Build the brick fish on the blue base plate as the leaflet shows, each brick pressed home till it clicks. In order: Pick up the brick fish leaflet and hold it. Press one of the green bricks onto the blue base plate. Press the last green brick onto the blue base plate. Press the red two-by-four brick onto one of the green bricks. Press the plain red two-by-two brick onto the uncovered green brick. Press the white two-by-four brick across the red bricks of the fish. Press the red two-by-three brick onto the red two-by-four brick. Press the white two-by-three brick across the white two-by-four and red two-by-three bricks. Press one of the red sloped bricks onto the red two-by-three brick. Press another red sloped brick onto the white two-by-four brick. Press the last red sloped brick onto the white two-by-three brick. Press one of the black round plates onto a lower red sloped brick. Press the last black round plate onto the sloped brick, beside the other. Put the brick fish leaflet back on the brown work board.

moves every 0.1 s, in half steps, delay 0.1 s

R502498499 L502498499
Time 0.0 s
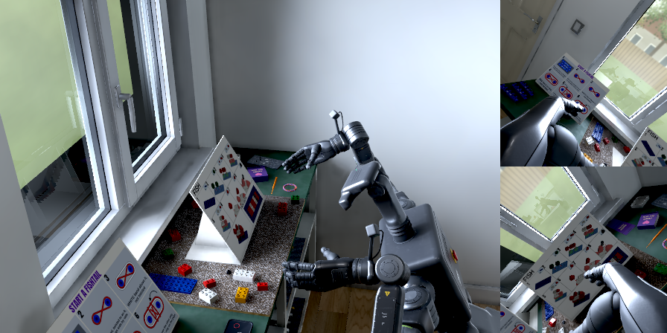C528 R532719673433530432440532573096t515488623i521606624m504606625r487607622l472604602e606758728 L529715540450528582585499552096t515512623i521394624m504394625r487393622l472396602e563760463

hold
L497494504496504502500
L492488511492508506500
L485482520485514511500
L479478530479518517500
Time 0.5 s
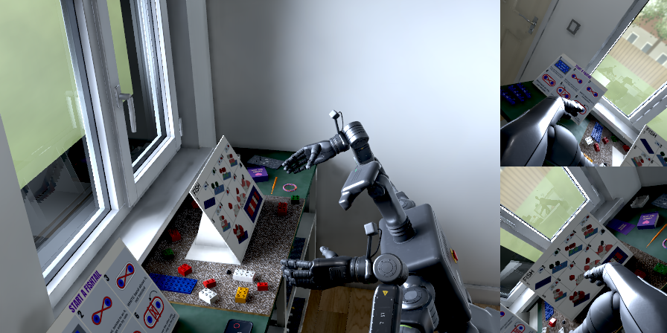C528 R532719673433530432440533573096t515488623i521606624m504606625r487607622l472604602e606758728 L528714541452529583587503549096t515512623i521394624m504394625r487393622l472396602e562760463

L472472540471524523500
L466466549464526526500
L460462561458528533500e437478541
L457462572452528538500e441468544
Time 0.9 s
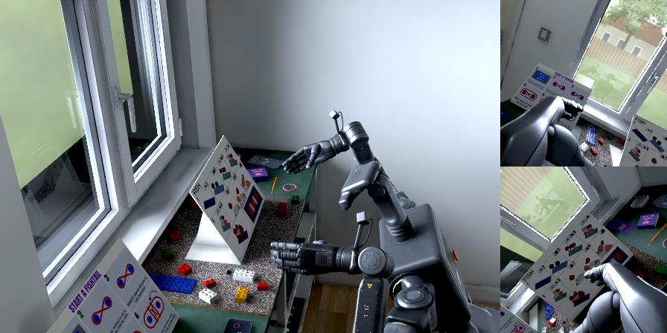C528 R532719673433530432440533573096t515488623i521606624m504606625r487607622l472604602e606758728 L522710549460540583591524533096t515512623i521394624m504394625r487393622l472396602e555758468

L452464580447528543500e445462546
L453464587443526547500e446454550
L452468594439524553500e452448552
L452470596436520557500e457442554
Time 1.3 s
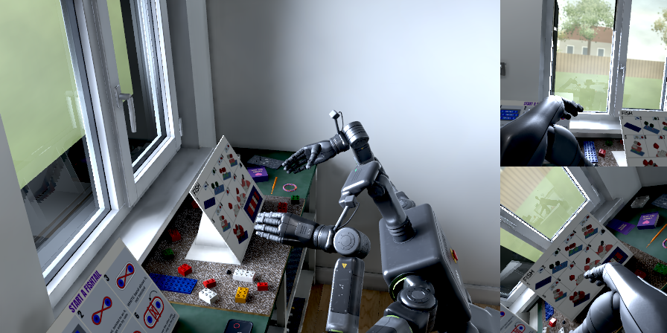C528 R532719673433530432440533573096t515488623i521606624m504606625r487607622l472604602e606758728 L513704564461556573584554503096t515512623i521394624m504394625r487393622l472396602e544751476

L456474594434516558500e463440553
L460476588436512557500e470438554
L464480579441510552500e478442548
L468484568445508548500e487444542
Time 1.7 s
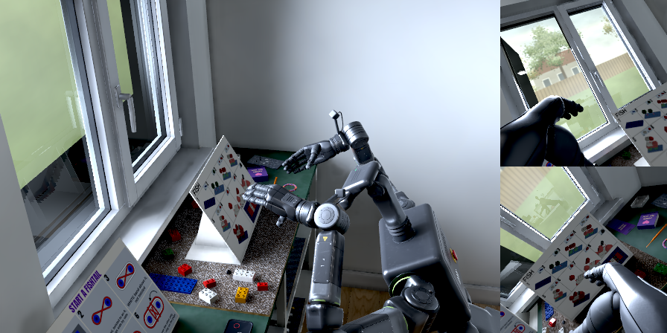C528 R532719673433530432440533573096t515488623i521606624m504606625r487607622l472604602e606758728 L504700581445566551559574467096t515512623i521394624m504394625r487393622l472396602e537739487

L472488558452504543500e491454537
L479488543462502536500e494464529
L485490529473502526500e497474521
L493492517484502517500e500482513
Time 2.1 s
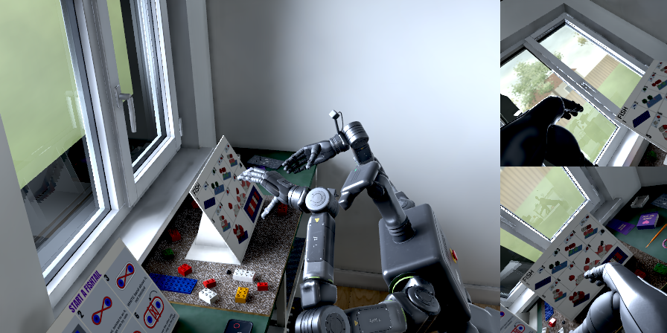C528 R532719673433530432440533573096t515488623i521606624m504606625r487607622l472604602e606758728 L498698590431563535540574445096t515512623i521394624m504394625r487393622l472396602e535729494

hold
L502498499499500503500
hold
hold
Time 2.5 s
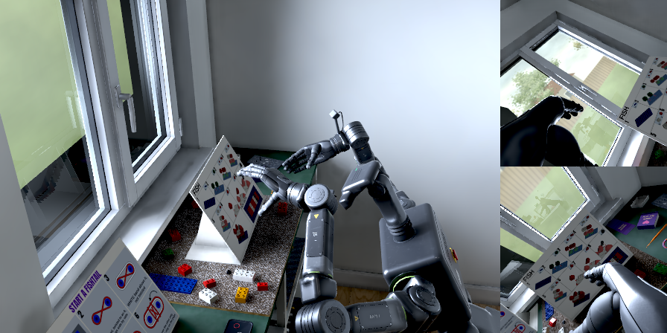C528 R532719673433530432440533573096t515488623i521606624m504606625r487607622l472604602e606758728 L497697592426560531534572439096t515512623i521394624m504394625r487393622l472396602e535727496

hold
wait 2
L505496496
L504494494
hold
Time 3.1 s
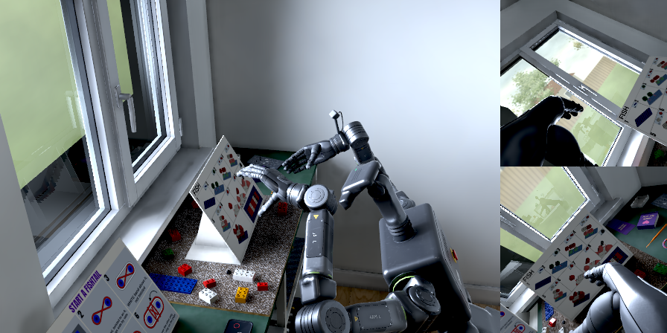C528 R532719673433530432440533573096t515488623i521606624m504606625r487607622l472604602e606758728 L497697592427560531534572439096t515512623i521394624m504394625r487393622l472396602e535727496

L503496496
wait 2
R504494498 L504496498
R505484497501500502500e500492500 L505484497e494500507
R507470497e508476498 L509470496501500502500e494494512
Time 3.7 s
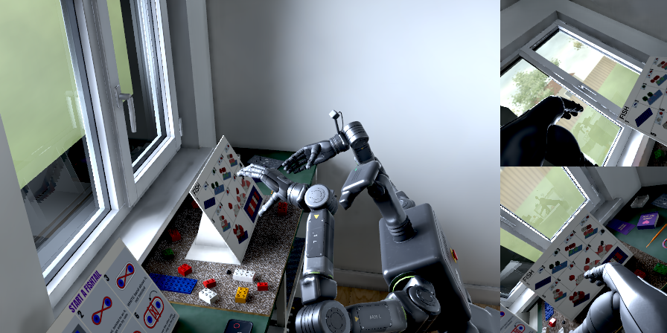C528 R532719673433530432440533573096t515488623i521606624m504606625r487607622l472604602e606758728 L497697592427560531534572439096t515512623i521394624m504394625r487393622l472396602e535727495

R509456496e521460497 L512456497e498482514
R509446496501500502500e529446495 L512446497e505468511
R507440497501500502500e531436494 L508438498501500502500e511458510
R504434498e517434494 L503434496e512456512
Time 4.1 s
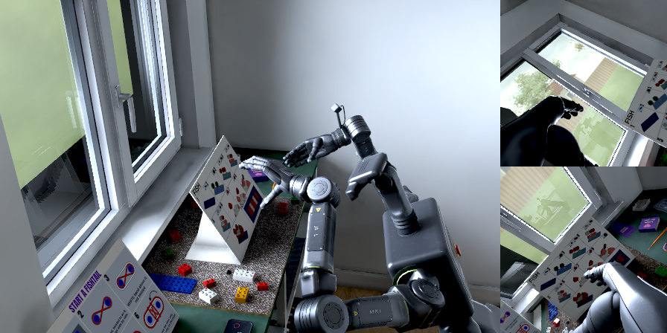C528 R534712673433529432439532573096t515488623i521606624m504606625r487607622l472604602e609751727 L499689592426559531533573440096t515512623i521394624m504394625r487393622l472396602e535723498

R502436499e507438492 L499436498e511458514
R499438498e507442492 L499440498e512458512
R499446498e517442494 L501446497e516456505
R501448497e522444496 L503450496e517458503
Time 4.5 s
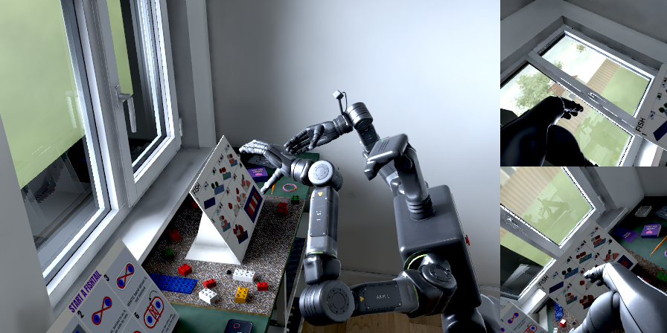C528 R534700673433529432439531573096t515488623i521606624m504606625r487607622l472604602e612740726 L499677592426559531533573440096t515512623i521394624m504394625r487393622l472396602e538715500

R504452498e520448495 L503454496e515460504
R501454497e517450494 L499456498e514462506
R499450498e513448494 L499450498e515458508
R499448498e513446494 L499448498e515456508
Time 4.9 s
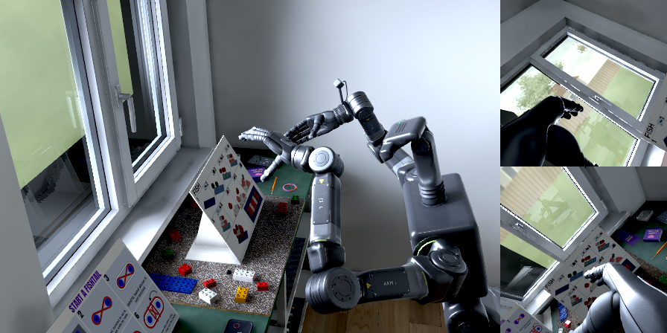C528 R534691673433529432439531573096t515488623i521606624m504606625r487607622l472604602e616729725 L500668592426559531533573440096t515512623i521394624m504394625r487393622l472396602e541707500

R501450497e512448494 L501450497e516458505
R501452497e512448494 L499454498e514460506
R499452498e511450495 L499454498e514460506
R499454498e511450495 L498454496e513462507
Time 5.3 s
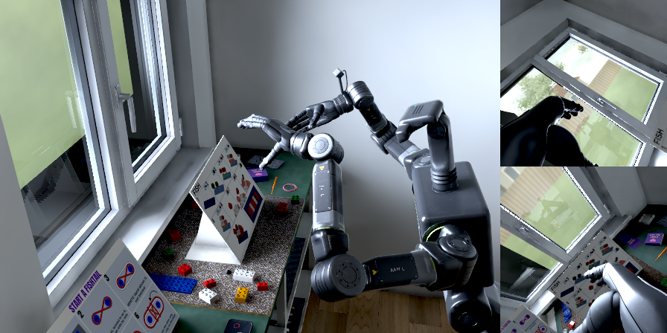C528 R534682673433529432439531573096t515488623i521606624m504606625r487607622l472604602e618719724 L499659592426559531533573440096t515512623i521394624m504394625r487393622l472396602e544699501

R499456498499500498500e508454494 L498456496e511464508
R501454497e508452494 L498456496499500498500e512464510
R499452498e508448494 L497454499e511462512
R497458499e511450495 L499458498e510466511
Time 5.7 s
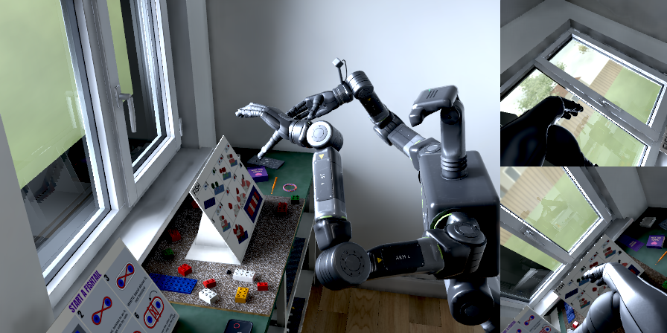C528 R533674673433529431439532573096t515488623i521606624m504606625r487607622l472604602e620710723 L498651592426560531533572440096t515512623i521394624m504394625r487393622l472396602e546692503

R497464499e513454495 L497466499e509474509
R498476496e512466496 L496478497e505486509
R498488496e506482499 L496490497e501500511
R499498498501500497500 L498500496
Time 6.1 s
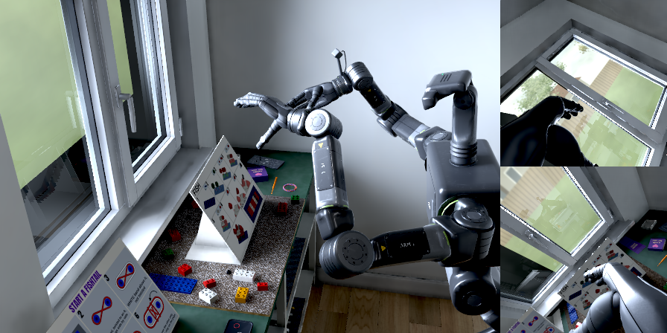C528 R532667673433529431439532573096t515488623i521606624m504606625r487607622l472604602e622702722 L498645592426560531533572439096t515512623i521394624m504394625r487393622l472396602e548686505

hold
R503494496500500500500 L503494496500500500500
hold
L505494497
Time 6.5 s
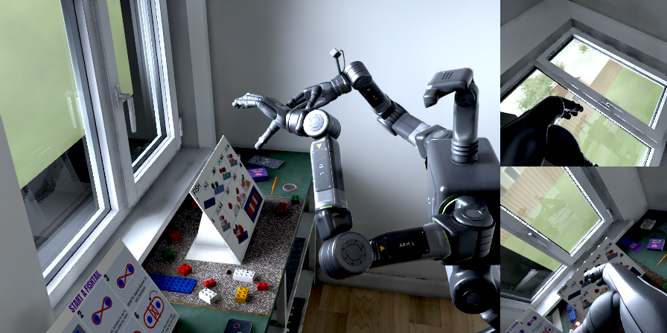C528 R532668673434530431440533573096t515488623i521606624m504606625r487607622l472604602e622701722 L497646592426560531534572439096t515512623i521394624m504394625r487393622l472396602e548687505

R503496492
R496500479
R489504461
R483508441
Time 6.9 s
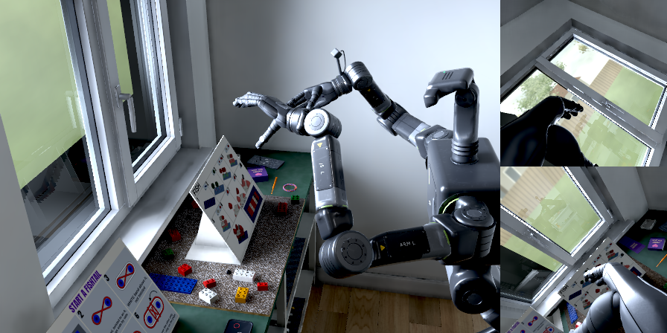C528 R532668672433530432440533573096t515488623i521606624m504606625r487607622l472604602e621701722 L497645592426560531534572439096t515512623i521394624m504394625r487393622l472396602e548687506

R477512424
R473514413
R472518406
R471520405
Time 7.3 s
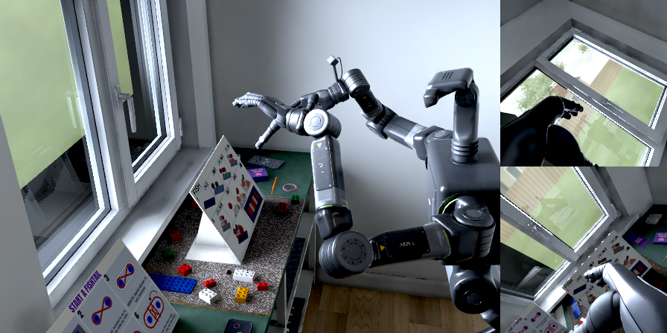C528 R527671660434530432440533573096t515488623i521606624m504606625r487607622l472604602e610703718 L497645592426560531534572439096t515512623i521394624m504394625r487393622l472396602e548687506

R473520408
R476518414
R480516427
R484512443
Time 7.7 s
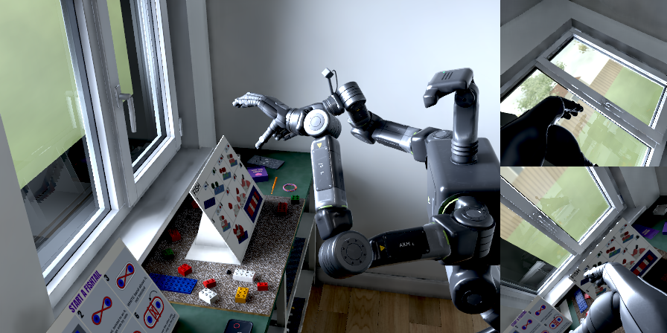C528 R522675643433530432440533573096t515488623i521606624m504606625r487607622l472604602e595704710 L497645592426560531534572439096t515512623i521394624m504394625r487393622l472396602e548687506

R489506461
hold
hold
R503498501
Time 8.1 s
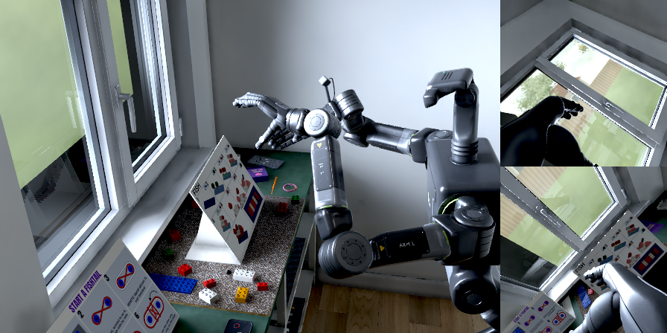C528 R519677634434530432440533573096t515488623i521606624m504606625r487607622l472604602e589704704 L497645592426560531534572439096t515512623i521394624m504394625r487393622l472396602e548687506

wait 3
R504496498
hold
hold
R504496498 B501498500
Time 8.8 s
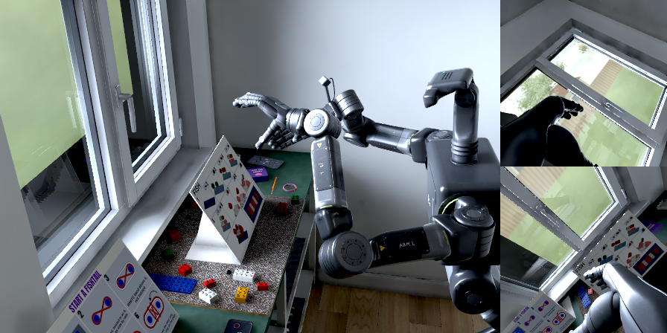C528 R519677635433530432440533573096t515488623i521606624m504606625r487607622l472604602e589704704 L497645592426560531534572439096t515512623i521394624m504394625r487393622l472396602e548687506

B505493499
B511485498
B518476496
B524467495
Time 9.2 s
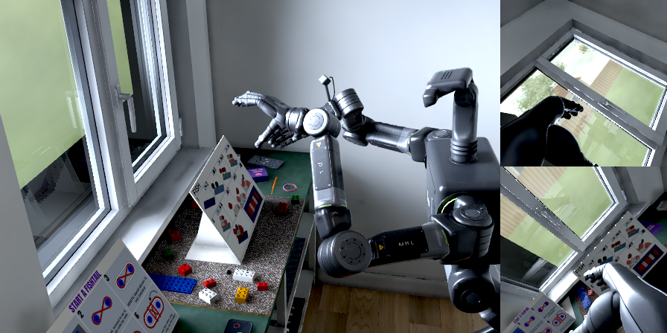C528 R519676636433530432440532573096t515488623i521606624m504606625r487607622l472604602e588704707 L496645594426560531533572440096t515512623i521394624m504394625r487393622l472396602e546687509

B530459493
B534453493
B537449492
B539445492
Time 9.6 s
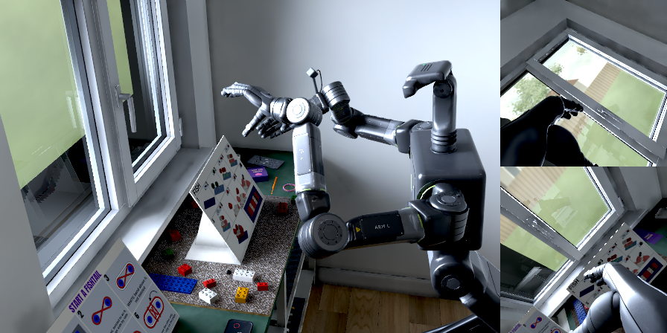C528 R510676657432530433441533574096t515488623i521606624m504606625r487607622l472604602e581704726 L487645615427560532532572439096t515512623i521394624m504394625r487393622l472396602e536687528

B541442491
B542441491
B542442490
B541445491
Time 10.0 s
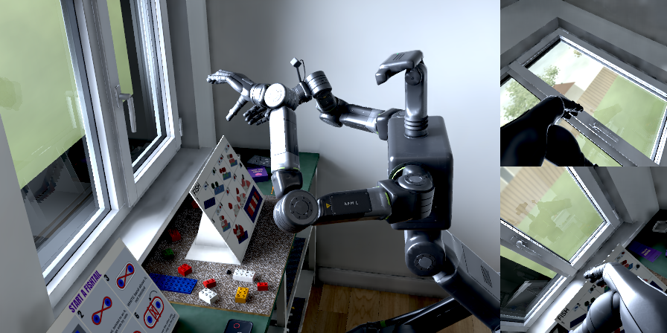C528 R499676685431530435443533575096t515488623i521606624m504606625r487607622l472604602e572704752 L475645644428560534531572438096t515512623i521394624m504394625r487393622l472396602e522687556

B538448492
B535452493
B530458494
B525465494
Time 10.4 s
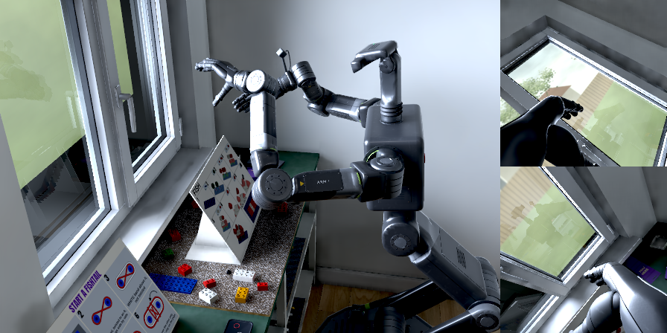C528 R489677713429530436445533577096t515488623i521606624m504606625r487607622l472604602e563704778 L464645672429561536530572437096t515512623i521394624m504394625r487393622l472396602e509687582

B519473496
B513483497
B507491499
R502496492
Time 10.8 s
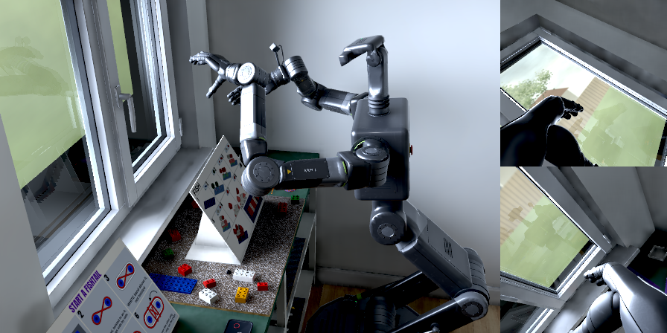C528 R484677728428530437446533577096t515488623i521606624m504606625r487607622l472604602e559704791 L459645688429560536529572437096t515512623i521394624m504394625r487393622l472396602e502687596

hold
hold
hold
hold
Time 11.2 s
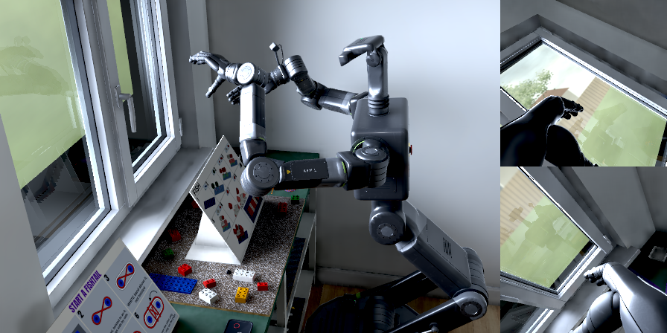C528 R484676727428530437446532577096t515488623i521606624m504606625r487607622l472604602e559704792 L459645687429560537529572437096t515512623i521394624m504394625r487393622l472396602e502687597

hold
hold
hold
hold
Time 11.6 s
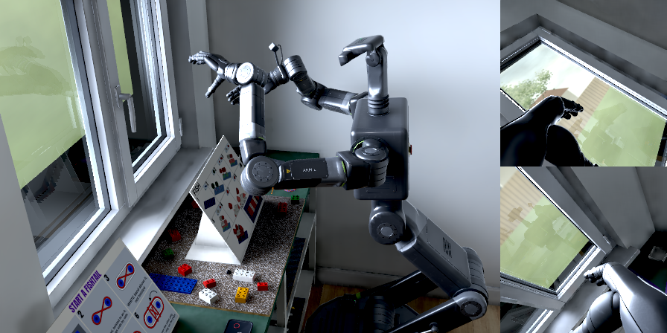C528 R484676728428530437446533577096t515488623i521606624m504606625r487607622l472604602e559704792 L458645688429560537529572437096t515512623i521394624m504394625r487393622l472396602e502687598

R502498499 E511504
E536515
E570529
L502498499 E604543
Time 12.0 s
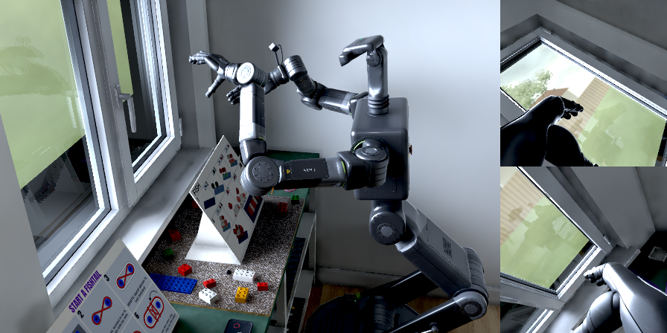C528 R484676728428530437446533577096t515488623i521606624m504606625r487607622l472604602e559704792 L459645688429560537529572437096t515512623i521394624m504394625r487393622l472396602e502687598

E630553
E643559
E640558
E622550
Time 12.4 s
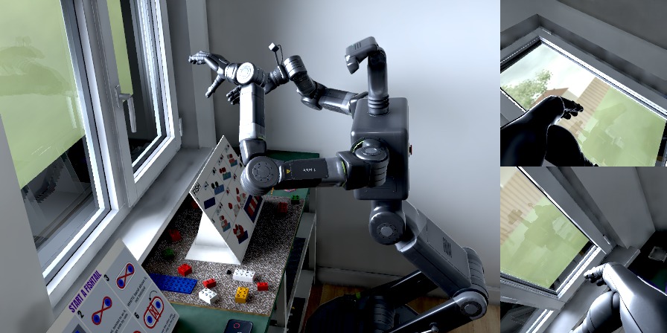C528 R484676728428530437446533577096t515488623i521606624m504606625r487607622l472604602e559704792 L458645688429560537529572437096t515512623i521394624m504394625r487393622l472396602e502687598

E591538
E554522
hold
hold
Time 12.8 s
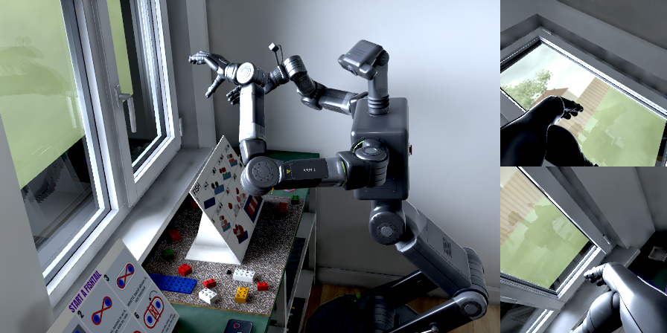C528 R484676728428530437446533577096t515488623i521606624m504606625r487607622l472604602e559704792 L459645688429560537529572437096t515512623i521394624m504394625r487393622l472396602e502687598

hold
hold
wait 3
R502500495498498499500
R503504488495496498500
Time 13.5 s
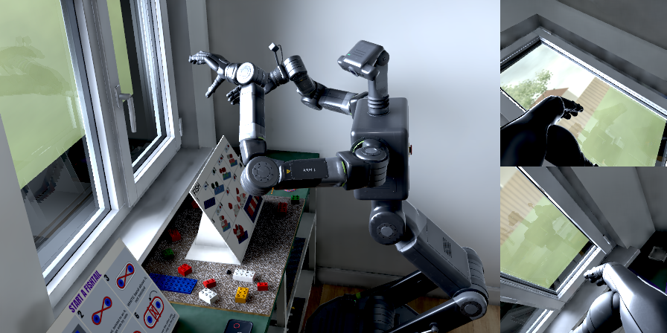C528 R484676728428530437446533577096t515488623i521606624m504606625r487607622l472604602e559704792 L459645688429560537529572437096t515512623i521394624m504394625r487393622l472396602e502687598

R504510480490492493500e503506503
R508516473483486490500e507506503
R510522463477482488500e510508507
R514526454470478484500e511514505
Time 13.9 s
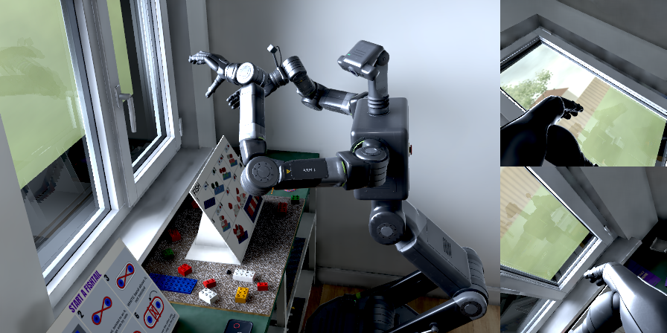C528 R485679724434528431443541571096t515488623i521606624m504606625r487607622l472604602e559704792 L458645688429560537529572437096t515512623i521394624m504394625r487393622l472396602e502687598

R520528445463476479500e509516504
R526526442454474475500e513518506
R533522436446472469500e515520507
R537516436440472467500e518520508
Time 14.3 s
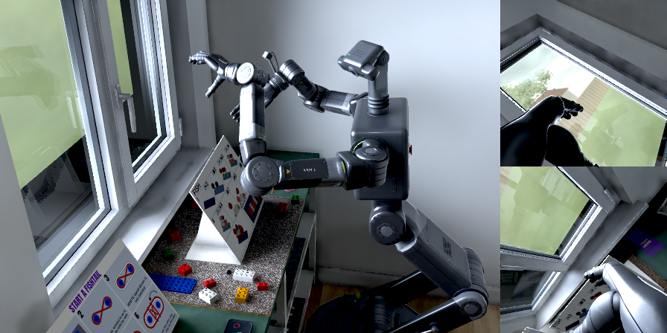C528 R489684714449516416441564548096t515488623i521606624m504606625r487607622l472604602e561707793 L458645688429560537529572437096t515512623i521394624m504394625r487393622l472396602e502687598

R543504438432472461500e519520506
R545496443426474456500e523524508
R544482452419476451500e523524508
R539472462415482445500e525524509
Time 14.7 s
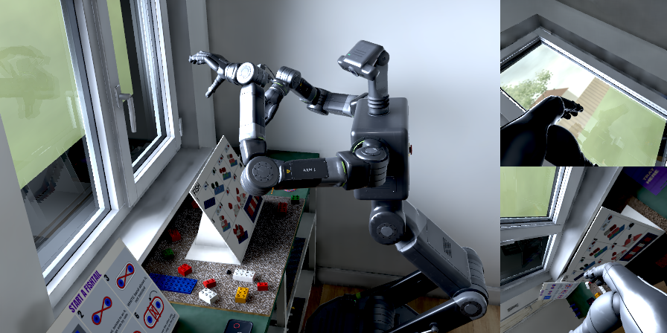C528 R497683702464487407457590504096t515488623i521606624m504606625r487607622l472604602e564711795 L459645688429560537529572437096t515512623i521394624m504394625r487393622l472396602e502687598

R529462478411486440500e525524507
R518454493407488434500e527526508
R503450512405492429500e527524508
R487452529404496425500e527524508
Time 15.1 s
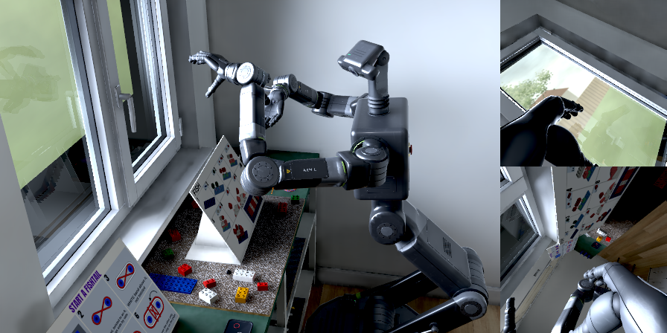C528 R501675699459451423495585448096t515488623i521606624m504606625r487607622l472604602e569715796 L459645688429560537529572437096t515512623i521394624m504394625r487393622l472396602e502687598

R470462548403502422500e528524506
R454474563403506417500e531524505
R443492573406508416500e529524504
R437512582410510416500e529522504
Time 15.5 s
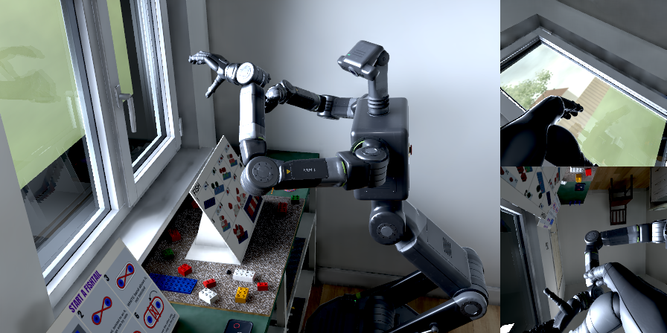C528 R494668710429443459526533409096t515488623i521606624m504606625r487607622l472604602e574719798 L458645688429560537529572437096t515512623i521394624m504394625r487393622l472396602e502687598

R434534584415514416500e529520504
R434552584419516418500e527518503
R440570581424516420500e525514502
R448586577428518422500
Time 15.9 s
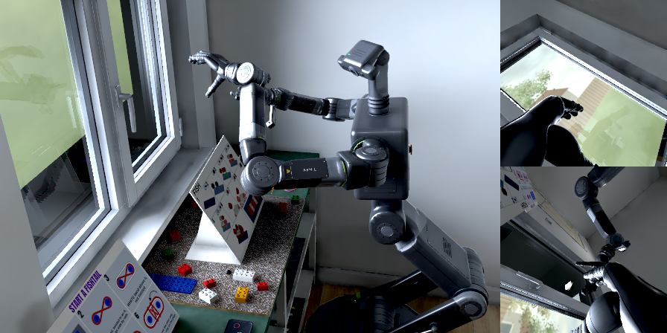C528 R480677727404475490518467407096t515488623i521606624m504606625r487607622l472604602e580722798 L459645688429560537529572437096t515512623i521394624m504394625r487393622l472396602e502687598

R459594567434518427500
R470596557441518432500
R479598547449516438500
R488594541455514443500e518504504
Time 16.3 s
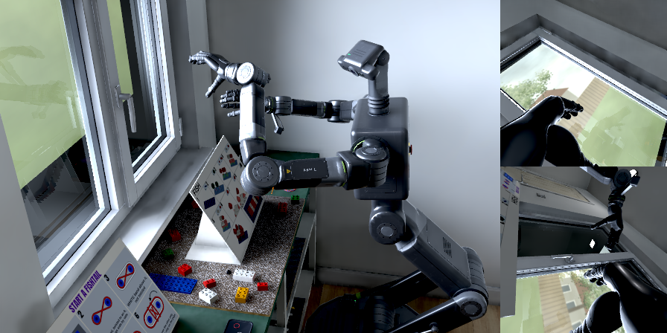C528 R472696740402521502483431429096t515488623i521606624m504606625r487607622l472604602e584725799 L459645688429560537529572437096t515512623i521394624m504394625r487393622l472396602e502687598

R497584531461514450500e514506502
R502572525467512457500e513506501
R505558518474510464500e508502501
R506544511482508472500e506502501
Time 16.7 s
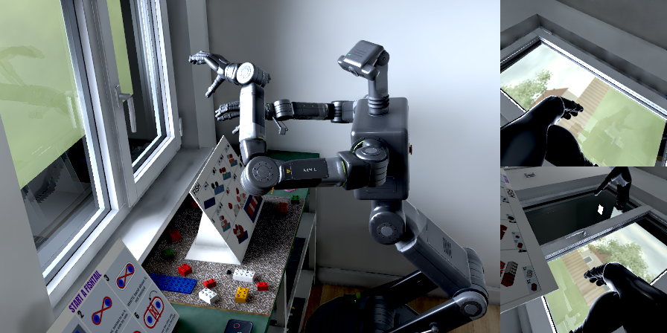C528 R472713746414551501456426450096t515488623i521606624m504606625r487607622l472604602e587725800 L459645688429560537529572437096t515512623i521394624m504394625r487393622l472396602e502687598

R506530507488504482500
R504514502495502491500
hold
hold
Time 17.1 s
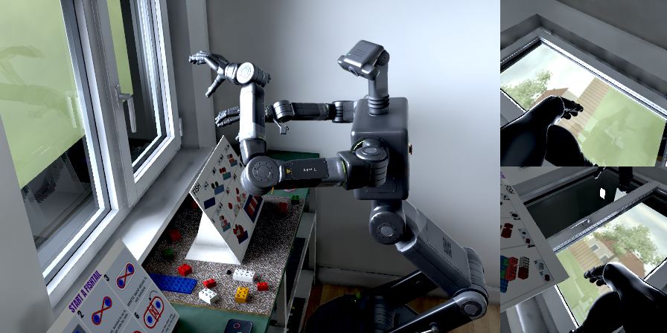C528 R473720748420560499446428456096t515488623i521606624m504606625r487607622l472604602e589725800 L459645688429560537529572437096t515512623i521394624m504394625r487393622l472396602e502687598

R502496496500500500500
hold
Rt500502501i500498501m500498500r500498500l500499501
R501492492498502495500t500507501i500493501m500492500r500492500l500495503
R500486485496506489500t500511501i500489501m500488500r500488500l500492504
R496480474493508482500t500512501i500487500m500488500r500488500l500492504
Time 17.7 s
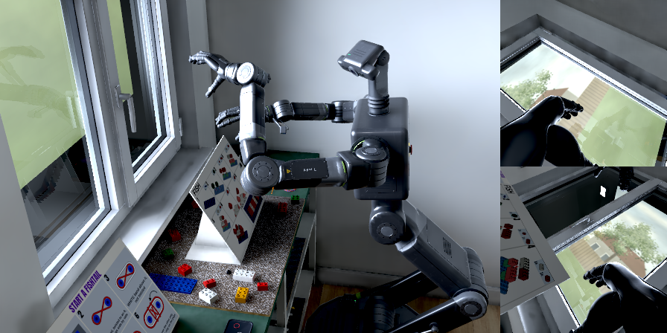C528 R473719747421562499444429457093t515493624i521600625m504601625r488602622l472601604e588725800 L459645688429560537529572437096t515512623i521394624m504394625r487393622l472396602e502687598

R495476467491512476500t500512500i500489500m500488500r500488500l501492504
R493472457487514470500t500512500i500488500m500488500r500488500l501493503
R493472453485514465500t500511500i500488500m500488500r500488500l501490502
R491472448484514462500t500512500i500488500m500488500r500488500l500488501
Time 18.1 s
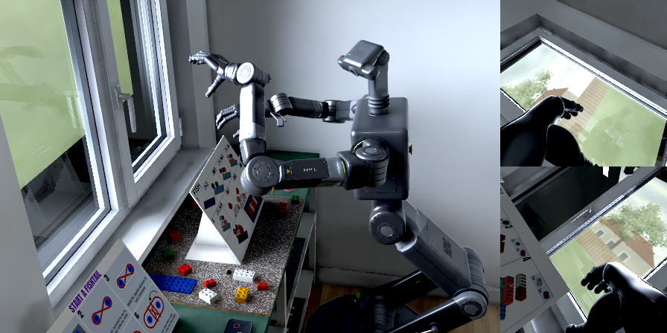C528 R472716741432574500430436467063t515508624i521585626m504586625r488586622l473591609e579724797 L459645688429560537529572437096t515512623i521394624m504394625r487393622l472396602e502687598

R490476449486514463500t500511500i500488500m500488500r500488500l500489500
R488482449486516463500t500510500i500489500m500488500r500488500l499489500
R485484450484516462500t500509500i500495500m500495500r500495500l500490500
R482488448482516461500t500503500i500496500m500495500r500496500l500496500
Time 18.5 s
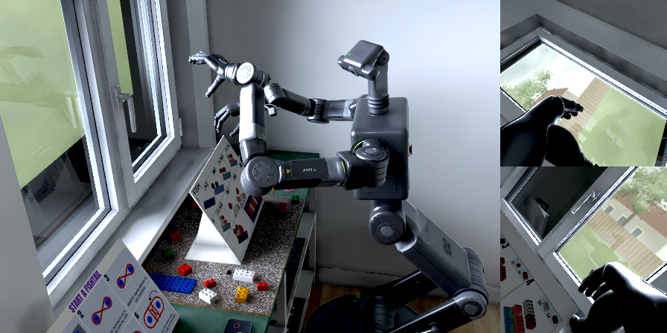C528 R470713732452588497414453480035t515520625i521570626m504571625r488571622l472576609e563720791 L458645688429560537529572437096t515512623i521394624m504394625r487393622l472396602e502687598

R482490448483514464500t500503500r500498500l500496500
R480492447483514464500i500497500m500498500
R479492449481514465500t501509498i500494499m500497499
R478494451481514465500t500502500i500499500m500499500
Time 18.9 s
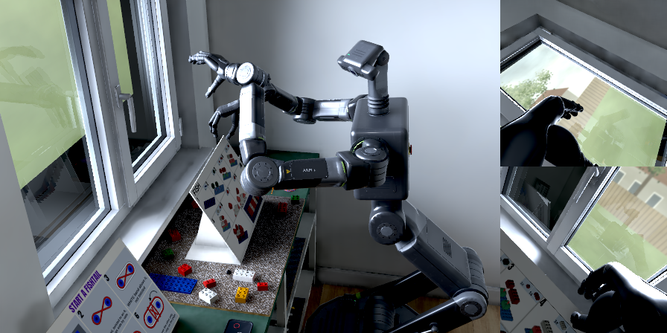C528 R467711722474596490404473493029t515524625i521567625m504568625r488568622l472571609e548715780 L458645688429560537529572437096t515512623i521394624m504394625r487393622l472396602e502687598

R478496451480514467500i500501500
R476496450480514467500m500501500
R476496450478514466500i500502500m500501500
R476498450478514466500
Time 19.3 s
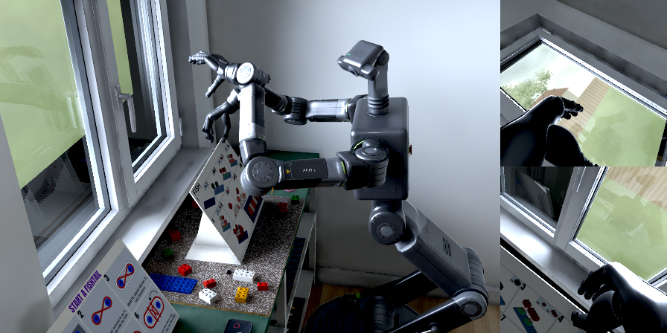C528 R463711712495598479400495504026t515526625i521567625m504567625r488568622l472570609e538710769 L458645687429560537529572437096t515512623i521394624m504394625r487393622l472396602e502687598

R478500451478514466500
R478500451478516466500e470468445
R480500452477516468500e475458454
R479500453477516468500e479460453
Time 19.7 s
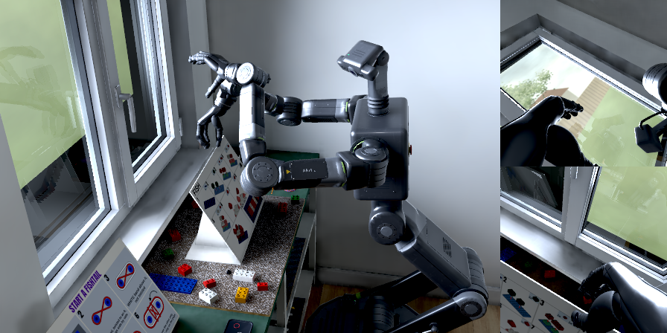C528 R459711702514592464403519512027t515526625i521568625m504568625r488568622l472570609e532705757 L458645687429560537529572437096t515512623i521394624m504394625r487393622l472396602e502687598

R481502454476514470500
R484504458478514471500
R487506461481514474500
R492504470485512480500
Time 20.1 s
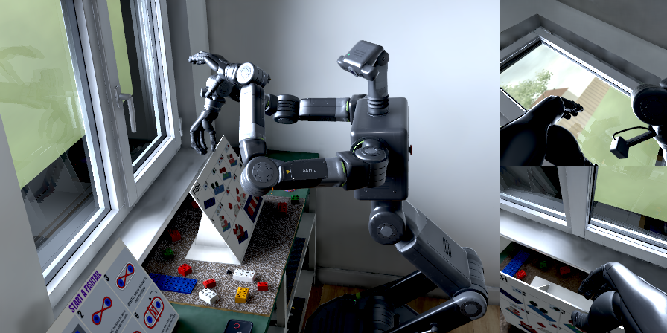C528 R456712693528582449410541517027t515526625i521568625m504568625r488568622l472570609e528699748 L458645687429560537529572437096t515512623i521394624m504394625r487393622l472396602e502687597

R495502478488508484500
R499500488
R502498496497502497500
hold
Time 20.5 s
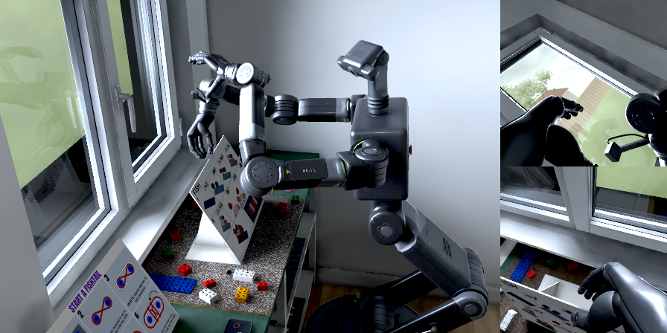C528 R455712688533575443415550518027t515526625i521568625m504568625r488568622l472570609e526697741 L458645687429560537529572437096t515512623i521394624m504394625r487393622l472396602e502687597

hold
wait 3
R503498503
hold
hold
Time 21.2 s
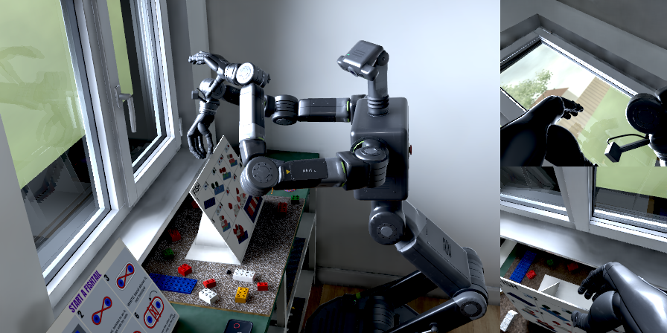C528 R455712688532575442415550518027t515526625i521568625m504568625r488568622l472570609e526697741 L458645687429560537529572437096t515512623i521394624m504394625r487393622l472396602e502687597

hold
R507504499
R511514496
R516528489
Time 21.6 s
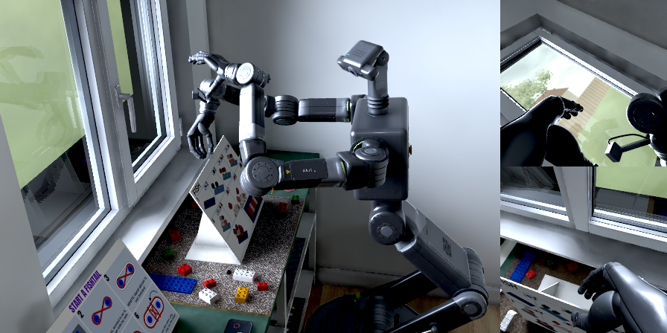C528 R455713689532575442415550518027t515526625i521568625m504568625r488568622l472570609e526697742 L458645687429560537529572437096t515512623i521394624m504394625r487393622l472396602e502687597

R519534487
R520534485498500499500
R519528487
R513520490
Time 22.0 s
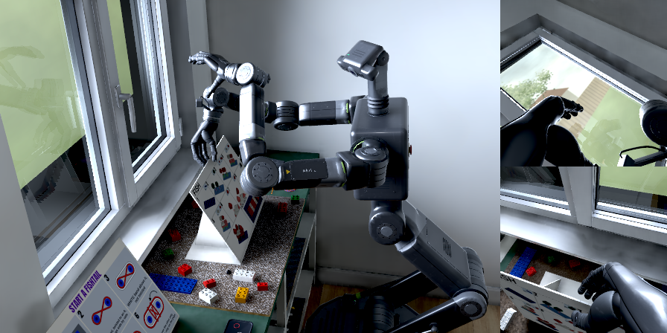C528 R458719686532575442415550518027t515526625i521568625m504568625r488568622l472570609e527704743 L458645687429560537529572437096t515512623i521394624m504394625r487393622l472396602e502687597

R509510495
R504502500
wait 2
Rt500506500i500495500m500495500r500495500l500495500
hold
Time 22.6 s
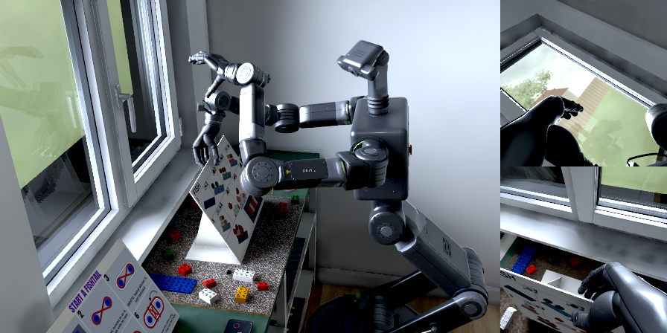C528 R459722685532575442415550518027t515526625i521568625m504568625r488568622l472570609e528707744 L458645687429560537529572437096t515512623i521394624m504394625r487393622l472396602e502687597

Rt500506500i500495500m500495500r500495500l500494500
Rt500505500i500495500m500495500r500495500l500494500
Rt500505500i500495500m500495500r500495500l500494500
Rt500505500i500495500m500495500r500495500l500494500
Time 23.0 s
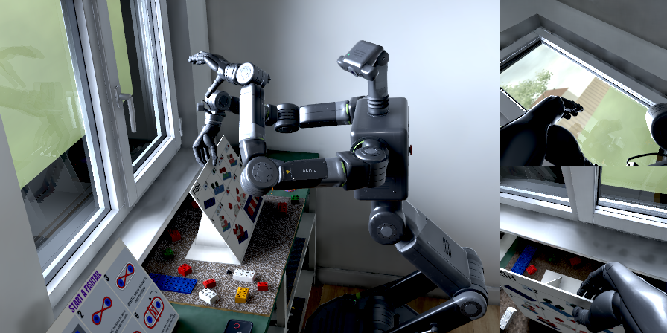C528 R459722685532575442416550518014t515532625i521562625m504562625r488562622l472563610e528706744 L458645687429560537529572437096t515512623i521394624m504394625r487393622l472396602e502687597

Rt500505500i500495500m500495500r500495500l501494500
Rt500505500i500495500m500495500r500495500l501494500
Rt500505500i500494500m500495500r500494500l500495500
Rt500505500i500494500m500495500r500495500
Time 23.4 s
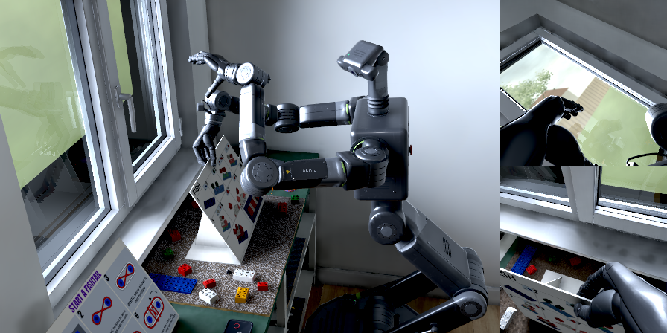C528 R459722685532575442415550518002t515538625i521556626m504556625r488556622l473556610e528706744 L458645687429560537529572437096t515512623i521394624m504394625r487393622l472396602e502687597

Rt501511496i500495498m500498498r500496499l500497500
Rt502522490i499491495m500496497r500496498
Rt503530485i499487493m500494496r501495498
Rl501498499
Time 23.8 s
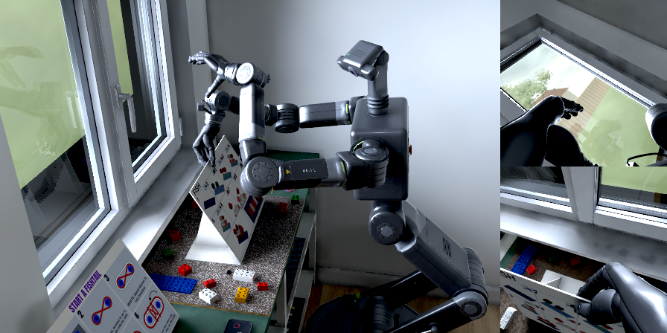C528 R459722685532575442415550517000t515540625i521553626m504554625r487553622l472553610e528707744 L458645687429560537529572437096t515512623i521394624m504394625r487393622l472396602e502687597

Ri499486494m501493497l501497499
R504496502r501495498l501497499
R511492500500500504500
R521486498503500508500
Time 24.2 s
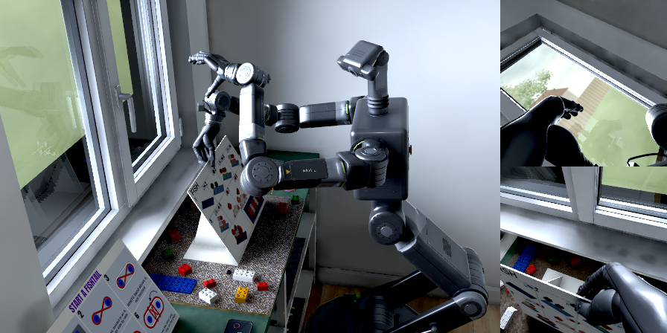C528 R459722685533575442415550517000t516541624i523553625m504553625r488553622l472552610e528707744 L458645687429560537529572437096t515512623i521394624m504394625r487393622l472396602e502687597

R533480495502500514500
R545476492503502517500e512514536
R559472491504502521500e517506551
R569468487506500527500e519500556
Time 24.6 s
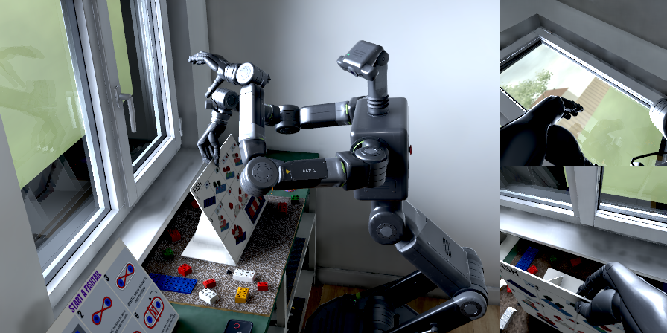C528 R464719684526578443412543518000t516541624i523554625m504553625r488552622l472551609e529709748 L458645687429560537529572437096t515512623i521394624m504394625r487393622l472396602e502687597

R583468485508500532500e520504553
R591466483507498534500i497485493
R581446490505498524500
R561428501501500512500
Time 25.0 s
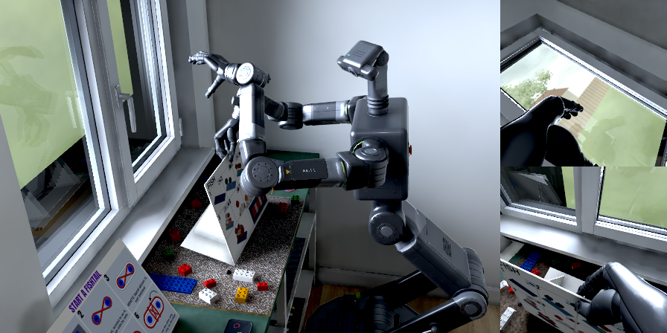C528 R477714681510584446405524520000t516541624i522554625m504553625r488552622l472550609e533710758 L458645687429560537529572437096t515512623i521394624m504394625r487393622l472396602e502687597

R551426514501506503500
R550442525500514500500
R547462532501524498500e507464527
R542474534500534500500e511456534
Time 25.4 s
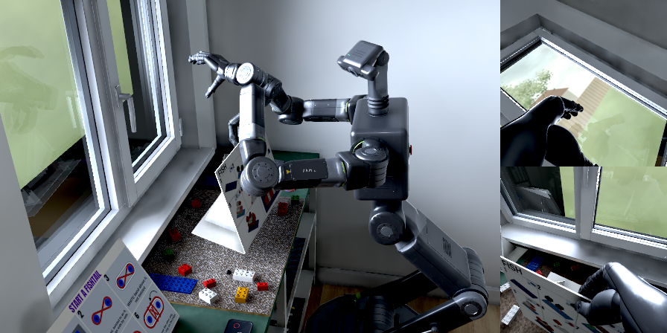C528 R487703682503585447405519524000t516542624i521554626m504553625r488551622l473550609e533705761 L458645687429560537529572437096t515512623i521394624m504394625r487393622l472396602e502687598

R537484536500540500500e514448537
R537488536500540500500e516446533
R532490541501540498500e518450534
R532492545501540498500e520448533
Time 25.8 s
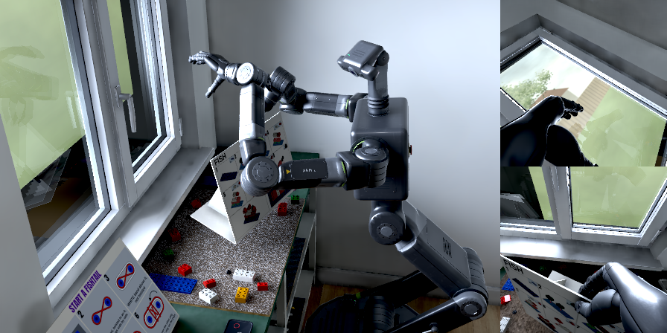C528 R493700688492585447411518543000t516542624i521555626m504553625r488551622l473550609e536697767 L458645687429560537529572437096t515512623i521394624m504394625r487393622l472396602e502687598

R534494552501540498500e524452535
R534494557500540500500e530450540
R532494565500542500500e538444543
R530496570500542500500e546442549
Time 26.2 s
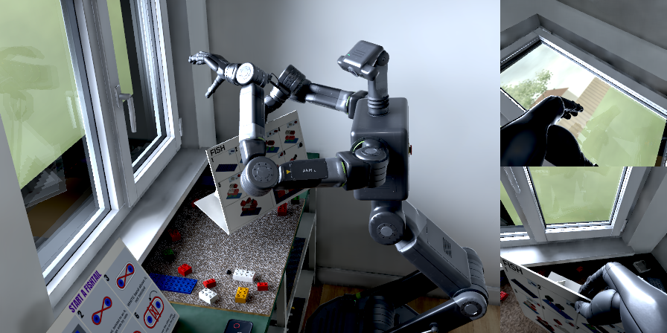C528 R499699698478585452427519566000t516542624i521555626m504553625r488551622l473550609e540688774 L458645687429560537529572437096t515512623i521394624m504394625r487393622l472396602e502687598

R529498578500540500500e557442554
R528498585500540500500e564442553
R525498590501540498500e573442552
R522498593501538498500e580442551
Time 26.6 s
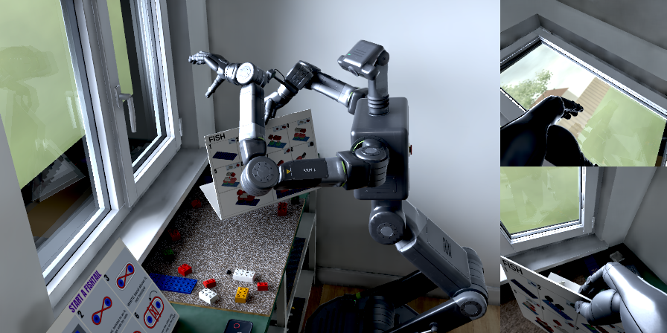C528 R504699712466585459447519583000t516542624i521555626m504553625r488551622l473550609e550677783 L458645687429560537529572437096t515512623i521394624m504394625r487393622l472396602e502687597

R519498596501536498500t502526487i499483492m500494497e585448549
R516496597500534500500e586456543
R515498599500532500500e577480539
R511498597500530500500e564504537
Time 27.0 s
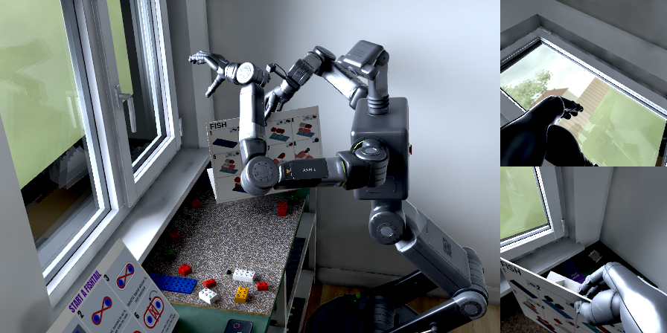C528 R507699731458585468469519593000t517541624i525553625m504553625r488551622l473550609e565667792 L459645688429560537529572437096t515512623i521394624m504394625r487393622l472396602e502687598

R510496596500528500500e555518533
R508498595500528500500e549522528
R505498596500526500500e551522527
R503496596500526500500t500528487i493484493m501495498l502499499
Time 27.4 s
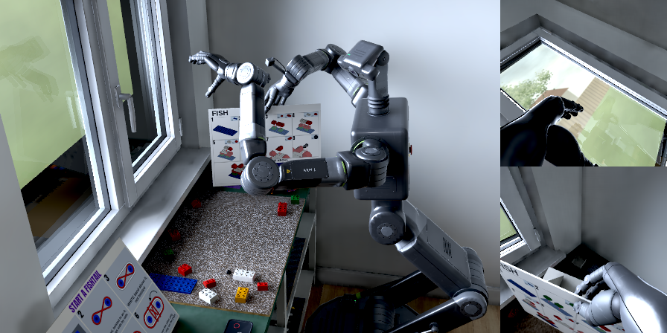C528 R508700749452585476487520597000t517540624i526553625m504552625r488551622l473550609e577669799 L458645688429560537529572437096t515512623i521394624m504394625r487393622l472396602e502687598

R503496587502522501500
R502496573502520501500
R502496555502514501500i503485493l499501500
R502496540500510500500
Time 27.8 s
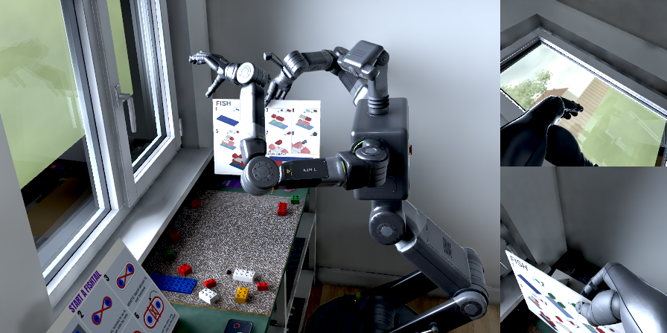C528 R508700767449585484501519598000t514542624i516554625m505553625r488550621l475549608e585673803 L459645688429560537529572437096t515512623i521394624m504394625r487393622l472396602e502687598

R502496521
Ri501483493
hold
hold
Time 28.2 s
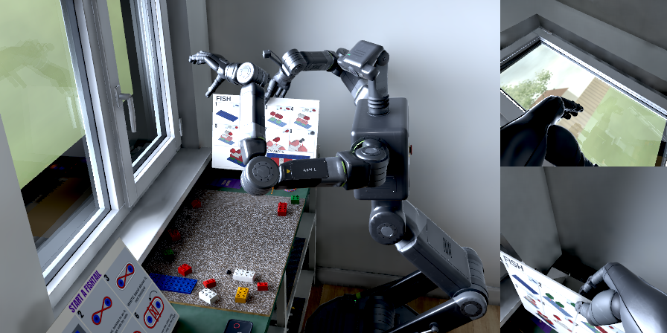C528 R508700772449585486505520598000t515542624i521554625m505553625r488551622l473551608e587675804 L459645688429560537529572437096t515512623i521394624m504394625r487393622l472396602e502687598

hold
hold
R502496495
Ri495483492
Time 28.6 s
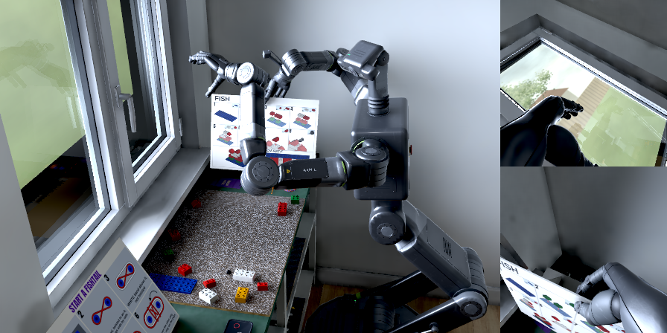C528 R508700772449585486505519598000t517541624i525553625m505553625r488551622l473551609e587675804 L459645688429560537529572437096t515512623i521394624m504394625r487393622l472396602e502687598

hold
R502494496
hold
hold
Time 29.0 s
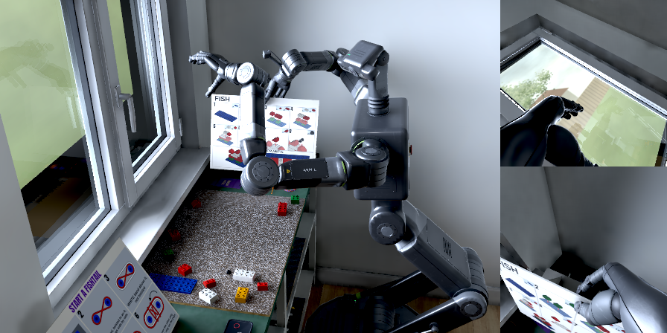C528 R508700772449585486505519598000t517541624i524553625m505553625r488551622l473551609e587675804 L459645688429560537529572437096t515512623i521394624m504394625r487393622l472396602e502687598

hold
Li499500500m500513500r500505501
Li496500500m500539491r500528499l501515506
Li495500500m501557468r501560478l505546502
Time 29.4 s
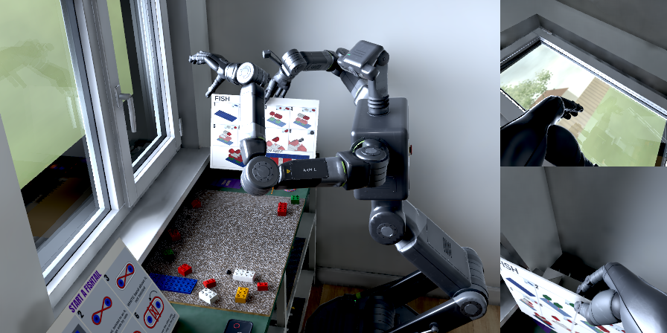C528 R508700772449585486505519598000t517541624i524553625m505553625r488551622l473551609e587675804 L459645688429560537529572437096t515512623i521394624m504396625r487394622l472396602e502687598

Li495500500m502547453r502559452l507563478
Ri495482491r500496498 Lm502524459r504535447l506548454
Ll503520458
Ll501502479
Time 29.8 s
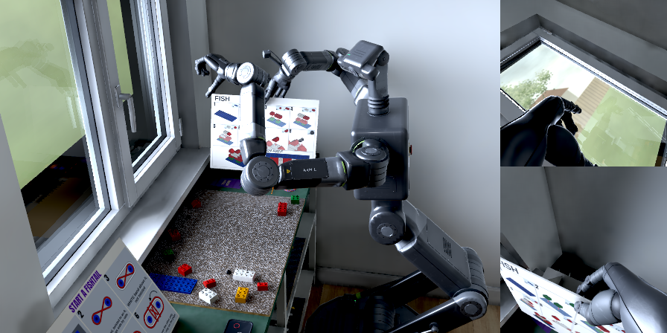C528 R508700772449585486505519598000t516541624i524553625m505553625r488551622l473551609e587674804 L459645688429560537529572437072t515512623i515395624m506456581r490460579l478460584e502687598

Ll500499493
Rt502527487i498483492 Lr500500499l500499497
Ll500499497
hold
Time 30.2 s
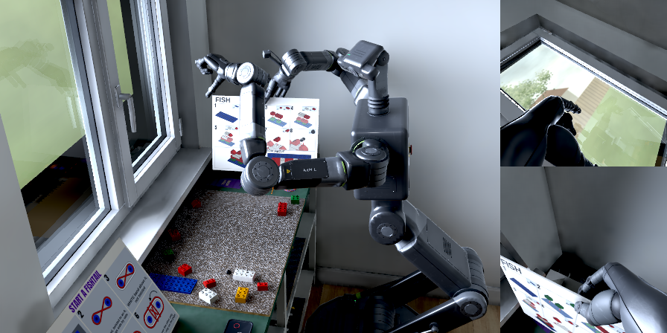C528 R508700772449585486505519598000t516541624i522554625m505553625r487550621l473551609e587675804 L459645688429560537529572437072t515512623i515395624m506457574r490460566l478461561e502687598

hold
Ri496482491m500494497 L513512501496502498500t500495502i500510502l501500500
L524526506495504498500t500490502i500516502
L538550513489508495500t500489501i500516501
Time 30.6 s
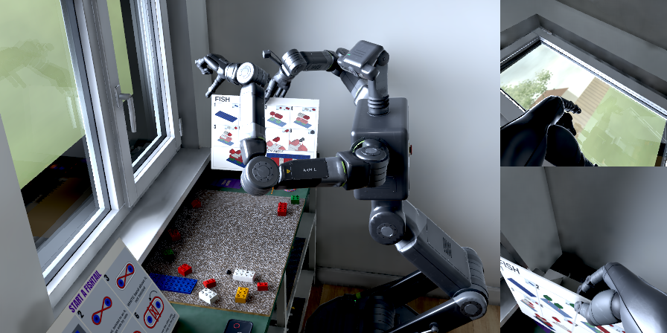C528 R508700772449585486505519598000t516541624i524553625m505553625r487551621l473551609e587675804 L459646688429561537529572436070t515512623i515397624m506457574r490460566l478461560e502687598

L546564519487510494500t500488500i500511500
Ri494482491m500495497r501496498 L554582522484512493500t500490500i500511500
L559590524484512493500t500489500i500505500
L562596523482512492500t500488500i500504500
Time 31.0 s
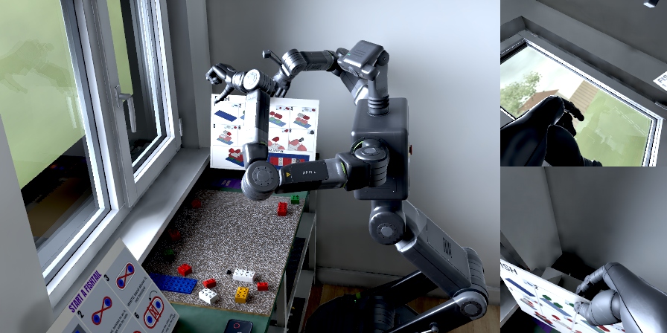C528 R508700772449585486505519598000t517540624i525553625m505552625r487551621l473551609e587675804 L467657691434566536527565429046t515497625i515415626m506457574r490460566l479461560e502691597

L564596524483514494500t500498500i500503500
L561598525483514494500t500488499i501517498m500500498r500500498l500500498
L561598525484512493500t500499500i500503500m500499500r500499500l500501500e501530503
L561598525482512492500t500497500r500500501l500500501
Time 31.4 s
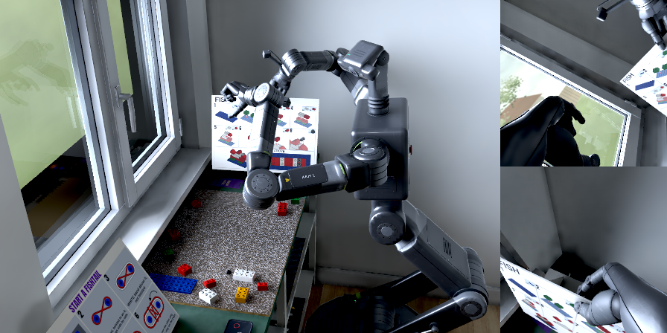C528 R508700772449585486505520598000t517541624i523553625m505552625r488551621l473551609e587675804 L478676696439572533523556420033t515488625i515423625m506457574r490460566l479461559e502698596

L561598525482512492500m500500501r500500501l500500501
L561598525483512494500
L561598525483512494500
L562596523483512494500
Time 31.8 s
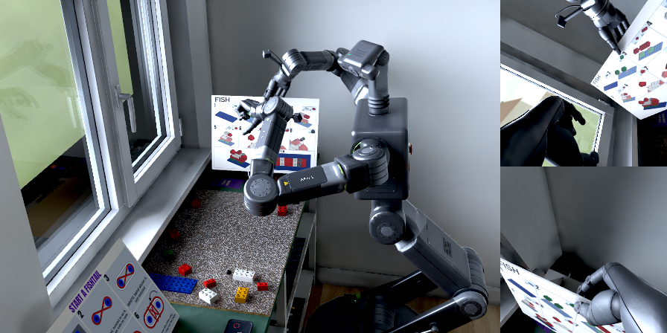C528 R508700772449585486505519598000t517541624i523553625m505552625r488551621l473551609e587674804 L489695701445578529519545413031t515485625i515422626m506457574r490460566l479461560e502704599

L564598524483512494500
L561598525483512494500
L559598524483512494500
L561598525483512494500
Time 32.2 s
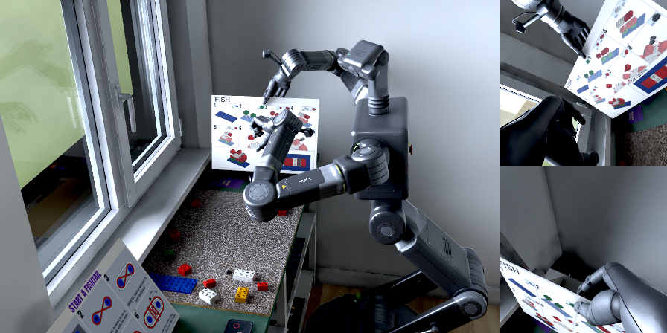C528 R508700772449585486505519598000t517541624i523553625m505552625r488551621l473551609e587674804 L501714706449583524514535407030t515485625i515422626m506457574r490460566l479461560e502711604

L563600526483512494500e505538537
L561598525482512496500
L559598524482512496500
R502496496 L561598525482512496500
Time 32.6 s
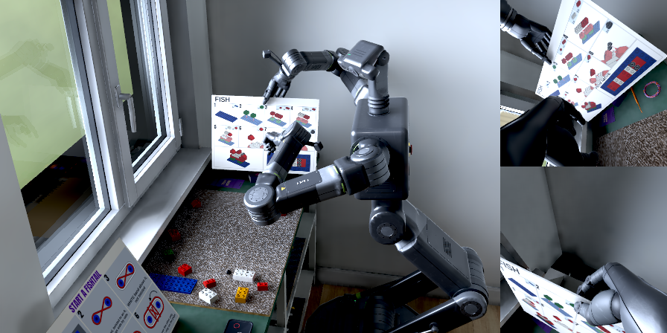C528 R508700772449585486505519598000t517541624i523553625m505552625r488551621l473551609e587674804 L512733711454587518507524403030t515485625i515422626m506457574r490460566l479461560e503719611

L561598525482512496500
L559598524482514496500
L559600524482514496500
L554592522485512495500
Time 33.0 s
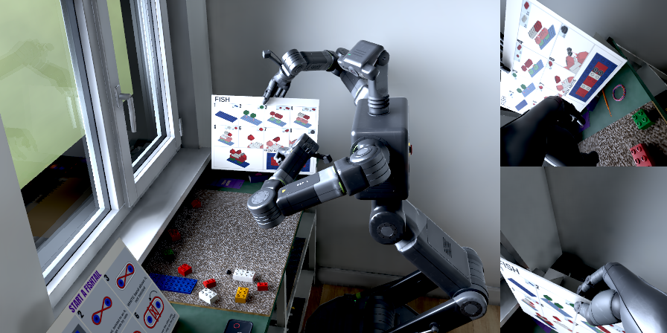C528 R508700772449585486505519598000t517541624i523553625m505552625r487551621l473551609e587674804 L523752716457590511500512401030t515485625i515422626m506457574r490460566l479461560e506727619

L548582519486510496500e519532537
L537566514490508498500e516522529
L528550510492506499500
L515528505
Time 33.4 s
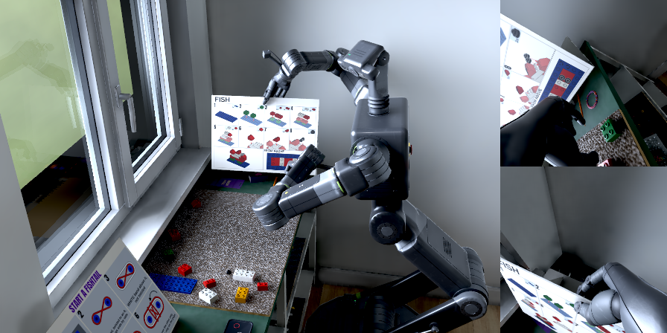C528 R508700772449585486505519598000t517541624i523553625m505552625r487551621l473551609e586674804 L532768720459591505493502400030t515485625i515422626m506457574r490460566l479461560e510734626

hold
hold
hold
hold
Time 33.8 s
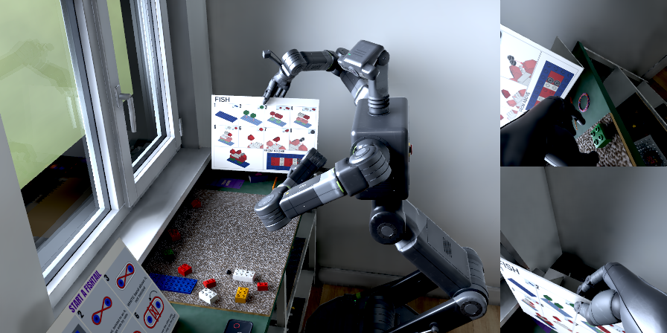C528 R508700772449585486505519598000t517541624i523553625m505552625r487551621l473551609e586674804 L534772721460592504492500400030t515485625i515422626m506457574r490460566l479461560e511735627

hold
hold
hold
L499498497
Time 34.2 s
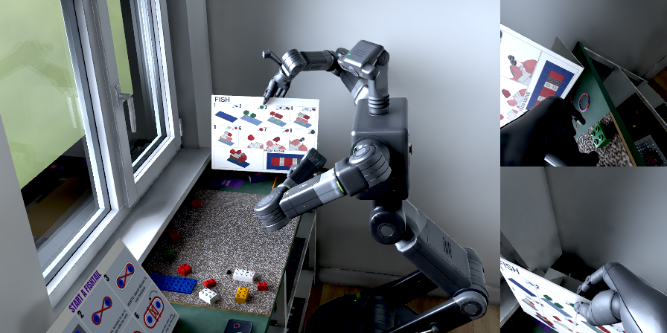C528 R508700772449585486505519598000t517541624i523553625m505552625r487551621l473551609e586674804 L534772721460592504492500400030t515485625i515422626m506457574r490460566l479461560e511735627

hold
hold
hold
L504504502499502502500
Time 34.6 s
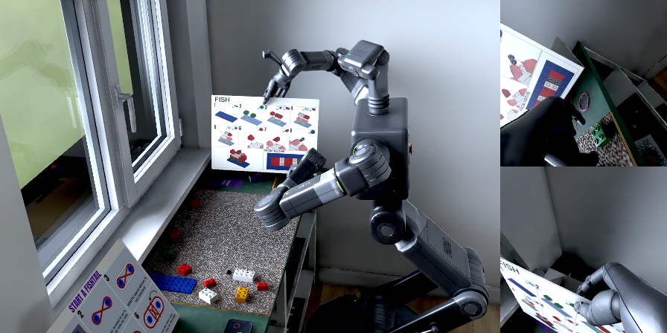C528 R508700772449585486505519598000t517541624i523553625m505552625r487551621l473551609e586674804 L534772721460592504492500400030t515485625i515422626m506457574r490460566l479461560e511735627

L505514504
L505524502
L503528499500502500500
L501526498
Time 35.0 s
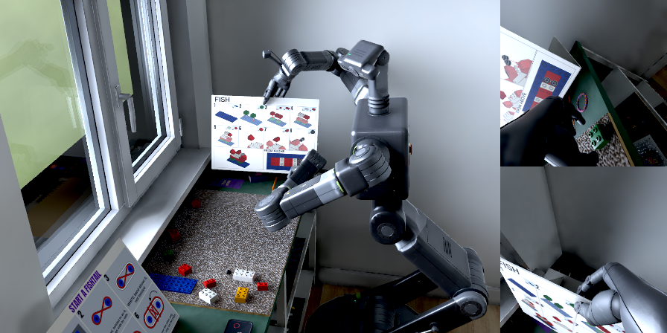C528 R508700772449585486505520598000t517541624i523553625m505552625r487551621l473551609e586674804 L534774721459591503491500400030t515485625i515422626m506457574r490460566l479461560e512736628

L501522498
L503514499
L501508498
L501502498
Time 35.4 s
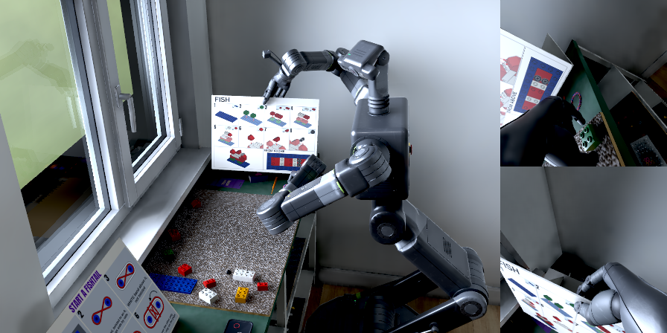C528 R508700772449585486505519598000t517541624i523553625m505552625r487551621l473551609e586674804 L534779721459591504490500401030t515485625i515422626m506457574r490460566l479461560e513738627

hold
hold
Lt500496500i500503500
Lt500494500i500505500
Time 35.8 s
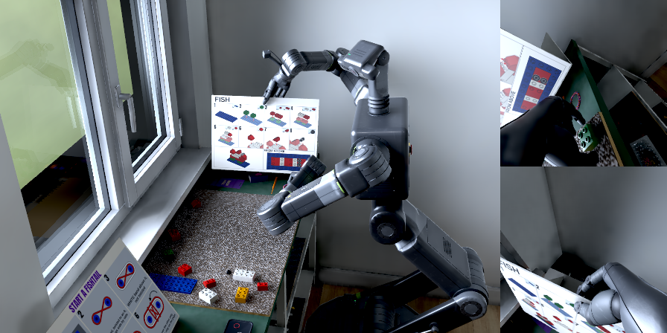C528 R508700772449585486505519598000t517541624i523553625m505552625r487551621l473551609e586674804 L534779721459591504490500401030t515485625i515422626m506457574r490460566l479461560e513739626

Lt500494500i500505500
Lt500495500i500506500
Lt500495500i500506500
Lt500495500i500506500
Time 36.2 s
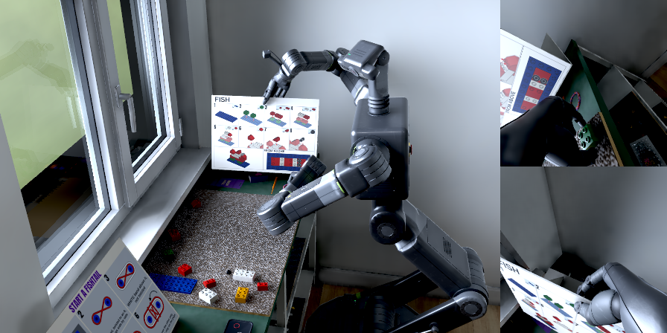C528 R508700772449585486505520598000t517541624i523553625m505552625r488551621l473551609e586674804 L534779721459591504490500401023t515479625i515427626m506457574r490460566l479461560e513739627

Lt500495500i500506500
Lt500499500i500502500
Lt501486496i502515496m500500499r500500499l500500499
Lt502472490i504528489m500500497r500500497l501500497
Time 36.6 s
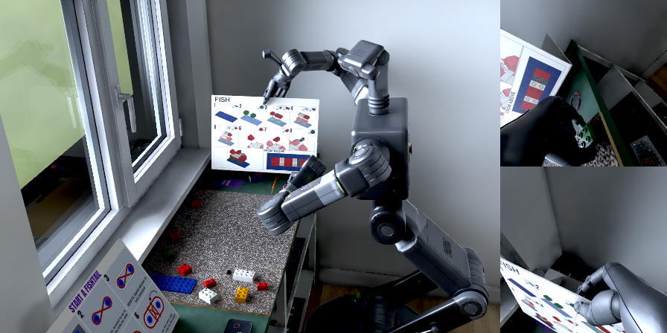C528 R508700772449585486505519598000t517541624i523553625m505552625r487551621l473551609e586674804 L534779721459591504490500401017t515476625i515432626m506457574r490460566l479461560e513739627

Lt504462484i507536483
Li507535483m500500497r500500497l501499497
Rt501528487 Lt504463484i507536483m500500497r500500497l501500497
Lm500500497
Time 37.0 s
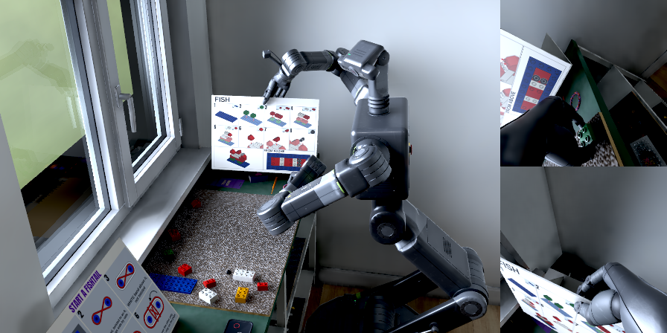C528 R508700772449585486505519598000t517541624i523553625m505552625r487551621l473551609e586674804 L534779721459591504490500401013t516473624i515433625m507457571r490460563l479461557e513739627

Lm500500497r500500497l500500498
hold
L501494498m500500497r500499497l500500498
L501490498
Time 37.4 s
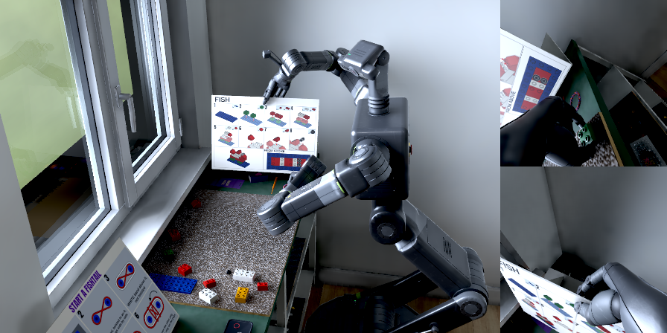C528 R508700772449585486505519598000t516540624i523553625m505552625r487551621l473551609e586674804 L534779721459591504490500401013t516473624i515433625m507457568r490460560l479460554e513739627

L501480498m500500497r500499498l500499498
L501472498
L494466489m500499498r499499498
L483466470
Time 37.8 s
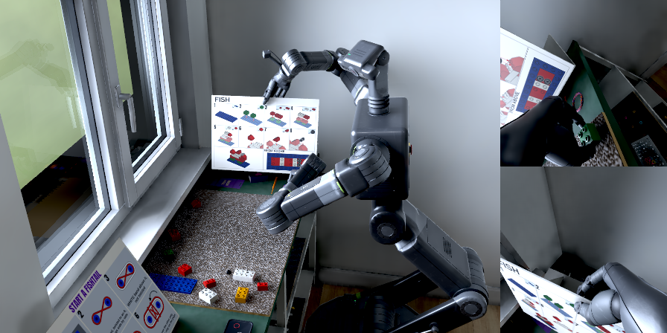C528 R508700772449585486505519598000t516540624i523553625m505552625r487551621l473551609e586674804 L534777721459591504490500400013t516473624i515433625m507457564r490459557l479460552e512738627

L466468450500502500500t503464484m500499499r499499499l500499499
L454470431e476464421
L443474417500502500500e479456401
L435478410500502500500
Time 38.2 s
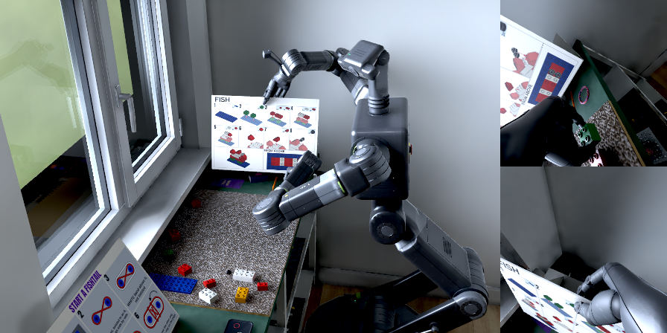C528 R508700772449585486505520598000t516540624i523553625m505552625r487551621l473551609e586674804 L529771714459591504489500401014t515473624i515433625m507455563r490458556l478459551e509733618

L431484405500504500500
L429490403
L428494402500504500500
L428496402
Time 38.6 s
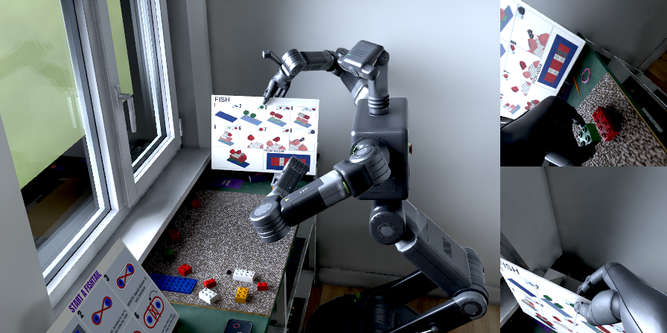C528 R508700772449585486505520598000t516540624i523553625m505552625r487551621l473551609e587674804 L516768697459591505487500401014t515473624i515433625m507455563r490458556l478459551e508725596

L427498404500504500500
L426500401
L428500402500504500500e541444413
L428500402e543446423
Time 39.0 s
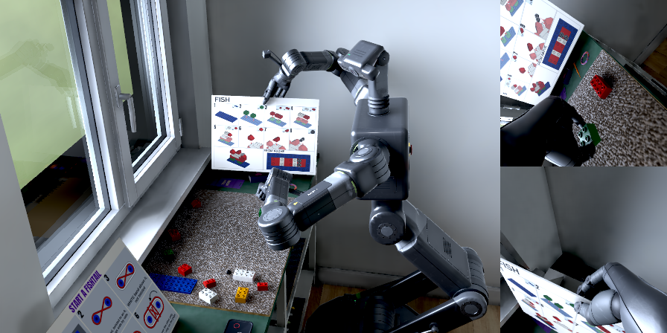C528 R508700772449585486505520598000t516540624i523553625m505552625r487551621l473551609e587675804 L502768679460591506485500401014t515473624i515433625m507455563r490458556l478459551e515716575

L428500402500504500500
L427502404
L425502403500504500500
L427502404
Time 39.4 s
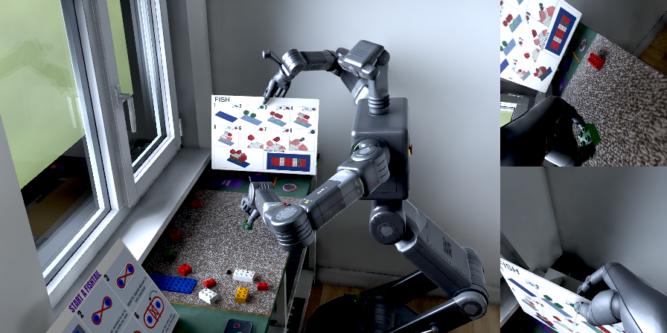C528 R508700771449585486505519598000t516540624i523553625m505552625r487551621l473551609e587674804 L488768661460591507483500401014t515473624i515433625m507455563r490458556l478459551e523707562

Rt501529486m500496498r501497499 L428502402500504500500
L428502402
L429502405500504500500
L429504405499504502500
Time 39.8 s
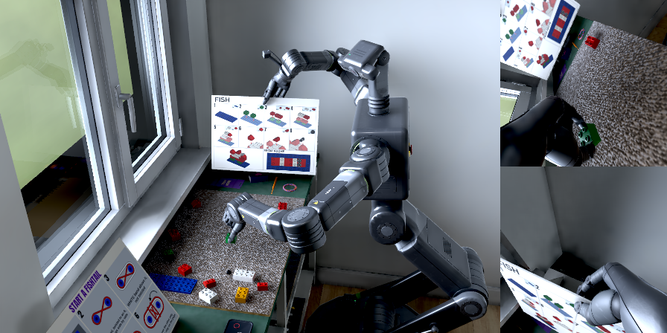C528 R508700771449585486505519598000t516541624i523553625m505553625r488551621l473551609e587674804 L474769643460591508481500402014t515473624i515433625m507455563r490458556l478459551e529704555

L427504404499504502500
L427504404498504499500e497504503
L428504406500504500500e490504509
L427506408499504502500e482508516
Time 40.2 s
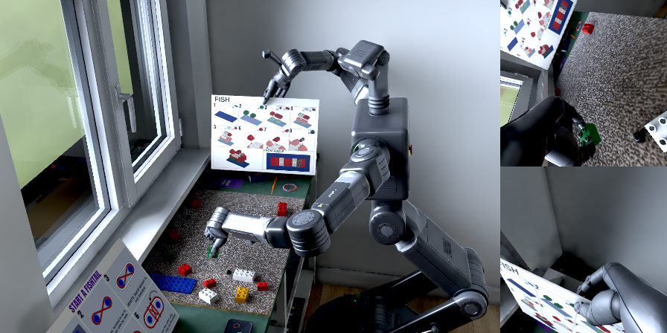C528 R508700771449585486505519598000t516541624i523553625m505553625r488551621l473551609e587674804 L461770625460591509479500402014t515473624i515433625m507455563r490458556l478459551e531705554

L430512412499504502500e477514523
L434514418
L445514432500502500500
L458512446500502500500
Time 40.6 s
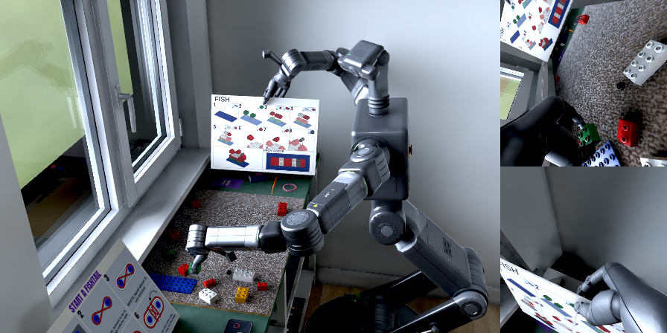C528 R508700771449585486505519598000t516541624i523553625m505553625r488551621l473551609e587674804 L447773608460591510476500403014t515473624i515433625m507455563r490458556l478459551e527707558

L473510466
L488504484
L498500495497500501500
hold
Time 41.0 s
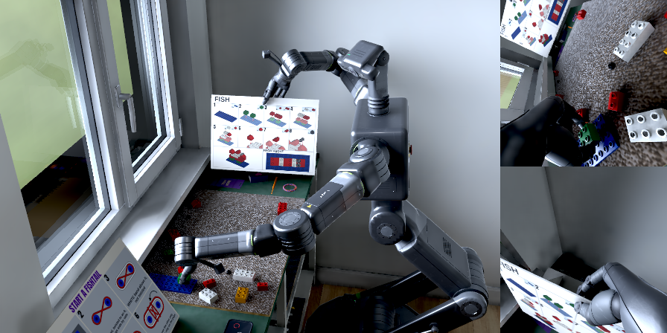C528 R508700771449585486505519598000t516541624i523553625m505553625r488551621l473551609e587674804 L441775601461591511475501403014t515473624i515433625m507455563r490458556l478459551e523710562

hold
hold
hold
Lt505464485r500499500
L501498503
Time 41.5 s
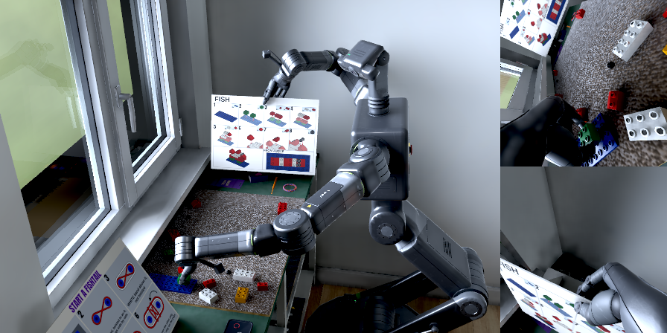C528 R508700771449585486505519598000t516541624i523553625m505553625r488551621l473551609e587674804 L441775601461591510475500403014t515473624i515433625m507455563r490458556l478459551e523710562

hold
hold
L502500501500502500500
L502502501500504500500
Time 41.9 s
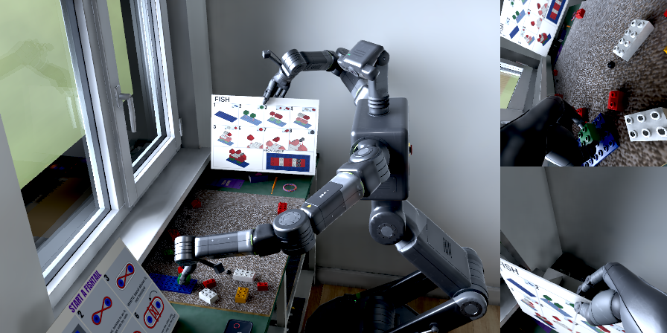C528 R508700771449585486505519598000t516541624i523553625m505553625r488551621l473551609e587674804 L441775601461591510475500403014t516473624i515433625m507455563r490457556l478459551e523710562

L502504501
L500504500
L500502500500502500500
L502500501
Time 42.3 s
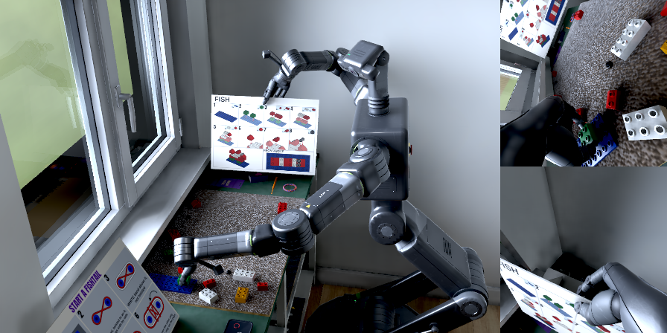C528 R508700771449585486505519598000t516541624i523553625m505553625r488551621l473551609e587674804 L441776601461591510474500404014t516473624i515433625m507455563r490457556l478459551e523710563

L502498501
hold
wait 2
L501498498
hold
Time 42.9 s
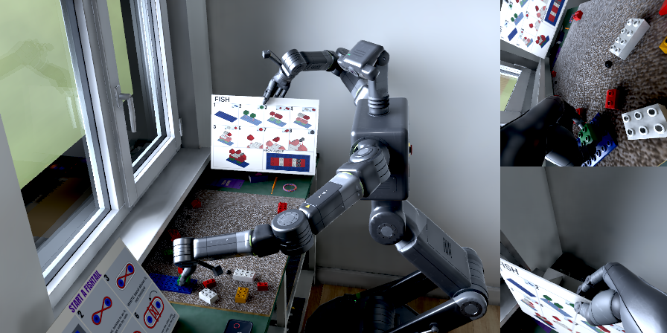C528 R508700771449585486505519598000t516541624i523553625m505553625r488551621l473551609e587674804 L440776601461591511473500404014t516473624i515433625m507455563r490457556l478459551e522711563

hold
L503496499
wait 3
L502498501
L502500501
L502504501
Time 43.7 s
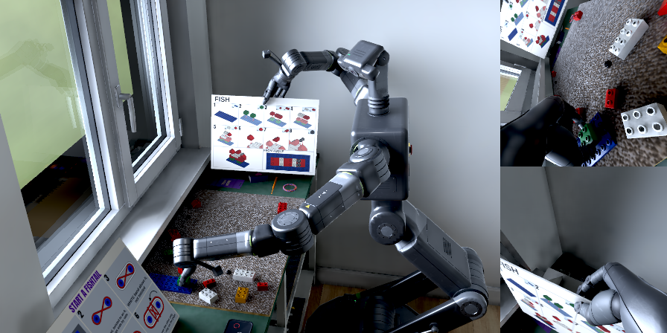C528 R508700771449585486505519598000t516541624i523553625m505553625r488551621l473551609e587674804 L440776601461591511473500404014t516473624i515433625m507455563r490457556l478459551e522711563

L502506501
L502508501
L502510501
L502516501
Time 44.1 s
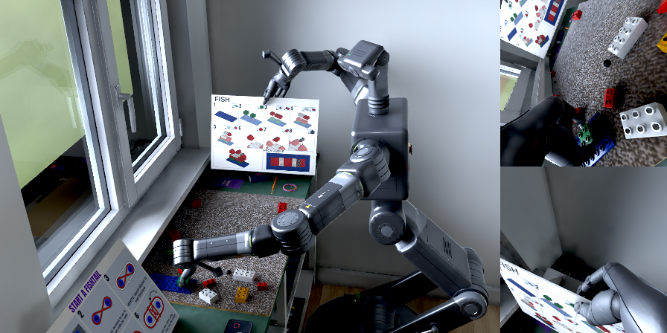C528 R508700771449585486505519598000t516541624i523553625m505553625r488551621l473551609e587674804 L440777601461591511473500404014t516473624i515434625m507455563r490457556l478459551e522711564

L500520500500500500500
L500522500
L500522500
L500524500
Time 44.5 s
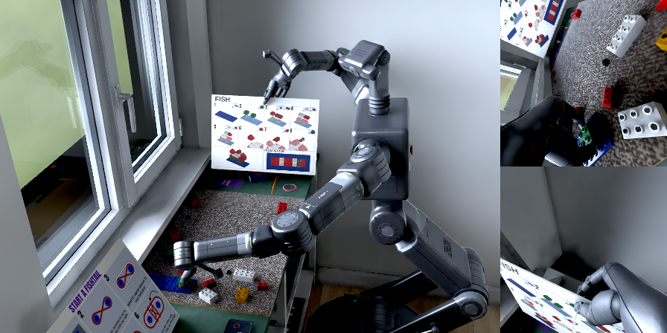C528 R508699771449585486505519598000t516541624i523553625m505553625r488551621l473551609e587674804 L440778601460591511473500404014t516473624i515434625m507455563r490457556l478459551e522712564

L500524500
hold
L500524500
hold
hold
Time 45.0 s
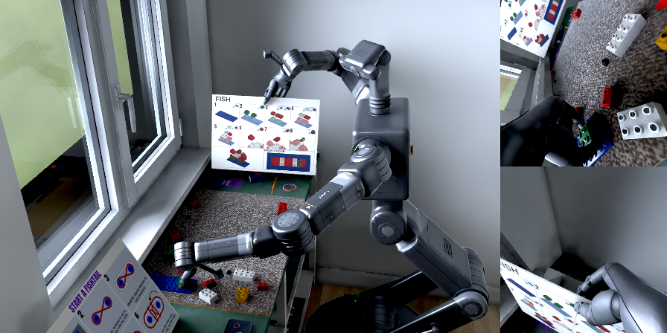C528 R509700771449585486505519598000t516541624i523553625m505553625r488551621l473551609e587674804 L440779601460591511473500404014t515473624i515434625m507455563r490457556l478459551e522713564

L500510500t502480494i503519494
L502500501t500499500i500500501
L500498500t500501500i500499500
Lt500501500i500498500
L502498501t500501499i500499499
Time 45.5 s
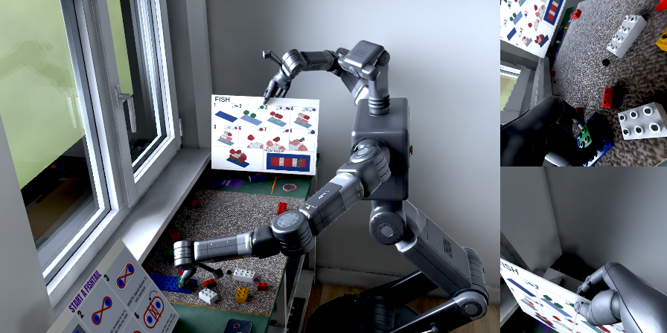C528 R508700771449585486505519598000t516541624i523553625m505553625r488551621l473551609e587674804 L440778601461591511473500404017t515475624i515432626m507455563r490457556l478459551e522712564

L502494501t500502500i500498500
L504486500t500508500i500492500m500501504r500501502l500500502
L503476499t500510500i500489500m500500506r500502506l500501503e501484494
L503466499t500507500i500493500m500500506r500501505l501502506
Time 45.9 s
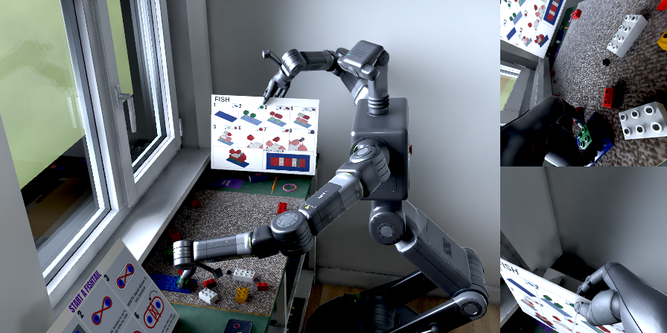C528 R508700771449585486505519598000t516541624i523553625m505553625r488551621l473551609e587674804 L440778601461591511473500404021t515478624i515429625m507456564r490457557l478459551e522712564

L501462503500498500500m500500506
L498466514501492503500m500501505r500500502l500500503
L492474532501484507500r500500502l500500502
L487482549500476511500t500499500m500500502r500500502
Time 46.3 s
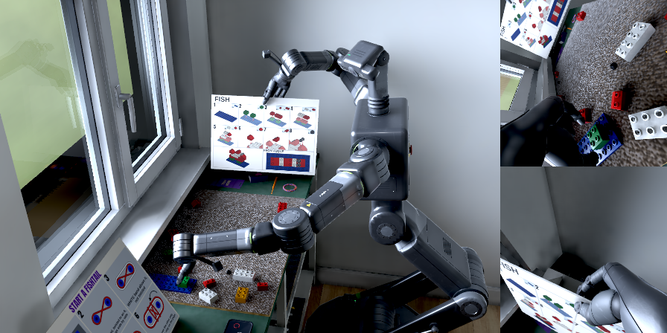C528 R508700771449585486505519598000t516541624i523553625m505553625r488551621l473551609e587674804 L440772602460591510475500403032t515485624i515422625m507456572r490459562l478460557e523709562

L483488563499468513500r500500502
L481494572500464515500r500500502l501500501
L479498581499462517500e491484505
L481500581499462517500r500501501l501500501
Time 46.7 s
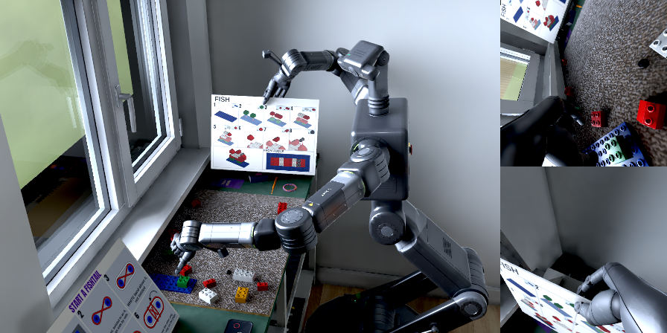C528 R508700771449585486505519598000t516541624i523553625m505553625r488551621l473551609e587674804 L436770612453588502493498400031t515485624i515422625m507456574r490459564l478461558e524707560

L481500577499464517500r500501501
L482500569500466515500
L484500565501470513500e469496534
L484500561499472513500e473516536
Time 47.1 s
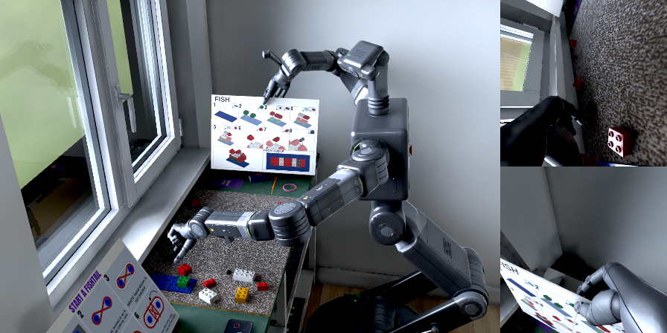C528 R508700771449585486505519598000t516541624i523553625m505553625r488551621l473551609e587675804 L432770626445583489517497401031t515485624i515422625m507456574r490460566l479461559e520703564

L484504561499470513500e476536540
L479504561496468514500
L478502554499470513500
L481500542498476510500
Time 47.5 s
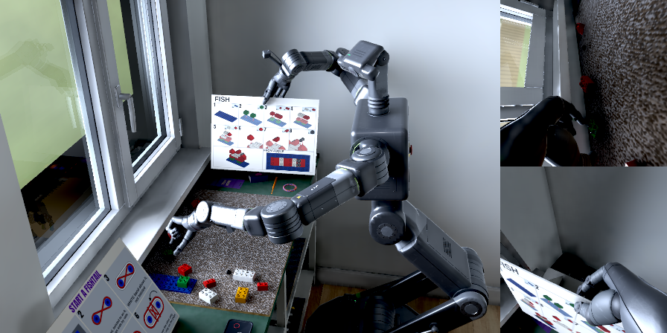C528 R508700771449585486505519598000t516541624i523553625m505553625r488551621l473551609e587674804 L429771637442578477535498406031t515485624i515422625m507456574r490460566l479461559e515708571

L488500521499486506500
L497498507
L501498498
hold
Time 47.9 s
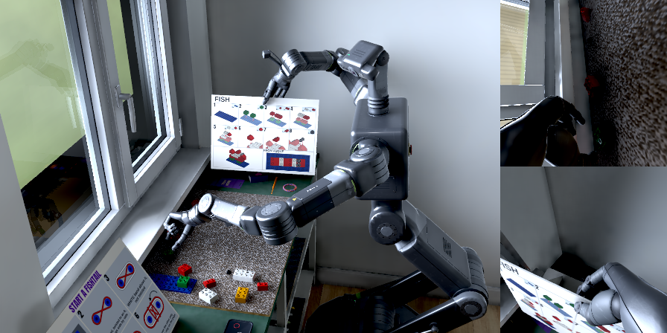C528 R508700772449585486505519598000t516541624i523553625m505553625r488551621l473551609e587674804 L426771642441575470545499411031t515485624i515422625m507456574r490460566l479461559e512712577

hold
hold
hold
hold
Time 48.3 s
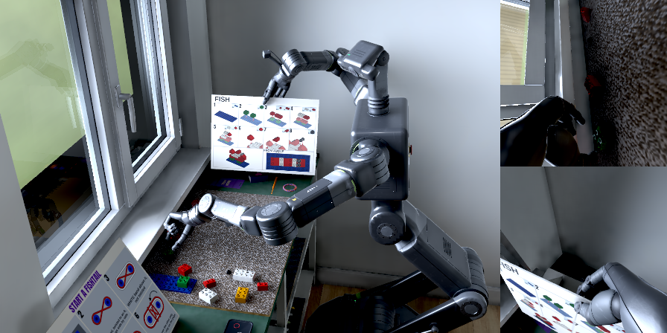C528 R508700771449585486505519598000t516541624i523553625m505553625r488551621l473551609e587674804 L426771642441575470545499410031t515485624i515422625m507456574r490460566l479461559e512712577

L502498496
hold
hold
hold
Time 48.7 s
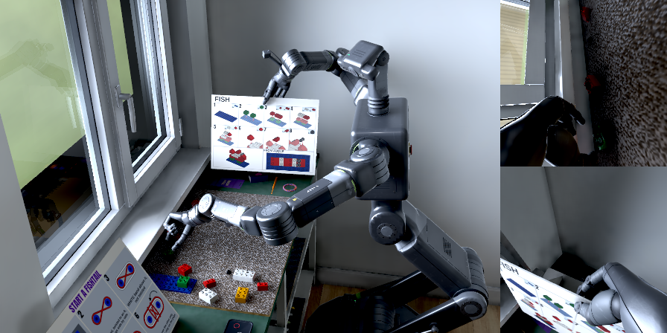C528 R508700771449585486505519598000t516541624i523553625m505553625r488551621l473551609e587674804 L426771642441575470545499410031t515485624i515422625m507456574r490460566l479461559e513712577

L499506497499498502500
L495516496
L492528494501498503500
L490532493501500503500
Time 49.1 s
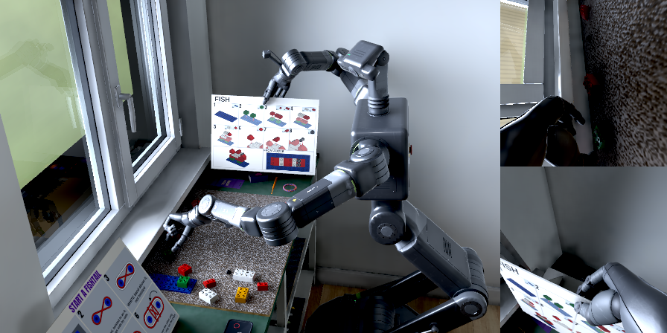C528 R508700771449585486505519598000t516541624i523553625m505553625r488551621l473551609e587674804 L426773642441575470545499411031t515485624i515422625m507456574r490460566l479461559e513713577

L492530494
L493522497
L496514498
L499508497
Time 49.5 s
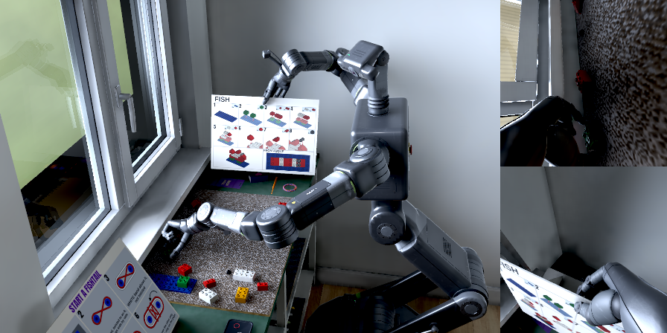C528 R508700771449585486505519598000t516541624i523553625m505553625r488551621l473551609e587674804 L424778641440574470545500411031t515485624i515422625m507456574r490460566l479461559e513717579

hold
L501498498
hold
hold
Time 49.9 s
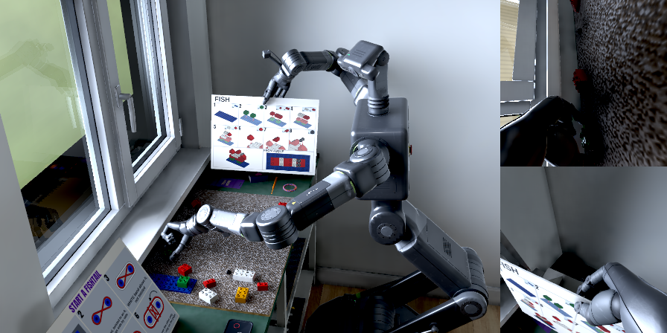C528 R508700771449585486505519598000t516541624i523553625m505553625r488551621l473551609e587674804 L423780641440574470545500411031t515485624i515422625m507456574r490460566l479461559e513717579

hold
Lt500495500i500505500
hold
Li500505500
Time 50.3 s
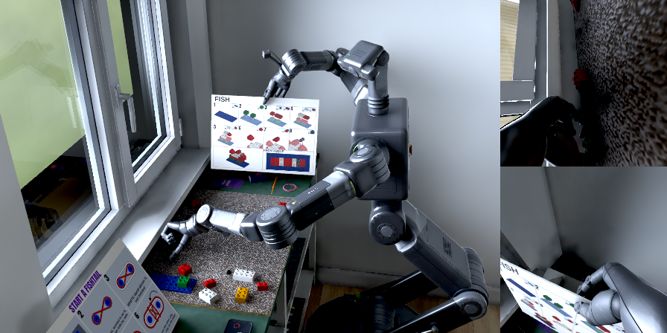C528 R508700771449585486505519598000t516541624i523553625m505553625r488551621l473551609e587674804 L423780641440574470545500411028t515483624i515424625m507456574r490460566l479461559e513717579

Lt500496500i500505500
Li500505500
Lt500496500i500505500
Rt502529486i496482491r501496498 Lt500496500i500505500
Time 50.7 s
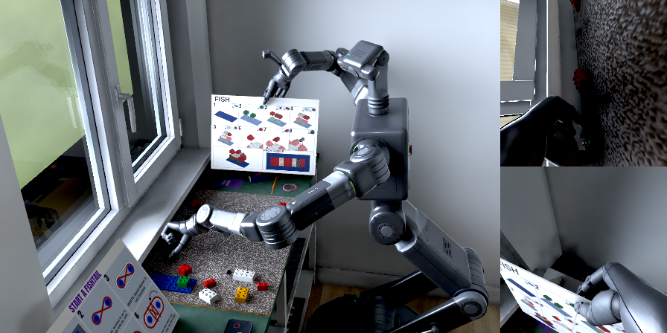C528 R508700771449585486505519598000t516541624i523553625m505553625r488551621l473551609e587674804 L423780641440574470545500411020t515478624i515430625m507456574r490460566l479461559e513717579

Lt500496500i500505500
Lt500501500i500501500
Lt501487497i502514496m500500499r500500499l500500499
Ri498483492r500498499 Lt503473491i505527490m500500497r500500497l500500497
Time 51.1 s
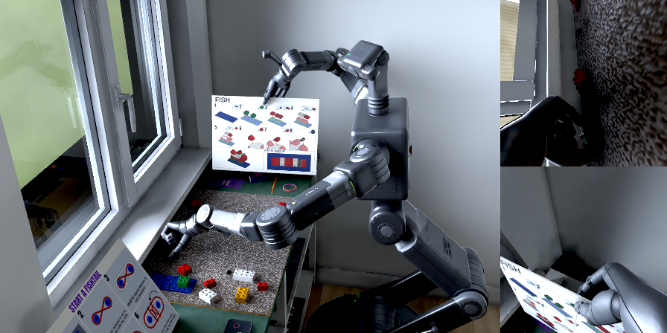C528 R508700771449585486505519598000t516541624i522553625m505553625r489551621l473551609e587674804 L423780641440574470545500411018t515477624i515432626m507456574r490460566l479461559e513717579

Lt504463485i506535484
Li506534484m500500497r500500497
Ri503488495 Lt504464485i505535483m500500497r500500497l501499498
Lm500500497l501499498
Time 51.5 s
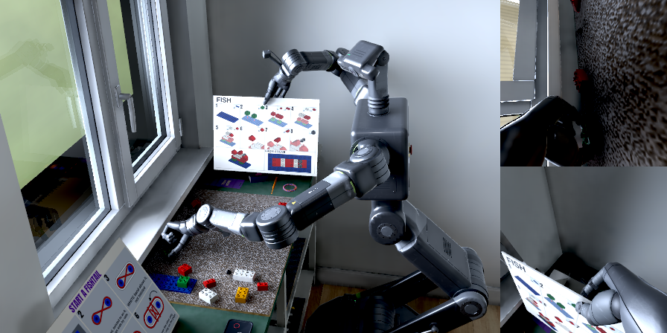C528 R508700771449585486505519598000t514541624i517554625m505553625r488550621l473551609e587674804 L423780641440574470545500411014t515474624i516434625m507456570r490460562l479461556e513717579

Ri502486494 Lm500500497r500500497l501499498
Ri501483492 Lm500500497r500499497l500500498
hold
L504492500m500500497r500499497l500500498
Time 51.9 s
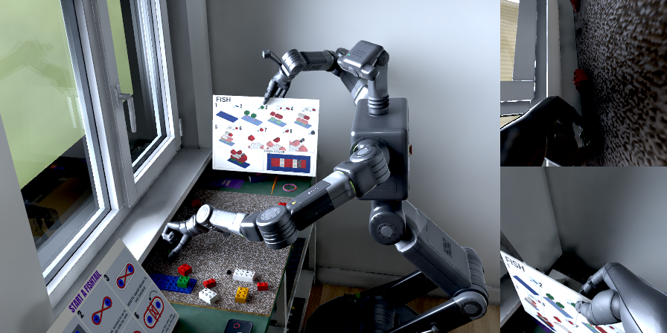C528 R508700771449585486505519598000t516542624i521555625m505554625r488551621l473551609e587675804 L423780641440574470545500411014t515474624i515434625m507456566r490459559l479460554e513717579

Ri497480491 L506486501
Rt503528486l498501500 L510474502
Rt502528486l499500500 L511466500m500499498r500499499l500499499
L513464490500508500500
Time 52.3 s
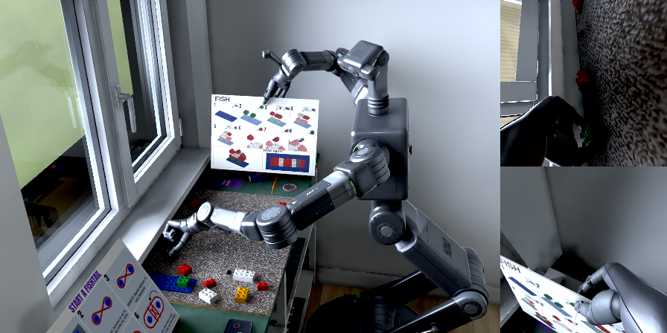C528 R508700771449585486505519598000t517542624i522554625m505554625r488552621l472551609e587674804 L424777641440574470545500411014t515474624i515434625m507456564r490459557l479459552e513716579

L511470474500516500500
L510480454498526499500
L507486446500530500500
L505490450500526500500e509446471
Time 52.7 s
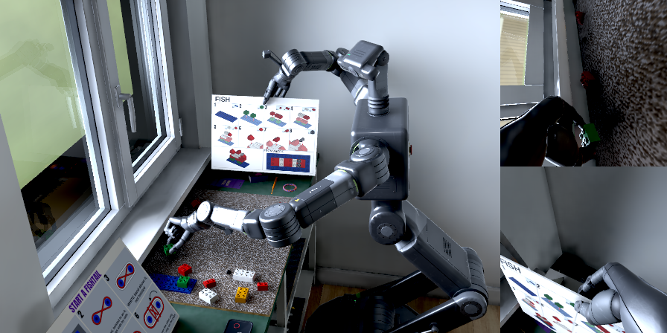C528 R508700771449585486505519598000t517542624i522554625m505554625r488552621l472551609e587674804 L426772636437574476535499406014t515474624i515434625m507455563r490458556l478459551e515711573

L504494462502520501500
L503496473500516500500
L501498472500514500500
L501496472500514500500e503474493
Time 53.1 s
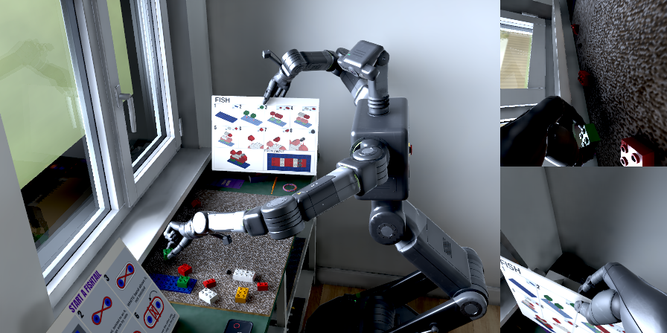C528 R508700771449585486505519598000t517542624i522554626m505554625r488552621l472551609e587674804 L426772629434574485522500402014t515474624i515434625m507455563r490458556l478459551e516702569

L500496470500514500500
L502498466501518498500
L503498460500522500500
L502498451500526500500
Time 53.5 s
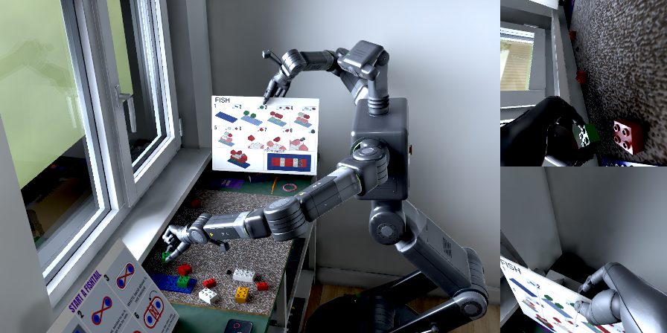C528 R508700771449585486505519598000t517542624i522554626m505554625r488552621l472551609e587674804 L426771624434574492512500401014t515474624i515434625m507455563r490458556l478459551e518702566

L502498442500532500500
L501500435500536500500
L500504432499536502500
L500508441501534503500
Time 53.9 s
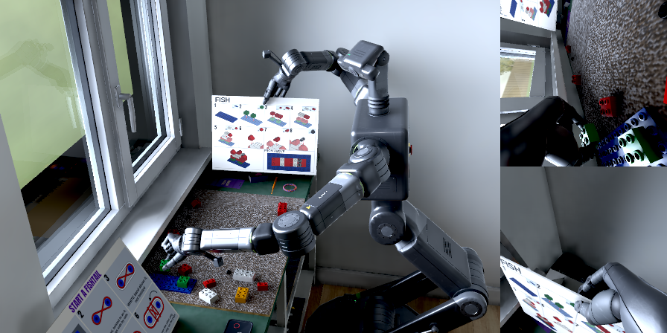C528 R508700771449585486505519598000t517542624i522554626m505554625r488552621l472551609e587674804 L426772613434575505492500400014t515474624i515434625m507455563r490458556l478459551e523712563

L501512454500528500500
L501514468500520500500
L501510483500512500500
hold
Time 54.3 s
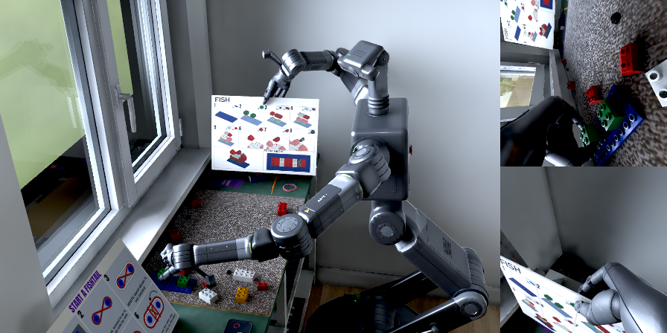C528 R508700771449585486505519598000t517542624i522554626m505554625r488552621l472551609e587674804 L426774605435574516476500403014t515474624i515434625m507455563r490458556l478459551e522716566

Rt501527486i498481491m500494497l501500500
hold
hold
Rt502527487i501483493
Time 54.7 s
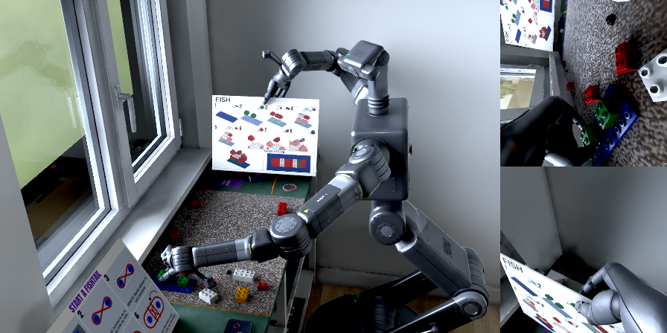C528 R508700771449585486505519598000t515542624i519555625m504553625r488551621l473551609e587674804 L426775605435574517475501403014t515474624i515434625m507455563r490458556l478459551e521717567

hold
Ri500482492r500498499 L500500500499498502500
Ri496479490 L500502500
Rl498500500 L502506501
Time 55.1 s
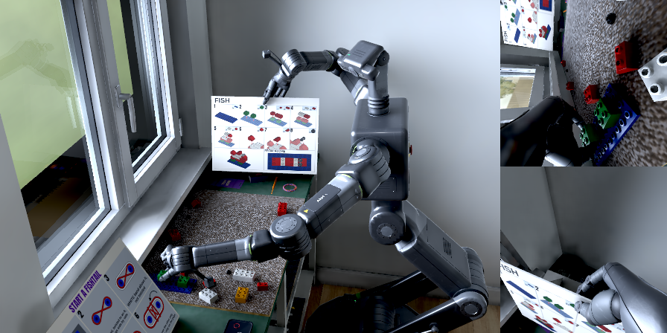C528 R508700771449585486505519598000t516541624i523554626m504553625r488552622l473551609e587674804 L425775605435574517475500403014t515474624i515434625m507455563r490458556l478459551e521717567

Ri497481490l500499500 L502506501500498500500
hold
Lt506464485i507535484r499499499
Ri498482491
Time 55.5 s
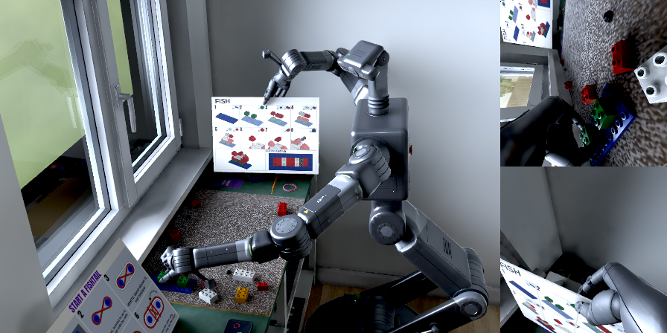C528 R508700771449585486505519598000t515541624i521554625m504553625r488552621l473551609e587674804 L425777605435574516476500403014t515474624i515434625m507455563r490458556l478459551e521717567

Rt503528487l498500500
hold
Rt502528486i495480490
Rl501498500
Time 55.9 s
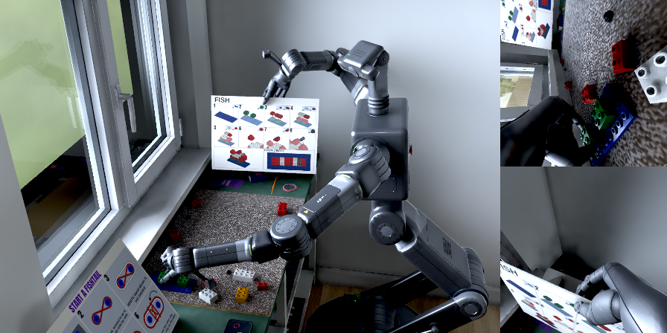C528 R508700771449585486505519598000t516541625i525553625m504553625r488552621l471551609e587674804 L425777605435574516476500403014t517474624i515434625m507455563r490457556l478458551e521717567

L502496501
Ri497482491l502499500
Rl499501500 Lt503464485
hold
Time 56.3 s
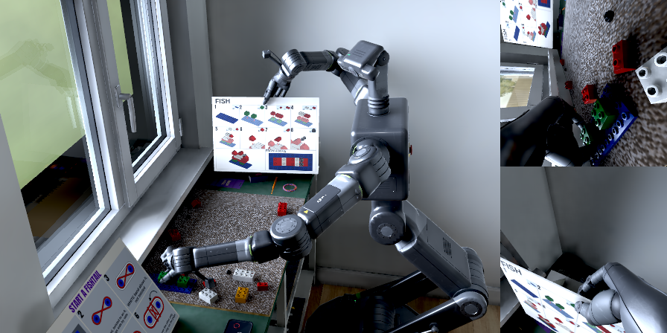C528 R508700771449585486505519598000t516541624i522554625m504553625r488551621l472550609e587674804 L425776605435574516476500403014t517474624i515434625m507455563r490457556l478458551e521717567

hold
Ri497481491l502499500 L502500501500504500500
L500500500500510500500
L500502500
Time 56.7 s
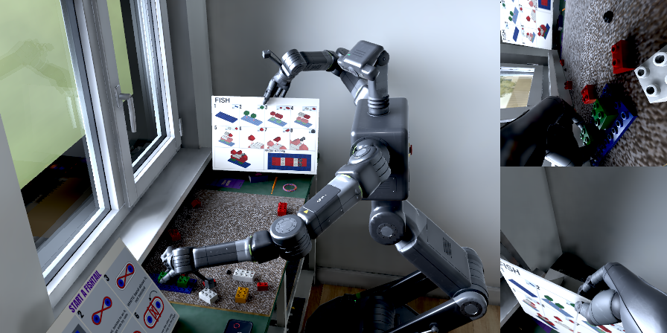C528 R508700771449585486505519598000t515542624i520554625m504553625r488552621l472551609e587674804 L425777605435574517475500403014t517474624i515434625m507455563r490457556l478458551e521717567

Ri501485494 L500502500t502464485
L502508501
L502510501
L502514501e494500508
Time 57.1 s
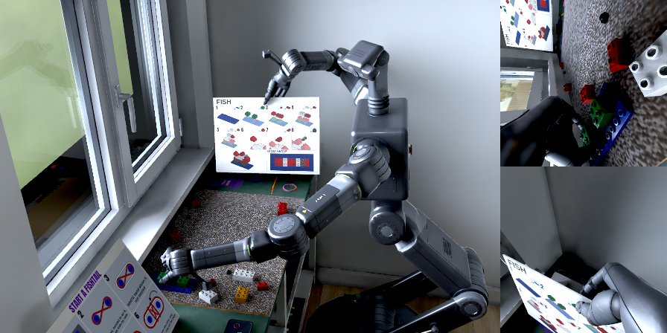C528 R508700771449585486505519598000t514542624i517555625m504553625r488551621l473550609e587674804 L425777605435574519472500404014t515474624i515434625m507455563r490457556l478458551e520718569

L500518500
L500520500
L500522500
Ri502483493r500499500 L500520500
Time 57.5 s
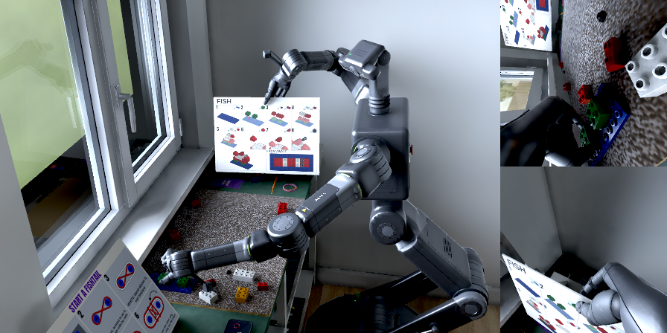C528 R508700771449585486505519598000t514542624i518555625m504554625r488551621l473550609e587674804 L425778605435573519472500404014t514474624i515434625m507455563r490457556l478458551e519718570

hold
L500520500
hold
Rt505527487i501482492r501497499l497500500
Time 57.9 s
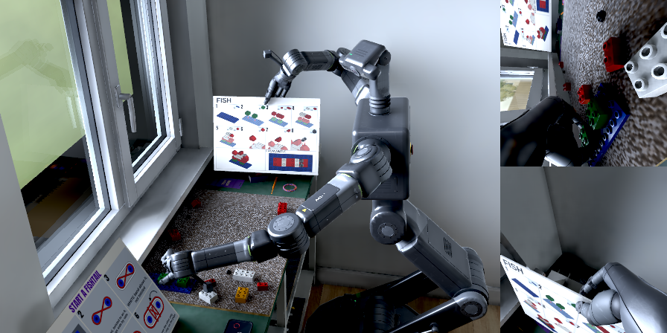C528 R509700771449585486505519598000t514542624i519555626m504554625r488552622l473550609e587674804 L425779605435573519473501404014t514474624i515434625m507455563r490457556l478458551e519718570

Rl500500499
hold
Ri497480490l499500500 L500514500t502481495i503519494
L502504501t500499500i500501500
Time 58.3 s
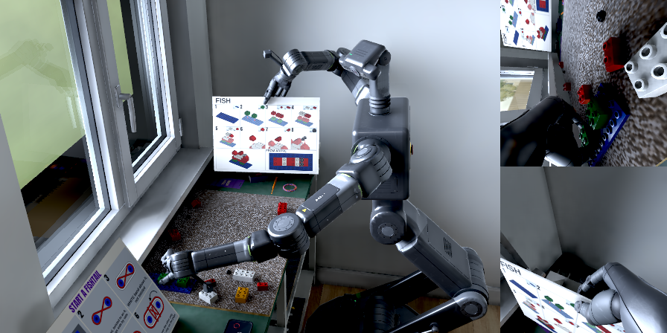C528 R509699771449585486505519598000t516542624i523554626m504553625r488552622l473550609e587674804 L425779605435573519473501404014t514474624i515434625m507455563r490457556l478458551e519718570

L502498501t500501500i500499500
L502498501t500501500i500499500
Rl501500500 L502496501t500501500i500498500
Lt500502500i500498500
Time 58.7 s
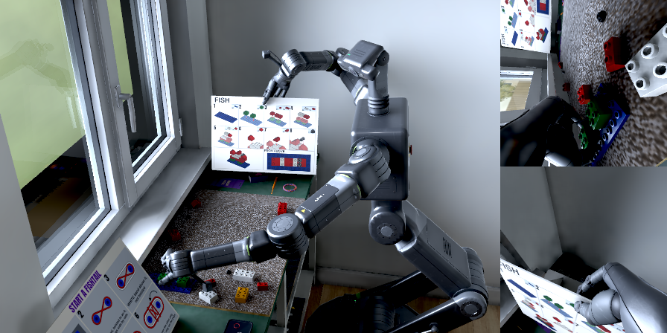C528 R508700771449585486505519598000t517541624i523554625m504553625r488552622l470551609e587674804 L425779605436574519472500404018t514476624i515431625m507455563r490457556l478458551e519718570

Rl502499500 L502490501t501508500i500491500m500501504r500501504l500501502
L503482499t501510500i500491500m500501506l501502505
L503472499t501507500m499500507r500502507l500501504
L503464499m499500506
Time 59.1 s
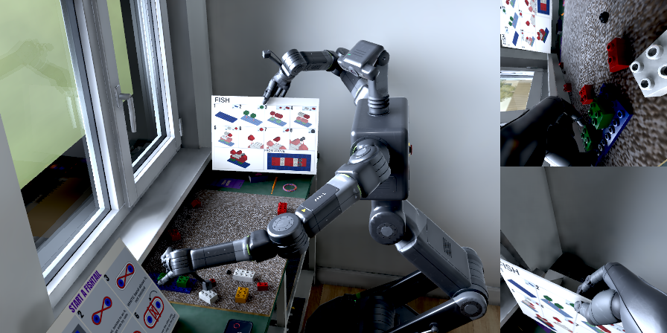C528 R508700771449585486505519598000t517541624i523554625m504553625r488552622l472550610e587674804 L425777605436574519472500404030t514484624i515423625m507456567r490458560l478460554e519717569

L511464509500504500500m500500506r500499503l500500502
L526470525498512499500t500499500r500500502
L547480547498520499500r500500502
L562486563497528497500m500500501l501500502
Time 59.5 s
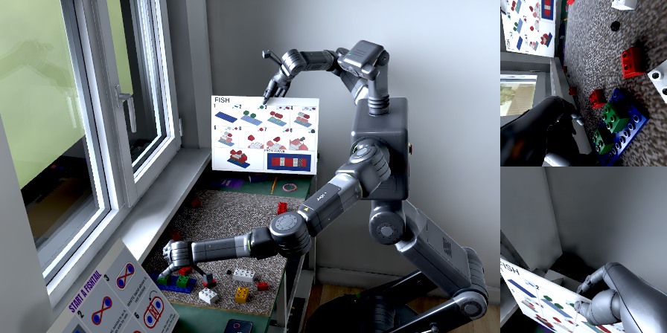C528 R508700771449585486505519598000t517541624i523554625m504553625r488552622l472550610e587674804 L428771608437574521468500405031t515485624i515422625m507456574r490459564l478460557e521715566

L574490575497532497500r500500502e513486482
L582490581497536497500e509484484
L585492584497536497500l500501501
Rt502527487i496480490m500495498l502499499 L587494589497538497500r500501500
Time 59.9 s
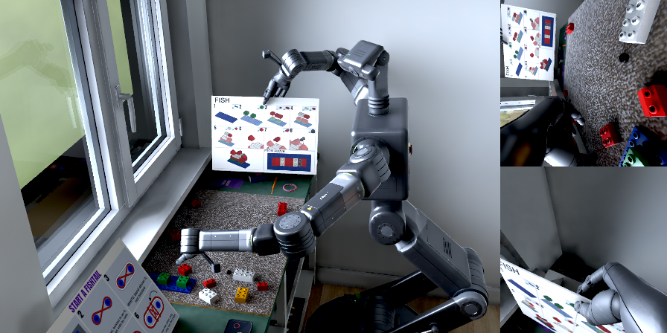C528 R508700771449585486505519598000t517541624i523554625m504553625r488552622l472550610e587674804 L442770622443576532449498414031t515484624i515422625m507456574r490459566l479460559e524712562

L587496589497538497500
L589498590497538497500
Ri498482491l500499500 L589498590497538497500e487498514
L587498589497536497500e480498520
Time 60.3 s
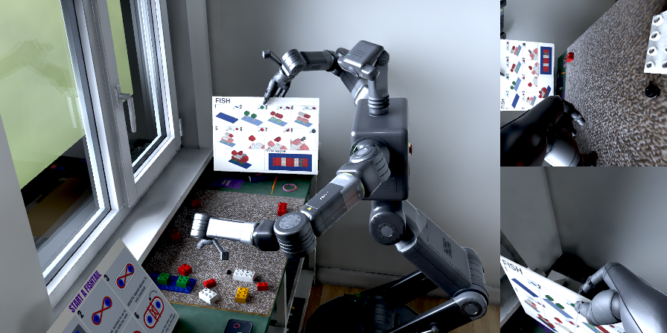C528 R508700771449585486505519598000t516542624i521554625m504553625r488551622l474550609e587674804 L456769637452577542432498426031t515484624i515422625m507456574r490460566l478461559e524712562

Ri498481491l498500500 L585496588497536497500e478502525
Ri494479490l499500500 L586498591497536497500e475508531
L587498589497538497500e469506539
Ri500484493m501494497 L586498591495538496500
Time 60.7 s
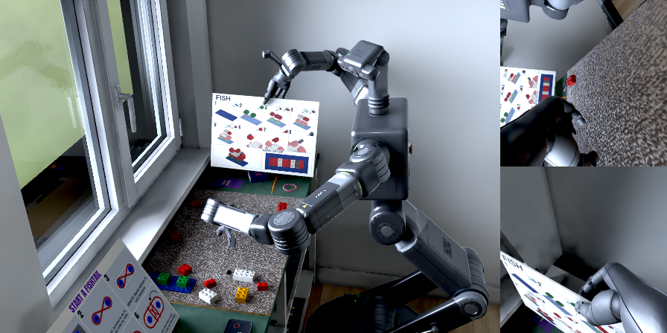C528 R508700771449585486505519598000t515541624i519554625m504553625r488551621l472550609e587674804 L474770656466580550415498447031t515484624i515422625m507456574r490460566l478461559e520712566

L585498588495538498500
L585498588496536498500
Ri503486494m500495498 L587500589496536498500e464510565
L588500592497536497500e461508577
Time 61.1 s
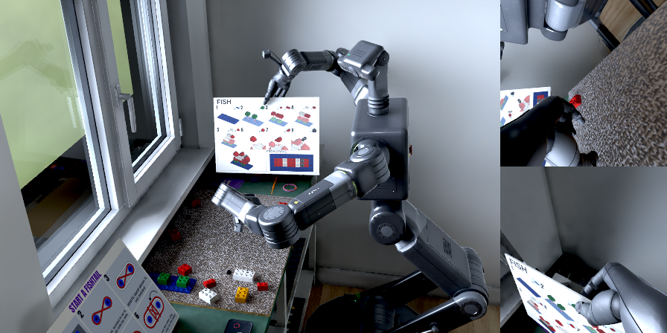C528 R508700771449585486505519598000t515541624i516554625m505553625r489550621l472550609e587674804 L491770673480582554405498468031t515484624i515422625m507456574r490460566l478461559e514714576

L586500591496538498500e462506586
Ri502484493m500495497r500498499 L585500590496538498500e466510592
L583502585496536498500e470512596
L578504581496534498500e476512597
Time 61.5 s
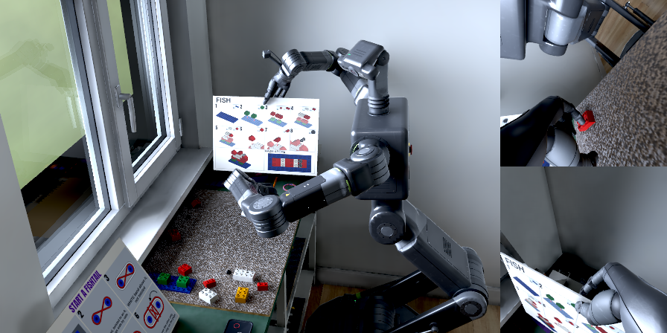C528 R508700772449585486505519598000t515542624i519555625m505553625r488551621l472550609e587674804 L507770691495583555400499492031t515484624i515422625m507456574r490460566l478461559e507716591

Ri500482491 L565506566496528498500e484510585
L550506551498524499500
L532506532498516499500
hold
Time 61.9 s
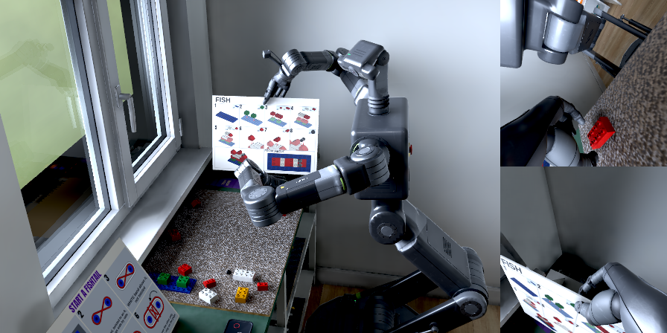C528 R508700772449585486505519598000t516541624i521554625m505553625r488551622l472550609e587674804 L519772703505585553401500510031t515484624i515422625m507456574r490460566l478461559e503718607

hold
hold
hold
hold
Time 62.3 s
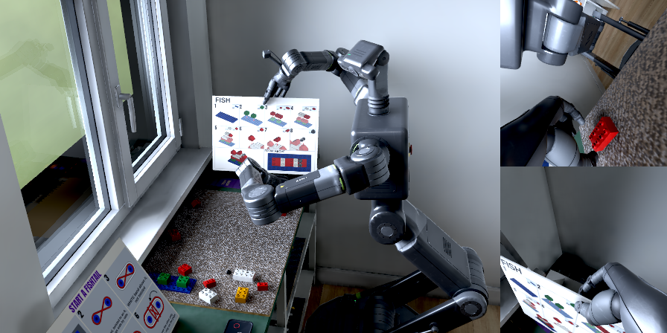C528 R508700771449585486505519598000t516541624i521554625m505553625r488551622l472550609e587674804 L520772704506585553401500512031t515484624i515422625m507456574r490460566l478461559e503718610

hold
hold
L502498496
hold
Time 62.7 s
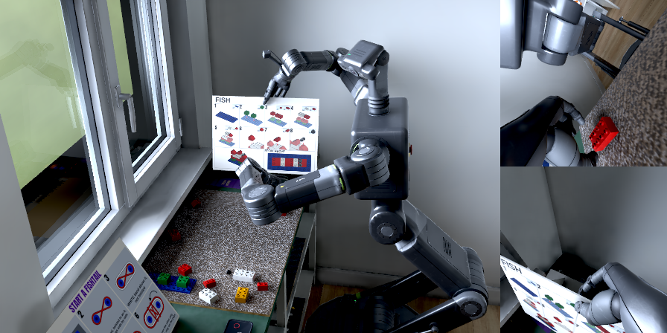C528 R508700772449585486505519598000t516541624i521554625m505553625r488551622l472550609e587674804 L520772704506585553401500512031t515484624i515422625m507456574r490460566l478461559e503718610

hold
hold
L503508497502500501500
L505516498503498499500
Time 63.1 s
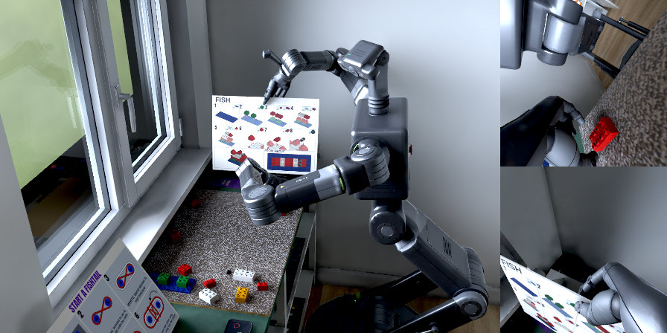C528 R508700772449585486505519598000t516541624i521554625m505553625r488551622l472550609e587674804 L520772704506585553401500512031t515484624i515422625m507456574r490460566l478461559e503718610

L505526498503498499500
L503530497
L502530496
L501522498
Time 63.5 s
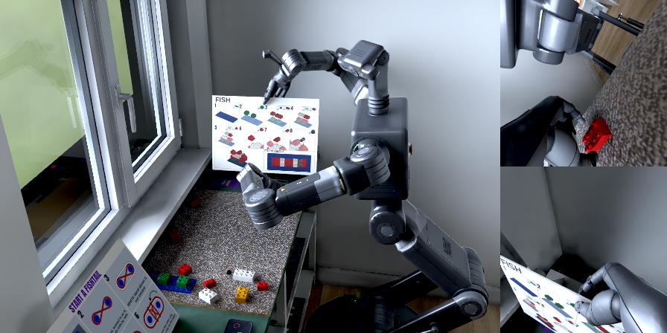C528 R508700772449585486505519598000t516541624i521554625m505553625r488551622l472550609e587674804 L521777704506584554401500511031t515484624i515422625m507456574r490460566l478461559e504721609

L501514498
L501506498
hold
hold
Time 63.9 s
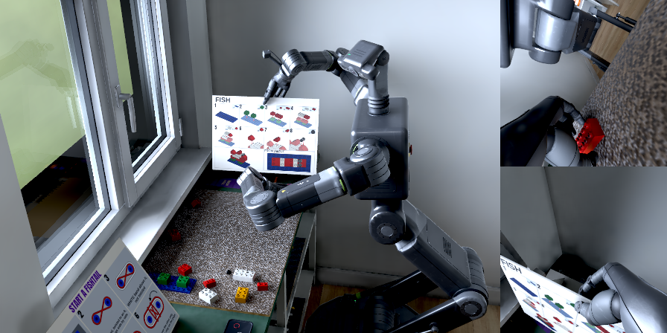C528 R508700772449585486505519598000t516541624i521554625m505553625r488551622l472550609e587674804 L521780704506584554401500511031t515484624i515422625m507456574r490460566l478461559e505723610

hold
Lt500495500i500505500
hold
Li500505500
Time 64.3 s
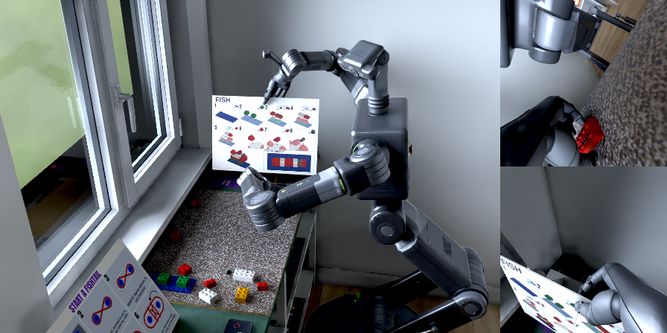C528 R508700772449585486505519598000t516541624i521554625m505553625r488551622l472550609e587674804 L521780704506584554401500511027t515482624i515424625m507456574r490460566l478461559e505723610

Lt500496500i500506500
hold
Lt500497500i500506500
Lt500497500i500506500
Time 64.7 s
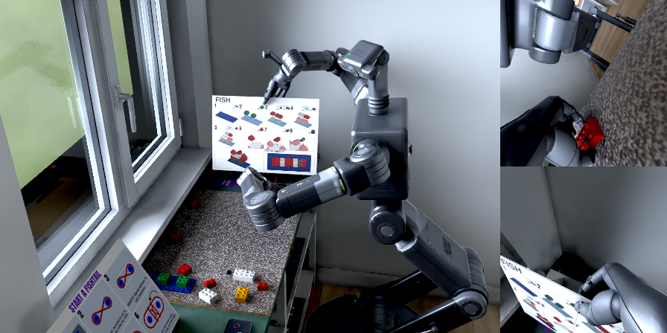C528 R508700772449585486505519598000t516541624i521554625m505553625r488551622l472550609e587674804 L521780704506584554401500511020t515478624i515430626m507456574r490460566l478461559e505723610

Lt500496500i500506500
Lt500501500i500502500
Lt501487497i502514496m500500499r500499499l501500499
Lt503473491i505527489m500500497r500500497l501499497
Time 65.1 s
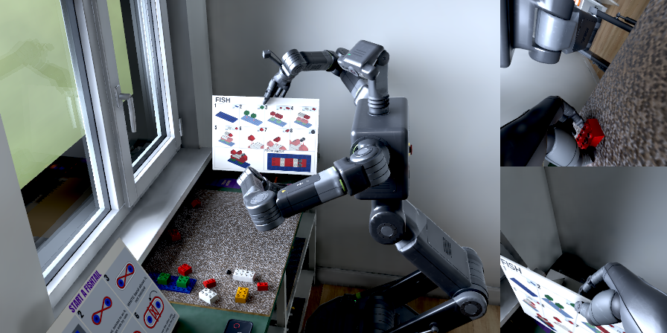C528 R508700772449585486505519598000t516541624i521554625m505553625r488551622l472550609e587674804 L521780704506584554401500511018t515477624i515433626m507456574r490460566l478461559e505723610

Lt504462485i507535483
Lm500500497r500500497
Lt504463485i506535483m500500497r500500497l501499498
Lm500500497l501499498
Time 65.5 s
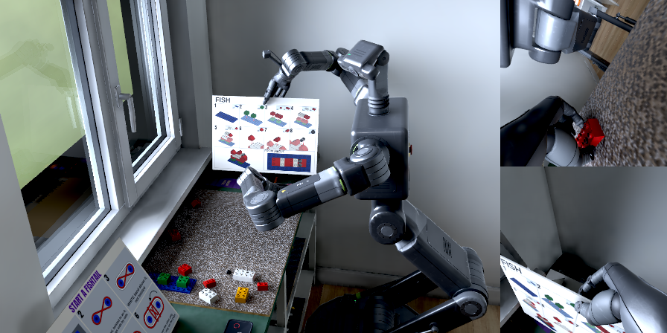C528 R508700772449585486505519598000t516541624i521554625m505553625r488551622l472550609e587674804 L521780704506584554401500511014t515475624i515435625m507456571r490460563l479460556e505723610

Lm500500497r500500497l500500498
Lm500500497r500500497l500500498
hold
L501492498m500500497r500499497l500499498
L501486498
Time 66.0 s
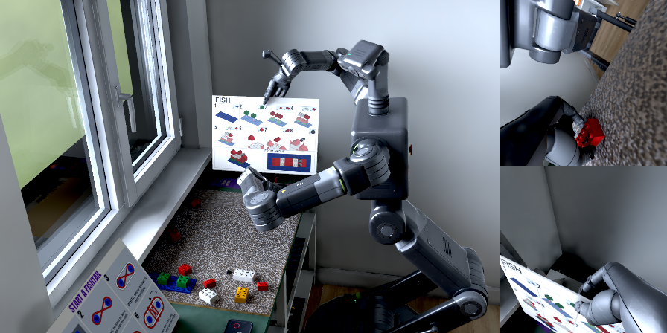C528 R508700772449585486505519598000t516541624i521554625m505553625r488551622l472550609e587674804 L521780704506584554401500511014t515475624i516435625m507456567r490460559l479460553e505723610

L501476498m500500497l500499498e495484498
L500468496500498500500e492480492
L487468481502492501500m500499498r500499499e496478474
L469472462502484501500
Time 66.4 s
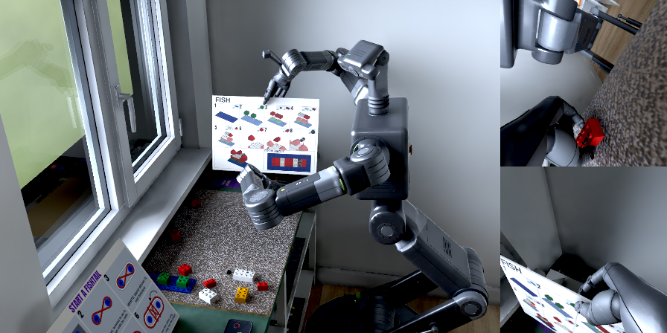C528 R508700772449585486505519598000t516541624i521554625m505553625r488551622l472550609e587674804 L520777704506584554401500511014t515475624i516435625m507456564r490459557l478458551e504721609

L447476441500476500500
L436480428500470500500t505464485r499498499
L426484416500466500500e519482412
L419486411500464500500e525480410
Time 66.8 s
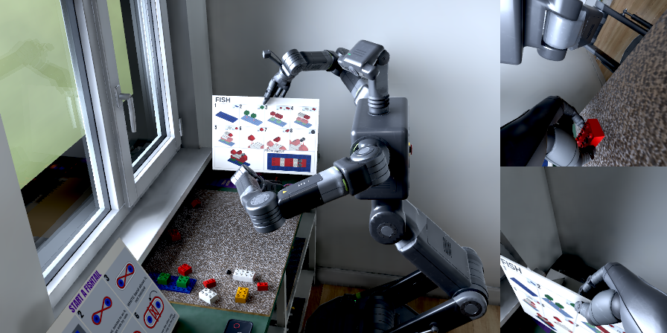C528 R508700772449585486505519598000t516541624i521554625m505553625r488551622l472550609e587674804 L512772695499584554400500498015t515475624i516435625m507455562r490458556l478458551e505718598

L417486411500464500500e526480417
L416490408500464500500e531484422
L416492408500462500500e531484431
L414492407500462500500e532484438
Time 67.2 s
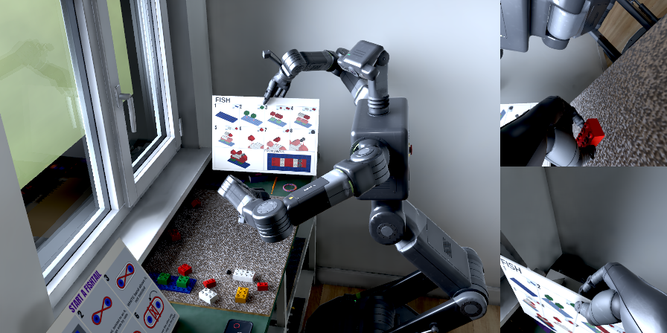C528 R508700772449585486505519598000t516541624i521554625m505553625r488551622l472550609e587675804 L496770678486584553403500475015t515475624i516435625m507455562r489457556l478458551e510714582

L416494408500462500500e531488446
Rt502526488i499483493r500497498 L415494410500464500500e529490454
L415494410500462500500e527490459
L417494411499462502500e524490467
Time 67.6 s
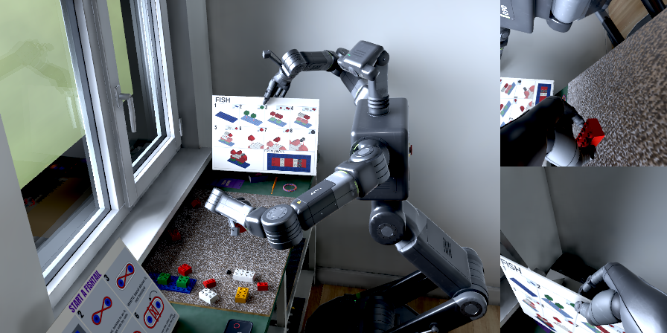C528 R508700771449585486505519598000t516541624i522554625m505553625r488551621l472550609e587675804 L479769661474584548413500452015t515475624i516435625m507455562r489457556l478458551e516712571

L417494411499462502500e522490470
L415494410499462502500e516492479
Rt501527487i495483492 L413494411500462500500e510494487
L415494412500464500500e505498494
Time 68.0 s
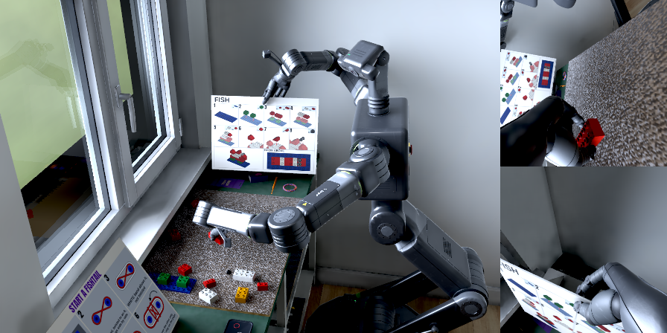C528 R508700771449585486505519598000t517541624i525553625m505553625r488551621l472550609e587674804 L463768644463584540427500432015t515475624i516435625m507455562r489457556l478458551e520710565

L415494412499462502500e502496496
L416496412499462502500e497498501
L415496412499462502500e492498508
L415500412500462500500e486502518
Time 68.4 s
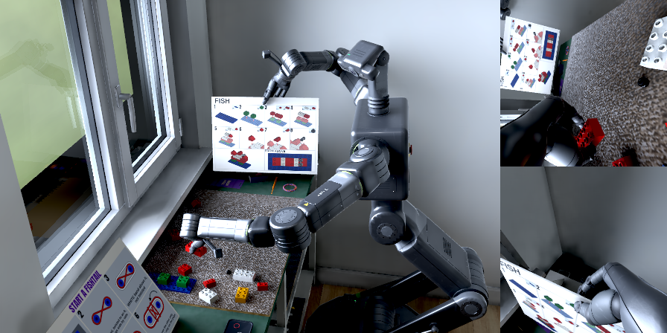C528 R508700771449585486505519598000t517541624i522554625m505553625r488551621l472550609e587674804 L446768627454584530445500416015t516475624i516435625m507455562r489457556l478458551e521710565

L420504418499464502500
L430508427499466502500
L446510443499474502500
L461510459500480500500
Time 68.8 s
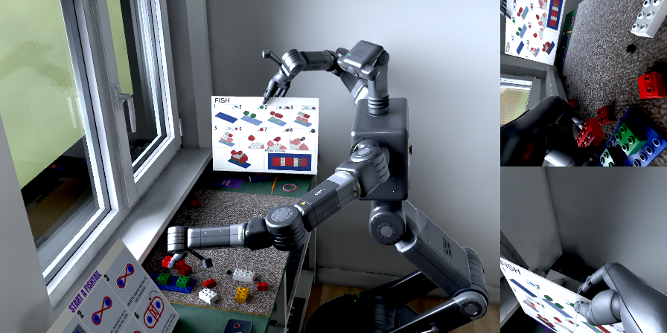C528 R508700771449585486505519598000t517541624i522554625m505553625r488551621l472550609e587674804 L431769611449584519466500406015t516475624i516435625m507455562r489457556l478458551e518711569

Rt500527487i497482491r500498499 L479504478
L491500490499494502500
L500498500
hold
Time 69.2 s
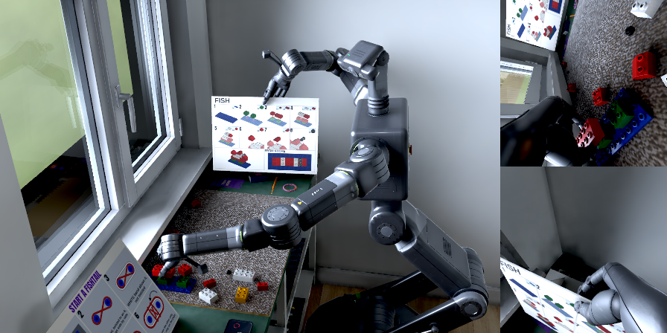C528 R508700771449585486505519598000t517541624i523554625m505553625r488551621l472550609e587674804 L425771605447584514475500403015t516475624i516435625m507455562r489457556l478458551e516712572

hold
L501500503
L498504504
L498506505
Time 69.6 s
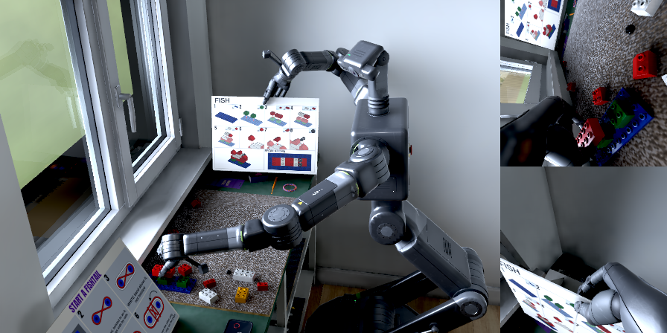C528 R508700771449585486505519598000t517541624i523554625m505553625r487551621l472550609e587674804 L425771605447583514475500403015t516475624i516435625m507455562r489457556l478458551e516712572

L500506504
hold
L503500499
hold
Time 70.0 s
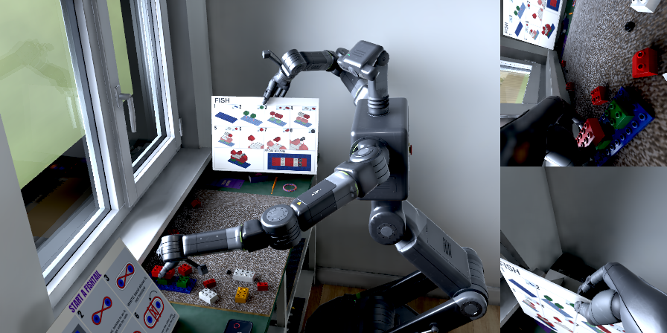C528 R508700771449585486505519598000t517541624i523554625m505553625r487551621l472550609e587674804 L425772606447584514475500403015t516475624i516435625m507455562r489457556l478458551e515713573

hold
L502498501
Rt500527487l501499499
hold
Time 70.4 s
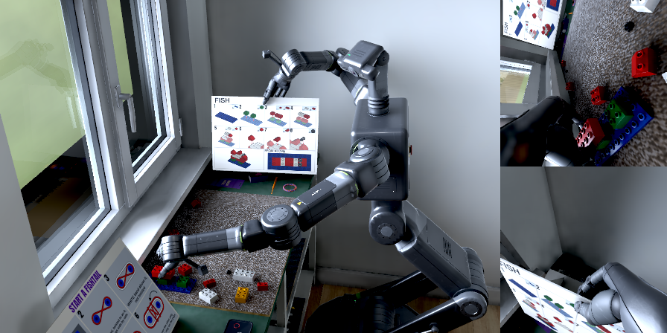C528 R508700771449585486505519598000t517541624i523554625m505553625r487551621l472550609e587674804 L424772606447583514475500403015t516475624i516435625m507455562r489457556l478458551e515713573

L504498502
hold
hold
hold
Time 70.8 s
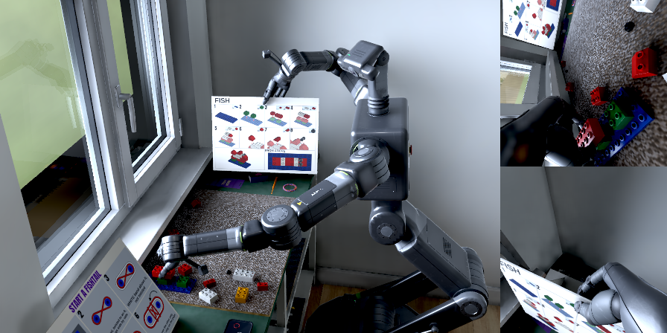C528 R508700771449585486505519598000t517541624i523554625m505553625r487551621l473550609e587674804 L425773606447583514475500403015t516475624i516435625m507455562r489457556l478458551e515713573

L501496498
L500494496
hold
hold
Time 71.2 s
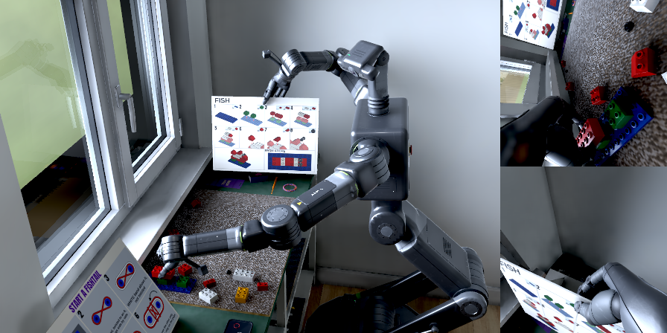C528 R508700771449585486505519598000t517541624i523554625m505553625r487551621l473550609e587674804 L424772606447583514475500403015t516475624i516435625m507455562r489457556l478458551e515713573

hold
L503498503
L503500503
L504504502
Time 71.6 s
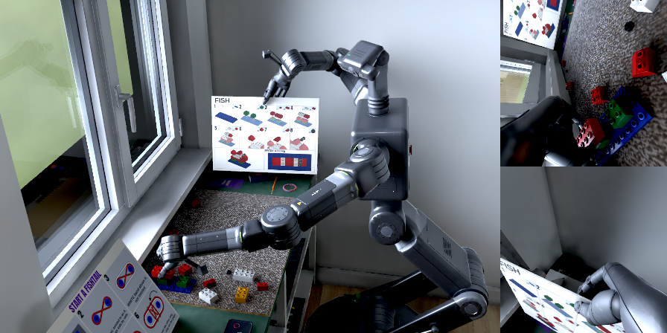C528 R508700771449585486505519598000t517541624i523554625m505553625r487551621l473550609e587674804 L424772606447583514475500403015t516475624i516435625m507455562r489457556l478458551e515713573

L503506499
L502506501
Rt499527487i497481491r501498499l501500500 L502510501
L500514500
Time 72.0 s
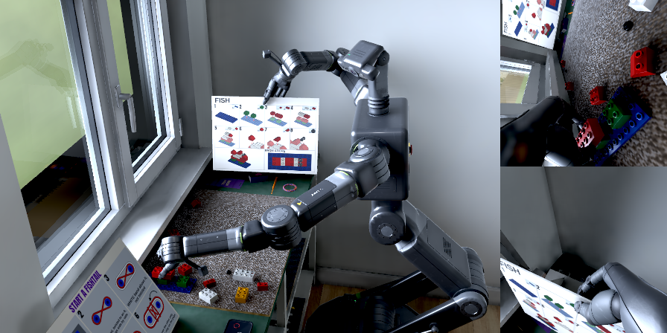C528 R508700771449585486505519598000t517541624i523554625m505553625r487551621l473550609e587674804 L425773606446583514475500403015t515475624i516435625m507455562r489457556l478458551e515713573

L500518500
Ri499482492l499500500 L500520500
L500518500t506464485i506534484
Rt501527487i498481491r500499500 L500520500
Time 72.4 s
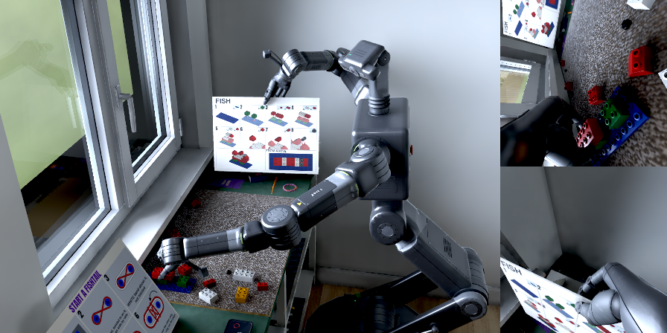C528 R508700771449585486505519598000t515541624i524554625m505553625r488552621l473550609e587674804 L424774606446583514475500403015t515475624i515435625m507455562r489457556l478458551e515714574

Ri494480489m500496498l500499500
hold
Rt502528487i496481490r501497499l502498499
Ri498483492 Lt505464485i507535483
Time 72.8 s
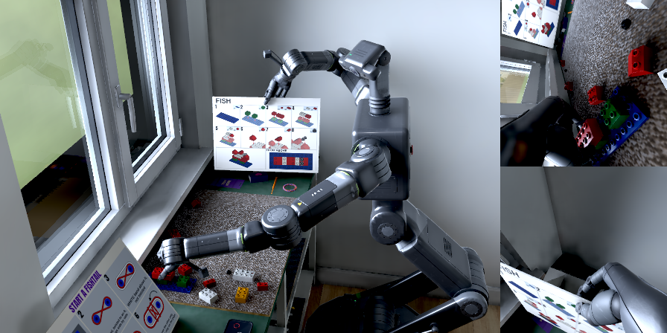C528 R509700771449585486505519598000t513541624i521553625m505553625r488553622l472551609e587674804 L425774606446583514475500403015t514475624i515435625m507455562r489457556l478458551e515714574

hold
hold
L502508501t502481495i503519494
Rt505528487i499483492r500498499l501500500 L502500501t501500500i500501500
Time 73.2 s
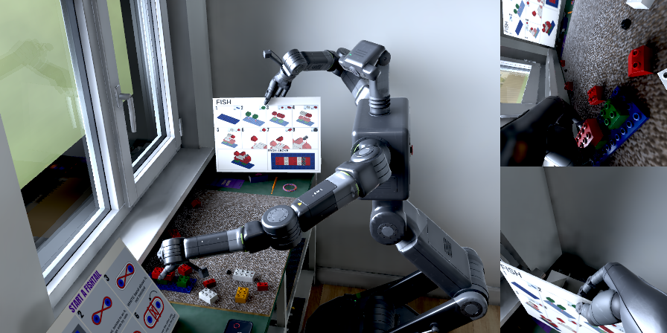C528 R509700771449585486505519598000t513541624i521553625m505553625r489552622l473550609e587675804 L425774606446583514475500403015t514475624i515435625m507455562r489457556l478458551e515714574

L502498501t500501500i500499500
L502498501t500501500i500498500
Rt505528487i498482491 Lt500501500i500498500
L502494501t500502500i500498500
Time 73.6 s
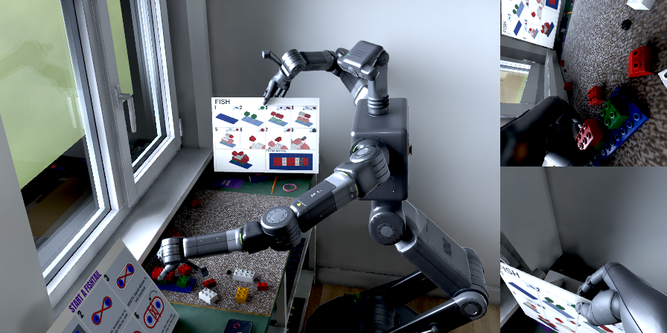C528 R508700771449585486505519598000t514541624i522553625m505553625r488552622l474551609e587675804 L424774606447584514475500403019t514478624i515433625m507455562r489457556l478458551e515714573

L502484501t500507500i500492500m500501504r500502504l500501503
Rt506528487i502486494m500495498l499500500 L502474501t501508500i500490500m500501506
L502464501t501506500m499500507r500502507l501502506e500476491
L503460499t501502500m499500506r500500504l501501504
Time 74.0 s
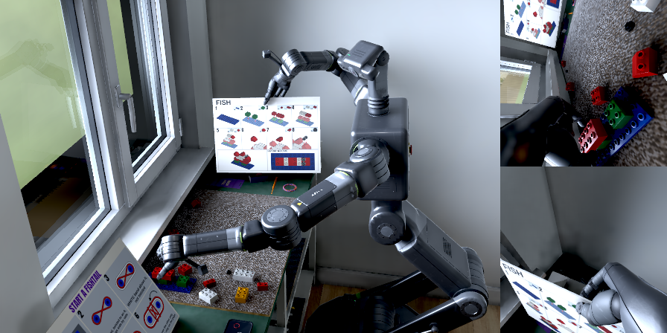C528 R508700771449585486505519598000t513541624i517554625m504553625r488552621l473551609e587674804 L424772607447583514475500403029t514484624i515424625m507456567r490459559l478459553e515713573

L505464502499492497500m500500506r500500504l500500503
Rt506527487i502484493 L512476508500482496500l500500502
L517484512500472496500r500500502
L519486515500466496500m500500501r500500502
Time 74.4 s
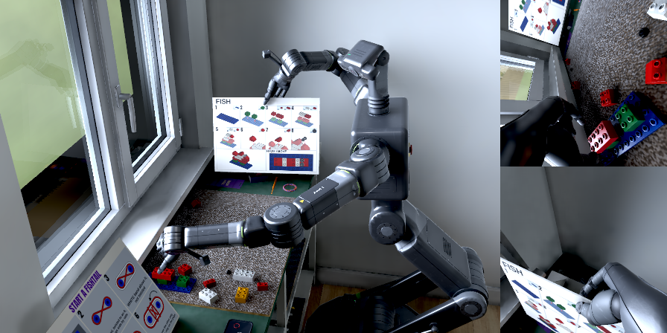C528 R508700771449585486505519598000t514542624i518554625m504554625r488552621l473551609e587674804 L426766607447585510482500402031t515485624i515422625m506456574r490459564l478460558e517709569

L522488519501462494500l501500501
L523490521501460494500r500501501
L523496521502458495500
L523498521501456494500l500501501
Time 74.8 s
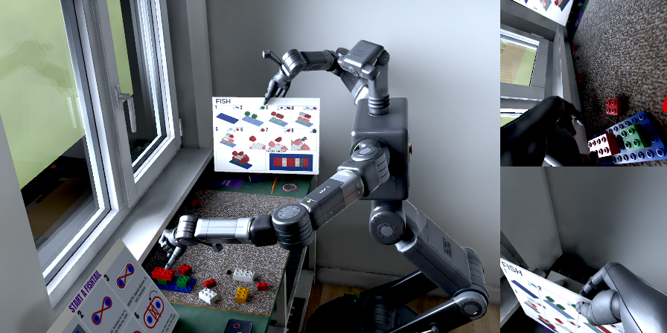C528 R508700771449585486505519598000t514542624i518554625m504554625r488552621l473551609e587674804 L429765610450586497506500400031t515485624i515422625m506456574r490459566l479460559e522705562

Rt507527487r500499499 L523504521501456492500
L523506523503458493500e500466496
L523512521503456493500
L521514521503456493500
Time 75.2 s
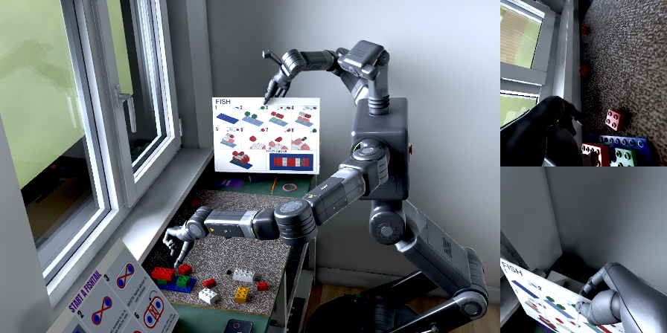C528 R508700771449585486505519598000t514542624i518554625m504554625r488553621l473551609e587674804 L434766613456589485533500406031t515485624i515422625m506456574r490460566l478461560e524700559

L519514522503456493500
L517514521505456494500
L517516521504460495500
L514514517502462495500
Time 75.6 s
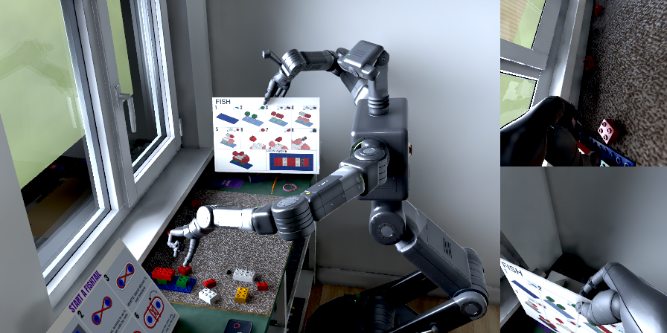C528 R508700771449585486505519598000t514542624i518554625m504554625r488553621l473551609e587674804 L437769617466591476558500418031t515485624i515422625m506456574r490460566l478461560e522698561

L511510514502470496500
L508508508501478498500
Rt507527487i501483492m500494497r499500500 L505504504503488499500
hold
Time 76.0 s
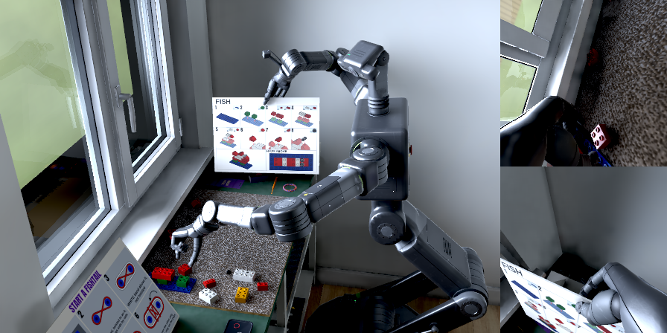C528 R508700771449585486505519598000t514542624i518554625m504554625r488553621l473551609e587674804 L439772619473592471571499430031t515485624i515422625m506456574r490460566l478461560e521700563

L502498501500498500500
Rt508527487i503484493r500497499
hold
hold
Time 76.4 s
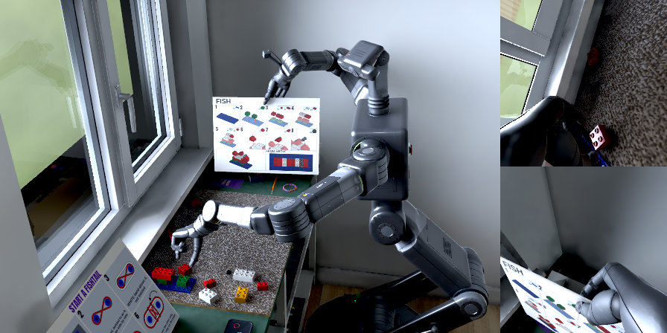C528 R508700771449585486505519598000t514542624i516554625m504553625r487552621l473551609e587674804 L439772620473592471573499431031t515485624i515422625m506456574r490460566l478461560e520701563

L502506496
L500516496499500502500
Rt506526488i503482493 L500526496
L501530498
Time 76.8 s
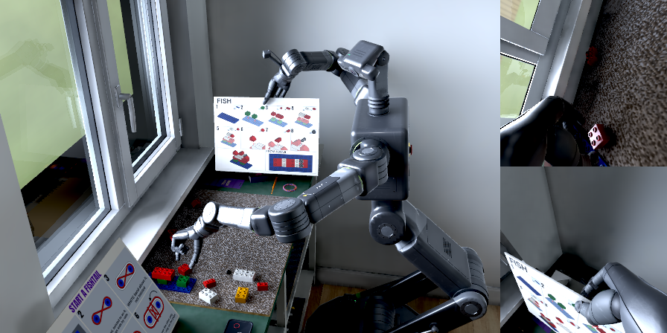C528 R508700771449585486505519598000t516542624i516554625m504553625r487551621l473551609e587674804 L439774619473592471573499431031t515485624i515422625m506456574r490460566l478461560e520701563

L503528499499498502500
L502522501
Rt504525488i503481492 L502512501
L500506500
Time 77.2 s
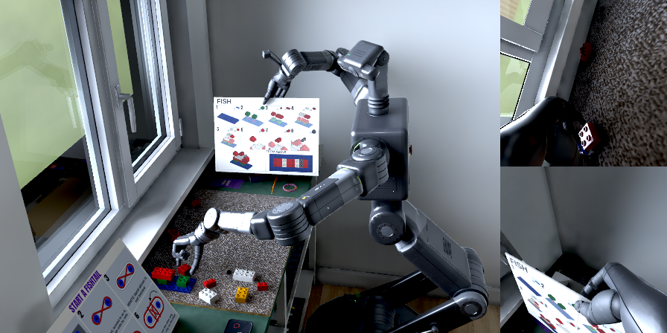C528 R508700771449585486505519598000t517542624i517555626m504553625r487551621l473551609e587674804 L439779619472591470573500432031t515485624i515422625m506456574r490460566l478461560e520704564

hold
Rt499526487i496483492m500496498 L503500499
Ri495485493
hold
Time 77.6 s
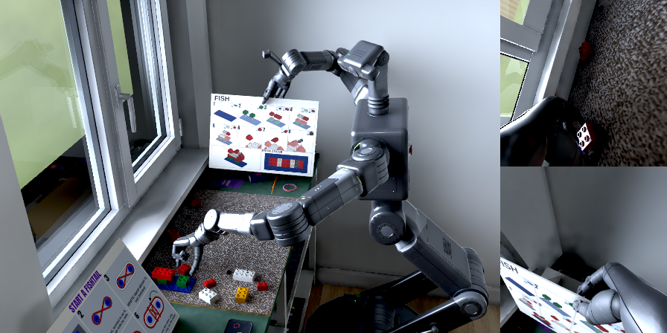C528 R508700771449585486505519598000t519542624i521554626m504553625r487552621l473551609e587674804 L439780619472591470573500432031t515485624i515422625m506456574r490460566l478461560e520705564

Rt500525488i499482492m501495498
Lt500495500i500505500
hold
Li500505500
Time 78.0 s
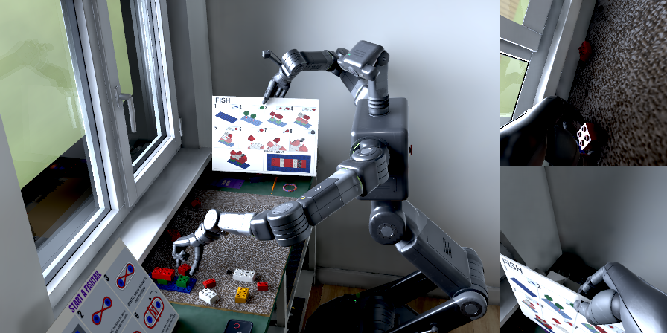C528 R508700771449585486505519598000t518542624i521555626m504553625r487551621l473551609e587674804 L439780619472591470573500432028t515483624i515424625m506456574r490460566l478461560e520705564

Lt500496500i500505500
Rt498525488 Li500505500
Lt500497500i500505500
Lt500497500i500505500
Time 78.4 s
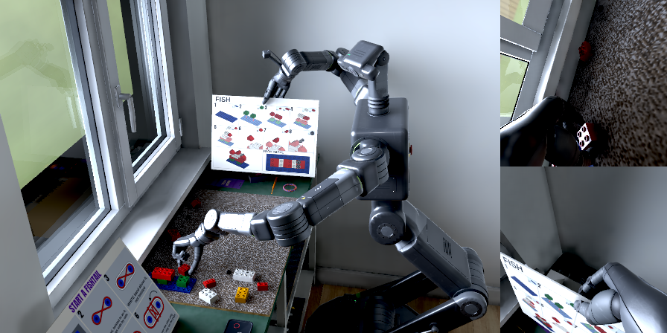C528 R508700771449585486505519598000t518542624i521555626m504553625r487551621l473551609e587674804 L439780619472591470573500432021t515479624i515430625m506456574r490460566l478461560e520705564

Lt500496500i500505500
Li500506500
Lt500494499i501507498
Lt501480495i503521493m500500497r500500498l501499498
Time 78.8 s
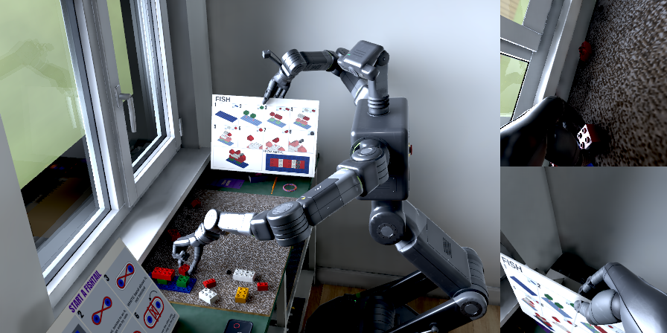C528 R508700771449585486505519598000t518542624i521555626m504553625r487551621l473551609e587674804 L439780619472591470573500432017t515477624i515433626m506456574r490460566l478461560e520705564

Rt497524488 Lt503467488i506532486r500500497
Lt504463485i507534483m500500497l501499497
Lt504462485i507535483m500500497r500500497
Lm500500497r500500497l501500498
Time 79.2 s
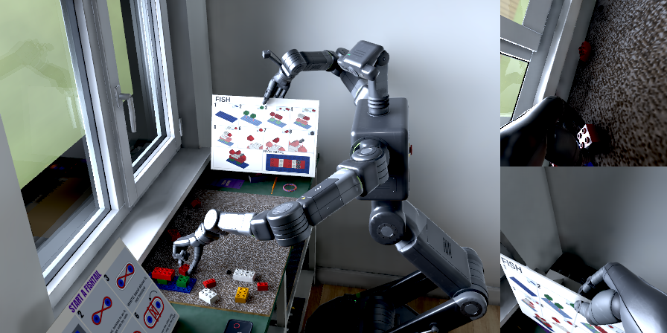C528 R508700771449585486505519598000t517542624i521554626m504553625r487551621l473551609e587674804 L439780619472591470573500432015t515475624i515435625m507456571r490460563l479460557e520705564

Lm500500497l501500498
Lm500500497r500500497l500500498
hold
L502492501m500500497r500499497l500500498
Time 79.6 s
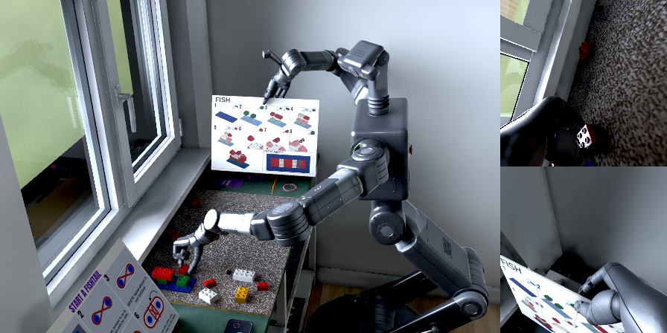C528 R508700771449585486505519598000t517542624i521554626m504553625r487551621l473551609e587674804 L439780619472591470573500432015t515475624i515435625m507456567r490460560l479460554e520705564

L502484501
L502474501m500500497r500499498l500499498
Rt496524489r501498499 L501468498500502500500
L502466495500510500500
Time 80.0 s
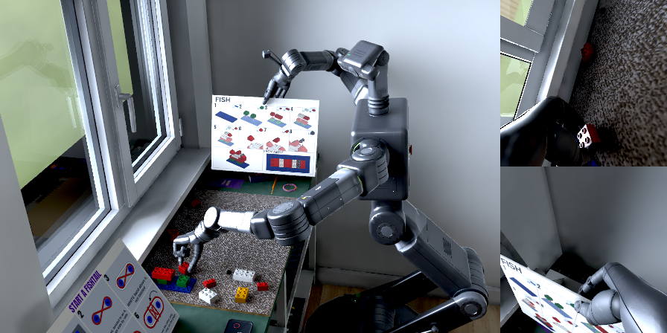C528 R508700771449585486505519598000t517542624i521554626m504553625r487551621l473551609e587674804 L439777619472591470573500432015t515475624i515435625m507456564r490459557l478460552e520704564

L504470491500518500500m500499499r500499499l500499499
L508474486500528500500e515474481
L510476483500534500500e515472481
L510478478500540500500r500499499
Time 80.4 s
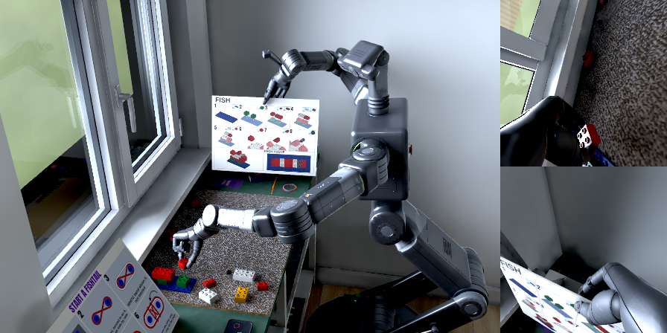C528 R508700771449585486505519598000t516541624i521554626m504553625r488551621l473551609e587674804 L440772618469591474564499423015t515475624i515435625m507455563r490458556l478459551e522700561

L510480478500542500500
L507482475500542500500
L508484473500544500500
L508486473500544500500
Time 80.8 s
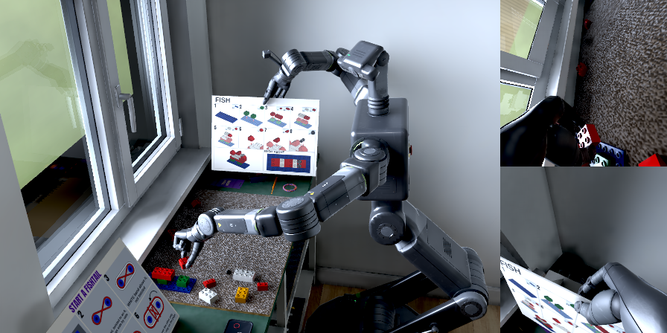C528 R508700771449585486505519598000t516541624i521554626m504553625r488551621l473551609e587675804 L441769614463591482542499409015t515475624i515435625m507455563r490457556l478458551e526696558

L508488473501546498500
L507490475503546499500
L504492471502546501500
L503496473502546501500
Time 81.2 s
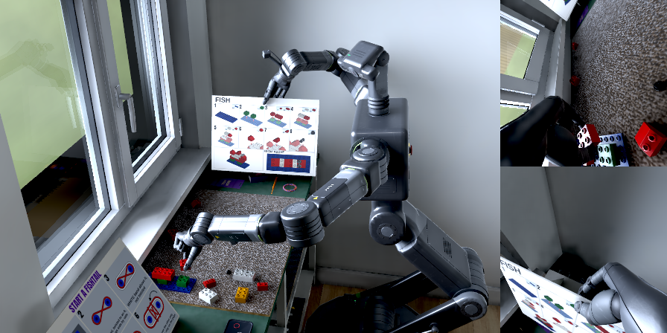C528 R508700771449585486505519598000t516541624i521554626m504553625r488551621l473551609e587675804 L442767609460592494514500401015t515475624i515435625m507455563r490457556l478458551e528699556

L499498473500544500500
L495504476500540500500
L495510478499536502500
L495514482499530502500
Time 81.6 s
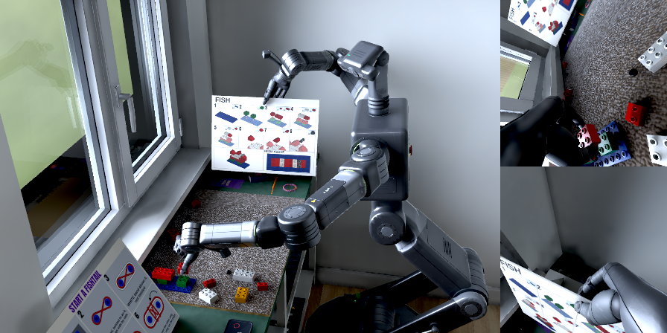C528 R508700771449585486505519598000t516541624i521554626m504553625r488551621l473551609e587675804 L441768604460592506487500401015t515475624i515435625m507455563r490457556l478458551e526703558

L496514489500522500500
L498506495500512500500
L501502498
hold
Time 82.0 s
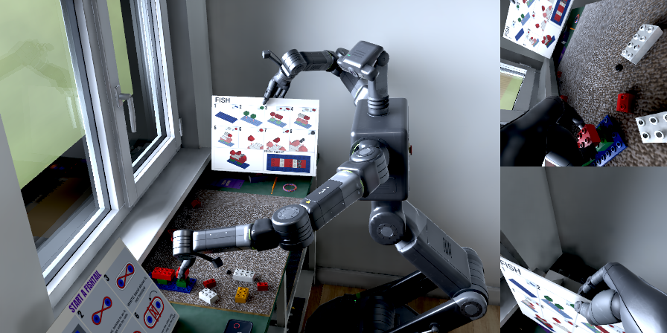C528 R508700771449585486505519598000t516541624i521554626m504553625r488551621l473551609e587675804 L440770602461591511474501403015t515475624i515435625m507455563r490457556l478458551e522706562

Rt495525488r500499499
hold
L502500501
L500502500
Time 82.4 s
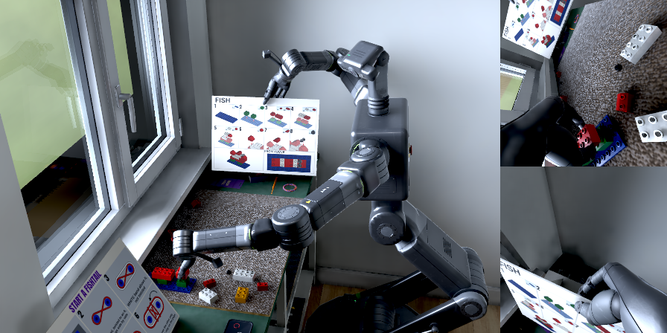C528 R508700771449585486505519598000t516541624i521554626m504553625r488552621l473551609e587675804 L440770602461591511474500403015t515475624i515435625m507455563r490457556l478458551e522706562

L500506500
L500506500e496496505
L502506501500498500500
hold
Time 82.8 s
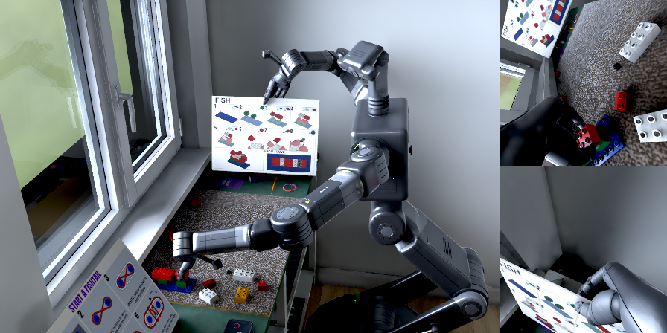C528 R508700771449585486505519598000t516541624i521554626m504553625r488552621l473551609e587675804 L440772602461591511475500403015t515475624i515435625m507455563r490457556l478458551e522706562

hold
hold
hold
L501500498
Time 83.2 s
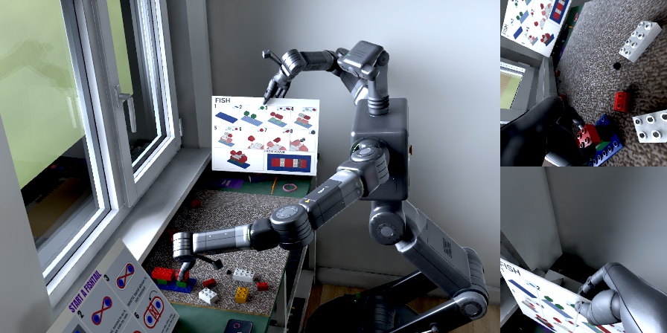C528 R508700771449585486505519598000t516541624i521554626m504553625r488552621l473551609e587675804 L440772602461591510475500403015t515475624i515435625m507455563r490457556l478458551e522706562

L501502498
L502504501
L502506501
L502510501
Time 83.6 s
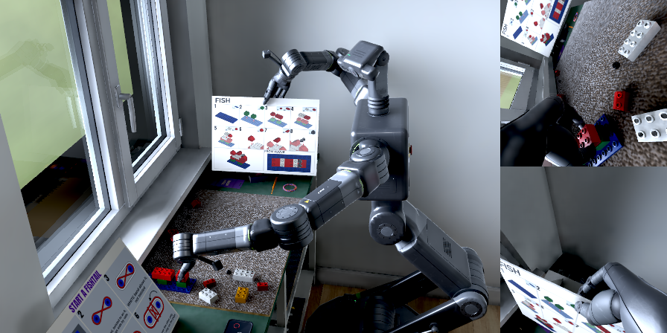C528 R508700771449585486505519598000t516541624i521554626m504553625r488552621l473551609e587675804 L440773602461591510475500403015t515475624i515435625m507455563r490457556l478458551e522706563

L502514501
L502518501
L500520500
L500520500
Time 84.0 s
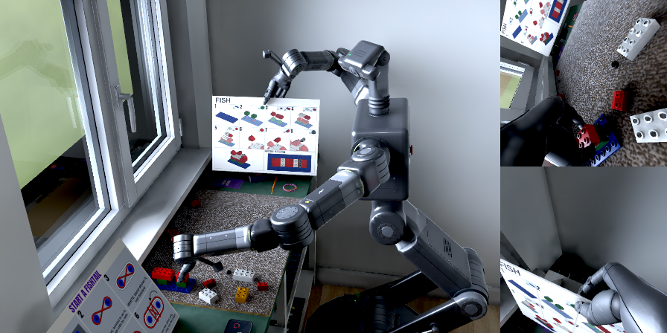C528 R508700771449585486505519598000t516541624i521554626m504553625r488552621l473551609e587675804 L440774602460591510476500403015t515475624i515435625m507455563r490457556l478458551e521707563

L500520500
L500522500
hold
hold
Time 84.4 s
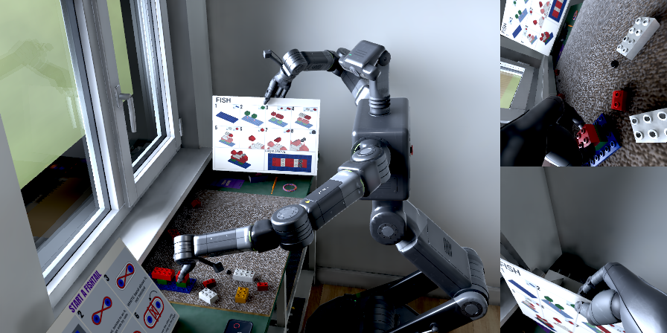C528 R509699771449585486505519598000t516541624i521554626m504553625r488552621l473551609e587675804 L440774602460591511476501403015t514475624i515435625m507455563r490457556l478458551e521707563

L500508500t502480495i503519494
Rt496524489i499482491r500499500l501499500 L503498499t500499500i500501500
L503498499t500501500i500499500
Lt500501500i500499500
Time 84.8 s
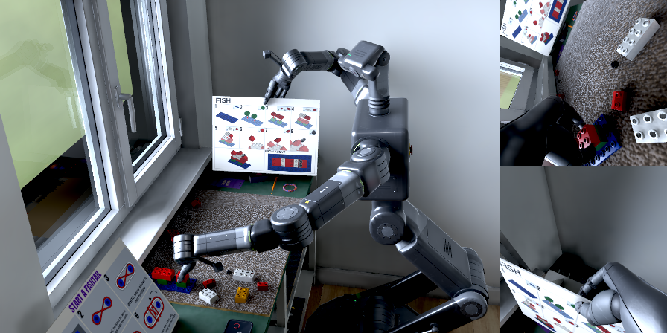C528 R508700771449585486505519598000t514541624i518554625m504553625r487552621l473551609e587675804 L440774602460591510475500403017t514476624i515434625m507455563r490457556l478458551e521707563

Rt499524489i503480490l500499500 L500498500t500501500i500499500
L502494501t500502500i500498500
L502484501t500507500i500491500m500501504r500500503l501502502
Ri501482491l499499500 L503474499t501509500i501489500m500501506r500501504l501502503
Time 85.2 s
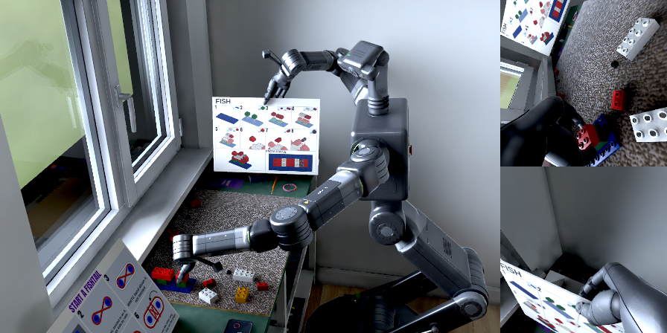C528 R508700771449585486505519598000t513541624i519553625m504553625r487552621l473550609e587675804 L440774602461591510475500403020t514479624i515432626m507455563r490457556l478458551e521707563

L501462498t501506500i500492500r500502507l501502505
L504460500t501502500m499500506
Rt500525489i499484493r500498499l499500500 L523464503m499500506r500500504
L548476506498502499500r500500502l500500502
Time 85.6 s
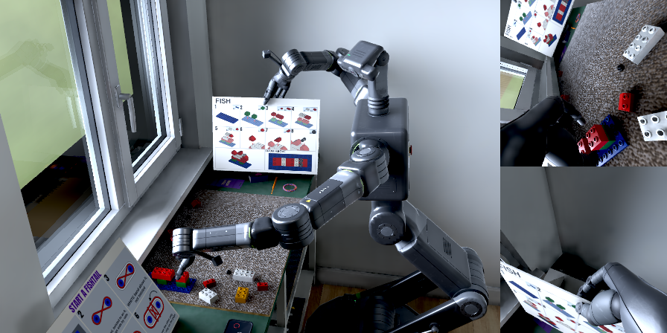C528 R508700771449585486505519598000t513541624i521553625m504553625r487552621l472550610e587675804 L440768602461591510475500403031t515485624i515422626m506456570r490459563l479461556e522705562

L572490506r500500502e550480452
L588500509500504500500l500500502e560480448
Rt501525489l501499499 L602506513r500500502
L608510518500504500500l500500502
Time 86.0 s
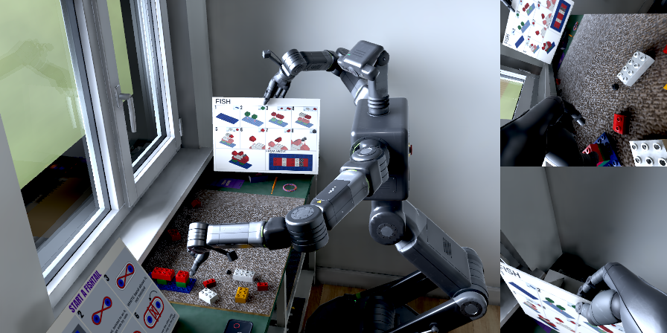C528 R508699771449585486505519598000t513541624i521553625m504553625r487552621l472551610e587674804 L453766603461591510474500403031t515485624i515422626m506456574r490459565l478461558e531701554

L611514517
L610514518501504498500
L603514515501504498500
L592512515
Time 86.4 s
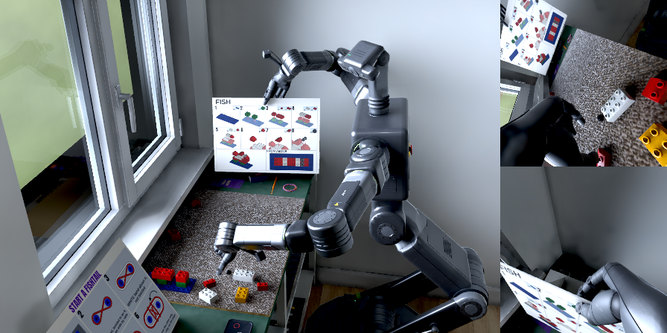C528 R508700771449585486505519598000t514541624i521553625m504553625r487552621l472551609e587675804 L473769607461592511472500404031t515485624i515422626m506456574r490459566l478461560e544699545

L574512511
Rt502525489l500498500 L555510509501502498500
L531506505
hold
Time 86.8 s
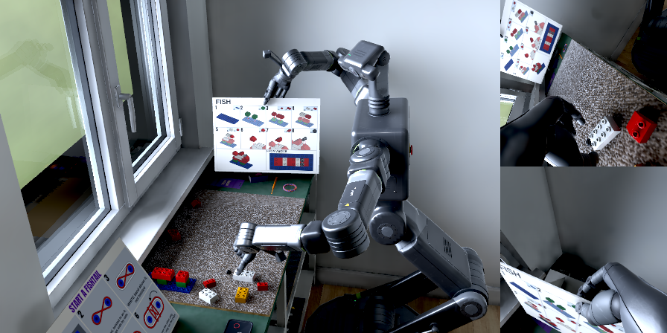C528 R508699771449585486505519598000t514541624i521553625m504553625r487552621l472550609e587675804 L486771609462592511471500404031t515485624i515422626m506456574r490459566l478461560e553697541

L502500501
hold
hold
hold
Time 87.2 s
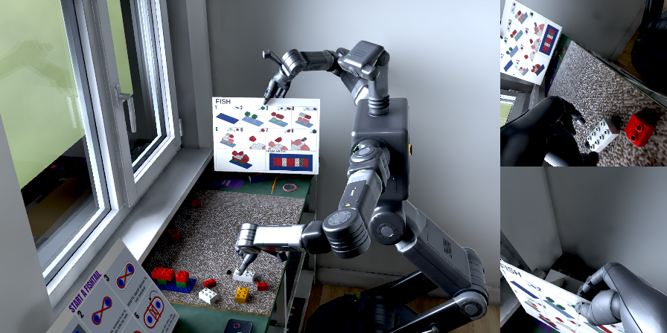C528 R508700771449585486505519598000t514541624i521553625m504553625r487552621l472550609e587675804 L487772609462592512471500404031t515485624i515422626m506456574r490459566l478461560e553697541

Rt503525489r501499500l501500499 L502508501499500502500
L501518503
L502530501
L500530500501498503500
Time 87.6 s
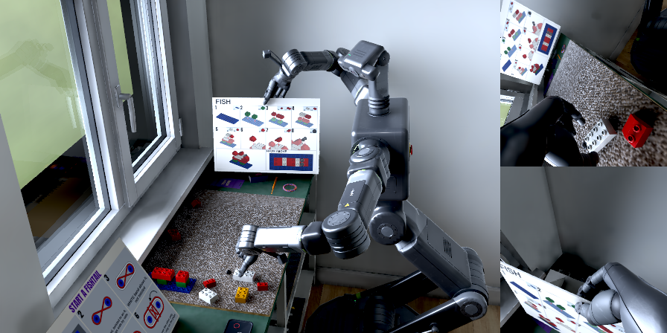C528 R508699771449585486505519598000t515541624i521553625m504553625r488552621l473551609e587675804 L487774609462592511471500404031t515485624i515422626m506456574r490459566l478461560e553697541

L500528500
L500522500
L500514500
L502508501
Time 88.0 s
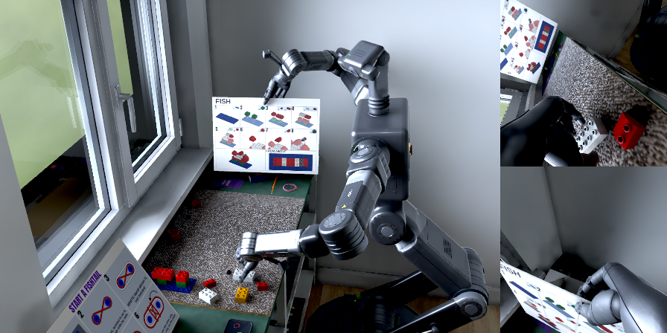C528 R508700771449585486505519598000t515541624i521553625m504553625r488552621l473551609e587675804 L487779609461591511472500404031t515485624i515422626m506456574r490459566l478461560e552699542

hold
hold
hold
Rt504525489i498485493r500498499 Lt500497500i500503500
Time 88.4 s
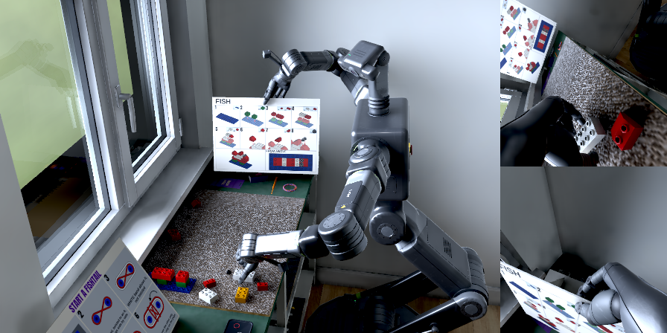C528 R508700771449585486505519598000t515541624i521553625m504553625r488552621l473551609e587675804 L487780609461591511472500404031t515485624i515422626m506456574r490459566l478461560e551699542

Lt500495500i500505500
Lt500495500i500505500
Ri501482492m500495497 Lt500495500i500506500
Lt500496500i500506500
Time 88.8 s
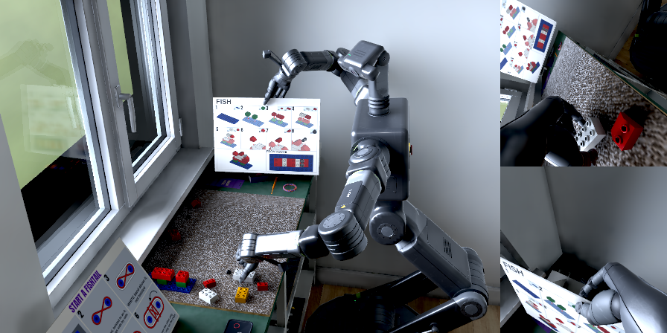C528 R508700771449585486505519598000t514541624i518554625m504553625r488552621l473550608e587675804 L487780609461591511472500404025t515481624i515426626m506456574r490459566l478461560e551699542

Lt500496500i500506500
Lt500496500i500506500
Lt500496500i500506500
Lt499500500i500502500
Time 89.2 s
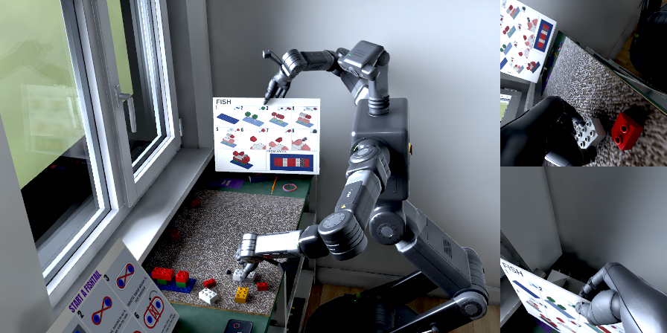C528 R508700771449585486505519598000t514541624i518553625m504553625r488552621l473550608e587675804 L487780609461591511472500404018t515477625i515432626m506456574r490459566l478461560e551699542

Lt501486497i502514496m500500499r500500499l501500499
Lt502472491i504527489m500500497r500500497l501500497
Lt504462484i506536482
Li507534483m500500497r500500497l501500497
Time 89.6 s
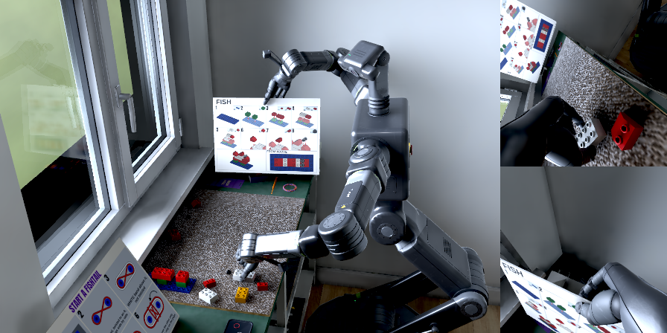C528 R508700771449585486505519598000t514541624i518554625m504553625r488552621l473550608e587675804 L487780609461591511472500404015t515475624i515435625m506456572r490459564l479461558e551699542

Lt504462484i507535483m500500497r500500497l501500497
Lm500500497
Li507536483m500500497r500500497l500500498
Lm500500497r499500497l500500498
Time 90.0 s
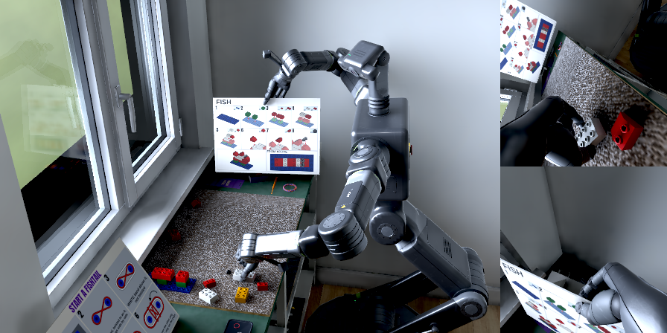C528 R508700771449585486505519598000t514541624i518554625m504553625r488552621l473550608e587675804 L487780609461591511472500404014t515474624i515435625m506456568r491460561l480461555e551699542

hold
L500494500m500500497r500499497l500499498
L500490500
L500480500
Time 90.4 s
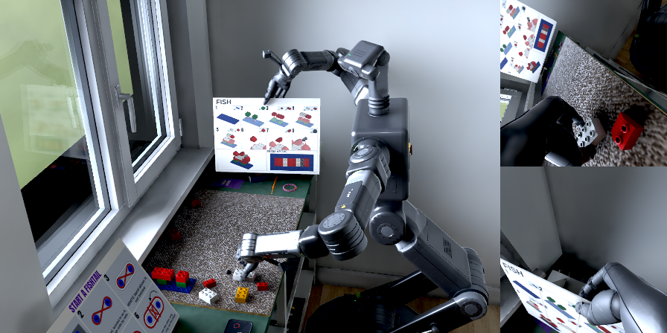C528 R508700771449585486505519598000t514541624i518553625m504553625r488552621l473550608e587675804 L487780609461591511472500404014t515474624i515435625m506456565r490459558l479460552e551699542

L502472501m500499498r499499499l500499499
Rt505525489r500499500 L491464500
L475462498
L450464495r500499499l500499499
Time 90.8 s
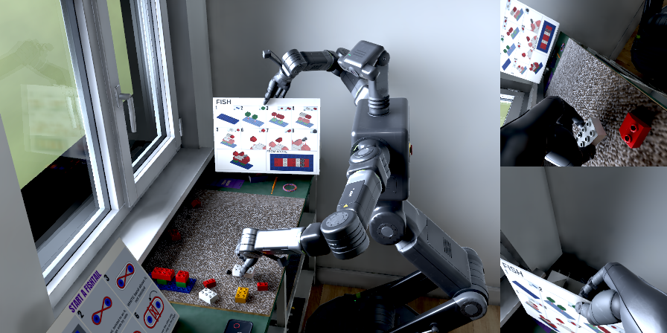C528 R508699771449585486505519598000t514541624i518554625m504553625r488552621l473550608e587675804 L486775609461591511471500404015t515474624i515435625m506455563r490458557l478459551e552698541

L430466495
L413466494e446502524
L400466493500498500500e435504532
L394468492
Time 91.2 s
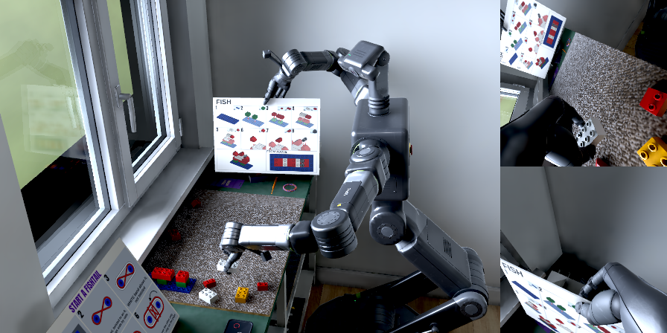C528 R508700771449585486505519598000t514541624i518554625m504553625r488552621l473550608e587675804 L473769608461591512471500404015t515474624i515435625m506455563r490457556l478458550e546699544

L394472492
L394476492500498500500
Rt506526489 L392478491
L397484491
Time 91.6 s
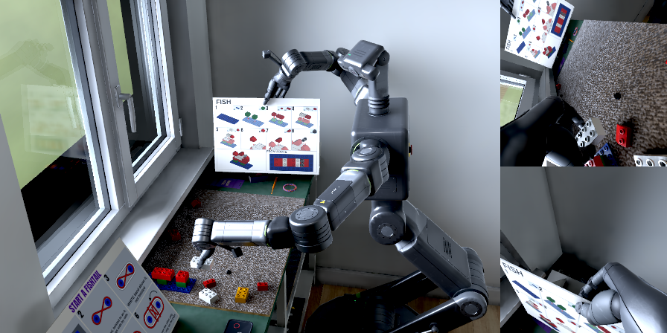C528 R508700771449585486505519598000t514541624i518554625m504553625r488552621l473550608e587674804 L452764606461591511473500404015t515474624i515435625m506455563r490457556l478458550e533701552

L403494492497498501500e426508572
L423506492e437508568
L442514494499498502500e449510560
L465514495
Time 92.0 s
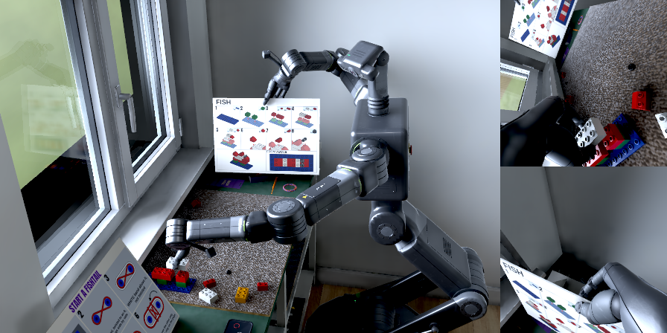C528 R508700771449585486505519598000t514541625i518554625m504553625r488552621l473550608e587675804 L435764605461592511473500404015t515474624i515435625m506455563r490457556l478458550e519703565

hold
hold
L501498498
hold
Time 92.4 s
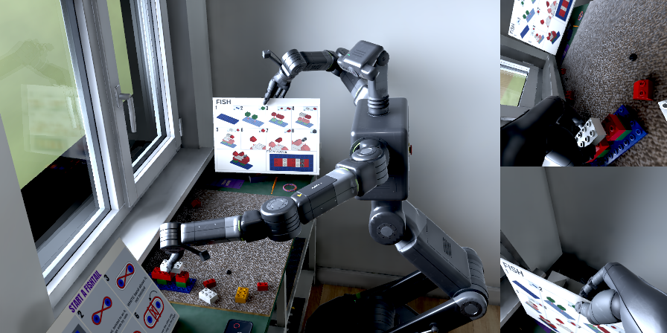C528 R508700771449585486505519598000t514541625i518554625m504553625r488552621l473550608e587674804 L432766604461591511473500404015t515474624i515435625m506455563r490457556l478458550e515704570

hold
L502502501
L502504501
L502506501
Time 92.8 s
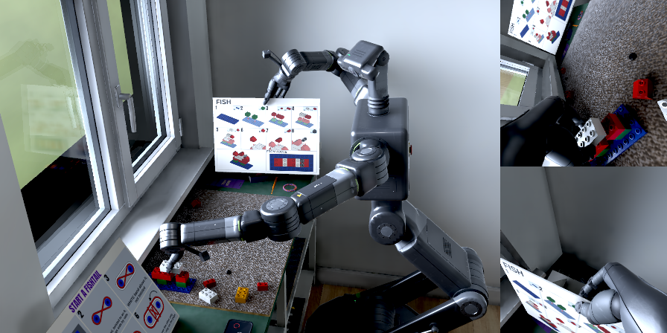C528 R508700771449585486505519598000t514541625i518554625m504553625r488552621l473550608e587674804 L431766604461591511474500404015t515474624i515435625m506455563r490457556l478458550e515704571

L501506498
hold
hold
L502498501
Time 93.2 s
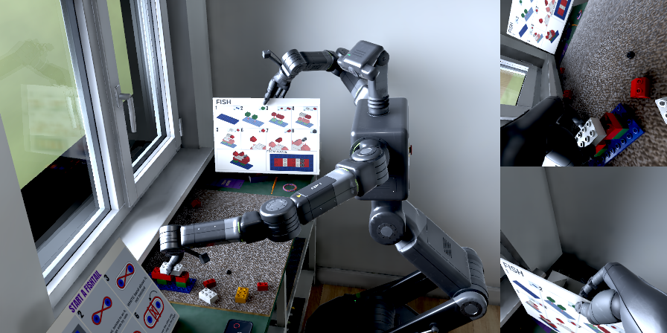C528 R508700771449585486505519598000t514541625i518554625m504553625r488552621l473550608e587674804 L431768604461591511474500404015t515474624i515435625m506455563r490457556l478458550e515705571

hold
hold
hold
L504498502
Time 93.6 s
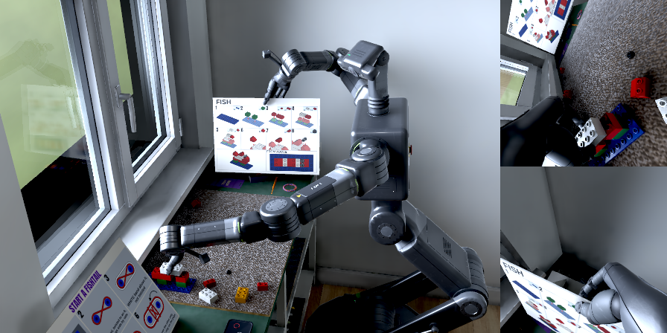C528 R508700771449585486505519598000t514541625i518554625m504553625r488552621l473550608e587674804 L431768604461591511474500404015t515474624i515435625m506455563r490457556l478458550e515705571

Rt507526488i502483492m500496498r500498499 L504500500
L503504499
L503508499
L502512501
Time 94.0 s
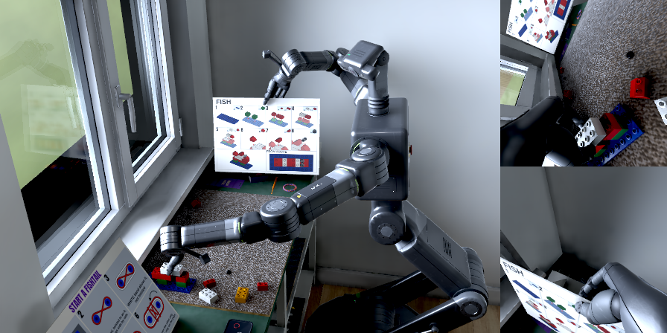C528 R508700771449585486505519598000t515541625i519554625m504553625r487552621l473550608e587674804 L431768604461591511474500404015t515474624i515434625m506455563r490457556l478458550e515706571

L500516500
L500522500
L500528500
L500530500
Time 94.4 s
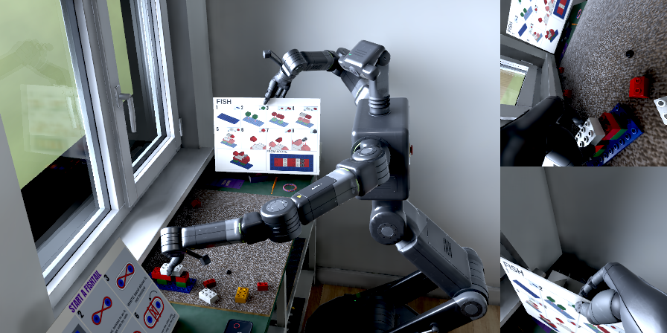C528 R508700771449585486505519598000t515541625i519554625m504553625r487552621l473550608e587674804 L431769604460591511474500403014t515474624i515434625m506455563r490457556l478458550e515706572

L500528500
hold
hold
L500512500t503472490i505528489
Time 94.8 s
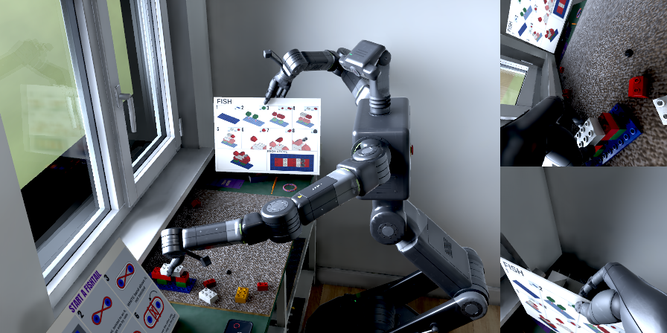C528 R509699771449585486505519598000t515541625i519554625m504553625r487552621l473550608e587674804 L432770604459591511474500403014t514474624i515434625m506455563r490457556l478458550e515707572

L502500501t501490498i502510498
L502498501t500501500i500499500
Lt499501500
L503498499t499501500i499498500
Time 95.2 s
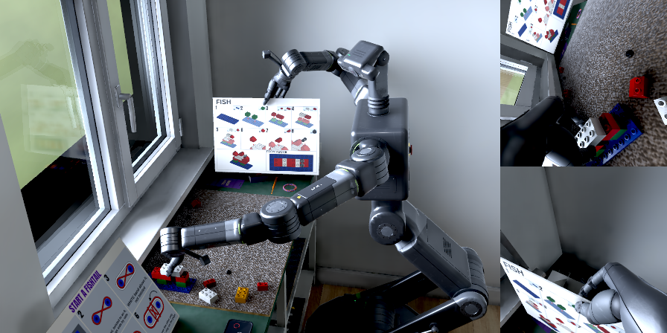C528 R508700771449585486505519598000t515541625i519554625m504553625r487552621l473550608e587675804 L431769604460591511474500403017t515476624i516434626m506455563r490457556l478458550e515707571

L504496500t500501500i500498500
L504486500t500505500i500495500m500501502r500501502l500501501
L503474499t501510500i500490500m500501505r500503503l501503503
L500462500t501508500m500502507r500502506l500501504
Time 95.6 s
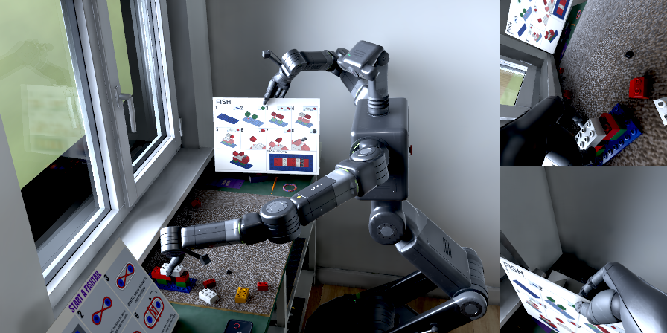C528 R508700771449585486505519598000t515541625i519554625m504553625r487552621l473550608e587674804 L432768604461591511474500404022t514479624i515429626m506456564r490458557l478459551e515706571

L502458501t501504500m500501507r500501504l500501503
L502468501m500500506r500500503l501500505
Lm500499504r500500502l501501504
Lr500500502l501500504
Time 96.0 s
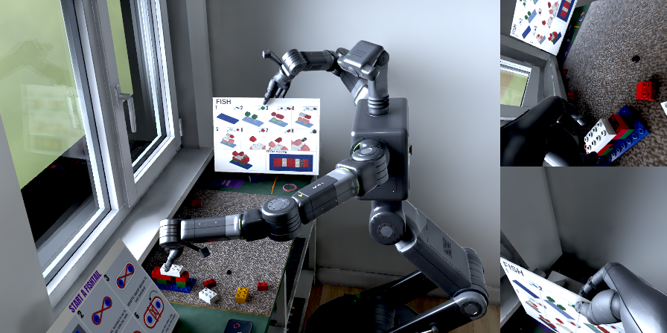C528 R508699771449585486505519598000t515541625i519554625m504553625r487552621l473550608e587674804 L432762604461591511474500404031t515485624i515422626m506457572r490460562l479461556e516704570

Lr500500502l500500502
Lm500500501r500500502
L502494510499496502500t500505500i500495500r500500502l500500501
L505490524502492505500t500508500i500492500r500500502
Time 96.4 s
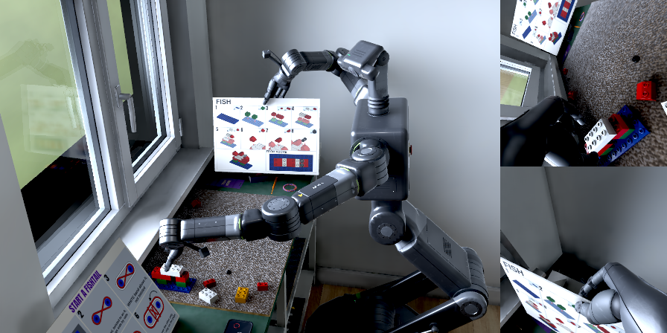C528 R508700771449585486505519598000t515541625i519554625m504553625r487552621l473550608e587674804 L432762604461591511474500404032t515485624i515421626m506456574r490460564l479461559e516704570

L506490546502488510500e520490476
L507492567503484517500e522490470
L508498589505478522500e520492474
L511508603506474525500e514500482
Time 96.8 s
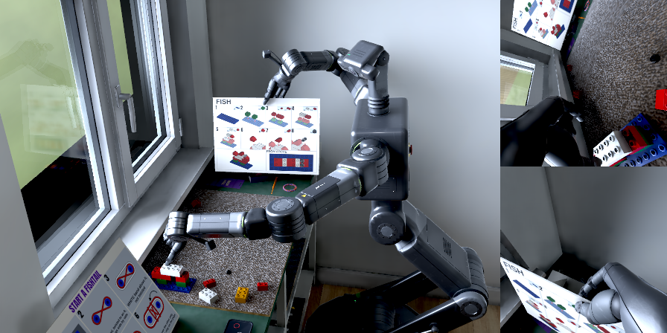C528 R508700771449585486505519598000t515541625i519554625m504553625r487552621l473550608e587674804 L432761613453588508482499402043t515493624i515414626m506456574r490460566l479461560e518702566

L509518611508472526500e501500498
L509526613506472527500e487492514
L508524600506476525500e475476526
L506514575504484520500
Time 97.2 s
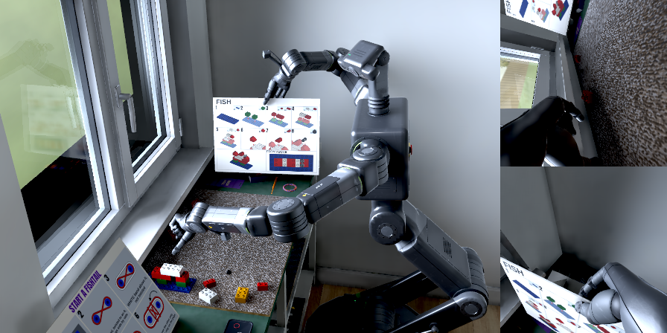C528 R508700771449585486505519598000t515541625i519554625m504553625r487552621l473550608e587674804 L432765633439579501500501400043t515493624i515414626m506456574r490460566l479461560e519702564

L504508545503490512500e474466530
L506508536503492508500
L508510536503494508500
L506508536503492508500e500550504
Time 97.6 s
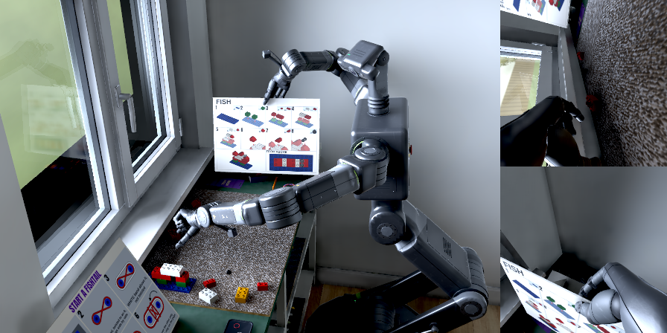C528 R508700771449585486505519598000t515541625i519554625m504553625r487552621l473550608e587674804 L433767643433574498506504400043t515493624i515414626m506456574r490460566l479461560e515696570

L503508537502490510500e505570504
L501512551502486514500e506592516
L503518567502484516500e507614534
L503522578502480521500e506620551
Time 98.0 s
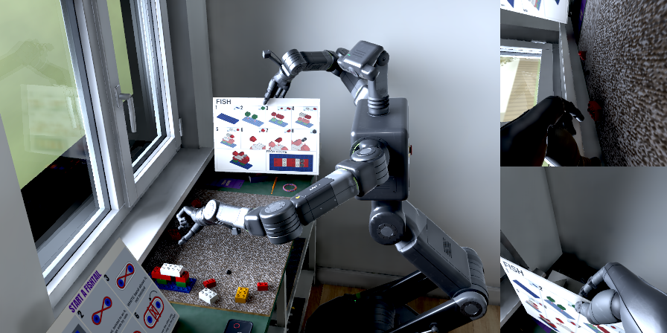C528 R508699771449585486505519598000t515541625i519554625m504553625r487552621l473550608e587675804 L434769652428570495513506401043t515493624i515414626m506456574r490460566l479461560e515707571

L501522581501478522500
L499522581503478523500
L497518565503480519500
Rt505525488 L500514544501486513500
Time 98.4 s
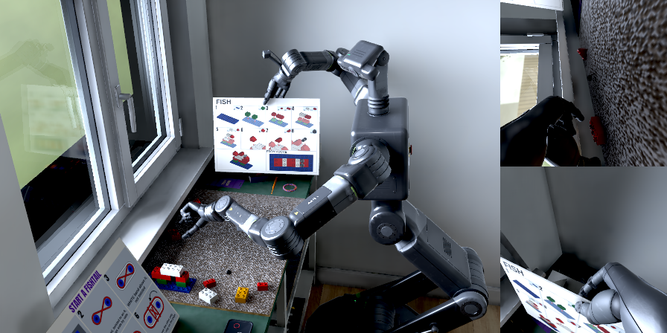C528 R508700772449585486505519598000t515541625i519554625m504553625r487552621l473550608e587675804 L433774666422560486525510404043t515493624i515414626m506456574r490460566l479461560e516728582

L501506522
L501500507500498504500
hold
hold
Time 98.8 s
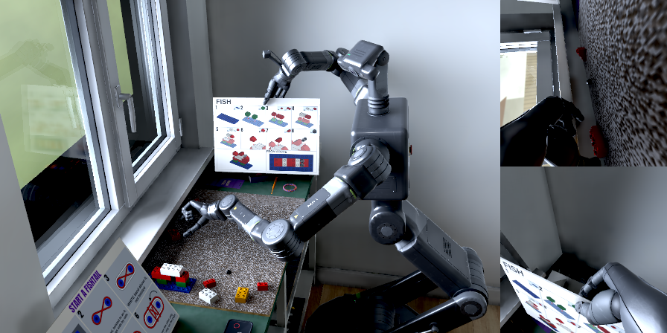C528 R508700772449585486505519598000t515541624i519554625m504553625r487552621l473550608e587674804 L433775670420557482529511405043t515493624i515414626m506456574r490460566l479461560e517735589

L491502496
L479508493
L471516491
L470518493
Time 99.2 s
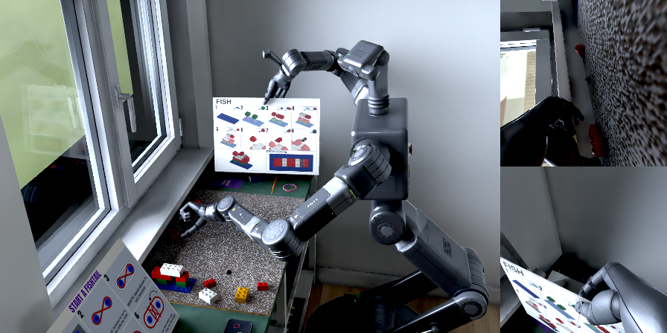C528 R508700772449585486505519598000t515541624i519554625m504553625r487552621l473550608e587674804 L430776670419557482529511405043t515493624i515414626m506456574r490460566l479461560e517736590

L475516493
L479512493
L487506494
L493504497
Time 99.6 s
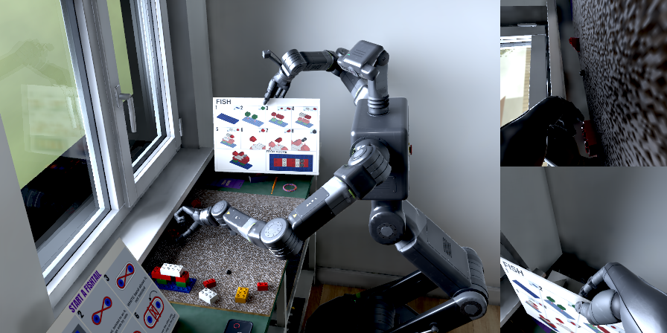C528 R508700772449585486505519598000t515541624i519554625m504553625r487552621l473550608e587674804 L426780669419557482529511405043t515493624i515414626m506456574r490460566l479461560e516736592

hold
hold
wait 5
L502496496
hold
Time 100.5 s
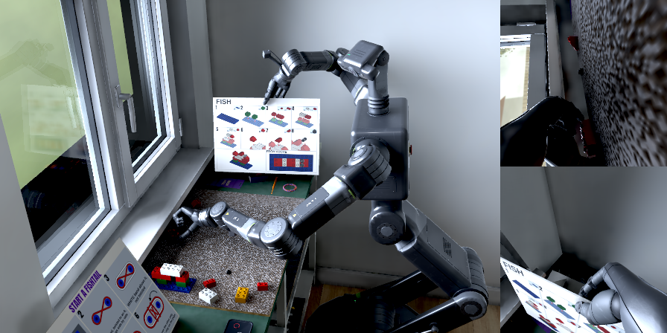C528 R508700772449585486505519598000t515541624i519554625m504553625r487552621l473550608e587674804 L425780669419557482529511405043t515493624i515414626m506456574r490460566l479461560e516736593

hold
hold
Lt500496500i500502500
Lt500494500i500504500
Lt500494500
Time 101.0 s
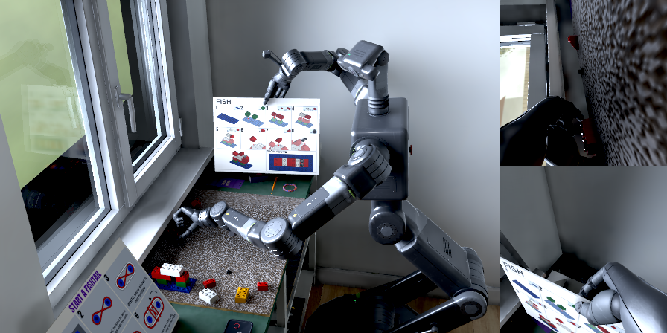C528 R508700772449585486505519598000t515541624i519554625m504553625r487552621l473550608e587674804 L425780668419557482529511405041t515491624i515414626m506456574r490460566l479461560e516736593

Lt500496500i500504500
Lt500497500i500504500
Lt500497500i500504500
Lt500497500i500505500
Lt500496500i500505500
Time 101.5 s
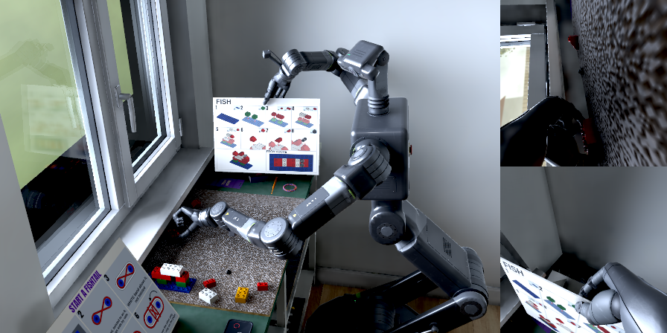C528 R508700772449585486505519598000t515541624i519554625m504553625r487552621l473550608e587674804 L425780668419556482529511405032t515485624i515420626m506456574r490460566l479461560e516736593

Lt500496500i500506500
Lt501495499i501507499
Lt502480496i503521495m500500497r500499498l500500498
Lt503466490i504533489r500500497l501500497
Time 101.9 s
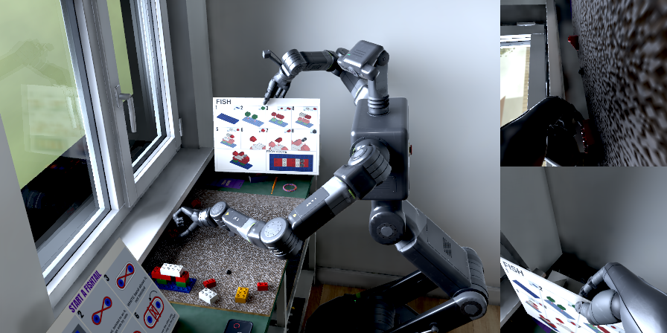C528 R508700772449585486505519598000t515541624i519554625m504553625r487552621l473550608e587674804 L425780668419556482529511405029t515484624i515424626m506456574r490460566l479461560e516736593

Lt503462488i504536487m500500497
Lt504460487i505536487m500500497r500500497l501499497
Lt504461487i503537486m500500497r500500497
L503508497498500499500t507462487m500500497l500500498
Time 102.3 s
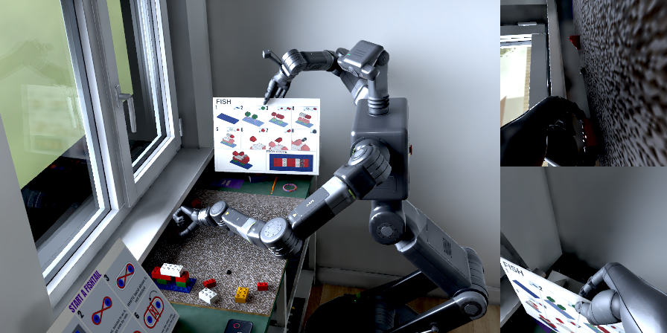C528 R508700772449585486505519598000t515541624i519554625m504553625r487552621l473550608e587674804 L425779669419556482529512405025t513481624i523426626m506456570r490460563l479461557e515736593

Lt509462487m500500497r500500497l500500498
hold
L505500498t509462487m500500497r500499497l500499498
L509498500
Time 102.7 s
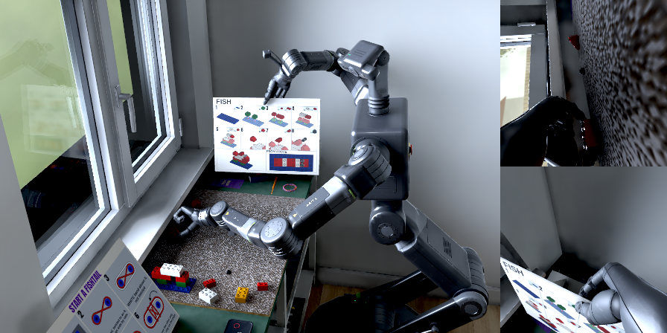C528 R508700772449585486505519598000t515541624i519554625m504553625r487552621l473550608e587674804 L425779668419556482529511405026t513482624i520426625m506456567r490460559l479460554e516736593

L517492501m500500497r500499498l500499498
L527484503
L535472500500498500500
L538462488500496500500t506461487i500537486m500499499r499499499l500499499
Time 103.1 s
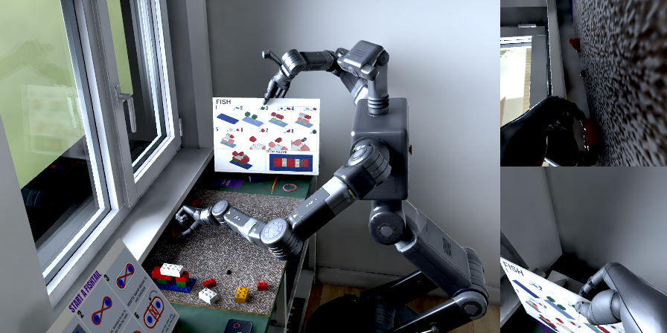C528 R508700772449585486505519598000t515541624i519554625m504553625r487552621l473550608e587675804 L427779669419556482529511405026t516482624i520426625m506456564r490459557l478459552e516736591

L539460471500488500500
L542466451500480500500
L538480438500472500500
L533498431500468500500e524508471
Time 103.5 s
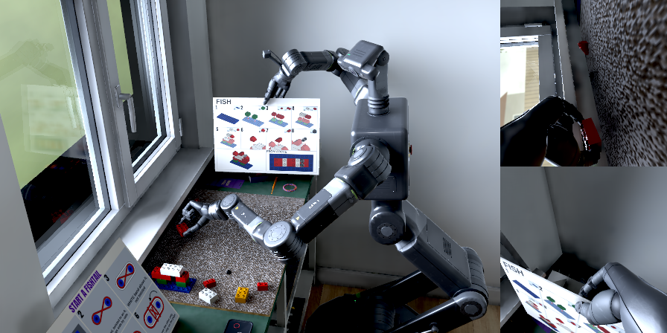C528 R508700772449585486505519598000t515541624i519554625m504553625r487552621l473550608e587674804 L434772665421556477535511407027t520482624i515426625m506455563r490458556l478458551e518735585

L523514443500472500500
L515528461500480500500
L509534480500488500500
L504530491t500461486i505536487r500499499
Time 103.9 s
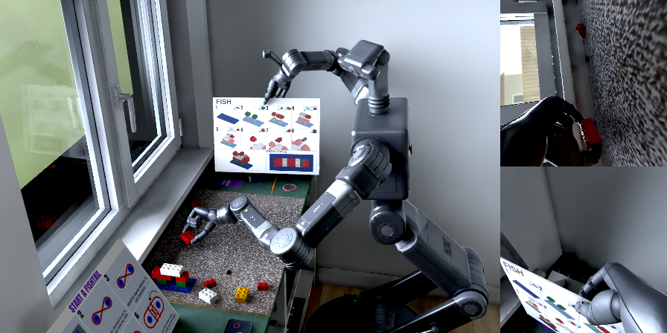C528 R508700771449585486505519598000t515541624i519554625m504553625r487552621l473550608e587674804 L440774653426557463551511414026t521482624i515426625m506455563r490458556l478458551e523737581

L502522496
L501514498
L502508501i497537485
L503510499t508462487i495538485
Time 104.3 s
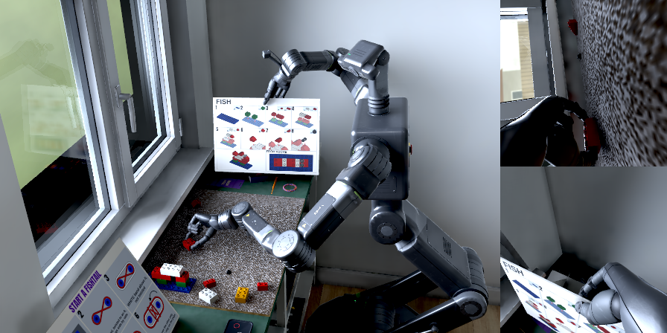C528 R508700771449585486505519598000t515541624i519554625m504553625r487552621l473550608e587674804 L440778652427556462553511416026t514481624i526426626m506455563r490457556l478458551e524740582

hold
Lt507462487i504536487
hold
hold
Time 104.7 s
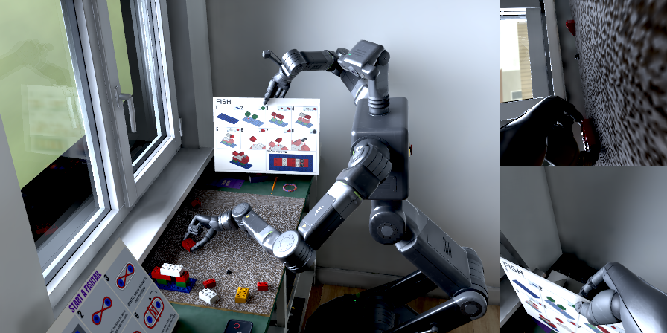C528 R508700772449585486505519598000t515541624i519554625m504553625r487552621l473550608e587674804 L440780653427556462553511416026t517482624i516426625m506455563r490457556l478458551e524740582

hold
Lt503479496i500520496
Lt499500500i499500500
Lt500501500i500499500
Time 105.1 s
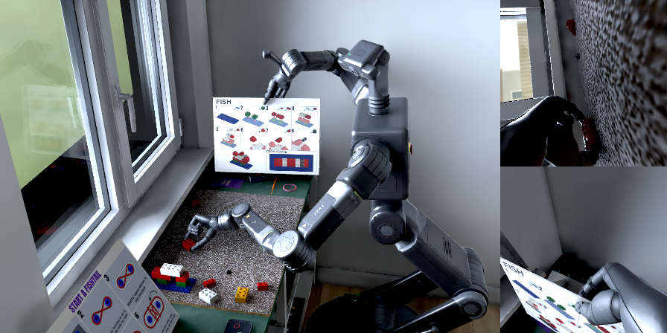C528 R508700772449585486505519598000t515541624i519554625m504553625r487552621l473550608e587674804 L440779653427556461553511416027t517482624i518425625m506455563r490457556l478458551e524740582

Lt500501500i500499500
Lt501501500i501499500
Lt501502500i501498500
Lt500510499i499491500m500501504r500501504l500502503
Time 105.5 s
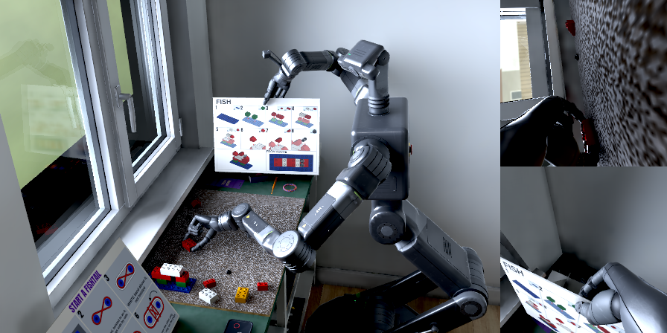C528 R508700772449585486505519598000t515541624i519554625m504553625r487552621l473550608e587674804 L440780653427557462553511416031t516485625i518423626m506455563r490457556l478458551e524740582

Lt499511500i498488500m500501506l500501503
Lt499507500i497492500m500500507r500502507l501502506
Lt499502500i498498499m500500506r500501504l501501503
Lm500500505r500500502
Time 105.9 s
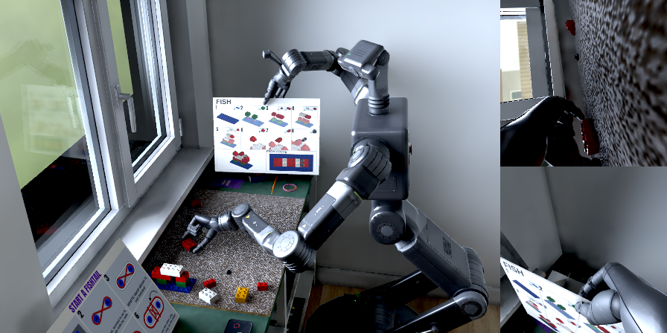C528 R508700771449585486505519598000t515541624i519554625m504553625r487552621l473550608e587674804 L440780653427557462553511416045t516494624i516412626m506456569r490459561l478460555e524740582

Li499501500m500501504r500500502l500500502
Lt500499500
Lr500500502
L501492498r500500502l500500502
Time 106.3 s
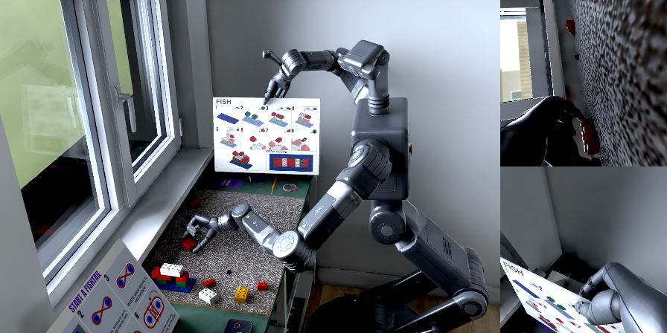C528 R508700771449585486505519598000t515541624i519554625m504553625r487552621l473550608e587674804 L440780653427557462553511416044t515493624i515413626m506457574r490459564l478460558e524740582

L501486498
L501476498
L503470499l501501501
L503470499r500500501
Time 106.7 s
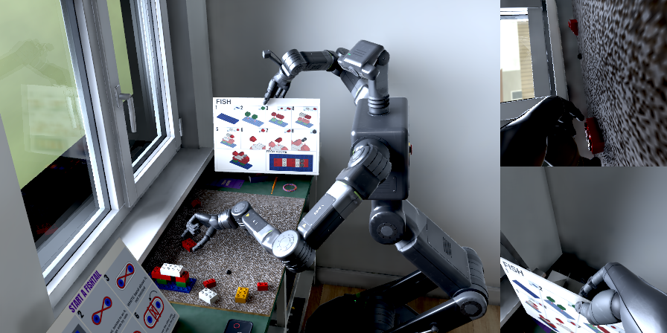C528 R508700772449585486505519598000t515541624i519554625m504553625r487552621l473550608e587674804 L440777652427556462553511416043t515493624i515413626m506457574r490459565l478460559e524740582

hold
hold
hold
L503494499500506500500t500497500i500502500
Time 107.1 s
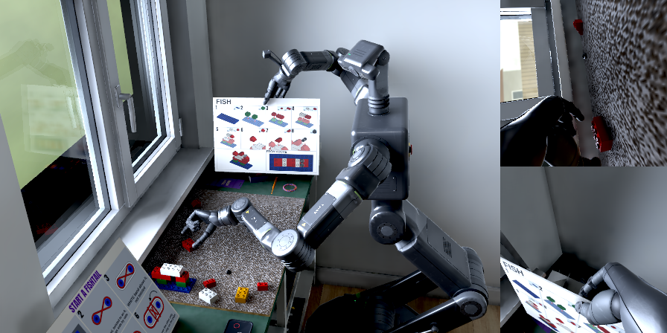C528 R508700772449585486505519598000t515541624i519554625m504553625r487552621l473550608e587674804 L440774652427556462553511416043t515493624i515413626m506457574r490459566l479461560e523738581

L503492497499514497500t500495500i500504500
L503488493499522497500
L504488491498530495500t500496500i500504500
L502490490498536495500t500496500i500505500
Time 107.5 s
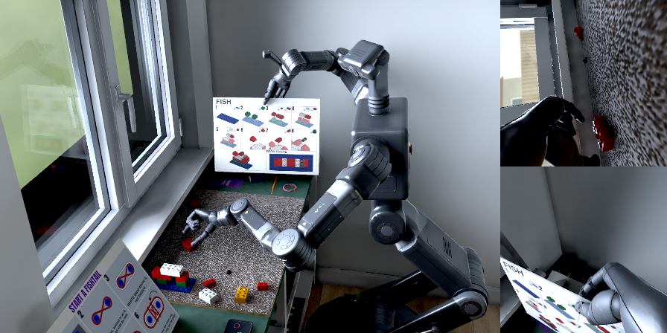C528 R508700772449585486505519598000t515541624i519554625m504553625r487552621l473550608e587674804 L440773652424557468545510411037t515489624i515417626m506457574r490459566l479461560e524736578

L502490490497540492500
L504494491497542492500t500496500i500504500l500500499
L504492491497542492500t500487498i501513498m500500498r500500497l500500498
L503494493499542493500t500499500i500503500m500499500r500501500l500500499
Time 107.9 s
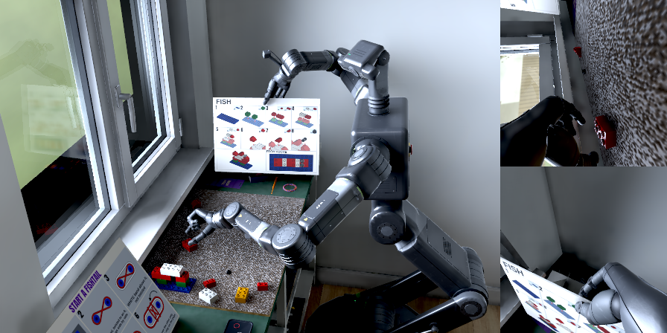C528 R508700771449585486505519598000t515541624i519554625m504553625r487552621l473550608e587674804 L441772652421560487521506402030t515484624i515422626m506457574r490459566l479461560e523727570

L501494492499542493500i500497500m500500501
L501496494499538493500r500500501l500500501
L502496496499534493500m500500501
Ri501484493r500497499 L502498496499530493500i500499500
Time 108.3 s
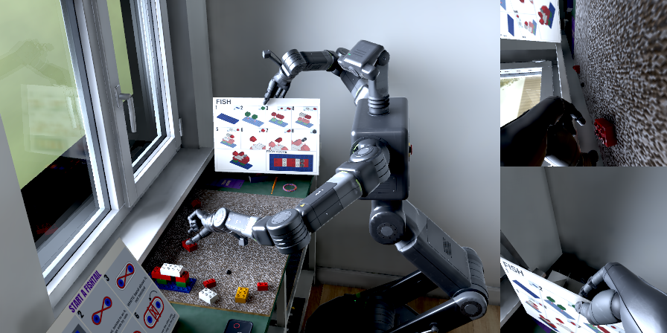C528 R508700771449585486505519598000t515541624i519554625m504553625r487552621l473550608e587674804 L441772651423563506495504400029t515484624i515422625m506457574r490460566l479461559e520713567

L501498494496530494500t500501500
L499498488495532496500e457400557
L499496488496536494500e465422559
Rt504525489i499485494 L500498489494540493500e471450555
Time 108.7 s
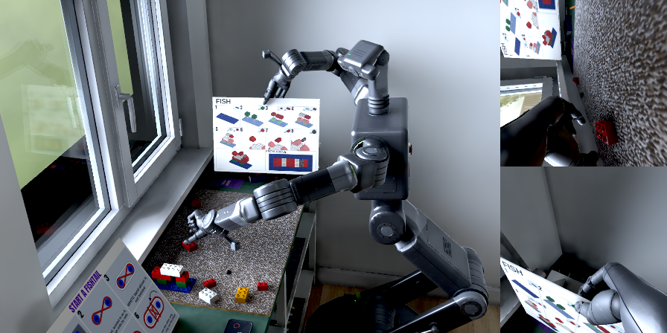C528 R508700771449585486505519598000t515541624i521554625m504553625r487551621l473550608e587674804 L440772651427566520475503403031t515485624i515422625m506457575r490460566l478461560e512692574

L501498492492542492500e475472550
L501500494492542492500e479496543
Rt504524489i500484493 L501500494494542493500
L501500494494542493500e485520535
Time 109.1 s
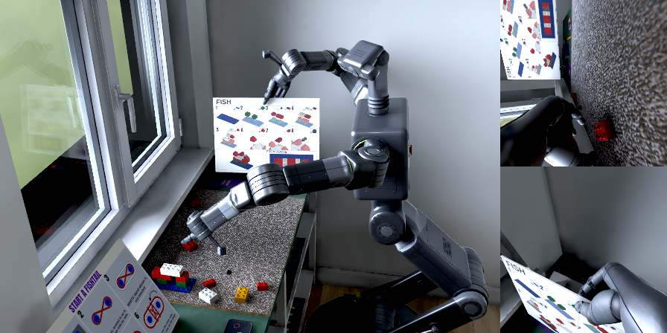C528 R508700771449585486505519598000t515542624i519555626m504553625r487551621l473550608e587674804 L440772650438570536451501413031t515485624i515422625m506457575r490460566l478461560e507686583

L501498494494540495500
L501500494495536496500e486532531
L500500496497530497500
L501500498497524497500e492532523
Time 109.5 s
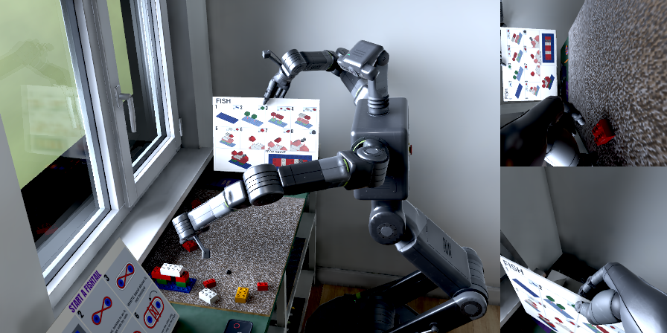C528 R508700771449585486505519598000t515542624i520554626m504553625r487551621l473550608e587674804 L441772649451573548431500428031t515485624i515422625m506457575r490460566l478461560e504689590

L500498500498514499500
hold
hold
L501496498
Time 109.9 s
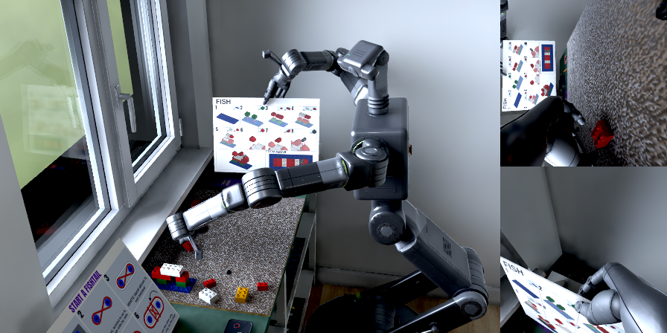C528 R508700771449585486505519598000t515542624i520554626m504553625r487551621l473550608e587674804 L441772649456574551425500434031t515485624i515422625m506457575r490460566l478461560e503694592

hold
L503500499500502500500
L505508498500506500500
L508516497500510500500
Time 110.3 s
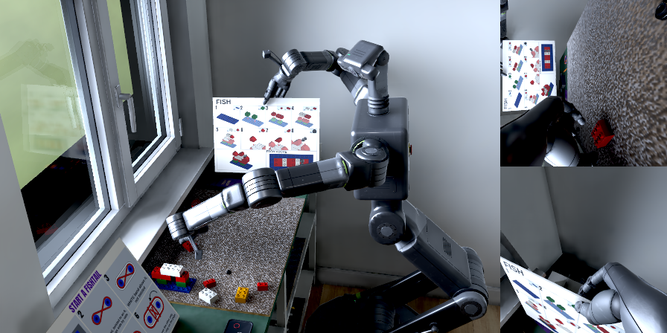C528 R508700771449585486505519598000t515542624i520554626m504553625r487551621l473550608e587674804 L441773649456574551424500435031t515485624i515422625m506457575r490460566l478461560e503694592

L508526497500510500500e499536508
L503530499e501542507
L503528499e501540503
L501520498e502528505
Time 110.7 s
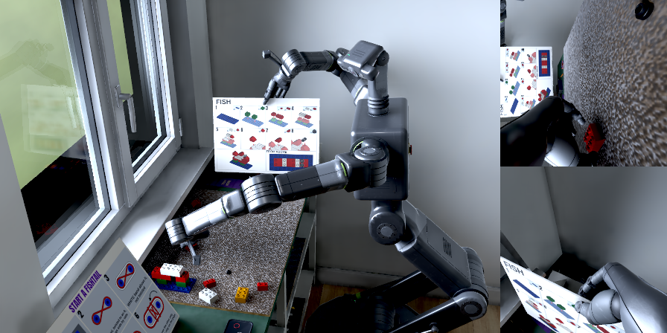C528 R508700771449585486505519598000t515542624i520554626m504553625r487551621l473550608e587675804 L441778649459574553421500439031t515485624i515422625m506457575r490460566l478461560e503699594

L503512499e501520503
Le499514502
hold
hold
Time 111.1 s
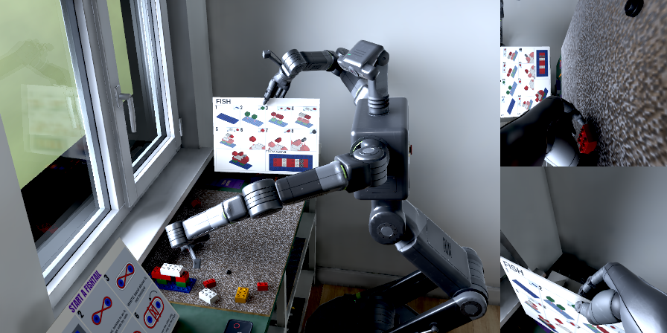C528 R508700771449585486505519598000t515542624i520554626m504553625r487551621l473550608e587674804 L441780649459574553421500439031t515485624i515422625m506457575r490460566l478461560e503703594

Rt503524489r501496498 L503498499
hold
Lt500499500i500501500
Lt500495500i500505500
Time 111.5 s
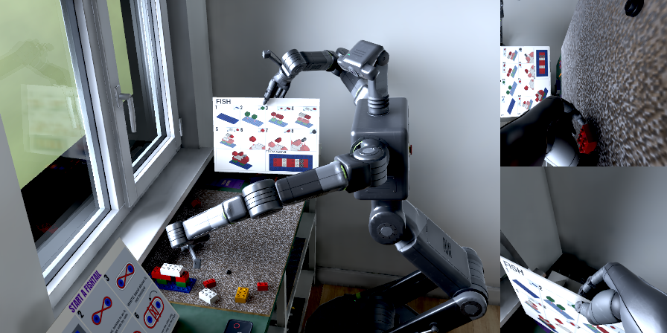C528 R508700771449585486505519598000t515542624i520554626m504553625r487551621l473550608e587674804 L441780649459574553421500439031t515485624i515422625m506457575r490460566l478461560e503703594

hold
Lt500495500i500505500
Lt500496500i500505500
Lt500496500i500505500
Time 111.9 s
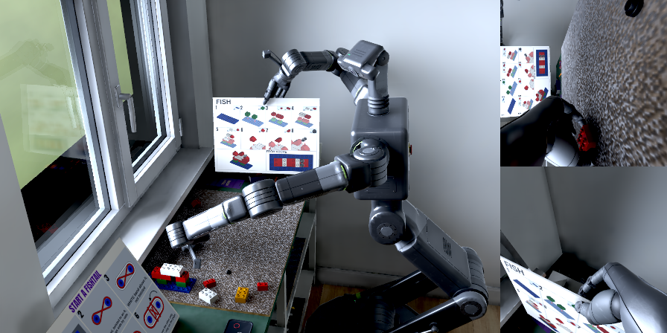C528 R508700771449585486505519598000t515542624i520554626m504553625r487551621l473550608e587674804 L441780649459574553421500439023t515480624i515427625m506457575r490460566l478461560e503703594

Lt500496500i500505500
Lt500496500i500505500
Lt500496500i500505500
Lt500498499i500503499
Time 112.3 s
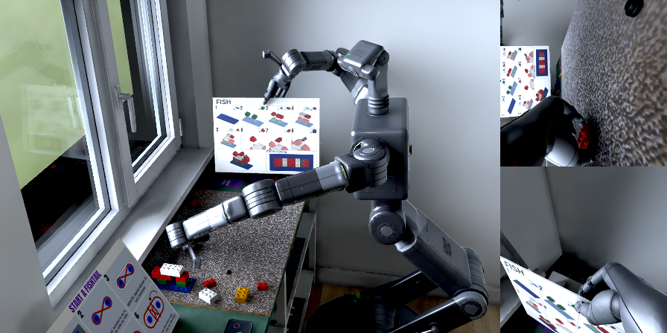C528 R508700771449585486505519598000t515542624i520554626m504553625r487551621l473550608e587674804 L441780649459574553421500439017t515476624i515432626m506457575r490460566l478461560e503703594

Lt501484496i502517495m500500498r500500498l501499498
Lt503470489i505529488m500500497r500500497
Lt504463485i506535484m500500497l501500497
Lm500500497r500500497l500500498
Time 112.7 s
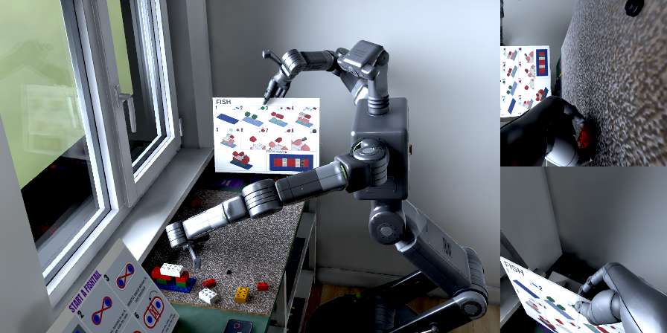C528 R508700771449585486505519598000t515542624i520554626m504553625r487551621l473550608e587674804 L441780649459574553421500439014t515474624i522434625m506456572r490460564l479460558e503703594

Lm500500497r500500497l500500498
Lt509465486m500500497l501500498
R503496499 Lt509465485m500500497r500500497l501499498
hold
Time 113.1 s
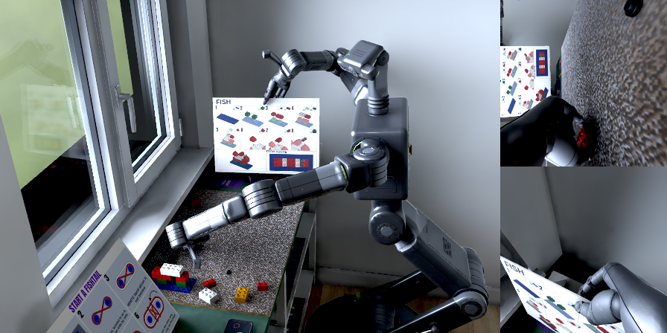C528 R508700771449585486505519598000t515542624i520554626m504553625r487551621l473550608e587674804 L441780649459574553421500439014t514474624i516434625m506456569r490460561l479460555e503703594

Li505533485m500500497r500499497l500500498
Lm500500497l500500498
L501494498
L501488498m500499498r500499498l500499498
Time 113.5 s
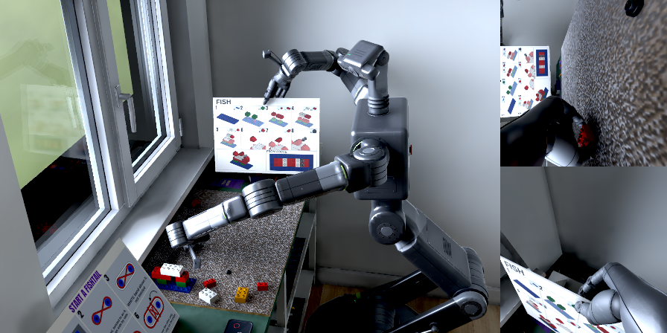C528 R508700771449585486505519598000t515542624i520554626m504553625r487551621l473550608e587674804 L441780649459574553421500439014t517474624i516434625m506456565r490459558l479460553e503703594

L501478498e503496488
L503470499e504494482
L499464488500496500500t502465485i506534484m500499499r499498499l500499500e509492471
Rt502523490 L492460474500490500500e511484465
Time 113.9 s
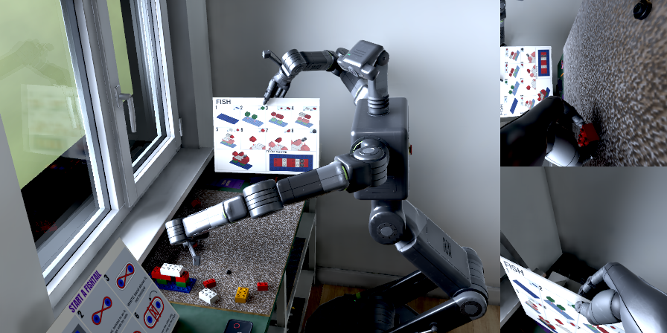C528 R508700771449585486505519598000t515542624i520554626m504553625r487551621l473550608e587674804 L441776649459574553421500439014t518473624i515434625m506455564r490458556l479459551e504702592

L483460455500480500500
L475460443500472500500
L471460432500468500500
L466458424500466500500
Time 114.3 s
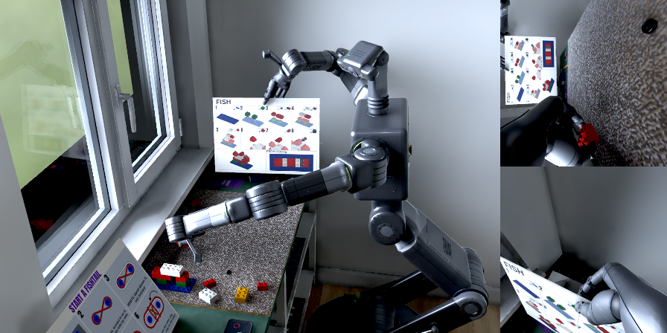C528 R508700771449585486505519598000t515541624i520554626m504553625r487551621l473550608e587675804 L437770641452575547430500429014t517473624i515434625m506455563r490457556l478458551e506698584

L465460421500464500500
L463462420500462500500
L463468420499462502500
L462472419499462502500
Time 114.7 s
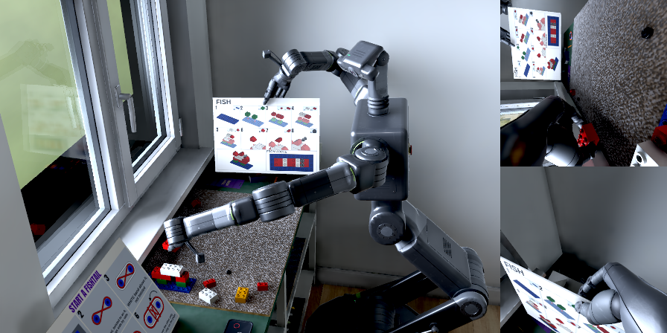C528 R508700771449585486505519598000t515541624i520554626m504553625r487551621l473550608e587675804 L430763625443575534448500414014t517473624i515434625m506455563r490457556l478458551e511694576

L460488423499466502500t501465485
L458504431500468500500
L466522448500476500500
L475526463500482500500
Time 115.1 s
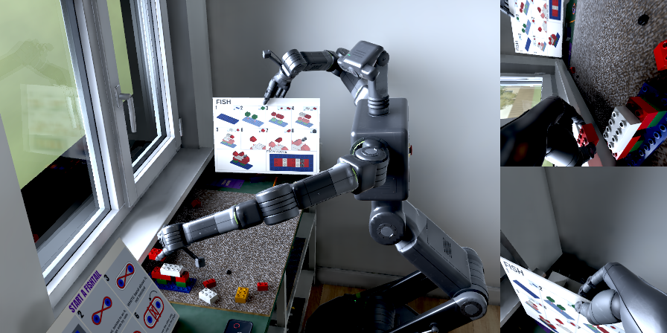C528 R508700771449585486505519598000t515541624i520554626m504553625r487551621l473550608e587675804 L422762611437575521468500405014t516473624i515434625m506455563r490457556l478458551e513694572

L488520477
hold
hold
hold
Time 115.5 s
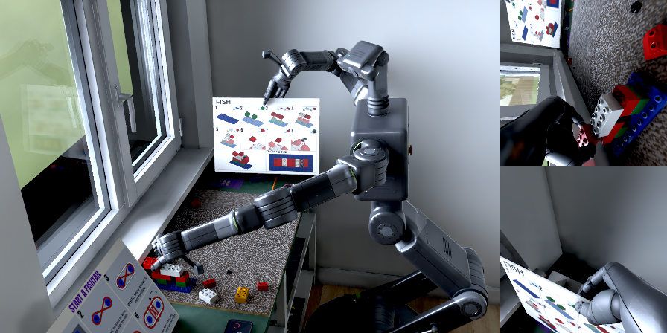C528 R508700771449585486505519598000t515541624i520554626m504553625r487551621l473550608e587675804 L420765607436575518473500404014t516473624i515434625m506455563r490457556l478458551e512698574

hold
hold
hold
L501498503
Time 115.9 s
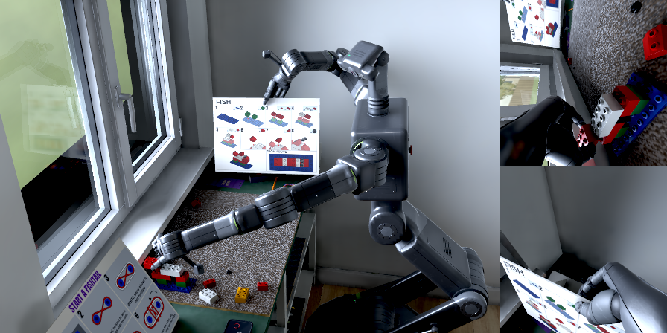C528 R508700771449585486505519598000t515541624i520554626m504553625r487551621l473550608e587675804 L420765607436575518473500404014t516473624i515434625m506455563r490457556l478458551e512698574

hold
hold
hold
L504504500497500501500
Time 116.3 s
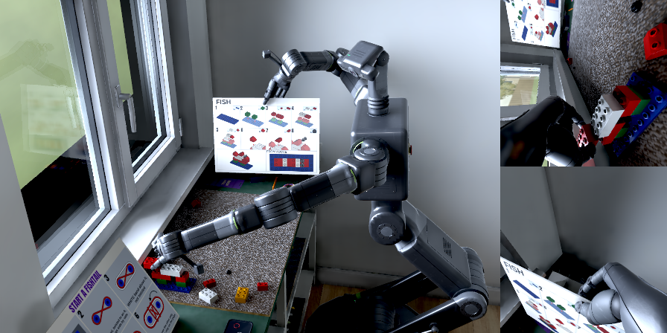C528 R508700771449585486505519598000t515541624i520554626m504553625r487551621l473550608e587675804 L419765607436575518473500404014t516473624i515434625m506455563r490457556l478458551e512698574

L507510499495502502500
L510510498
L512506499
L510502498
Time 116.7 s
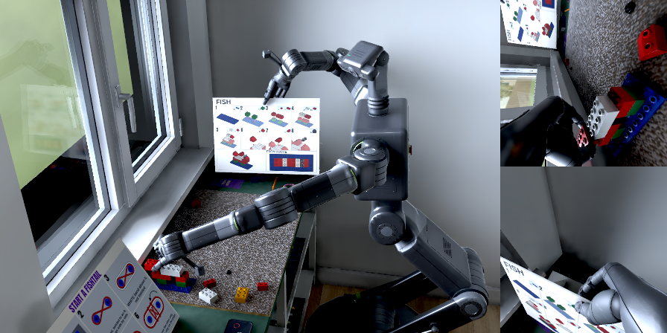C528 R508700771449585486505519598000t515541624i520554626m504553625r487551621l473550608e587675804 L420767607435574516473497404014t516473624i515434625m506455563r490457556l478458551e512698573

hold
hold
Lt502466486
hold
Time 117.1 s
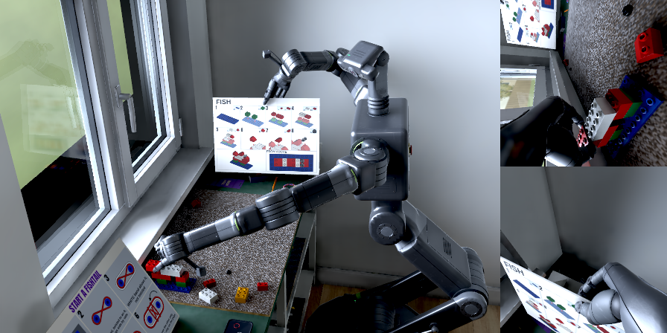C528 R508700771449585486505519598000t515541624i520554626m504553625r487551621l473550608e587675804 L421768607435574516473497404014t516473624i515434625m506455563r490457556l478458551e513698572

hold
L504500502
L504502502
L502504501
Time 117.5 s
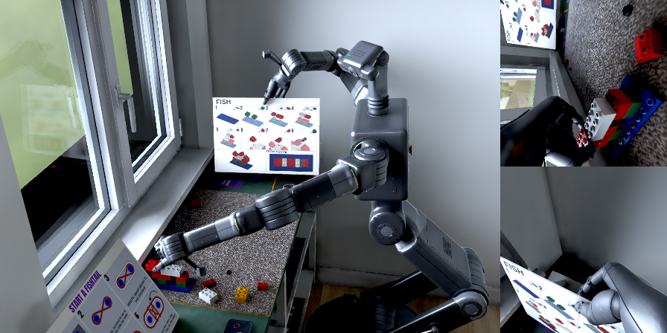C528 R508700771449585486505519598000t515541624i520554626m504553625r487551621l473550608e587675804 L421768607435574516473497404014t515473624i515434625m506455563r490457556l478458551e513698572

L500504500
L502506501
L502510501
L500512500
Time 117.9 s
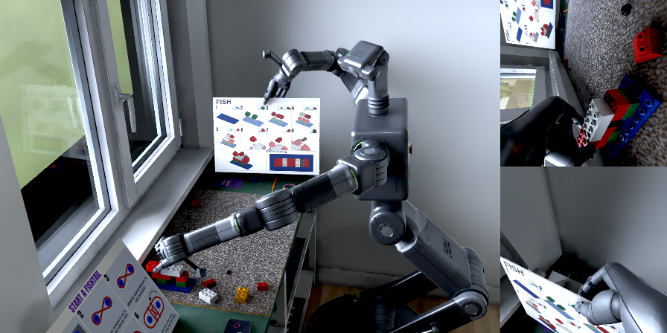C528 R508700771449585486505519598000t515541624i520554626m504553625r487551621l473550608e587675804 L421769607435574516473497404014t514474624i515434625m506455563r490457556l478458551e513699573

L500516500
L500518500
Rt502524489i499484492m500497499 L500518500
hold
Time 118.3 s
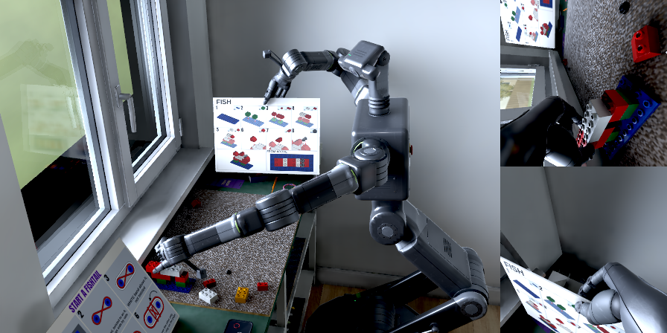C528 R508700771449585486505519598000t515541624i520554626m504553625r487551621l473550608e587675804 L421770607435574516473497404014t513473624i515434625m506455563r490457556l478458551e512700573

L500516500
Ri501481492r501497498
hold
hold
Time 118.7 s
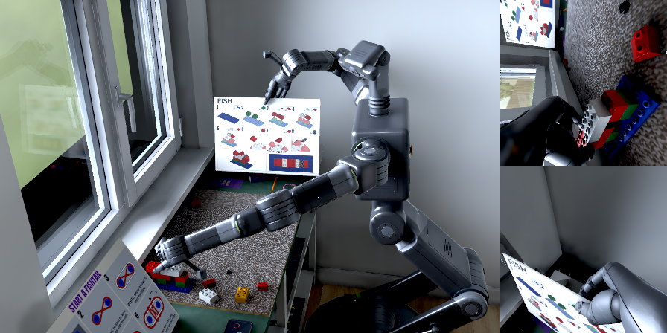C528 R508700771449585486505519598000t515541624i521554625m503553625r487550620l473550608e587675804 L421770607434574516473498404014t513473624i515434625m506455563r490457556l478458551e512700573

Ri497486494 L500518500
Rt501525489i497490495r500497499l504499499 L500520500
L500524500
Ri498486493l499501500 L500526500t506465486
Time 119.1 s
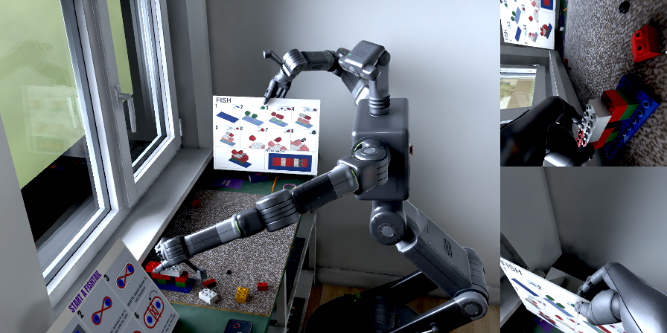C528 R509699771449585486505519598000t516541624i522554625m503553625r487551621l475550608e587675804 L421770607434574517473498404014t513473624i515434625m506455563r490457556l478458551e512700573

Rl497503501
hold
Ri499483493l499501500
hold
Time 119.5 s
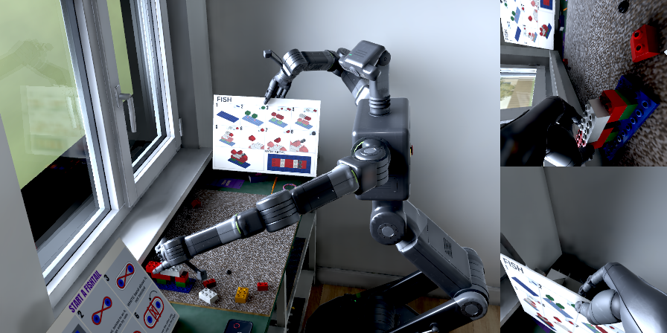C528 R509699771449585486505519598000t515542624i521555625m503554625r487551621l473553609e587675804 L421770607434573517473498404014t513474624i515434625m506455563r490457556l478458551e512701574

hold
Ri497486494m501496498 L500510500t503481495i503518494
Ri497488495r501496498 L502500501t501500500i500501500
L502498501t500501500i500499500
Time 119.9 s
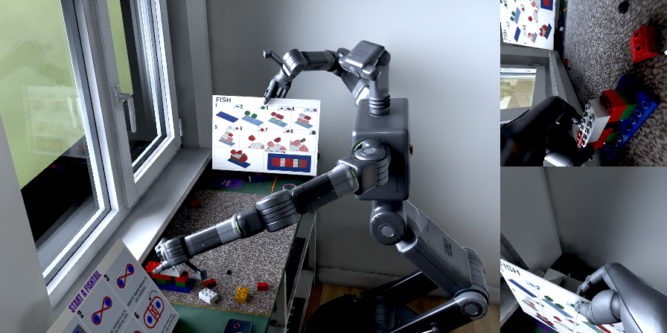C528 R509700771449585486505519598000t516541624i523554625m504554625r487552621l473552608e587675804 L421770607434574517473498404015t513474624i515433625m506455563r490457556l478458551e512701574

Ri497486494 L502498501t500501500i500499500
Lt500501500i500498500
L502492501t500502500i500498500
Ri499483492r501497499 L502484501t501509500i500491500m500501504r500502504l501502502
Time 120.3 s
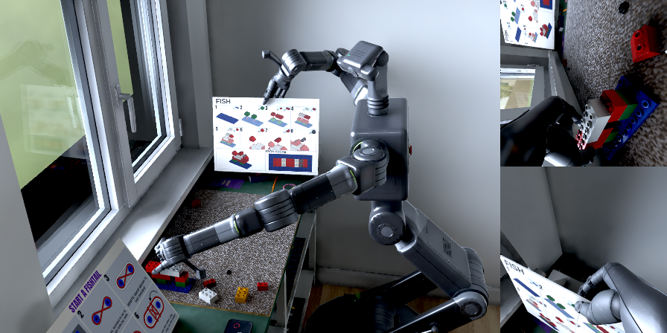C528 R508700771449585486505519598000t515542624i521555626m504553625r487551621l473552608e587675804 L421770607435574516473497404019t513477624i515431625m506455563r490457556l478458551e512700573

L503474499t501509500i500490500m500502507r500501503l500501502
L503462499t501507500i500493500m500502507r500502507l501502505
Ri496487495m500496498 L503456499t501502500m500501507l500500504
Ri496489495r501495497 L502468501r500500504l500501503
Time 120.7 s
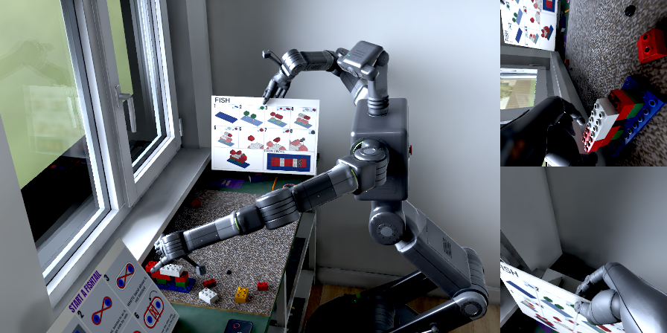C528 R508700771449585486505519598000t516541625i525553625m504553625r487552621l473552608e587675804 L421766607435574516473497404031t514485624i515422625m506457569r490459560l478460554e513697572

L502484501r500500502l500500502
Ri498485493 Lr500500502
Rr500498499 Lm500500501l501500502
Lr500500502
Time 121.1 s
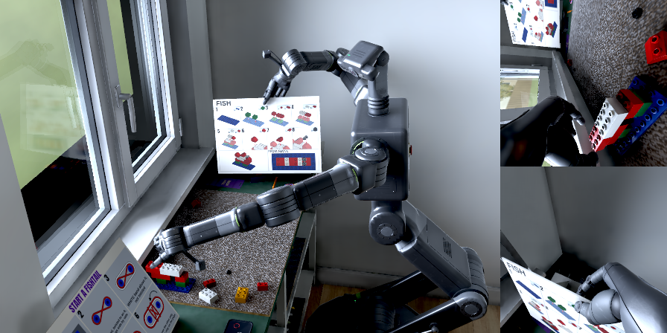C528 R508700771449585486505519598000t516541624i523555626m504553625r488550620l473552608e587675804 L421763607435574516473497404031t514485624i515422625m506457573r490459564l478460558e514695571

hold
L499494506503500503500l500501501
Ri497486494r501496498 L493486515507500510500
L487476525512500516500
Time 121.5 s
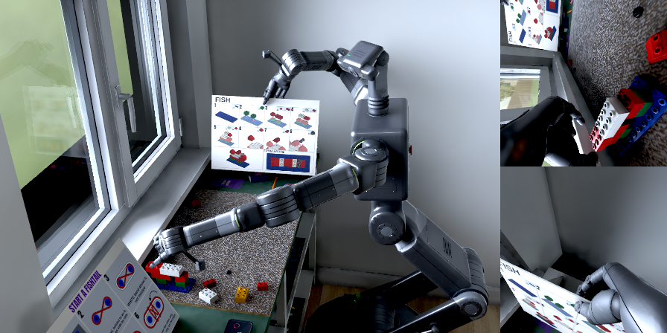C528 R508700771449585486505519598000t516541625i524554625m504554625r487552621l473552608e587675804 L421762608435574517473497404031t514485624i515422625m506457574r490459566l479461559e514695571

L480462535515498524500e505502494
L475452541519496530500e503506493
L469438545523492537500e506502492
L466430542526490540500e509514489
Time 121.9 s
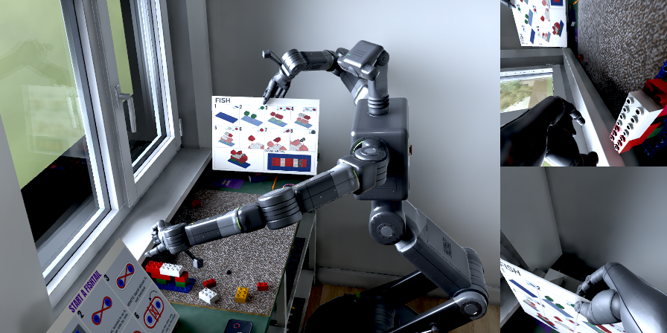C528 R508699771449585486505519598000t516541625i524554625m504554625r487552621l473552608e587674804 L416755615424560523474504404031t514485624i515422625m506457574r490459566l478461560e515696570

L464418536525484542500e511514485
L464412526523478541500e514516482
L467408516522472538500e514514482
L472410505520470533500e514512484
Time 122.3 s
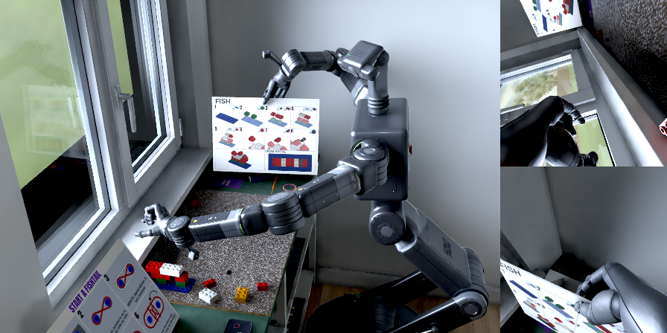C528 R508700771449585486505519598000t516541625i524554625m504554625r487552620l473552608e587675804 L408739621409535521483513402031t514485624i515422625m506457574r490459566l478461560e517698567

L477418492515466526500e516512483
L484434482509464515500e517512481
Ri496485493 L494462473503464499500e517512481
L506492472501468483500e517510481
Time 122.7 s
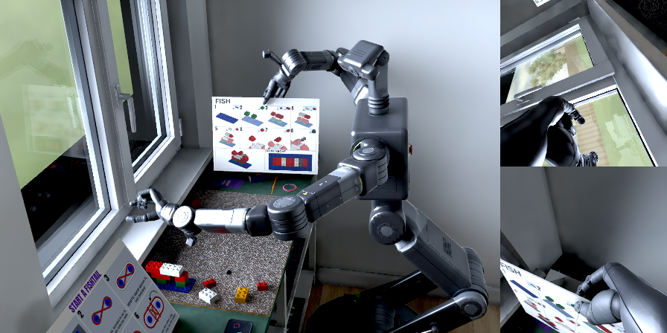C528 R508700771449585486505519598000t516541625i524554625m504554625r487552620l473552608e587674804 L403725619402520502502521402031t514485624i515422625m506457574r490459566l478461560e520700564

L518516475499472469500e515510485
Ri499483492 L533540484497482457500e515508485
L549552498496492450500e515506487
L564556513497504448500e512504488
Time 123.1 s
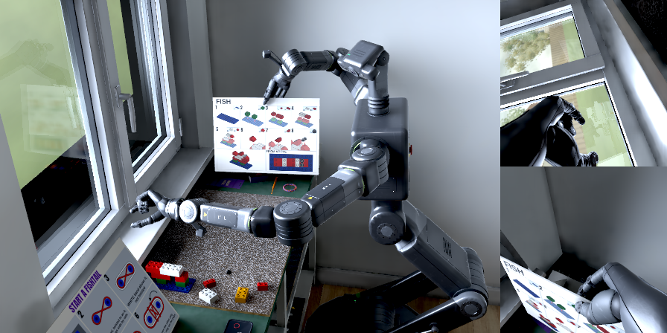C528 R508700771449585486505519598000t516541624i523554625m504553625r487551620l473552608e587674804 L407729614409540486522517404031t514485624i515422625m506457574r490459566l478461560e523701561

Rt502524489i496485494m501495498 L576548527497514448500e511504490
Rt501525489i495487494r501497498l503499500 L585542536498524451500
Rt502525489r501496498l500501500 L591528541500530456500
L590518544502532461500
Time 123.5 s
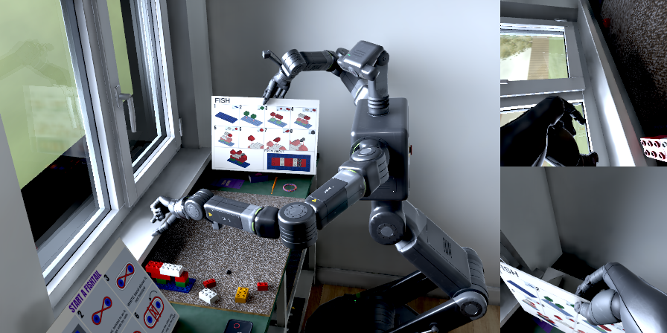C528 R508700771449585486505519598000t516541625i524553625m504553625r488552620l474552609e587675804 L422740619426567493516508402031t514485624i515422625m506457574r490459566l478461560e525702558

Ri497484493r500498499 L587506541503532469500
L578500537505532474500
L567496532504530480500
Ri494486493 L554494526505524485500
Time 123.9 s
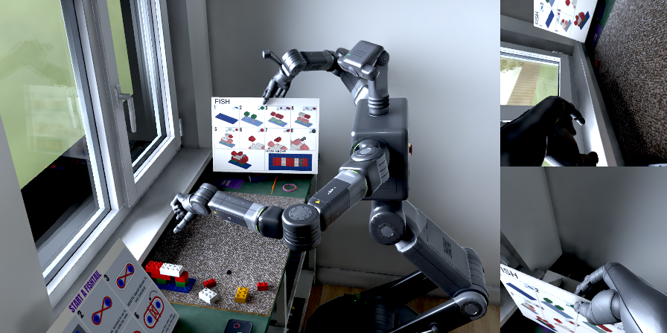C528 R508700771449585486505519598000t517540625i526552625m505553625r487553621l473553608e587675804 L438742627440580509497509400031t514485624i515422625m506457574r490459566l478461560e527702556

Ri493487494l504499499 L540494518505518489500
Rm500495497r501496498l500500501 L526494510503510493500
Ri497485493l499501500 L512496503502506496500
hold
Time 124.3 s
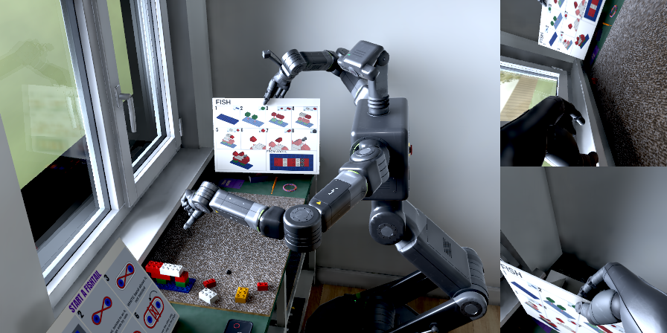C528 R508700771449585486505519598000t514541624i519554625m504553625r488552620l474554609e587675804 L445742631447583517487511402031t514485624i515422625m506457574r490459566l478461560e528703556

Rt505525489i501483492r500499500l499500500
hold
hold
L508504486499504502500
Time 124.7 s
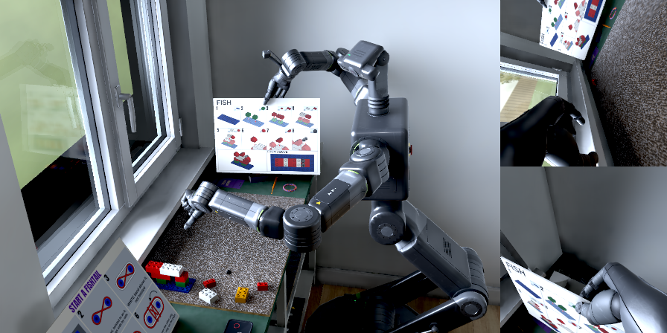C528 R508700771449585486505519598000t514541624i516553625m504553625r488551620l473554609e587675804 L445742631447583517486512402031t514485624i515422625m506457574r490459566l478461560e528703556

L513512471497510501500
L519526447497518501500
L521536433497524503500
L527550420495528502500
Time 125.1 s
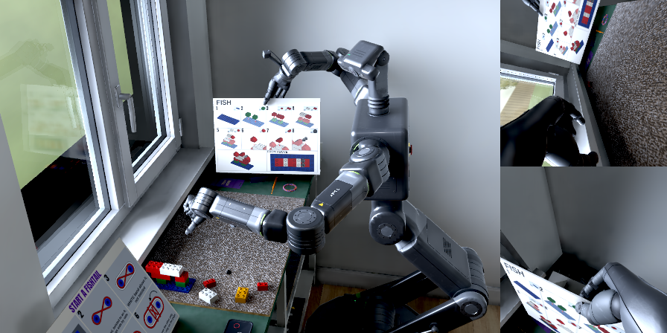C528 R508700771449585486505519598000t514541624i517553625m504553625r488551620l473554609e587675804 L447745625448583520479510403031t514485624i515422625m506457574r490459566l478461560e530704555

Ri503482492l500499500 L530554413495532502500
L532558409493532501500
L530556408494532504500
L532558409492532503500
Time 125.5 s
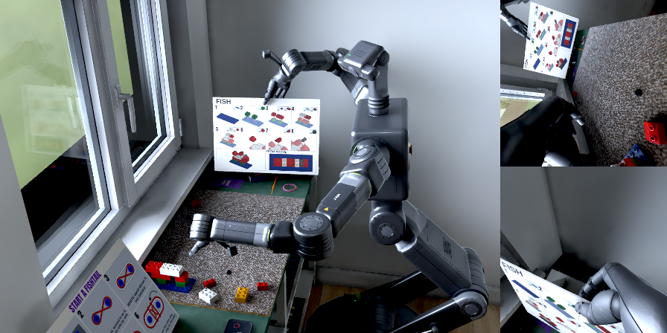C528 R508700771449585486505519598000t514541625i519553625m504553625r488552620l473553609e587675804 L452755609452583527460506409031t514485624i515422625m506457574r490459566l478461560e535706551

Ri501484493l500499500 L531558411494532504500e503506499
L529556416495532502500
L524550426495528502500
Ri497486494l500499500 L521540444495522502500
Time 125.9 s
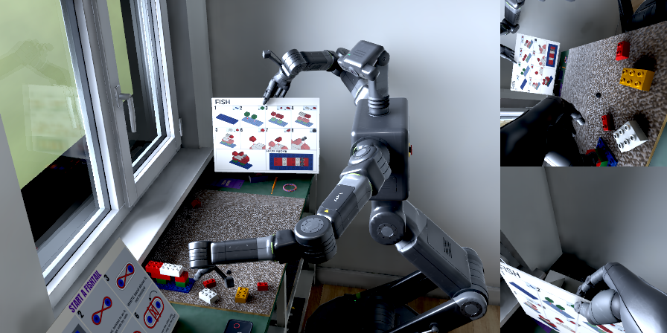C528 R508700771449585486505519598000t517541625i524553625m504553625r488552620l473552609e587674804 L458766592456583534442503419031t514485624i515422625m506457574r490459566l478461560e536708551

L516530459495516502500
L510516478
L504506491498504499500
Ri498484493l500499500
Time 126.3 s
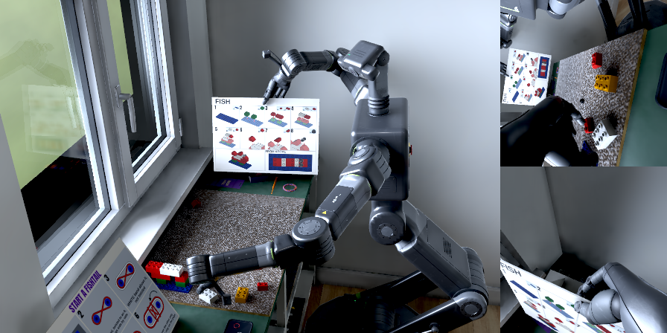C528 R508700771449585486505519598000t516541625i522554626m504553625r488552620l473551609e587675804 L460772585458583536435500424031t514485624i515422625m506457574r490459566l478461560e535710552

hold
hold
L502506501
L502516501
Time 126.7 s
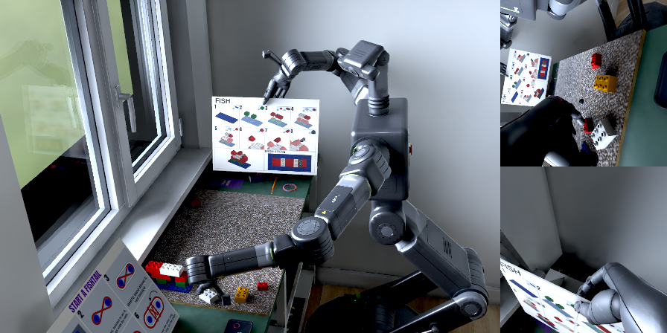C528 R508700771449585486505519598000t516541625i522554625m504553625r488552620l473551609e587674804 L460772585459584536434500425031t514485624i515422625m506457574r490459566l478461560e534710553

L502526501
L501530503
L502526501
L502522501
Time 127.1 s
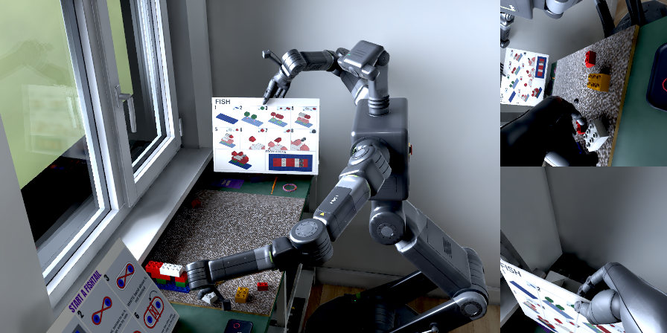C528 R508700771449585486505519598000t516541625i522554625m504553625r488552620l473551609e587674804 L460777586459584536434500424031t514485624i515422625m506457574r490459566l478461560e534712554

L502512501
L502506501
hold
hold
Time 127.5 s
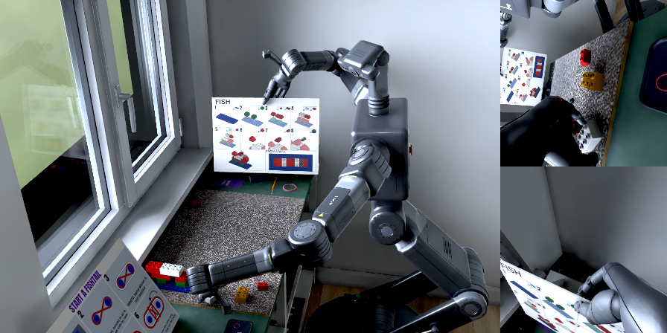C528 R508700771449585486505519598000t516541625i522554625m504553625r488552620l473551609e587674804 L460780586459584536434500425031t514485624i515422625m506457574r490459566l478461560e533714555

hold
Lt501495500i501505500
hold
Li500505500
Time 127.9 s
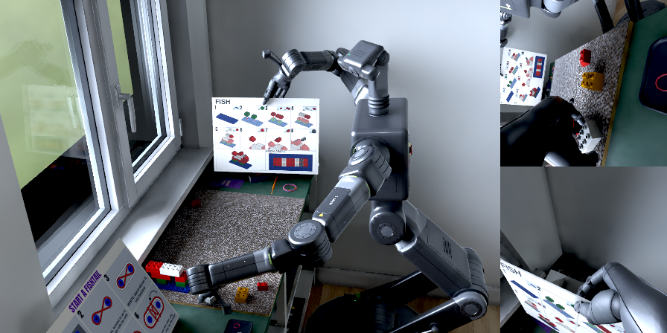C528 R508700771449585486505519598000t516541625i522554625m504553625r488552620l473551609e587674804 L460780586459584536434500424028t515483624i515424625m506457574r490459566l478461560e533714555

Lt500496500i500504500
Li500504500
Lt500497500i500504500
Lt500497500i500504500
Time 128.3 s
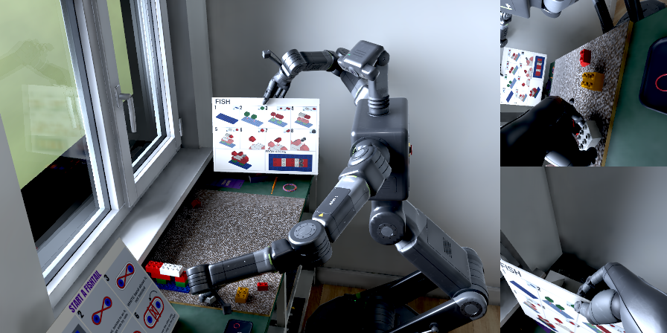C528 R508700771449585486505519598000t516541625i522554625m504553625r488552620l473551609e587674804 L460780586459584536434500424021t515478624i515429625m506457574r490459566l478461560e533714555

Lt500496500i500504500
Li500504500
Rt501525488r500499500l500499500 Lt500501500i499500500
Lt501487497i502513496m500500499r500500499l501499499
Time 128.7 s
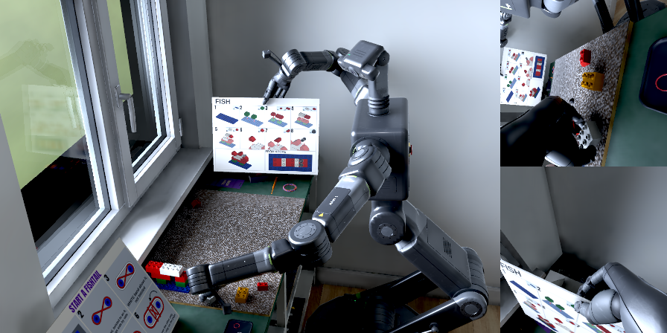C528 R508700771449585486505519598000t516541625i522554625m504553625r488552620l473551609e587674804 L460780586459584536434500424017t515476624i515432626m506457574r490459566l478461560e533714555

Lt502473491i504526490m500500497r500500497l501500497
Rl504498499 Lt504463485i506535484
Li506533485m500500497r500500497l501500497
Li506534485m500500497r500500497l501499497
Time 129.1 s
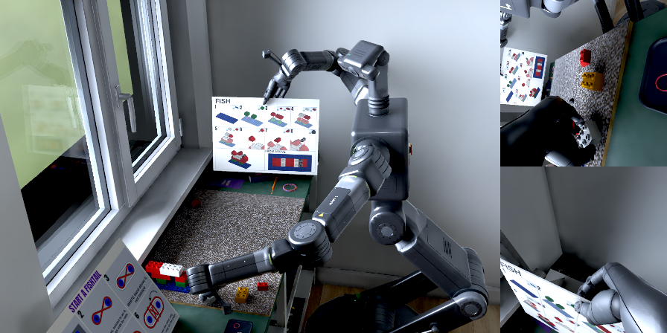C528 R508700771449585486505519598000t516541624i522554625m504553625r487552621l474550609e587674804 L460780586459584536434500424014t515474624i516434625m507457571r490459563l479461557e533714555

Ri498484492l501500499 Lm500500497
Rl499501500 Lm500500497r500500497l500500498
Lm500500497l500500498
Li506535484m500500497r500499497l500500498
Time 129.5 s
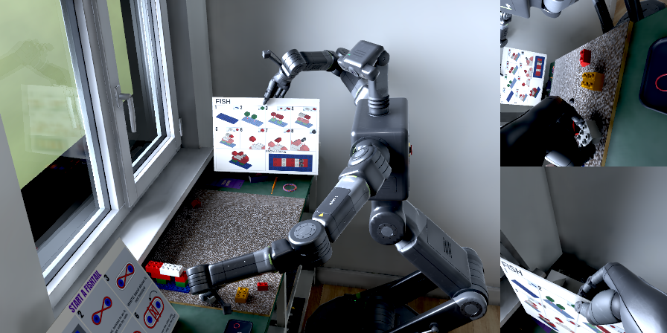C528 R508700771449585486505519598000t516541624i520554625m504553625r487552621l475550609e587674804 L460780586459584536434500424013t515473624i515434625m507457568r490459560l479460554e533714555

Ri500483492l498501500
L502492501m500500497r500499498l500499498
Ri497484493 L502486501
Ri492490496m500496499l504498499 L502474501m500499498r500499498
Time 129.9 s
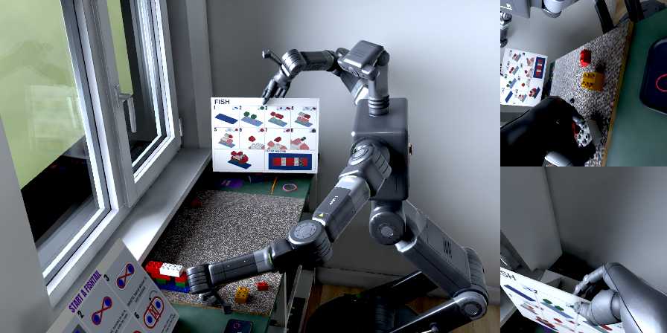C528 R508700771449585486505519598000t516540625i528551624m504553625r487553621l473553609e587674804 L460780586459584536434500424013t515473624i516434625m507457564r490459558l479460552e533714555

L500466500
Rt505526489i499484493m500495498r501497499l499500500 L490458507499496502500
Rt504526489i499482492r500498499l499502500 L478452514499490502500
Rt505526489m500494497l497502501 L461446524500482500500
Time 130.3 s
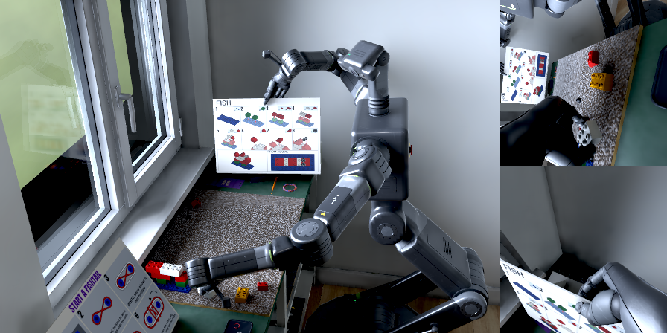C528 R508700771449585486505519598000t514541624i520554625m504553625r488552621l475551608e587674804 L459774586458584535436500424014t515473624i516434625m507456563r490458556l478459551e534712553

L449440532500478500500e481480509
Ri494486494m500495498l502500499 L436438540500474500500
Ri493488495l504497498 L429438545500470500500
L423450551500470500500
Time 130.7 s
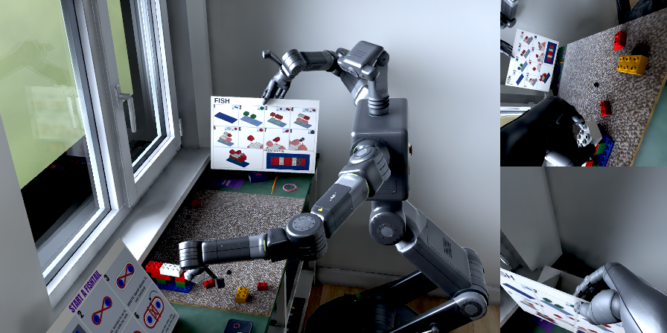C528 R508700771449585486505519598000t516540625i525552625m503554626r487554621l475553609e587675804 L449763592454584529447500415014t515473624i516434625m507456563r490458556l478459551e531709555

Rt504527488i496484493m501494497l497503501 L416464555499468502500
L418484556499472502500
Ri498481491 L427498551499474502500
L445512539500480500500
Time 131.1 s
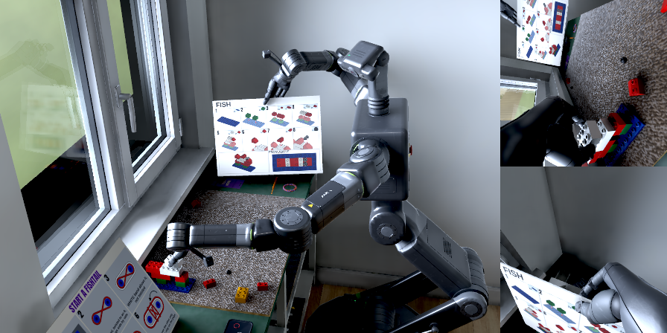C528 R508700771449585486505519598000t515542625i517554626m504553626r487552621l474555609e587675804 L433758601449584519464500407014t515473624i516434625m507456563r490458556l478459551e522708562

L463516525499486502500
Rt500526487i495483492l500499500 L482512512499492502500
Ri493486494r501496498
hold
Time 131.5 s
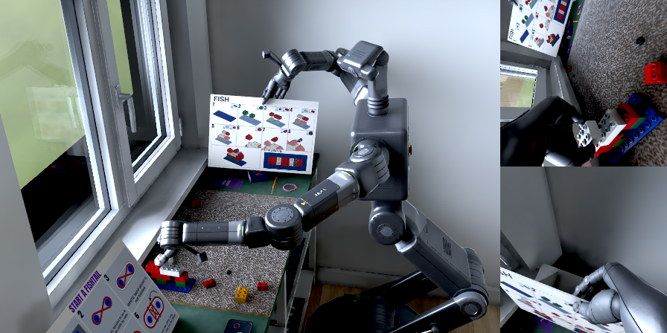C528 R508700771449585486505519598000t518540625i528551625m504553626r487554621l473555609e587675804 L426761606448584514472499404014t515473624i516434625m507456563r490458556l478459551e517710569

hold
Rt502526488i498484492r501497499
Ri499482491r500499500 L502500501502498501500
L499504502504498500500
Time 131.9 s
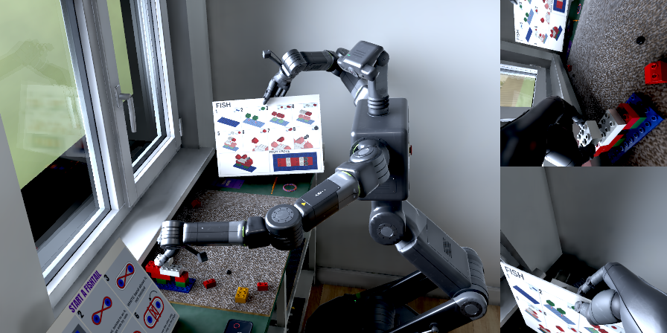C528 R508700771449585486505519598000t517541625i525554626m504553625r488551620l473555609e587675804 L426761606447584514473499404014t515473624i516434625m507456563r490458556l478459551e517710569

L499506502506496501500
Ri492486493r501495498l504497499 L499506502
Rt502528488m500494497l500499500 L500504500e499498502
hold
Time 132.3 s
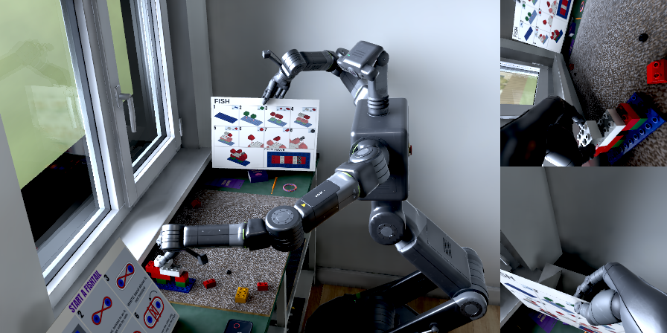C528 R508700771449585486505519598000t515540625i521552625m504554626r487554622l475554609e587675804 L426762606447583516475502403014t515473624i516434625m507456563r490458556l478459551e517711569

Lt505466486m500499500r499499500l500499500
hold
Rt505526488i503482492r500501500l500499500 L502498501
hold
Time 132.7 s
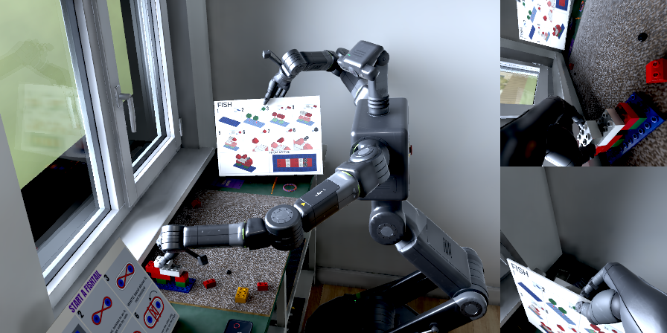C528 R508700771449585486505519598000t514542625i516554625m503553625r488550620l473554609e587675804 L426762606447583516475502403014t516473624i516434625m507455563r490457556l478458551e517711569

L504500502
L504502502
Rt501528488i493486494m501494497l504497499 L504504500
Rt501528487r501496498l500499499 L503504499
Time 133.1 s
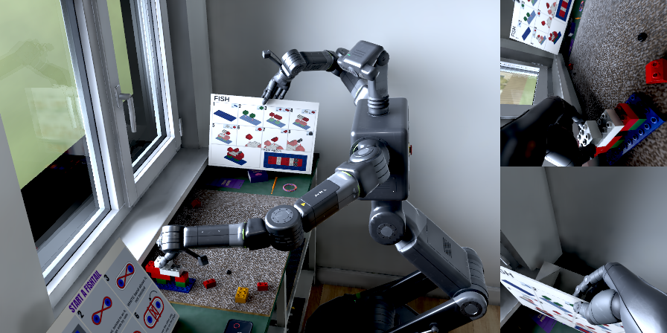C528 R508700771449585486505519598000t517540625i526551625m503553626r487554621l473554609e587675804 L426763606447583516475502403014t516473624i516434625m507455563r490457556l478458551e517711569

Ri495485493l502498499 L503508499
Rr500498499l497501500 L500514500
L500520500
Ri497481491r500501501 L500526500
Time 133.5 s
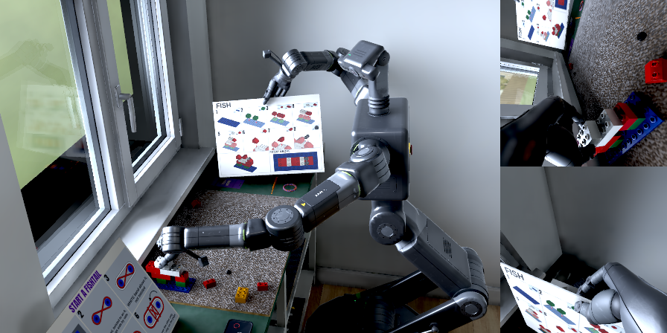C528 R508700771449585486505519598000t516541625i523554626m504553625r488552620l474552608e587675804 L426763606446583516475502403014t515473624i516434625m507455563r490457556l478458551e517712570

Rt502526488i496482492r500499500l503499499 L498530499
Ri496483492r500497499l500499500 L497532501
Rl503499500 L498530499t505466486
Rl501501500 L497532501
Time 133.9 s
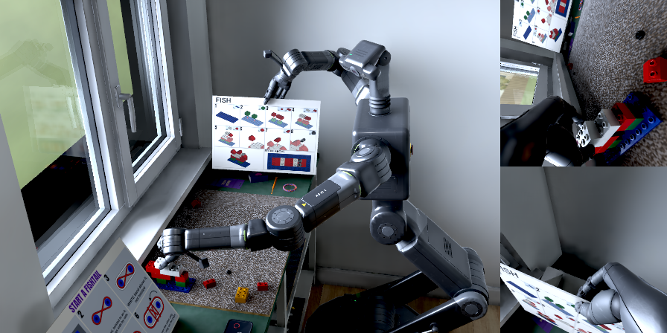C528 R509699771448585486505519598000t515541625i521553625m504554626r487553621l474553609e587675804 L426765606446582516475503403014t514473624i516434625m507455563r490457556l478458551e517712570

Rm501493496l499500500
Rl498501500
hold
L498524499
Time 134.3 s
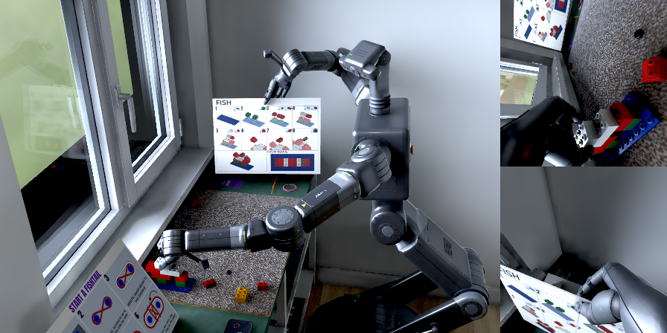C528 R509700771449585486505519598000t515541625i521553626m504553625r487553621l473553609e587675804 L426766606446582516475503403014t512473623i516434625m507455563r490457556l478458551e517713571

hold
L500518500t503482495i502519494
L502506501t500501500i500501500
L502500501i500499500
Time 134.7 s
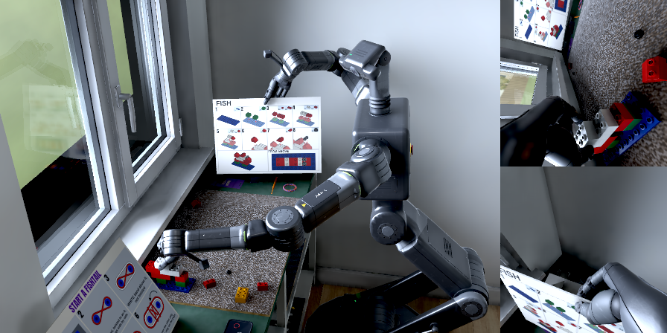C528 R509700772449585486505519598000t515541625i521553626m505553625r487553621l473554609e587675804 L426766606446583516475502403015t512474623i515434625m507455563r490457556l478458551e517713571

L500498500t501501500i501498500
Lt501501500i501498500
Lt500502500i500498500
L504486500t501509500i500491500m500501504r500502503l500501503
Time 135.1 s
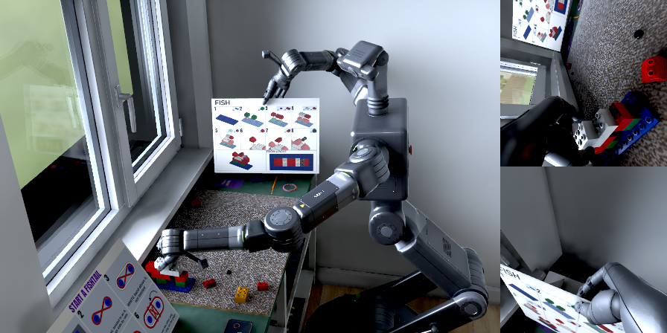C528 R508700771449585486505519598000t515541625i521553626m505553625r487553621l473554609e587675804 L425766606447583516475502403019t512477624i516431625m507455563r490457556l478458551e517713570

L503478499t502509500m500500506r500503504
L502464501t502507500m500500506r500502507l501502506
L502456501t502502500m500500506
L503456512502498501500t501500501m500501505r500500504l500500503
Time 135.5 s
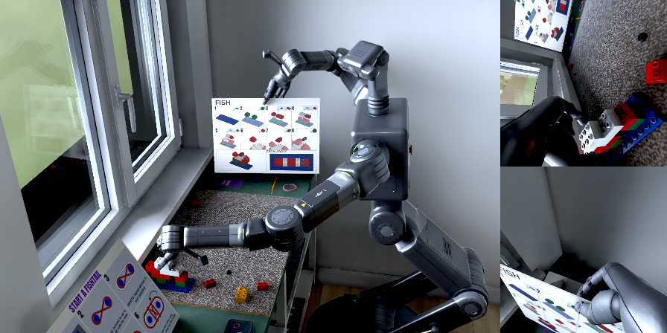C528 R508699771449585486505519598000t515541625i521553626m505553625r487553621l473554609e587675804 L426762606447583516475502403031t514485624i516422625m507455569r490460562l478460556e517712569

L509470535502494501500m500501504l500500502e507484485
L514484563501492503500i499500500r500500502l500500502
L517494584501488503500
Rt504527488m500494497 L520500599503486503500
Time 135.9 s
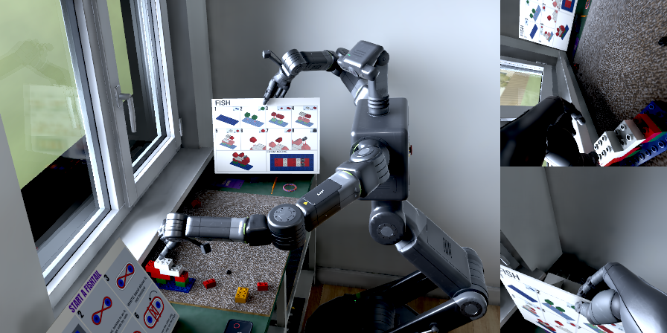C528 R508700771449585486505519598000t515541625i521553626m505553625r487553621l473554609e587674804 L427757614446583514478502402031t515485625i515422625m507456574r490460565l478460559e519709567

L522504608503484503500
L523508615503484503500e491500511
L522510617503484503500e483492519
L522512617504484506500e477490527
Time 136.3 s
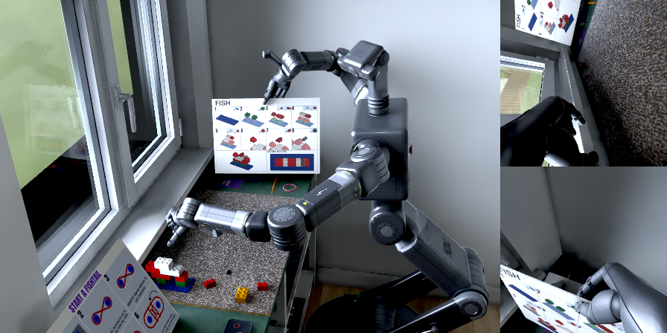C528 R508700771449585486505519598000t515541625i521553626m504553625r487553621l473554609e587675804 L430758634443582509488503401031t515485625i515422625m507456574r490460566l478460559e519709567

L522512617504484506500e471488535
L524512618503484503500
L525514616503484503500
L522514617503484503500
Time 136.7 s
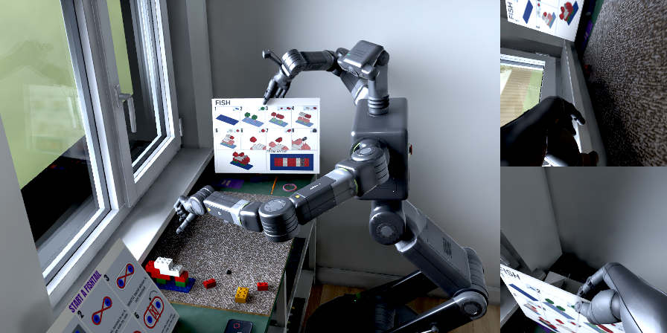C528 R508700771449585486505519598000t515541625i521553626m504553625r487553621l473554609e587674804 L433761653440580505497504400031t515485625i515422625m507456574r490460566l478460559e514707573

L522514617502484505500
L522514617503484503500
L522516613503482503500
L521516615504482506500
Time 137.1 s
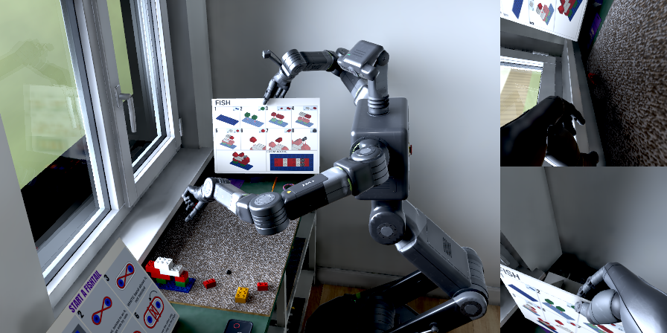C528 R508700772449585486505519598000t515541625i521553626m504553625r487553621l473554609e587674804 L438764677438578500508506400031t515485625i515422625m507456574r490460566l478460559e507710585

L519514614504482506500
L519514614502484505500
L519516616502484505500
L518518611502484505500
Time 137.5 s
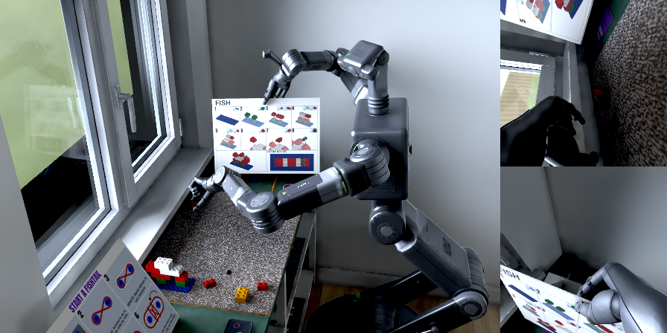C528 R508700772449585486505519598000t515541625i521553626m504553625r487553621l473554609e587674804 L441767696436577495517508402031t515485625i515422625m507456574r490460566l478460559e505720603

L514518601502484505500
L511516584502486505500e511518597
L506514564500490504500
L504508541501494503500
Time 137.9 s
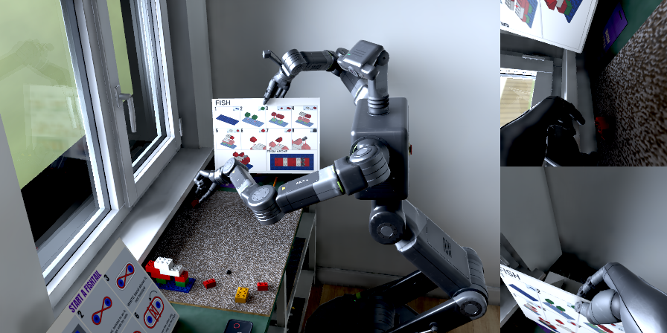C528 R508700772449585486505519598000t515541625i521553626m504553625r487553621l473554609e587674804 L444771717435575488528510404031t515485625i515422625m507456574r490460566l478460559e506727624

L503504519
hold
hold
hold
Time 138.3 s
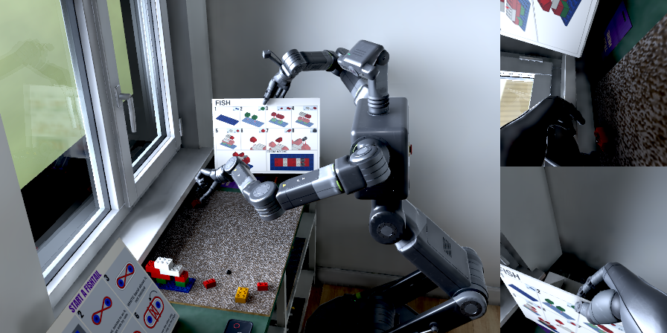C528 R508700772449585486505519598000t515541625i521553626m504553625r487553621l473554609e587674804 L444772721435575487530510405031t515485625i515422625m507456574r490460566l478460559e507727630

hold
L502498496
hold
hold
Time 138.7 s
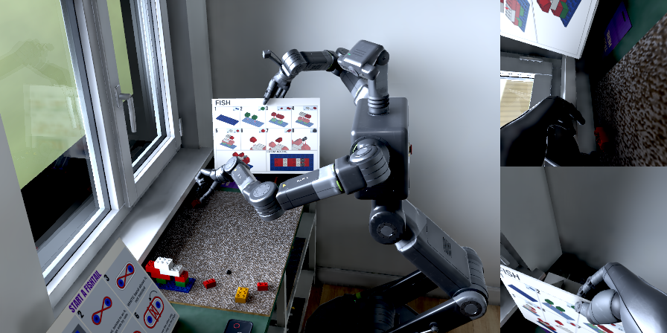C528 R508700772449585486505519598000t515541625i521553626m504553625r487553621l473554609e587674804 L444772721435575487530510405031t515485625i515422625m507456574r490460566l478460559e507727630

hold
L497504497499498502500
L491514496
L489526495501498503500
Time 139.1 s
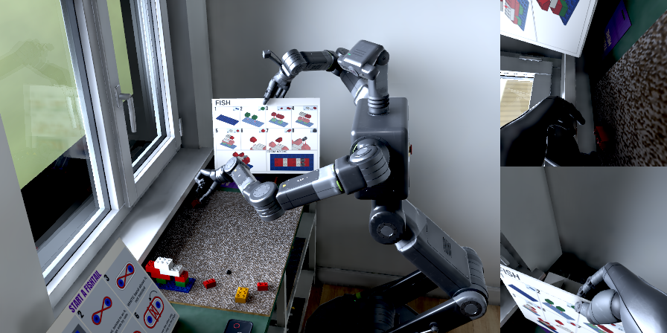C528 R508700772449585486505519598000t515541625i521553626m504553625r487553621l473554609e587674804 L443773721434574487530510405031t515485625i515422625m507456574r490460566l478460559e507727630

L487530494501500503500
L489528495
L491522496
L496514498
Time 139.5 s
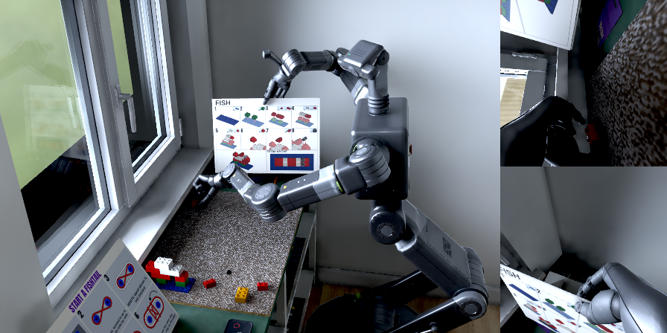C528 R508700772449585486505519598000t515541625i521553626m504553625r487553621l473554609e587674804 L441778720434574487530510405031t515485625i515422625m507456574r490460566l478460559e509730632

L499506497
hold
hold
L501498498
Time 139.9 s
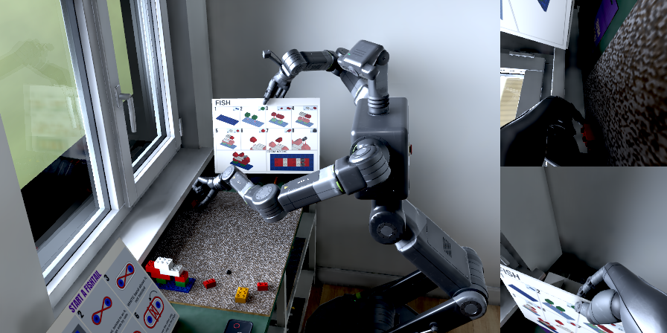C528 R508700772449585486505519598000t515541625i521553626m504553625r487553621l473554609e587674804 L440780720433573487530510405031t515485625i515422625m507456574r490460566l478460559e509731632

hold
hold
Lt500495500i500505501
hold
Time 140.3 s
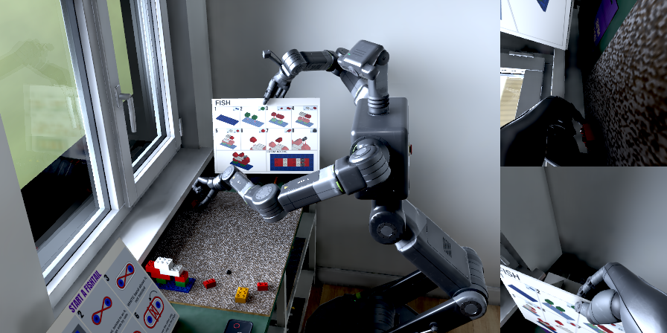C528 R508700772449585486505519598000t515541625i521553626m504553625r487553621l473554609e587674804 L440780720433573487530510405031t515485625i515422625m507456574r490460566l478460559e509731633

Lt500495500i500505500
Lt500495500i500507500
Lt500496500i500507500
Lt500495500i500506500
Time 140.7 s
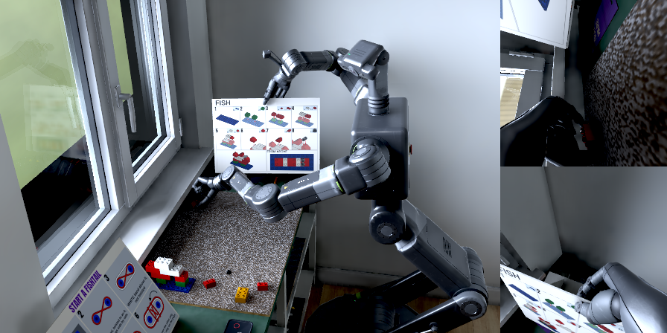C528 R508700772449585486505519598000t515541625i521553626m504553625r487553621l473554609e587674804 L440780720433573487530510405021t515478625i515429626m507456574r490460566l478460559e509731633

Lt500495500i501507500
Lt500494499i501508498
Lt502480494i504522493m500500498r500500498l501500498
Lt504467487i506533485m500500497r500500497
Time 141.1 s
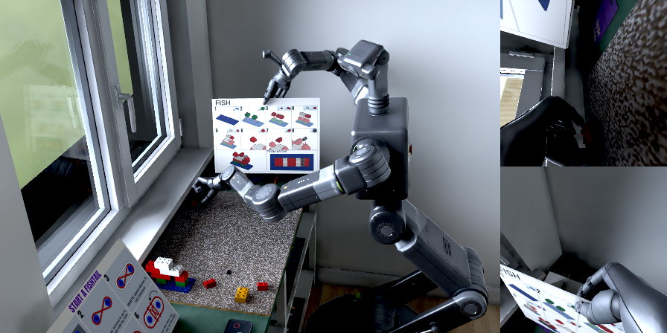C528 R508700772449585486505519598000t515541625i521553626m504553625r487553621l473554609e587674804 L440780720433573487530510405017t515477625i515434626m507456574r490460566l478460559e509731633

Lt504462484i506535483m500500497l501499497
Lt504462484i506537482m500500497r500500497
Lm500500497r500500497l501500498
Lm500500497l500500498
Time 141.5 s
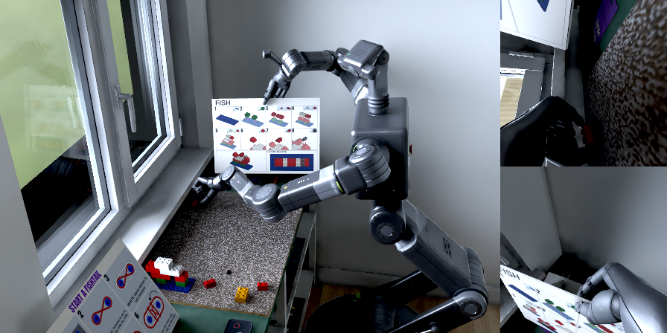C528 R508700772449585486505519598000t515541625i521553626m504553625r487553621l473554609e587674804 L440780720433573487530510405014t515475624i516435625m507456570r490460562l479460556e509731633

Lm500500497r500500497l500500498
hold
L503490497m500500497r500499497l500499498
L507482499
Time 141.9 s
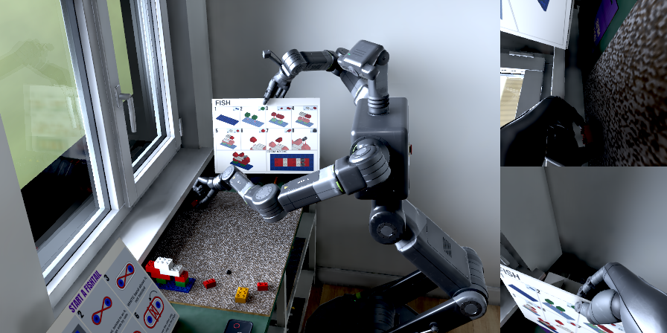C528 R508700772449585486505519598000t515541625i521553626m504553625r487553621l473554609e587674804 L440780720433573487530510405014t515474624i516435626m507456567r490460559l479460554e509731633

L512470499m500500497r500499498l500499498
L517460501
L528452495
L542448490m500499499r500499499
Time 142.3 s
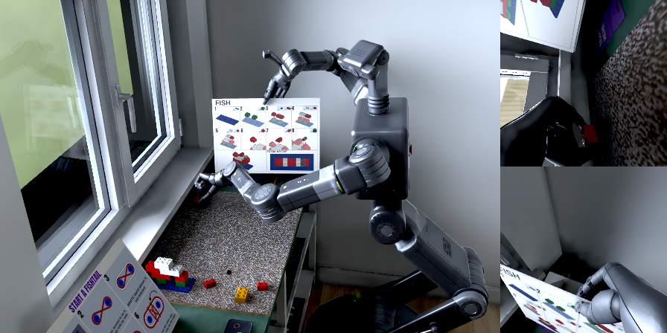C528 R508700772449585486505519598000t515541625i521553626m504553625r487553621l473554609e587674804 L442775720433573487530510405014t515474624i516435626m507456563r490459557l478458552e509730631

L551436483
L556422483e485476465
L556414481e483468468
L554418482e485468476
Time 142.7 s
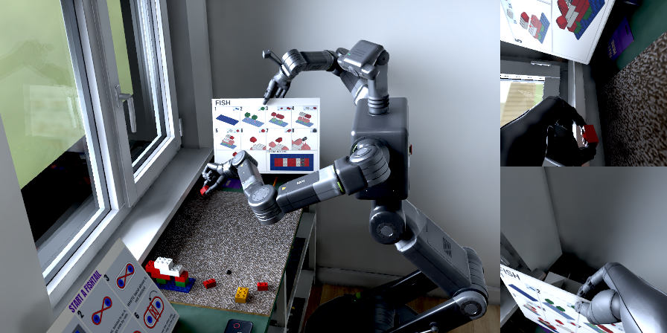C528 R508700772449585486505519598000t515541625i521553626m504553625r487553621l473554609e587674804 L451763718433573487530511405015t515474624i516435626m507455563r490458556l478458551e507727625

L544430485e488474484
L534446489
L519470491
L509484495
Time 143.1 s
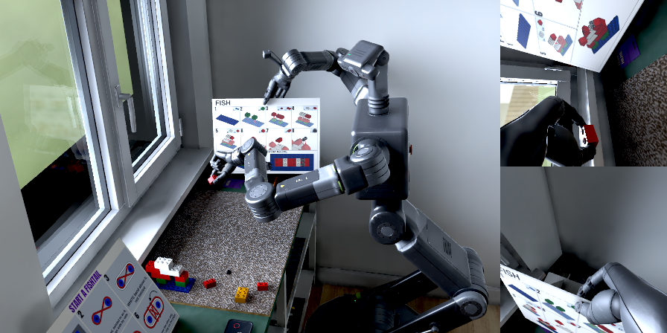C528 R508700772449585486505520598000t515541625i521553626m504553625r487553621l473554609e587674804 L459751716433573487530510405015t515474624i516435626m507455563r490458556l478458551e504722621

hold
hold
hold
R503496499
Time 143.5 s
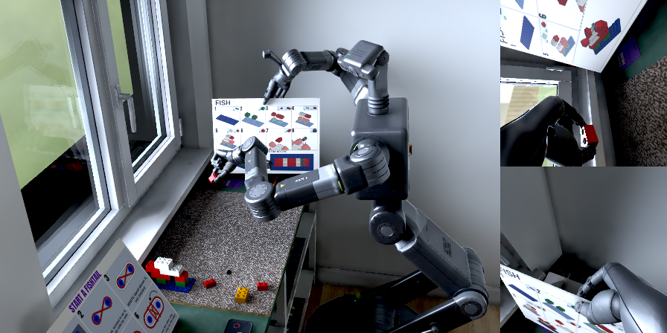C528 R508700772449585486505519598000t515541625i521553626m504553625r487553621l473554609e587674804 L460750715433573487530510405015t515474624i516435626m507455563r490458556l478458551e504722620

R504496502 B500502500
R506496507 B500505500
R506496511 B500508500
R505494513 B500510500
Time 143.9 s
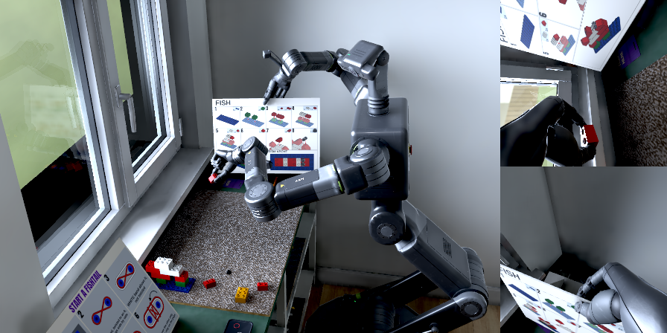C528 R508700772449585486505520598000t515541625i521553626m504553625r487553621l473554609e587675803 L459750715433573487530510405015t515474624i516435626m507455563r490458556l478458551e504722620

R506494520 B500511500
R508496526 B500513500
R508496530500502500500 B499514501
R510496531 Lt506463484r500499499 B499516501
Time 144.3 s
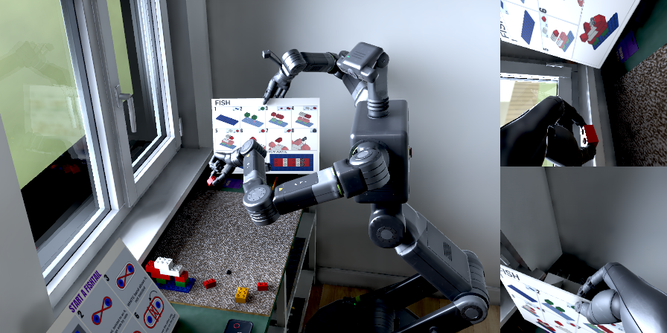C528 R508700772449585486505520598000t515541625i521553626m504553625r487553621l473554609e589676800 L458750710433573487530510405015t515474624i516435626m507455563r490458556l478458551e503722615

R511494529 B499516500
R511496529 B500517500
R508496532 B500516500
R508496532 B500516501
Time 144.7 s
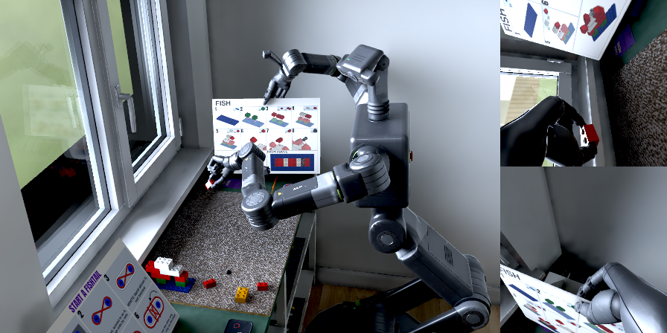C528 R508700771449585486506519598000t515541625i521553626m504553625r487553621l473554609e592678795 L457750703433573487530510405015t518474624i515435626m507455563r490457556l478458551e502722609

R508496530 Lt502463484 B500514500
R510496526 B500513500
R508496521 B500511500
R507496519 B500510501
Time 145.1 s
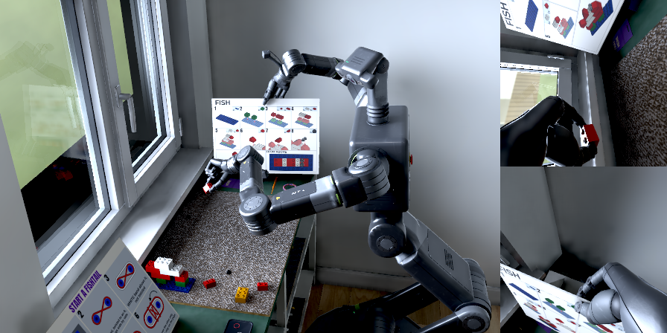C528 R508700771449585486506520598000t515541625i521553626m504553625r487553621l473554609e595681790 L456750697433573487530510405015t517474624i515435626m507455563r490457556l478458551e500722603

R505496513 B500508500
R505496509 B500505500
B500503500
hold
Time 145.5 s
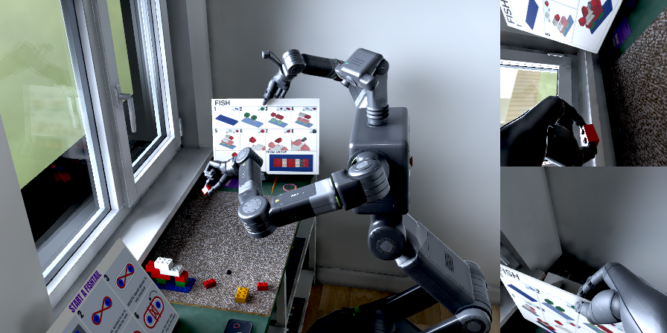C528 R508700771449585486506519598000t515541625i521553626m504553625r487553621l473554609e596682787 L455750694433573487530510405015t517474624i515435626m507455563r490457556l478458551e499722599

hold
hold
hold
L494496480500504500500
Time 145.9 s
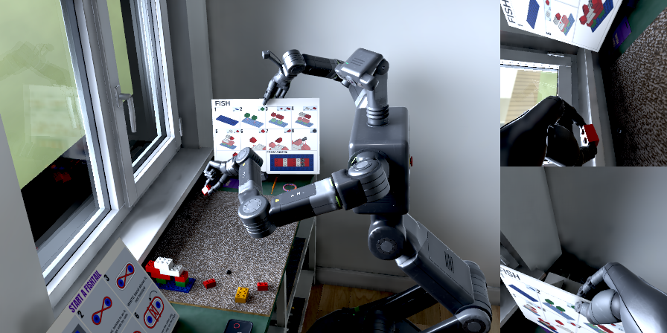C528 R508700771449585486506519598000t515541625i521553626m504553625r487553621l473554609e596682787 L455750694433573487530510405015t517474624i515435626m507455563r490457556l478458551e499722599

L486494463500508500500
L474494436500514500500
L466496419500518500500t501463485
L457500400500522500500
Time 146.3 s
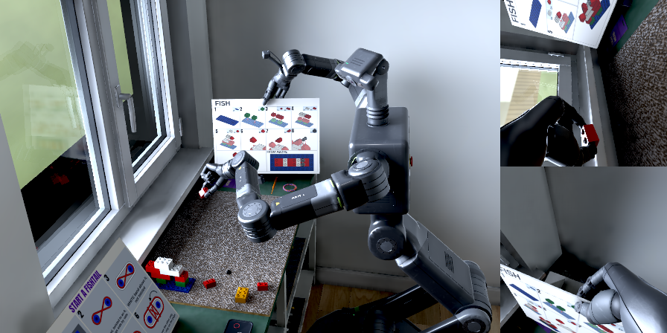C528 R508700771449585486506519598000t515541625i521553626m504553625r487553621l473554609e596682787 L452750687433573490525510404015t517474624i515435626m507455563r490457556l478458551e499721592

L454502392502524501500e515470388
R503496499 L451504386500526500500
L451504386501526498500
L449504385501526498500
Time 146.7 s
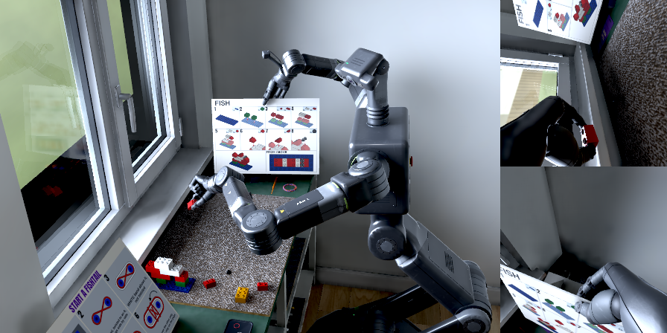C528 R508700771449585486506519598000t515541625i521553626m504553625r487553621l473554609e596682787 L443750668432573501509510401015t515474624i515435626m507455563r490457556l478458551e502716572

L452506388501524498500
L453506391500524500500
L456504399500522500500
L454504398500522500500e525516465
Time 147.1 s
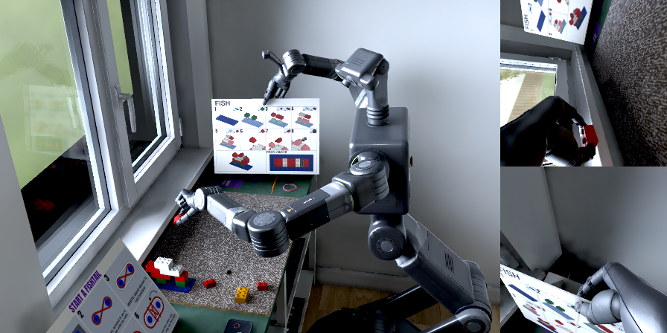C528 R508700771449585486506519598000t515541625i521553626m504553625r487553621l473554609e596682787 L433752648433574512494510401015t515474624i515435626m507455563r490457556l478458551e506707557

L453506395500524500500e523544478
L453510391500526500500
L453512389502526501500t505463484
L455516394502524501500
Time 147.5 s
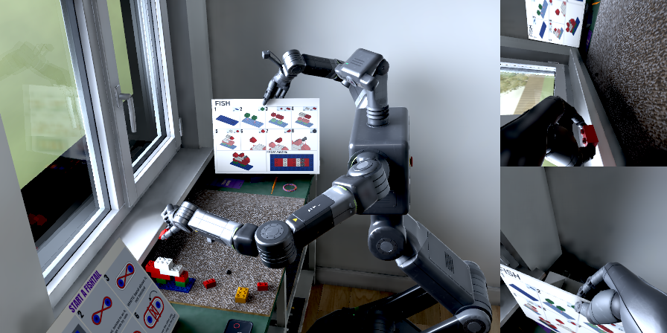C528 R508700771449585486506519598000t515541625i521553626m504553625r487553621l473554609e596682787 L424754628436574521480510403015t515474624i515435626m507455563r490457556l478458551e511712551

L458524402500522500500
L468526424500520500500
Rt504527487i498482491m500495498r501497499 L476526441499514502500
L487518466499508502500
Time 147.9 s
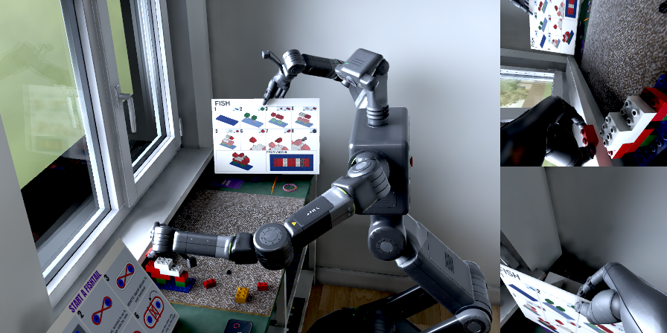C528 R508700771449585486506519598000t515541625i521553626m504553625r487553621l473554609e596682787 L417758612440574531466511407015t515474624i515435626m507455563r490457556l478458551e509716556

L494508484
hold
Ri494482491r501496498
L501498498
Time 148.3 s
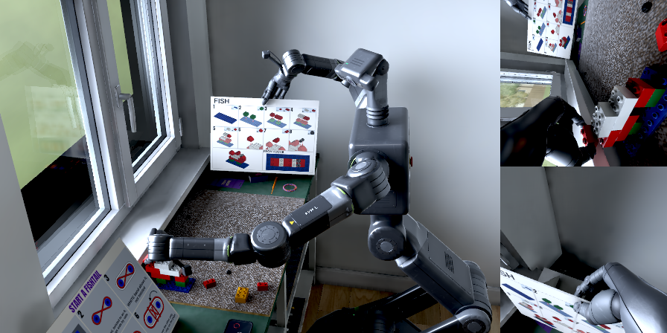C528 R508700771449585486506519598000t517540625i525552625m504553626r487553621l473554609e596682787 L416760609440573532464510407015t515474624i515435626m507455563r490457556l478458551e508717559

hold
hold
L504504500497496501500
Rt503528487i497482491r500499499 L506510501496492500500
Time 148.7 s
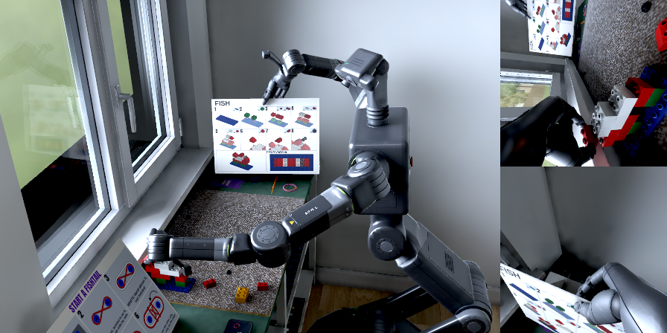C528 R508700771449585486506519598000t516541625i522553625m504553625r488552621l473554609e596682787 L415760609440574531464510407015t515474624i515435626m507455563r490457556l478458551e508717559

L511512500496492500500
L513508499497494501500
hold
hold
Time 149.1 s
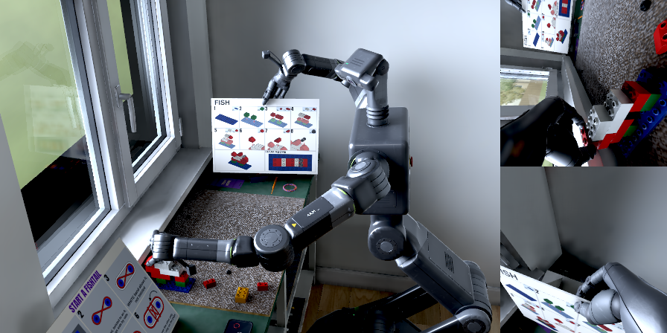C528 R508700771449585486506519598000t516541625i523553625m504553626r488553621l473554609e596682787 L417762609438574527468508405015t515474624i515435626m507455563r490457556l478458551e510718556

hold
L503500499
L503502499
L503504499
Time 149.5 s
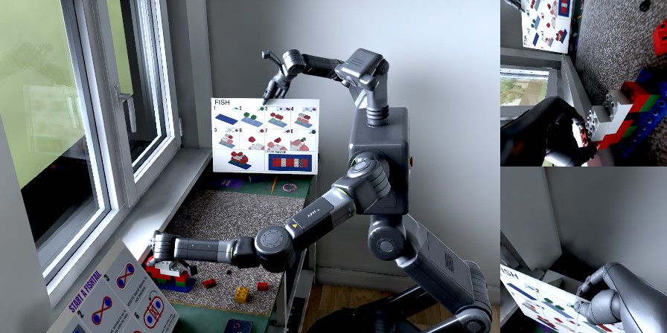C528 R508700771449585486506519598000t516541625i523553625m504553626r488553620l473554609e596682787 L417763609438574527469508405015t515474624i515435626m507455563r490457556l478458551e510718555

L503504499
L503506499
L501510498e499498502
L500512500
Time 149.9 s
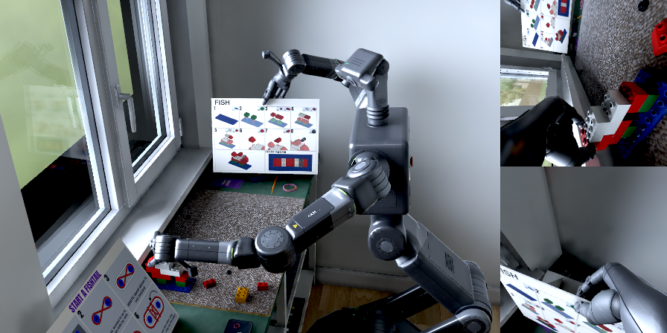C528 R508700771449585486506519598000t516541625i523553625m504553626r488553620l473554609e596682787 L417764609438574527469508405015t515474624i515435625m507455563r490457556l478458551e510719555

Ri497481491m501494497 L500516500
L500518500
L498520499
Ri500483492r500499500 L498516499
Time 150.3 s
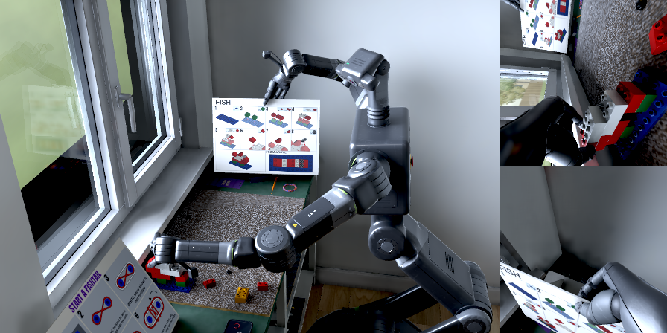C528 R508700771449585486506519598000t515541625i519553625m504553625r488552620l473554609e596682787 L417764609438573527469508405015t514474624i515435625m507455563r490457556l478458551e510718556

L498516499t507463484
hold
Ri493480489r500498499
Rt502529486i492480489l504498499
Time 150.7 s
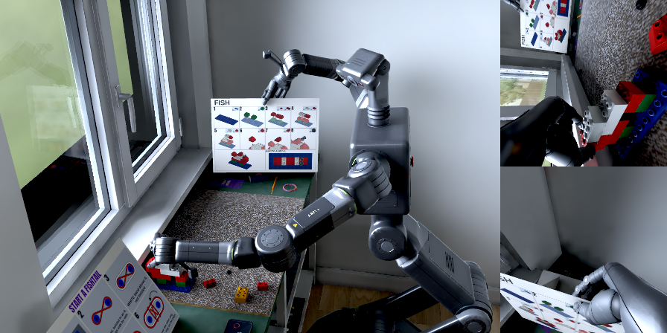C528 R508700771449585486506519598000t517540625i528551625m504553626r488554621l473555609e596682787 L417765609438573527469508405014t514474624i515435625m507455563r490457556l478458551e510719556

Rt502529487i493481490r501496498
Ri498484492l499500500
Rt506528487i499484493r501498499l497503501 L500512500t503480495i503520494
L501504498t500501500i500501500
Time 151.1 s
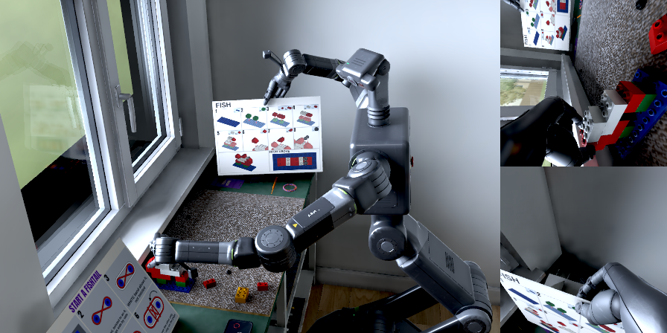C528 R508700771449585486506519598000t514540625i520553625m504553625r488553620l475554608e596682787 L417765609438573527469508405015t514474624i515435625m507455563r490457556l478458551e510719556

Rt506528487i500484493r500499500l499501500 L501498498i500499500
Ri499483492 Lt500501500i500499500
Lt501501500i501499500
L503496499t501502500i501498500
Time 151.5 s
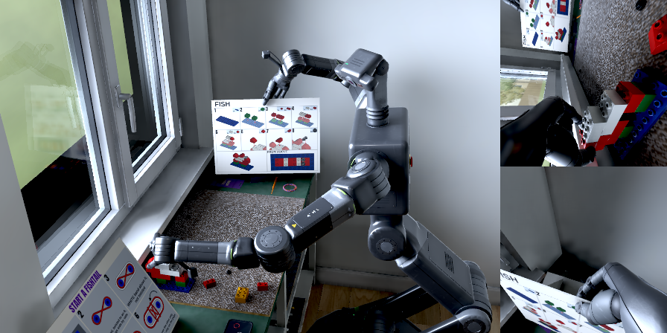C528 R508700771449585486506519598000t514541625i520553625m504553626r488554621l473555609e596682787 L417765609438574527468508405018t513477624i515432626m507455563r490457556l478458551e510718556

Rt507528487i501485494r500497499 L503490499t501507499i500492499m500501504r500501504l500501501
L503480499t501509500i500489500m500501506l501503503
L501470498t501506500i500492500m499500507r500502507l501502505
L501460498m499500506
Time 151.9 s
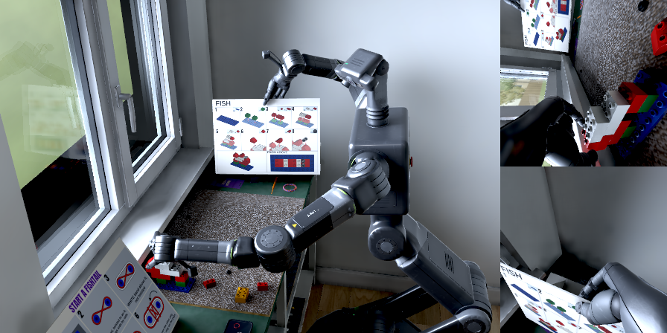C528 R508700771449585486506519598000t514541625i517554625m504553625r488552621l473555609e596682787 L417763609438574527469508405029t515484624i515423626m507456567r490458559l478461553e510718555

L509460495500504500500m500500505r500500504l500500502
L524470491497510497500m500501504r500500502l500500502
L540482485494520493500r500500502
L553488480493526492500m500500501
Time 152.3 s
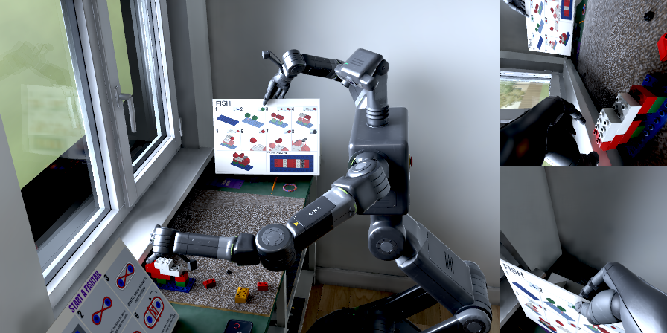C528 R508700771449585486506519598000t515541625i517554626m504553625r488552621l473555609e596682787 L420757608440575528465507407031t515485624i515422626m506457573r490459564l478461557e511715553

L564492479491532491500r500500502l500500502e510482478
Ri503483493 L573498478489536491500e512482477
L574504481487538490500
Ri500482492r500499500 L575512485487538490500r500501500
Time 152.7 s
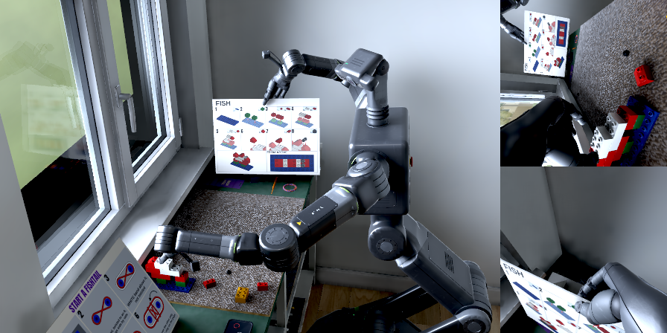C528 R508700771449585486506519598000t517541625i523554626m504553625r488552621l473555609e596682787 L432756604451580534447504415031t515485624i515422626m506457574r490459566l478461559e513712549

Rt501528487i493481490 L572520491487538490500
L570530494487538490500
Rr501495498 L563534497487538490500
Ri496482491 L559540500487538490500
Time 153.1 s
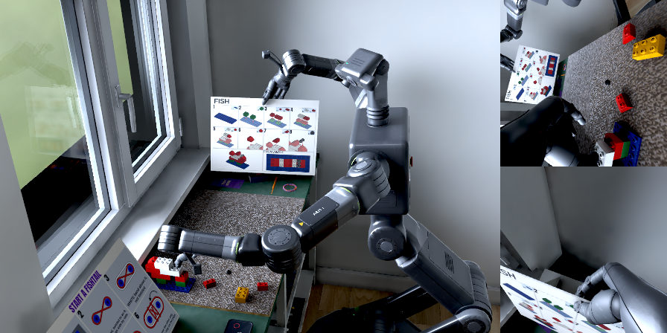C528 R508700771449585486506519598000t517541625i523553625m504553626r487553622l473555609e596682787 L445761603464586538428501430031t515485624i515422626m506457574r490460566l478461559e514712547

L552542501486536492500
L548544502488534492500
Ri500483492r500499499 L539538502489530495500e489504515
L528530502491524496500
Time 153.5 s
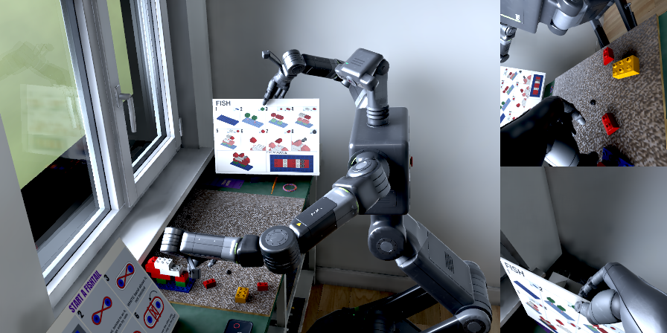C528 R508700771449585486506519598000t515541625i519554625m504553625r488551621l473555609e596682787 L454768603476590537416500446031t515485624i515422626m506457574r490460566l478461559e513714549

L518518499495514498500
L509508500
hold
hold
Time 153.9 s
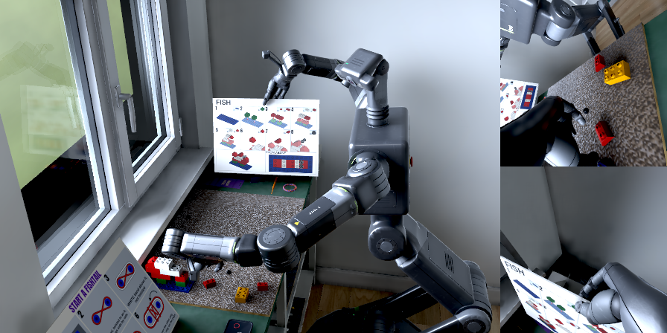C528 R508700771449585486506519598000t515541625i518554625m504553625r488551620l473555609e596682787 L458773603482592536410500456031t515485624i515422626m506456574r490460566l478461559e512714550

hold
Rt504527487r500500501
hold
L502498501
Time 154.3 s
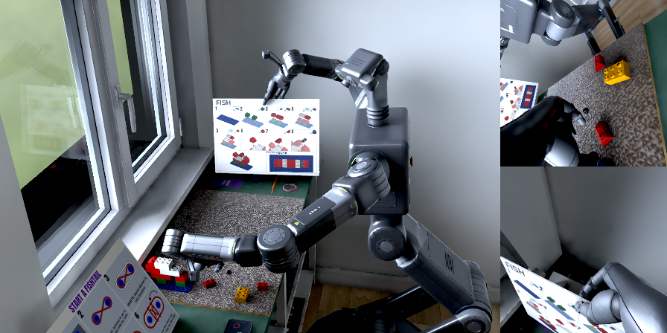C528 R508700771449585486506519598000t515541625i518554625m504553625r488552621l473555609e596682787 L458773603482592536410500456031t515485624i515422626m506456574r490460566l478461559e512714550

Rr500498499 L502498501500502500500
hold
hold
hold
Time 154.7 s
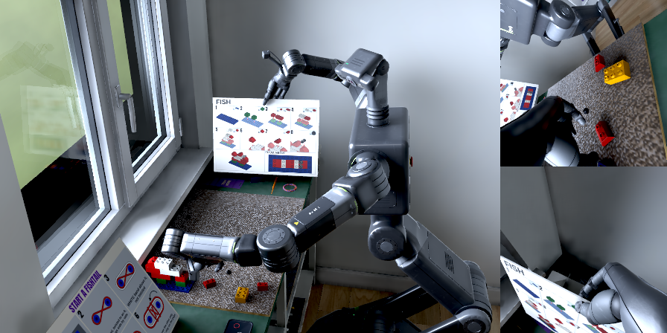C528 R508700771449585486506519598000t515541624i518554625m504553625r488551621l473555609e596682787 L458773603483592536410500457031t515485624i515422626m506456574r490460566l478461559e512714551

L503508497
L503518497
L503528497
L501530498
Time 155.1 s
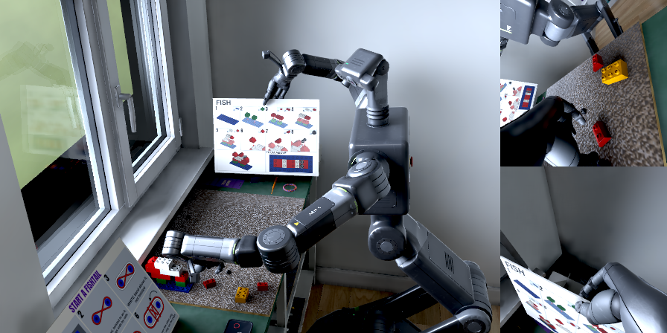C528 R508700771449585486506519598000t515541624i518554625m504553625r488551621l473555609e596682787 L459775603483592536410500457031t515485624i515422626m506456574r490460566l478461559e512715551

L503528499
L503522499
L503512499
L501506498
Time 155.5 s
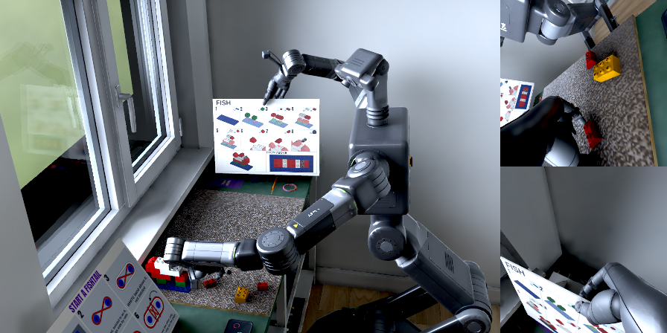C528 R508700771449585486506519598000t515541624i518554625m504553625r488551621l473555609e596682787 L459780603483592536410500457031t515485624i515422626m506456574r490460566l478461559e512718552

hold
hold
hold
Rt503527487i502482492r500499500 Lt500495500i500505500
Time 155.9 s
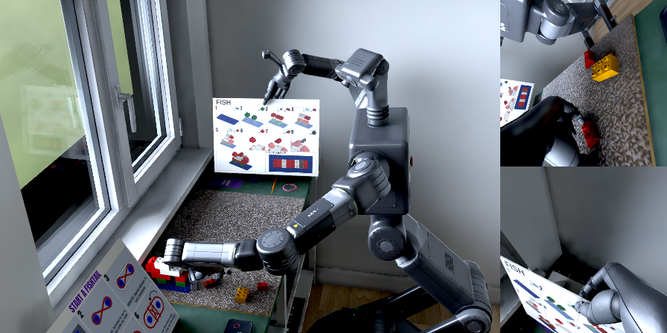C528 R508700771449585486506519598000t515541624i518554625m504553625r488551621l473555609e596682787 L459781603483592536410500457031t515485624i515422626m506456574r490460566l478461559e512718552

hold
Lt500495500i500505500
Lt500496500i500506500
Lt500496500i500506500
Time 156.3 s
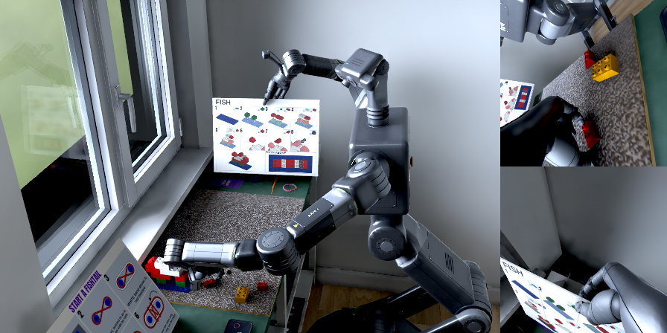C528 R508700771449585486506519598000t515541624i518554625m504553625r487552622l473555609e596682787 L459781603483592536410500457024t515480624i515426626m506457574r490460566l478461559e512718553

Li500506499
Lt500496500i500507499
Lt500496500i500506500
hold
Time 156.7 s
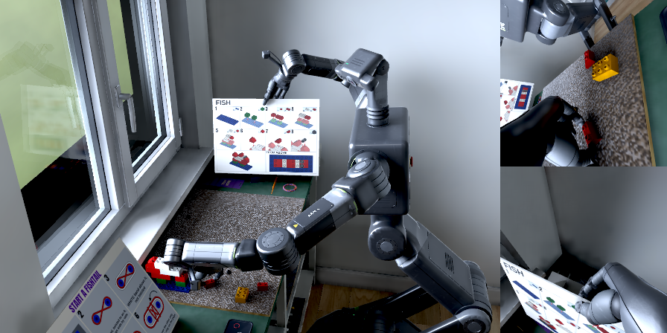C528 R508700771449585486506519598000t515541624i518554625m504553625r487552622l473555609e596682787 L458781603483592536410500457018t515477624i515433625m506457574r490460566l478461559e512718553

Lt501488497i502511497m500500499r500499499l501500499
Lt502474492i504524491m500500497r500500497l501500497
Lt503468489i505529487
Lt502477493i503522492m500500497r500500497
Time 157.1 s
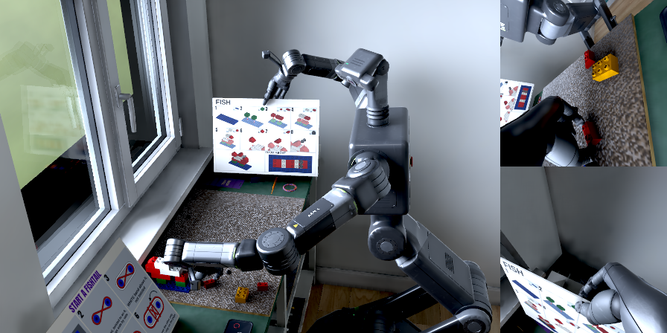C528 R508700771449585486506519598000t515541624i518554625m504553625r487552622l473555609e596682787 L459781603483592536410500457015t515475624i516434625m506456572r490460564l479461557e512718553

Lt502485496i502514495m500500497r500500497l501499498
Lm500500497l501499498
Lm500500497r500500497l500499498
Lm500500497r500500497l500500498
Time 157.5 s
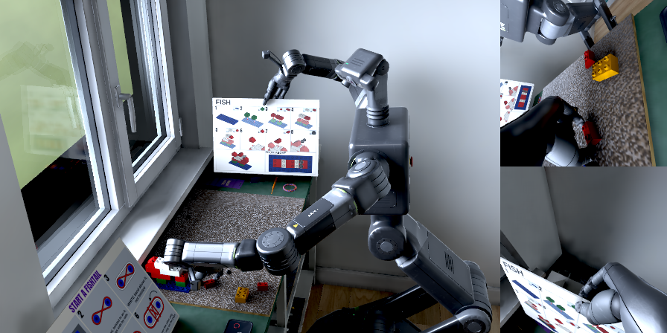C528 R508700771449585486506519598000t515541624i518554625m504553625r487552622l473555609e596682787 L459781603483592536410500457015t515475624i516434625m507456569r491460561l479460555e512718553

hold
L503494499m500500497r500499497l500500498
Rt502526488m500494497r500498499 L503486499
L502474501
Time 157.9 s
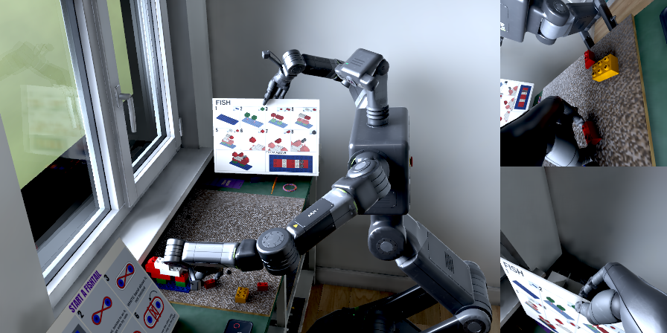C528 R508700771449585486506519598000t515541624i518554625m504553625r487552622l473555609e596682787 L459781603483592536410500457015t515475624i516434625m507456565r491460558l479460553e512718552

L500466500502498501500m500499498r499499499l500499499
L496464500502490501500
L490466498500482500500
L485466500500476500500r500498499l500499499
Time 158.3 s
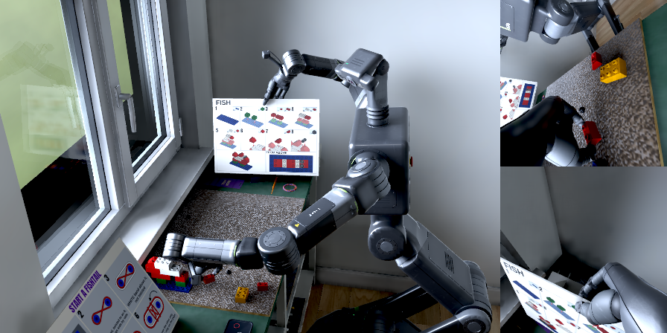C528 R508700771449585486506519598000t515541624i518554625m504553625r487551621l473555609e596682787 L458775603481591536411500454015t515475624i516434625m507455563r490459557l478459551e513716551

L480466500500470500500e507482484
L476464500500464500500e509480480
L472464498500462500500
L472464498502462501500
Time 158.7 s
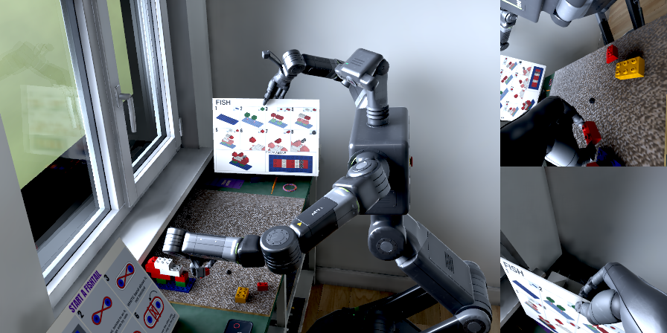C528 R508700771449585486506519598000t515541624i518554625m504553625r487551621l473555609e596682787 L454769603475592531423500437015t515475624i516434625m507455563r490457556l478458551e514713548

L472466498502460501500
L472466498501460503500
L471468500499460502500
L469470501500460500500
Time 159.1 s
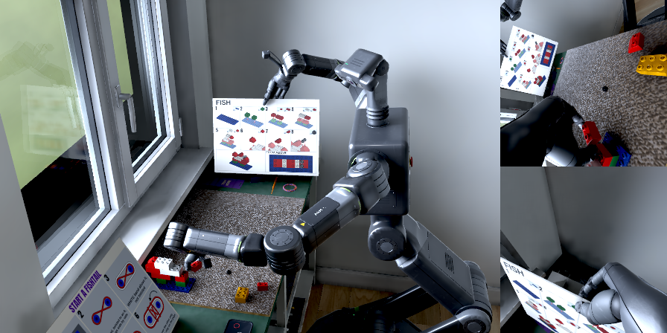C528 R508700771449585486506519598000t515541624i518554625m504553625r487551621l473555609e596682787 L448763602467591524441500419015t515475624i516434625m507455563r490457556l478458551e516711544

L468478503500460500500
L469488501502464501500
L471498502501468503500
L476506500502474501500
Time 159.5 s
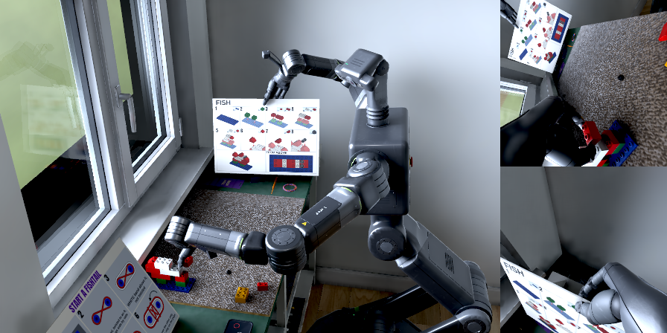C528 R508700771449585486506519598000t515541624i518554625m504553625r487551621l473555609e596682787 L441760603462591515462500407015t515475624i516434625m507455563r490457556l478458551e517710543

L482510501500480500500
L491508500500488500500
Le500494500
hold
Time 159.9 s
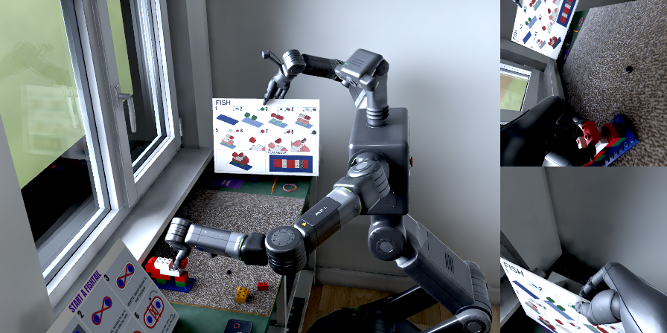C528 R508700771449585486506519598000t515541624i518554625m504553625r487551621l473555609e596682787 L438762603461591511474500404015t515475624i516434625m507455563r490457556l478458551e517711543

hold
hold
L500502500
L498506499500502500500
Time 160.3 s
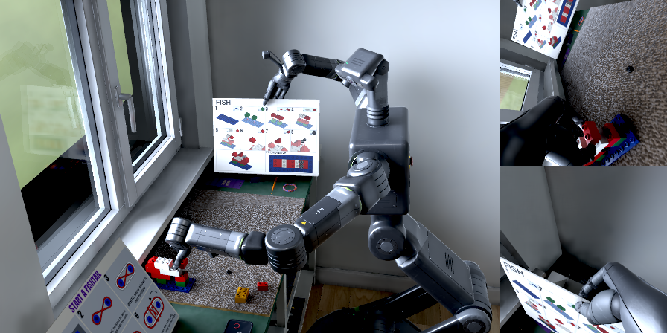C528 R508700771449585486506519598000t515541624i518554625m504553625r487551621l473555609e596682787 L438762603460591511474500404015t515475624i516434625m507455563r490457556l478458551e517710543

L497508501
L500506500
L502502501
hold
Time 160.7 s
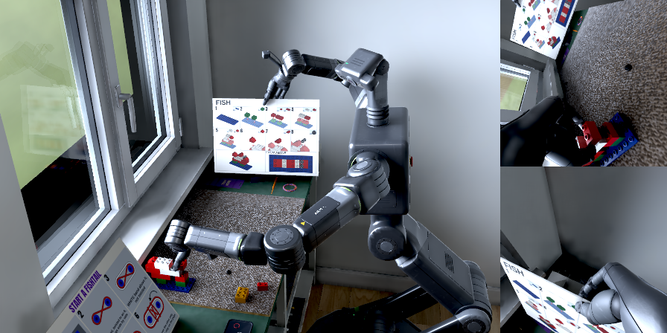C528 R508700771449585486506519598000t515541624i518554625m504553625r487551621l473555609e596682787 L437763603461591511473500404015t515475624i516434625m507455563r490457556l478458551e516710544

hold
L500500500
L500502500
L502504501
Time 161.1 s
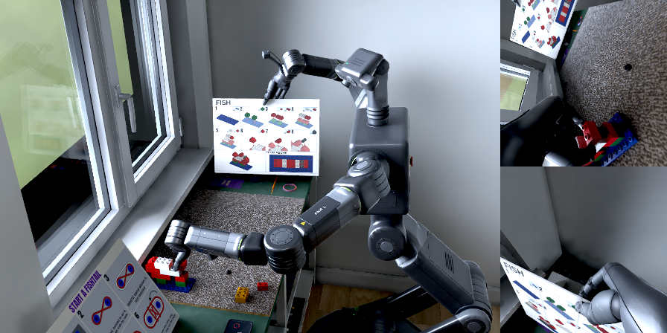C528 R508700771449585486506519598000t515541624i518554625m504553625r487551621l473555609e596682787 L437764603461591511473500404015t515475624i516434625m507455563r490457556l478458551e516711544

L502504501
L502506501
L501510498
L501514498t502483496i502517495
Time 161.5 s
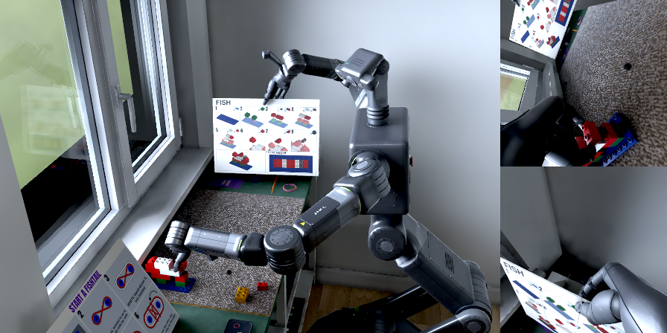C528 R508700771449585486506519598000t515541624i518554625m504553625r487551621l473555609e596682787 L437764603460591511473500404016t515475624i516434625m507455563r490457556l478458551e516711544

L501516498t503479494i503520493
L500516500t503476492i503524491
L500518500t504472490i505527489
Lt504469489i505529488
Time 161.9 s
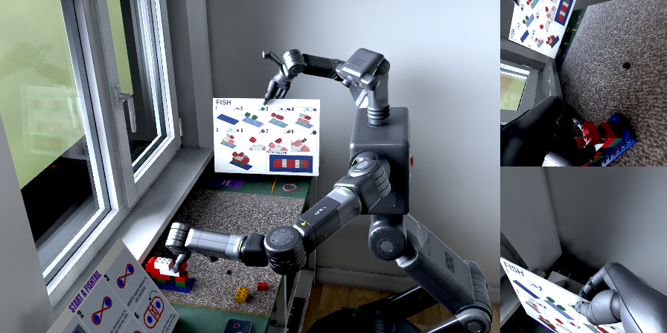C528 R508700771449585486506519598000t515541624i518554625m504553625r487551621l473555609e596682787 L437765603460591512473500404015t515475624i515435624m507455563r490457556l478458551e516712545

L501520498498502499500t505466487i504533485
Li495533484
Lt509467487
Lt513466487i505533485
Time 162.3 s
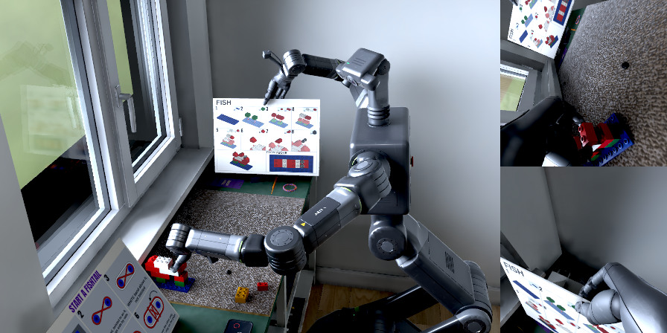C528 R508700771449585486506519598000t515541624i518554625m504553625r487551621l473555609e596682787 L437766603460591511473500404014t510474623i516434624m507455563r490457556l478458551e516712545

hold
hold
L501504498t506482495i502517494
L501500498t499500500i500500501
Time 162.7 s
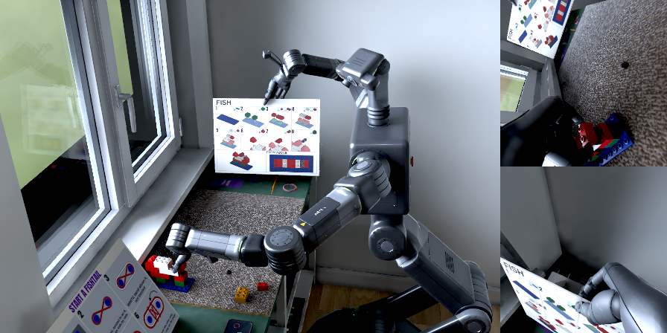C528 R508700771449585486506519598000t515541624i518554625m504553625r487551621l473555609e596682787 L437766603460591511472500404014t511474623i515435624m507455563r490457556l478458551e516712545

L501498498t499501500i500499500
Rt501526488 Lt499501500i500499500
Lt500501499i500499499
L503494499t500502500i500498500
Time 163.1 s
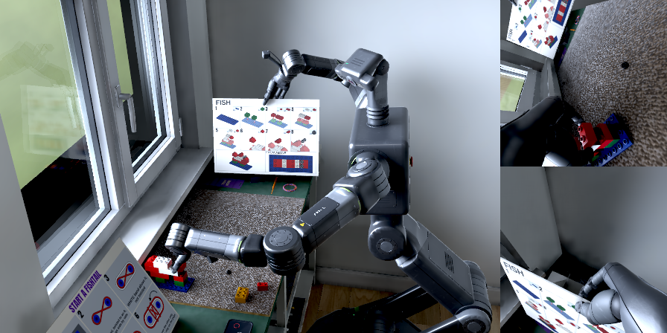C528 R508700771449585486506519598000t515541624i518554625m504553625r487551621l473555609e596682787 L437766603460591511472500404018t510477624i515432625m507455563r490457556l478458551e516712545

L503482499t502509500i500490500m500501504r500502504l500501503
L503468499t503508501i500489501m500502507r500501504
L501454498t504506501i500493501m500501509r500502507l501502506
L502450501500498500500r500500504l500501504
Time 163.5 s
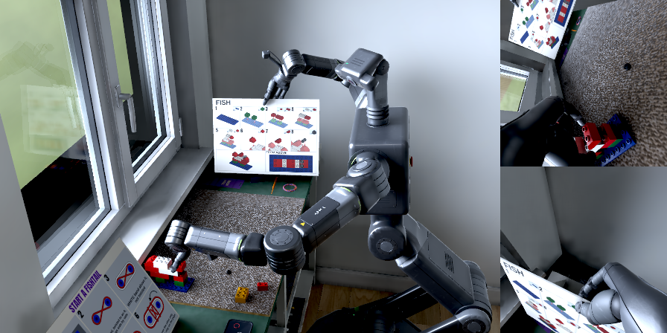C528 R508700771449585486506519598000t515541624i518554625m504553625r487551621l473555609e596682787 L437763603460591511472500404030t512484624i515422625m507457568r490458559l478459553e516711544

L511460500500492500500m500499504r500500504l500500503
L520480500500484500500m500500502r500500502l500500502
L530496496500474500500r500500502e532484462
L537500497500468500500m500500501
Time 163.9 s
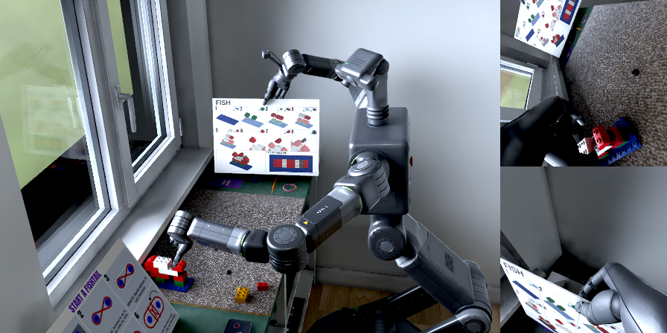C528 R508700771449585486506519598000t515541624i518554625m504553625r487551621l473555609e596682787 L439757603460591508479499402031t514485624i515422626m507457573r490459564l478460558e518708542

L543502497500462500500r500501501l501500501
L547504499500460500500r500501501
L548508500501458498500
L549510498501460498500r500500501l500501501
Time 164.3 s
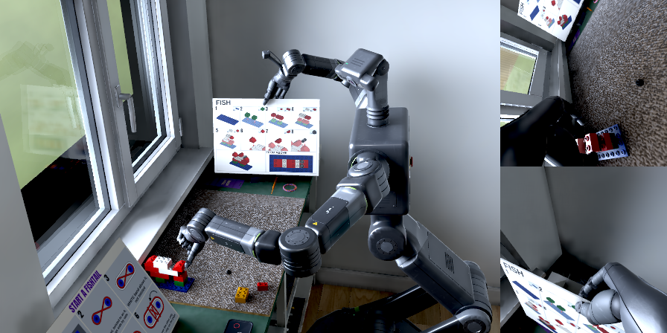C528 R508700771449585486506519598000t515541624i518554625m504553625r487551621l473555609e596682787 L447758603459591498503499400031t514485624i515422626m507456574r490460565l479460559e525705534

L548512500501458498500
L548512500500458500500
L547512499500458500500
L547512499500458500500
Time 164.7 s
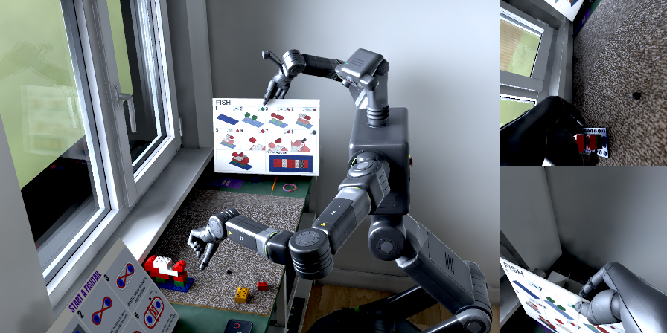C528 R508700771449585486506519598000t515541624i518554625m504553625r487551621l473555609e596682787 L456761602461591487529499404031t514485624i515422626m507456574r490460566l479461560e531703529

L547514499501458498500
L545514498500458500500
L545512498500458500500
L545512498500458500500
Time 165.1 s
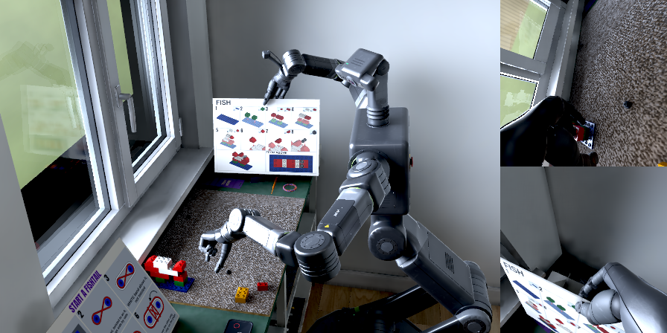C528 R508700771449585486506519598000t515541624i518554625m504553625r487551621l473555609e596682787 L464763602466591478553499415031t514485624i515422626m507456574r490460566l479461560e534704527

L545512498500458500500
L547514497500458500500
L547514499500458500500
L546514496500458500500e485516513
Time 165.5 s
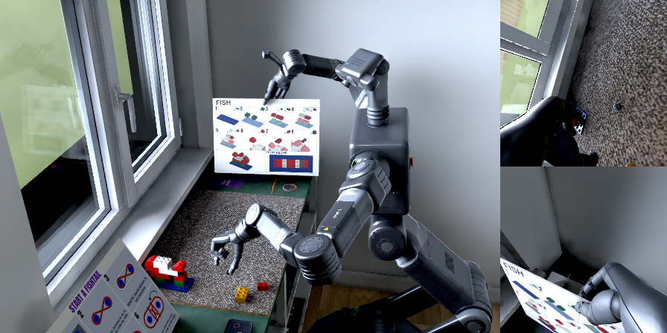C528 R508700771449585486506519598000t515541624i518554625m504553625r487551621l473555609e596682787 L473766601473591470574499432031t514485624i515422626m507456574r490460566l479461560e535706528

L546514496498458499500e479516517
L547512497498458499500
L547512497501458498500
L550514496501458498500
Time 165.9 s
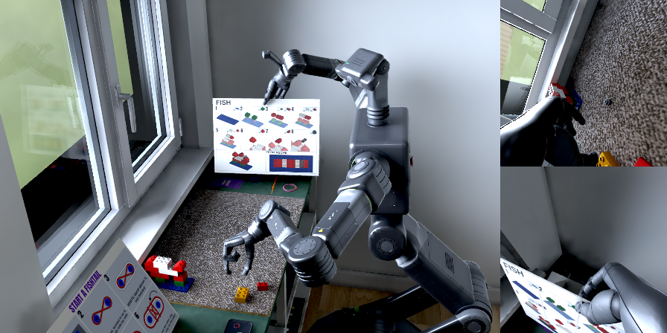C528 R508700771449585486506519598000t515541624i518554625m504553625r487551621l473555609e596682787 L482769600483591463589499455031t514485624i515422626m507456574r490460566l479461560e532710530

L551512494500458500500
L555512494498458499500
L553510493499462502500
L554506492499466502500
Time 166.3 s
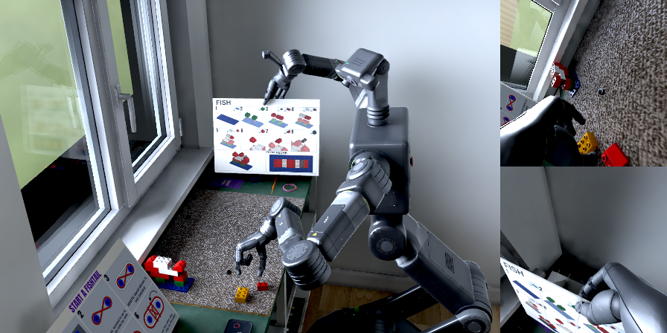C528 R508700771449585486506519598000t515541624i518554625m504553625r487551621l473555609e596682787 L492771599493592460598499480031t514485624i515422626m507456574r490460566l479461560e528715534

L548504491499474502500
L539502491500480500500
L522500495500488500500
hold
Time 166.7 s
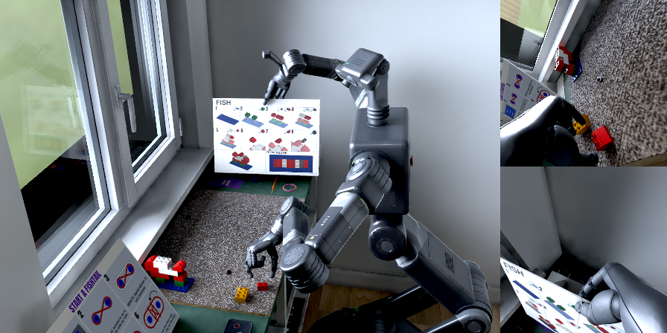C528 R508700771449585486506519598000t515541624i518554625m504553625r487551621l473555609e596682787 L500772598498592460600500495031t514485624i515422626m507456574r490460566l479461560e527720537

hold
hold
hold
hold
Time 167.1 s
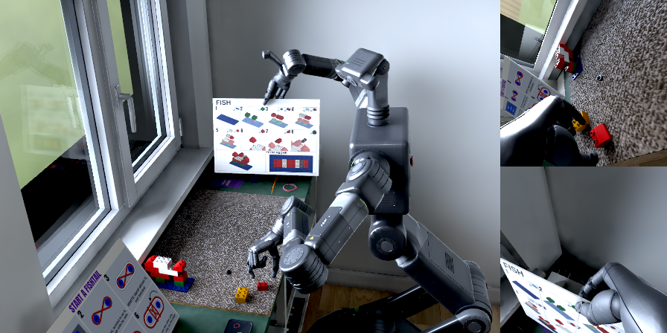C528 R508700771449585486506519598000t515541624i518554625m504553625r487551621l473555609e596682787 L501772598499592460600500498031t514485624i515422626m507456574r490460566l479461560e527721538

L499508497
L499518497
L499530497500498500500
L501532498e498508504
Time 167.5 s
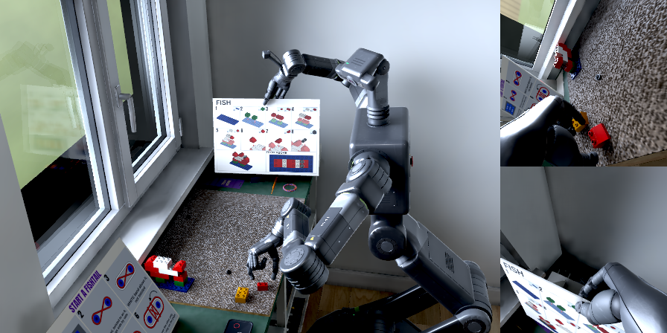C528 R508700771449585486506519598000t515541624i518554625m504553625r487551621l473555609e596682787 L501774598499591460600500498031t514485624i515422626m507456574r490460566l479461560e527721538

L501528498
L501522498
L500514500
L500508500
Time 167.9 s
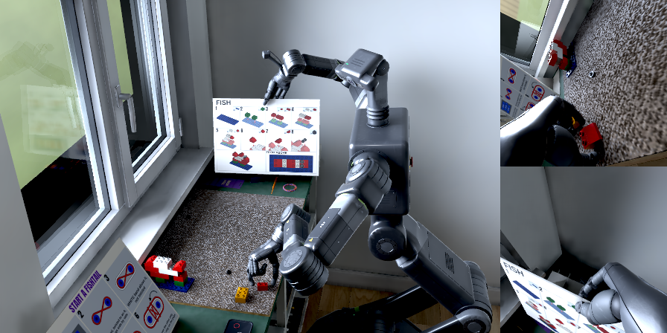C528 R508700771449585486506519598000t515541624i518554625m504553625r487551621l473555609e596682787 L501779598500591460600500499031t514485624i515422626m507456574r490460566l479461560e527723538

hold
L501500498
hold
Rt501525488r501497499
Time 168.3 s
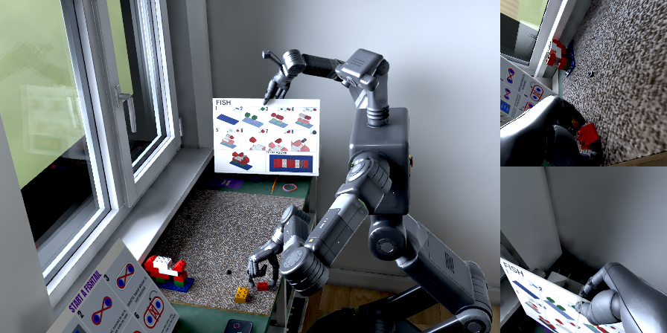C528 R508700771449585486506519598000t515541624i518554625m504553625r487551621l473555609e596682787 L501780598500592460600500499031t514485624i515422626m507456574r490460566l479461560e528723538

hold
Lt501495500i500506500
hold
Lt501495500i500506500
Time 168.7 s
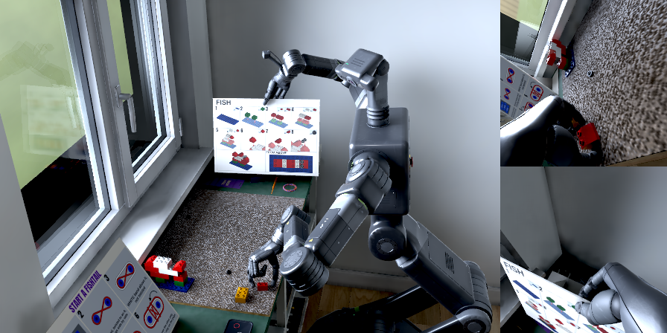C528 R508700771449585486506519598000t514541624i518554625m504553625r488551621l473555609e596682787 L501780598500592460600500499028t515483624i515425626m507456574r490460566l479461560e528723538

Lt500495500i500507500
Lt500496500i500507500
Lt500496500i500507500
Lt500495500i500507500
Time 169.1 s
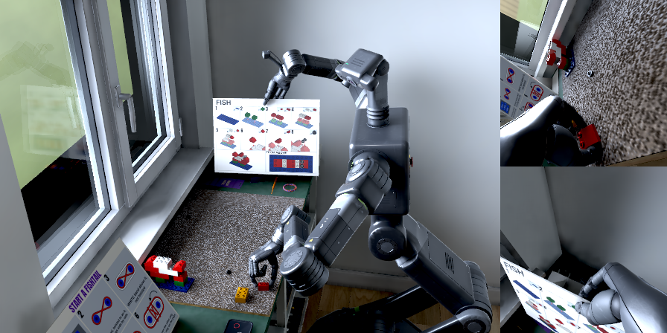C528 R508700771449585486506519598000t514541624i518554625m504553625r488551621l473555609e596682787 L501780598500592460600500499019t515478625i515433626m507456574r490460566l479461560e528723538

Lt500494499i501508498
Lt502479494i504521492m500500498r500500498l500499498
Lt503466487i506533484m500500497r500500497l501500497
Lt504462484i506535482m500500497l501499497
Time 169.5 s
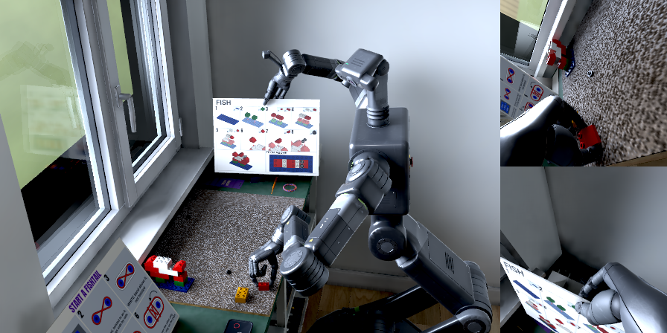C528 R508700771449585486506519598000t514541624i518554625m504553625r488551621l473555609e596682787 L501780598500592460600500499016t515477624i516436625m507456573r490459565l478461559e528723538

Lt504462484i506535482m500500497r500500497l501499497
Lt505463485m500500497r500500497
Lm500500497l500500498
Lm500500497r500500497l500500498
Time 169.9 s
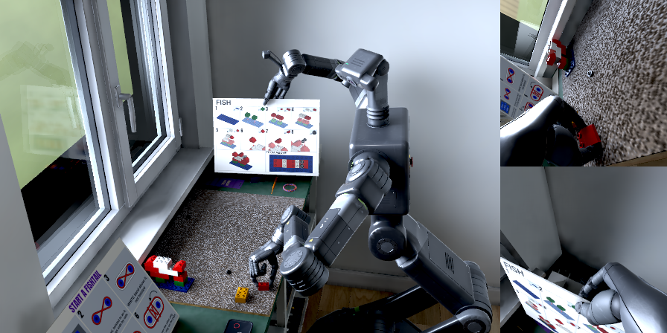C528 R508700771449585486506519598000t514541624i518554625m504553625r488551621l473555609e596682787 L501780598500592460600500499015t515476624i515436625m507456569r490460561l479460555e528723538

hold
L500494500m500500497r500499497l500499498
L500486500
L500476500m500500497r499499498l500499498
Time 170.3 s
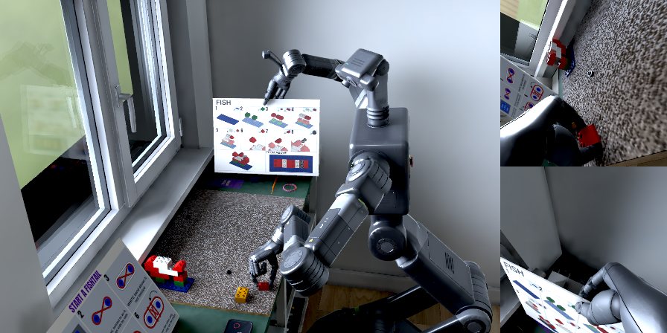C528 R508700771449585486506519598000t514541624i518554625m504553625r488551621l473555609e596682787 L501780598500592460600500499015t515476624i515436625m507456566r490459558l479459553e528723538

L498470499500502500500
L484472502500508500500
L470476504498518499500m500499499r500499499
L453478507498526499500
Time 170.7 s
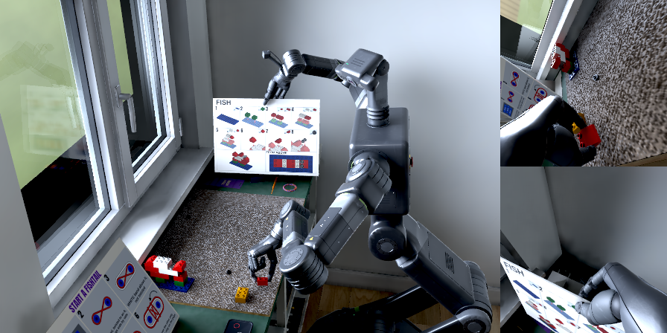C528 R508700771449585486506519598000t514541624i518554625m504553625r488551621l473555609e596682787 L499775598498591460600500496015t515476624i515436625m507456564r490459557l478459551e527722538

L448478509500532500500
L444478508501536498500
L442476507500540500500
L443474505500542500500
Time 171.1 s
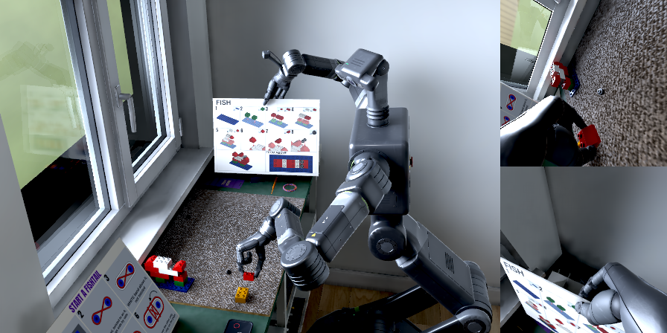C528 R508700771449585486506519598000t514541624i518554625m504553625r488551621l473555609e596682787 L490772600492591460598499478015t515476624i515436625m507455563r490458556l478459551e528717535

L445474506502544501500
L446474504502544501500
L445474506502544501500e515464481
L447474505502542501500
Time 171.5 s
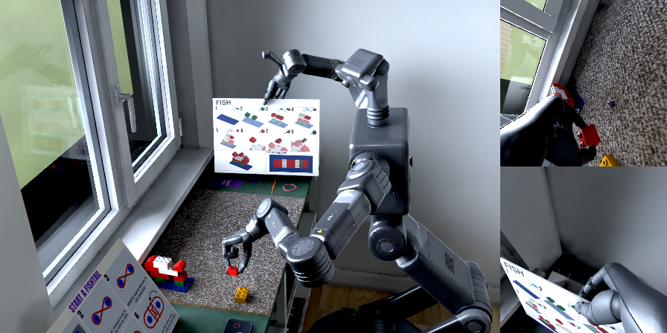C528 R508700771449585486506519598000t514541624i518554625m504553625r488551621l473555609e596682787 L478767601480591464586499449015t515476624i515436625m507455563r490458556l478459551e531711531

L447476505502542501500
L449476506502542501500
L447476505502542501500
L448474503502542501500
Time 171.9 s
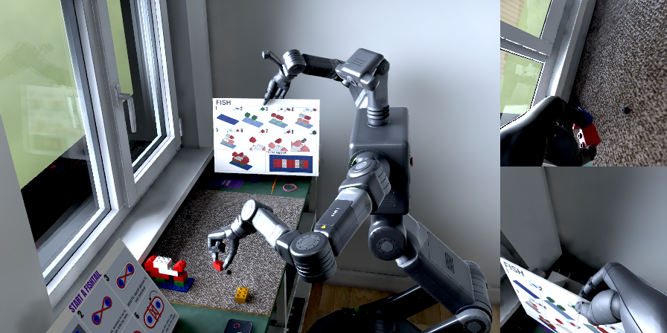C528 R508700771449585486506519598000t514541624i518554625m504553625r488551621l473555609e596682787 L468762603471591471569499428015t515476624i515436625m507455563r490458556l478459551e532706529

L446476502500542500500
L446476504500544500500
L446478504500544500500
L446478504502544501500
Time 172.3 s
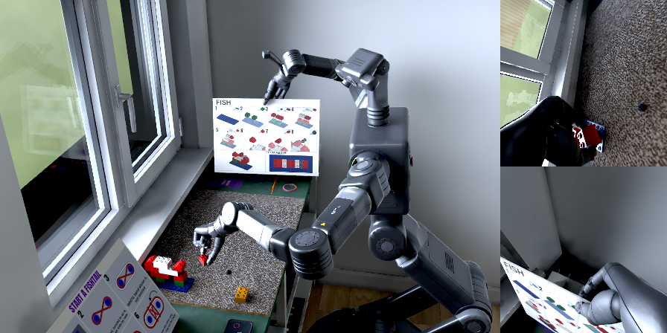C528 R508700771449585486506519598000t514541624i518554625m504553625r488551621l473555609e596682787 L457758604465592480547499412015t515476624i515436625m507455563r490458556l478459551e531703529

L446478504502542501500
L446480504502542501500
L446484504500544500500
L445488506499544502500
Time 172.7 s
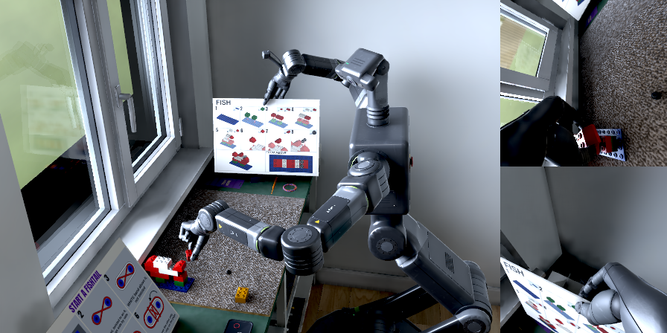C528 R508700771449585486506519598000t514541624i518554625m504553625r488551621l473555609e596682787 L446755605461592491522500402015t515476624i515436625m507455563r490458556l478459551e526703533

L445492506499544502500
L443496505501544503500e451508550
L446500504502542501500t503462485i507535483r500499499e447510559
L450504504500540500500
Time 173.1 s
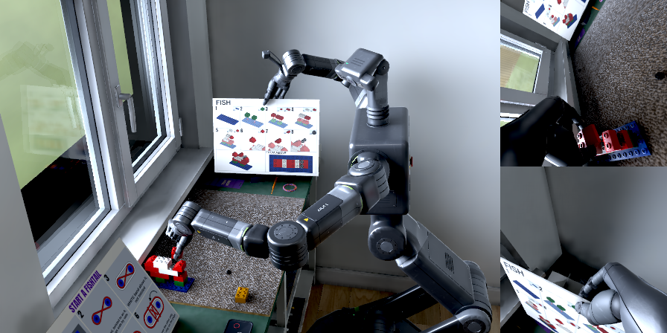C528 R508700771449585486506519598000t514541624i518554625m504553625r488551621l473555609e596682787 L436754606460591502494500400015t515476624i515436625m507455563r490458556l478459551e518705541

L456508504500536500500
L464512501499528502500
L475510502499520502500
L487504499499512502500
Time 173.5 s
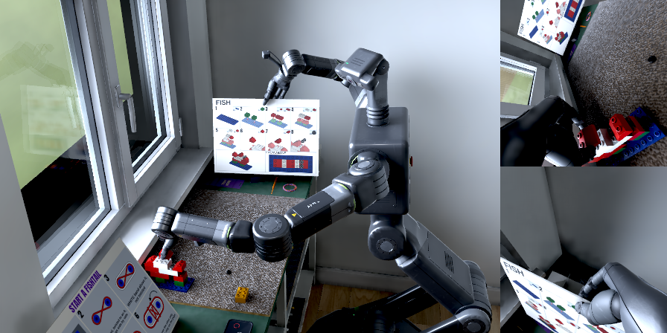C528 R508700771449585486506519598000t514541624i518554625m504553625r488551621l473555609e596682787 L427756608461591511473500404015t515476624i515436625m507455563r490457556l478459551e509707553

hold
hold
hold
hold
hold
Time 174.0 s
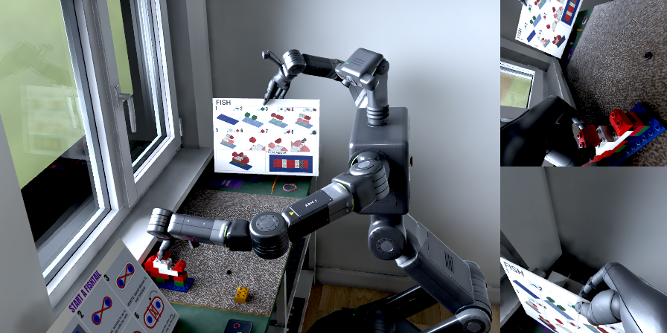C528 R508700771449585486506519598000t514541624i518554625m504553625r488551621l473555609e596682787 L426756608461591513469500405015t515476624i515436625m507455563r490457556l478459551e507708556

L501502498500498500500
Rt502525489m500493496r500497498 L502504496500496500500
L503508497500496500500
L503508497500496500500
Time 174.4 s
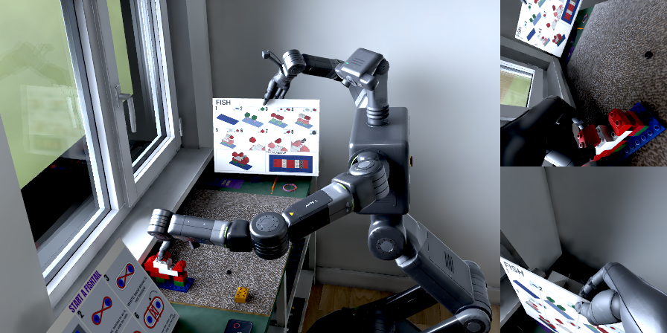C528 R508700771449585486506519598000t514541624i518554625m503553625r487551621l473555609e596682787 L426757607461591512471500404015t515476624i515436625m507455563r490457556l478459551e507708556

Rm501495497
L501500498
hold
hold
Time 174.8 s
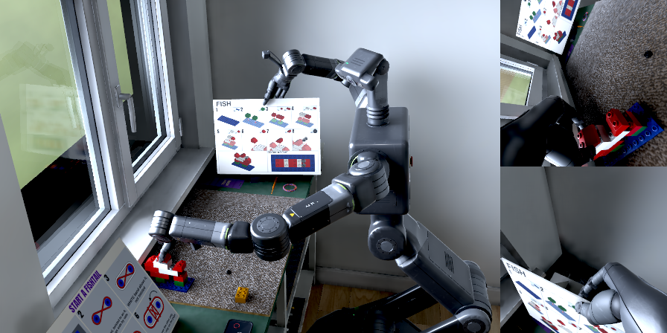C528 R508700771449585486506519598000t514541625i518554625m503553625r487550621l473555609e596682787 L426758607461591511472500404015t515476624i515436625m507455563r490457556l478459551e508709555

hold
hold
L503500499
L503502499
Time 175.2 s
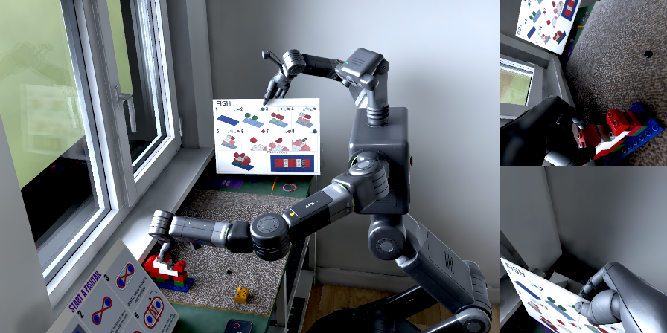C528 R508700771449585486506519598000t514541625i518554625m503553625r487550621l473555609e596682787 L426758607461591511472500404015t515476624i515436625m507455563r490457556l478459551e507709556

L501504498t505462484
L501506498
Rr500499499 L501510498
L501516498
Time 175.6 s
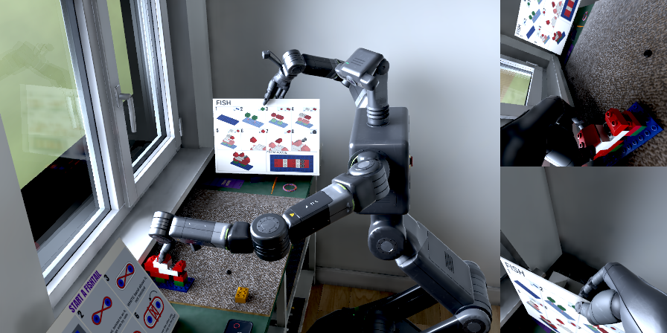C528 R508700771449585486506519598000t514541625i518554625m503553625r487551621l473555609e596682787 L426759607461591511472500404015t514475624i515436625m507455563r490457556l478459551e507709556

L500520500
L500524500
L500522500
L500524500
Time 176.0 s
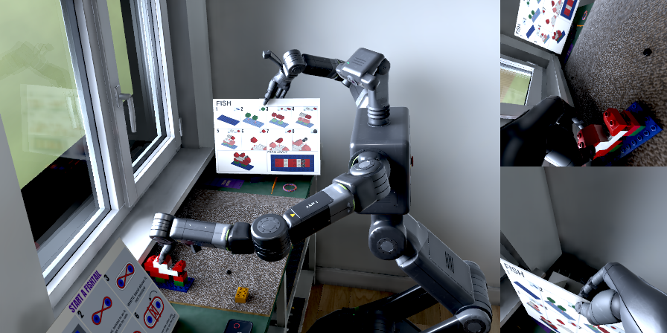C528 R508700771449585486506519598000t514541624i518554625m503553625r487551620l473555609e596682787 L426760607460591512472500404015t514475624i515436625m507455563r490457556l478459551e507710556

hold
Lt505463485i507536482
hold
L499524497
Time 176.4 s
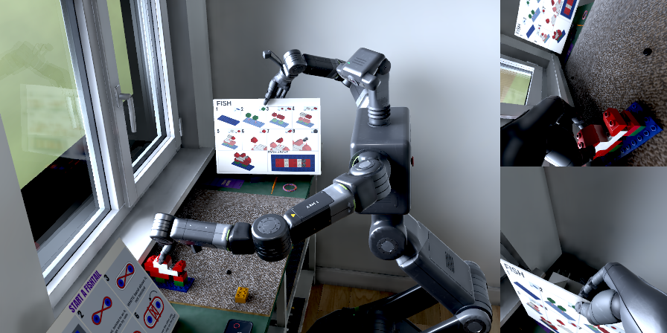C528 R508700771449585486506519598000t514541624i518554625m503553625r487551620l473555609e596682787 L426760607460591512472500404015t514476624i515436625m507455563r490457556l478459551e507710556

hold
hold
L500512500t502480495i503519494
L501500498t500499500i500501500
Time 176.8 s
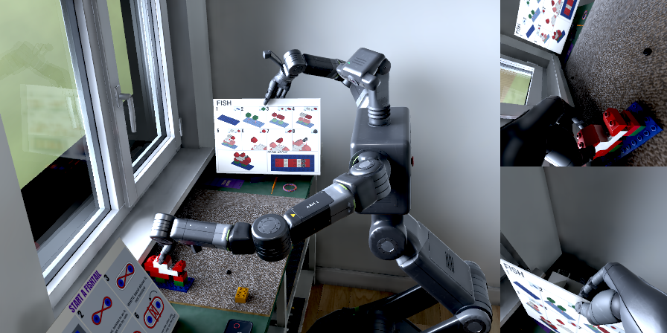C528 R508700771449585486506519598000t514541624i518554625m503553625r487551620l473555609e596682787 L426760607460591512472500404015t514476624i515436625m507455563r490457556l478459551e507710556

L500498500t500501500i500499500
Lt500501500i500499500
L502498501t500501500i500499500
L503494499t500502500i500498500
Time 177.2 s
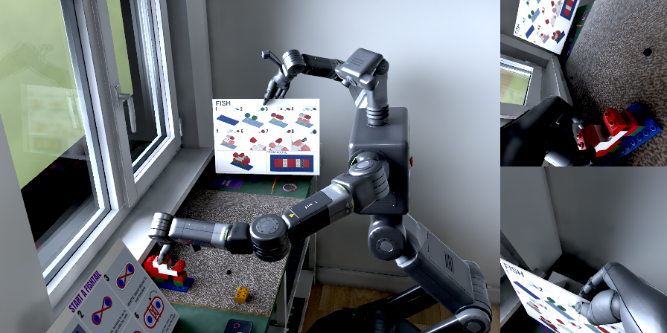C528 R507700771449585486506519598000t514541624i518554625m503553625r487551620l473555609e596682787 L426760608461591511472500404019t514478624i515434626m507455563r490457556l478459551e507710556

L503484499t501506500i501491500m500501504r500501504l500500502
L503474499t501509500i500489500m500502507l500501503
L503464499t501506500m499502508r500502507l501502506
L503454499t501502500m499500506e499476493
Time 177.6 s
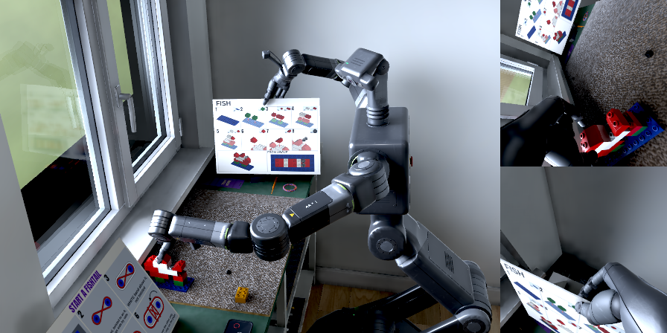C528 R508700771449585486506519598000t514541624i518554625m503553625r487551620l473555609e596682787 L426757608461591511472500404029t514485624i515424626m507457568r490458559l478459553e507709556

Rt501525489r501499500 L501444498m499499504r500500503l500500503e498470495
L503440499t500499500m500499503r500500502l500500502
L503456499r500500502l500500502
hold
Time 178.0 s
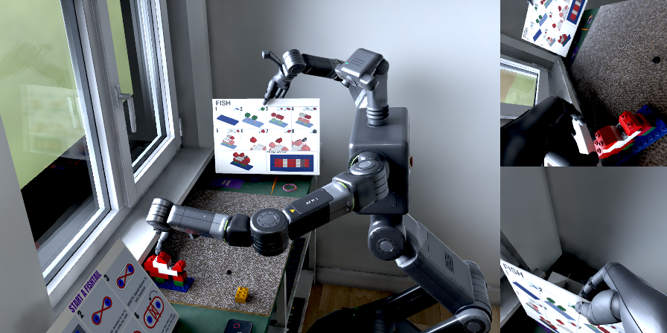C528 R508700771449585486506519598000t514541624i518554625m503553625r487552621l473555609e596682787 L426747607461591511472500404031t515485624i515422626m506456573r490459564l478460558e507704555

L501496498r500500502
Lr500501501
hold
Lt505497501i500496500m500500501
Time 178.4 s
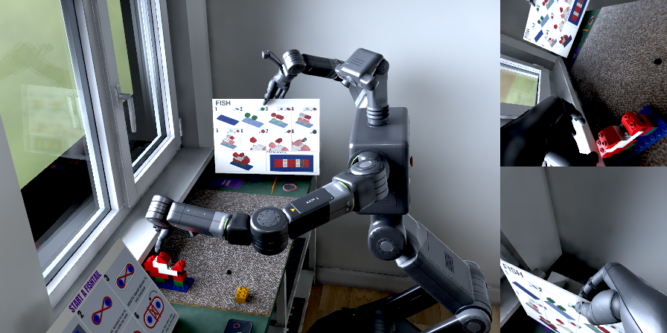C528 R508700771449585486506519598000t514541624i518554625m503553625r487552621l473555609e596682787 L426746607461591511472500404031t515485624i515422626m506456574r490460566l479460559e507703555

Lt528484499i501478498m499501515r500501505l500500501
Lt549462487i505457489m498471546r498491535l499500517
Lt549442469i508449479m498419544r493449554l493479540
Lt522433456i509462479m499398515r493405532l483436537
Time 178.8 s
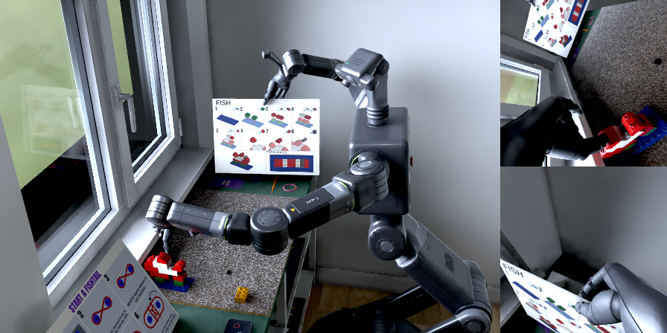C528 R508700771449585486506519598000t514541624i518554625m503553625r487552621l473555609e596682787 L426746607461591511472500404029t554462620i517391621m505447608r490460587l478462569e507703555

Lt494444460i507479485m500422487r494405497l482422512
Lt485468477i504491492r498441477l485441490
Lt489488492i502497498m500492494l495480489
Lt496503506i502506506m500519511r501505504l498496496
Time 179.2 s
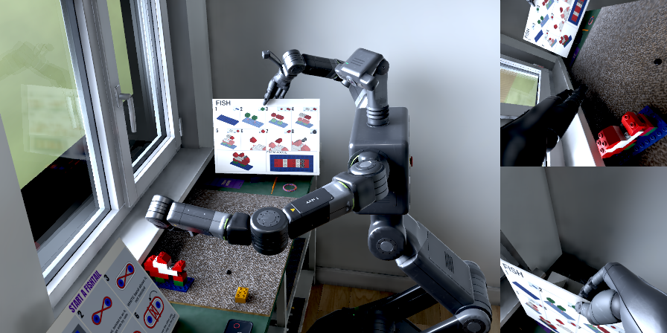C528 R508700771449585486506519598000t514541624i518554625m503553625r487552621l473555609e596682787 L426746607461591511472500404027t560399575i526361601m504353608r482357600l459384592e507703555

Lt493512514i502518514m501576514r503555522l503522512
Lt484518517i503519514m501604476r507598498l513562505
Lt478518513i502520512m501581442r507592456l518577473
Lt482512506i501513507r509551441l514554452
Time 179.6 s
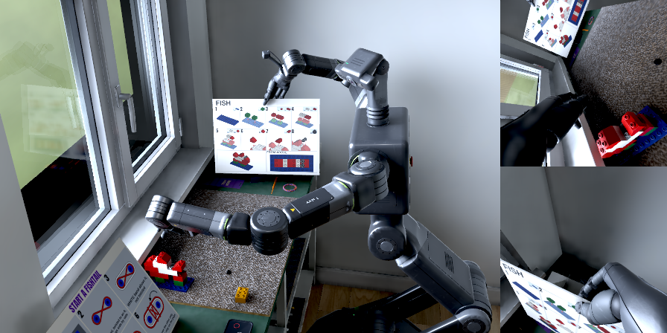C528 R508700771449585486506519598000t514541624i518554625m503553625r487552621l473555609e596682787 L426746607461591511472500404000t548412591i529378615m505446608r483435614l468427604e507703555

Lt490506501i500509504r503511459l507519461
Lt496503499i500505502m500499493r499501488l503501485
Lt499502500r499499495l501499495
L505500509502498501500t500502501i500501501l501499496
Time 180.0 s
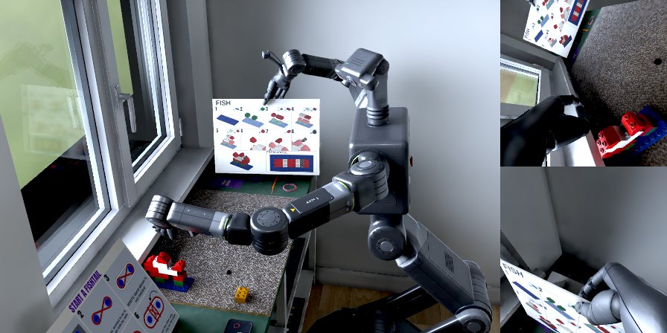C528 R508700771449585486506519598000t514541624i518554625m503553625r487552621l473555609e596682787 L426746607461591511472500404000t533420593i529389621m505460564r491463561l478464558e507703555

L509504524502492501500
L517512545504484502500r500500499
L523522565505476502500t499500500
L528532583508470501500
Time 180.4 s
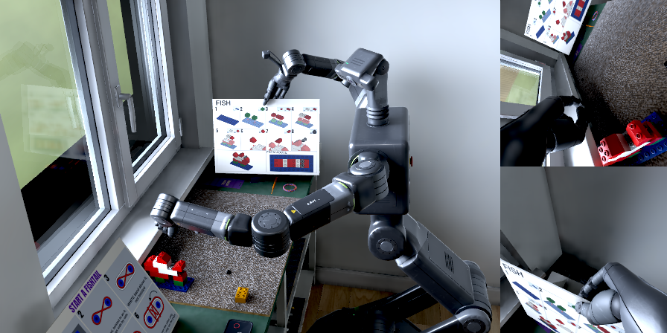C528 R508700771449585486506519598000t514541624i518554625m503553625r487552621l473555609e596682787 L428748613460591510478501402000t533422595i529390621m505460564r490462559l478463555e508704553

L533538598508468501500e503510497
L536542606509466504500
L537542609509464504500
L537542609509464504500
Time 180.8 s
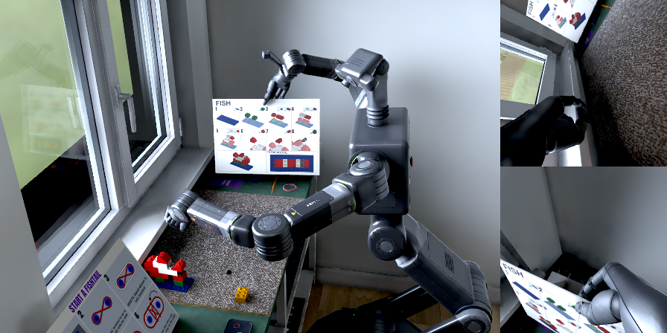C528 R508700771449585486506519598000t514541624i518554625m503553625r487552621l473555609e596682787 L433755631457590505499506400000t532422595i529390621m505460564r490462559l478463555e509707553

L536544606509464504500
L537544609509464504500
L537546609511464505500
L535542608511464505500
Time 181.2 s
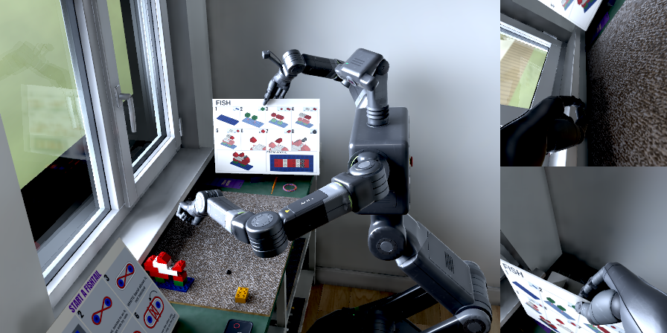C528 R508700771449585486506519598000t514541624i518554625m503553625r487552621l473555609e596682787 L440764651454589500521511403000t532422595i529390621m505460564r490462559l478463554e505709560

L533544607510464507500
L529540601508464506500
L526540593508466506500
L519534579506470505500
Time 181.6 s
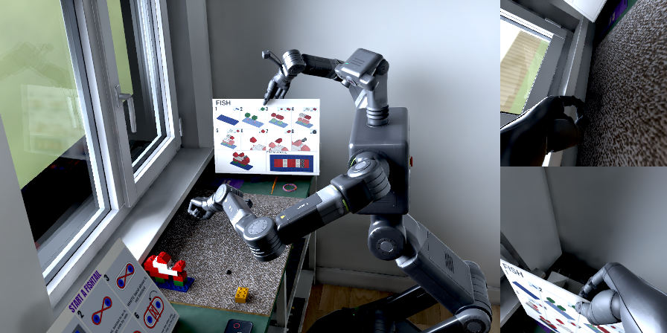C528 R508700771449585486506519598000t514541624i518554625m503553625r487552621l473555609e596682787 L446773671452588495542517411000t532422595i529390621m505460564r490462559l478463554e504724575

L514528561504478506500
L507516538503486503500
L504508515501492503500
L502500501
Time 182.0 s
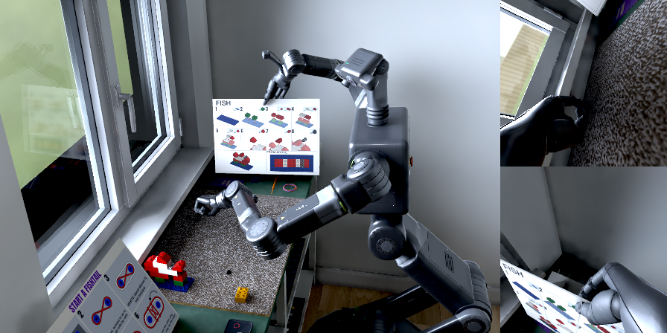C528 R508700771449585486506519598000t514541624i518554625m503553625r487552621l473555609e596682787 L448777682451587491553521418000t532422595i529390621m505460564r490462559l478463554e505734590

hold
hold
L483500503e493488510
L465504509
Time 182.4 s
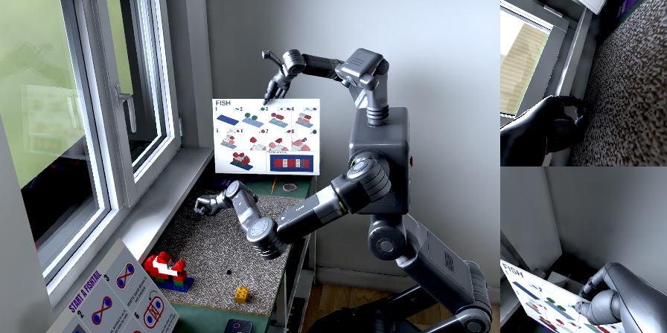C528 R508700771449585486506519598000t514541624i518554625m503553625r487552621l473555609e596682787 L448778682451587490554521418000t532422595i529390621m505460564r490462559l478463554e506734591

L456506511
L461508509
L472508505
Rt502525488m501495498r500498499 L482508501
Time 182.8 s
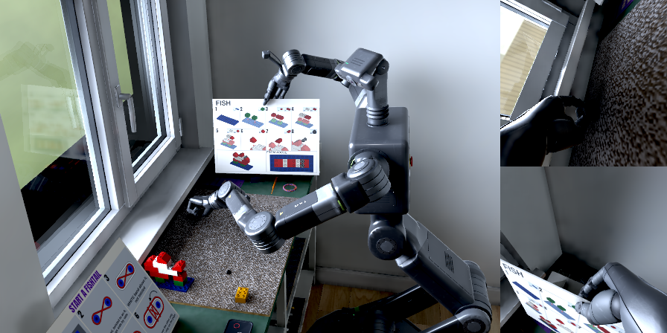C528 R508700771449585486506519598000t514541624i518554625m503553625r487552621l473555609e596682787 L440780684451587490554521418000t532422595i529390621m505460564r490462559l478463554e504732595

L494508499
L498508499
L501506498
L501504498
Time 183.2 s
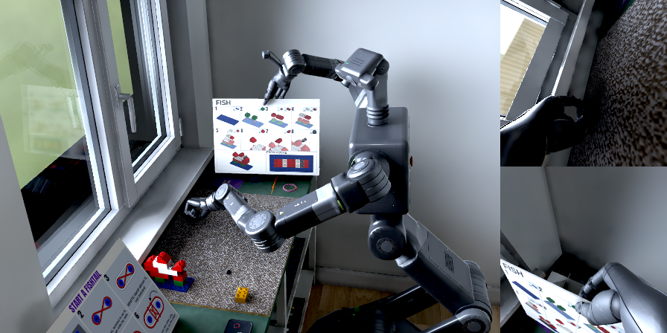C528 R508700771449585486506519598000t514541624i518554625m504553625r487552621l473555609e596682787 L439781685451586490554521418000t532422595i529390621m505460564r490462559l478463554e505733597

hold
hold
hold
L506500496i500501500
L513498495
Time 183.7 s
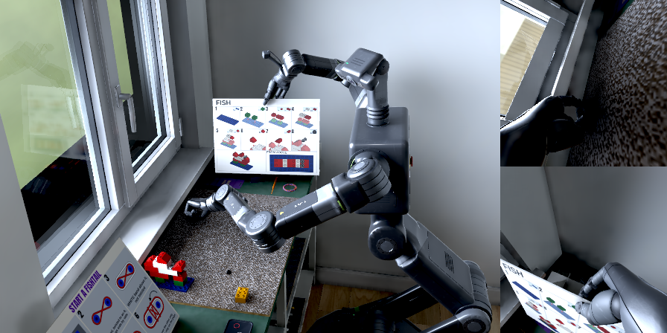C528 R508700771449585486506519598000t514541624i518554625m504553625r487552621l473555609e596682787 L439782685451586490554521418000t532422595i529389621m505460564r490462559l478463554e505733597

L521498492
L527498493
L533498491i501502501
L540498489
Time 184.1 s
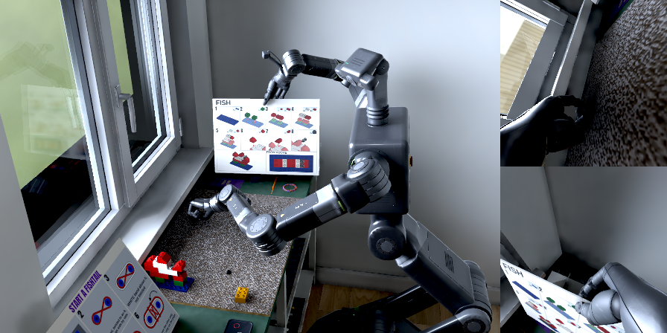C528 R508700771449585486506519598000t514541624i518554625m504553625r487552621l473555609e596682787 L442782684451586490554521418000t532422595i528389621m505460564r490462559l478463554e505734595

L542498488i501503501
L542498488
L540498489e504504482
L536500488
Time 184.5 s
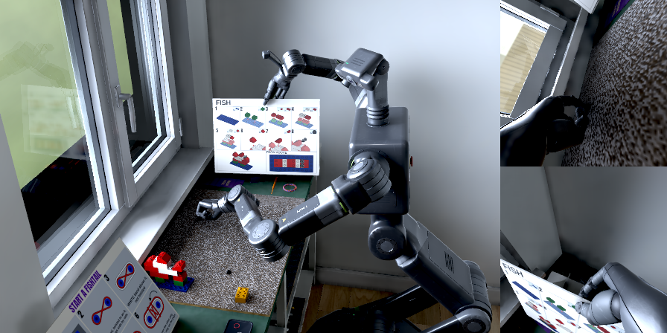C528 R508700771449585486506519598000t514541624i518554625m504553625r487552621l473555609e596682787 L450782682451586490554522418000t532422595i529391621m505460564r490462559l478463554e507737591

L528500491i501501500
L520500494
L512494497
L505486498
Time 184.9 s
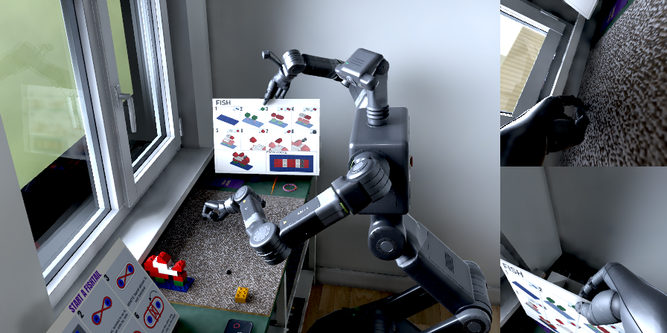C528 R508700771449585486506519598000t514541624i518554625m504553625r487552621l473555609e596682787 L455782681451586490554522418000t532422595i529390621m505460564r490462559l478463554e508737588

L501472498i501502501
L499460497i500500501
Rt502525489m500494497 L501452498i500499500
L503454499i499499500
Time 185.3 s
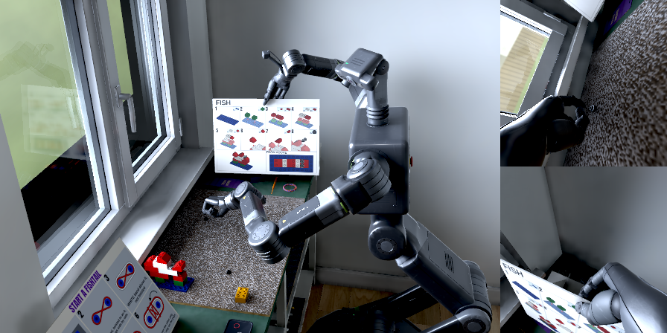C528 R508700771449585486506519598000t514541624i518554625m504553625r487552621l473555609e596682787 L455777681451586490554521418000t532422595i530391622m505460564r490462559l478463554e507736588

L503466499
hold
hold
L501498498
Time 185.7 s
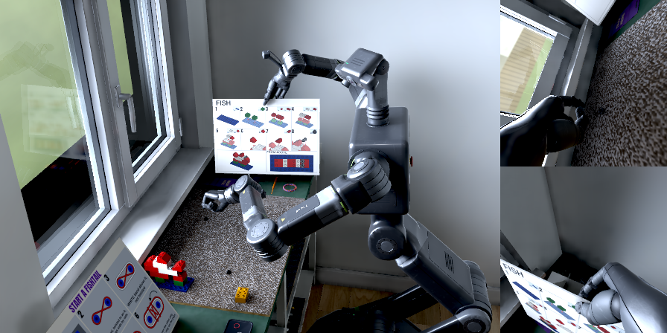C528 R508700771449585486506519598000t514541624i518554625m503553625r487552621l473555609e596682787 L455772681451586490554521418000t532422595i529390622m505460564r490462559l478463554e506734587

hold
Lt500502502i499500500
Lt499515516i496501501m500500502
Lt493547531i491502502m501499505r500500502l500499501
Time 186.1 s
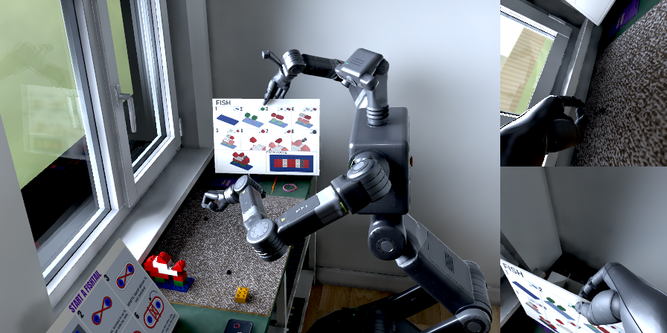C528 R508700771449585486506519598000t514541624i518554625m503553625r487552621l473555609e596682787 L455772681451586490554521418000t533423596i528390622m505460564r490462559l478463554e506734587

Lt488574528i489503502m501499506r500500503l500499503
Lt486572513i492504501m501498507r500498506l501500503
Lt488549500i495503501m500498505l500499504
Lt493524496m500498504l500499503
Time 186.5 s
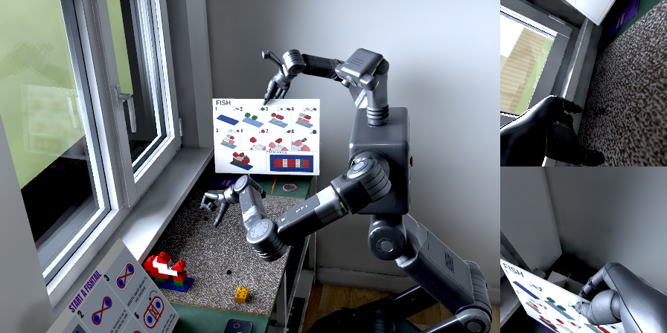C528 R508700771449585486506519598000t514541624i518554625m503553625r487552621l473555609e596682787 L455772681451586490554521418055t520497627i517396624m506458571r490461563l479462557e506734587

Ll500499502
Lr500499501
hold
L500496500502500496500t500493501i500506501
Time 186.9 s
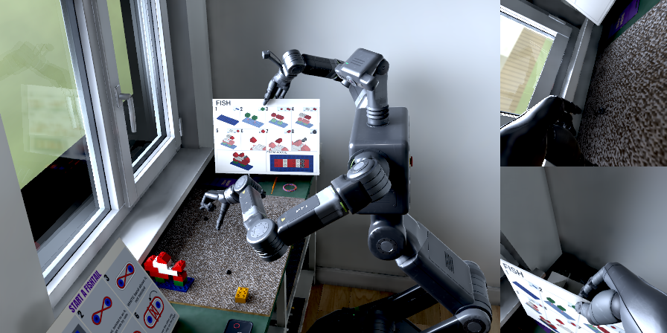C528 R508700771449585486506519598000t514541624i518554625m503553625r487552621l473555609e596682787 L455772681451586490554521418071t515512623i515396624m506457574r490460565l478461560e506734587

L498494505503498493500t500487501i500511501
L492492512506494487500t500485500i500512501
L489494519508490482500t500488495i500508499
L485496524511486474500t500489488i500508491
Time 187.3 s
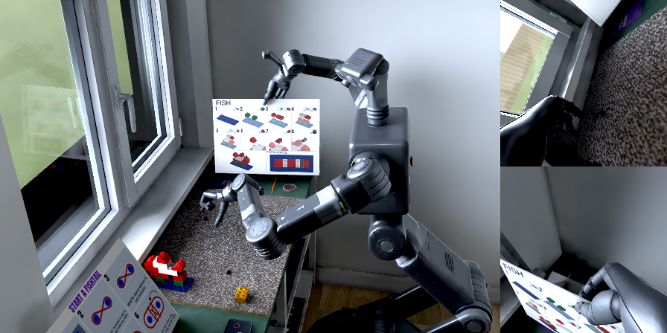C528 R508700771449585486506519598000t514541624i518554625m503553625r487552621l473555609e596682787 L454772682456589491557520420050t516498624i515408626m506457574r490460566l478461560e505733589

L485498528513484471500t500489484i500510485e491488540
L482498529516482470500t500491487i500511483
L483500532517482468500t501489492i501510489
L483504532516484470500t501489497i501510496
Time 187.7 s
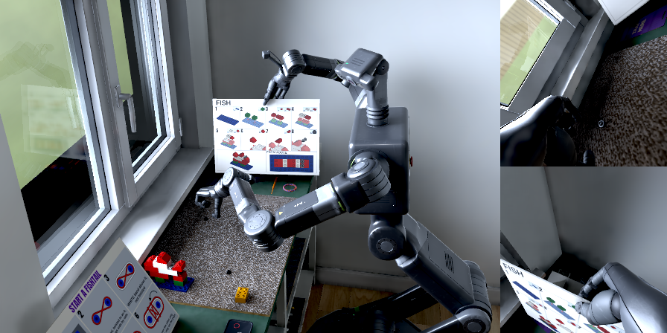C528 R508700771449585486506519598000t514541624i518554625m503553625r487552621l473555609e596682787 L452772688474596495568515428030t516484608i516422610m506457574r490460566l478461560e504731596

L483510528514486473500t501490499i501510499
L486514520512488477500t500499499i500502499
L489518515512490483500t500494498i501507497m500500498r500500498l501499498
L494514508509492489500t500502500i500503500m500499500r500500501l501500500
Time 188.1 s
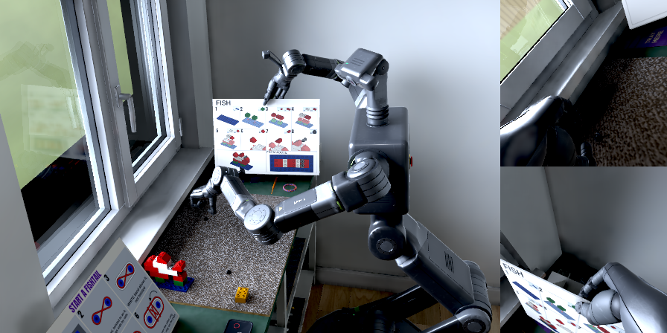C528 R508700771449585486506519598000t514541624i518554625m503553625r487552621l473555609e596682787 L450775694492600502576508435017t517475606i517430607m506457574r490460566l478461560e504731603

L498508504504496495500t500499501m500500501r500500501
Lt501500501i500499502m500500501l500500501
Lt501493498i501506498m500500499r500500499l500500499
Lt500499500i500501500m499500500r499500500l500499500
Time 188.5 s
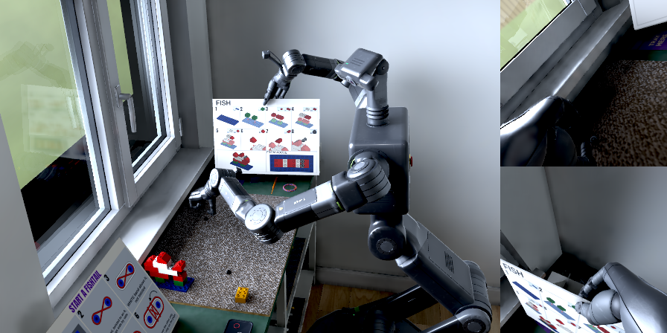C528 R508700771449585486506519598000t514541624i518554625m503553625r487552621l473555609e596682787 L449776695495600505578507438014t517473606i517434608m506456574r490460566l479461560e504732605

Lt500497499i500503499m500500499r500500499l500500499
Lt500502501i500497501m500500501r500500501l500500501
L500496496i500498501
hold
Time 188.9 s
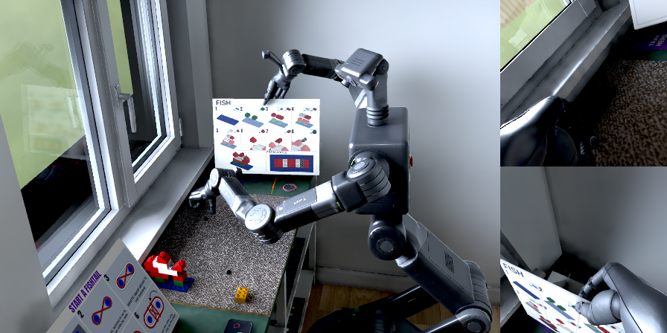C528 R508700771449585486506519598000t514541624i518554625m503553625r487552621l473555609e596682787 L449776695495600505578507437010t518471606i518436607m506456574r490460566l479461560e504732605

hold
hold
L501506498
L503516499
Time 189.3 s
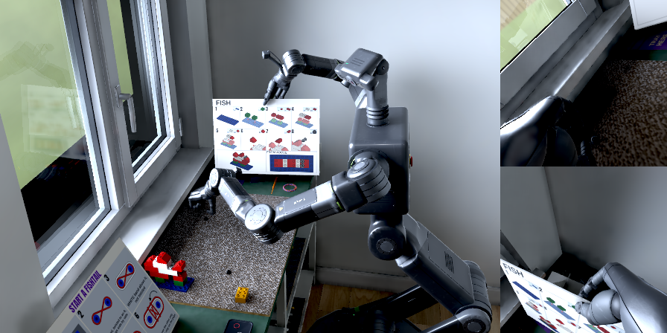C528 R508700771449585486506519598000t514541624i518554625m503553625r487552621l473555609e596682787 L449776695495600505578507437012t518472606i518434608m506456574r490460566l479461560e504732605

L503528499
L503530499
L502528496
L502522496
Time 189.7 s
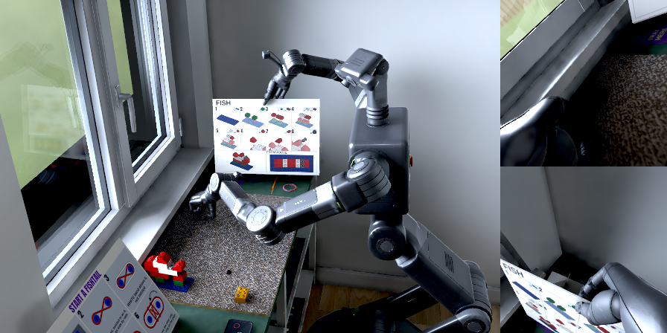C528 R508700771449585486506519598000t514541624i518554625m503553625r487552621l473555609e596682787 L449781695495600505578507437012t518472606i518434608m506456574r490460566l479461560e505734606

L500514496499498502500
L501508498
hold
hold
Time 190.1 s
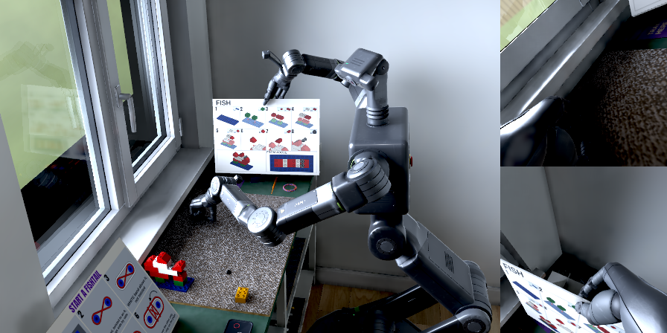C528 R508700771449585486506519598000t514541624i518554625m503553625r487552621l473555609e596682787 L449784695494600504578507438012t518472606i518434608m506456574r490460566l479461560e506735606

hold
Lt500498500i500503500
Lt500495500i500505500
hold
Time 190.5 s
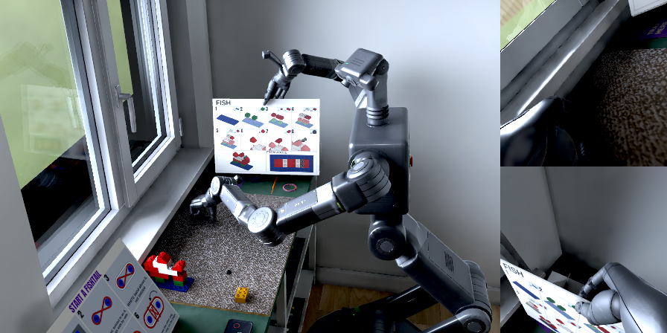C528 R508700771449585486506519598000t514541624i518554625m503553625r487552621l473555609e596682787 L449784695494600504578507438010t518471606i518436608m506456574r490460566l479461560e506735607

Li501505500
Lt500498500i501505500
Li501505500
Lt500501500i500501500
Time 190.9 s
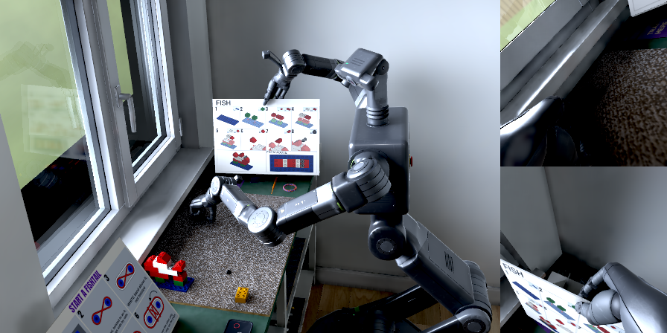C528 R508700771449585486506519598000t514541624i518554625m503553625r487552621l473555609e596682787 L449784695494600504578507438004t518467606i519441608m506456574r490460566l479461560e506735607

Lt500500499i500502498m500500499r500500499l500500499
Lt500498498i500503497m500500497r500500497l501500497
hold
Lt501496499i501504499m500500497r500500497
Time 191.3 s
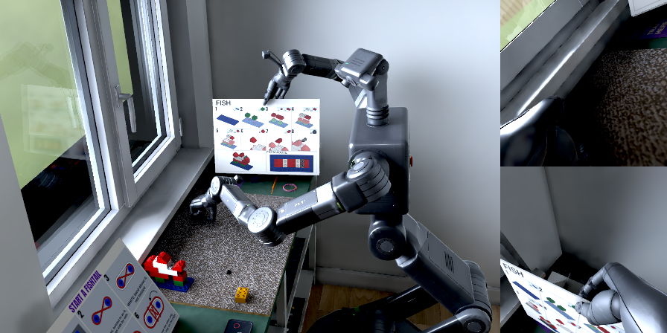C528 R508700771449585486506519598000t514541624i518554625m503553625r487552621l473555609e596682787 L449784695494600504578507438004t518468606i518442608m506456572r490460564l479461558e506735607

Lt500497499m500500497r500500497l501500497
Lm500500497
Lm500500497r500500497
L501496498t500497498i500505497m500500497r500500497l500500498
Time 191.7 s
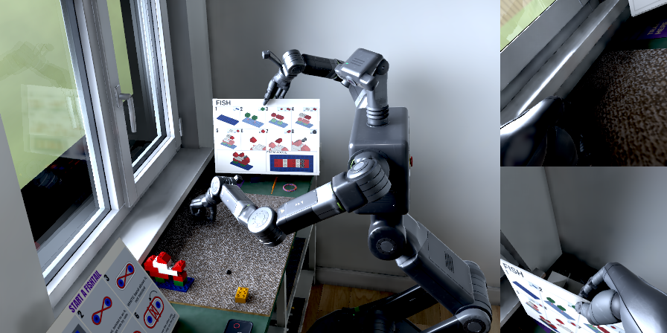C528 R508700771449585486506519598000t514541624i518554625m503553625r487552621l473555609e596682787 L449784695494600504578507438003t518467606i519441609m506456569r490460561l479461555e506735606

L501490498
L501480498m500500497r500499498l500499498
L501470498
L499466488500496500500
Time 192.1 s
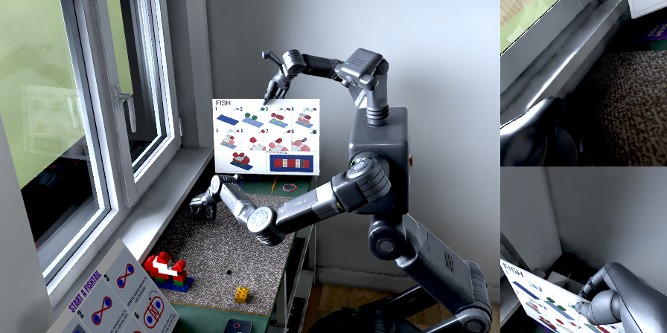C528 R508700771449585486506519598000t514541624i518554625m503553625r487552621l473555609e596682787 L449782695494600504578507438003t518467606i518442608m506456565r490460558l479460553e506735606

L493468473500488500500
L486472454500478500500m500499500r499499499l500499499e493490473
L480474438501472498500
L474474427500466500500
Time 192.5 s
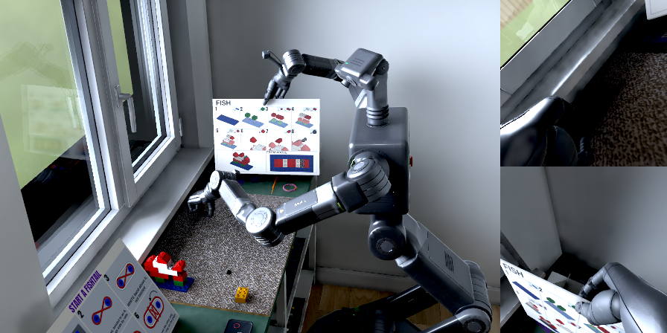C528 R508700771449585486506519598000t514541624i518554625m503553625r487552621l473555609e596682787 L447777689494600504583507445004t518467606i518442608m506456564r490459558l479459552e505733603

L471474419500462500500
L471474413500460500500
L469472409500458500500
L469474409500460500500e496490461
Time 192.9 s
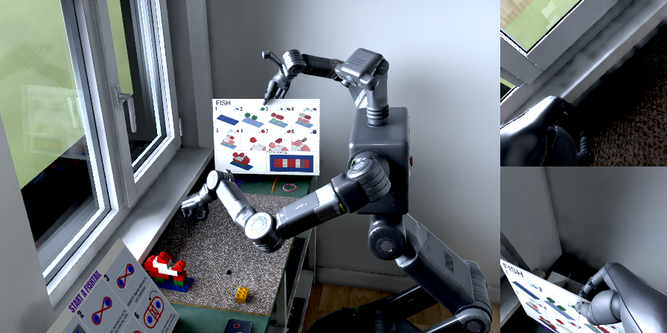C528 R508700771449585486506519598000t514541624i518554625m503553625r487552621l473555609e596682787 L441773675493600503594507467004t518467606i518442608m506455565r490458557l478459552e504733595

L468474411500458500500e496486465
L467474408500460500500
L468474411500458500500
L467476408498460499500
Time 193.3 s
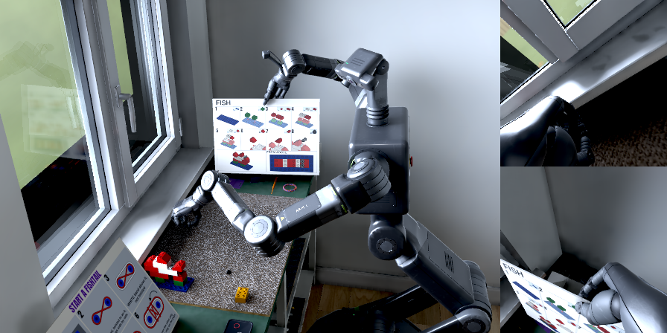C528 R508700771449585486506519598000t514541624i518554625m503553625r487552621l473555609e596682787 L435768658493600501599507493004t518467606i518442608m506455565r490458557l478459552e504731588

L468476411498460499500
L466478410500460500500
L466478410500458500500
L464478409500458500500e494480484
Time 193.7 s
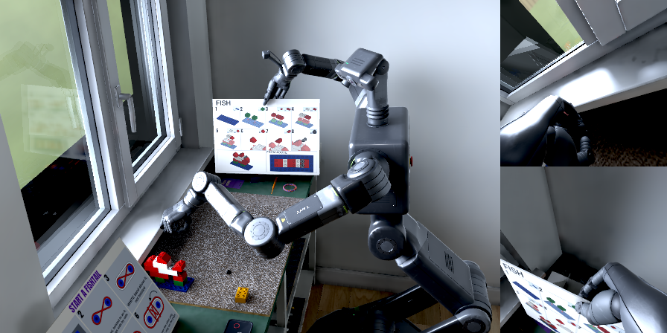C528 R508700771449585486506519598000t514541624i518554625m503553625r487552621l473555609e596682787 L429764642493600499598507519004t518467606i518441608m506455565r490458557l478459552e504729584

L466478410500458500500
L466480410500460500500
L468484411500460500500
L470486412500460500500
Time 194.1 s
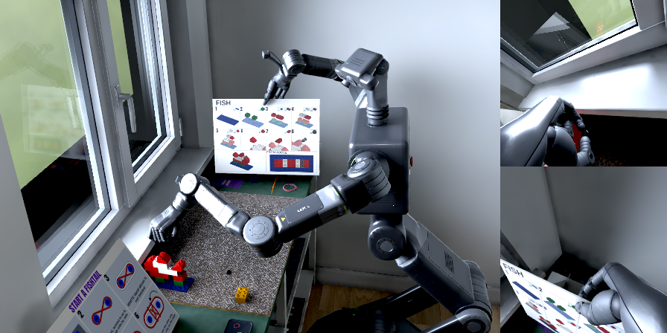C528 R508700771449585486506519598000t514541624i518554625m503553625r487552621l473555609e596682787 L422761625494600498589506544004t518467606i518441608m506455565r490458557l478459552e503726581

L473492418500462500500
L478498431500470500500
L484502447498476499500
L490502465499484502500
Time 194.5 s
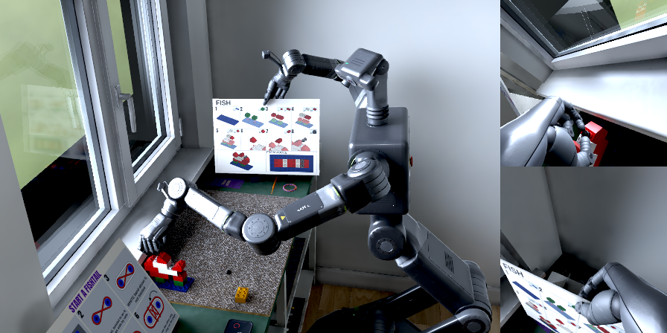C528 R508700771449585486506519598000t514541624i518554625m503553625r487552621l473555609e596682787 L417760611495600496577506563004t518467606i518441608m506455565r490458557l478459552e502724580

L497500481
hold
hold
hold
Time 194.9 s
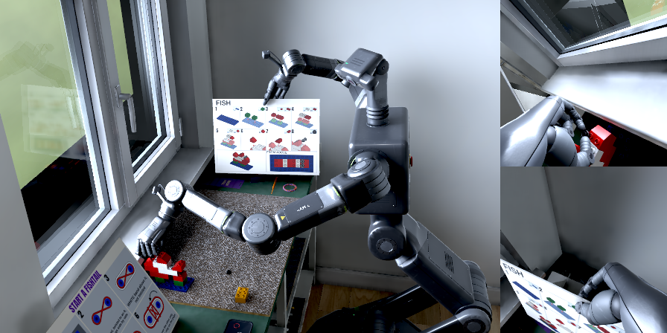C528 R508700771449585486506519598000t514541624i518554625m503553625r487552621l473555609e596682787 L416760607495600496574507567004t518467606i518441608m506455565r490458557l478459552e502723580

hold
hold
hold
hold
hold
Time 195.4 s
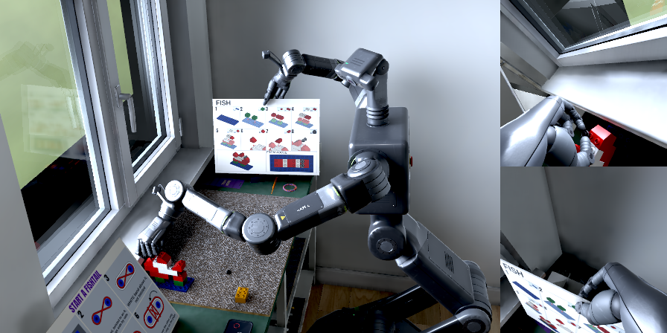C528 R508700771449585486506519598000t514541624i518554625m503553625r487552621l473555609e596682787 L416760607495600496574507567004t518467606i518441608m506455565r490458557l478459552e502723580

L500502500
L497504501t499497498i501505497r500499500
L497508501
L498506499
L499502497500500500500
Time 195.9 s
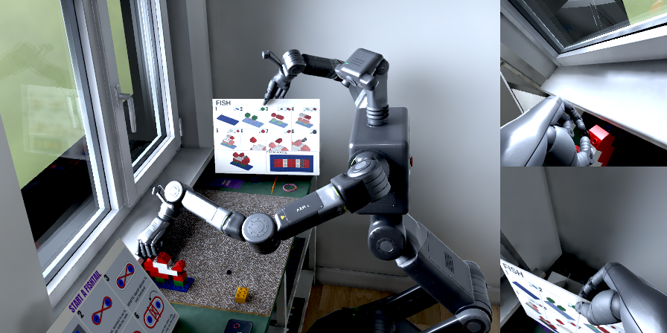C528 R508700771449585486506519598000t514541624i518554625m503553625r487552621l473555609e596682787 L416761608495600496574507567004t518467606i518441608m506455565r490458557l478459552e502723581

hold
L501498498
hold
hold
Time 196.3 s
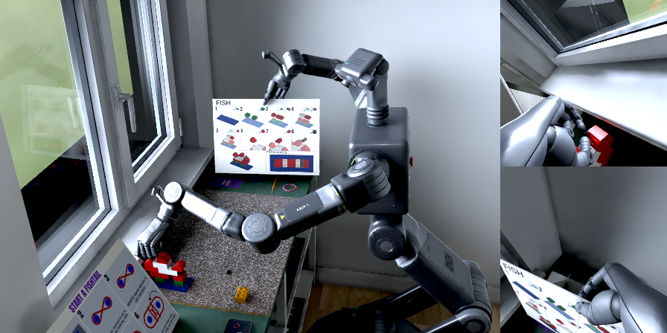C528 R508700771449585486506519598000t514541624i518554625m503553625r487552621l473555609e596682787 L415762608495600496574507567004t517467607i518441608m506455565r490458557l478459552e502723581

hold
hold
L503500499
L503502499
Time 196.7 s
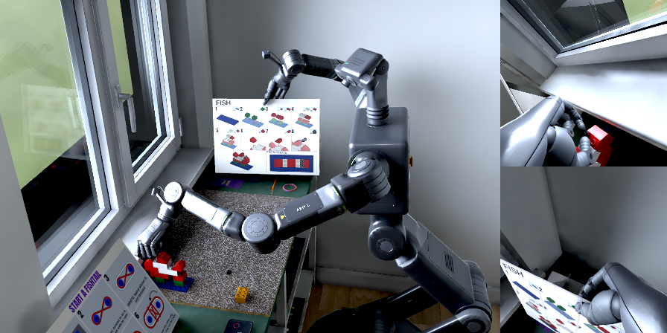C528 R508700771449585486506519598000t514541624i518554625m503553625r487552621l473555609e596682787 L415762608495600496574507567004t517467607i518441608m506455565r490458557l478459552e502724581

hold
L501500498
hold
hold
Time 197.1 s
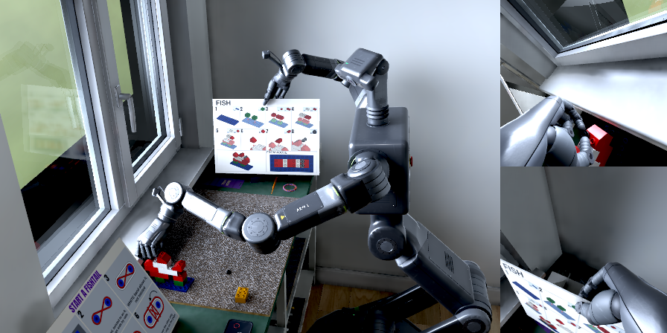C528 R508700771449585486506519598000t514541624i518554625m503553625r487552621l473555609e596682787 L415763608495600496574507567004t517467607i518441608m506455565r490458557l478459552e502724582

L502502496
L501504498
L502506496
L502510496
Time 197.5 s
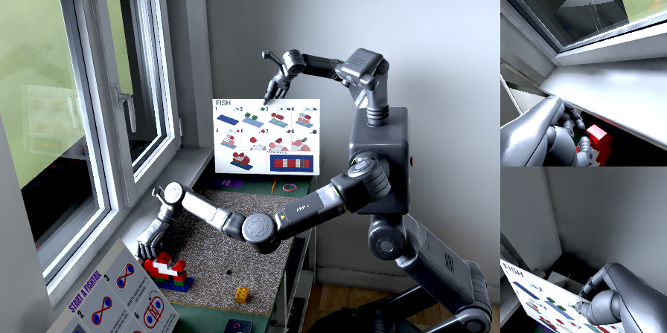C528 R508700771449585486506519598000t514541624i518554625m503553625r487552621l473555609e596682787 L415763608495600496574507567004t517467607i518441608m506455565r490458557l478459552e502724582

L502512496
L502514496
L503516497
hold
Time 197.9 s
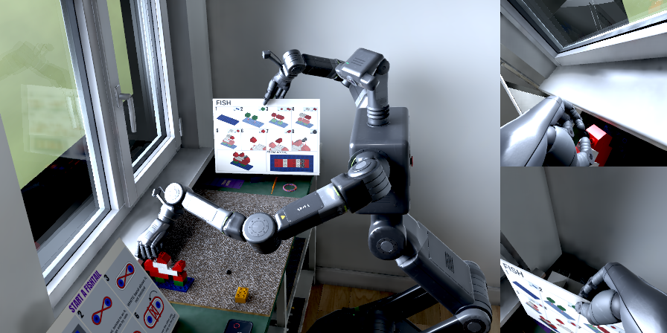C528 R508700771449585486506519598000t514541624i518554625m503553625r487552621l473555609e596682787 L415763608494600496574507567004t517468607i519442606m506455565r490458557l478459552e502724582

hold
Li500504501
hold
hold
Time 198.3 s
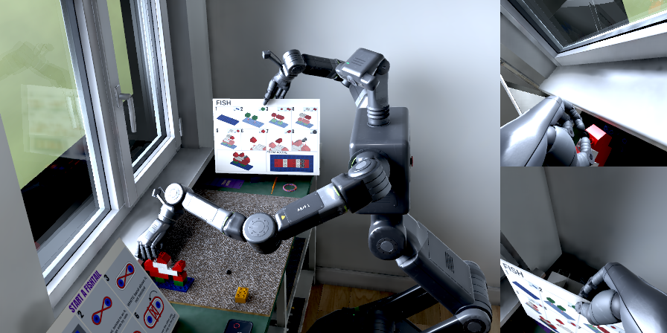C528 R508700771449585486506519598000t514541624i518554625m503553625r487552621l473555609e596682787 L415763608494600496574507567004t517468607i519442606m506455565r490458557l478459552e502724582

L502508496t500498499i500502501e496494498
L501500498t500501500i500501500
Li500499500
L503496499t500502500i500498500
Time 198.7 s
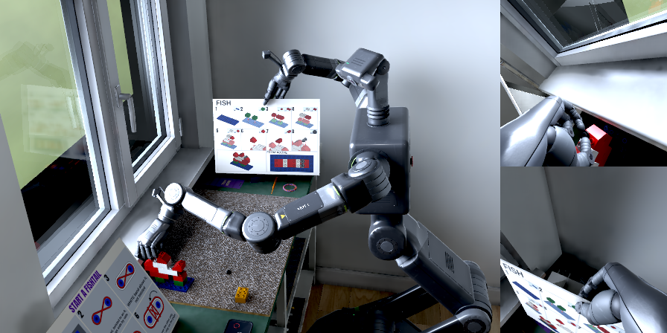C528 R508700771449585486506519598000t514541624i518554625m503553625r487552621l473555609e596682787 L415763608494600496574507567004t517468607i519442606m506455565r490458557l478459552e502723581

L503484499
L503470497
L504460495i499498501m500501504r500502503l500501503
L505460494t500499499i499497501m500501507r500503504
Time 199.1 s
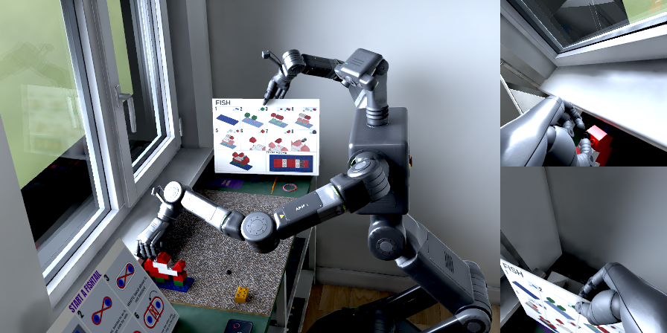C528 R508700771449585486506519598000t514541624i518554625m503553625r487552621l473555609e596682787 L415761608495600496574507567007t517470607i519440606m506455565r490458557l478459552e501722581

L504470495m500501507r500501507
L502484495m500500505r500500505l501502503
Li500499501l501502503
Lm500500502r500500502
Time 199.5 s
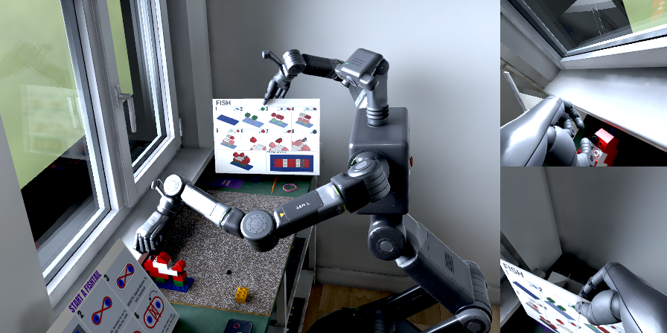C528 R508700771449585486506519598000t514541624i518554625m503553625r487552621l473555609e596682787 L416756608495600496574507567007t517469606i518437607m506457572r490460564l478460555e501721580

Ll500500502
hold
hold
Lt504498501i499497501m500500502
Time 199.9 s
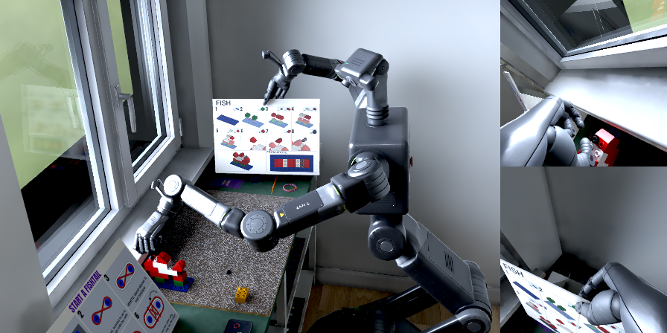C528 R508700771449585486506519598000t514541624i518554625m503553625r487552621l473555609e596682787 L416756608495600496574507567007t517469606i518437608m506457574r490460566l479462558e501721580

Lt524487502i498481509m499500514r500501505l501500502
Lt542470495i498451507m497472545r498491535l500501514
Lt543454482i505433493m496420545r494449554l493479541
Lt523446470i507442481m499398516r493407534l481437538
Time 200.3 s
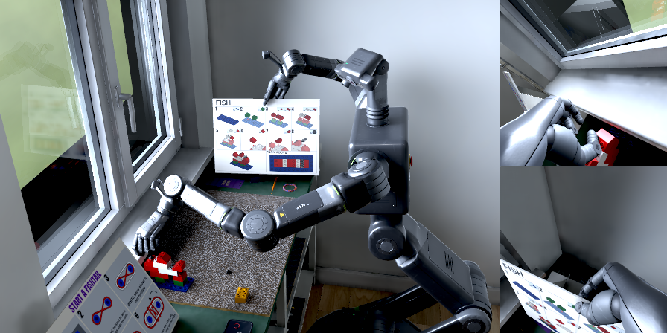C528 R508700771449585486506519598000t514541624i518554625m503553625r487552621l473555609e596682787 L416756608495600496574507567007t540458609i515416617m505456593r490461576l479462562e501721580

Lt500454470i509468482m501421488r493408500l480417511
Lt488470479i507489491r499445481l485437487
Lt490487491i503501502m501492494r500482487l496478488
Lt496504503i495523519m499520511r501505503l500496496
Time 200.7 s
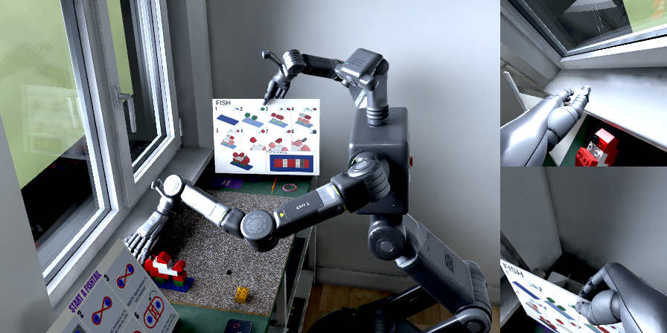C528 R508700771449585486506519598000t514541624i518554625m503553625r487552621l473555609e596682787 L416756608495600496574507567029t562401576i525359599m504354609r482363606l459385593e501721580

Lt495522512i491555529m499567515r502544518l503518511
Lt485537513i492580522m501596483r505587499l512559509
Lt473545504i497570507m502578457r507587462l518576481
Lt473538496m503538456r506554451l514557461
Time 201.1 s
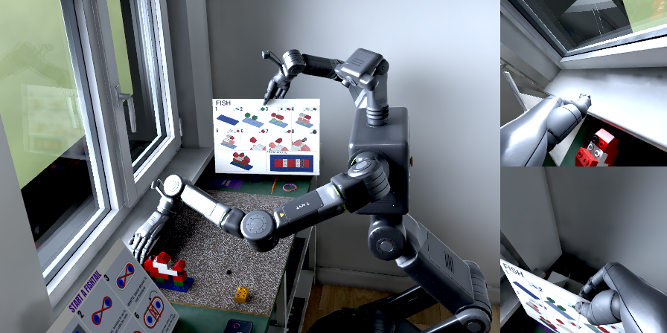C528 R508700771449585486506519598000t514541624i518554625m503553625r487552621l473555609e596682787 L416756608495600496574507567000t551416586i517409628m503419622r484407620l463404602e501721580

Lt479525494r503515466l510522464
Lt490511498m500502493
Lt496503498i500503499m500500495r500500494l501501494
Lt498502499r500500495l500500496
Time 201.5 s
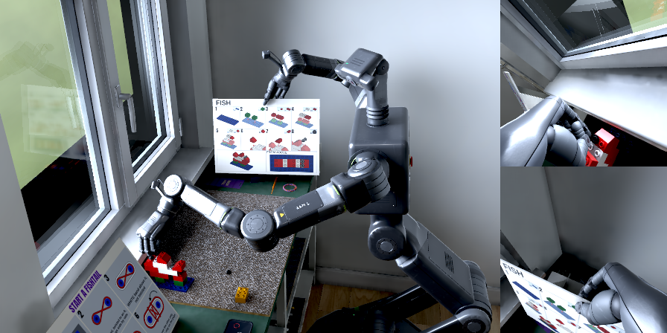C528 R508700771449585486506519598000t514541624i518554625m503553625r487552621l473555609e596682787 L416756608495600496574507567000t523454582i517450625m506457578r490460571l478461564e501721580

L501500498
Li500501500
L501502498
hold
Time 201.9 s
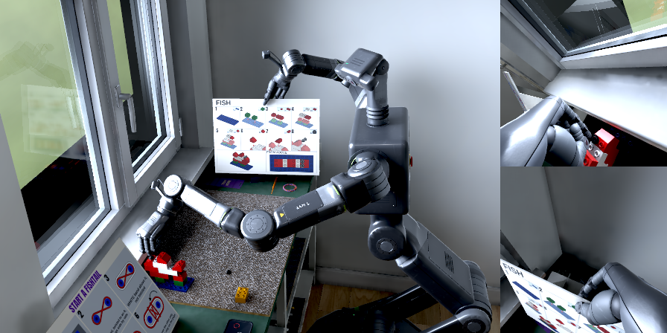C528 R508700771449585486506519598000t514541624i518554625m503553625r487552621l473555609e596682787 L416756608495600496574507567000t521456581i517452624m506456574r490460566l478461560e501721580

hold
hold
L501500498
L501502498
L501504498
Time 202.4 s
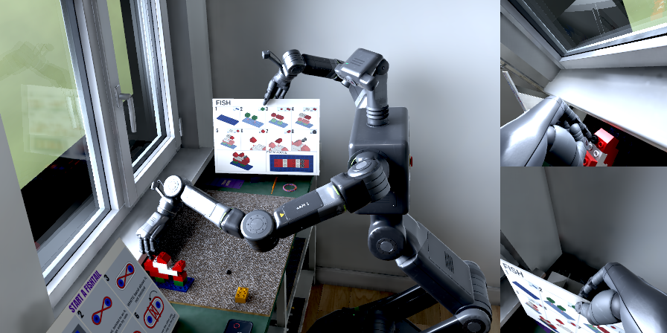C528 R508700771449585486506519598000t514541624i518554625m503553625r487552621l473555609e596682787 L415756608495600496574507567000t521456581i517452624m506456574r490460566l478461560e501721580

L502506496
L502508496
L502508496
L501510498i500499500
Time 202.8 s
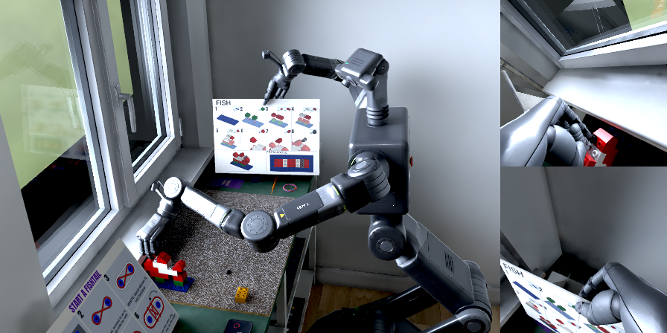C528 R508700771449585486506519598000t514541624i518554625m503553625r487552621l473555609e596682787 L415758607495600496574507567000t521456581i517453624m506456574r490460566l478461560e501721580

L501514498
L501516498
hold
L503516499i500497501
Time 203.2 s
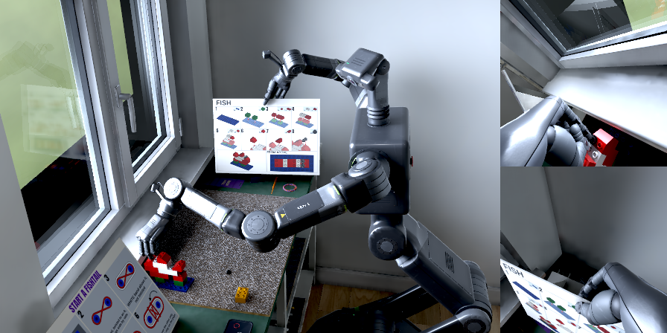C528 R508700771449585486506519598000t514541624i518554625m503553625r487552621l473555609e596682787 L415758607494600496574507567000t521456580i518455623m506456574r490460566l478461560e501722580

hold
Li499497501
Li499496501
hold
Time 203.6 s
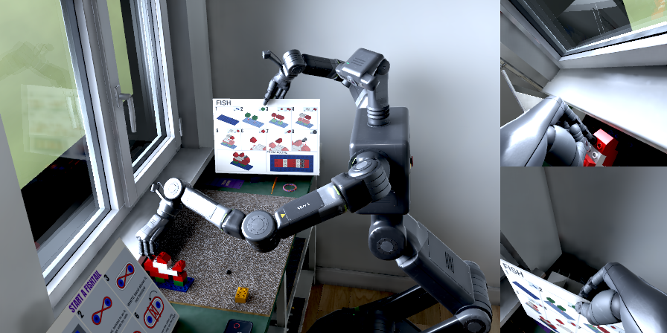C528 R508700771449585486506519598000t514541624i518554625m503553625r487552621l473555609e596682787 L415758607494600496574508567000t521456581i518455623m506456574r490460566l478461560e501722581

hold
L504506502
L504498502i499495502
L503494503
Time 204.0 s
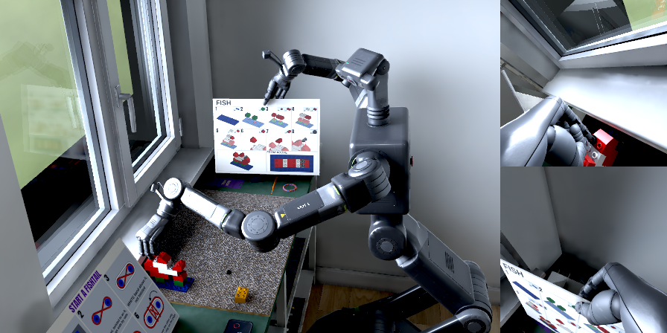C528 R508700771449585486506519598000t514541624i518554625m503553625r487552621l473555609e596682787 L415758607494600496574507567000t521456581i518454624m506456574r490460566l478461560e501722581

L504490502i499495502
L503488499i499496501
L504486495
L504488495i500501500
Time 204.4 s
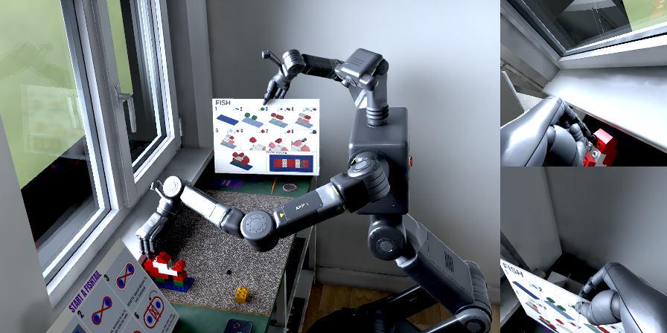C528 R508700771449585486506519598000t514541624i518554625m503553625r487552621l473555609e596682787 L415757608495600496574507567000t521456581i517449625m506456574r490460566l478461560e501721581

Li500503499
L503498499
hold
Li500501500
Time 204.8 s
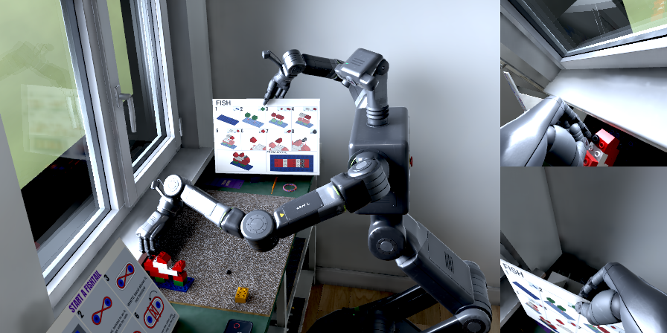C528 R508700771449585486506519598000t514541624i518554625m503553625r487552621l473555609e596682787 L416756608495600496574507567000t521456581i517452625m506456574r490460566l478461560e501721580

hold
hold
L503502499
L503506499
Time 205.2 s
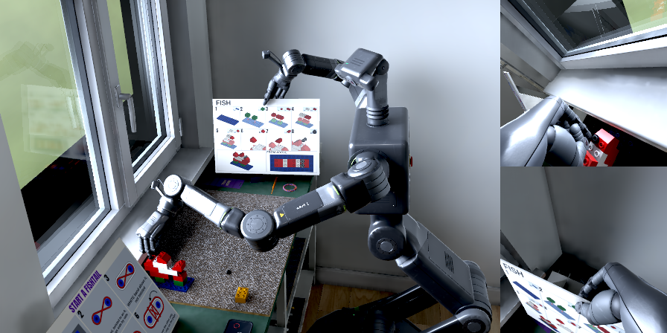C528 R508700771449585486506519598000t514541624i518554625m503553625r487552621l473555609e596682787 L416756608495600496574507567000t521456581i517452625m506456574r490460566l478461560e501721580

L503508499
L503506499
L503506499
L501508498
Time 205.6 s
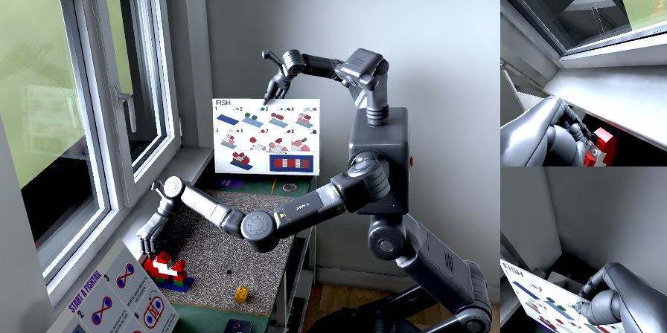C528 R508700771449585486506519598000t514541624i518554625m503553625r487552621l473555609e596682787 L416757608495600496574507567000t521456581i517452625m506456574r490460566l478461560e501721580

L502512496
L502514496
L501516498
L501518498
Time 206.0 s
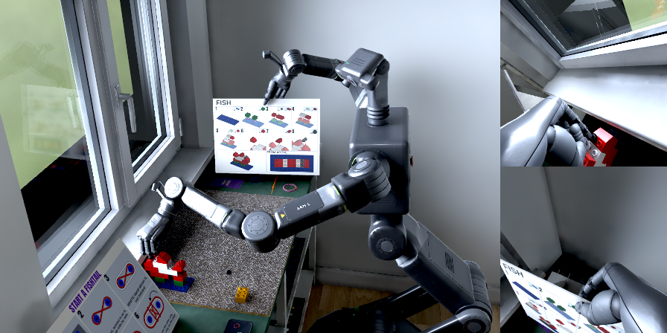C528 R508700771449585486506519598000t514541624i518554625m503553625r487552621l473555609e596682787 L416758608494600496574507567000t521456581i517453624m506456574r490460566l478461560e501722581

Li500498501
hold
Li499497501
Li499496501
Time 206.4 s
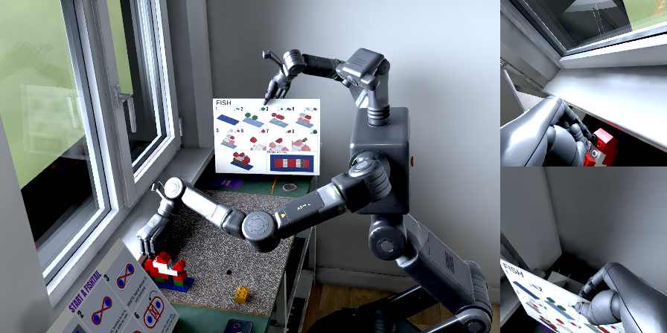C528 R508700771449585486506519598000t514541624i518554625m503553625r487552621l473555609e596682787 L415758608494600496574508567000t521456581i518454624m506456574r490460566l478461560e501722581

hold
hold
L503508499
L503498499
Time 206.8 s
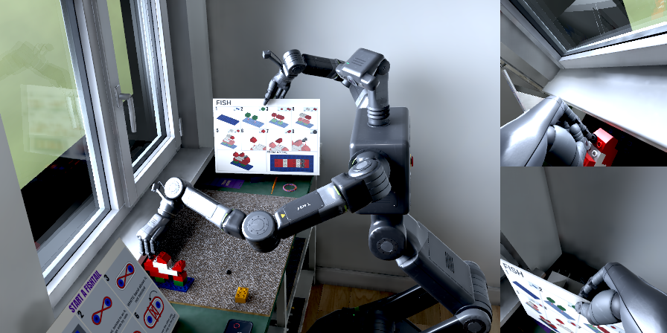C528 R508700771449585486506519598000t514541624i518554625m503553625r487552621l473555609e596682787 L415758608494600496574508567000t521456581i518454624m506456574r490460566l478461560e501722581

L503494499i499495502
L503488499i499495502
L503478499
L503464497
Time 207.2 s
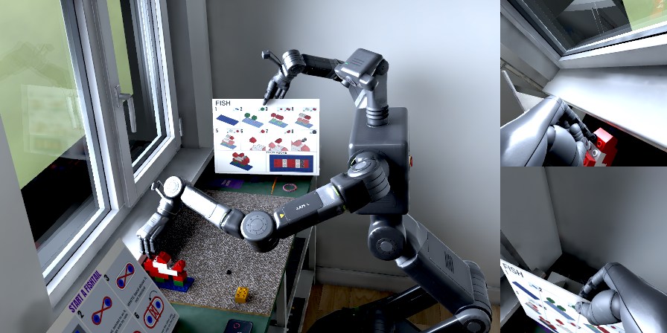C528 R507700771449585486506519598000t514541624i518554625m503553625r487552621l473555609e596682787 L416757608495600496574507567000t521456581i517450625m506456574r490460566l478461560e501722581

L503450497i500501500
L502442496i500502500
L501456498e492474499
hold
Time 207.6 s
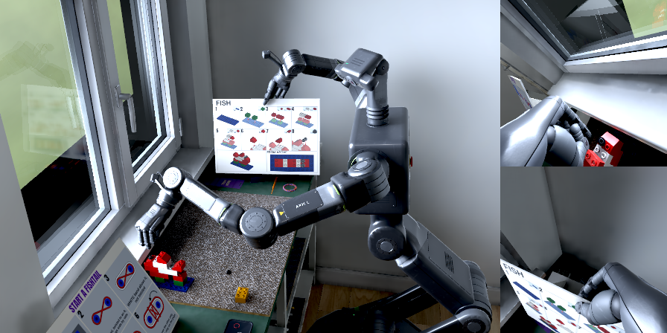C528 R508700771449585486506519598000t514541624i518554625m503553625r487552621l473555609e596682787 L416748608495600496574507567000t521456581i517451625m506456574r490460566l478461560e500719580

hold
hold
hold
Lt500500502i500496501
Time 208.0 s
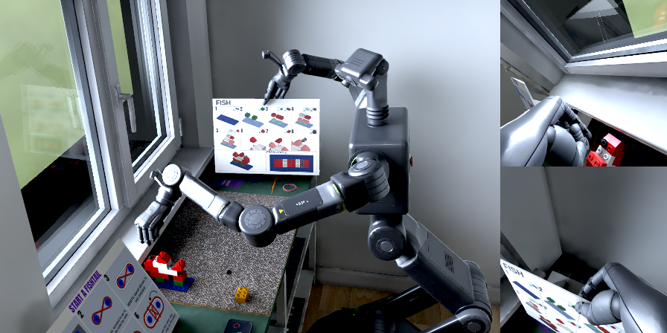C528 R508700771449585486506519598000t514541624i518554625m503553625r487552621l473555609e596682787 L416747608495600496574507567000t521456581i517453624m506456574r490460566l478461560e500716580

Lt499502517i498482504
Lt497518538i497467505
Lt495546541i498449500l501500500
Lt495550526
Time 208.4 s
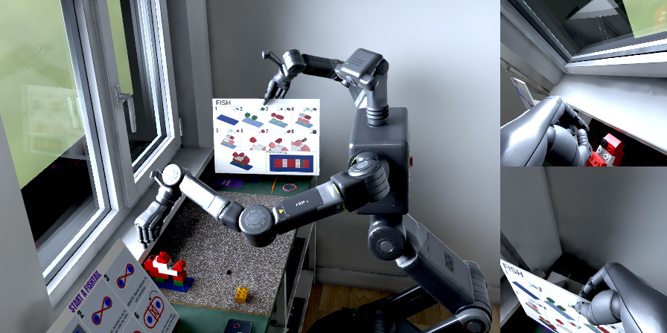C528 R508700771449585486506519598000t514541624i518554625m503553625r487552621l473555609e596682787 L416747608495600496574507567004t519463608i515432629m506456574r490460566l478461560e500716580

Lt497539506i500471495
Lt499518497
Lt500508498i500494498
hold
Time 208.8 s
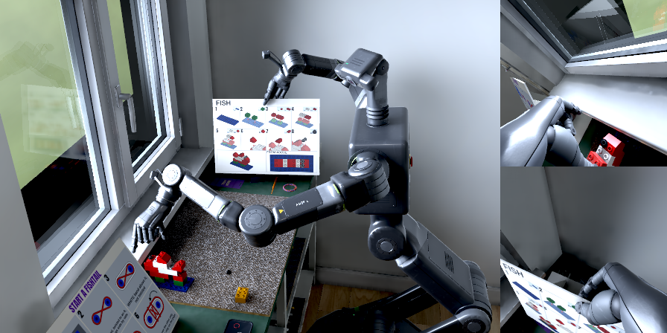C528 R508700771449585486506519598000t514541624i518554625m503553625r487552621l473555609e596682787 L416747608495600496574507567068t515510623i515397624m506456574r490460566l479461560e500716580

hold
hold
L519500502500504500500t500499500i500501500
L538500504500508500500t500493501i500507501
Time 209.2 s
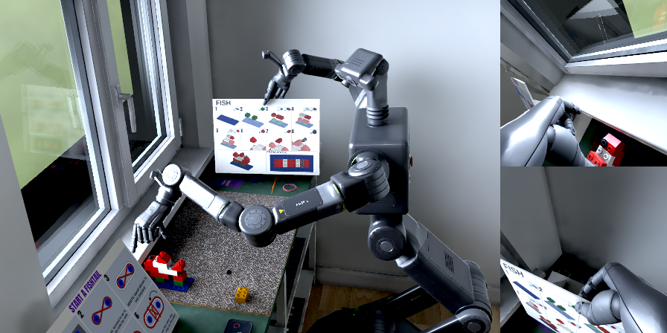C528 R508700771449585486506519598000t514541624i518554625m503553625r487552621l473555609e596682787 L416747608495600496574507567071t515512623i515396624m506456574r490460566l479461560e500716580

L562506508500514500500t500488501i500511501
L579510509500518500500t500486501i500509500
L595518514500524500500t500487496
L605522516500526500500t500488489i500507491
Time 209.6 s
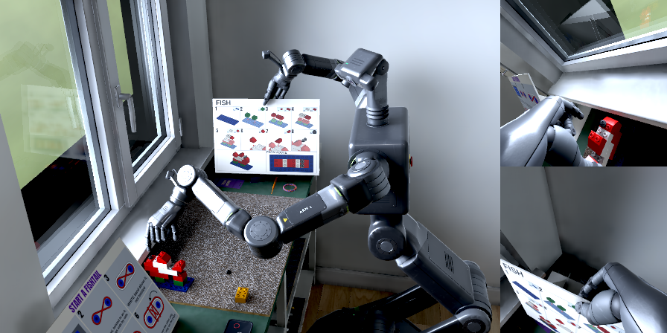C528 R508700771449585486506519598000t514541624i518554625m503553625r487552621l473555609e596682787 L427748610494600496580507560051t515499624i515409626m506456574r490460566l479461560e503721573

L608528518500526500500t500488483i500509485
L608536518500526500500t501491486i501510483e541528444
L602546517499526497500t501489492i501509489e541524448
L599556514499526497500t501489497i502510495
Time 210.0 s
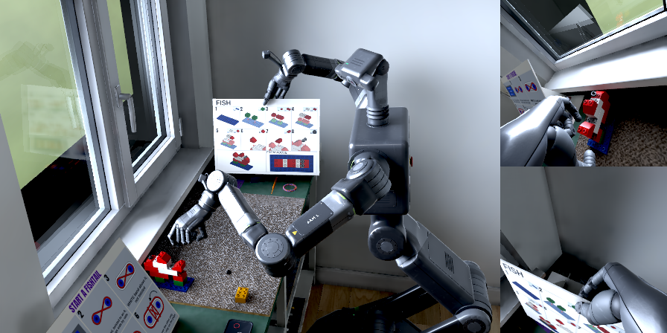C528 R508700771449585486506519598000t514541624i518554625m503553625r487552621l473555609e596682787 L447754614492600497589509545031t516484608i516421610m506456574r490460566l479461560e511728561

L594564510501526498500t501489499i501510499
L589568503501526498500t499500500i500501500
L580570499501524498500t500500499i500501499m500500497r500499498l500499498
L570564496501520498500t500503500i501504500m500500499r500499500l500499500
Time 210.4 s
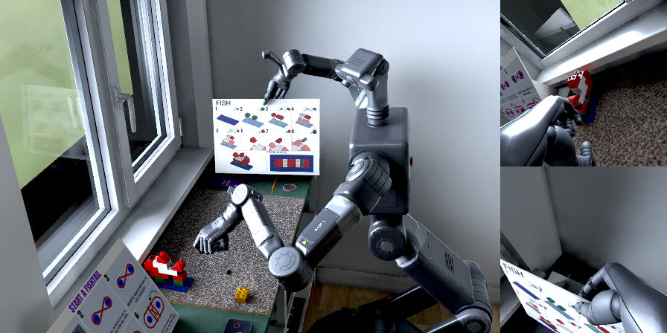C528 R508700771449585486506519598000t514541624i518554625m503553625r487552621l473555609e596682787 L464766615493600497595508530018t517476607i517429608m506456574r490460566l479461560e520733552

L554552496501516498500t501498500i501505500m500500501
L539540496501512498500t500496500m500500502r500500501
L520522496
Lt500499499i500502499m500500499r500500499l501500499
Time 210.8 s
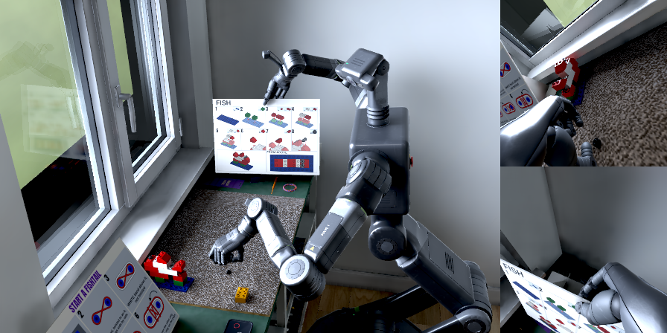C528 R508700771449585486506519598000t514541624i518554625m503553625r487552621l473555609e596682787 L473776615493600499598507520014t517474606i518434607m506456574r490459566l478460560e527735546

L503500499t500501500i500501500m500500499r500501500l501501500
hold
Lt500498499i500503499m500500498r500500498l500500498
L499502497t500499500i500501500m500500501r499500500l500499500
L498510499t500497499i500502499m500500499r500500499l500500499
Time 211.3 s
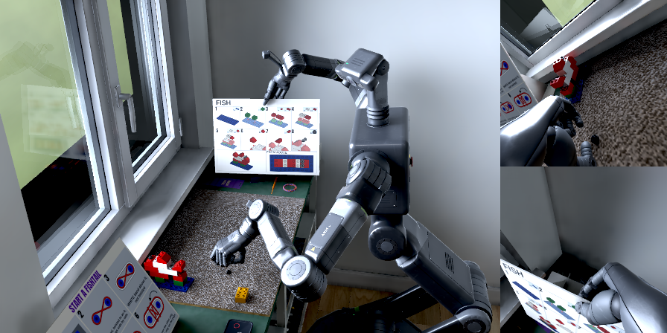C528 R508700771449585486506519598000t514541624i518554625m503553625r487552621l473555609e596682787 L474776615493600499598507520013t517474606i518435607m506456573r490460566l479461559e528735546

L498522499500502500500t500500501i499498501m500500502r500500501l500500501e501500498
L498528499r500500501
L499530497i500498501
L501526498
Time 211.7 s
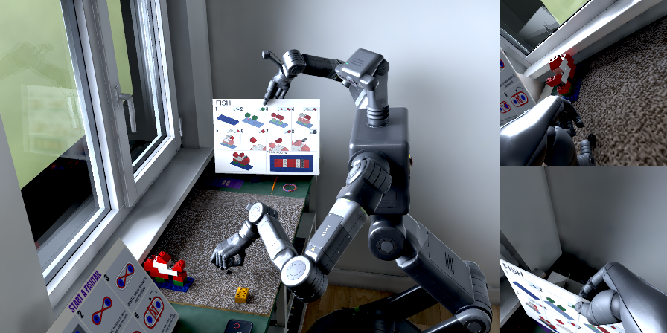C528 R508700771449585486506519598000t514541624i518554625m503553625r487552621l473555609e596682787 L473780615493600499598507519012t517472606i517435608m506457574r490460565l479461559e528735545

L503520499
L501510498
L501504498
hold
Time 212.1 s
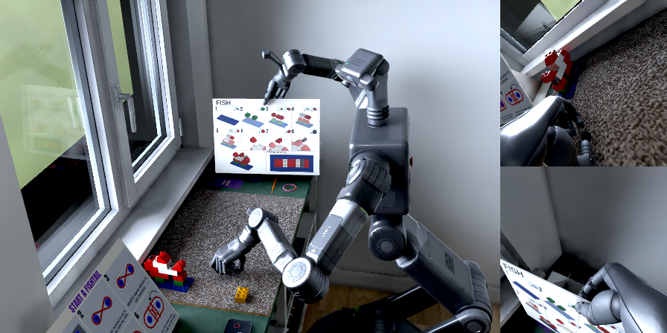C528 R508700771449585486506519598000t514541624i518554625m503553625r487552621l473555609e596682787 L473784615493600499598507519012t517472606i518434608m506457574r490460566l479461559e529737546

hold
hold
Lt501497500i500503500
Lt500495500i500505500
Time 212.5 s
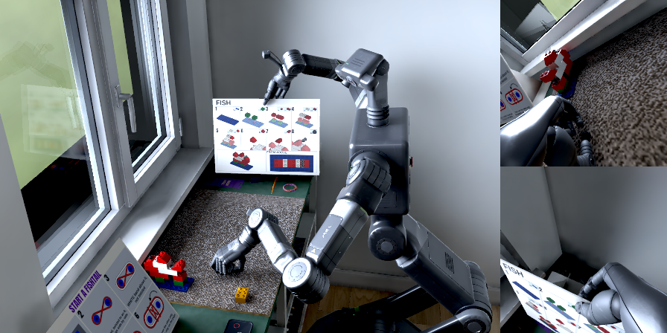C528 R508700771449585486506519598000t514541624i518554625m503553625r487552621l473555609e596682787 L473784615493600499598507519012t517472606i518434608m506457574r490460566l479461559e529737546

Li500505500
Lt500497500i500505500
Li501505500
Lt501499500i501505500
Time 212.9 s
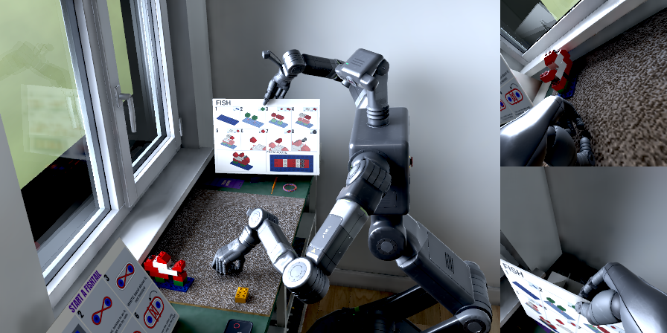C528 R508700771449585486506519598000t514541624i518554625m503553625r487552621l473555609e596682787 L473784615493600499598507519005t517468606i518439608m506457574r490460566l479461559e529737546

Lt500498500i501505500
Lt500501499i500501499
Lt500498498i500503497m500500498r500500498l500500499
Lt500497498m500500497r500500497l501500497
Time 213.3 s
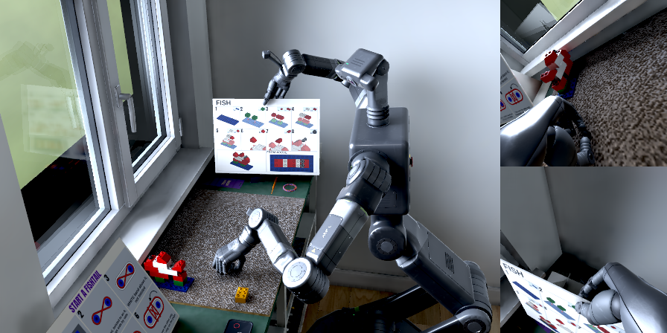C528 R508700771449585486506519598000t514541624i518554625m503553625r487552621l473555609e596682787 L473784615493600499598507519003t518468607i519442609m506457574r490460566l479461559e529737546

Lt501495498i501504498m500500497
Lt500496498m500500497r500500497
Lm500500497r500500497l500500498
Lm500500497l500500498
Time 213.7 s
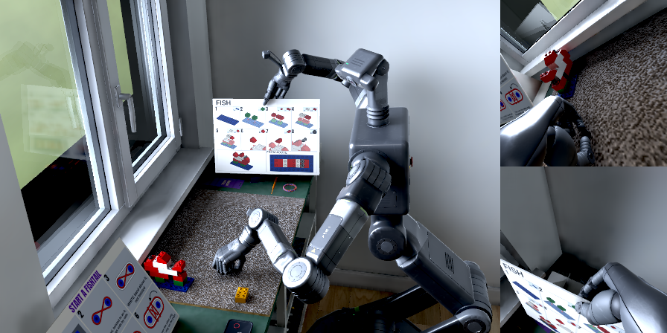C528 R508700771449585486506519598000t514541624i518554625m503553625r487552621l473555609e596682787 L473784615493600499598507519003t518467606i519442608m506457571r490460563l479461557e529737546

Lm500500497r500500497l500500498
Lm500500497l501499498
Lt500498499i500503499m500500499r500500499l500500499
Lt500501500i500501500m500500502r500500501l500500501
Li500499500
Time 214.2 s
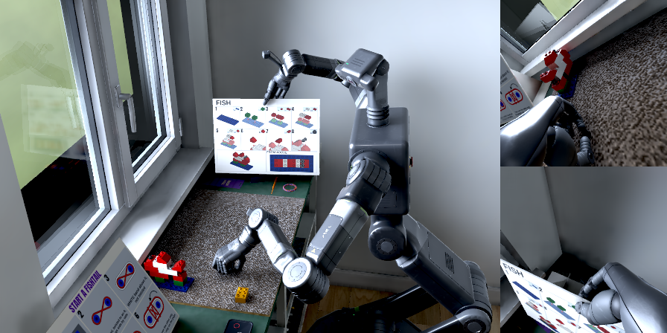C528 R508700771449585486506519598000t514541624i518554625m503553625r487552621l473555609e596682787 L473784615493600499598507519003t518467606i519442608m506456567r490460559l479460554e529737546

Lt500502500i500498500
Lt500503500i500496500r500500501
Li499495500m500500503r500500502l500500502
Lt500501500m500500504
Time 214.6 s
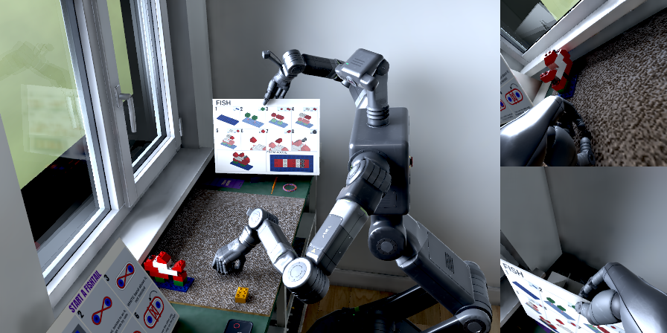C528 R508700771449585486506519598000t514541624i518554625m503553625r487552621l473555609e596682787 L473784615493600499598507519006t518469606i519440608m506456569r490460561l478460555e529737546

Lm500500504r500500502
Li500499499r500500502l500500502
Lr500500502
Lm500500501r500500502
Ll501500501
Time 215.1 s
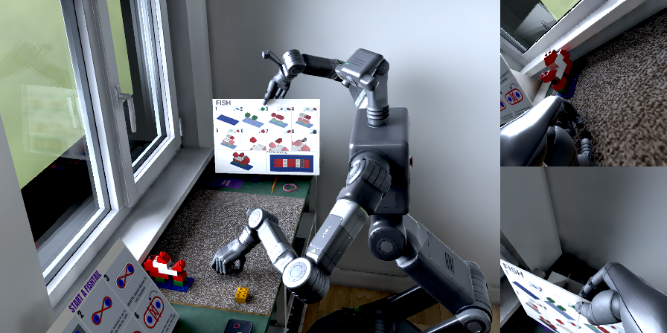C528 R508700771449585486506519598000t514541624i518554625m503553625r487552621l473555609e596682787 L473784615493600499598507519009t518470606i518436607m506457574r490460565l478460558e529737546

L501494498r500499502
L501488498
L501476498l500500501
L501468498
L489462500497498501500
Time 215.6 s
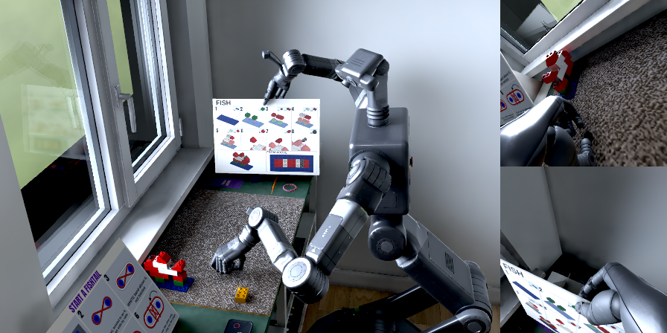C528 R508700771449585486506519598000t514541624i518554625m503553625r487552621l473555609e596682787 L473782615494600499598507519009t518470606i518436607m506457574r490460566l479460559e529736545

L471462502493494501500
L445458506488490501500
L424454508485488500500
L408450509480486500500e434482569
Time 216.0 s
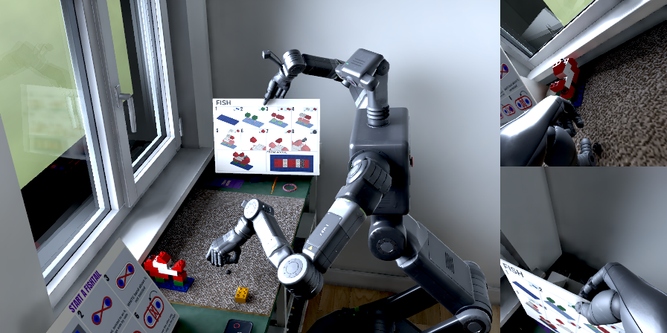C528 R508700771449585486506519598000t514541624i518554625m503553625r487552621l473555609e596682787 L468776615493600495597508522009t518470606i518436607m506457574r490459566l479461560e525735549

L397446510478484499500
L390444510477482498500
L387442506477482498500
L386446504477482498500
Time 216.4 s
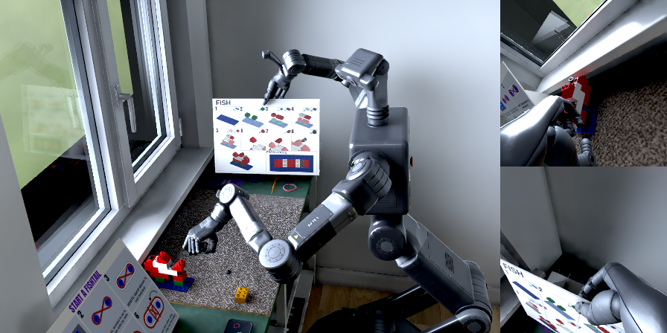C528 R508700771449585486506519598000t514541624i518554625m503553625r487552621l473555609e596682787 L450766617495598481595510531009t518470606i518436607m506457574r490459566l479461560e512732563

L385454497478482501500
L387466488478482501500e454448593
L393482478480484500500e462450588
L412494471483488499500
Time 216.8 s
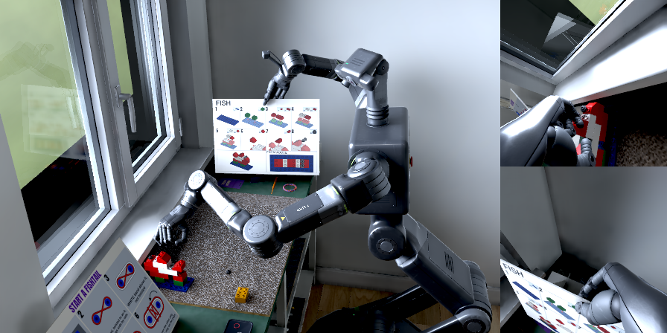C528 R508700771449585486506519598000t514541624i518554625m503553625r487552621l473555609e596682787 L429758616500594467591514540009t518470606i518436607m506457574r490459566l479461560e502723581

L434504470487490501500
L458506477491494500500
L480504486
hold
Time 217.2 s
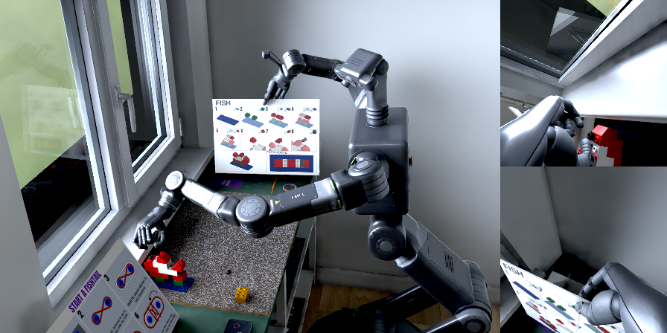C528 R508700771449585486506519598000t514541624i518554625m503553625r487552621l473555609e596682787 L415757612504591458588517545009t518470606i518436607m506457574r490459566l479461560e498717594

L502500496499500502500
hold
hold
L504506491501502503500
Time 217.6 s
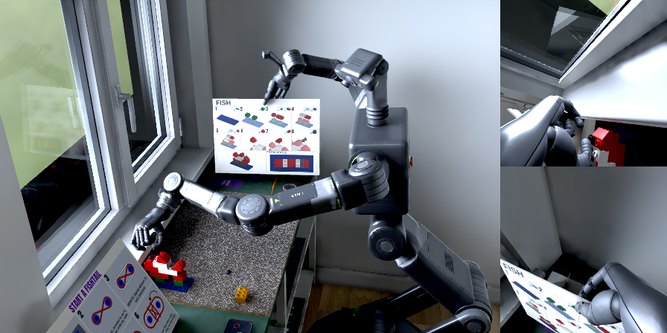C528 R508700771449585486506519598000t514541624i518554625m503553625r487552621l473555609e596682787 L414758611504590457587517545009t518470606i518436607m506457574r490459566l479461560e498717595

L505512485502502505500
L506518481
L505518485
L502516490
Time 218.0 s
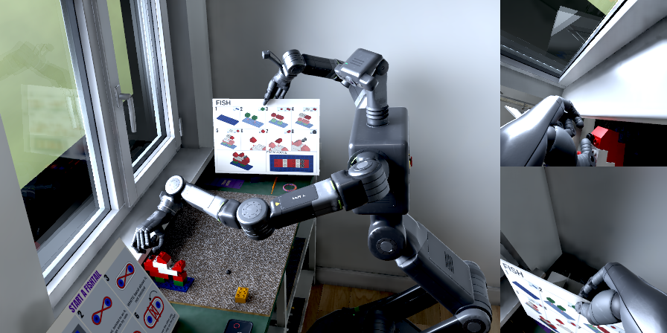C528 R508700771449585486506519598000t514541624i518554625m503553625r487552621l473555609e596682787 L415760609502591458588519544009t518470606i518436607m506457574r490459566l479461560e499719591

L502512495
L502508495
hold
hold
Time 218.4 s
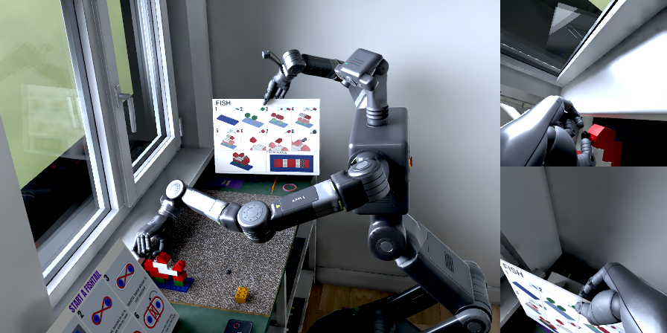C528 R508700771449585486506519598000t514541624i518554625m503553625r487552621l473555609e596682787 L415762608502591458587519544009t518470606i518436607m506457574r490459566l479461560e499720591

hold
Lt500498500i500502500
Lt500496500i500505500
hold
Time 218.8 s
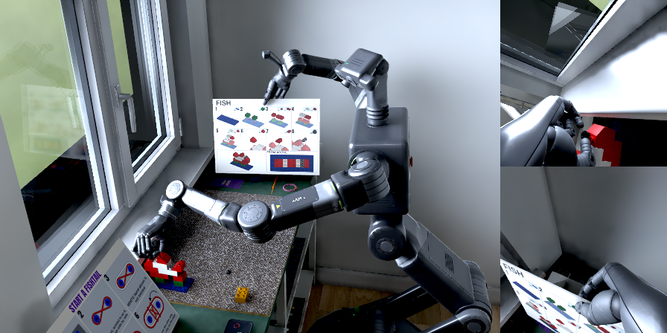C528 R508700771449585486506519598000t514541624i518554625m503553625r487552621l473555609e596682787 L415762608502591458587519545008t518469606i518436607m506457574r490459566l479461560e499720591

Li500505500
Lt500498500i501505500
Li501505500
Lt500498500i500499500
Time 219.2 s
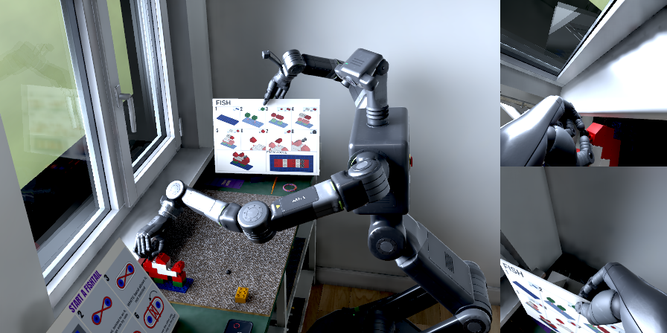C528 R508700771449585486506519598000t514541624i518554625m503553625r487552621l473555609e596682787 L415763608502591458587519545002t518466606i518441608m506457574r490459566l479461560e499720590

Lt500497500
hold
Lt500497500
hold
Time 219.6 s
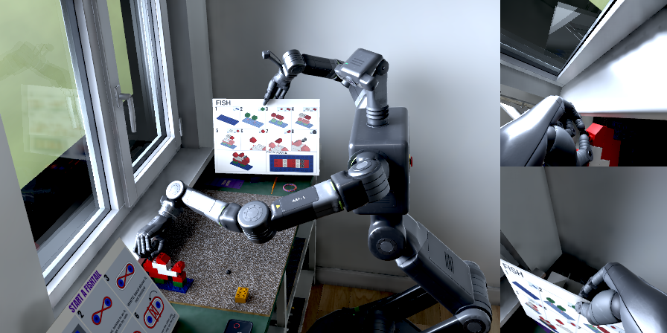C528 R508700771449585486506519598000t514541624i518554625m503553625r487552621l473555609e596682787 L415763608502591458587519545000t517463606i518441608m506457574r490459566l479461560e499720590

Lt500498500
hold
Lt500497500
hold
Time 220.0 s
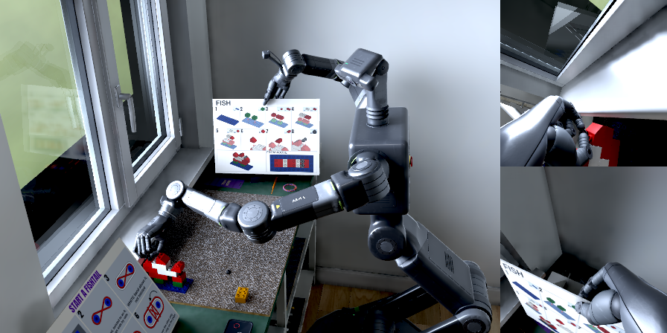C528 R508700771449585486506519598000t514541624i518554625m503553625r487552621l473555609e596682787 L415763608502591458587519545000t518461606i518440608m506457574r490459566l479461560e499720590

Lt500502500
Lt500500499i500504499m500500499r500500499l500500499
Lt501499498i501505498m500500497r500500497l500500497
Ll501500497
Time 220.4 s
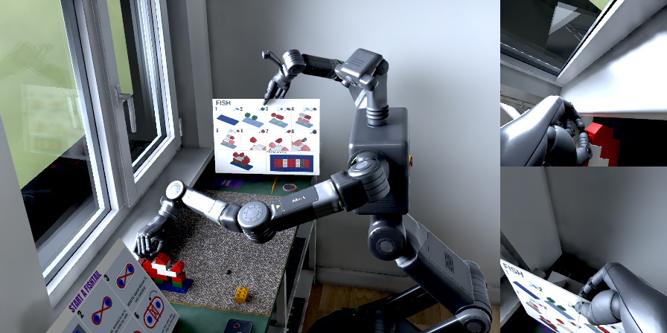C528 R508700771449585486506519598000t514541624i518554625m503553625r487552621l473555609e596682787 L415763608502591458587519545000t518461606i518440608m506457574r490459566l479461560e499720590

Lt501497498m500500497r500500497
Lm500500497r500500497l501499498
Lm500500497l500500498
Lt500497499m500500497r500500497l500500498
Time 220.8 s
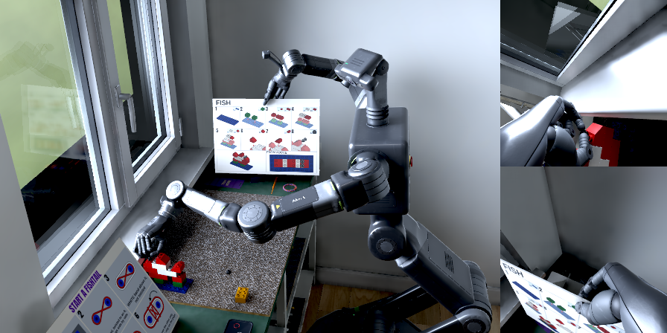C528 R508700771449585486506519598000t514541624i518554625m503553625r487552621l473555609e596682787 L415763608502591458587519545000t518462606i519441608m506457570r490460563l479460556e499720590

Lm500500497r500500497l500500498
Lt500498499i500502499m500500499r500500499l500500499
Lt500500499i500501500m500500502r500500502l500500501
Lt500501500i500499500r500500502
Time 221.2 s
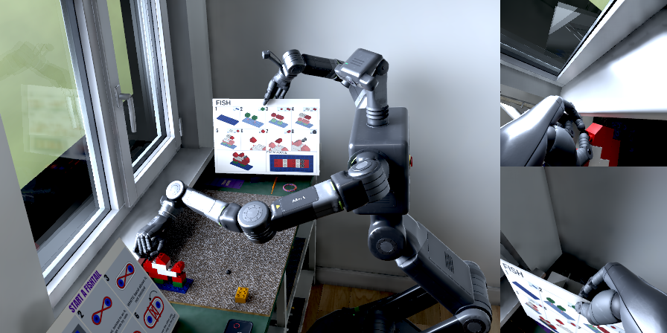C528 R508700771449585486506519598000t514541624i518554625m503553625r487552621l473555609e596682787 L415763608502591458587519545000t518462606i519441608m506456567r491460560l479460554e499720590

Lt500502500i500498500
Lt500503500i500497500
Lt500505500i500497500m500500501r500500501l500500501
Lt500506501
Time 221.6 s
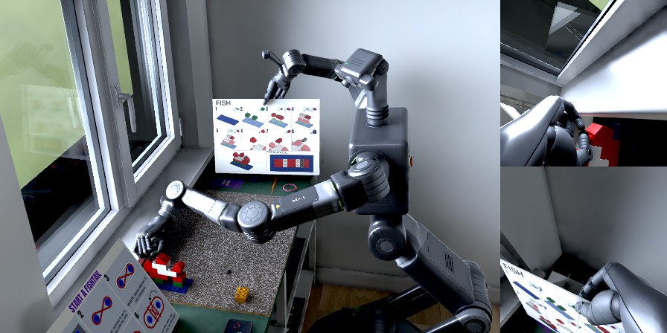C528 R508700771449585486506519598000t514541624i518554625m503553625r487552621l473555609e596682787 L415763608502591458587519545000t518463606i519439608m506456569r491460562l479460555e499720590

Lt500504501
hold
hold
hold
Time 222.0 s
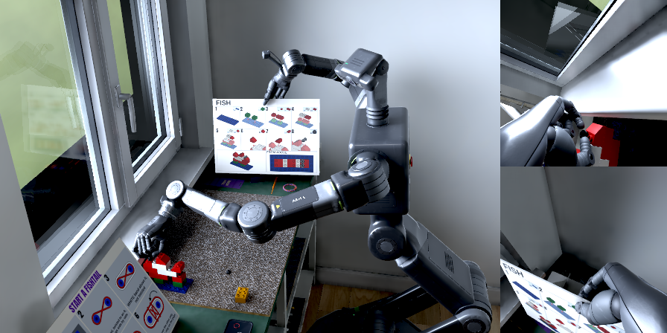C528 R508700771449585486506519598000t514541624i518554625m503553625r487552621l473555609e596682787 L415763608502591458587519545006t518467606i519437608m506457570r491460562l478460556e499720590

L503496499
L501496498
L500494496
L499494493m500500501r500500501l501500501
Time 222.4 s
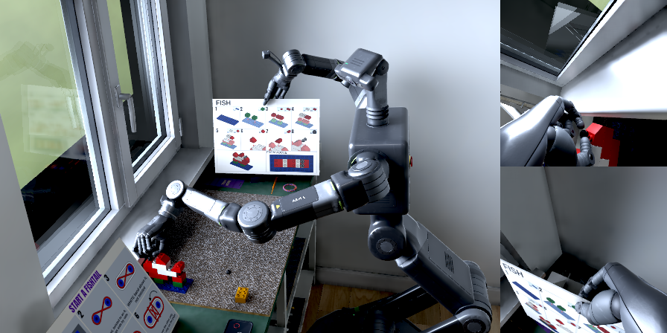C528 R508700771449585486506519598000t514541624i518554625m503553625r487552621l473555609e596682787 L415762608502591458587519545006t518468606i519437608m506457570r491460562l478460556e499720590

L501494494i499500500m500500503r500500502l500500502
L501496494m500500503l500501502
Lm500500503r499500502l500500502
Lt500501500
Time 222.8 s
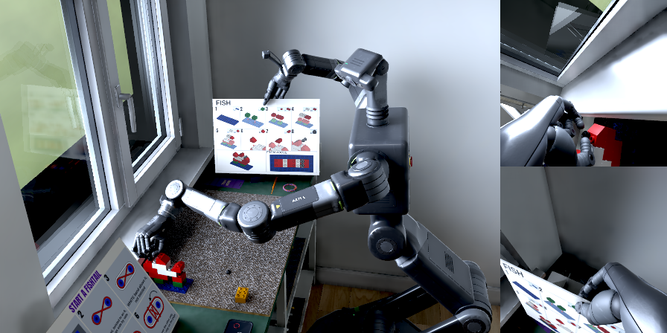C528 R508700771449585486506519598000t514541624i518554625m503553625r487552621l473555609e596682787 L415762607502591458587519545006t518468606i518437608m506457572r491460564l478460558e499720590

Ll500500501
Lr500500501
hold
L502498496
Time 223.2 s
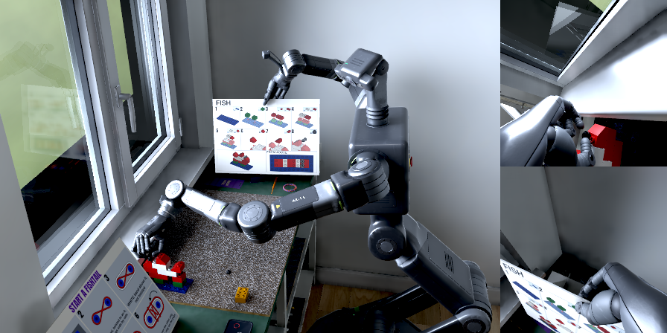C528 R508700771449585486506519598000t514541624i518554625m503553625r487552621l473555609e596682787 L414762607502591458587519545007t518469606i518437608m506457574r490460565l478461559e499720590

L502500495501502498500l501500500
hold
L504500495
hold
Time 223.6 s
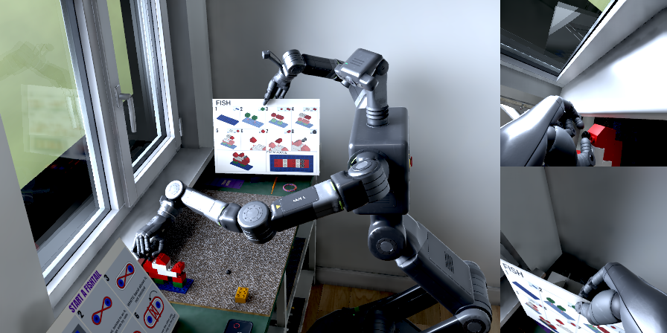C528 R508700771449585486506519598000t514541624i518554625m503553625r487552621l473555609e596682787 L415762607502591458588518544007t518469606i518437608m506457574r490460566l479461559e499720590

hold
hold
Lt499497500i500503500
Lt500495500i501505500
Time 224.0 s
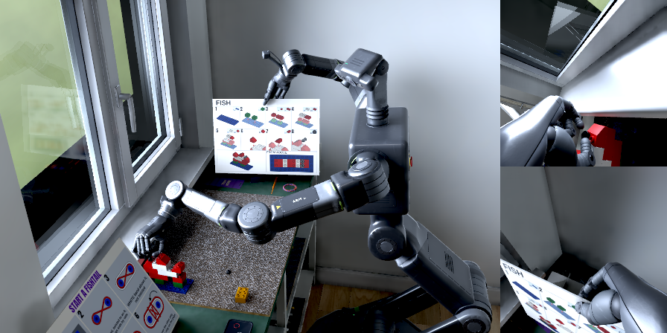C528 R508700771449585486506519598000t514541624i518554625m503553625r487552621l473555609e596682787 L415762607502591458588518544007t518469606i518437608m506457574r490460566l479461559e499720589

hold
Li501505500
Lt500498500i500505500
Li500505500
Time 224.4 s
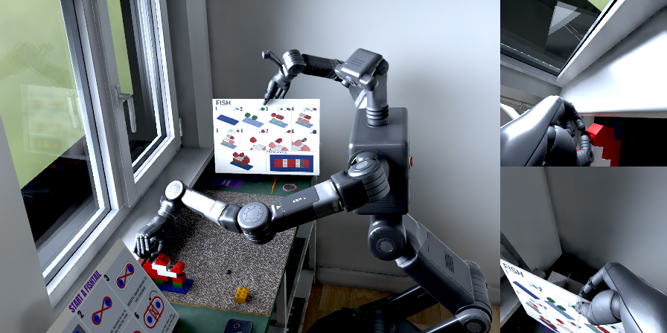C528 R508700771449585486506519598000t514541624i518554625m503553625r487552621l473555609e596682787 L415762607502591458588518544000t518465606i519442608m506457574r490460566l479461559e499720589

Lt500498500i500503500
Lt500497500i500499500
Lt500497500
Lt500496500
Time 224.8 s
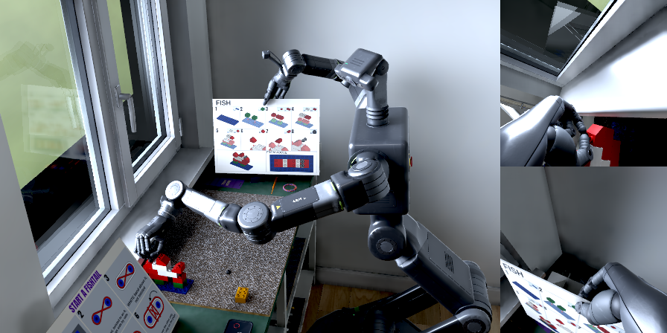C528 R508700771449585486506519598000t514541624i518554625m503553625r487552621l473555609e596682787 L415762607502591458588518544000t518463607i519446608m506457574r490460566l479461559e499720589

Lt500496500
Lt500499499i500503499
Lt500497498i501505498m500500497r500500497l500500498
Li501505498
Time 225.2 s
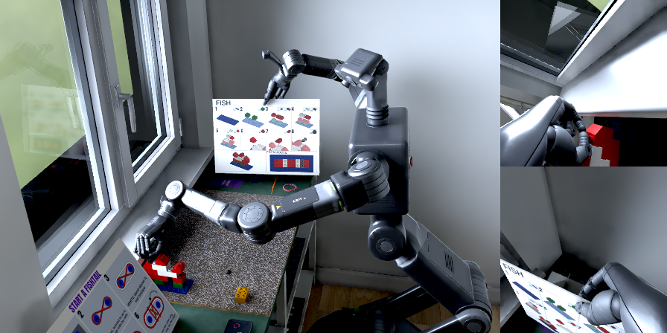C528 R508700771449585486506519598000t514541624i518554625m503553625r487552621l473555609e596682787 L415762607502591458588518544000t518459607i519445608m506457574r490460566l479461559e499720589

Li501504498m500500497r500500497l501500497
Lt500499499i500502499m500500497r500500497
L501496498t500500499i500501500r500500498
L500494500t500504500i499496500m500500501r500500501l500500501
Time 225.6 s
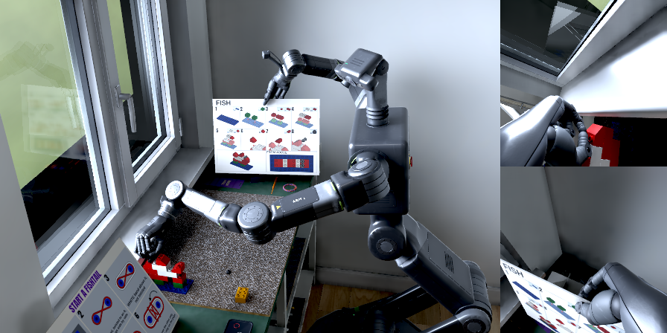C528 R508700771449585486506519598000t514541624i518554625m503553625r487552621l473555609e596682787 L415762607502591458588518544000t518459606i519447607m507457570r490460562l479461556e499720589

L501490503t500508502i499491500r500499503
L503486503t500509501i499490500m500499504r500499503
L503484503m500500502r500500502l500500502
L501486503m500500502r500500502
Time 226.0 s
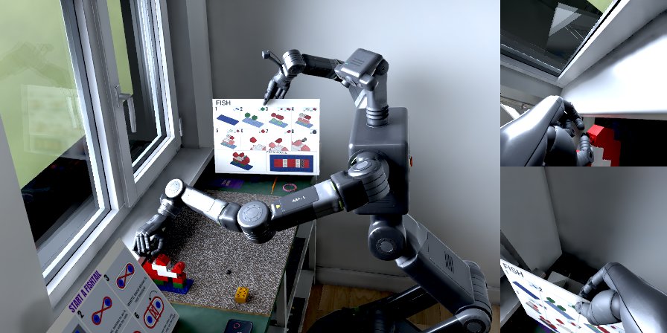C528 R508700771449585486506519598000t514541624i518554625m503553625r487552621l473555609e596682787 L415761607502591458588518544005t518467607i518438607m507456572r490459564l479461557e499720590

L500490500m500500502l500500502
Lr500500501
hold
hold
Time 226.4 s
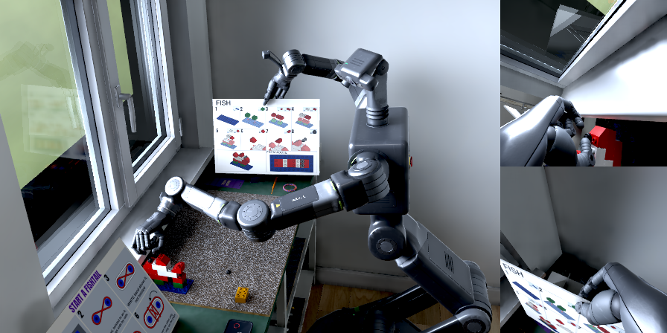C528 R508700771449585486506519598000t514541624i518554625m503553625r487552621l473555609e596682787 L415759608502591458588518544008t518469607i518437608m507456574r490460566l479461559e499719590

L502494495506496507500
L503488493512494512500
L506484487520490518500
L507482485528490521500
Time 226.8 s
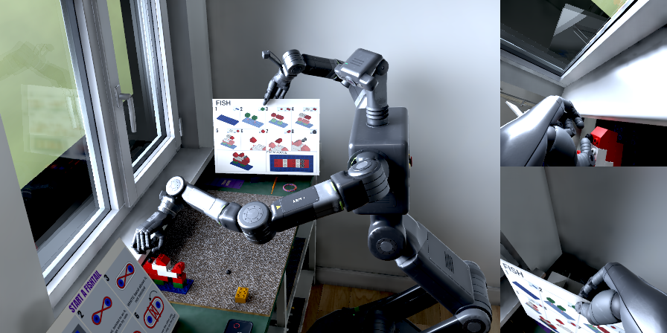C528 R508700771449585486506519598000t514541624i518554625m503553625r487552621l473555609e596682787 L415758607499593462586520547008t518469607i518437608m507456574r490460566l479461560e499719588

L507484484530488522500
L507484485530490522500
L506490487526490520500e514510460
L505492489521492516500
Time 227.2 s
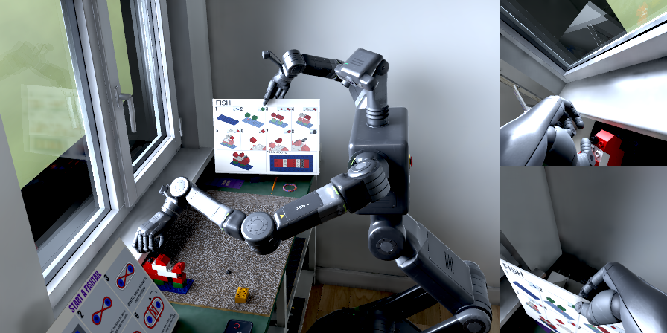C528 R508700771449585486506519598000t514541624i518554625m503553625r487552621l473555609e596682787 L415756606487597479579522557008t518469607i518437608m507456574r490460566l479461560e502722579

L503496493513494510500
hold
hold
hold
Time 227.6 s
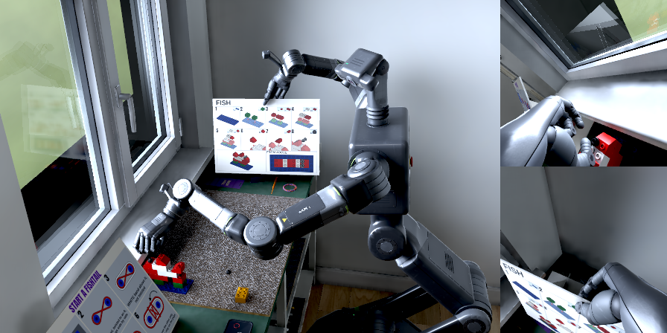C528 R508700771449585486506519598000t514541624i518554625m503553625r487552621l473555609e596682787 L415755605482597486576523561008t518469607i518437608m507456574r490460566l479461560e503723575

Lt504498501i499497502m500500501
Lt524487502i499483510m499501515r500501505l500500501
Lt542469495i500450508m497471545r498493532l499500516
Lt543453482i505435495m497418544r494453553l492479540
Lt523446470i507441480m499398515r491408534l483435536
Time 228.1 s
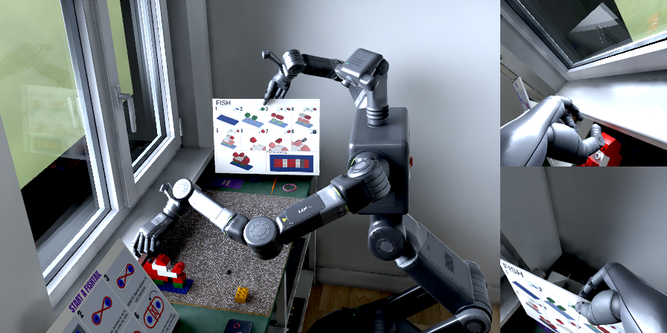C528 R508700771449585486506519598000t514541624i518554625m503553625r487552621l473555609e596682787 L415755605482597486576523561011t550451608i517404619m505446608r490459586l478462569e503723575

Lt498454470i509467480m501422487r491409504l481420510
Lt487471479r499439479l487442490
Lt490488492i502500501m500493494l497479489
Lt497504503i494523519m499521512r502502501
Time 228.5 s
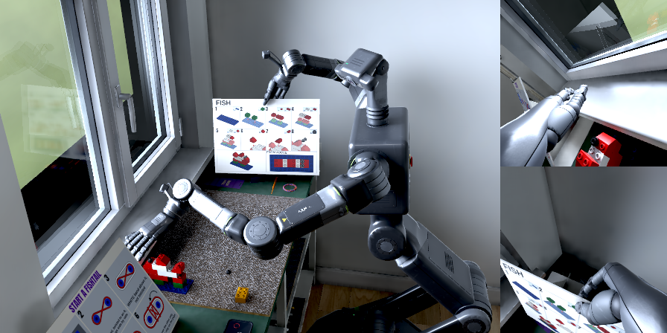C528 R508700771449585486506519598000t514541624i518554625m503553625r487552621l473555609e596682787 L415755605482597486576523561028t559398575i526358598m504352608r481360603l460384592e503723575

Lt496521512i491555530m499569514r503549519l502518510
Lt486536513i492581523m501597482r506591500l511559507
Lt473545504i497571508m503578455r507588462l516575478
Lt472538495i501542498m502536454r505552451l513555459
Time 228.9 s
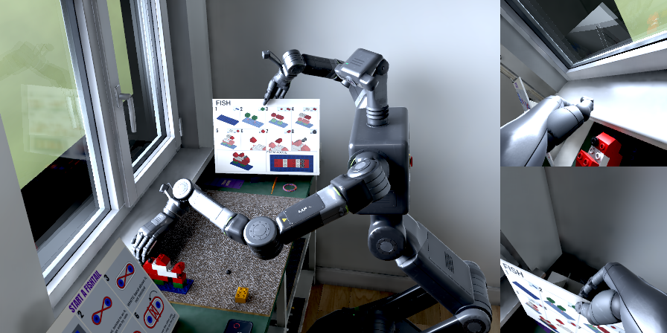C528 R508700771449585486506519598000t514541624i518554625m503553625r487552621l473555609e596682787 L415755605482597486576523561000t547422588i516423629m505439611r486430615l467423604e503723575

Lt480525496i501516497l508520462
Lt489512498m500501492l504502483
Lt495503498i500502499r500500494
Lt499501497i500502500r500500495l501500498
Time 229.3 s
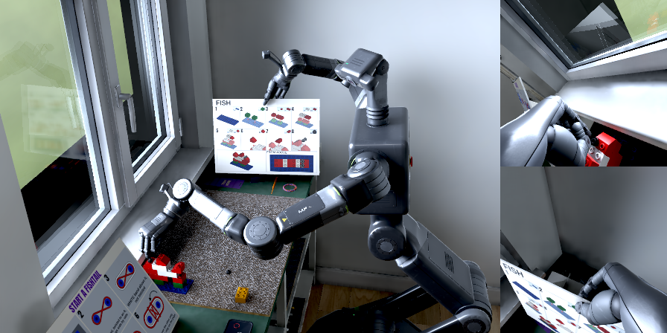C528 R508700771449585486506519598000t514541624i518554625m503553625r487552621l473555609e596682787 L415755605482597486576523561000t523454583i517450625m506456575r490460571l477461561e503723575

L503500497500502500500t499502497i500502500l500500499
L503504497
L502506496
Lt499500500
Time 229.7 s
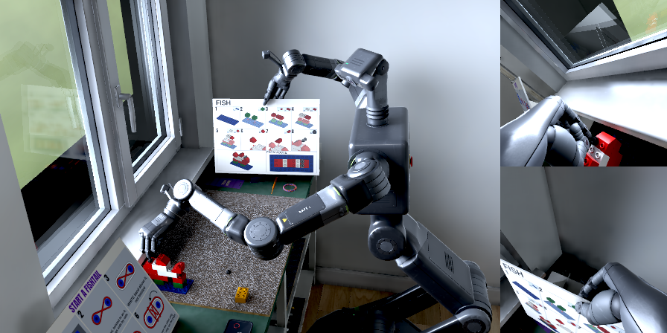C528 R508700771449585486506519598000t514541624i518554625m503553625r487552621l473555609e596682787 L416756605482597486577523560000t522456580i517452624m506457574r490460566l478461560e503723575

hold
hold
hold
L503500499
L503504499
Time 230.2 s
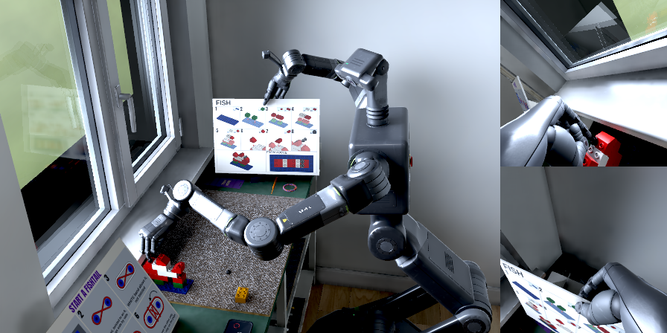C528 R508700771449585486506519598000t514541624i518554625m503553625r487552621l473555609e596682787 L415756605482597486577523560000t521456580i517452624m506457574r490460566l478461560e504724575

hold
L503504499
hold
L503502499i500499500
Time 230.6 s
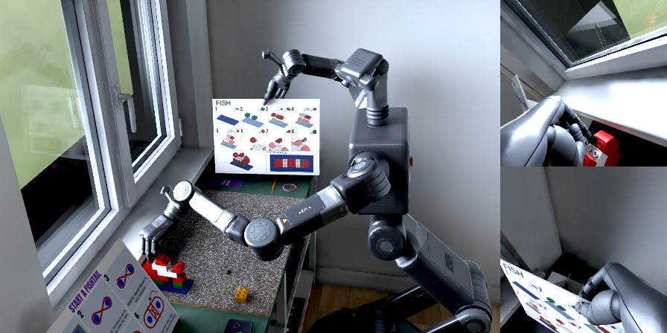C528 R508700771449585486506519598000t514541624i518554625m503553625r487552621l473555609e596682787 L416757605482597486577523560000t521456580i517452624m506457574r490460566l478461560e504724575

L502504496
Li500498501
Li499497501
hold
L501500498i500503499
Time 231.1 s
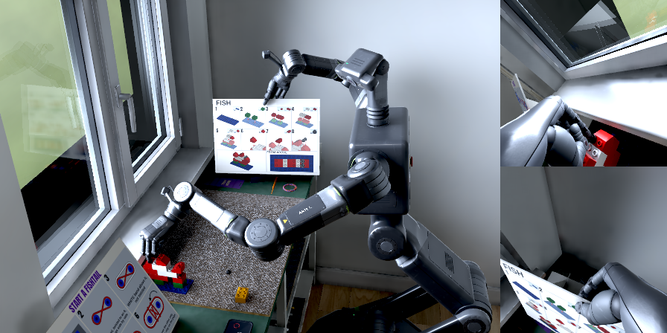C528 R508700771449585486506519598000t514541624i518554625m503553625r487552621l473555609e596682787 L416758605482597486577523560000t521456580i517450625m506457574r490460566l478461560e504724575

hold
hold
hold
hold
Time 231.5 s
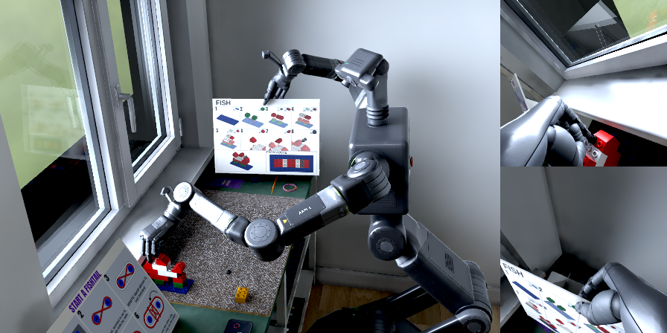C528 R508700771449585486506519598000t514541624i518554625m503553625r487552621l473555609e596682787 L415758605482597486577523560000t521456580i517452624m506457574r490460566l478461560e504724575

L502500501
L502502501
L502506501
L501508498
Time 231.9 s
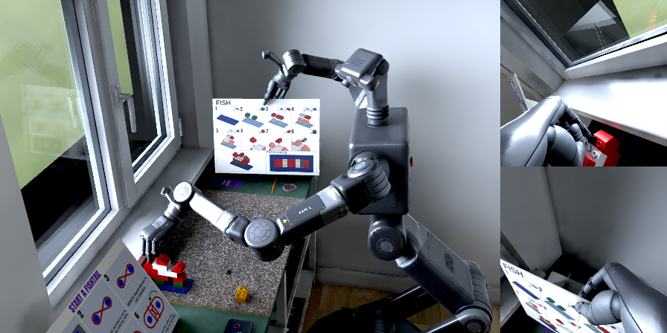C528 R508700771449585486506519598000t514541624i518554625m503553625r487552621l473555609e596682787 L416758605482597486577523560000t521456580i517452624m506457574r490460566l478461560e504724575

L501510498
L502510496
L502512496
hold
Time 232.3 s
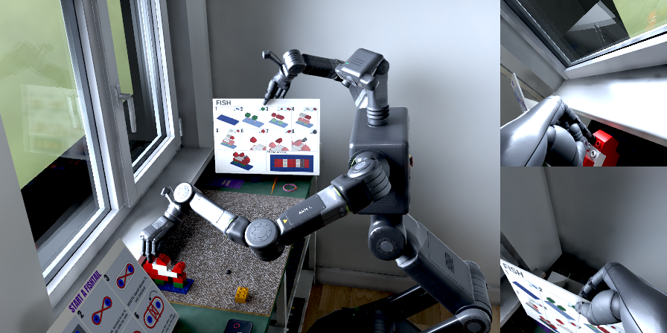C528 R508700771449585486506519598000t514541624i518554625m503553625r487552621l473555609e596682787 L415759605481597486576523560000t521456580i517453624m506457574r490460566l478461560e504725575

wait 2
L503504497
L503498499i500499500
L503494499
L501490498
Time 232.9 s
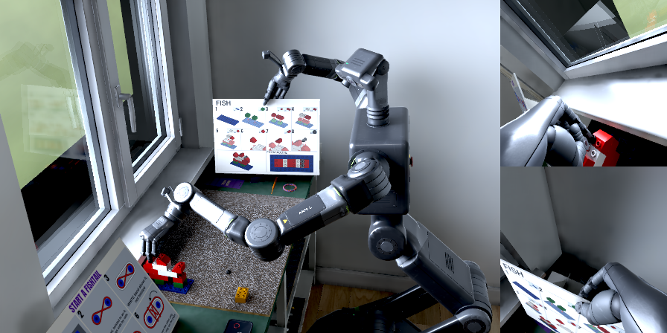C528 R508700771449585486506519598000t514541624i518554625m503553625r487552621l473555609e596682787 L415758605482597486577523560000t521456580i517453624m506457574r490460566l478461560e504725575

L502478496i500498501
L502466496500500500500
L502448496i500498501
L503444499
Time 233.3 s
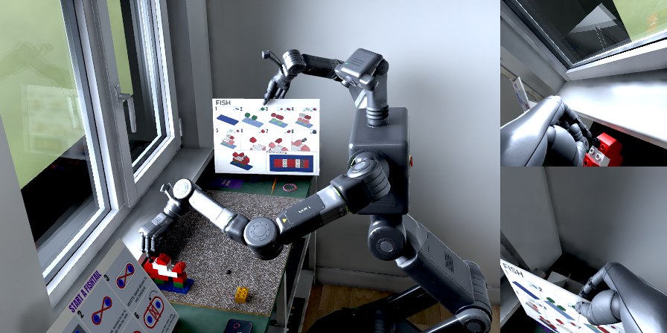C528 R508700771449585486506519598000t514541624i518554625m503553625r487552621l473555609e596682787 L415754605482597486577523560000t521456580i518452625m506457574r490460566l478461560e503724575

L502456496
hold
L502496496
hold
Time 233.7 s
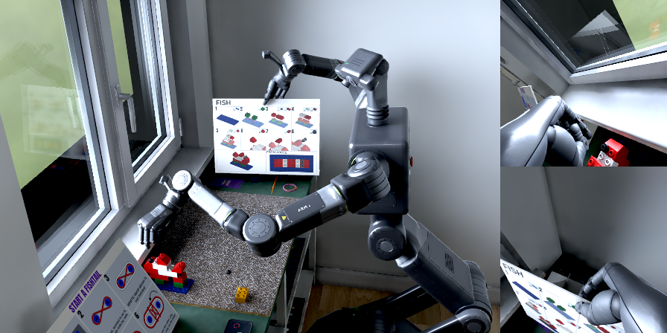C528 R508700771449585486506519598000t514541624i518554625m503553625r487552621l473555609e596682787 L416748605482597486577523560000t521456580i518452625m506457574r490460566l478461560e502721575

hold
Lt500500502i499497501
Lt499502518i497483504
Lt497519538i497463503
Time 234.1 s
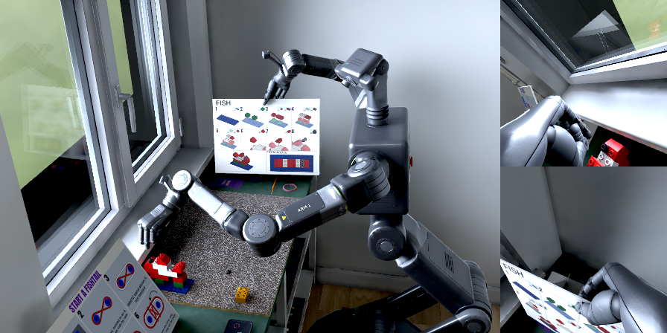C528 R508700771449585486506519598000t514541624i518554625m503553625r487552621l473555609e596682787 L416748605482597486577523560000t521456581i517450625m506457574r490460566l478461560e502721575

Lt495542541i498451499l501500500
Lt496552525i500459496
Lt498537508i501473495
Lt499519499
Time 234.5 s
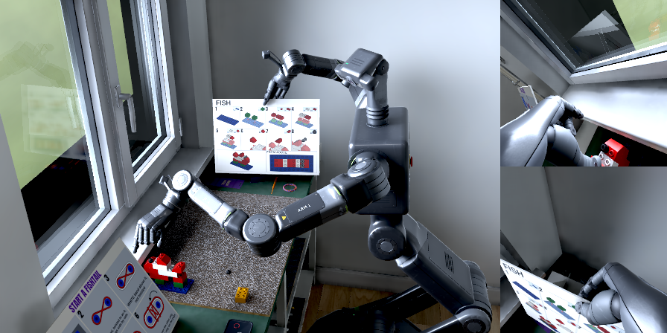C528 R508700771449585486506519598000t514541624i518554625m503553625r487552621l473555609e596682787 L416748605482597486577523560055t516499625i515402626m506457574r490460566l478461560e502721575

Lt499508498
hold
L511498500500502500500t500493501i500507502
L525498503501506498500t500489501i499511502
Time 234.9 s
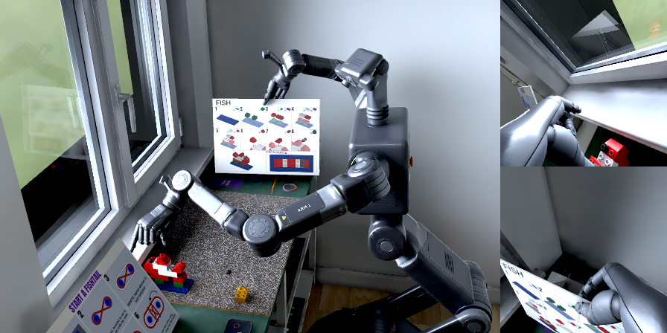C528 R508700771449585486506519598000t514541624i518554625m503553625r487552621l473555609e596682787 L416748605482597486577523560071t515512623i516394624m506457574r490460566l478461560e502721575

L548502506502510496500t500488501i499511501e516508465
L568506509502514496500t500490498i500511496e521512453
L586512514502518495500t500490492i500510491e528518447
L598518516504520495500t500487484i500512485e535524446
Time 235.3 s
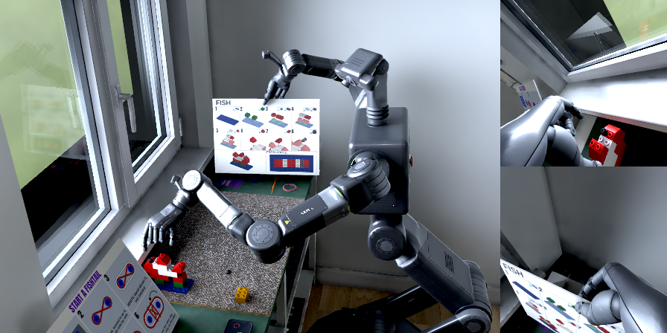C528 R508700771449585486506519598000t514541624i518554625m503553625r487552621l473555609e596682787 L425749607483598488581521555048t515496624i515411624m506457574r490460566l478461560e505722569

L606524519505522494500t501490485i501511486e538524445
L606530517503522493500t501491489i502511491
L604540518504522491500t501490495i501510496
L599548518504522491500i501506499
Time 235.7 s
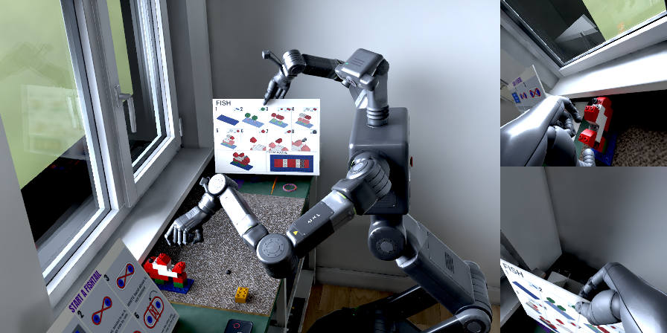C528 R508700771449585486506519598000t514541624i518554625m503553625r487552621l473555609e596682787 L444754611485599492589517543027t516483607i516425608m506457574r490460566l478461560e512727559

L596556515504522491500t500496500i500505500
L592564511503522493500t501494500i501505500
L584566507503520493500t500503500i501502499r500500499e542514460
L575564505503520493500t500503500i500502500r500499500
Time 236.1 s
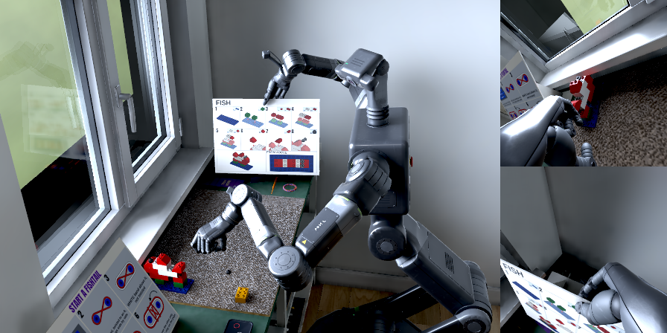C528 R508700771449585486506519598000t514541624i518554625m503553625r487552621l473555609e596682787 L462765614489599496595512530015t517475607i517433608m506457574r490460566l478461560e520732552

L561556501501516492500t500499500i500501500
L547546499501514494500
L529530500502508496500t501495500
L513514499t500499499i500502499
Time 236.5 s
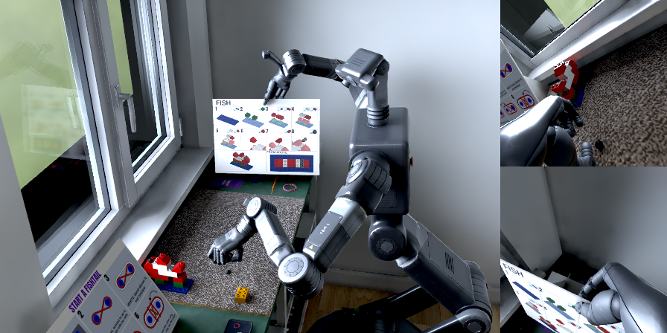C528 R508700771449585486506519598000t514541624i518554625m503553625r487552621l473555609e596682787 L472775615493600498598508521015t517475607i518433608m506457574r490459566l478461560e526733546

Lt500497499i500504499m500500498r500500498l501499498
Lt500500499i500501500m500499500r500501500l501500500
Lt500497499i500502499m500500499r500500499l500500499
Lt500500501i500498501m500500502r500500501l500500501
Lt500500501m500500501
L500502500
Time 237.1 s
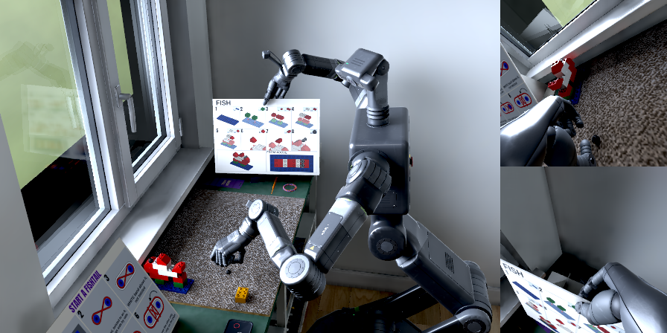C528 R508700771449585486506519598000t514541624i518554625m503553625r487552621l473555609e596682787 L474776615493600499598507520010t517471606i518435607m506457573r490460565l478461559e527734545

L500512500
L500522500500502500500
L501530498
L501530498
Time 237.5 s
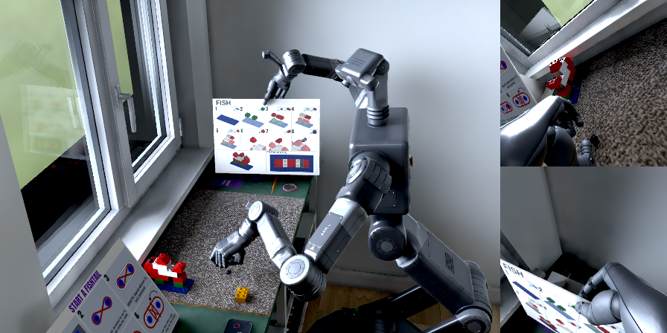C528 R508700771449585486506519598000t514541624i518554625m503553625r487552621l473555609e596682787 L473778615493600499598507520012t517472606i518434608m506457574r490460566l479461559e528735545

L501526498
L500518500
L500510500
L501506498
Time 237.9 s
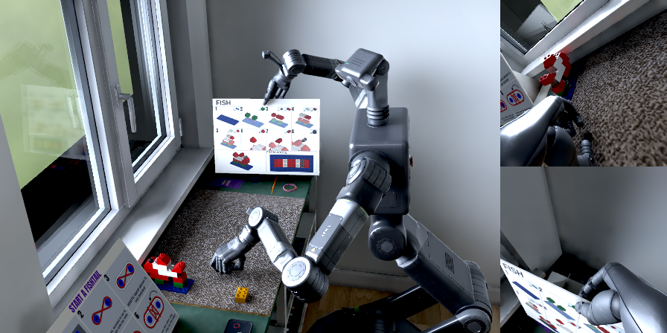C528 R508700771449585486506519598000t514541624i518554625m503553625r487552621l473555609e596682787 L473783615493600499598507519012t517472606i518434608m506457574r490460566l479461559e529736546

hold
hold
hold
Lt500497500i500503500
Lt500495500i500505500
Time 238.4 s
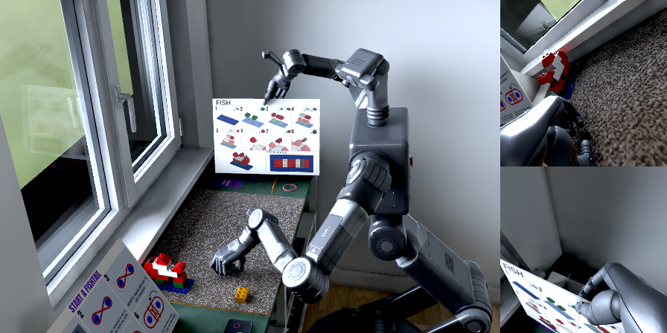C528 R508700771449585486506519598000t514541624i518554625m503553625r487552621l473555609e596682787 L473784615493600499598507519012t517472606i518434608m506457574r490460566l479461559e529737546

Li500505500
Li500505500
Li501506500
Lt501499500i501506500
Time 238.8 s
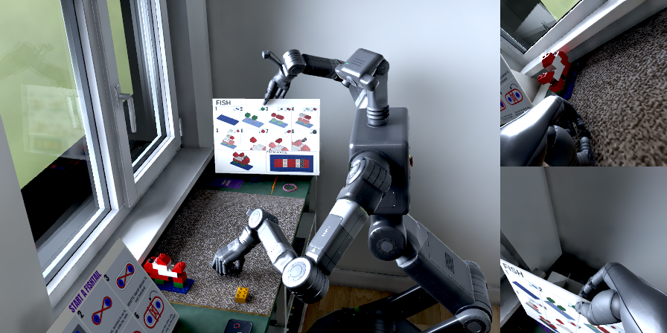C528 R508700771449585486506519598000t514541624i518554625m503553625r487552621l473555609e596682787 L473784615493600499598507519004t517467607i518439608m506457574r490460566l479461559e529737546

Lt501498500i501506500
Lt500500499i500502498
Lt500497498i500503497m500500498r500500498l500500498
Lm500500497r500500497l501500497
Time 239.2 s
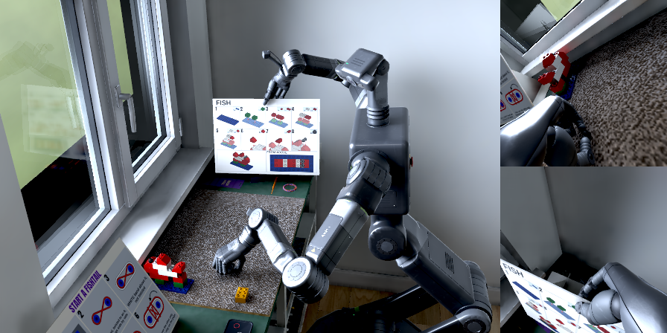C528 R508700771449585486506519598000t514541624i518554625m503553625r487552621l473555609e596682787 L473784615493600499598507519003t517468607i518443608m506457574r490460566l479461559e529737546

Lt501495498i501504498m500500497
Lt500496498i501505498m500500497r500500497l501499497
Lm500500497r500500497
Lm500500497l500500498
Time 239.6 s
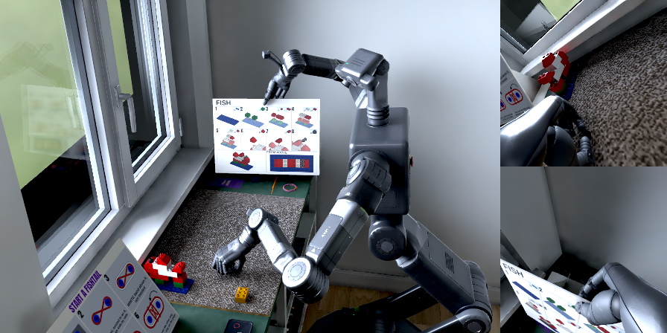C528 R508700771449585486506519598000t514541624i518554625m503553625r487552621l473555609e596682787 L473784615493600499598507519003t518467607i518442608m506457570r490460562l479460556e529737546

Lm500500497r500500497l500500498
hold
L500496500m500500497r500499498l500499498
L500490500
L500480500
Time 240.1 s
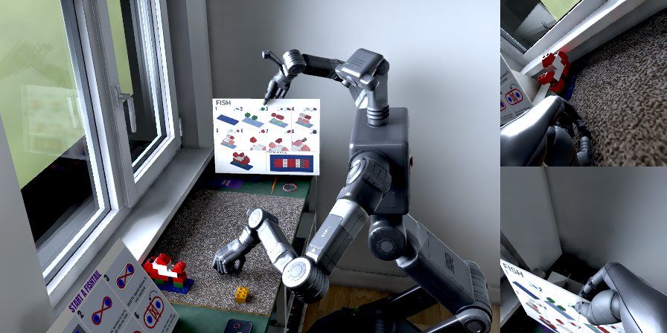C528 R508700771449585486506519598000t514541624i518554625m503553625r487552621l473555609e596682787 L473784615493600499598507519003t518467607i518442609m506456566r490459559l478460553e529737546

L501470498m500499499r500499499l500499499
L492466499500498500500
L471464500500496500500
L447462505500494500500e469486521
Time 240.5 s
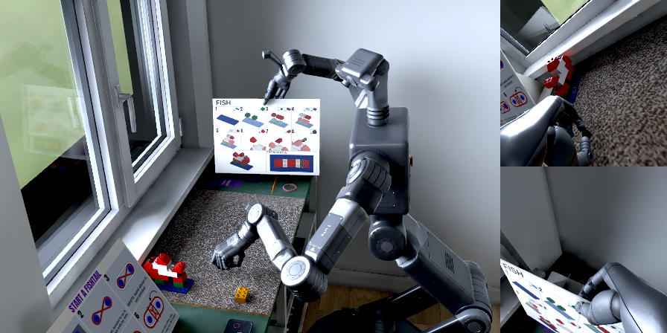C528 R508700771449585486506519598000t514541624i518554625m503553625r487552621l473555609e596682787 L472779615493600498598507520003t518467607i518442609m506456564r490458558l478459552e528736546

L427460507500492500500
L411454508500492500500
L402454508500490500500
L396452508500490500500
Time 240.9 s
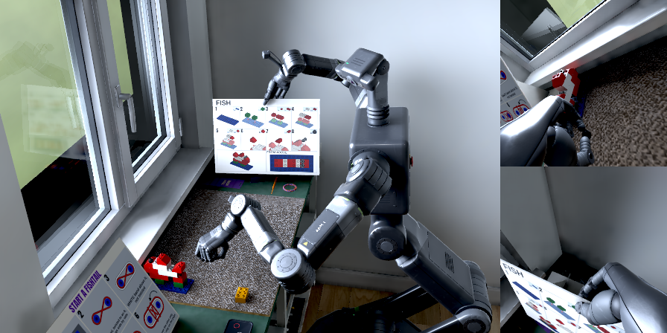C528 R508700771449585486506519598000t514541624i518554625m503553625r487552621l473555609e596682787 L458772617494600498597507524003t518467607i518442609m506456564r490458558l478459552e522733551

L391452508500490500500
L390454505499490502500e450472558
L390458501501488503500e451468559
L395466490501488503500
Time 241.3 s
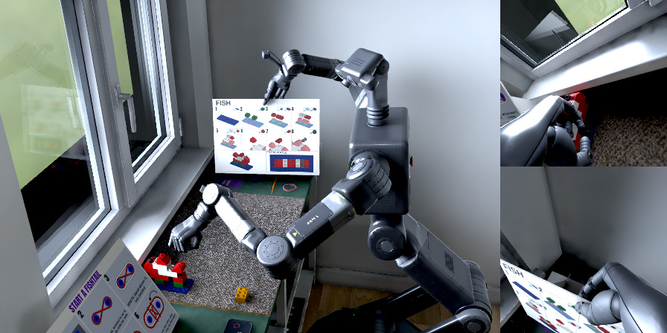C528 R508700771449585486506519598000t514541624i518554625m503553625r487552621l473555609e596682787 L438764618494600497595506531003t518467607i518442609m506456564r490458558l478459552e512730562

L405474477501490503500
L420486468499492502500
L443494466501492503500
L464500473
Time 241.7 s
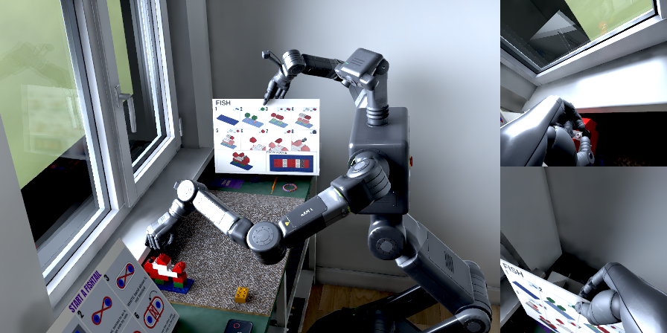C528 R508700771449585486506519598000t514541624i518554625m503553625r487552621l473555609e596682787 L421760615494600497593506537003t518467607i518442609m506456564r490458558l478459552e505725571

L483500484
L496498494
hold
hold
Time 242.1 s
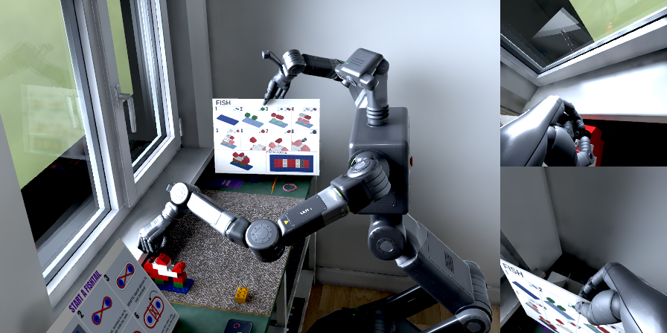C528 R508700771449585486506519598000t514541624i518554625m503553625r487552621l473555609e596682787 L417760612494600498592507539003t518467607i518442609m506456564r490458558l478459552e504724572

L502504496
L501508494
L500510491
L500508489
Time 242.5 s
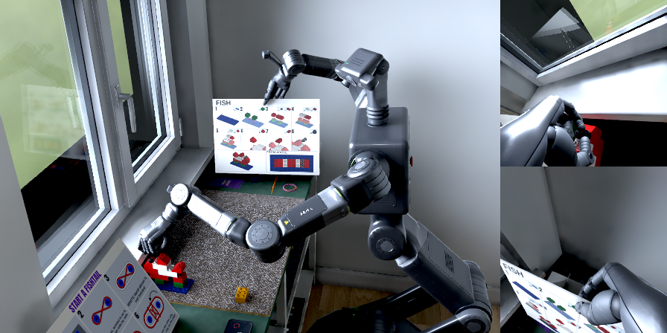C528 R508700771449585486506519598000t514541624i518554625m503553625r487552621l473555609e596682787 L417761612493600498592507539003t518467607i518442609m506456564r490458558l478459552e505724572

L499506487
L498502484
L499500487
hold
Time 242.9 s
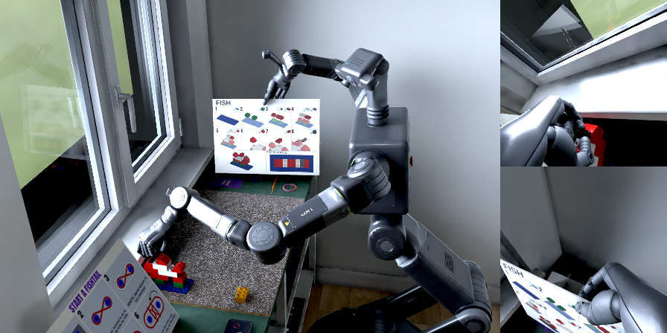C528 R508700771449585486506519598000t514541624i518554625m503553625r487552621l473555609e596682787 L416762609493600498592507539003t518467607i518442609m506456564r490458558l478459552e505724571

L502498496
hold
hold
hold
hold
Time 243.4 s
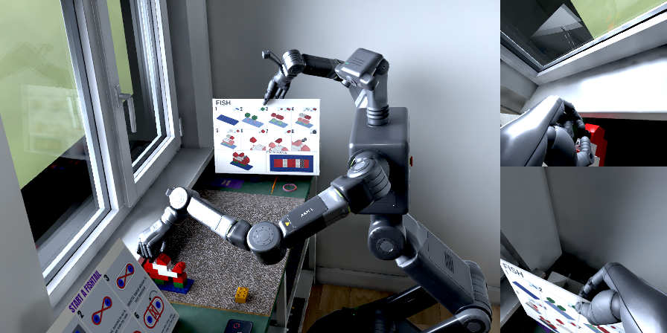C528 R508700771449585486506519598000t514541624i518554625m503553625r487552621l473555609e596682787 L416762609493600498592507539003t518467607i518442609m506456564r490458558l478459552e505724571

L502498496
L502500496
hold
L501502498
L501502498
hold
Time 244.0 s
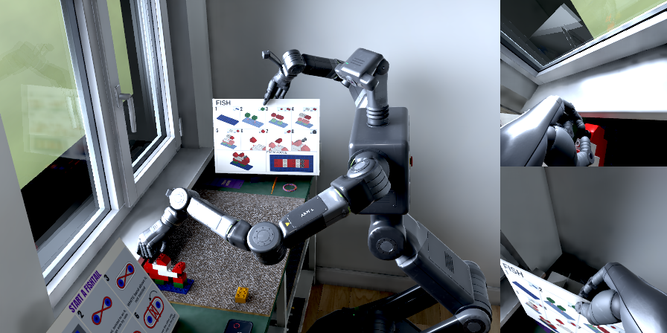C528 R508700771449585486506519598000t514541624i518554625m503553625r487552621l473555609e596682787 L416762609493600498592507539003t518467607i518442609m506456564r490458558l478459552e505725571

hold
hold
Lt500498499i501503499
L501498498t500500501i500501500
Lt500501500i500499500
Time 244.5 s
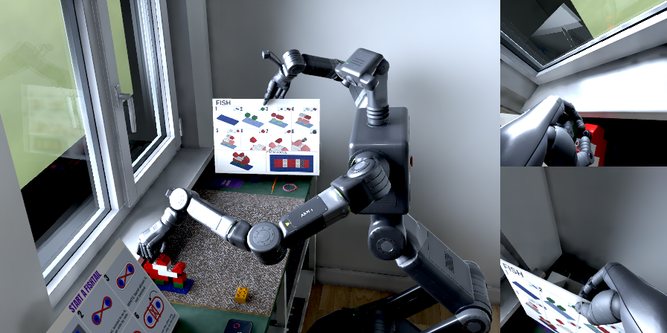C528 R508700771449585486506519598000t514541624i518554625m503553625r487552621l473555609e596682787 L416763609493600498592507539003t518467607i518442609m506456564r490458558l478459552e505725571

Lt500502500i499498500
L501496498t500503501i499497500
L503494499500500500500t500503500i500497500
L503488499t500501500i500496500m500501503r500500502l500501502
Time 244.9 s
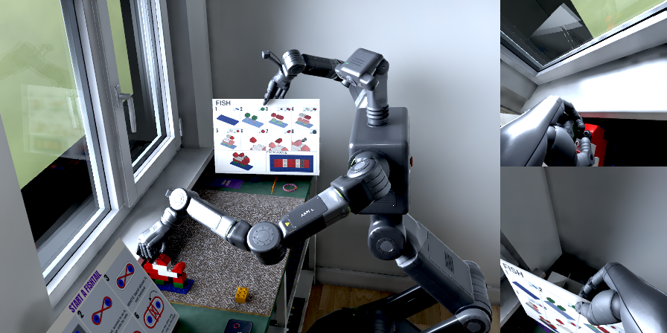C528 R508700771449585486506519598000t514541624i518554625m503553625r487552621l473555609e596682787 L416763609493600498592507539006t518469607i518440609m506456564r490458558l478459552e505725571

L503482499i500497499m500500506r500501504l501502503
L503474499497496507500t500499499m500500506l500501502
L504470500493490515500m500500506r500500504l501502503
L505470502490486517500m500500504r500499503l501502503
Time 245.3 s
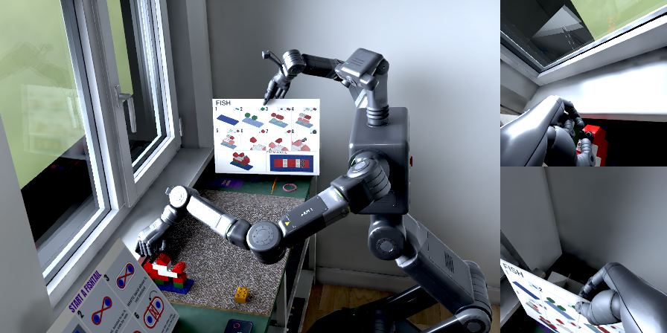C528 R508700771449585486506519598000t514541624i518554625m503553625r487552621l473555609e596682787 L416760609493600497592508539008t518470607i518437608m506456569r490459561l478460554e505724571

L507474503490486517500i500501500m500500503r500500502
L505482504494492513500m500500502r500500502l500500502
hold
Lr500501501
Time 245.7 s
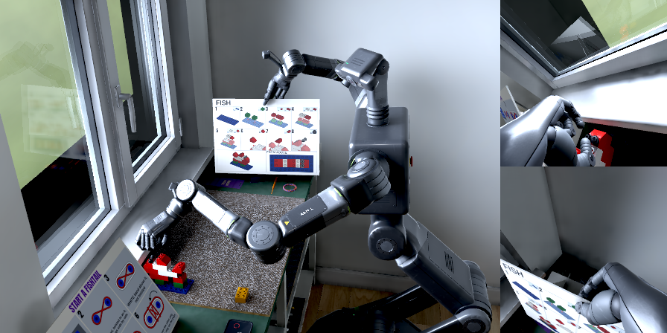C528 R508700771449585486506519598000t514541624i518554625m503553625r487552621l473555609e596682787 L417756609483598491587519545008t518469606i518437608m506456573r490459564l479462557e505724571

L502498496r500501501l500500501
hold
Ll500499501
Li500499500
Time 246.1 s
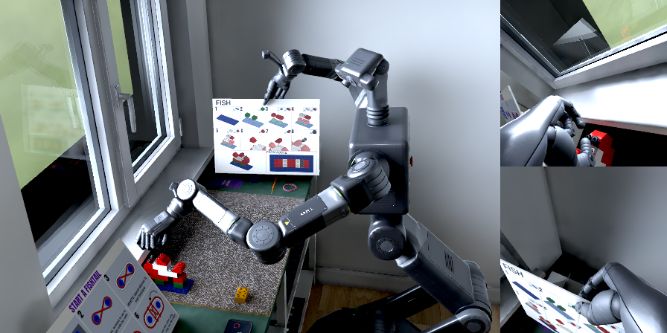C528 R508700771449585486506519598000t514541624i518554625m503553625r487552621l473555609e596682787 L417755609482598490587521545008t518469606i518437608m506456574r490460566l479462559e505724571

Lt512494503i499494503m500501504r500500502
Lt534478500i498464510m499491530r499500517l501502505
Lt545460489i502439502m497449551r496473548l497494529
Lt536448475i505436490m498403532r492422546l487459544
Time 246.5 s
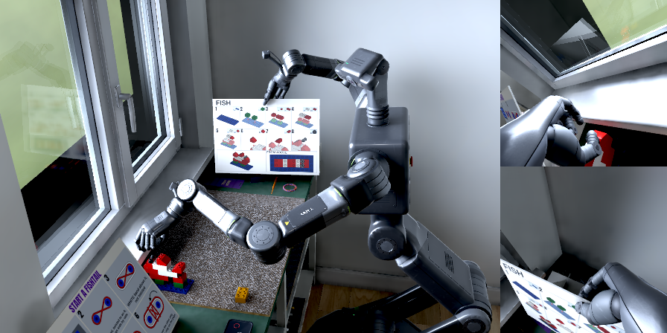C528 R508700771449585486506519598000t514541624i518554625m503553625r487552621l473555609e596682787 L417755609482598490587521545008t540458609i516416617m505455593r490461576l479462562e505724571

Lt509447467i510455480m499404500r493402517l476425526
Lt489461474i508479485m500441480r496426489l481427500
Lt492482486i505495495l495455484
Lt496498499i498511510m500499499r500490491l502489493
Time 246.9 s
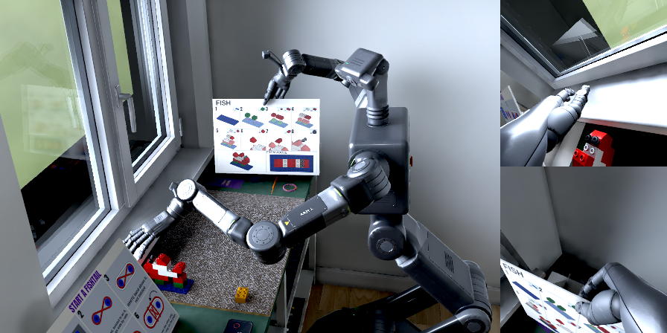C528 R508700771449585486506519598000t514541624i518554625m503553625r487552621l473555609e596682787 L417755609482598490587521545028t560399575i526359599m504353609r483364606l458388595e505724571

Lt500515509i491540526m499537518r501517510l502503502
Lt490529514i491570527m500586506r504570512l507539514
Lt477541509i495574515m502595470r507596480l515571494
Lt468543497i499555501m503565453r506575454l516569468
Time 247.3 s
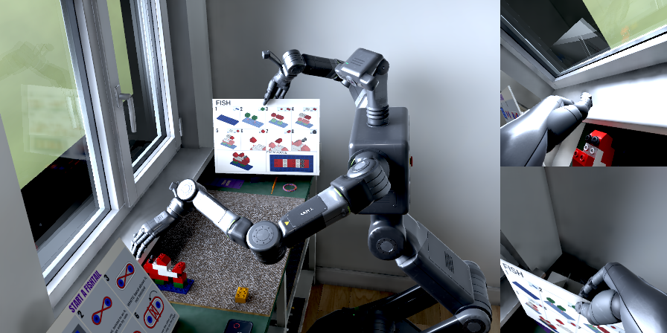C528 R508700771449585486506519598000t514541624i518554625m503553625r487552621l473555609e596682787 L417755609482598490587521545000t552417587i517410628m503415624r485407620l464405602e505724571

Lt474531493r504531453l506540460
Lt486516495i500510497m501504487l504510474
Lt495504497i501505499m500501494r500500492l504500492
Lt497503499m500500496r500500497l502500495
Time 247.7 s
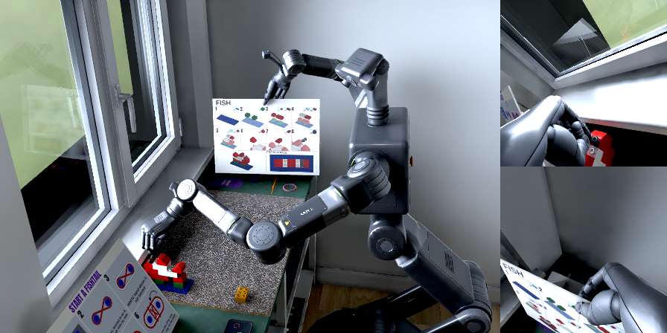C528 R508700771449585486506519598000t514541624i518554625m503553625r487552621l473555609e596682787 L417755609482598490587521545000t523453581i517450625m506457578r490460569l476462564e505724571

L500500500i500502499
L499504502i500501500
L498506504
L499506502i500501500
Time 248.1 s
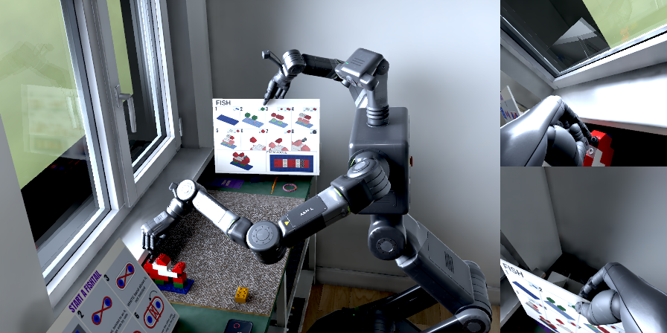C528 R508700771449585486506519598000t514541624i518554625m503553625r487552621l473555609e596682787 L417756610482598490587521545000t521456581i517452624m506457575r490460566l478462560e505724571

Li500501500
Li500499500
Li500499500
hold
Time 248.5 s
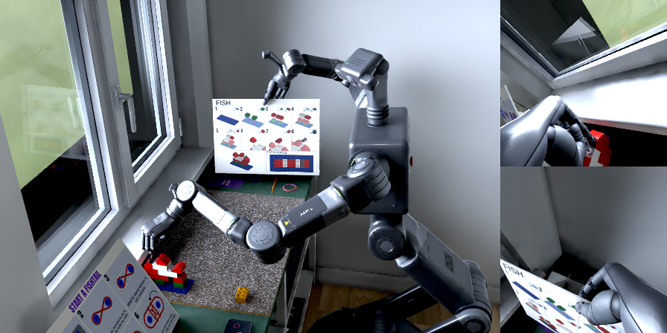C528 R508700771449585486506519598000t514541624i518554625m503553625r487552621l473555609e596682787 L416757610482598490587521545000t521456581i518454624m506457575r490460566l478462560e505725572

hold
L501500498i500498501
L501504498
hold
L503502497
L503500497
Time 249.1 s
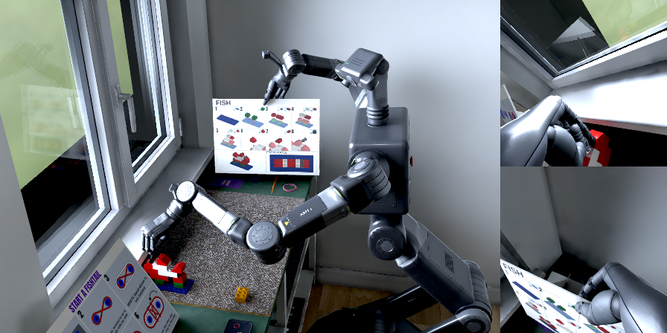C528 R508700771449585486506519598000t514541624i518554625m503553625r487552621l473555609e596682787 L416757610482598490587521545000t521456581i518453624m506457575r490460566l478462560e505725572

L502500495e497494497
Li499499500
L501500494
L502500495
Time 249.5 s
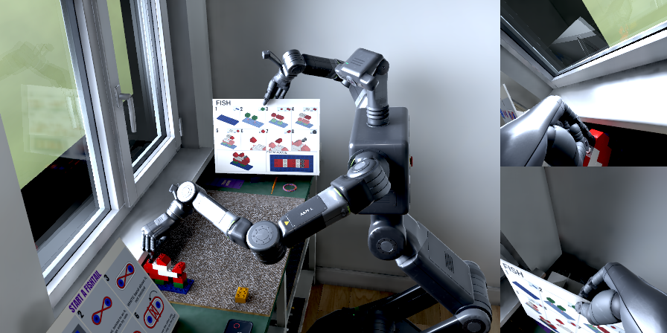C528 R508700771449585486506519598000t514541624i518554625m503553625r487552621l473555609e596682787 L416758610482598490587521545000t521456581i518453624m506457575r490460566l478462560e505724571

L503500493
hold
hold
Li499497501
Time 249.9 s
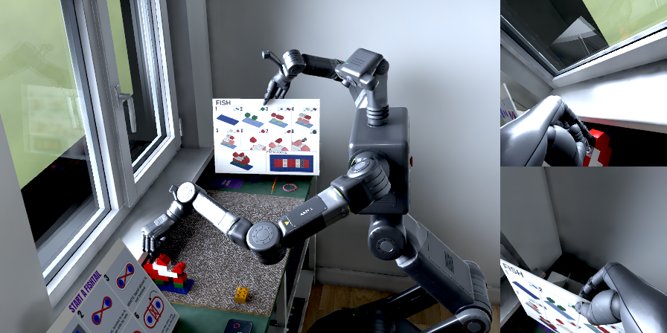C528 R508700771449585486506519598000t514541624i518554625m503553625r487552621l473555609e596682787 L417758609482598490587521545000t521456581i518454624m506457575r490460566l478462560e505724571

hold
Li499496501
Li499496501
hold
L501500498
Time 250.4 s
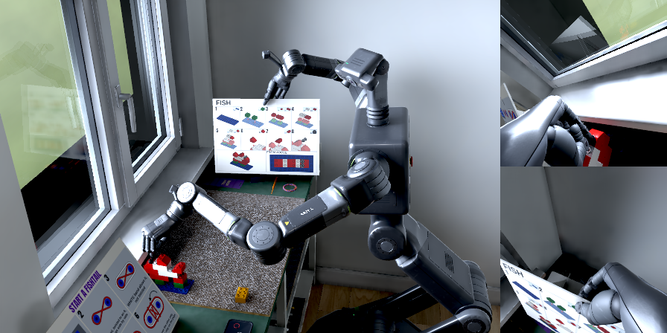C528 R508700771449585486506519598000t514541624i518554625m503553625r487552621l473555609e596682787 L417758609482598490587521545000t521456581i517454624m506457575r490460566l478462560e505724571

L502502496i499495501
hold
L502504496
L502504496i499494502
L502506496
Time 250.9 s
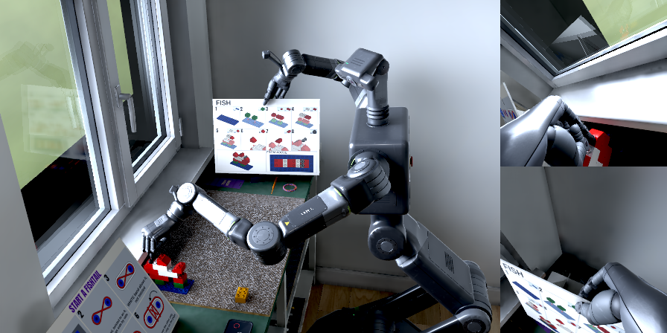C528 R508700771449585486506519598000t514541624i518554625m503553625r487552621l473555609e596682787 L417758609482598490587521545000t521456581i517453624m506457575r490460566l478462560e505725571

L502508496
L502510496
L500512496
Li499497501
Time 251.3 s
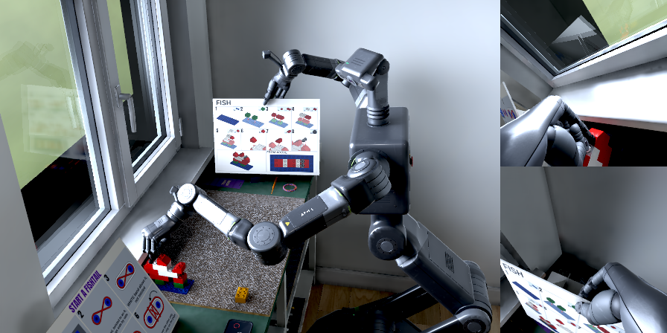C528 R508700771449585486506519598000t514541624i518554625m503553625r487552621l473555609e596682787 L417758609481598490587521545000t521456581i517451625m506457575r490460566l478462560e505725571

L499514497i499497501
Li499497501
Li499497501
L501512498
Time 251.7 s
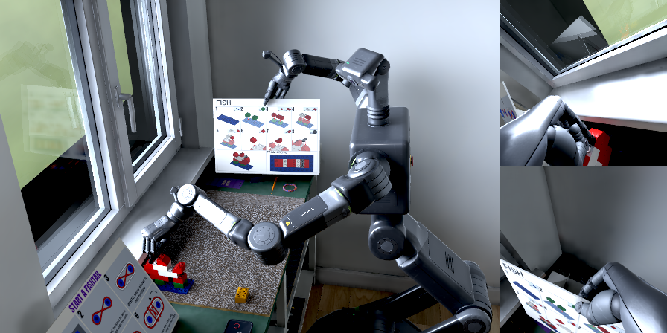C528 R508700771449585486506519598000t514541624i518554625m503553625r487552621l473555609e596682787 L417759609481598490587521545000t521456581i517452625m506457575r490460566l478462560e506725571

hold
hold
L501506498
L501500498
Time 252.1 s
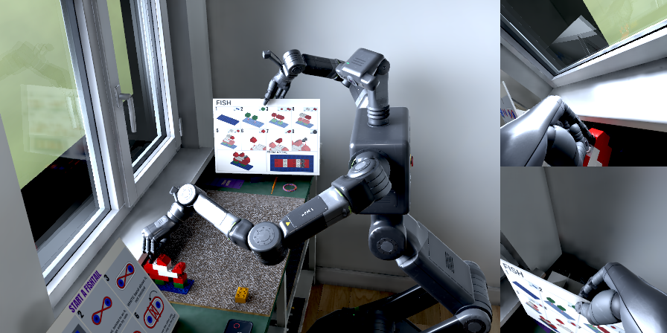C528 R508700771449585486506519598000t514541624i518554625m503553625r487552621l473555609e596682787 L417759609481598490587521545000t521456581i517452625m506457575r490460566l478462560e506725571

L501496498i499497501
L501490498
L501480498
L501466498
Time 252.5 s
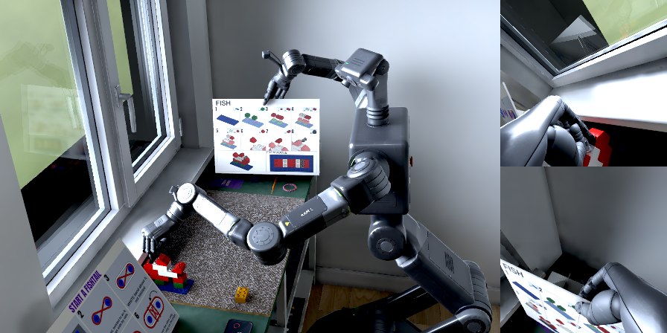C528 R508700771449585486506519598000t514541624i518554625m503553625r487552621l473555609e596682787 L417758609482598490587521545000t521456581i517450625m506457575r490460566l478462560e505725571

L501452498i500501500
L503440499i500503499
L503428499
L501416498
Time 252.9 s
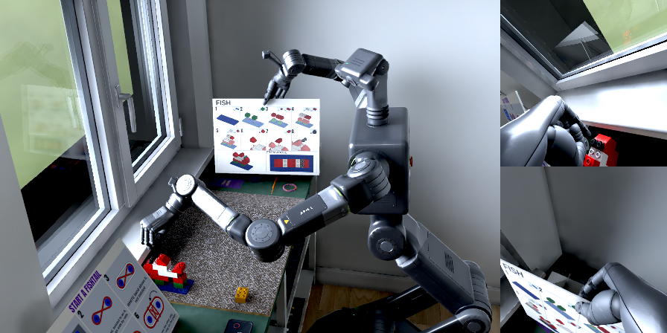C528 R508700771449585486506519598000t514541624i518554625m503553625r487552621l473555609e596682787 L417751609482598490587521545000t521456581i517451625m506457575r490460566l478462560e504722571

L501402498e482454505
L501396498e481448507
L503392499e480444511
L503394499e483448514
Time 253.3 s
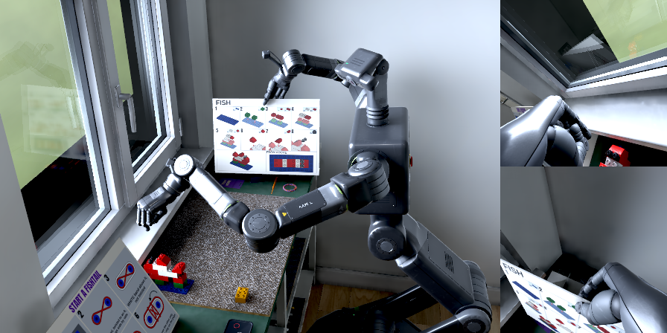C528 R508700771449585486506519598000t514541624i518554625m503553625r487552621l473555609e596682787 L416732609482598490587521545000t521456581i517452625m506457575r490460566l478462560e502715571

L503400499e484448515
L502410496
L502428496
L501446498
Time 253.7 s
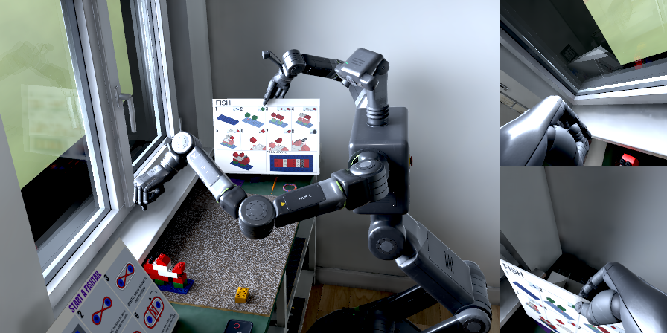C528 R508700771449585486506519598000t514541624i518554625m503553625r487552621l473555609e596682787 L417714609482598490587521545000t521456581i517452625m506457575r490460566l478462560e499705573

L501470498
L501486498
hold
hold
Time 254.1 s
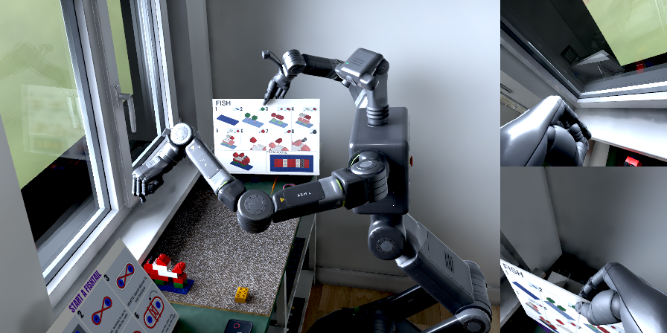C528 R508700771449585486506519598000t514541624i518554625m503553625r487552621l473555609e596682787 L416709609482598490587521545000t521456581i517452625m506457575r490460566l478462560e498701575

hold
Lt500499502i500497501
Lt499501517i499483504m500499511r500501505l500500501
Lt497519538i500463504m499488532r499499524l501503514
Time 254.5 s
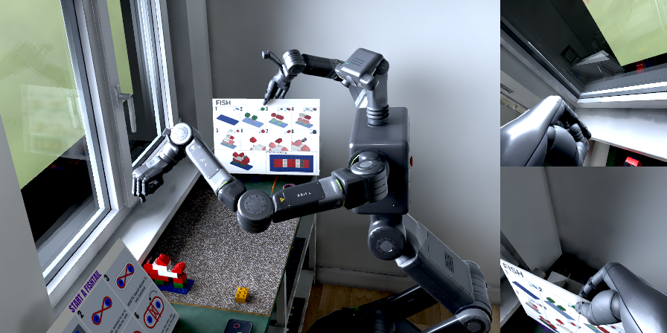C528 R508700771449585486506519598000t514541624i518554625m503553625r487552621l473555609e596682787 L416709609482598490587521545000t521456582i517450625m506457575r490460567l478462560e498701575

Lt495542541i503453500m498458547r498473550l498489539
Lt495553525i504459496m498445538r497446550l495456546
Lt498537507i504476495m499455518r498436529l493434527
Lt499519498m500472503l494445504
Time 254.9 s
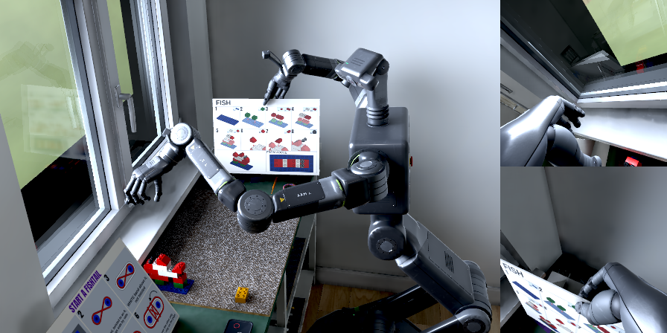C528 R508700771449585486506519598000t514541624i518554625m503553625r487552621l473555609e596682787 L416709609482598490587521545078t515500626i519401626m504413625r488425622l475438607e498701575

Lt500508498m500487499r500482498l499475495
Lr500494499l501494497
Ll501497498
R503496493 L507498494500502500500
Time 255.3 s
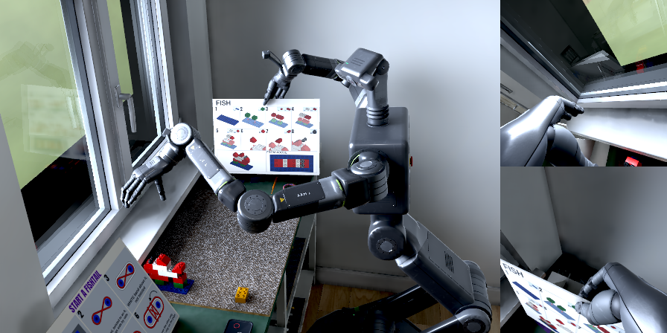C528 R508700771449585486506519598000t514541624i518554625m503553625r487552621l473555609e596682787 L416709609482598490587521545096t515512623i521398625m504394625r487394622l472399604e498701575

R502496481500496500500 L518496489497506501500
R503496464500492500500 L535496481495514502500
R502494446500486500500 L553496471495524502500
R503494429502482501500 L567500462492532503500
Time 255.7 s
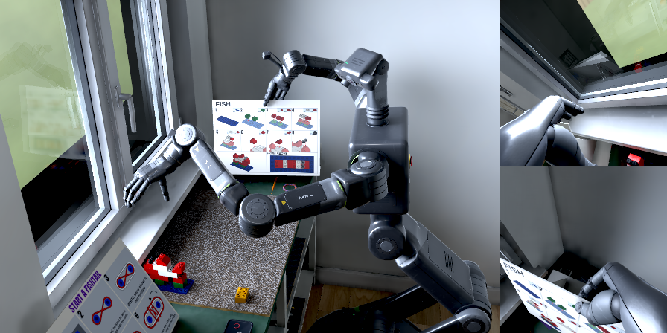C528 R508700767449585485503520598000t514541624i518554625m503553625r487552621l473555609e596681787 L420708607480597489589523540096t515513623i521398625m504393625r487393622l473399604e499703571

R502494413502478501500 L579502457490536502500
R502496402499474502500 L589504454489540504500e559512397
R499494399499472502500 L591504453489540504500
R497494400499470502500e462474487 L594504452489542504500
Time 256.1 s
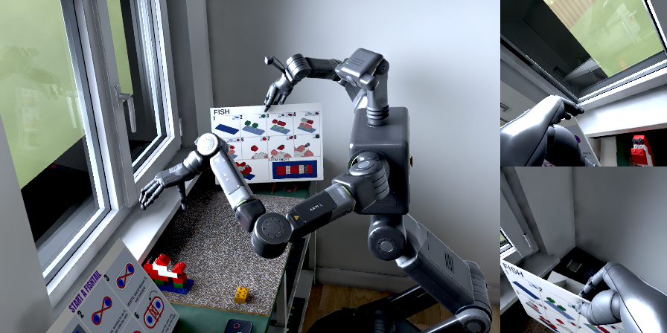C528 R508700751451585478488519597000t514541624i518554625m503553625r487552621l473555609e591680786 L435709599475596488595527516096t515513623i521398625m504393625r487393622l473399604e508707554

R493494398502468501500 L594504452489542504500
R492496400500466500500 L592506452489542504500
R491496399500464500500 L592508451489542506500
R488494400499464502500 L594506452490542507500
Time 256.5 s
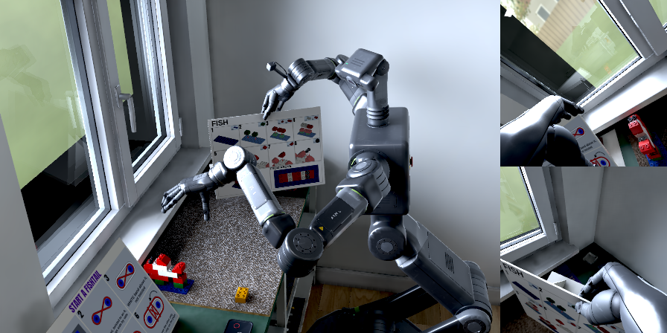C528 R506699732457584469469518593000t514541624i518554625m503553625r487552621l473555609e583675783 L451711591469594489595530489096t515513623i521398625m504393625r487393622l473399604e525706535

R485494401501462503500 L594506452490542507500
R484494405501460503500 L593506454491540505500
R480496412501458503500e453484477 L584508459491538505500e668386459
R479496420499458502500 L570506466494532504500
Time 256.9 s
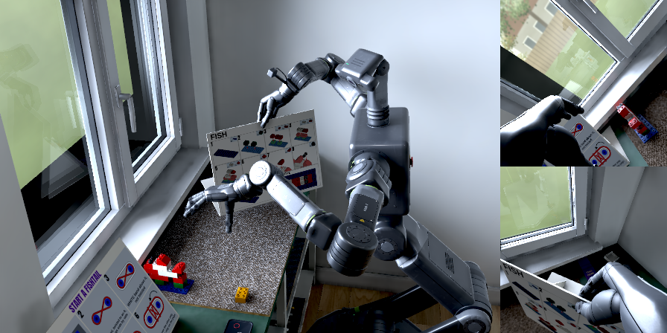C528 R504699713465584460447517583000t514541624i518554625m503553625r487552621l473555609e573672779 L468712582462592491587532462096t515513623i521398625m504393625r487393622l473399604e553692518

R476496428499458502500 L552506473496526505500
R473496433499458502500 L535504481498518504500
R471498439499458502500
R470498445499458502500 L505500498
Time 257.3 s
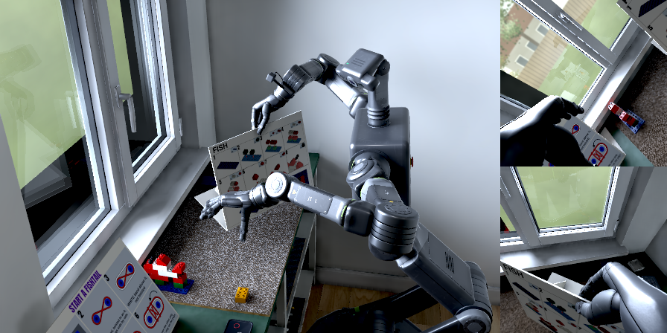C528 R500699699476584452426516565000t514541624i518554625m503553625r487551621l473555609e565671775 L477714577458591495579533448096t515513623i521398625m504393625r487393622l473399604e575677517

R471500452501460503500
R471502456501460503500
R473502462501460503500e477508488
R474502466499460502500
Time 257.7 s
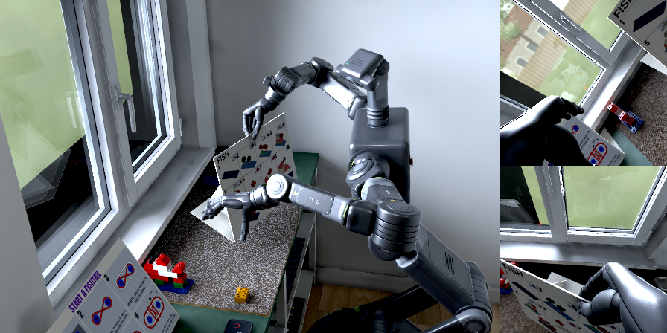C528 R494699689489584448411515544000t514541624i518554625m503553625r487551621l473555609e559673772 L478714577458591495579533448096t515513623i521398625m504393625r487393622l473399604e577677517

R472504470499460502500
R469510471499460502500
R462516472501464503500
R459528475501472503500
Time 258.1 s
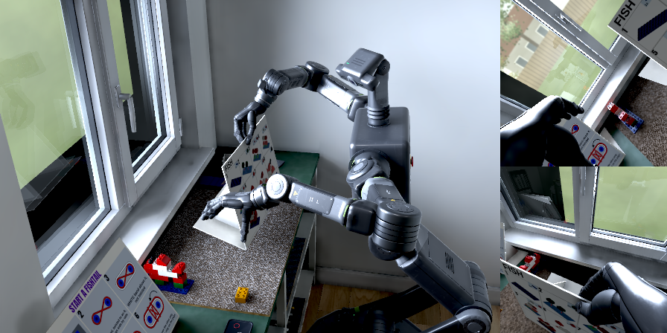C528 R489701683502584446403514519000t514541624i518554625m503553625r487551621l473555609e554676770 L478714577458591495579533448096t515513623i521398625m504393625r487393622l473399604e577676517

R456552480499484502500
R450566489497494497500
R435562504496500485500e464528473
R423544516494502473500e459518464
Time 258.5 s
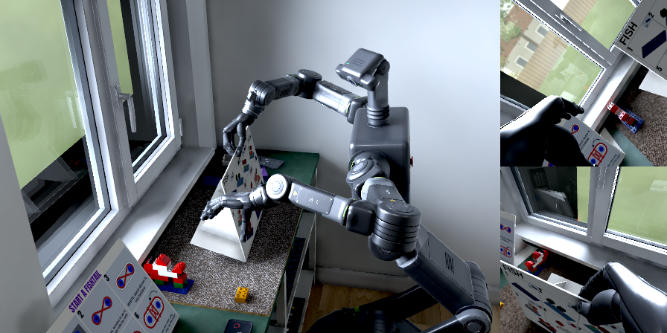C528 R481711679508584447402515509000t514541624i518554625m503553625r487552621l473555609e548682766 L477714577458591495579533448096t515513623i521398625m504393625r487393622l473399604e577676517

R419532518493500471500e454514455
R429528516493500471500
R441526515496500474500
R453524512496502479500
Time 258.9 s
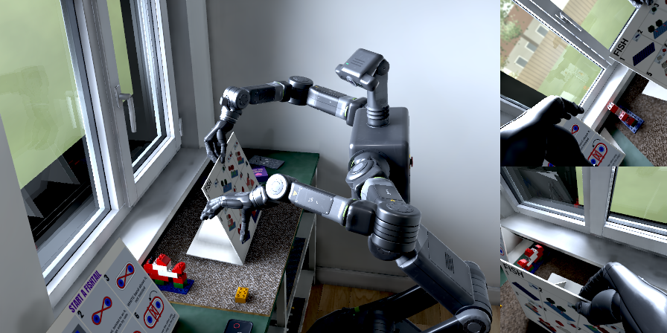C528 R466717682523579443406534508000t514541624i518554625m503553625r487551621l473555609e540685759 L477714577458591495579533448096t515513623i521398625m504393625r487393622l473399604e577676517

R465520510497500483500
R474514508497500488500
R484508506499500493500
R489504504500502496500
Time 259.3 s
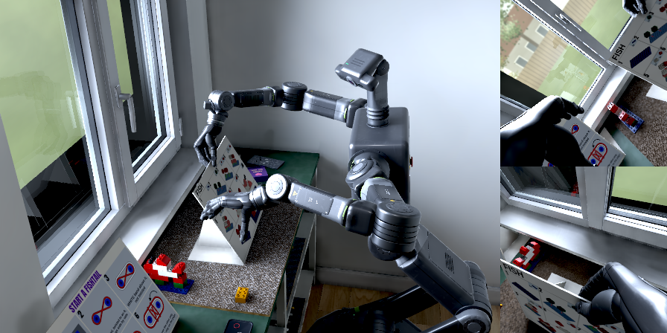C528 R460721683532575442410544507000t514541624i518553625m503553625r487551621l473555609e534688751 L477714577458591495579533448096t515513623i521398625m504393625r487393622l473399604e577677517

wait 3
Rt501526488r500499500
hold
L498498504
hold
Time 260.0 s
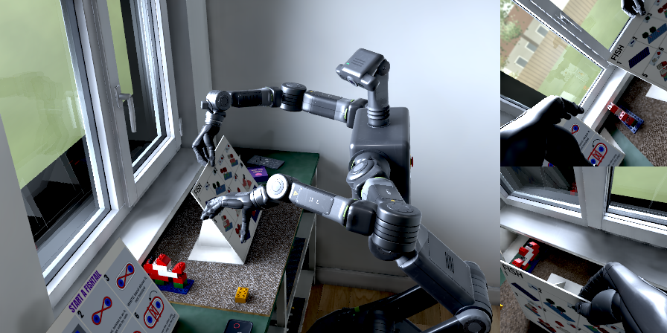C528 R459721683532574441411545508000t514541625i518553625m503552625r487551621l473555609e533688750 L478714577458591495579533448096t515513623i521398625m504393625r487393622l473399604e577677517

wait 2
R501506503t500523490i501484493m501496498
Rt500510497i501494498m500498499
Rt500499500i501500500m500501500r500501500
Ri501502500l500501500
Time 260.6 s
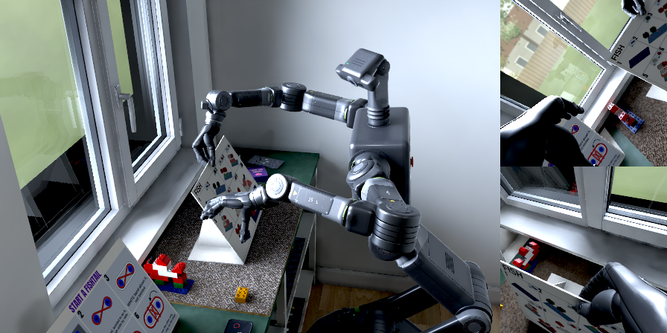C528 R459721683532574441411545508000t514540625i517553625m504552625r487551621l473555609e533688750 L477714577458591495579533448096t515513623i521398625m504393625r487393622l473399604e576677517

Rt500499499i500503500m500503500r500503500l500503500
Rt500500499i499503500m500503500r500503500l500504500 L501498503
Rt500498499i499505500m500505500r500506500l500505500
Rt500492499i501510500m500510500r500509500l500508500
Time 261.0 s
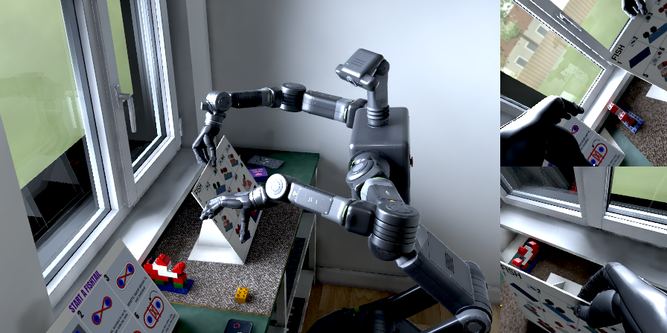C528 R459721683533574441411545508004t515535625i518555625m504555625r487553621l473558609e533688750 L477714577458591495579533448096t515513623i521398625m504393625r487393622l473399604e576677517

Rt500488499i502512501m500512501r500509500l500509501
Rt500489499r500510501l499509500
Rt500496500i502504501r500507501
Rt500501500i501501500
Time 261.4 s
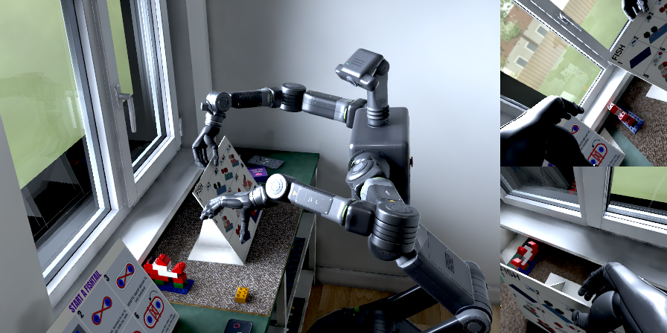C528 R459722684532574442411545508027t515525624i520567626m503566625r487563621l473568609e533688750 L477714578458591495579533448096t515513623i521398625m504393625r487393622l473399604e576677517

Rr500502500l500501500
hold
R502496501
R498488505
R493478510
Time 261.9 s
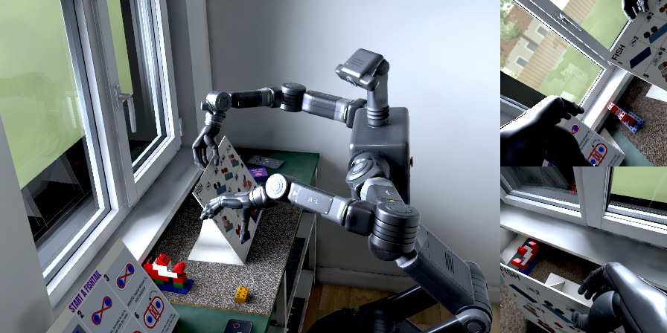C528 R459721683532574442411545508027t515525624i521568626m503568625r487568621l473571609e533688750 L477714578458591495579533448096t515513623i521398625m504393625r487393622l473399604e576677517

R482460520
R477446527
R482438520
R495442506
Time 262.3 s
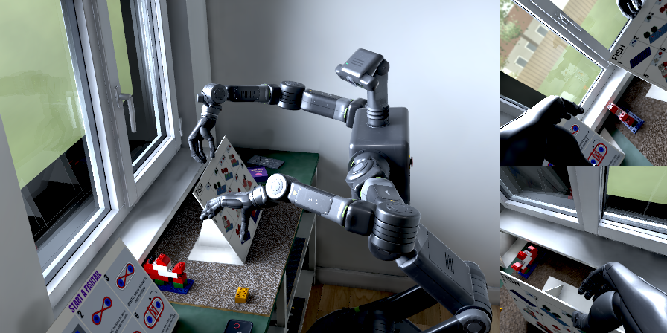C528 R455714687532574441411545508027t515525624i521568626m503568625r487568621l473571609e532685748 L477714578458591495579533448096t515513623i521398625m504393625r487393622l473399604e576677517

R507440494e500466489
R516434490e503460493
R519428487
R519428487
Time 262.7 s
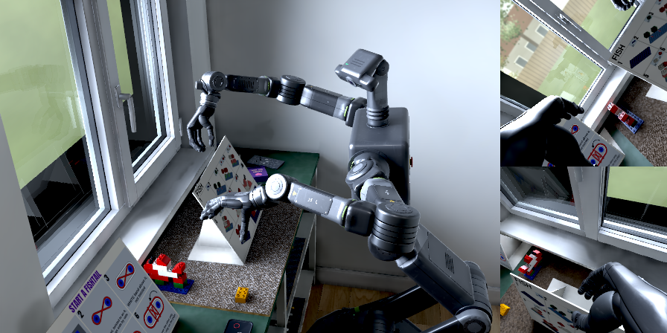C528 R456703686532574442411545508027t515525624i521568626m503568625r487568621l473571609e531679745 L477714578458591495579533448096t515513623i521398625m504393625r487393622l473399604e576677517

R517438488
R513452491
R511472496
hold
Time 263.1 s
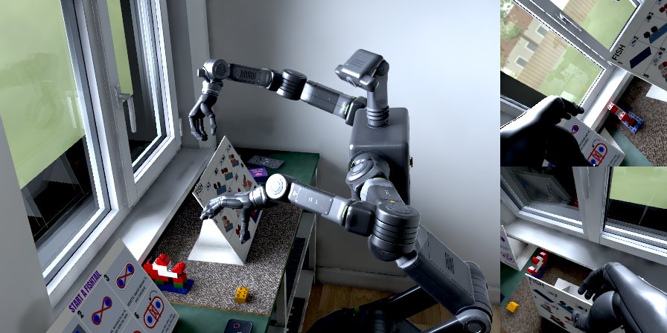C528 R458692684532574442411545508027t515525624i521568626m503568625r487568621l473571609e532673743 L477714577458591495579533448096t515513623i521398625m504393625r487393622l473399604e576677517

R504496502
hold
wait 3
R502500505
hold
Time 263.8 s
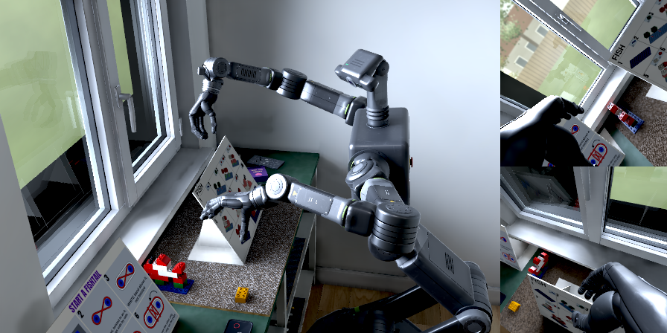C528 R459691683532574441411545508027t515525624i521568626m503568625r487568621l473571609e532673743 L477714578458591495579533448096t515513623i521398625m504393625r487393622l473399604e576677517

hold
R503498503
hold
hold
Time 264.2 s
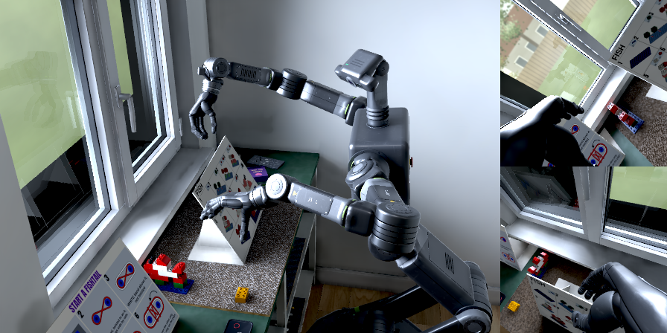C528 R459692684532574441411545508027t515525624i521568626m503568625r487568621l473571609e532673743 L477714578458591495579533448096t515513623i521398625m504393625r487393622l473399604e576677517

hold
hold
hold
hold
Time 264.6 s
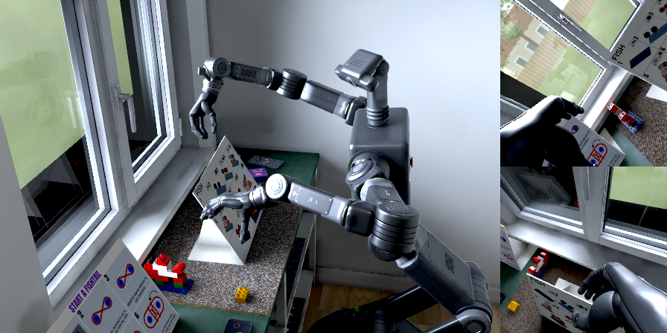C528 R459692684532574441411545508027t515525624i521568626m503568625r487568621l473571609e532673743 L477714578458591495579533448096t515513623i521398625m504393625r487393622l473399604e576677517

hold
hold
hold
hold
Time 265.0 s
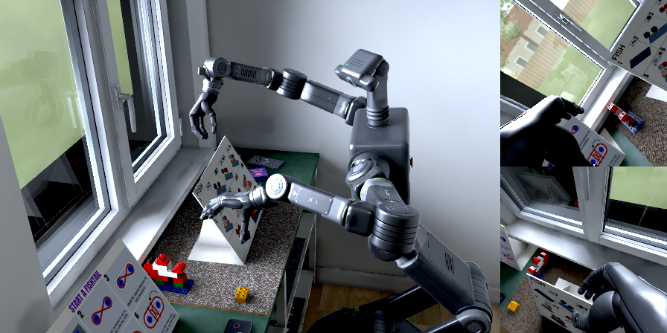C528 R459692684532574441411545508027t515525624i521568626m503568625r487568621l473571609e532673743 L477714578458591495579533448096t515513623i521398625m504393625r487393622l473399604e576677517

done
